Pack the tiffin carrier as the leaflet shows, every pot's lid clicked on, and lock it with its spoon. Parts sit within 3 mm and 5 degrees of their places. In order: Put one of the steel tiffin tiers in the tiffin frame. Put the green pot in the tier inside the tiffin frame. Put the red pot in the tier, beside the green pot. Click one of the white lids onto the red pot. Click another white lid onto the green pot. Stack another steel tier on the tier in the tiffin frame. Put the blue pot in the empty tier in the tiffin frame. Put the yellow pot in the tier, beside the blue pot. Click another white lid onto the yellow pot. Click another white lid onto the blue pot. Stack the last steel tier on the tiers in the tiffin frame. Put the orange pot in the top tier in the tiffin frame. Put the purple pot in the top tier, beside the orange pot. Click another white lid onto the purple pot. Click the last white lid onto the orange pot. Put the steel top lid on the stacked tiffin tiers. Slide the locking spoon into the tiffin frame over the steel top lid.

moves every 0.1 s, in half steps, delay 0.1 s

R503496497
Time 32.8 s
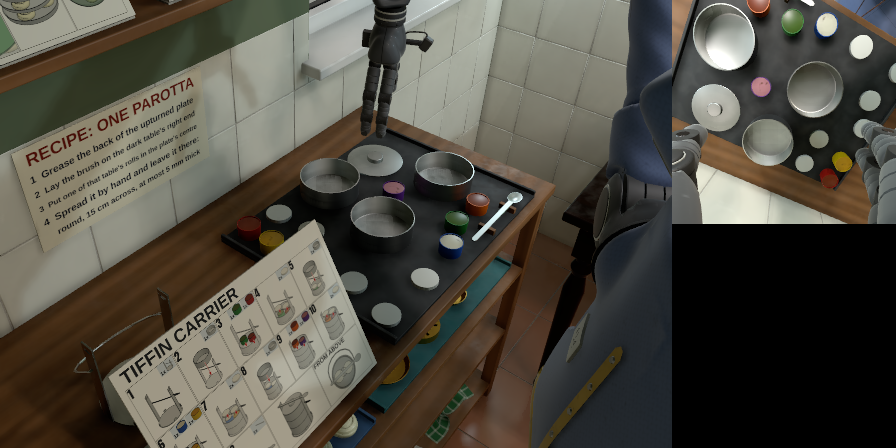C540 R529675555500600500475500403152t500408677i515590678m485590678e637565545

hold
R504498501 B500501501
R507498504 B500502502
R509496505 B500503502
R512496508500502500500 B500504503
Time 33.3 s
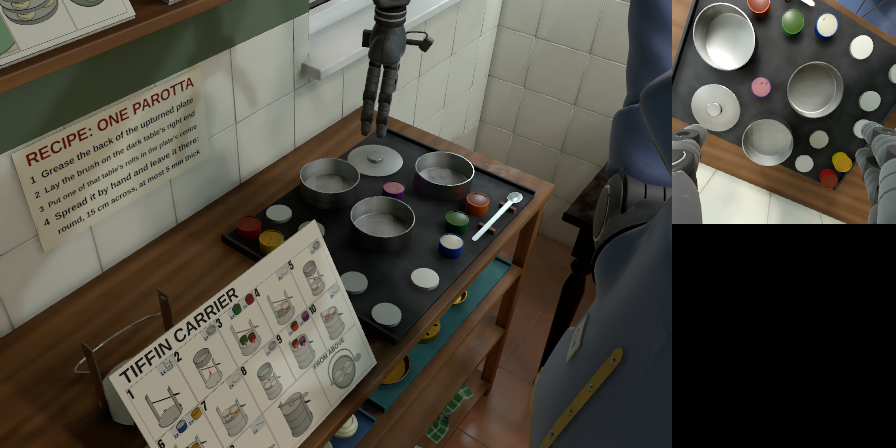C540 R529675555500600500475500403152t500408677i515590678m485590678e637565545

R513496512 B500506504
R516496515 B500507504
R517496517503502500500 B500507505
R522498521503504500500 B500508506
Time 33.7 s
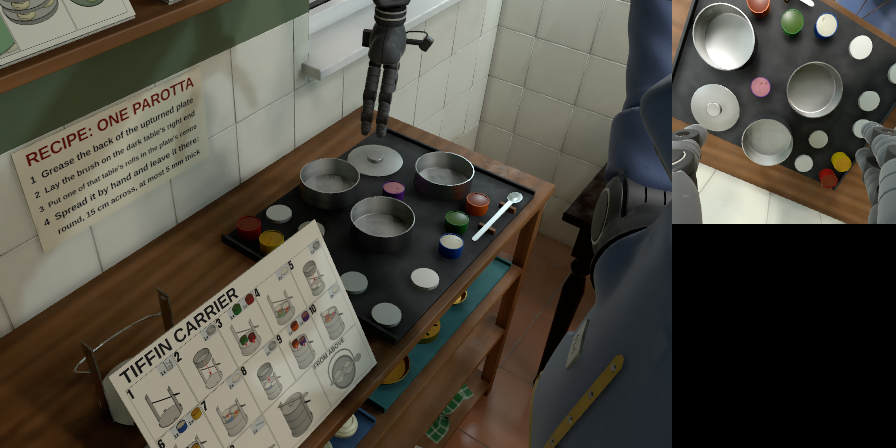C540 R529675555500600500475500403152t500408677i515590678m485590678e637566543

R523498525500504500500 B500509507
R523496525 B499510507
R527496527500502500500 B499511508
R530496530501504499500 B500512508
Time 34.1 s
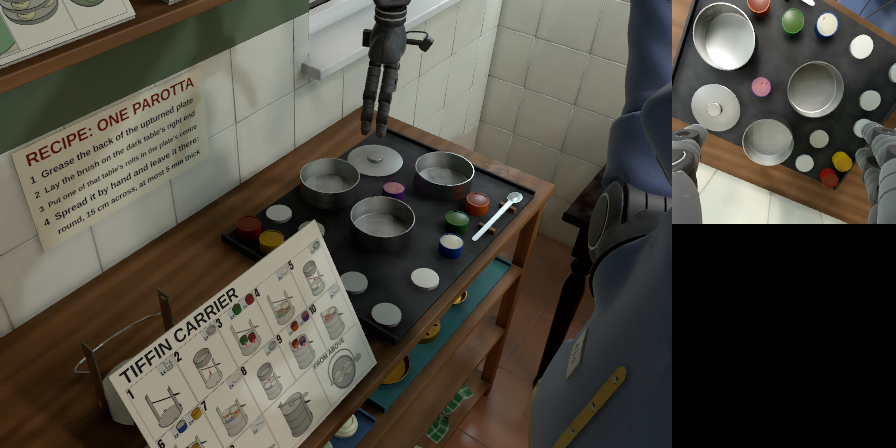C540 R530675555500600500475499403152t500408677i515590678m485590678e637568539

R531496531501504499500 B500513509
R531498534501504499500 B500514510
R535498536500504500500 B500514510
R536496538500504500500 B500515510
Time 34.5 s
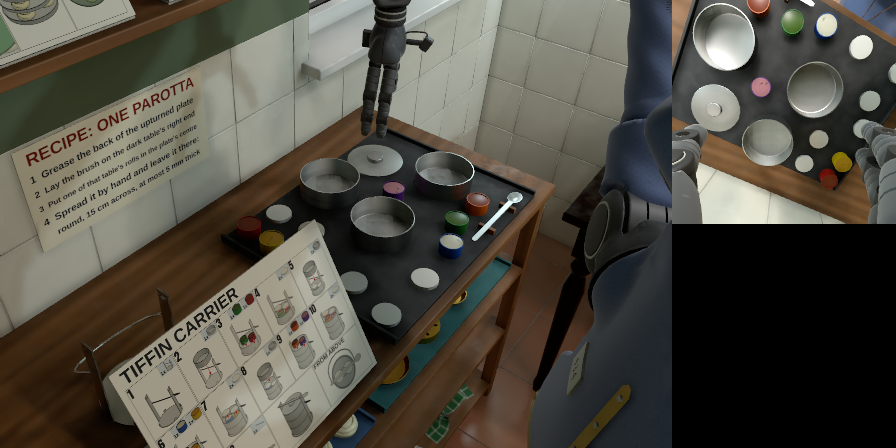C540 R529675555500600499475500403152t500408677i515590678m485590678e636569535

R537496542501504501500 B499516511
R538496541503506500500 B499516511
R540496542501506499500 B499516512
R540496545501504499500 B500517512
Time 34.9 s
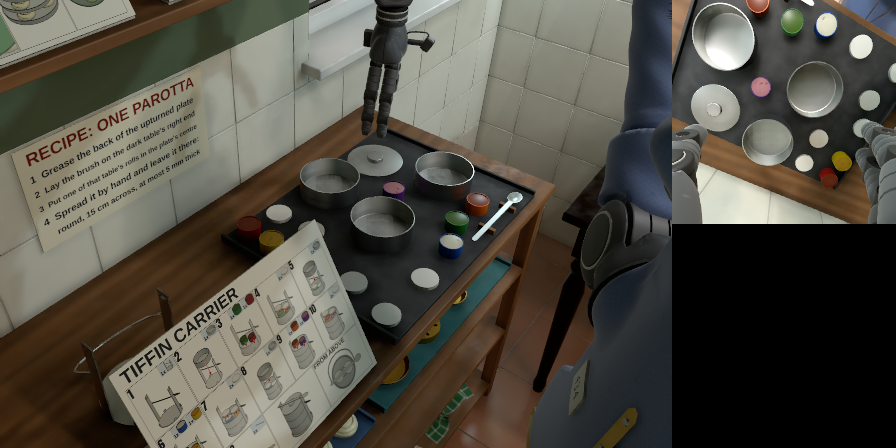C540 R530675555500600499475499403152t500408677i515590678m485590678e636571528

R541498547502504499500 B500517512
R542498546502506499500 B500518512
R543496548502506499500 B499518513
R544496547502506499500 B499518513
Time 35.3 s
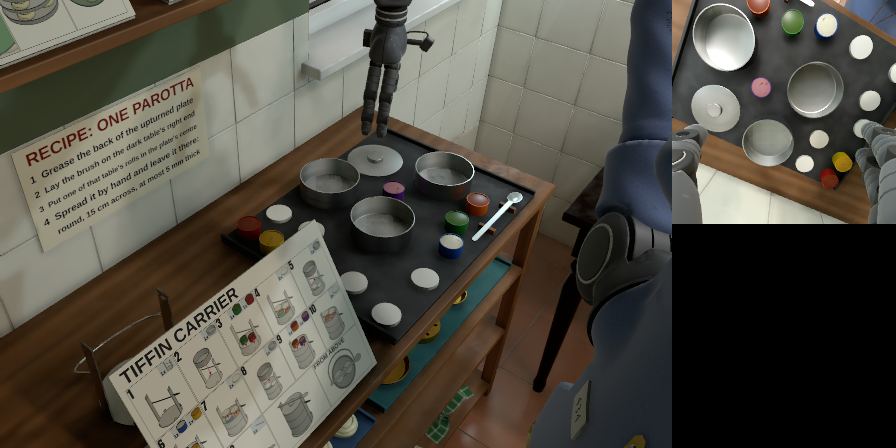C540 R530675555500600499475499403152t500408677i515590678m485590678e634571521

R542494546 B499518513
R543498548502504499500 B500518513
R543498548502506499500 B500518513
R544496547501506502500 B500518513
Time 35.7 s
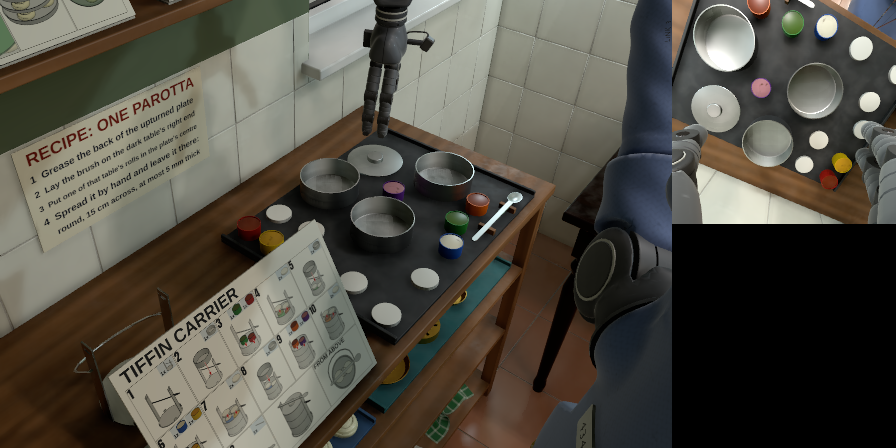C540 R530675555500600499475500403152t500408677i515590678m485590678e631572514

R543496548501506502500 B499518513
R543496545502506499500 B499518513
R542496544 B500517512
R540496546502504499500 B500517511
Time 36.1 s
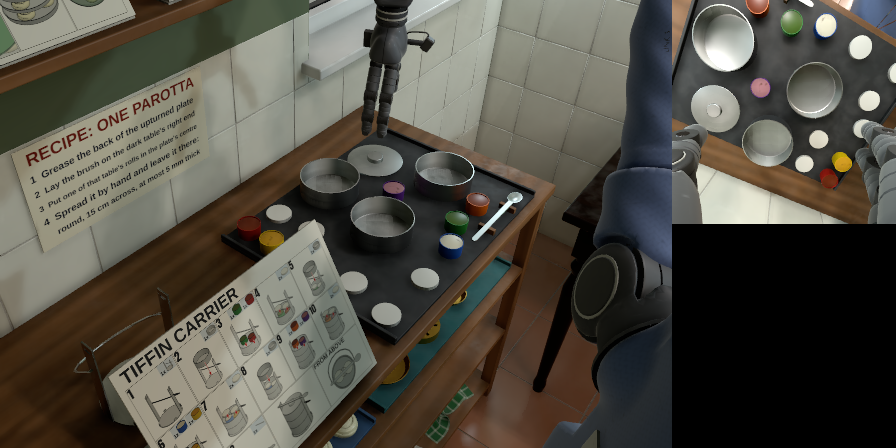C540 R530675555500600499475500403152t500408677i515590678m485590678e628572506

R539496546502506499500 B500517512
R540496541 B499516512
R538496539501504502500 B499516511
R537496538501504502500 B500515510
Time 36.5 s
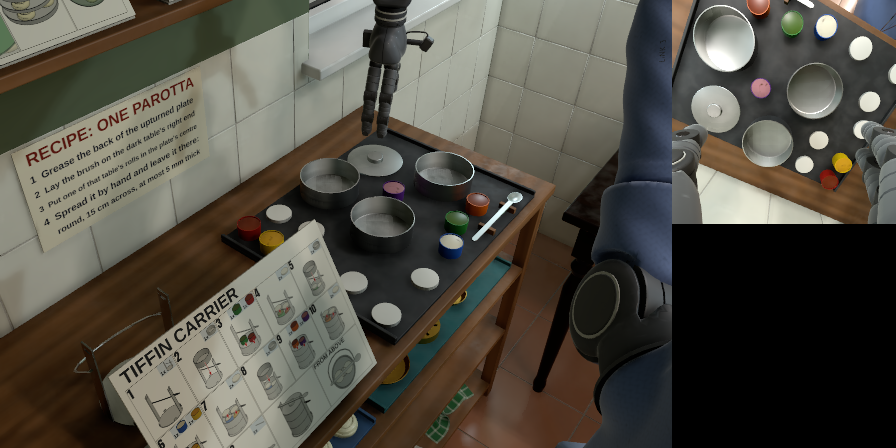C540 R530675555499600499475499403152t500408677i515590678m485590678e625572499

R534498538502504499500 B500514510
R531498537502504499500 B500514510
R531498535502504499500 B499513510
R531496531502504499500 B500512509
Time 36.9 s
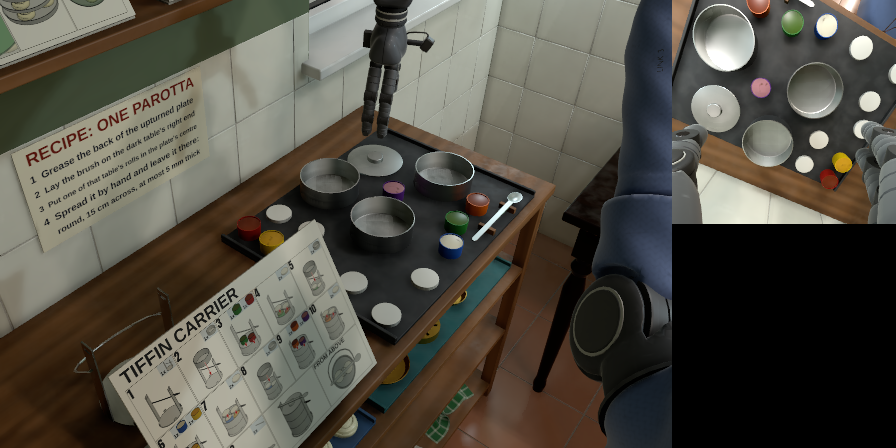C540 R530675555500600500475500403152t500408677i515590678m485590678e621572493

R528496527500504500500 B500511508
R525498527500504500500 B500511507
R523496523 B499510507
R522496522 B500509506
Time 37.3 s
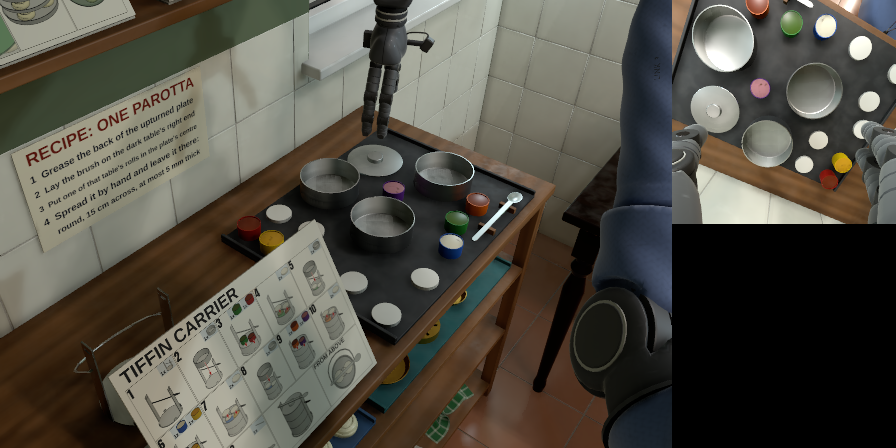C540 R530675555500600499475499403152t500408677i515590678m485590678e618573489

R520496519502502499500 B500508506
R517496518 B500507505
R515496514501502502500 B500506504
R513496511501502502500 B500504503
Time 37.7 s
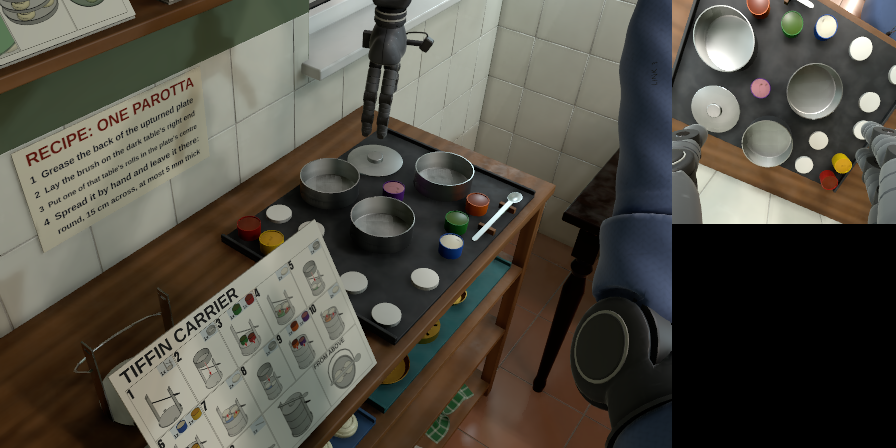C540 R530675555500600500475500403152t500408677i515590678m485590678e617573486

R510496506 B500503503
R509498504 B500503502
hold
R504496498
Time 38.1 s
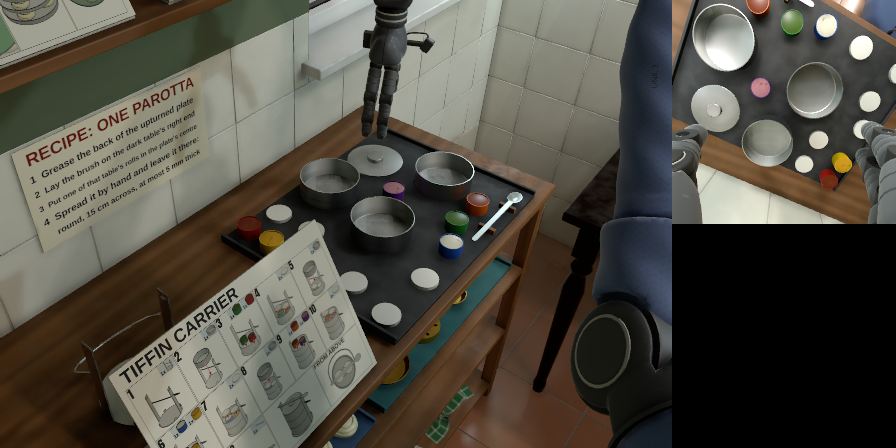C540 R530675554500600500475500403152t500408677i515590678m485590678e616573485

hold
hold
hold
hold
hold
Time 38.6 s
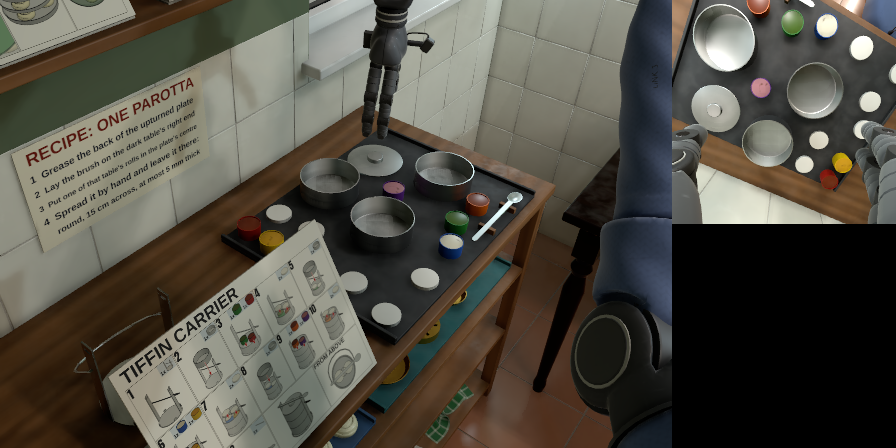C540 R530675555500600500475500403152t500408677i515590678m485590678e616573485

hold
Re489512504
Re487518498
Re485522494
R502492499e484524495
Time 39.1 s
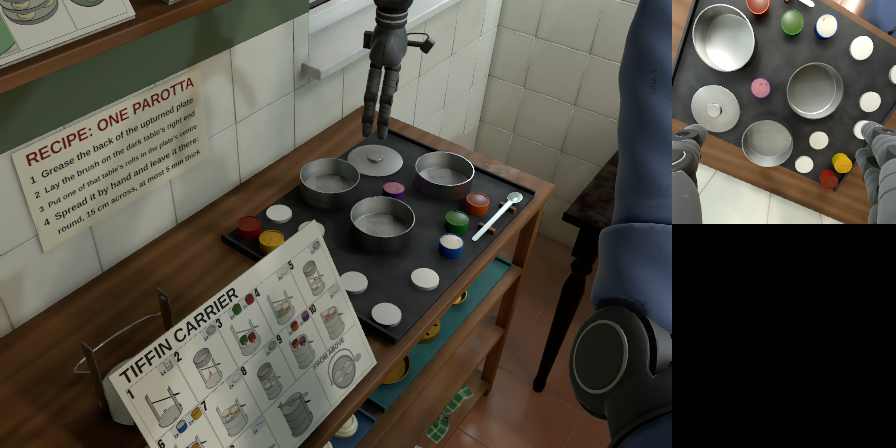C540 R530675555500600500475500403152t500408677i515590678m485590678e616575484

Re483524494
R503496496e481526494
R503498496e481524494
Re485522497
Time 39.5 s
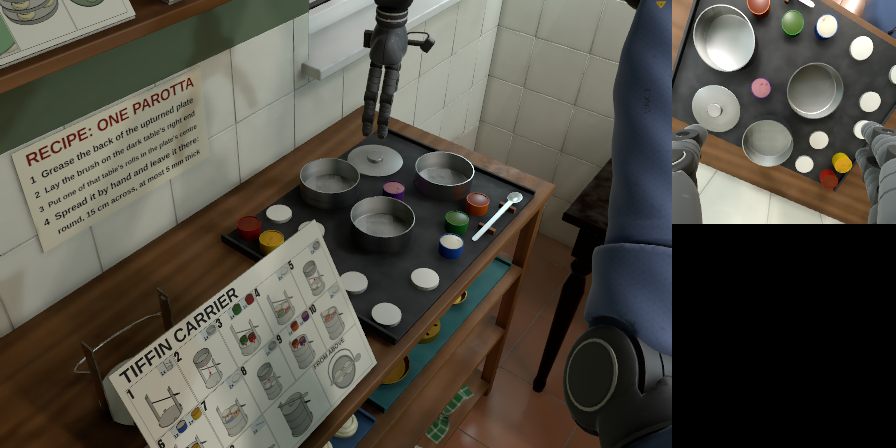C540 R530675555500600500475500403152t500408677i515590678m485590678e614578481

R502498499e484518500
Re486514503
hold
hold
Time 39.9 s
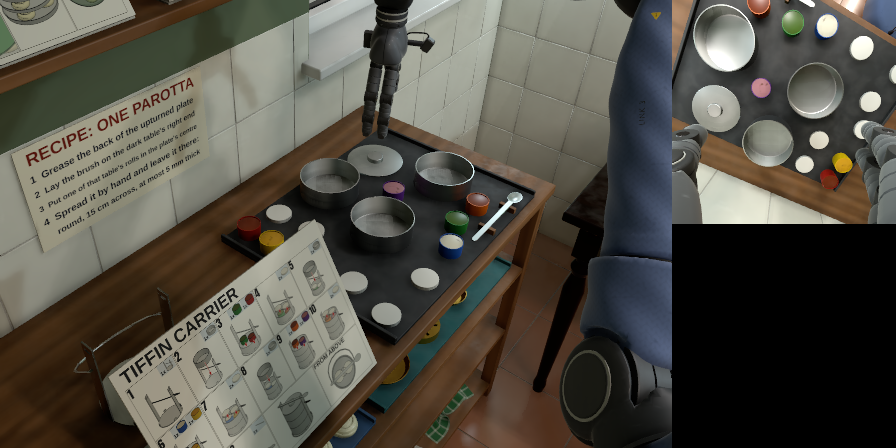C540 R530675555500600500475500403152t500408677i515590678m485590678e613580480

hold
R503498496 E493498
E471493
E442485
E419480
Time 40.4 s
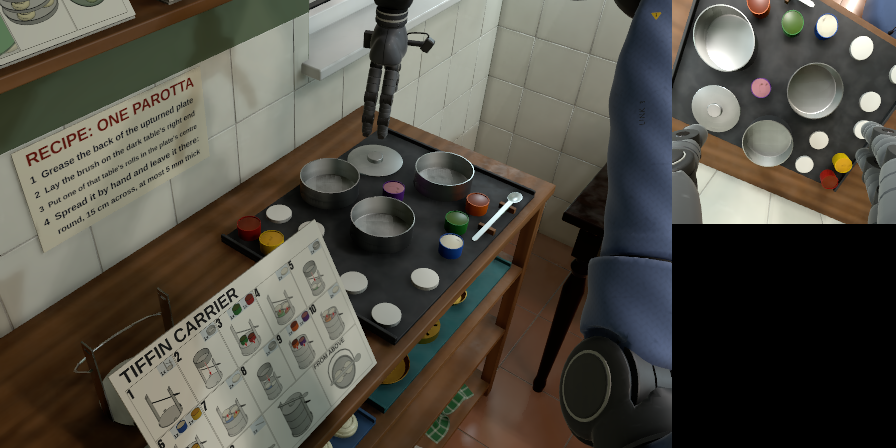C540 R530675555500600500475500403152t500408677i515590678m485590678e613580480

E416479
E436484
hold
hold
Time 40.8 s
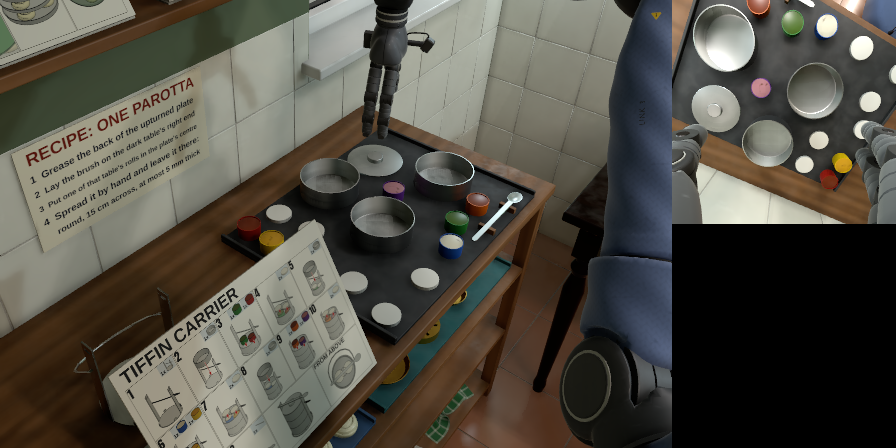C540 R530675555500600500475500403152t500408677i515590678m485590678e613580480

hold
hold
hold
hold
R490494484500498500500t500501500i500499500m500499500e484492495
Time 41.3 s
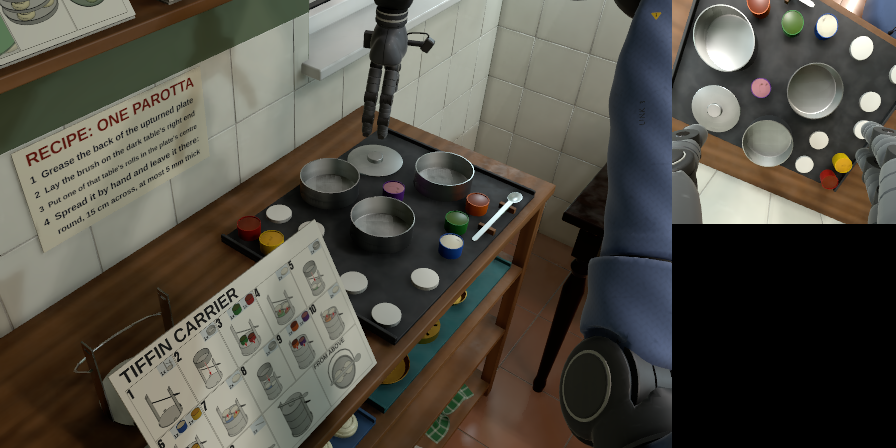C540 R530675555500600500475500403152t500408677i515590678m485590678e613580480

R477490467500494500500t500503501i500498501m500498501e473472479
R457486441500484500500t500514505i500489504m500489504e468460470
R444484423502474501500t500503501i500498501m500498501e473468476
R432484409502460501500t500514504i500489503m500489503
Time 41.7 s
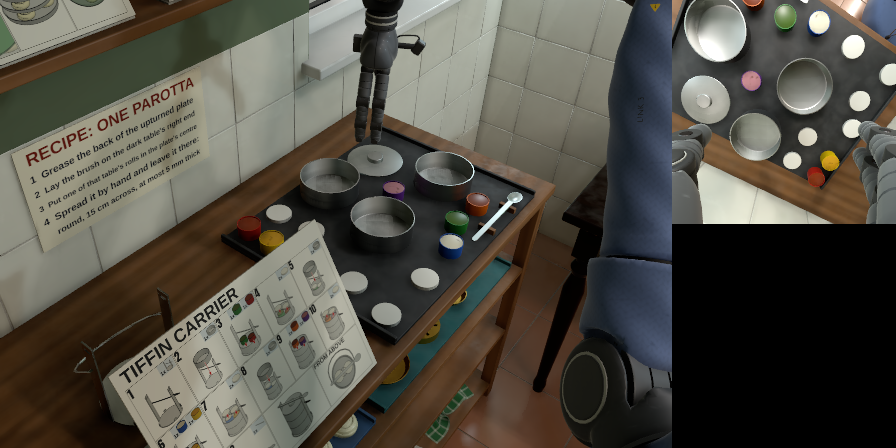C540 R520673542501600501489501401146t500416680i515584681m485584681e609572473

R426486399499448502500t500523505i500482504m500482504
R423486394497440500500t500495497i500503497m500503497
R421486393499436502500t500497499i500502499m500502499
R420484392499436502500t500482494i500513495m500513495e465488490
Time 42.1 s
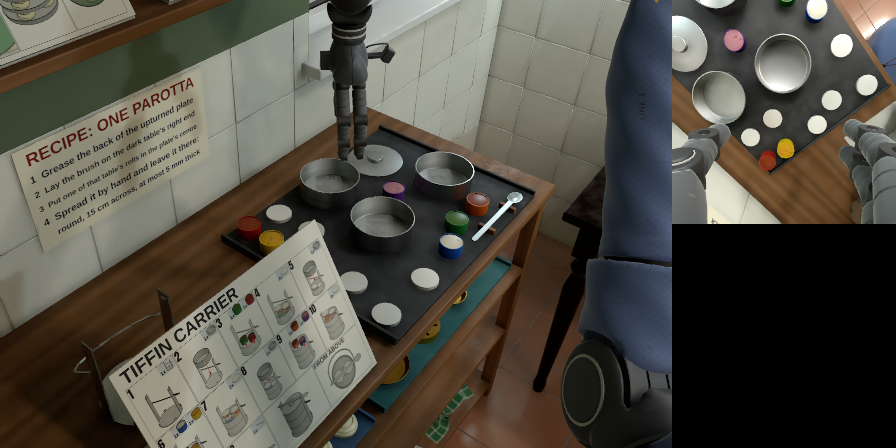C540 R503671520501600501531501405139t500419680i515581680m485581680e603566468

R420482394498436503500e464504507
R419480396496436502500e455500503
R418482400497438500500e447494494
R415482398499436502500e439492490
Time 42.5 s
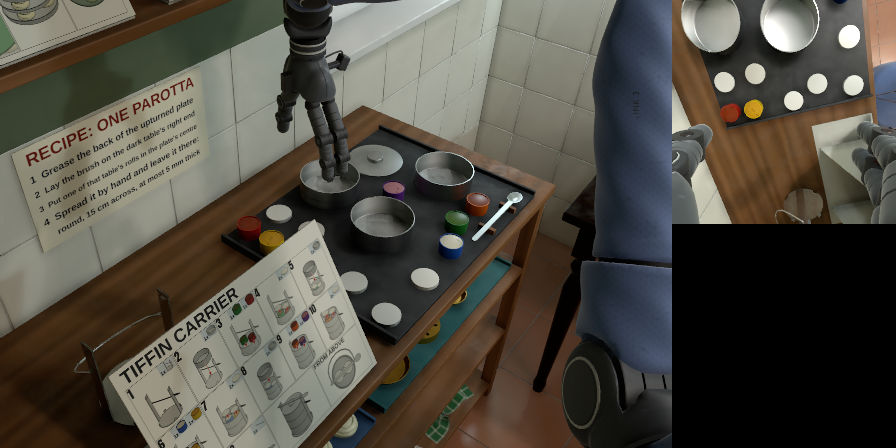C540 R486668499501600501570500429151t500412677i515586678m485586678e594564466

R415484398499436502500e439506503
R415488401499438502500e434512507
R412494401497438500500e428508502
R414502399497440500500e422516505
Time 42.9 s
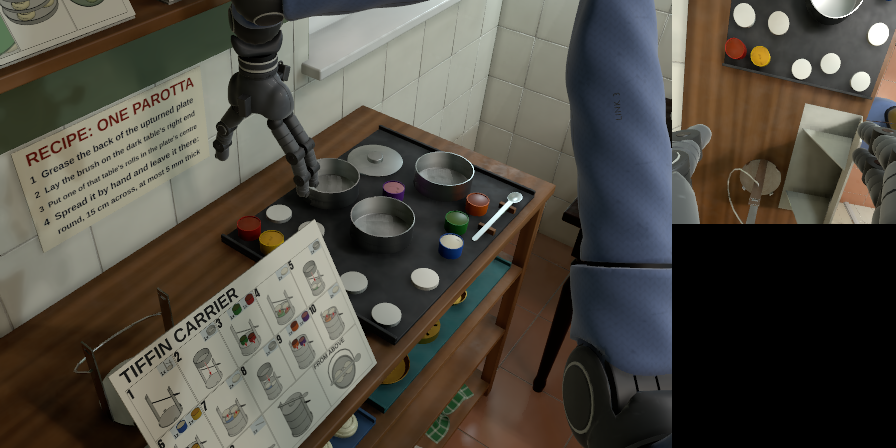C540 R467667479501600501595499467152t500412677i515586678m485586678e580563464

R414508399498444503500e422514500
R416520403498456503500e419520500
R418526403499470502500e411532509
R417538405499484502500
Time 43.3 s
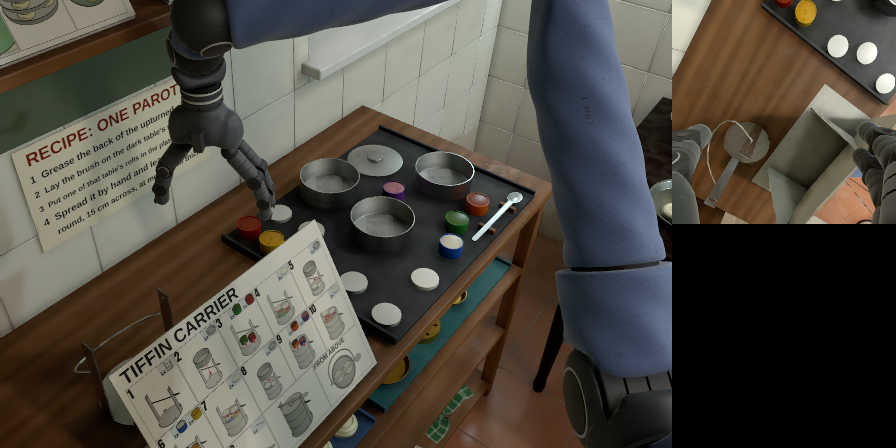C540 R449672458501600501600499495152t500412677i515586678m485586678e562565462

R419544409498494503500
R422546408498498503500
R426546409e411528484
R433542417e414544499
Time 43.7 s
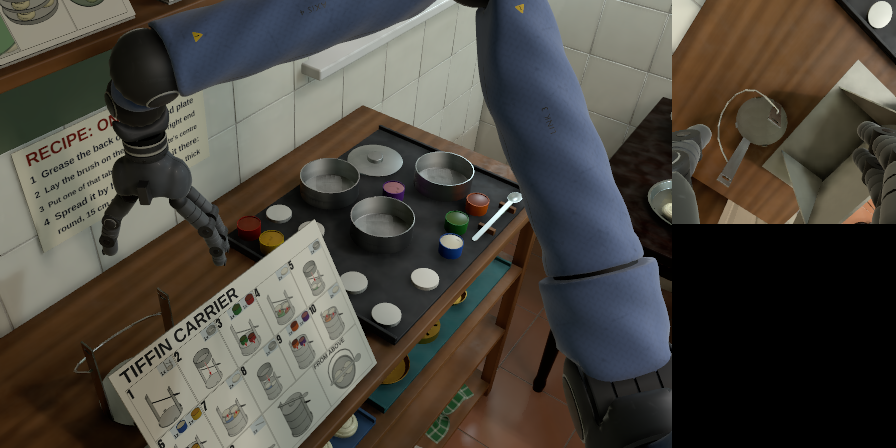C540 R433682439501600501600499498152t500412677i515586678m485586678e543569457

R443534430e427548506
R458524450e443544508
R471514462e456540511
R486504479e475530513
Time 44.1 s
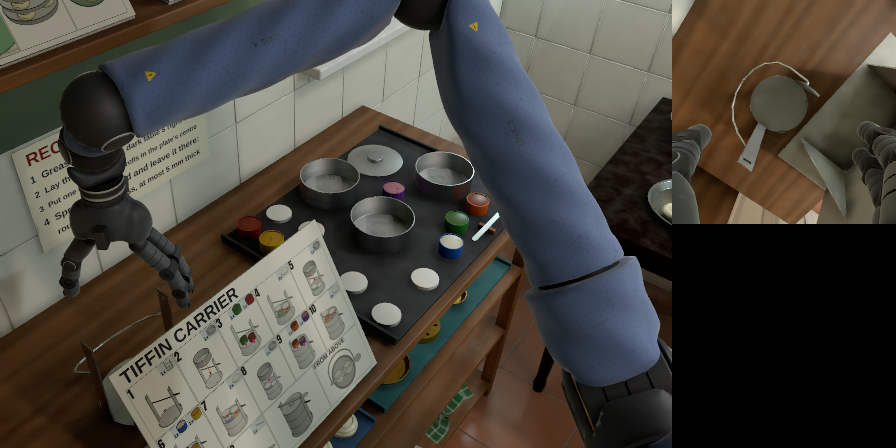C540 R425687430501600500600499497152t500412677i515586678m485586678e531577458

hold
hold
hold
hold
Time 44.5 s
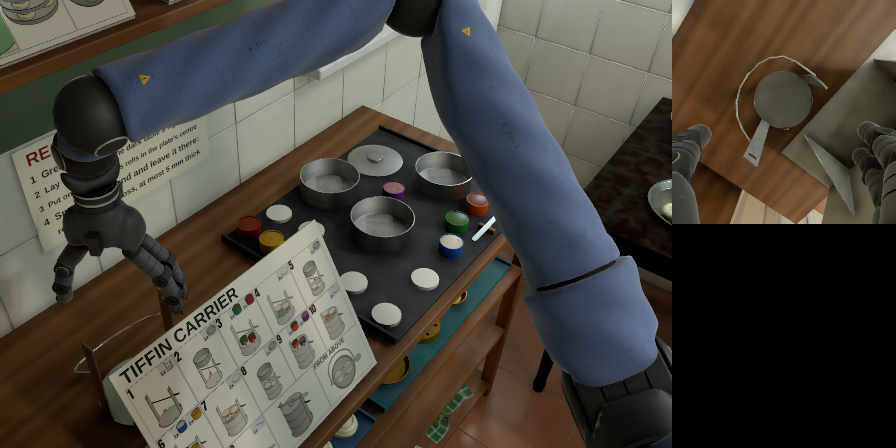C540 R424687429500600500600500497152t500412677i515586678m485586678e530578459

hold
R504496498
R505494497
hold
hold
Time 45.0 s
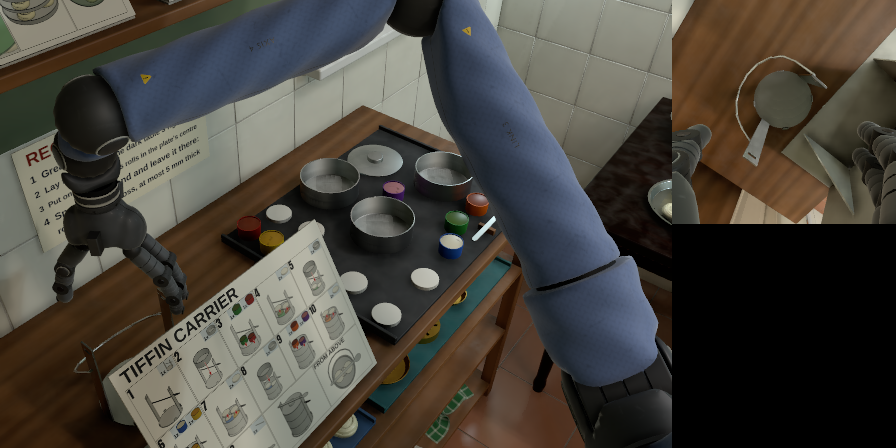C540 R425687429500600500600500497152t500412677i515586678m485586678e531578459

hold
R511488509
R524476521
R540460539
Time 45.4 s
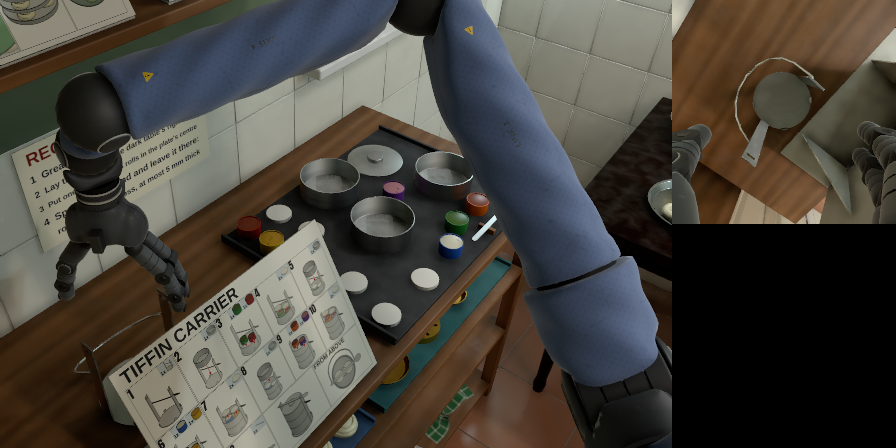C540 R426685432500600500600500497152t500412677i515586678m485586678e533577460

R554448555
R563440569
R570438580501500498500
R574446584e569496531
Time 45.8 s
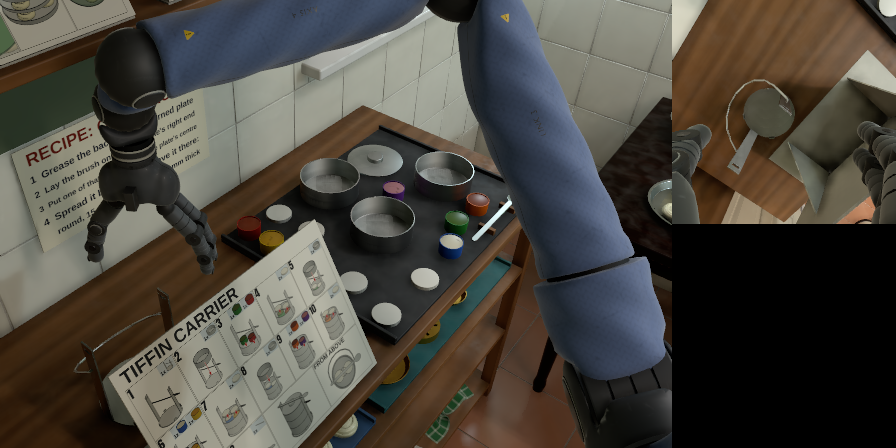C540 R440673448499600499600501497152t500412677i515586678m485586678e548575466

R577454583e572490521
R583466583501502498500e582472503
R591472579e588458485
R599480575502508497500e589468493
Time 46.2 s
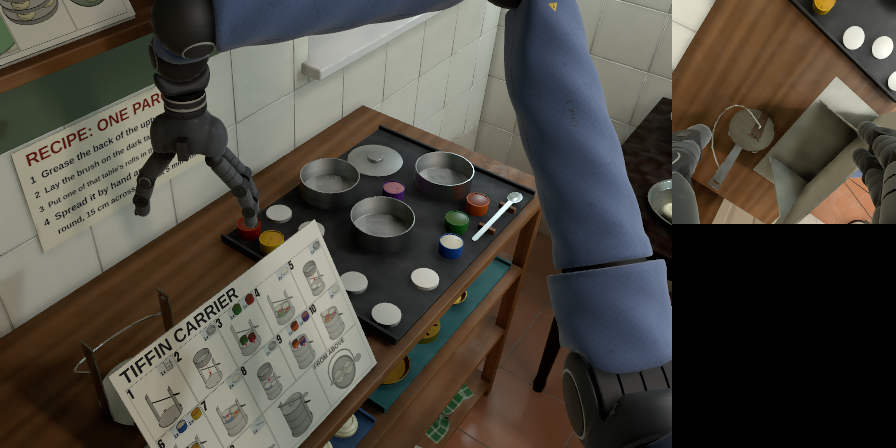C540 R458667465499600499600501496152t500412677i515586678m485586678e567570469

R604488574502512497500e591476495
R603500576501516498500e589492506
R608510577501520498500
R603520576501522498500e583522527
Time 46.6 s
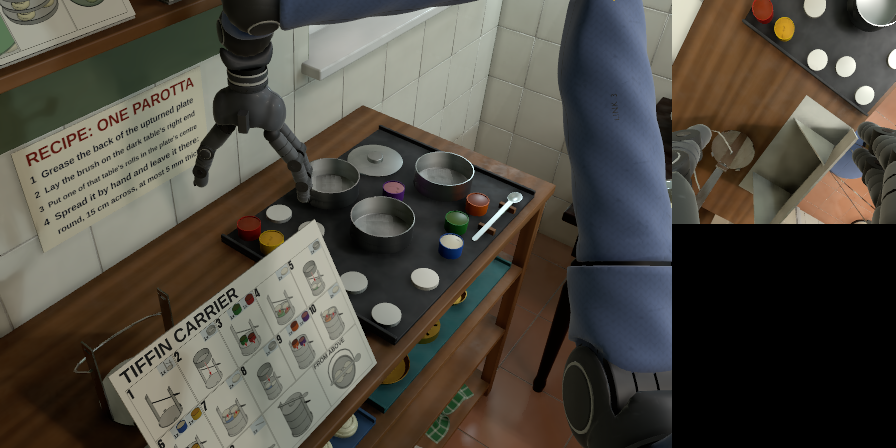C540 R479668481499600499599501484152t500412677i515586678m485586678e588569471

R600528576502524497500e575504505
R596536575502524497500e569504503
R595542574504522498500e566520516
R588552576503522500500e561538530
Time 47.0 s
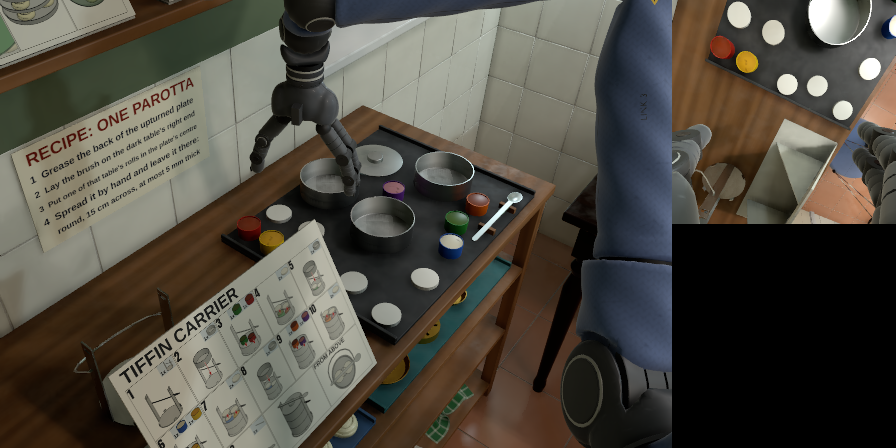C540 R498677497499600500595501468152t500412677i515586678m485586678e605571473

R585560579501522498500
R579566577501522498500
R573568572501522498500
R571574571501522498500
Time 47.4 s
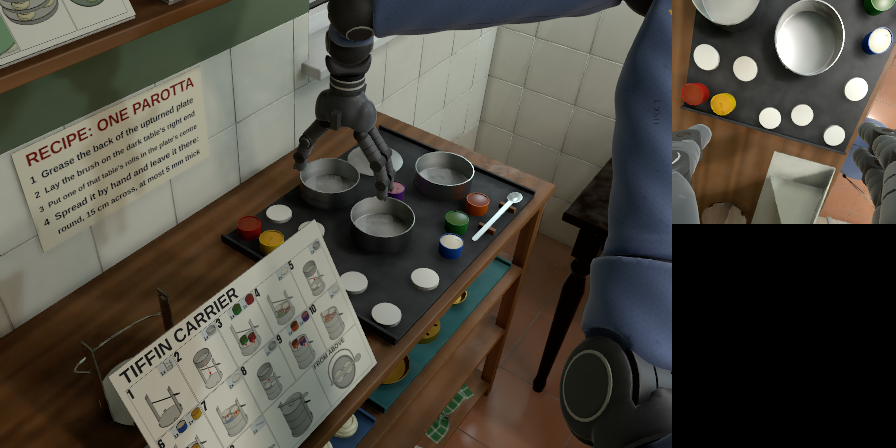C540 R514691514499600499588500453152t500412677i515586678m485586678e617580479

R569578571504520498500
R564580571504516498500
R561582568503512500500
R550580559503508500500
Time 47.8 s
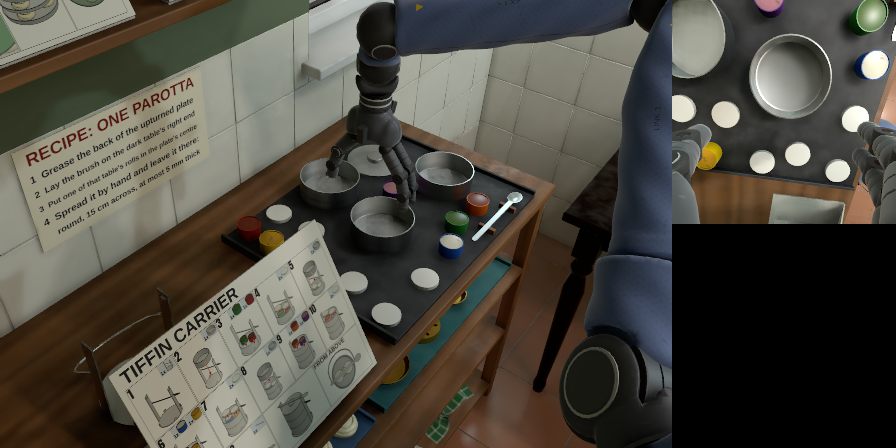C540 R527709529500600499583500444152t500412677i515586678m485586678e624589484

R540572546
R527556531
R515540517
R506522505
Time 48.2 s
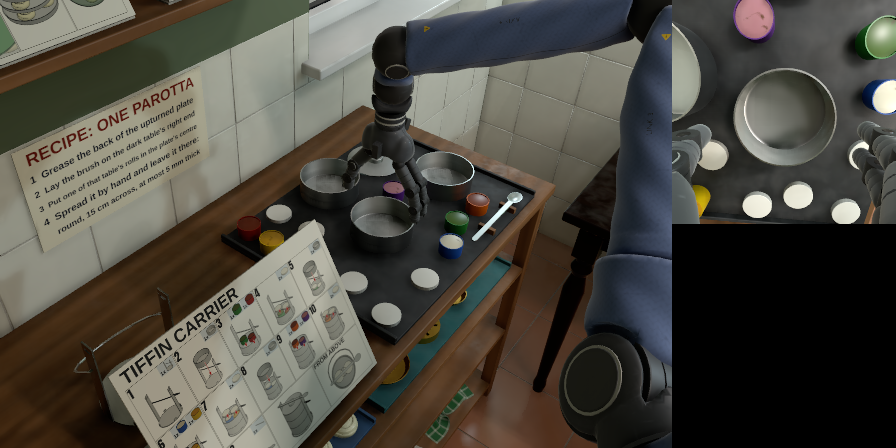C540 R532720535500600500582500443152t500412677i515586678m485586678e625594487

hold
hold
hold
hold
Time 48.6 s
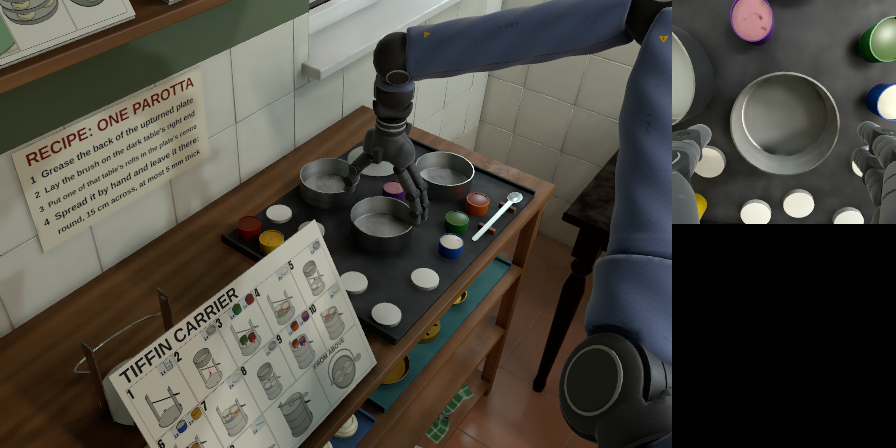C540 R532721535500600501582500443152t500412677i515586678m485586678e625594488

hold
hold
R498496499
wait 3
R502516497
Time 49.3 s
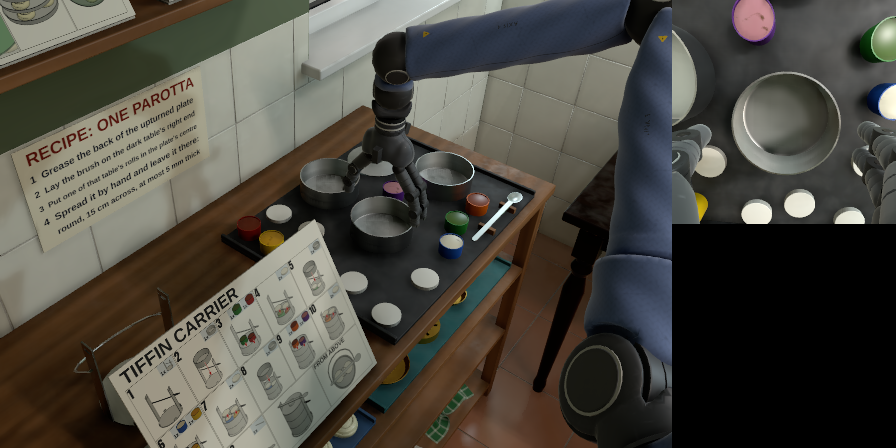C540 R532721535500600501582500443152t500412677i515586678m485586678e624594488

R505536497
R505544497
R504540498
R501528496
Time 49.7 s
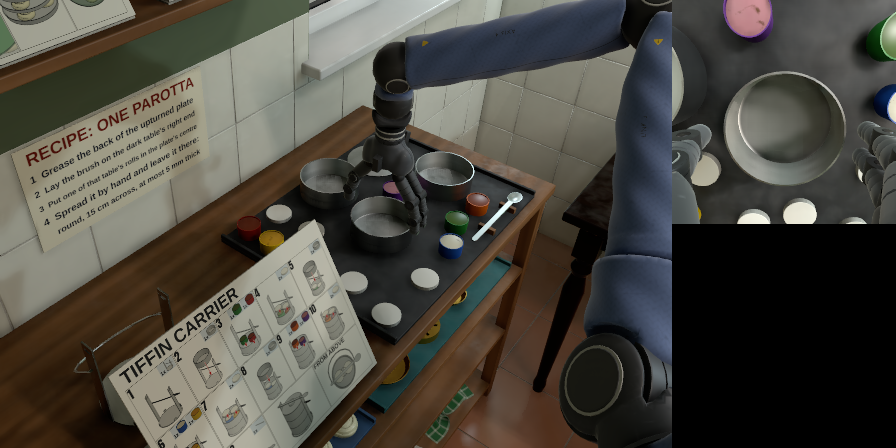C540 R532728535500600500582500443152t500412677i515586678m485586678e624598490

R501518496500500500500
hold
R501500498
Rt500504500i500496500m500496500
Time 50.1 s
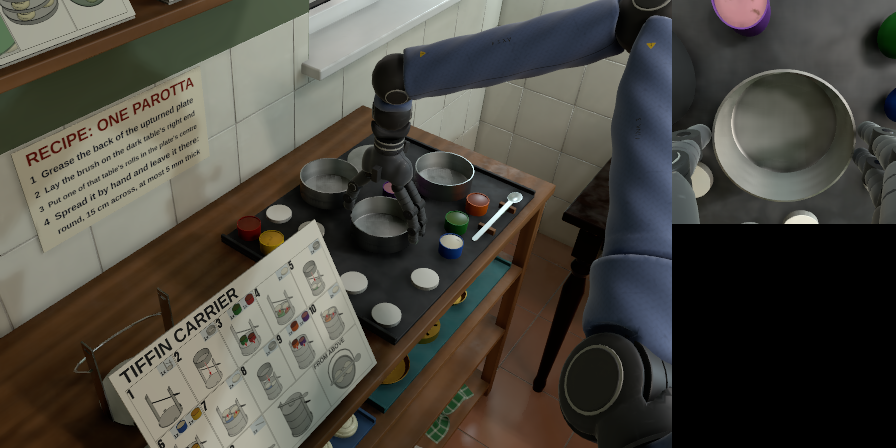C540 R532732534500600500582500443152t500412677i515586678m485586678e623599491

Rt500505500i500495500m500495500
Ri500495500m500495500
Rt500503500i500495500m500495500
Rt500502500i500495500m500495500
Rt500503500i500495500m500495500
Rt500503500i500495500m500495500
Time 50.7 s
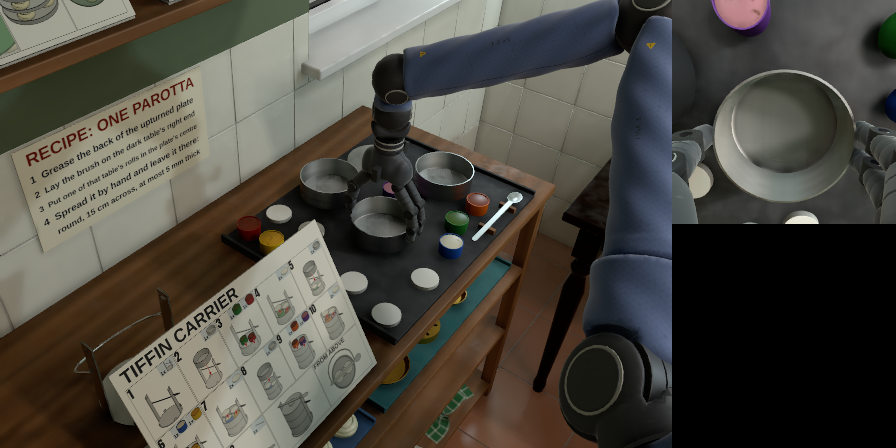C540 R532732534500600500582500443138t500418677i515578678m485578678e623599491

Rt500501501i500499501m500499501
Rt500507502i500496501m500496501
Rt500512503i500492502m500492502
Rt500513503i500491502m500491502
Rt500513502i500489501m500489501
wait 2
R501494498
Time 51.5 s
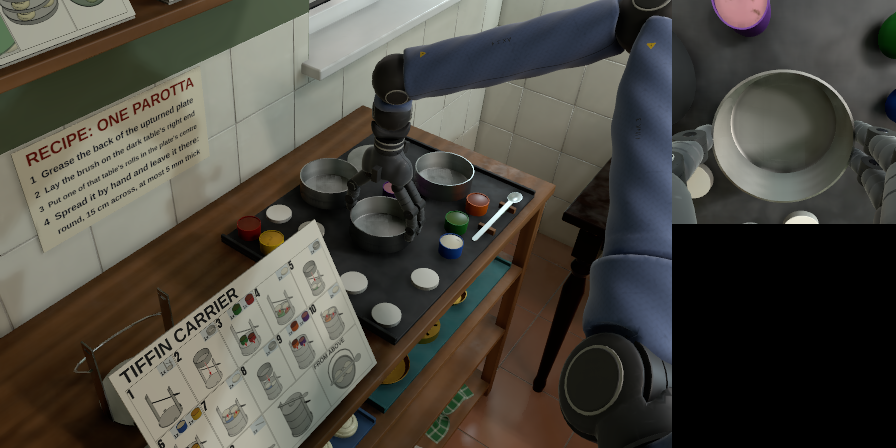C540 R532732534500600500582500443134t500420677i515576678m485576678e623599491

R501490498
R501474498
R498456496
R486430489
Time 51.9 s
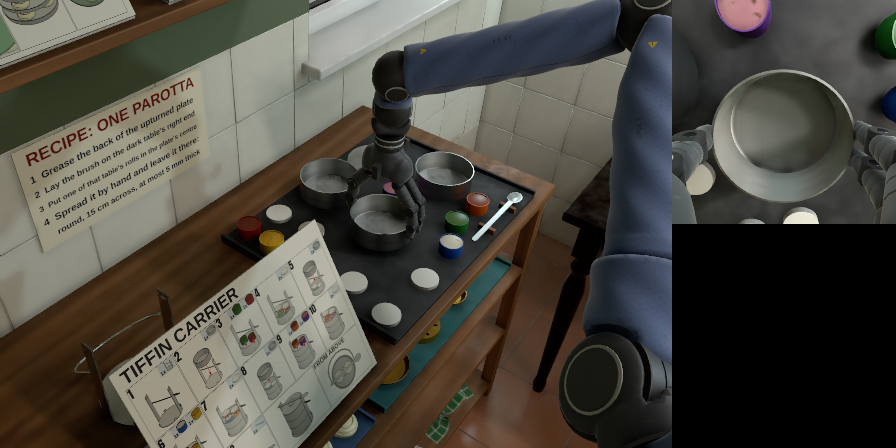C540 R532728534500600500582500443134t500420677i515576678m485576678e624597490

R470410479
R449398468
R431398459
R417408450
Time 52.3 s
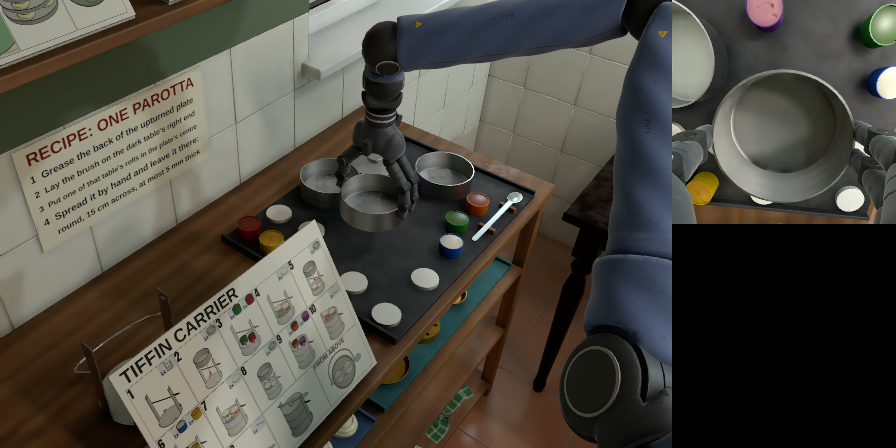C540 R520706527500600501582500443134t500420677i515576678m485576678e620590486

R412416447
R410420443
R408422439
R409426434
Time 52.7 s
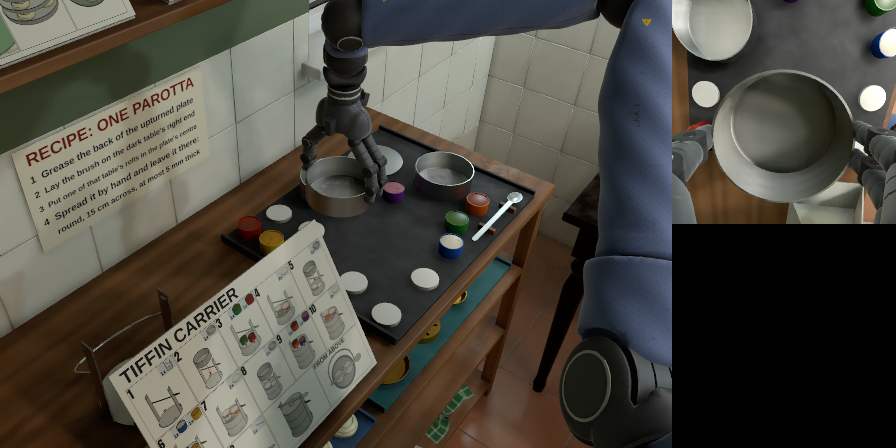C540 R501690516501600501582500443134t500420677i515576678m485576678e607584483

R412430431
R414434425
R413436419e428470475
R415442413498502503500e427450453
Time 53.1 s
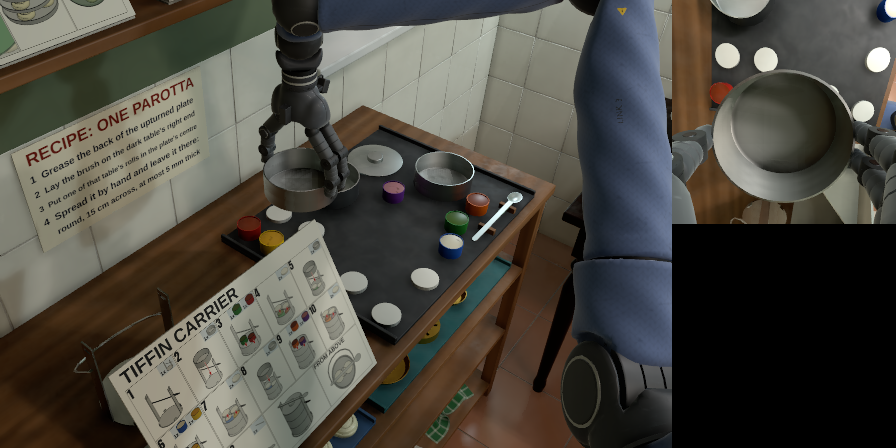C540 R484679502501600501582500443134t500420677i515576678m485576678e592576478

R420450407e431452451
R424460400499502502500
R426474397499504502500
R425486395
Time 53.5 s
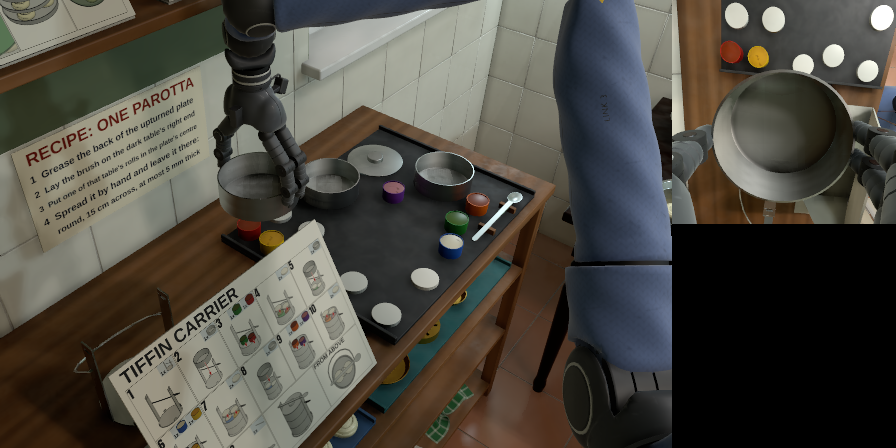C540 R465671479501600501581500441134t500420677i515576678m485576678e577568469

R424496392e428510495
R423504394499502502500e422516495
R422512396e419512487
R419518399499504502500e414506476
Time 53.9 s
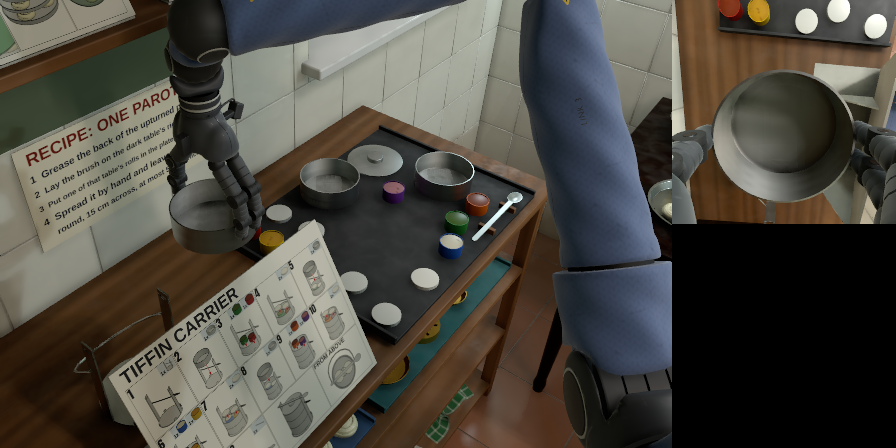C540 R451673460501600501580500440134t500420677i515576678m485576678e561568464

R420520402
R420524402498502503500
R421526406498502503500
R427528418e412542495
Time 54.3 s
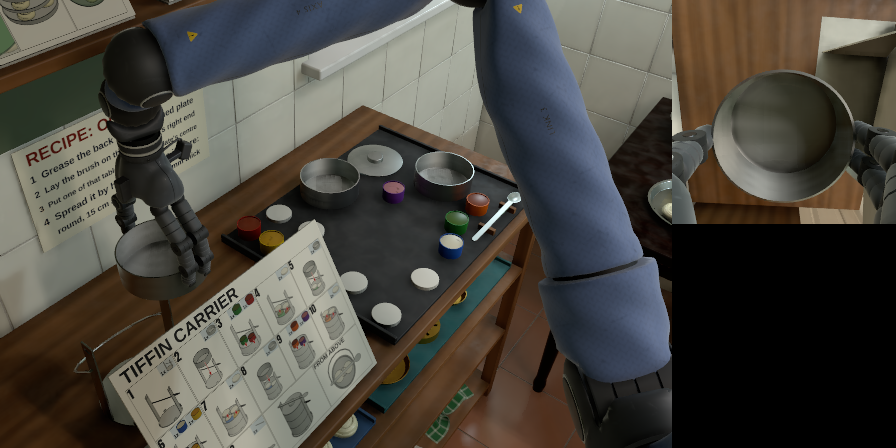C540 R431679438501600501579500438134t500420677i515576678m485576678e542568456

R441526433e423554511
R457526454e444544510
R476520469
R491508483
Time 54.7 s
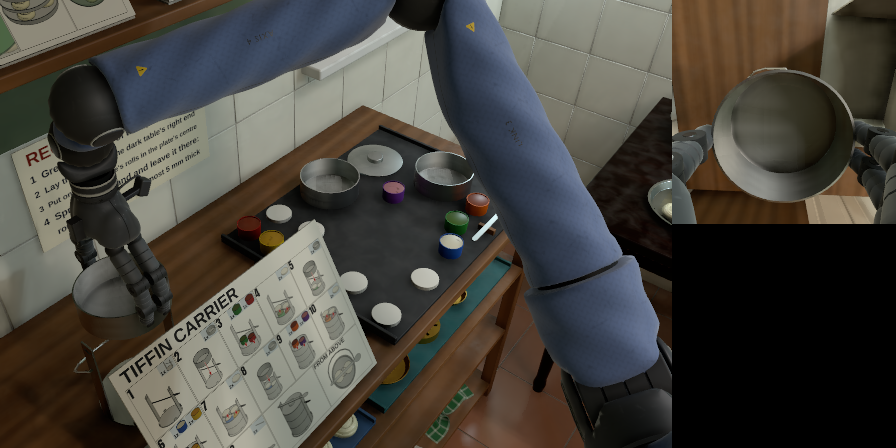C540 R423685429501600500579500438134t500420677i515576678m485576678e530575456

hold
hold
hold
hold
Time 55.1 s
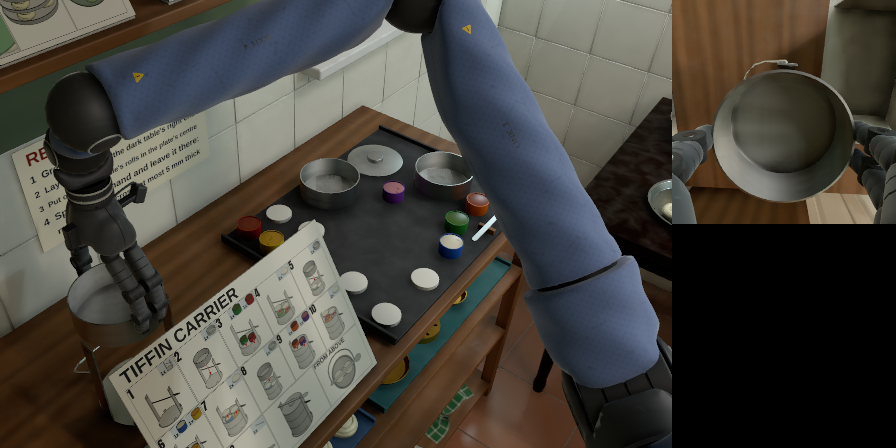C540 R423685429500600500579500438134t500420677i515576678m485576678e530575456

hold
R504494498
hold
hold
hold
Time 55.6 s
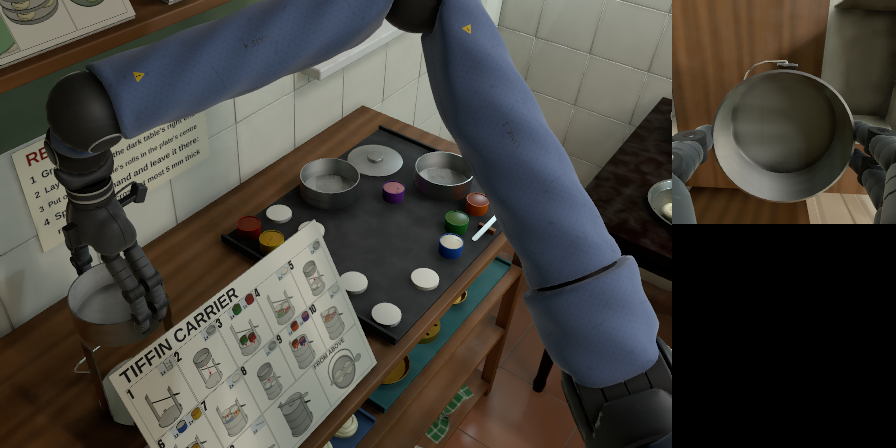C540 R423685429500600500579500438134t500420677i515576678m485576678e530575456

R507498501
R510500503
R508504503
R504508501
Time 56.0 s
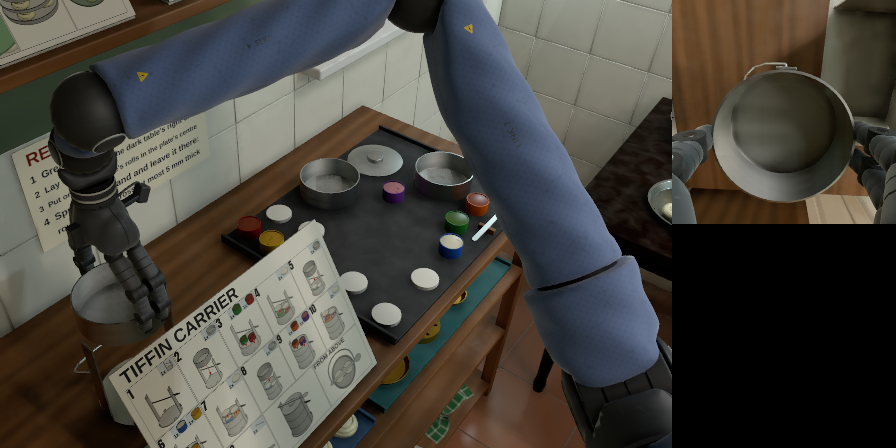C540 R424686430500600500579500438134t500420677i515576678m485576678e531576457

R502520497
R502532497500504500500
R502546497500514500500
R501554498500526500500
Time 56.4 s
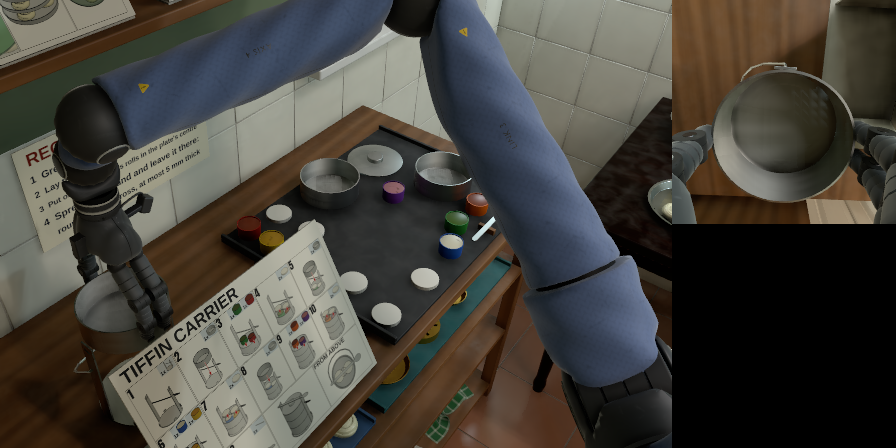C540 R424693429500600500576500435134t500420677i515576678m485576678e529579459

R503560500500538500500
R504564498502544501500
R502566497500548503500
R502566497499546502500
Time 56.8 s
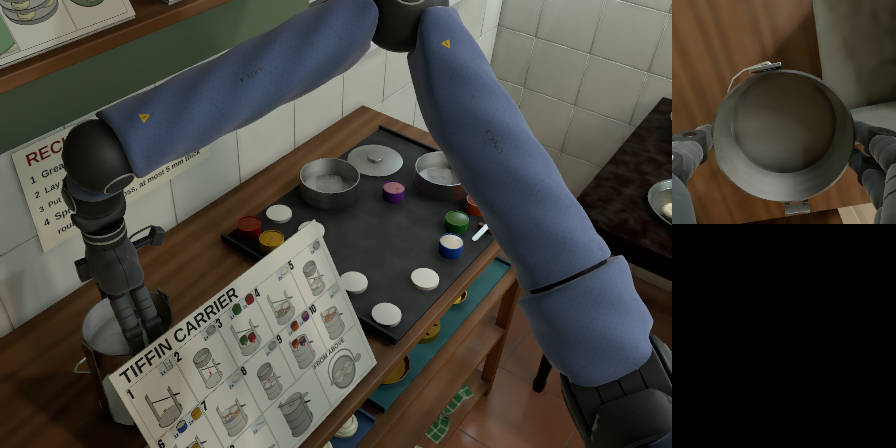C540 R424708430500600501553500415134t500420677i515576678m485576678e525587464

R503564500499538502500
R504566498500530500500e477552523
R502562497500518500500
R501558498
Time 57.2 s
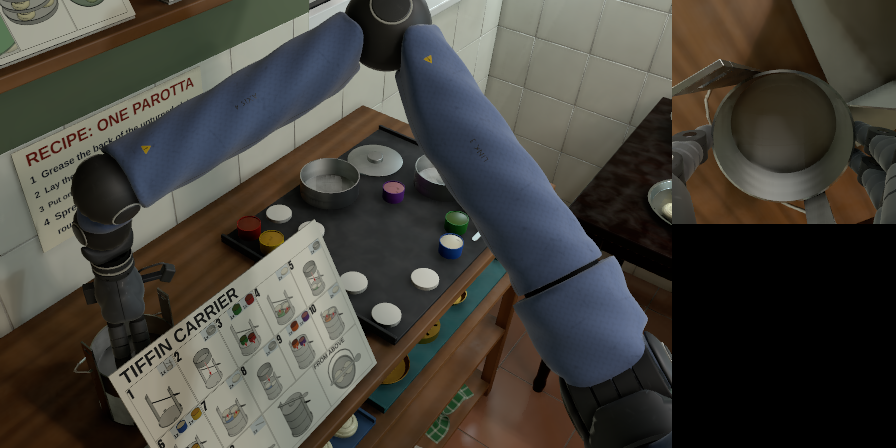C540 R424724430500600500532500405134t500420677i515576678m485576678e520596468

R501546498
R504536498
R504522498
R503512500
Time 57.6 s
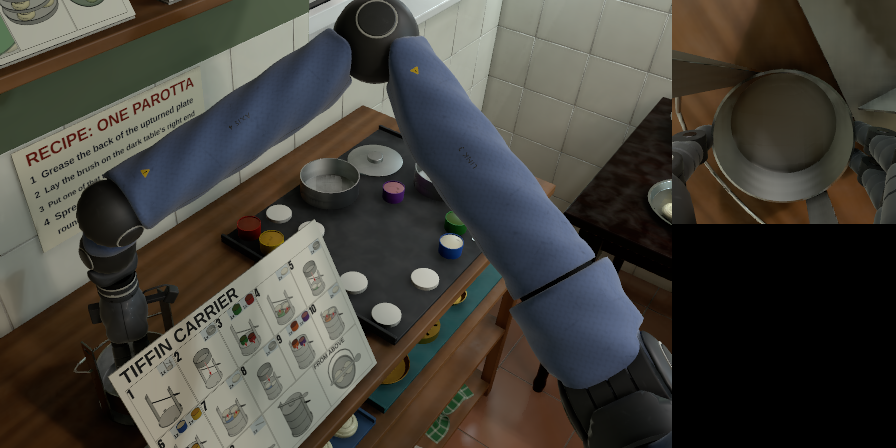C540 R424731430500600500532500405134t500420677i515576678m485576678e518600469

R501502498
hold
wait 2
R502498497
R502502497
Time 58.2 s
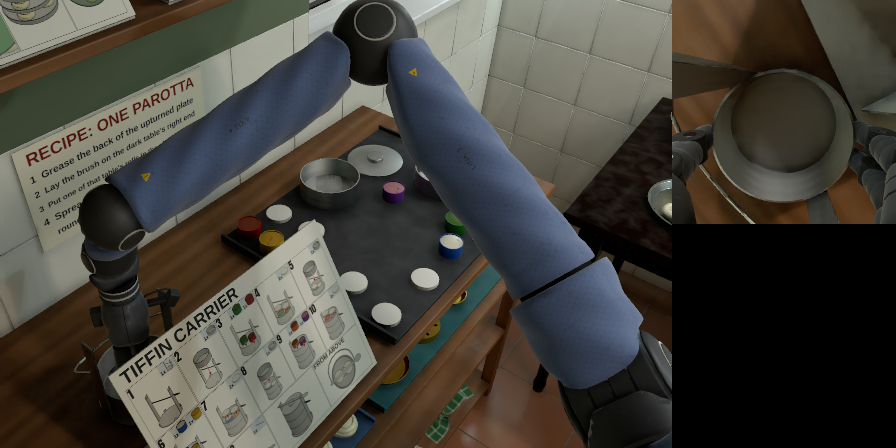C540 R424732430500600500532500405134t500420677i515576678m485576678e518601469

R502504497
R502504497
R502502497
R501502498t500509502i500492502m500492502
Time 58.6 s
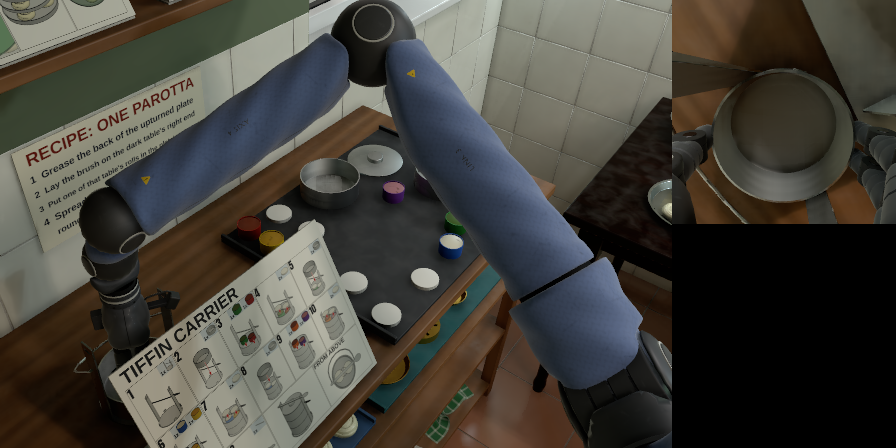C540 R424733429500600500532500405134t500420677i515576678m485576678e517601469

R501500498t500503501i500497501m500497501
Rt500499500i500501500m500501500
Rt500498500i500502500m500502500
Rt500497500i500503500m500503500
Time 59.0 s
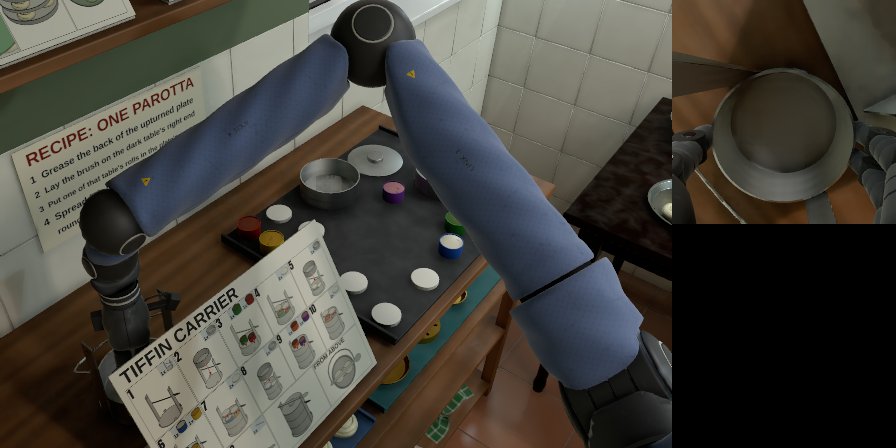C540 R424734429500600500532500405138t500418677i515578678m485577678e517602469

Rt500496500i500504500m500504500
Rt500497500i500504500m500504500
Rt500499500m500503500
Rt500502500
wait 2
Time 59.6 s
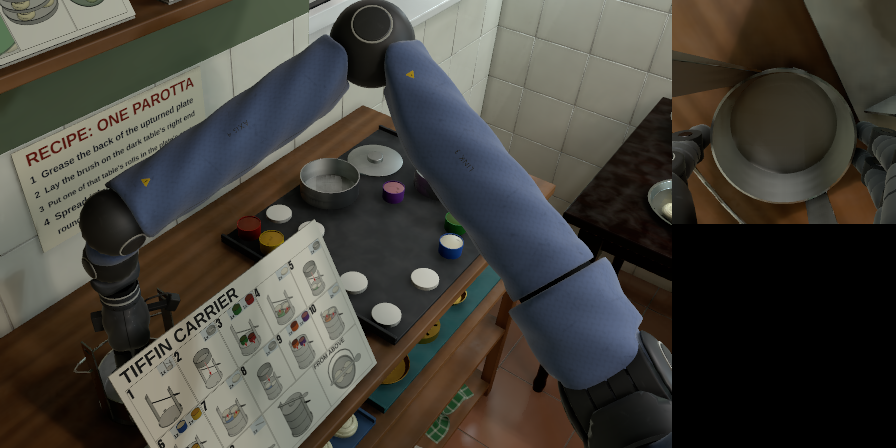C540 R424734429500600500532500405144t500416677i515583678m485583678e517602469

hold
R502484497
R504470498
R503450500
R508438503t500504500i500495500m500495500
R516432515t500512500i500487500m500487500
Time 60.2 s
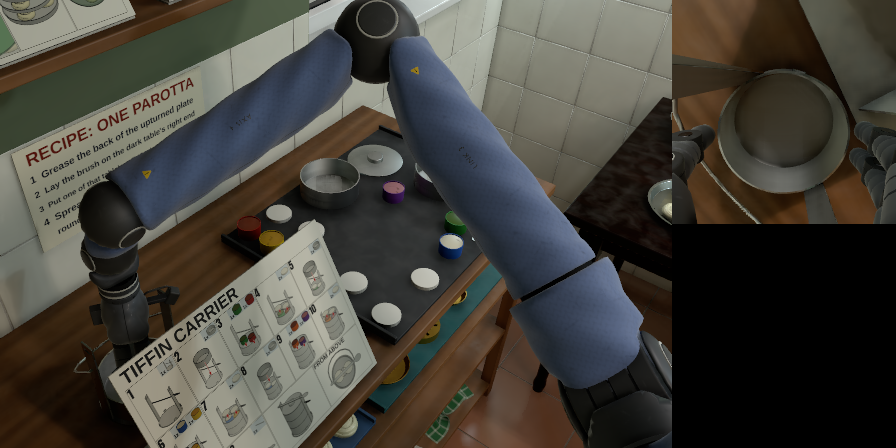C540 R424727430500600500532500405144t500416677i515583678m485583678e520598469

R528436532i500487500m500487500
R542444550500498500500t500509500i500488500m500488500
R555450566t500505499i500487500m500487500e565502543
R565460576501498498500t500504499i500487500m500487500
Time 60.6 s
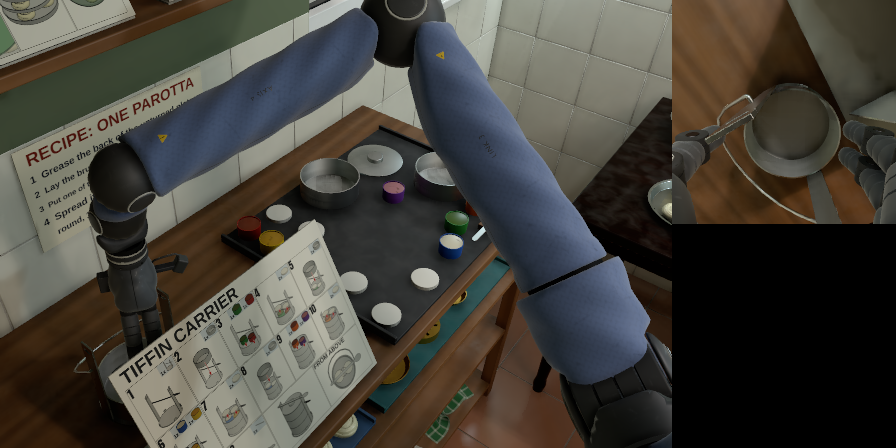C540 R430715438499600500533500406117t500429677i515568678m485568678e533595475

R568470576501498498500t500505500i500487500m500487500
R569478577501498498500t500508500i500487500m500487500
R574484578501498498500t500509500i500487500m500487500
R576488578t500510500i500488500m500488500
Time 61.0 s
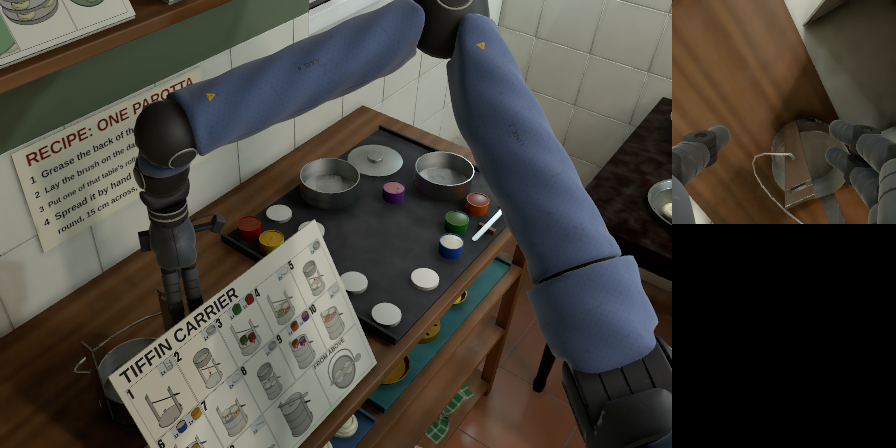C540 R446709456499600499535500406091t500437676i515550678m485551678e550598486

R579492577501498498500t500510500i500488500m500488500
R579494574502496497500t500510500i500488500m500488500
R578496569t500510500i500488500m500488500e569546541
R573498560t500512500i500488500m500488500e565538533
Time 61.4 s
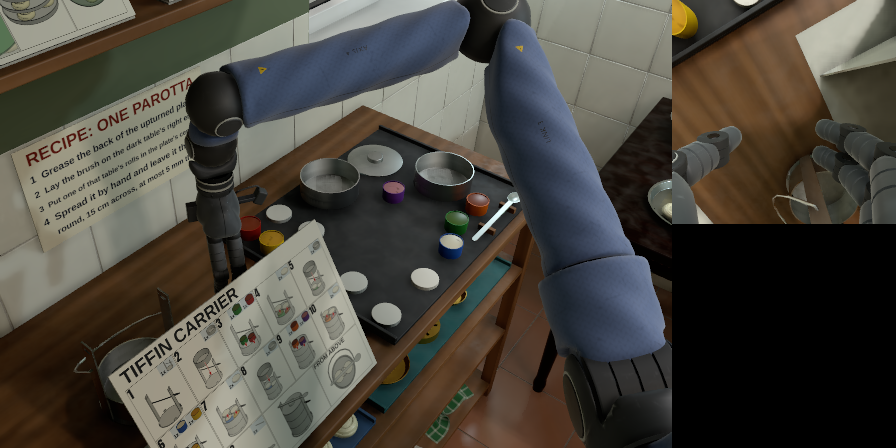C540 R462708472499600499537500407066t500449676i515537678m485537678e568606496

R566502552501498498500t500512500i500490500m500490500e561504512
R565502551t500512500i500495500m500495500e559462490
R572502551504498498500t500512500i500497500m500496500e563438475
R580502557t500512500m500498500e569430467
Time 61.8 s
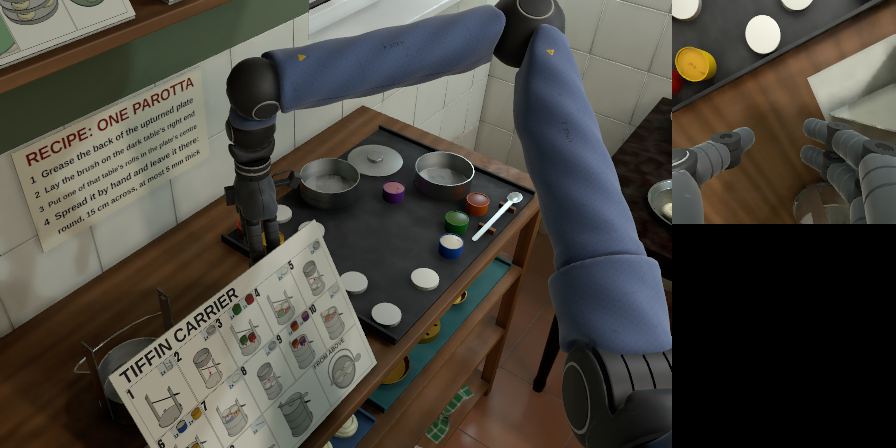C540 R473709482499600499538499407045t500461676i515528678m485528678e583602495

R587504558501498498500t500501500i500498500e574456480
R590506560500498500500t500503499i500495499m500495499e579486493
R593512560500498500500t500501500i500500501m500500501
R594512555500498500500t500507499i500498499m500497499
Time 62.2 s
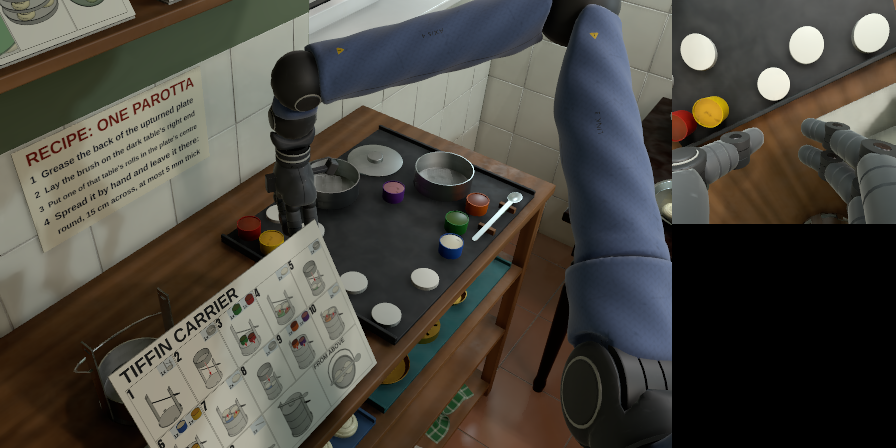C540 R494712496499600499539500408034t500468676i515525678m485524678e600596492

R593510553501496498500t500502501i500502501m500502501
R595510551t500501500i500499500m500499500
R593510550t500500501i500502501m500502501
R595510551501498498500t500501500i500501500
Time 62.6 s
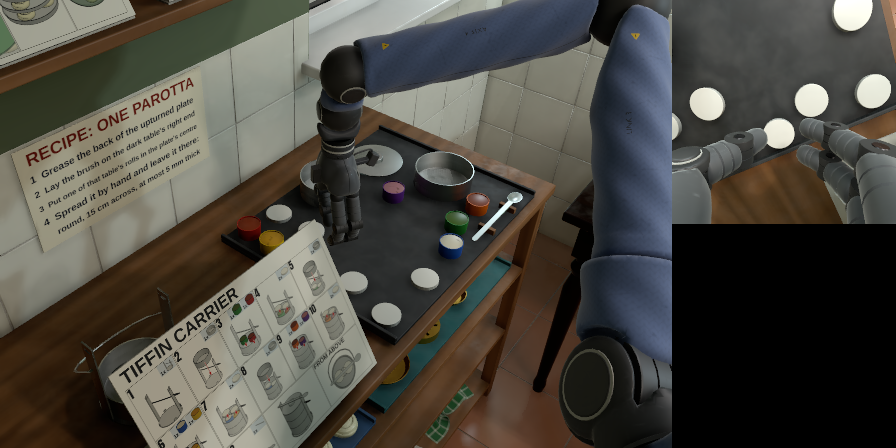C540 R510715506500600499541500409032t500471676i515525678m485525678e617594489

R596512550
R597512548501496498500m500501500
R597510548
R597510548502498501500
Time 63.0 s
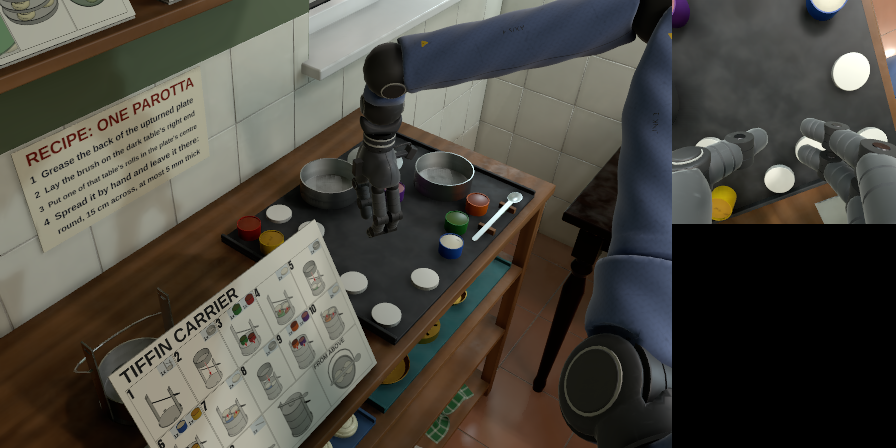C540 R532718518500600500543500410032t500472677i515526678m485526678e630591484

R597510548502498501500
R595510547
R595510547501498498500
R594510546501498498500
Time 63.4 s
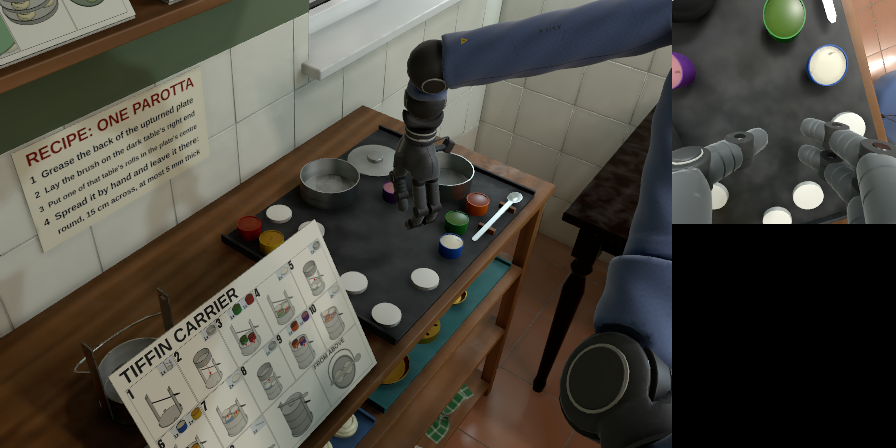C540 R550721527499600500544500410032t500472677i515526678m485526678e642589478

R590508545501498498500
R582508538
R567508532
R553506523
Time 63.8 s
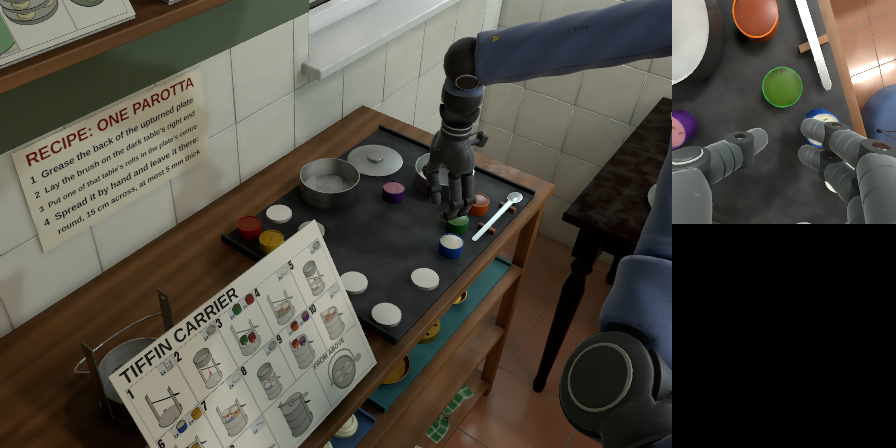C540 R568723536499600500545500411032t500472677i515526678m485527678e649588474

R535506514
R521504509
R509500505
R503498500
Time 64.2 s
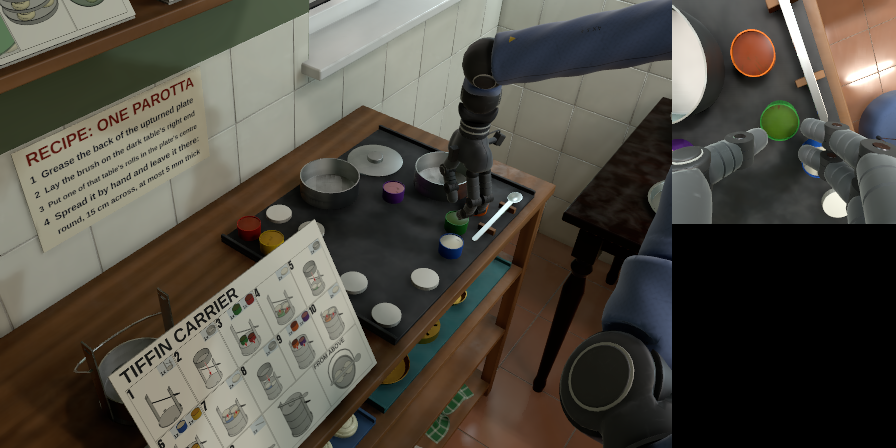C540 R575725539500600500545500411032t500472677i515526678m485527678e650588473

hold
hold
hold
hold
R497498498
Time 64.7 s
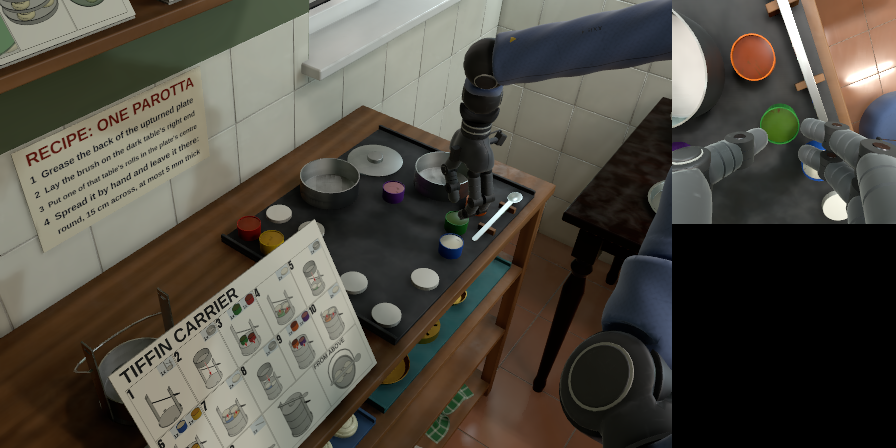C540 R575725539500600500545500411032t500472677i515526678m485527678e650588473

hold
R497498498
hold
hold
hold
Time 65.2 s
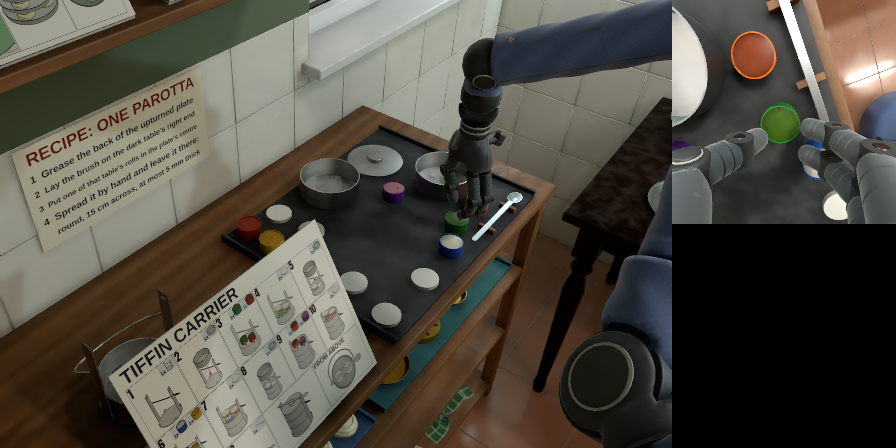C540 R574725539500600500545500411032t500472677i515526678m485527678e650588473

R500510500
R502524501500498500500
R500530503
R499528502
R500520500
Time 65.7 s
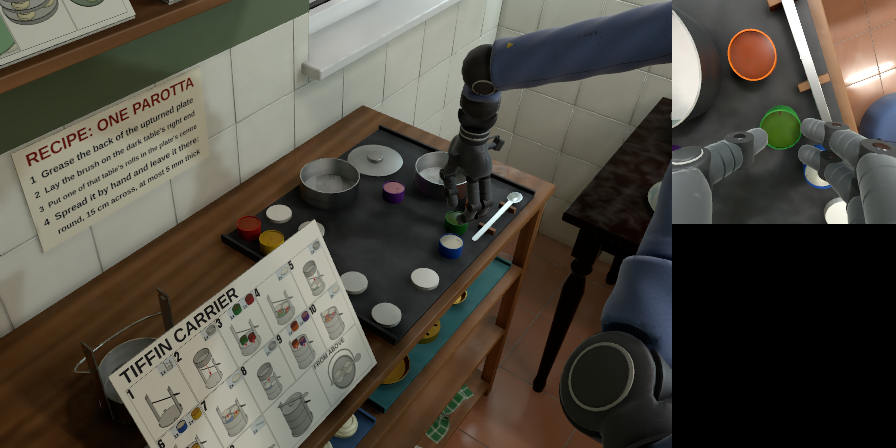C540 R575730540500600500546500411032t500472677i515526678m485527678e649591476

R501512498
R500502497
hold
R500500497
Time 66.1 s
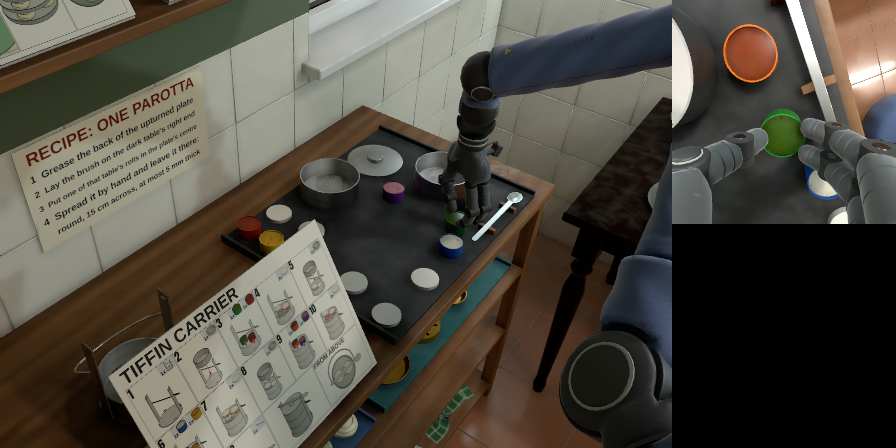C540 R575732540500600500546500411032t500472676i515526678m485527678e649592476

Rt500504500i500496500m500495500
Ri500495500m500494500
Rt500504500
Rt500504500i500495500m500494499
Rt500501500i500500499m500493499
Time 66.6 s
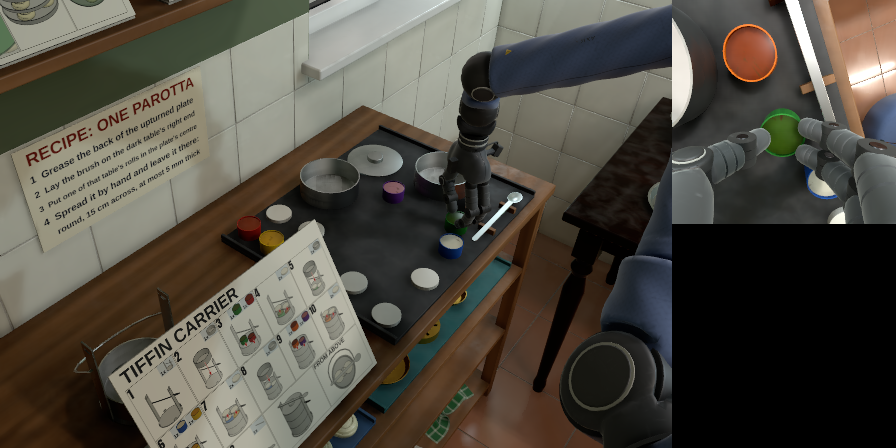C540 R575732540500600500546500411026t500475677i515523678m485523679e649592476

Rt500500501i500499499m500498499
Rt500511496i500491497m500490496
Rt500522491i500482494m500481493
Rt500531485i500475490m500474489
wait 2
R500498497
R500494497
R498482499
R495468496
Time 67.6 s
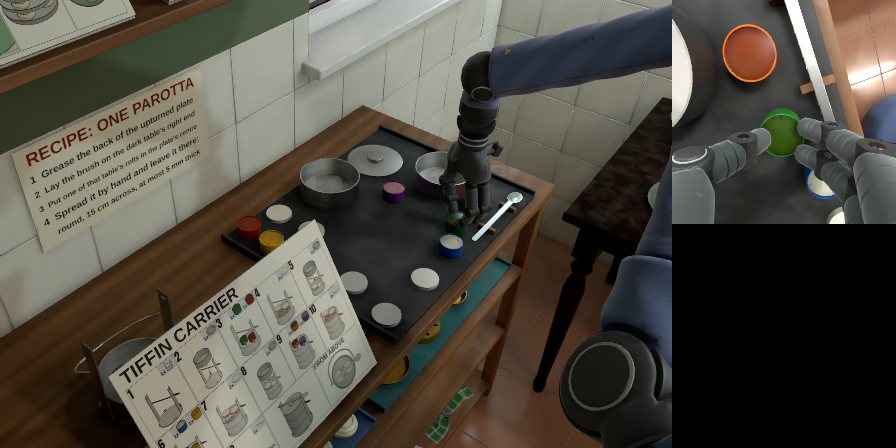C540 R575731540500600500546500411025t500475677i515523678m485523679e649591476

R479458488
R456454478500498500500e481494505
R428450469500494500500e467494513
R408450461500492500500e454492517
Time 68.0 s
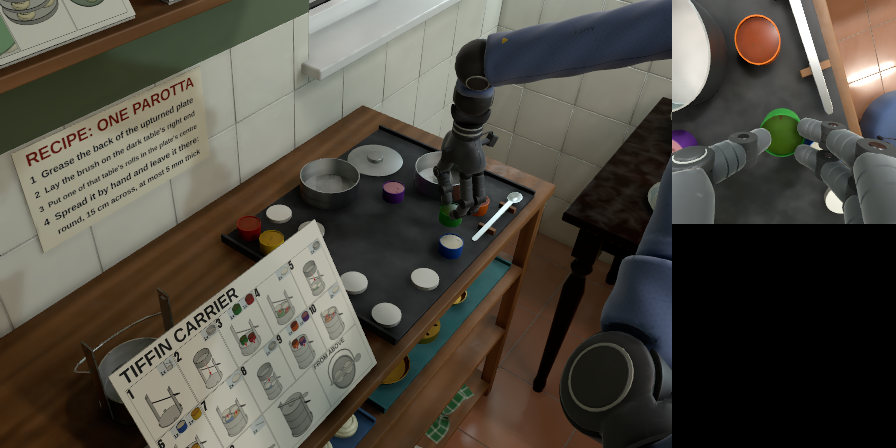C540 R564721536500600500548500412025t500475677i515523678m485523679e647588475

R393450455500490500500e443492521
R390450452500490500500
R390452449500488500500
R391456448500486500500
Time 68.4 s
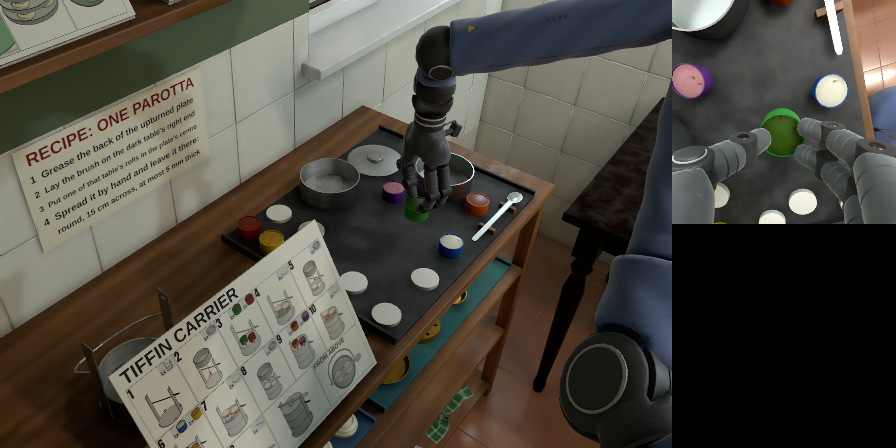C540 R544712527500600501554501416025t500475677i515523678m485523679e635585477

R389456447499484502500
R389456444497484500500
R390458442499484502500
R394460440499484502500
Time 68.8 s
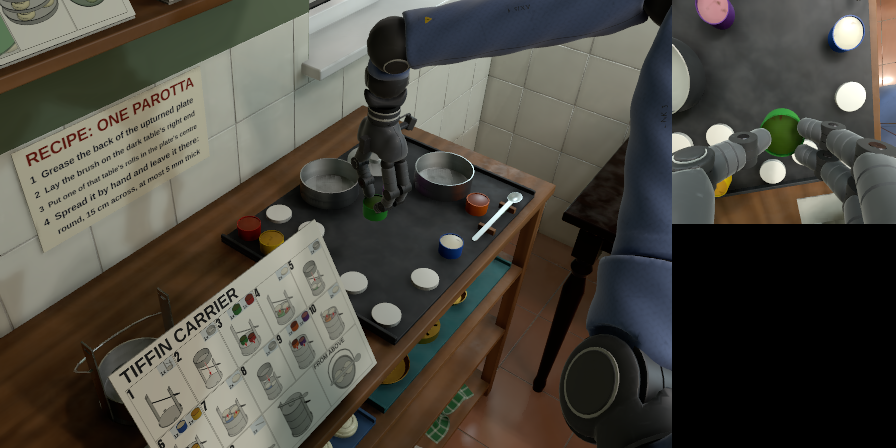C540 R518703515500600501564500423025t500475677i515523678m485523679e621582480

R394460437499484502500
R394460435499486502500
R396462431499486502500
R400464430499484502500
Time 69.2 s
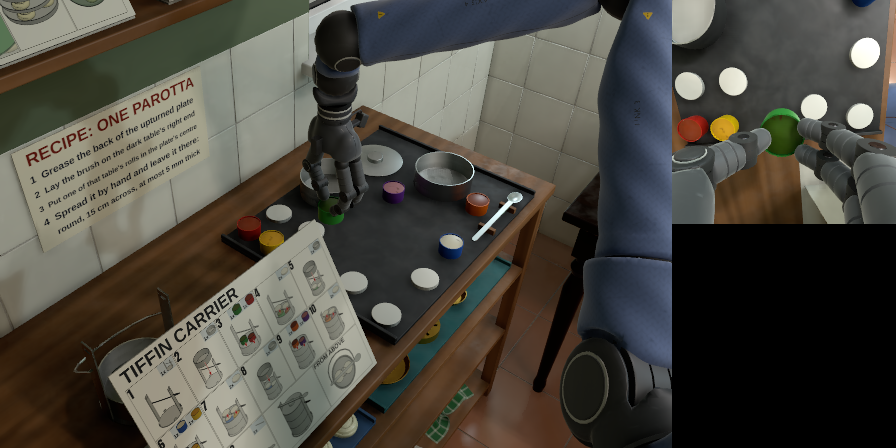C540 R496696501501600500572500431025t500475677i515523678m485523679e604580481

R401466425499484502500
R401466422499484502500
R406470422499486502500
R407472417499484502500e413480475
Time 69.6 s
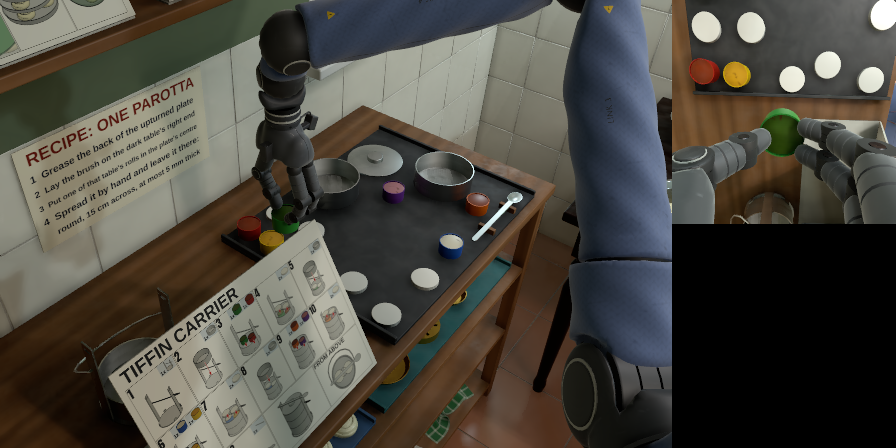C540 R478690487501600500578499438025t500475677i515523678m485523679e585576478

R410474414500484503500
R409474411500484503500
R413480409499486502500e416498478
R415482408499486502500e417514489
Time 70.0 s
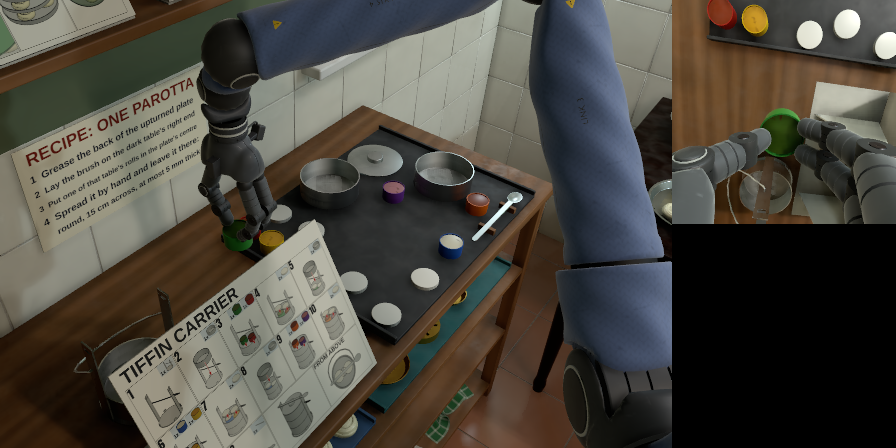C540 R456686467501600501586499448025t500475677i515523678m485523679e567571470

R417484408498486503500e418512484
R417484402498488503500e414514481
R420486402499490502500e412516479
R421490400499492502500e412510467
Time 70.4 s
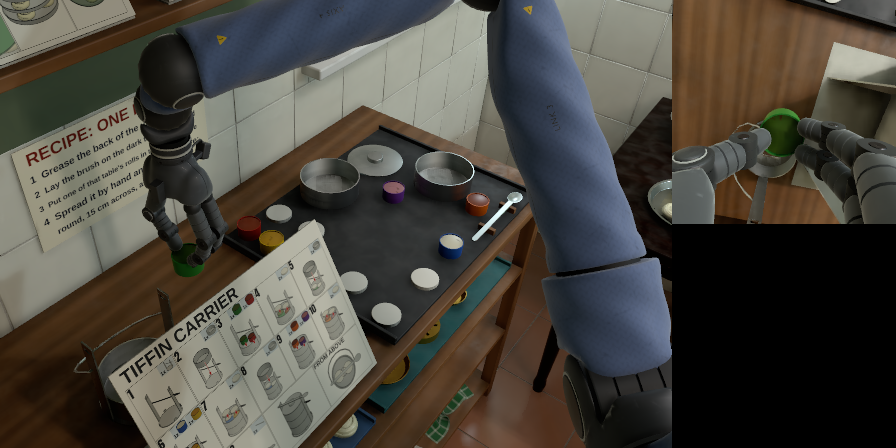C540 R441684449501600500589499455025t500475677i515523678m485523679e549573465

R421492400499494502500e411510461
R425494401e413522468
R435498414e424522471
R447502431e439512468
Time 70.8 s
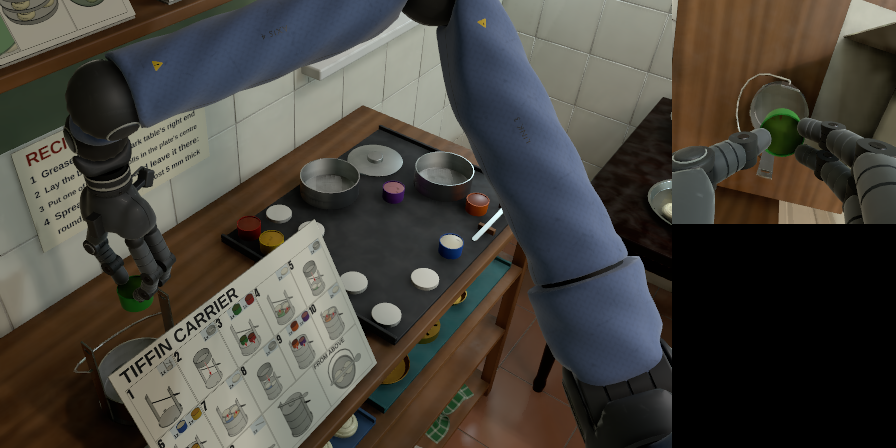C540 R424684428501600500590499457025t500475677i515523678m485523679e532574456

R464504449e456508476
R479506466
R492504484
hold
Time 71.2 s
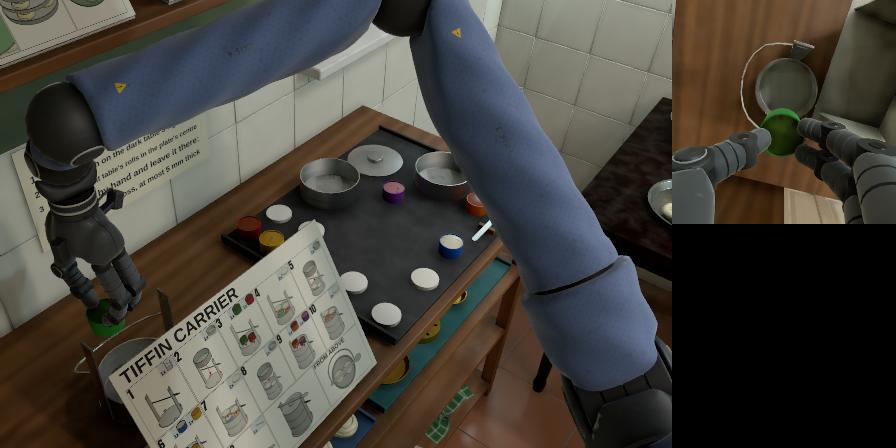C540 R419686422501600500590499457025t500475677i515523678m485523679e525575451

hold
hold
hold
hold
R504496498
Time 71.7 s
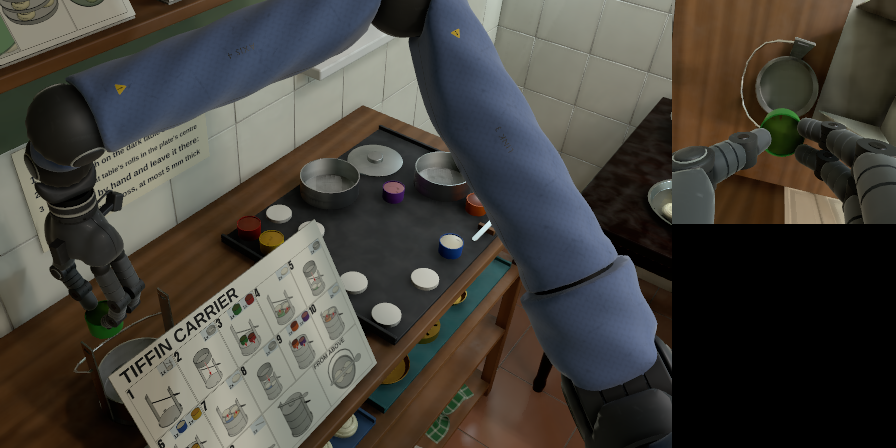C540 R419686422500600500590500457025t500475677i515523678m485523679e525575452

R506496499
hold
R504496498
hold
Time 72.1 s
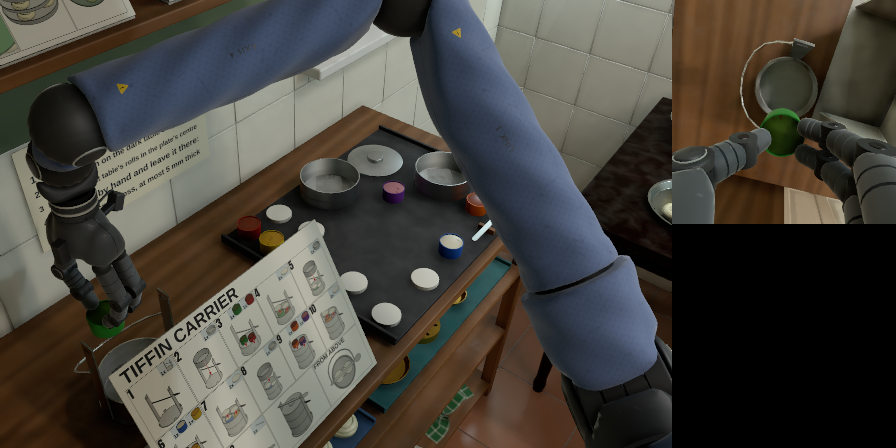C540 R420686422500600500590500457025t500475677i515523678m485523679e526575452

hold
R500506500e490516510
R500518503e485530519
R502536504e481544531
R502550501e479546530
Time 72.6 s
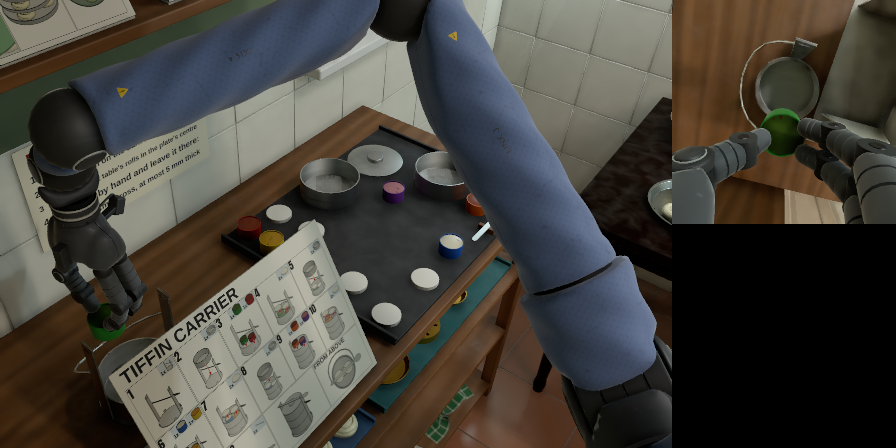C540 R419691423500600500590500457025t500475677i515523678m485523679e524580455

R501568498e476544524
R502582497e474544520
R504596498e472550523
R503602500e470554522
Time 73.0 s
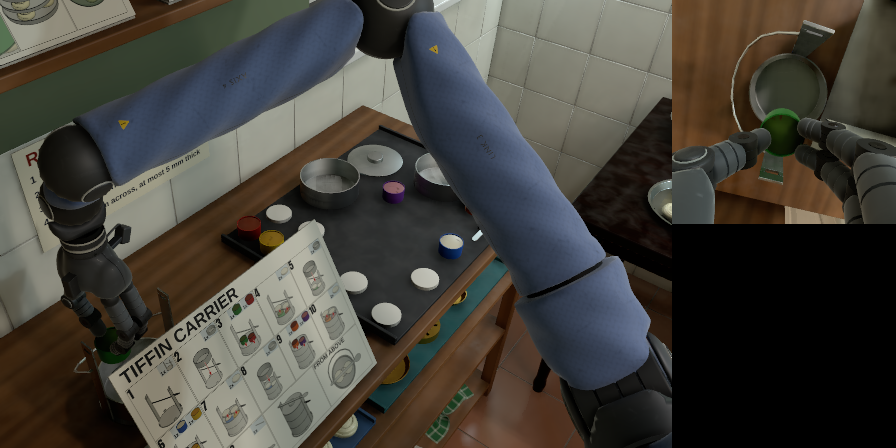C540 R419707423501600500590499457025t500475677i515523678m485523679e519588460

R503596500e470552519
R504586498e472548516
R502568497e477542513
R502554497
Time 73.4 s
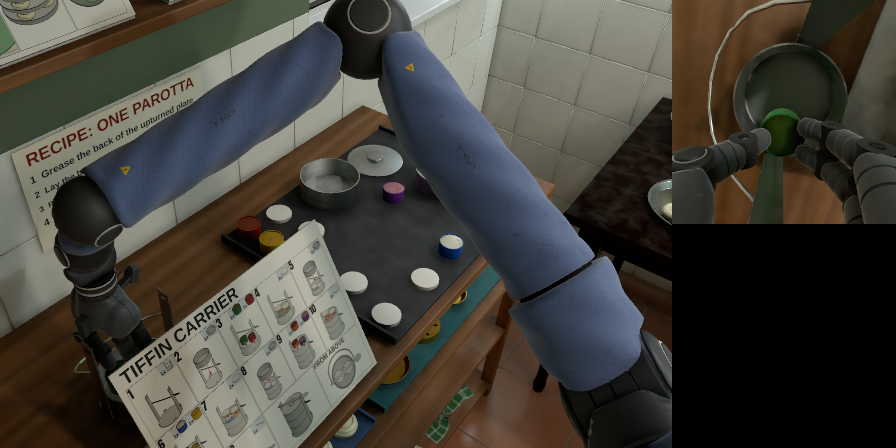C540 R419728423501600500590499457025t500475677i515523678m485523679e514597462

R501534498
R503518500
R503506500
R504502498
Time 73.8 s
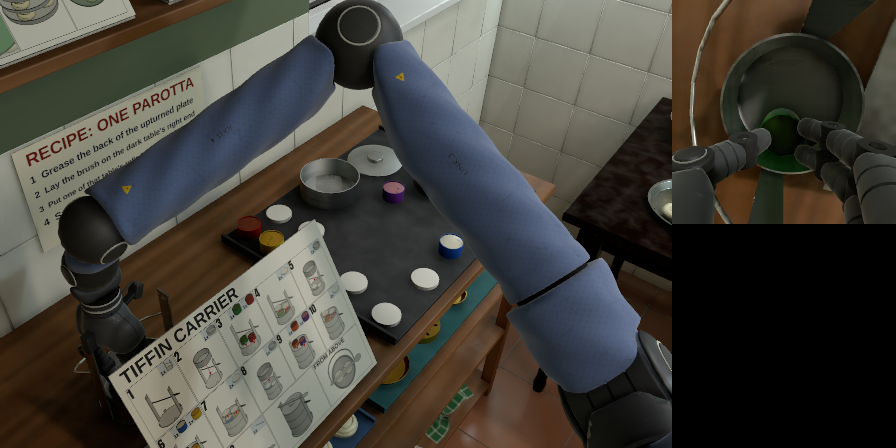C540 R419732423500600500590500457025t500475677i515523678m485523679e512600463

hold
R501498498t500530486i500476491m500475490
Rt500523490i500482493m500481492
Rt500509497i500494498m500494497
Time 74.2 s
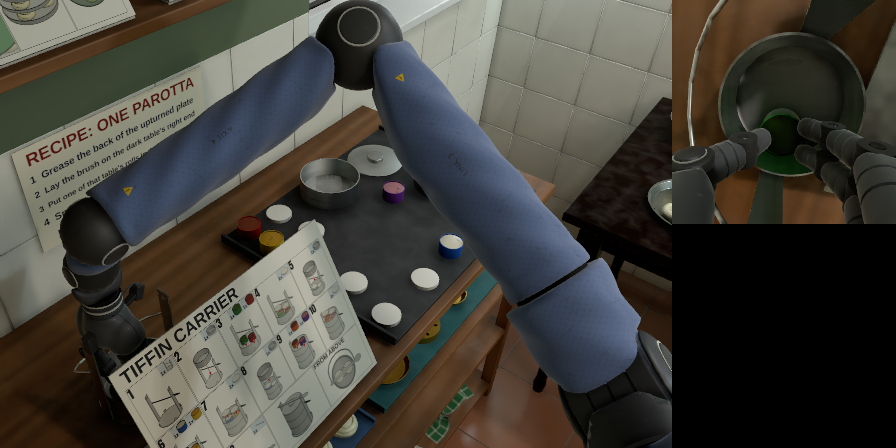C540 R419732423500600500590500457025t500475677i515523678m485523679e512600463

Rt500498500i500502500m500503499
Rt500497500i500504500m500504499
Rt500496500i500504500m500504500
Rt500497500
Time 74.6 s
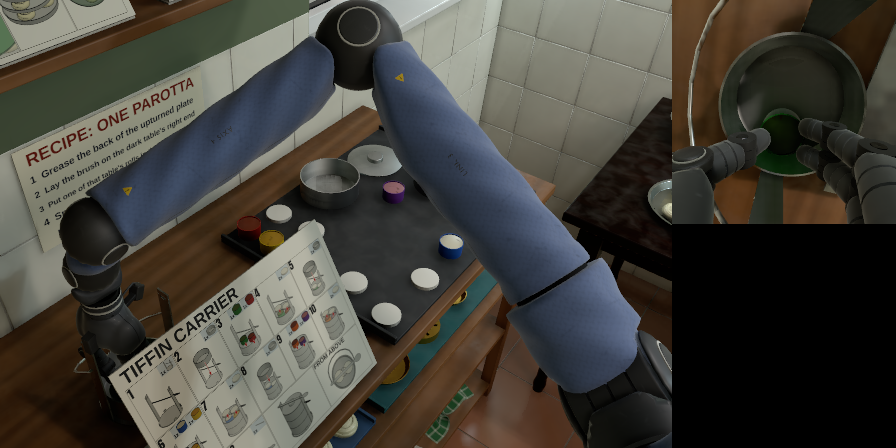C540 R419732423500600500590500457031t500473677i515526678m485526678e512600463

Rt500499500i500501500m500501500
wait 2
R503490500
R504482501
R504468498
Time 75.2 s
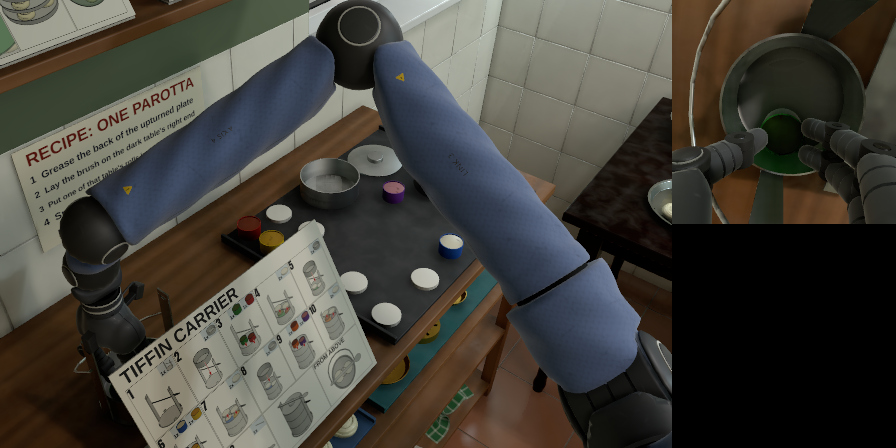C540 R419730424500600500590500457033t500472677i515527678m485527678e513599463

R504456498
R502432497502502501500
R502408497502506501500
R504392498500514500500e523464490
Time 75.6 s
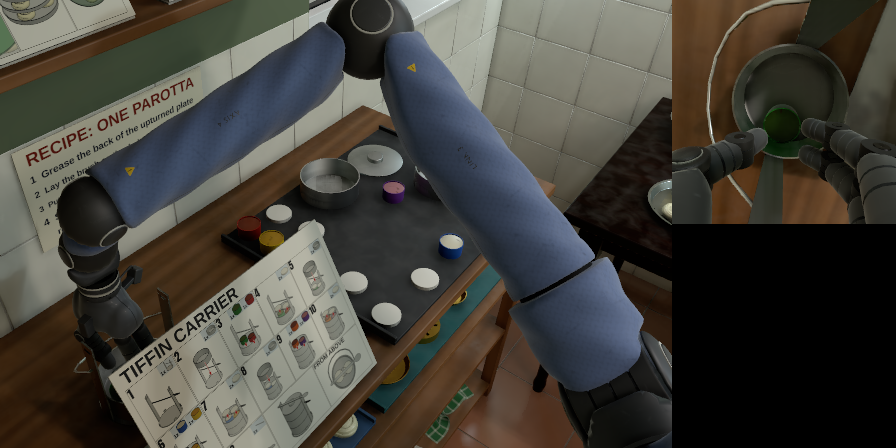C540 R420715423499600500589501455033t500472677i515527678m485527678e517593462

R508386503501522498500e525466491
R518396519501530498500
R532410537501536498500
R553430562498540499500
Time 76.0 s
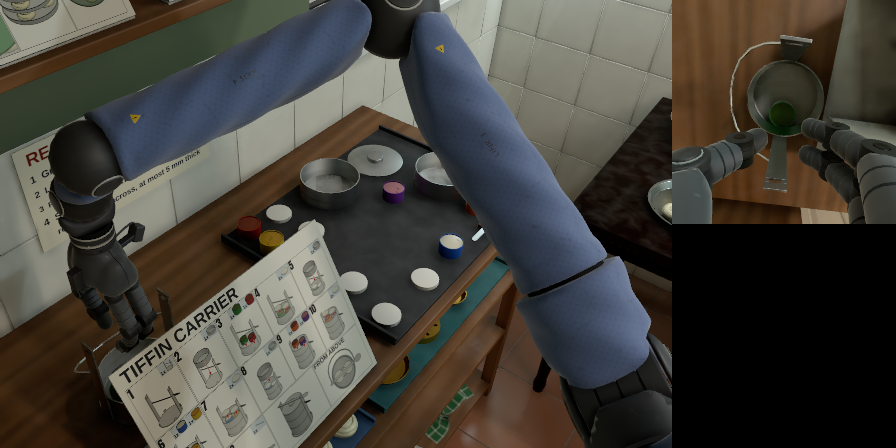C540 R423697428499600500579501439033t500472677i515527678m485527678e526586463

R566448582500544500500
R576468598501546498500
R575486602501544498500
R570508603501544498500e569508541
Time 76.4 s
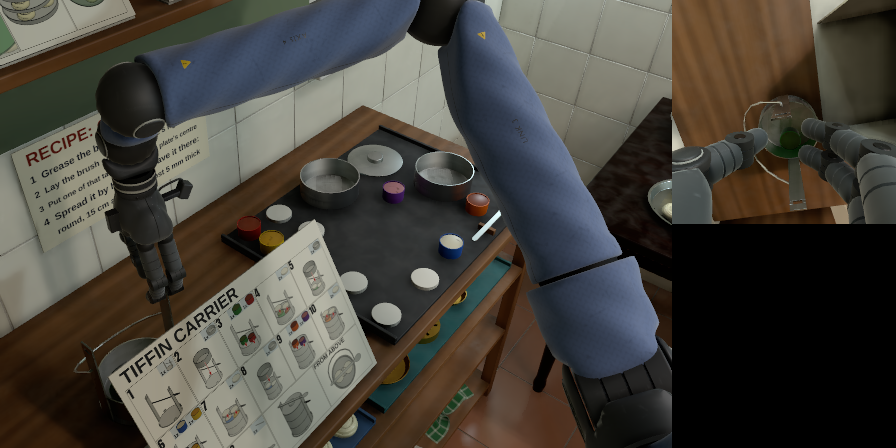C540 R437690447499600500556501417033t500472677i515527678m485527678e544589476

R564524606501546498500e567476512
R560534605502546497500e556478506
R553544608501546498500e545492510
R543554607501544498500e531518525
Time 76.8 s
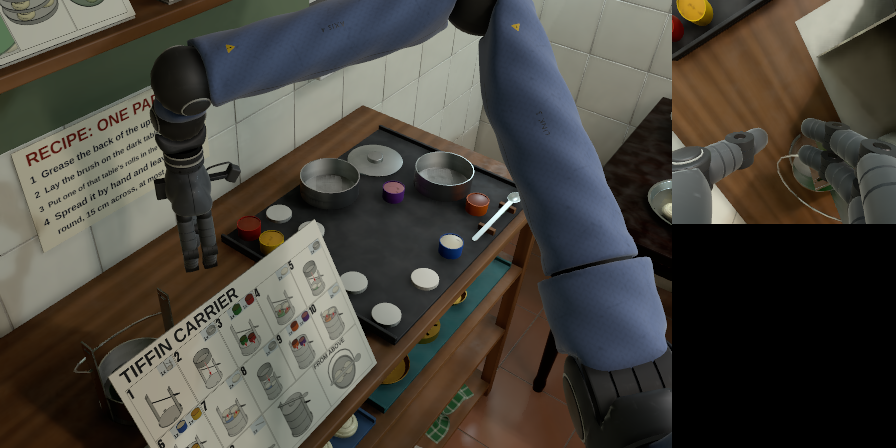C540 R450699472500600499523499403033t500472677i515527678m485527678e557586480

R536556610503544500500e524540537
R531558610503544500500e518556545
R525554611502544501500e512558543
R520548614502544501500
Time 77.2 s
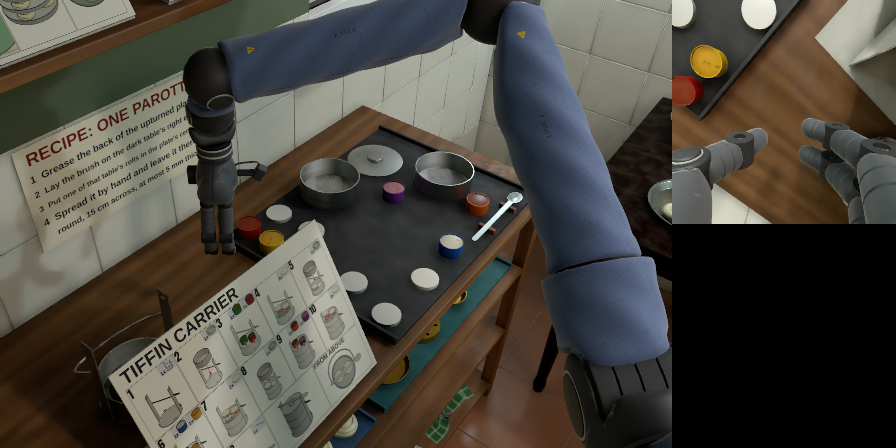C540 R455711495500600499491499400033t500472677i515527678m485527678e563595488

R517542615503544500500
R514538618503542500500
R511536615503536500500
R508532603503528500500
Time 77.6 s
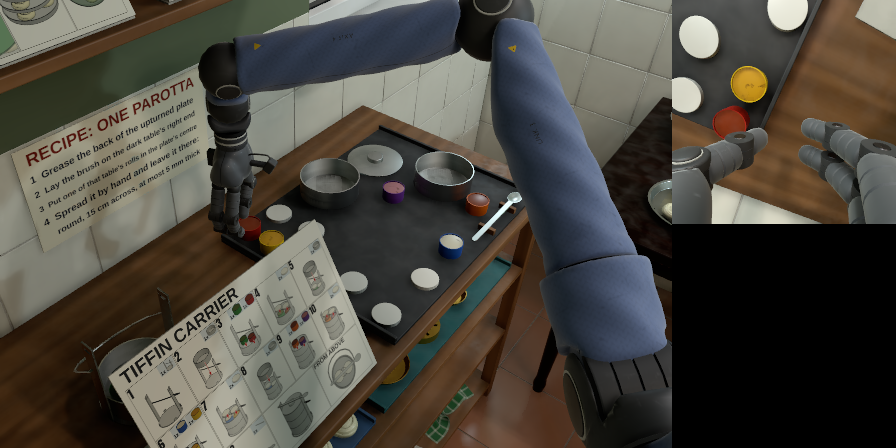C540 R457718517500600499466499406033t500472677i515527678m485527678e563604493

R506528586504522501500
R504524559504514501500
R503518535
R502508517502502501500
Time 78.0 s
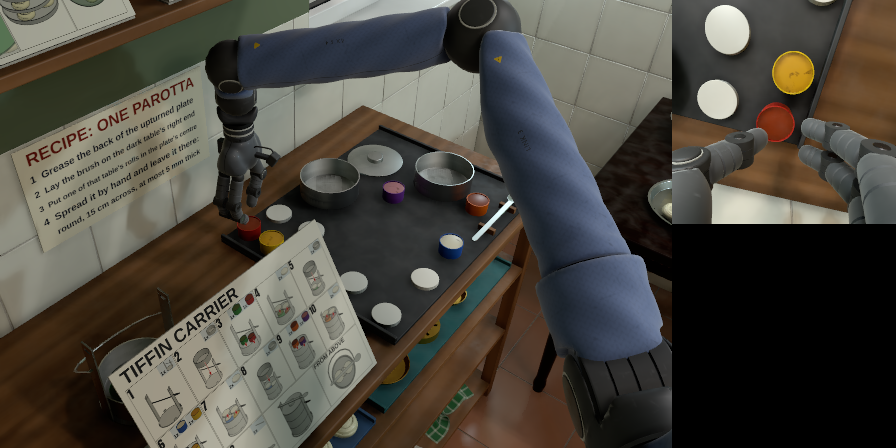C540 R458724531500600500456500410033t500472677i515527678m485527678e560609495

hold
hold
hold
hold
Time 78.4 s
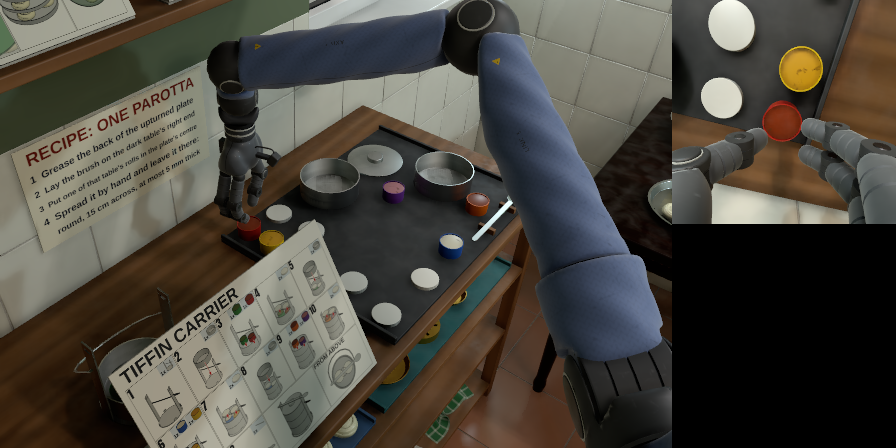C540 R458725532500600500455500411033t500472677i515527678m485527678e560609495

hold
R505512497
R507524495
R508530496
R507528495
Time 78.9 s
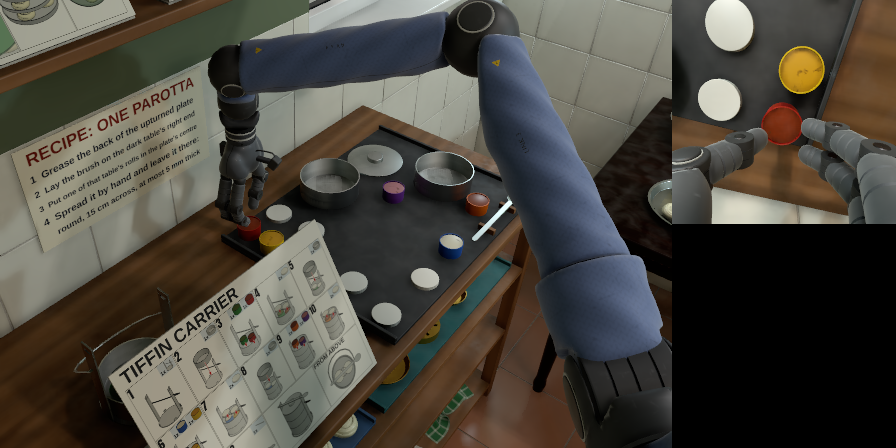C540 R459729532500600500455500411033t500472677i515527678m485527678e560612496

R504522495
R502512497
hold
hold
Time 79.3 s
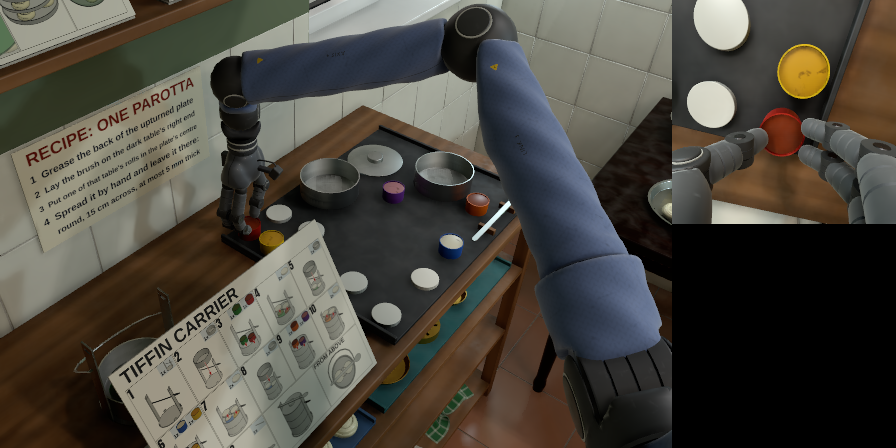C540 R459732531500600501455500411032t500472676i515527678m485527678e560613497

Rt500503500i500496500m500497500
Rt500504500i500495500m500496500
Ri500495500
Rt500504500i500495500m500496500
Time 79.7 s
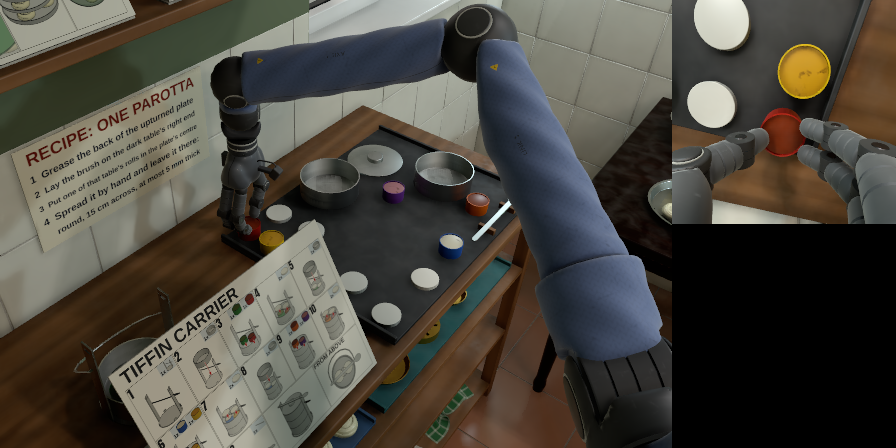C540 R459732531500600501455501411027t500474676i515524678m485524678e560613497

Rt500504500i500494499m500496500
Rt500499500m500501500
Rt500505498m500496499
Rt500517494i500486495m500488496
Rt500527488i500478491m500479492
Rt500531486i500475489m500477490
hold
Ri500475490m500477491
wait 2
R504500498
R504496498
R504480498
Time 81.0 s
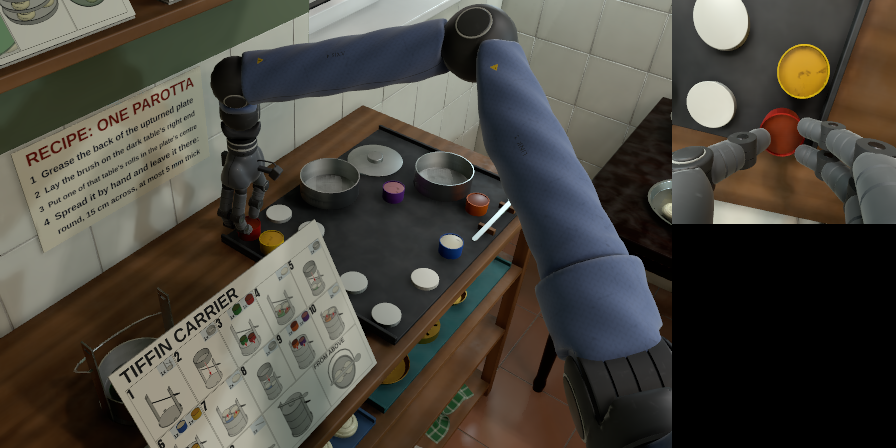C540 R459732531500600500455500410026t500475676i515523679m485523678e560613497

R502460497
R499436489
R496426476501502498500
R489440459
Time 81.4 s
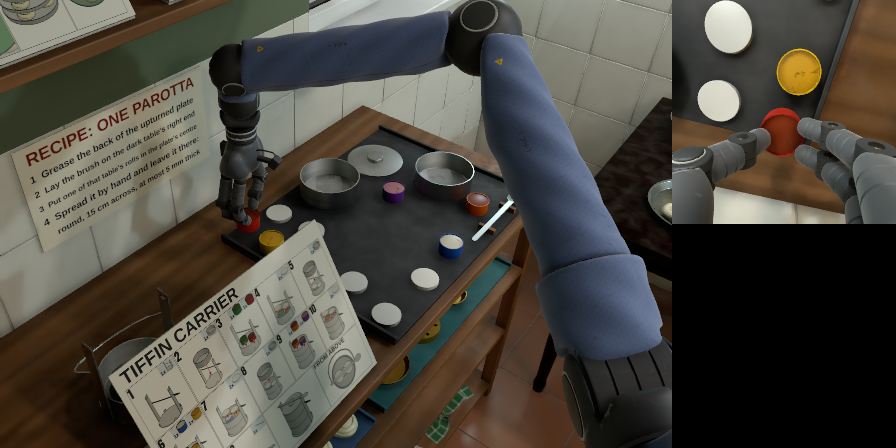C540 R458720528500600501455501411026t500474676i515523679m485523678e561608495

R481462440500506500500
R478488414500516500500e481478482
R478498392500528500500e479476481
R482488377498540499500e484486488
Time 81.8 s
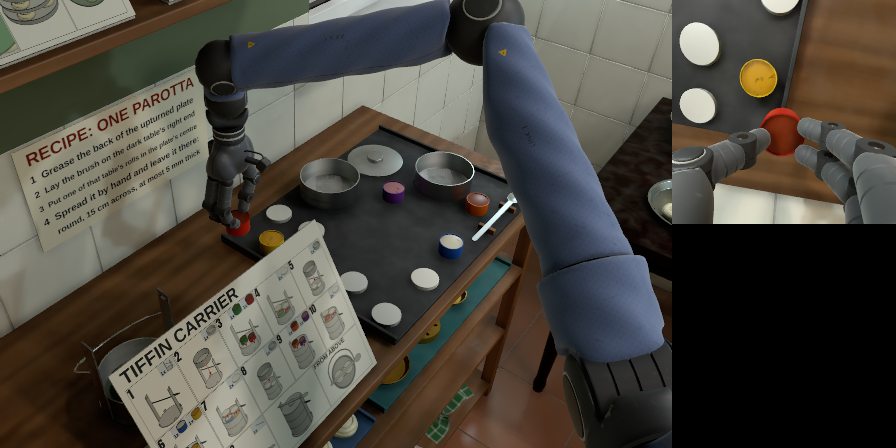C540 R453718510500600502442501418026t500474676i515523679m485523678e559602491

R487474373497550500500e492492494
R494454378499556502500e496468479
R499438385499558502500e497460475
R499422388497558500500e497444462
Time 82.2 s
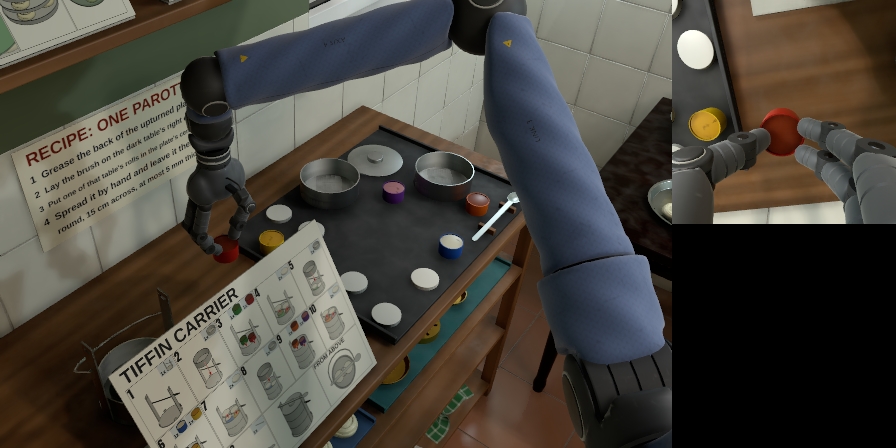C540 R452709485500600502415501447026t500474676i515523679m485523678e559595487

R498416392497560500500e496442459
R494414397497560500500e491452463
R489416397497558500500
R477420396497558500500
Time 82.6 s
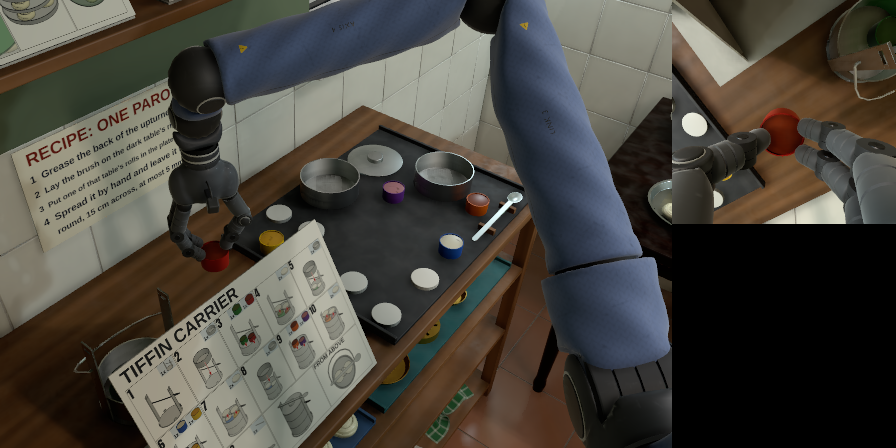C540 R450692464500600501401500487026t500474676i515523679m485523678e558584479

R465430396497558500500
R445448396497560500500
R430464402498558499500
R429486416498548499500
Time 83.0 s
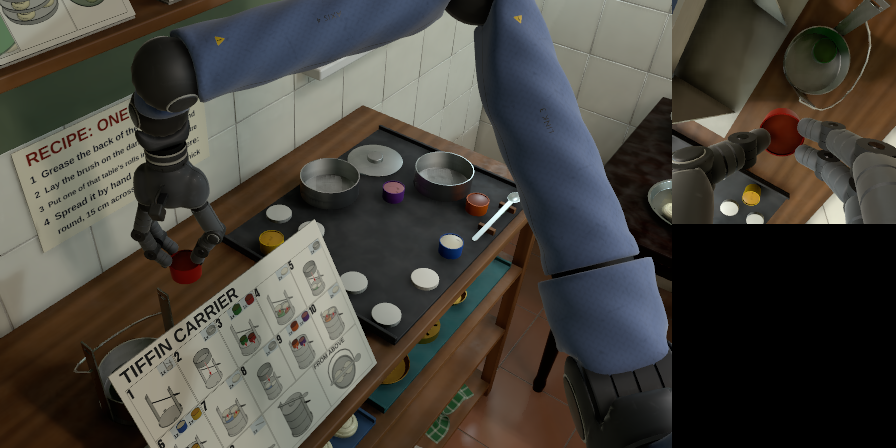C540 R440683446501600501403500523026t500474676i515523679m485523678e546578469

R434500435499538502500
R454510459498524503500
R471512475499514502500
R487506490
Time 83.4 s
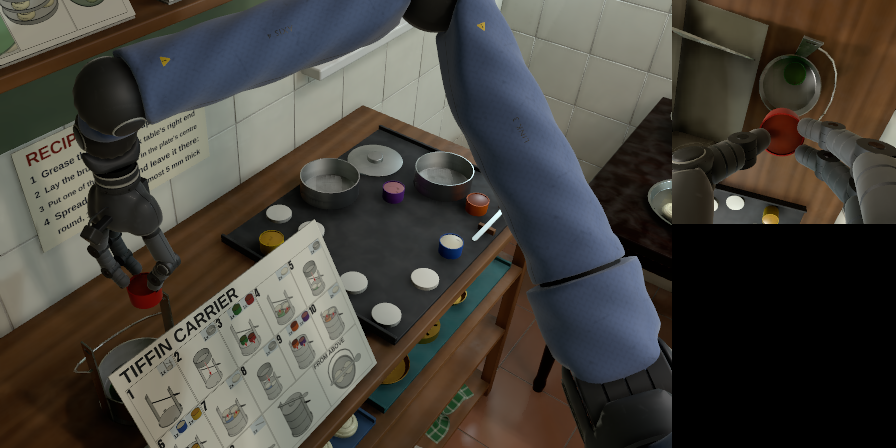C540 R429686436501600501410501543026t500474676i515523679m485523678e535578462

hold
hold
hold
R504508498499500502500
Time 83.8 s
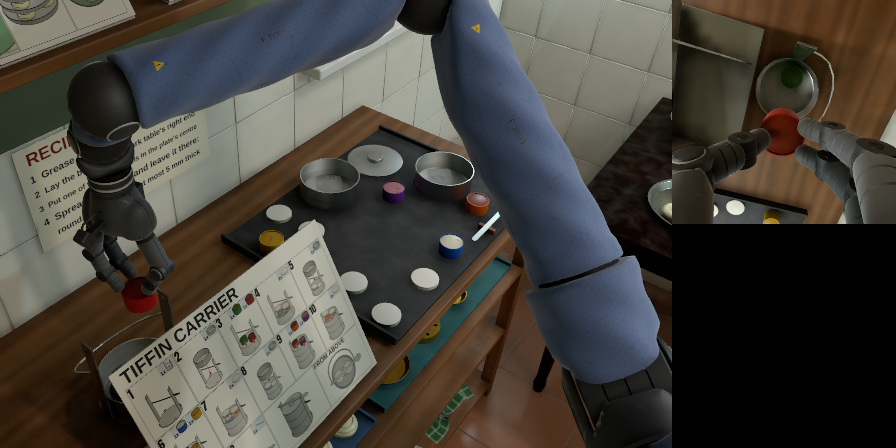C540 R428686436501600501409500542026t500474676i515523679m485523678e534579462

R504520498
R504536498
R504548498
R502568497
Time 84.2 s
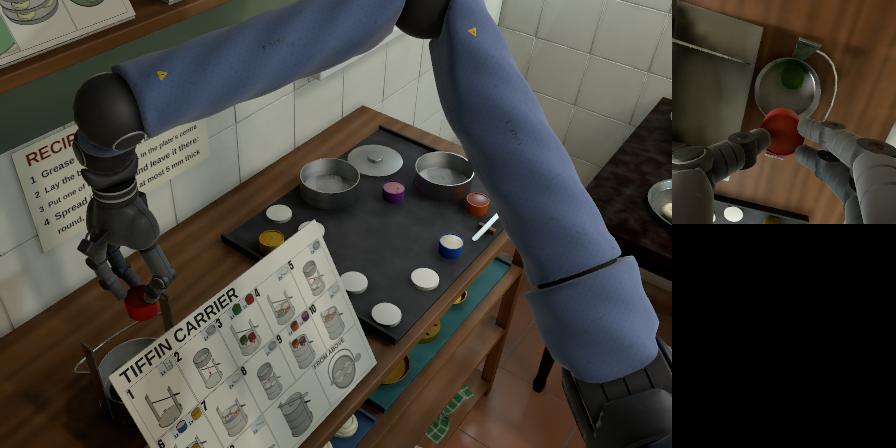C540 R428695436500600500409500542026t500474676i515523679m485523678e533582465

R502584497
R501596498
R503600500
R504596498
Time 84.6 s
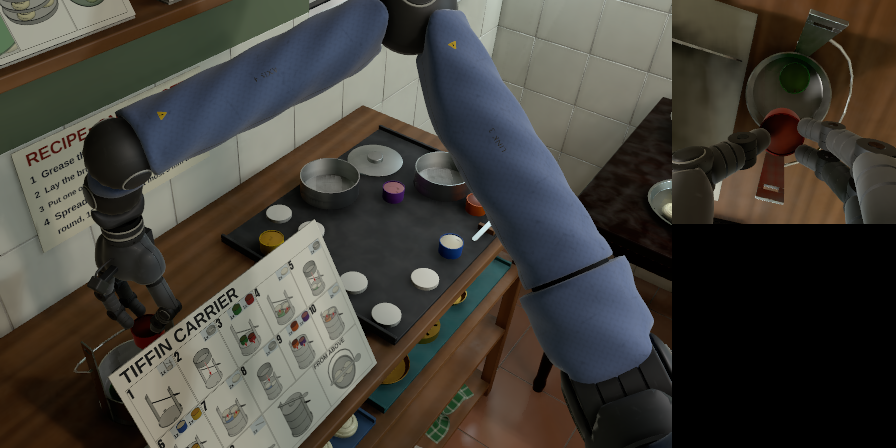C540 R428716436501600500410501543026t500474676i515523679m485523678e528591469

R503584500
R502570497
R502554497
R502534497
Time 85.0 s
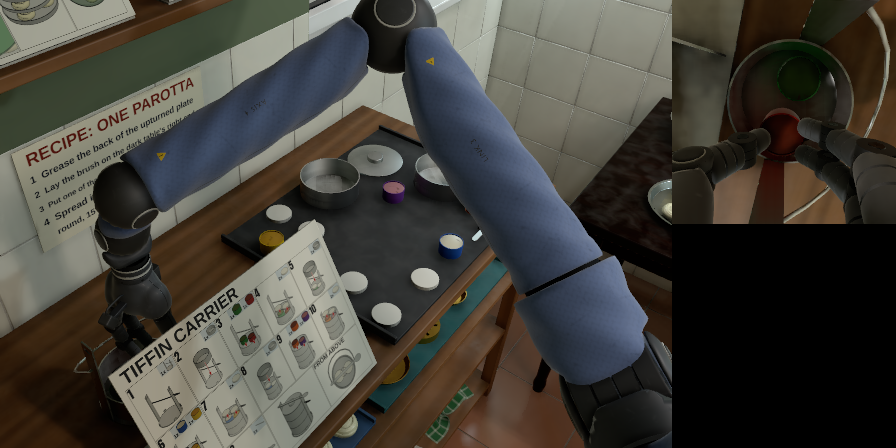C540 R428729436501600500409501543026t500474676i515523679m485523678e524598471

R503520500
R501506498
R503502500
hold
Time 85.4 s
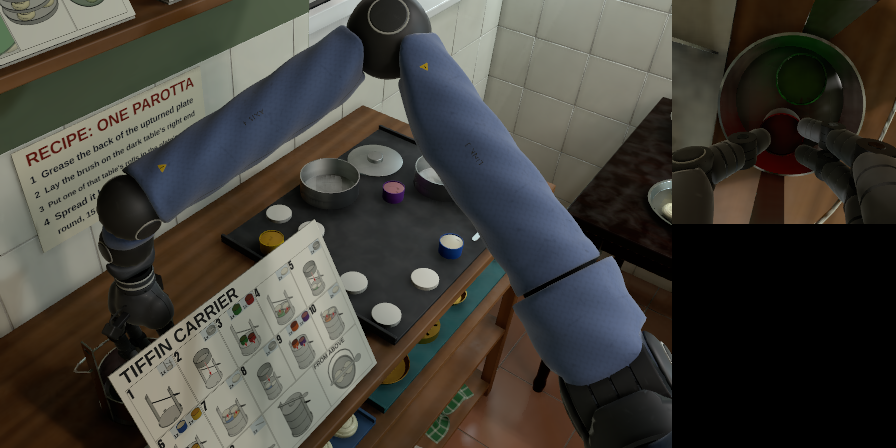C540 R428732436500600500409500542026t500474676i515523679m485523678e523600472

Rt500530487
Rt500523491i500482493m500483494
Rt500509497i500494497m500495498
Rt500499500i500502499m500503500
Rt500497500i500503499m500504500
Ri500504500m500504500
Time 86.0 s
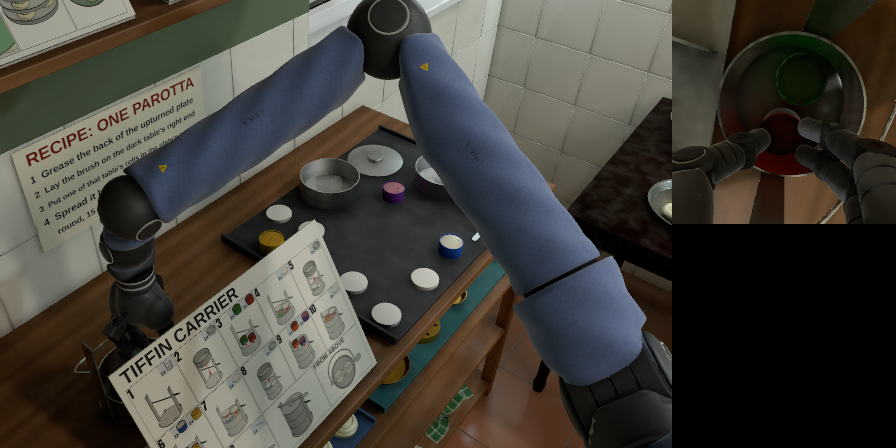C540 R428733436500600500409500542027t500475676i515524678m485524678e523600472

Ri500503500
Ri500501500m500501500
hold
hold
R501490496
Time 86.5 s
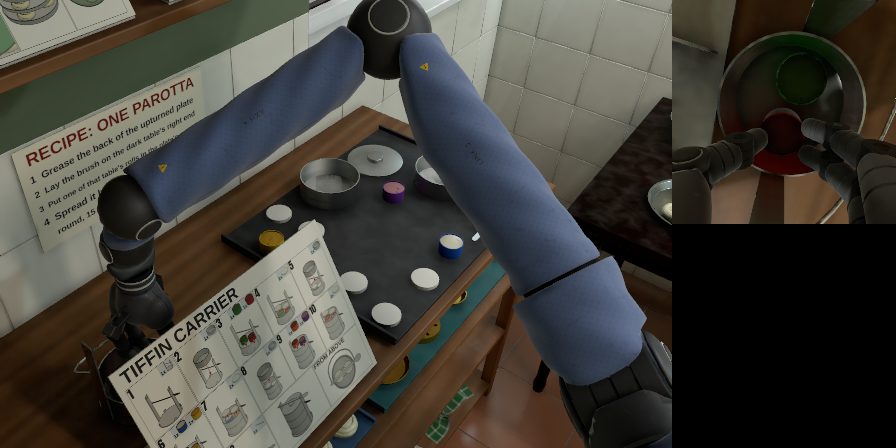C540 R428732436500600500409500542033t500472676i515527678m485527678e523600472

R499482494
R501470496
R502458497
R502434497
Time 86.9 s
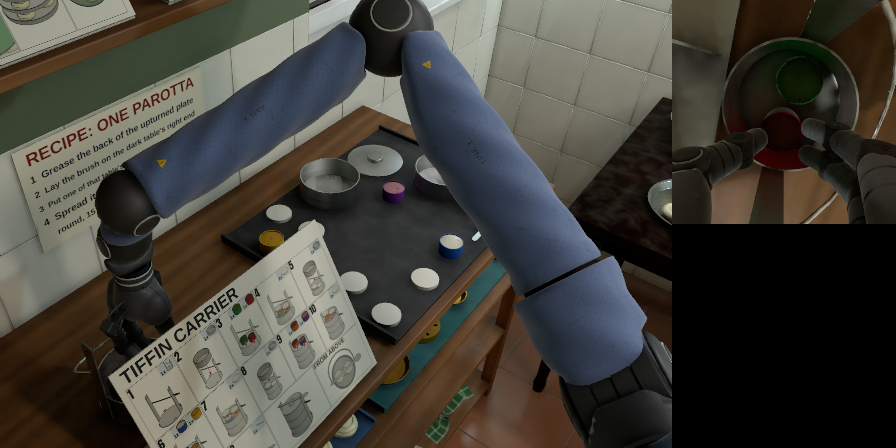C540 R428726436500600500409500542033t500472676i515527678m485527678e524598471

R501410498
R501388498
R504378498t500497500i500503500m500503500
R512374507
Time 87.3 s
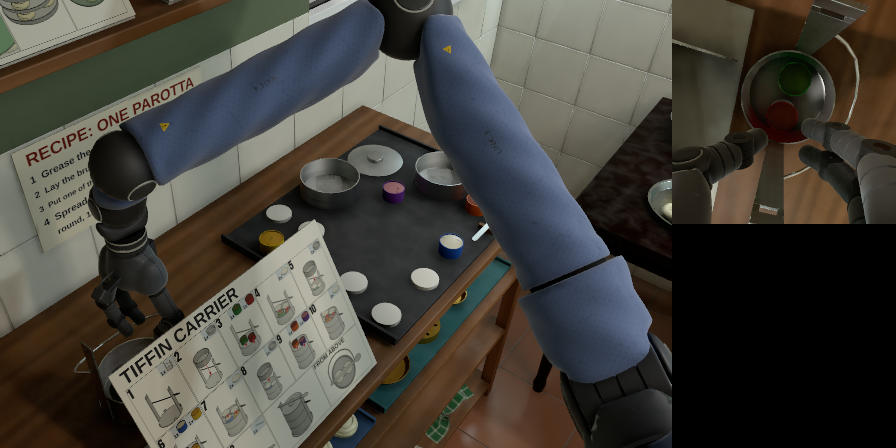C540 R429703436499600500409500542035t500470676i515528678m485528678e531588469

R522380517501504498500
R537394534501506498500
R550418549501508498500
R564444570501510498500
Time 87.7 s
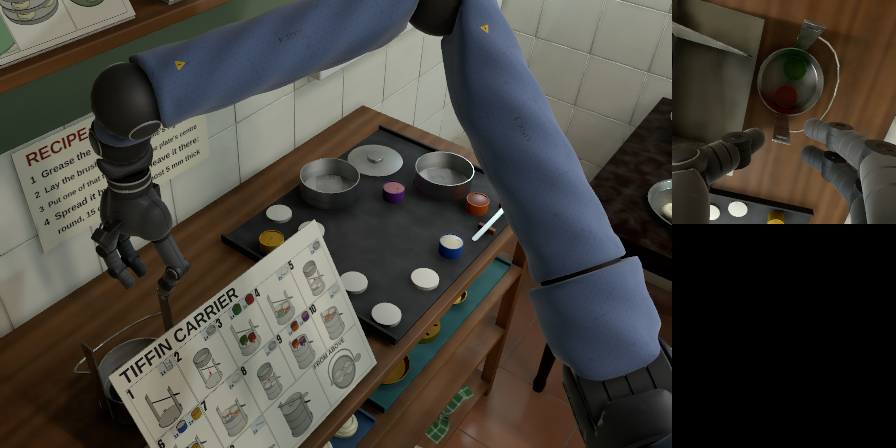C540 R435685442499600500411499546039t500469676i515530678m485530678e543581469

R573466585501512498500
R577492593501512498500e575484518
R577512596501512498500e573472504
R577526593502514497500e568494517
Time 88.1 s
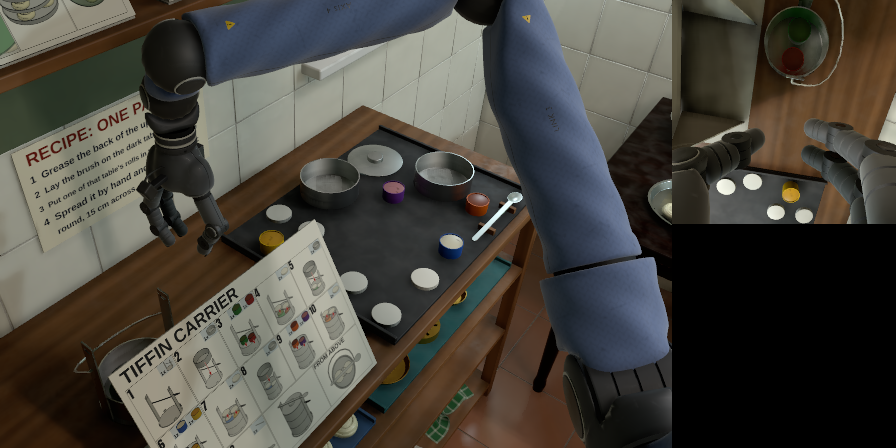C540 R450683462499600500415500553039t500469676i515530678m485530678e560578474

R576540588501514498500e562526538
R580552586501514498500e564518532
R582554580503512500500e566518529
R587554571503512500500e569532539
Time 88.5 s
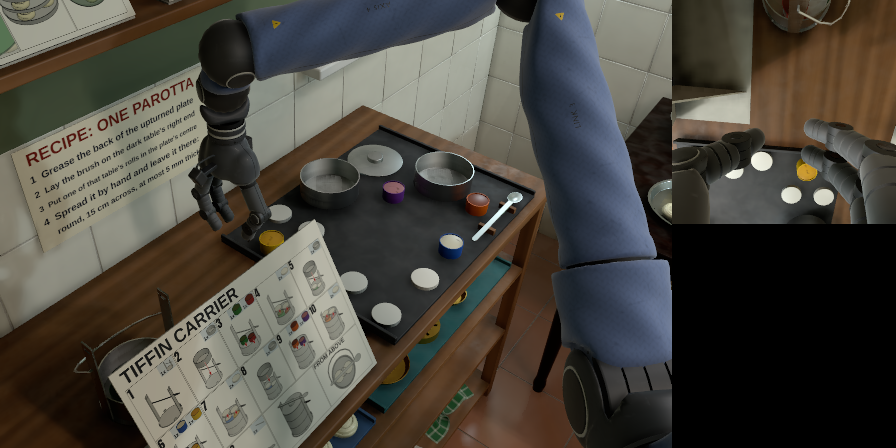C540 R466692480500600500421500561039t500469676i515530678m485530678e575581481

R589558567503512500500e571550545
R586562562501512498500e566550542
R582572557501512498500e560550537
R574582548501512498500e551550535
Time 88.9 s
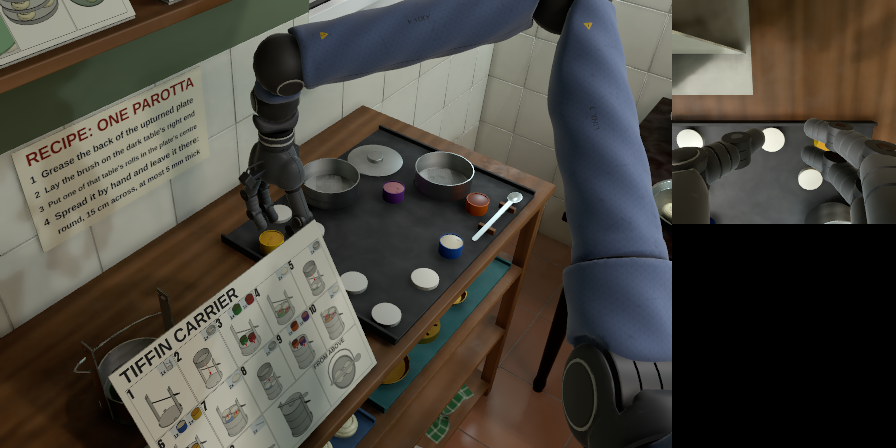C540 R483706493499600500426500568039t500469676i515530678m485530678e591591489

R565588541501510498500e538550532
R549588528501506498500
R530578516503504500500e513560533
R515560507e502556530
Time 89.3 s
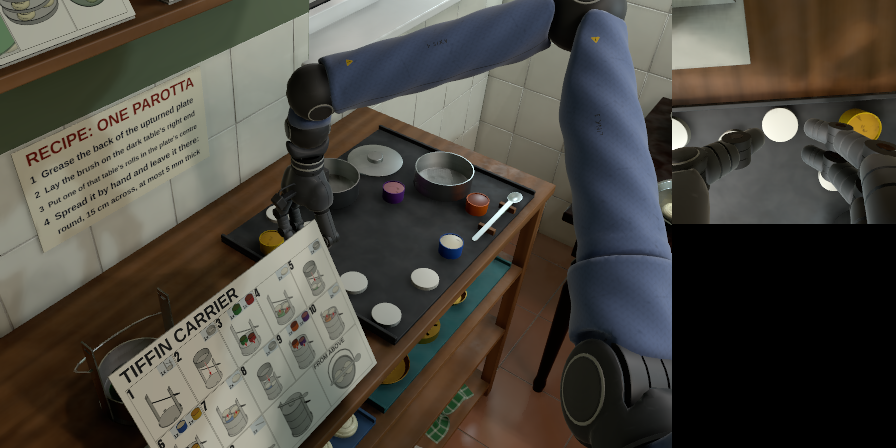C540 R493725500500600500430500572039t500469676i515530678m485530678e597601496

R507542501
R504518498
R502504497
hold
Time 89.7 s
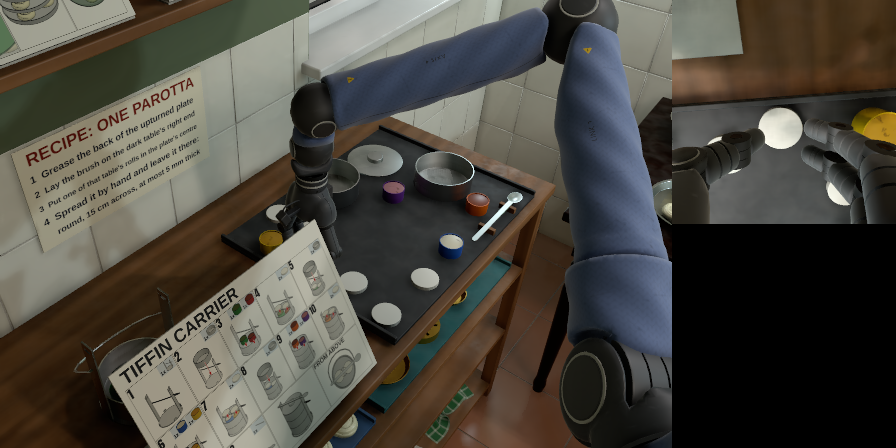C540 R494731501500600500430500572039t500469676i515530678m485530678e597606498

hold
R504510498
R506524499
R506530499
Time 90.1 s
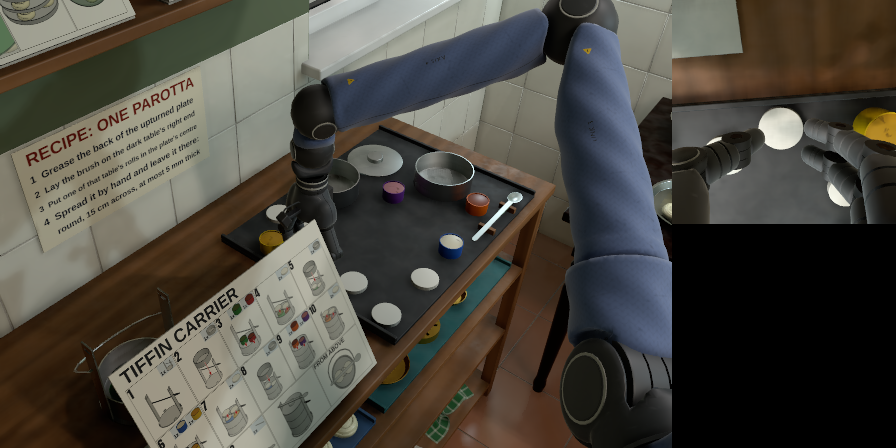C540 R495733501500600500430500572039t500469676i515530678m485530678e597607499

R506526499
R504516498
R502508497
R501502498
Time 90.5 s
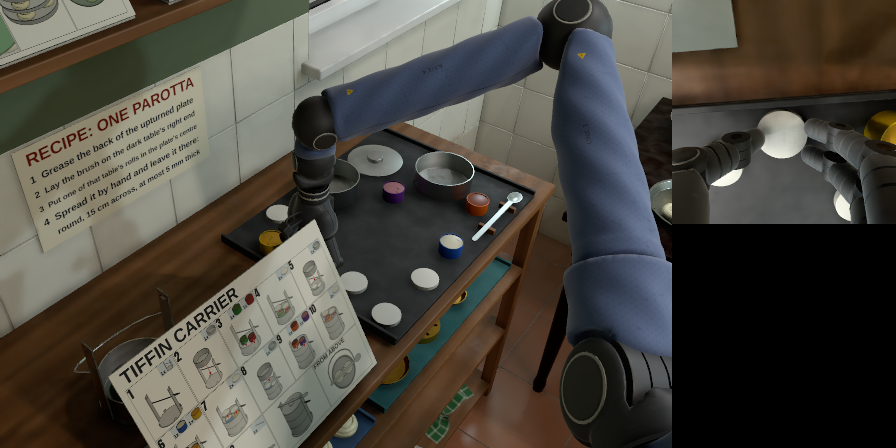C540 R495738501500600500430500572038t500469676i515530678m485530678e596609500

hold
Rt500504500i500496500m500495500
hold
Ri500496500
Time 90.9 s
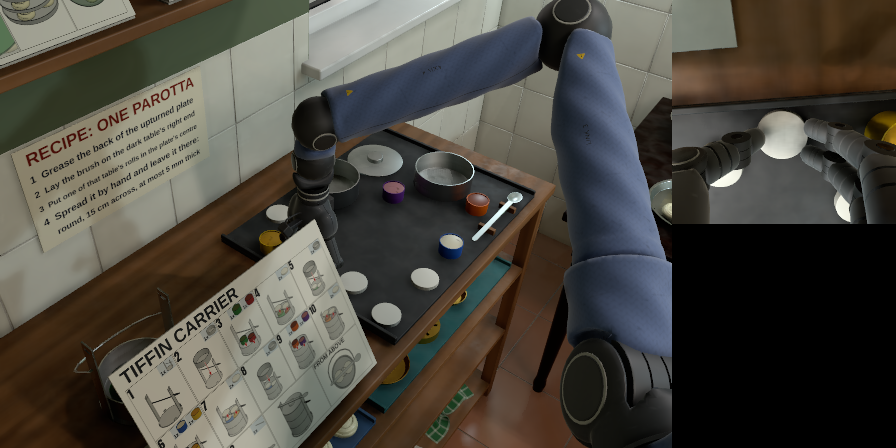C540 R495738501500600500430500572034t500471676i515527678m485527678e596610500

Rt500504500i500501500m500495500
Rt500504500i500501500m500495500
Rm500499500
Rt500505499i500496499m500495498
R502502497t500516494i500486496m500486495
Rt500526489i500478493m500477492
Rt500530486i500476491m500474490
Rt500530487
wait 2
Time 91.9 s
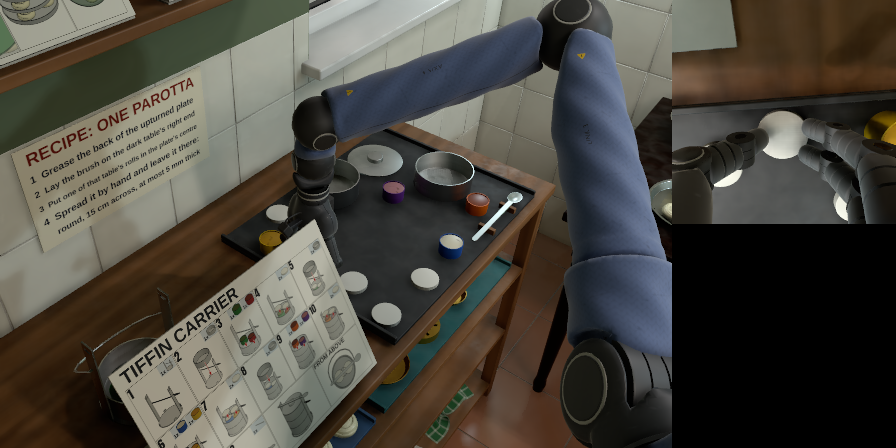C540 R495738501500600501430500572032t500473676i515527678m485527678e596610500

R502500497
R502494497
R502480497500498500500
R497462495500496500500
R482442481500492500500
R462430465500488500500e472480491
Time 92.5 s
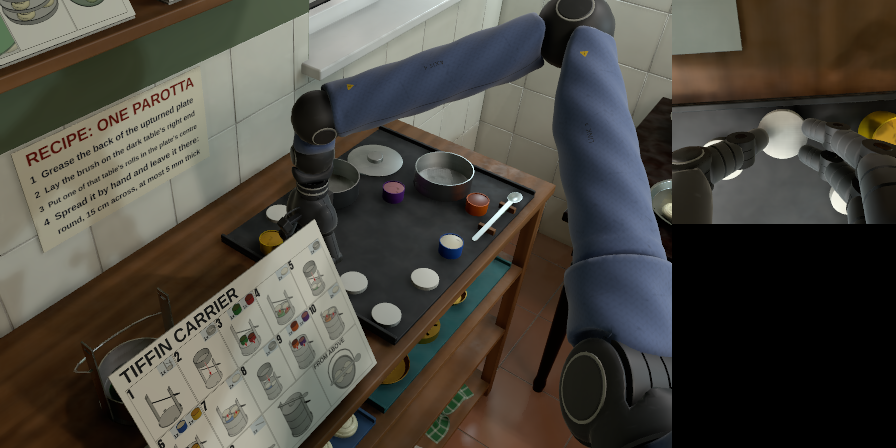C540 R493731499500600500428500569032t500473676i515527678m485527678e596607498

R439424448500484500500e451476487
R425422434500482500500e434474484
R420424427498482499500e425470479
R418424426498482499500e421460471
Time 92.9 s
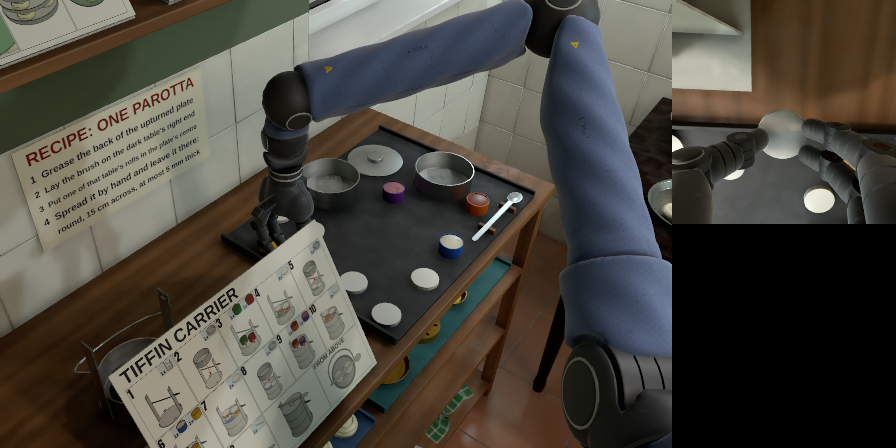C540 R479716487500600501420500560032t500473676i515527678m485527678e584600494

R421424423499482502500e423452462
R422424418499482502500e425446454
R423426417499482502500
R421430416499482502500
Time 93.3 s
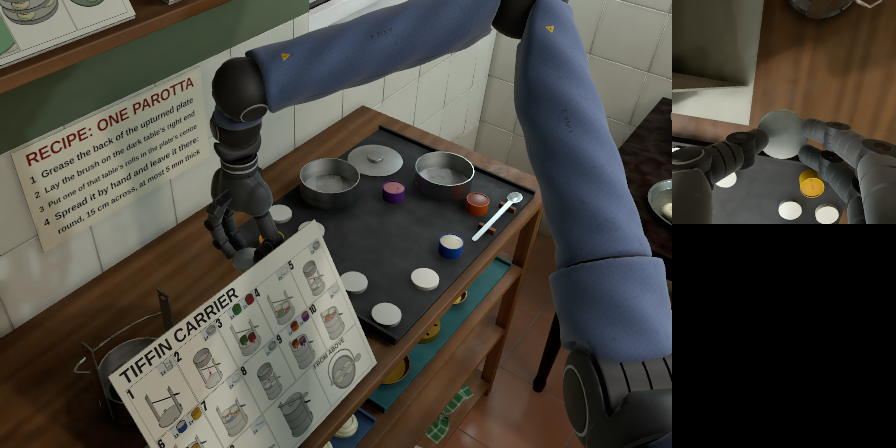C540 R462701471501600501413500549032t500473676i515527678m485527678e568587484

R419436412499486502500
R418444410499492502500
R416456409499496502500
R415468411
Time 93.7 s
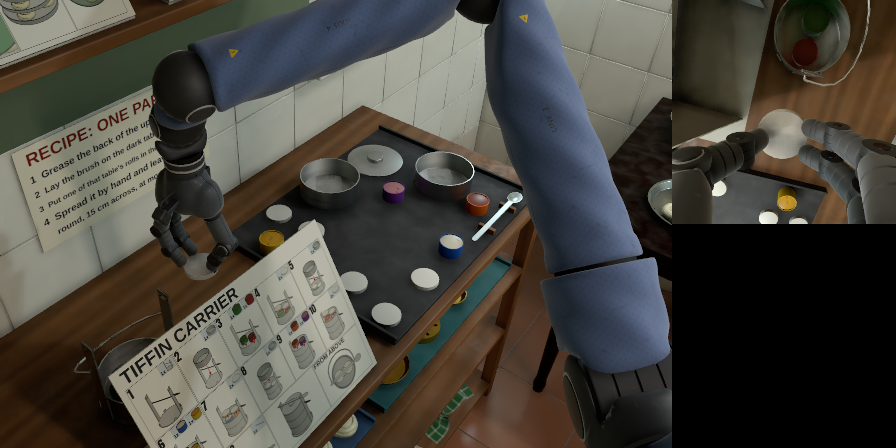C540 R442690450501600501409500542032t500473676i515527678m485527678e550577470

R422484418e420502463
R433494430e428522482
R455506454
R474512472
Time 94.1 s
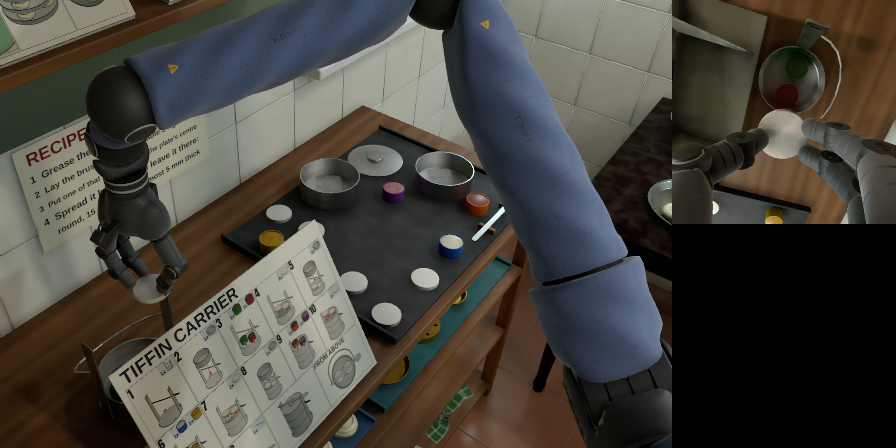C540 R430689438501600501409500542032t500473676i515527678m485527678e536578463

R491508485
hold
R501498498499500502500
hold
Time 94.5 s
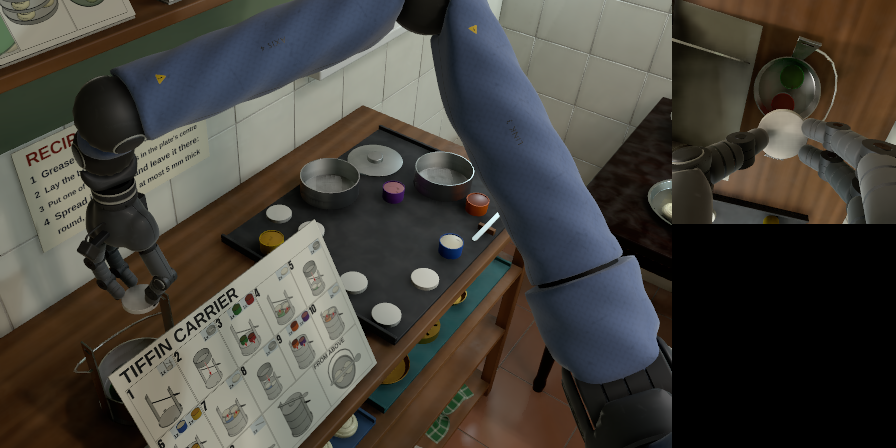C540 R428691436500600500409500542032t500473676i515527678m485527678e534579462

hold
hold
R505504497
R505514497
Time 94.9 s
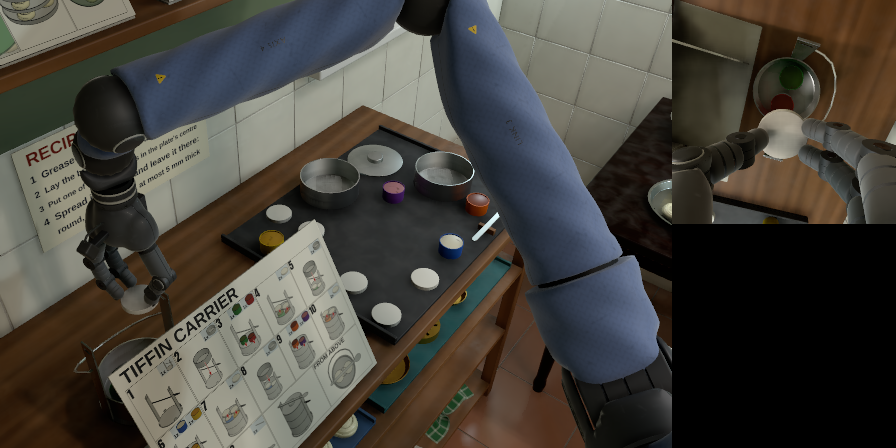C540 R428691436500600500409500542032t500473676i515527678m485527678e534579463

R505530497
R504542498
R501558498
R501570498
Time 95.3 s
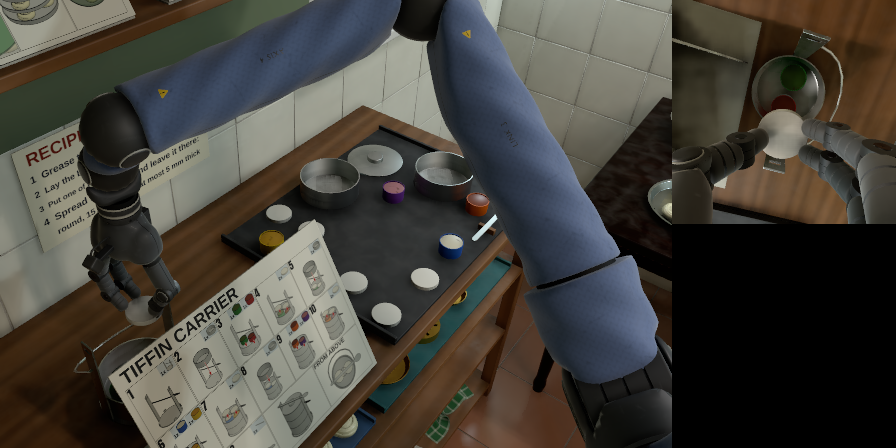C540 R428701436500600500409500542032t500473676i515527678m485527678e532583465

R504580498
R504584498
R502580497
R502574497
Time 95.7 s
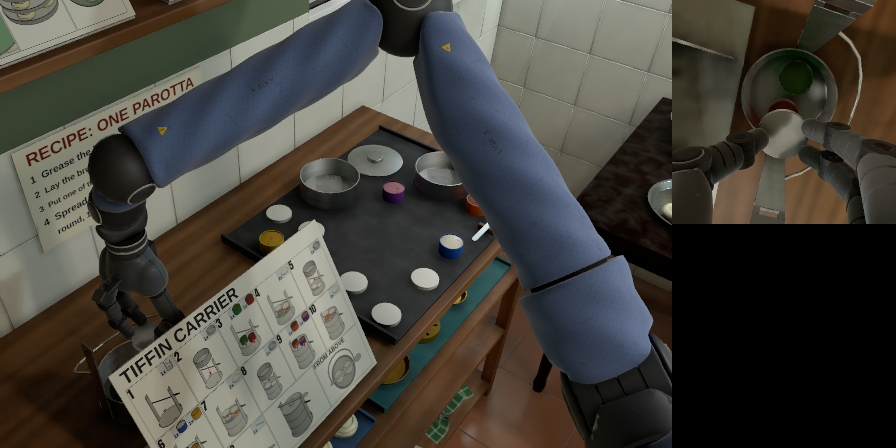C540 R428720436501600500409500542032t500473676i515527678m485527678e527591468

R502558497
R504546498
R503528500
R501514498
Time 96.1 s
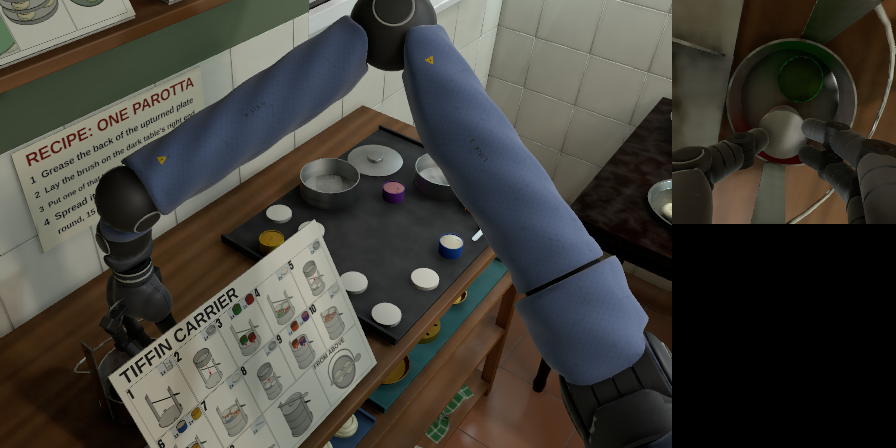C540 R429729436501600500409500542032t500473676i515527678m485527678e524596470

R501506498
hold
R503500500
R502500501
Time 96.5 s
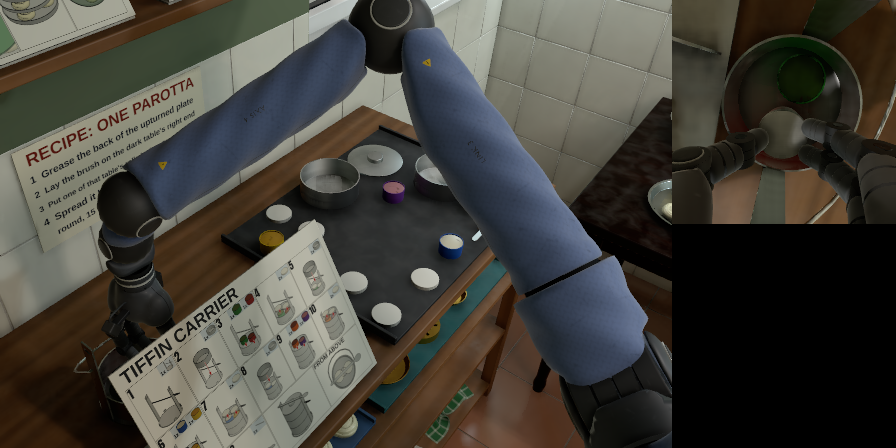C540 R429731436500600500409500542032t500473676i515527678m485527678e523597470

R501498498
R498498496
R502496494
R507498495
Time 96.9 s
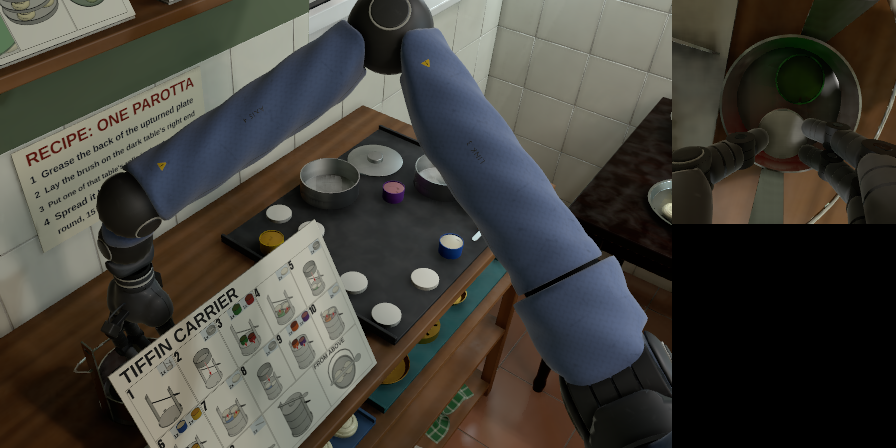C540 R428731436500600500409500542032t500473676i515527678m485527678e523597470

R505498497
R503500500
R500500500
hold
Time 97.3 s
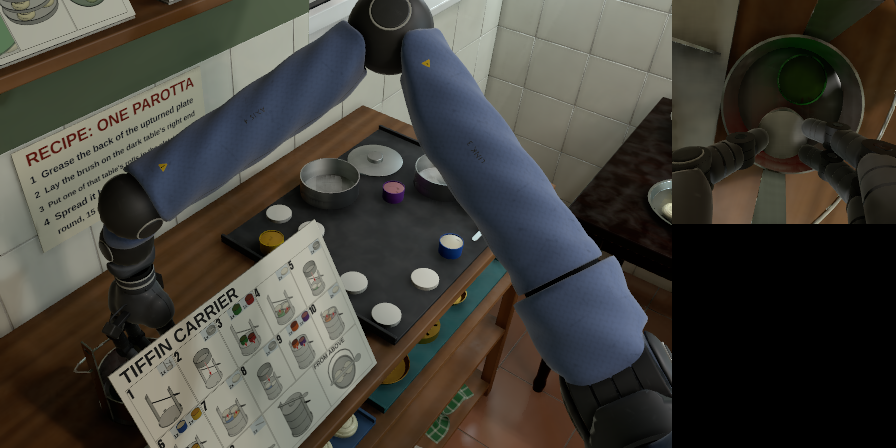C540 R429731436500600500409500542032t500473676i515527678m485527678e523597470

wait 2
R503502500
R503508500
R503512500
R501514498
hold
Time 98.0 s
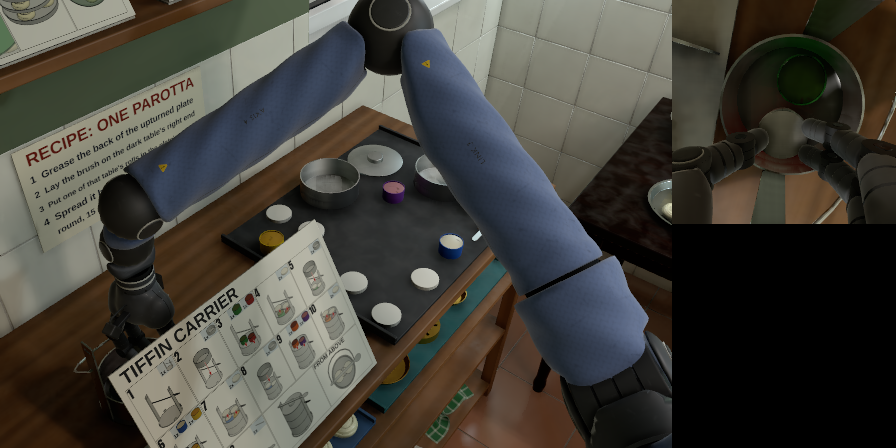C540 R429732436500600500409500542032t500472676i515527678m485527678e522598470

hold
R503506500
R503498500
R503492500
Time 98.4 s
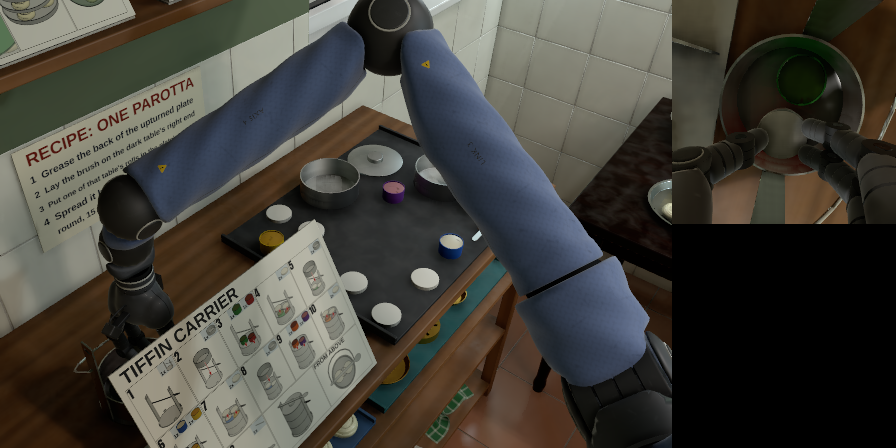C540 R428732436500600500409500542032t500472676i515527678m485526678e522598470

R503486500
R504484498
hold
hold
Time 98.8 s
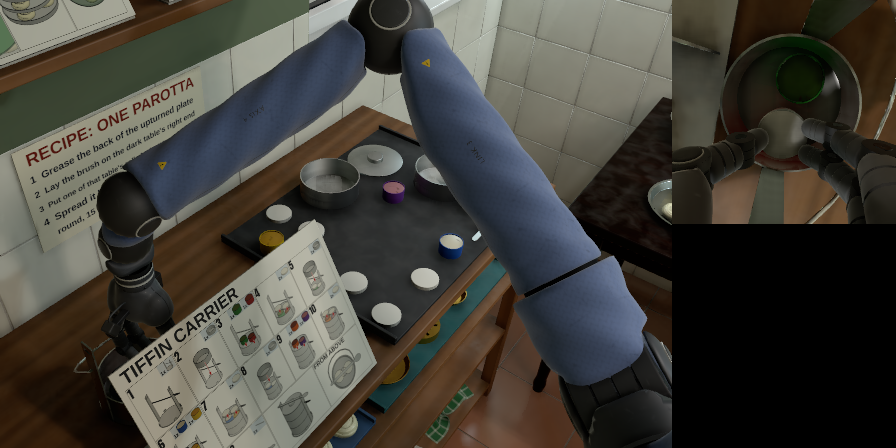C540 R429730436500600500409500542032t500472676i515527678m485527678e524597470

hold
R498498499
R500500500
R500502500
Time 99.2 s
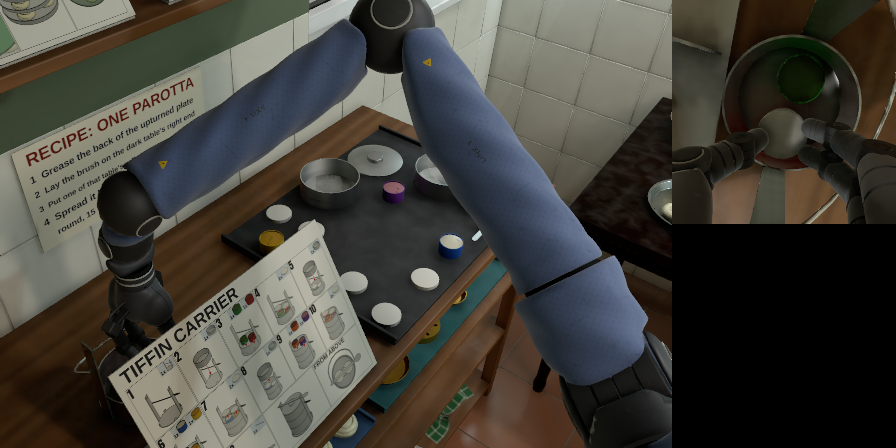C540 R428730436500600500409500542032t500472676i515527678m485527678e523597470

R501502498
R502500497
R502498497i500476492m500475491
Rt500522491i500482494m500481493
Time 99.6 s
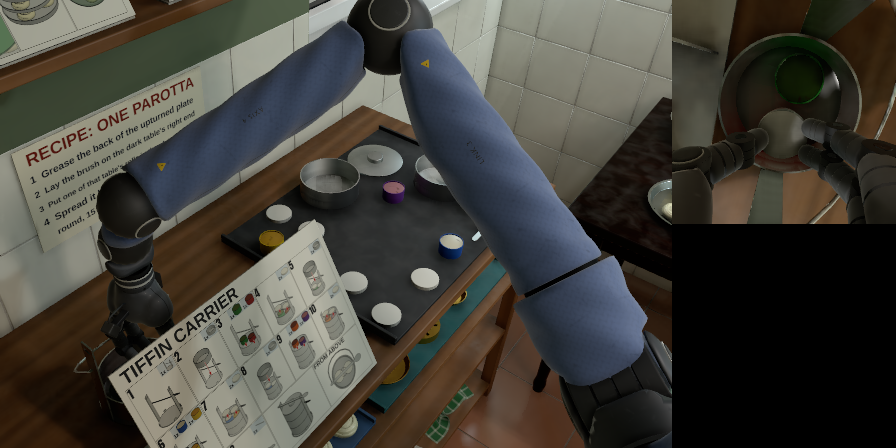C540 R428731436500600500409500542032t500472676i515527678m485527678e523597470

Rt500508497i500494498m500494497
Rt500497500i500502500m500502500
Rt500496500i500503500m500503500
Rt500496500m500504500
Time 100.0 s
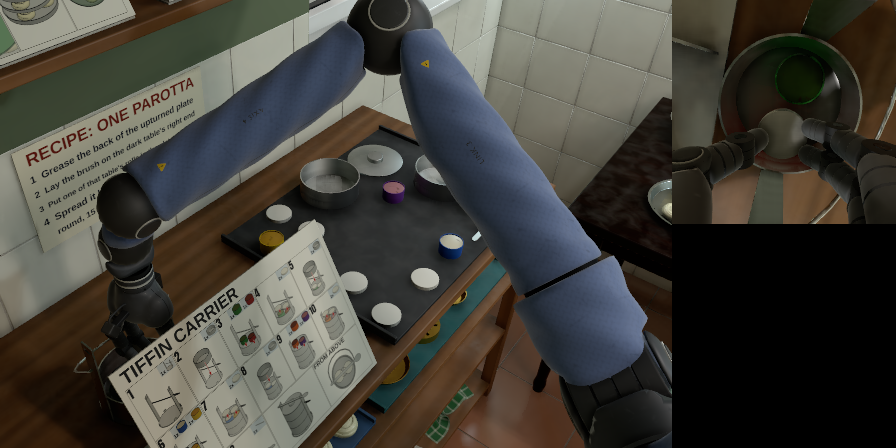C540 R428731436500600500409500542034t500471676i515528678m485527678e523597470

Rm500503500
Rm500501500
hold
R503494500
hold
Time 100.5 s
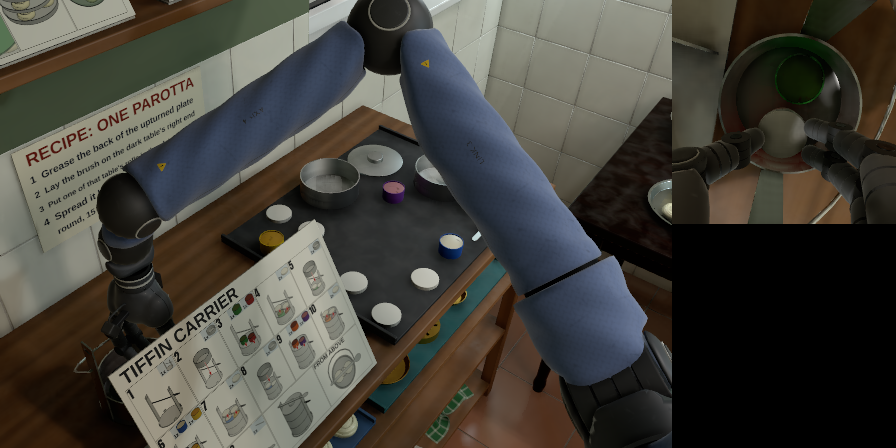C540 R428731436500600500409500542039t500468676i515530678m485530678e523597470

hold
R502496497
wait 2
R500490497
R500480497
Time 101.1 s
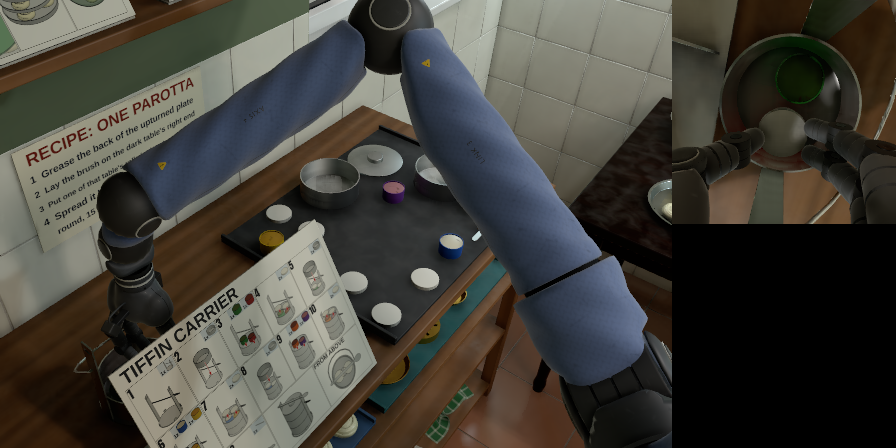C540 R428730436500600500409500543039t500468676i515530678m485530678e523597470

R501468496
R502454497500498500500
R502426497500494500500
R502402497500488500500
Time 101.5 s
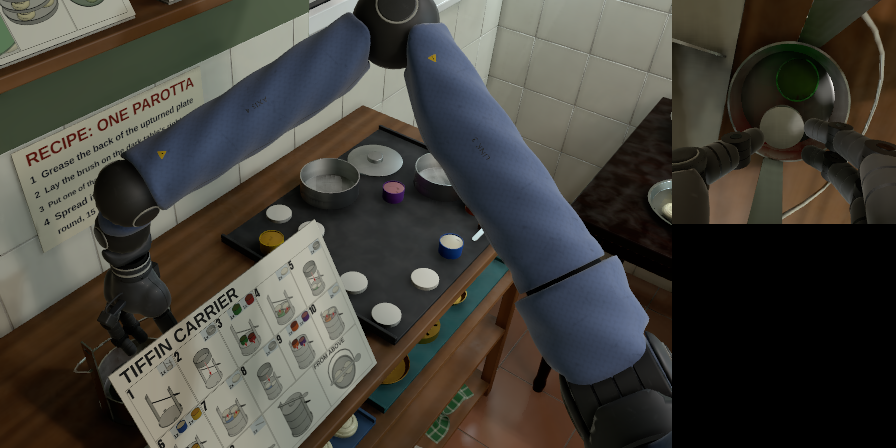C540 R428719436500600500408500540039t500468676i515530678m485530678e526593469

R505380497500482500500e530460488
R514372501501476498500e534456486
R532376507501472498500e550452488
R552380518501466498500
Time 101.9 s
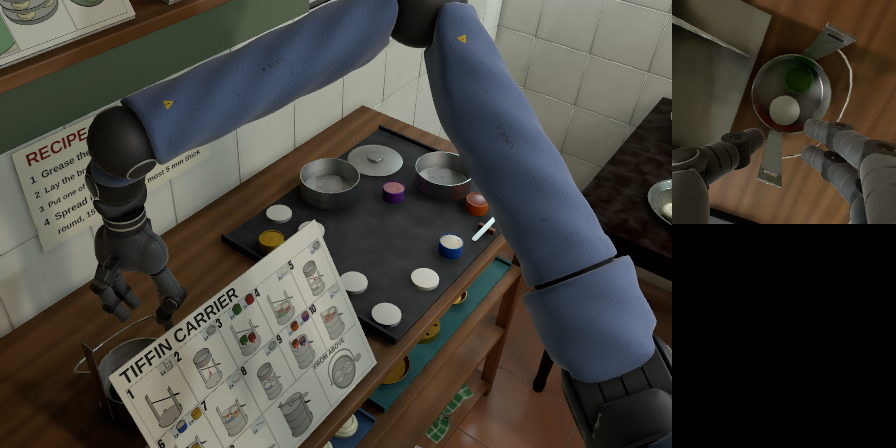C540 R431697437499600500403499526039t500468676i515530678m485530678e536583467

R573396537501464498500
R584414555501462498500
R586440578501462498500
R584460594500462497500e586488524
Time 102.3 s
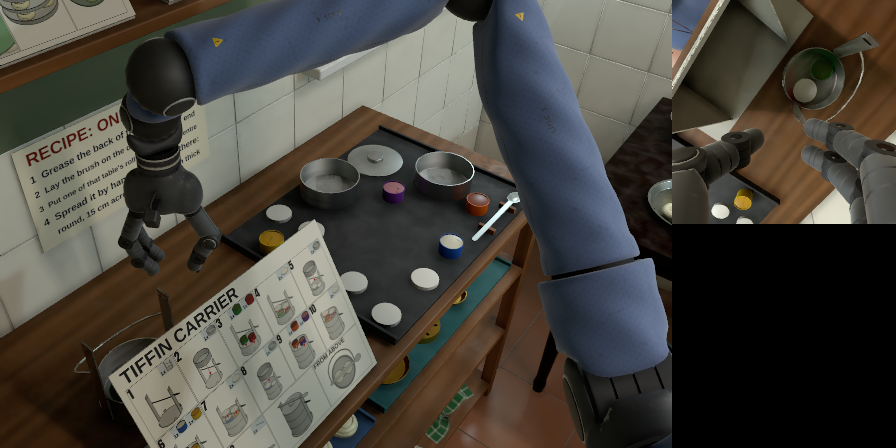C540 R447679448498600500400498499039t500468676i515530678m485530678e556576471

R581478604501460496500e580488517
R580490606502460497500e577476499
R583500605502462497500e575474492
R587506603503462500500e573486501
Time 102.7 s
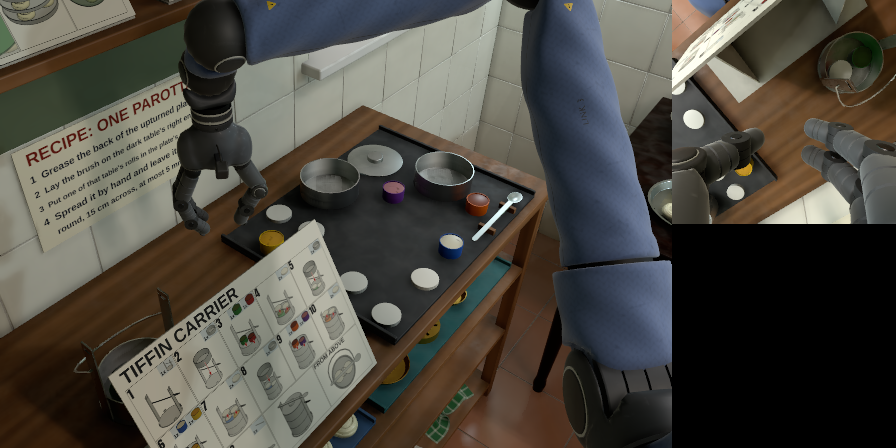C540 R465677472500600499405499468039t500468676i515530678m485530678e574572473

R592514600503462500500
R597522591503462500500
R605530574502462497500
R612538555502462497500
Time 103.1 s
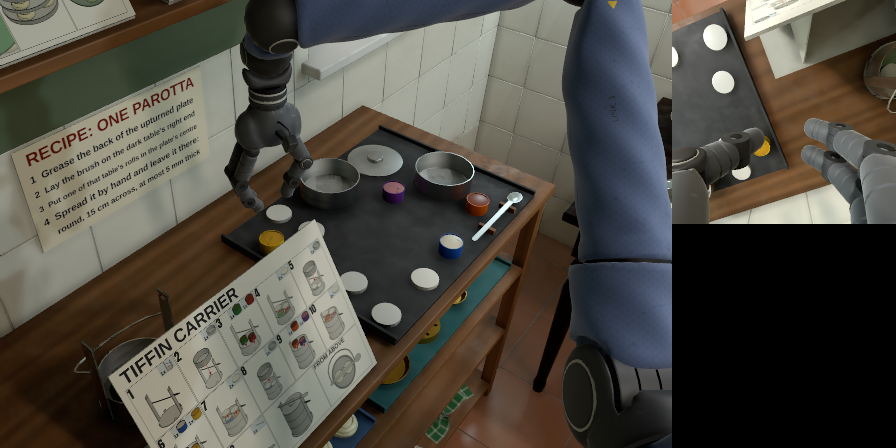C540 R482681488499600499415499447039t500468676i515530678m485530678e592574476

R616552537503462500500e589520513
R611566523503462500500
R600586512501462498500
R580600502501464498500
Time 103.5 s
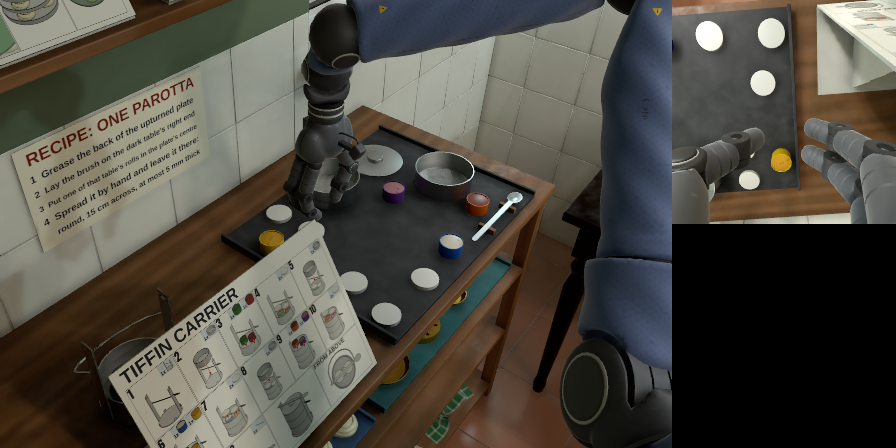C540 R506698495499600499436499423039t500468676i515530678m485530678e611579479

R560612498501466498500
R545616497501470498500
R528606497501478498500e490540533
R517590495503484500500e482536529
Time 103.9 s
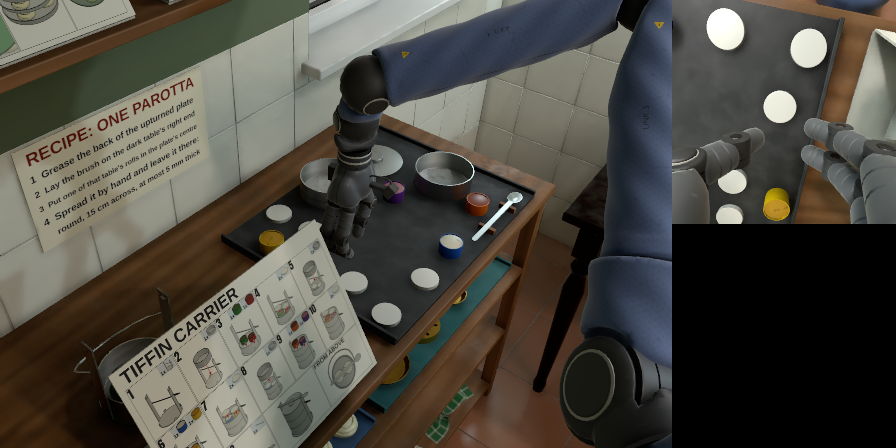C540 R514721495500600500452500412039t500468676i515530678m485530678e615588485

R509570495502490501500e483532525
R505550497
R502524497
hold
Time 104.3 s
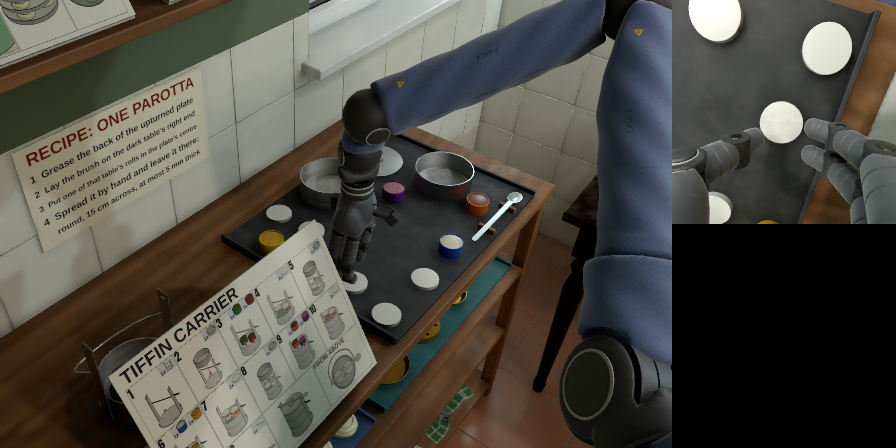C540 R515731494500600500455500411039t500468676i515530678m485530678e613593489

hold
R501494498
hold
hold
R504510498
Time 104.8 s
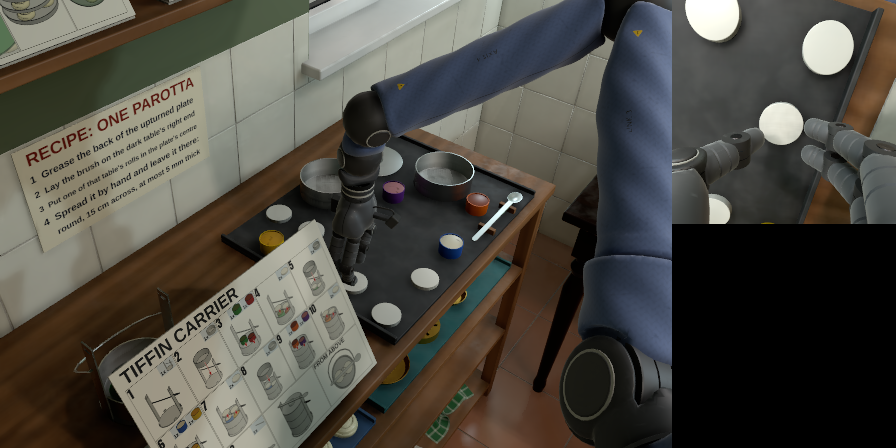C540 R515731494499600500454500411039t500468676i515530678m485530678e613593489

R506524499501498498500
R506530499
R504526498500500500500
R502518497
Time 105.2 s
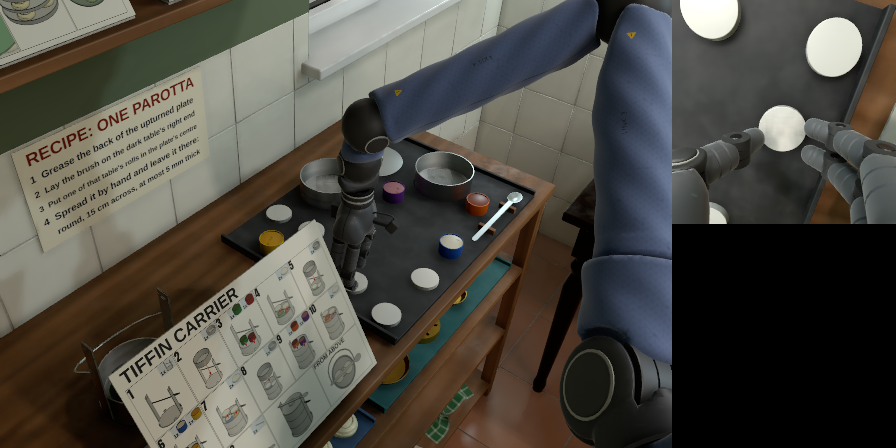C540 R516737495500600500455500411039t500468676i515530678m485530678e611595491

R502512497
hold
hold
Rt500500501
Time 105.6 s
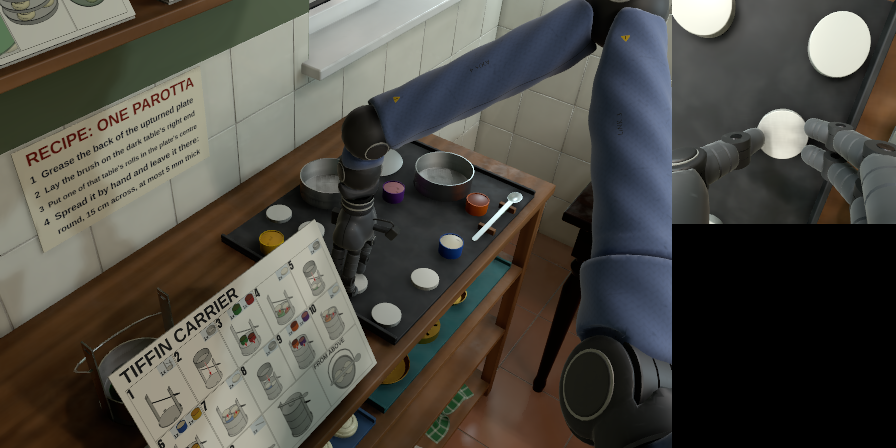C540 R516738494500600500455500411039t500468676i515530678m485530678e611596492

Rt500504501i500495500m500495500
hold
Rt500505500m500495500
Rt500506500i500495500m500495500
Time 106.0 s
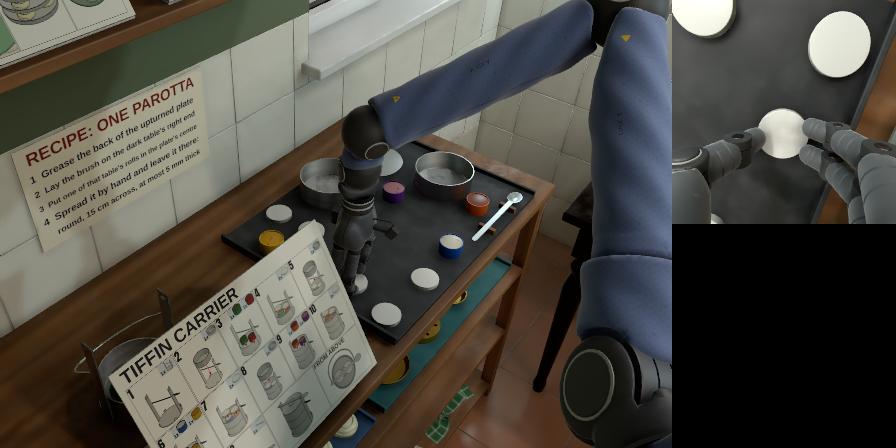C540 R516738495500600501455501411035t500470677i515527678m485527678e611596492

Rt500506500i500499500m500494500
Rt500506500m500499500
Rt500502499i500498499m500498499
Rt500513495i500490497m500489496
Rt500523490i500481493m500480493
Rt500532485i500474490m500473490
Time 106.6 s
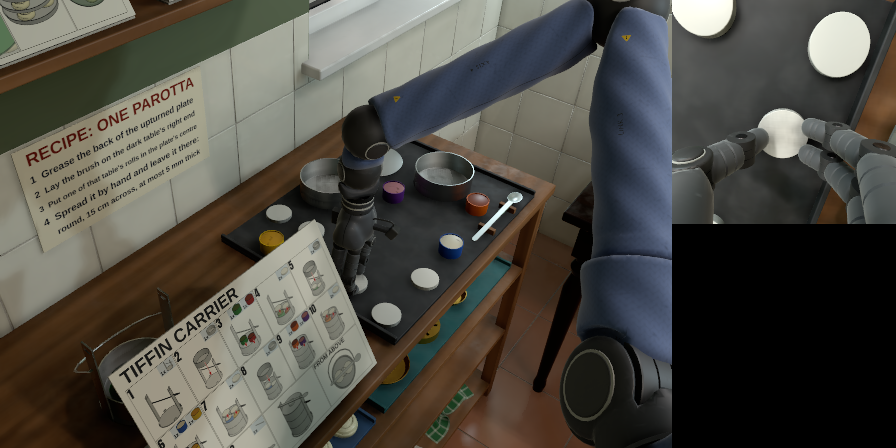C540 R516738495500600500455500411032t500473677i515527678m485526679e611596492

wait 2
R501500498
R501496498
R501480498500498500500
R500460497500496500500
R494432498500488500500
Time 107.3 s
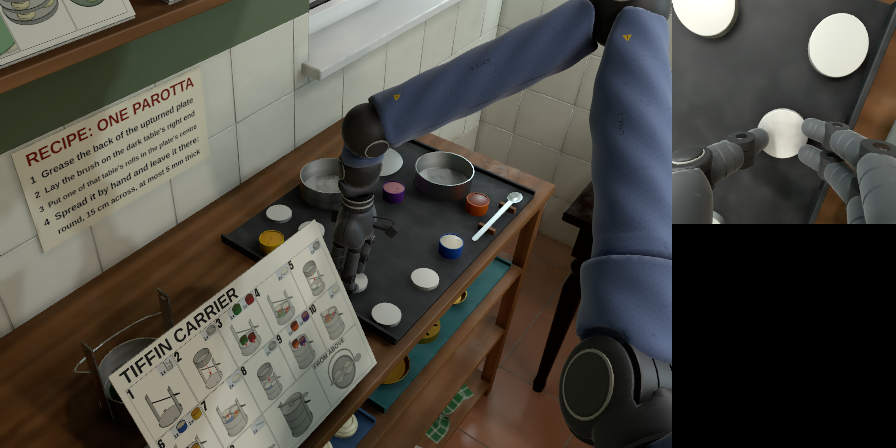C540 R515734495500600500456500410032t500473677i515527678m485526679e612594490

R486412502500480500500
R468394505500468500500
R451392507498458499500
R433396508498452499500e446450468
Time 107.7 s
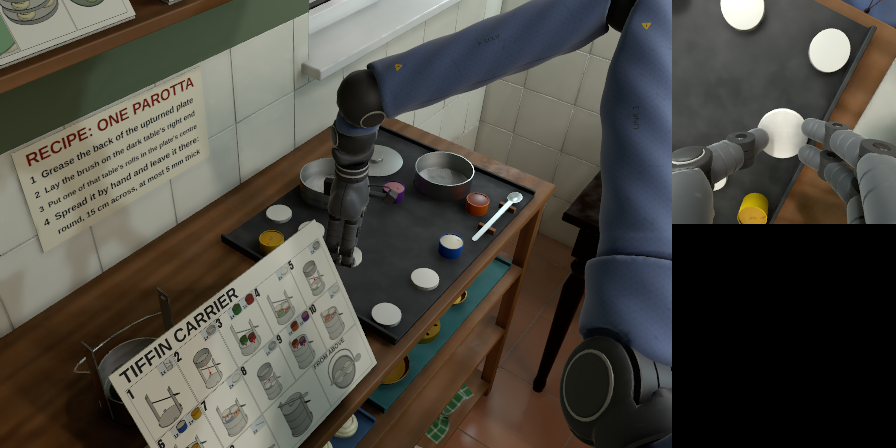C540 R508712496500600500481500402032t500473677i515527678m485526679e610585484

R419402506500450500500
R408410497500448500500
R402418489500446500500
R401432474500448500500e410472475
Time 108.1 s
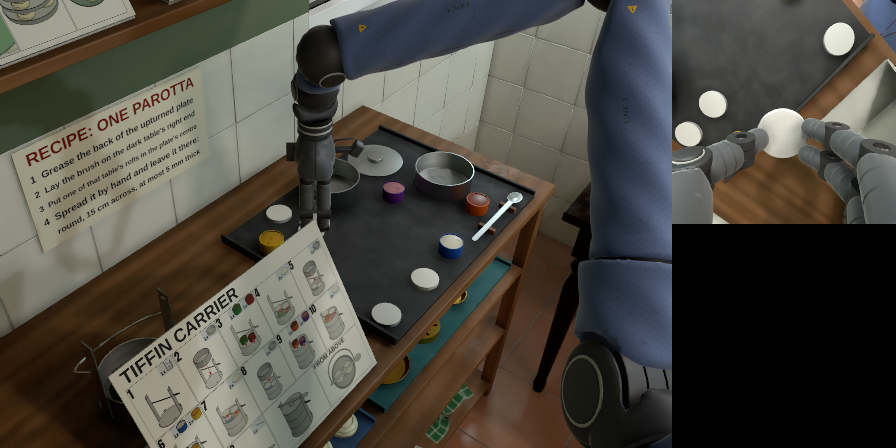C540 R491696496501600500514500401032t500473677i515527678m485526679e595574476

R399442457499448502500e416492490
R402452436499448502500e419496490
R409466421499448502500e423508498
R416478409502448501500e423506491
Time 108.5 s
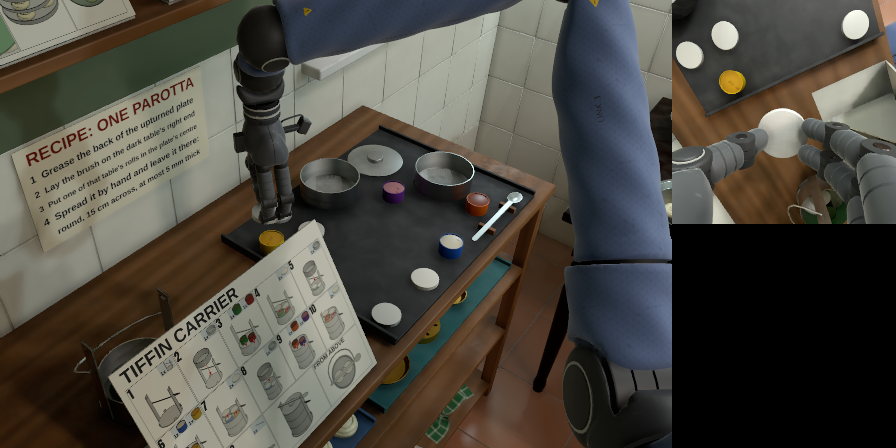C540 R468686482501600500553500415032t500473677i515527678m485526679e578571472

R420486402500446503500e423502485
R422492398499448502500e423510491
R425496398499450502500e422514492
R425502398499454502500e417524496
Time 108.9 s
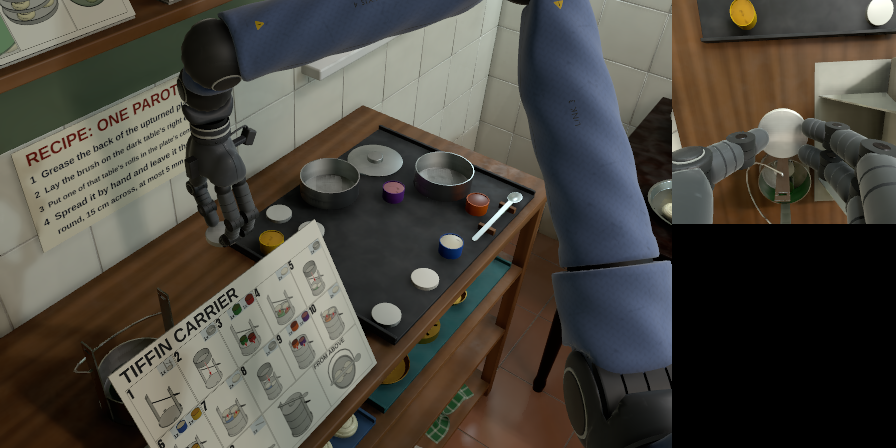C540 R453685464501600501578500437032t500473677i515527678m485526679e562571469

R425504398499460502500e415516482
R424506400497470500500e411526484
R422504398499480502500e409524477
R423508404
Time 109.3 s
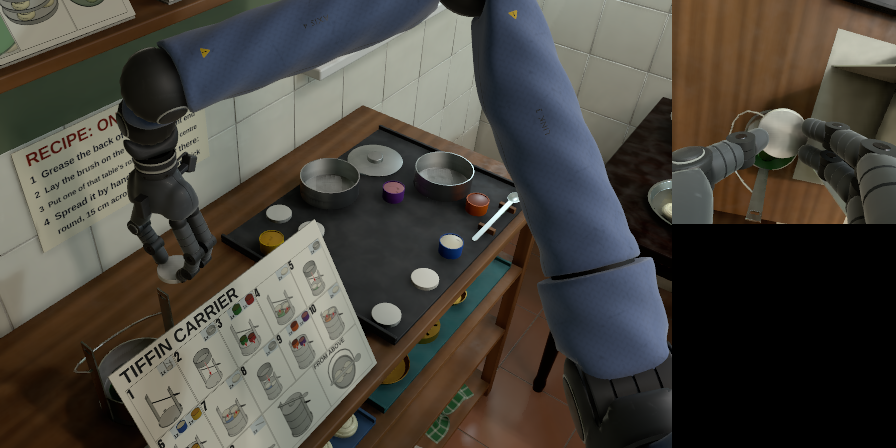C540 R435687440501600501591499458032t500473677i515527678m485526679e543574463

R425508408
R434508418e421526474
R446508433e433536488
R465512457
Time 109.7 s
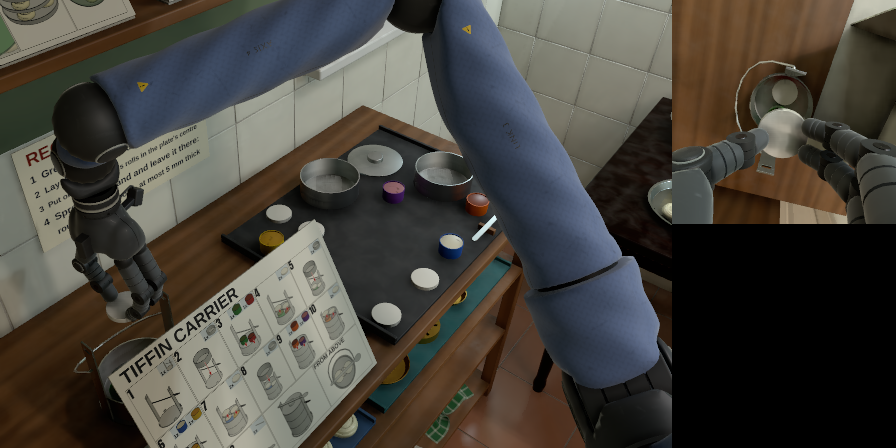C540 R421690425501600501591499458032t500473677i515527678m485526679e527577455

R478510473499500502500
R491504485
hold
R502498497499500502500
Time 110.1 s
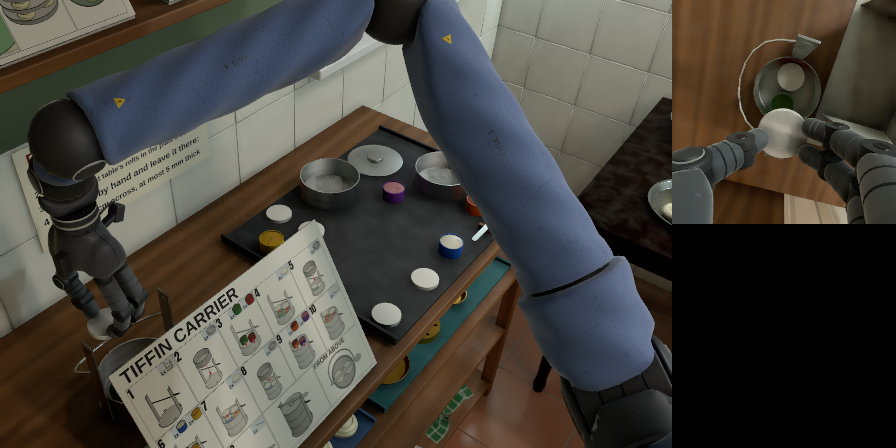C540 R419691422501600500591500458032t500473677i515527678m485526679e523578454

hold
R501498498
R502504501
R502514501
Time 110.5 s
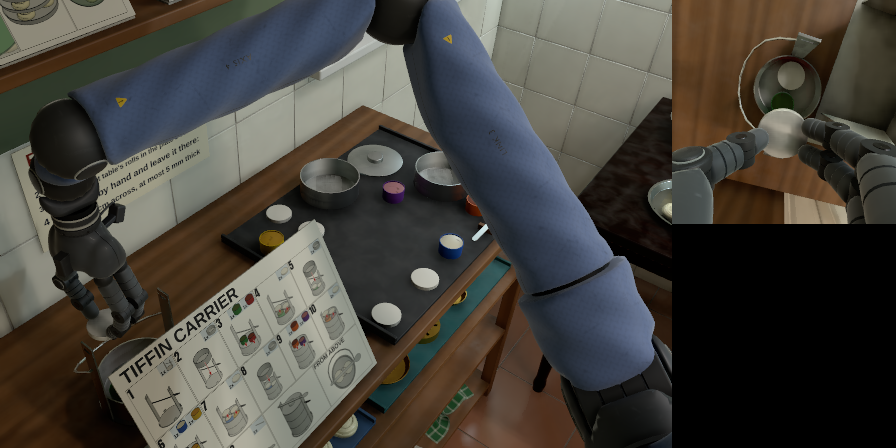C540 R419692423500600500591500458032t500473677i515527678m485526679e523579454

R502530501
R501542498e480542525
R504558498e475560539
R503572500e474558533
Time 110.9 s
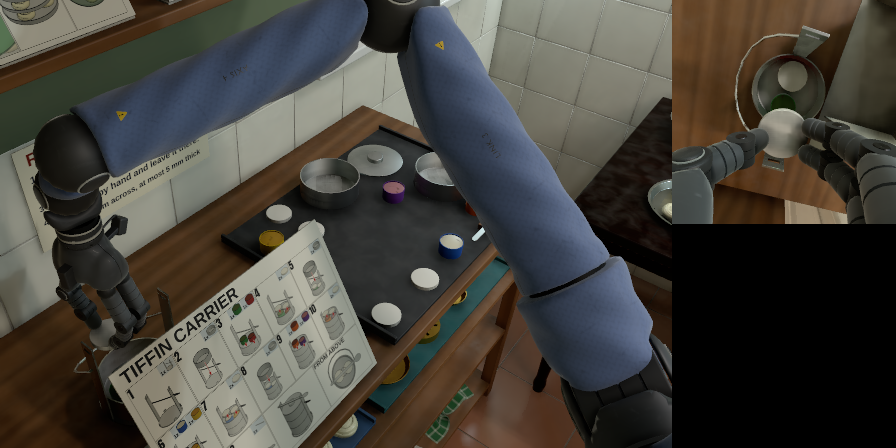C540 R419703423501600500591500458032t500473677i515527678m485526679e520586459

R503580500e473550522
R502584497e472548516
R502580497e475544516
R504574498e476542514
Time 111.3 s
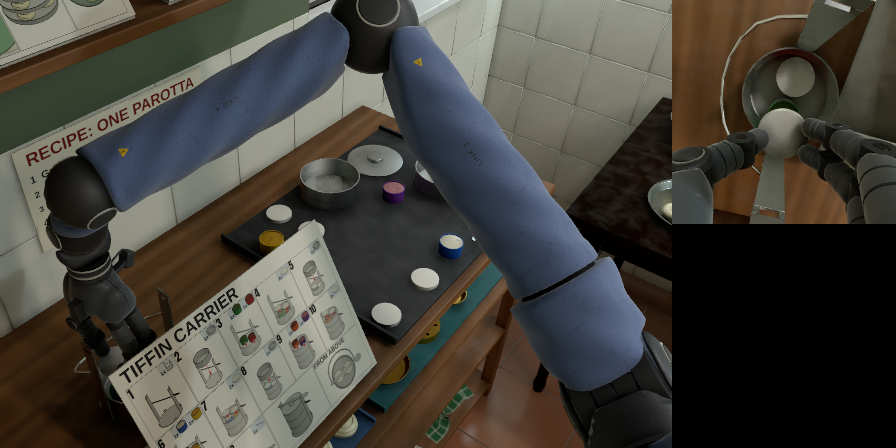C540 R419719423501600500591499458032t500473677i515527678m485526679e515595462

R502556497
R502546497
R501528498
R503516500
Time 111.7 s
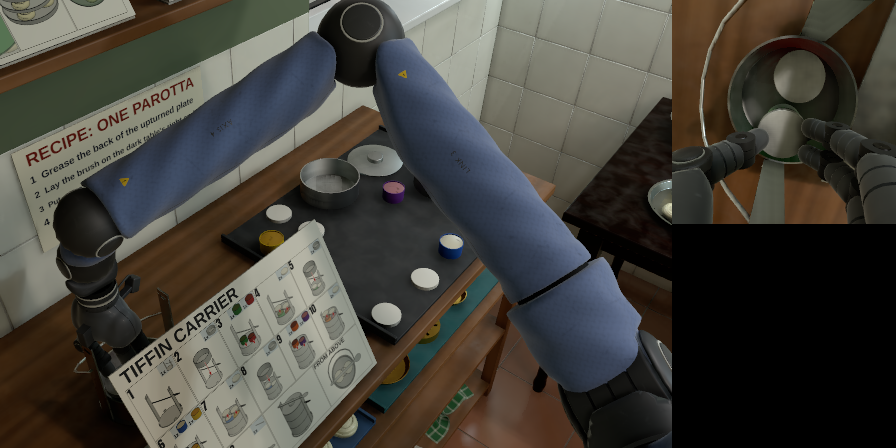C540 R419729423501600500591499458032t500473677i515527678m485526679e512599463

R501506498
R502502497
R501500496
R501498496
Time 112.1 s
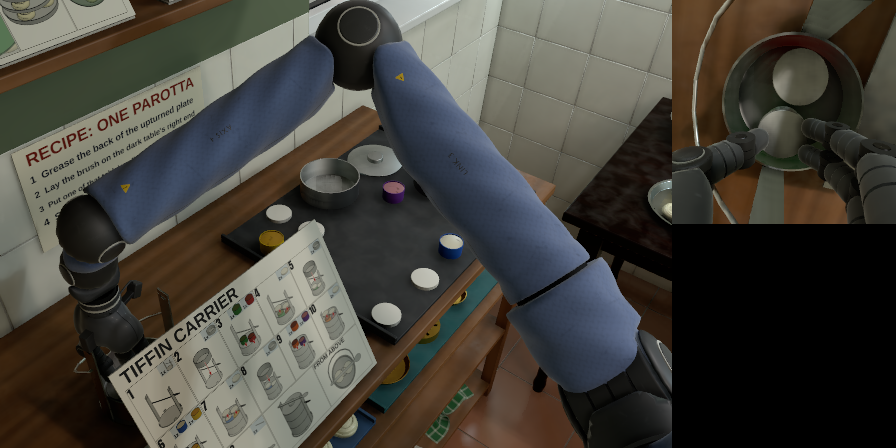C540 R419731423500600500591500458032t500473677i515527678m485526679e512600463

R504498498
R507496501
R503496502
R499498502
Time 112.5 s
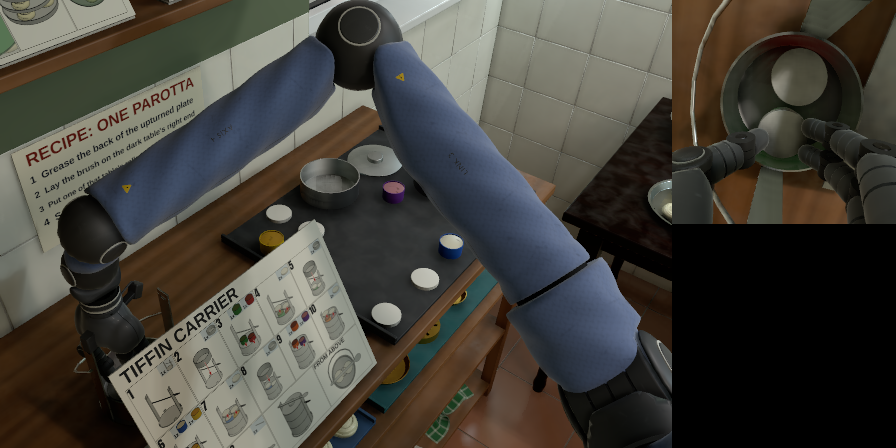C540 R419731423500600500591500458032t500473677i515527678m485526679e512600464

R498500499
R501500496
hold
hold
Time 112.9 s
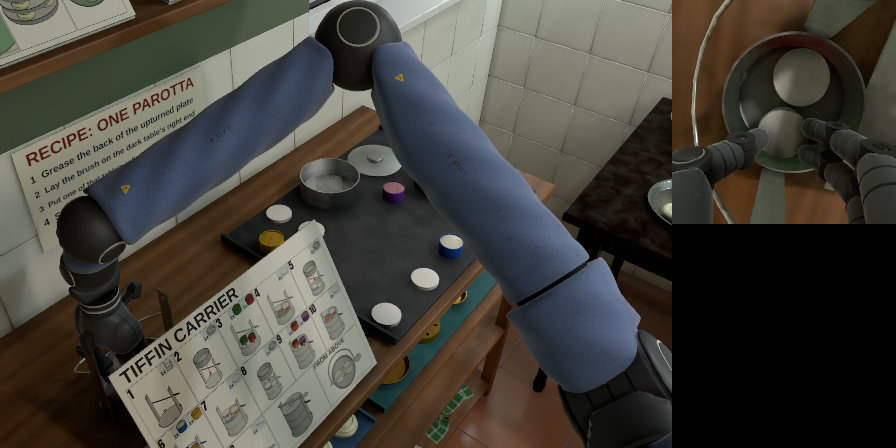C540 R419731423500600500591500458032t500473677i515527678m485526679e512600464

hold
R504504498
R504508498
R504512498
R501516498
hold
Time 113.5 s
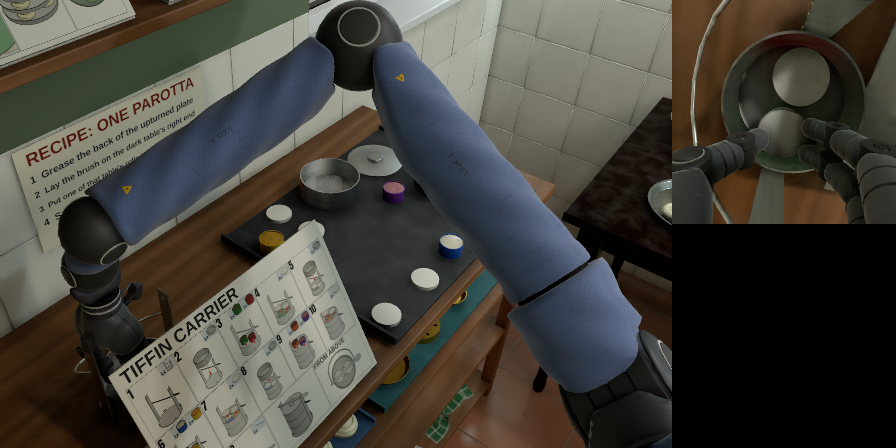C540 R419732423500600500591500458032t500473677i515527678m485527679e512601464

hold
R504506498
R504498498
R504492498
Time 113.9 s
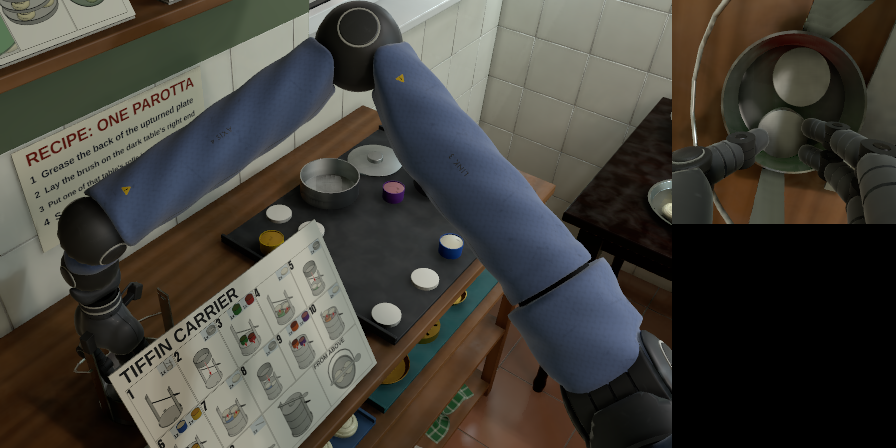C540 R419732423500600500591500458032t500473677i515527678m485527679e512600463

R502488497
R502486497
hold
R503492500
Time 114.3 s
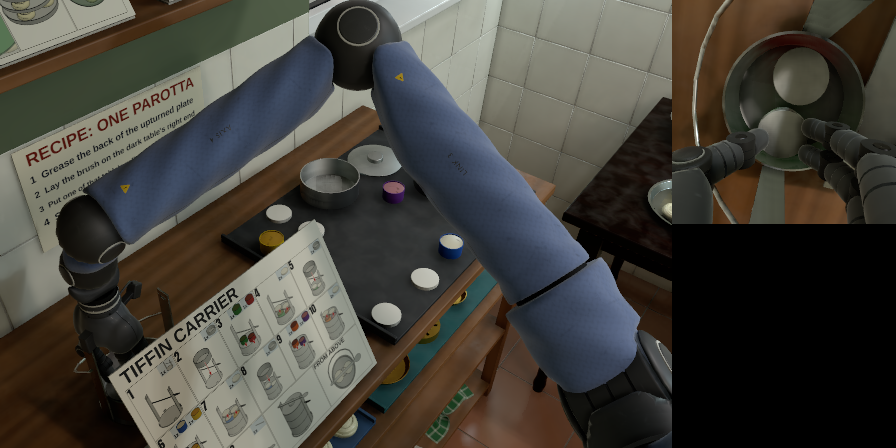C540 R419730423500600500591500458032t500473677i515527678m485527679e512600463

hold
R501496498
hold
hold
R502498497
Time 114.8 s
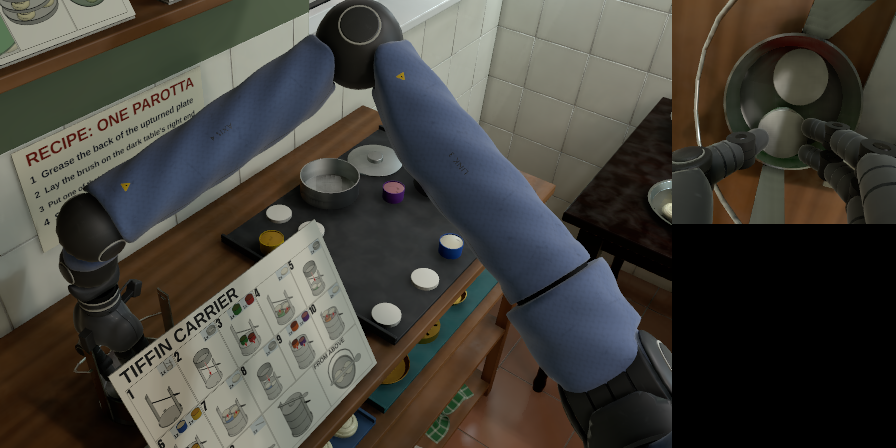C540 R419730423500600500591500458032t500473677i515527678m485527679e512599463

R502500497
R502502497
R502504497
hold
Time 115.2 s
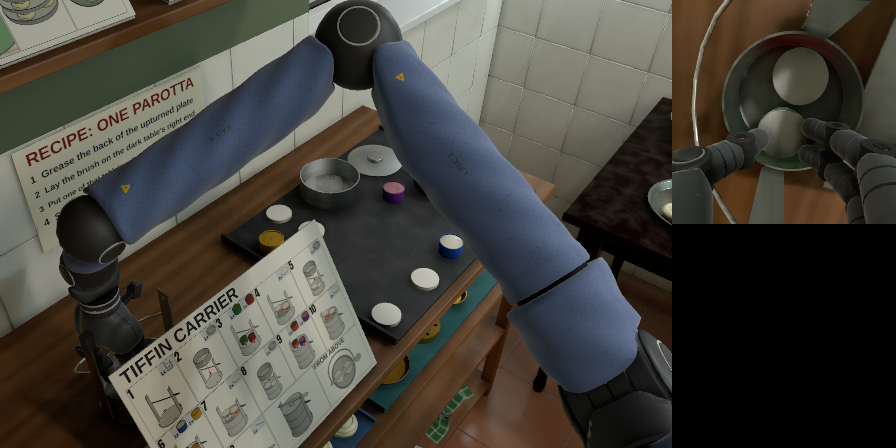C540 R419731423500600500591500458032t500473677i515527678m485527679e512600463

Rt500532486i500474491m500474490
Rt500524491i500481494m500480493
Rt500508497i500493498m500493497
Rt500497500i500501499m500502499
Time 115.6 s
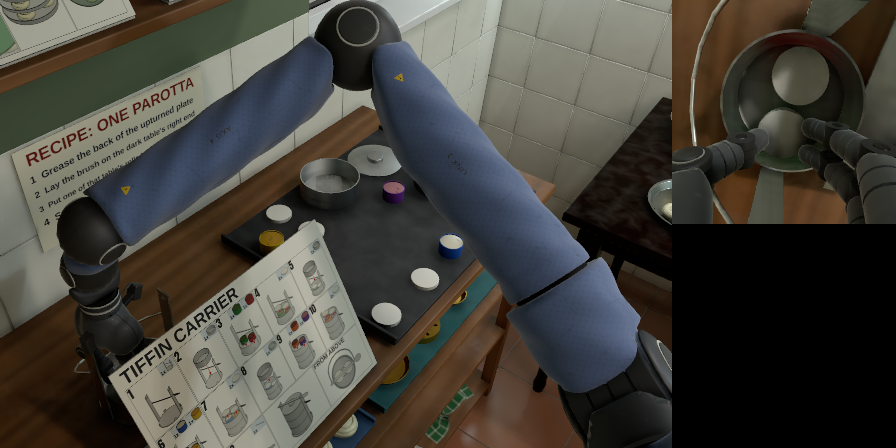C540 R419732423500600500591500458032t500473677i515527679m485527679e512600463

Rt500496500i500503499m500503499
Rt500495500m500504500
Rt500497500i500503500
Rm500501500
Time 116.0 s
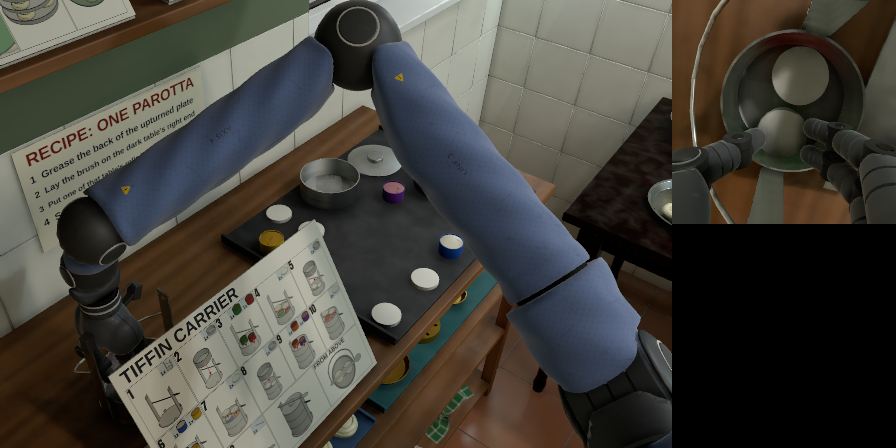C540 R419731423500600500591500458039t500468677i515530678m485530678e512600463

hold
R503494500
hold
R501494498
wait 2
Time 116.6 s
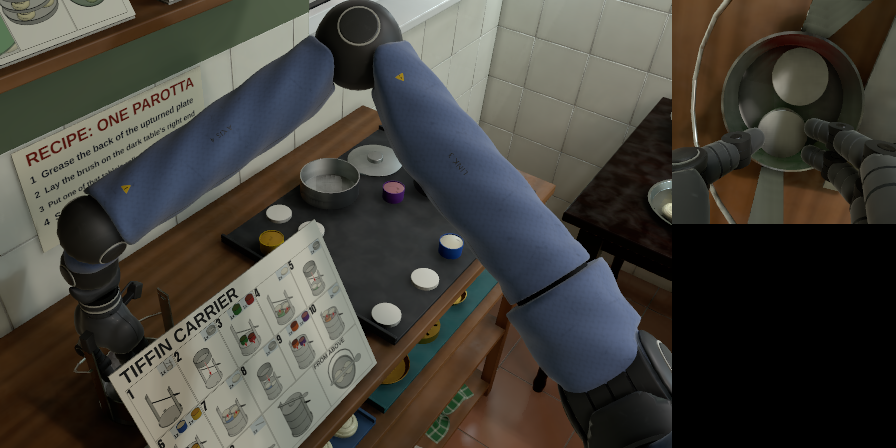C540 R419731423500600500591500458039t500468677i515530678m485530678e512600463

hold
R504490498
R506482499
R504472501
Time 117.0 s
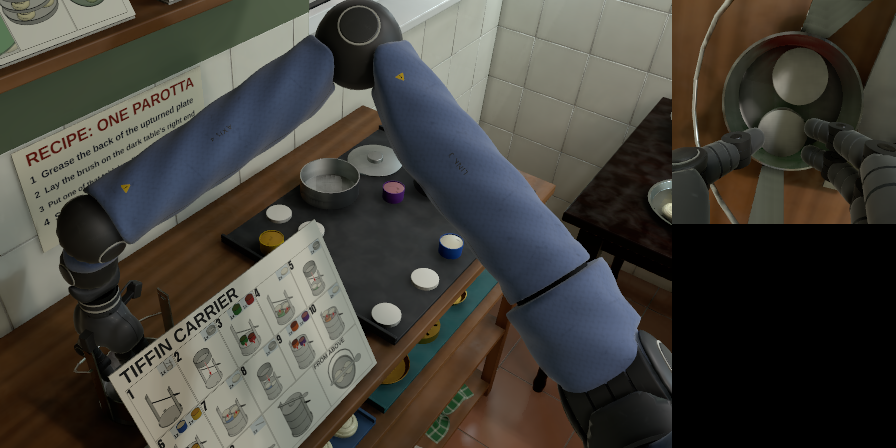C540 R419730423500600500591500458039t500468677i515530678m485530678e513599463

R503466500e504498501
R502456497
R502442497
R501424498
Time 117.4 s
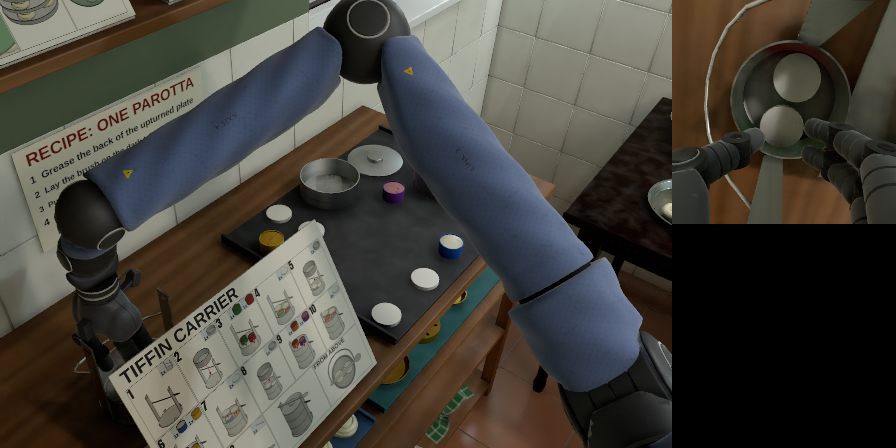C540 R419719423500600500591500458039t500468677i515530678m485530678e516596463

R502416497
R503416500
R506424502t500496500i500505500m500505500
R516438515t500487500i500513500m500513500e520484503
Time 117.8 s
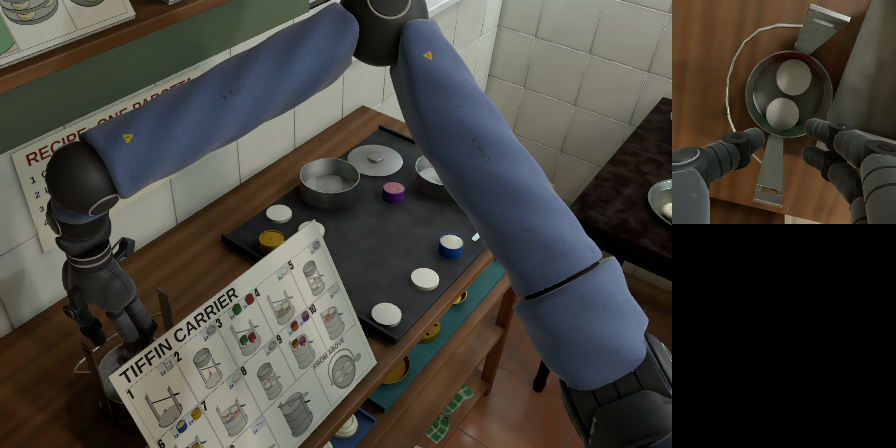C540 R420703424500600500591500458043t500467677i515532678m485532678e520588461

R527446527t500479500i500521500m500521500
R541460545t500474500i500526500m500526500
R552466556t500473500i500528500m500528500
R562476566t500476500i500528500m500529500
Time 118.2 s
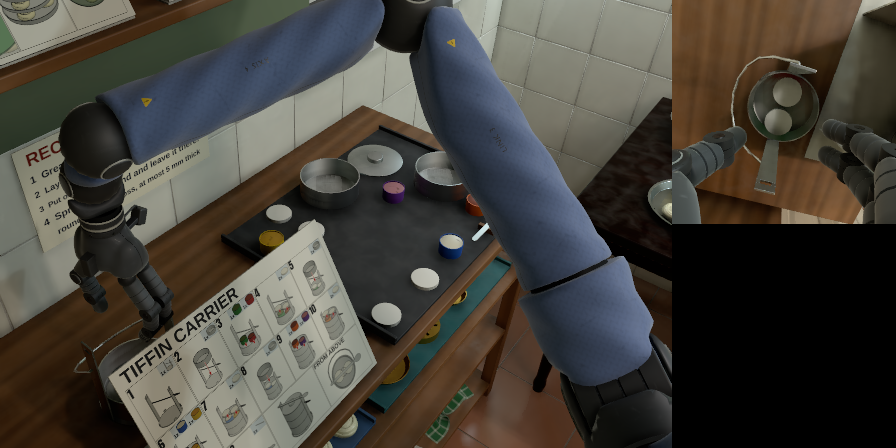C540 R429696434500600500591500458102t500437677i515562678m485561679e531586466

R563484572t500473500i500526500m500523500e564498538
R563492575t500481500i500517500m500521499e565490528
R565496573i500512499
R565500573t500493499e563496526
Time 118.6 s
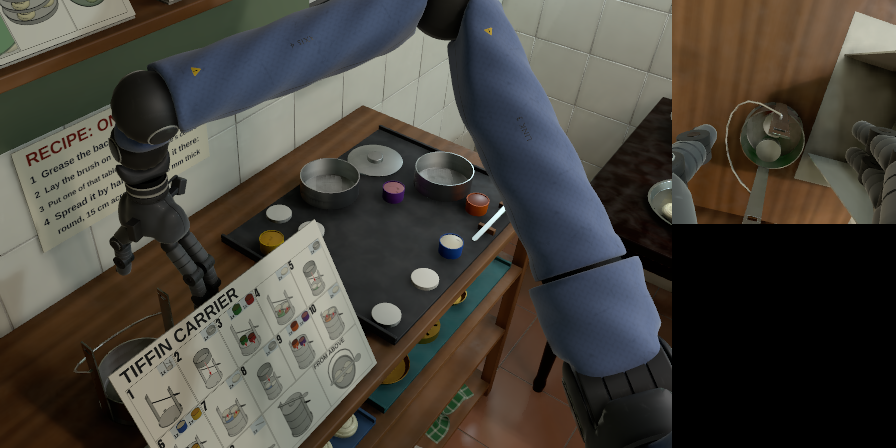C540 R442695450500600499591500458148t500415677i515584678m485585678e546585474

R565504576e561490520
R562504576t500498500m500501500e560500524
R562508576i500501500e556512529
R562512579e555498515
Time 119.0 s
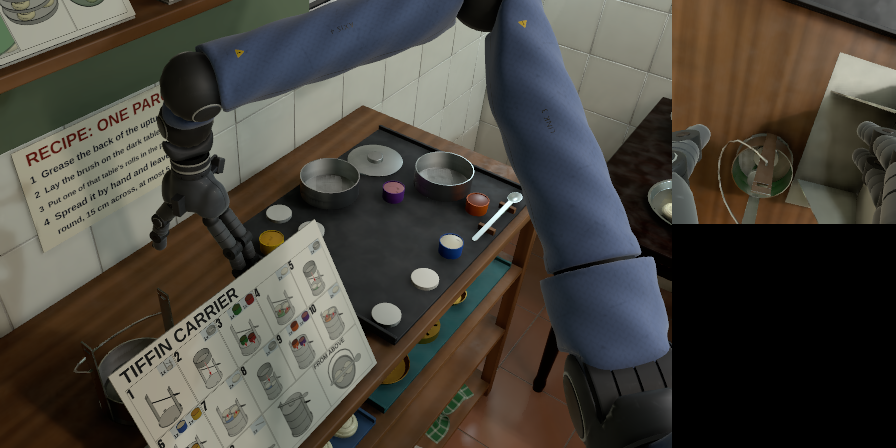C540 R454697467500600499591500458152t500412677i515586678m485587678e560585480

R560510580e552492508
R556510577
R555514579
R553518582503498500500
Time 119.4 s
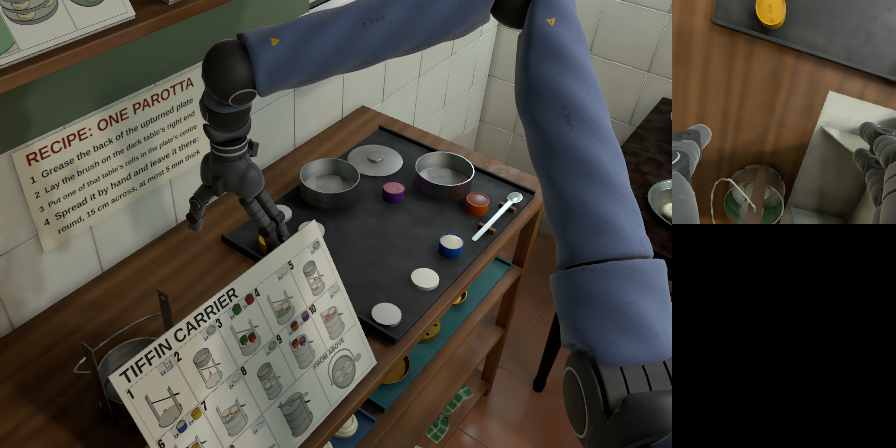C540 R464700481500600499591500458152t500412677i515587678m485587678e573586484

R552518583
R549518584
R546518584
R543518584
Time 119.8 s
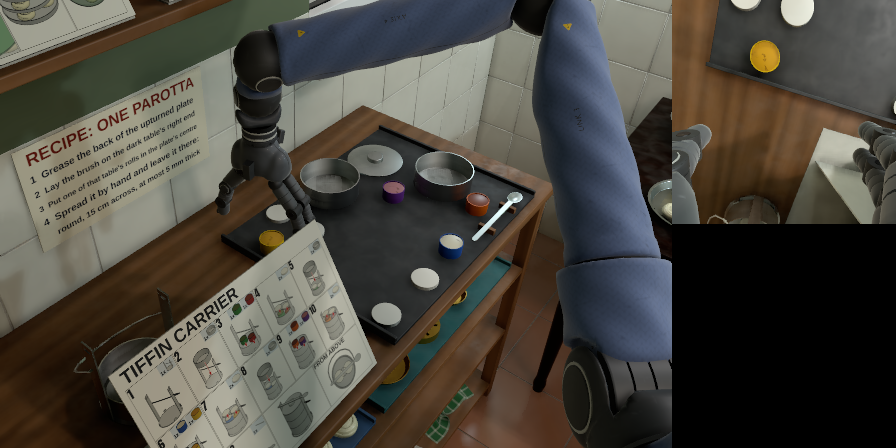C540 R474704499500600499591500459152t500412677i515587678m485587678e581590488

R542520586
R539520586
R539520589
R538518588
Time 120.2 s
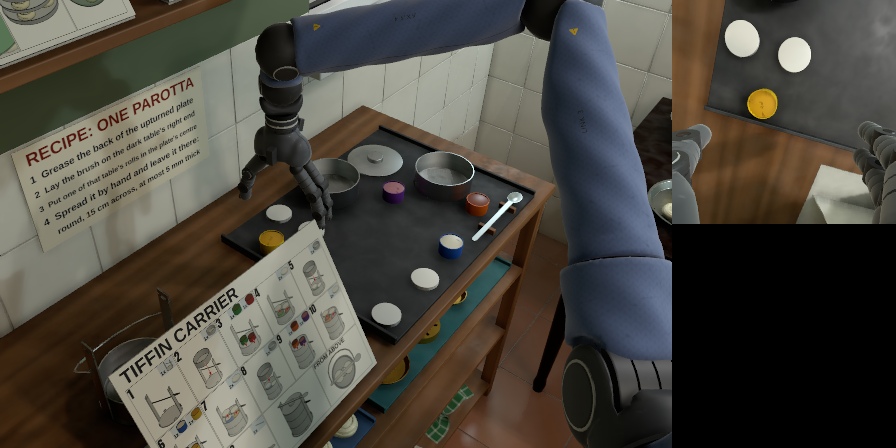C540 R482709518500600499591500459152t500412677i515587678m485587678e586593491

R538516588
R538516588
R538514588
R537514590
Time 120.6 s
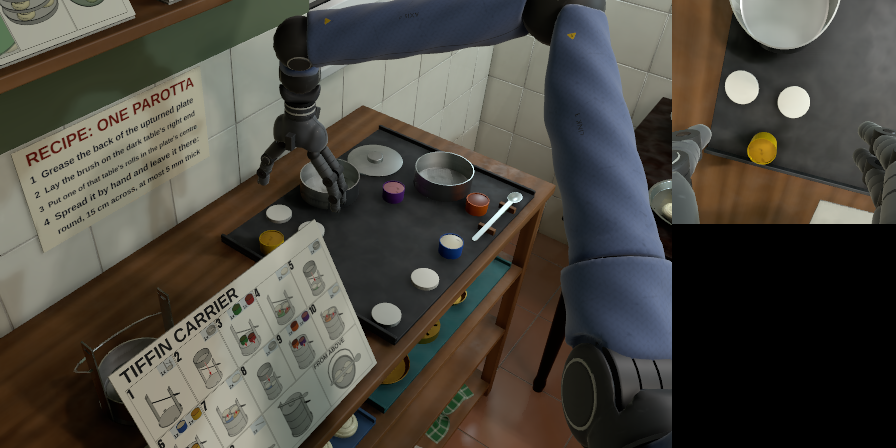C540 R491714539500600500591500459152t500412677i515587678m485587678e588596492

R537514590
R536516587
R538516588
R534514580
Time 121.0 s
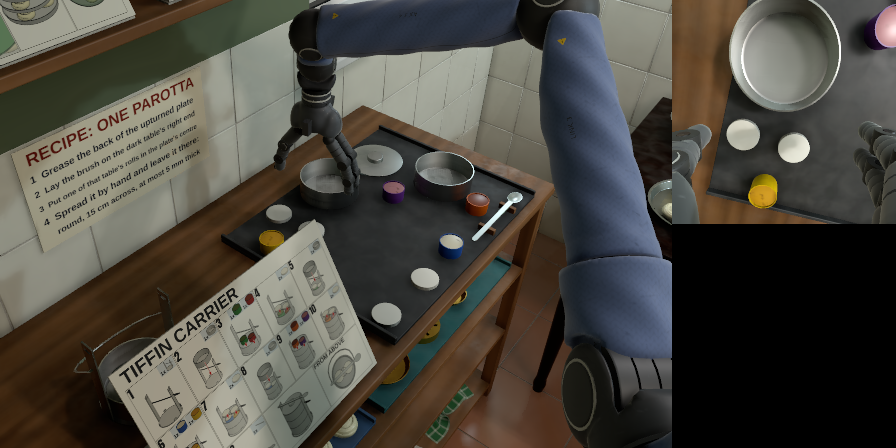C540 R497717556500600499591500459152t500412677i515587678m485587678e586599494

R530510572
R524508557
R521506544
R515504530
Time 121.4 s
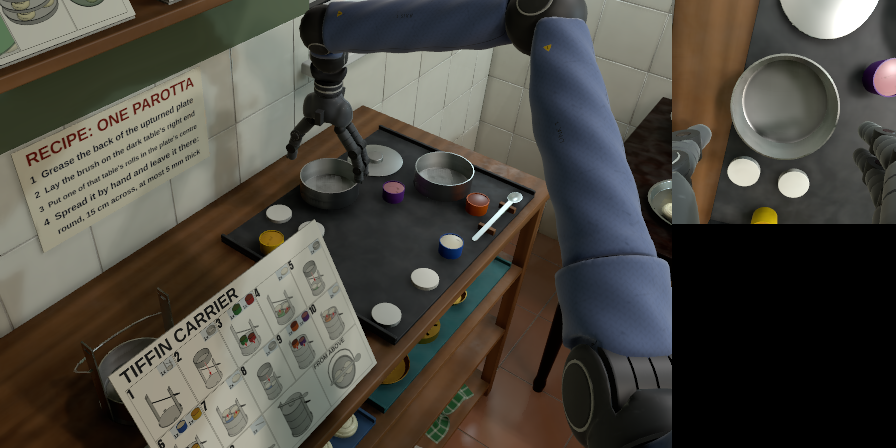C540 R502720570500600500591500459152t500412677i515587678m485587678e583602496

R510504516
R505502507
R503498500
hold
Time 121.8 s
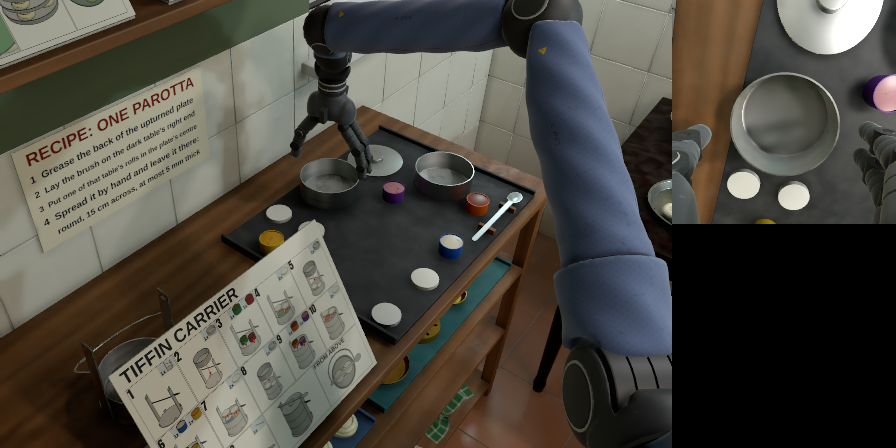C540 R503721572500600500591500459152t500412677i515587678m485587678e582603496

hold
hold
R502516497
R502534497
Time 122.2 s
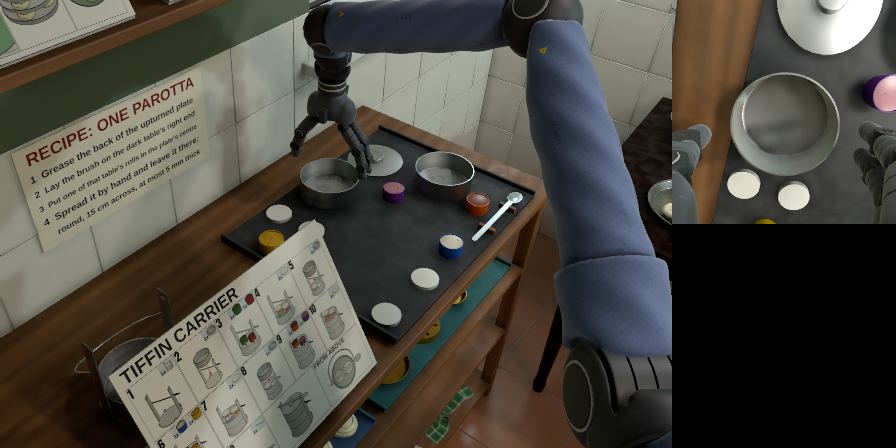C540 R503722572500600500591500458152t500412677i515587678m485587678e583604496

R502544497
R502540497
R504528495
R502514497
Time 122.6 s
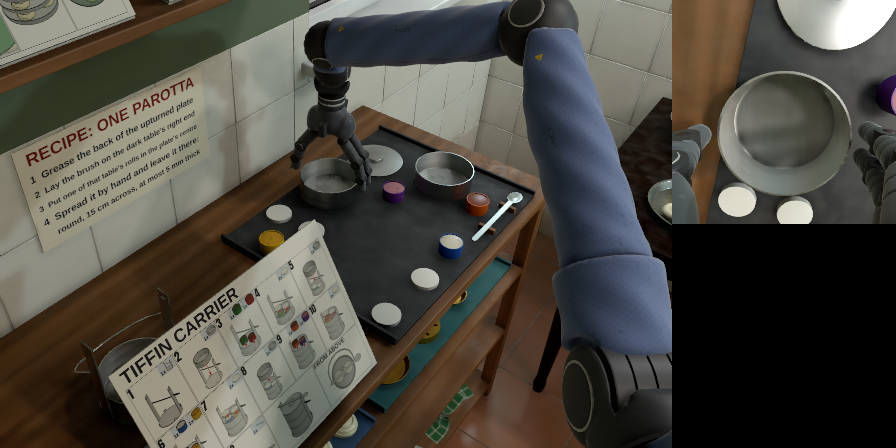C540 R503731571500600500591500459152t500412677i515587678m485587678e583608499

hold
hold
Rt500504499i500495500m500495500
Rt500505499i500494500m500494500
Rt500505500i500494500
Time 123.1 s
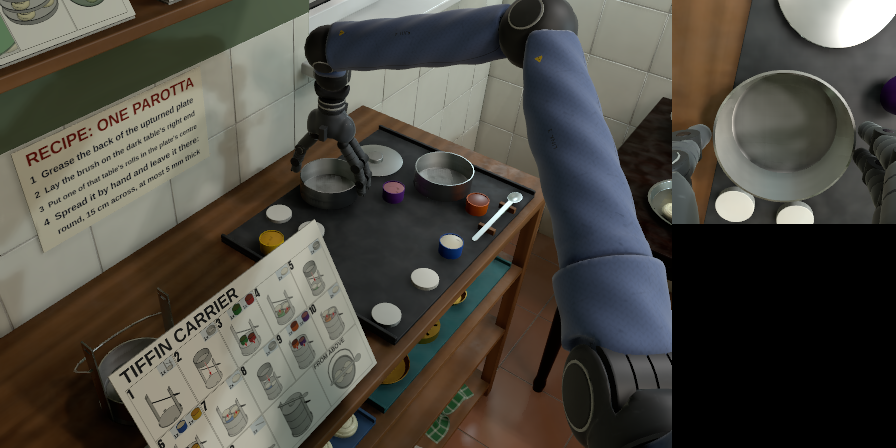C540 R503732571500600500591500459145t500415676i515583678m485583678e583609499

Rt500504500i500495500m500495500
Ri500494500m500495500
Rt500503500i500494500m500495500
Rt500498500i500500501m500499500
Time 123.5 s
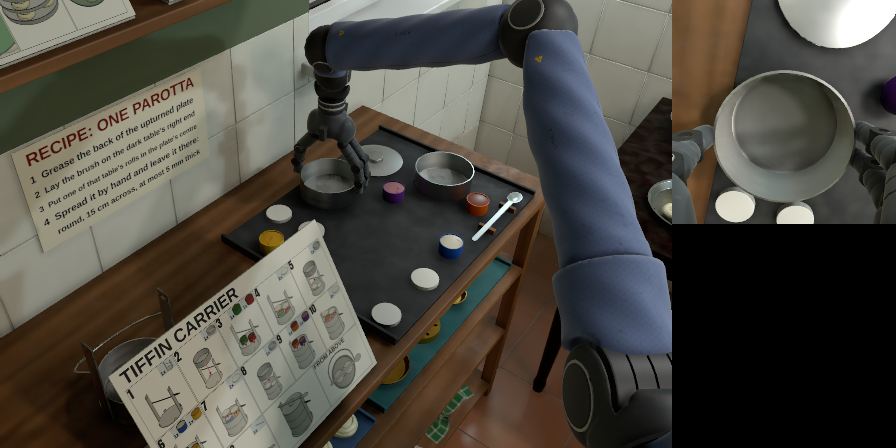C540 R503732571500600500591500459136t500418676i515577678m485577678e583609499

Rt500504502i500497501m500498501
Rt500510503i500494502m500494502
Rt500514503i500489502m500491502
R502498497
Rt500513502i500489501m500490501
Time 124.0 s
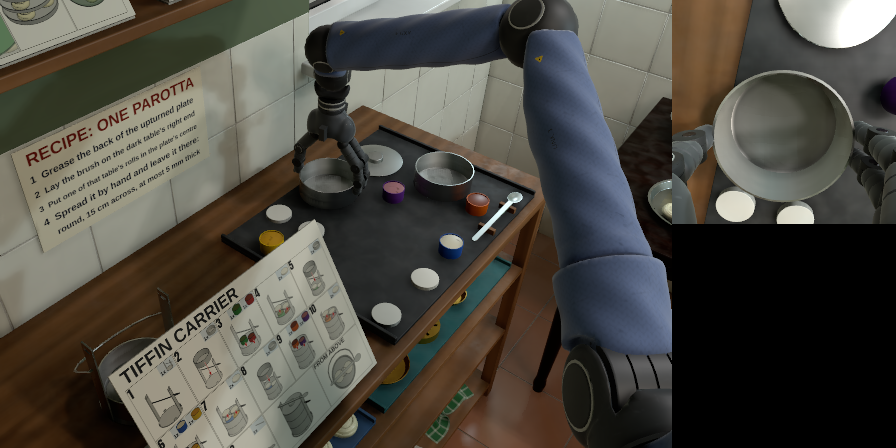C540 R503732571500600500591500459134t500420677i515576678m485576678e583609499

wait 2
Ri500489502
hold
R502494497
R502490497
R502478497
R501464493
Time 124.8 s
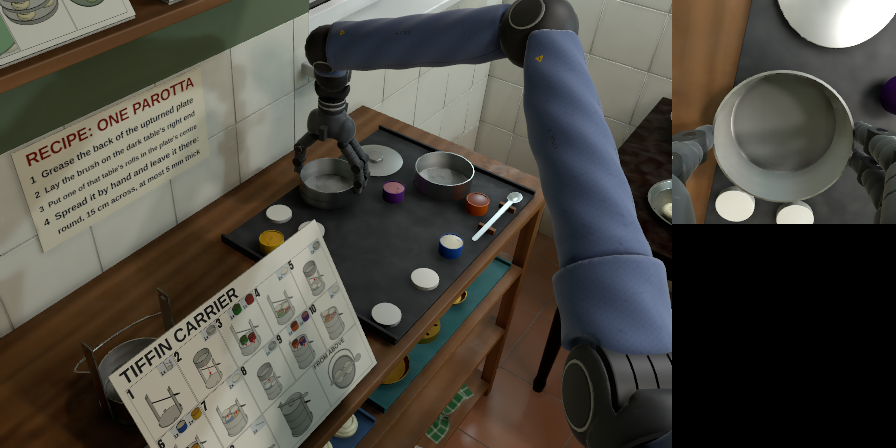C540 R503731571500600500591500458134t500420677i515576678m485576678e583608499

R494454472
R486450446
R475452415
R467452396
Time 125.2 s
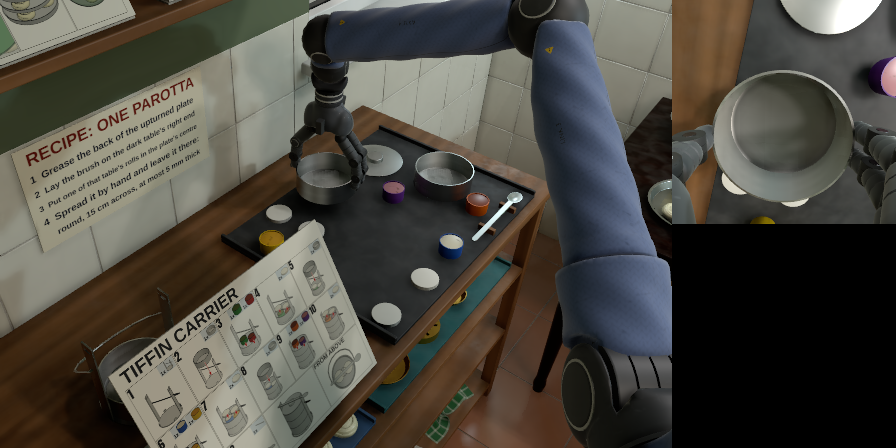C540 R499721559500600501591501458134t500420677i515576678m485576678e586601495

R461454381498498499500
R458454378
R457454377497498500500e499486492
R455452379
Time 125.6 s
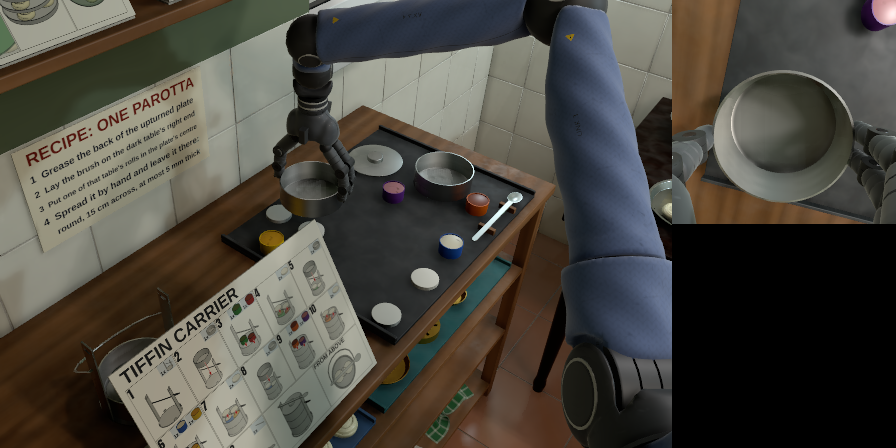C540 R490712534500600501591501459134t500420677i515576678m485576678e589595492

R453448385497496500500
R450446385
R446444387497494500500
R444442390497494500500
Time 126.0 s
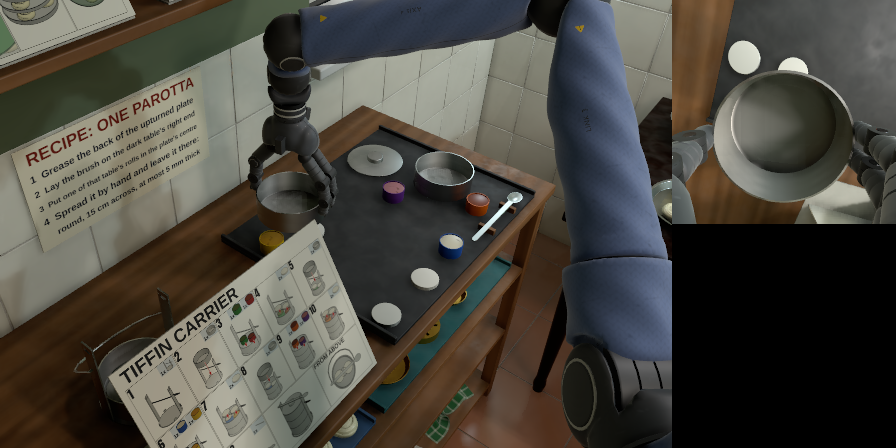C540 R479701511500600501593501463134t500420677i515576678m485576678e586589488

R443442392
R440446392497496500500
R434450390497494500500
R431456390497494500500
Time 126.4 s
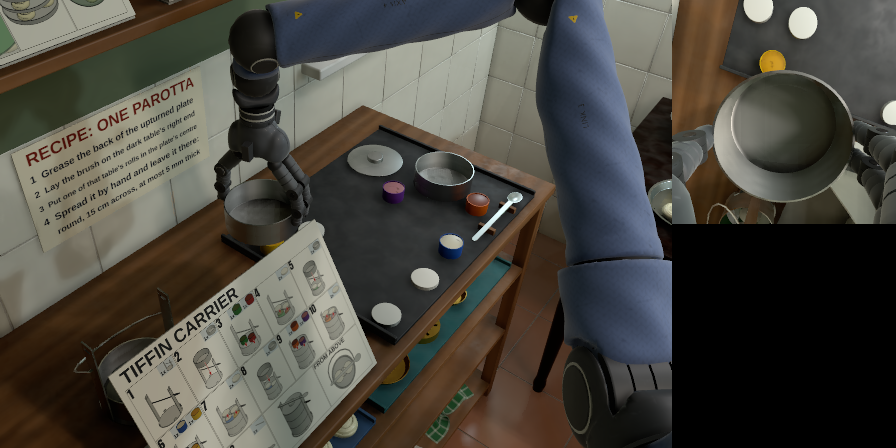C540 R466691489500600501594500466134t500420677i515576678m485576678e576582481

R427460389499496502500
R428466391499496502500
R428472391497494500500
R428476391497494500500
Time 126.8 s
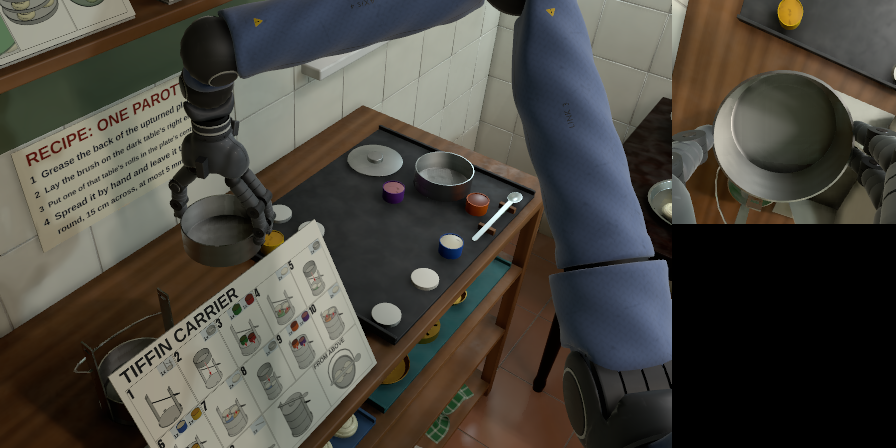C540 R451685466501600501595499469134t500420677i515576678m485576678e562575472

R425482391
R422484388498496503500
R422488388e415512472
R425490391499496502500e413520475
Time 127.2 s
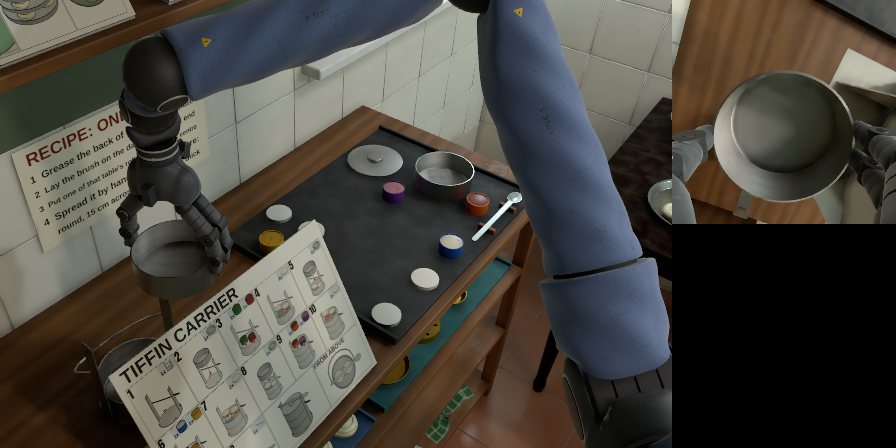C540 R437683446501600501596500471134t500420677i515576678m485576678e545572462

R433498404
R444502418
R460506438e449522488
R475506460e463538512
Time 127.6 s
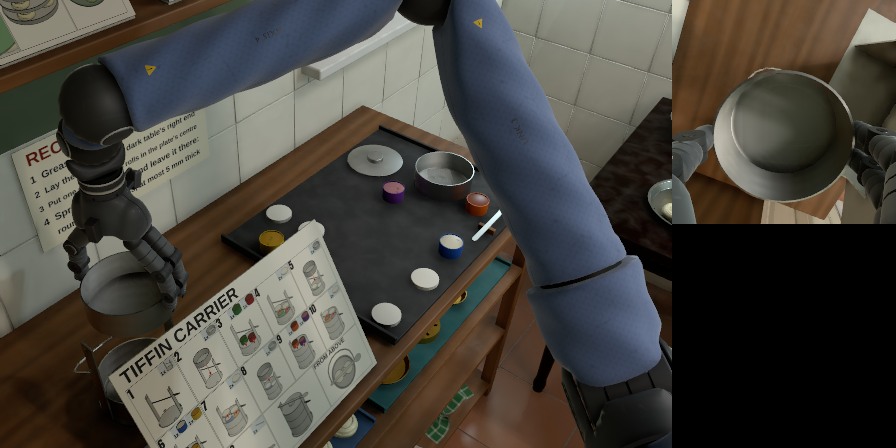C540 R424684428501600501596500472134t500420677i515576678m485576678e531574455

R490506484
hold
R502496497499500502500
R504494495
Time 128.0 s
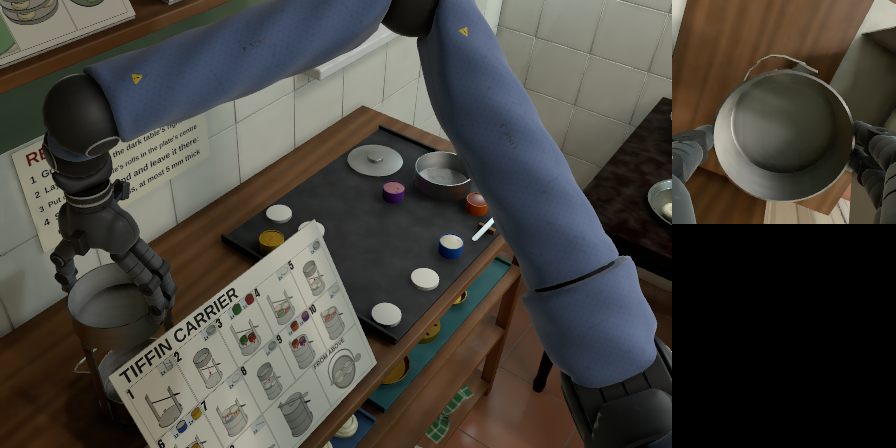C540 R423685427500600500596500472134t500420677i515576678m485576678e529577457

R504496498
R505498507
R507500513
R507504511
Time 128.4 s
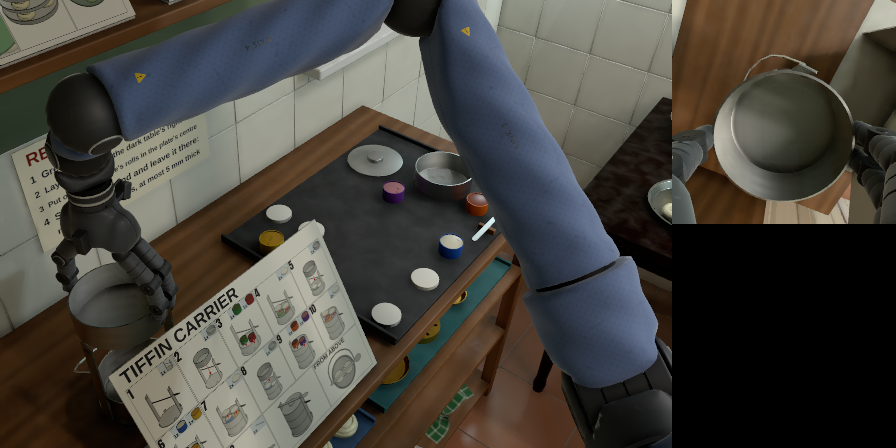C540 R424686429500600500596500472134t500420677i515576678m485576678e530577458

R505510504
R504522498
R502534497
R501548498
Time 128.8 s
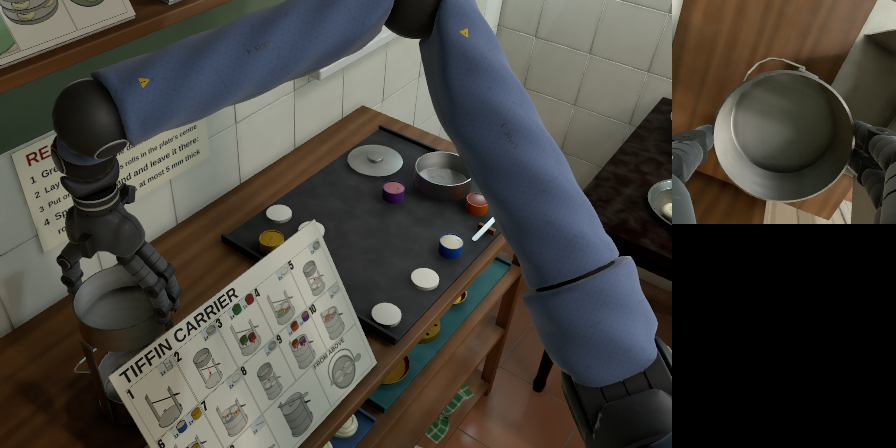C540 R424691429500600500596500472134t500420677i515576678m485576678e529580459

R501558498
R503566500
R504568498
R504568498e477542523
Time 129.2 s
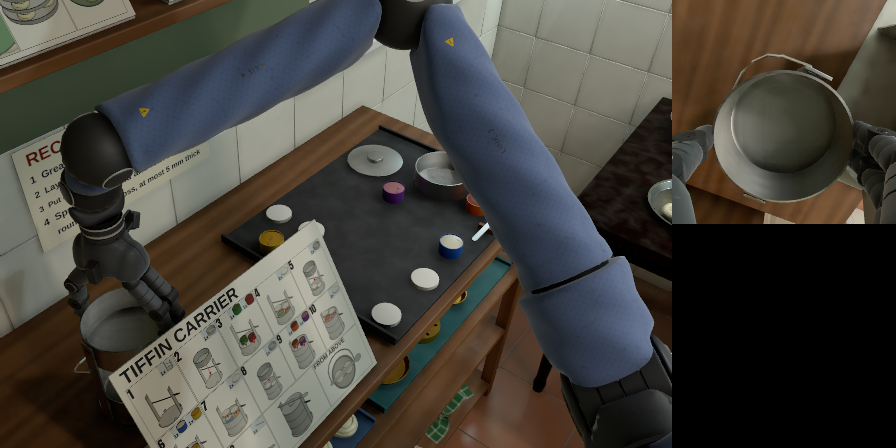C540 R424707429500600500596500472134t500420677i515576678m485576678e525585462

R502562497e477542520
R502550497
R502538497
R502524497
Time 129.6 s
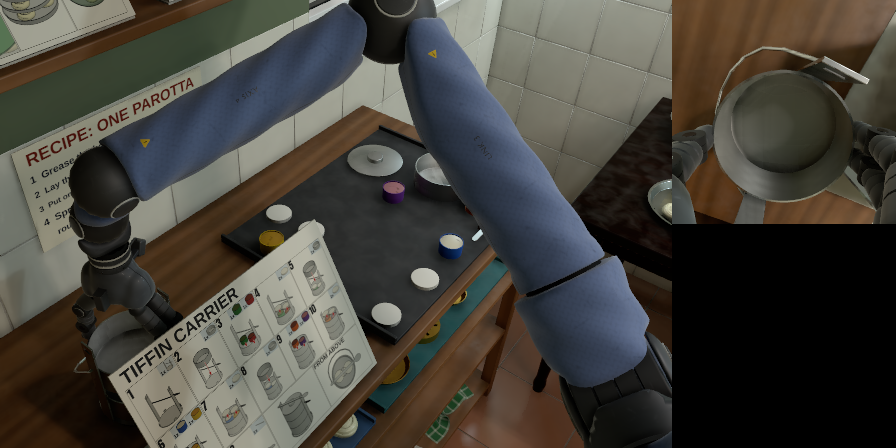C540 R424718429500600500596500472134t500420677i515576678m485576678e522591465

R503512500
R503504500
hold
hold
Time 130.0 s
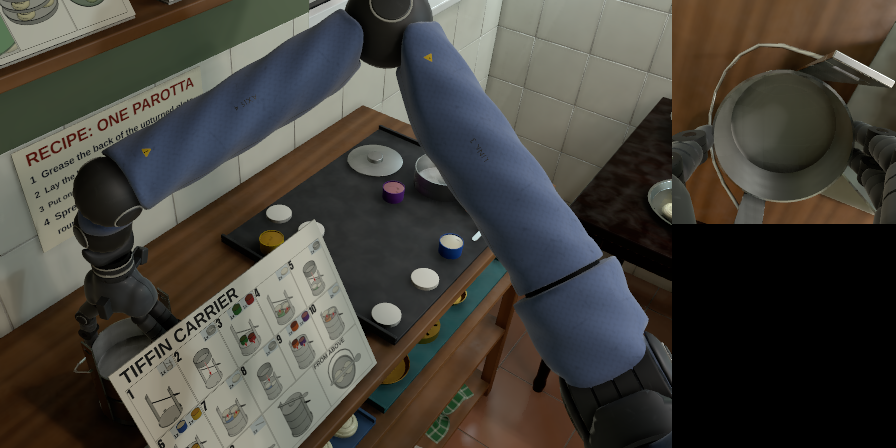C540 R424719429500600500596500472134t500420677i515576678m485576678e522592465

hold
R501496498
R503500500
R503504500
R501504498
R501502498
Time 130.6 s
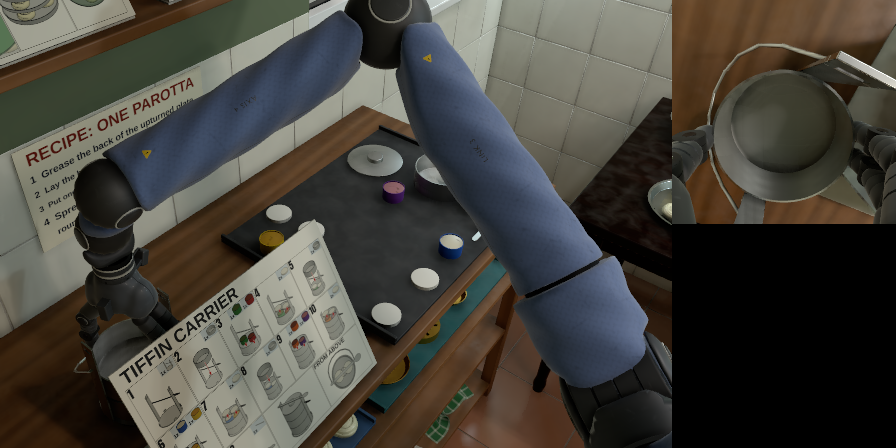C540 R424721430500600500596500472134t500420677i515576678m485576678e521593466

R502502497t500509502i500491502m500493502
Rt500503501i500497501m500498501
Rt500499500i500501500m500501500
Rt500498500i500502500m500502500
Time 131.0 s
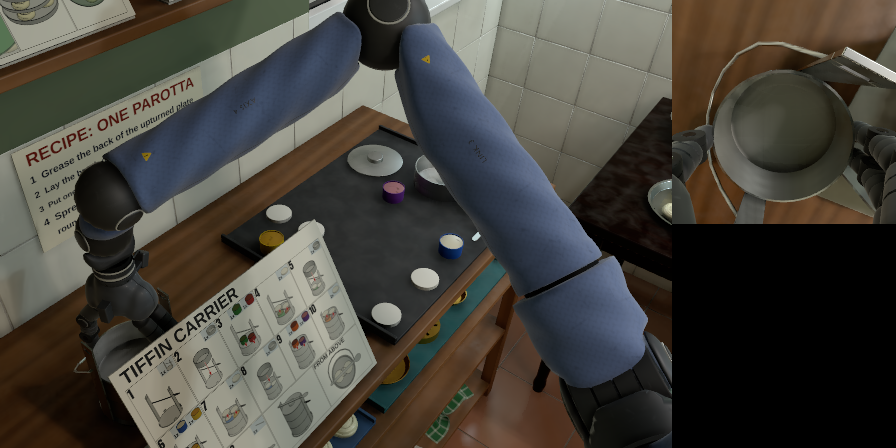C540 R424721429500600500596500472142t500416677i515580678m485580678e521593466

Rt500497500i500503500m500503500
Rt500496500i500504500m500504500
hold
Rt500499500i500503500m500503500
Rt500501500
Rt500502500
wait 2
R501484498
R501472498
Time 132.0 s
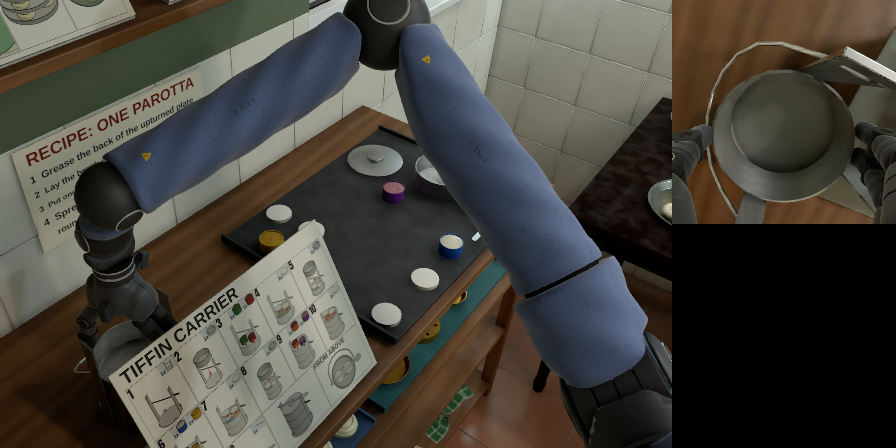C540 R424720430500600500596500472145t500416677i515583678m485583678e521593466

R504458498
R506452502t500504500i500496500m500496500
R511456511t500512500i500488500m500488500
R520466526i500488500m500488500
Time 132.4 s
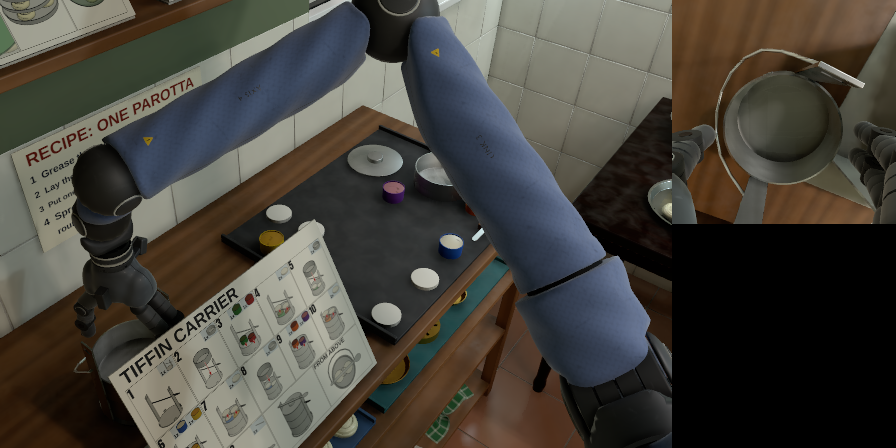C540 R425712431500600500596500472136t500420677i515578678m485578678e525589465

R535476543t500509500i500489500m500489500
R546482559t500505500i500488500m500488500
R557490570t500504500i500488500m500488500e556518549
R563496575t500505500i500488500m500488500e561526555
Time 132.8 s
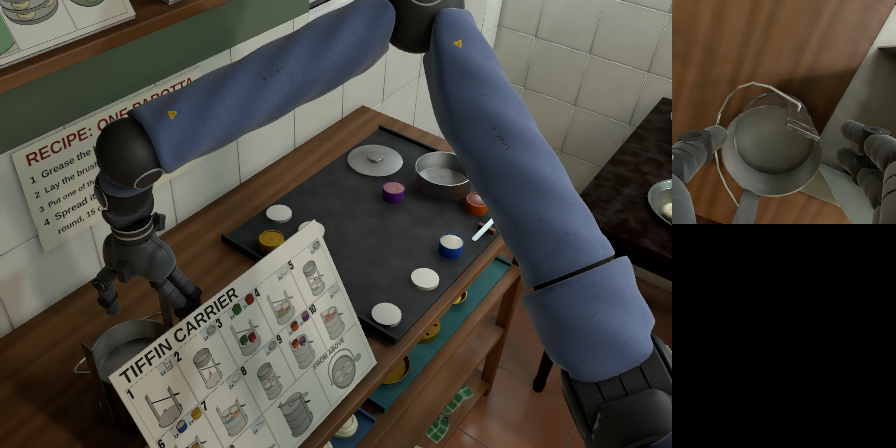C540 R435709445499600500596500472108t500431677i515562678m485562678e536590473

R567502573t500507500i500488500m500488500
R567504573t500508500i500488500m500488500
R571506571t500509500i500488500m500488500
R573508569t500509500i500488500m500488500e567502527
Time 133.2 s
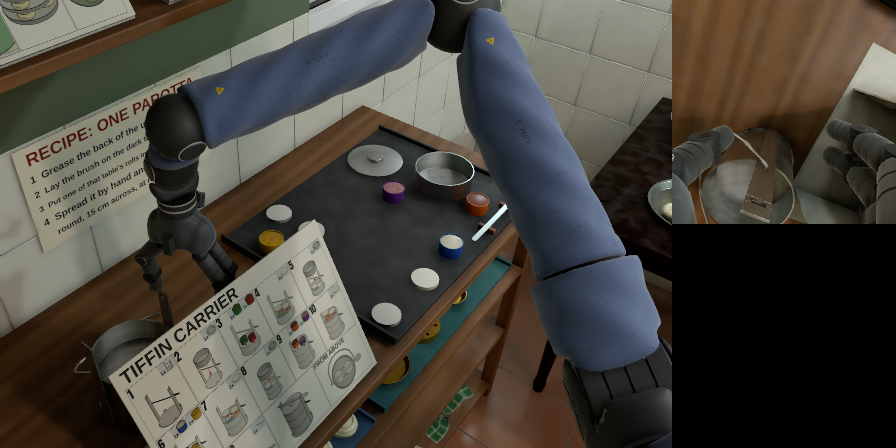C540 R449711460499600499596501472086t500440677i515548678m485548678e552596485

R574508568t500509500i500488500m500488500e568496520
R576504565t500509500i500488500m500488500
R582508561501502498500t500509500i500488500m500488500e573510524
R581508558t500511500i500488500m500488500e570492511
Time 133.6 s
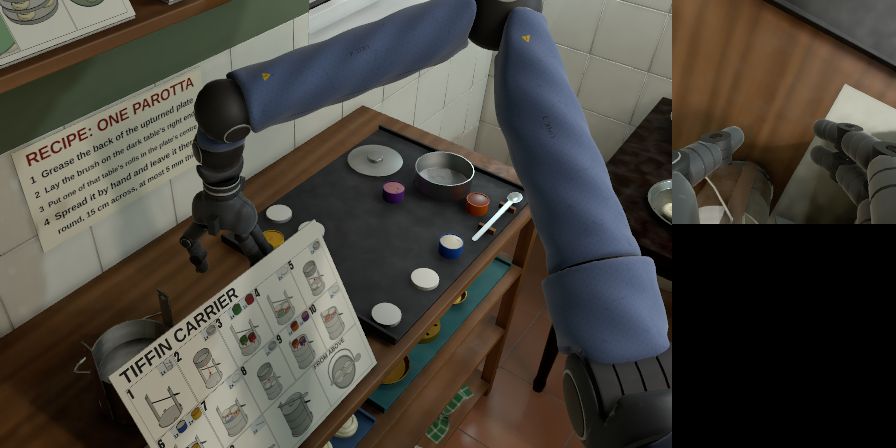C540 R465713474499600499596501471061t500451677i515534678m485534678e568596490

R577504550t500512500i500495500m500495500e567494509
R571504543t500512500i500495500m500495500e564514519
R570506540t500512500i500497500m500497500e565536528
R575506541t500512500e568532523
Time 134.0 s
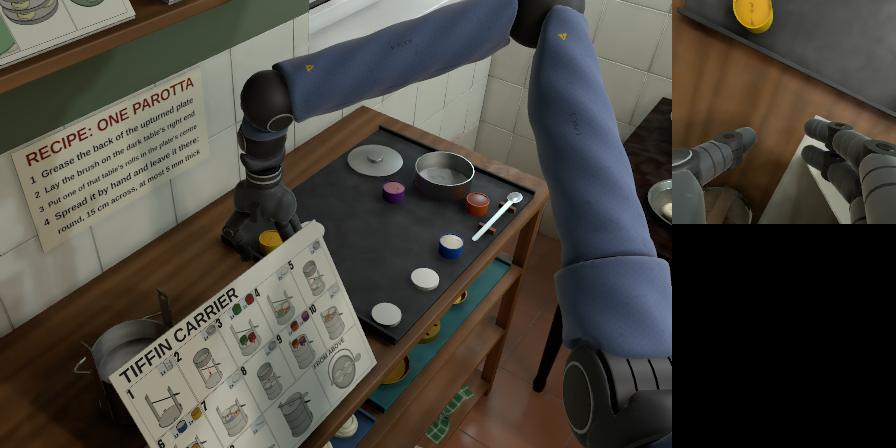C540 R480715484499600500596501471041t500465677i515528678m485528678e584598494

R582506541t500503499i500496499m500496499
R586504542t500504500i500499500m500499500
R590504540t500503499i500497499m500497499
R593504540t500501500i500501500m500501500
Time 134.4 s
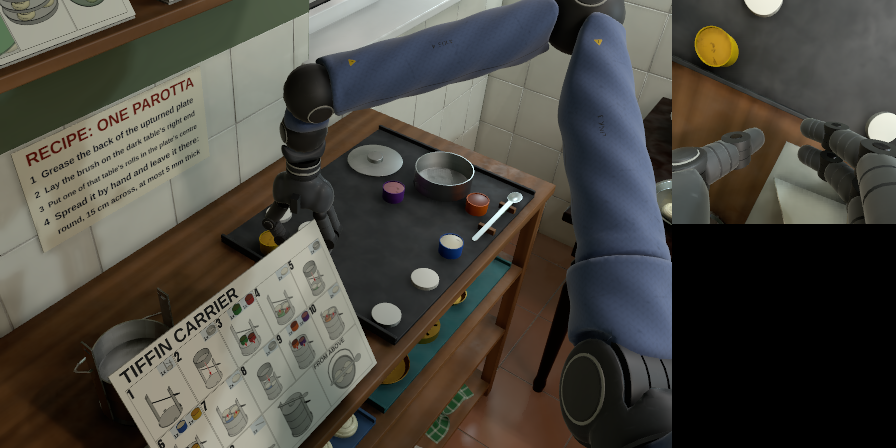C540 R498717493499600500596501471033t500470676i515526678m485526678e601600494

R594506538t500502500i500499500m500499500
R593506537t500505498i500496499m500496499
R596506537t500501500i500501500m500501500
R596506537
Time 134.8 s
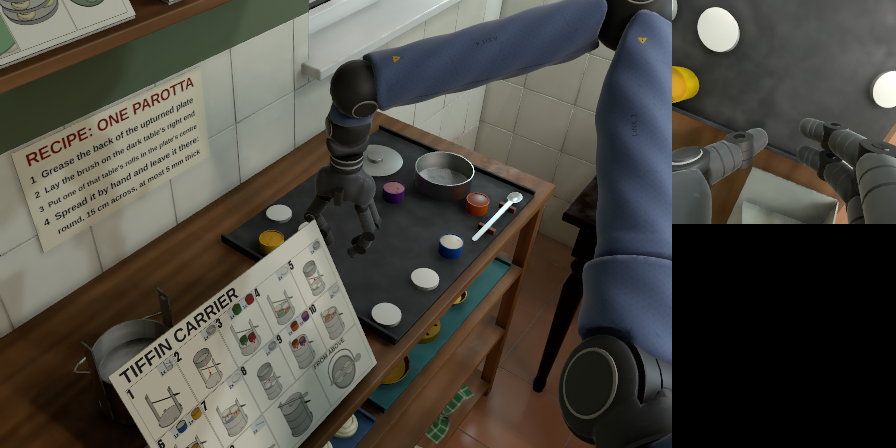C540 R517719501499600500596500471029t500473676i515524677m485524677e619596490

R597504535t500499501i500503501m500503501
R595504534
R597506535501502498500
R595508534
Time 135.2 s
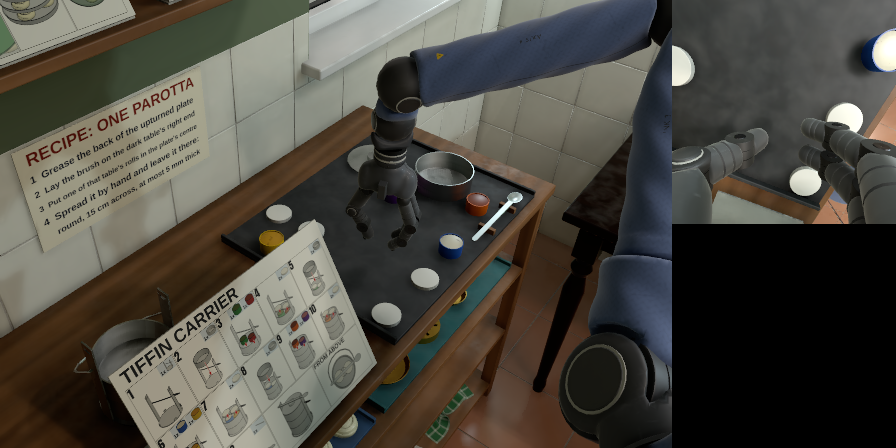C540 R534720508500600500596500471032t500472676i515527678m485527678e634592483

R595508534
R594506533
R591506533
R583506530
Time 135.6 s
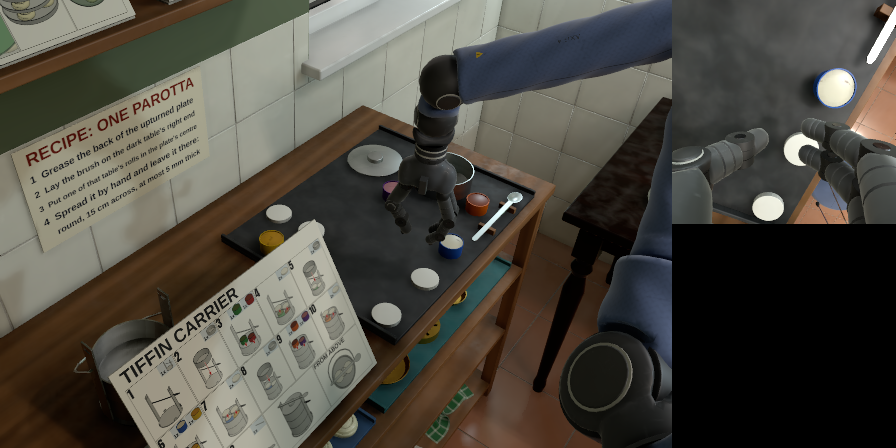C540 R556723516500600500595500470032t500472676i515527678m485527678e647590476

R573506524
R559504518
R546504516
R530502511
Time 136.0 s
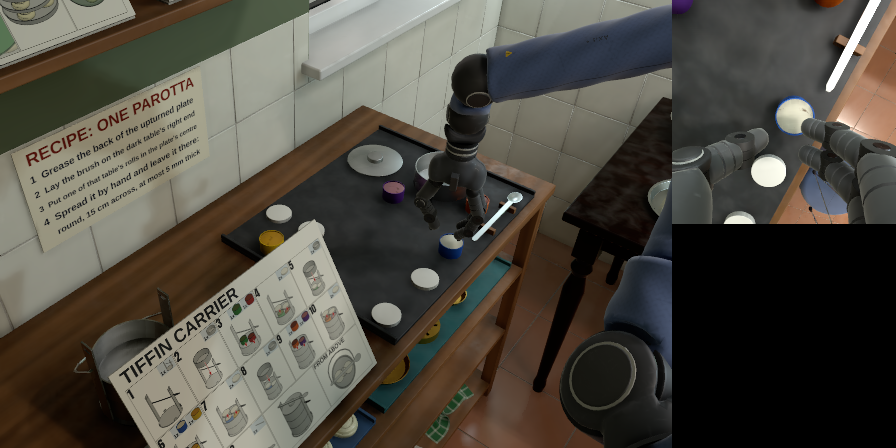C540 R567724520500600500595500470032t500472676i515527678m485527678e654588471

R516502505
hold
hold
hold
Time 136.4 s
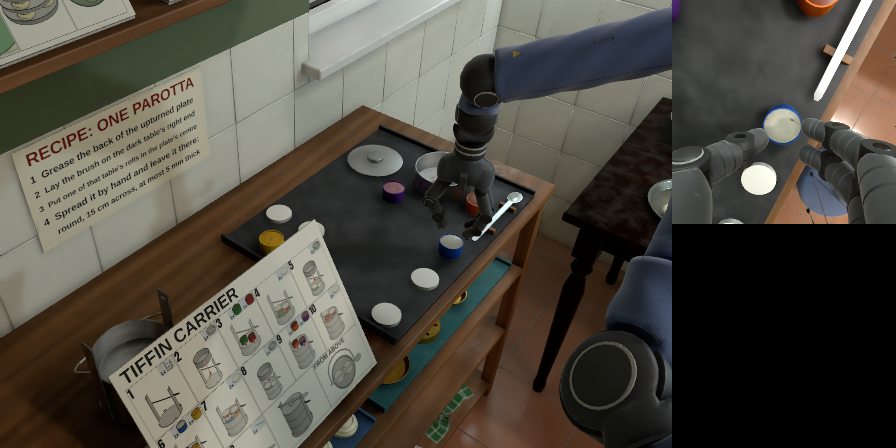C540 R569725521500600500595500470032t500472676i515527678m485527678e655588470

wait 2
R497498498
hold
R497498498
hold
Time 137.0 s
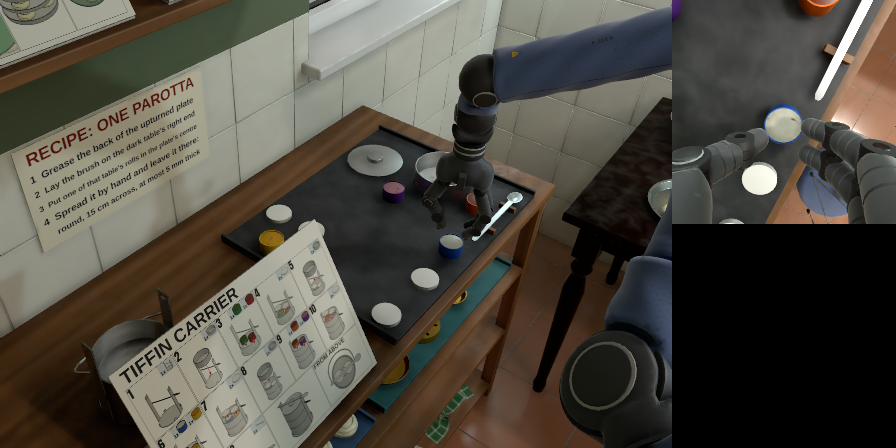C540 R569725521500600500595500470032t500472676i515527678m485527678e654588471

hold
R501512498e499518514
R503526500
R503532500
R501526498
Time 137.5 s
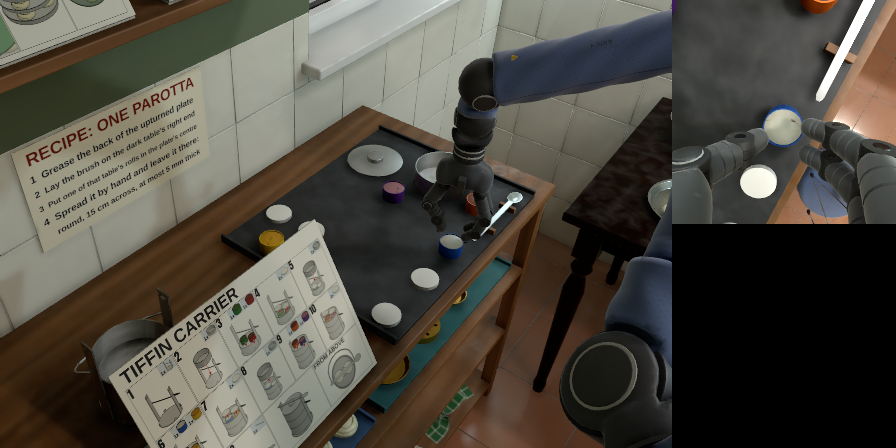C540 R569729521500600500595500470032t500472676i515527678m485527678e654591473

R501520496
R500512497
hold
hold
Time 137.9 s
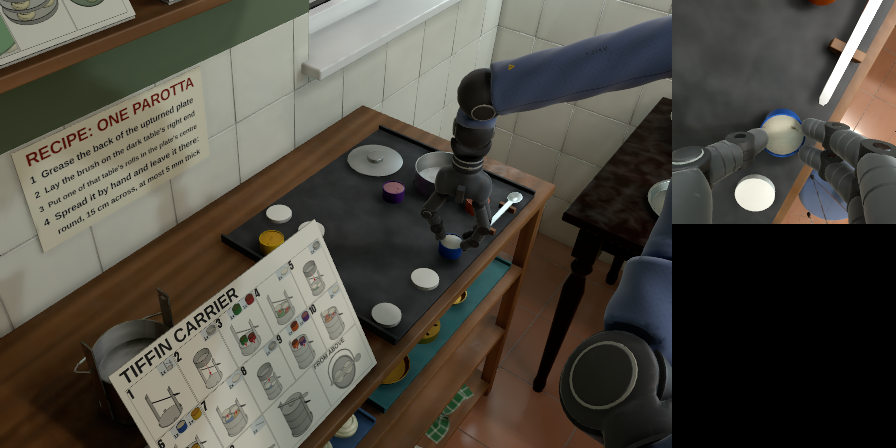C540 R569732521500600500595500470032t500473676i515527678m485527678e654592474

Rt500503501i500496500m500496500
Rt500504501i500495500m500495500
Ri500495500m500495500
Rt500505500i500499500m500499500
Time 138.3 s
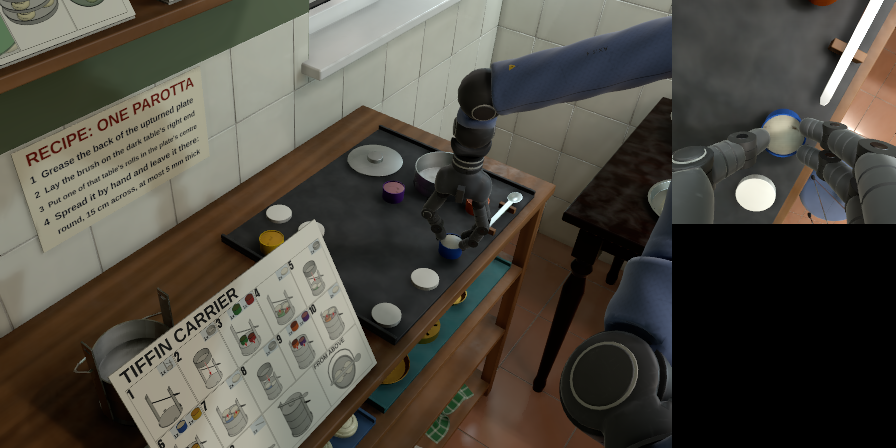C540 R569732521500600500595501470027t500475677i515524679m485524679e654592474

Rt500506500
Rt500502499i500498499m500498499
Rt500512495i500489496m500489496
Rt500523490i500480493m500480493
Rt500531485i500474490m500474490
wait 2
R500500497
R500496497
R500482497
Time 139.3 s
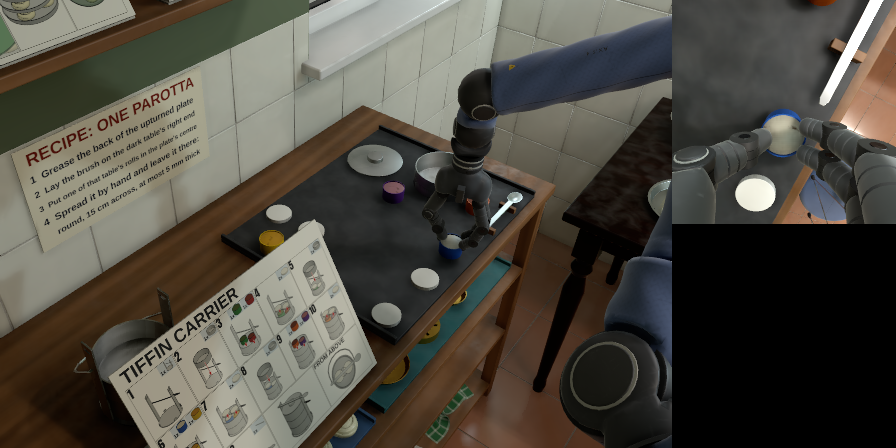C540 R569732521500600500595500470026t500476677i515524678m485525678e654592474

R495468496
R478456493
R453452489
R421452481
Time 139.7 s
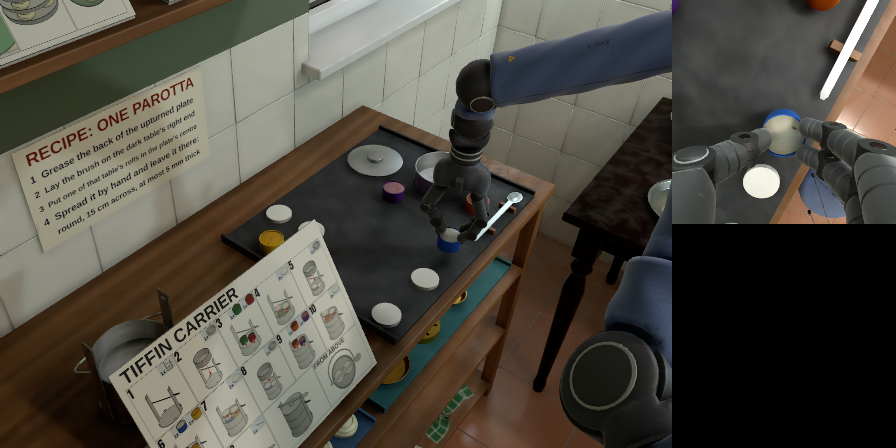C540 R563723520500600501595500470026t500476677i515524678m485525678e652589472

R397456475e439504536
R385458471
R382458469
R380458465
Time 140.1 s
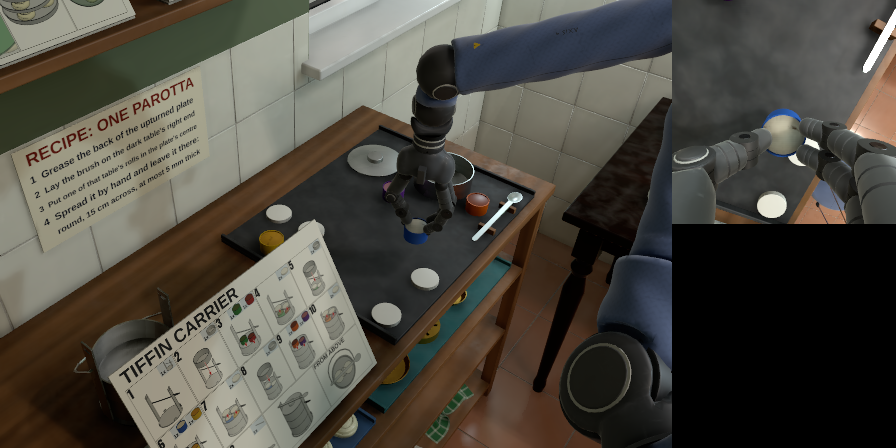C540 R539715514500600500595500470026t500476677i515524678m485524678e638588479

R382458463499500502500
R383458462
R384458460
R388458458
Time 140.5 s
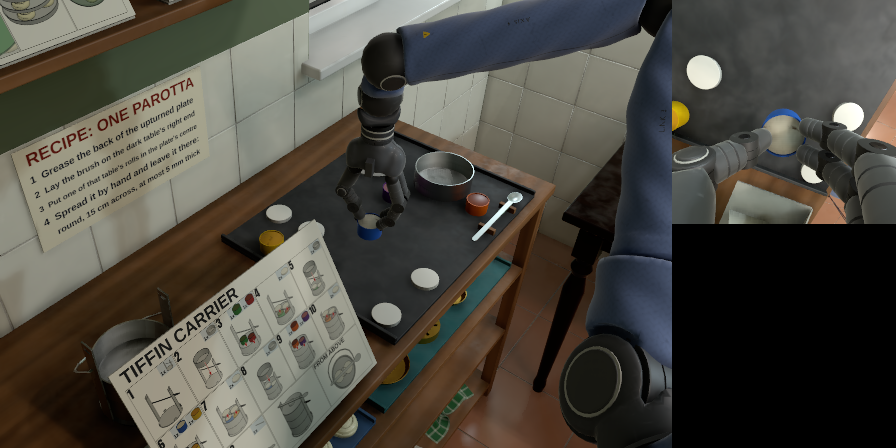C540 R518708507500600500595500470026t500476677i515524678m485524678e621588484

R387456453
R391458448
R392458446
R394458440499502502500
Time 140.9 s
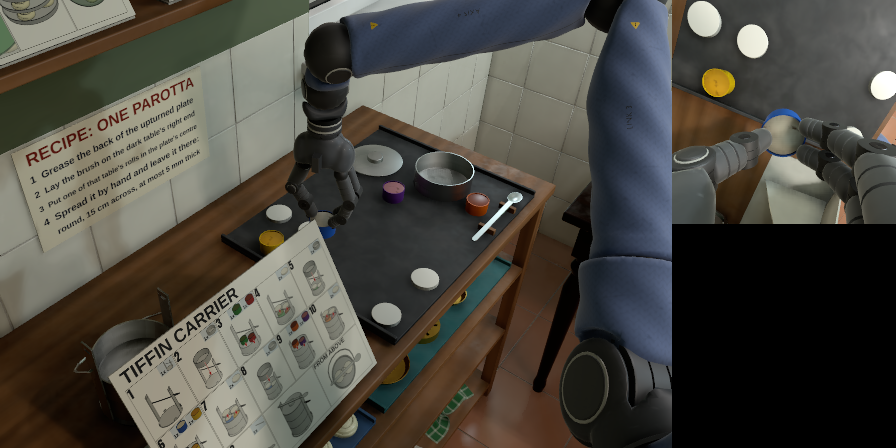C540 R494699497501600500595499470026t500476677i515524678m485524678e601587486

R395458436
R401462432
R401464428
R405468423
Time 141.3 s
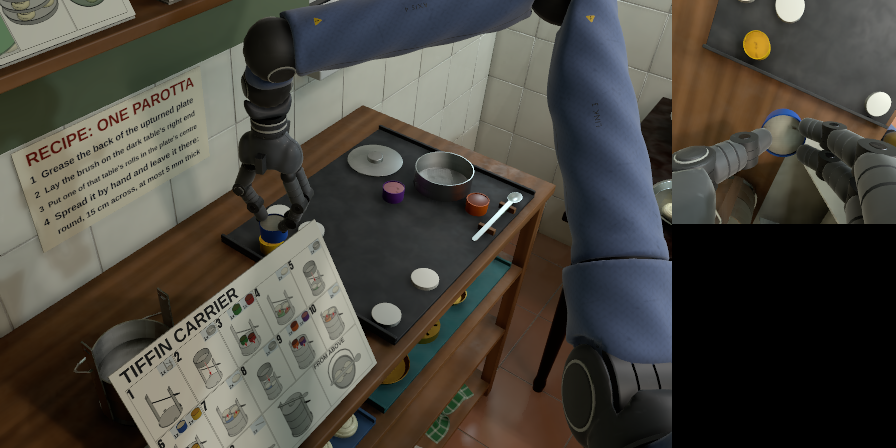C540 R473692484501600500595499469026t500476677i515524678m485524678e581582482

R407468417500502503500
R413472414
R413474409
R416478406
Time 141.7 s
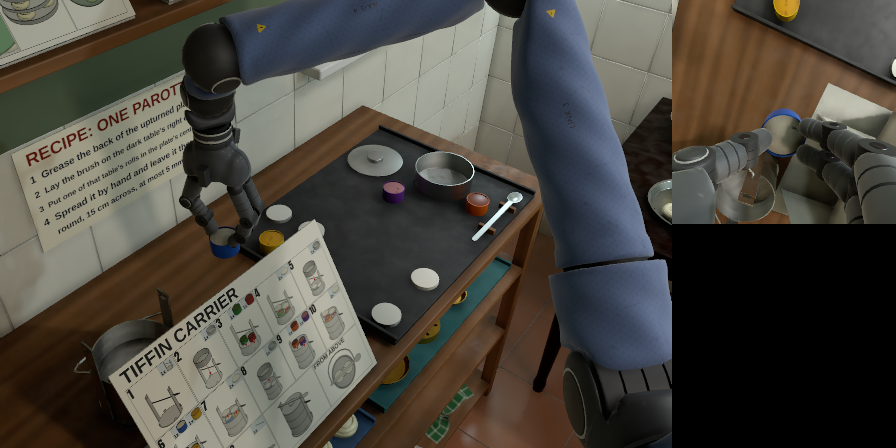C540 R451687463501600501595499468026t500476677i515524678m485524678e561577473

R418478403
R421482400498502503500
R424484402
R425486401e415514469
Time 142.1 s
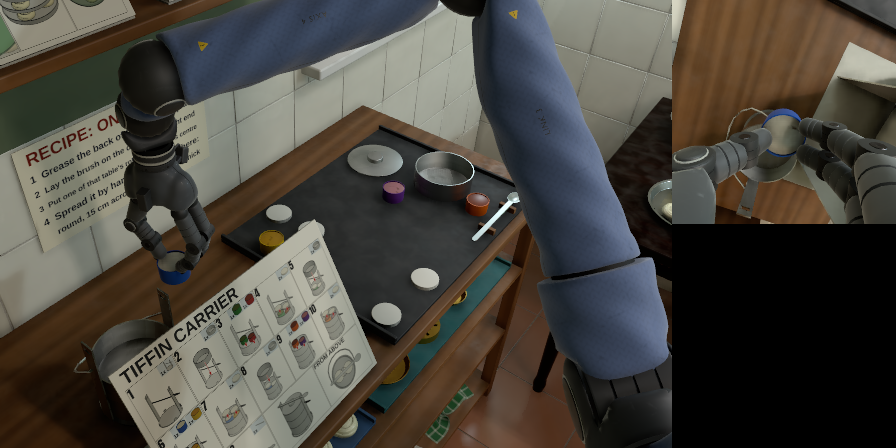C540 R434684443501600500595499468026t500476677i515524678m485524678e544573462

R428488401e415518469
R439496412e427512463
R450500425e437518471
R466502446e449532493
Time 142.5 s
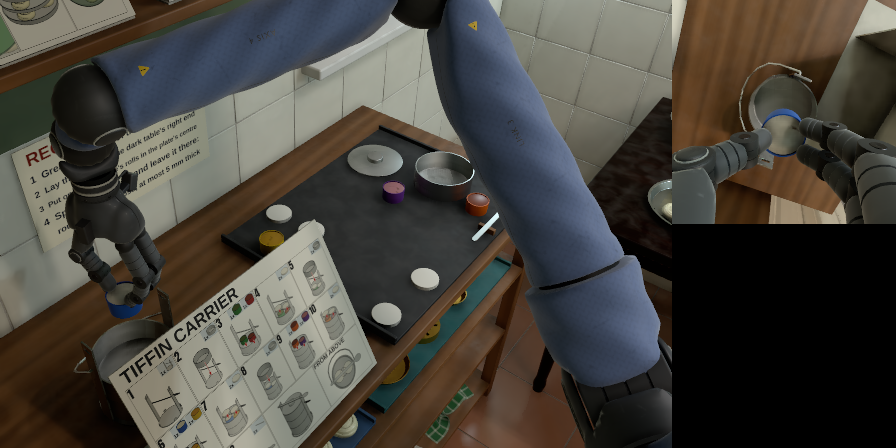C540 R421684425500600500595500468026t500476677i515524678m485524678e529575454

R480506467e465528503
R492506484e479518504
hold
hold
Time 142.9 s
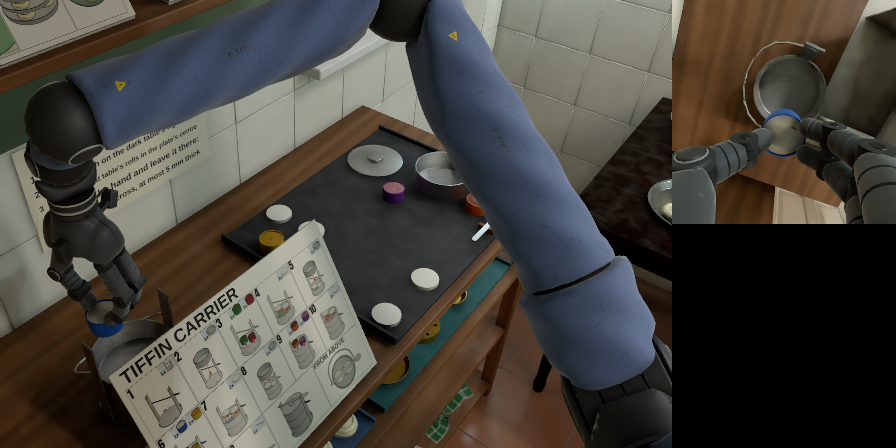C540 R419686423500600500595500468026t500476677i515524678m485524678e525578454

hold
hold
R504496498
R506496499
hold
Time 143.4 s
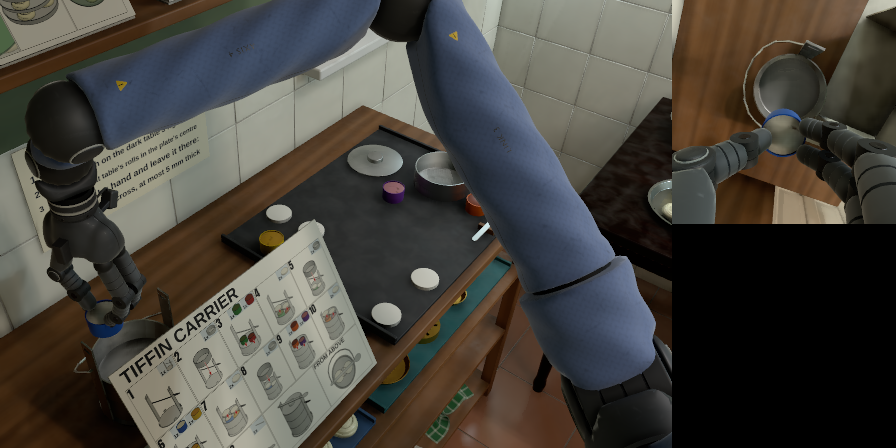C540 R419685422500600500595500468026t500476677i515524678m485524678e525578455

hold
hold
R501504498
R501516498
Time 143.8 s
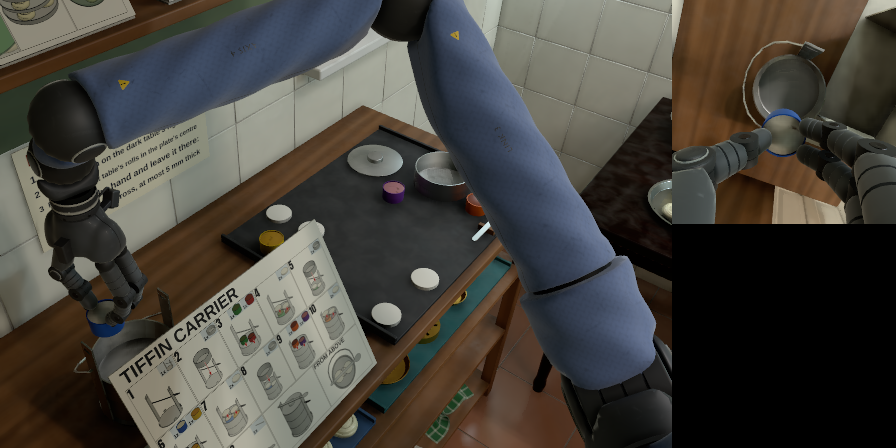C540 R419686423500600500595500468026t500476677i515524678m485524678e525578455

R503534500
R503550500
R501568498
R501582498
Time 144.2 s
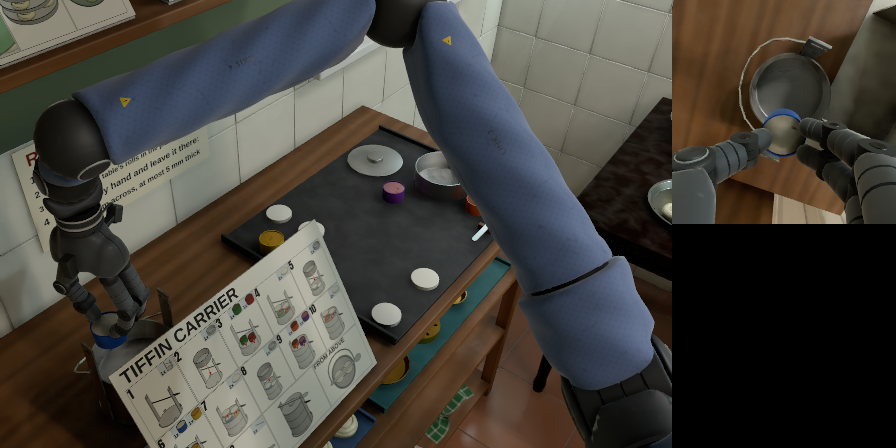C540 R419696423500600500595500468026t500476677i515524678m485524678e523582457

R502588497
R503582500e473548522
R504568498e475544519
R504550498e480534512
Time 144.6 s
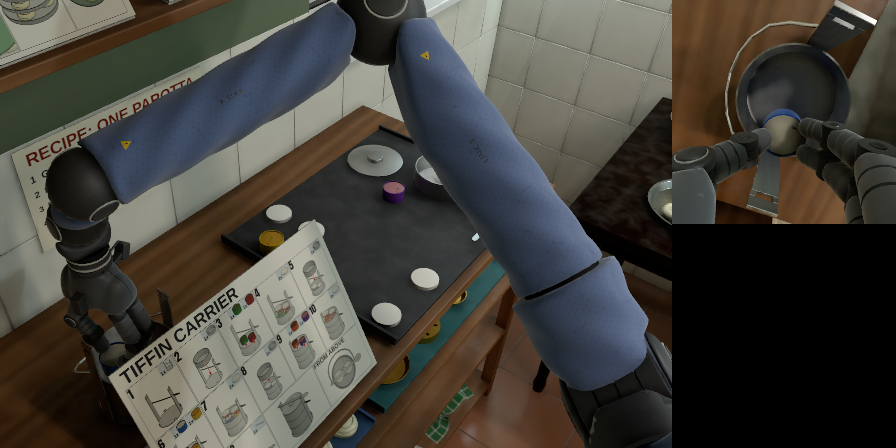C540 R419716423500600500595500468026t500476677i515524678m485524678e518590461

R502532497e487524507
R502518497e489518504
R503508500e492512504
R503502500e493510502
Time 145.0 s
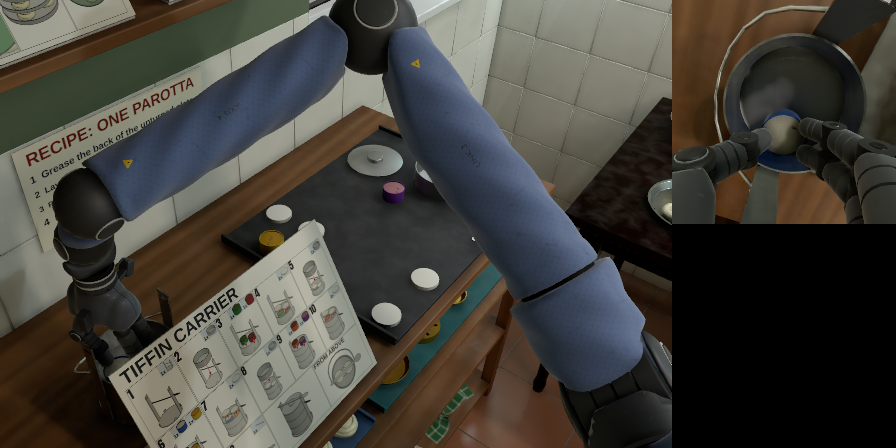C540 R419720423500600500595500468026t500476677i515524678m485524678e516593462

Re493508502
R502498497
Rt500523490i500481493m500481493
Rt500508496i500493497m500493497
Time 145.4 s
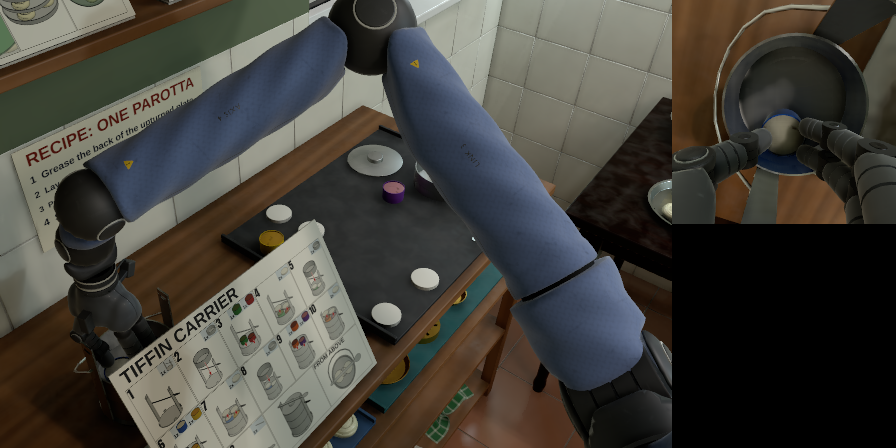C540 R419720423500600500595500468026t500476677i515524678m485524678e516593462

Rt500497500i500501500m500501500
Rt500496500i500502500m500502500
Rt500496500i500503500m500503500
hold
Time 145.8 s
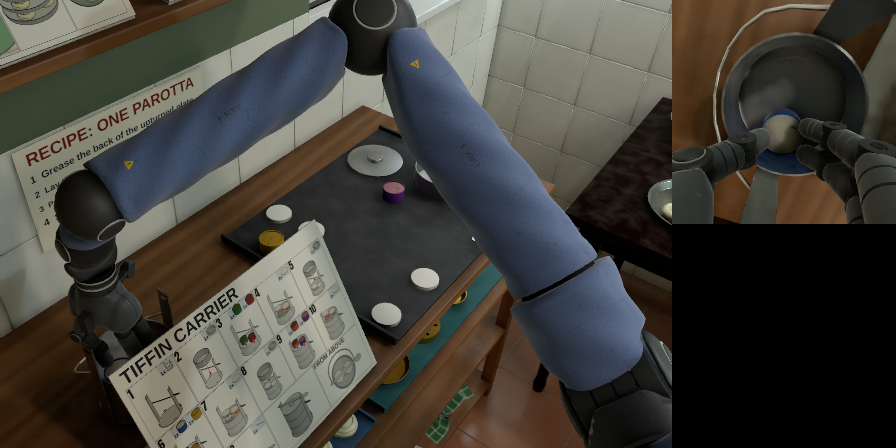C540 R419720423500600500595500468030t500473676i515526678m485526678e516593462

Rt500499500i500501500m500501500
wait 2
R503490500
R504480501
R503468500
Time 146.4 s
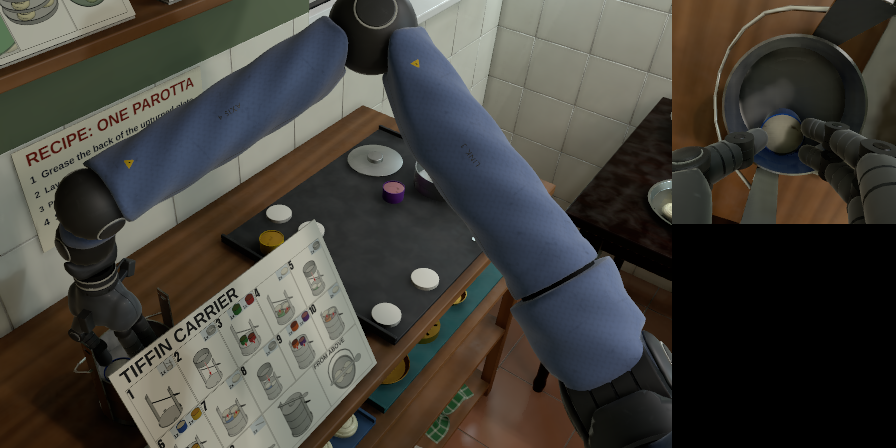C540 R420718423500600499595500468033t500472676i515527678m485527678e517593462

R504456498501502498500
R506432502501510498500
R513412510500522500500
R528408532500536500500
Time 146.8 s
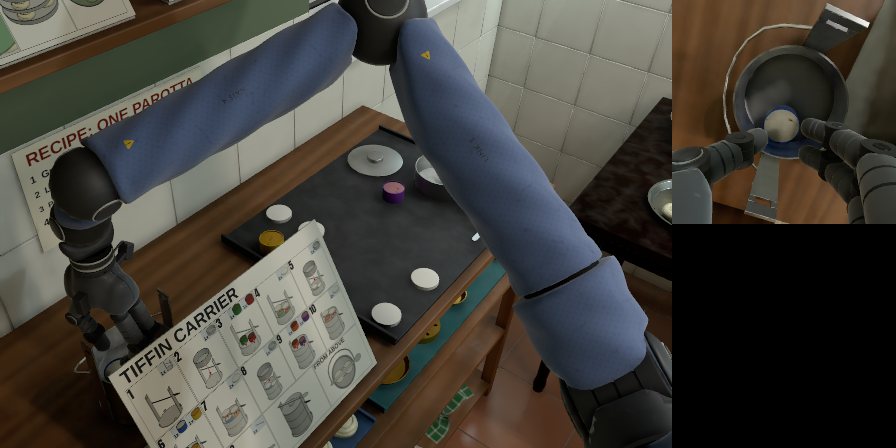C540 R421704425500600500591500458032t500472676i515527678m485527678e522587461

R545416553500548500500e557492534
R561432575501558498500e567506550
R572450589501564498500
R579468600501566498500
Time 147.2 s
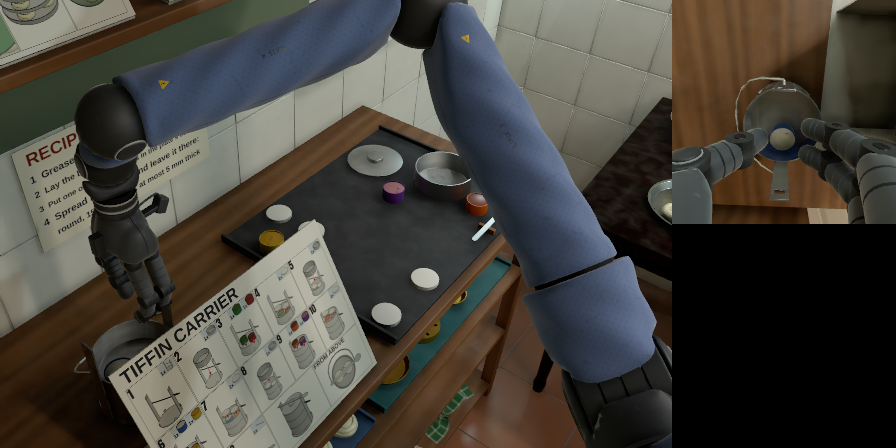C540 R434691442499600500565500424032t500472676i515527678m485527678e537587472

R581484601501564498500
R576502600502562497500e573508539
R570518598502562497500e568476510
R562534602502564497500e562460492
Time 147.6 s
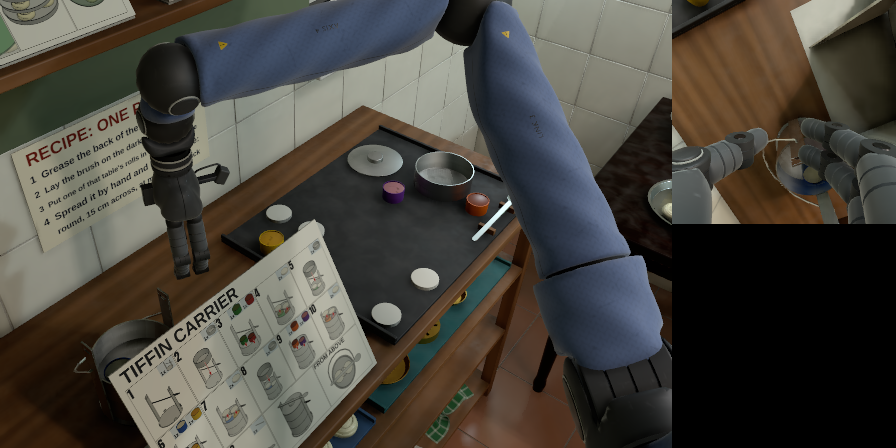C540 R447692461499600500531500405032t500472676i515527678m485527678e555588481

R557548603501562498500e549490508
R551558606501562498500e541522529
R547562608503562500500e534528532
R546558607503552500500e529534531
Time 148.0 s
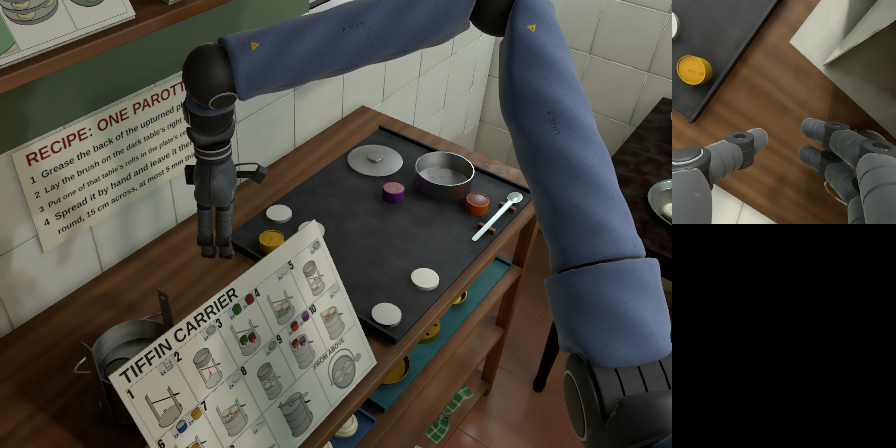C540 R459705486500600500481500402032t500472676i515527678m485527678e565589485

R547552605503542500500e530546536
R547552608503526500500e528552539
R546552607503514500500e524546534
R542550596e516540528
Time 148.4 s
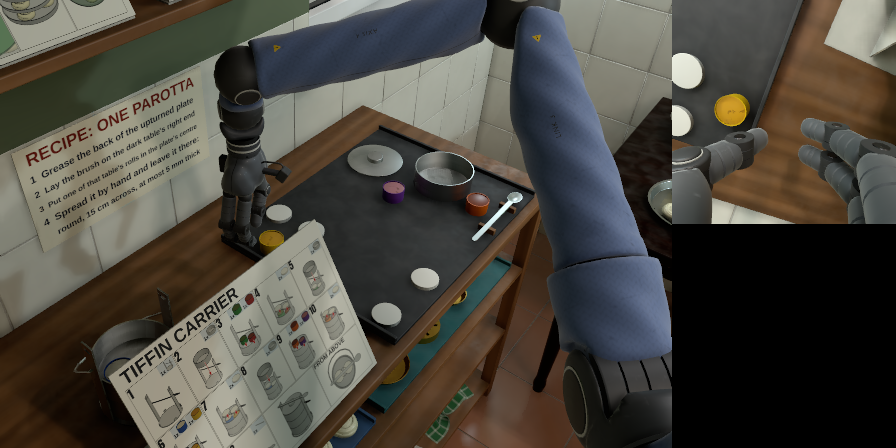C540 R468717508500600500464500407032t500472676i515527678m485527678e572598492

R536544581e511536521
R524534557e503528515
R516526535
R509512515
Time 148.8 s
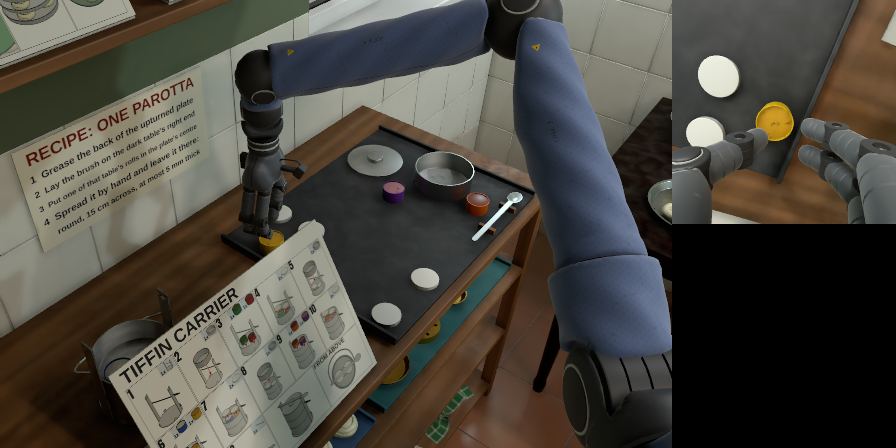C540 R472724520501600500464500407032t500472676i515527678m485527678e575603495

R505504504
hold
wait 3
R501496496
hold
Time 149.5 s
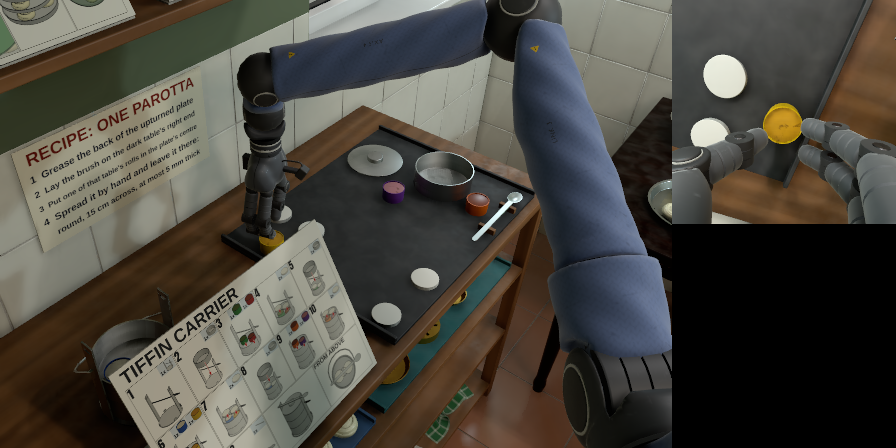C540 R472725520501600501464501407032t500472676i515527678m485527678e575603495

hold
hold
R502510497499500502500
R505522497
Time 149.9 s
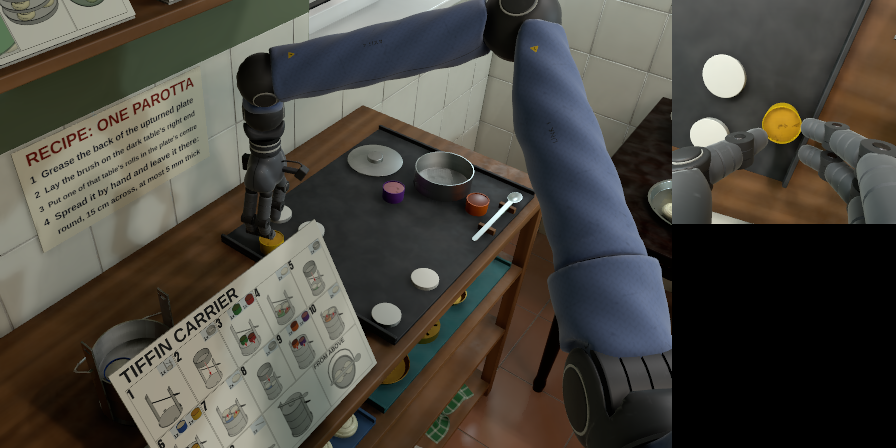C540 R472725520500600500464500407032t500472676i515527678m485527678e575604496

R507530498
R504526498
R503518500
R502510497
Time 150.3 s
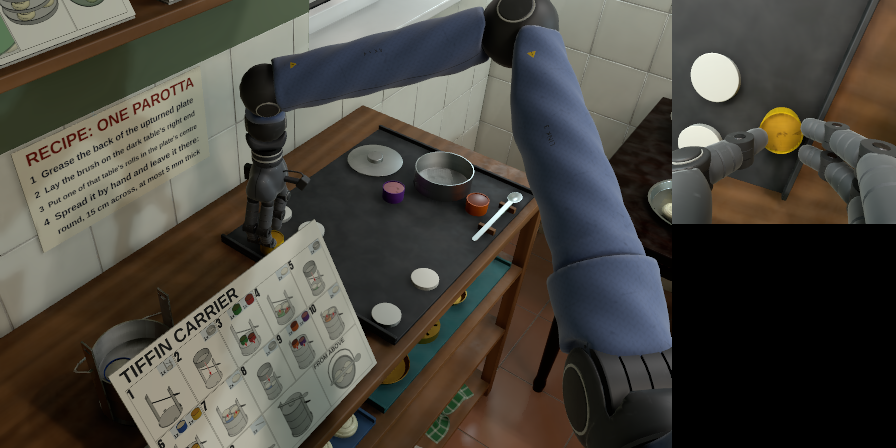C540 R472732520500600500464500407032t500472676i515527678m485527678e575608497

R502504497
hold
hold
Rt500504500i500496500m500496500
Ri500495500m500495500
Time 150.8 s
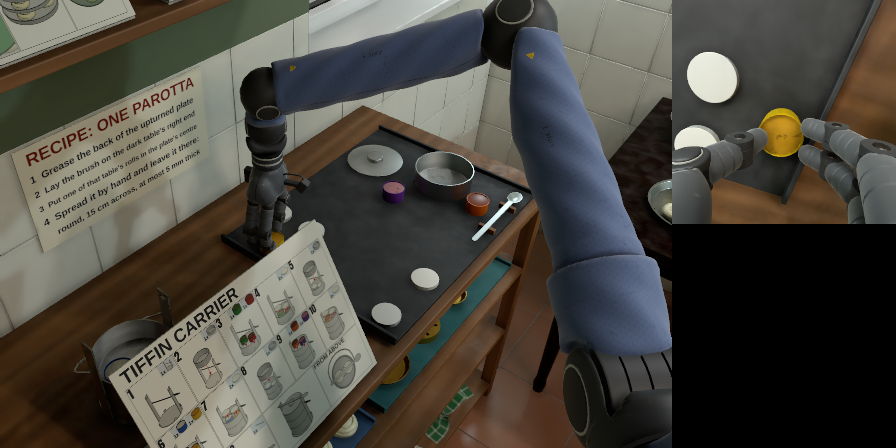C540 R472732519500600500464500407032t500472676i515527678m485527678e574608497

Rt500504500i500495500m500495500
Rt500504500i500495500m500495500
Rt500501500i500494500m500494500
Rt500499500m500499500
R503500500t500506498i500494498m500494498
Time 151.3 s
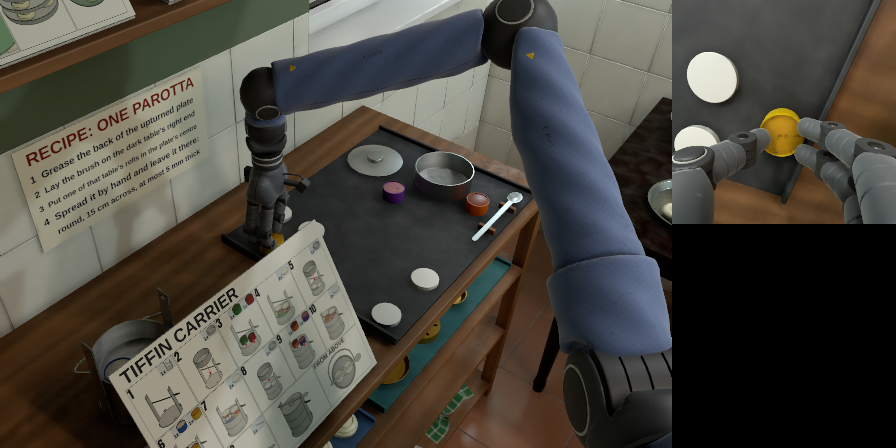C540 R472732519500600500464500407026t500474677i515522679m485522679e574608497

Rt500519493i500486494m500486494
Rt500529487i500478490m500478490
Rt500532485i500476489m500476489
hold
Rm500476490
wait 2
R504498498
R504494498
R504480498500502500500
R502462494500506500500
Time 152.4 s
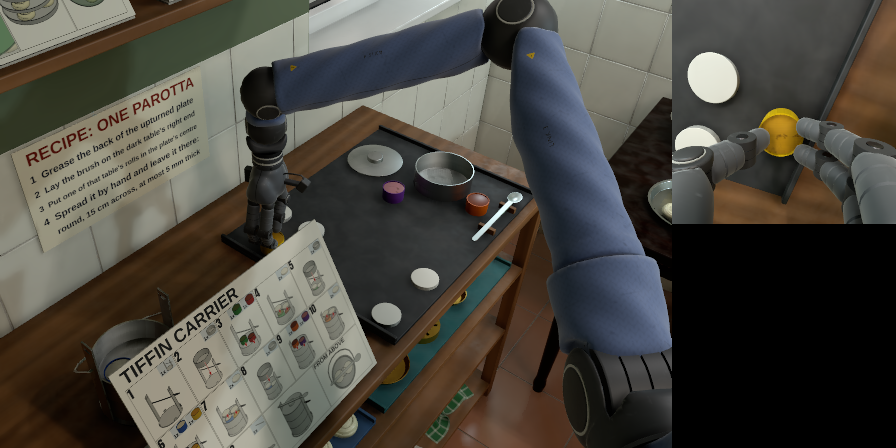C540 R473730520500600500463500407025t500474677i515522679m485522679e575608497

R496442479500516500500
R491428460500526500500
R484418436500540500500e494472485
R477418419500548500500e483446466
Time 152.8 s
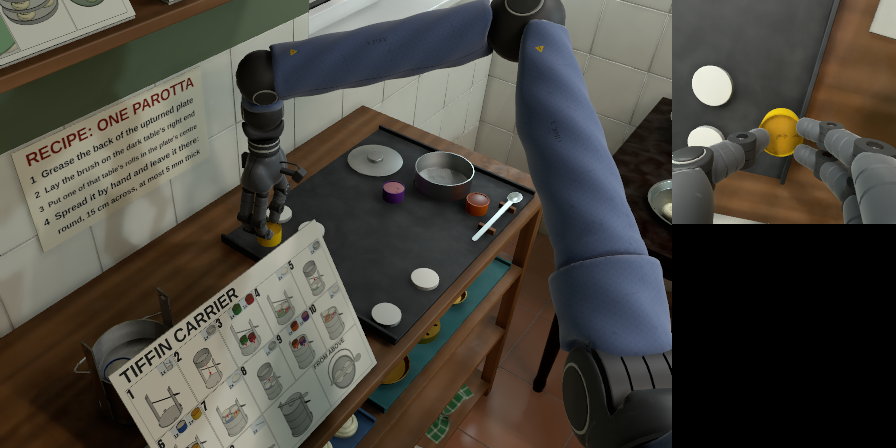C540 R470716510500600500444500417025t500474677i515522679m485522679e576602495

R472422407500554500500e473444463
R465424402498556499500e469462471
R462432402497556500500e466480481
R457436403497556500500
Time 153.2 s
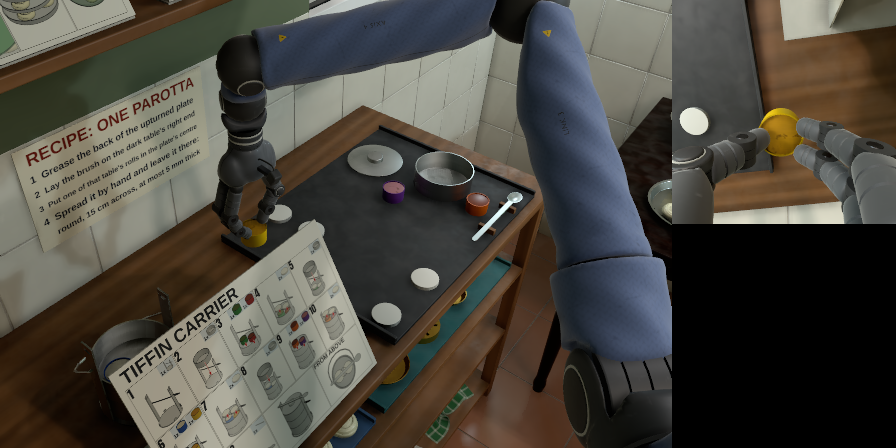C540 R463703493500600501419500442025t500474677i515522679m485522679e572592488

R452438402497556500500
R448440398498556499500
R446446400500556500500
R442448399499556502500
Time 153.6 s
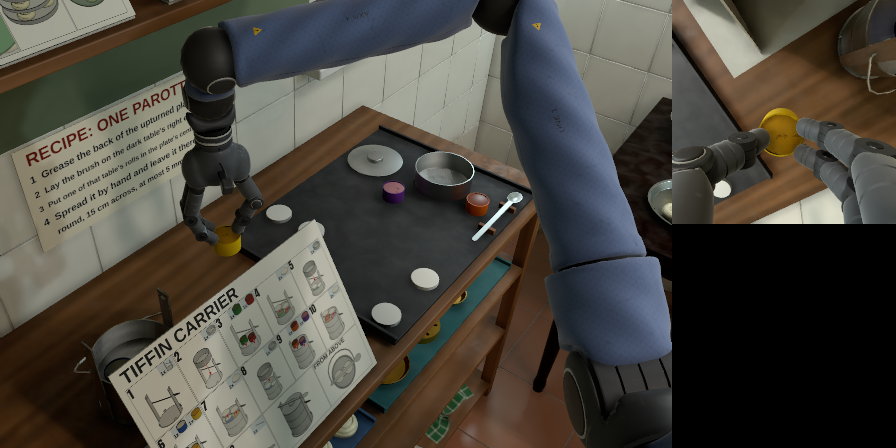C540 R453692473500600501402501478025t500474677i515522679m485522679e561586481

R439454399499556502500
R438458401497556500500e430476453
R437468402497550500500e431472446
R438476404499542502500e433480450
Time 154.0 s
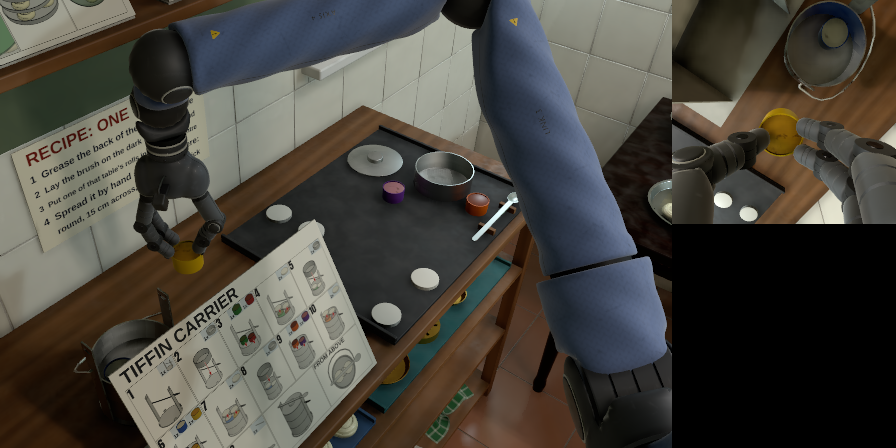C540 R438683450501600501402501521025t500474677i515522679m485522679e547579470

R445490414499530502500e437494461
R455500431499518502500
R467508454498508503500
R481510472
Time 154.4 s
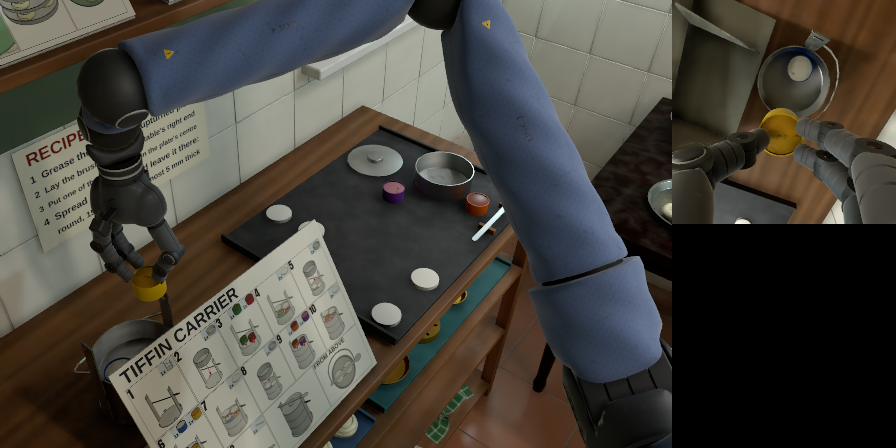C540 R429684437500600500406500533025t500474677i515522679m485522679e537577462

R494508488499500502500
hold
hold
R502496497
R501498498
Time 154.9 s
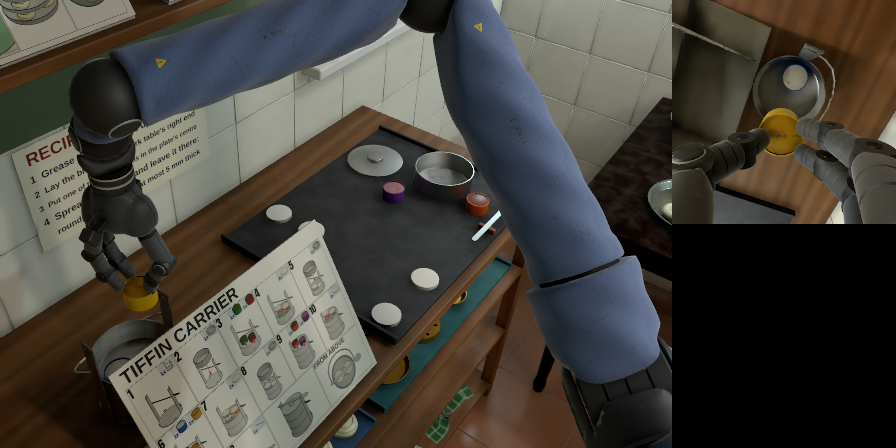C540 R428685436500600500406500533025t500474677i515522679m485522679e535578462

R501506498
R500518500
R501534498
R501550498
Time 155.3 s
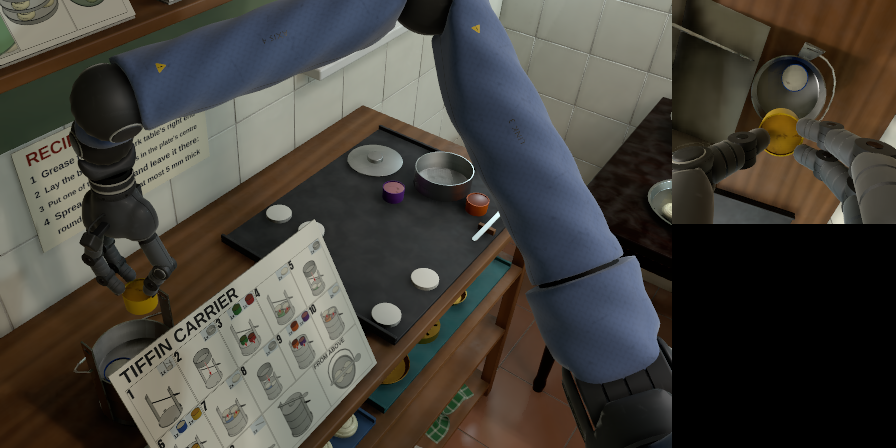C540 R428689436500600500406500533025t500474677i515522679m485522679e534580463

R503570500
R504582498
R502586497
R502582497
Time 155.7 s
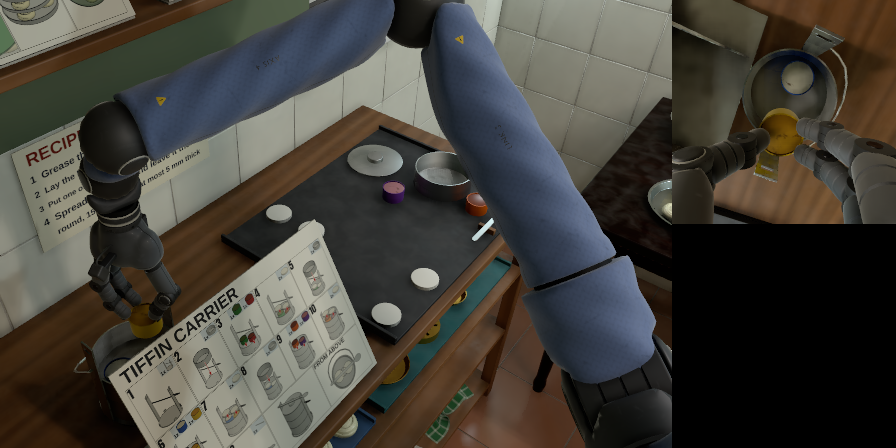C540 R428706436500600500406500533025t500474677i515522679m485522679e530587467

R502568497
R504552498
R504534498
R504518498
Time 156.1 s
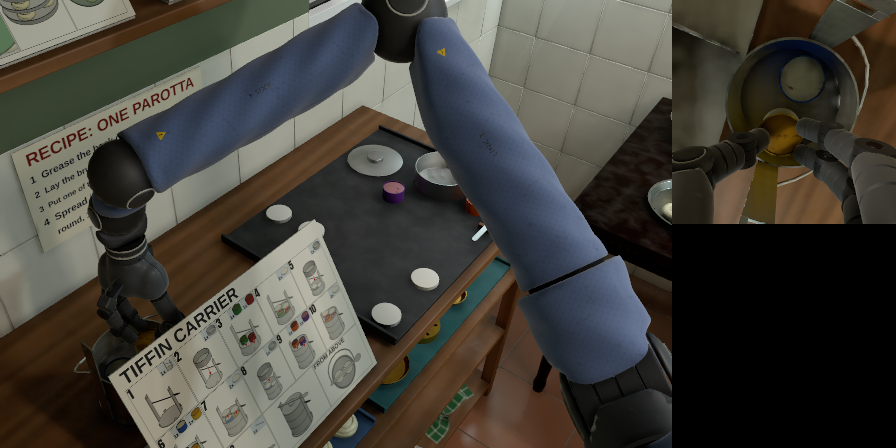C540 R428719436500600500406500533025t500474677i515522679m485522679e527593470

R502508497
R501502498
hold
R501496498t500531486i500476490
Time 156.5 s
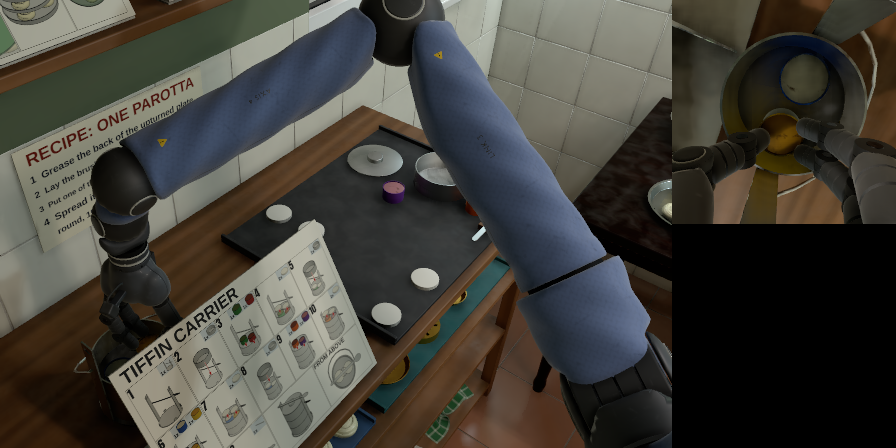C540 R428720436500600500406500533026t500474676i515522679m485522678e526594470

Rt500524490i500483493m500483493
Rt500510496i500495497m500495497
Rt500499499i500504499m500504499
Rt500498500i500505499m500505499
Rt500497501i500505500m500505500
Ri500503501m500503501
Ri500501500
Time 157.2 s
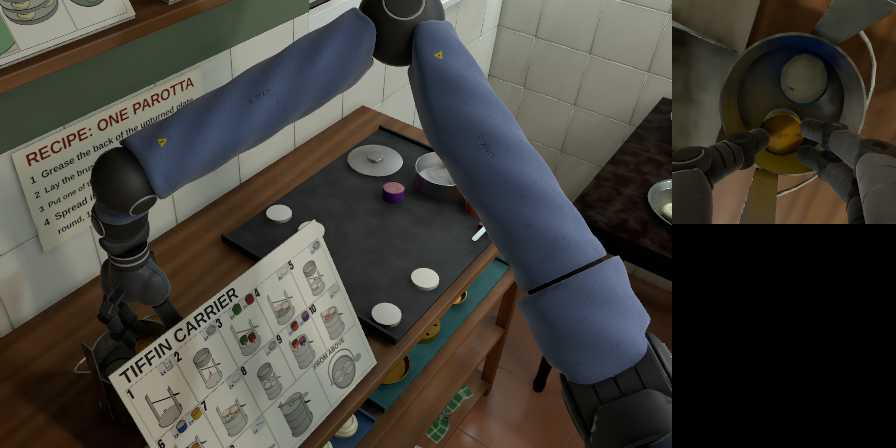C540 R428720436500600500406500533033t500472677i515527678m485527678e526594470

hold
Ri500499500m500499500
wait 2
R502490497
R501482496
R501470496
R502456497
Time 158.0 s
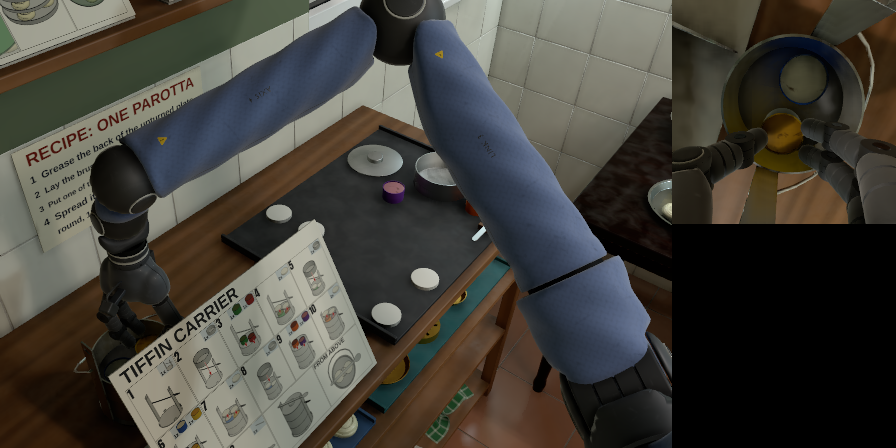C540 R428717436500600500406500533033t500472677i515527678m485527678e527593470

R504432498
R506410499t500497500i500504500m500503500
R514396501
R528396507i500503500
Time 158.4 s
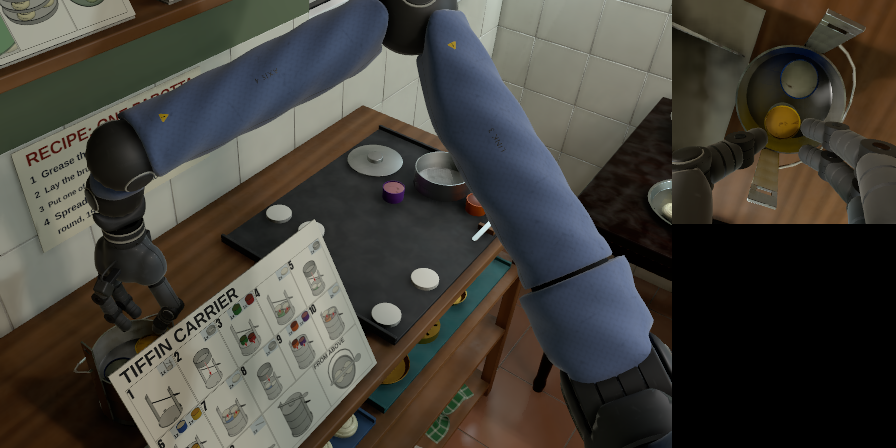C540 R428703436499600500406500533035t500470677i515528678m485528678e533585468

R542418515
R553446529
R566478552
R576502572e572504538
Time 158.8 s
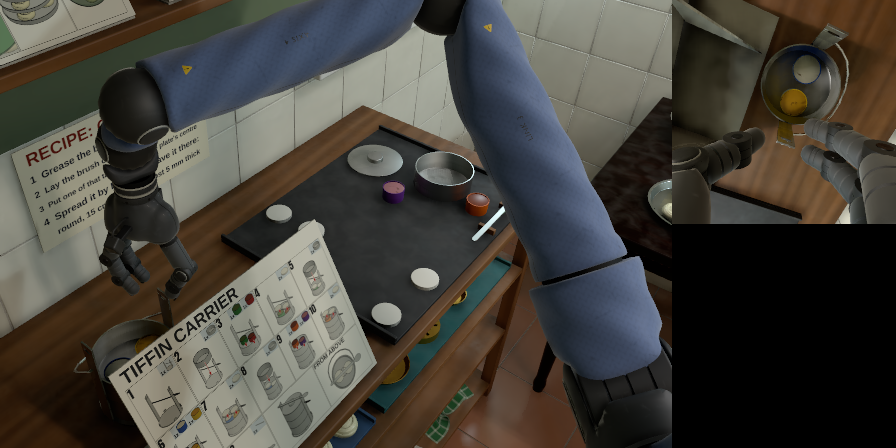C540 R437689441499600500406499533039t500469677i515530678m485530678e546582472

R581518588e576504536
R576524595e570516540
R570532598501498498500e563510529
R566538600e558506523
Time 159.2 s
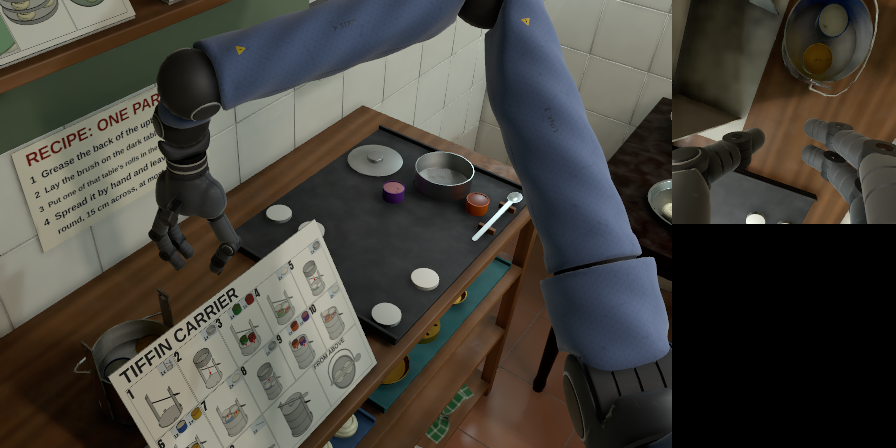C540 R453693460499600499405499533039t500469677i515530678m485530678e562584480

R565538602e556518529
R562540602e552536538
R561544604e547540537
R558546604e543538533
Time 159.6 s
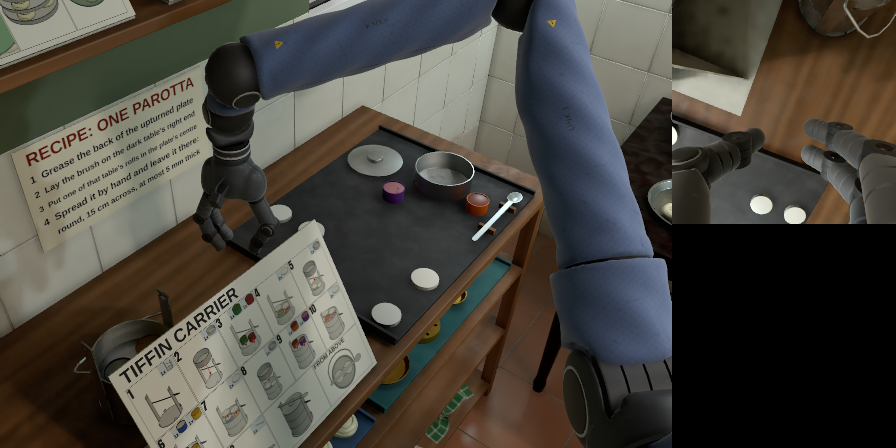C540 R467703484500600499405500532039t500469677i515530678m485530678e575589487

R557546603e538536530
R555546602
R557548603
R555550604
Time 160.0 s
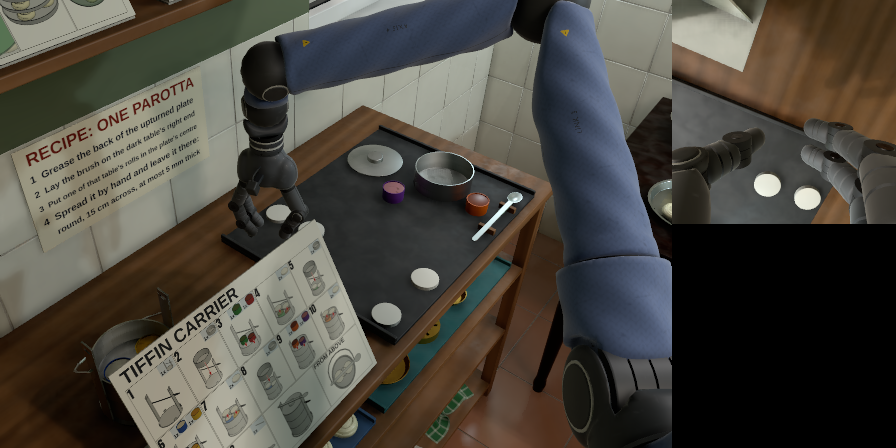C540 R477712503500600499405500532039t500469677i515530678m485530678e584596492

R554552603e516530518
R550550598503498500500
R545546589
R539542574503500500500
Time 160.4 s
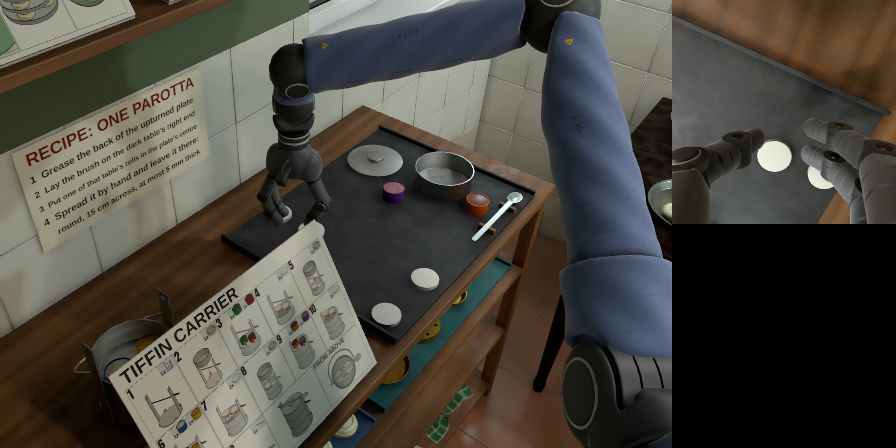C540 R489725527500600499405500531039t500469677i515530678m485530678e589602496

R526534551
R517524531
R509510512
hold
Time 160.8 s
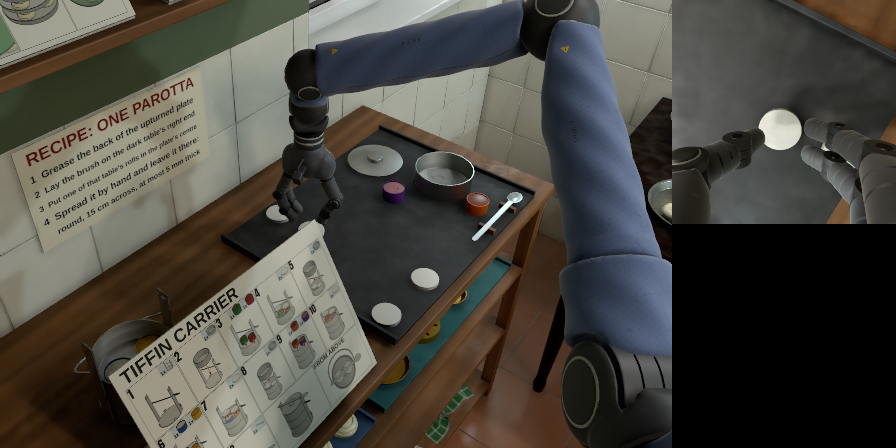C540 R492731535500600499405500531039t500469677i515530678m485530678e590605497

hold
hold
R503512500
R504524498
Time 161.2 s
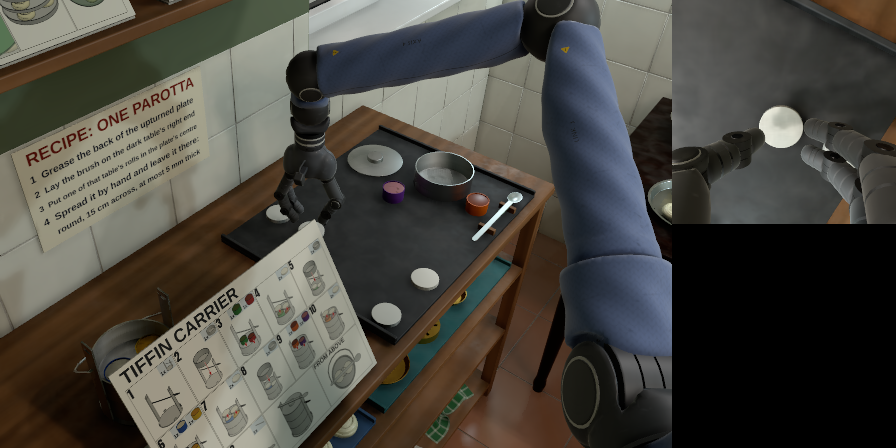C540 R492731535500600500405500531039t500469677i515530678m485530678e590605498

R504530498
R504524498
R504516498
R502508497
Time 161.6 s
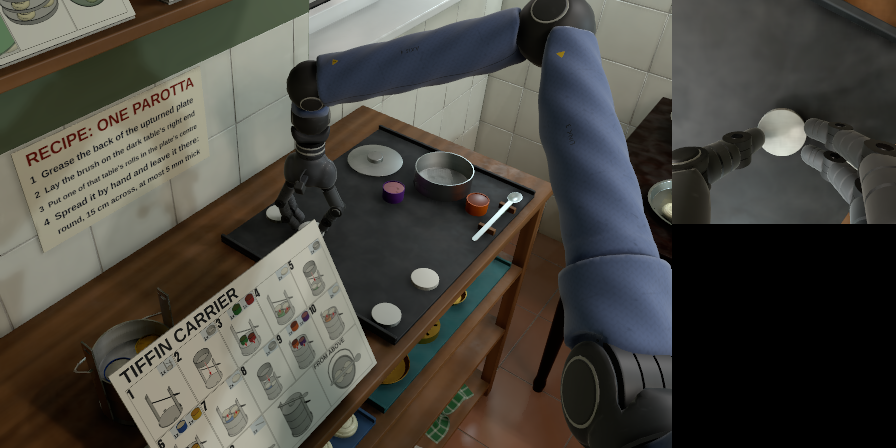C540 R493737535500600500405500531039t500469677i515530678m485530678e589608499

R501502498
R501502498t500505500i500495500m500495500
Rm500494500
Rt500505500i500495500
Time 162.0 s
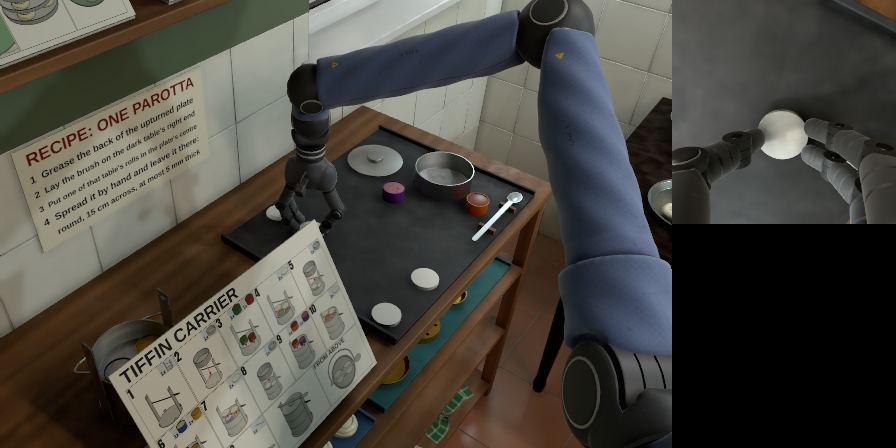C540 R493738535500600500405500531035t500470677i515528678m485528679e589609499

Rt500506500i500499500m500493500
Rt500506499m500493499
Rm500493499
Rt500501499m500492499
Rm500496499
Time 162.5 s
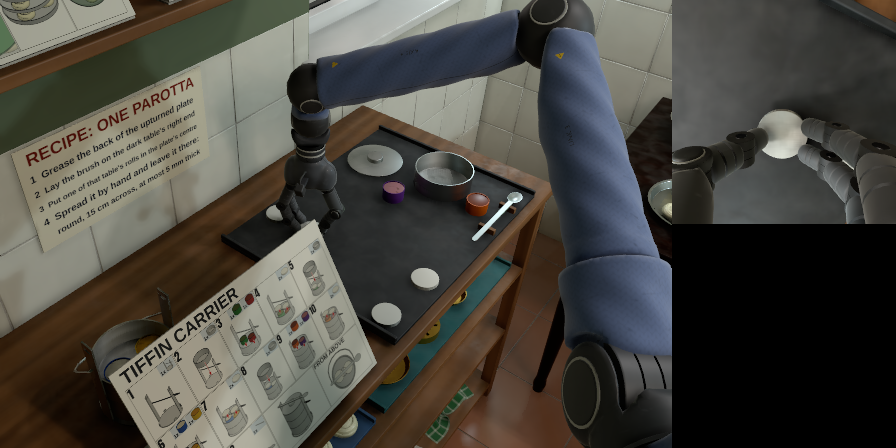C540 R493738535500600500405500531032t500472677i515526678m485526679e589609499

Rt500513496i500490497m500489496
Rt500525491i500482494m500481493
Rt500534485i500475490m500473489
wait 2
R502500497
R502496497
R502484497
R501466493e493486492
R487448477
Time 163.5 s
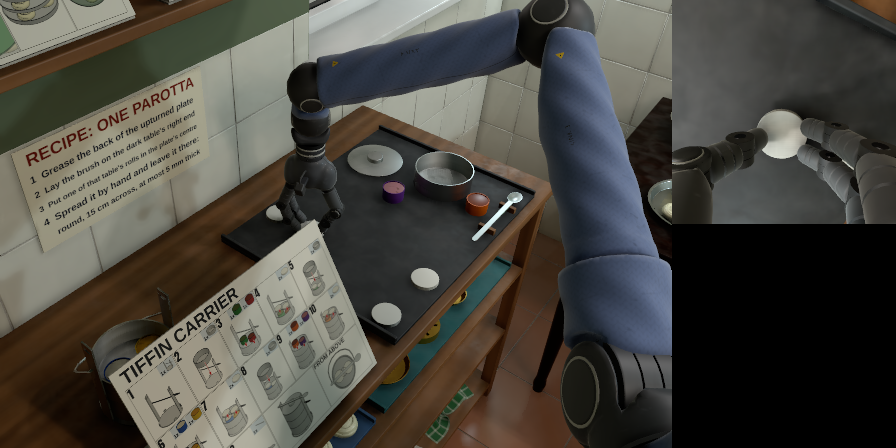C540 R492734534500600500405500531032t500472677i515526678m485526679e590607498

R472438458
R454434436
R443434420
R436434409e455476485
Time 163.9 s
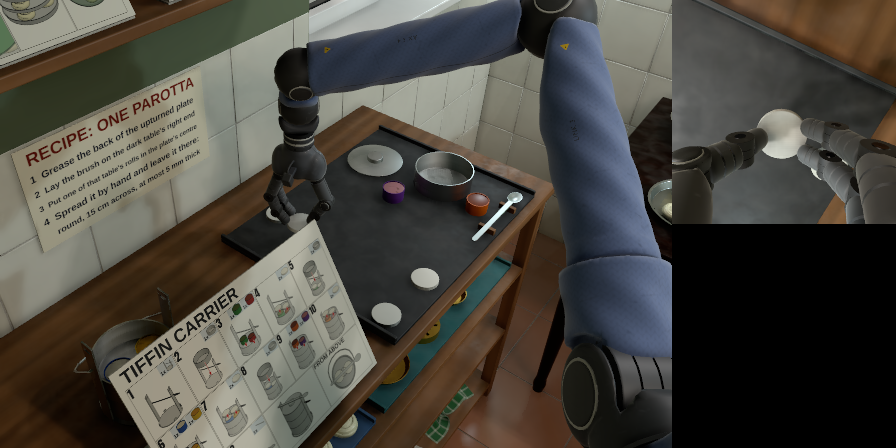C540 R482721521500600500405500531032t500472677i515526678m485526679e586601495

R436436404e451474482
R437438402e450474479
R440440402500502500500e447474477
R436440400e445470473
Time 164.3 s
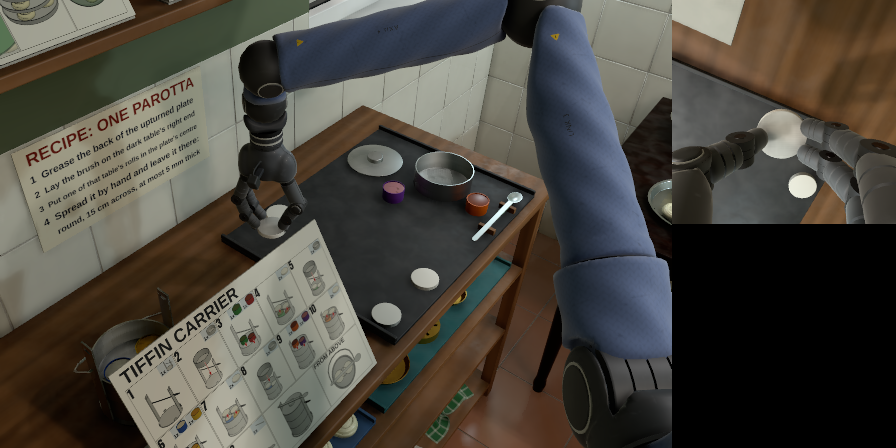C540 R470710503500600501405500532032t500472677i515526678m485526679e576594490

R439442399e444472471
R439444399e443470468
R439446396e442468464
R439452396e441472462
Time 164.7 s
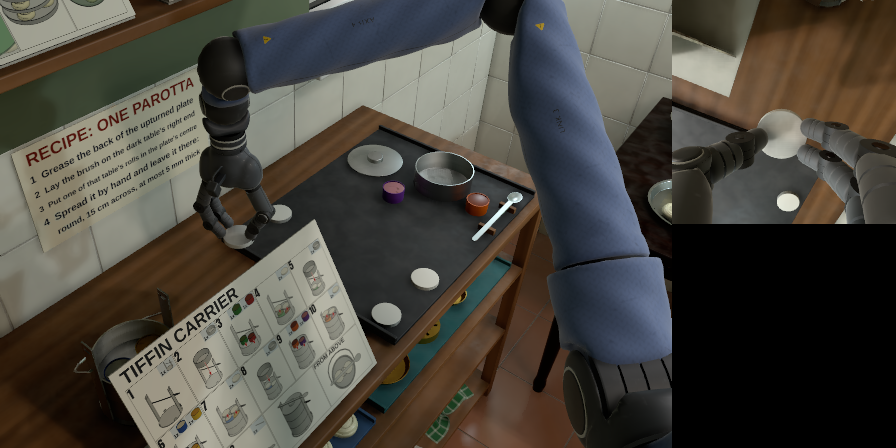C540 R457699482501600501405500532032t500472677i515526678m485526679e565586482

R437454392e439472458
R436460394e435474457
R434464393496502502500e432476454
R434470393e430482453
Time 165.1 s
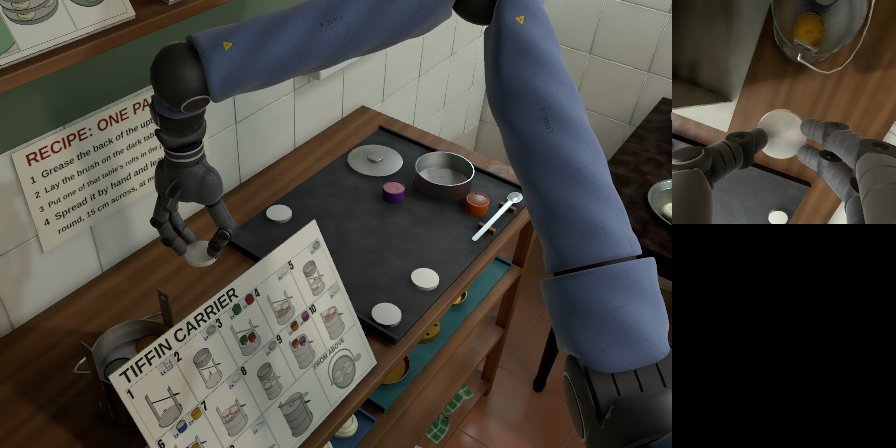C540 R442691457501600501406500533032t500472677i515526678m485526679e551578471

R434476393
R441486403499500502500e432502464
R450496421e438522485
R467506449e454530500
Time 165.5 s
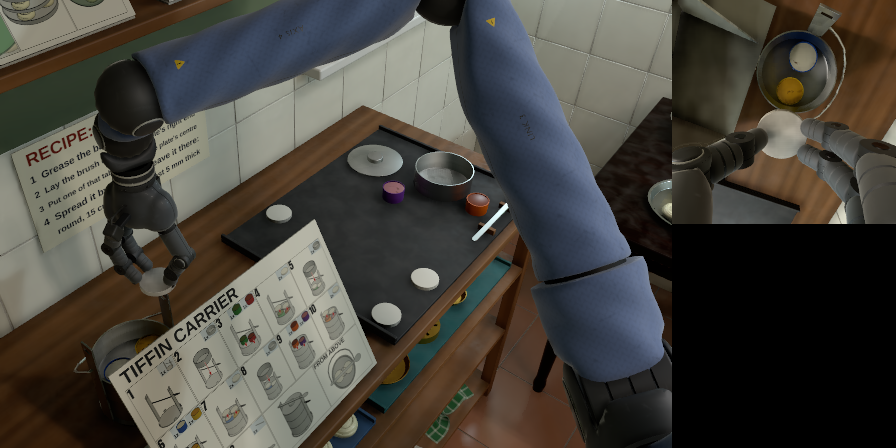C540 R430689439501600501406500533032t500472677i515526678m485526679e537577463

R481514470e469524504
R494508485
R501500493
hold
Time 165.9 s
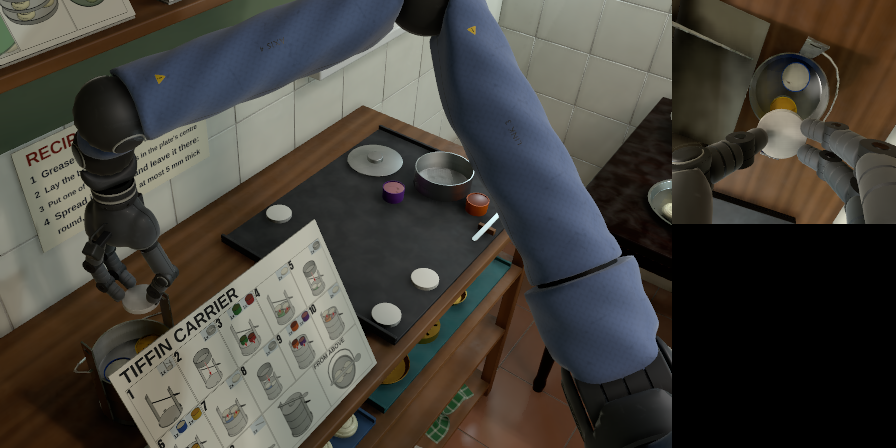C540 R428691436500600500406500533032t500472677i515526678m485526679e534579463

hold
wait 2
R503498500
R504498501
hold
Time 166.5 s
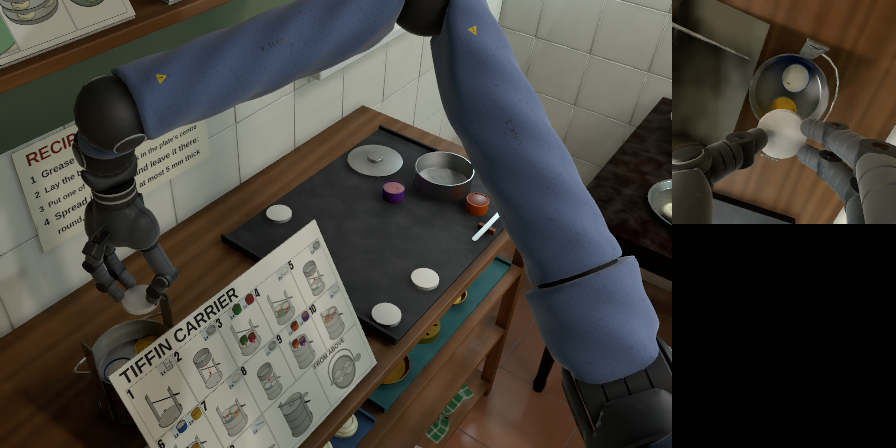C540 R428691436500600500406500533032t500472677i515526678m485526679e534580463

hold
hold
R501504496
R500514497
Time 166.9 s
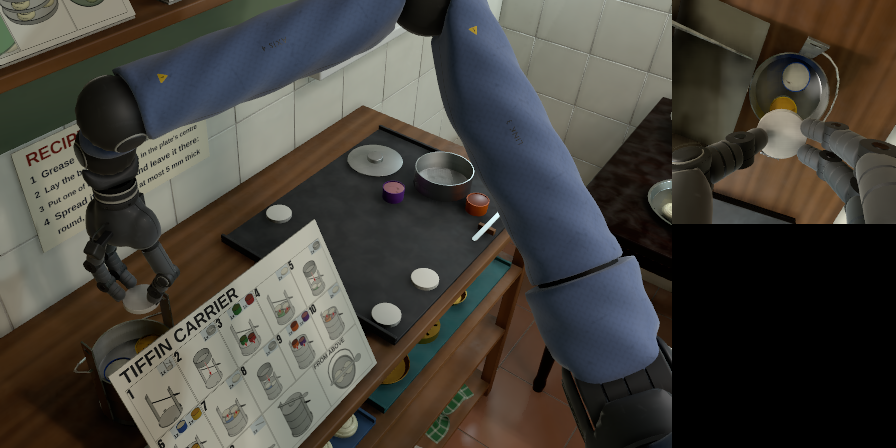C540 R428692436500600500406500533032t500472677i515526678m485526679e534580463

R500526497
R501538498
R502552497
R502564497
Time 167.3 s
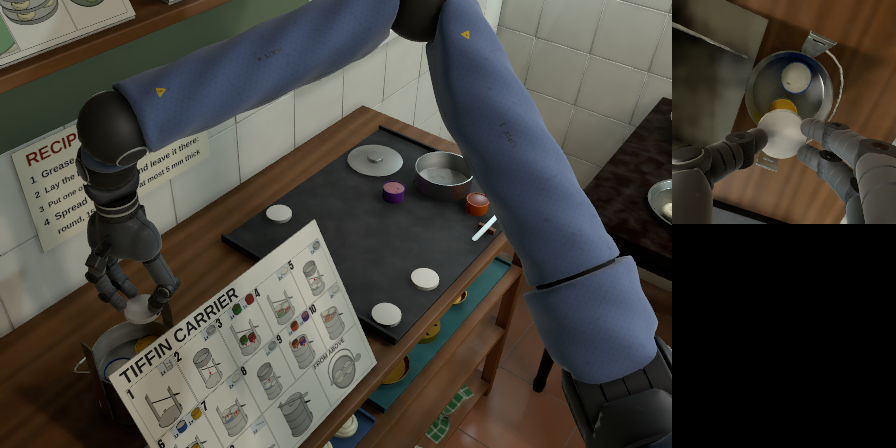C540 R428700436500600500405500533032t500472677i515526678m485526679e532583465

R501566498
R503564500
R504552498
R504540498
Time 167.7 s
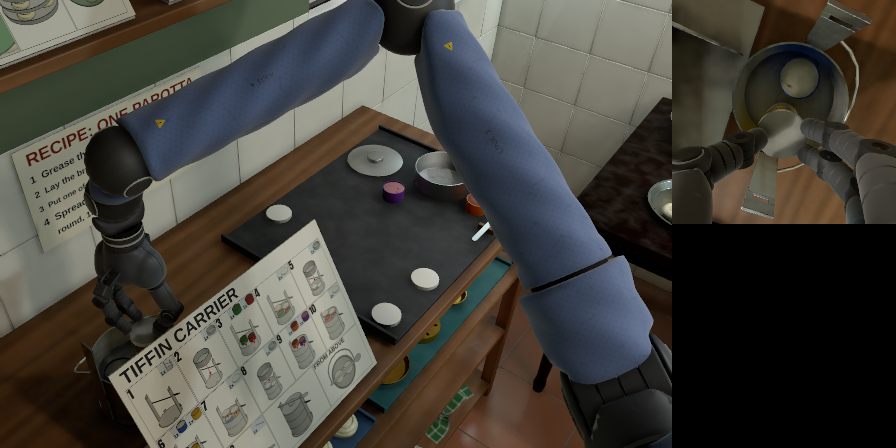C540 R428715437501600500406501533032t500472677i515526678m485526679e528590468

R502524497
R501514498
R501508498
R503504500
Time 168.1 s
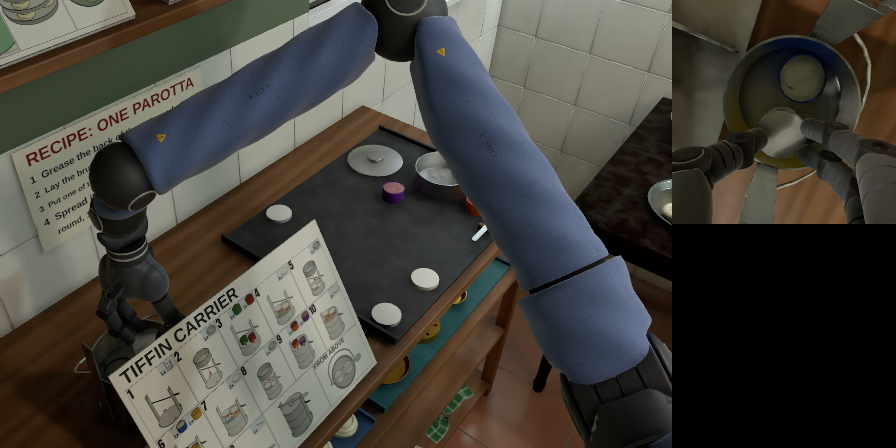C540 R428719436500600500406500533032t500472677i515526678m485526679e527592469

hold
R504498501
R501498498
R498498496
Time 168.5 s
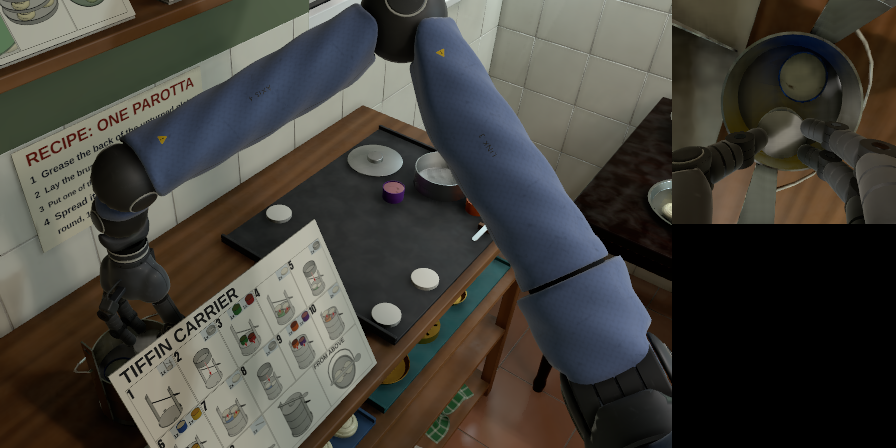C540 R428719437500600500406500533032t500472677i515526678m485526679e527592469

R501496493
R505496494
R507498498
R503502500
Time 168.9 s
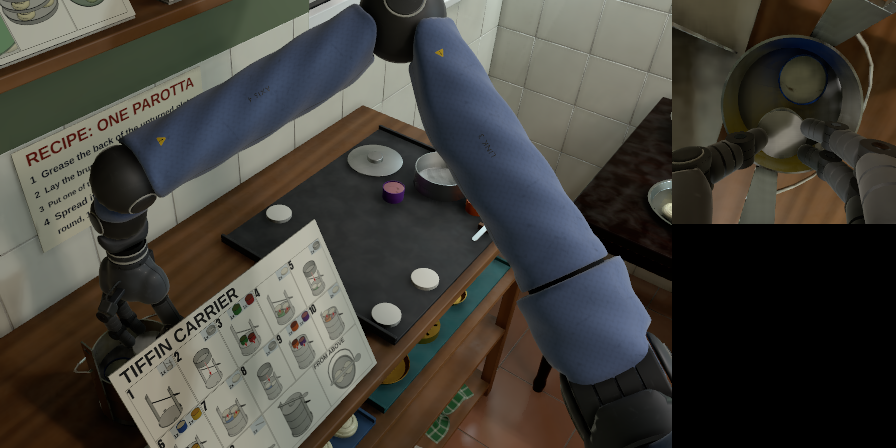C540 R428719436500600500406500533032t500472677i515526678m485526679e527592469

hold
hold
hold
R503504500
R503510500
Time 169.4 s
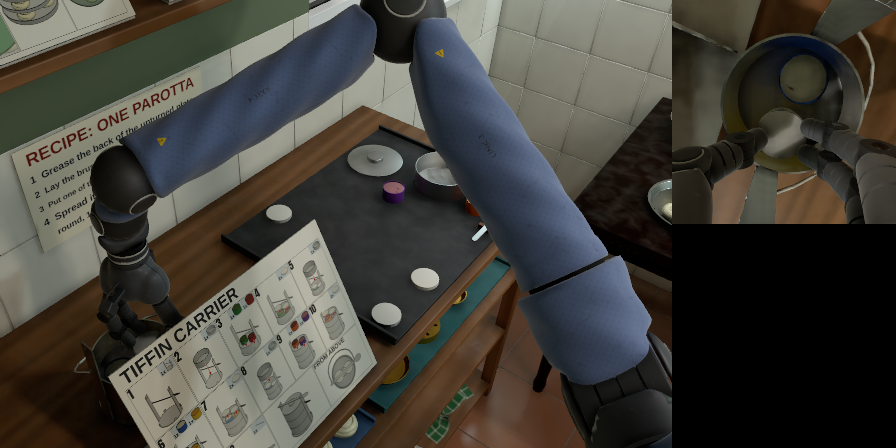C540 R428719436500600500406500533032t500472677i515526678m485526679e526592469

R503514500
R501516498
hold
hold
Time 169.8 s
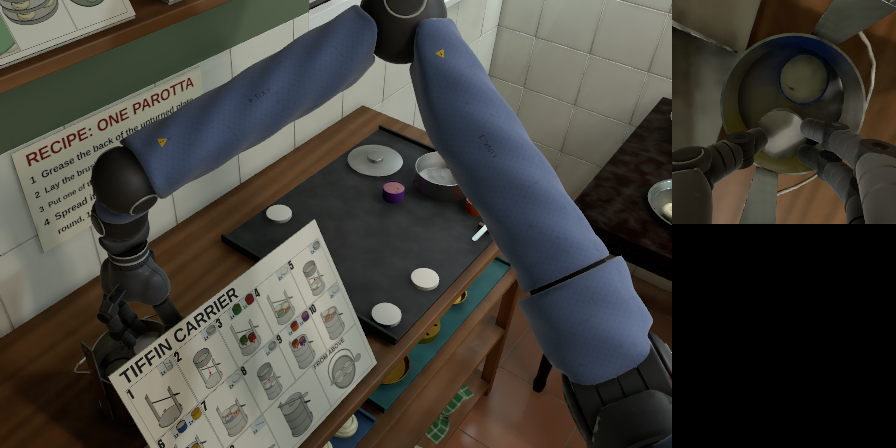C540 R428720436500600500406500533032t500472677i515526678m485525679e526593469

R502508501
R502500501
R503494500
R503488500
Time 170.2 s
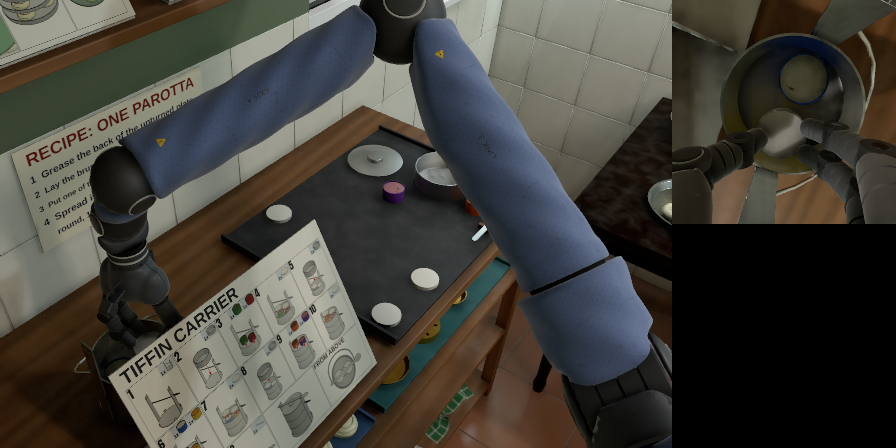C540 R428720436500600500406501533032t500472677i515526678m485525679e526592469

R502486497
R502488497
R502492497
hold
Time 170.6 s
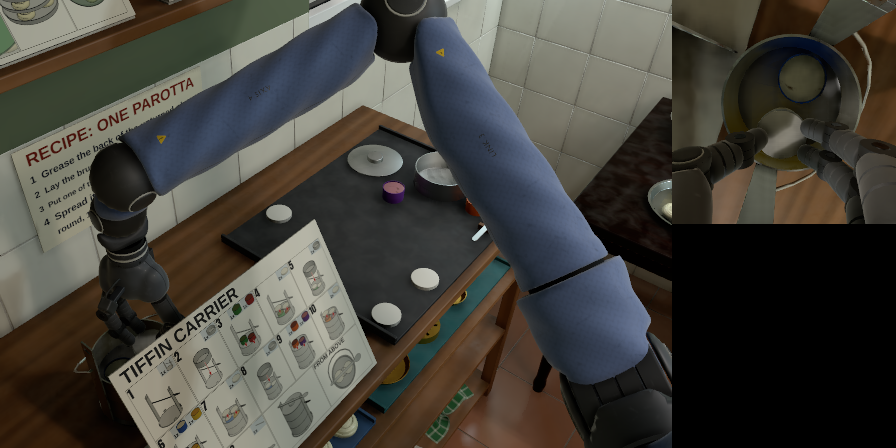C540 R428718436500600500406500533032t500472677i515526678m485525679e527592469

hold
hold
R504498498
R507500498
R506502499
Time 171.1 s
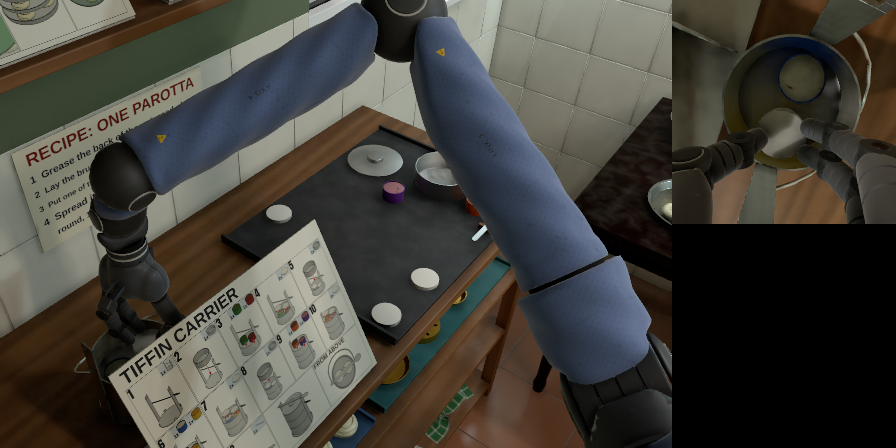C540 R428718437500600500406500533032t500472677i515526678m485525679e527592469

R504504498
hold
Rt500533486i500476491m500474490
Rt500525490i500482494m500481493
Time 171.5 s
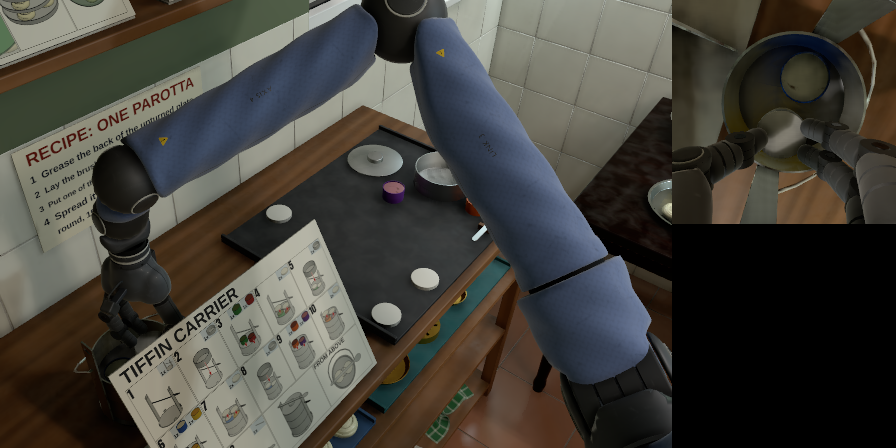C540 R428720437500600500406500533032t500472677i515526678m485525679e527592469

Rt500510497i500494498m500494497
Rt500498499i500503499m500503499
Rt500497500i500504500m500505499
Rt500496500i500504500
hold
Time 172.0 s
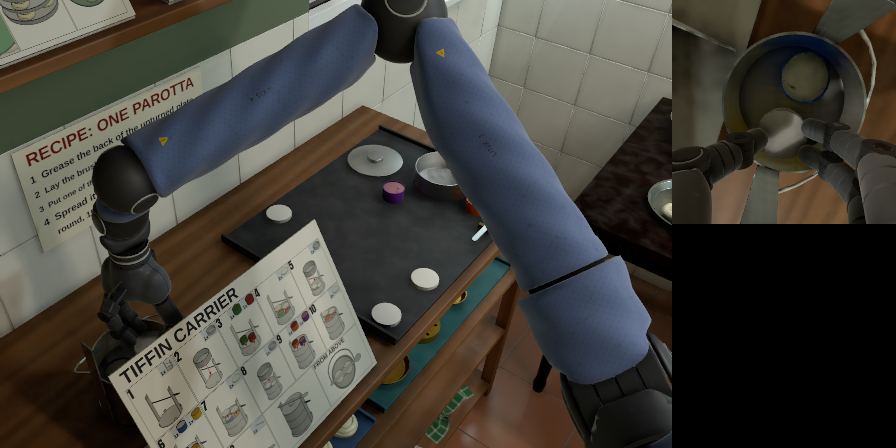C540 R428719437500600500406500533036t500470676i515528678m485528678e527592469

Rt500499500i500501500m500501500
hold
R501494498
hold
hold
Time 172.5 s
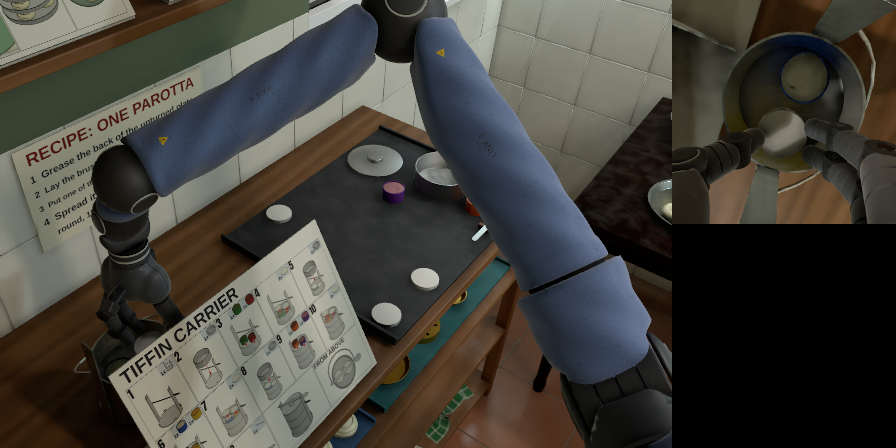C540 R428719437500600500406500533039t500468677i515530678m485530678e527592469

hold
R502490497
R501480496
R501468496
R502454497
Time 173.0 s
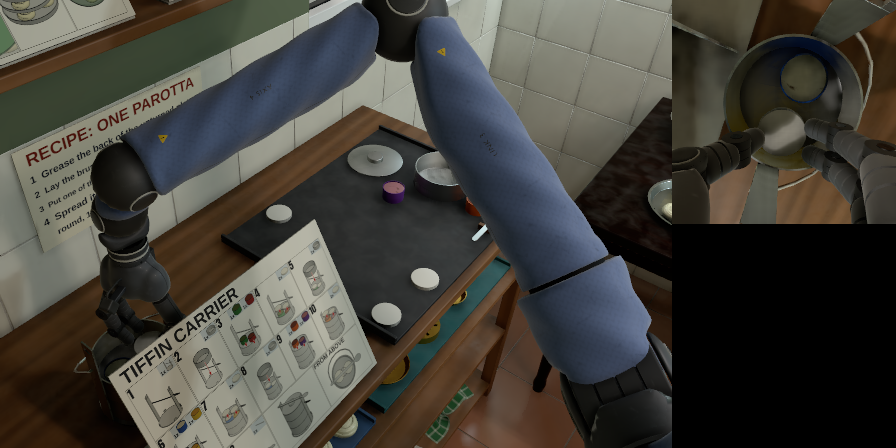C540 R428717436500600500406500533039t500468677i515530678m485530678e528591469

R504428498
R508404499500496500500
R520394500500490500500
R535400504501482498500
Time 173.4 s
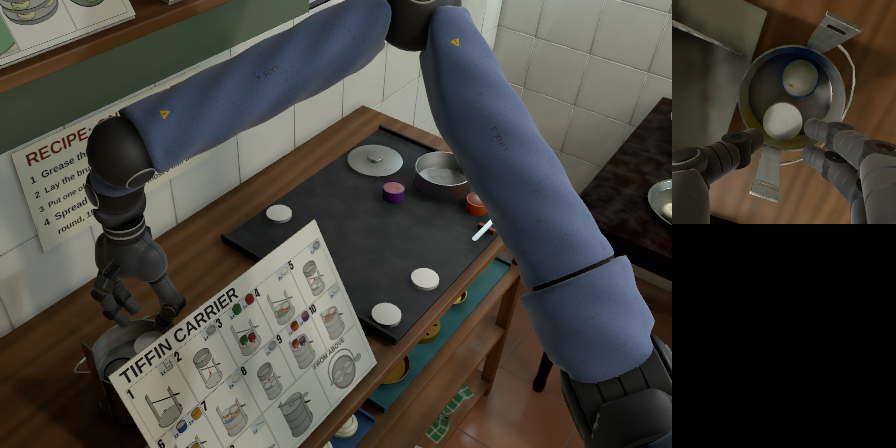C540 R429702436500600500405500531039t500468677i515530678m485530678e534583466

R552428518501476498500
R564456532501468498500
R577488558501462498500
R581510578501460498500
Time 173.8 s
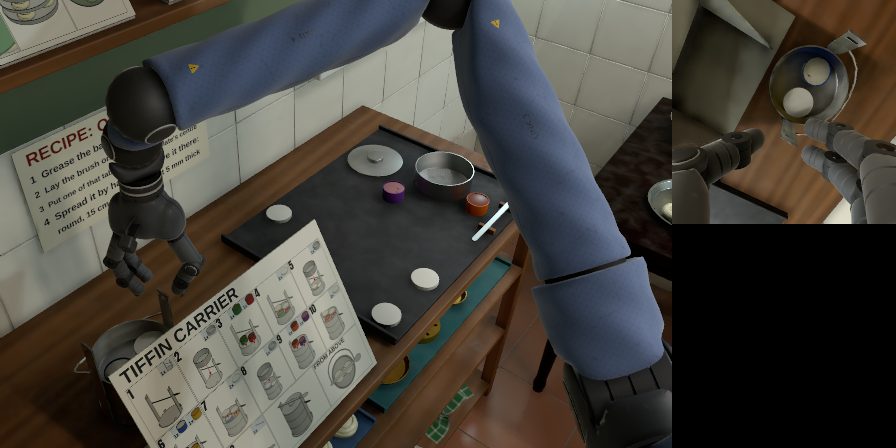C540 R440689442499600500401499512039t500468677i515530678m485530678e549579470

R577526593501458498500
R567532603501458498500
R557536608501458498500
R551540613501456498500
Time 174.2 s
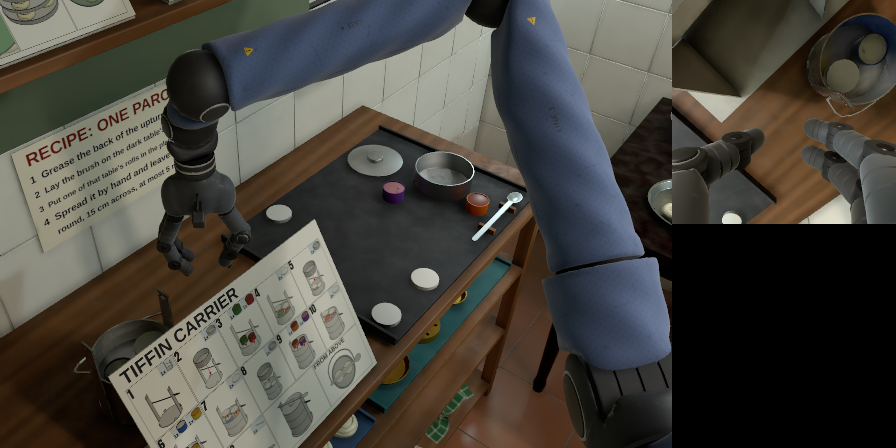C540 R456696465499600499402499478039t500468677i515530678m485530678e564585481

R546542617503456500500
R541540616503458500500e527520521
R536540617504458498500
R532542619504458498500
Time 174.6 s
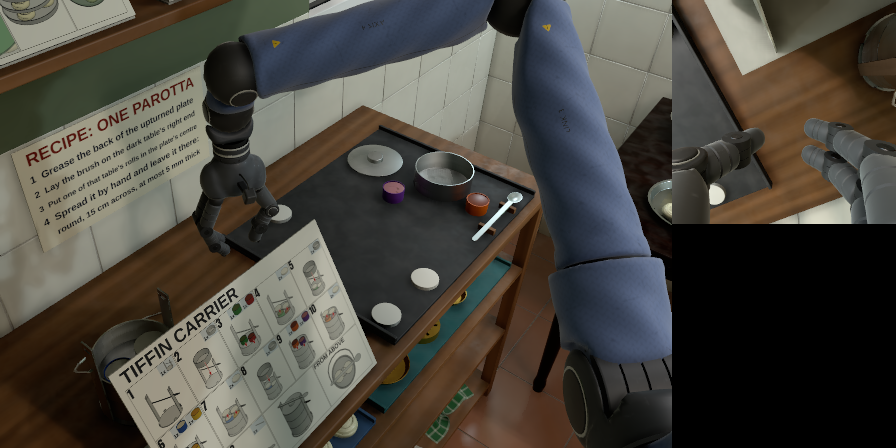C540 R464705490500600499414499449039t500468677i515530678m485530678e572590486

R529544619503458500500
R526544622503458500500
R525544621504456501500
R523544623504456501500e479518507
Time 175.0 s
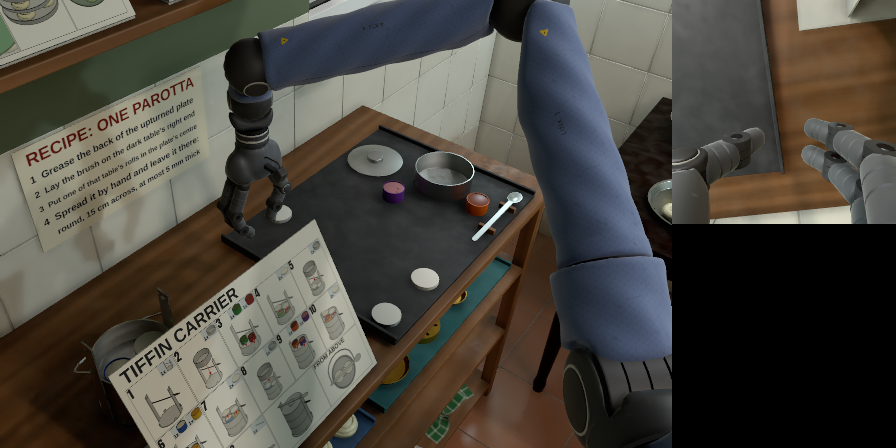C540 R469715515500600499434500425039t500468677i515530678m485530678e573594489

R520544620502462501500e469522507
R519544619503464500500
R516542604504472501500
R514538589504478501500
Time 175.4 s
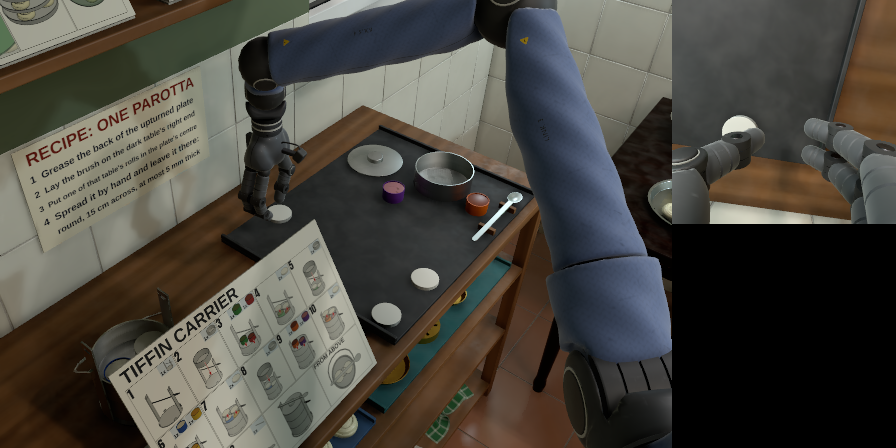C540 R473723536501600499454499411039t500468677i515530678m485530678e567598490

R509530563503486502500
R508524539
R505510517
R502500504503500500500
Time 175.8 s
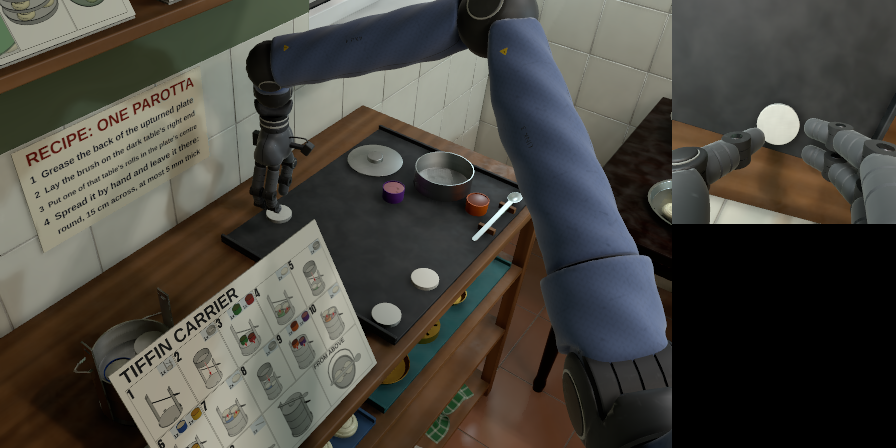C540 R474730549500600500461500408039t500468677i515530678m485530678e565602492

hold
hold
hold
hold
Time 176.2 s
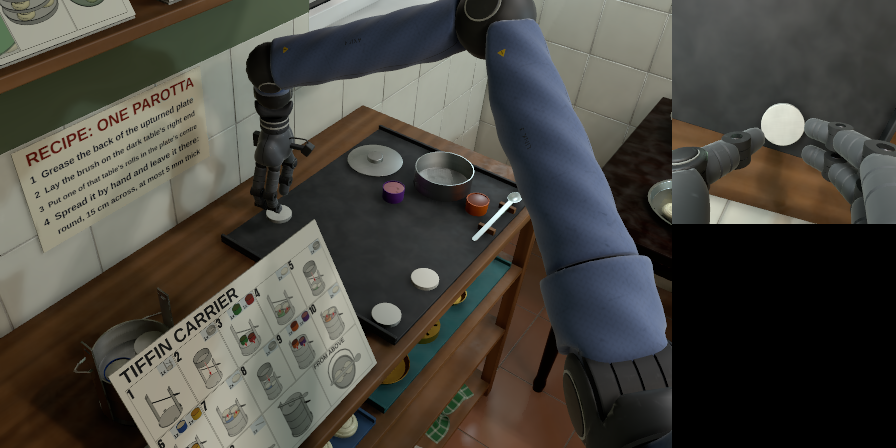C540 R474730549500600501461501408039t500468677i515530678m485530678e564602492

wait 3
R501510496
R504522495
R505530497499500502500
R504526498
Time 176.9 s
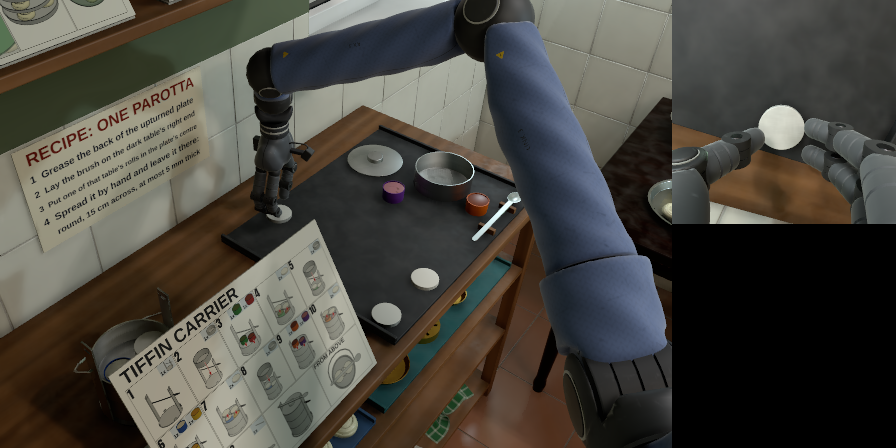C540 R474735548500600500461500408039t500468677i515530678m485530678e564604493

R502520497
R502510497
R502502497
hold
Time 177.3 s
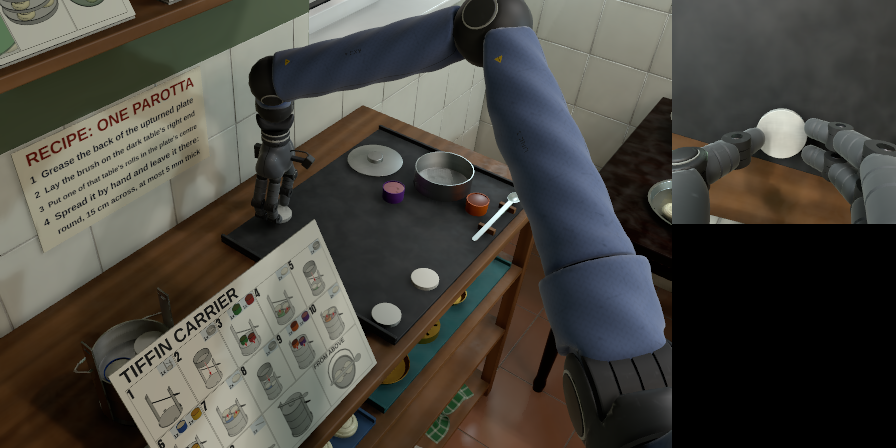C540 R474738548500600500461500408039t500469676i515530678m485530678e564606494

hold
Rt500505500i500495500m500496500
hold
Ri500495500m500496500
Rt500505500i500495500m500496500
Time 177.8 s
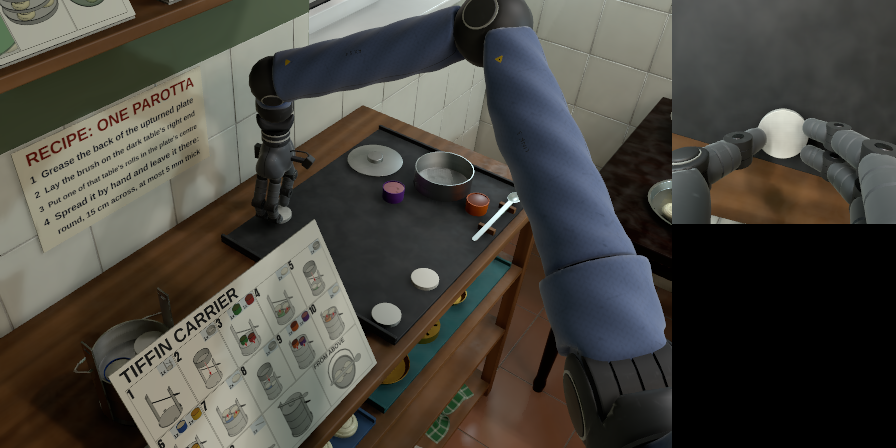C540 R474738548500600500461500408032t500472676i515527678m485527678e564606494

Rt500505500i500499500m500501500
Rt500510497i500492498m500492498
Rt500521492i500483494m500484495
Rt500530486i500475490m500476491
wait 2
R502498497
R502494497
R502480497500498500500
R501464493500496500500
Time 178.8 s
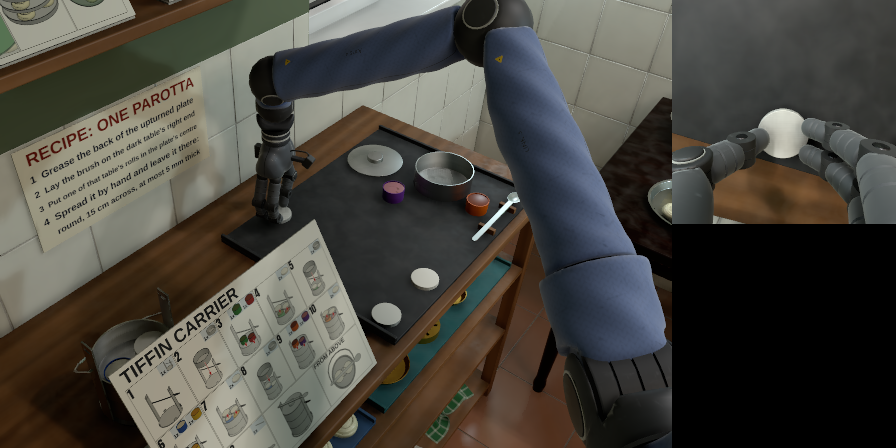C540 R474738548500600500461500408032t500473677i515527679m485527678e564605494

R500450474500490500500
R497448452500482500500
R492444425500472500500
R486442405500464500500e497448468
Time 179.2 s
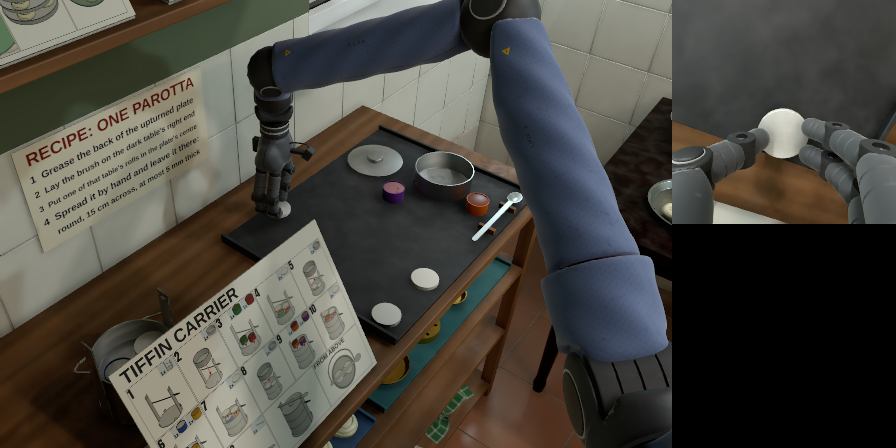C540 R473728542500600500470500404032t500473677i515527679m485527678e567597490

R481446391500458500500e494444462
R479448387498454499500e491448463
R478450386498452499500
R473450388498452499500
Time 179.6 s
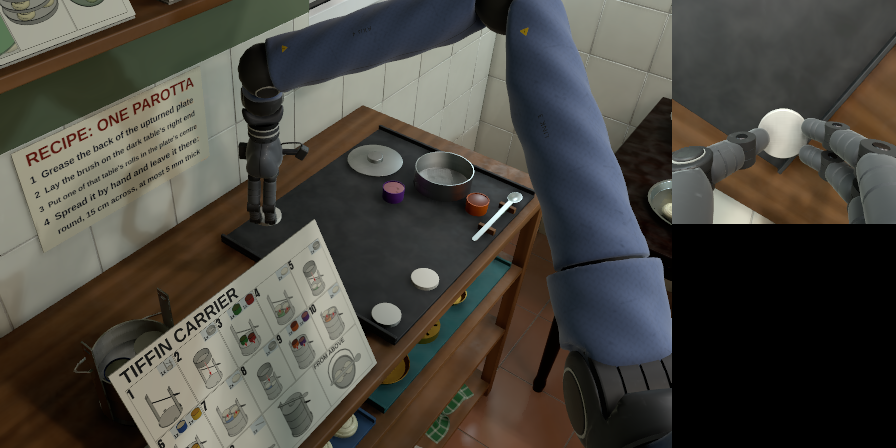C540 R469717517500600501505501400032t500473677i515527679m485527678e567584481

R468448386497450500500
R465446386497450500500
R461446391497452500500e473468463
R456446394498452499500e474490482
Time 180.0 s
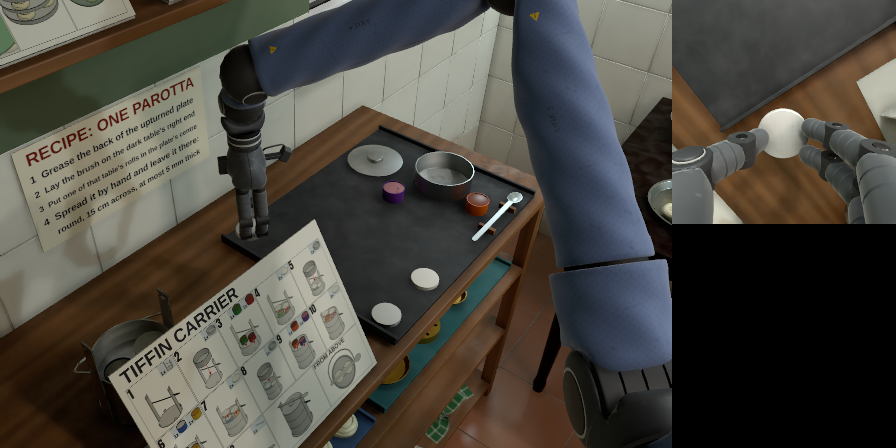C540 R461706494500600501539501408032t500473677i515527679m485527678e564574472

R449446394498450499500e471508498
R446450397497452500500e466514501
R443452397497452500500e455506490
R442454399500452500500e447510489
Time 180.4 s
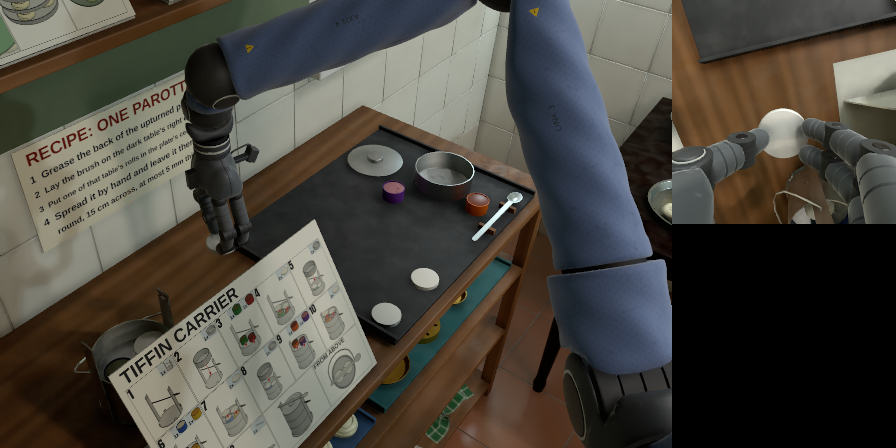C540 R450696473500600500569500427032t500473677i515527679m485527678e558574469

R437458395500452500500e438510485
R436464394497452500500e434512481
R436472397497458500500e430518483
R437478395500466500500e426516475
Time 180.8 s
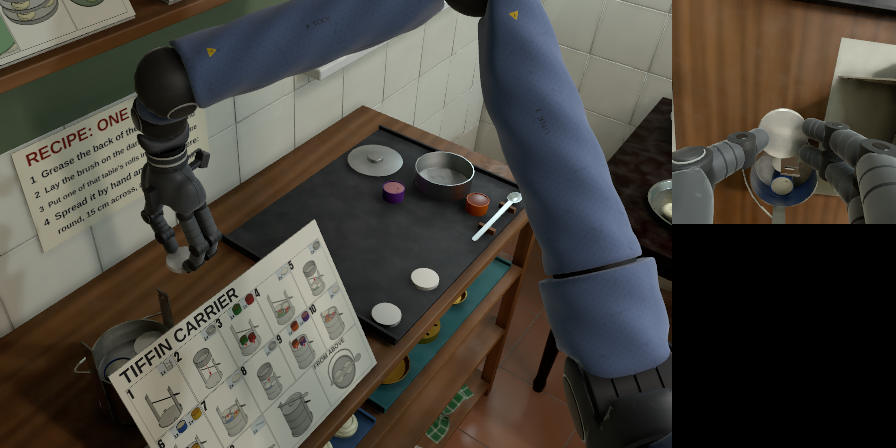C540 R436689451500600500589500454032t500473677i515527679m485527678e545575465

R439486396500476500500e423514468
R442492396499482502500e424520471
R449498407e433518473
R457504426e444512471
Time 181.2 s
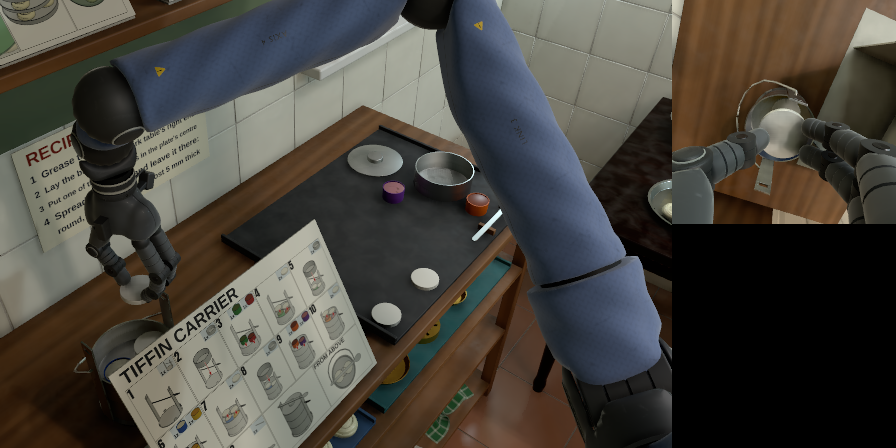C540 R424688430500600501594500467032t500473677i515527679m485527678e530577457

R472510448e458512480
R484512465e469524501
R494508485e481524511
Re491516508
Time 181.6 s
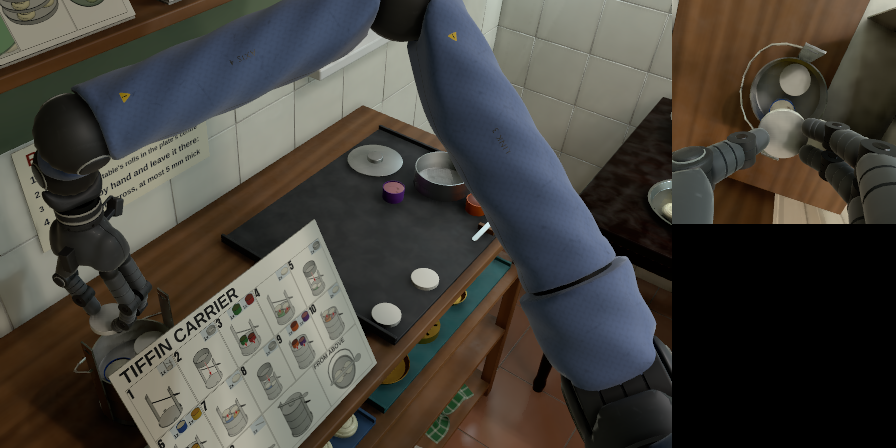C540 R419691423500600501594500467032t500473677i515527679m485527678e524579455

hold
hold
hold
hold
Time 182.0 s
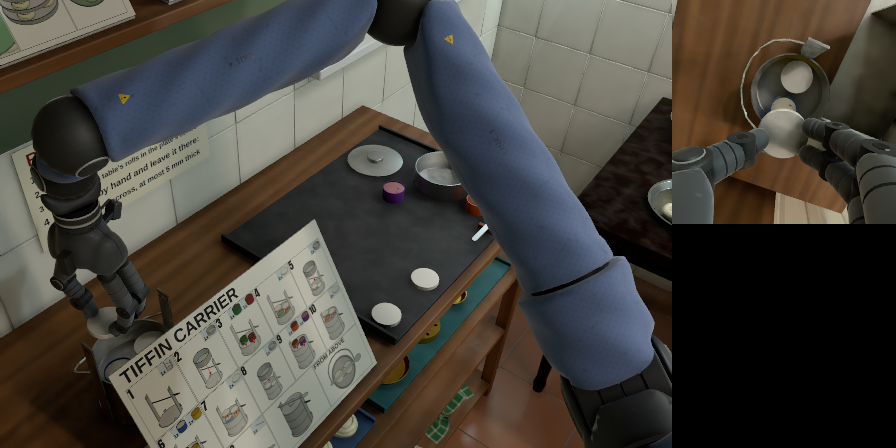C540 R419691423500600500594500467032t500473677i515527679m485527678e524579455

R504504498
R504514498
R502528497
R501540498
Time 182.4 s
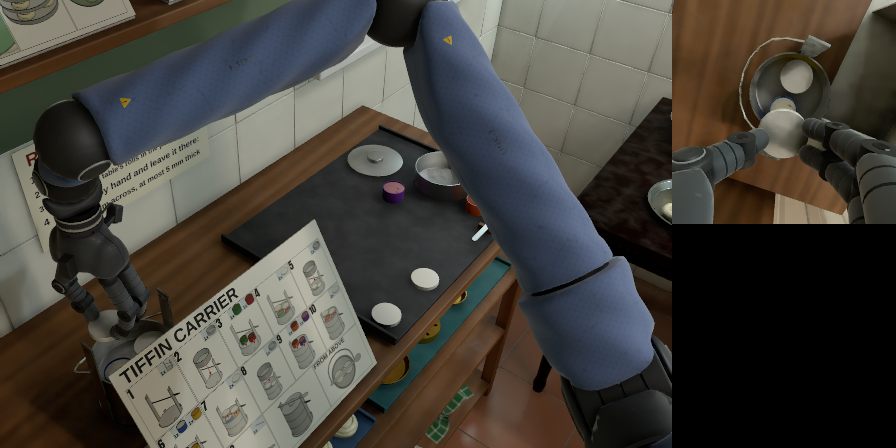C540 R419695423500600500594500467032t500473677i515527679m485527678e523581456

R501554498
R502564497
R504568498
R503564500
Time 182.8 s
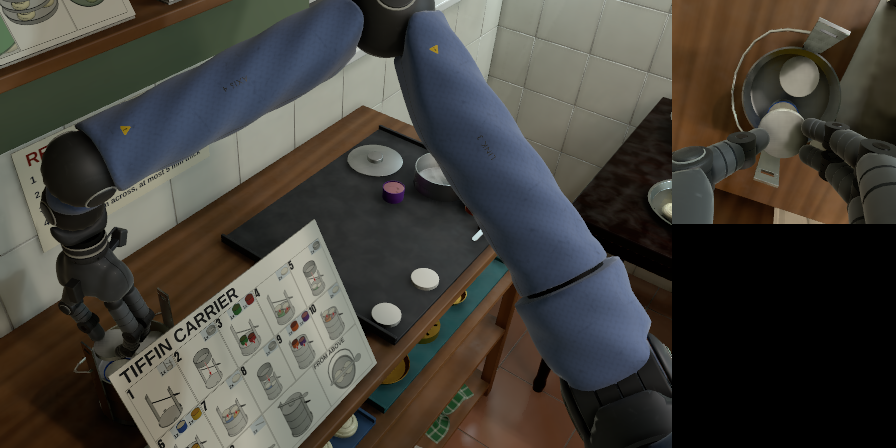C540 R419707423500600500594500467032t500473677i515527679m485527678e520586458

R503556500e479536517
R502542497e482532514
R502526497
R502514497
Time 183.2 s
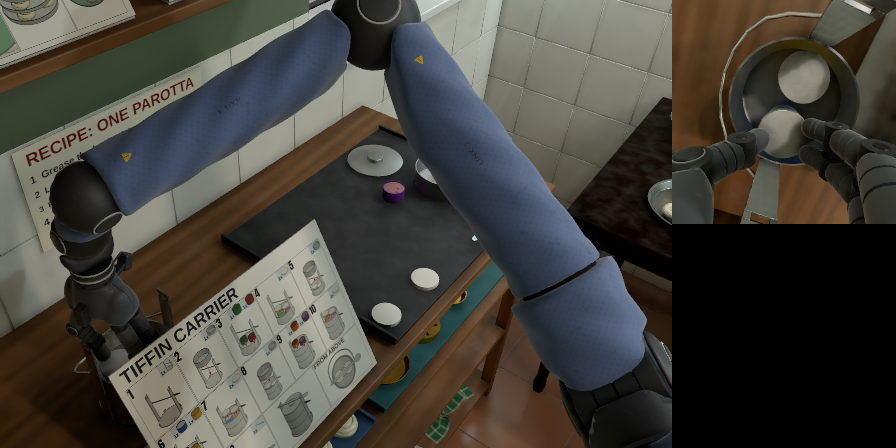C540 R419718423500600500594500467032t500473677i515527679m485527678e517591461

R504506498
R503502500
R501500496
hold
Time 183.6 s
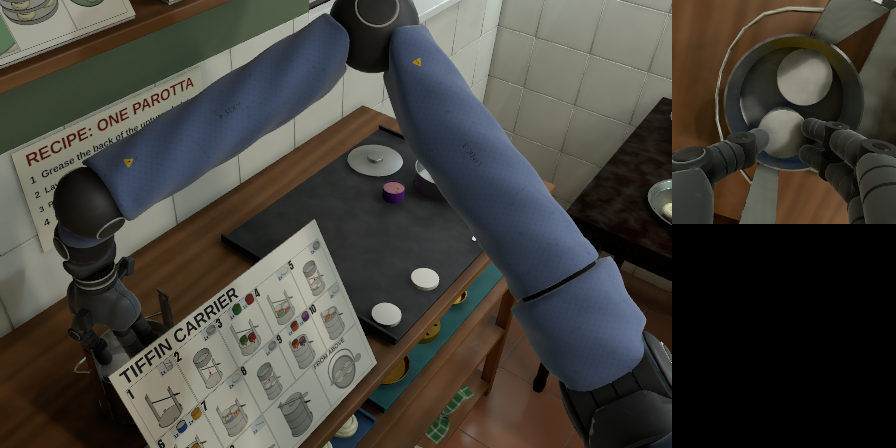C540 R419719422500600500594500467032t500473677i515527679m485527678e516592461

R502498497
R506498502
R503498502
R499498502
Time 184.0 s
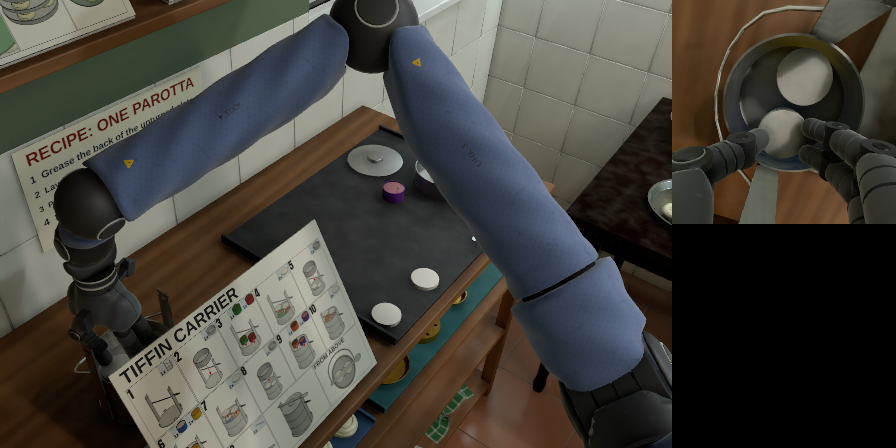C540 R419719423499600500594501467032t500473677i515527679m485527678e517592461

R500498497
R502500494
hold
hold
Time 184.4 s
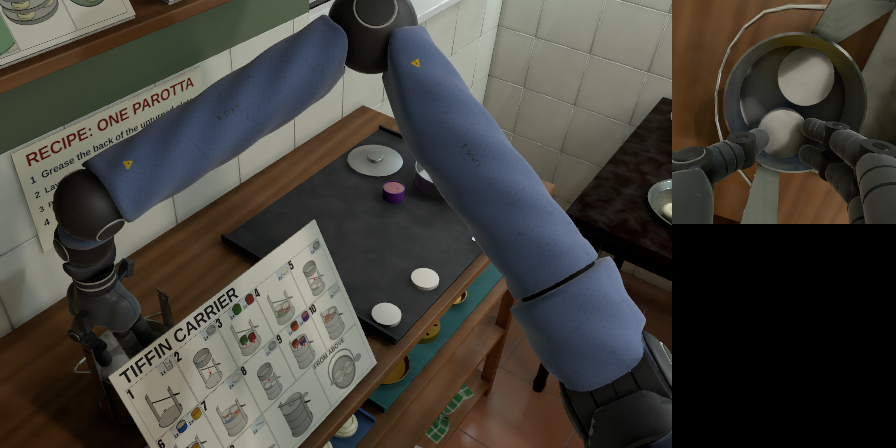C540 R419719423500600500594500467032t500473677i515527679m485527678e516592461

hold
R503502500
R503508500
R503512500
R503514500
hold
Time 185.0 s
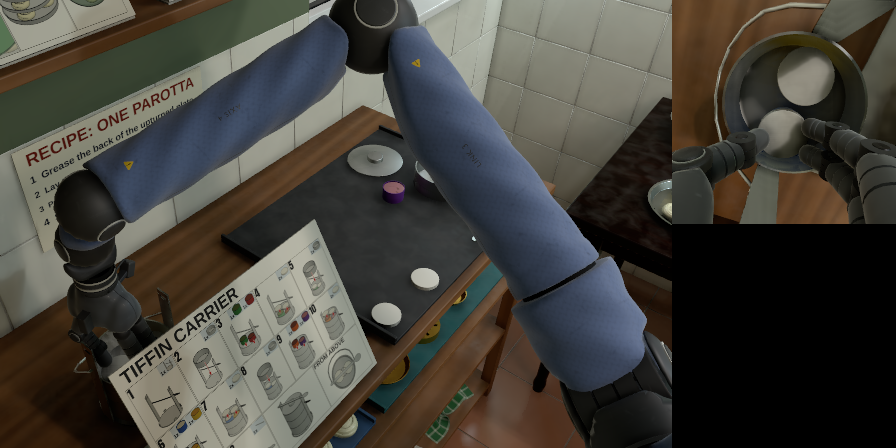C540 R419720423499600500594501467032t500473677i515527678m485527678e516593461

hold
R503506500
R503498500
R504492498
R504486498
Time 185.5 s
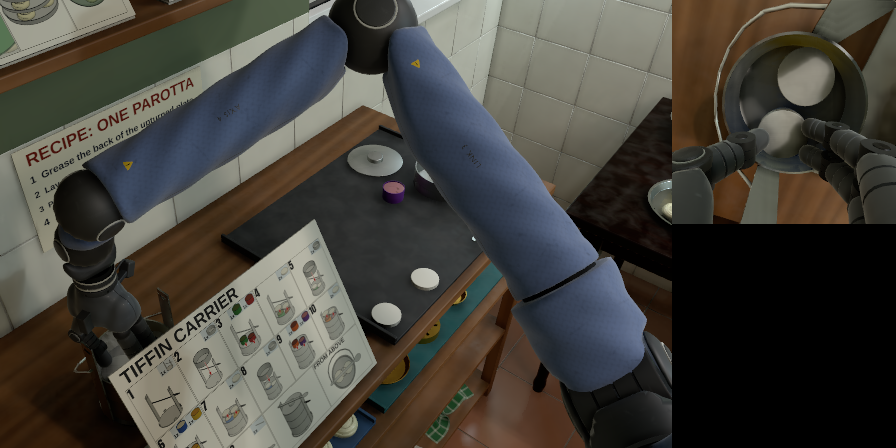C540 R419720423500600500594500467032t500473677i515527678m485527678e516592461

R502484497
hold
hold
hold
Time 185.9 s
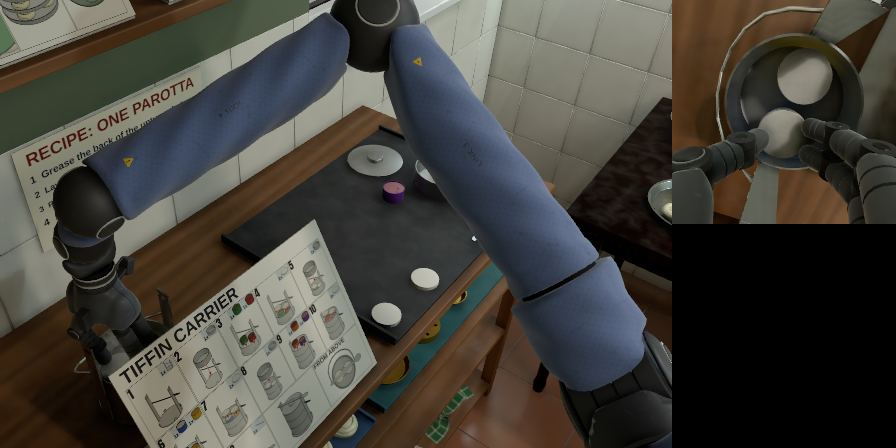C540 R419718423500600500594500467032t500473677i515527678m485527678e517592461

R500498500
R500500500
R503502500
R503502500
hold
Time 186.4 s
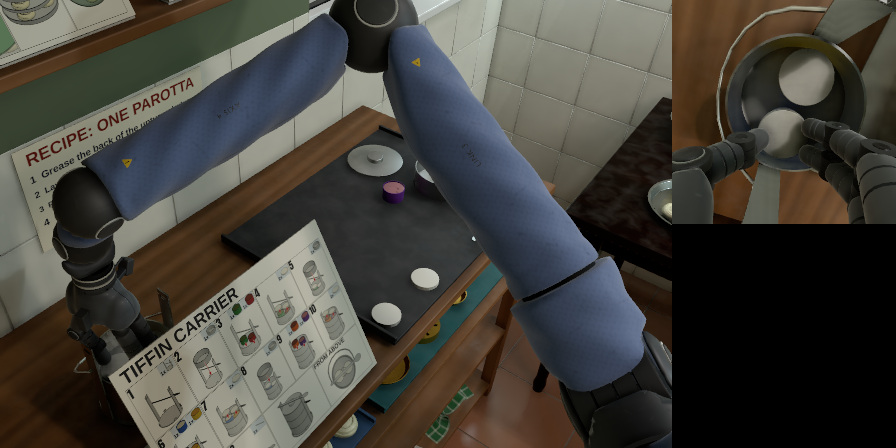C540 R419719423500600500594500467032t500473677i515527678m485527678e516592461

R501498498
Rt500522491i500482494m500482494
R502496497t500508497i500493498m500494498
Rt500497500i500502500m500502500
Rt500495500i500503500m500503500
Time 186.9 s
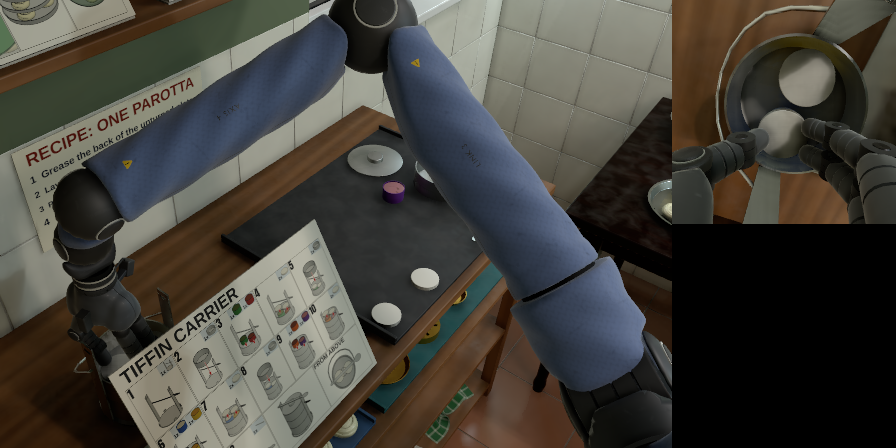C540 R419719423500600500594500467032t500473677i515527678m485527678e516592461

Rt500495500
hold
Rt500499500
hold
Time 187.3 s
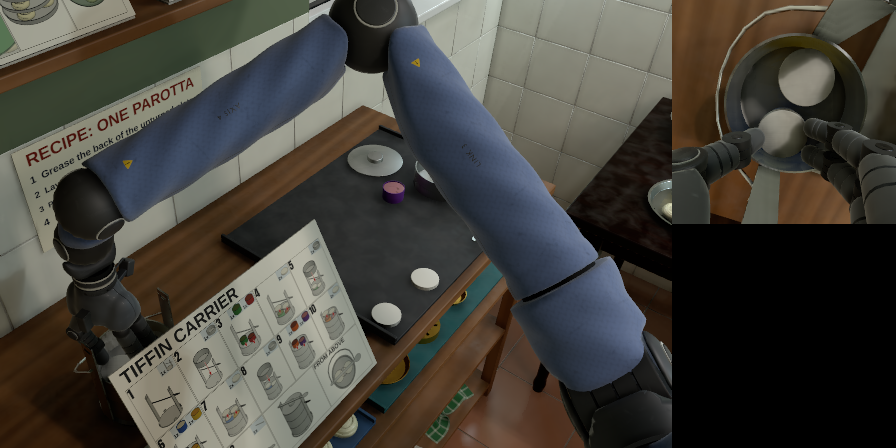C540 R419719423500600500594500467039t500468677i515530679m485530678e516592461

R501494498t500501500
hold
hold
R504496498
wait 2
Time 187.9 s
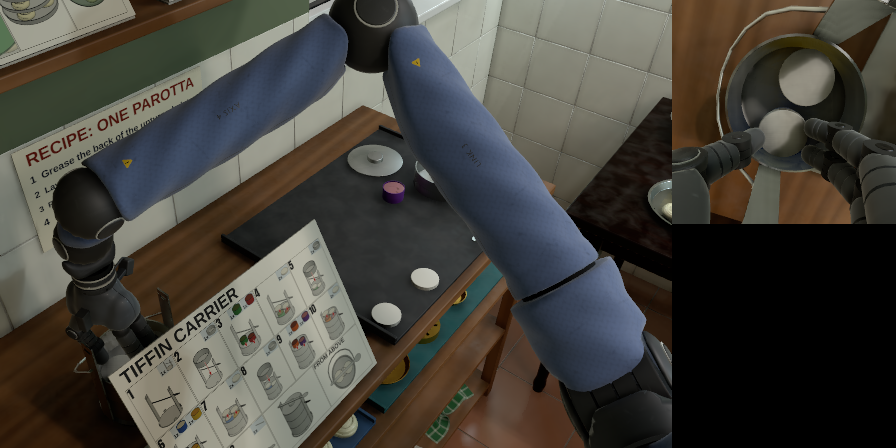C540 R419719423500600500594500467039t500469677i515530679m485530678e516592461

R503490500
R503482500
R503470500
R503460500
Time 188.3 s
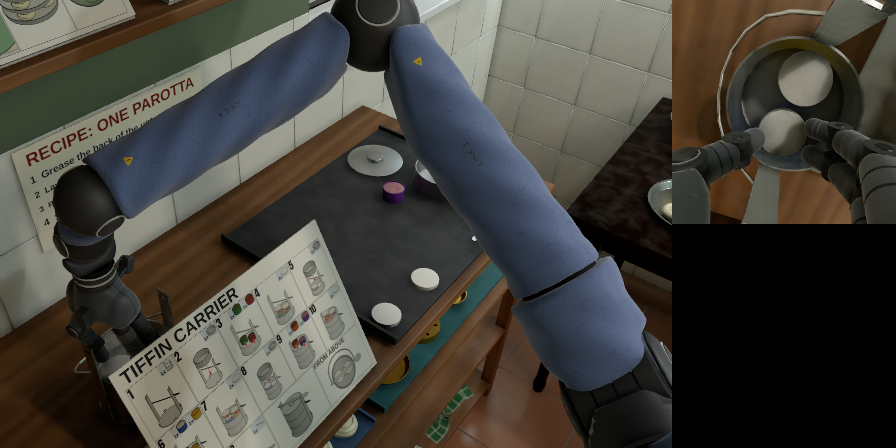C540 R419717423499600500594500467039t500469677i515530679m485530678e518591461

R506446502
R514436508t500496500i500504500m500504500e520482500
R530430526t500487500i500512500m500512500e537482514
R550428547t500480500i500520500m500520500e556482526
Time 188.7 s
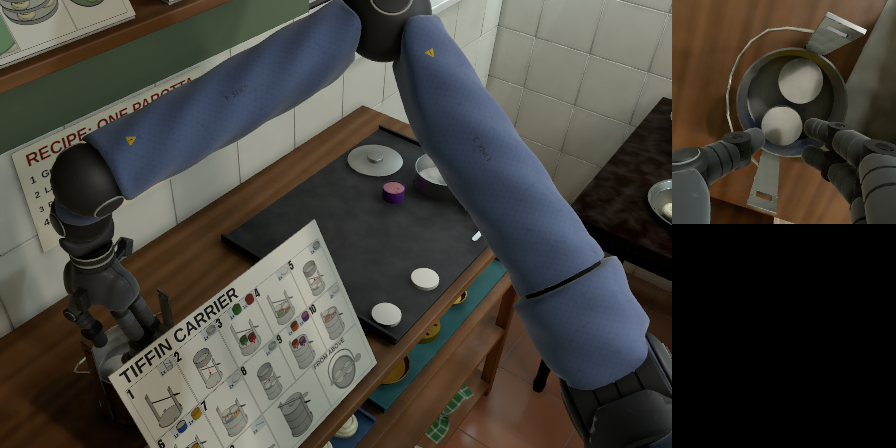C540 R421706425499600500594501467042t500467677i515531679m485531678e524586462

R564432565t500475500i500526500m500526500e570484537
R573434575t500473500i500528499m500528500e578490540
R578446582t500471500i500528499m500528500e580496544
R579454584t500472500i500524500m500523500e581502543
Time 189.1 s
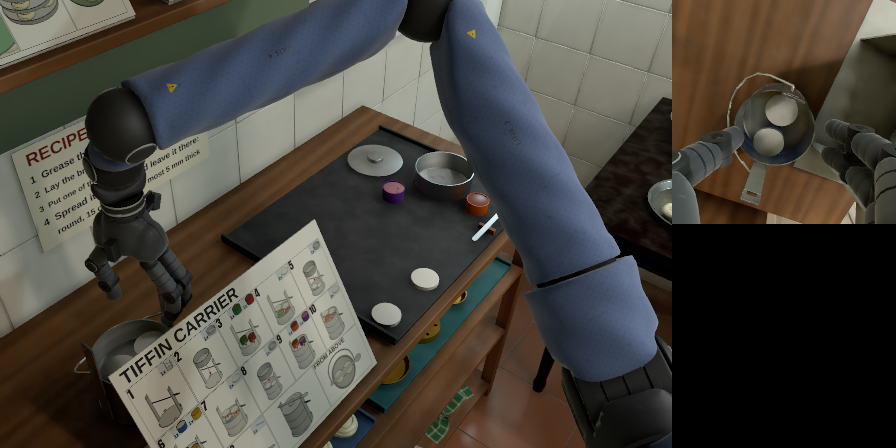C540 R436691441499600500594501467109t500434677i515564679m485565679e542583471

R579462587t500479500i500521500m500521500e578508543
R581472588i500514499m500514499
R578480589t500495499i500507499
R575488589502498497500e569494516
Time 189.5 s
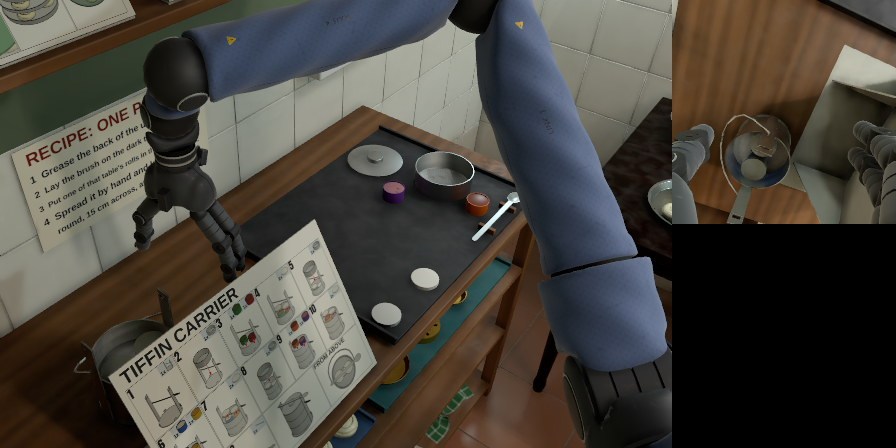C540 R450686458498600499594501467149t500413677i515585678m485585678e561586481

R573496588i500501500e568454482
R577498590502500497500e568436465
R583502595e570464486
R582508597
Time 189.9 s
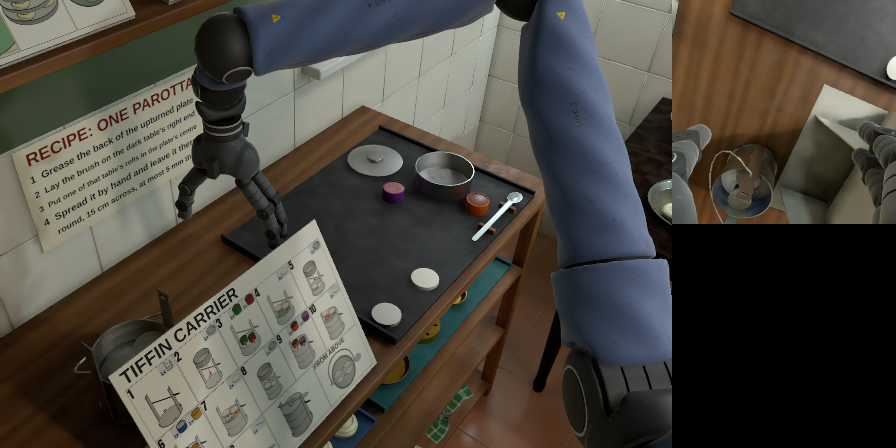C540 R467686479500600500595500467152t500412676i515587678m485586678e577577478

R578516599
R577518596
R580520593
R579520590
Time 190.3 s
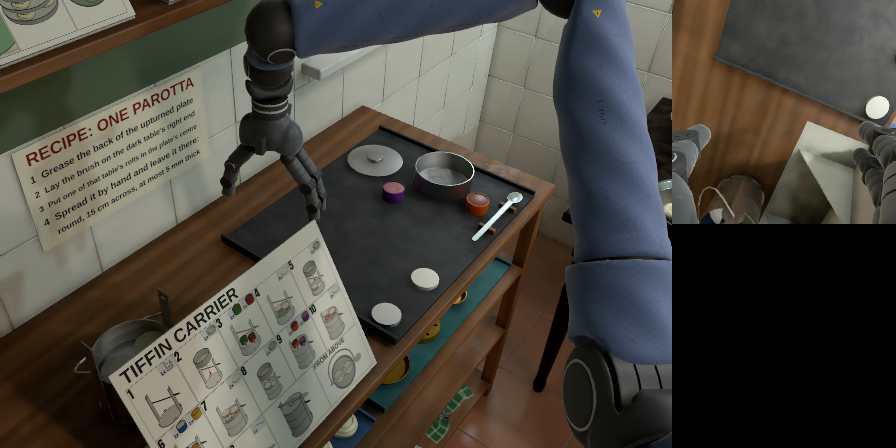C540 R481689497499600499595500467152t500412676i515586678m485586678e592582483

R579522590
R581524591
R582528590
R583528588
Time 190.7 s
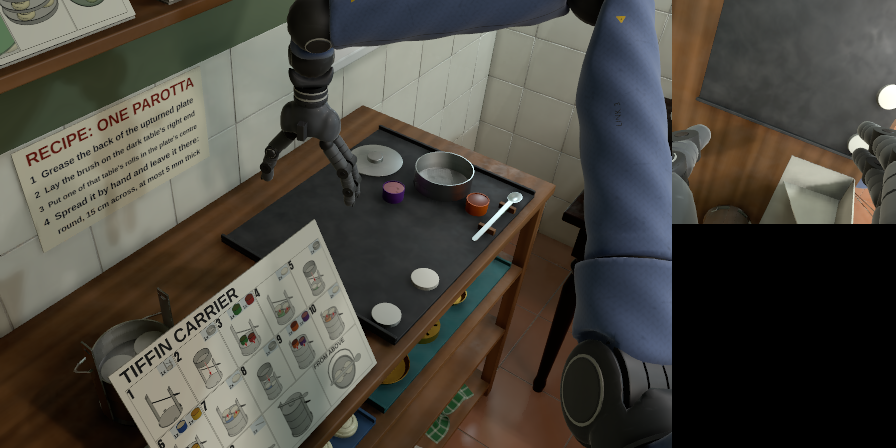C540 R497695517499600499595500467152t500412676i515586678m485586678e603585485

R583526585
R584524584
R587526583
R587528581
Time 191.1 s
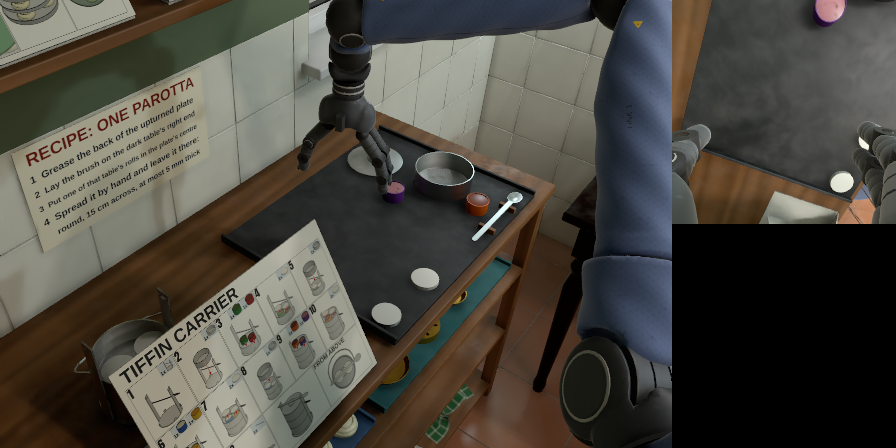C540 R515701535499600499594500467152t500412676i515586678m485586678e612587486

R588526579
R590526580
R591526579
R590526576
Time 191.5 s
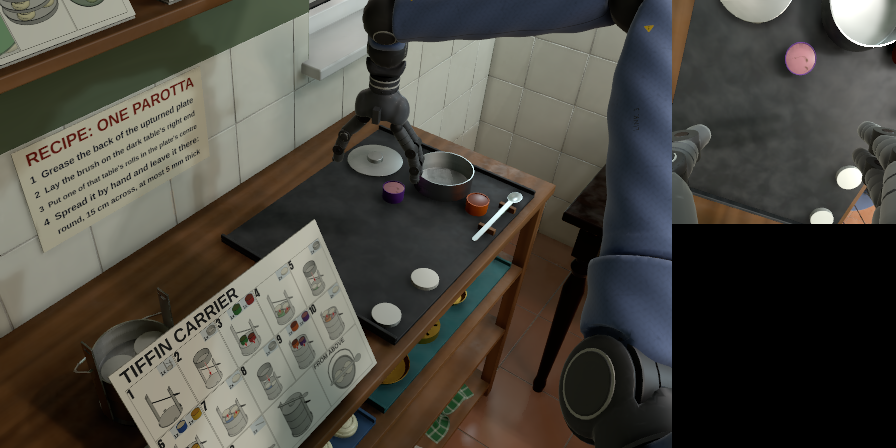C540 R533708552500600499594500467152t500412676i515586678m485586678e619589486

R592524574503498500500
R593524576
R593526573
R588526569
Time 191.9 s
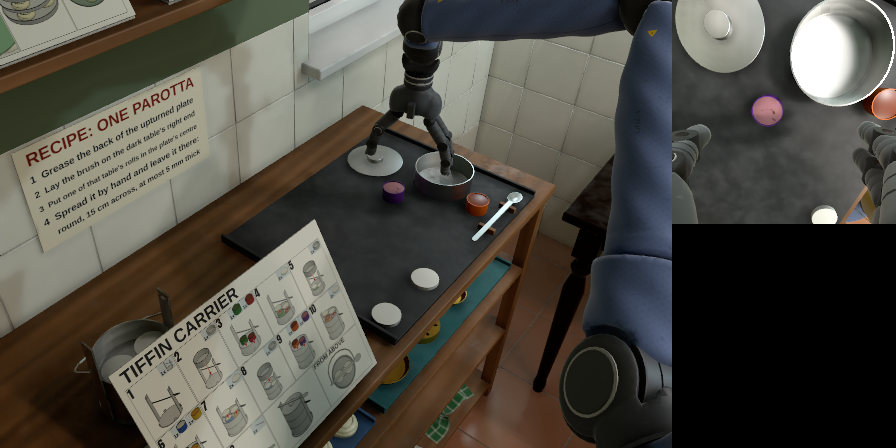C540 R552714569499600499595500468152t500412676i515586678m485586678e622592487

R578522559
R564516548
R547512531502500497500
R530508521
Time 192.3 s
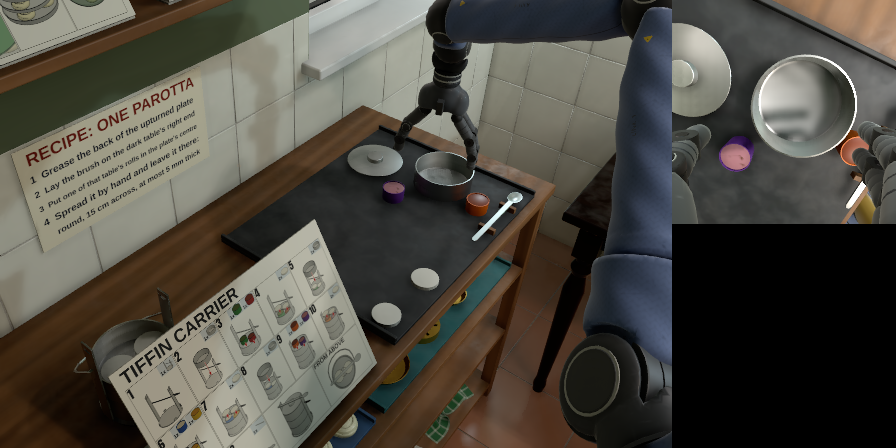C540 R567719580499600499595500468152t500412676i515586678m485586678e623594488

R514504508
hold
hold
hold
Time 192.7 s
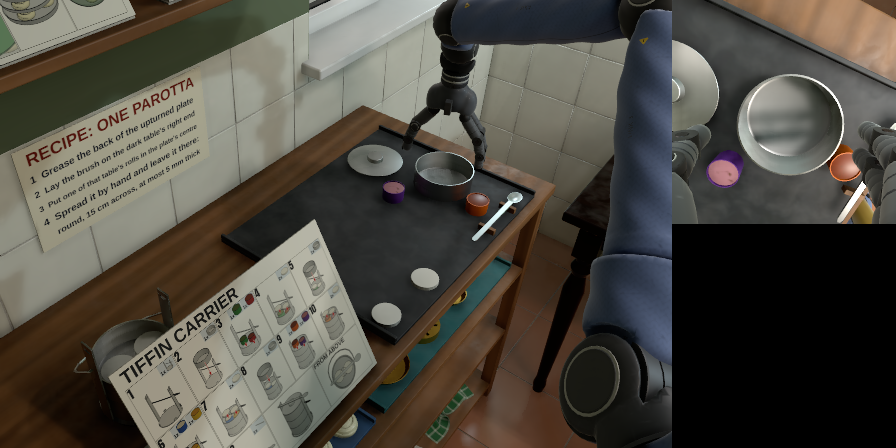C540 R570720583500600500595500468152t500412676i515586678m485586678e623595488

hold
hold
R498498499
hold
hold
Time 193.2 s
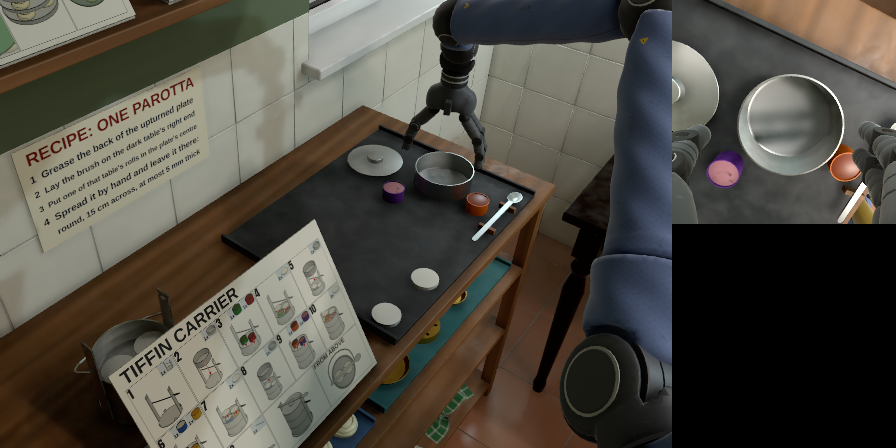C540 R570720583501600500595500468152t500412676i515586678m485586678e623595489

hold
R505502494
R509512492e509524512
R512526491499502502500e510532516
R509536492
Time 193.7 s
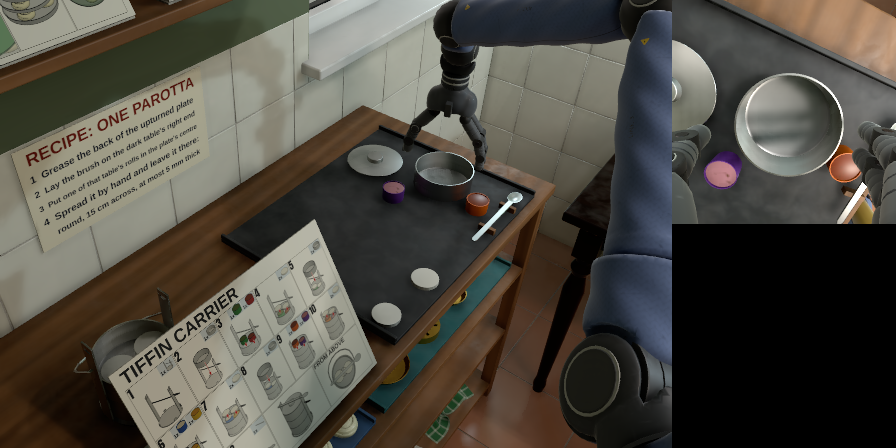C540 R571723582500600500595500468152t500412676i515586678m485586678e625597489

R504538495
R500534497
R500524497
R500514497
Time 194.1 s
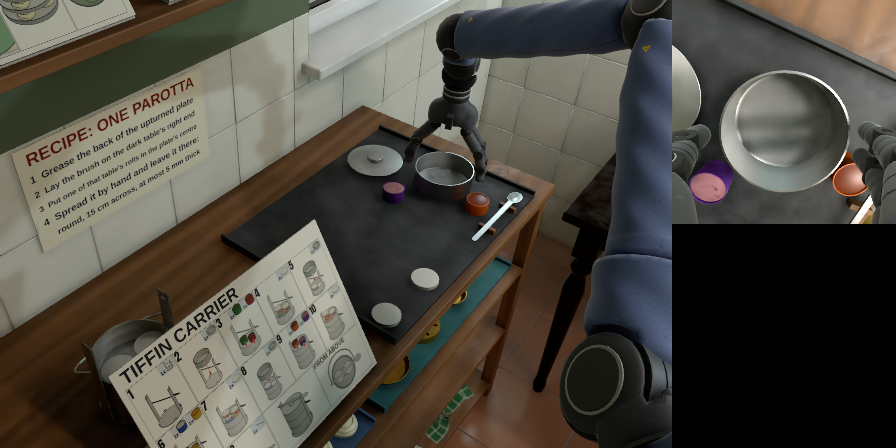C540 R571731581500600499595500467152t500412676i515586678m485586678e626601491

R501504498
hold
hold
Rt500506500i500495500m500495500
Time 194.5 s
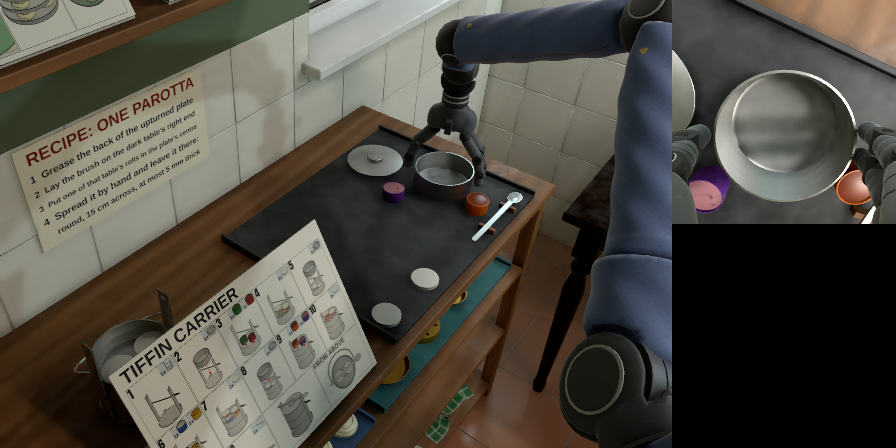C540 R571732581500600500595500467147t500415676i515584678m485584678e626601491

hold
Rt500506500i500495500m500495500
Rt500503500i500495500m500495500
Rt500503500i500495500m500495500
Ri500495500m500495500
Rt500498500i500499500m500499500
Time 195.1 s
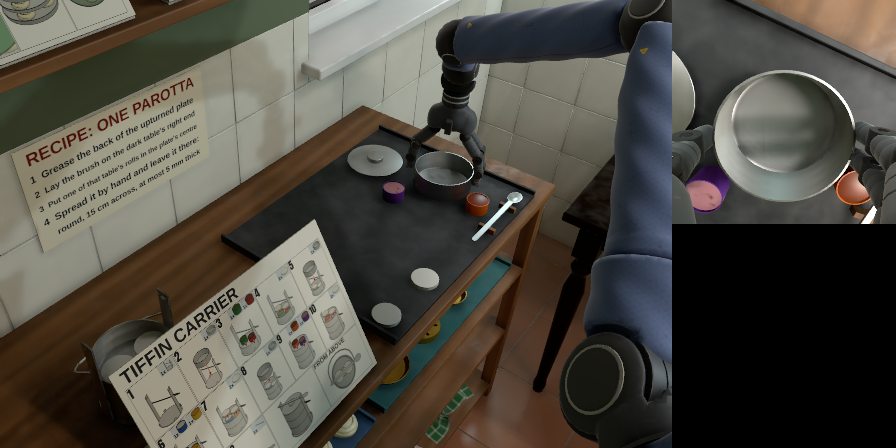C540 R572732581500600500595500467136t500419676i515578678m485577678e626601491

Rt500504502i500497501m500497501
Rt500510503i500494502m500494502
Rt500514503i500491502m500491502
hold
Rt500513502i500490501m500490501
hold
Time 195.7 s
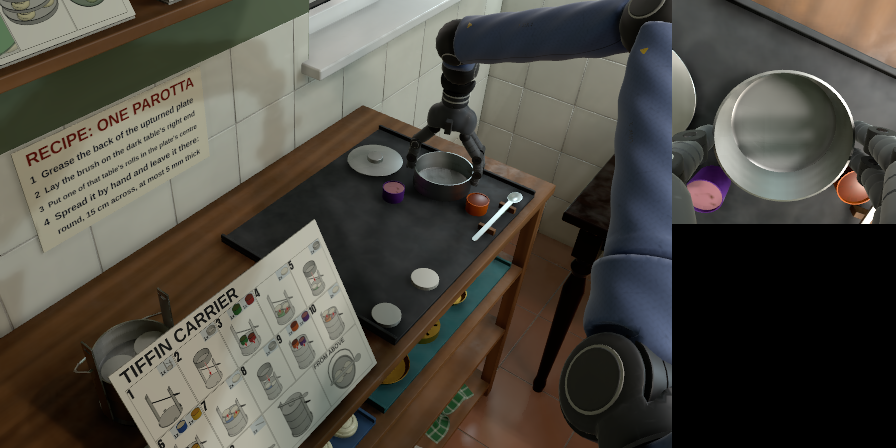C540 R571732581500600500595500467134t500420677i515577678m485576678e626601491

hold
Ri500490502
hold
R500494497
R500486497
R500472497
R490456490
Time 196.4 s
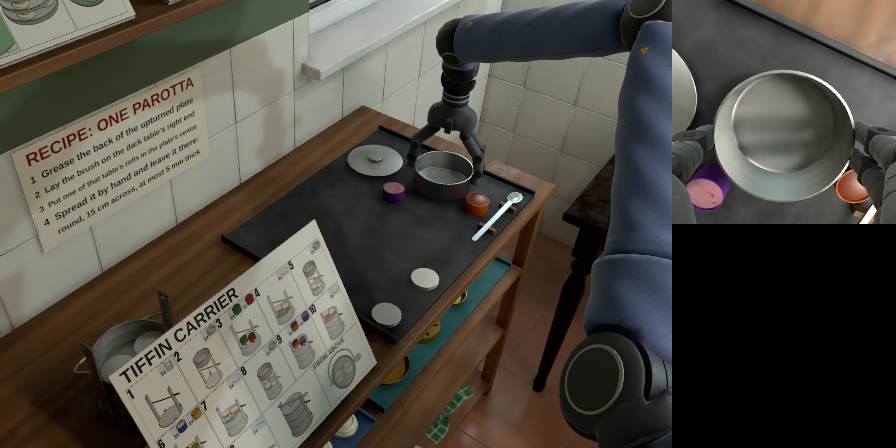C540 R571730581500600500595500467134t500420677i515577678m485576678e626600491

R471444475
R449436458
R430432443
R415432433e479478491
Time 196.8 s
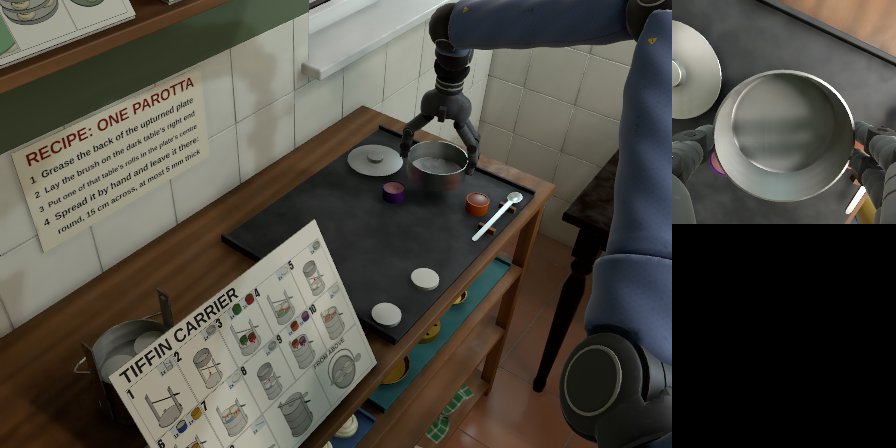C540 R562718574500600500595500467134t500420677i515577678m485576678e625593486

R409438429e477484494
R408442426e472484496
R408444423
R406446422499498502500
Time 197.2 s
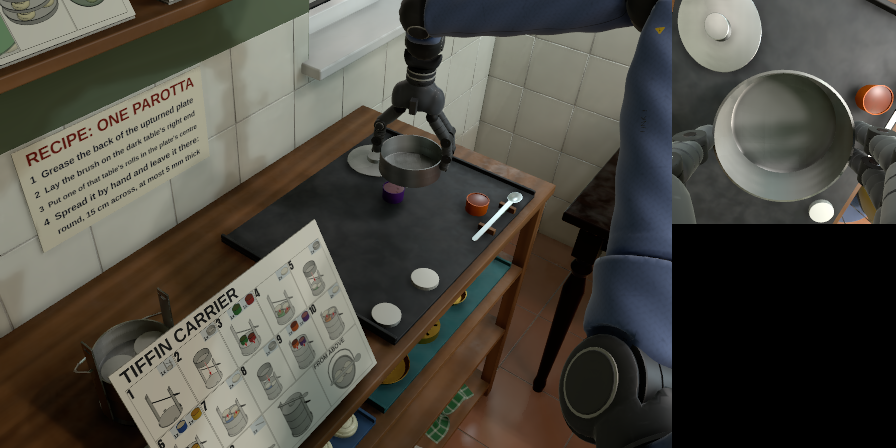C540 R543706559500600501595500467134t500420677i515577678m485576678e621587483

R406450422
R408452420
R406456416
R407460414497498500500
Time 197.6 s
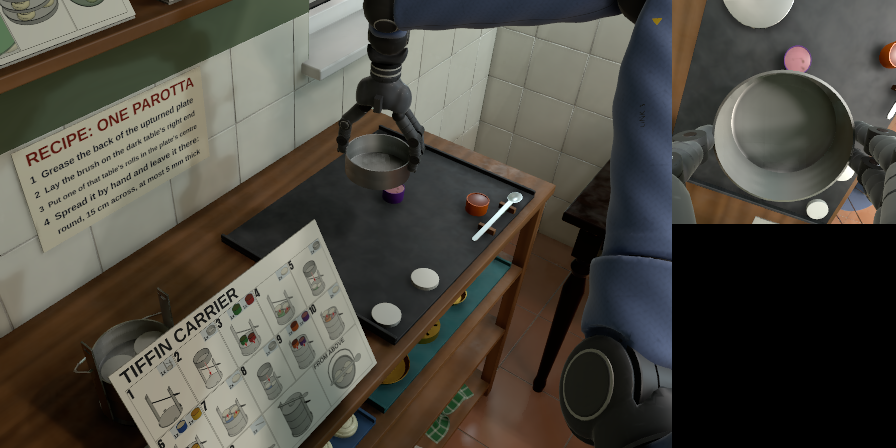C540 R524696543500600501595500468134t500420677i515577678m485576678e615582482

R408464413
R409468411499498502500
R411470410499498502500
R412474408499498502500
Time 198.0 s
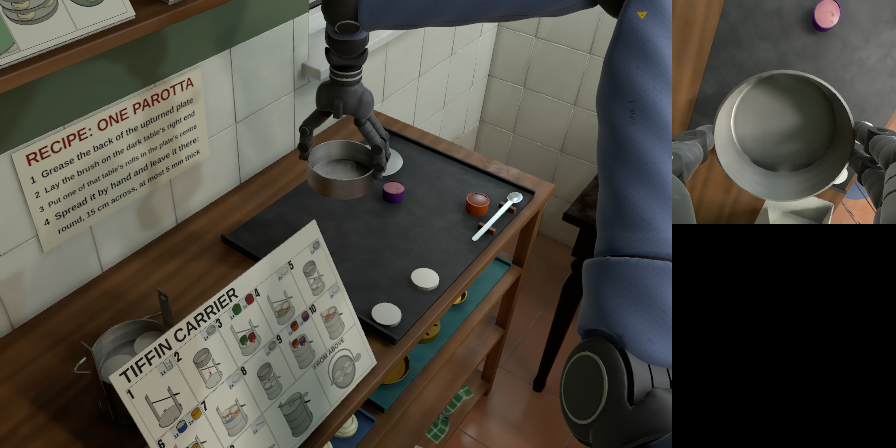C540 R502690522501600501595500470134t500420677i515577678m485576678e605580481

R412478405
R410482404499498502500
R413484404
R416486403499498502500
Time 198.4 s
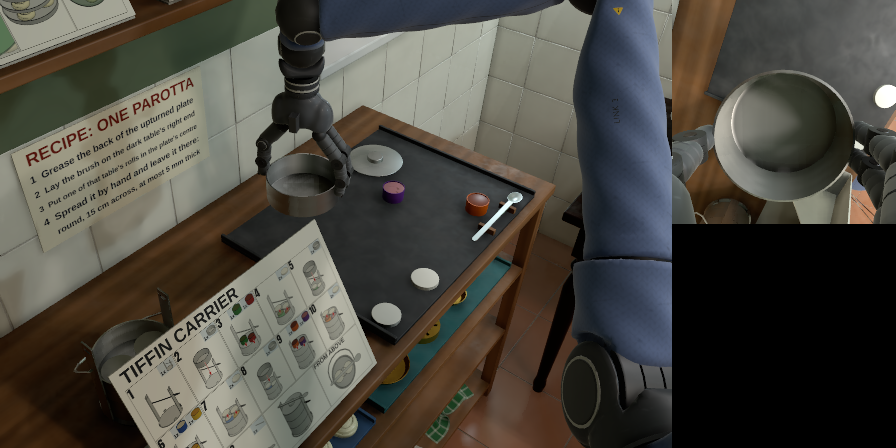C540 R485687505501600501596499470134t500420677i515577678m485576678e592578479

R417488402
R416490399498498503500
R418490398
R419490399
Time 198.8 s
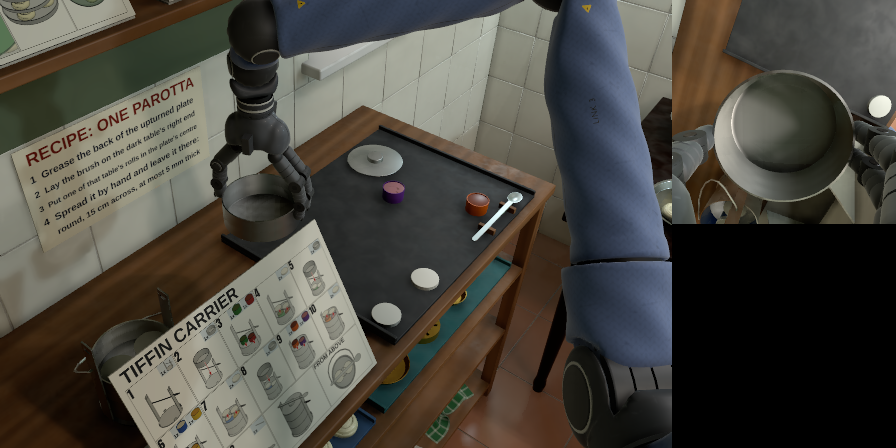C540 R466685482501600501596500471134t500420677i515577678m485576678e577576476

R422490398499498502500
R419488396
R419488396
R420488397
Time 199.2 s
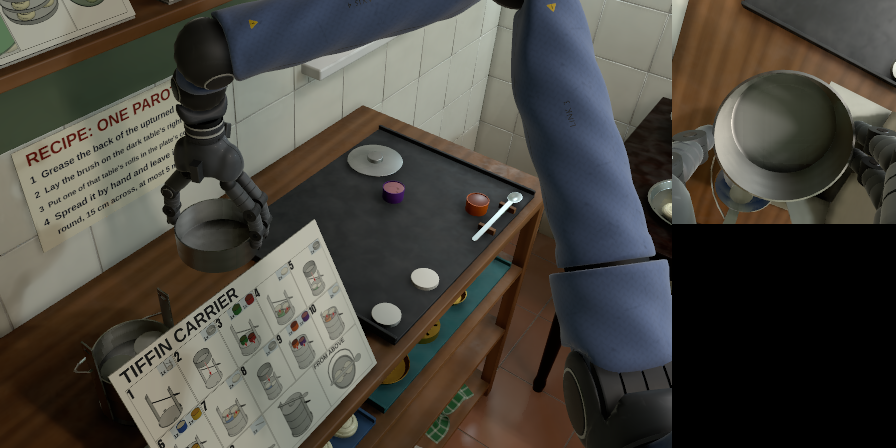C540 R449684461501600501596499472134t500420677i515577678m485576678e560572469

R423490397e417510473
R422490396e414522481
R424492400e415518472
R429492406e421506461
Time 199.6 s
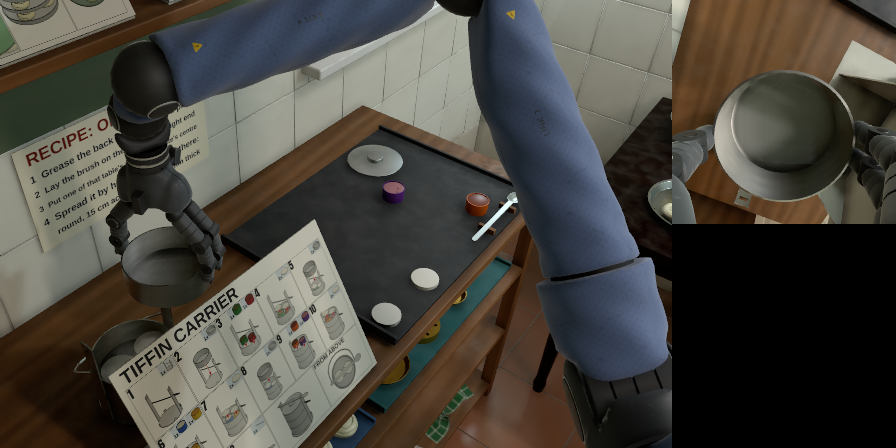C540 R434683442501600501596499472134t500420677i515577678m485576678e542573461

R438494416e427518473
R455500434e441528492
R469508458
R486506479
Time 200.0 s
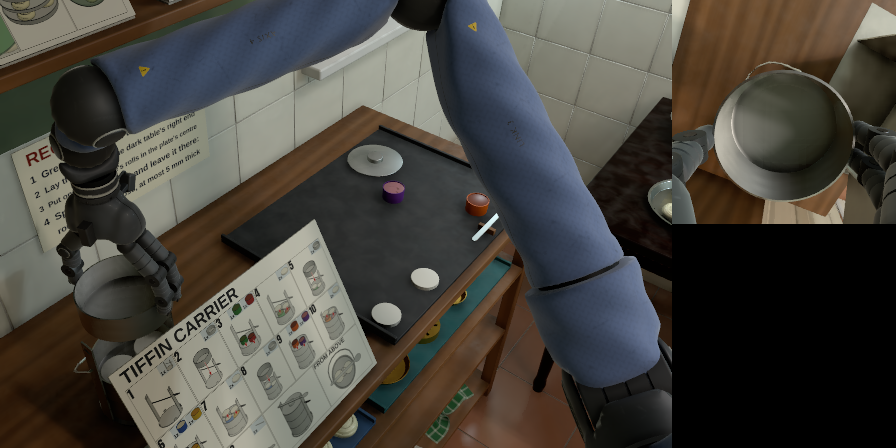C540 R423685428501600501596500472134t500420677i515577678m485576678e530575456

R496500489
hold
hold
hold
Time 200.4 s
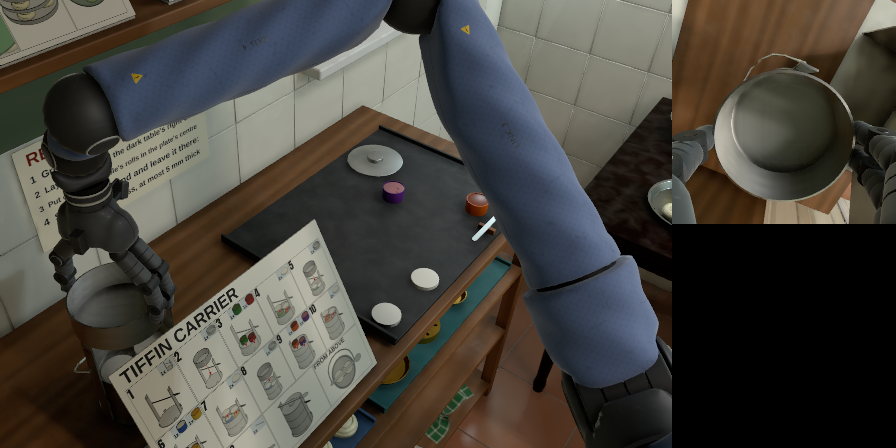C540 R423685427500600500596500472134t500420677i515577678m485576678e529576456

hold
hold
R506494499
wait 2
Rt500512502i500489502m500489502
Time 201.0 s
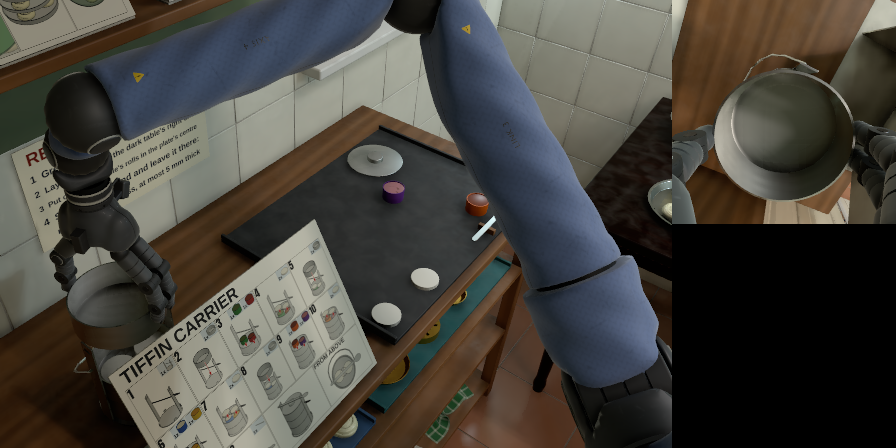C540 R423685428500600500596500472134t500420677i515577678m485576678e530576456

hold
R503496500
R505498507
R509500512
R508502509
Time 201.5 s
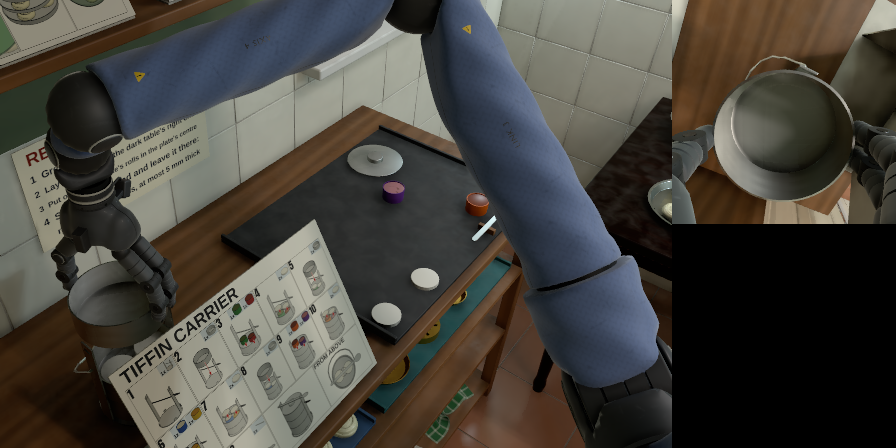C540 R424686429500600500596500472134t500420677i515577678m485576678e530576457

R503506502
R501518498
R502530497
R504542498
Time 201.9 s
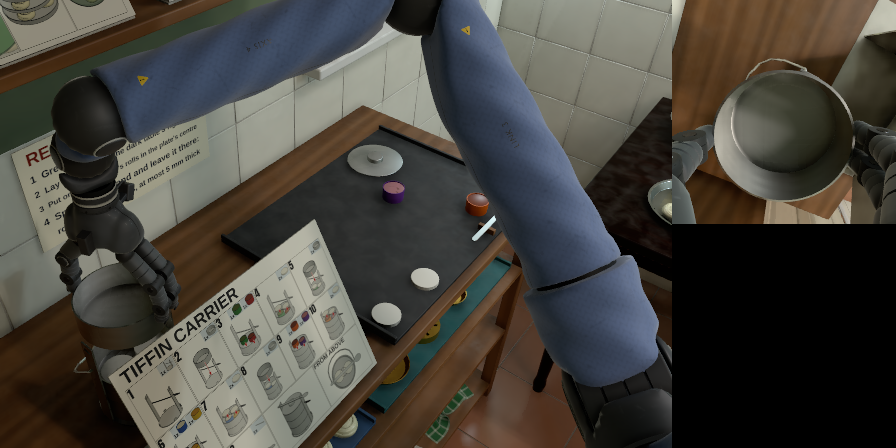C540 R424690430500600500596500472134t500420677i515576678m485576678e529578458

R503548500
R501550498
R502550497
R504544498
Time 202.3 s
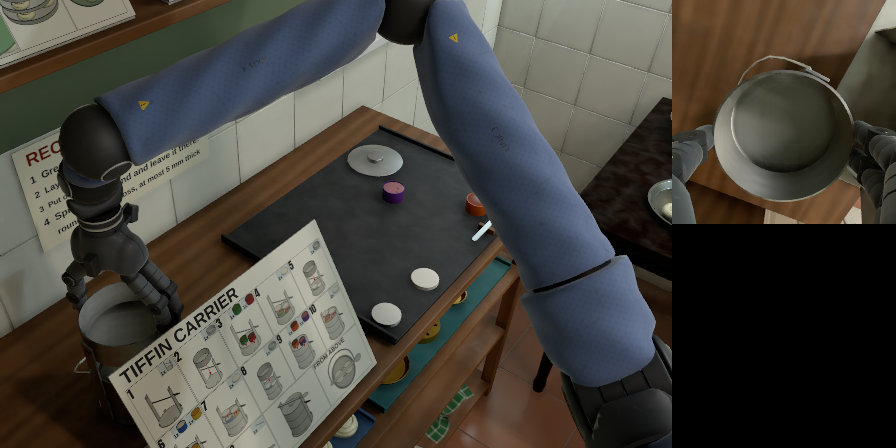C540 R424702430500600500596500472134t500420677i515576678m485576678e526583461

R502532497
R504520498e490524513
R504510498
R503502500
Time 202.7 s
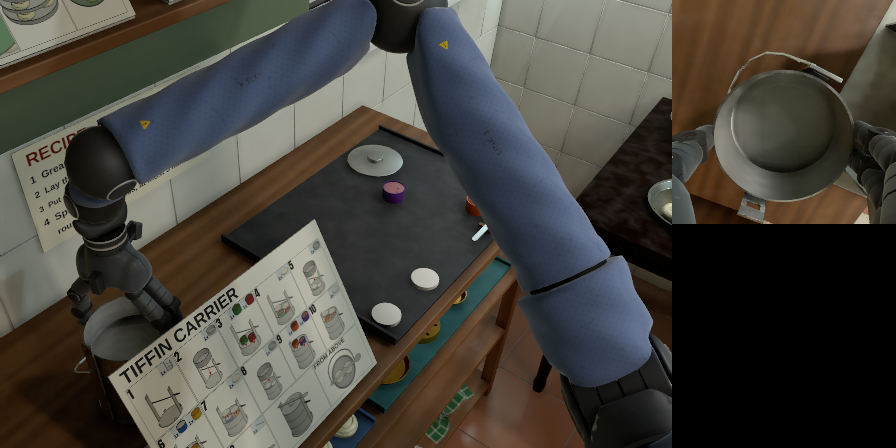C540 R424707430500600500596500472134t500420677i515576678m485576678e525586463

hold
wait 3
R502498497
R501500496
R501502496
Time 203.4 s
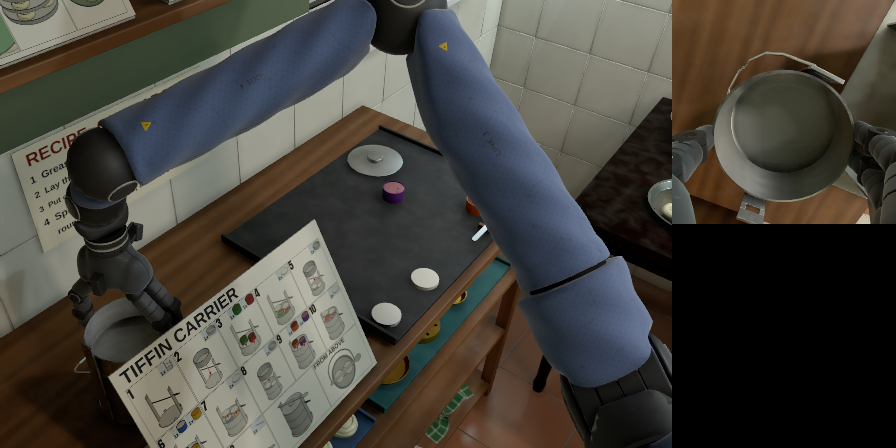C540 R424707430500600500596500472134t500420677i515576678m485576678e525586463

R501504498
R503504500
R504502498t500509502i500492502m500492502
R502498497t500503501i500497501m500497501
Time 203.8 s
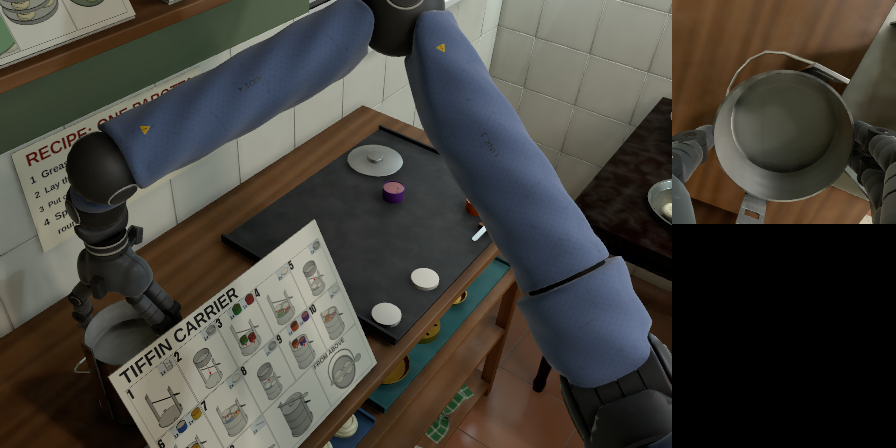C540 R424709430500600500596500472134t500420677i515576678m485576678e525587463

Rt500499500i500501500m500501500
Rt500498500i500502500m500502500
Rt500497500i500503500m500503500
Rt500496500i500504500m500504500
Rt500497500
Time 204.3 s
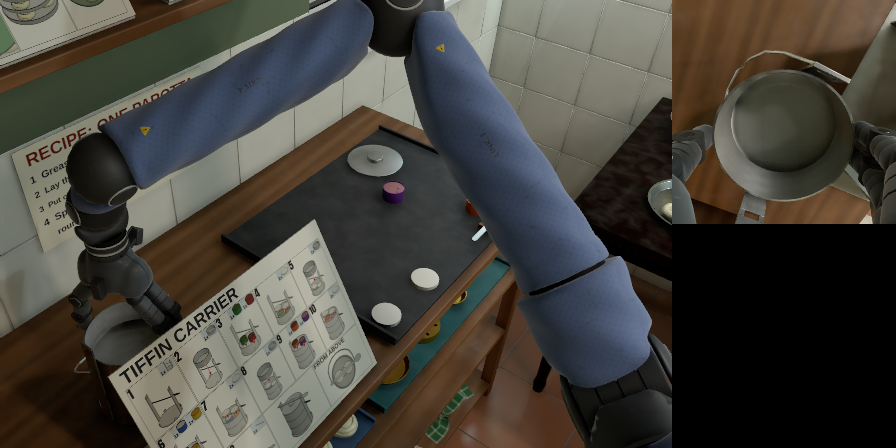C540 R424709430500600500596500472145t500415677i515582678m485583678e524587463

Rt500499500m500503500
Rt500501500
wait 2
R502482497
R504464498
R508444503
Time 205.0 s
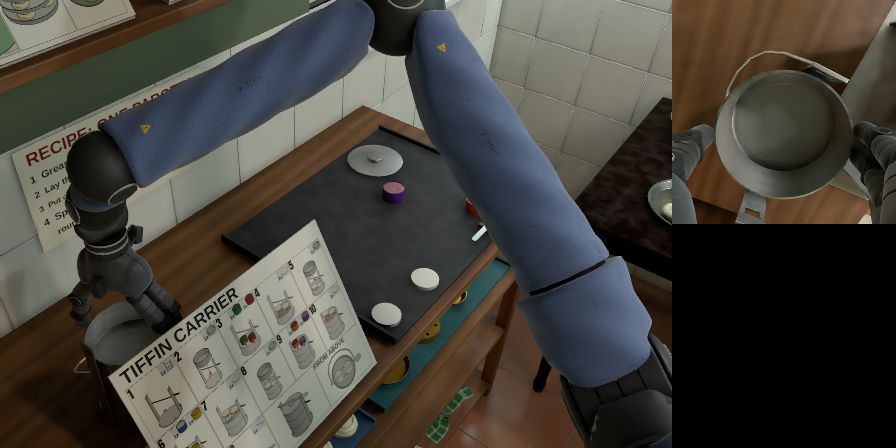C540 R424706429500600500596500472144t500416677i515582678m485583678e525585462

R513436513t500505500i500496500m500496500
R531438535t500513500i500488500m500488500
R548446558t500512500m500488500
R566458582t500509500i500489500m500489500
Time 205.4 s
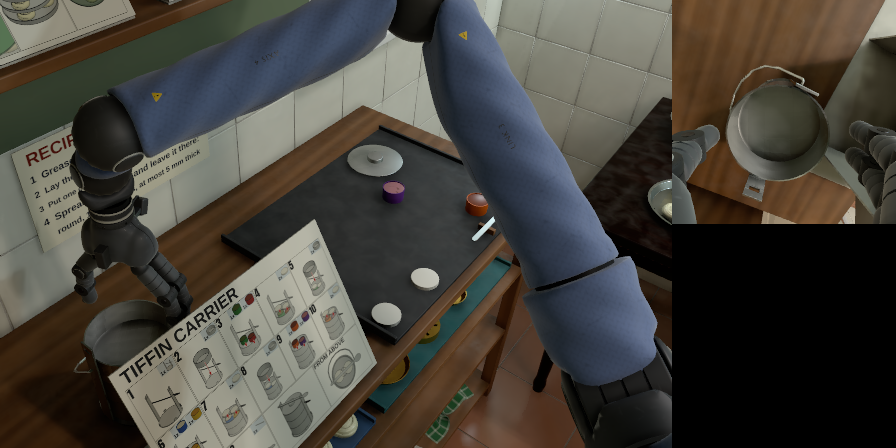C540 R429694437499600500596501472124t500426677i515573678m485573678e535581465

R575468592t500505500i500489500m500489500e576510552
R581478594501502498500t500504500i500488500m500488500
R581486594t500505500i500489500m500488500
R578492592t500507500i500488500m500488500
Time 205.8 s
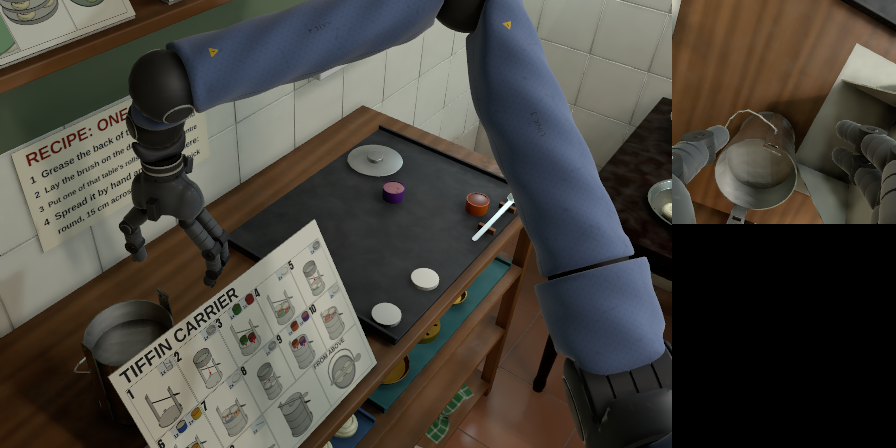C540 R447690459499600500596501472103t500433677i515559678m485559678e553584476

R579496590t500508500i500488500m500488500e574496522
R579502590t500509500i500488500m500488500e573464494
R585504592501502498500t500509500i500488500m500488500e575472498
R587508591t500509500i500488500m500488500
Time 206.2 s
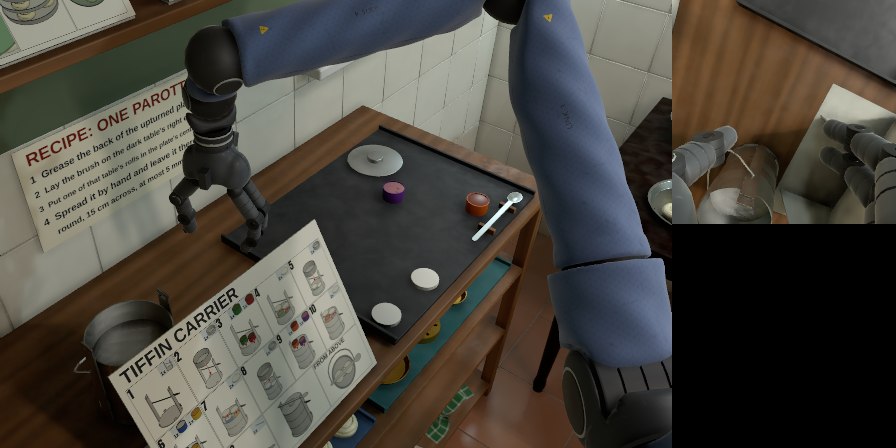C540 R463690478499600499596501471079t500443677i515545678m485545678e571580479

R587516591t500509500i500488500m500488500
R587522591t500510500i500488500m500488500e565512518
R587524586t500512500i500488500m500488500e563506511
R590526580t500512500i500494500m500495500
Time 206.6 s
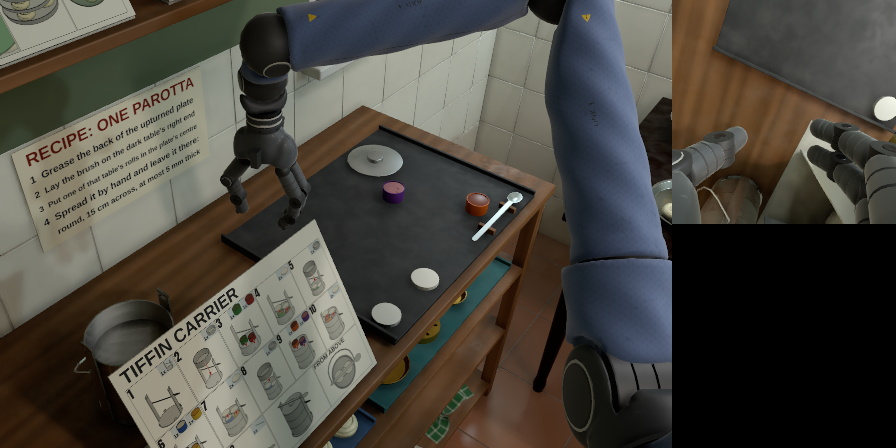C540 R481696497499600499596500471053t500456677i515531678m485531678e588583484

R592528577t500512500i500494500m500495500
R595532577501502498500t500512500m500496500
R597534574t500501500i500498500m500498500
R599534568t500504499i500495499m500494499
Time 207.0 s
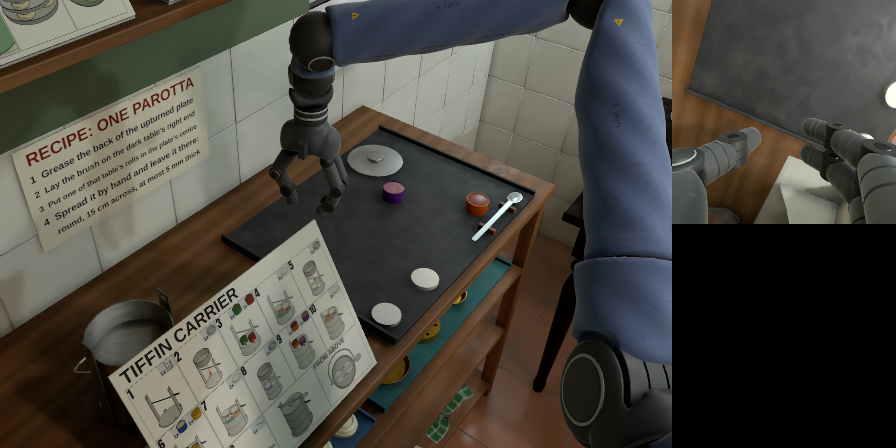C540 R498702511499600499595500470038t500467677i515527678m485527678e603587486

R600532563t500505500i500499500m500499500
R604530561504502498500t500507499i500497499m500497499
R606530560t500502500i500501500m500501500
R608528557t500502500
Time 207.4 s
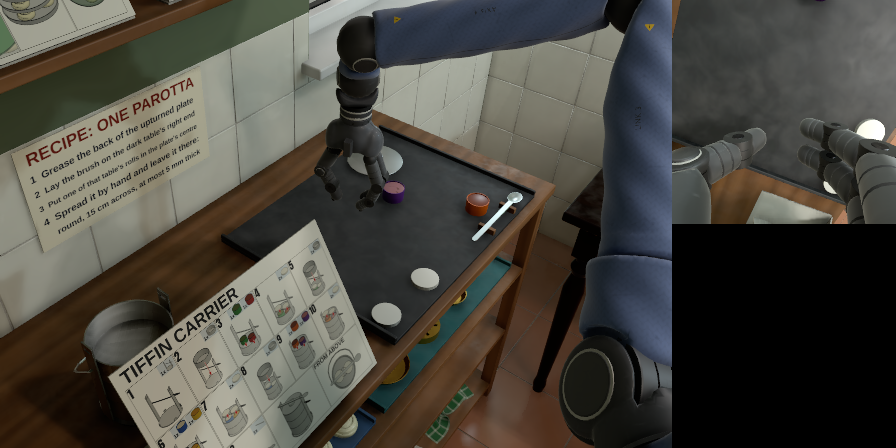C540 R522710526500600500595500469032t500471676i515525678m485525678e618588485

R609526555
R611522553
R613520553
R613518550
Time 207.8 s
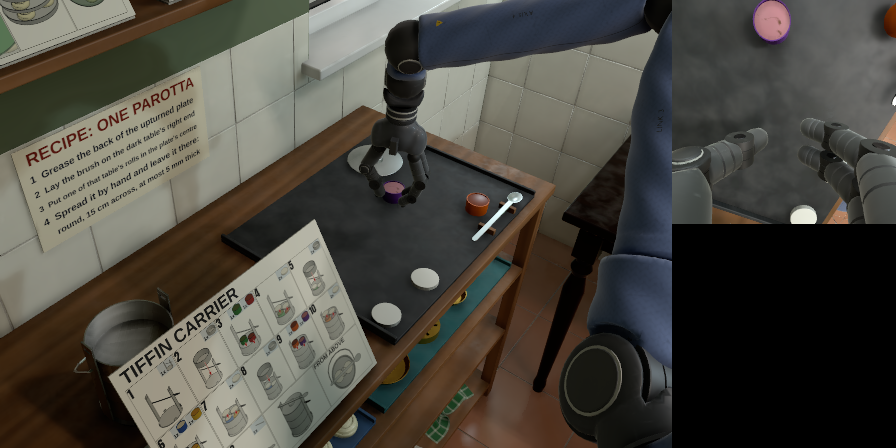C540 R545716538499600500595500469032t500472677i515526678m485526678e631588481

R613518550
R613518550
R613518547501502498500
R610518545
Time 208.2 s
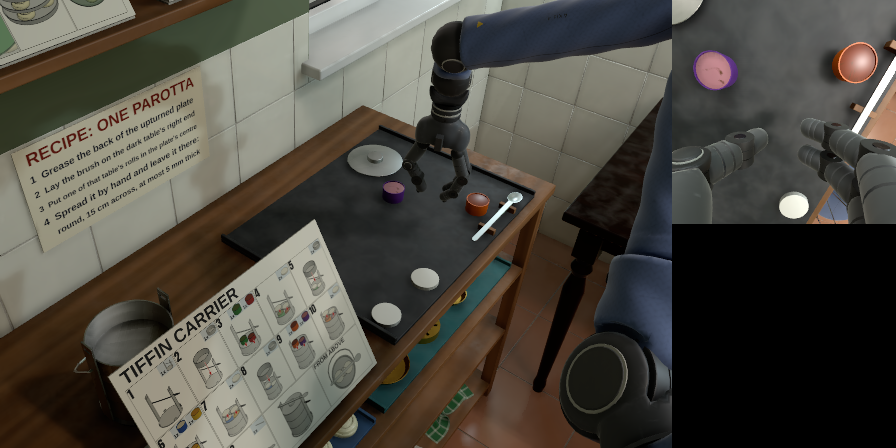C540 R569720548500600500595500468032t500472677i515526678m485526678e641587477

R605516544e531514496
R594514538
R579510532
R552508518
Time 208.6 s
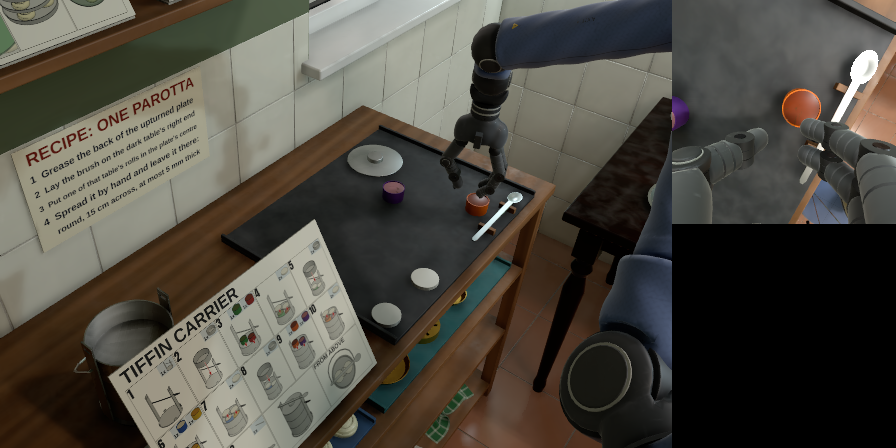C540 R587724556500600500595500468032t500472677i515526678m485526678e647588474

R531506512
R515502504
hold
hold
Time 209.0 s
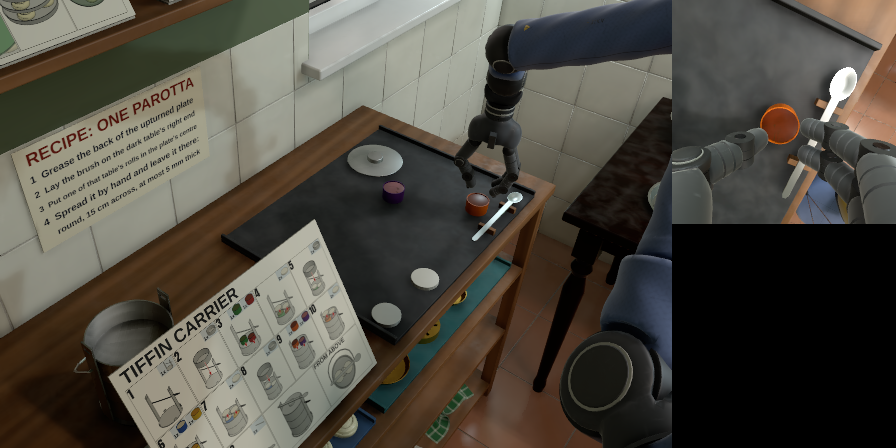C540 R590725557500600500595500468032t500472677i515526678m485526678e649588474

hold
R498498499
hold
R496498499
R494498498
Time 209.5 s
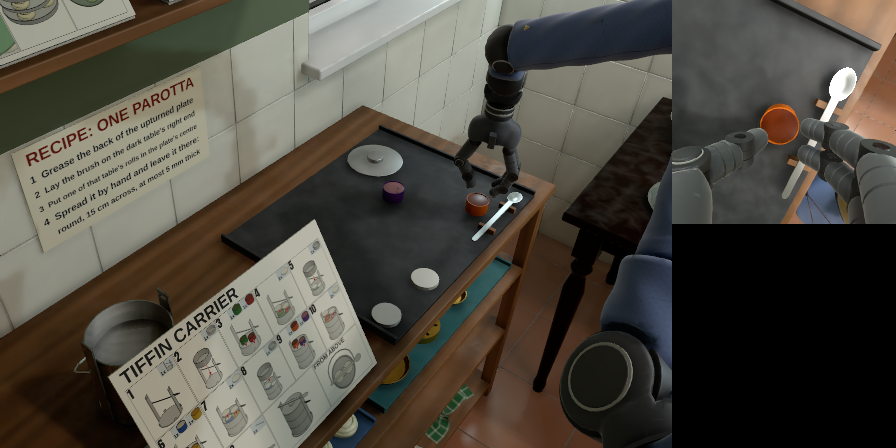C540 R590725558500600500595500468032t500472677i515526678m485526678e648588474

hold
hold
hold
R500512497
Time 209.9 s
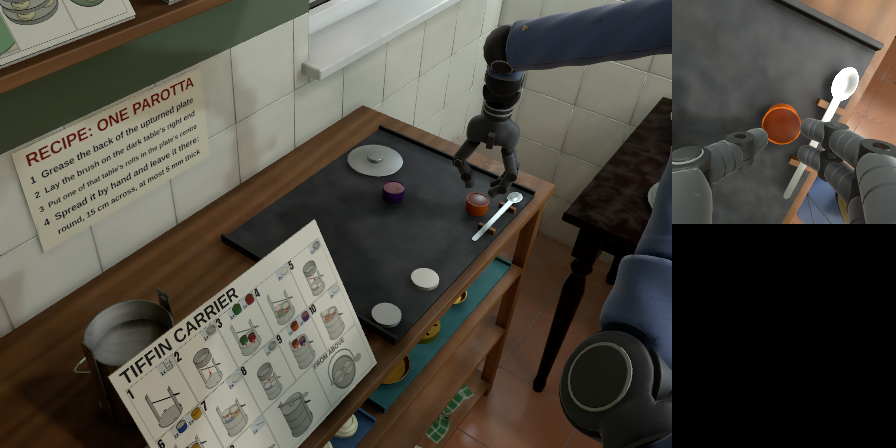C540 R589725558500600500595500468032t500472677i515526678m485526678e648588474

R498524499
R498530499
R498528499500498500500
R500520497
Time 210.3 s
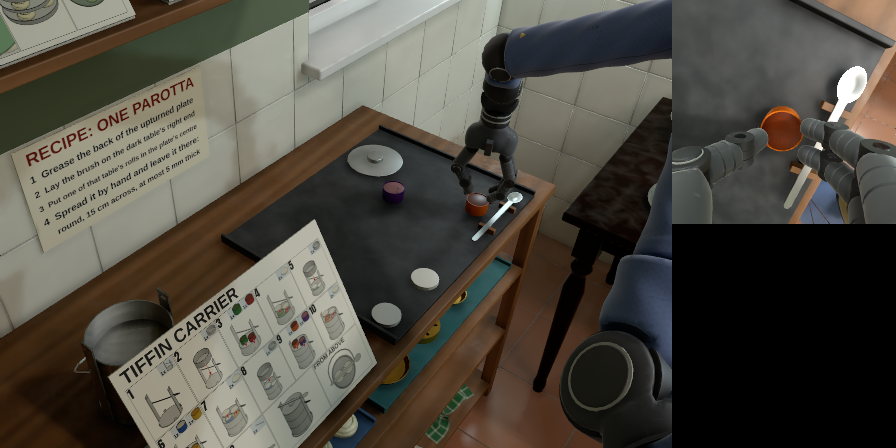C540 R589731558500600500595500469032t500472677i515526678m485526678e648591477

R500510497
R500502497
hold
hold
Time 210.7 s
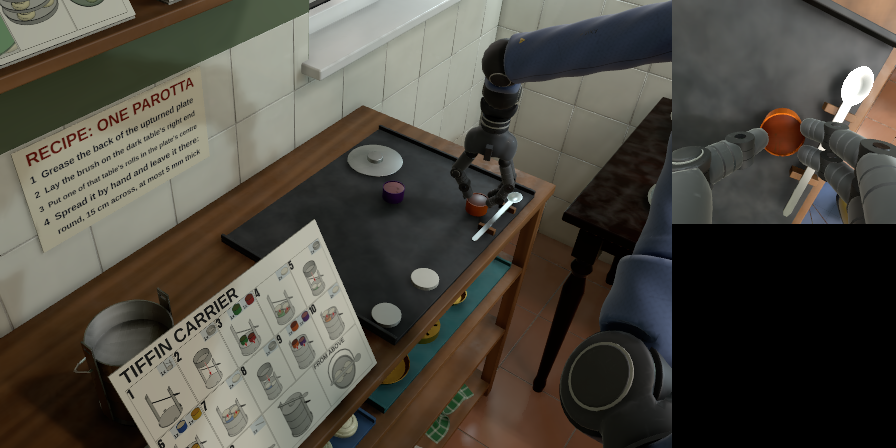C540 R589732558500600500595500469030t500473676i515526678m485526678e648592477

Rt500504500i500497500m500497500
Ri500496500m500496500
Rt500504500i500496500
Rt500504500i500501500m500501500
Rt500499500i500499500m500499500
Rt500510496i500491497m500491497
Rt500521491i500482494m500482494
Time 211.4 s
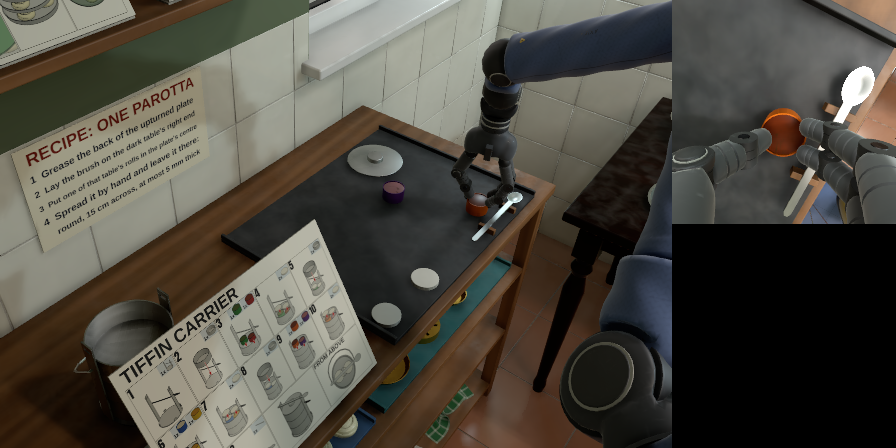C540 R589732558500600500595500469026t500476676i515525678m485524678e648592477

Rt500530486i500475490m500476490
Rm500476491
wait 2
R500498497
R500494497
R500482497
R494466495
R477454484e492492497
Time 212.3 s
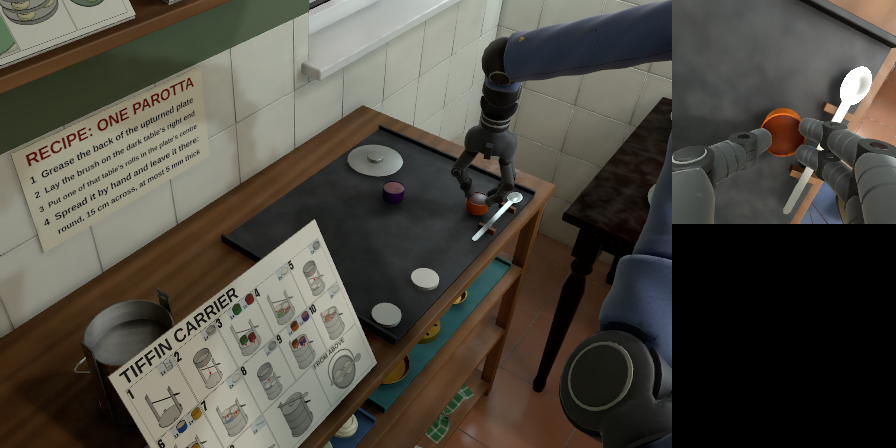C540 R589729557500600500595500469026t500476676i515525678m485524678e648590476

R455448473
R429446457
R408446446
R395450436
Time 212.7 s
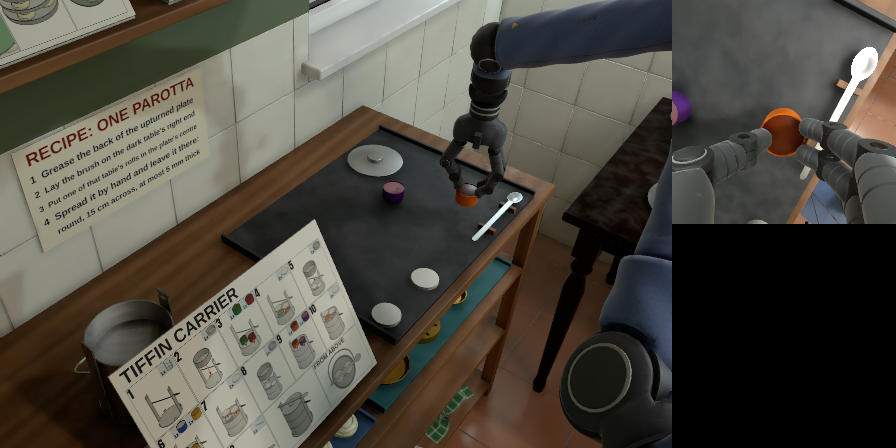C540 R576719550500600501595500469026t500476676i515525678m485524678e645586474

R391454432
R394458435e464498517
R391458435499502502500
R389458434
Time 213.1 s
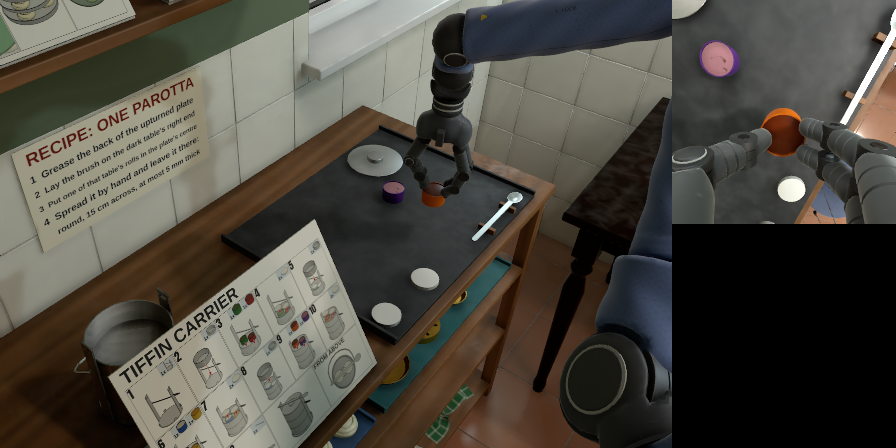C540 R554710536500600501595500469026t500476676i515525678m485524678e638583475

R392460433
R392462431
R393462432
R393464432
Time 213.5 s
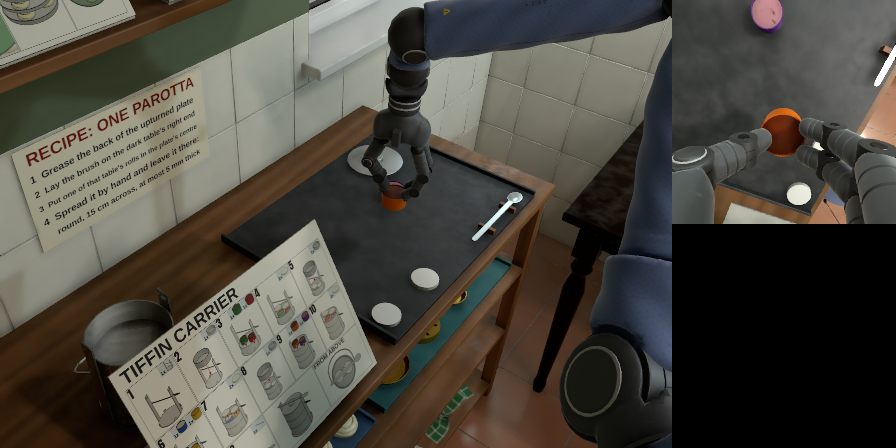C540 R531703523500600501595500468026t500476676i515525678m485524678e627581477

R393462432
R393464429
R394464427
R395466426
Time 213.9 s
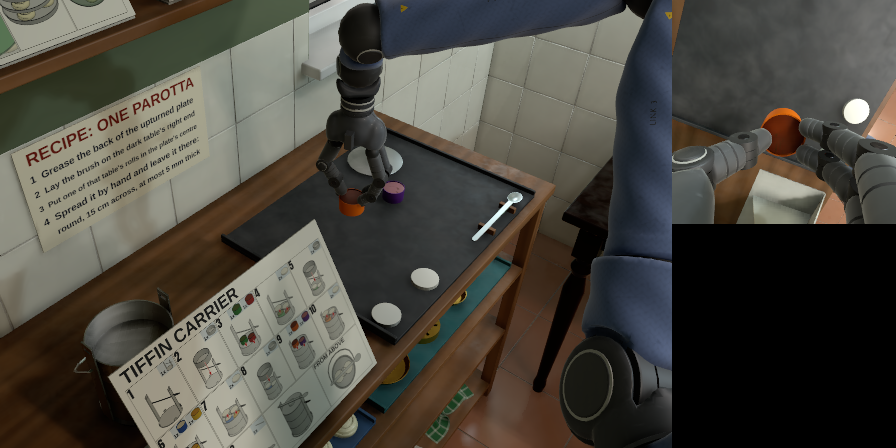C540 R509696508501600501595500468026t500476676i515525678m485524678e612579479

R397468424
R399470421
R399470418
R402474418
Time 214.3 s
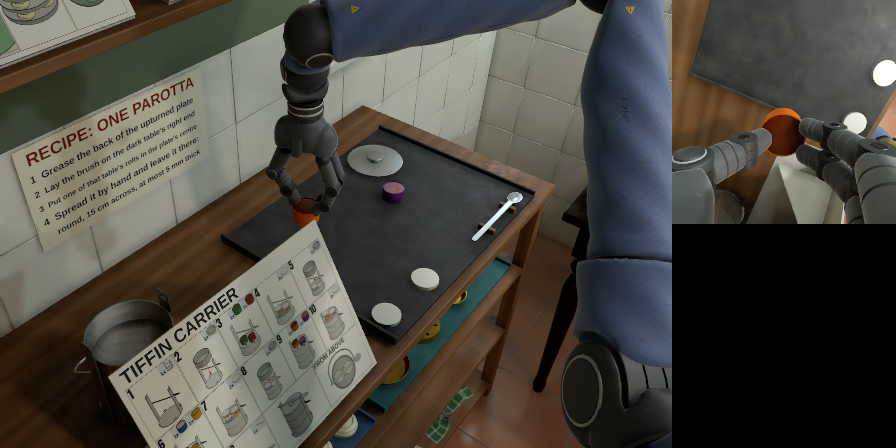C540 R487690493501600501595499468026t500476676i515525678m485524678e594577479

R404476415
R407478412
R406480409498502503500
R407482407
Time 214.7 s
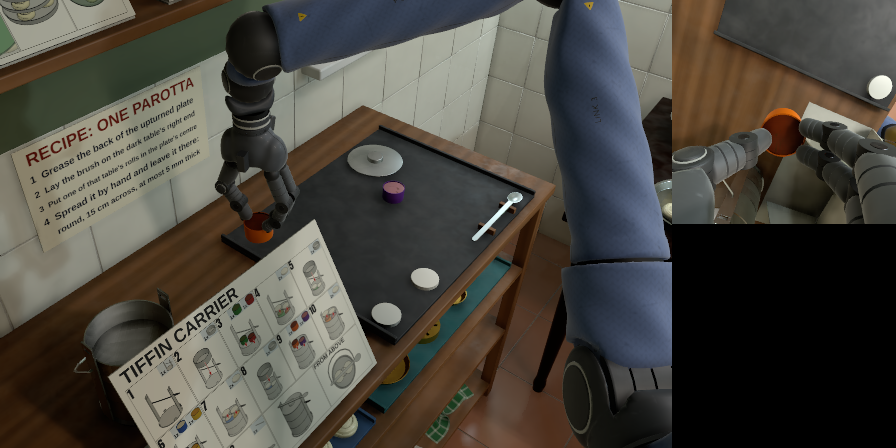C540 R466686474501600501595499468026t500476676i515525678m485524678e575573474

R412484408
R411486405e409498470
R413486404e408512479
R414488402e407512473
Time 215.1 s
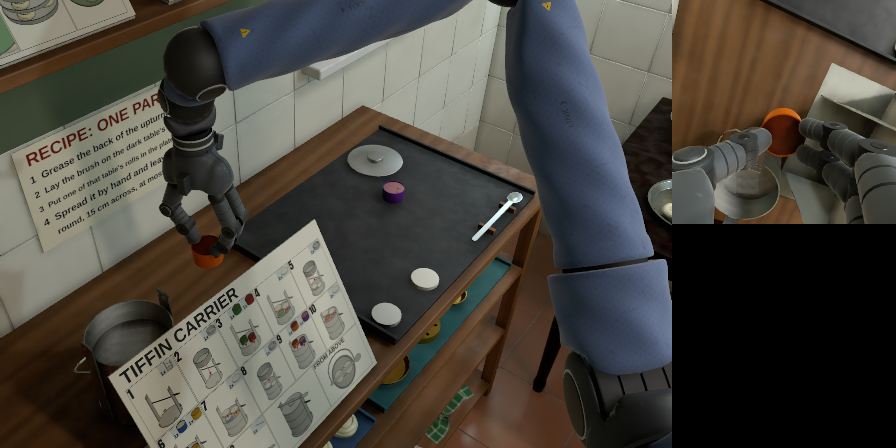C540 R447684455501600500595499468026t500476676i515525678m485524678e556572467

R416490403e409508464
R414492399e404520470
R419494406e408522469
R427498415e420514460
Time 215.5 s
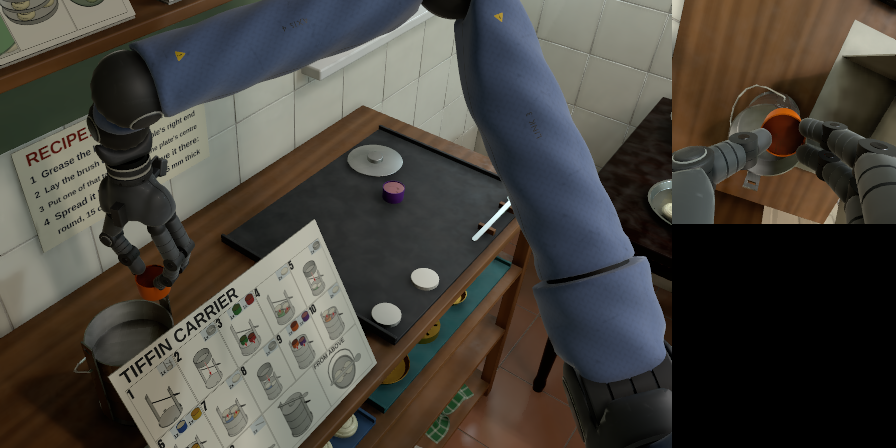C540 R429683435501600500595499468026t500476676i515525678m485524678e537573458

R441502426e429518467
R459504445e443532491
R476508466e462530503
R491506485e480518502
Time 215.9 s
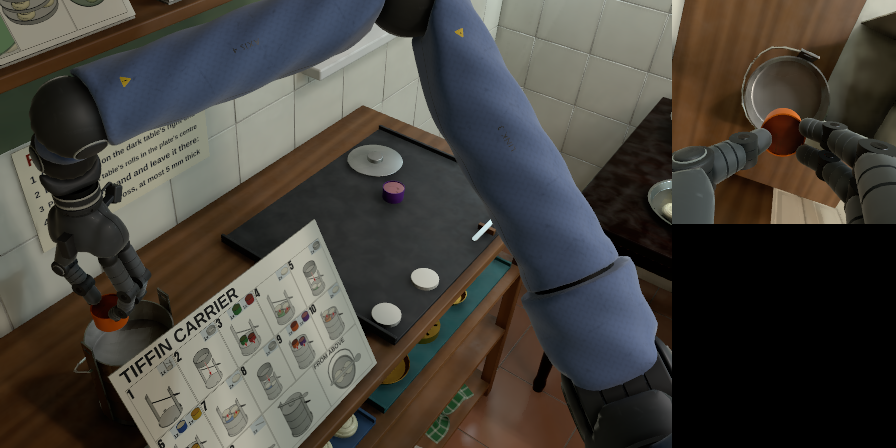C540 R419685423500600500595500468026t500476676i515525678m485524678e525577454

Re489508501
hold
hold
hold
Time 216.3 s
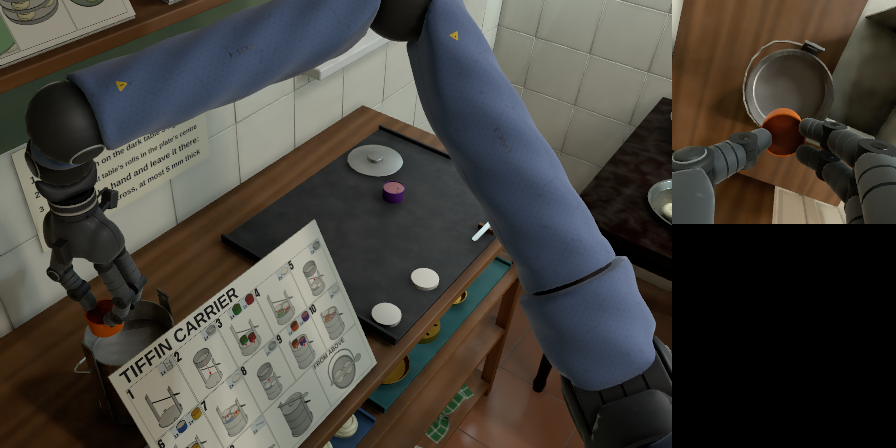C540 R419685422500600500595500468026t500476676i515525678m485524678e525577454

hold
R504496498
R507494498
hold
R504496498
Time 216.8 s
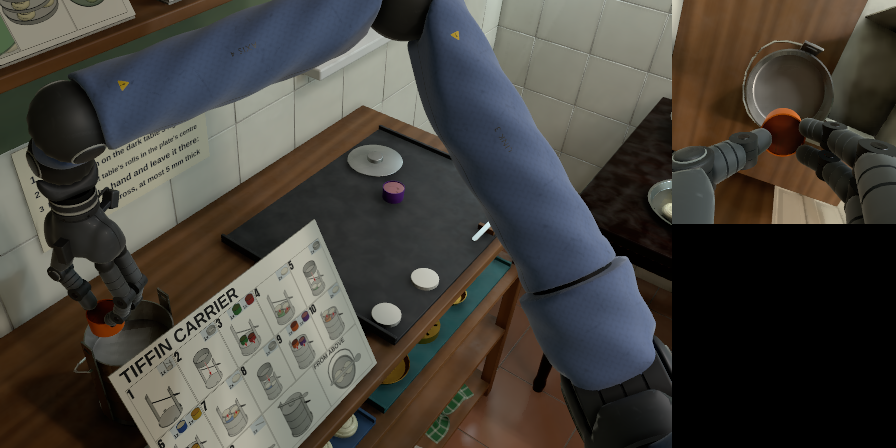C540 R420685422500600500595500468026t500476676i515525678m485524678e526577454

hold
hold
R500506500
R497516500
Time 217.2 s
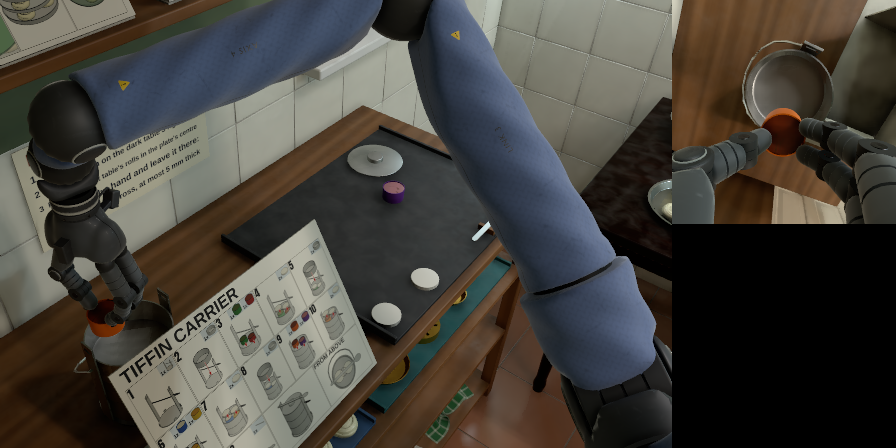C540 R419686423500600500595500468026t500476676i515525678m485524678e525578454

R499532502
R500544500
R501560498
R502568497
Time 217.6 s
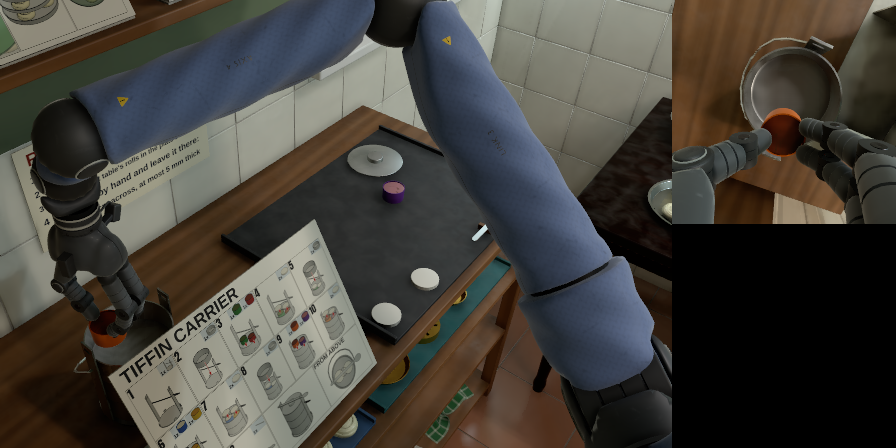C540 R419695423500600500595500468026t500476676i515525678m485524678e523582456

R502562497
R504548498e481534518
R503530500
R504518498
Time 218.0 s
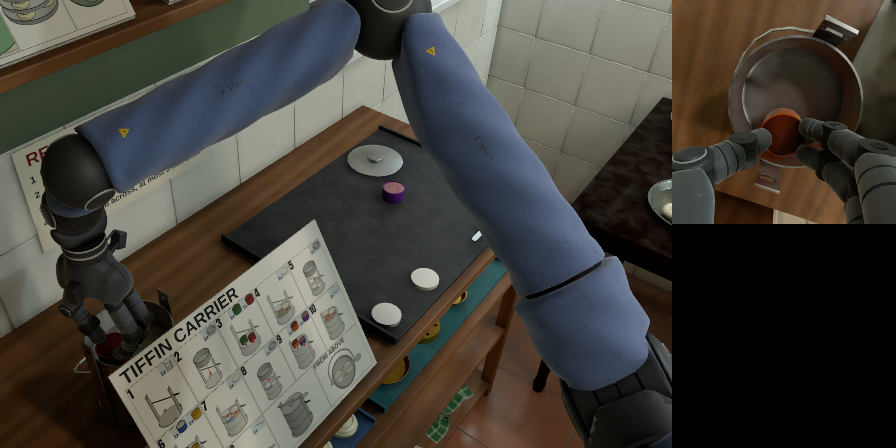C540 R419707423500600500595500468026t500476676i515525678m485524678e520587459

R502506497
R502500497
R501498498
Rt500529487i500476491
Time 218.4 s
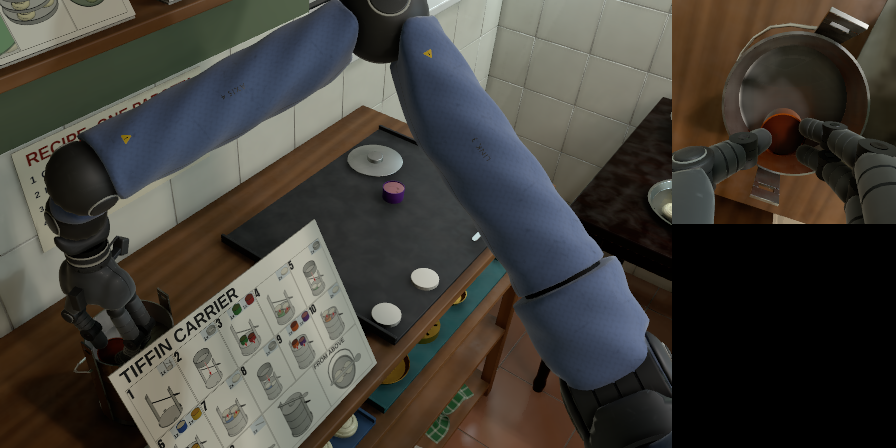C540 R419708423500600500595500468026t500476676i515525678m485524678e519588460

Rt500522491i500482493m500482493
Rt500508497i500493497m500494497
R502496497t500498501i500501500m500502500
Rt500496501i500502500m500503500
hold
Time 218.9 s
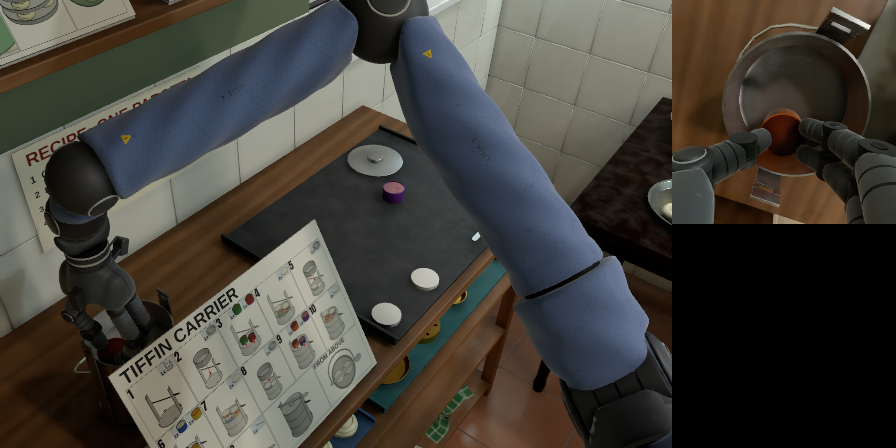C540 R419708423500600500595500468028t500475676i515525678m485525678e519588460

Ri500502500
Rt500498500
hold
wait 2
R504490498t500501500
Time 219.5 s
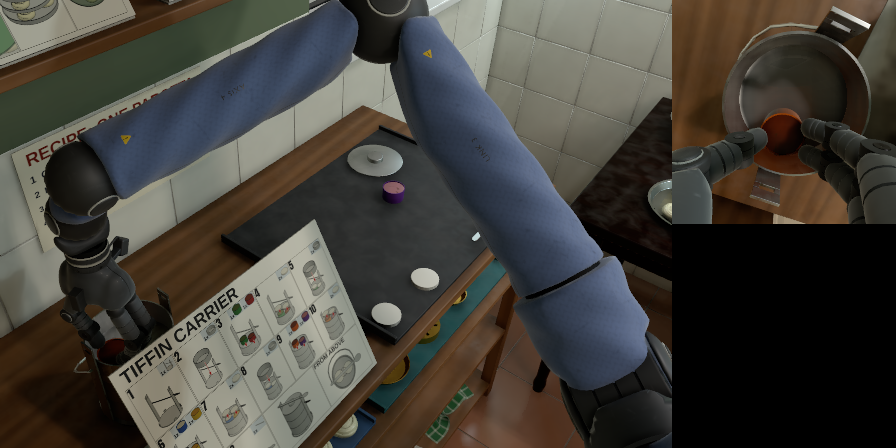C540 R419708423500600500595500468033t500471677i515527678m485527678e519588460

R504482501
R504468501
R503458500500502500500
R508448503501506498500
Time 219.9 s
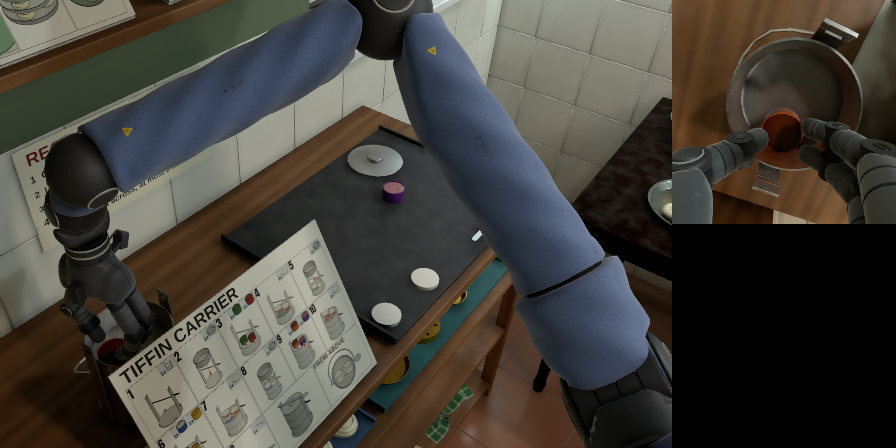C540 R419702423500600499594500467032t500472677i515527678m485527678e521585459

R516446512501510498500
R537450537502516501500
R558462563500520500500
R576472585500526500500e572516564
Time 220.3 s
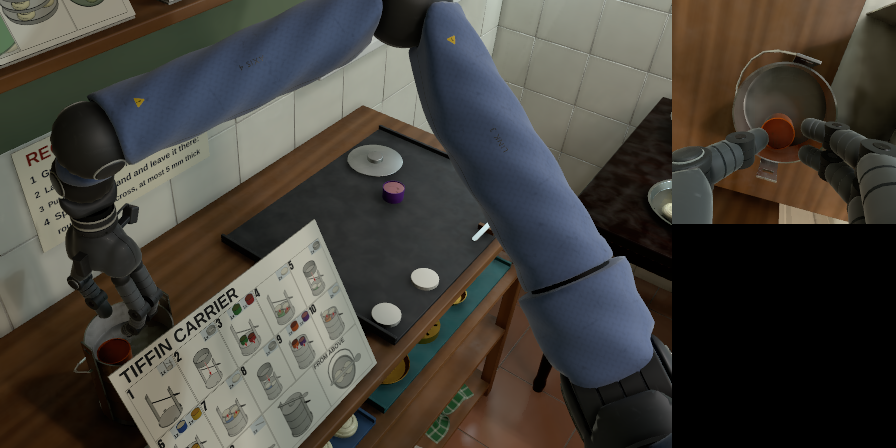C540 R428693433499600500590500455032t500472677i515527678m485527678e531583464

R584478594501532498500e581526571
R588488599501536498500
R589492597501538498500
R587498596501536498500
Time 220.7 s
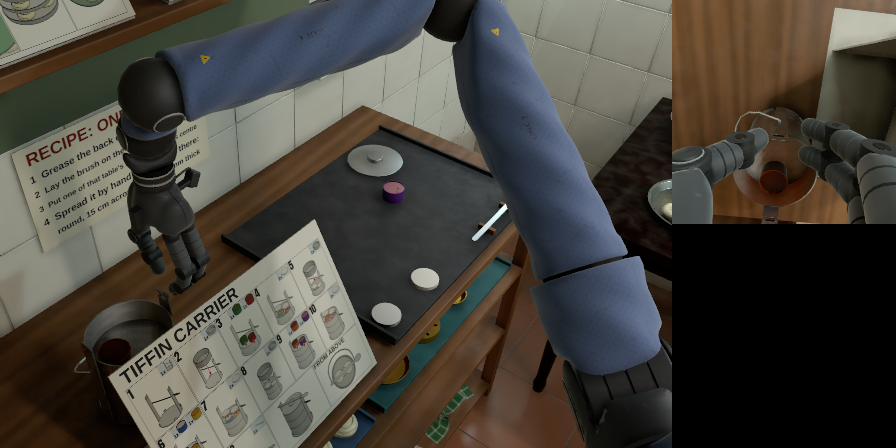C540 R443691451499600499577501437032t500472677i515527678m485527678e550589479

R589504597501538498500
R584510597502536497500
R579512590502534497500
R576516585502534497500e566542539
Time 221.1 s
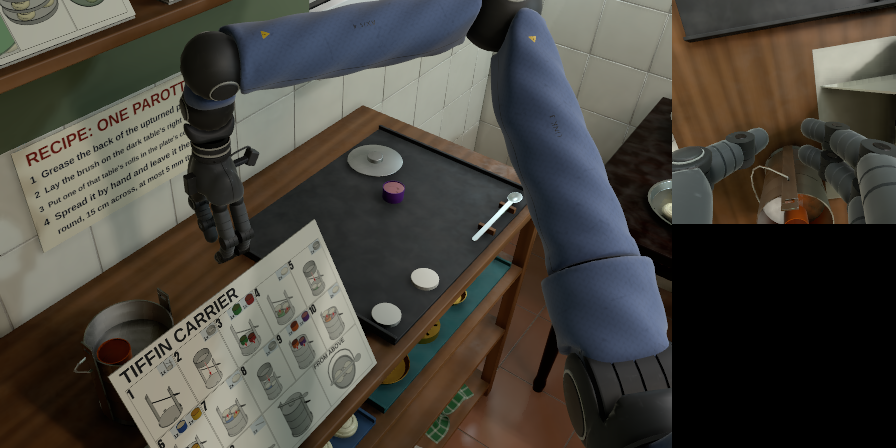C540 R462694474499600499556500417032t500472677i515527678m485527678e568599492

R574520581502532497500e567518522
R573522582502532497500e568480500
R578526589504534498500e571444477
R583528595503536500500e566424461
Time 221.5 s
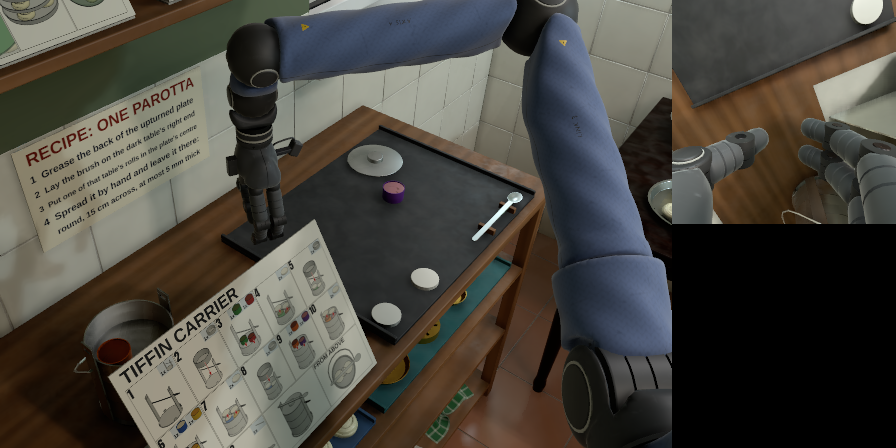C540 R477700492500600500535500406032t500472677i515527678m485527678e584597493

R588530599503538500500e560428456
R586528598502538501500e554468479
R586530598502538501500
R585530599500538500500
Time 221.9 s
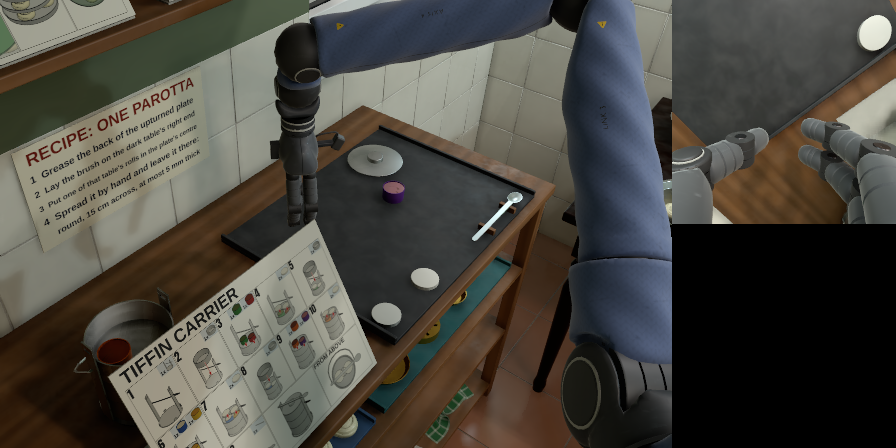C540 R492705510499600500512500401032t500472677i515527678m485527678e598589488

R588528599501538498500
R586524595503536500500
R586522595503536500500
R587522596503534500500
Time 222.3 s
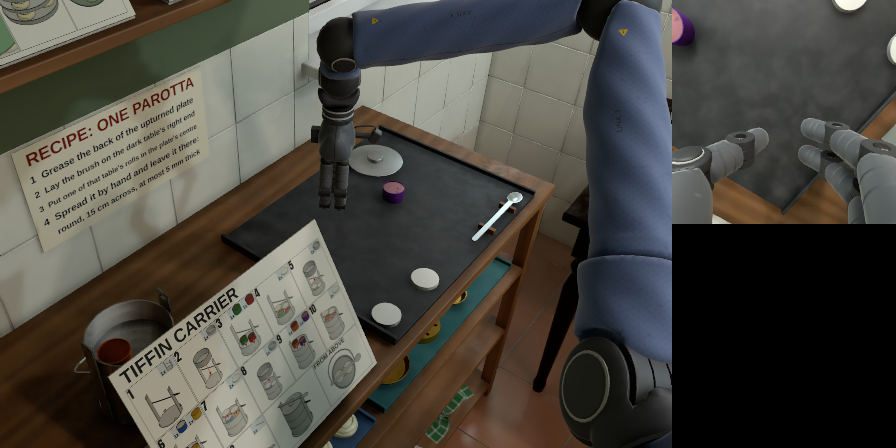C540 R512712534499600499482499402032t500472677i515527678m485527678e609594490

R586524598502530497500
R584524597502524497500
R583524595501518498500
R581524591503512500500
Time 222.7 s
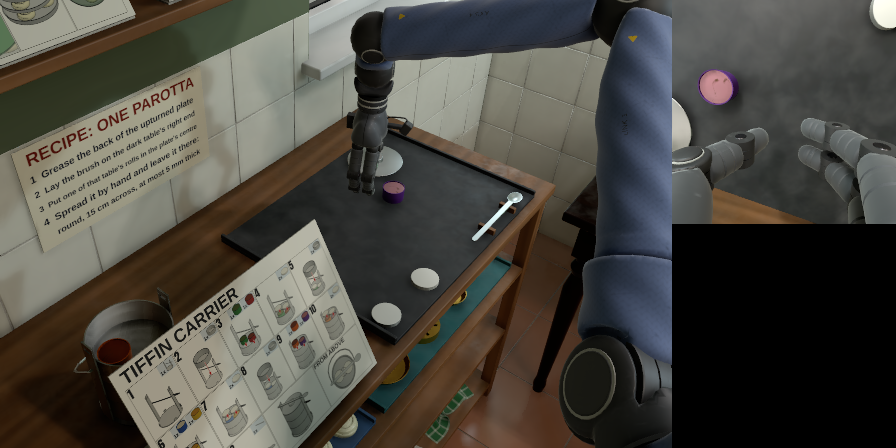C540 R530718554500600499466499406032t500472677i515527678m485527678e615597491

R572522579503506500500
R558522563
R540520544
R523516526
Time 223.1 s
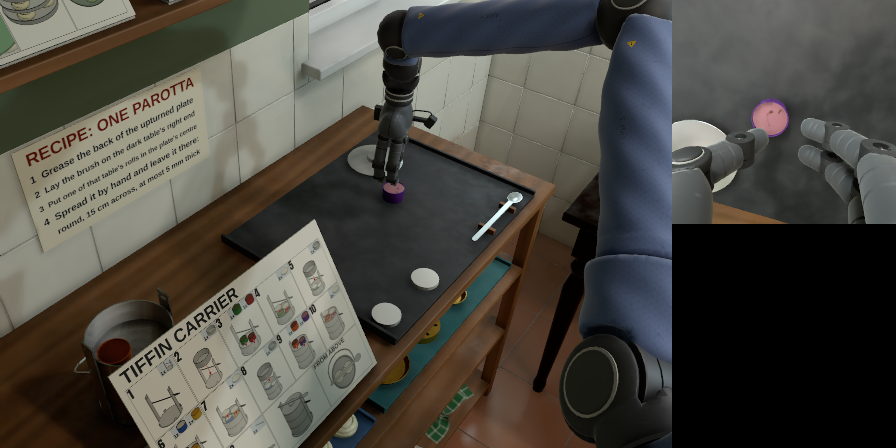C540 R540723567500600500465500407032t500472677i515527678m485527678e617600492

R511506509
hold
hold
hold
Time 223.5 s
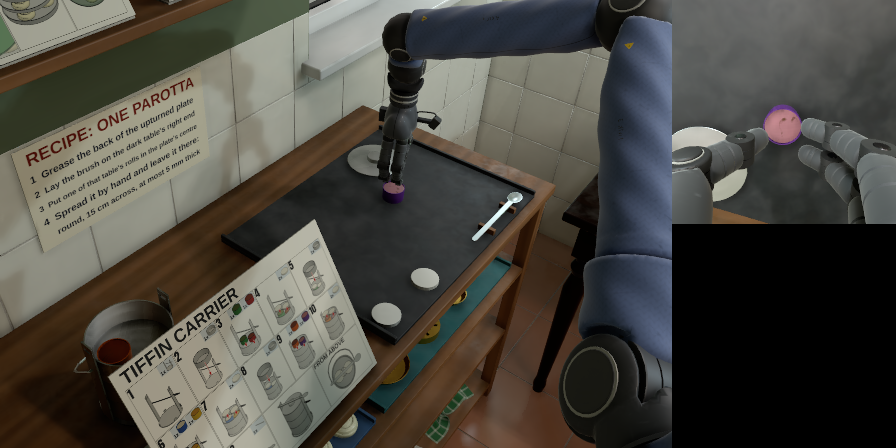C540 R541724567500600500465500406032t500472677i515527678m485527678e617600493

hold
hold
R498496499
hold
R500496497
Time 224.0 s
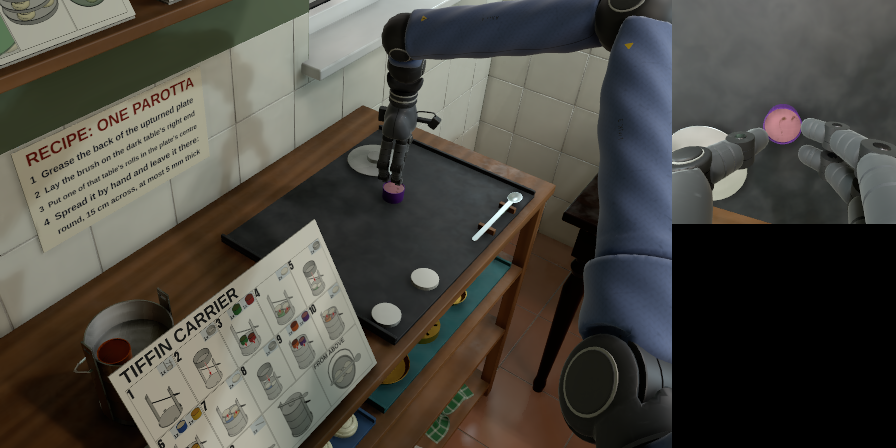C540 R541724567500600500465500406032t500472677i515527678m485527678e617600493

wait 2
R502512497500502500500
R502526497
R501534498
R501530498
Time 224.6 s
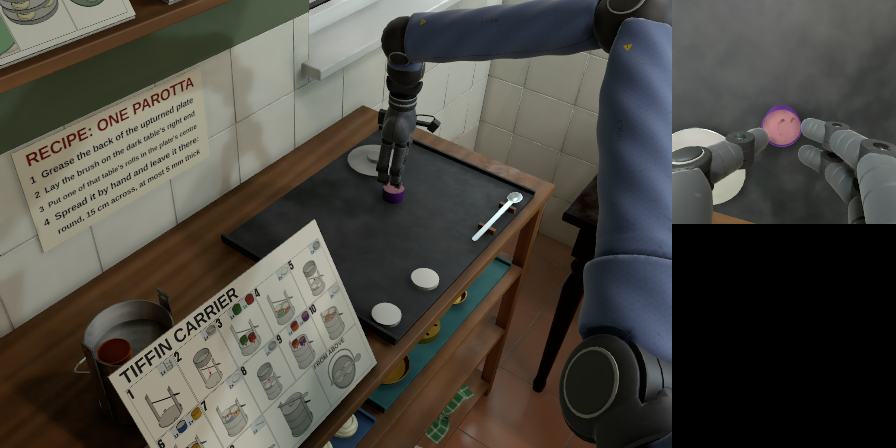C540 R541728567500600500464500407032t500472677i515527678m485527678e617602494

R501522498
R501512498
R502504497
hold
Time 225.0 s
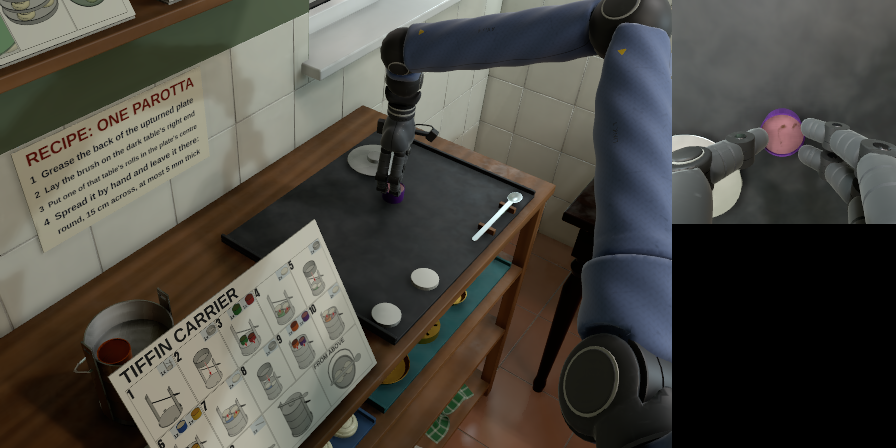C540 R541732567500600500464500407032t500472677i515527678m485527678e616604495

hold
R501500498t500504500i500496500m500496500
Rt500505500i500495500m500495500
hold
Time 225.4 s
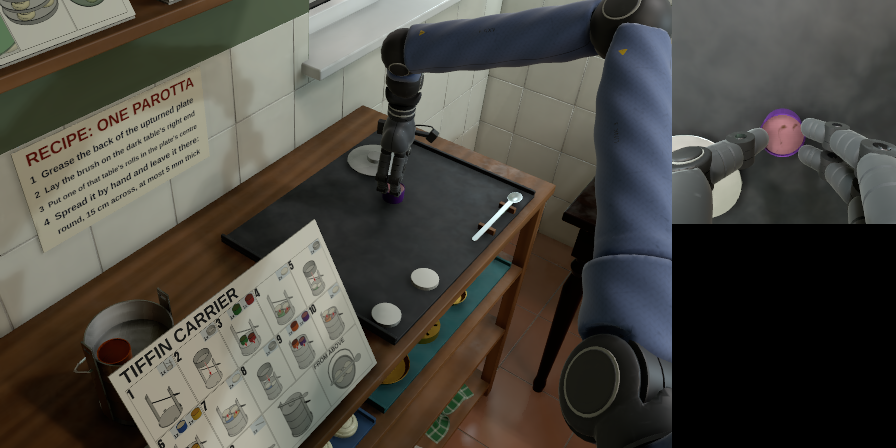C540 R541732568500600501464501407028t500474677i515525678m485525678e616604495

Rt500505500i500495500m500499500
Rt500501500i500499500m500499500
Rt500512496i500491497m500491497
Rt500523490i500482493m500482493
Rt500531485i500475490m500475490
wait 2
R501498498
R501494498
R501482496
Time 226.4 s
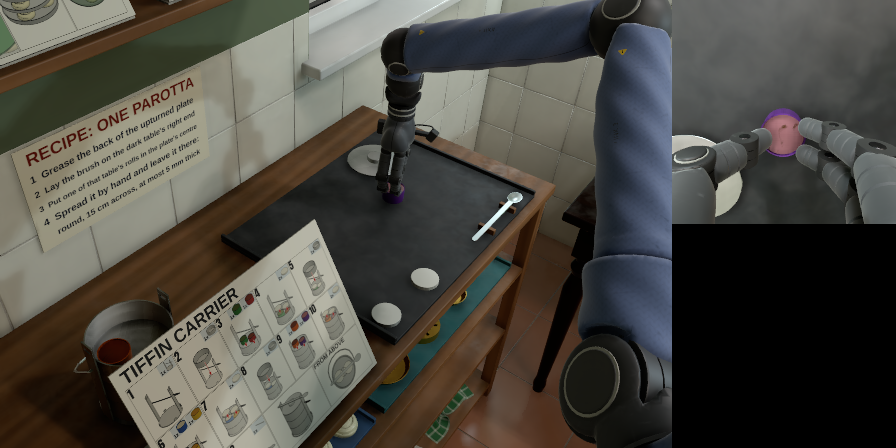C540 R541732568500600500464500407026t500476677i515524679m485524678e616604495

R498466493
R486454479500502500500
R468452460500504500500
R448452437500508500500
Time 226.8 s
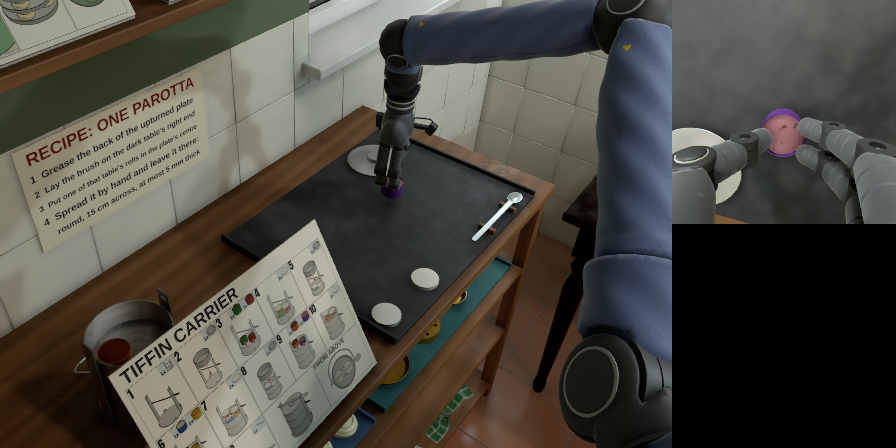C540 R537725564500600501463501407026t500476677i515524679m485524678e617600493

R432452421500514500500
R422456411500520500500
R419458406499526502500
R420462404497532500500
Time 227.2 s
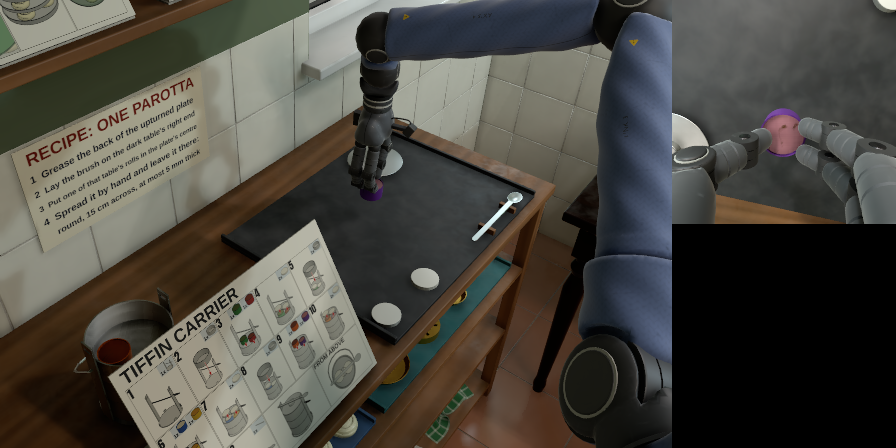C540 R522716546500600501450501413026t500476677i515524679m485524678e615598492

R420462404497536500500
R419464406497538500500
R418462403499538502500
R420460404499538502500
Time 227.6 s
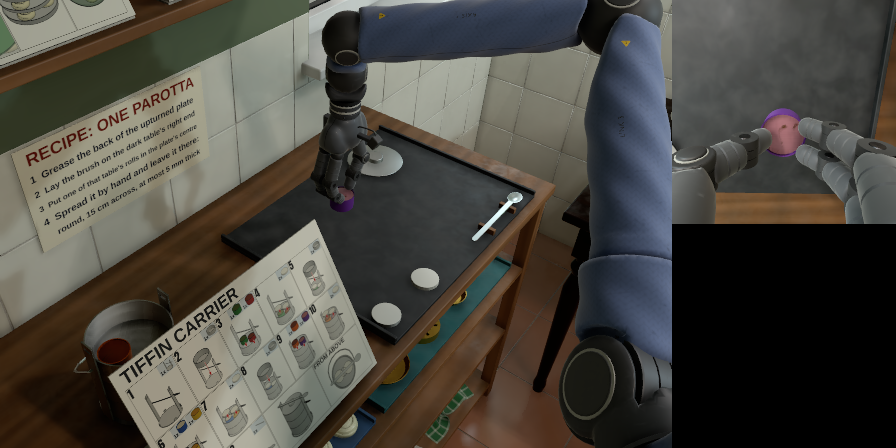C540 R503707524500600501427501432026t500476677i515524679m485524678e608600494

R423460404497536500500e443508508
R423458404497538500500
R422458406499538502500
R421458406499536502500
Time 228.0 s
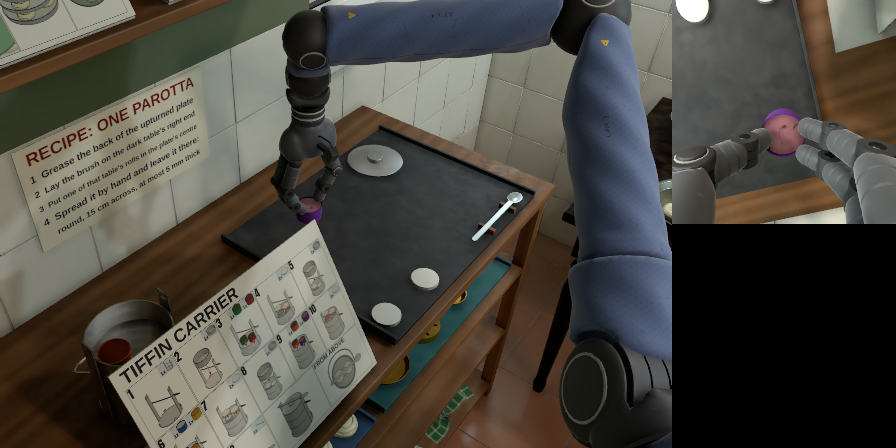C540 R488700507500600501413501451026t500476677i515524679m485524678e596600495

R423460404497536500500
R425460408497536500500e424456471
R428462411499536502500e427414441
R426462407499536502500e427418438
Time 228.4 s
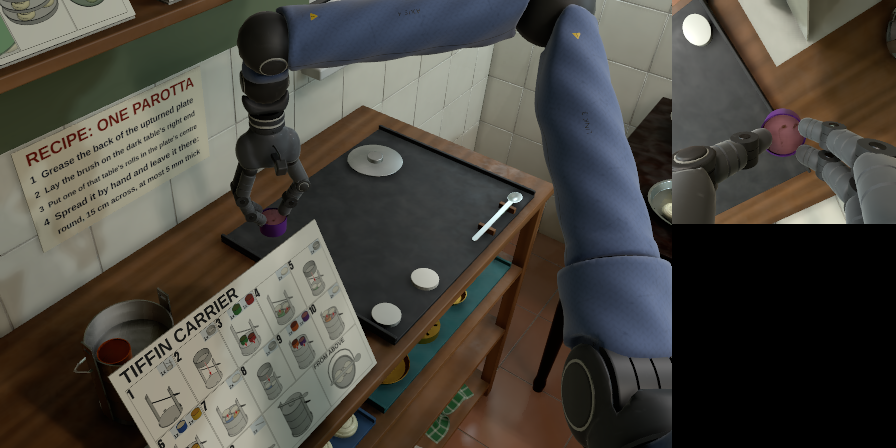C540 R470692486501600501402501479025t500476677i515524679m485524678e580590488

R423464404499536502500e424454454
R420470407498536503500e423480468
R420472407498536503500
R418472403499536504500
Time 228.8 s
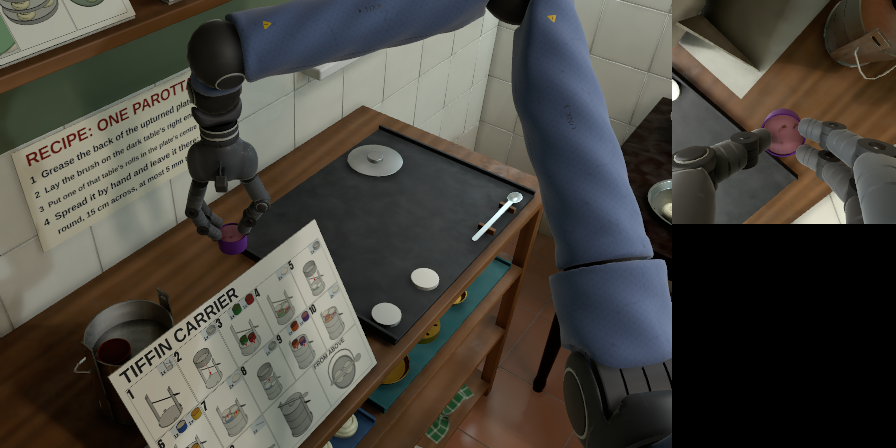C540 R455687469501600501400501502025t500476677i515524679m485524678e563581478

R420476402499536502500
R420478402499532502500
R418484403499528502500
R430490415498520503500
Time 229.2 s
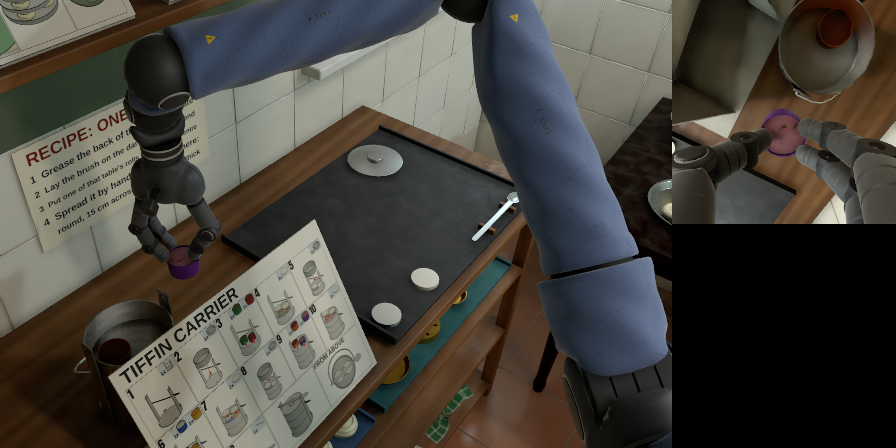C540 R438684448501600501403501525026t500476677i515524679m485524678e545577467

R440496430498516503500e435510472
R458504450e449518488
R473510469500504503500e464520497
R490508484e480514502
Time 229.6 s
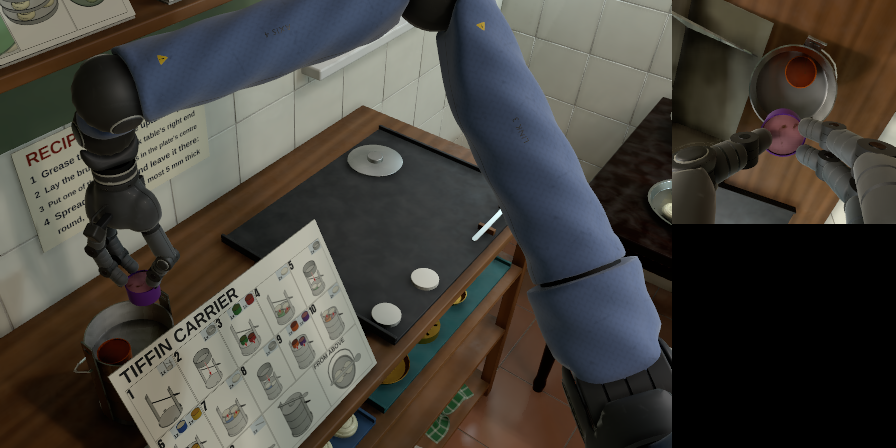C540 R428686437501600501406500533026t500476677i515524679m485524678e535578462

Re490508503
hold
hold
hold
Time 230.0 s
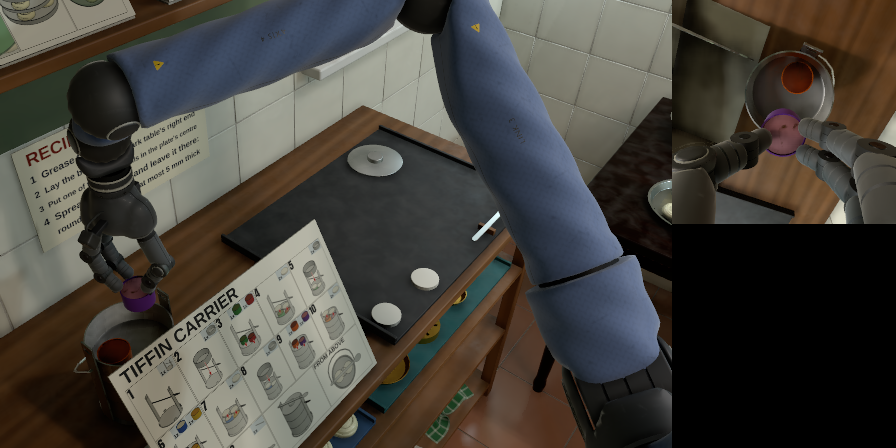C540 R428686436500600501406500533026t500476677i515524679m485524678e534578462

hold
hold
hold
R504496498
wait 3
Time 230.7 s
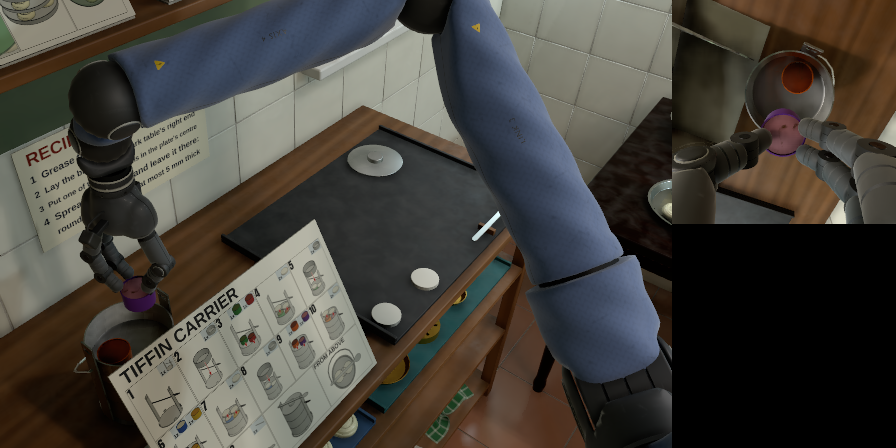C540 R428686436500600500405500533026t500476677i515524679m485524678e535579463

R504504498
R504514498
R504530498
R504544498
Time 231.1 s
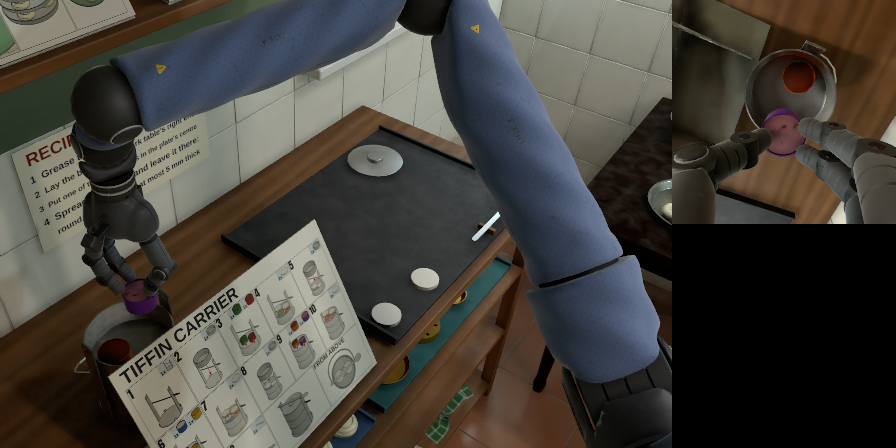C540 R428691436500600500405500533026t500476677i515524679m485524678e534580464

R504558498
R502564497
R502560497
R502548497
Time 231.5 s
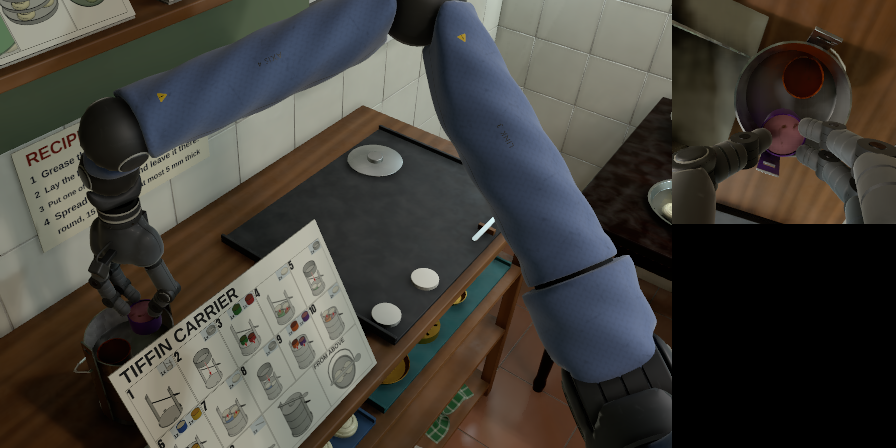C540 R428704436500600501406500533026t500476677i515524679m485524678e531586467

R504530498
R504516498
R501504498
R501502498
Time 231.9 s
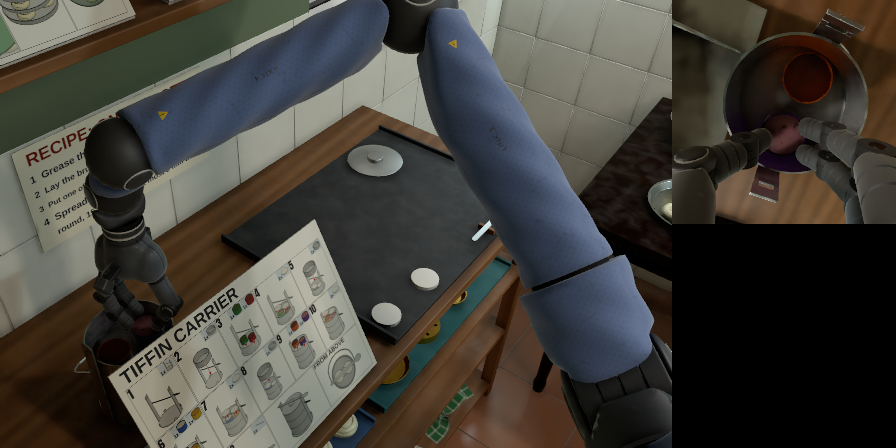C540 R428708436500600500405500533026t500476677i515524679m485524678e530588468

hold
Rt500530485i500476490m500476490
Rt500523490i500482493m500482493
Rt500508496i500493497m500493497
Rt500497499i500501499m500501499
Rt500496500i500503500m500503500
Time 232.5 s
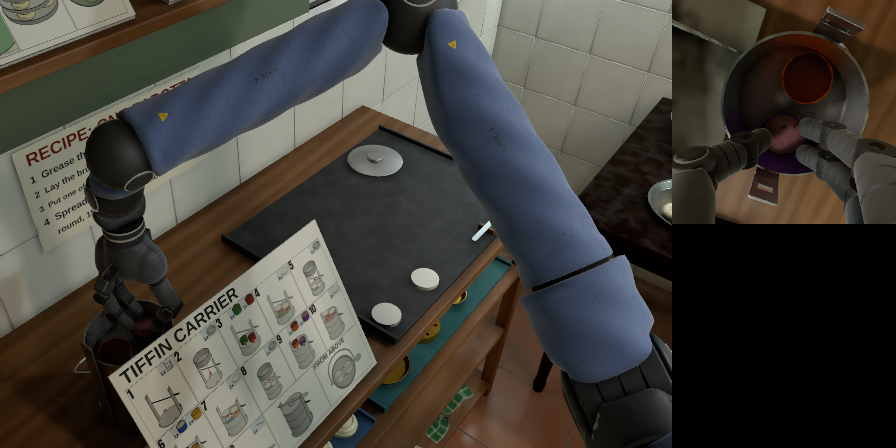C540 R428708436500600500405500533026t500475676i515524678m485524678e530589468

Rt500496500
hold
Ri500501500m500501500
hold
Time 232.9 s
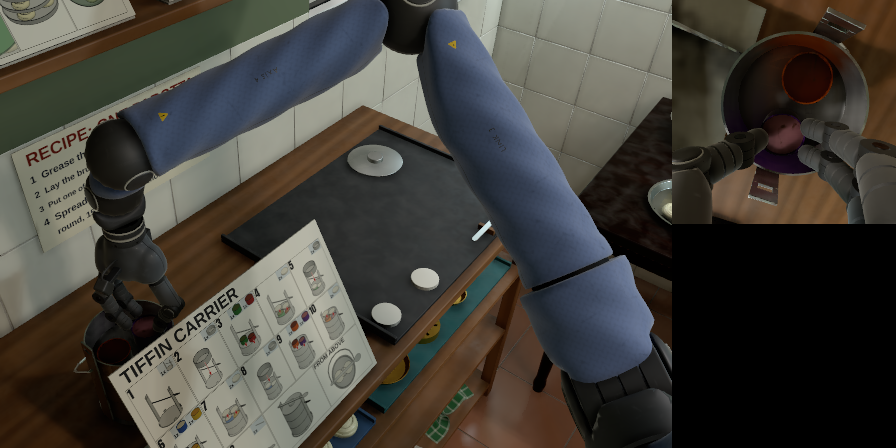C540 R428708436500600500405500533033t500471676i515527678m485527678e530589468

hold
R502490497t500501500
R501482496
R501468496
R502456497
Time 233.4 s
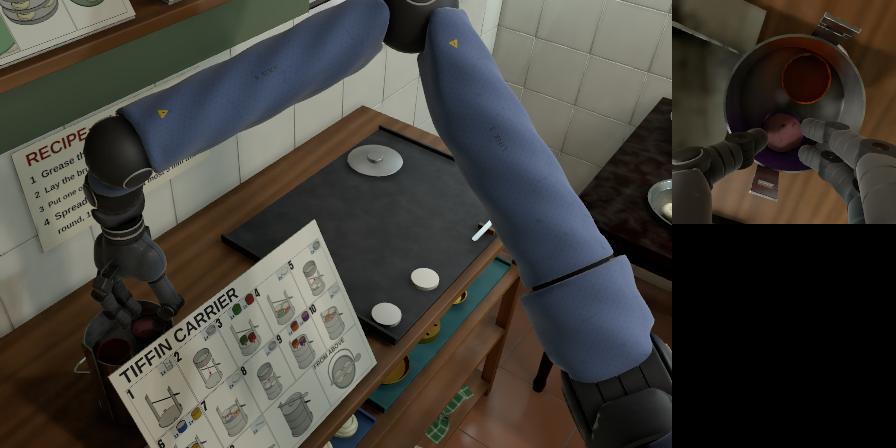C540 R428705436500600500406500533032t500472676i515527678m485527678e530587468

R510438500
R521424506t500496500i500503500m500503500
R544410519
R569406529i500503500m500503500
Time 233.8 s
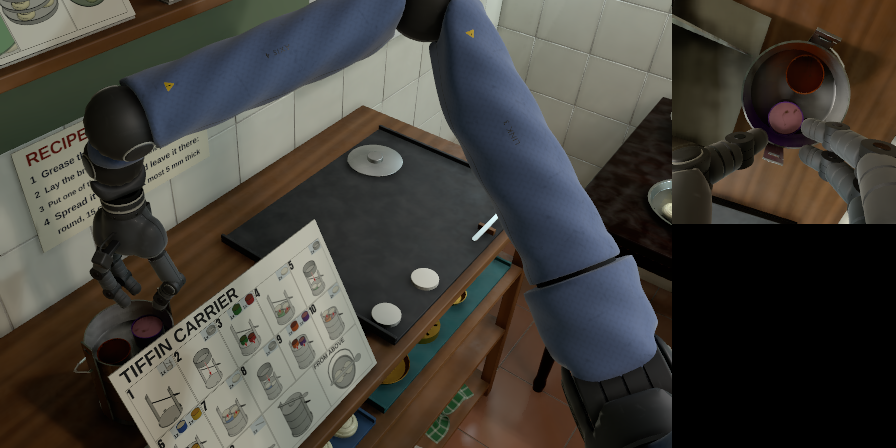C540 R432691438500600500406499533036t500470676i515528678m485529678e538581467

R589408536
R597414538500502497500
R602422539
R606430537500504497500
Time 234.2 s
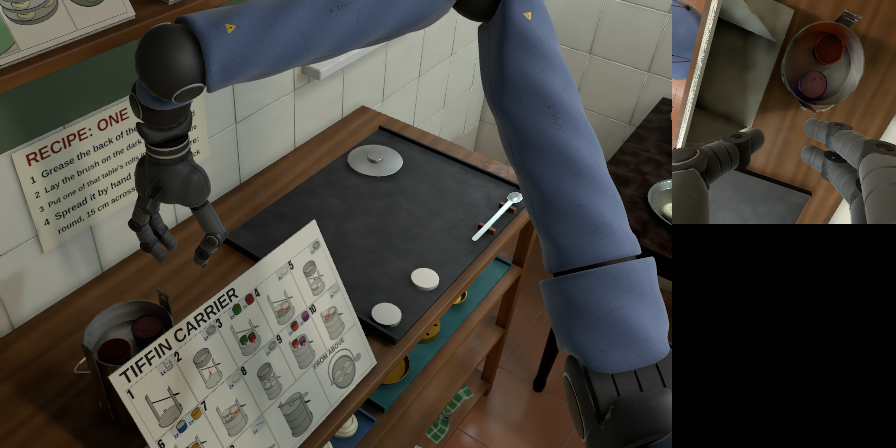C540 R454672447499600500406499534039t500468676i515530678m485530678e559578474

R605444531501506498500
R602452529502506497500e589500519
R601464526501506496500e588490505
R602474522501508496500e594484497
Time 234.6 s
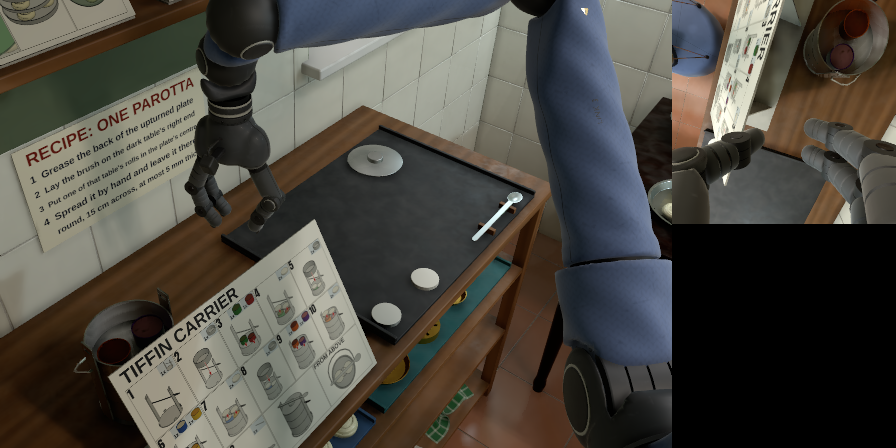C540 R472664453499600500407499537039t500468676i515530678m485530678e580578479

R605484521501508496500e604474484
R606496524501506498500e610458464
R607506525501506498500e616448446
R611520526501508498500e612474463
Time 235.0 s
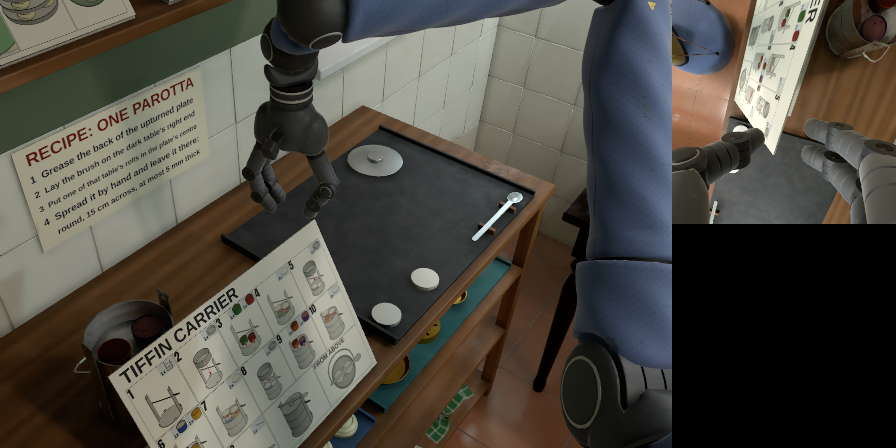C540 R493663459499600500409499542039t500468676i515530678m485530678e604570472

R615538532500510497500e608506488
R608558537498508499500e600514492
R598574536500508500500e587524499
R585588531501508498500e569544519
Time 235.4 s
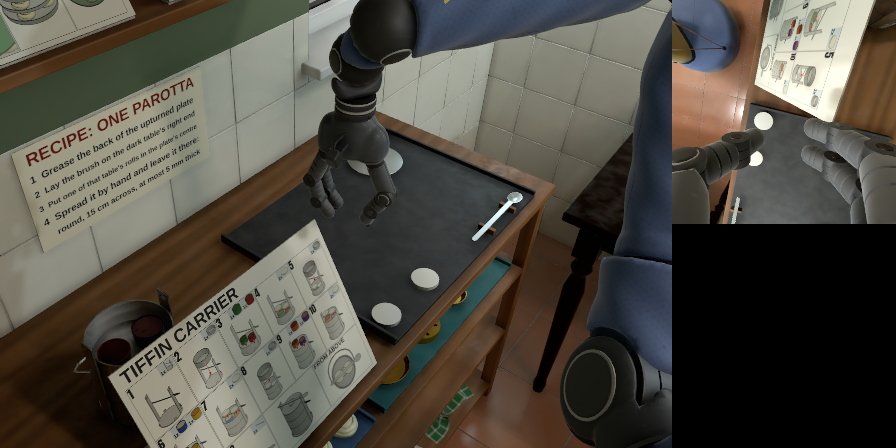C540 R516675466500600499412500547039t500468676i515530678m485530678e626572470

R572602525501510498500e551560535
R554612519501510498500e531560542
R542620515501508498500e515560545
R530622511503508500500e500560546
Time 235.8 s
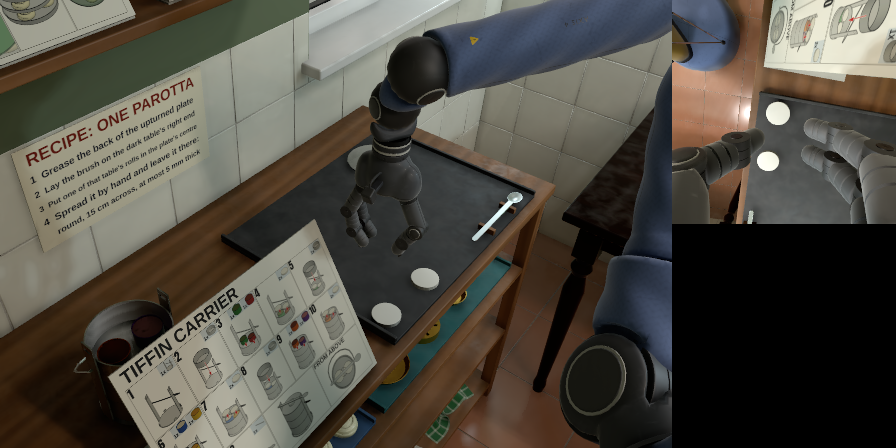C540 R528699471500600499415500553039t500468676i515530678m485530678e634585478

R522622507503508500500e489558547
R513612503502506501500e481552544
R507594501502506501500e484558543
R504574498e486560540
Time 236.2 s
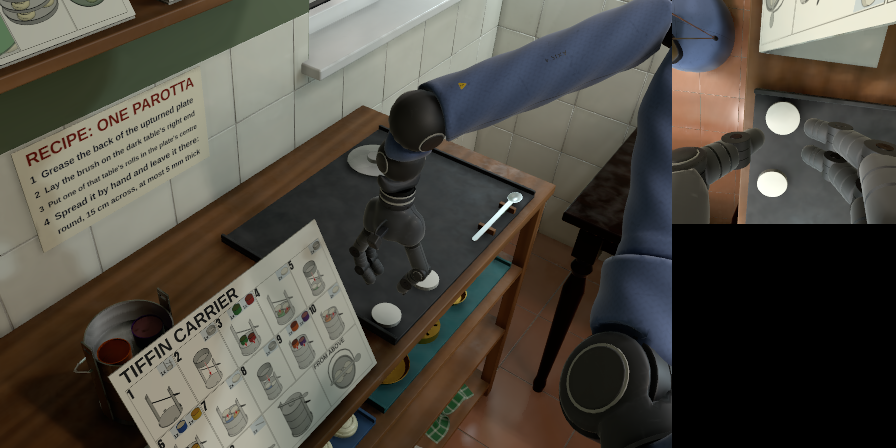C540 R531724472500600499418500558039t500468676i515530678m485530678e632596487

R504558498e485548532
R503532500
R502512497
hold
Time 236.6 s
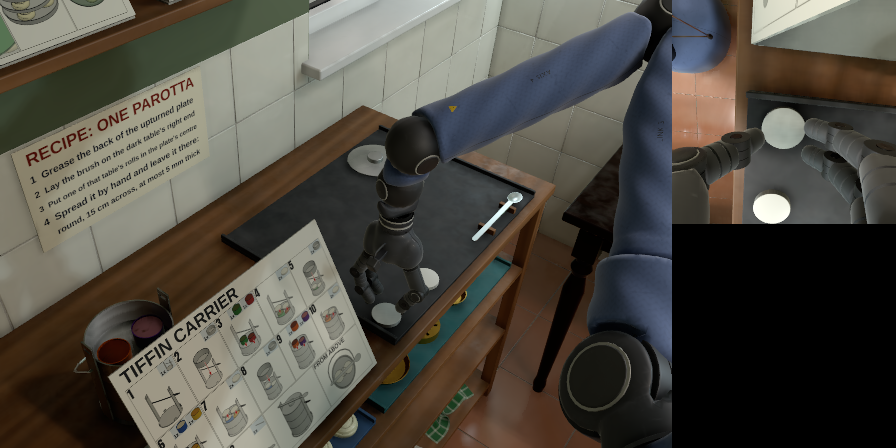C540 R531731472500600500418500558039t500468676i515530678m485530678e630602491

hold
hold
hold
R498496499
hold
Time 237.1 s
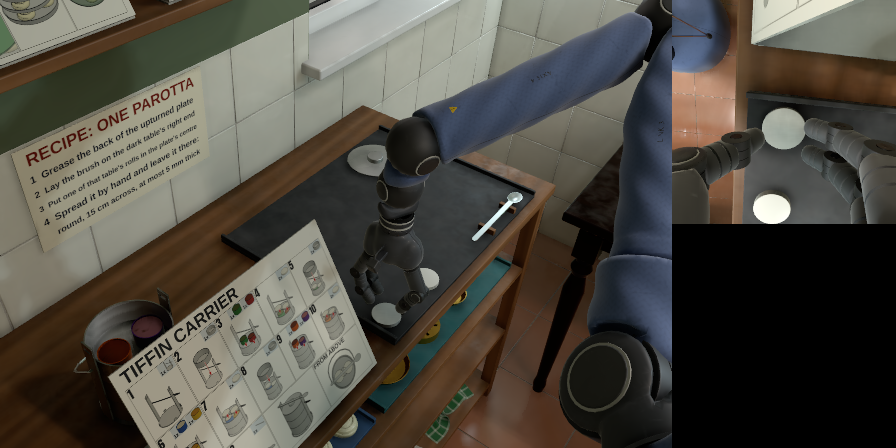C540 R531731473500600500418500558039t500468676i515530678m485530678e630602491

hold
R502512501
R503524502
R503530502
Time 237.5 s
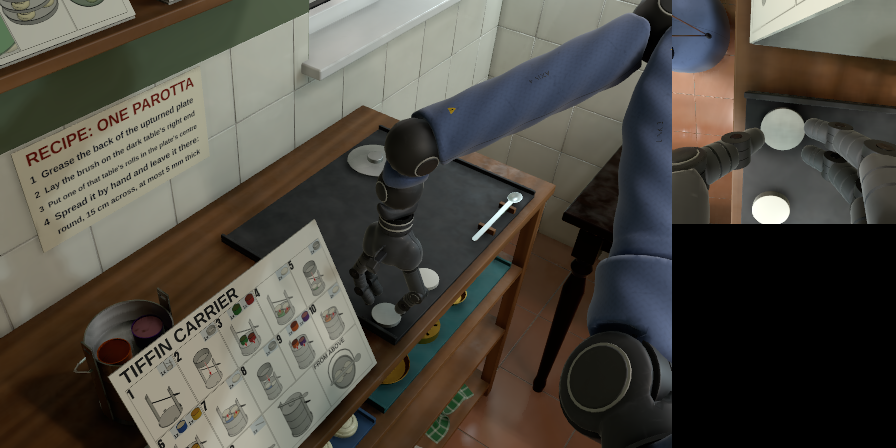C540 R531734473500600500418500558039t500468676i515530678m485530678e629603492

R502528501
R501520498501500498500
R501512498
R501504496500500500500
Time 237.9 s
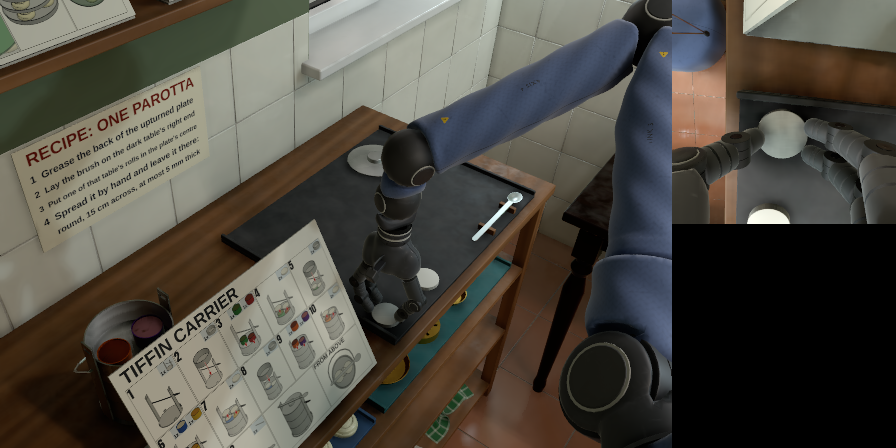C540 R531738474501600500418500558039t500469676i515530678m485530678e627605493

hold
R501500498t500500501
Rt500503501i500495500m500496500
Rm500495500
Rt500504500i500495500
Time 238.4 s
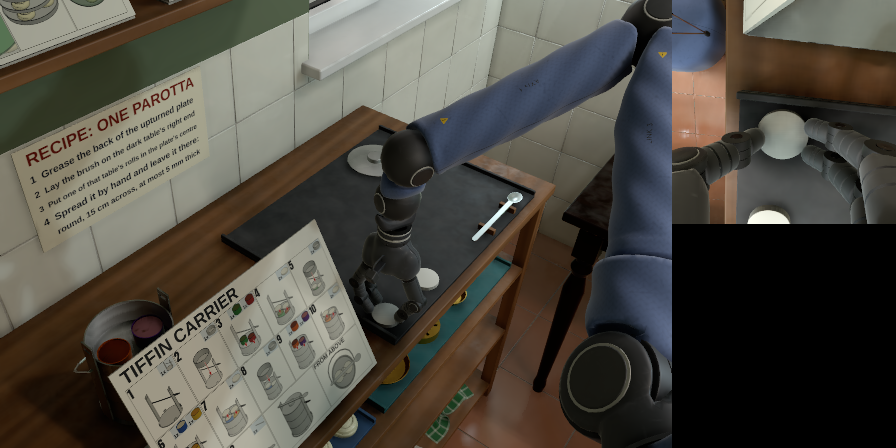C540 R531738473501600500418501558036t500469677i515528678m485528678e627605493

Rt500506500i500500499m500495500
Rm500494500
hold
Rt500506499i500501500m500493499
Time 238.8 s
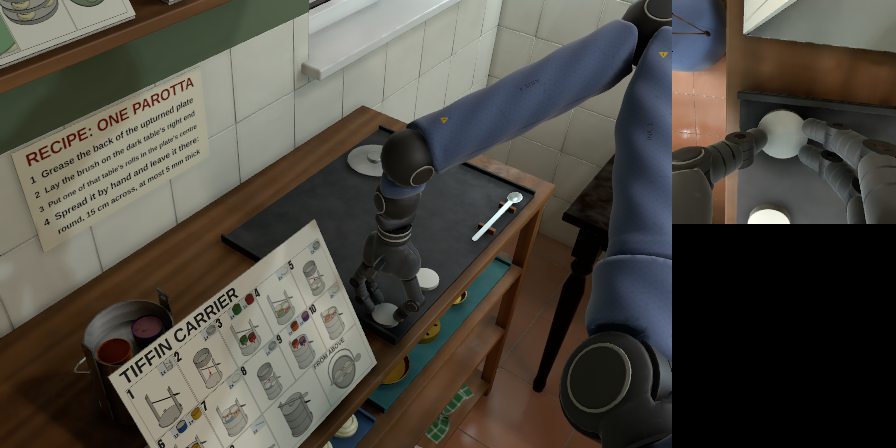C540 R531738474500600500418501558032t500473677i515528678m485526679e627605493

Rt500506499m500498499
Rt500506498i500497500m500494498
Rt500518494i500488497m500485495
Rt500528488i500480493m500476491
Rt500532486i500477492m500473490
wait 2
R500500497
R500496497
R500482497
R500460497
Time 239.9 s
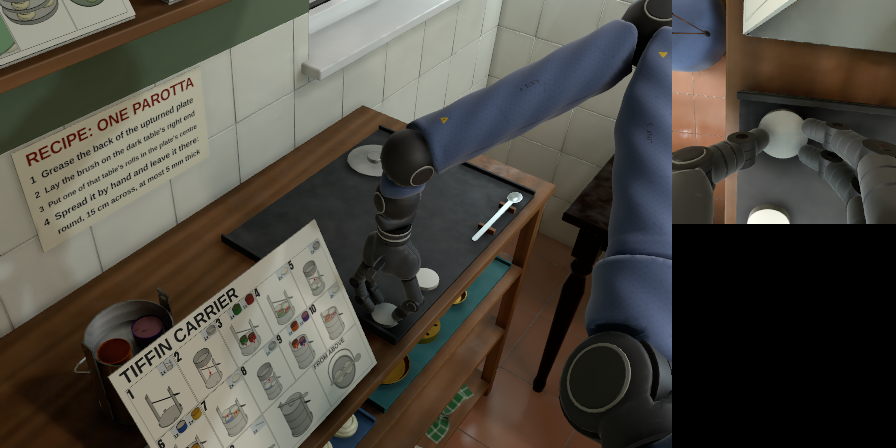C540 R531736474500600500418500558031t500473677i515527678m485527679e627605493

R500432497
R498412496
R497394495
R489382494
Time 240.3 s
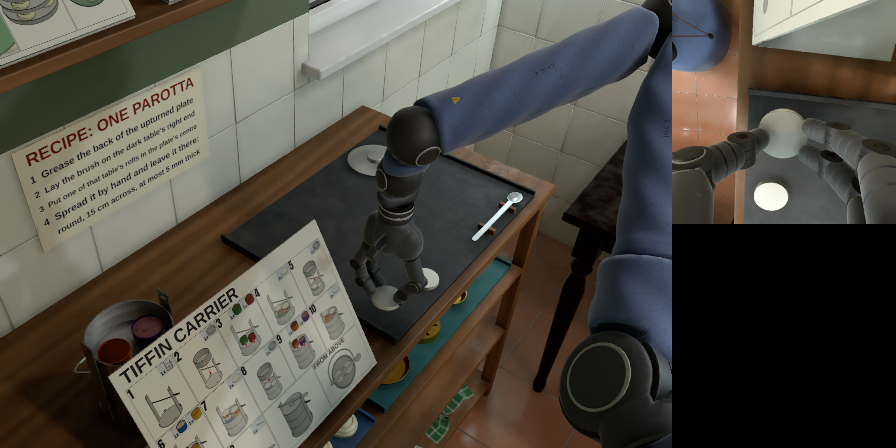C540 R530717473500600500418500558031t500473677i515527678m485527679e632597487

R482374491
R476376489
R465378486498498499500
R458380482498496499500
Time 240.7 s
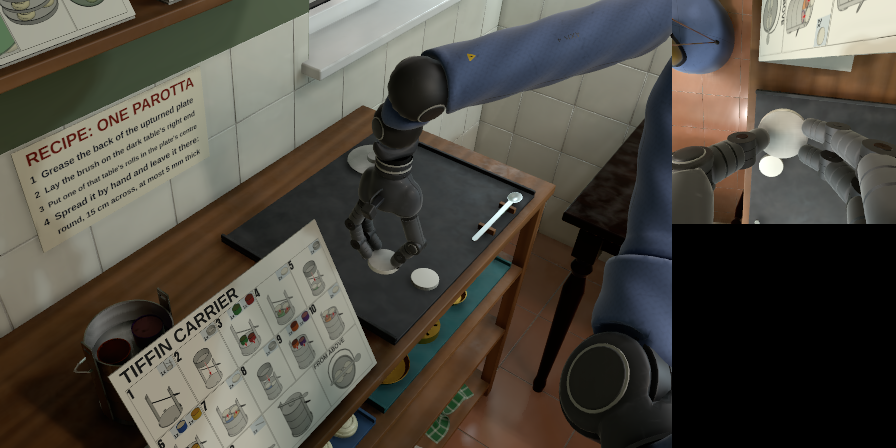C540 R525692471500600500418500557031t500473677i515527678m485527679e633587480

R446384478498494499500e457442467
R435394472498492499500e445440467
R421404468500490500500e428442469
R410416465500490500500e417448473
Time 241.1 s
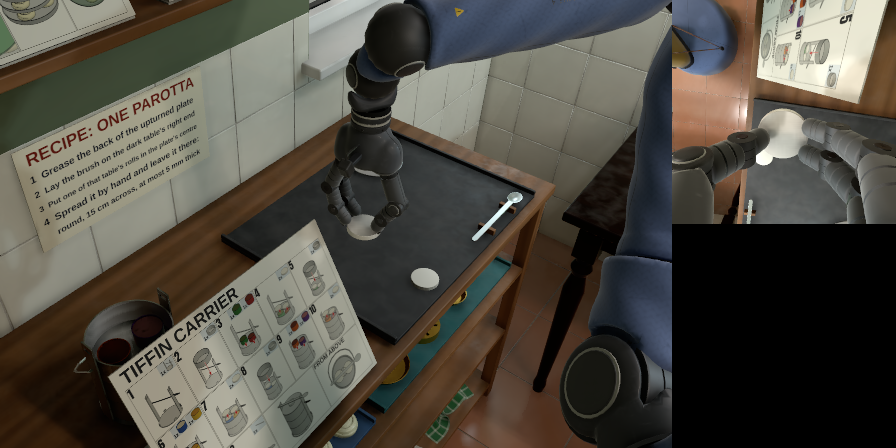C540 R511671465500600501415500552031t500473677i515527678m485527679e623574472

R399432464499490502500e404452476
R392450463497490500500
R386470464499490502500
R382486463499490502500
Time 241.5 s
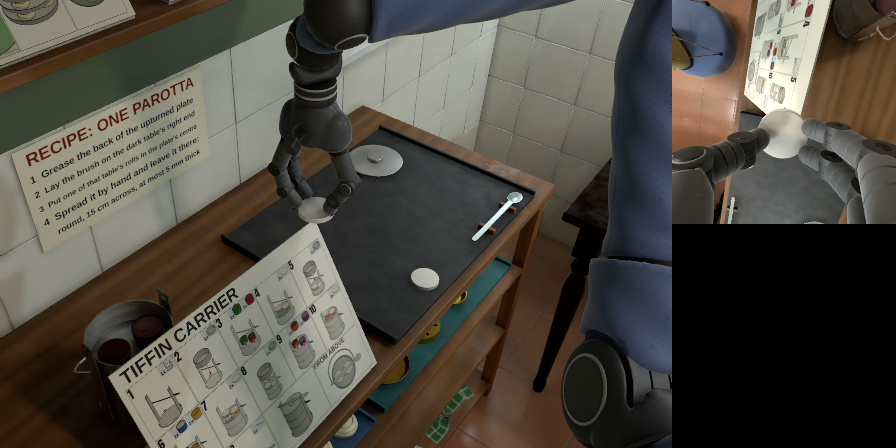C540 R491662459501600500412501547031t500473677i515527678m485527679e601564466

R383506464499490502500
R384522463500490503500e383498487
R389538464500490503500e388508491
R391546461499490504500e387514493
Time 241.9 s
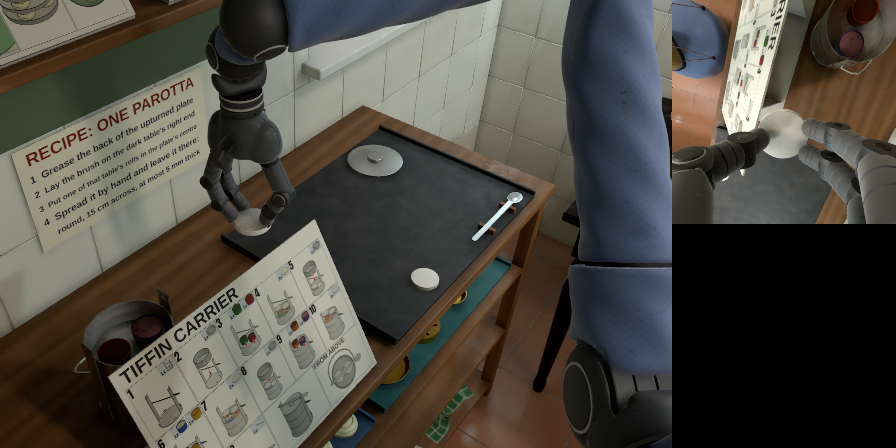C540 R466666451502600500408502540031t500473677i515527678m485527679e576561462

R396552461499492504500e391520493
R398556461499492504500
R400560460499492504500
R405560459499494504500
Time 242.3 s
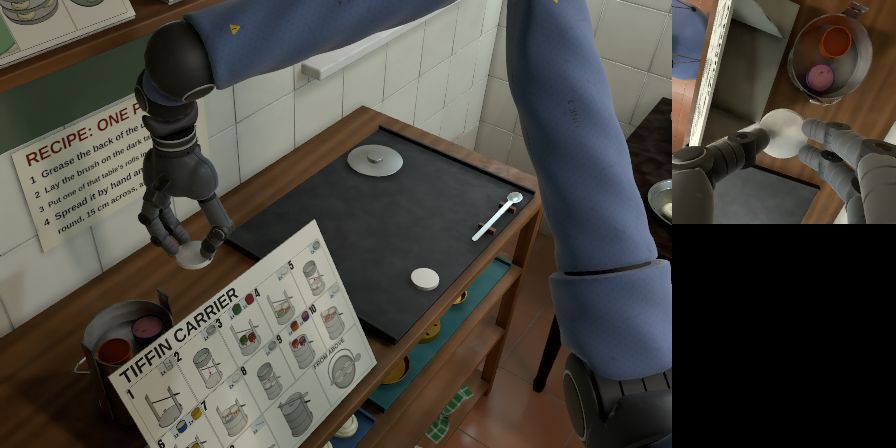C540 R442680442502600500406501534031t500473677i515527678m485527679e553565457

R417556463e405550504
R431550469500498503500e417566524
R454540481e439568536
R474528487e460558535
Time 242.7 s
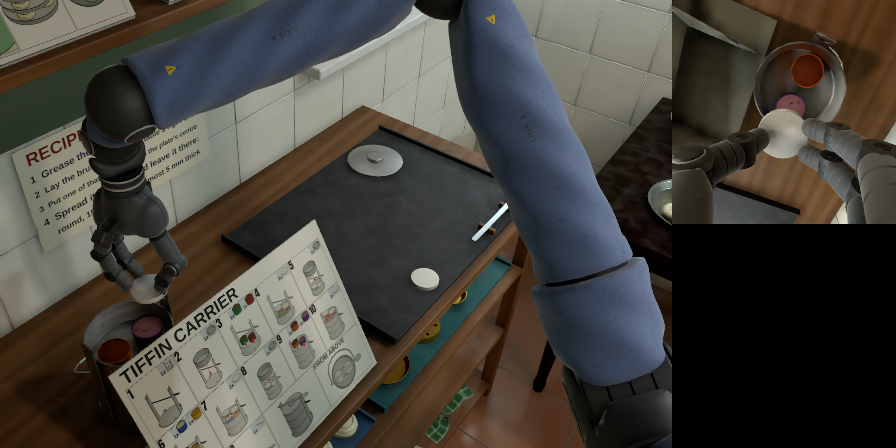C540 R430689437501600500406501533031t500473677i515527678m485527679e536575459

R491512493e479536524
Re490518513
R501496496499500502500
hold
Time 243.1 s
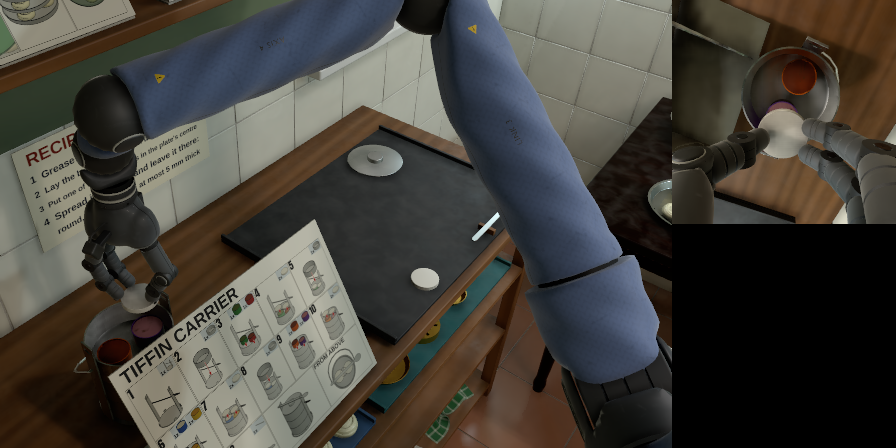C540 R428691436500600500406500533031t500473677i515527678m485527679e534579462

R501500498
R503508500
R506518499
R506532499
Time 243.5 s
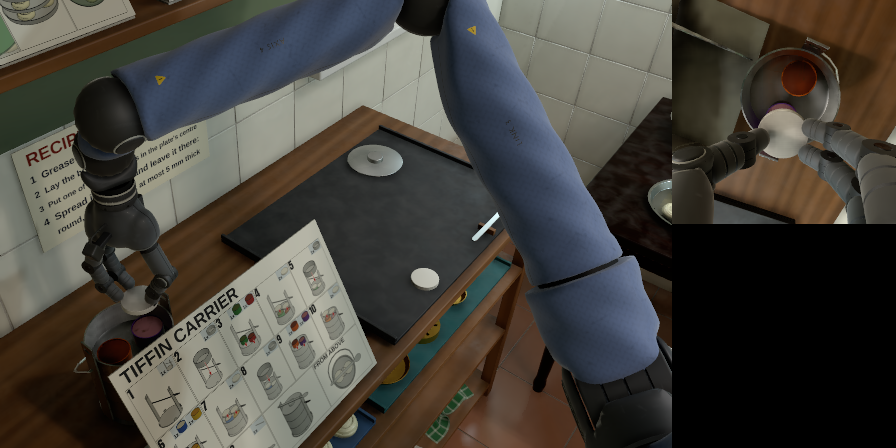C540 R428693436500600500406500533031t500473677i515527678m485527679e534580463

R504546498
R502550497
R502546497
R502532497
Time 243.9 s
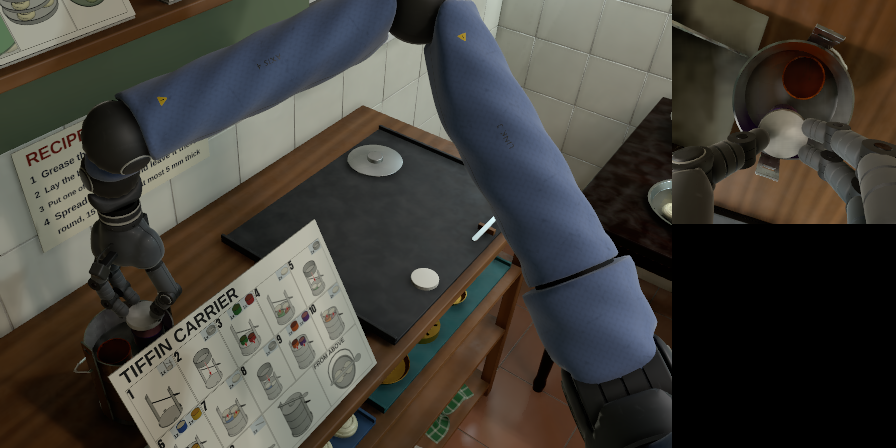C540 R428703437501600500406501533031t500473677i515527678m485527679e531584465

R504518498
R504508498
R503504500
hold
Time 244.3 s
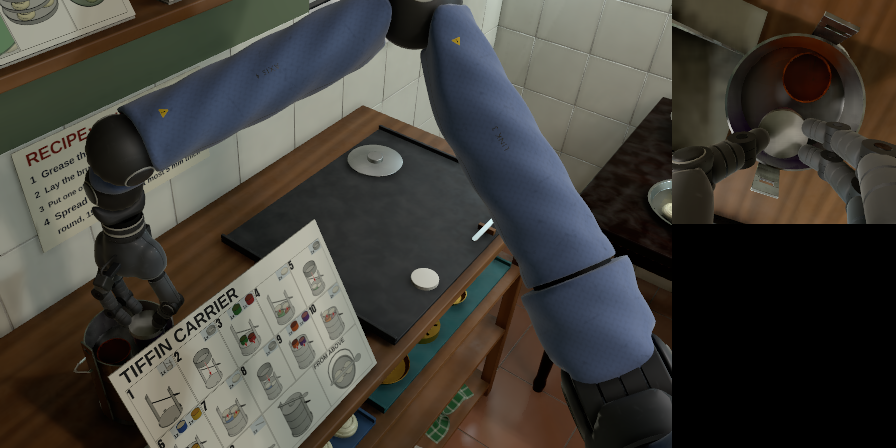C540 R428707437500600500406500533031t500473677i515527678m485527679e530586467

R502498501
R501498498
R499498494e489518507
R502498494e490524513
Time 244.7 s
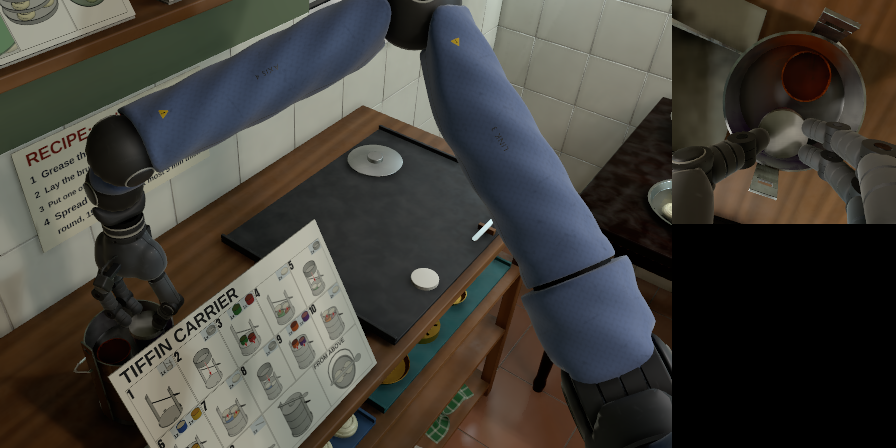C540 R428707436500600500406500533031t500473677i515527678m485527679e530587467

R507498495e495524516
R505498497e494518511
R503500500e491512505
R500500500e492508501
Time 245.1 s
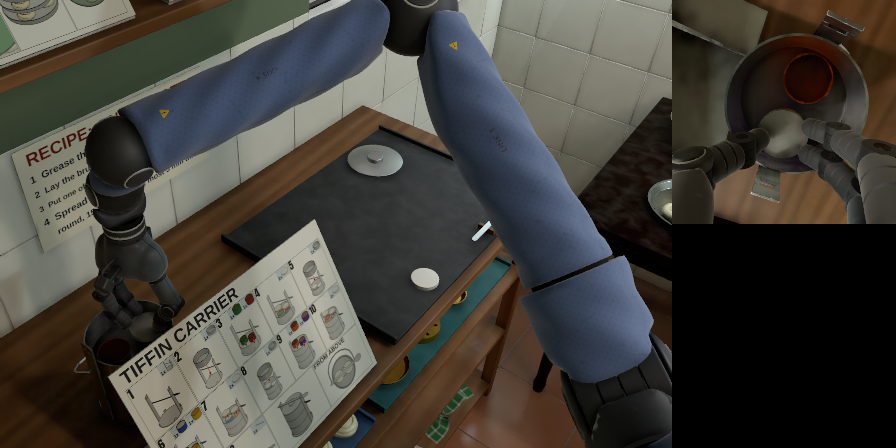C540 R428707436500600500406500533031t500473677i515527678m485527679e530590469

Re492508501
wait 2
R501506498
R501510498
R503514500
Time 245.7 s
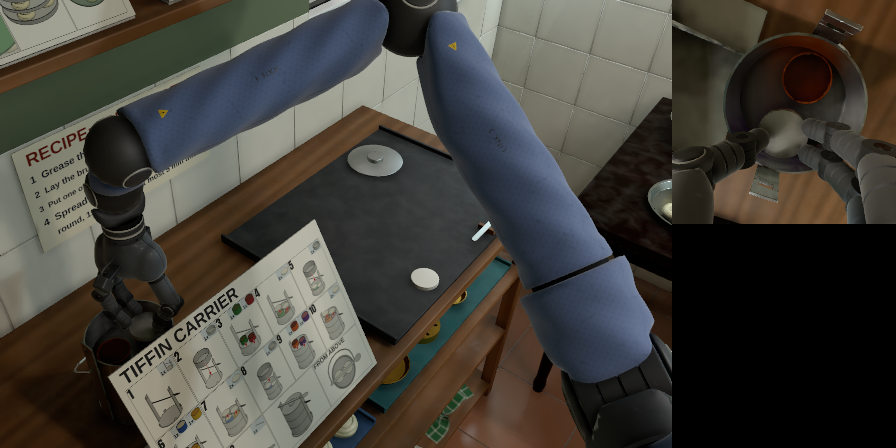C540 R428708436500600500406500533031t500473677i515527678m485527679e530590469

R501516498
hold
hold
R503508500
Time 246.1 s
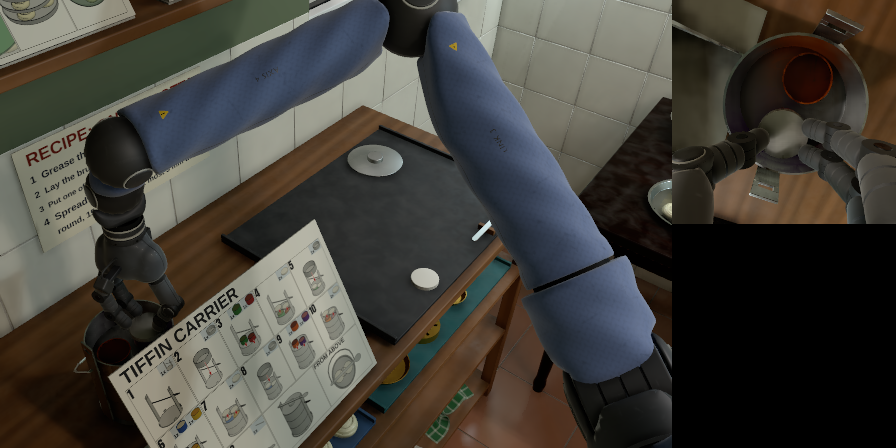C540 R428708436500600500406500533031t500473677i515527678m485527679e529590469

R503500500
R503494500
R503488500
hold
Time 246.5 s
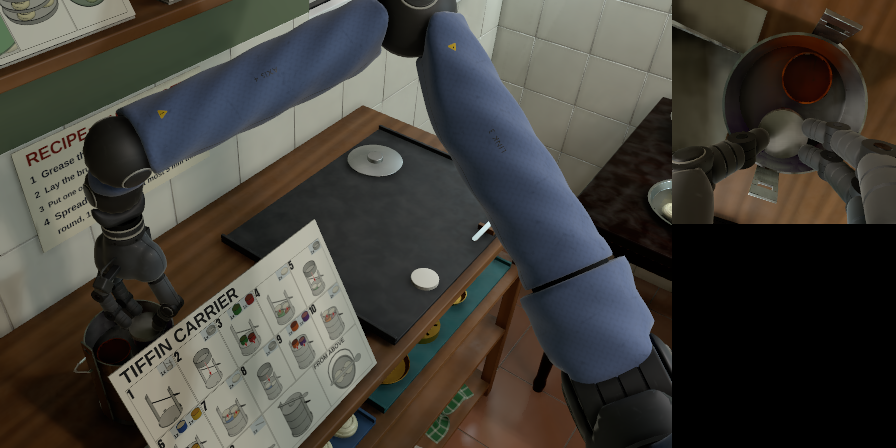C540 R428708437501600500406501533031t500473677i515527678m485527679e530590469

R504488495
hold
hold
hold
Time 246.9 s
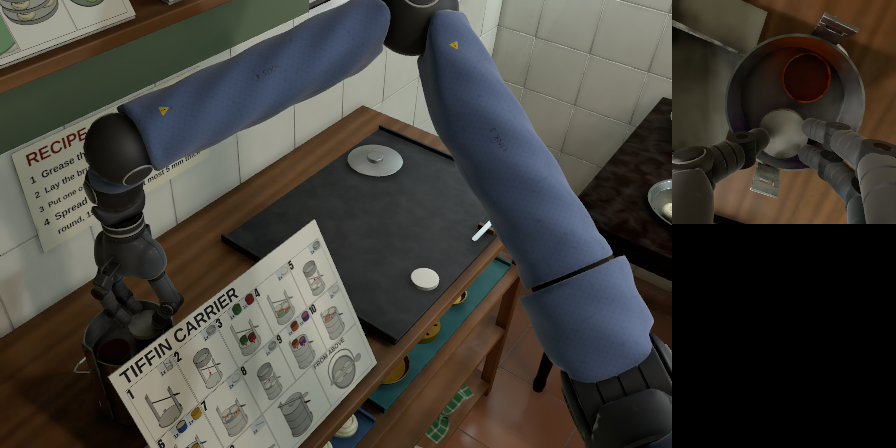C540 R428706436500600500406500533031t500473677i515527678m485527679e530589469

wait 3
R504496498
hold
hold
R502496497
hold
hold
R502498497
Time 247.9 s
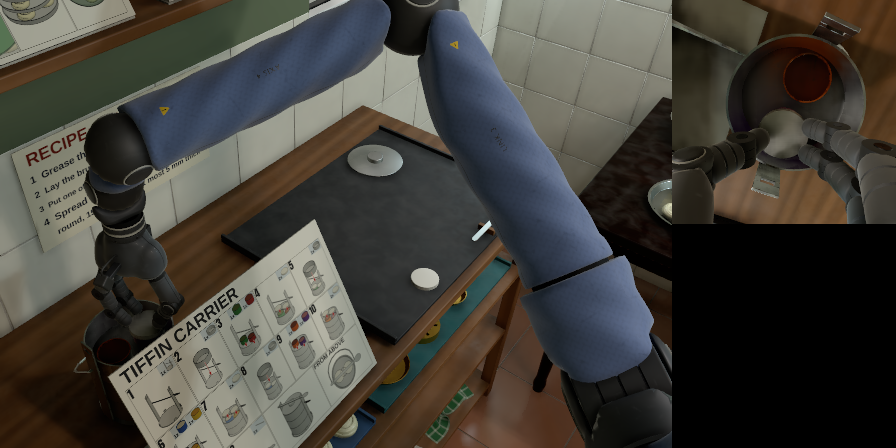C540 R428706436500600500406500533031t500473677i515527678m485527679e530589469

R504502498
R504504498
R501502498
hold
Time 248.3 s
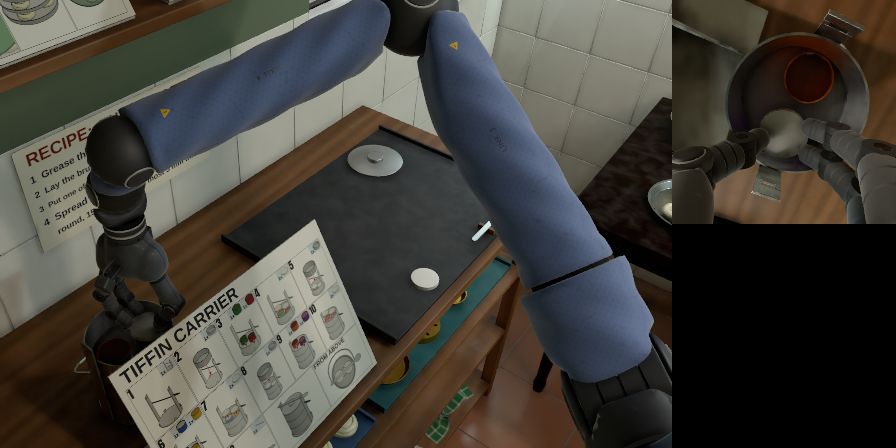C540 R429708436500600500406500533031t500473677i515527678m485527679e530590470

Rt500529488i500479493m500475491
Rt500516494i500488496m500486495
Rt500501498i500499499m500498498
Rt500495500i500502500m500503499
Rt500495500i500503500m500504499
Rt500495501
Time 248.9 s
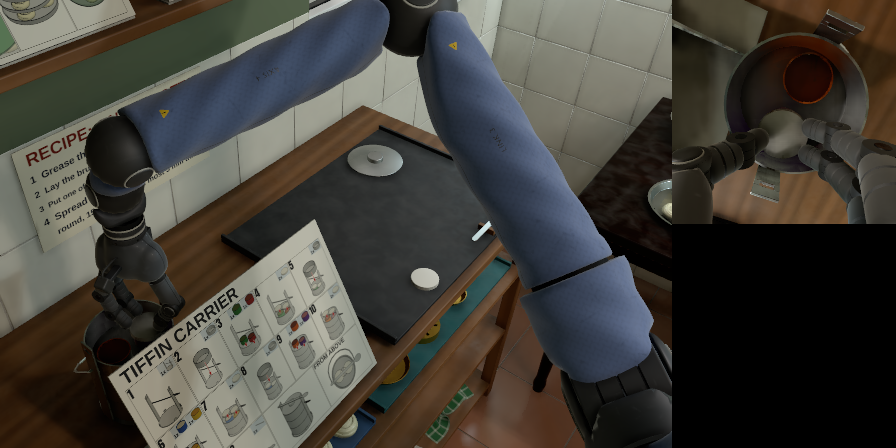C540 R428708436500600500406500533034t500472676i515528678m485527678e530590470

Rt500498500m500502500
hold
hold
R504494498
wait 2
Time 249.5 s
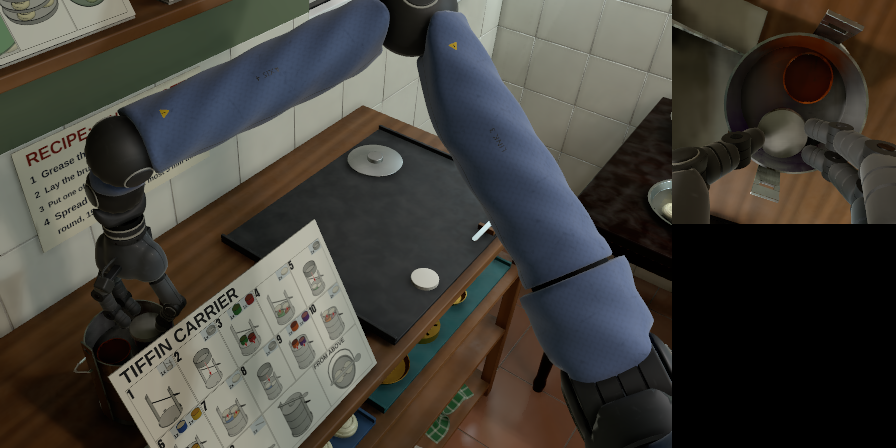C540 R429707436500600500406500533039t500468677i515530678m485530678e530590470

R501496498
hold
hold
R502490497
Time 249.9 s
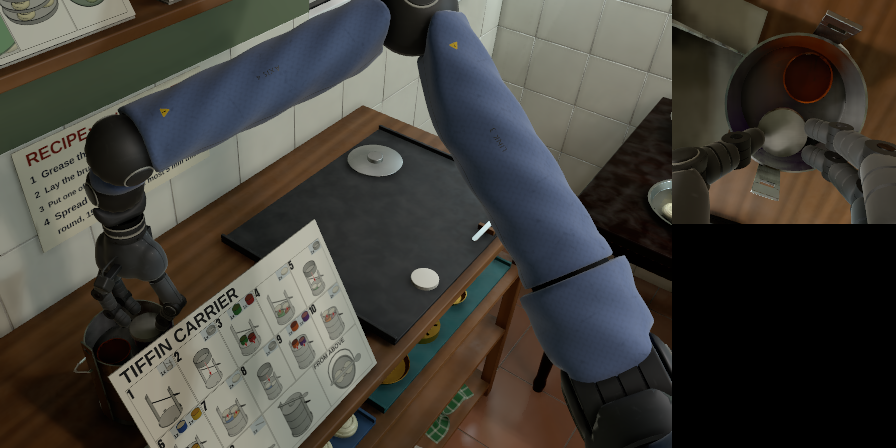C540 R429707436500600500406500533039t500468676i515530678m485530678e530590470

R501480496
R501468496
R502456497
R506436502
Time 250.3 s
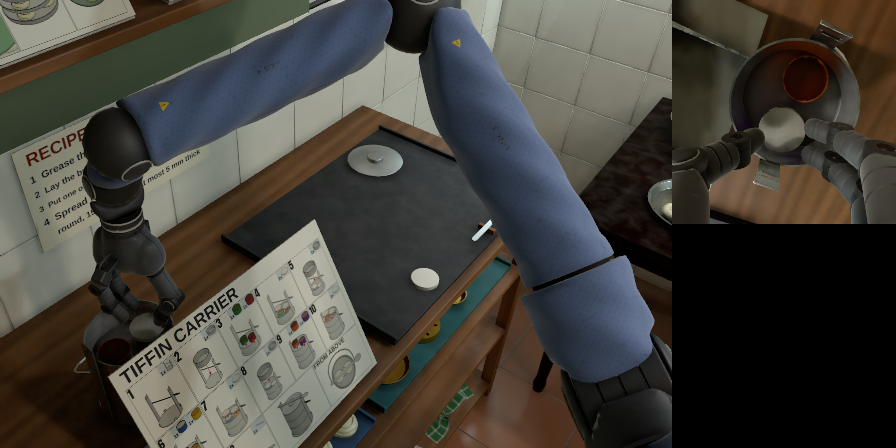C540 R429700436500600500406500533039t500468676i515530678m485530678e532587468

R511422509
R524420524
R542430543
R562450566501500498500
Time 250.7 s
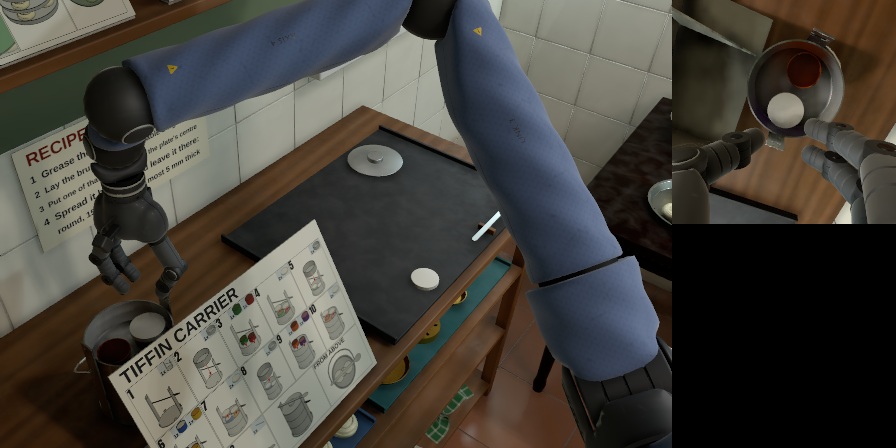C540 R435685443500600499406500533039t500468676i515530678m485530678e540582469

R577470583501498498500
R585490592501492498500
R591502591501484498500
R595512587502474497500
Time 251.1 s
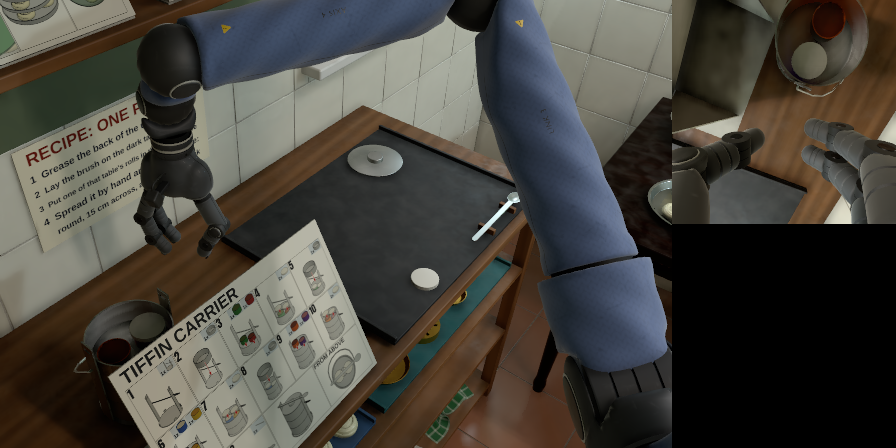C540 R450684460499600499404500527039t500468676i515530678m485530678e558585480

R594518581502468497500
R591522571502462497500
R584524561501460498500e575520528
R588530553501458498500e579478496
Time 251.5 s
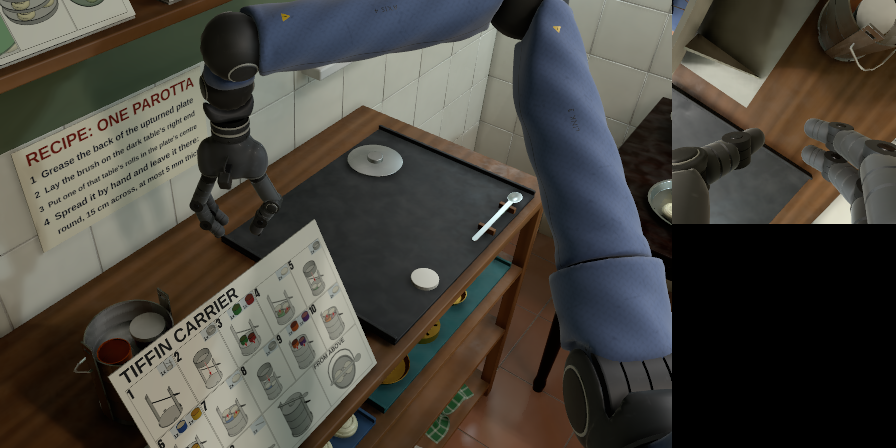C540 R468688476500600499400500502039t500468676i515530678m485530678e577592489

R595534551504456498500e581438464
R604536549503454500500e586452471
R612540545501452498500e592486493
R615548542500450500500e593512507
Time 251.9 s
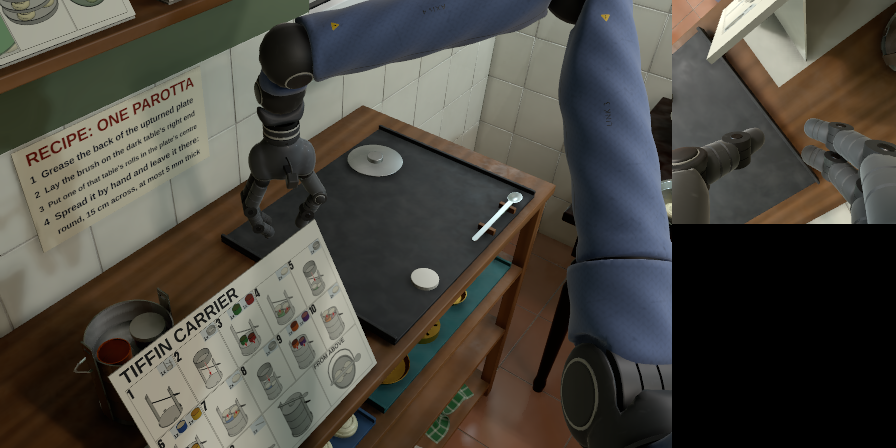C540 R491698487500600500406500465039t500468676i515530678m485530678e596583484

R617550536501450498500e592514503
R613548527501452498500e588508495
R615548522501452498500e584504490
R616550517501450498500e584500484
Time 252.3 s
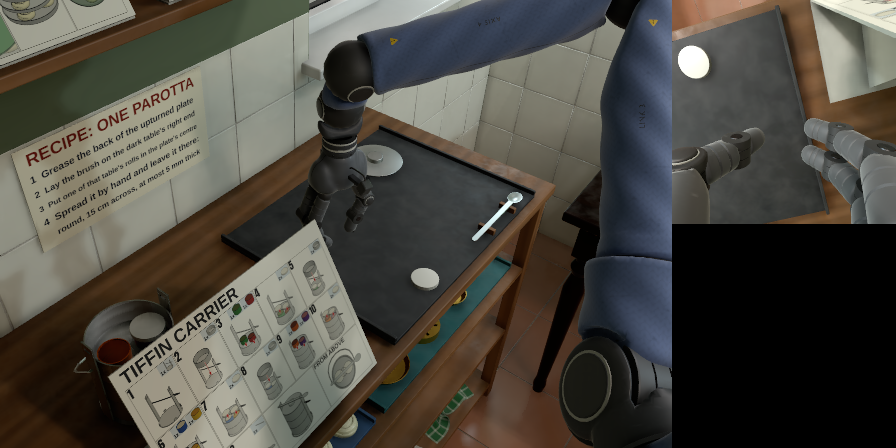C540 R512708493500600500422500438039t500468676i515530678m485530678e617585483

R615550516501452498500e579498480
R616554514501452498500e573500478
R613554515500454500500e570500476
R608552511500458500500e571514484
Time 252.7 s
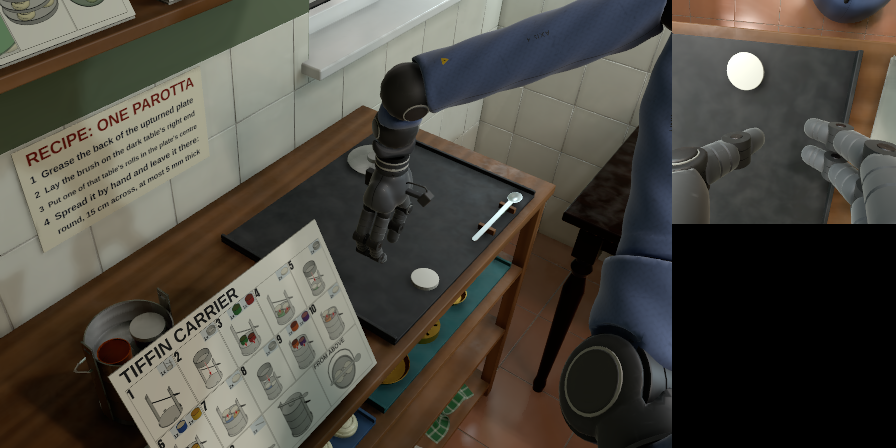C540 R536720496500600500448500415039t500468676i515530678m485530678e634584478

R592544506501468498500e562522492
R570538504501478498500e544520496
R549530503501486498500
R527518501
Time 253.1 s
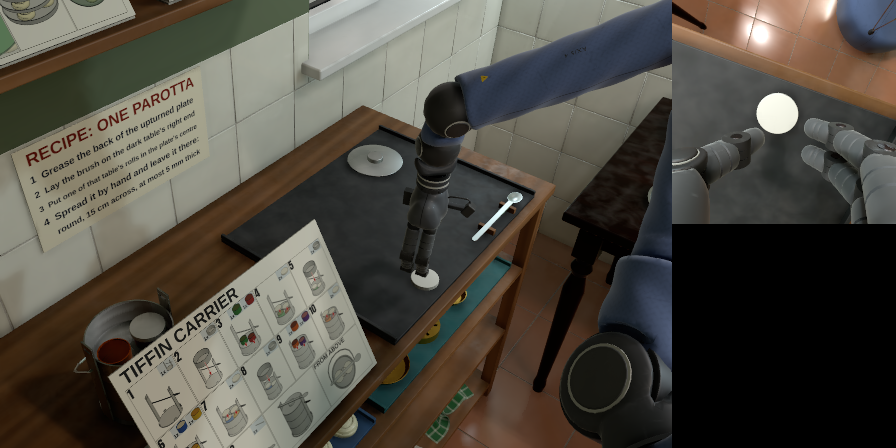C540 R552729498500600500465500406039t500468676i515530678m485530678e645588475

R511506499
R501500498
hold
hold
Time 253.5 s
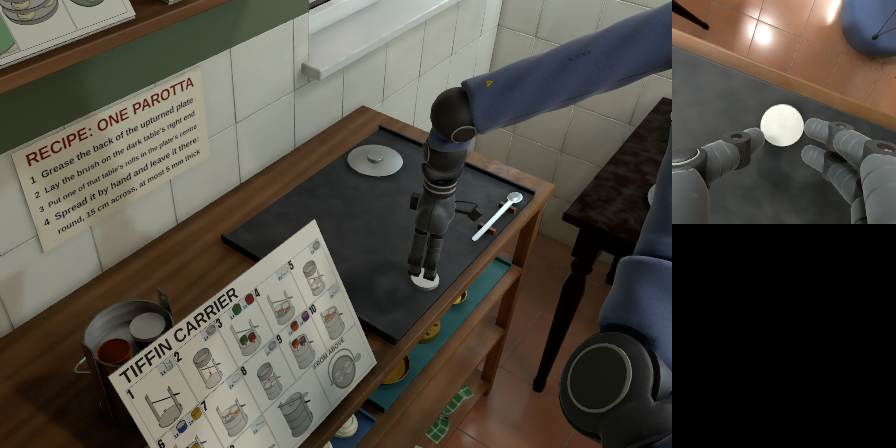C540 R553730498500600500465500407039t500468676i515530678m485530678e645588475

hold
hold
R497498498
hold
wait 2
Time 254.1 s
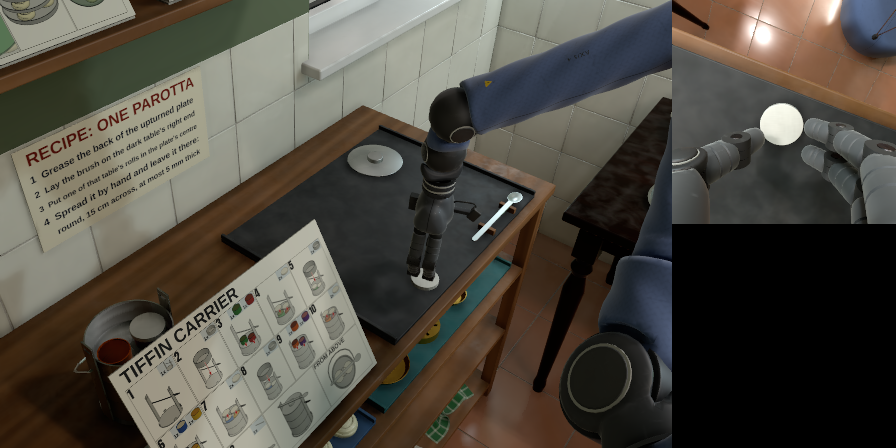C540 R552730498500600500464500407039t500468676i515530678m485530678e645588475

R501512498
R503526500
R501534498
R501530498
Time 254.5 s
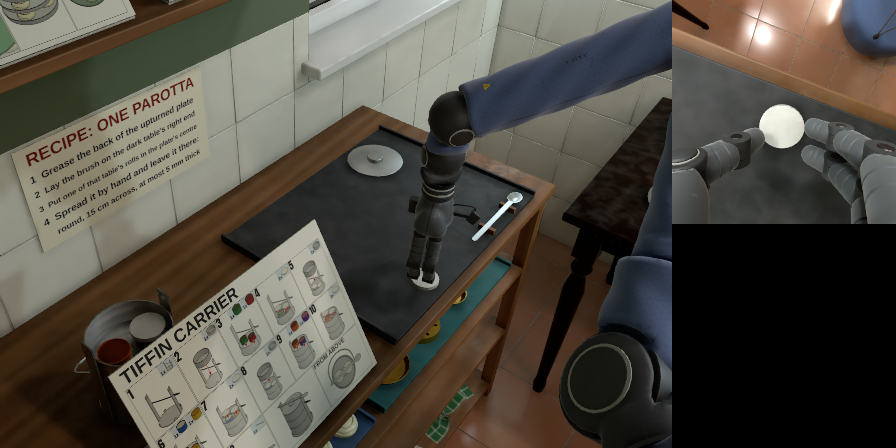C540 R553734498500600500464500407039t500468676i515530678m485530678e643590478

R501520498500498500500
R501510498
R500504497
hold
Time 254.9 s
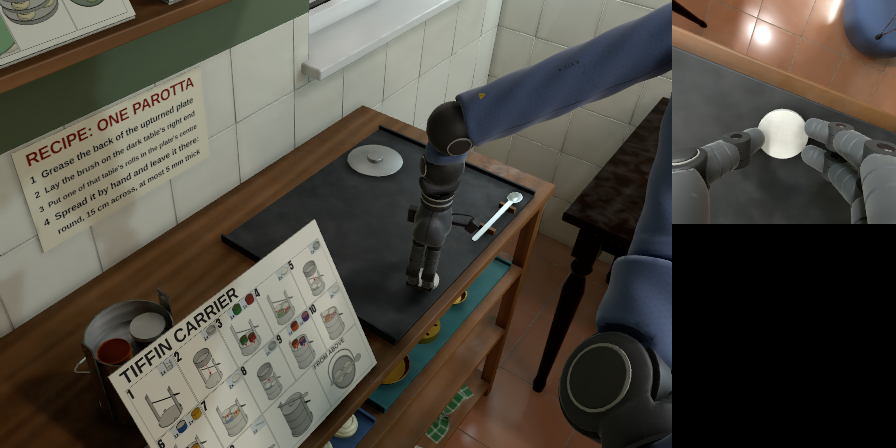C540 R553738498500600500465500406039t500468676i515530678m485530678e643591479

hold
Rt500504500i500496500m500497500
Rm500496500
Rt500504500i500496500m500496500
Rt500505500i500495500m500496500
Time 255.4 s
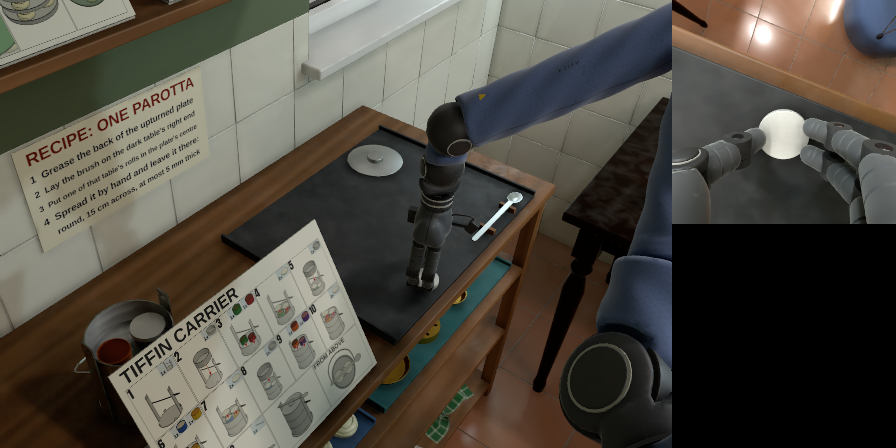C540 R553738498500600500465501406034t500472676i515527678m485528678e642591479

Rt500504500m500495500
Rt500504500i500495500m500501500
Rt500505499i500496499m500496499
Rt500517494i500487496m500487496
Rt500527488i500478492m500478492
Rt500530486i500476490m500476491
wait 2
R500498497
R500494497
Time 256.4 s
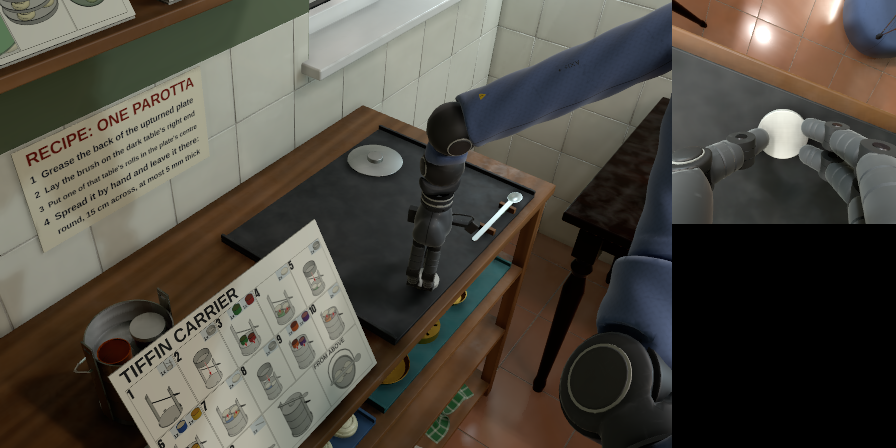C540 R553738498500600500465500406032t500473676i515527678m485527678e643591479

R500480497
R498460496
R494432495500498500500
R486412492500496500500e513476477
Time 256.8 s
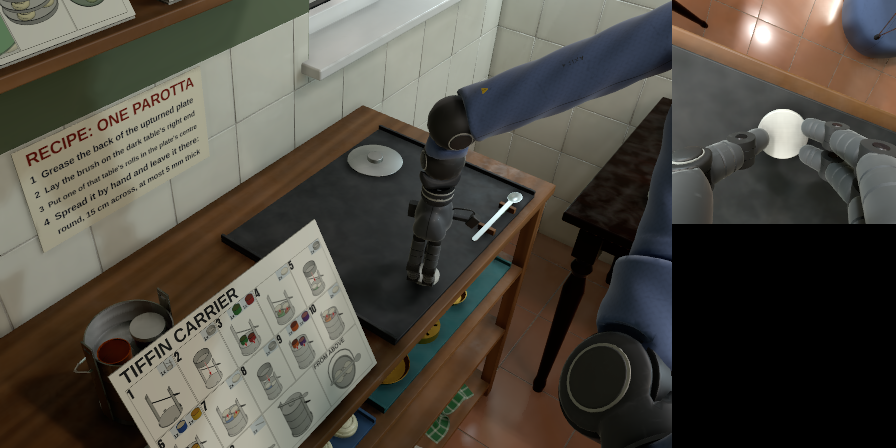C540 R552731498500600500466500406032t500473676i515527678m485527678e644588476

R471394488500490500500e527516501
R460388484500484500500e525540520
R448386479498476499500e496516515
R440390473498470499500e463474499
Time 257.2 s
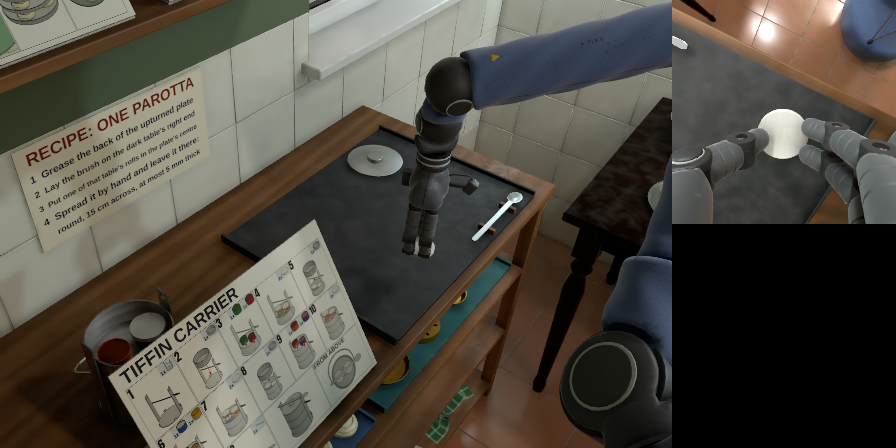C540 R545708495499600501476501403032t500473676i515527678m485527678e649590475

R432392467498466499500
R427396466498462499500
R423402465498458499500
R419408464498458499500
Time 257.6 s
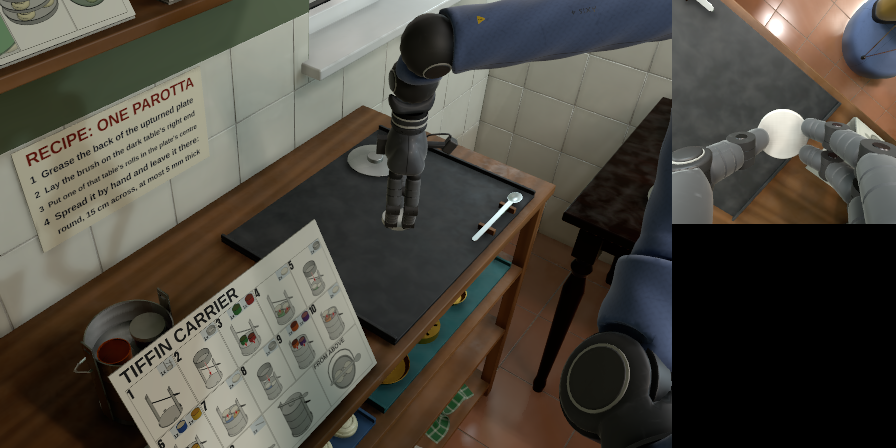C540 R531687489500600501502501400032t500473676i515527678m485527678e638579472

R412412459500460500500
R408418456499460502500
R403430452499460502500e414456481
R400440450497458500500
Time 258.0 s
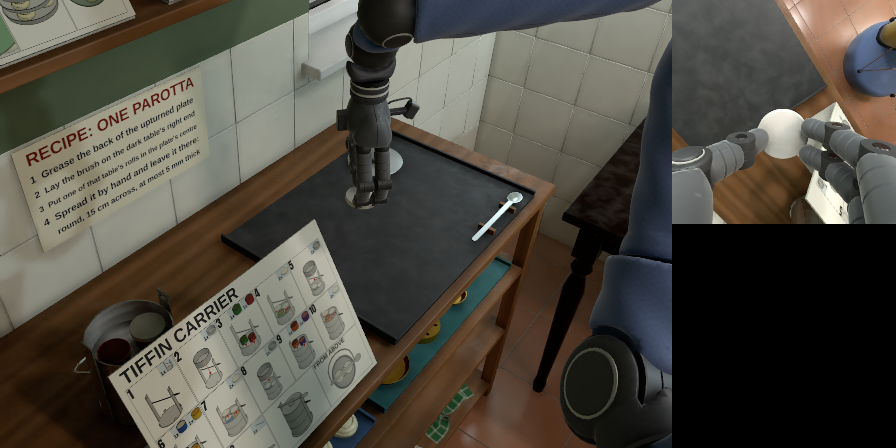C540 R509669479501600501534501406032t500473676i515527678m485527678e621568467

R396456444499460502500
R390470439499458502500
R391490438499460502500e395492501
R391504435499460502500e392514522
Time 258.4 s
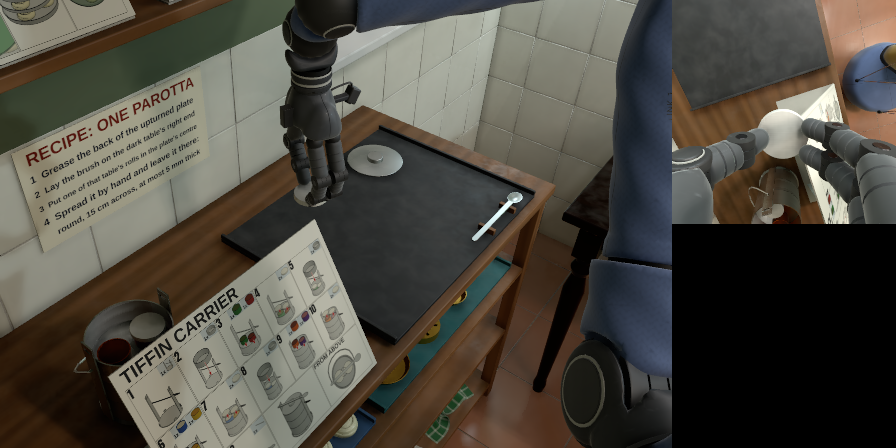C540 R489664468501600501557500418032t500473676i515527678m485527678e600561463

R394518435499460502500e393518520
R398528436499460502500e395514511
R401534432498460503500e394528519
R401536432498460503500e395530511
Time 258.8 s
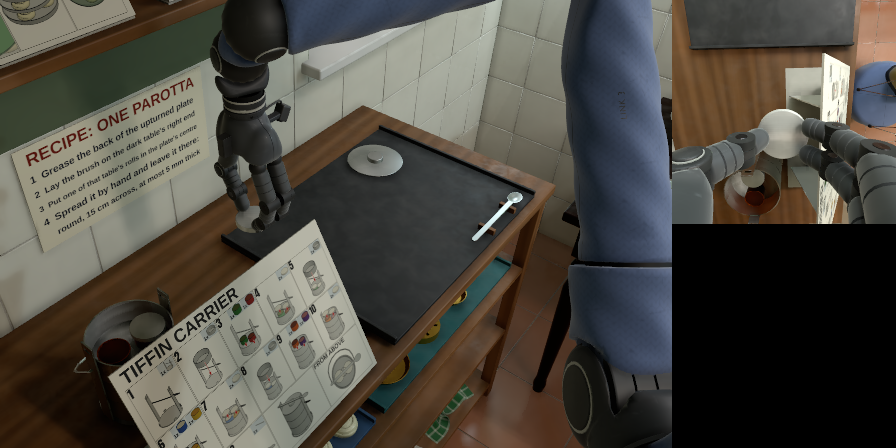C540 R467669455501600501578499438032t500473676i515527678m485527678e577564464

R402538434498462503500e395518491
R401538432500464503500e393508475
R403538429500470503500e395510469
R403538429499476504500
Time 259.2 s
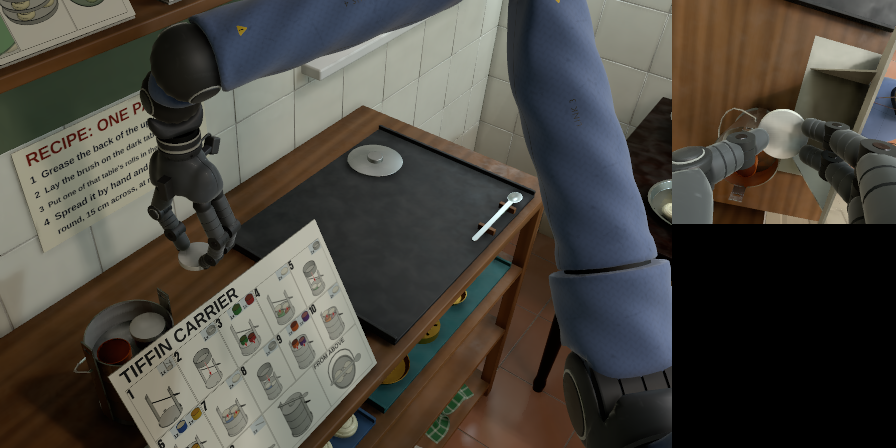C540 R446678441502600501591499459032t500473676i515527678m485527678e554565458

R403538432498484503500
R405538433498490503500
R416536439500494503500e404542486
R433532450e419558510
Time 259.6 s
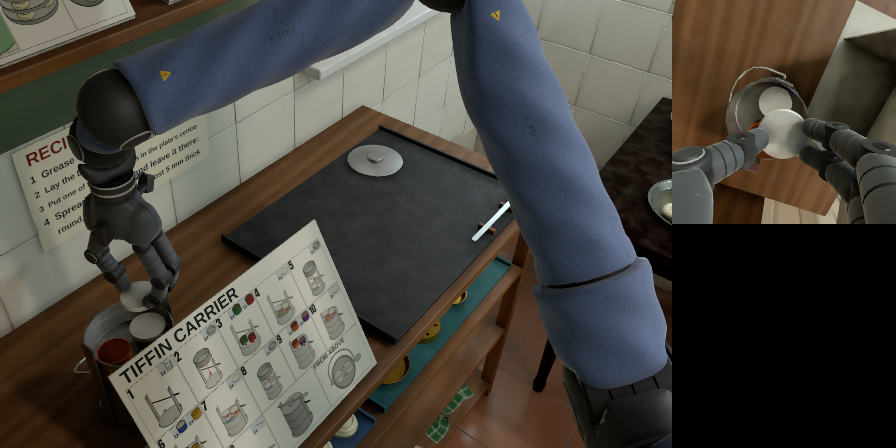C540 R425687426501600501595499468032t500473676i515527678m485527678e533568449

R455528467498500503500e439562526
R472522481e457552525
R489510489e476534517
Re488518509
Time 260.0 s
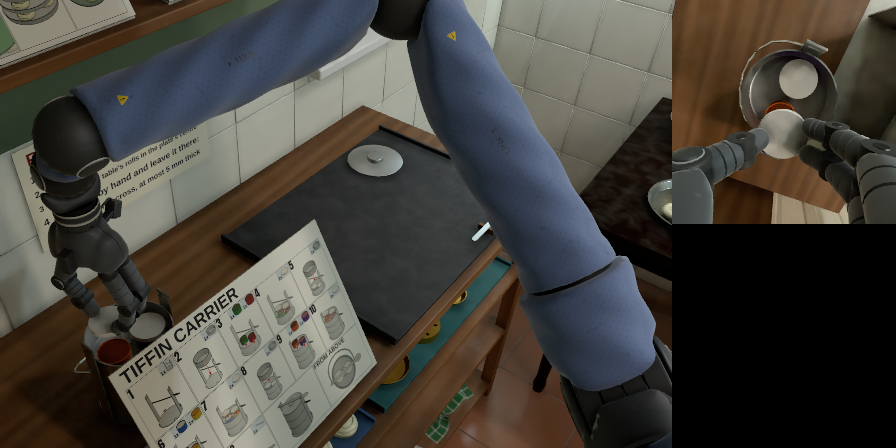C540 R419691423501600500595499468032t500473676i515527678m485527678e524577453

hold
hold
hold
hold
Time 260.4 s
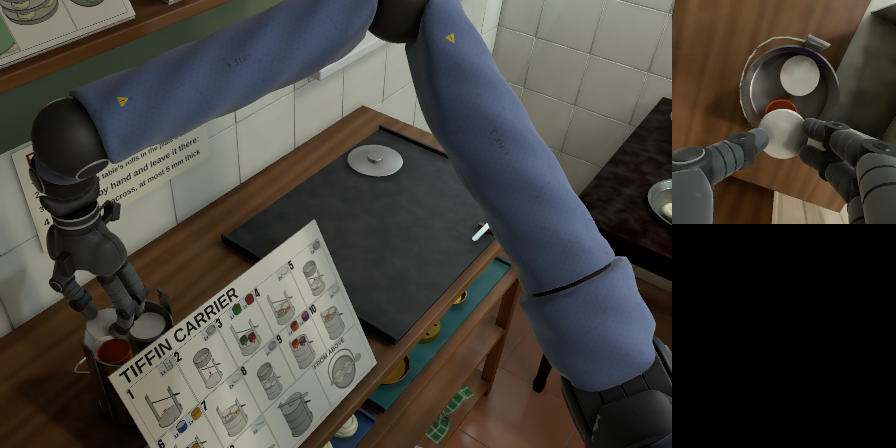C540 R419691422500600500595500468032t500473676i515527678m485527678e524578453

R503498500
R504496501
hold
R504496498
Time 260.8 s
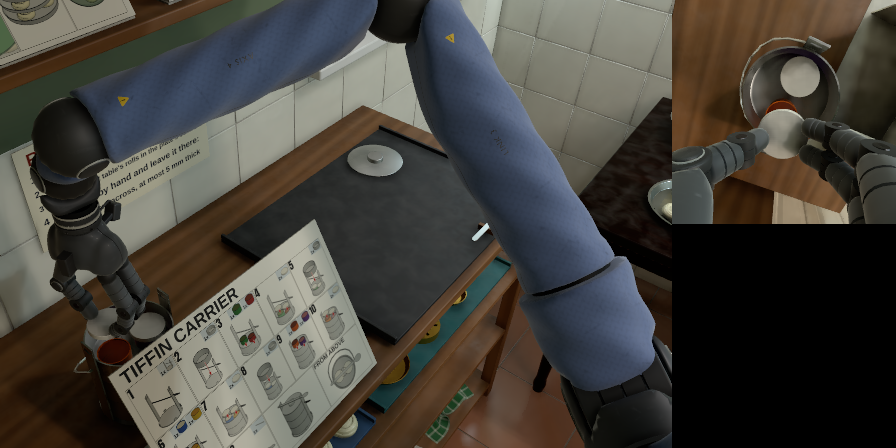C540 R419691423500600500595500468032t500473676i515527678m485527678e524578454

hold
hold
R501506498e487516507
R498518499e482528516
R497536500e476544527
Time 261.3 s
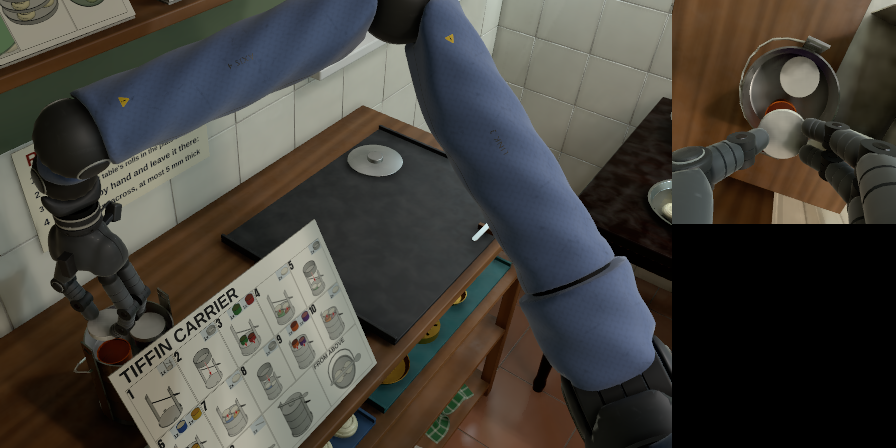C540 R419694423500600500595500468032t500473676i515527678m485527678e523580455

R500548500e477544526
R503550500e481536518
R504546498e483530512
R502532497e485524509
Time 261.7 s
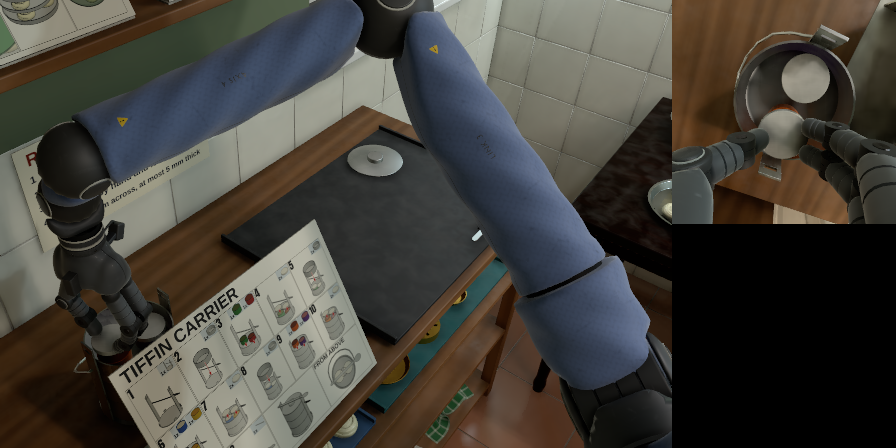C540 R419703423500600500595500468032t500473676i515527678m485527678e520587459

R502520497e488516506
R502508497e492510504
R504504498e493510502
R502500497e493508502
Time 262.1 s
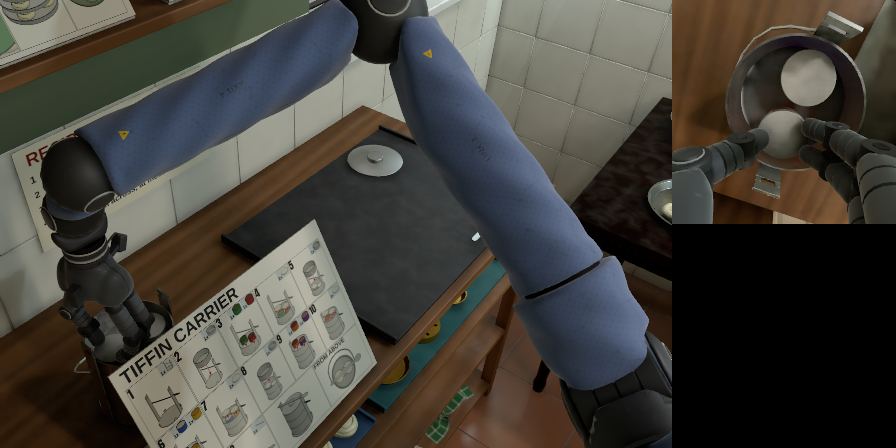C540 R419707423500600500595500468032t500473676i515527678m485527678e519588460

R501498496e493506499
R502496497e494506501
R507498501
R503496502
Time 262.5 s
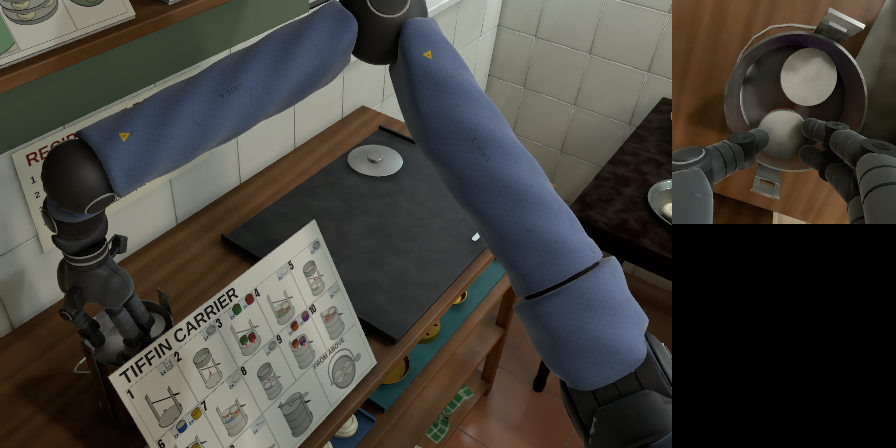C540 R419707423500600500595500468032t500473676i515527678m485527678e519589460

R499496502
R498498499
R502502497
hold
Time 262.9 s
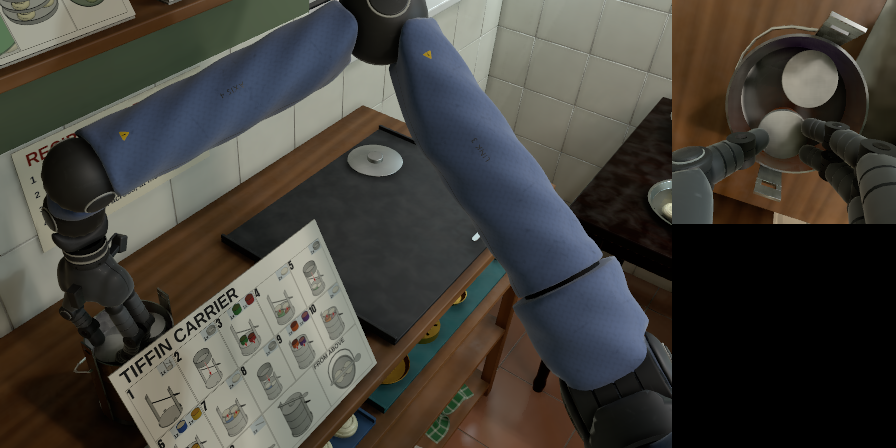C540 R419707423500600500595500468032t500473676i515527678m485527678e519589460

hold
R502498497
hold
R502500497
R502504497
R502508497
R502512497
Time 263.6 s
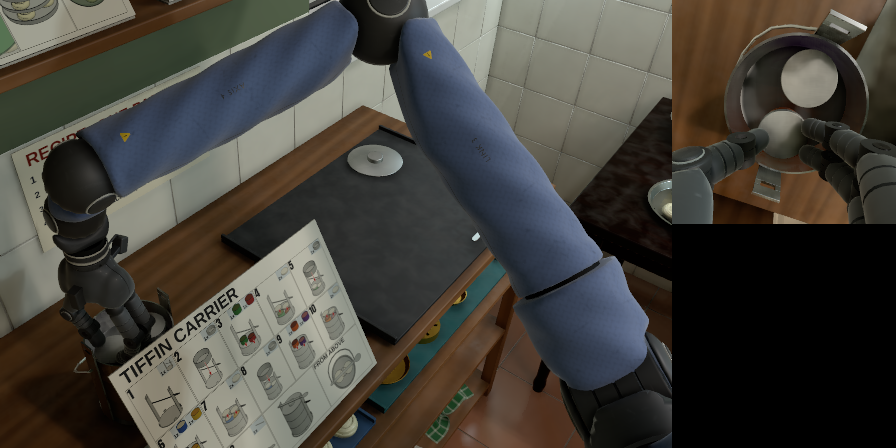C540 R419708423500600500595500468032t500473676i515527678m485527678e519589460

R501516498
hold
R504512498
R504506498
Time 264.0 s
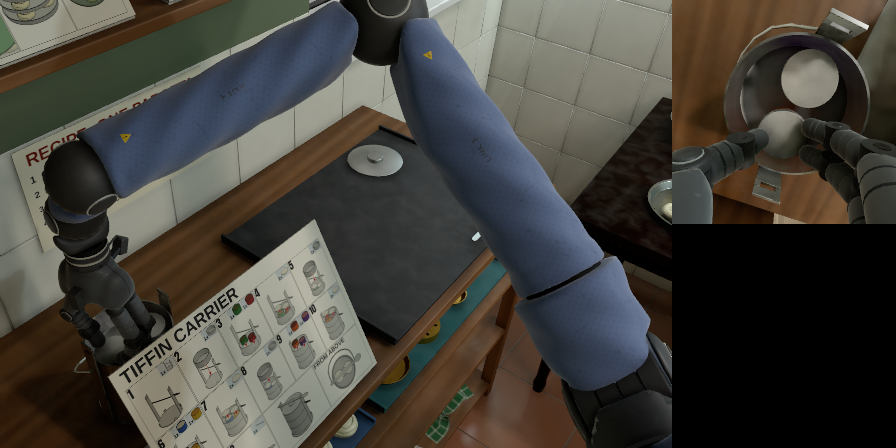C540 R419708423500600500595500468032t500473676i515527678m485527678e519589460

R504498498
R502492497
R502486497
hold
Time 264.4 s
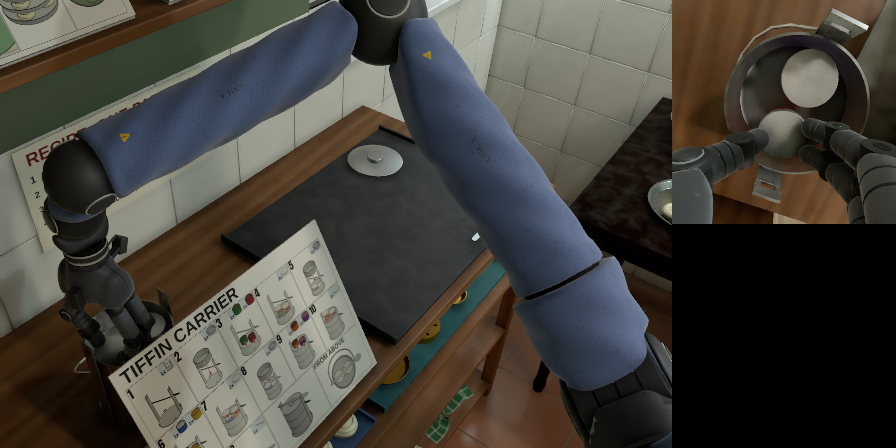C540 R418707423500600500595500468032t500473676i515527678m485527678e519588460

R504488498
hold
hold
hold
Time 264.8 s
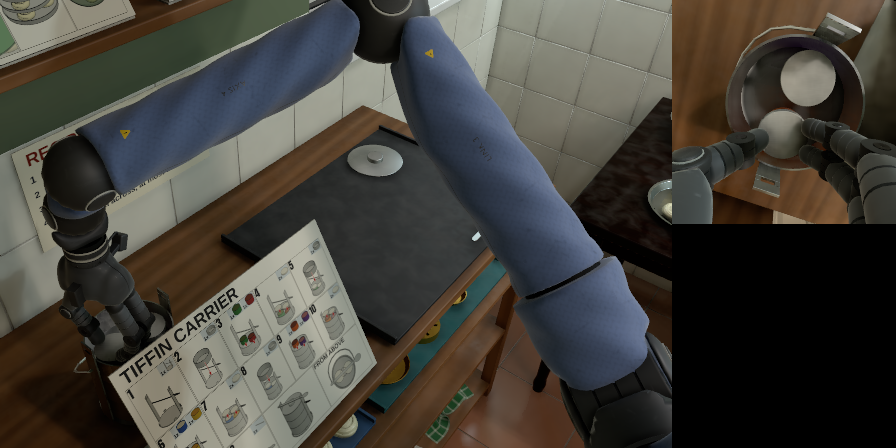C540 R419706423500600500595500468032t500473676i515527678m485527678e520588460

R501498498
R502500497
R504502498
R504502498
R501502498
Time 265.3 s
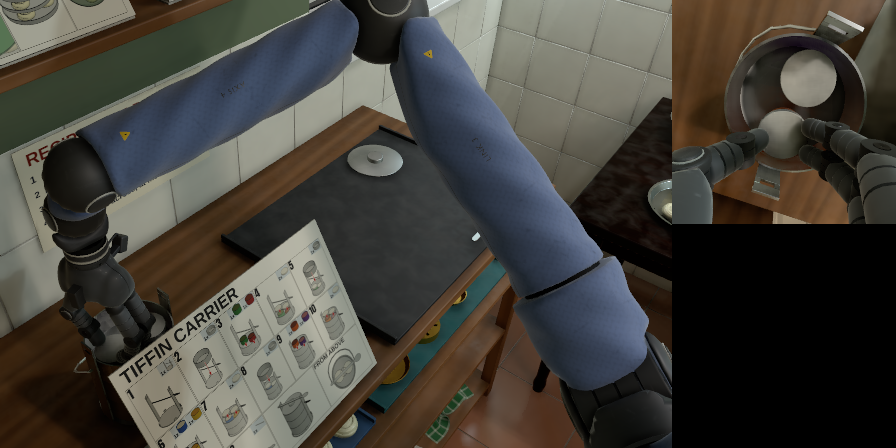C540 R419707423500600500595500468032t500473676i515527678m485527678e519588460

Ri500476491
Rt500522491i500482494m500482494
Rt500508497i500494498m500494498
R504494498t500497500i500502500m500502500
Rt500496500i500503500m500503500
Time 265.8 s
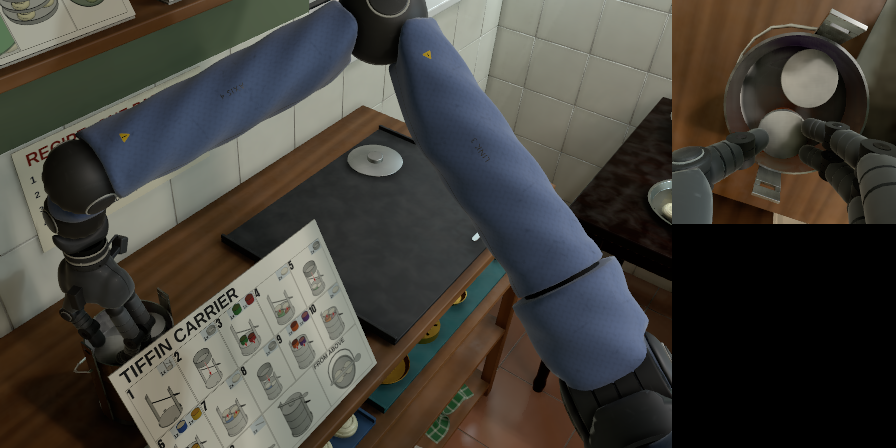C540 R419708423500600500595500468032t500473676i515527678m485527678e519588460

Rt500495501i500504500
Ri500502500
Rt500499500
hold
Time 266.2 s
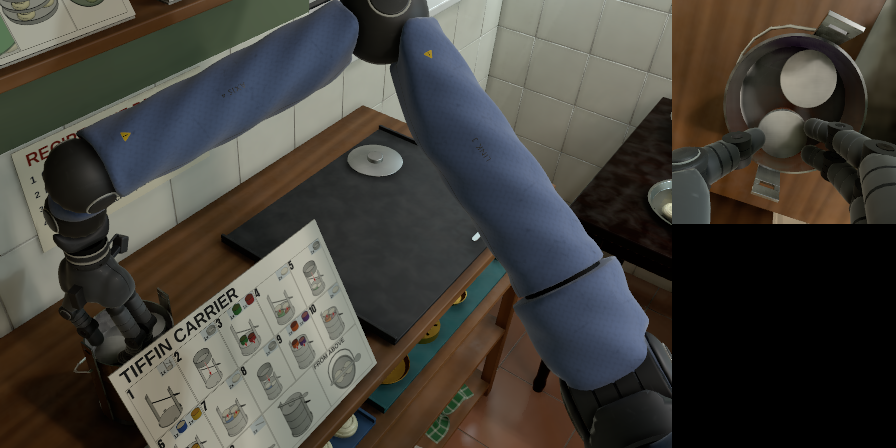C540 R419707423500600500595500468039t500469676i515530678m485530678e519588460

R502496497
R502494497
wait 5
R502496497
hold
hold
hold
R503488500
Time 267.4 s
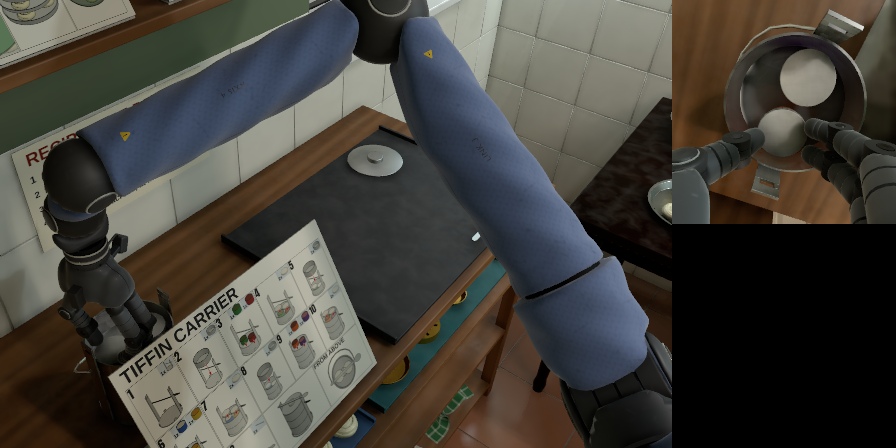C540 R419707423500600500595500468039t500469676i515530678m485530678e519588460

R504480501
R504468498
R504460498
R508450503e508488496
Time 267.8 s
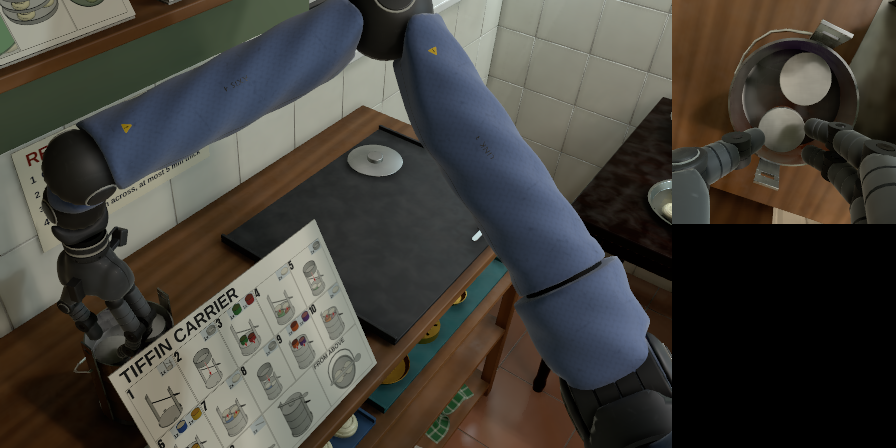C540 R419701423500600500595500468039t500469676i515530678m485530678e521586459

R515448514t500496500i500504500m500504500e518488504
R533454539e535492520
R552468563e552500538
R570478585e568510556
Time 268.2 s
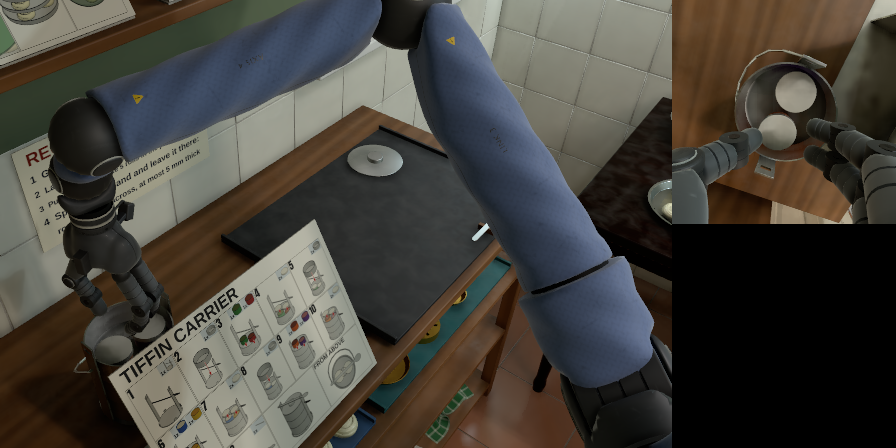C540 R427693433500600499595500468046t500465676i515534678m485534678e530583464

R579486597e576516562
R581492601e579522562
R581496604e577528560
R582502602e577532558
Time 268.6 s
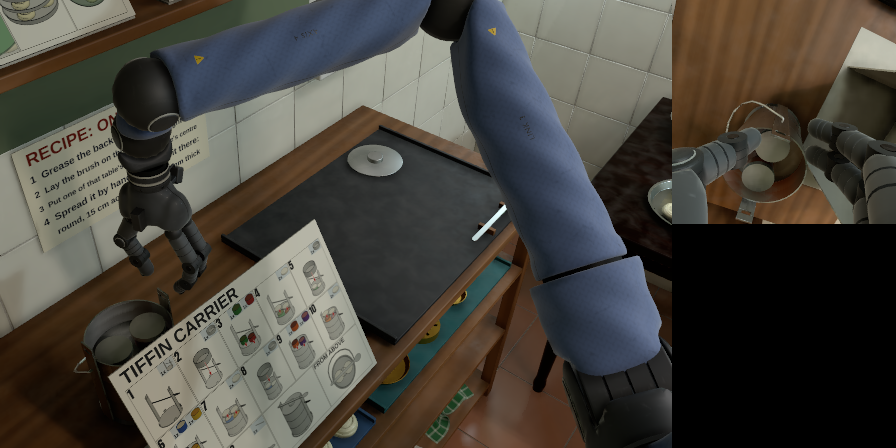C540 R441692452499600499595500468047t500465676i515534678m485534678e548588478

R581506604e575536554
R581508604504500498500e575540551
R581512604e574538545
R576516600e569500519
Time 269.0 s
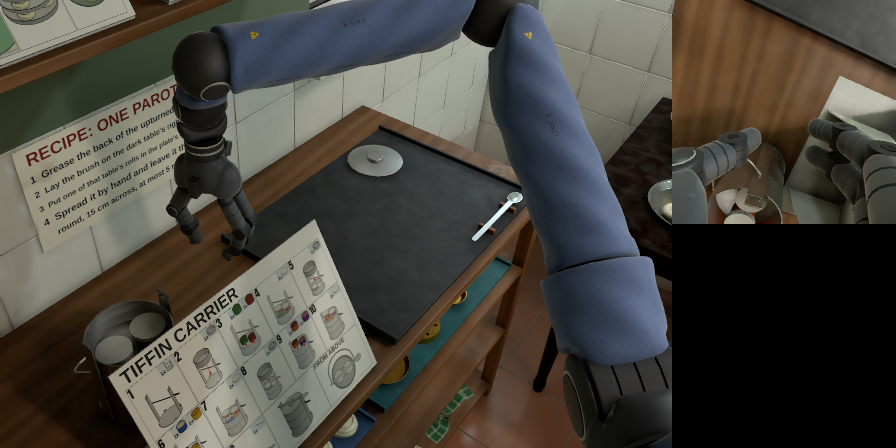C540 R459694477499600499595501468047t500465676i515534678m485534678e566596489

R572518597e562456485
R570518598e555426459
R575520602e547446469
R573524608503498500500e546486496
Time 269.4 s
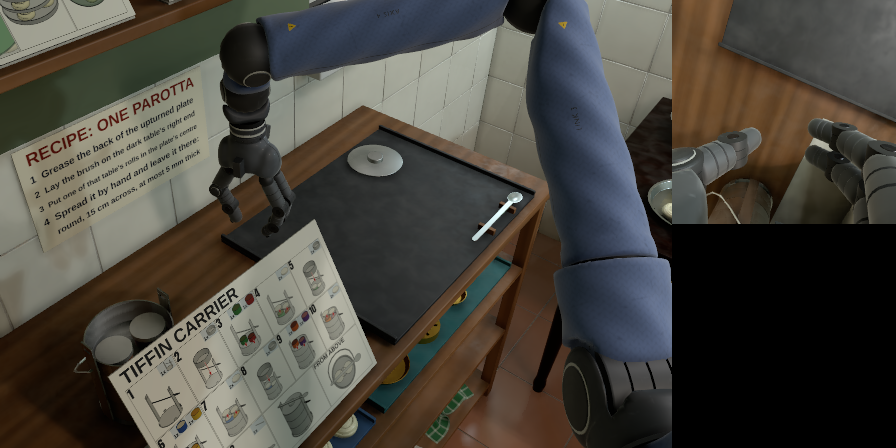C540 R472699495500600500595500468047t500465676i515534678m485534678e579585484

R571530611e543516516
R569534610
R567530609
R566526607503498500500
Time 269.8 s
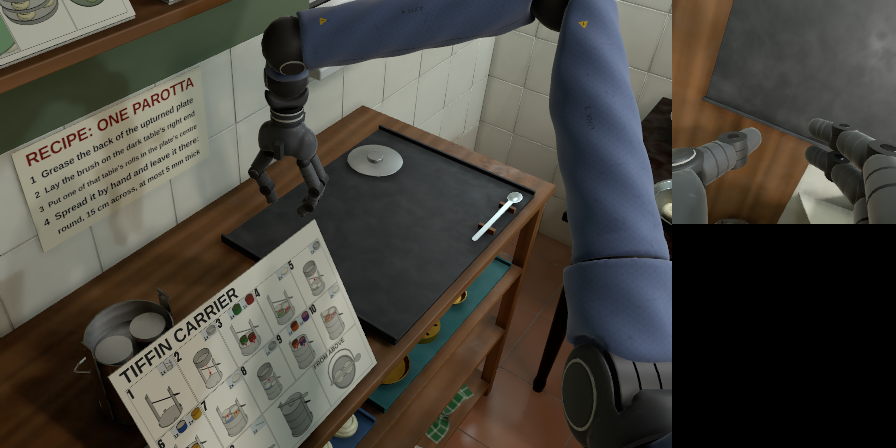C540 R486706519500600499595500469047t500465676i515534678m485534678e589588487

R563526608
R563528610
R563526611
R564524613503498500500
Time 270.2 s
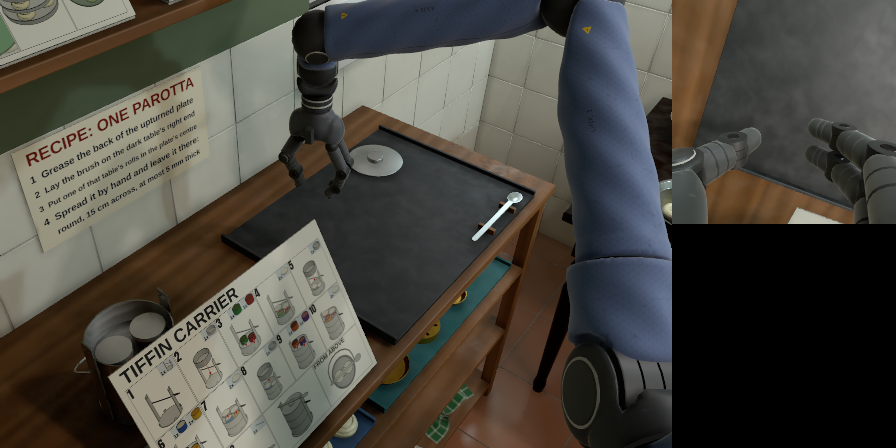C540 R501713545500600500595500470047t500465676i515534678m485534678e593592490

R563522611
R561520611
R562520612
R561522611503498500500
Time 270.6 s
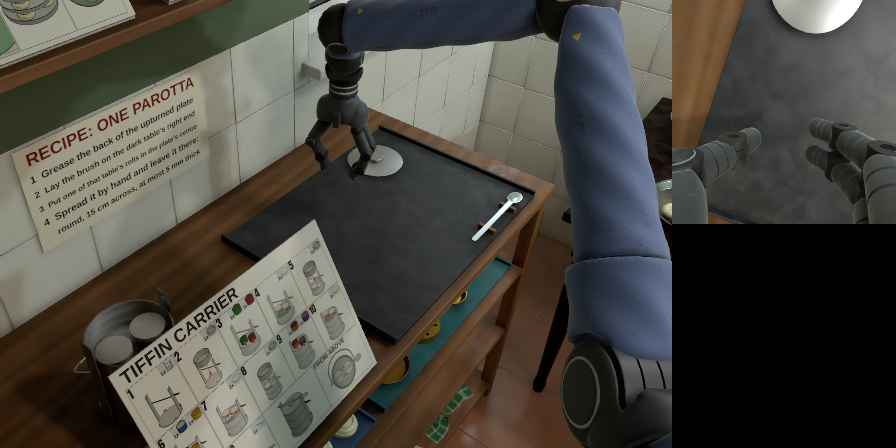C540 R513718569500600500596500471047t500465676i515534678m485534678e592596493

R561522611
R561522611
R561524611
R554522600
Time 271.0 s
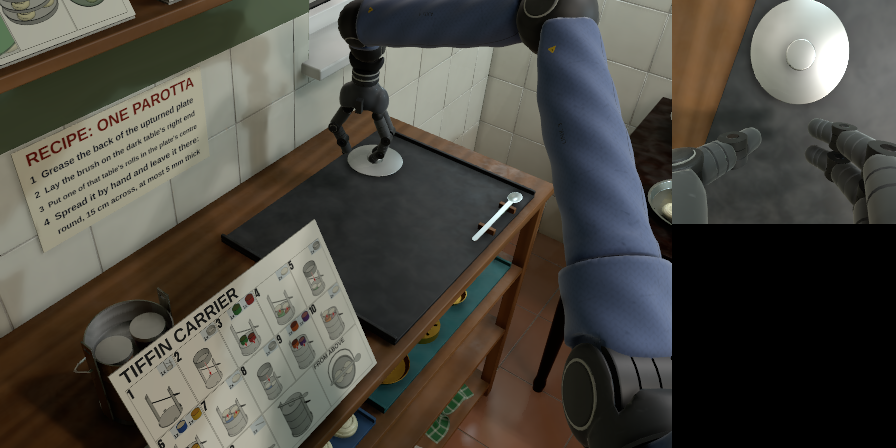C540 R524722589500600500596500471047t500465676i515534678m485534678e586604497

R546522587503498500500
R535520563
R525520540
R512510517
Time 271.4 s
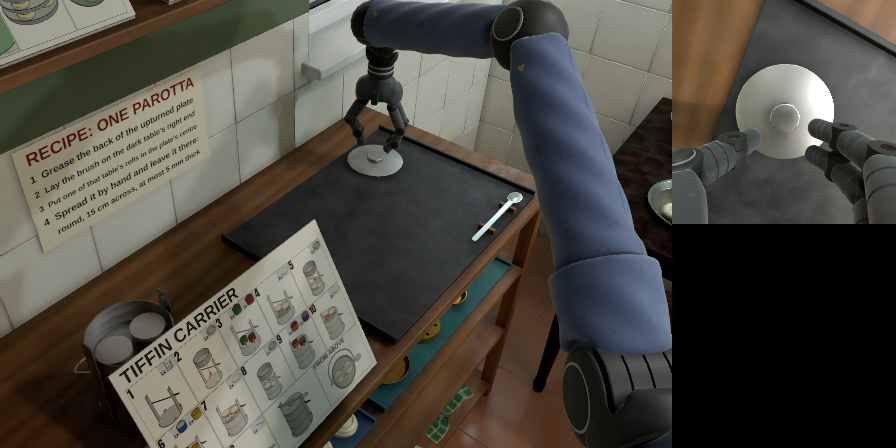C540 R532728605500600500596500472047t500465676i515534678m485534678e580613500

R505502504
hold
hold
hold
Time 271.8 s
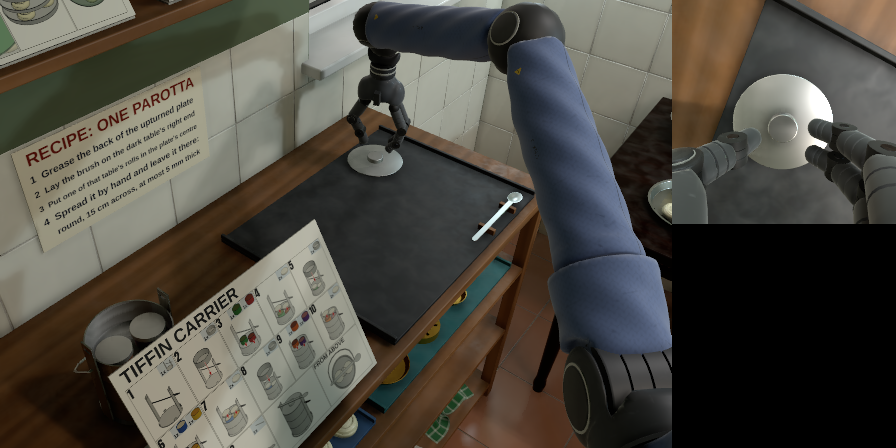C540 R532728605500600501596500472047t500465676i515534678m485534678e580614501

hold
R501498496
hold
R501496496
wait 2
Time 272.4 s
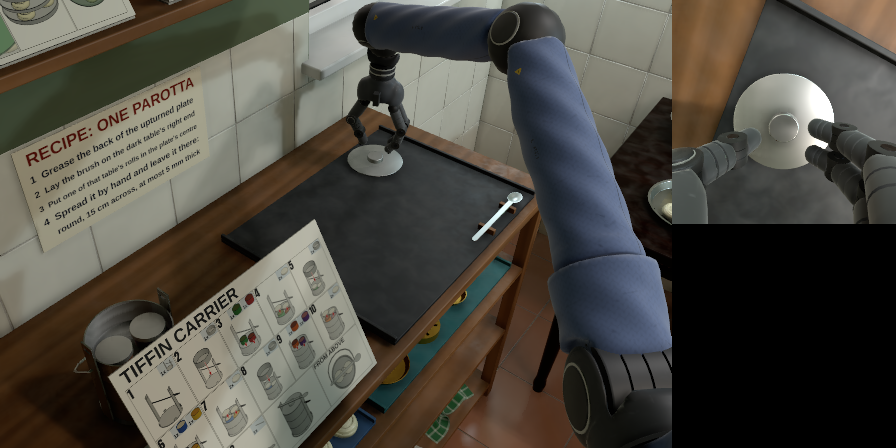C540 R532728605500600501596500472047t500465676i515534678m485534678e580614501

R501512496
R501528496
R502538494
R502534497
R502524497
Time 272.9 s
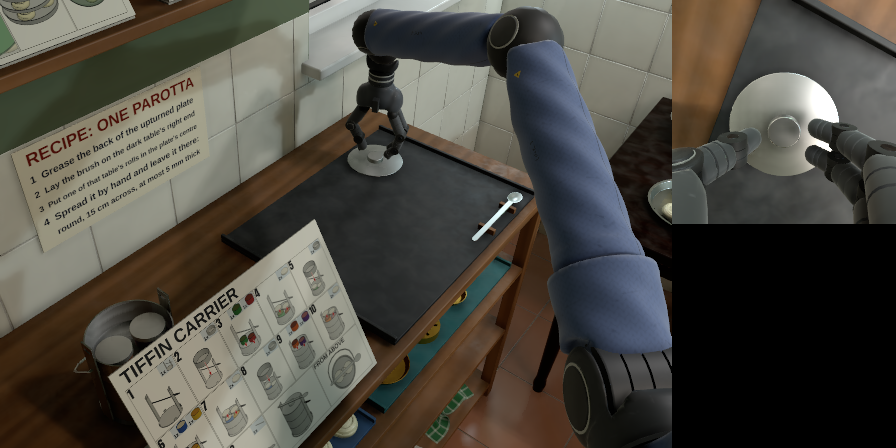C540 R532735605500600500596500472047t500465676i515534678m485534678e580617502

R502514497
hold
hold
Rt500504500i500495500m500495500
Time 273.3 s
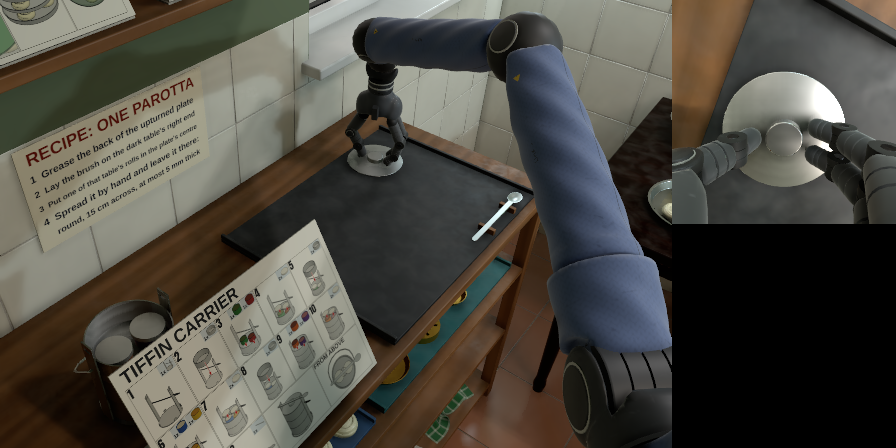C540 R532737605500600501596500472047t500465676i515534678m485534678e580618503

hold
Rt500504500i500495500
Rt500504500i500495500m500495500
Rt500504500i500495500m500495500
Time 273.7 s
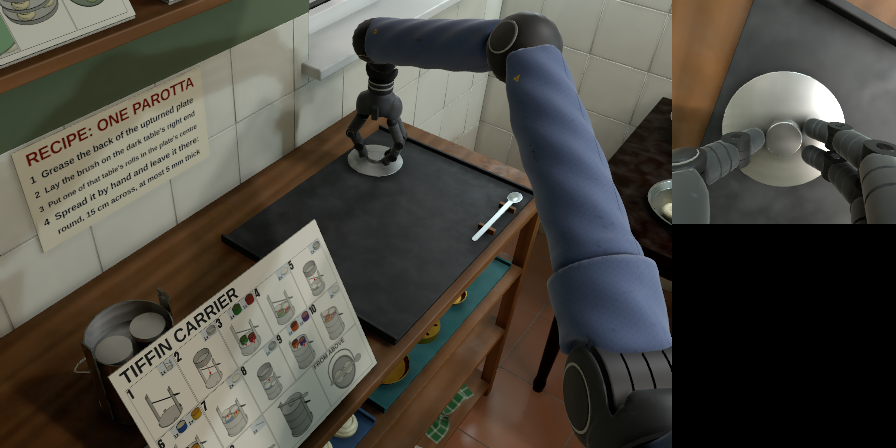C540 R532737605500600501596500472038t500469676i515529678m485529678e580618503

Rt500504500i500495500
Rt500499500i500495500m500495500
Ri500499500m500495500
Rt500506499i500496499m500497499
Rt500519494i500488496m500490496
Rt500530489i500480493m500482493
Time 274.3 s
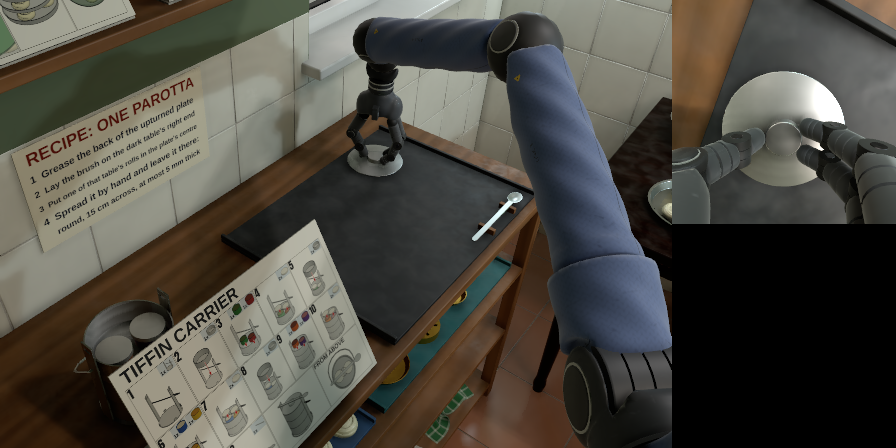C540 R532737605500600501596500472032t500470677i515524678m485525678e580618503

Rt500531487i500477491m500478492
Ri500477491m500477492
Ri500476491
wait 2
R502496497
R502492497
R502478494
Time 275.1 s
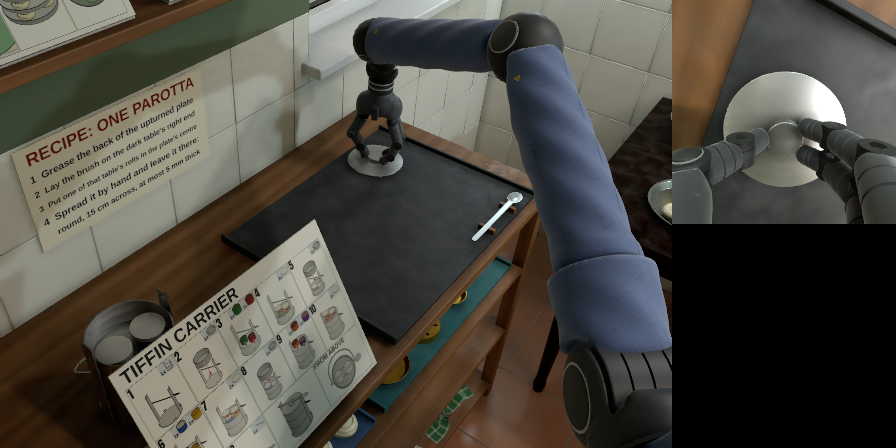C540 R532737605500600501596500472028t500473676i515523678m485524678e580618503

R500464490
R491454473e498490496
R479452448
R466456420
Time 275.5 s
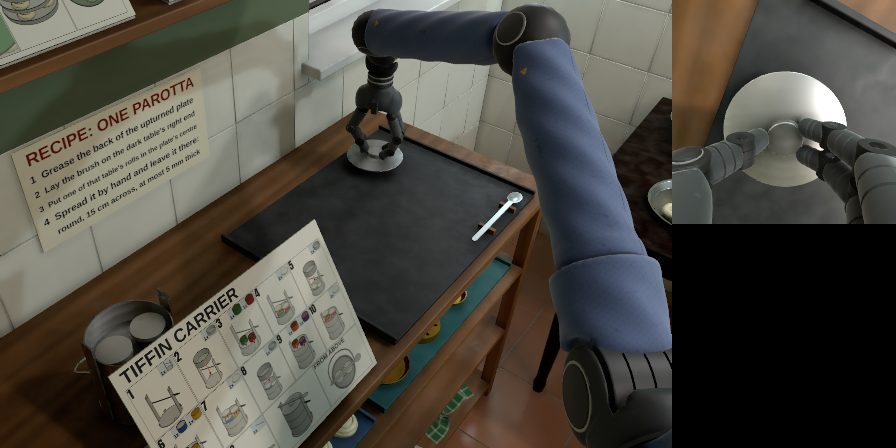C540 R529730600500600501596500472028t500473676i515523678m485524678e584612500

R456456400
R448460385497500500500
R444462383
R443466382
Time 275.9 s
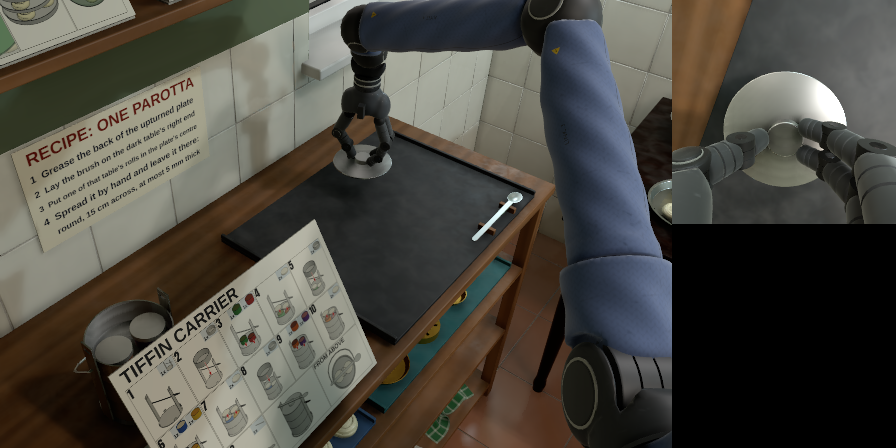C540 R519722578500600501596500472028t500473676i515523678m485524678e591600495

R443466384
R440464385
R439464386e499488494
R439462384
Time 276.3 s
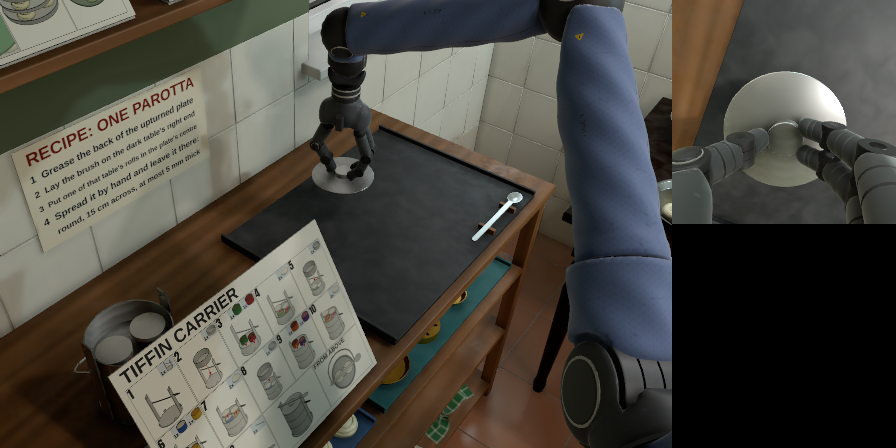C540 R507716554500600501596500472028t500473676i515523678m485524678e595594491

R437462385
R436460387
R435460388
R434460390
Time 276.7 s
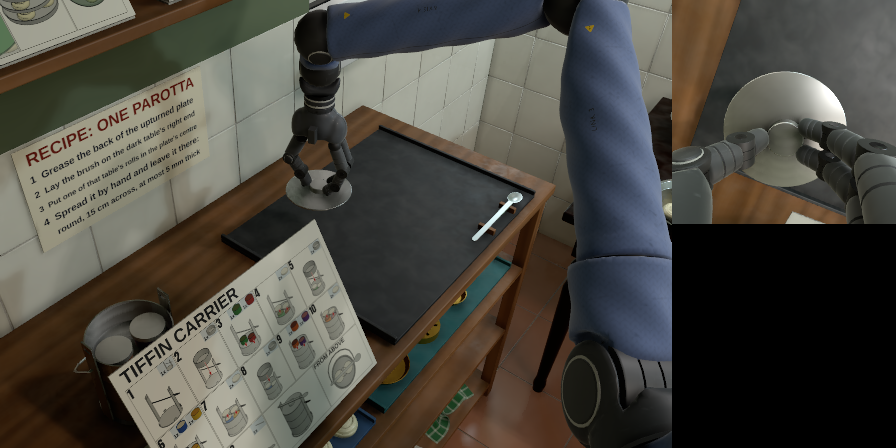C540 R494708531500600501596500472028t500473676i515523678m485524678e593589488

R431462390
R431462390
R431462390
R431464390
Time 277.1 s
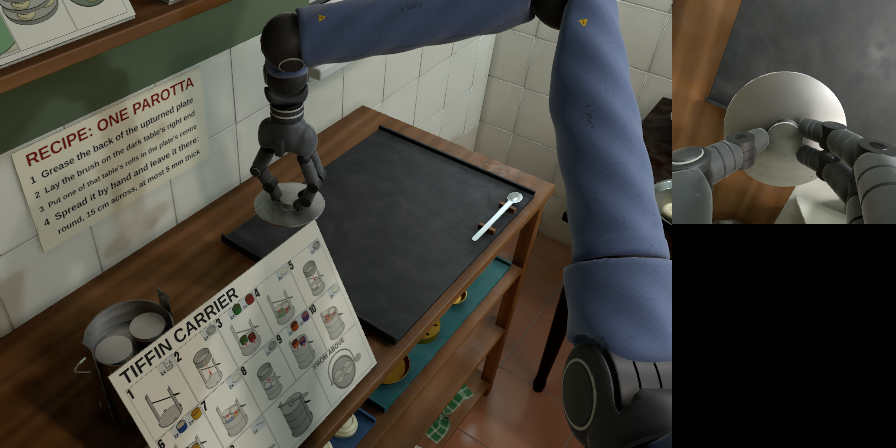C540 R479701509500600501596500472028t500473676i515523678m485524678e585585485

R428464391
R430468392
R429470393
R428472391
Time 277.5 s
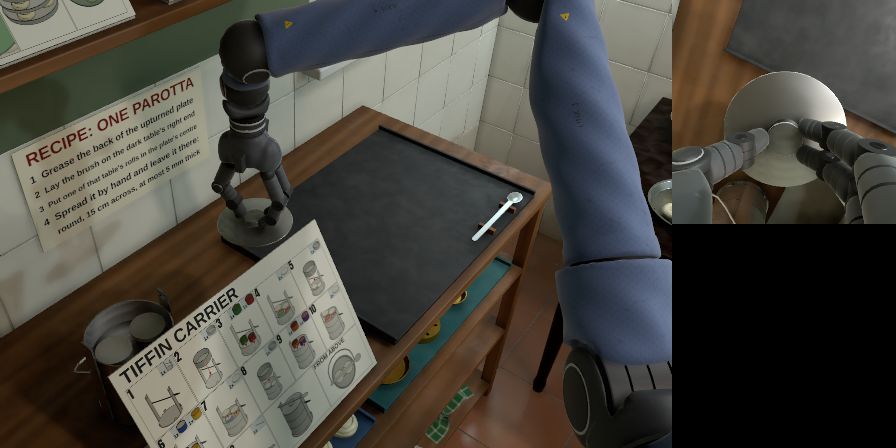C540 R462694484501600501596500472028t500473676i515523678m485524678e572581480

R425474388
R425476391
R424478390
R424482392
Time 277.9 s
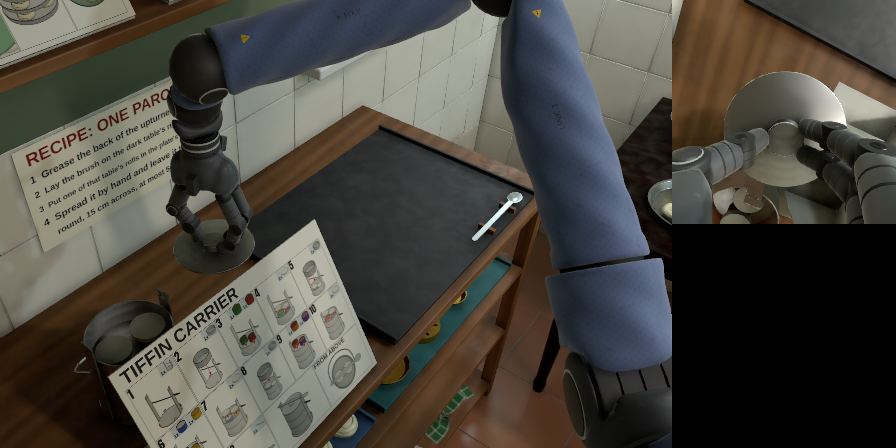C540 R447690461501600501596500472028t500473676i515523678m485524678e557576471

R424486390
R425488391e416518475
R426490394e417524476
R433498410e425520472
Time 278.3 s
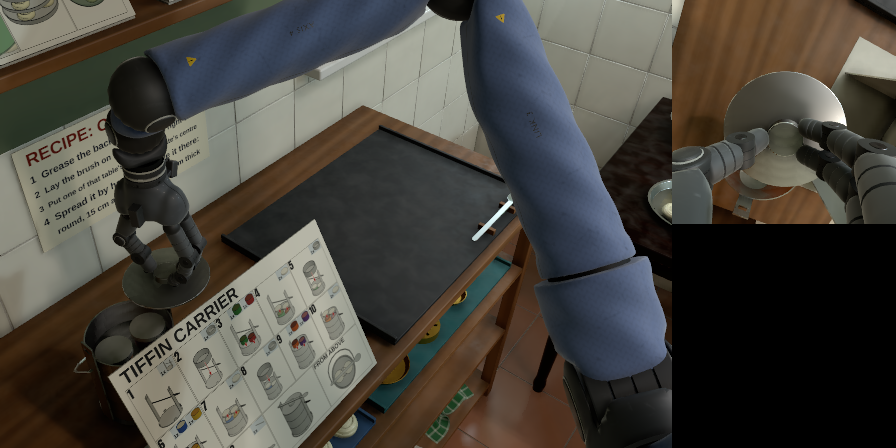C540 R431689439501600501596499472028t500473676i515523678m485524678e540576463

R445500421e431526481
R463504443e448530498
R479508466
R491506483
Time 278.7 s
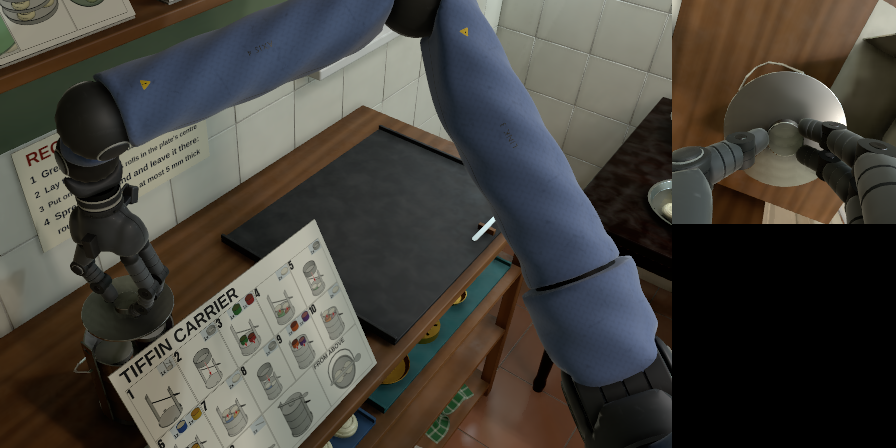C540 R424691429501600500596500472028t500473676i515523678m485524678e529579459

hold
hold
hold
R501496498
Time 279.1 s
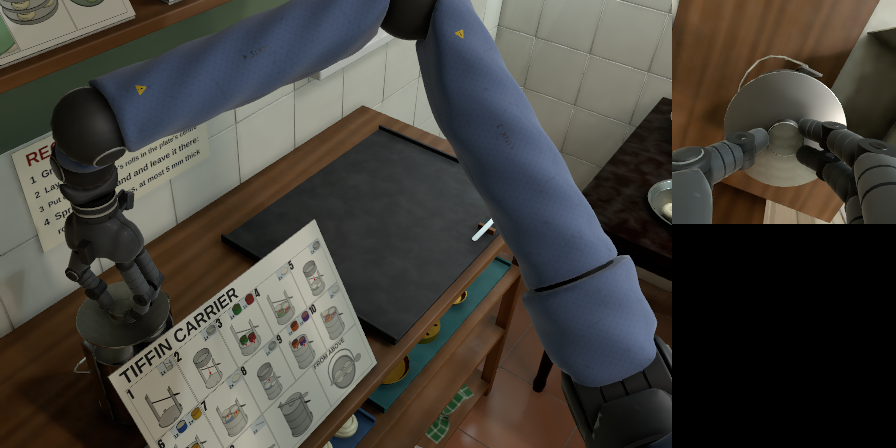C540 R423691429500600500596500472028t500473676i515523678m485524678e528579459

hold
R503496500
hold
hold
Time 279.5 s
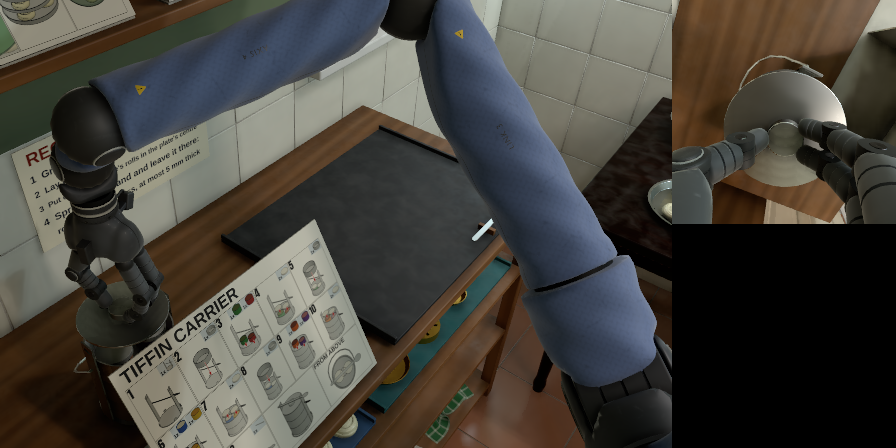C540 R423691429500600500596500472028t500473676i515523678m485524678e528579459

hold
R503498502500500503500
R505500504
R505506504
R501512498
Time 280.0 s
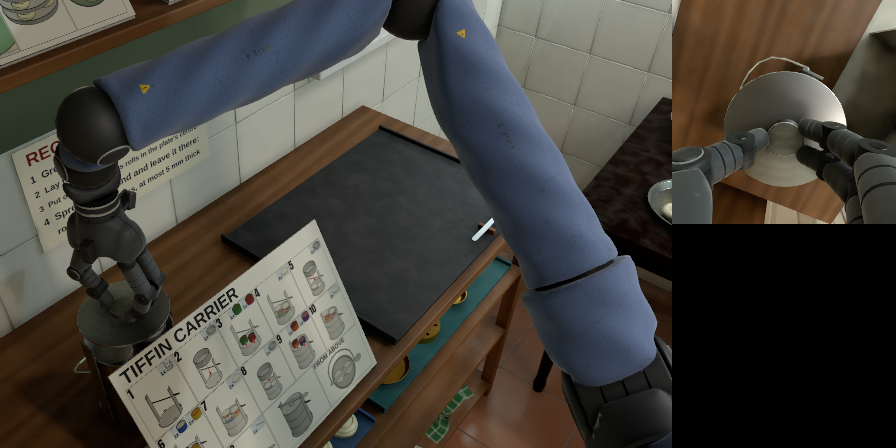C540 R424692430499600500596501472028t500473676i515523678m485524678e529580460

R500522497
R502526497
R504526498
R504524498
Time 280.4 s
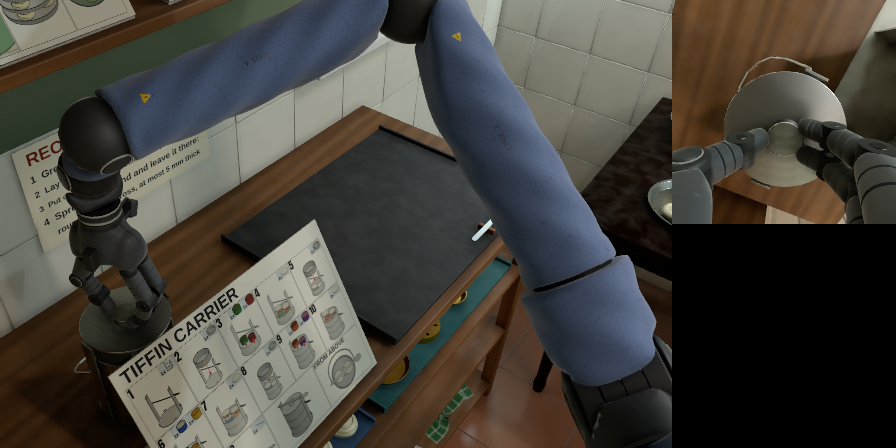C540 R424698430499600500596501472028t500473676i515523678m485524678e528582461

R501518498
R501514498
R502510497
R504506498
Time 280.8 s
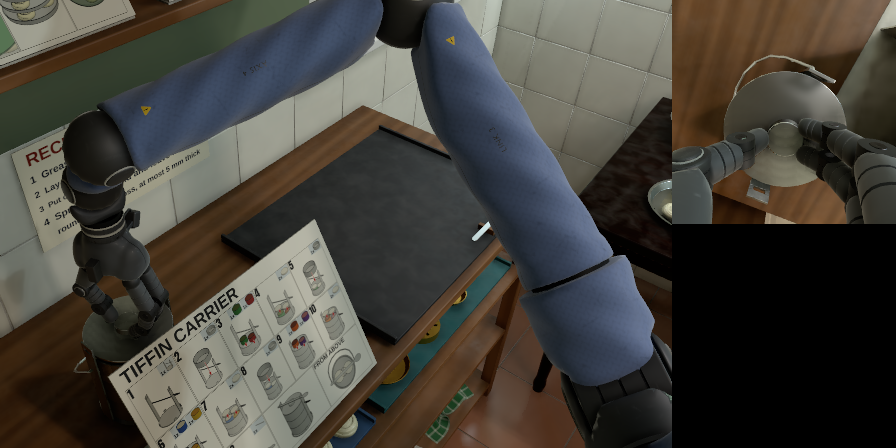C540 R423702430499600500596501472028t500473676i515523678m485524678e527584462

R502502497
R501500498t500522492i500482494m500482494
Rt500508497i500494498m500494498
Rt500499500i500501500m500501500
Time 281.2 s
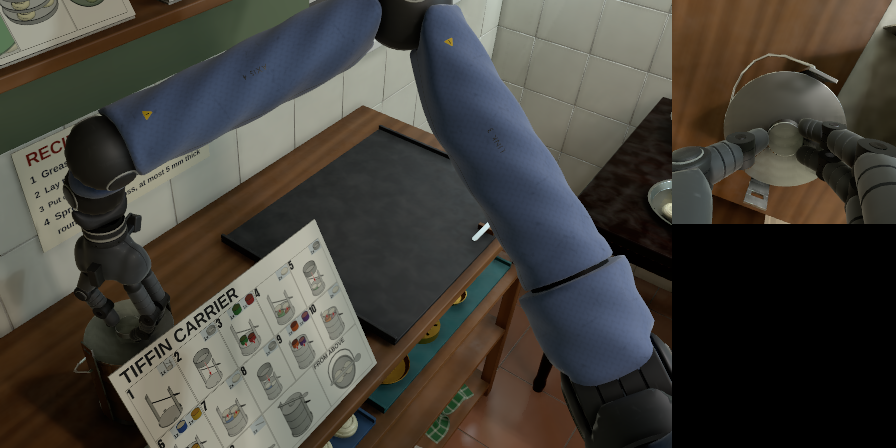C540 R423703430499600500596501472030t500472676i515524678m485524678e526584462

Rt500498500i500502500m500502500
Rt500497500i500503500m500503500
Rt500497500i500504500m500504500
Rt500497500
Rt500499500i500504500m500503500
Rt500501500m500503500
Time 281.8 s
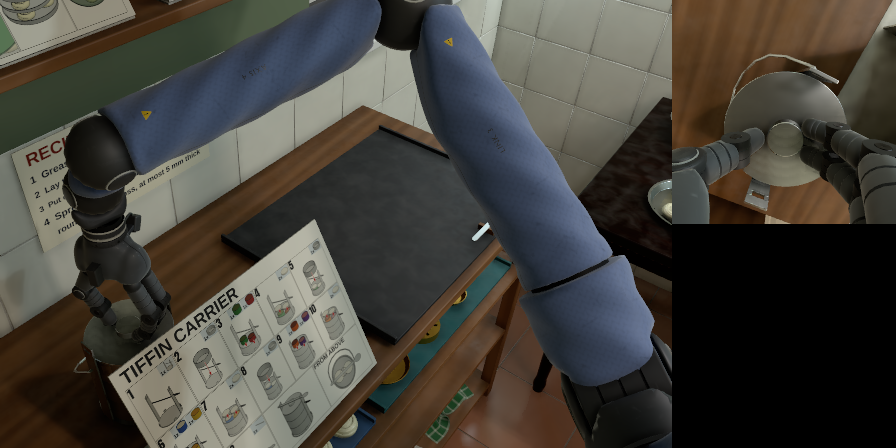C540 R423703430499600500596501472039t500468676i515528677m485529678e526584462

R504490498
R504480498
R502470497t500499500i500502500
R502468497
R502478497
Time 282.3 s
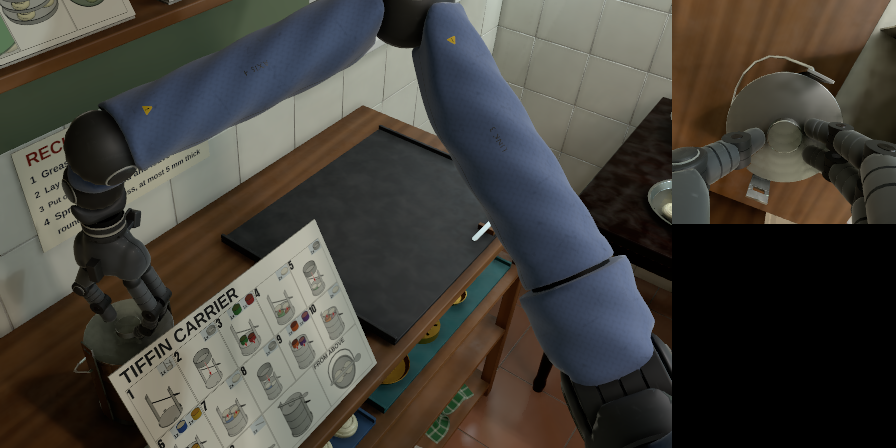C540 R424699430499600500596501472040t500468676i515531678m485531678e528582462

hold
hold
hold
Rt500499501i500501501m500501501
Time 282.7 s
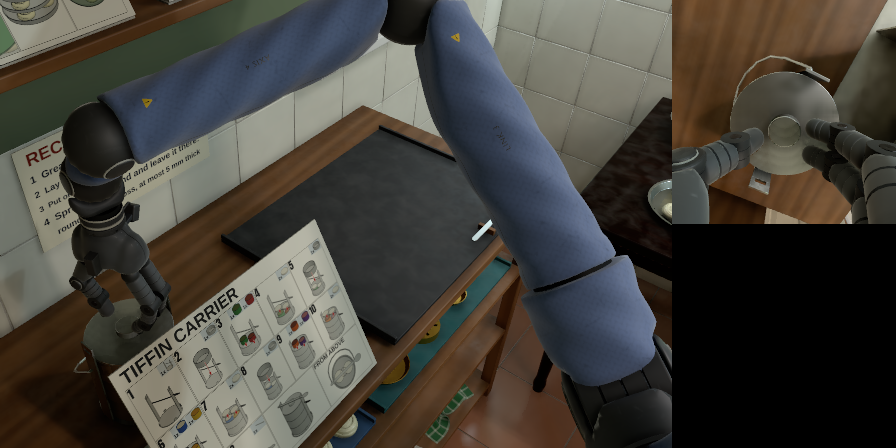C540 R424698430499600500596501472041t500468676i515531678m485531678e528582461

Rt500491503i500509503m500509503
Rt500472506i500524505m500524505
Rt500453503i500543503m500544503
Rt500451498i500545499m500546499
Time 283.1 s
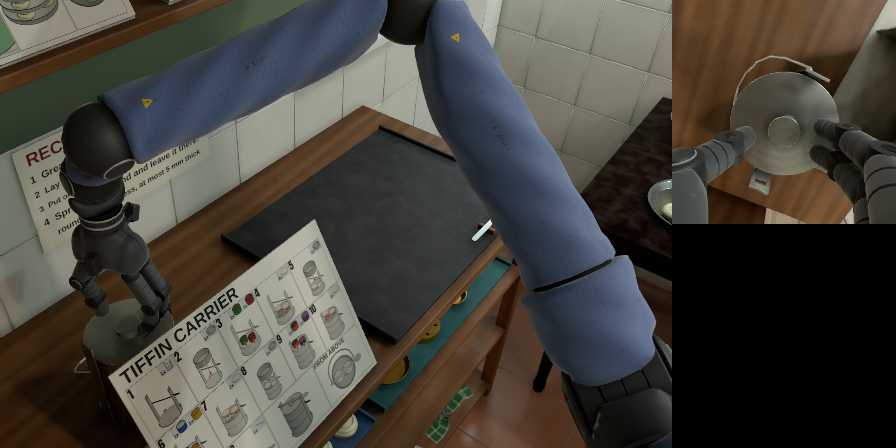C540 R424698430499600500596501472088t500443682i515553683m485552683e528582461

Ri500533496m500533496
Rt500483495i500521495m500521495
Rt500493497
hold
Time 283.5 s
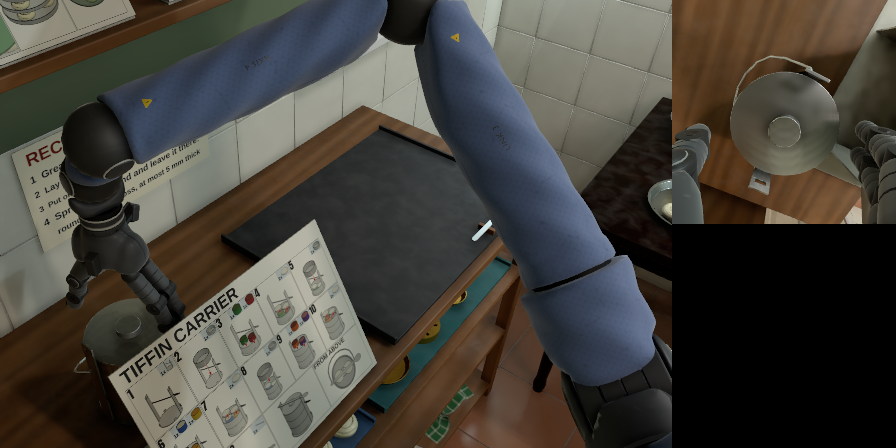C540 R424698430499600500596501472152t500409677i515589678m485589678e528582461

R504496498t500503499i500496499m500496499
R515498507t500512500i500488500m500488500
R531500519t500512500i500488500m500488500
R552502541t500511500i500488500m500489500e544522547
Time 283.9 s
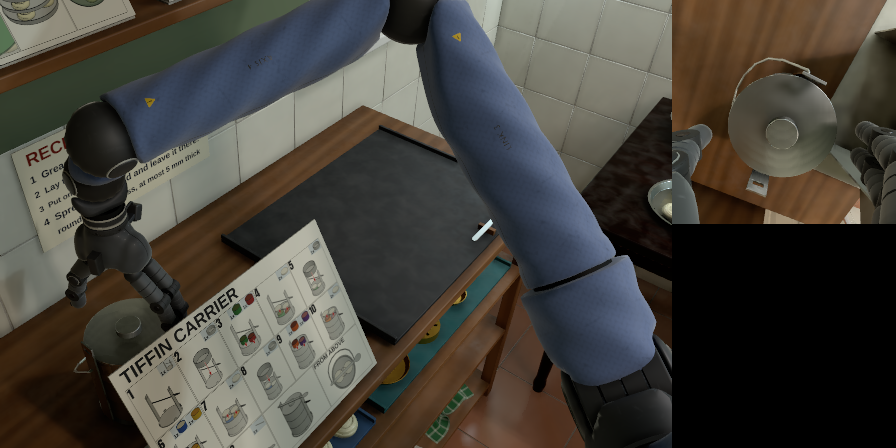C540 R427698433499600500596501472136t500419677i515578678m485578678e531582463

R570504557t500508500i500489500m500489500
R583508575t500507500i500488500m500489500
R587508583500500500500t500506500i500488500m500489500
R587512591t500506500i500488500m500489500
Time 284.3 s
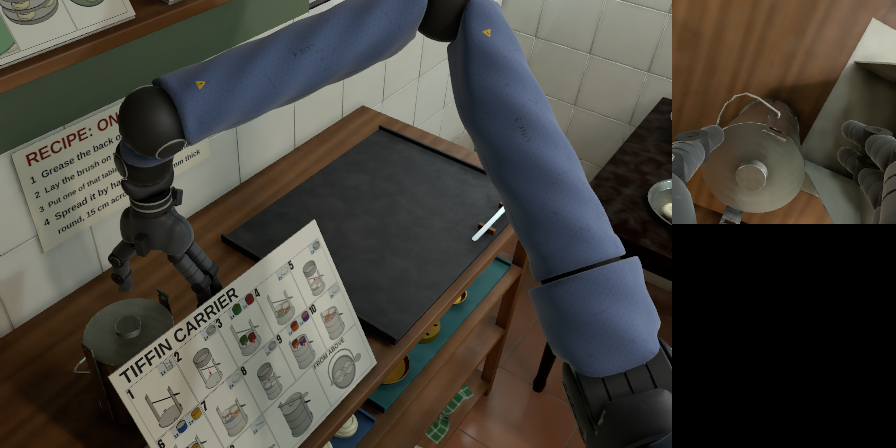C540 R442700447498600499596502472117t500427677i515566678m485567678e547588477

R586514595t500507500i500488500m500489500
R583516595t500508500i500488500m500488500
R581514594501500498500t500509500i500488500m500488500
R580514586t500509499i500488495m500488498e579554552
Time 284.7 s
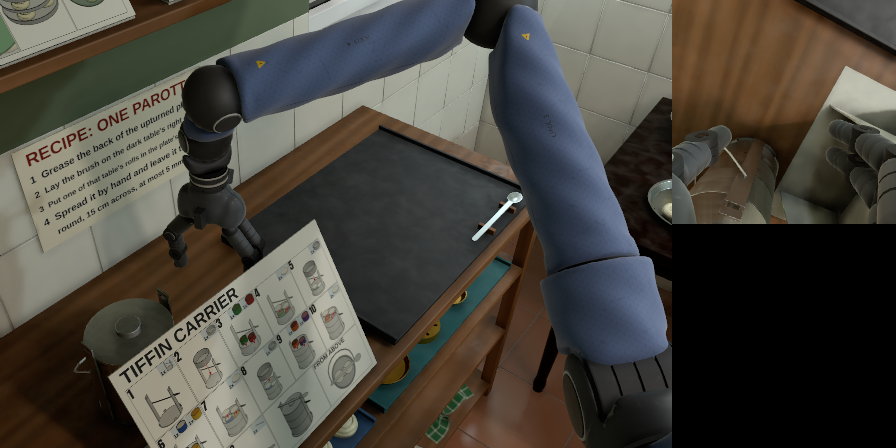C540 R461704469497600498596502473091t500437677i515550678m485552678e567597490

R573512575501500498500t500509499i500488490m500488492e572530531
R574512571t500509500i500487484m500488487e570476499
R580510573t500510500i500488486m500488484e573440475
R590510573t500512495i500496493m500491489e579460483
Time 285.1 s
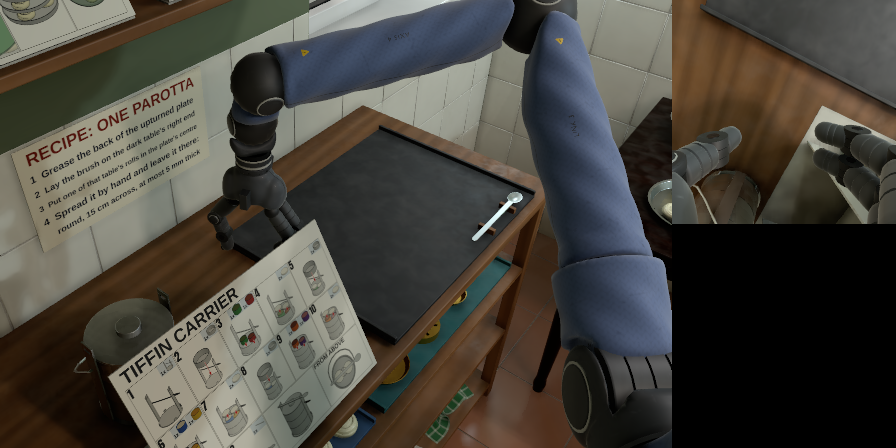C540 R474707483498600498596502473067t500447677i515535663m485537666e583595492

R594514571t500512490i500497497m500496494e586496501
R594516571500500500500t500512486m500498498e583510507
R597514571t500512487i500498499e583504501
R604514569t500510496i500497498m500495498e585498493
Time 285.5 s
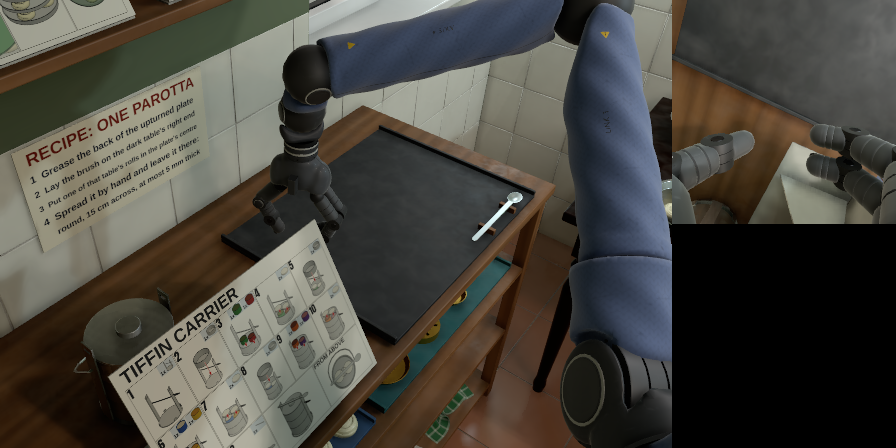C540 R494711498497600498596502472047t500463663i515532661m485532660e602595492

R606512565t500498502i500499499m500499500e581494487
R608514564t500499498e576492484
R609514565500500500500t500500496e574490480
R610516563t500501497i500498500m500499500e570492479
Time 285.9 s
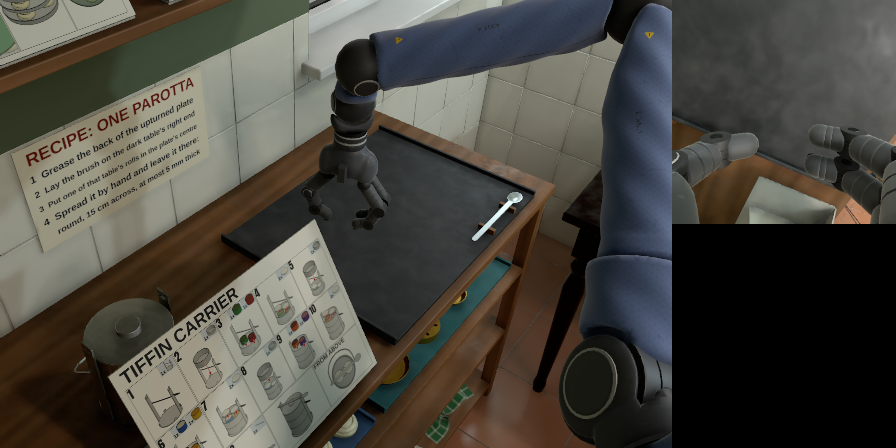C540 R518715514497600497596502473043t500466660i515531659m485531660e620593488

R612514562t500508497i500493498m500493498
R613514563t500501499i500501500m500501500
R613514560t500505497i500498499m500498499
R611514559t500498500i500504501m500504501
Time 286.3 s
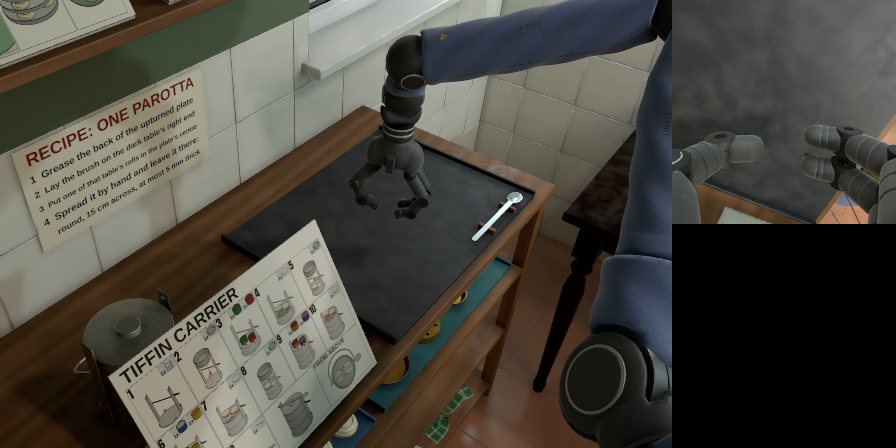C540 R539718525497600497596502473038t500469658i515529659m485529659e635590482

R611514559500502500500
R611514559i500503501
R612514557e537506488
R613514560501500498500e533506490
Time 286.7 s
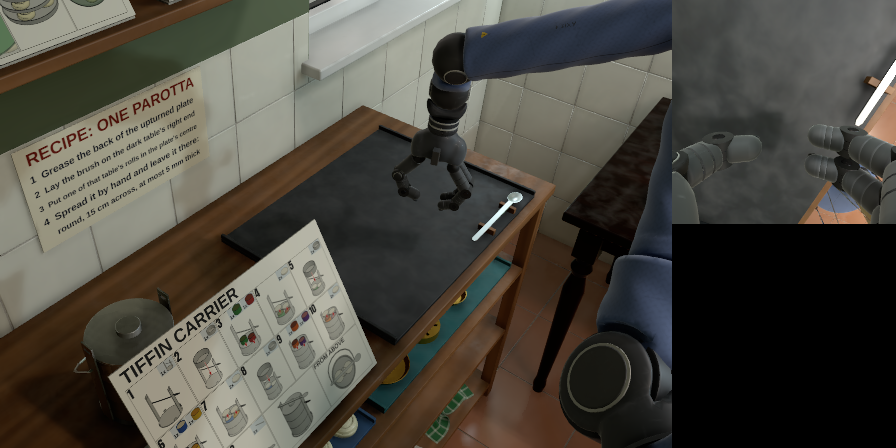C540 R565723540496600497596503472041t500468658i515531660m485531660e645589477

R610516558t500499500e525508494
R610514558e519508495
R610514558e517512498
R611514556500500500500e514514501
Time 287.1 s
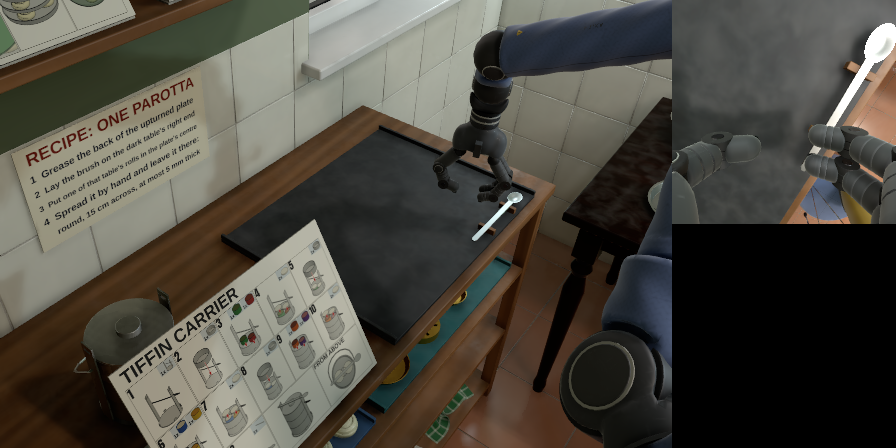C540 R588727552496600496596503472042t500467658i515532660m485531660e652590474

R607514555e511516506
R603514553e507518511
R588514546
R570512534
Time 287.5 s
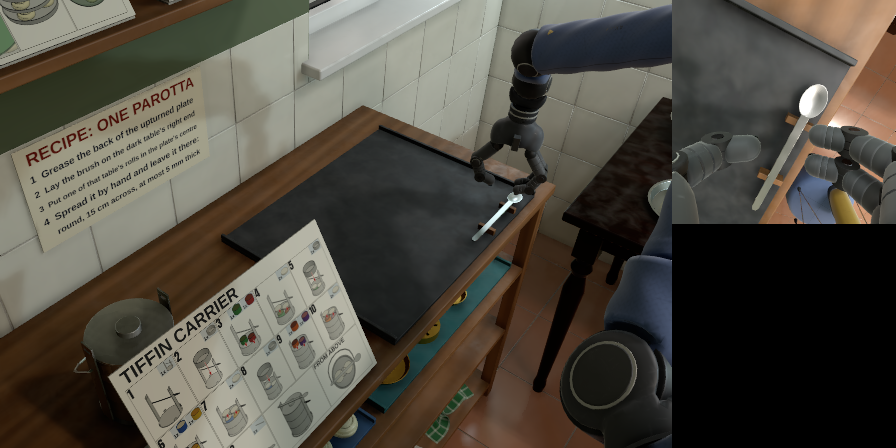C540 R609730563495600496596503472042t500467658i515532660m485531660e655592474

R548508523
R526504513
hold
R500498500
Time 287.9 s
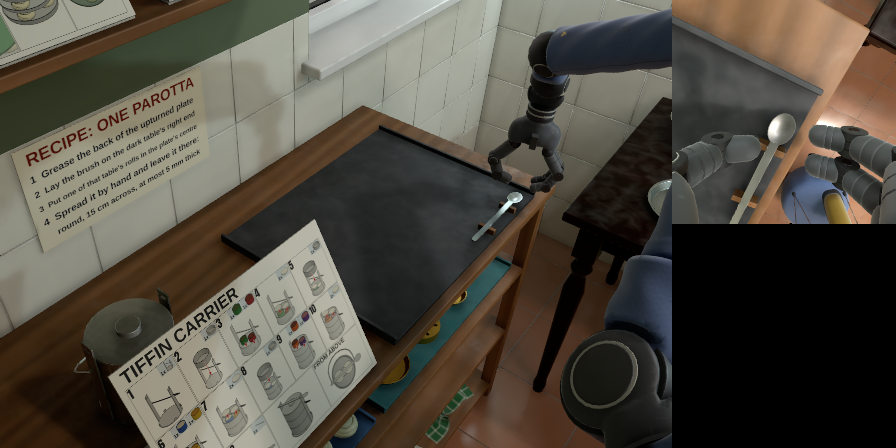C540 R614731566496600496596503472042t500467658i515532660m485531660e656593474

hold
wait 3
R497498498
R495498496
hold
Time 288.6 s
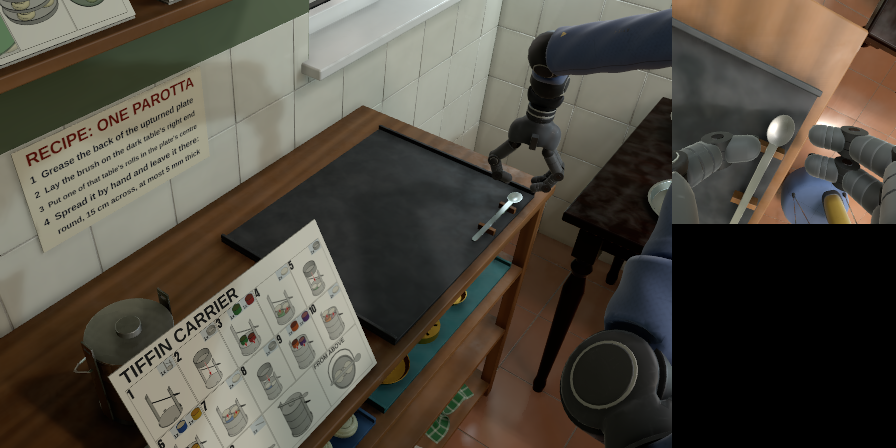C540 R613732566496600496596503472042t500467658i515532660m485531660e655593474

R497496498
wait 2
R498508496
R495524493498500499500
R495534493
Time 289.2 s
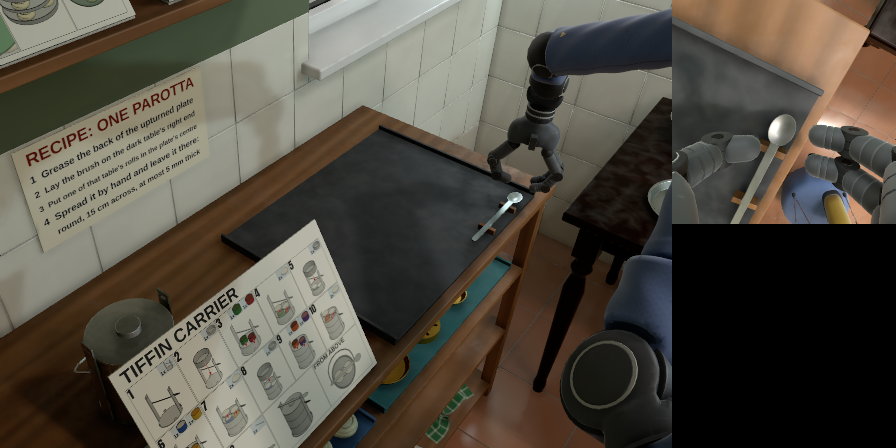C540 R613734565496600496596502472042t500467658i515532660m485531660e655595475

R495536496
R498528496500500500500
R498518496e499526517
R498508496
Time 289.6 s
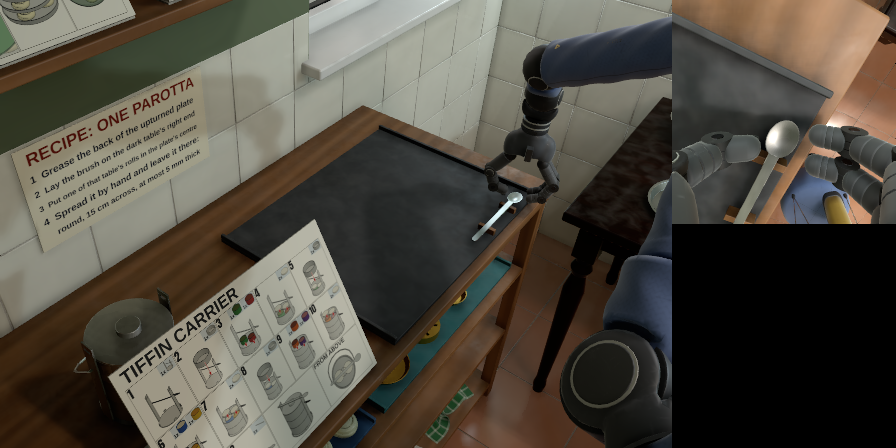C540 R613741565496600495596502472042t500467658i515532660m485531660e655598477

hold
hold
Rt500506500i500495500m500495500
hold
hold
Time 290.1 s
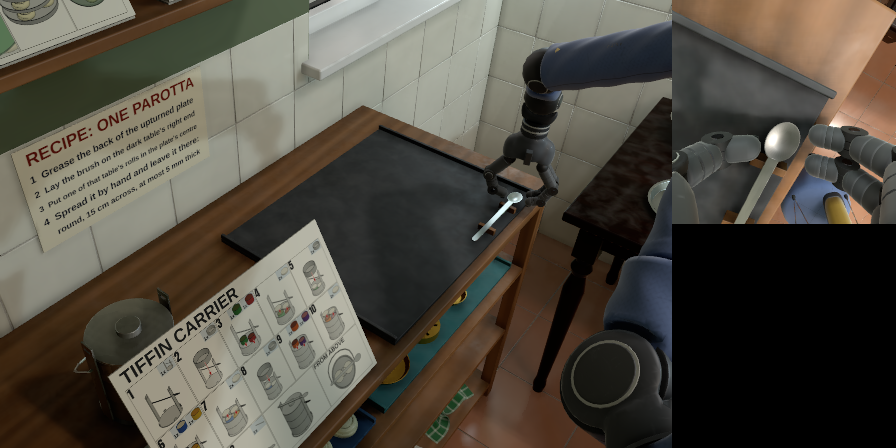C540 R613741565496600495596502472035t500471658i515529660m485528660e656599478

Rt500503500i500495500m500495500
Ri500496500m500495500
Rt500502500i500496500
Rt500503500i500496500m500495500
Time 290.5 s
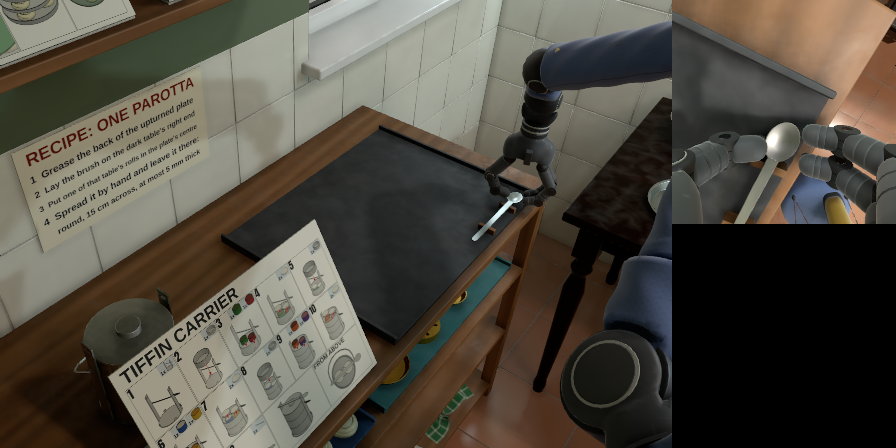C540 R613741565496600495596502472028t500473658i515524660m485523660e656599478

Rt500503500i500496500m500495500
Rt500504500i500496500
Rt500498500i500501500m500495500
Rm500495500
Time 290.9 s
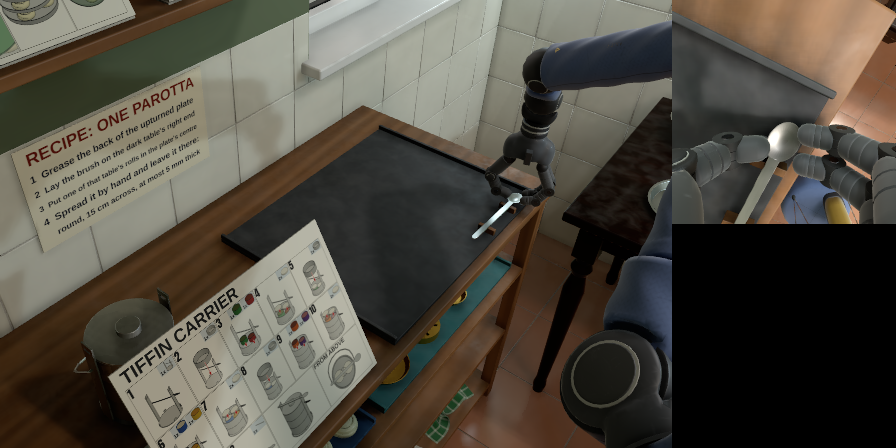C540 R613741565496600495596502472021t500476659i515521660m485518660e656599477

hold
Rm500495500
Rm500495500
Rt500503500m500501500
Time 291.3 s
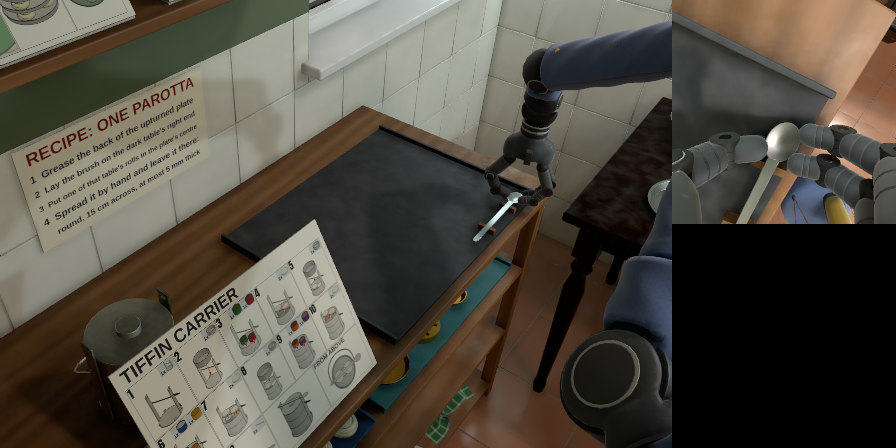C540 R613741565496600495596502472022t500473659i515523660m485513660e656599477

Rt500506498i500498499m500500499
hold
Rt500504499i500497500m500497499
R498496499t500503499i500498500m500496498
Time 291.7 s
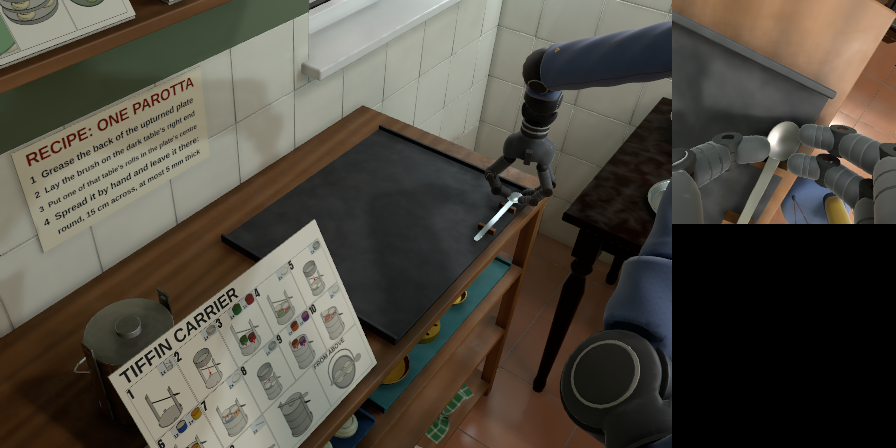C540 R613741565496600495596502472020t500476658i515522659m485515660e656599477

R498494499t500504499i500497500m500495498
R498492499
R500488497m500495497
R500484497
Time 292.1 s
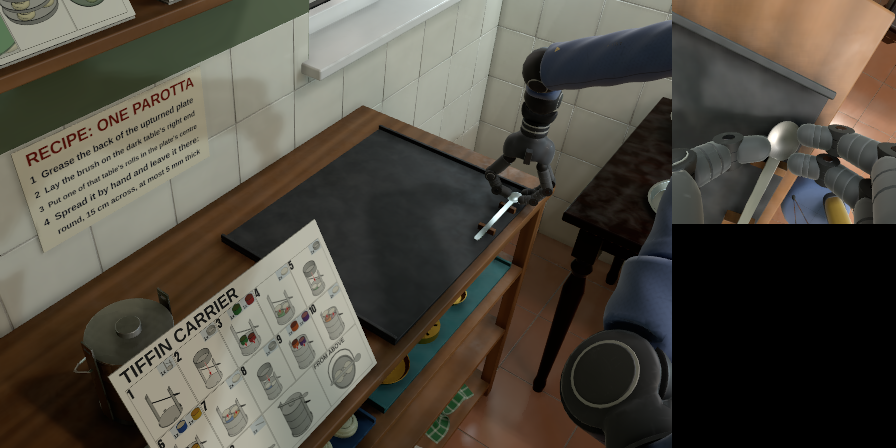C540 R613740565496600495596502472019t500476659i515520659m485514660e656598477

R498484496
R497486498
hold
hold
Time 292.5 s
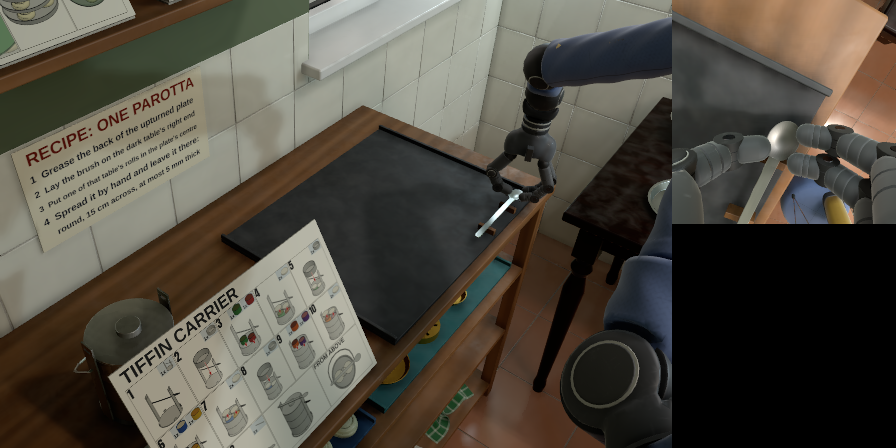C540 R613738565497600495596502472018t500476659i515520659m485514660e655597476

hold
R498492499
R500488497
R498478496
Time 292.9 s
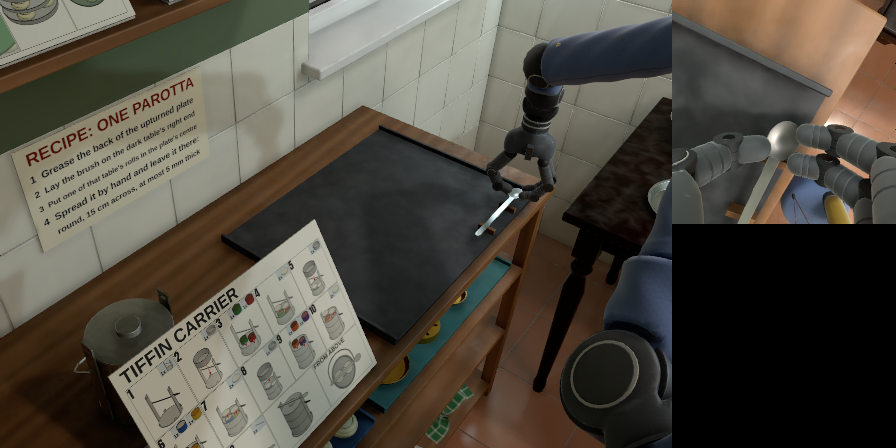C540 R613737565496600495596502472018t500476659i515520659m485514660e655596476

R494472495
R483466489
R468464480
R445464470
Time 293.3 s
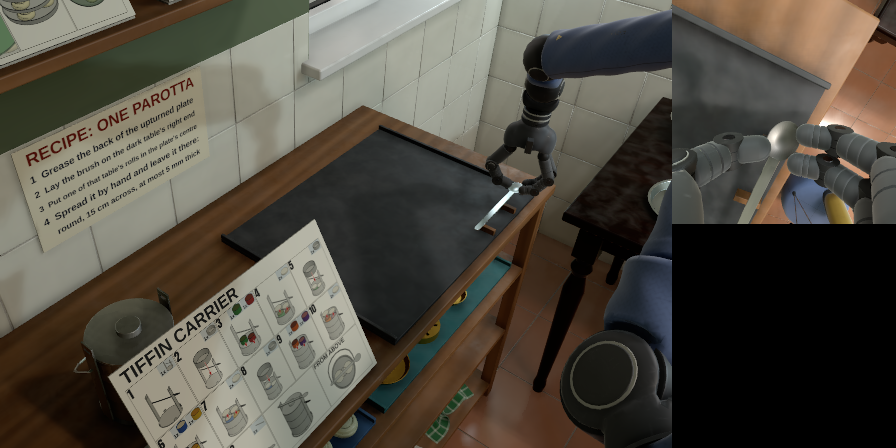C540 R610731563497600496596502472018t500476659i515520659m485514660e655593474

R428464459e492494501
R417468453e490496503
R411472451
R405476446500500500500
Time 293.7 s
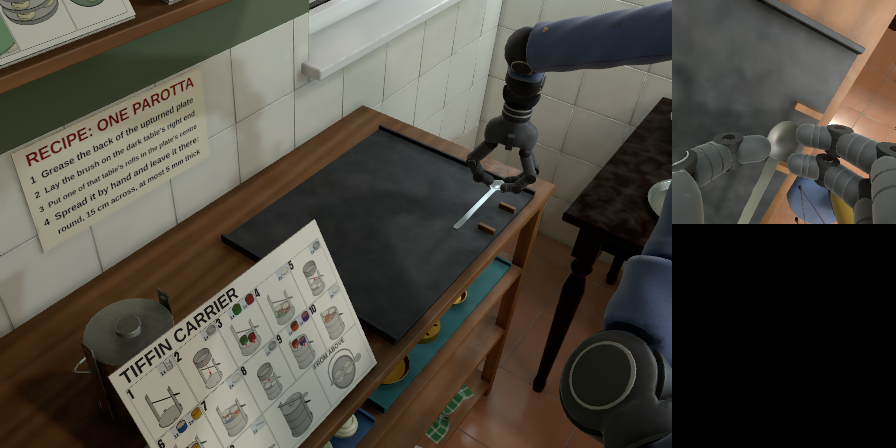C540 R591724553497600496596502472018t500476659i515520659m485514660e653589472

R404478445
R405478446
R405478446499500502500e477508520
R407480447
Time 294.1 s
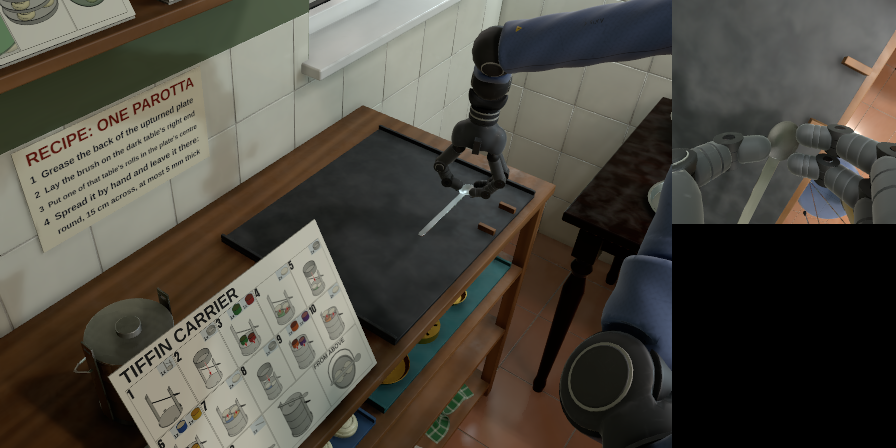C540 R574721543497600497596502472018t500476659i515520659m485514660e649587473

R405482446
R406482444499502502500
R407482447
R405482446
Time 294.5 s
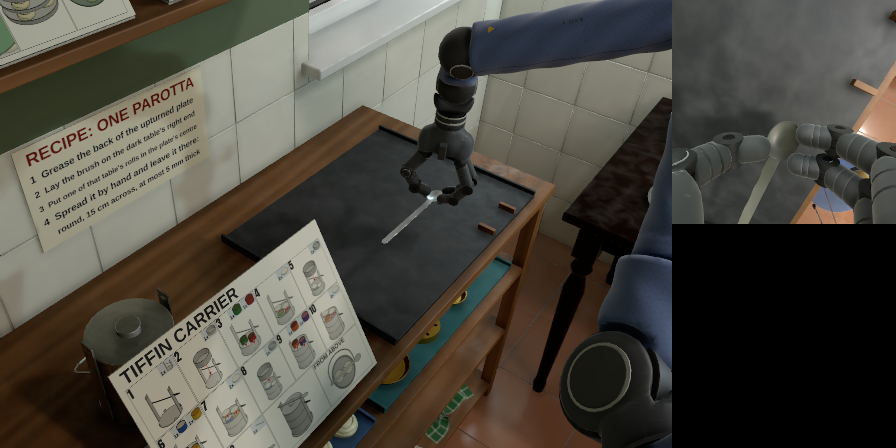C540 R555718533497600497596502471018t500476659i515520659m485514660e643588476

R405482446500500500500
R405482446
R405480446
R407482447e447520532
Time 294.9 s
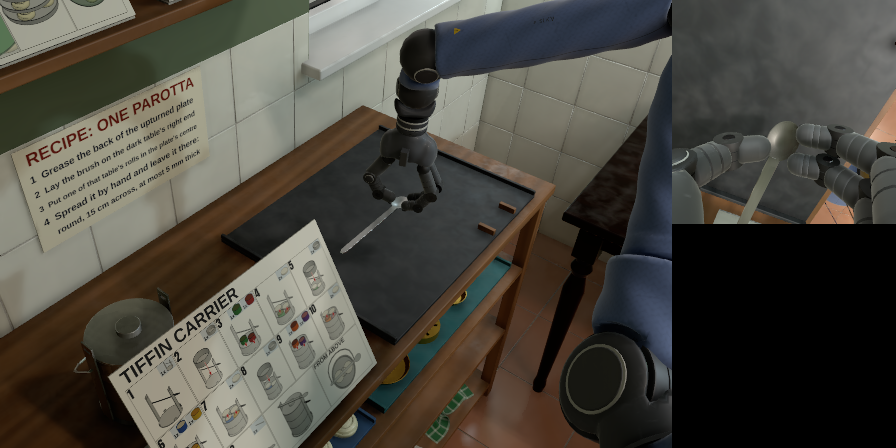C540 R532714520497600497596502471018t500476659i515520659m485514660e632588481

R407482447500500503500
R407482447
R408480449
R408480449
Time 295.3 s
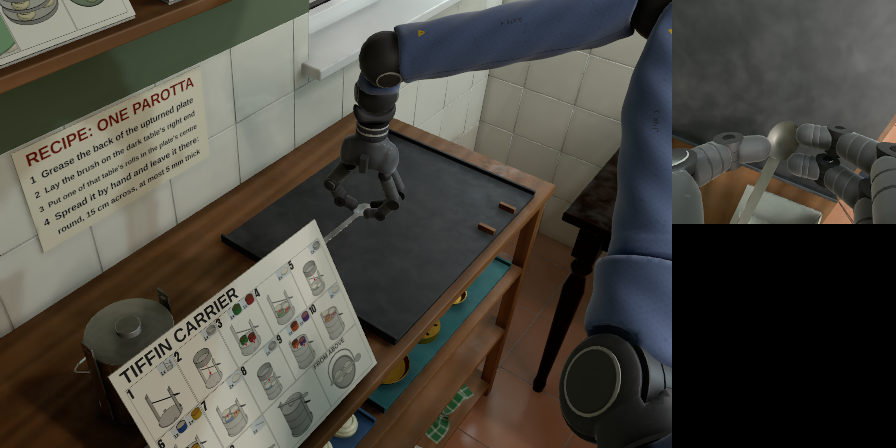C540 R513710510497600498596503471018t500476659i515520659m485514660e620590486

R407480450500500500500
R407478450
R407478447
R408478449
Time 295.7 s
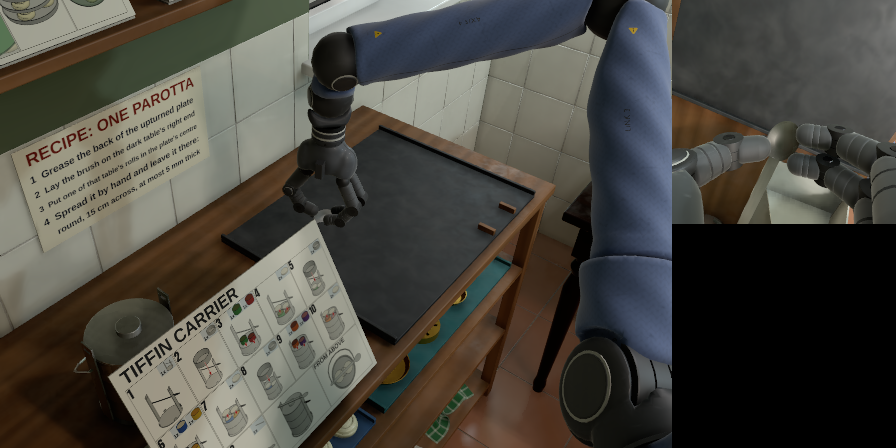C540 R495707501497600498596502471018t500476659i515520659m485514660e604591489

R410480450500502503500
R411480451
R419482454
R431486459t500505498m500494497
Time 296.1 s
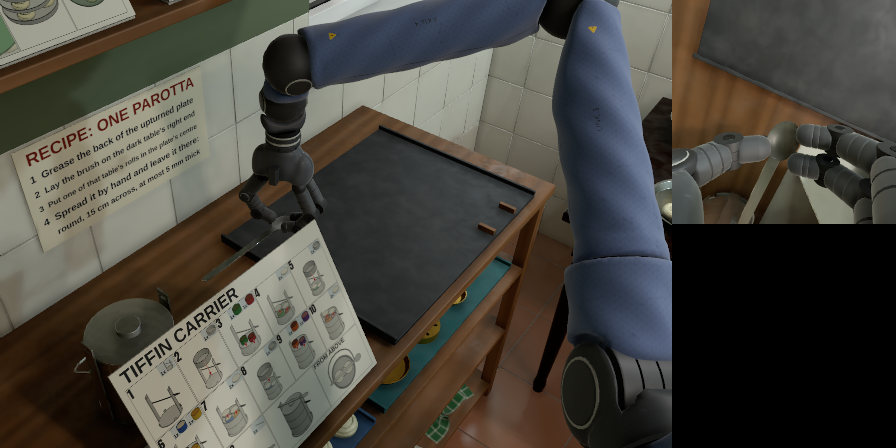C540 R477704491497600499595502470018t500476659i515520659m485514660e587591489

R446490463t500506497
R464496472t500505498
R477500477i500499500
R491500485t500504498m500495497
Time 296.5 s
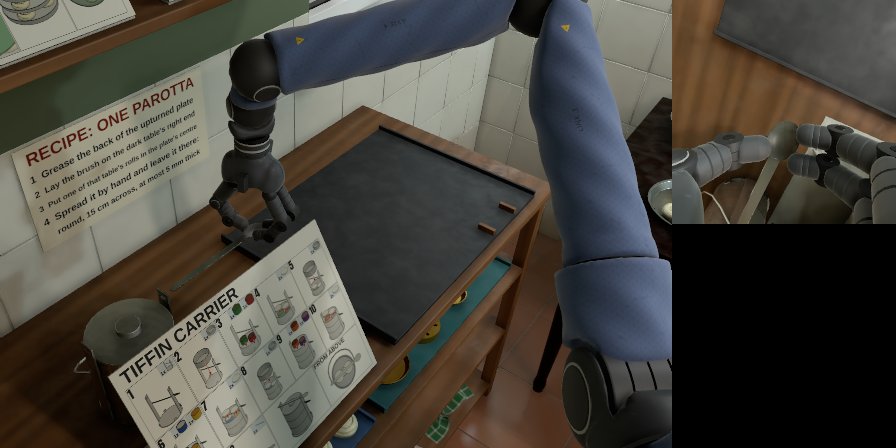C540 R467704485497600499595503470018t500477659i515520659m485514660e578590488

R498498493
hold
hold
R502496497
hold
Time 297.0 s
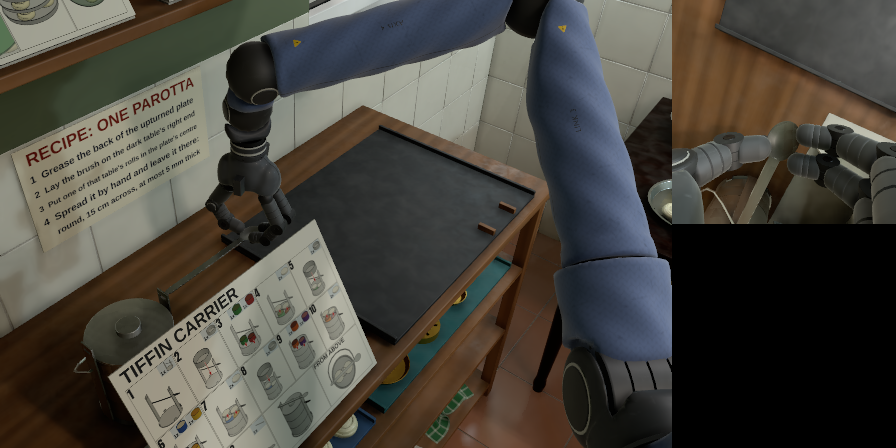C540 R467704484496600499595503470018t500477659i515520659m485514660e578591488

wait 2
R504496498
R507496498
hold
R504496498
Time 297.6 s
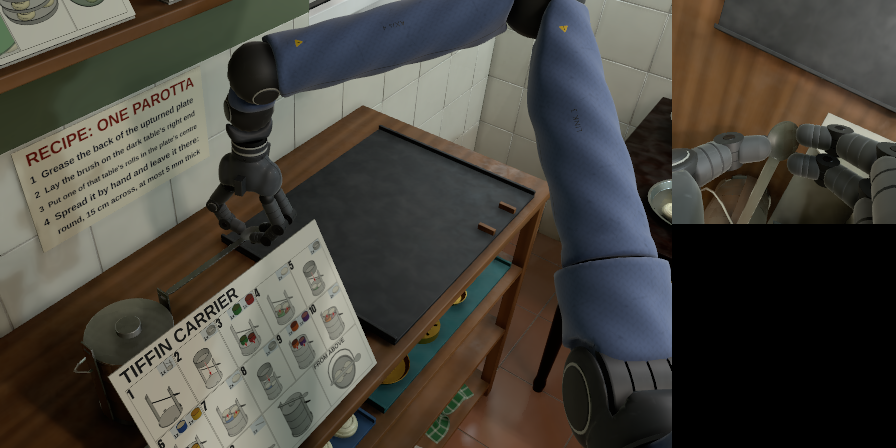C540 R467704485496600498595503470018t500477659i515520659m485514660e578591488

R503496500501500498500
hold
hold
R501498496
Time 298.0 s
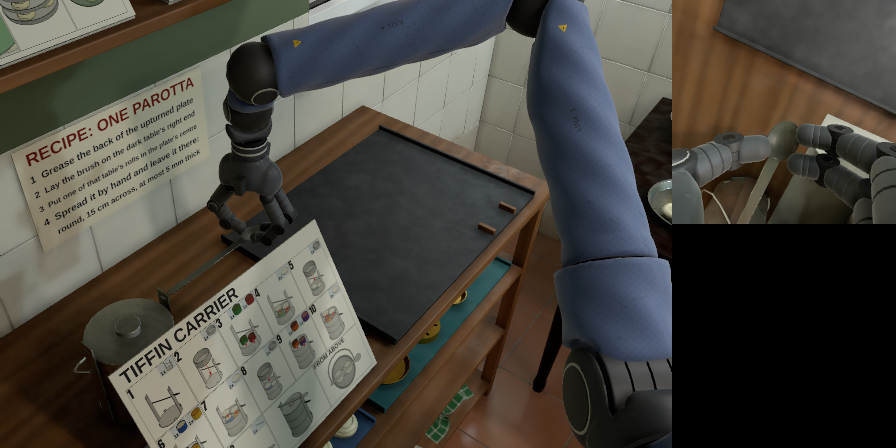C540 R467704485497600499595502470018t500477659i515520659m485514660e578590488

R498498493
R497498490
R496496489
R496496489
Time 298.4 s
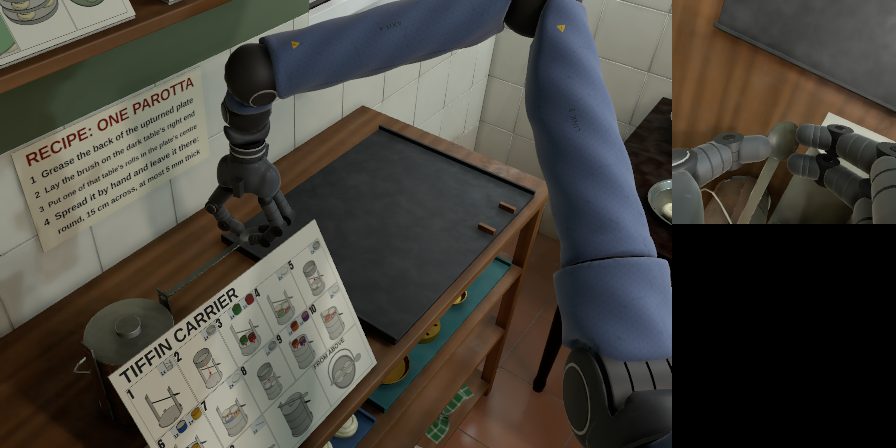C540 R466704483497600499595502470018t500477659i515520659m485514660e577590487

R496496492
R498498493
R497496490t500505497m500494496
Ri500498500
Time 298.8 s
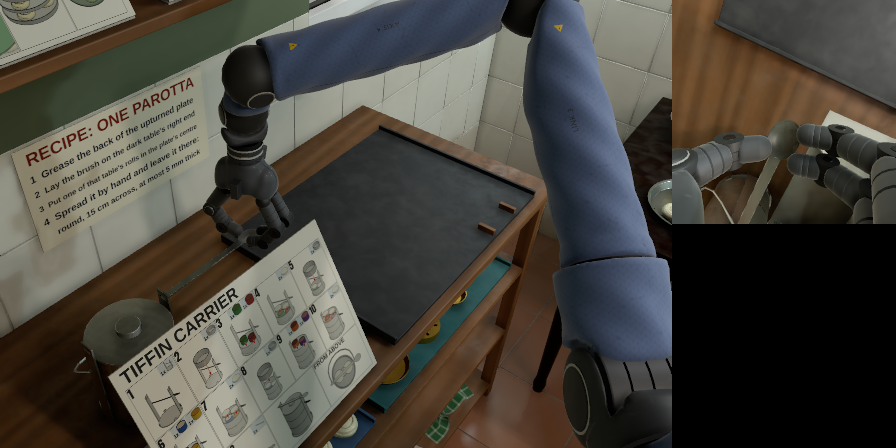C540 R466704482497600499595502470018t500477659i515521660m485514660e575590487

R499494494t500506497i500497499m500494496
hold
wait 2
R503496500
R506496502
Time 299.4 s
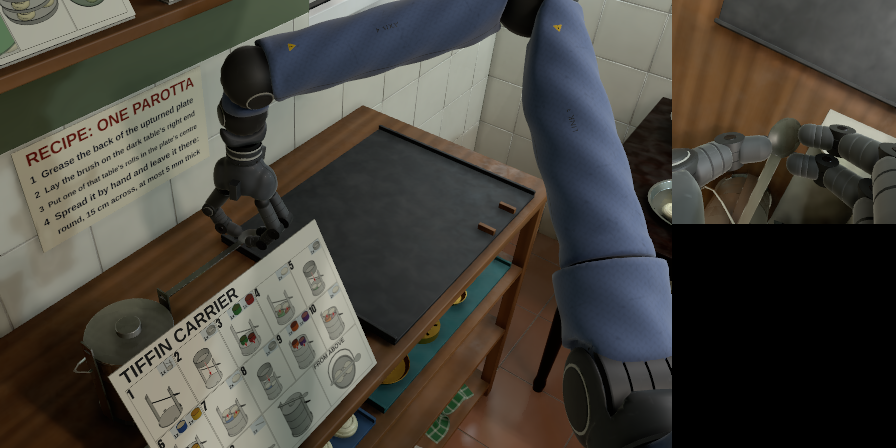C540 R466704482497600499595502470018t500477659i515522660m485513660e575590487

R508494503t500504498m500495497
R508494503t500503498m500497498
R506494502
hold
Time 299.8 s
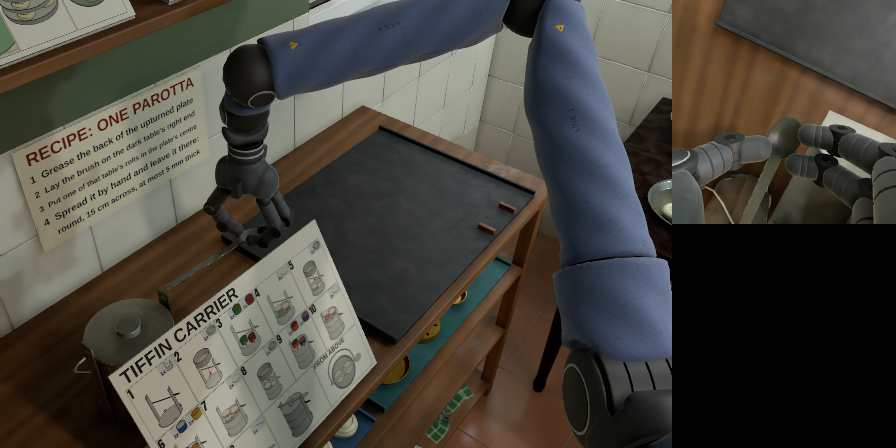C540 R466704483497600499595503470017t500477659i515522660m485513659e577590487

hold
hold
hold
R503490500
R504482501
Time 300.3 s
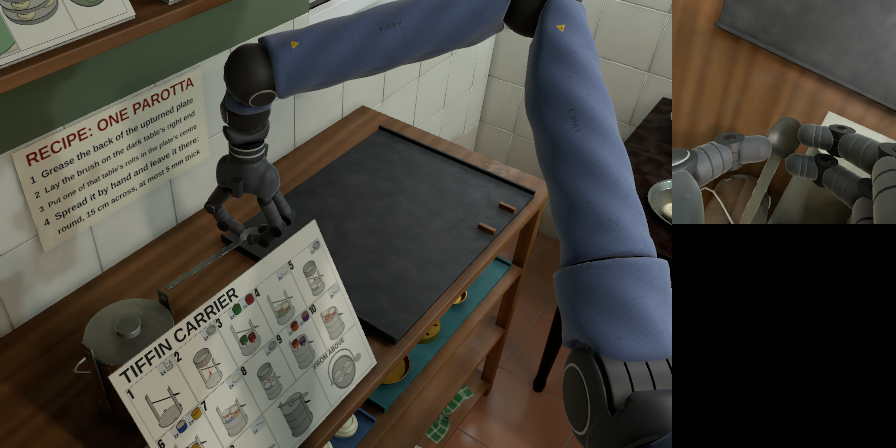C540 R467703484497600499595502470017t500477659i515522660m485512659e577590487

R503474500
R502468497
R502462497
R501462498
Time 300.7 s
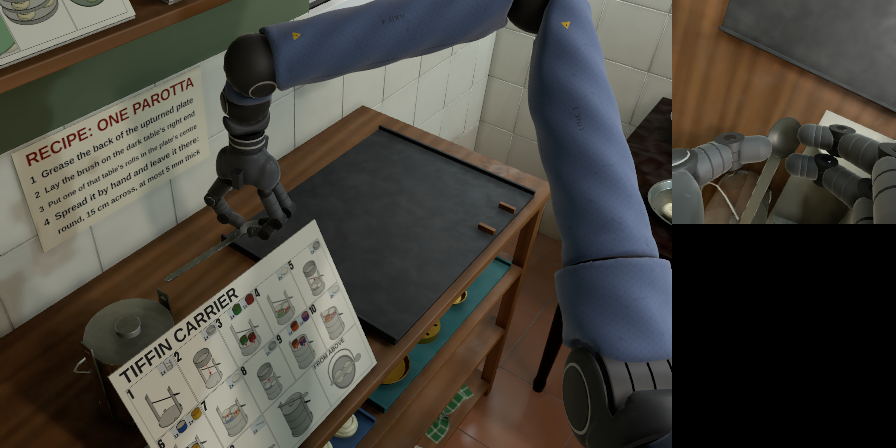C540 R467698484497600499595503470017t500477659i515522660m485512659e578587485

R501468498
R502476497
R496484492
R491490485
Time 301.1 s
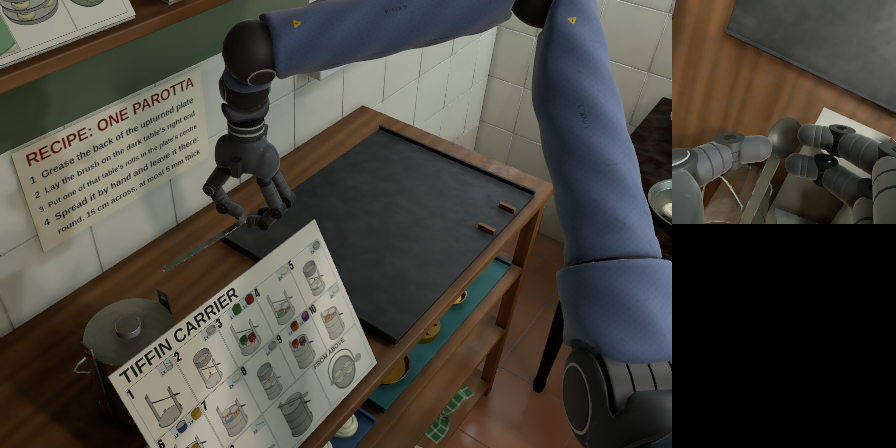C540 R466693483497600499595503470017t500477659i515522660m485512659e578585484

R486494476
R482496471
R477498464
R471496459
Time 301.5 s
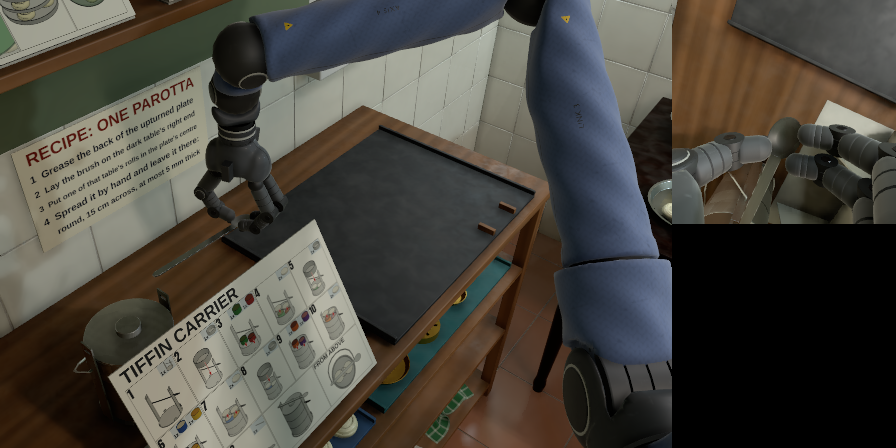C540 R462693478497600499595502470017t500477659i515522660m485512659e573583482

R470496457
R467496454
R469496453
R467496454
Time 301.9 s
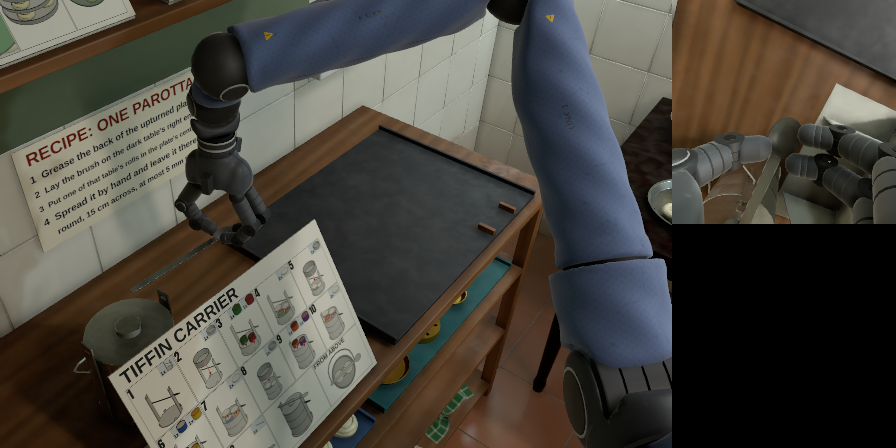C540 R454693468497600499595502470017t500477659i515522660m485512659e566581479

R467496454
R467496454
R469496453
R470496454
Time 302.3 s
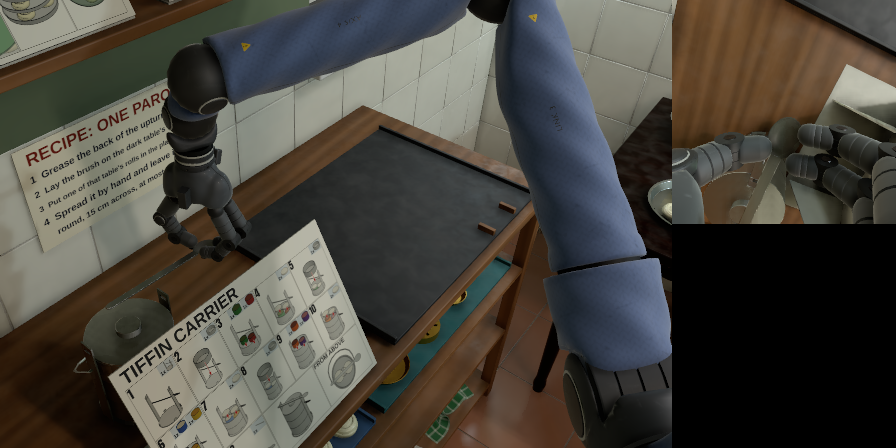C540 R447693459498600499595502470017t500477659i515522660m485512659e558579475

R470496457
R472496461
R476496466
R482496471
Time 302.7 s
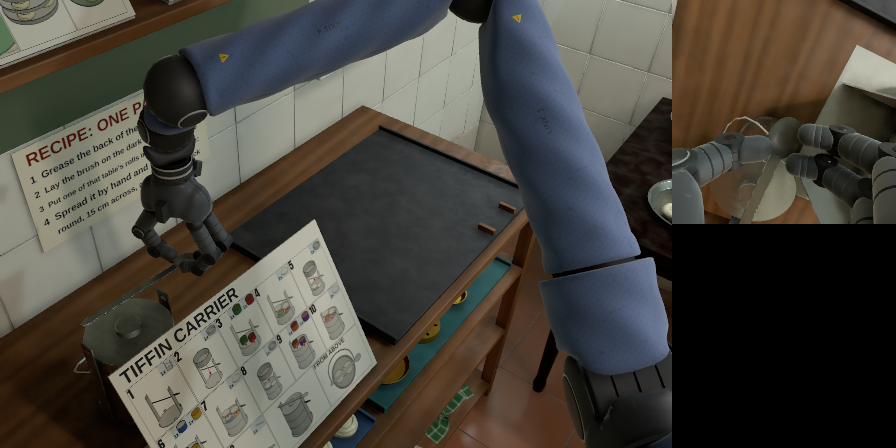C540 R441693451498600499595502470017t500477659i515522660m485512659e551578471

R489496479m500498499
R494496488
R498500493
R501504496
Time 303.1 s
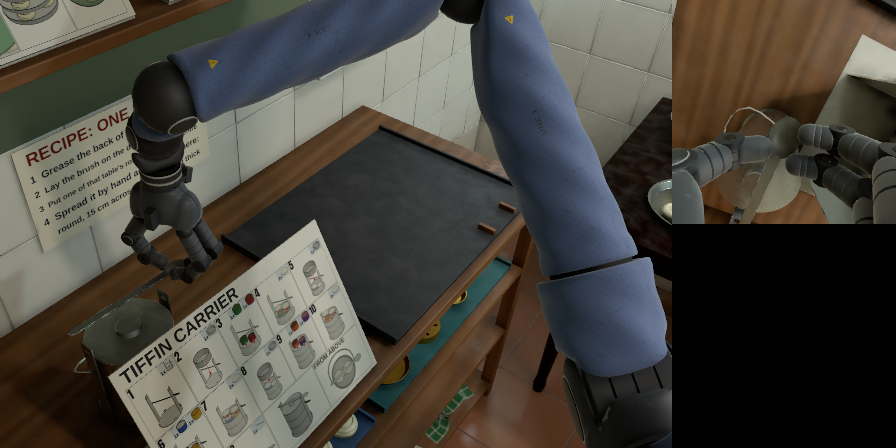C540 R440694449497600499595502470017t500477659i515522660m485512660e549578469

R502510497
R502514497
R501516498
R501518498
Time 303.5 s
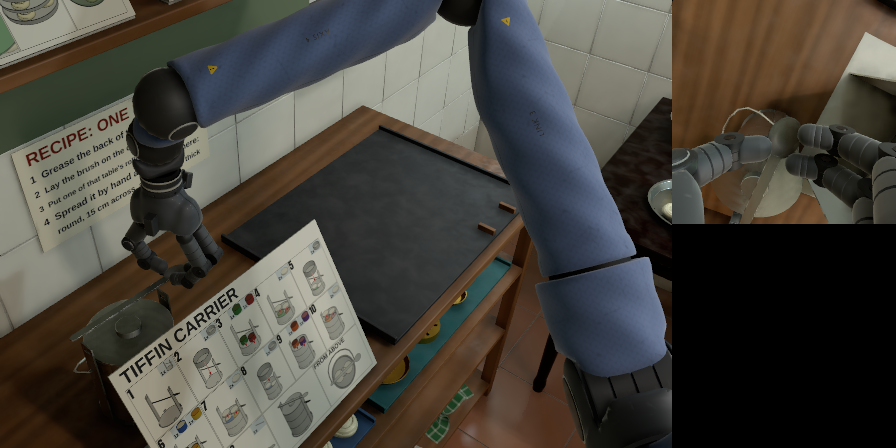C540 R439697449497600499595502470017t500477659i515522660m485512660e548579470

R504516498
R504512498
R502504497
R502500497
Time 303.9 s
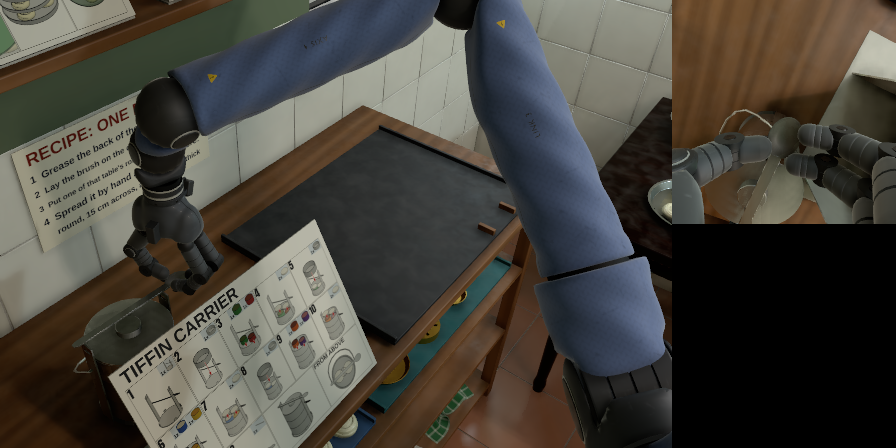C540 R439700449497600499595502470017t500477659i515522660m485512660e547581471

R502498497
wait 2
Rt500502499i500498499m500499499
Rt500501500i500499500m500501500
Rt500498500i500502500m500502500
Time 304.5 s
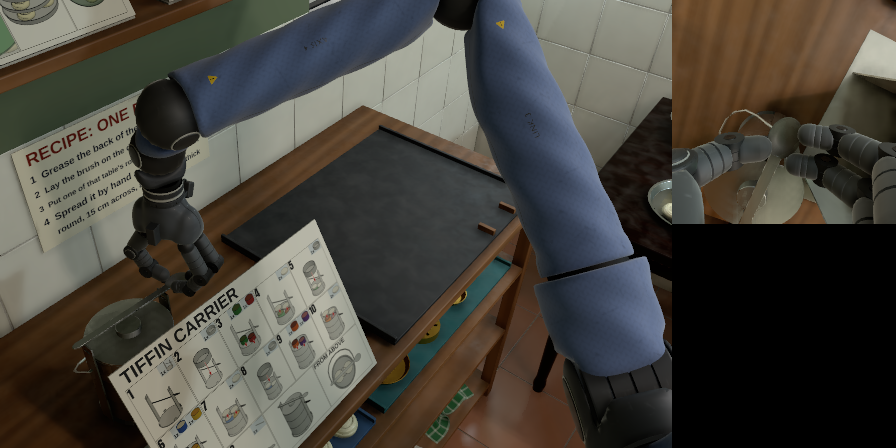C540 R440700449497600499595502470018t500477659i515522660m485513660e547581471

Rt500497500i500503500m500503500
Rt500495500i500505500m500504500
R501498498t500492500i500508500m500512500
Rt500492500i500509500m500516500
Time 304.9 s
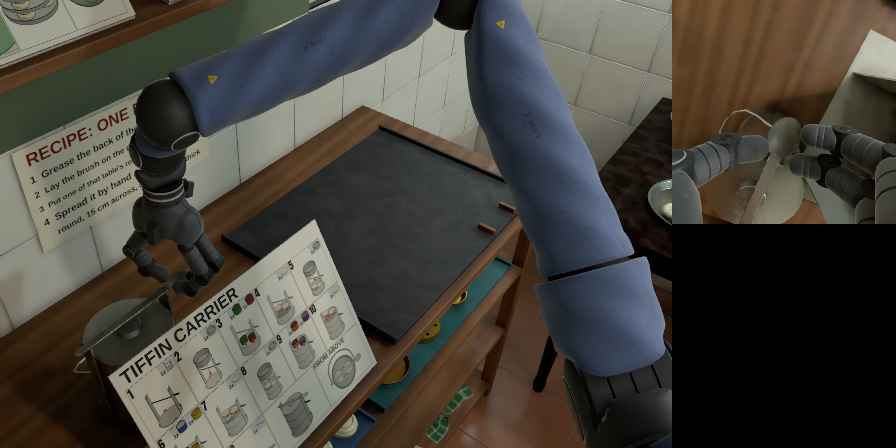C540 R439700449497600499595502470031t500471659i515528660m485520660e547581471

Ri500505500
hold
hold
R504492498
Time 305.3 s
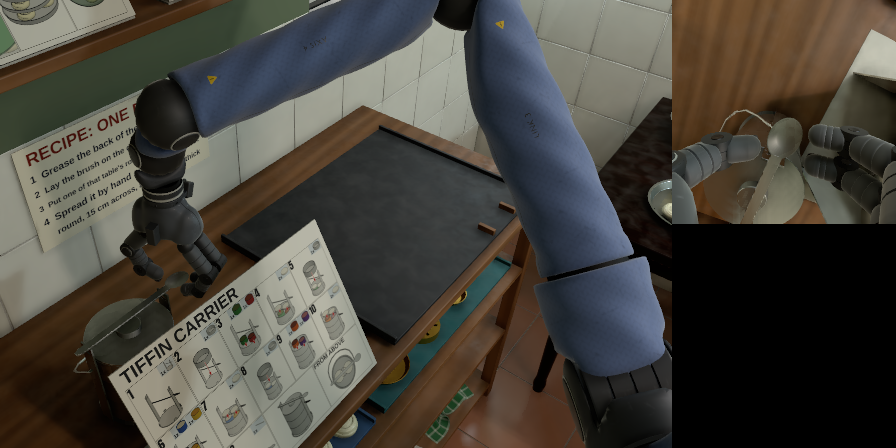C540 R439700449497600499595502470042t500467659i515531660m485531660e547581471

R504484498
R502476497
R502468497
R502468497t500501500
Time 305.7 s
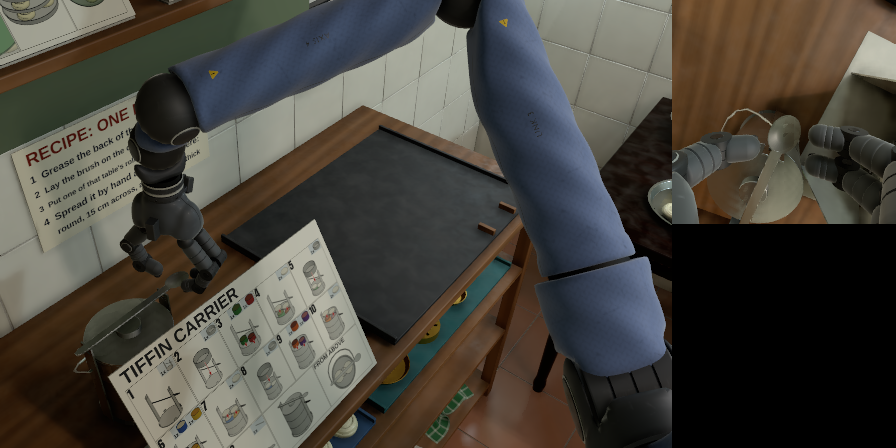C540 R440696449497600499595503470042t500466659i515531660m485531660e548579470

R501472498
R501480498
hold
hold
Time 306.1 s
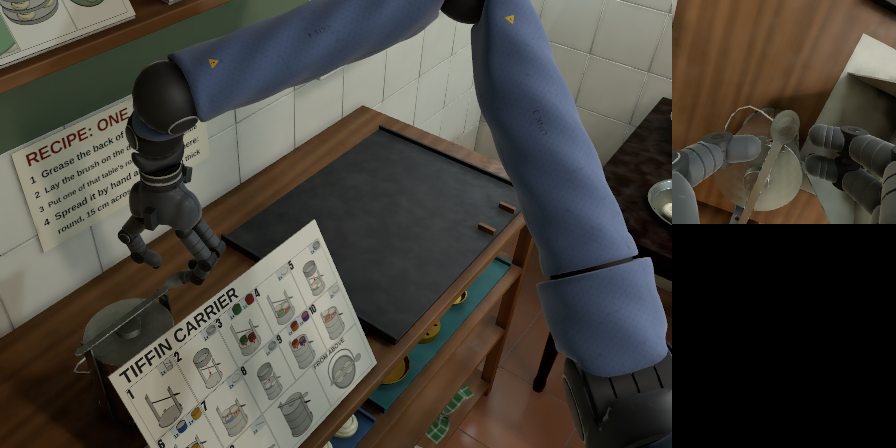C540 R439693449497600499595503470042t500467659i515531660m485531660e549577469

hold
R504510501499496502500
R508524503496492502500
R508530503494492501500
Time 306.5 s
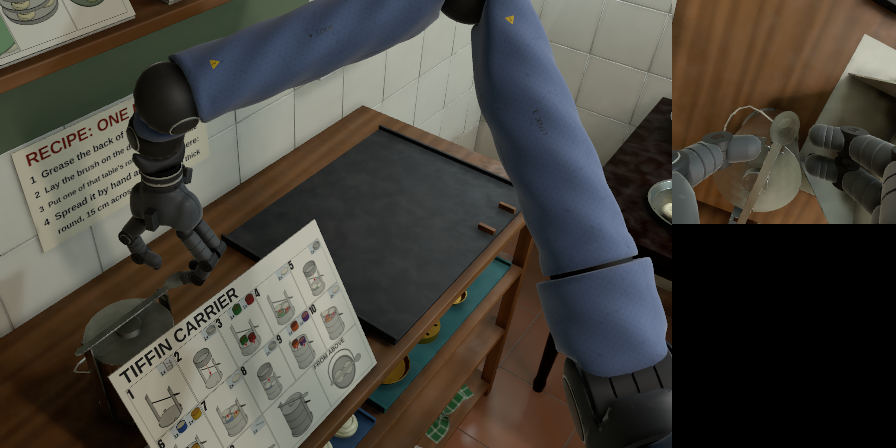C540 R440695449497600498596503473042t500467659i515531660m485531660e550579471

R506528502496496502500
R503520500
R504510498
R502502497
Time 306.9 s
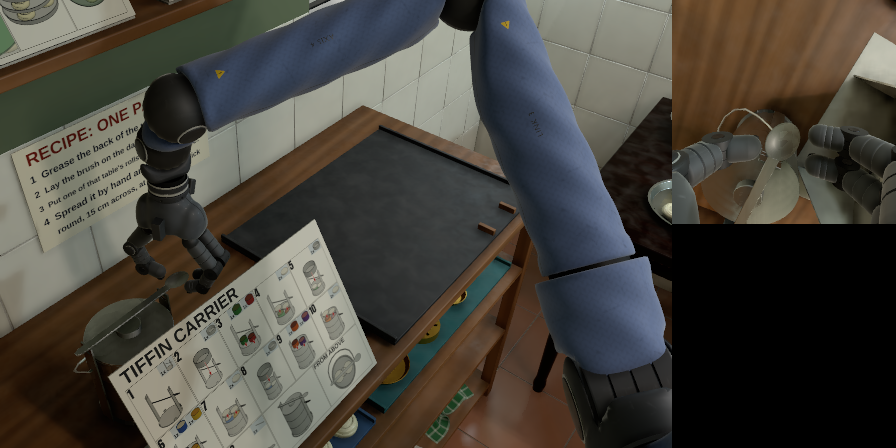C540 R440700450496600496597503474042t500467659i515531660m485531660e550582474

hold
hold
Rt500505500i500496500m500496500
Ri500495500m500495500
Rt500505500
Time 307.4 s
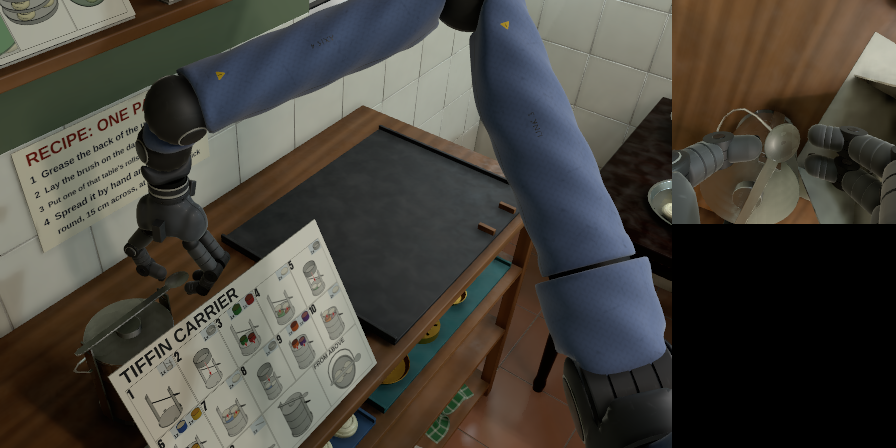C540 R440701450496600496597503474036t500471659i515529660m485529660e550582474

Rt500503500i500495500m500495500
Rt500502500i500495500m500495500
Rt500502499
Rt500503499i500495500m500495500
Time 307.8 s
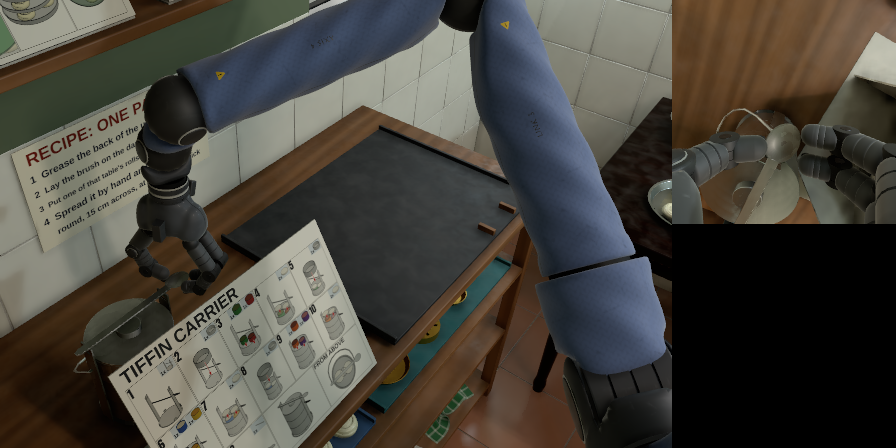C540 R440701450496600496597503474027t500474659i515523660m485523660e550582474

Rt500503500i500495500m500495500
Rt500500501
Rt500498500i500501500m500495500
Rm500495500
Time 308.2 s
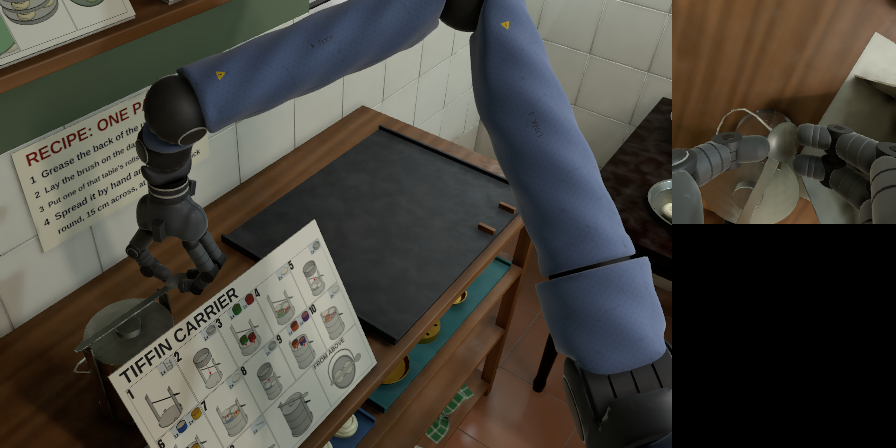C540 R440701450496600496597503474022t500475659i515520660m485518660e550582474

hold
Rm500495500
Rm500495500
Rt500504500i500499500m500499500
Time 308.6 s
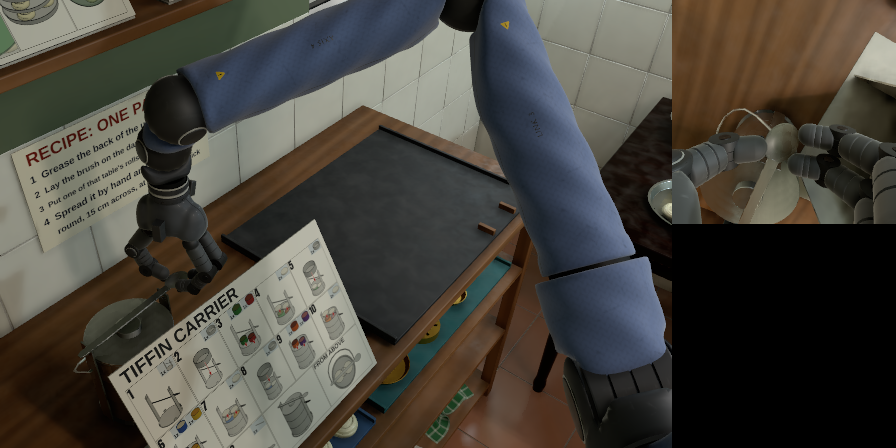C540 R440701450496600496597503474022t500473658i515522660m485513660e550582474

Rt500506499i500497499m500500499
Rt500505499i500498499m500501499
Rt500504499i500497499m500498498
hold
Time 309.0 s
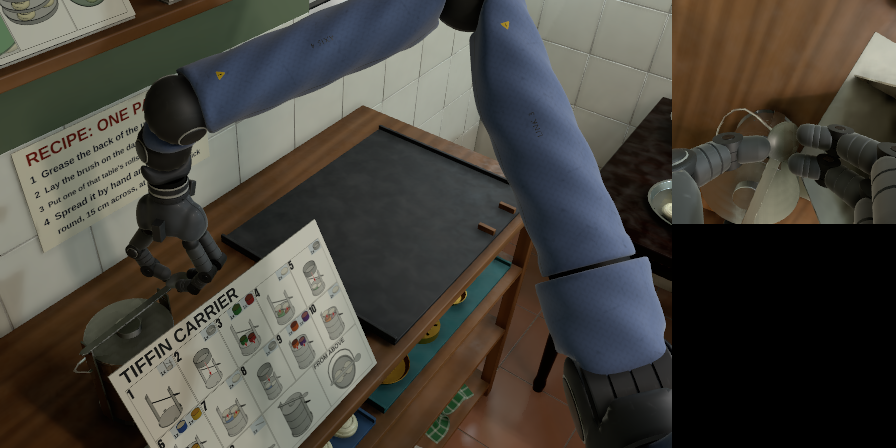C540 R440701450496600496597503474019t500476658i515520659m485515660e550582474

R502494497
R502490497t500503499m500496499
R502488497t500504498m500496498
R503486500i500498500
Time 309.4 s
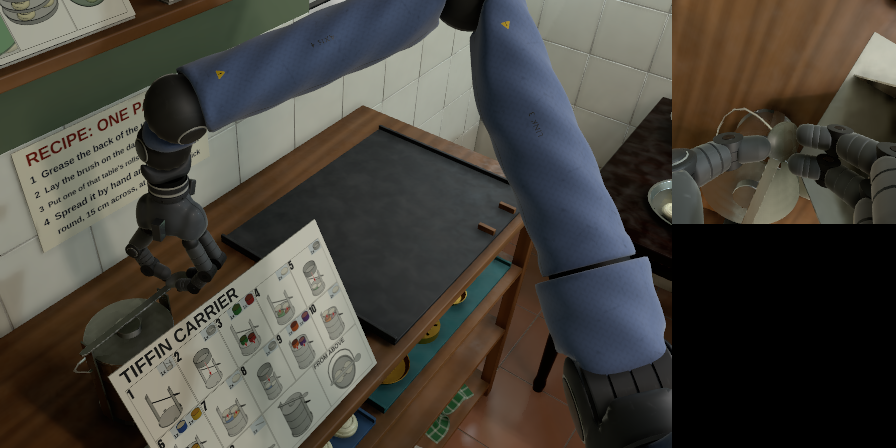C540 R440699450496600496597503474019t500476659i515520659m485515660e550582474

R503486500m500496498
R502486497
R502490497
hold
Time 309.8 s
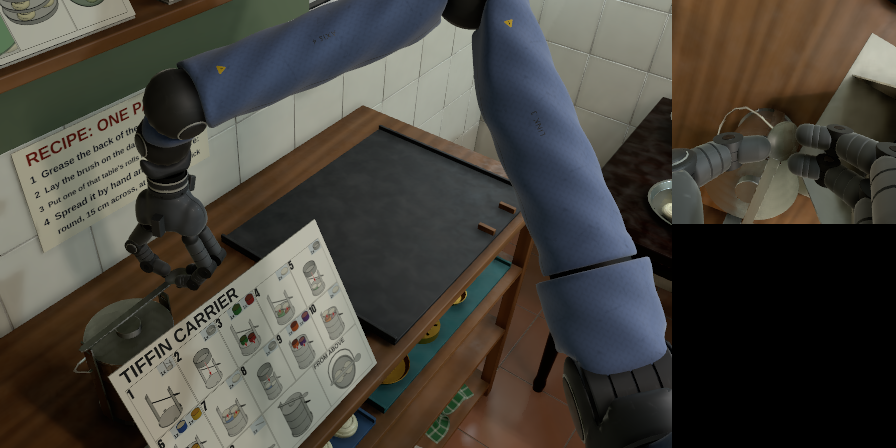C540 R440698450496600496597503474019t500476659i515520660m485515660e550581473

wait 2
R502492497
R502486497
R502480497
R504474501
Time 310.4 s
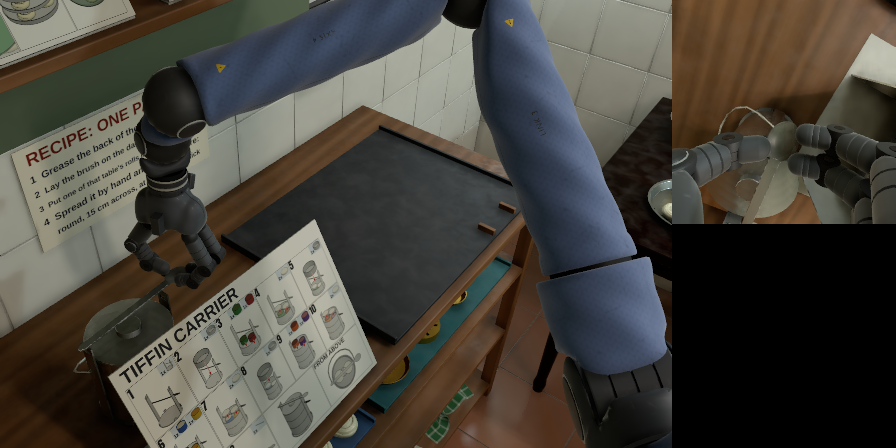C540 R440696450496600496597503474019t500476659i515520660m485515660e551580473

R513472510
R526472523501502498500
R539474538503504500500
R549474554503504500500
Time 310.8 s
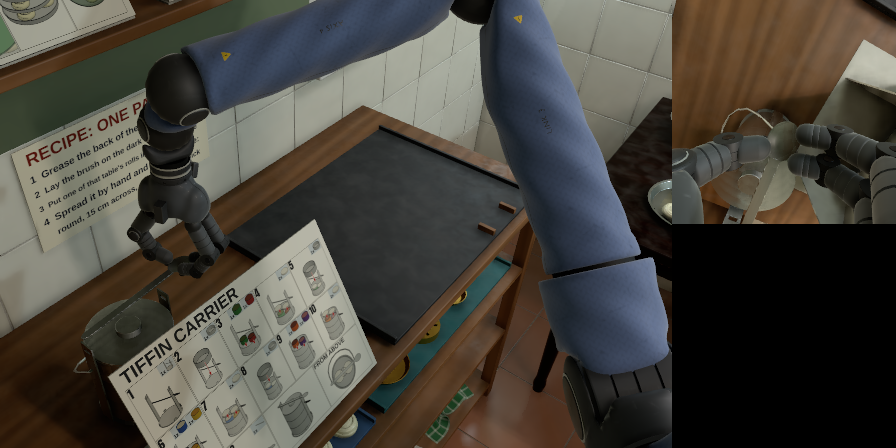C540 R444692453496600496596503473019t500476659i515520660m485515660e556579473

R557480570503504500500
R560484580501504498500t500505498m500495497
R560496585501504498500i500497499
R560504585503504500500t500506497m500494497e553526533
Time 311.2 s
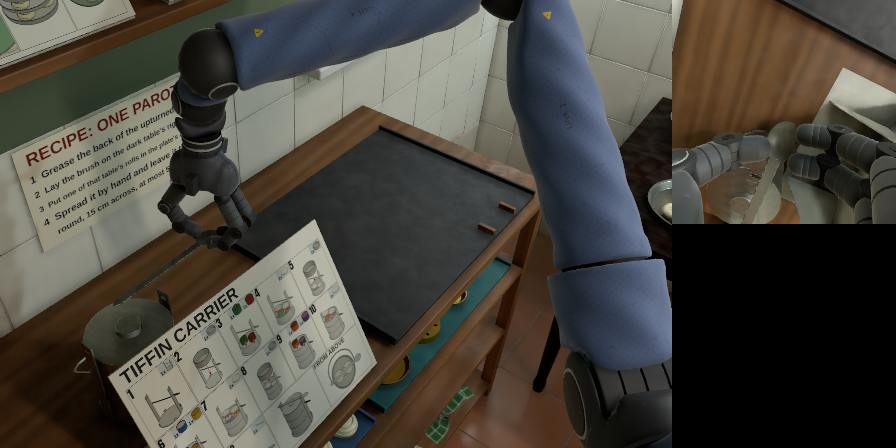C540 R455688469496600497596503471018t500476659i515520660m485515660e569580479

R556520577503504500500
R552532566503504500500
R543542549504504498500
R534546532504504498500
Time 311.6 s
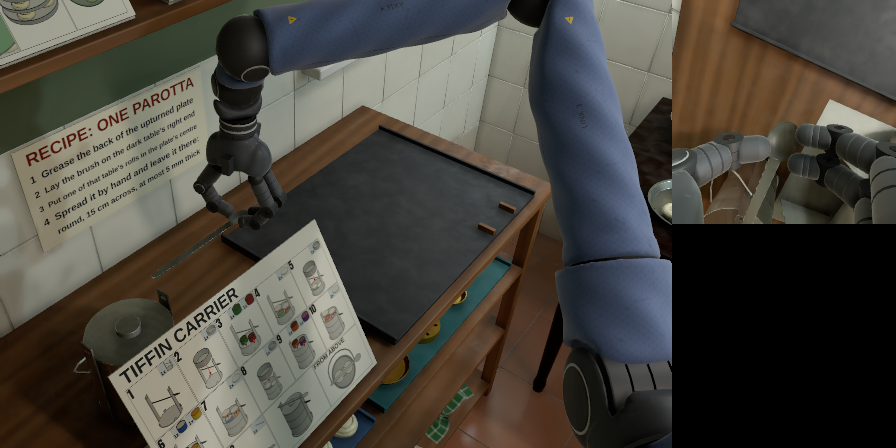C540 R466695485496600498595504468018t500476659i515520660m485515660e579587486

R518542509t500505497
R505534497t500504498i500498500m500495498
R495522486503500500500
R492514481503500500500
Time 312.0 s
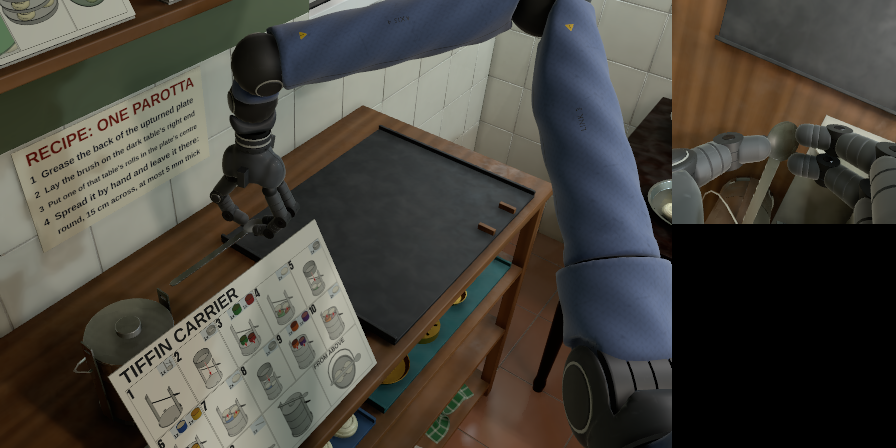C540 R468703486496600500594503467018t500476659i515520660m485514661e579590488

R494504485
hold
hold
R502496497
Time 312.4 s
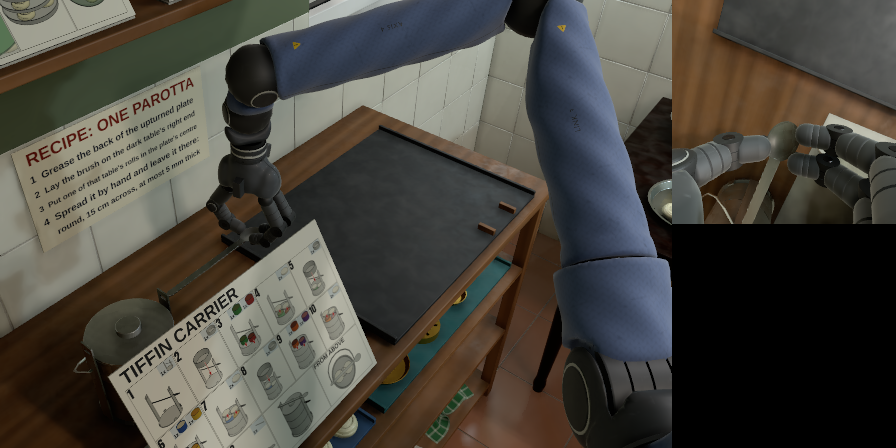C540 R467704485497600501594503467018t500476659i515520660m485514661e577590488

hold
hold
hold
hold
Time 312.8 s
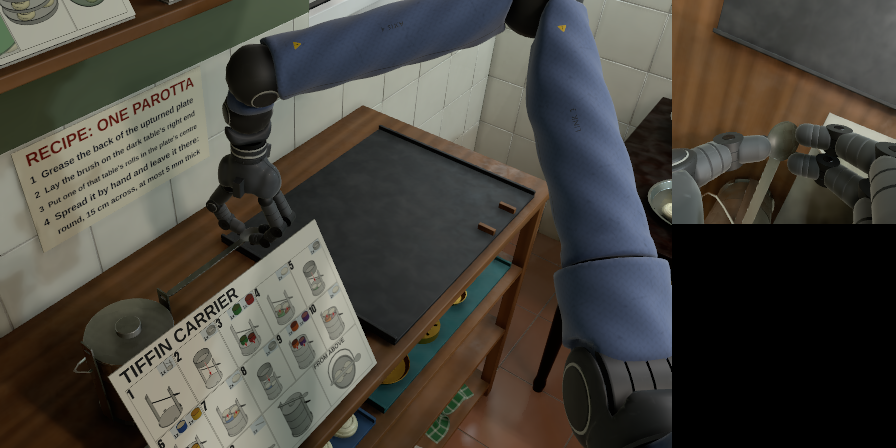C540 R467704484497600501594503467018t500476659i515520660m485514661e577590488

R501494498
R500494497
R498494496
R501494496
R502494497
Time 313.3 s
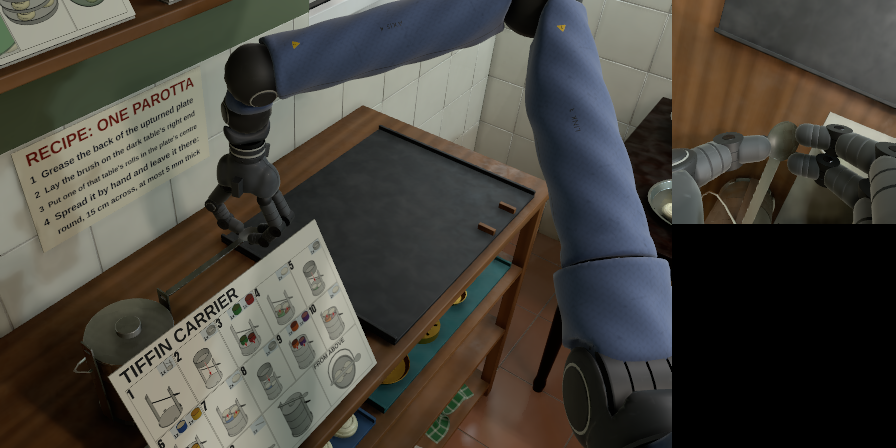C540 R466703484497600501594503467018t500476659i515519660m485514661e577590487

hold
hold
R496496492
R493498487
R494498488
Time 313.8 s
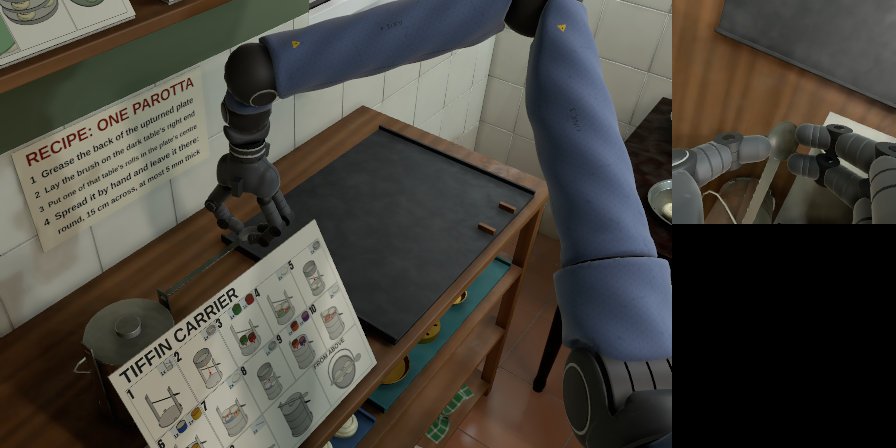C540 R466704483497600501594503467018t500476659i515519660m485514661e576590487

R497496490
hold
hold
hold
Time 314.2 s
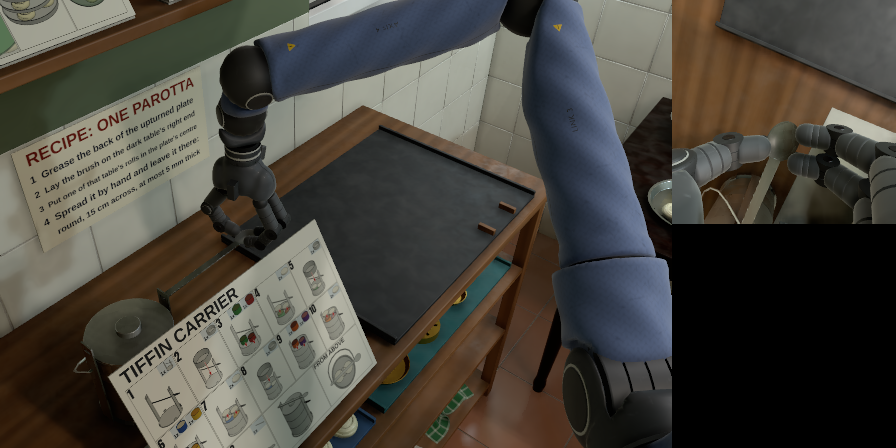C540 R465704482497600501594503467018t500476659i515520660m485514661e575590487

R501496493
R499496489500502500500
R492496484
R488498480
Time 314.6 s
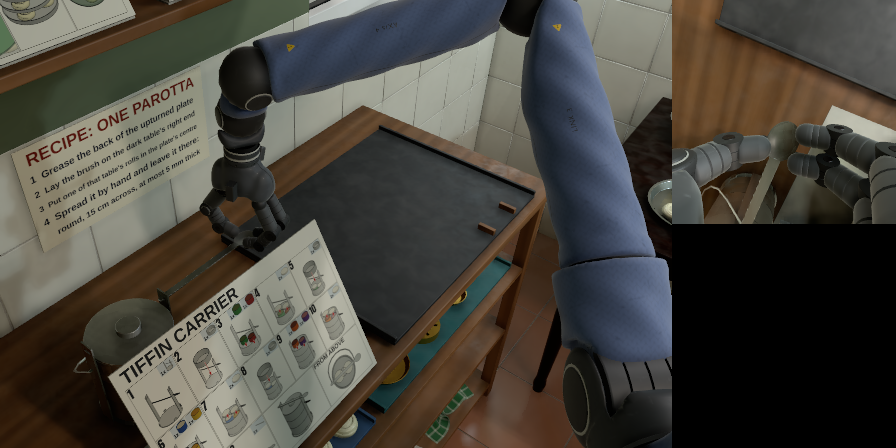C540 R464703480497600501594503466018t500476659i515520660m485514661e574589487

R484498475499500502500
R482496471
R481496470
R479498468
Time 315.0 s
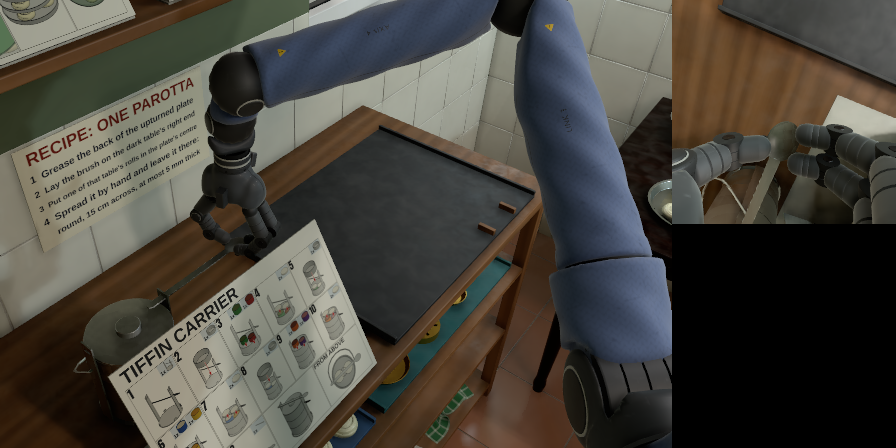C540 R460704475496600500594504466018t500476659i515520660m485514661e570589485

R479498468
R479496468
R479496468
R479496468
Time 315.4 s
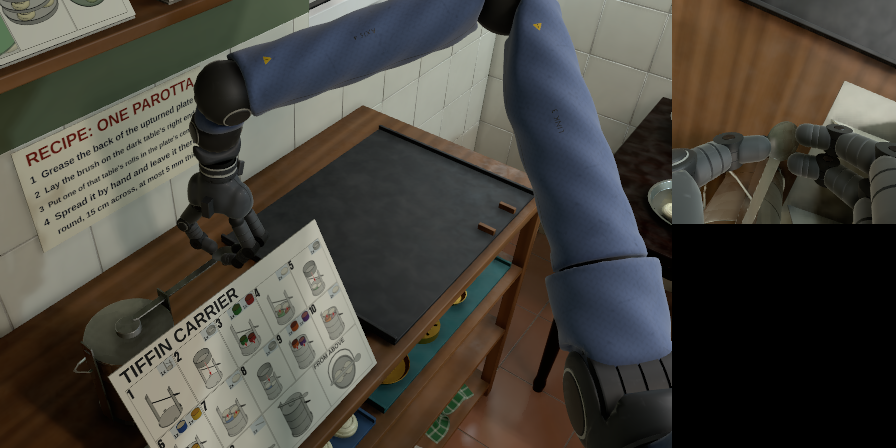C540 R455704469496600500594503466018t500476659i515519660m485514661e564587483

R481496470499500502500
R479496468
R479496468
R479496468
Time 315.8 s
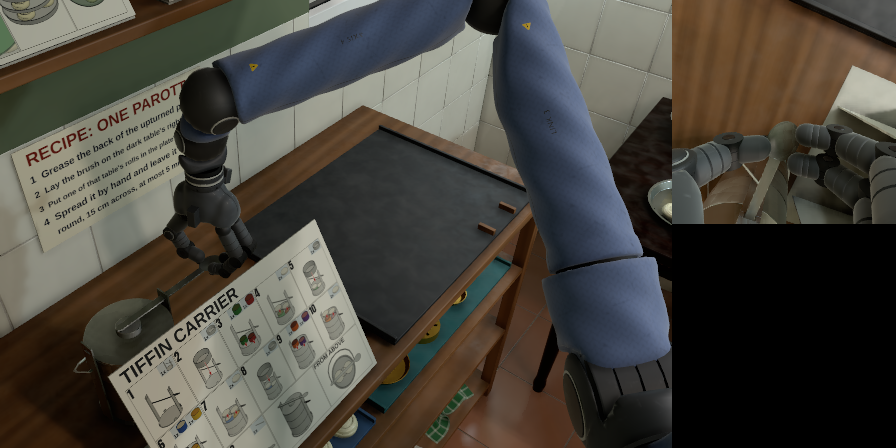C540 R450704463496600500594504466018t500476659i515519660m485514661e559586480

R481496470
R481496470i500499499m500495496
R484496475
R488496480
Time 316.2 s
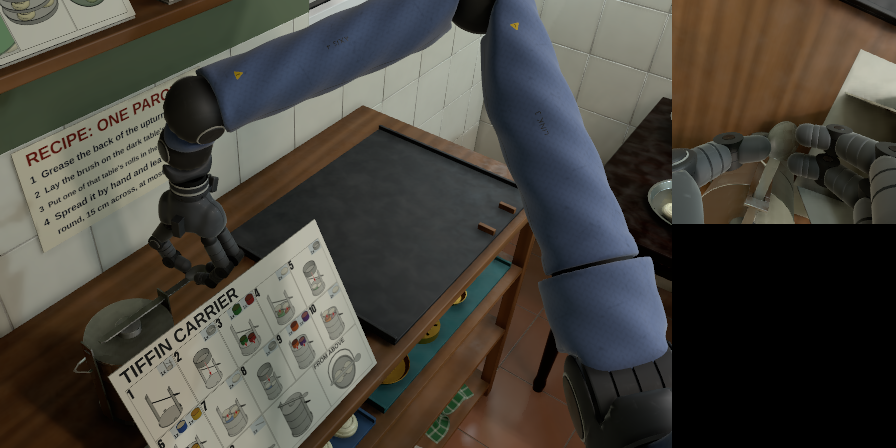C540 R446704457496600500594504466018t500476659i515519659m485514660e554585477

R491496485
R496496489
hold
hold
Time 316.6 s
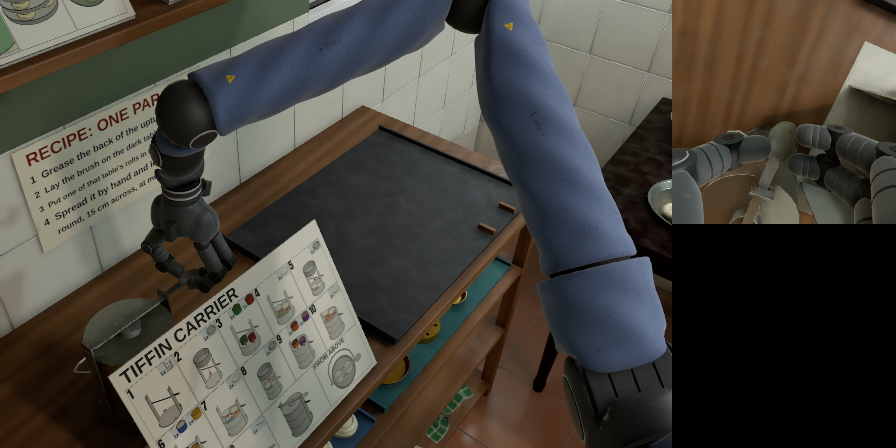C540 R444704455496600500594504466018t500476659i515520659m485514660e552584477

hold
R501496496
R499496492
R496496489
R496496489
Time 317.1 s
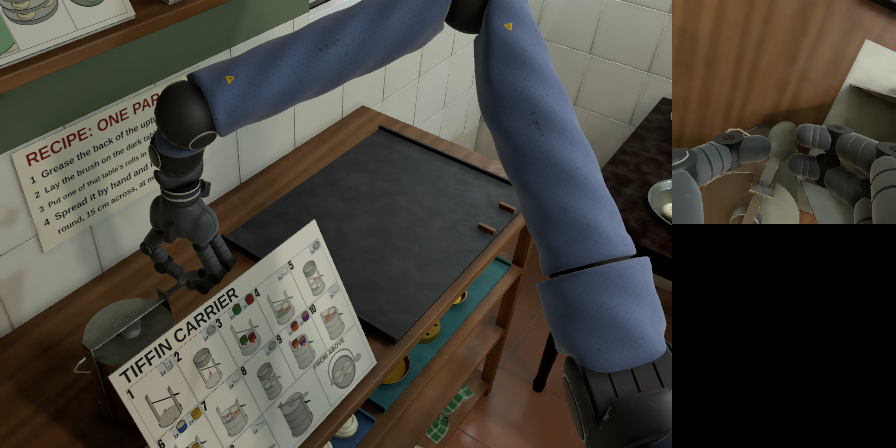C540 R443704454496600500594504466018t500476659i515520659m485514660e551584476

R497496490
hold
R501496496
hold
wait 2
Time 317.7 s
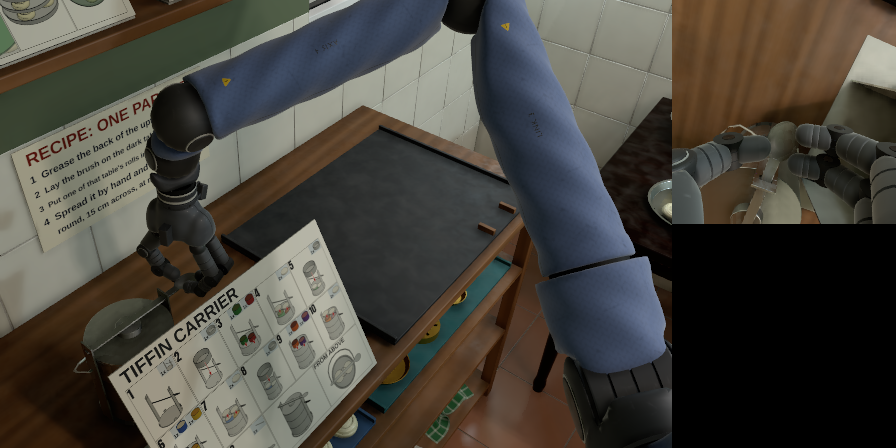C540 R443704453496600500594504466018t500476659i515520659m485514660e550584476

R498496493
R494496488
R491496485
R491498485
R493498487
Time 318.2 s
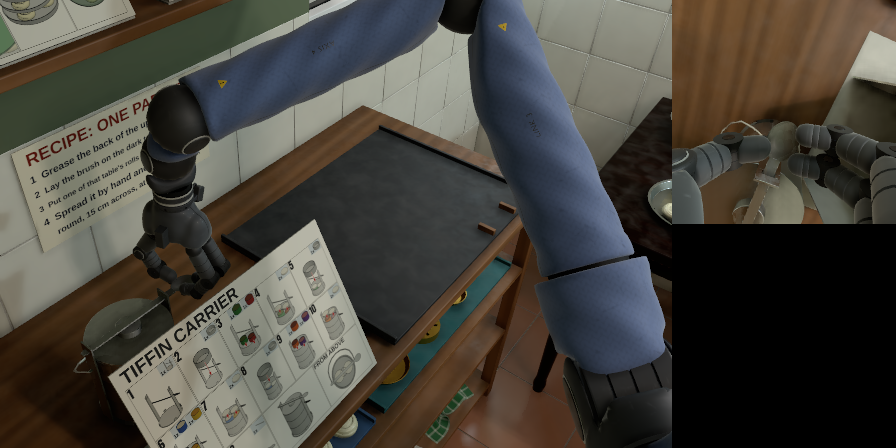C540 R441704451496600500594504466018t500476659i515520659m485514660e548583474

R496498489
hold
Rt500503498i500500501m500496498
Rt500501499i500500501m500499499
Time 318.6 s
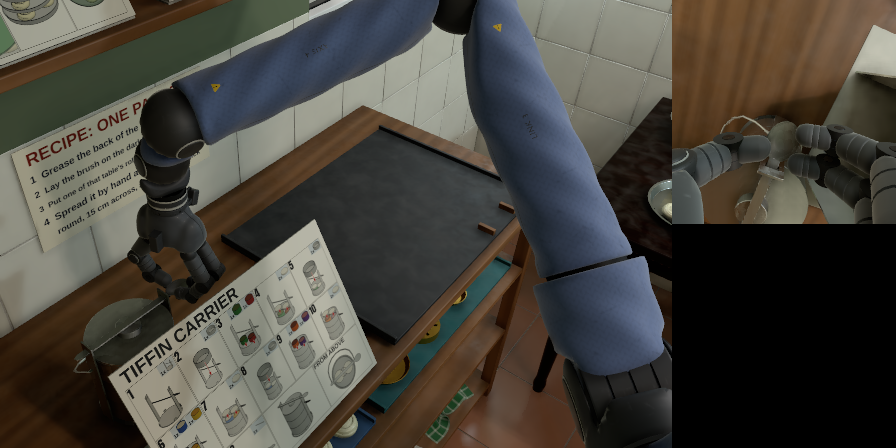C540 R440704450496600500594504466018t500476659i515520659m485514660e547583474

Rt500499500i500501500m500501500
Rt500498500i500502500m500502500
Rt500496500i500504500m500504500
Rt500494500i500506500m500507500
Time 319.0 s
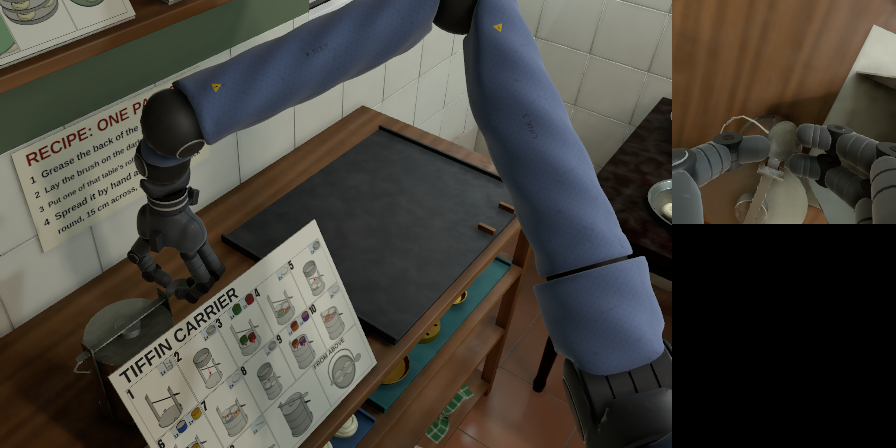C540 R440704450496600500594504466021t500475659i515521660m485516660e547583474

Rt500494500i500507500m500512500
Rt500497500
hold
hold
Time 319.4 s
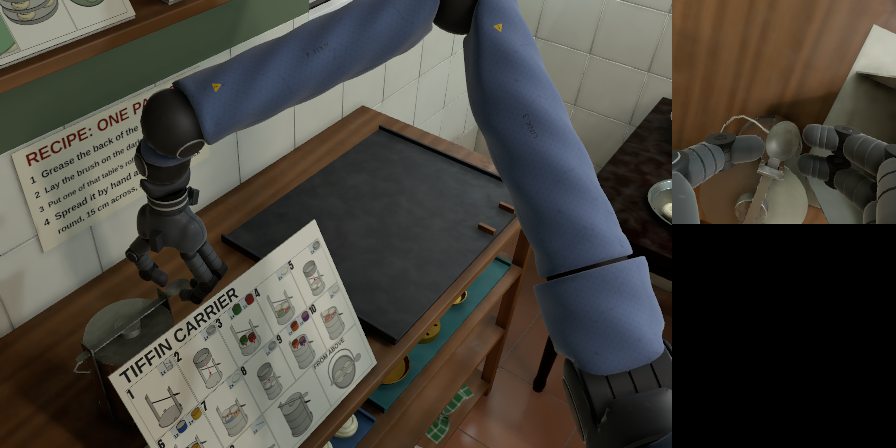C540 R440704450496600500594504466035t500469659i515527660m485526660e547583474

hold
Rm500501500
Rt500498500i500503501m500503500
R503488500t500495500i500505501m500505500
R504480501t500496500i500505500m500505500
R508468503
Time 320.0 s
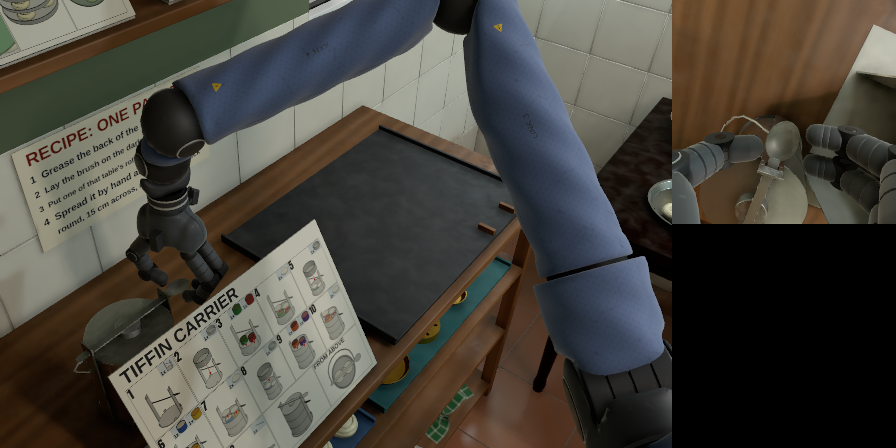C540 R440703450496600500594504466043t500466659i515532660m485532660e548583473

R511458506
R511444509
R511434511
R513434513
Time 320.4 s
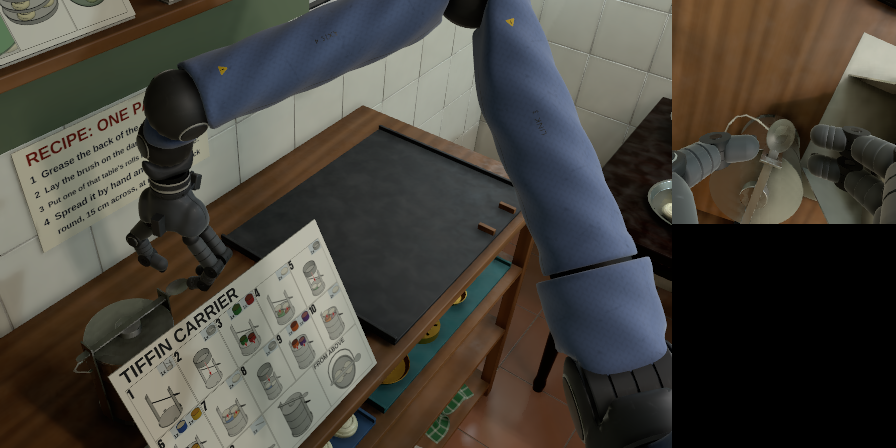C540 R442694452495600499594504466045t500466659i515533660m485534660e553579472

R513440510
R509454507
R506466505
R505478504
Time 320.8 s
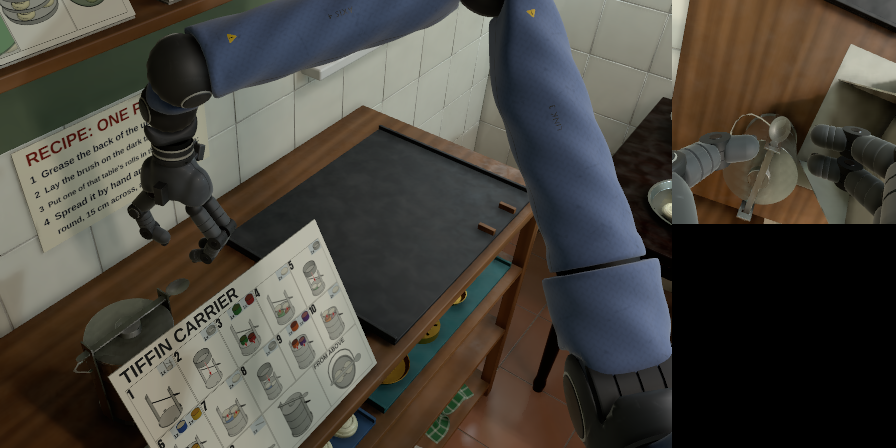C540 R444683454496600500594504466046t500466659i515533660m485534660e557575470

R504486501
R504492498
hold
hold
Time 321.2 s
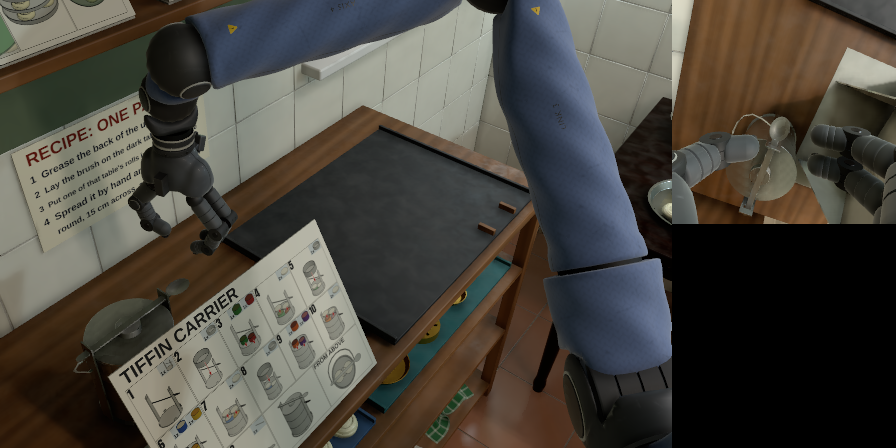C540 R444681455496600500594504466046t500466659i515533660m485534660e557574469

hold
hold
hold
hold
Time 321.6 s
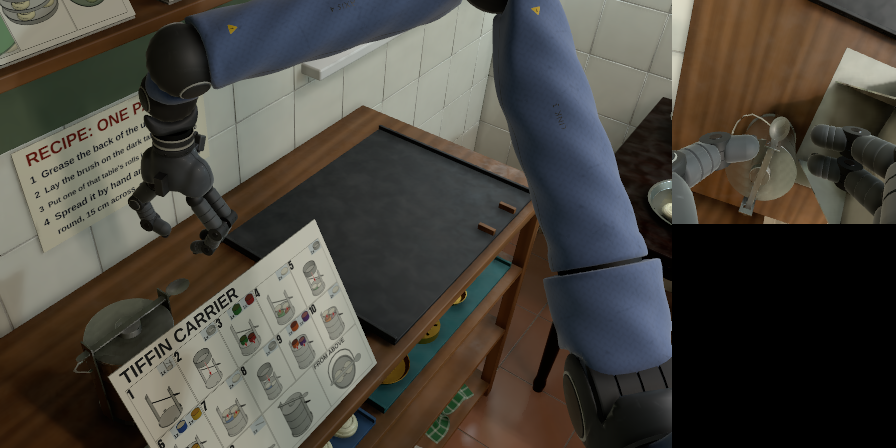C540 R444681455496600500594504466046t500466659i515533660m485534660e557574469

hold
hold
hold
hold
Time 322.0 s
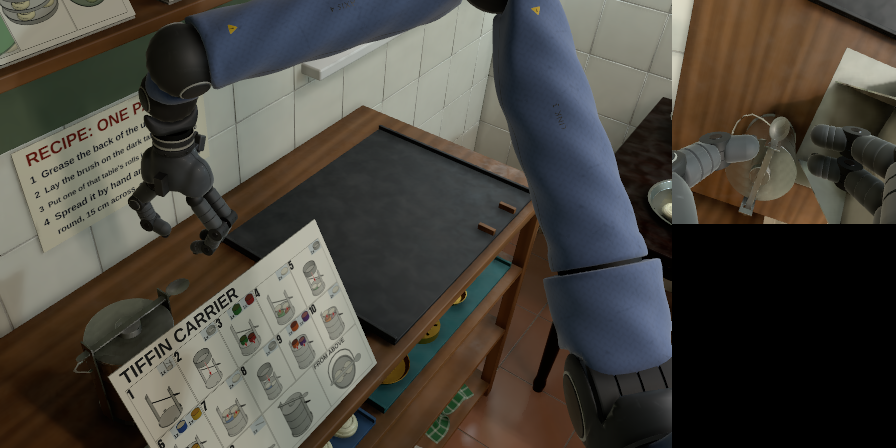C540 R444681455496600500594504466046t500466659i515533660m485534660e557574469

done
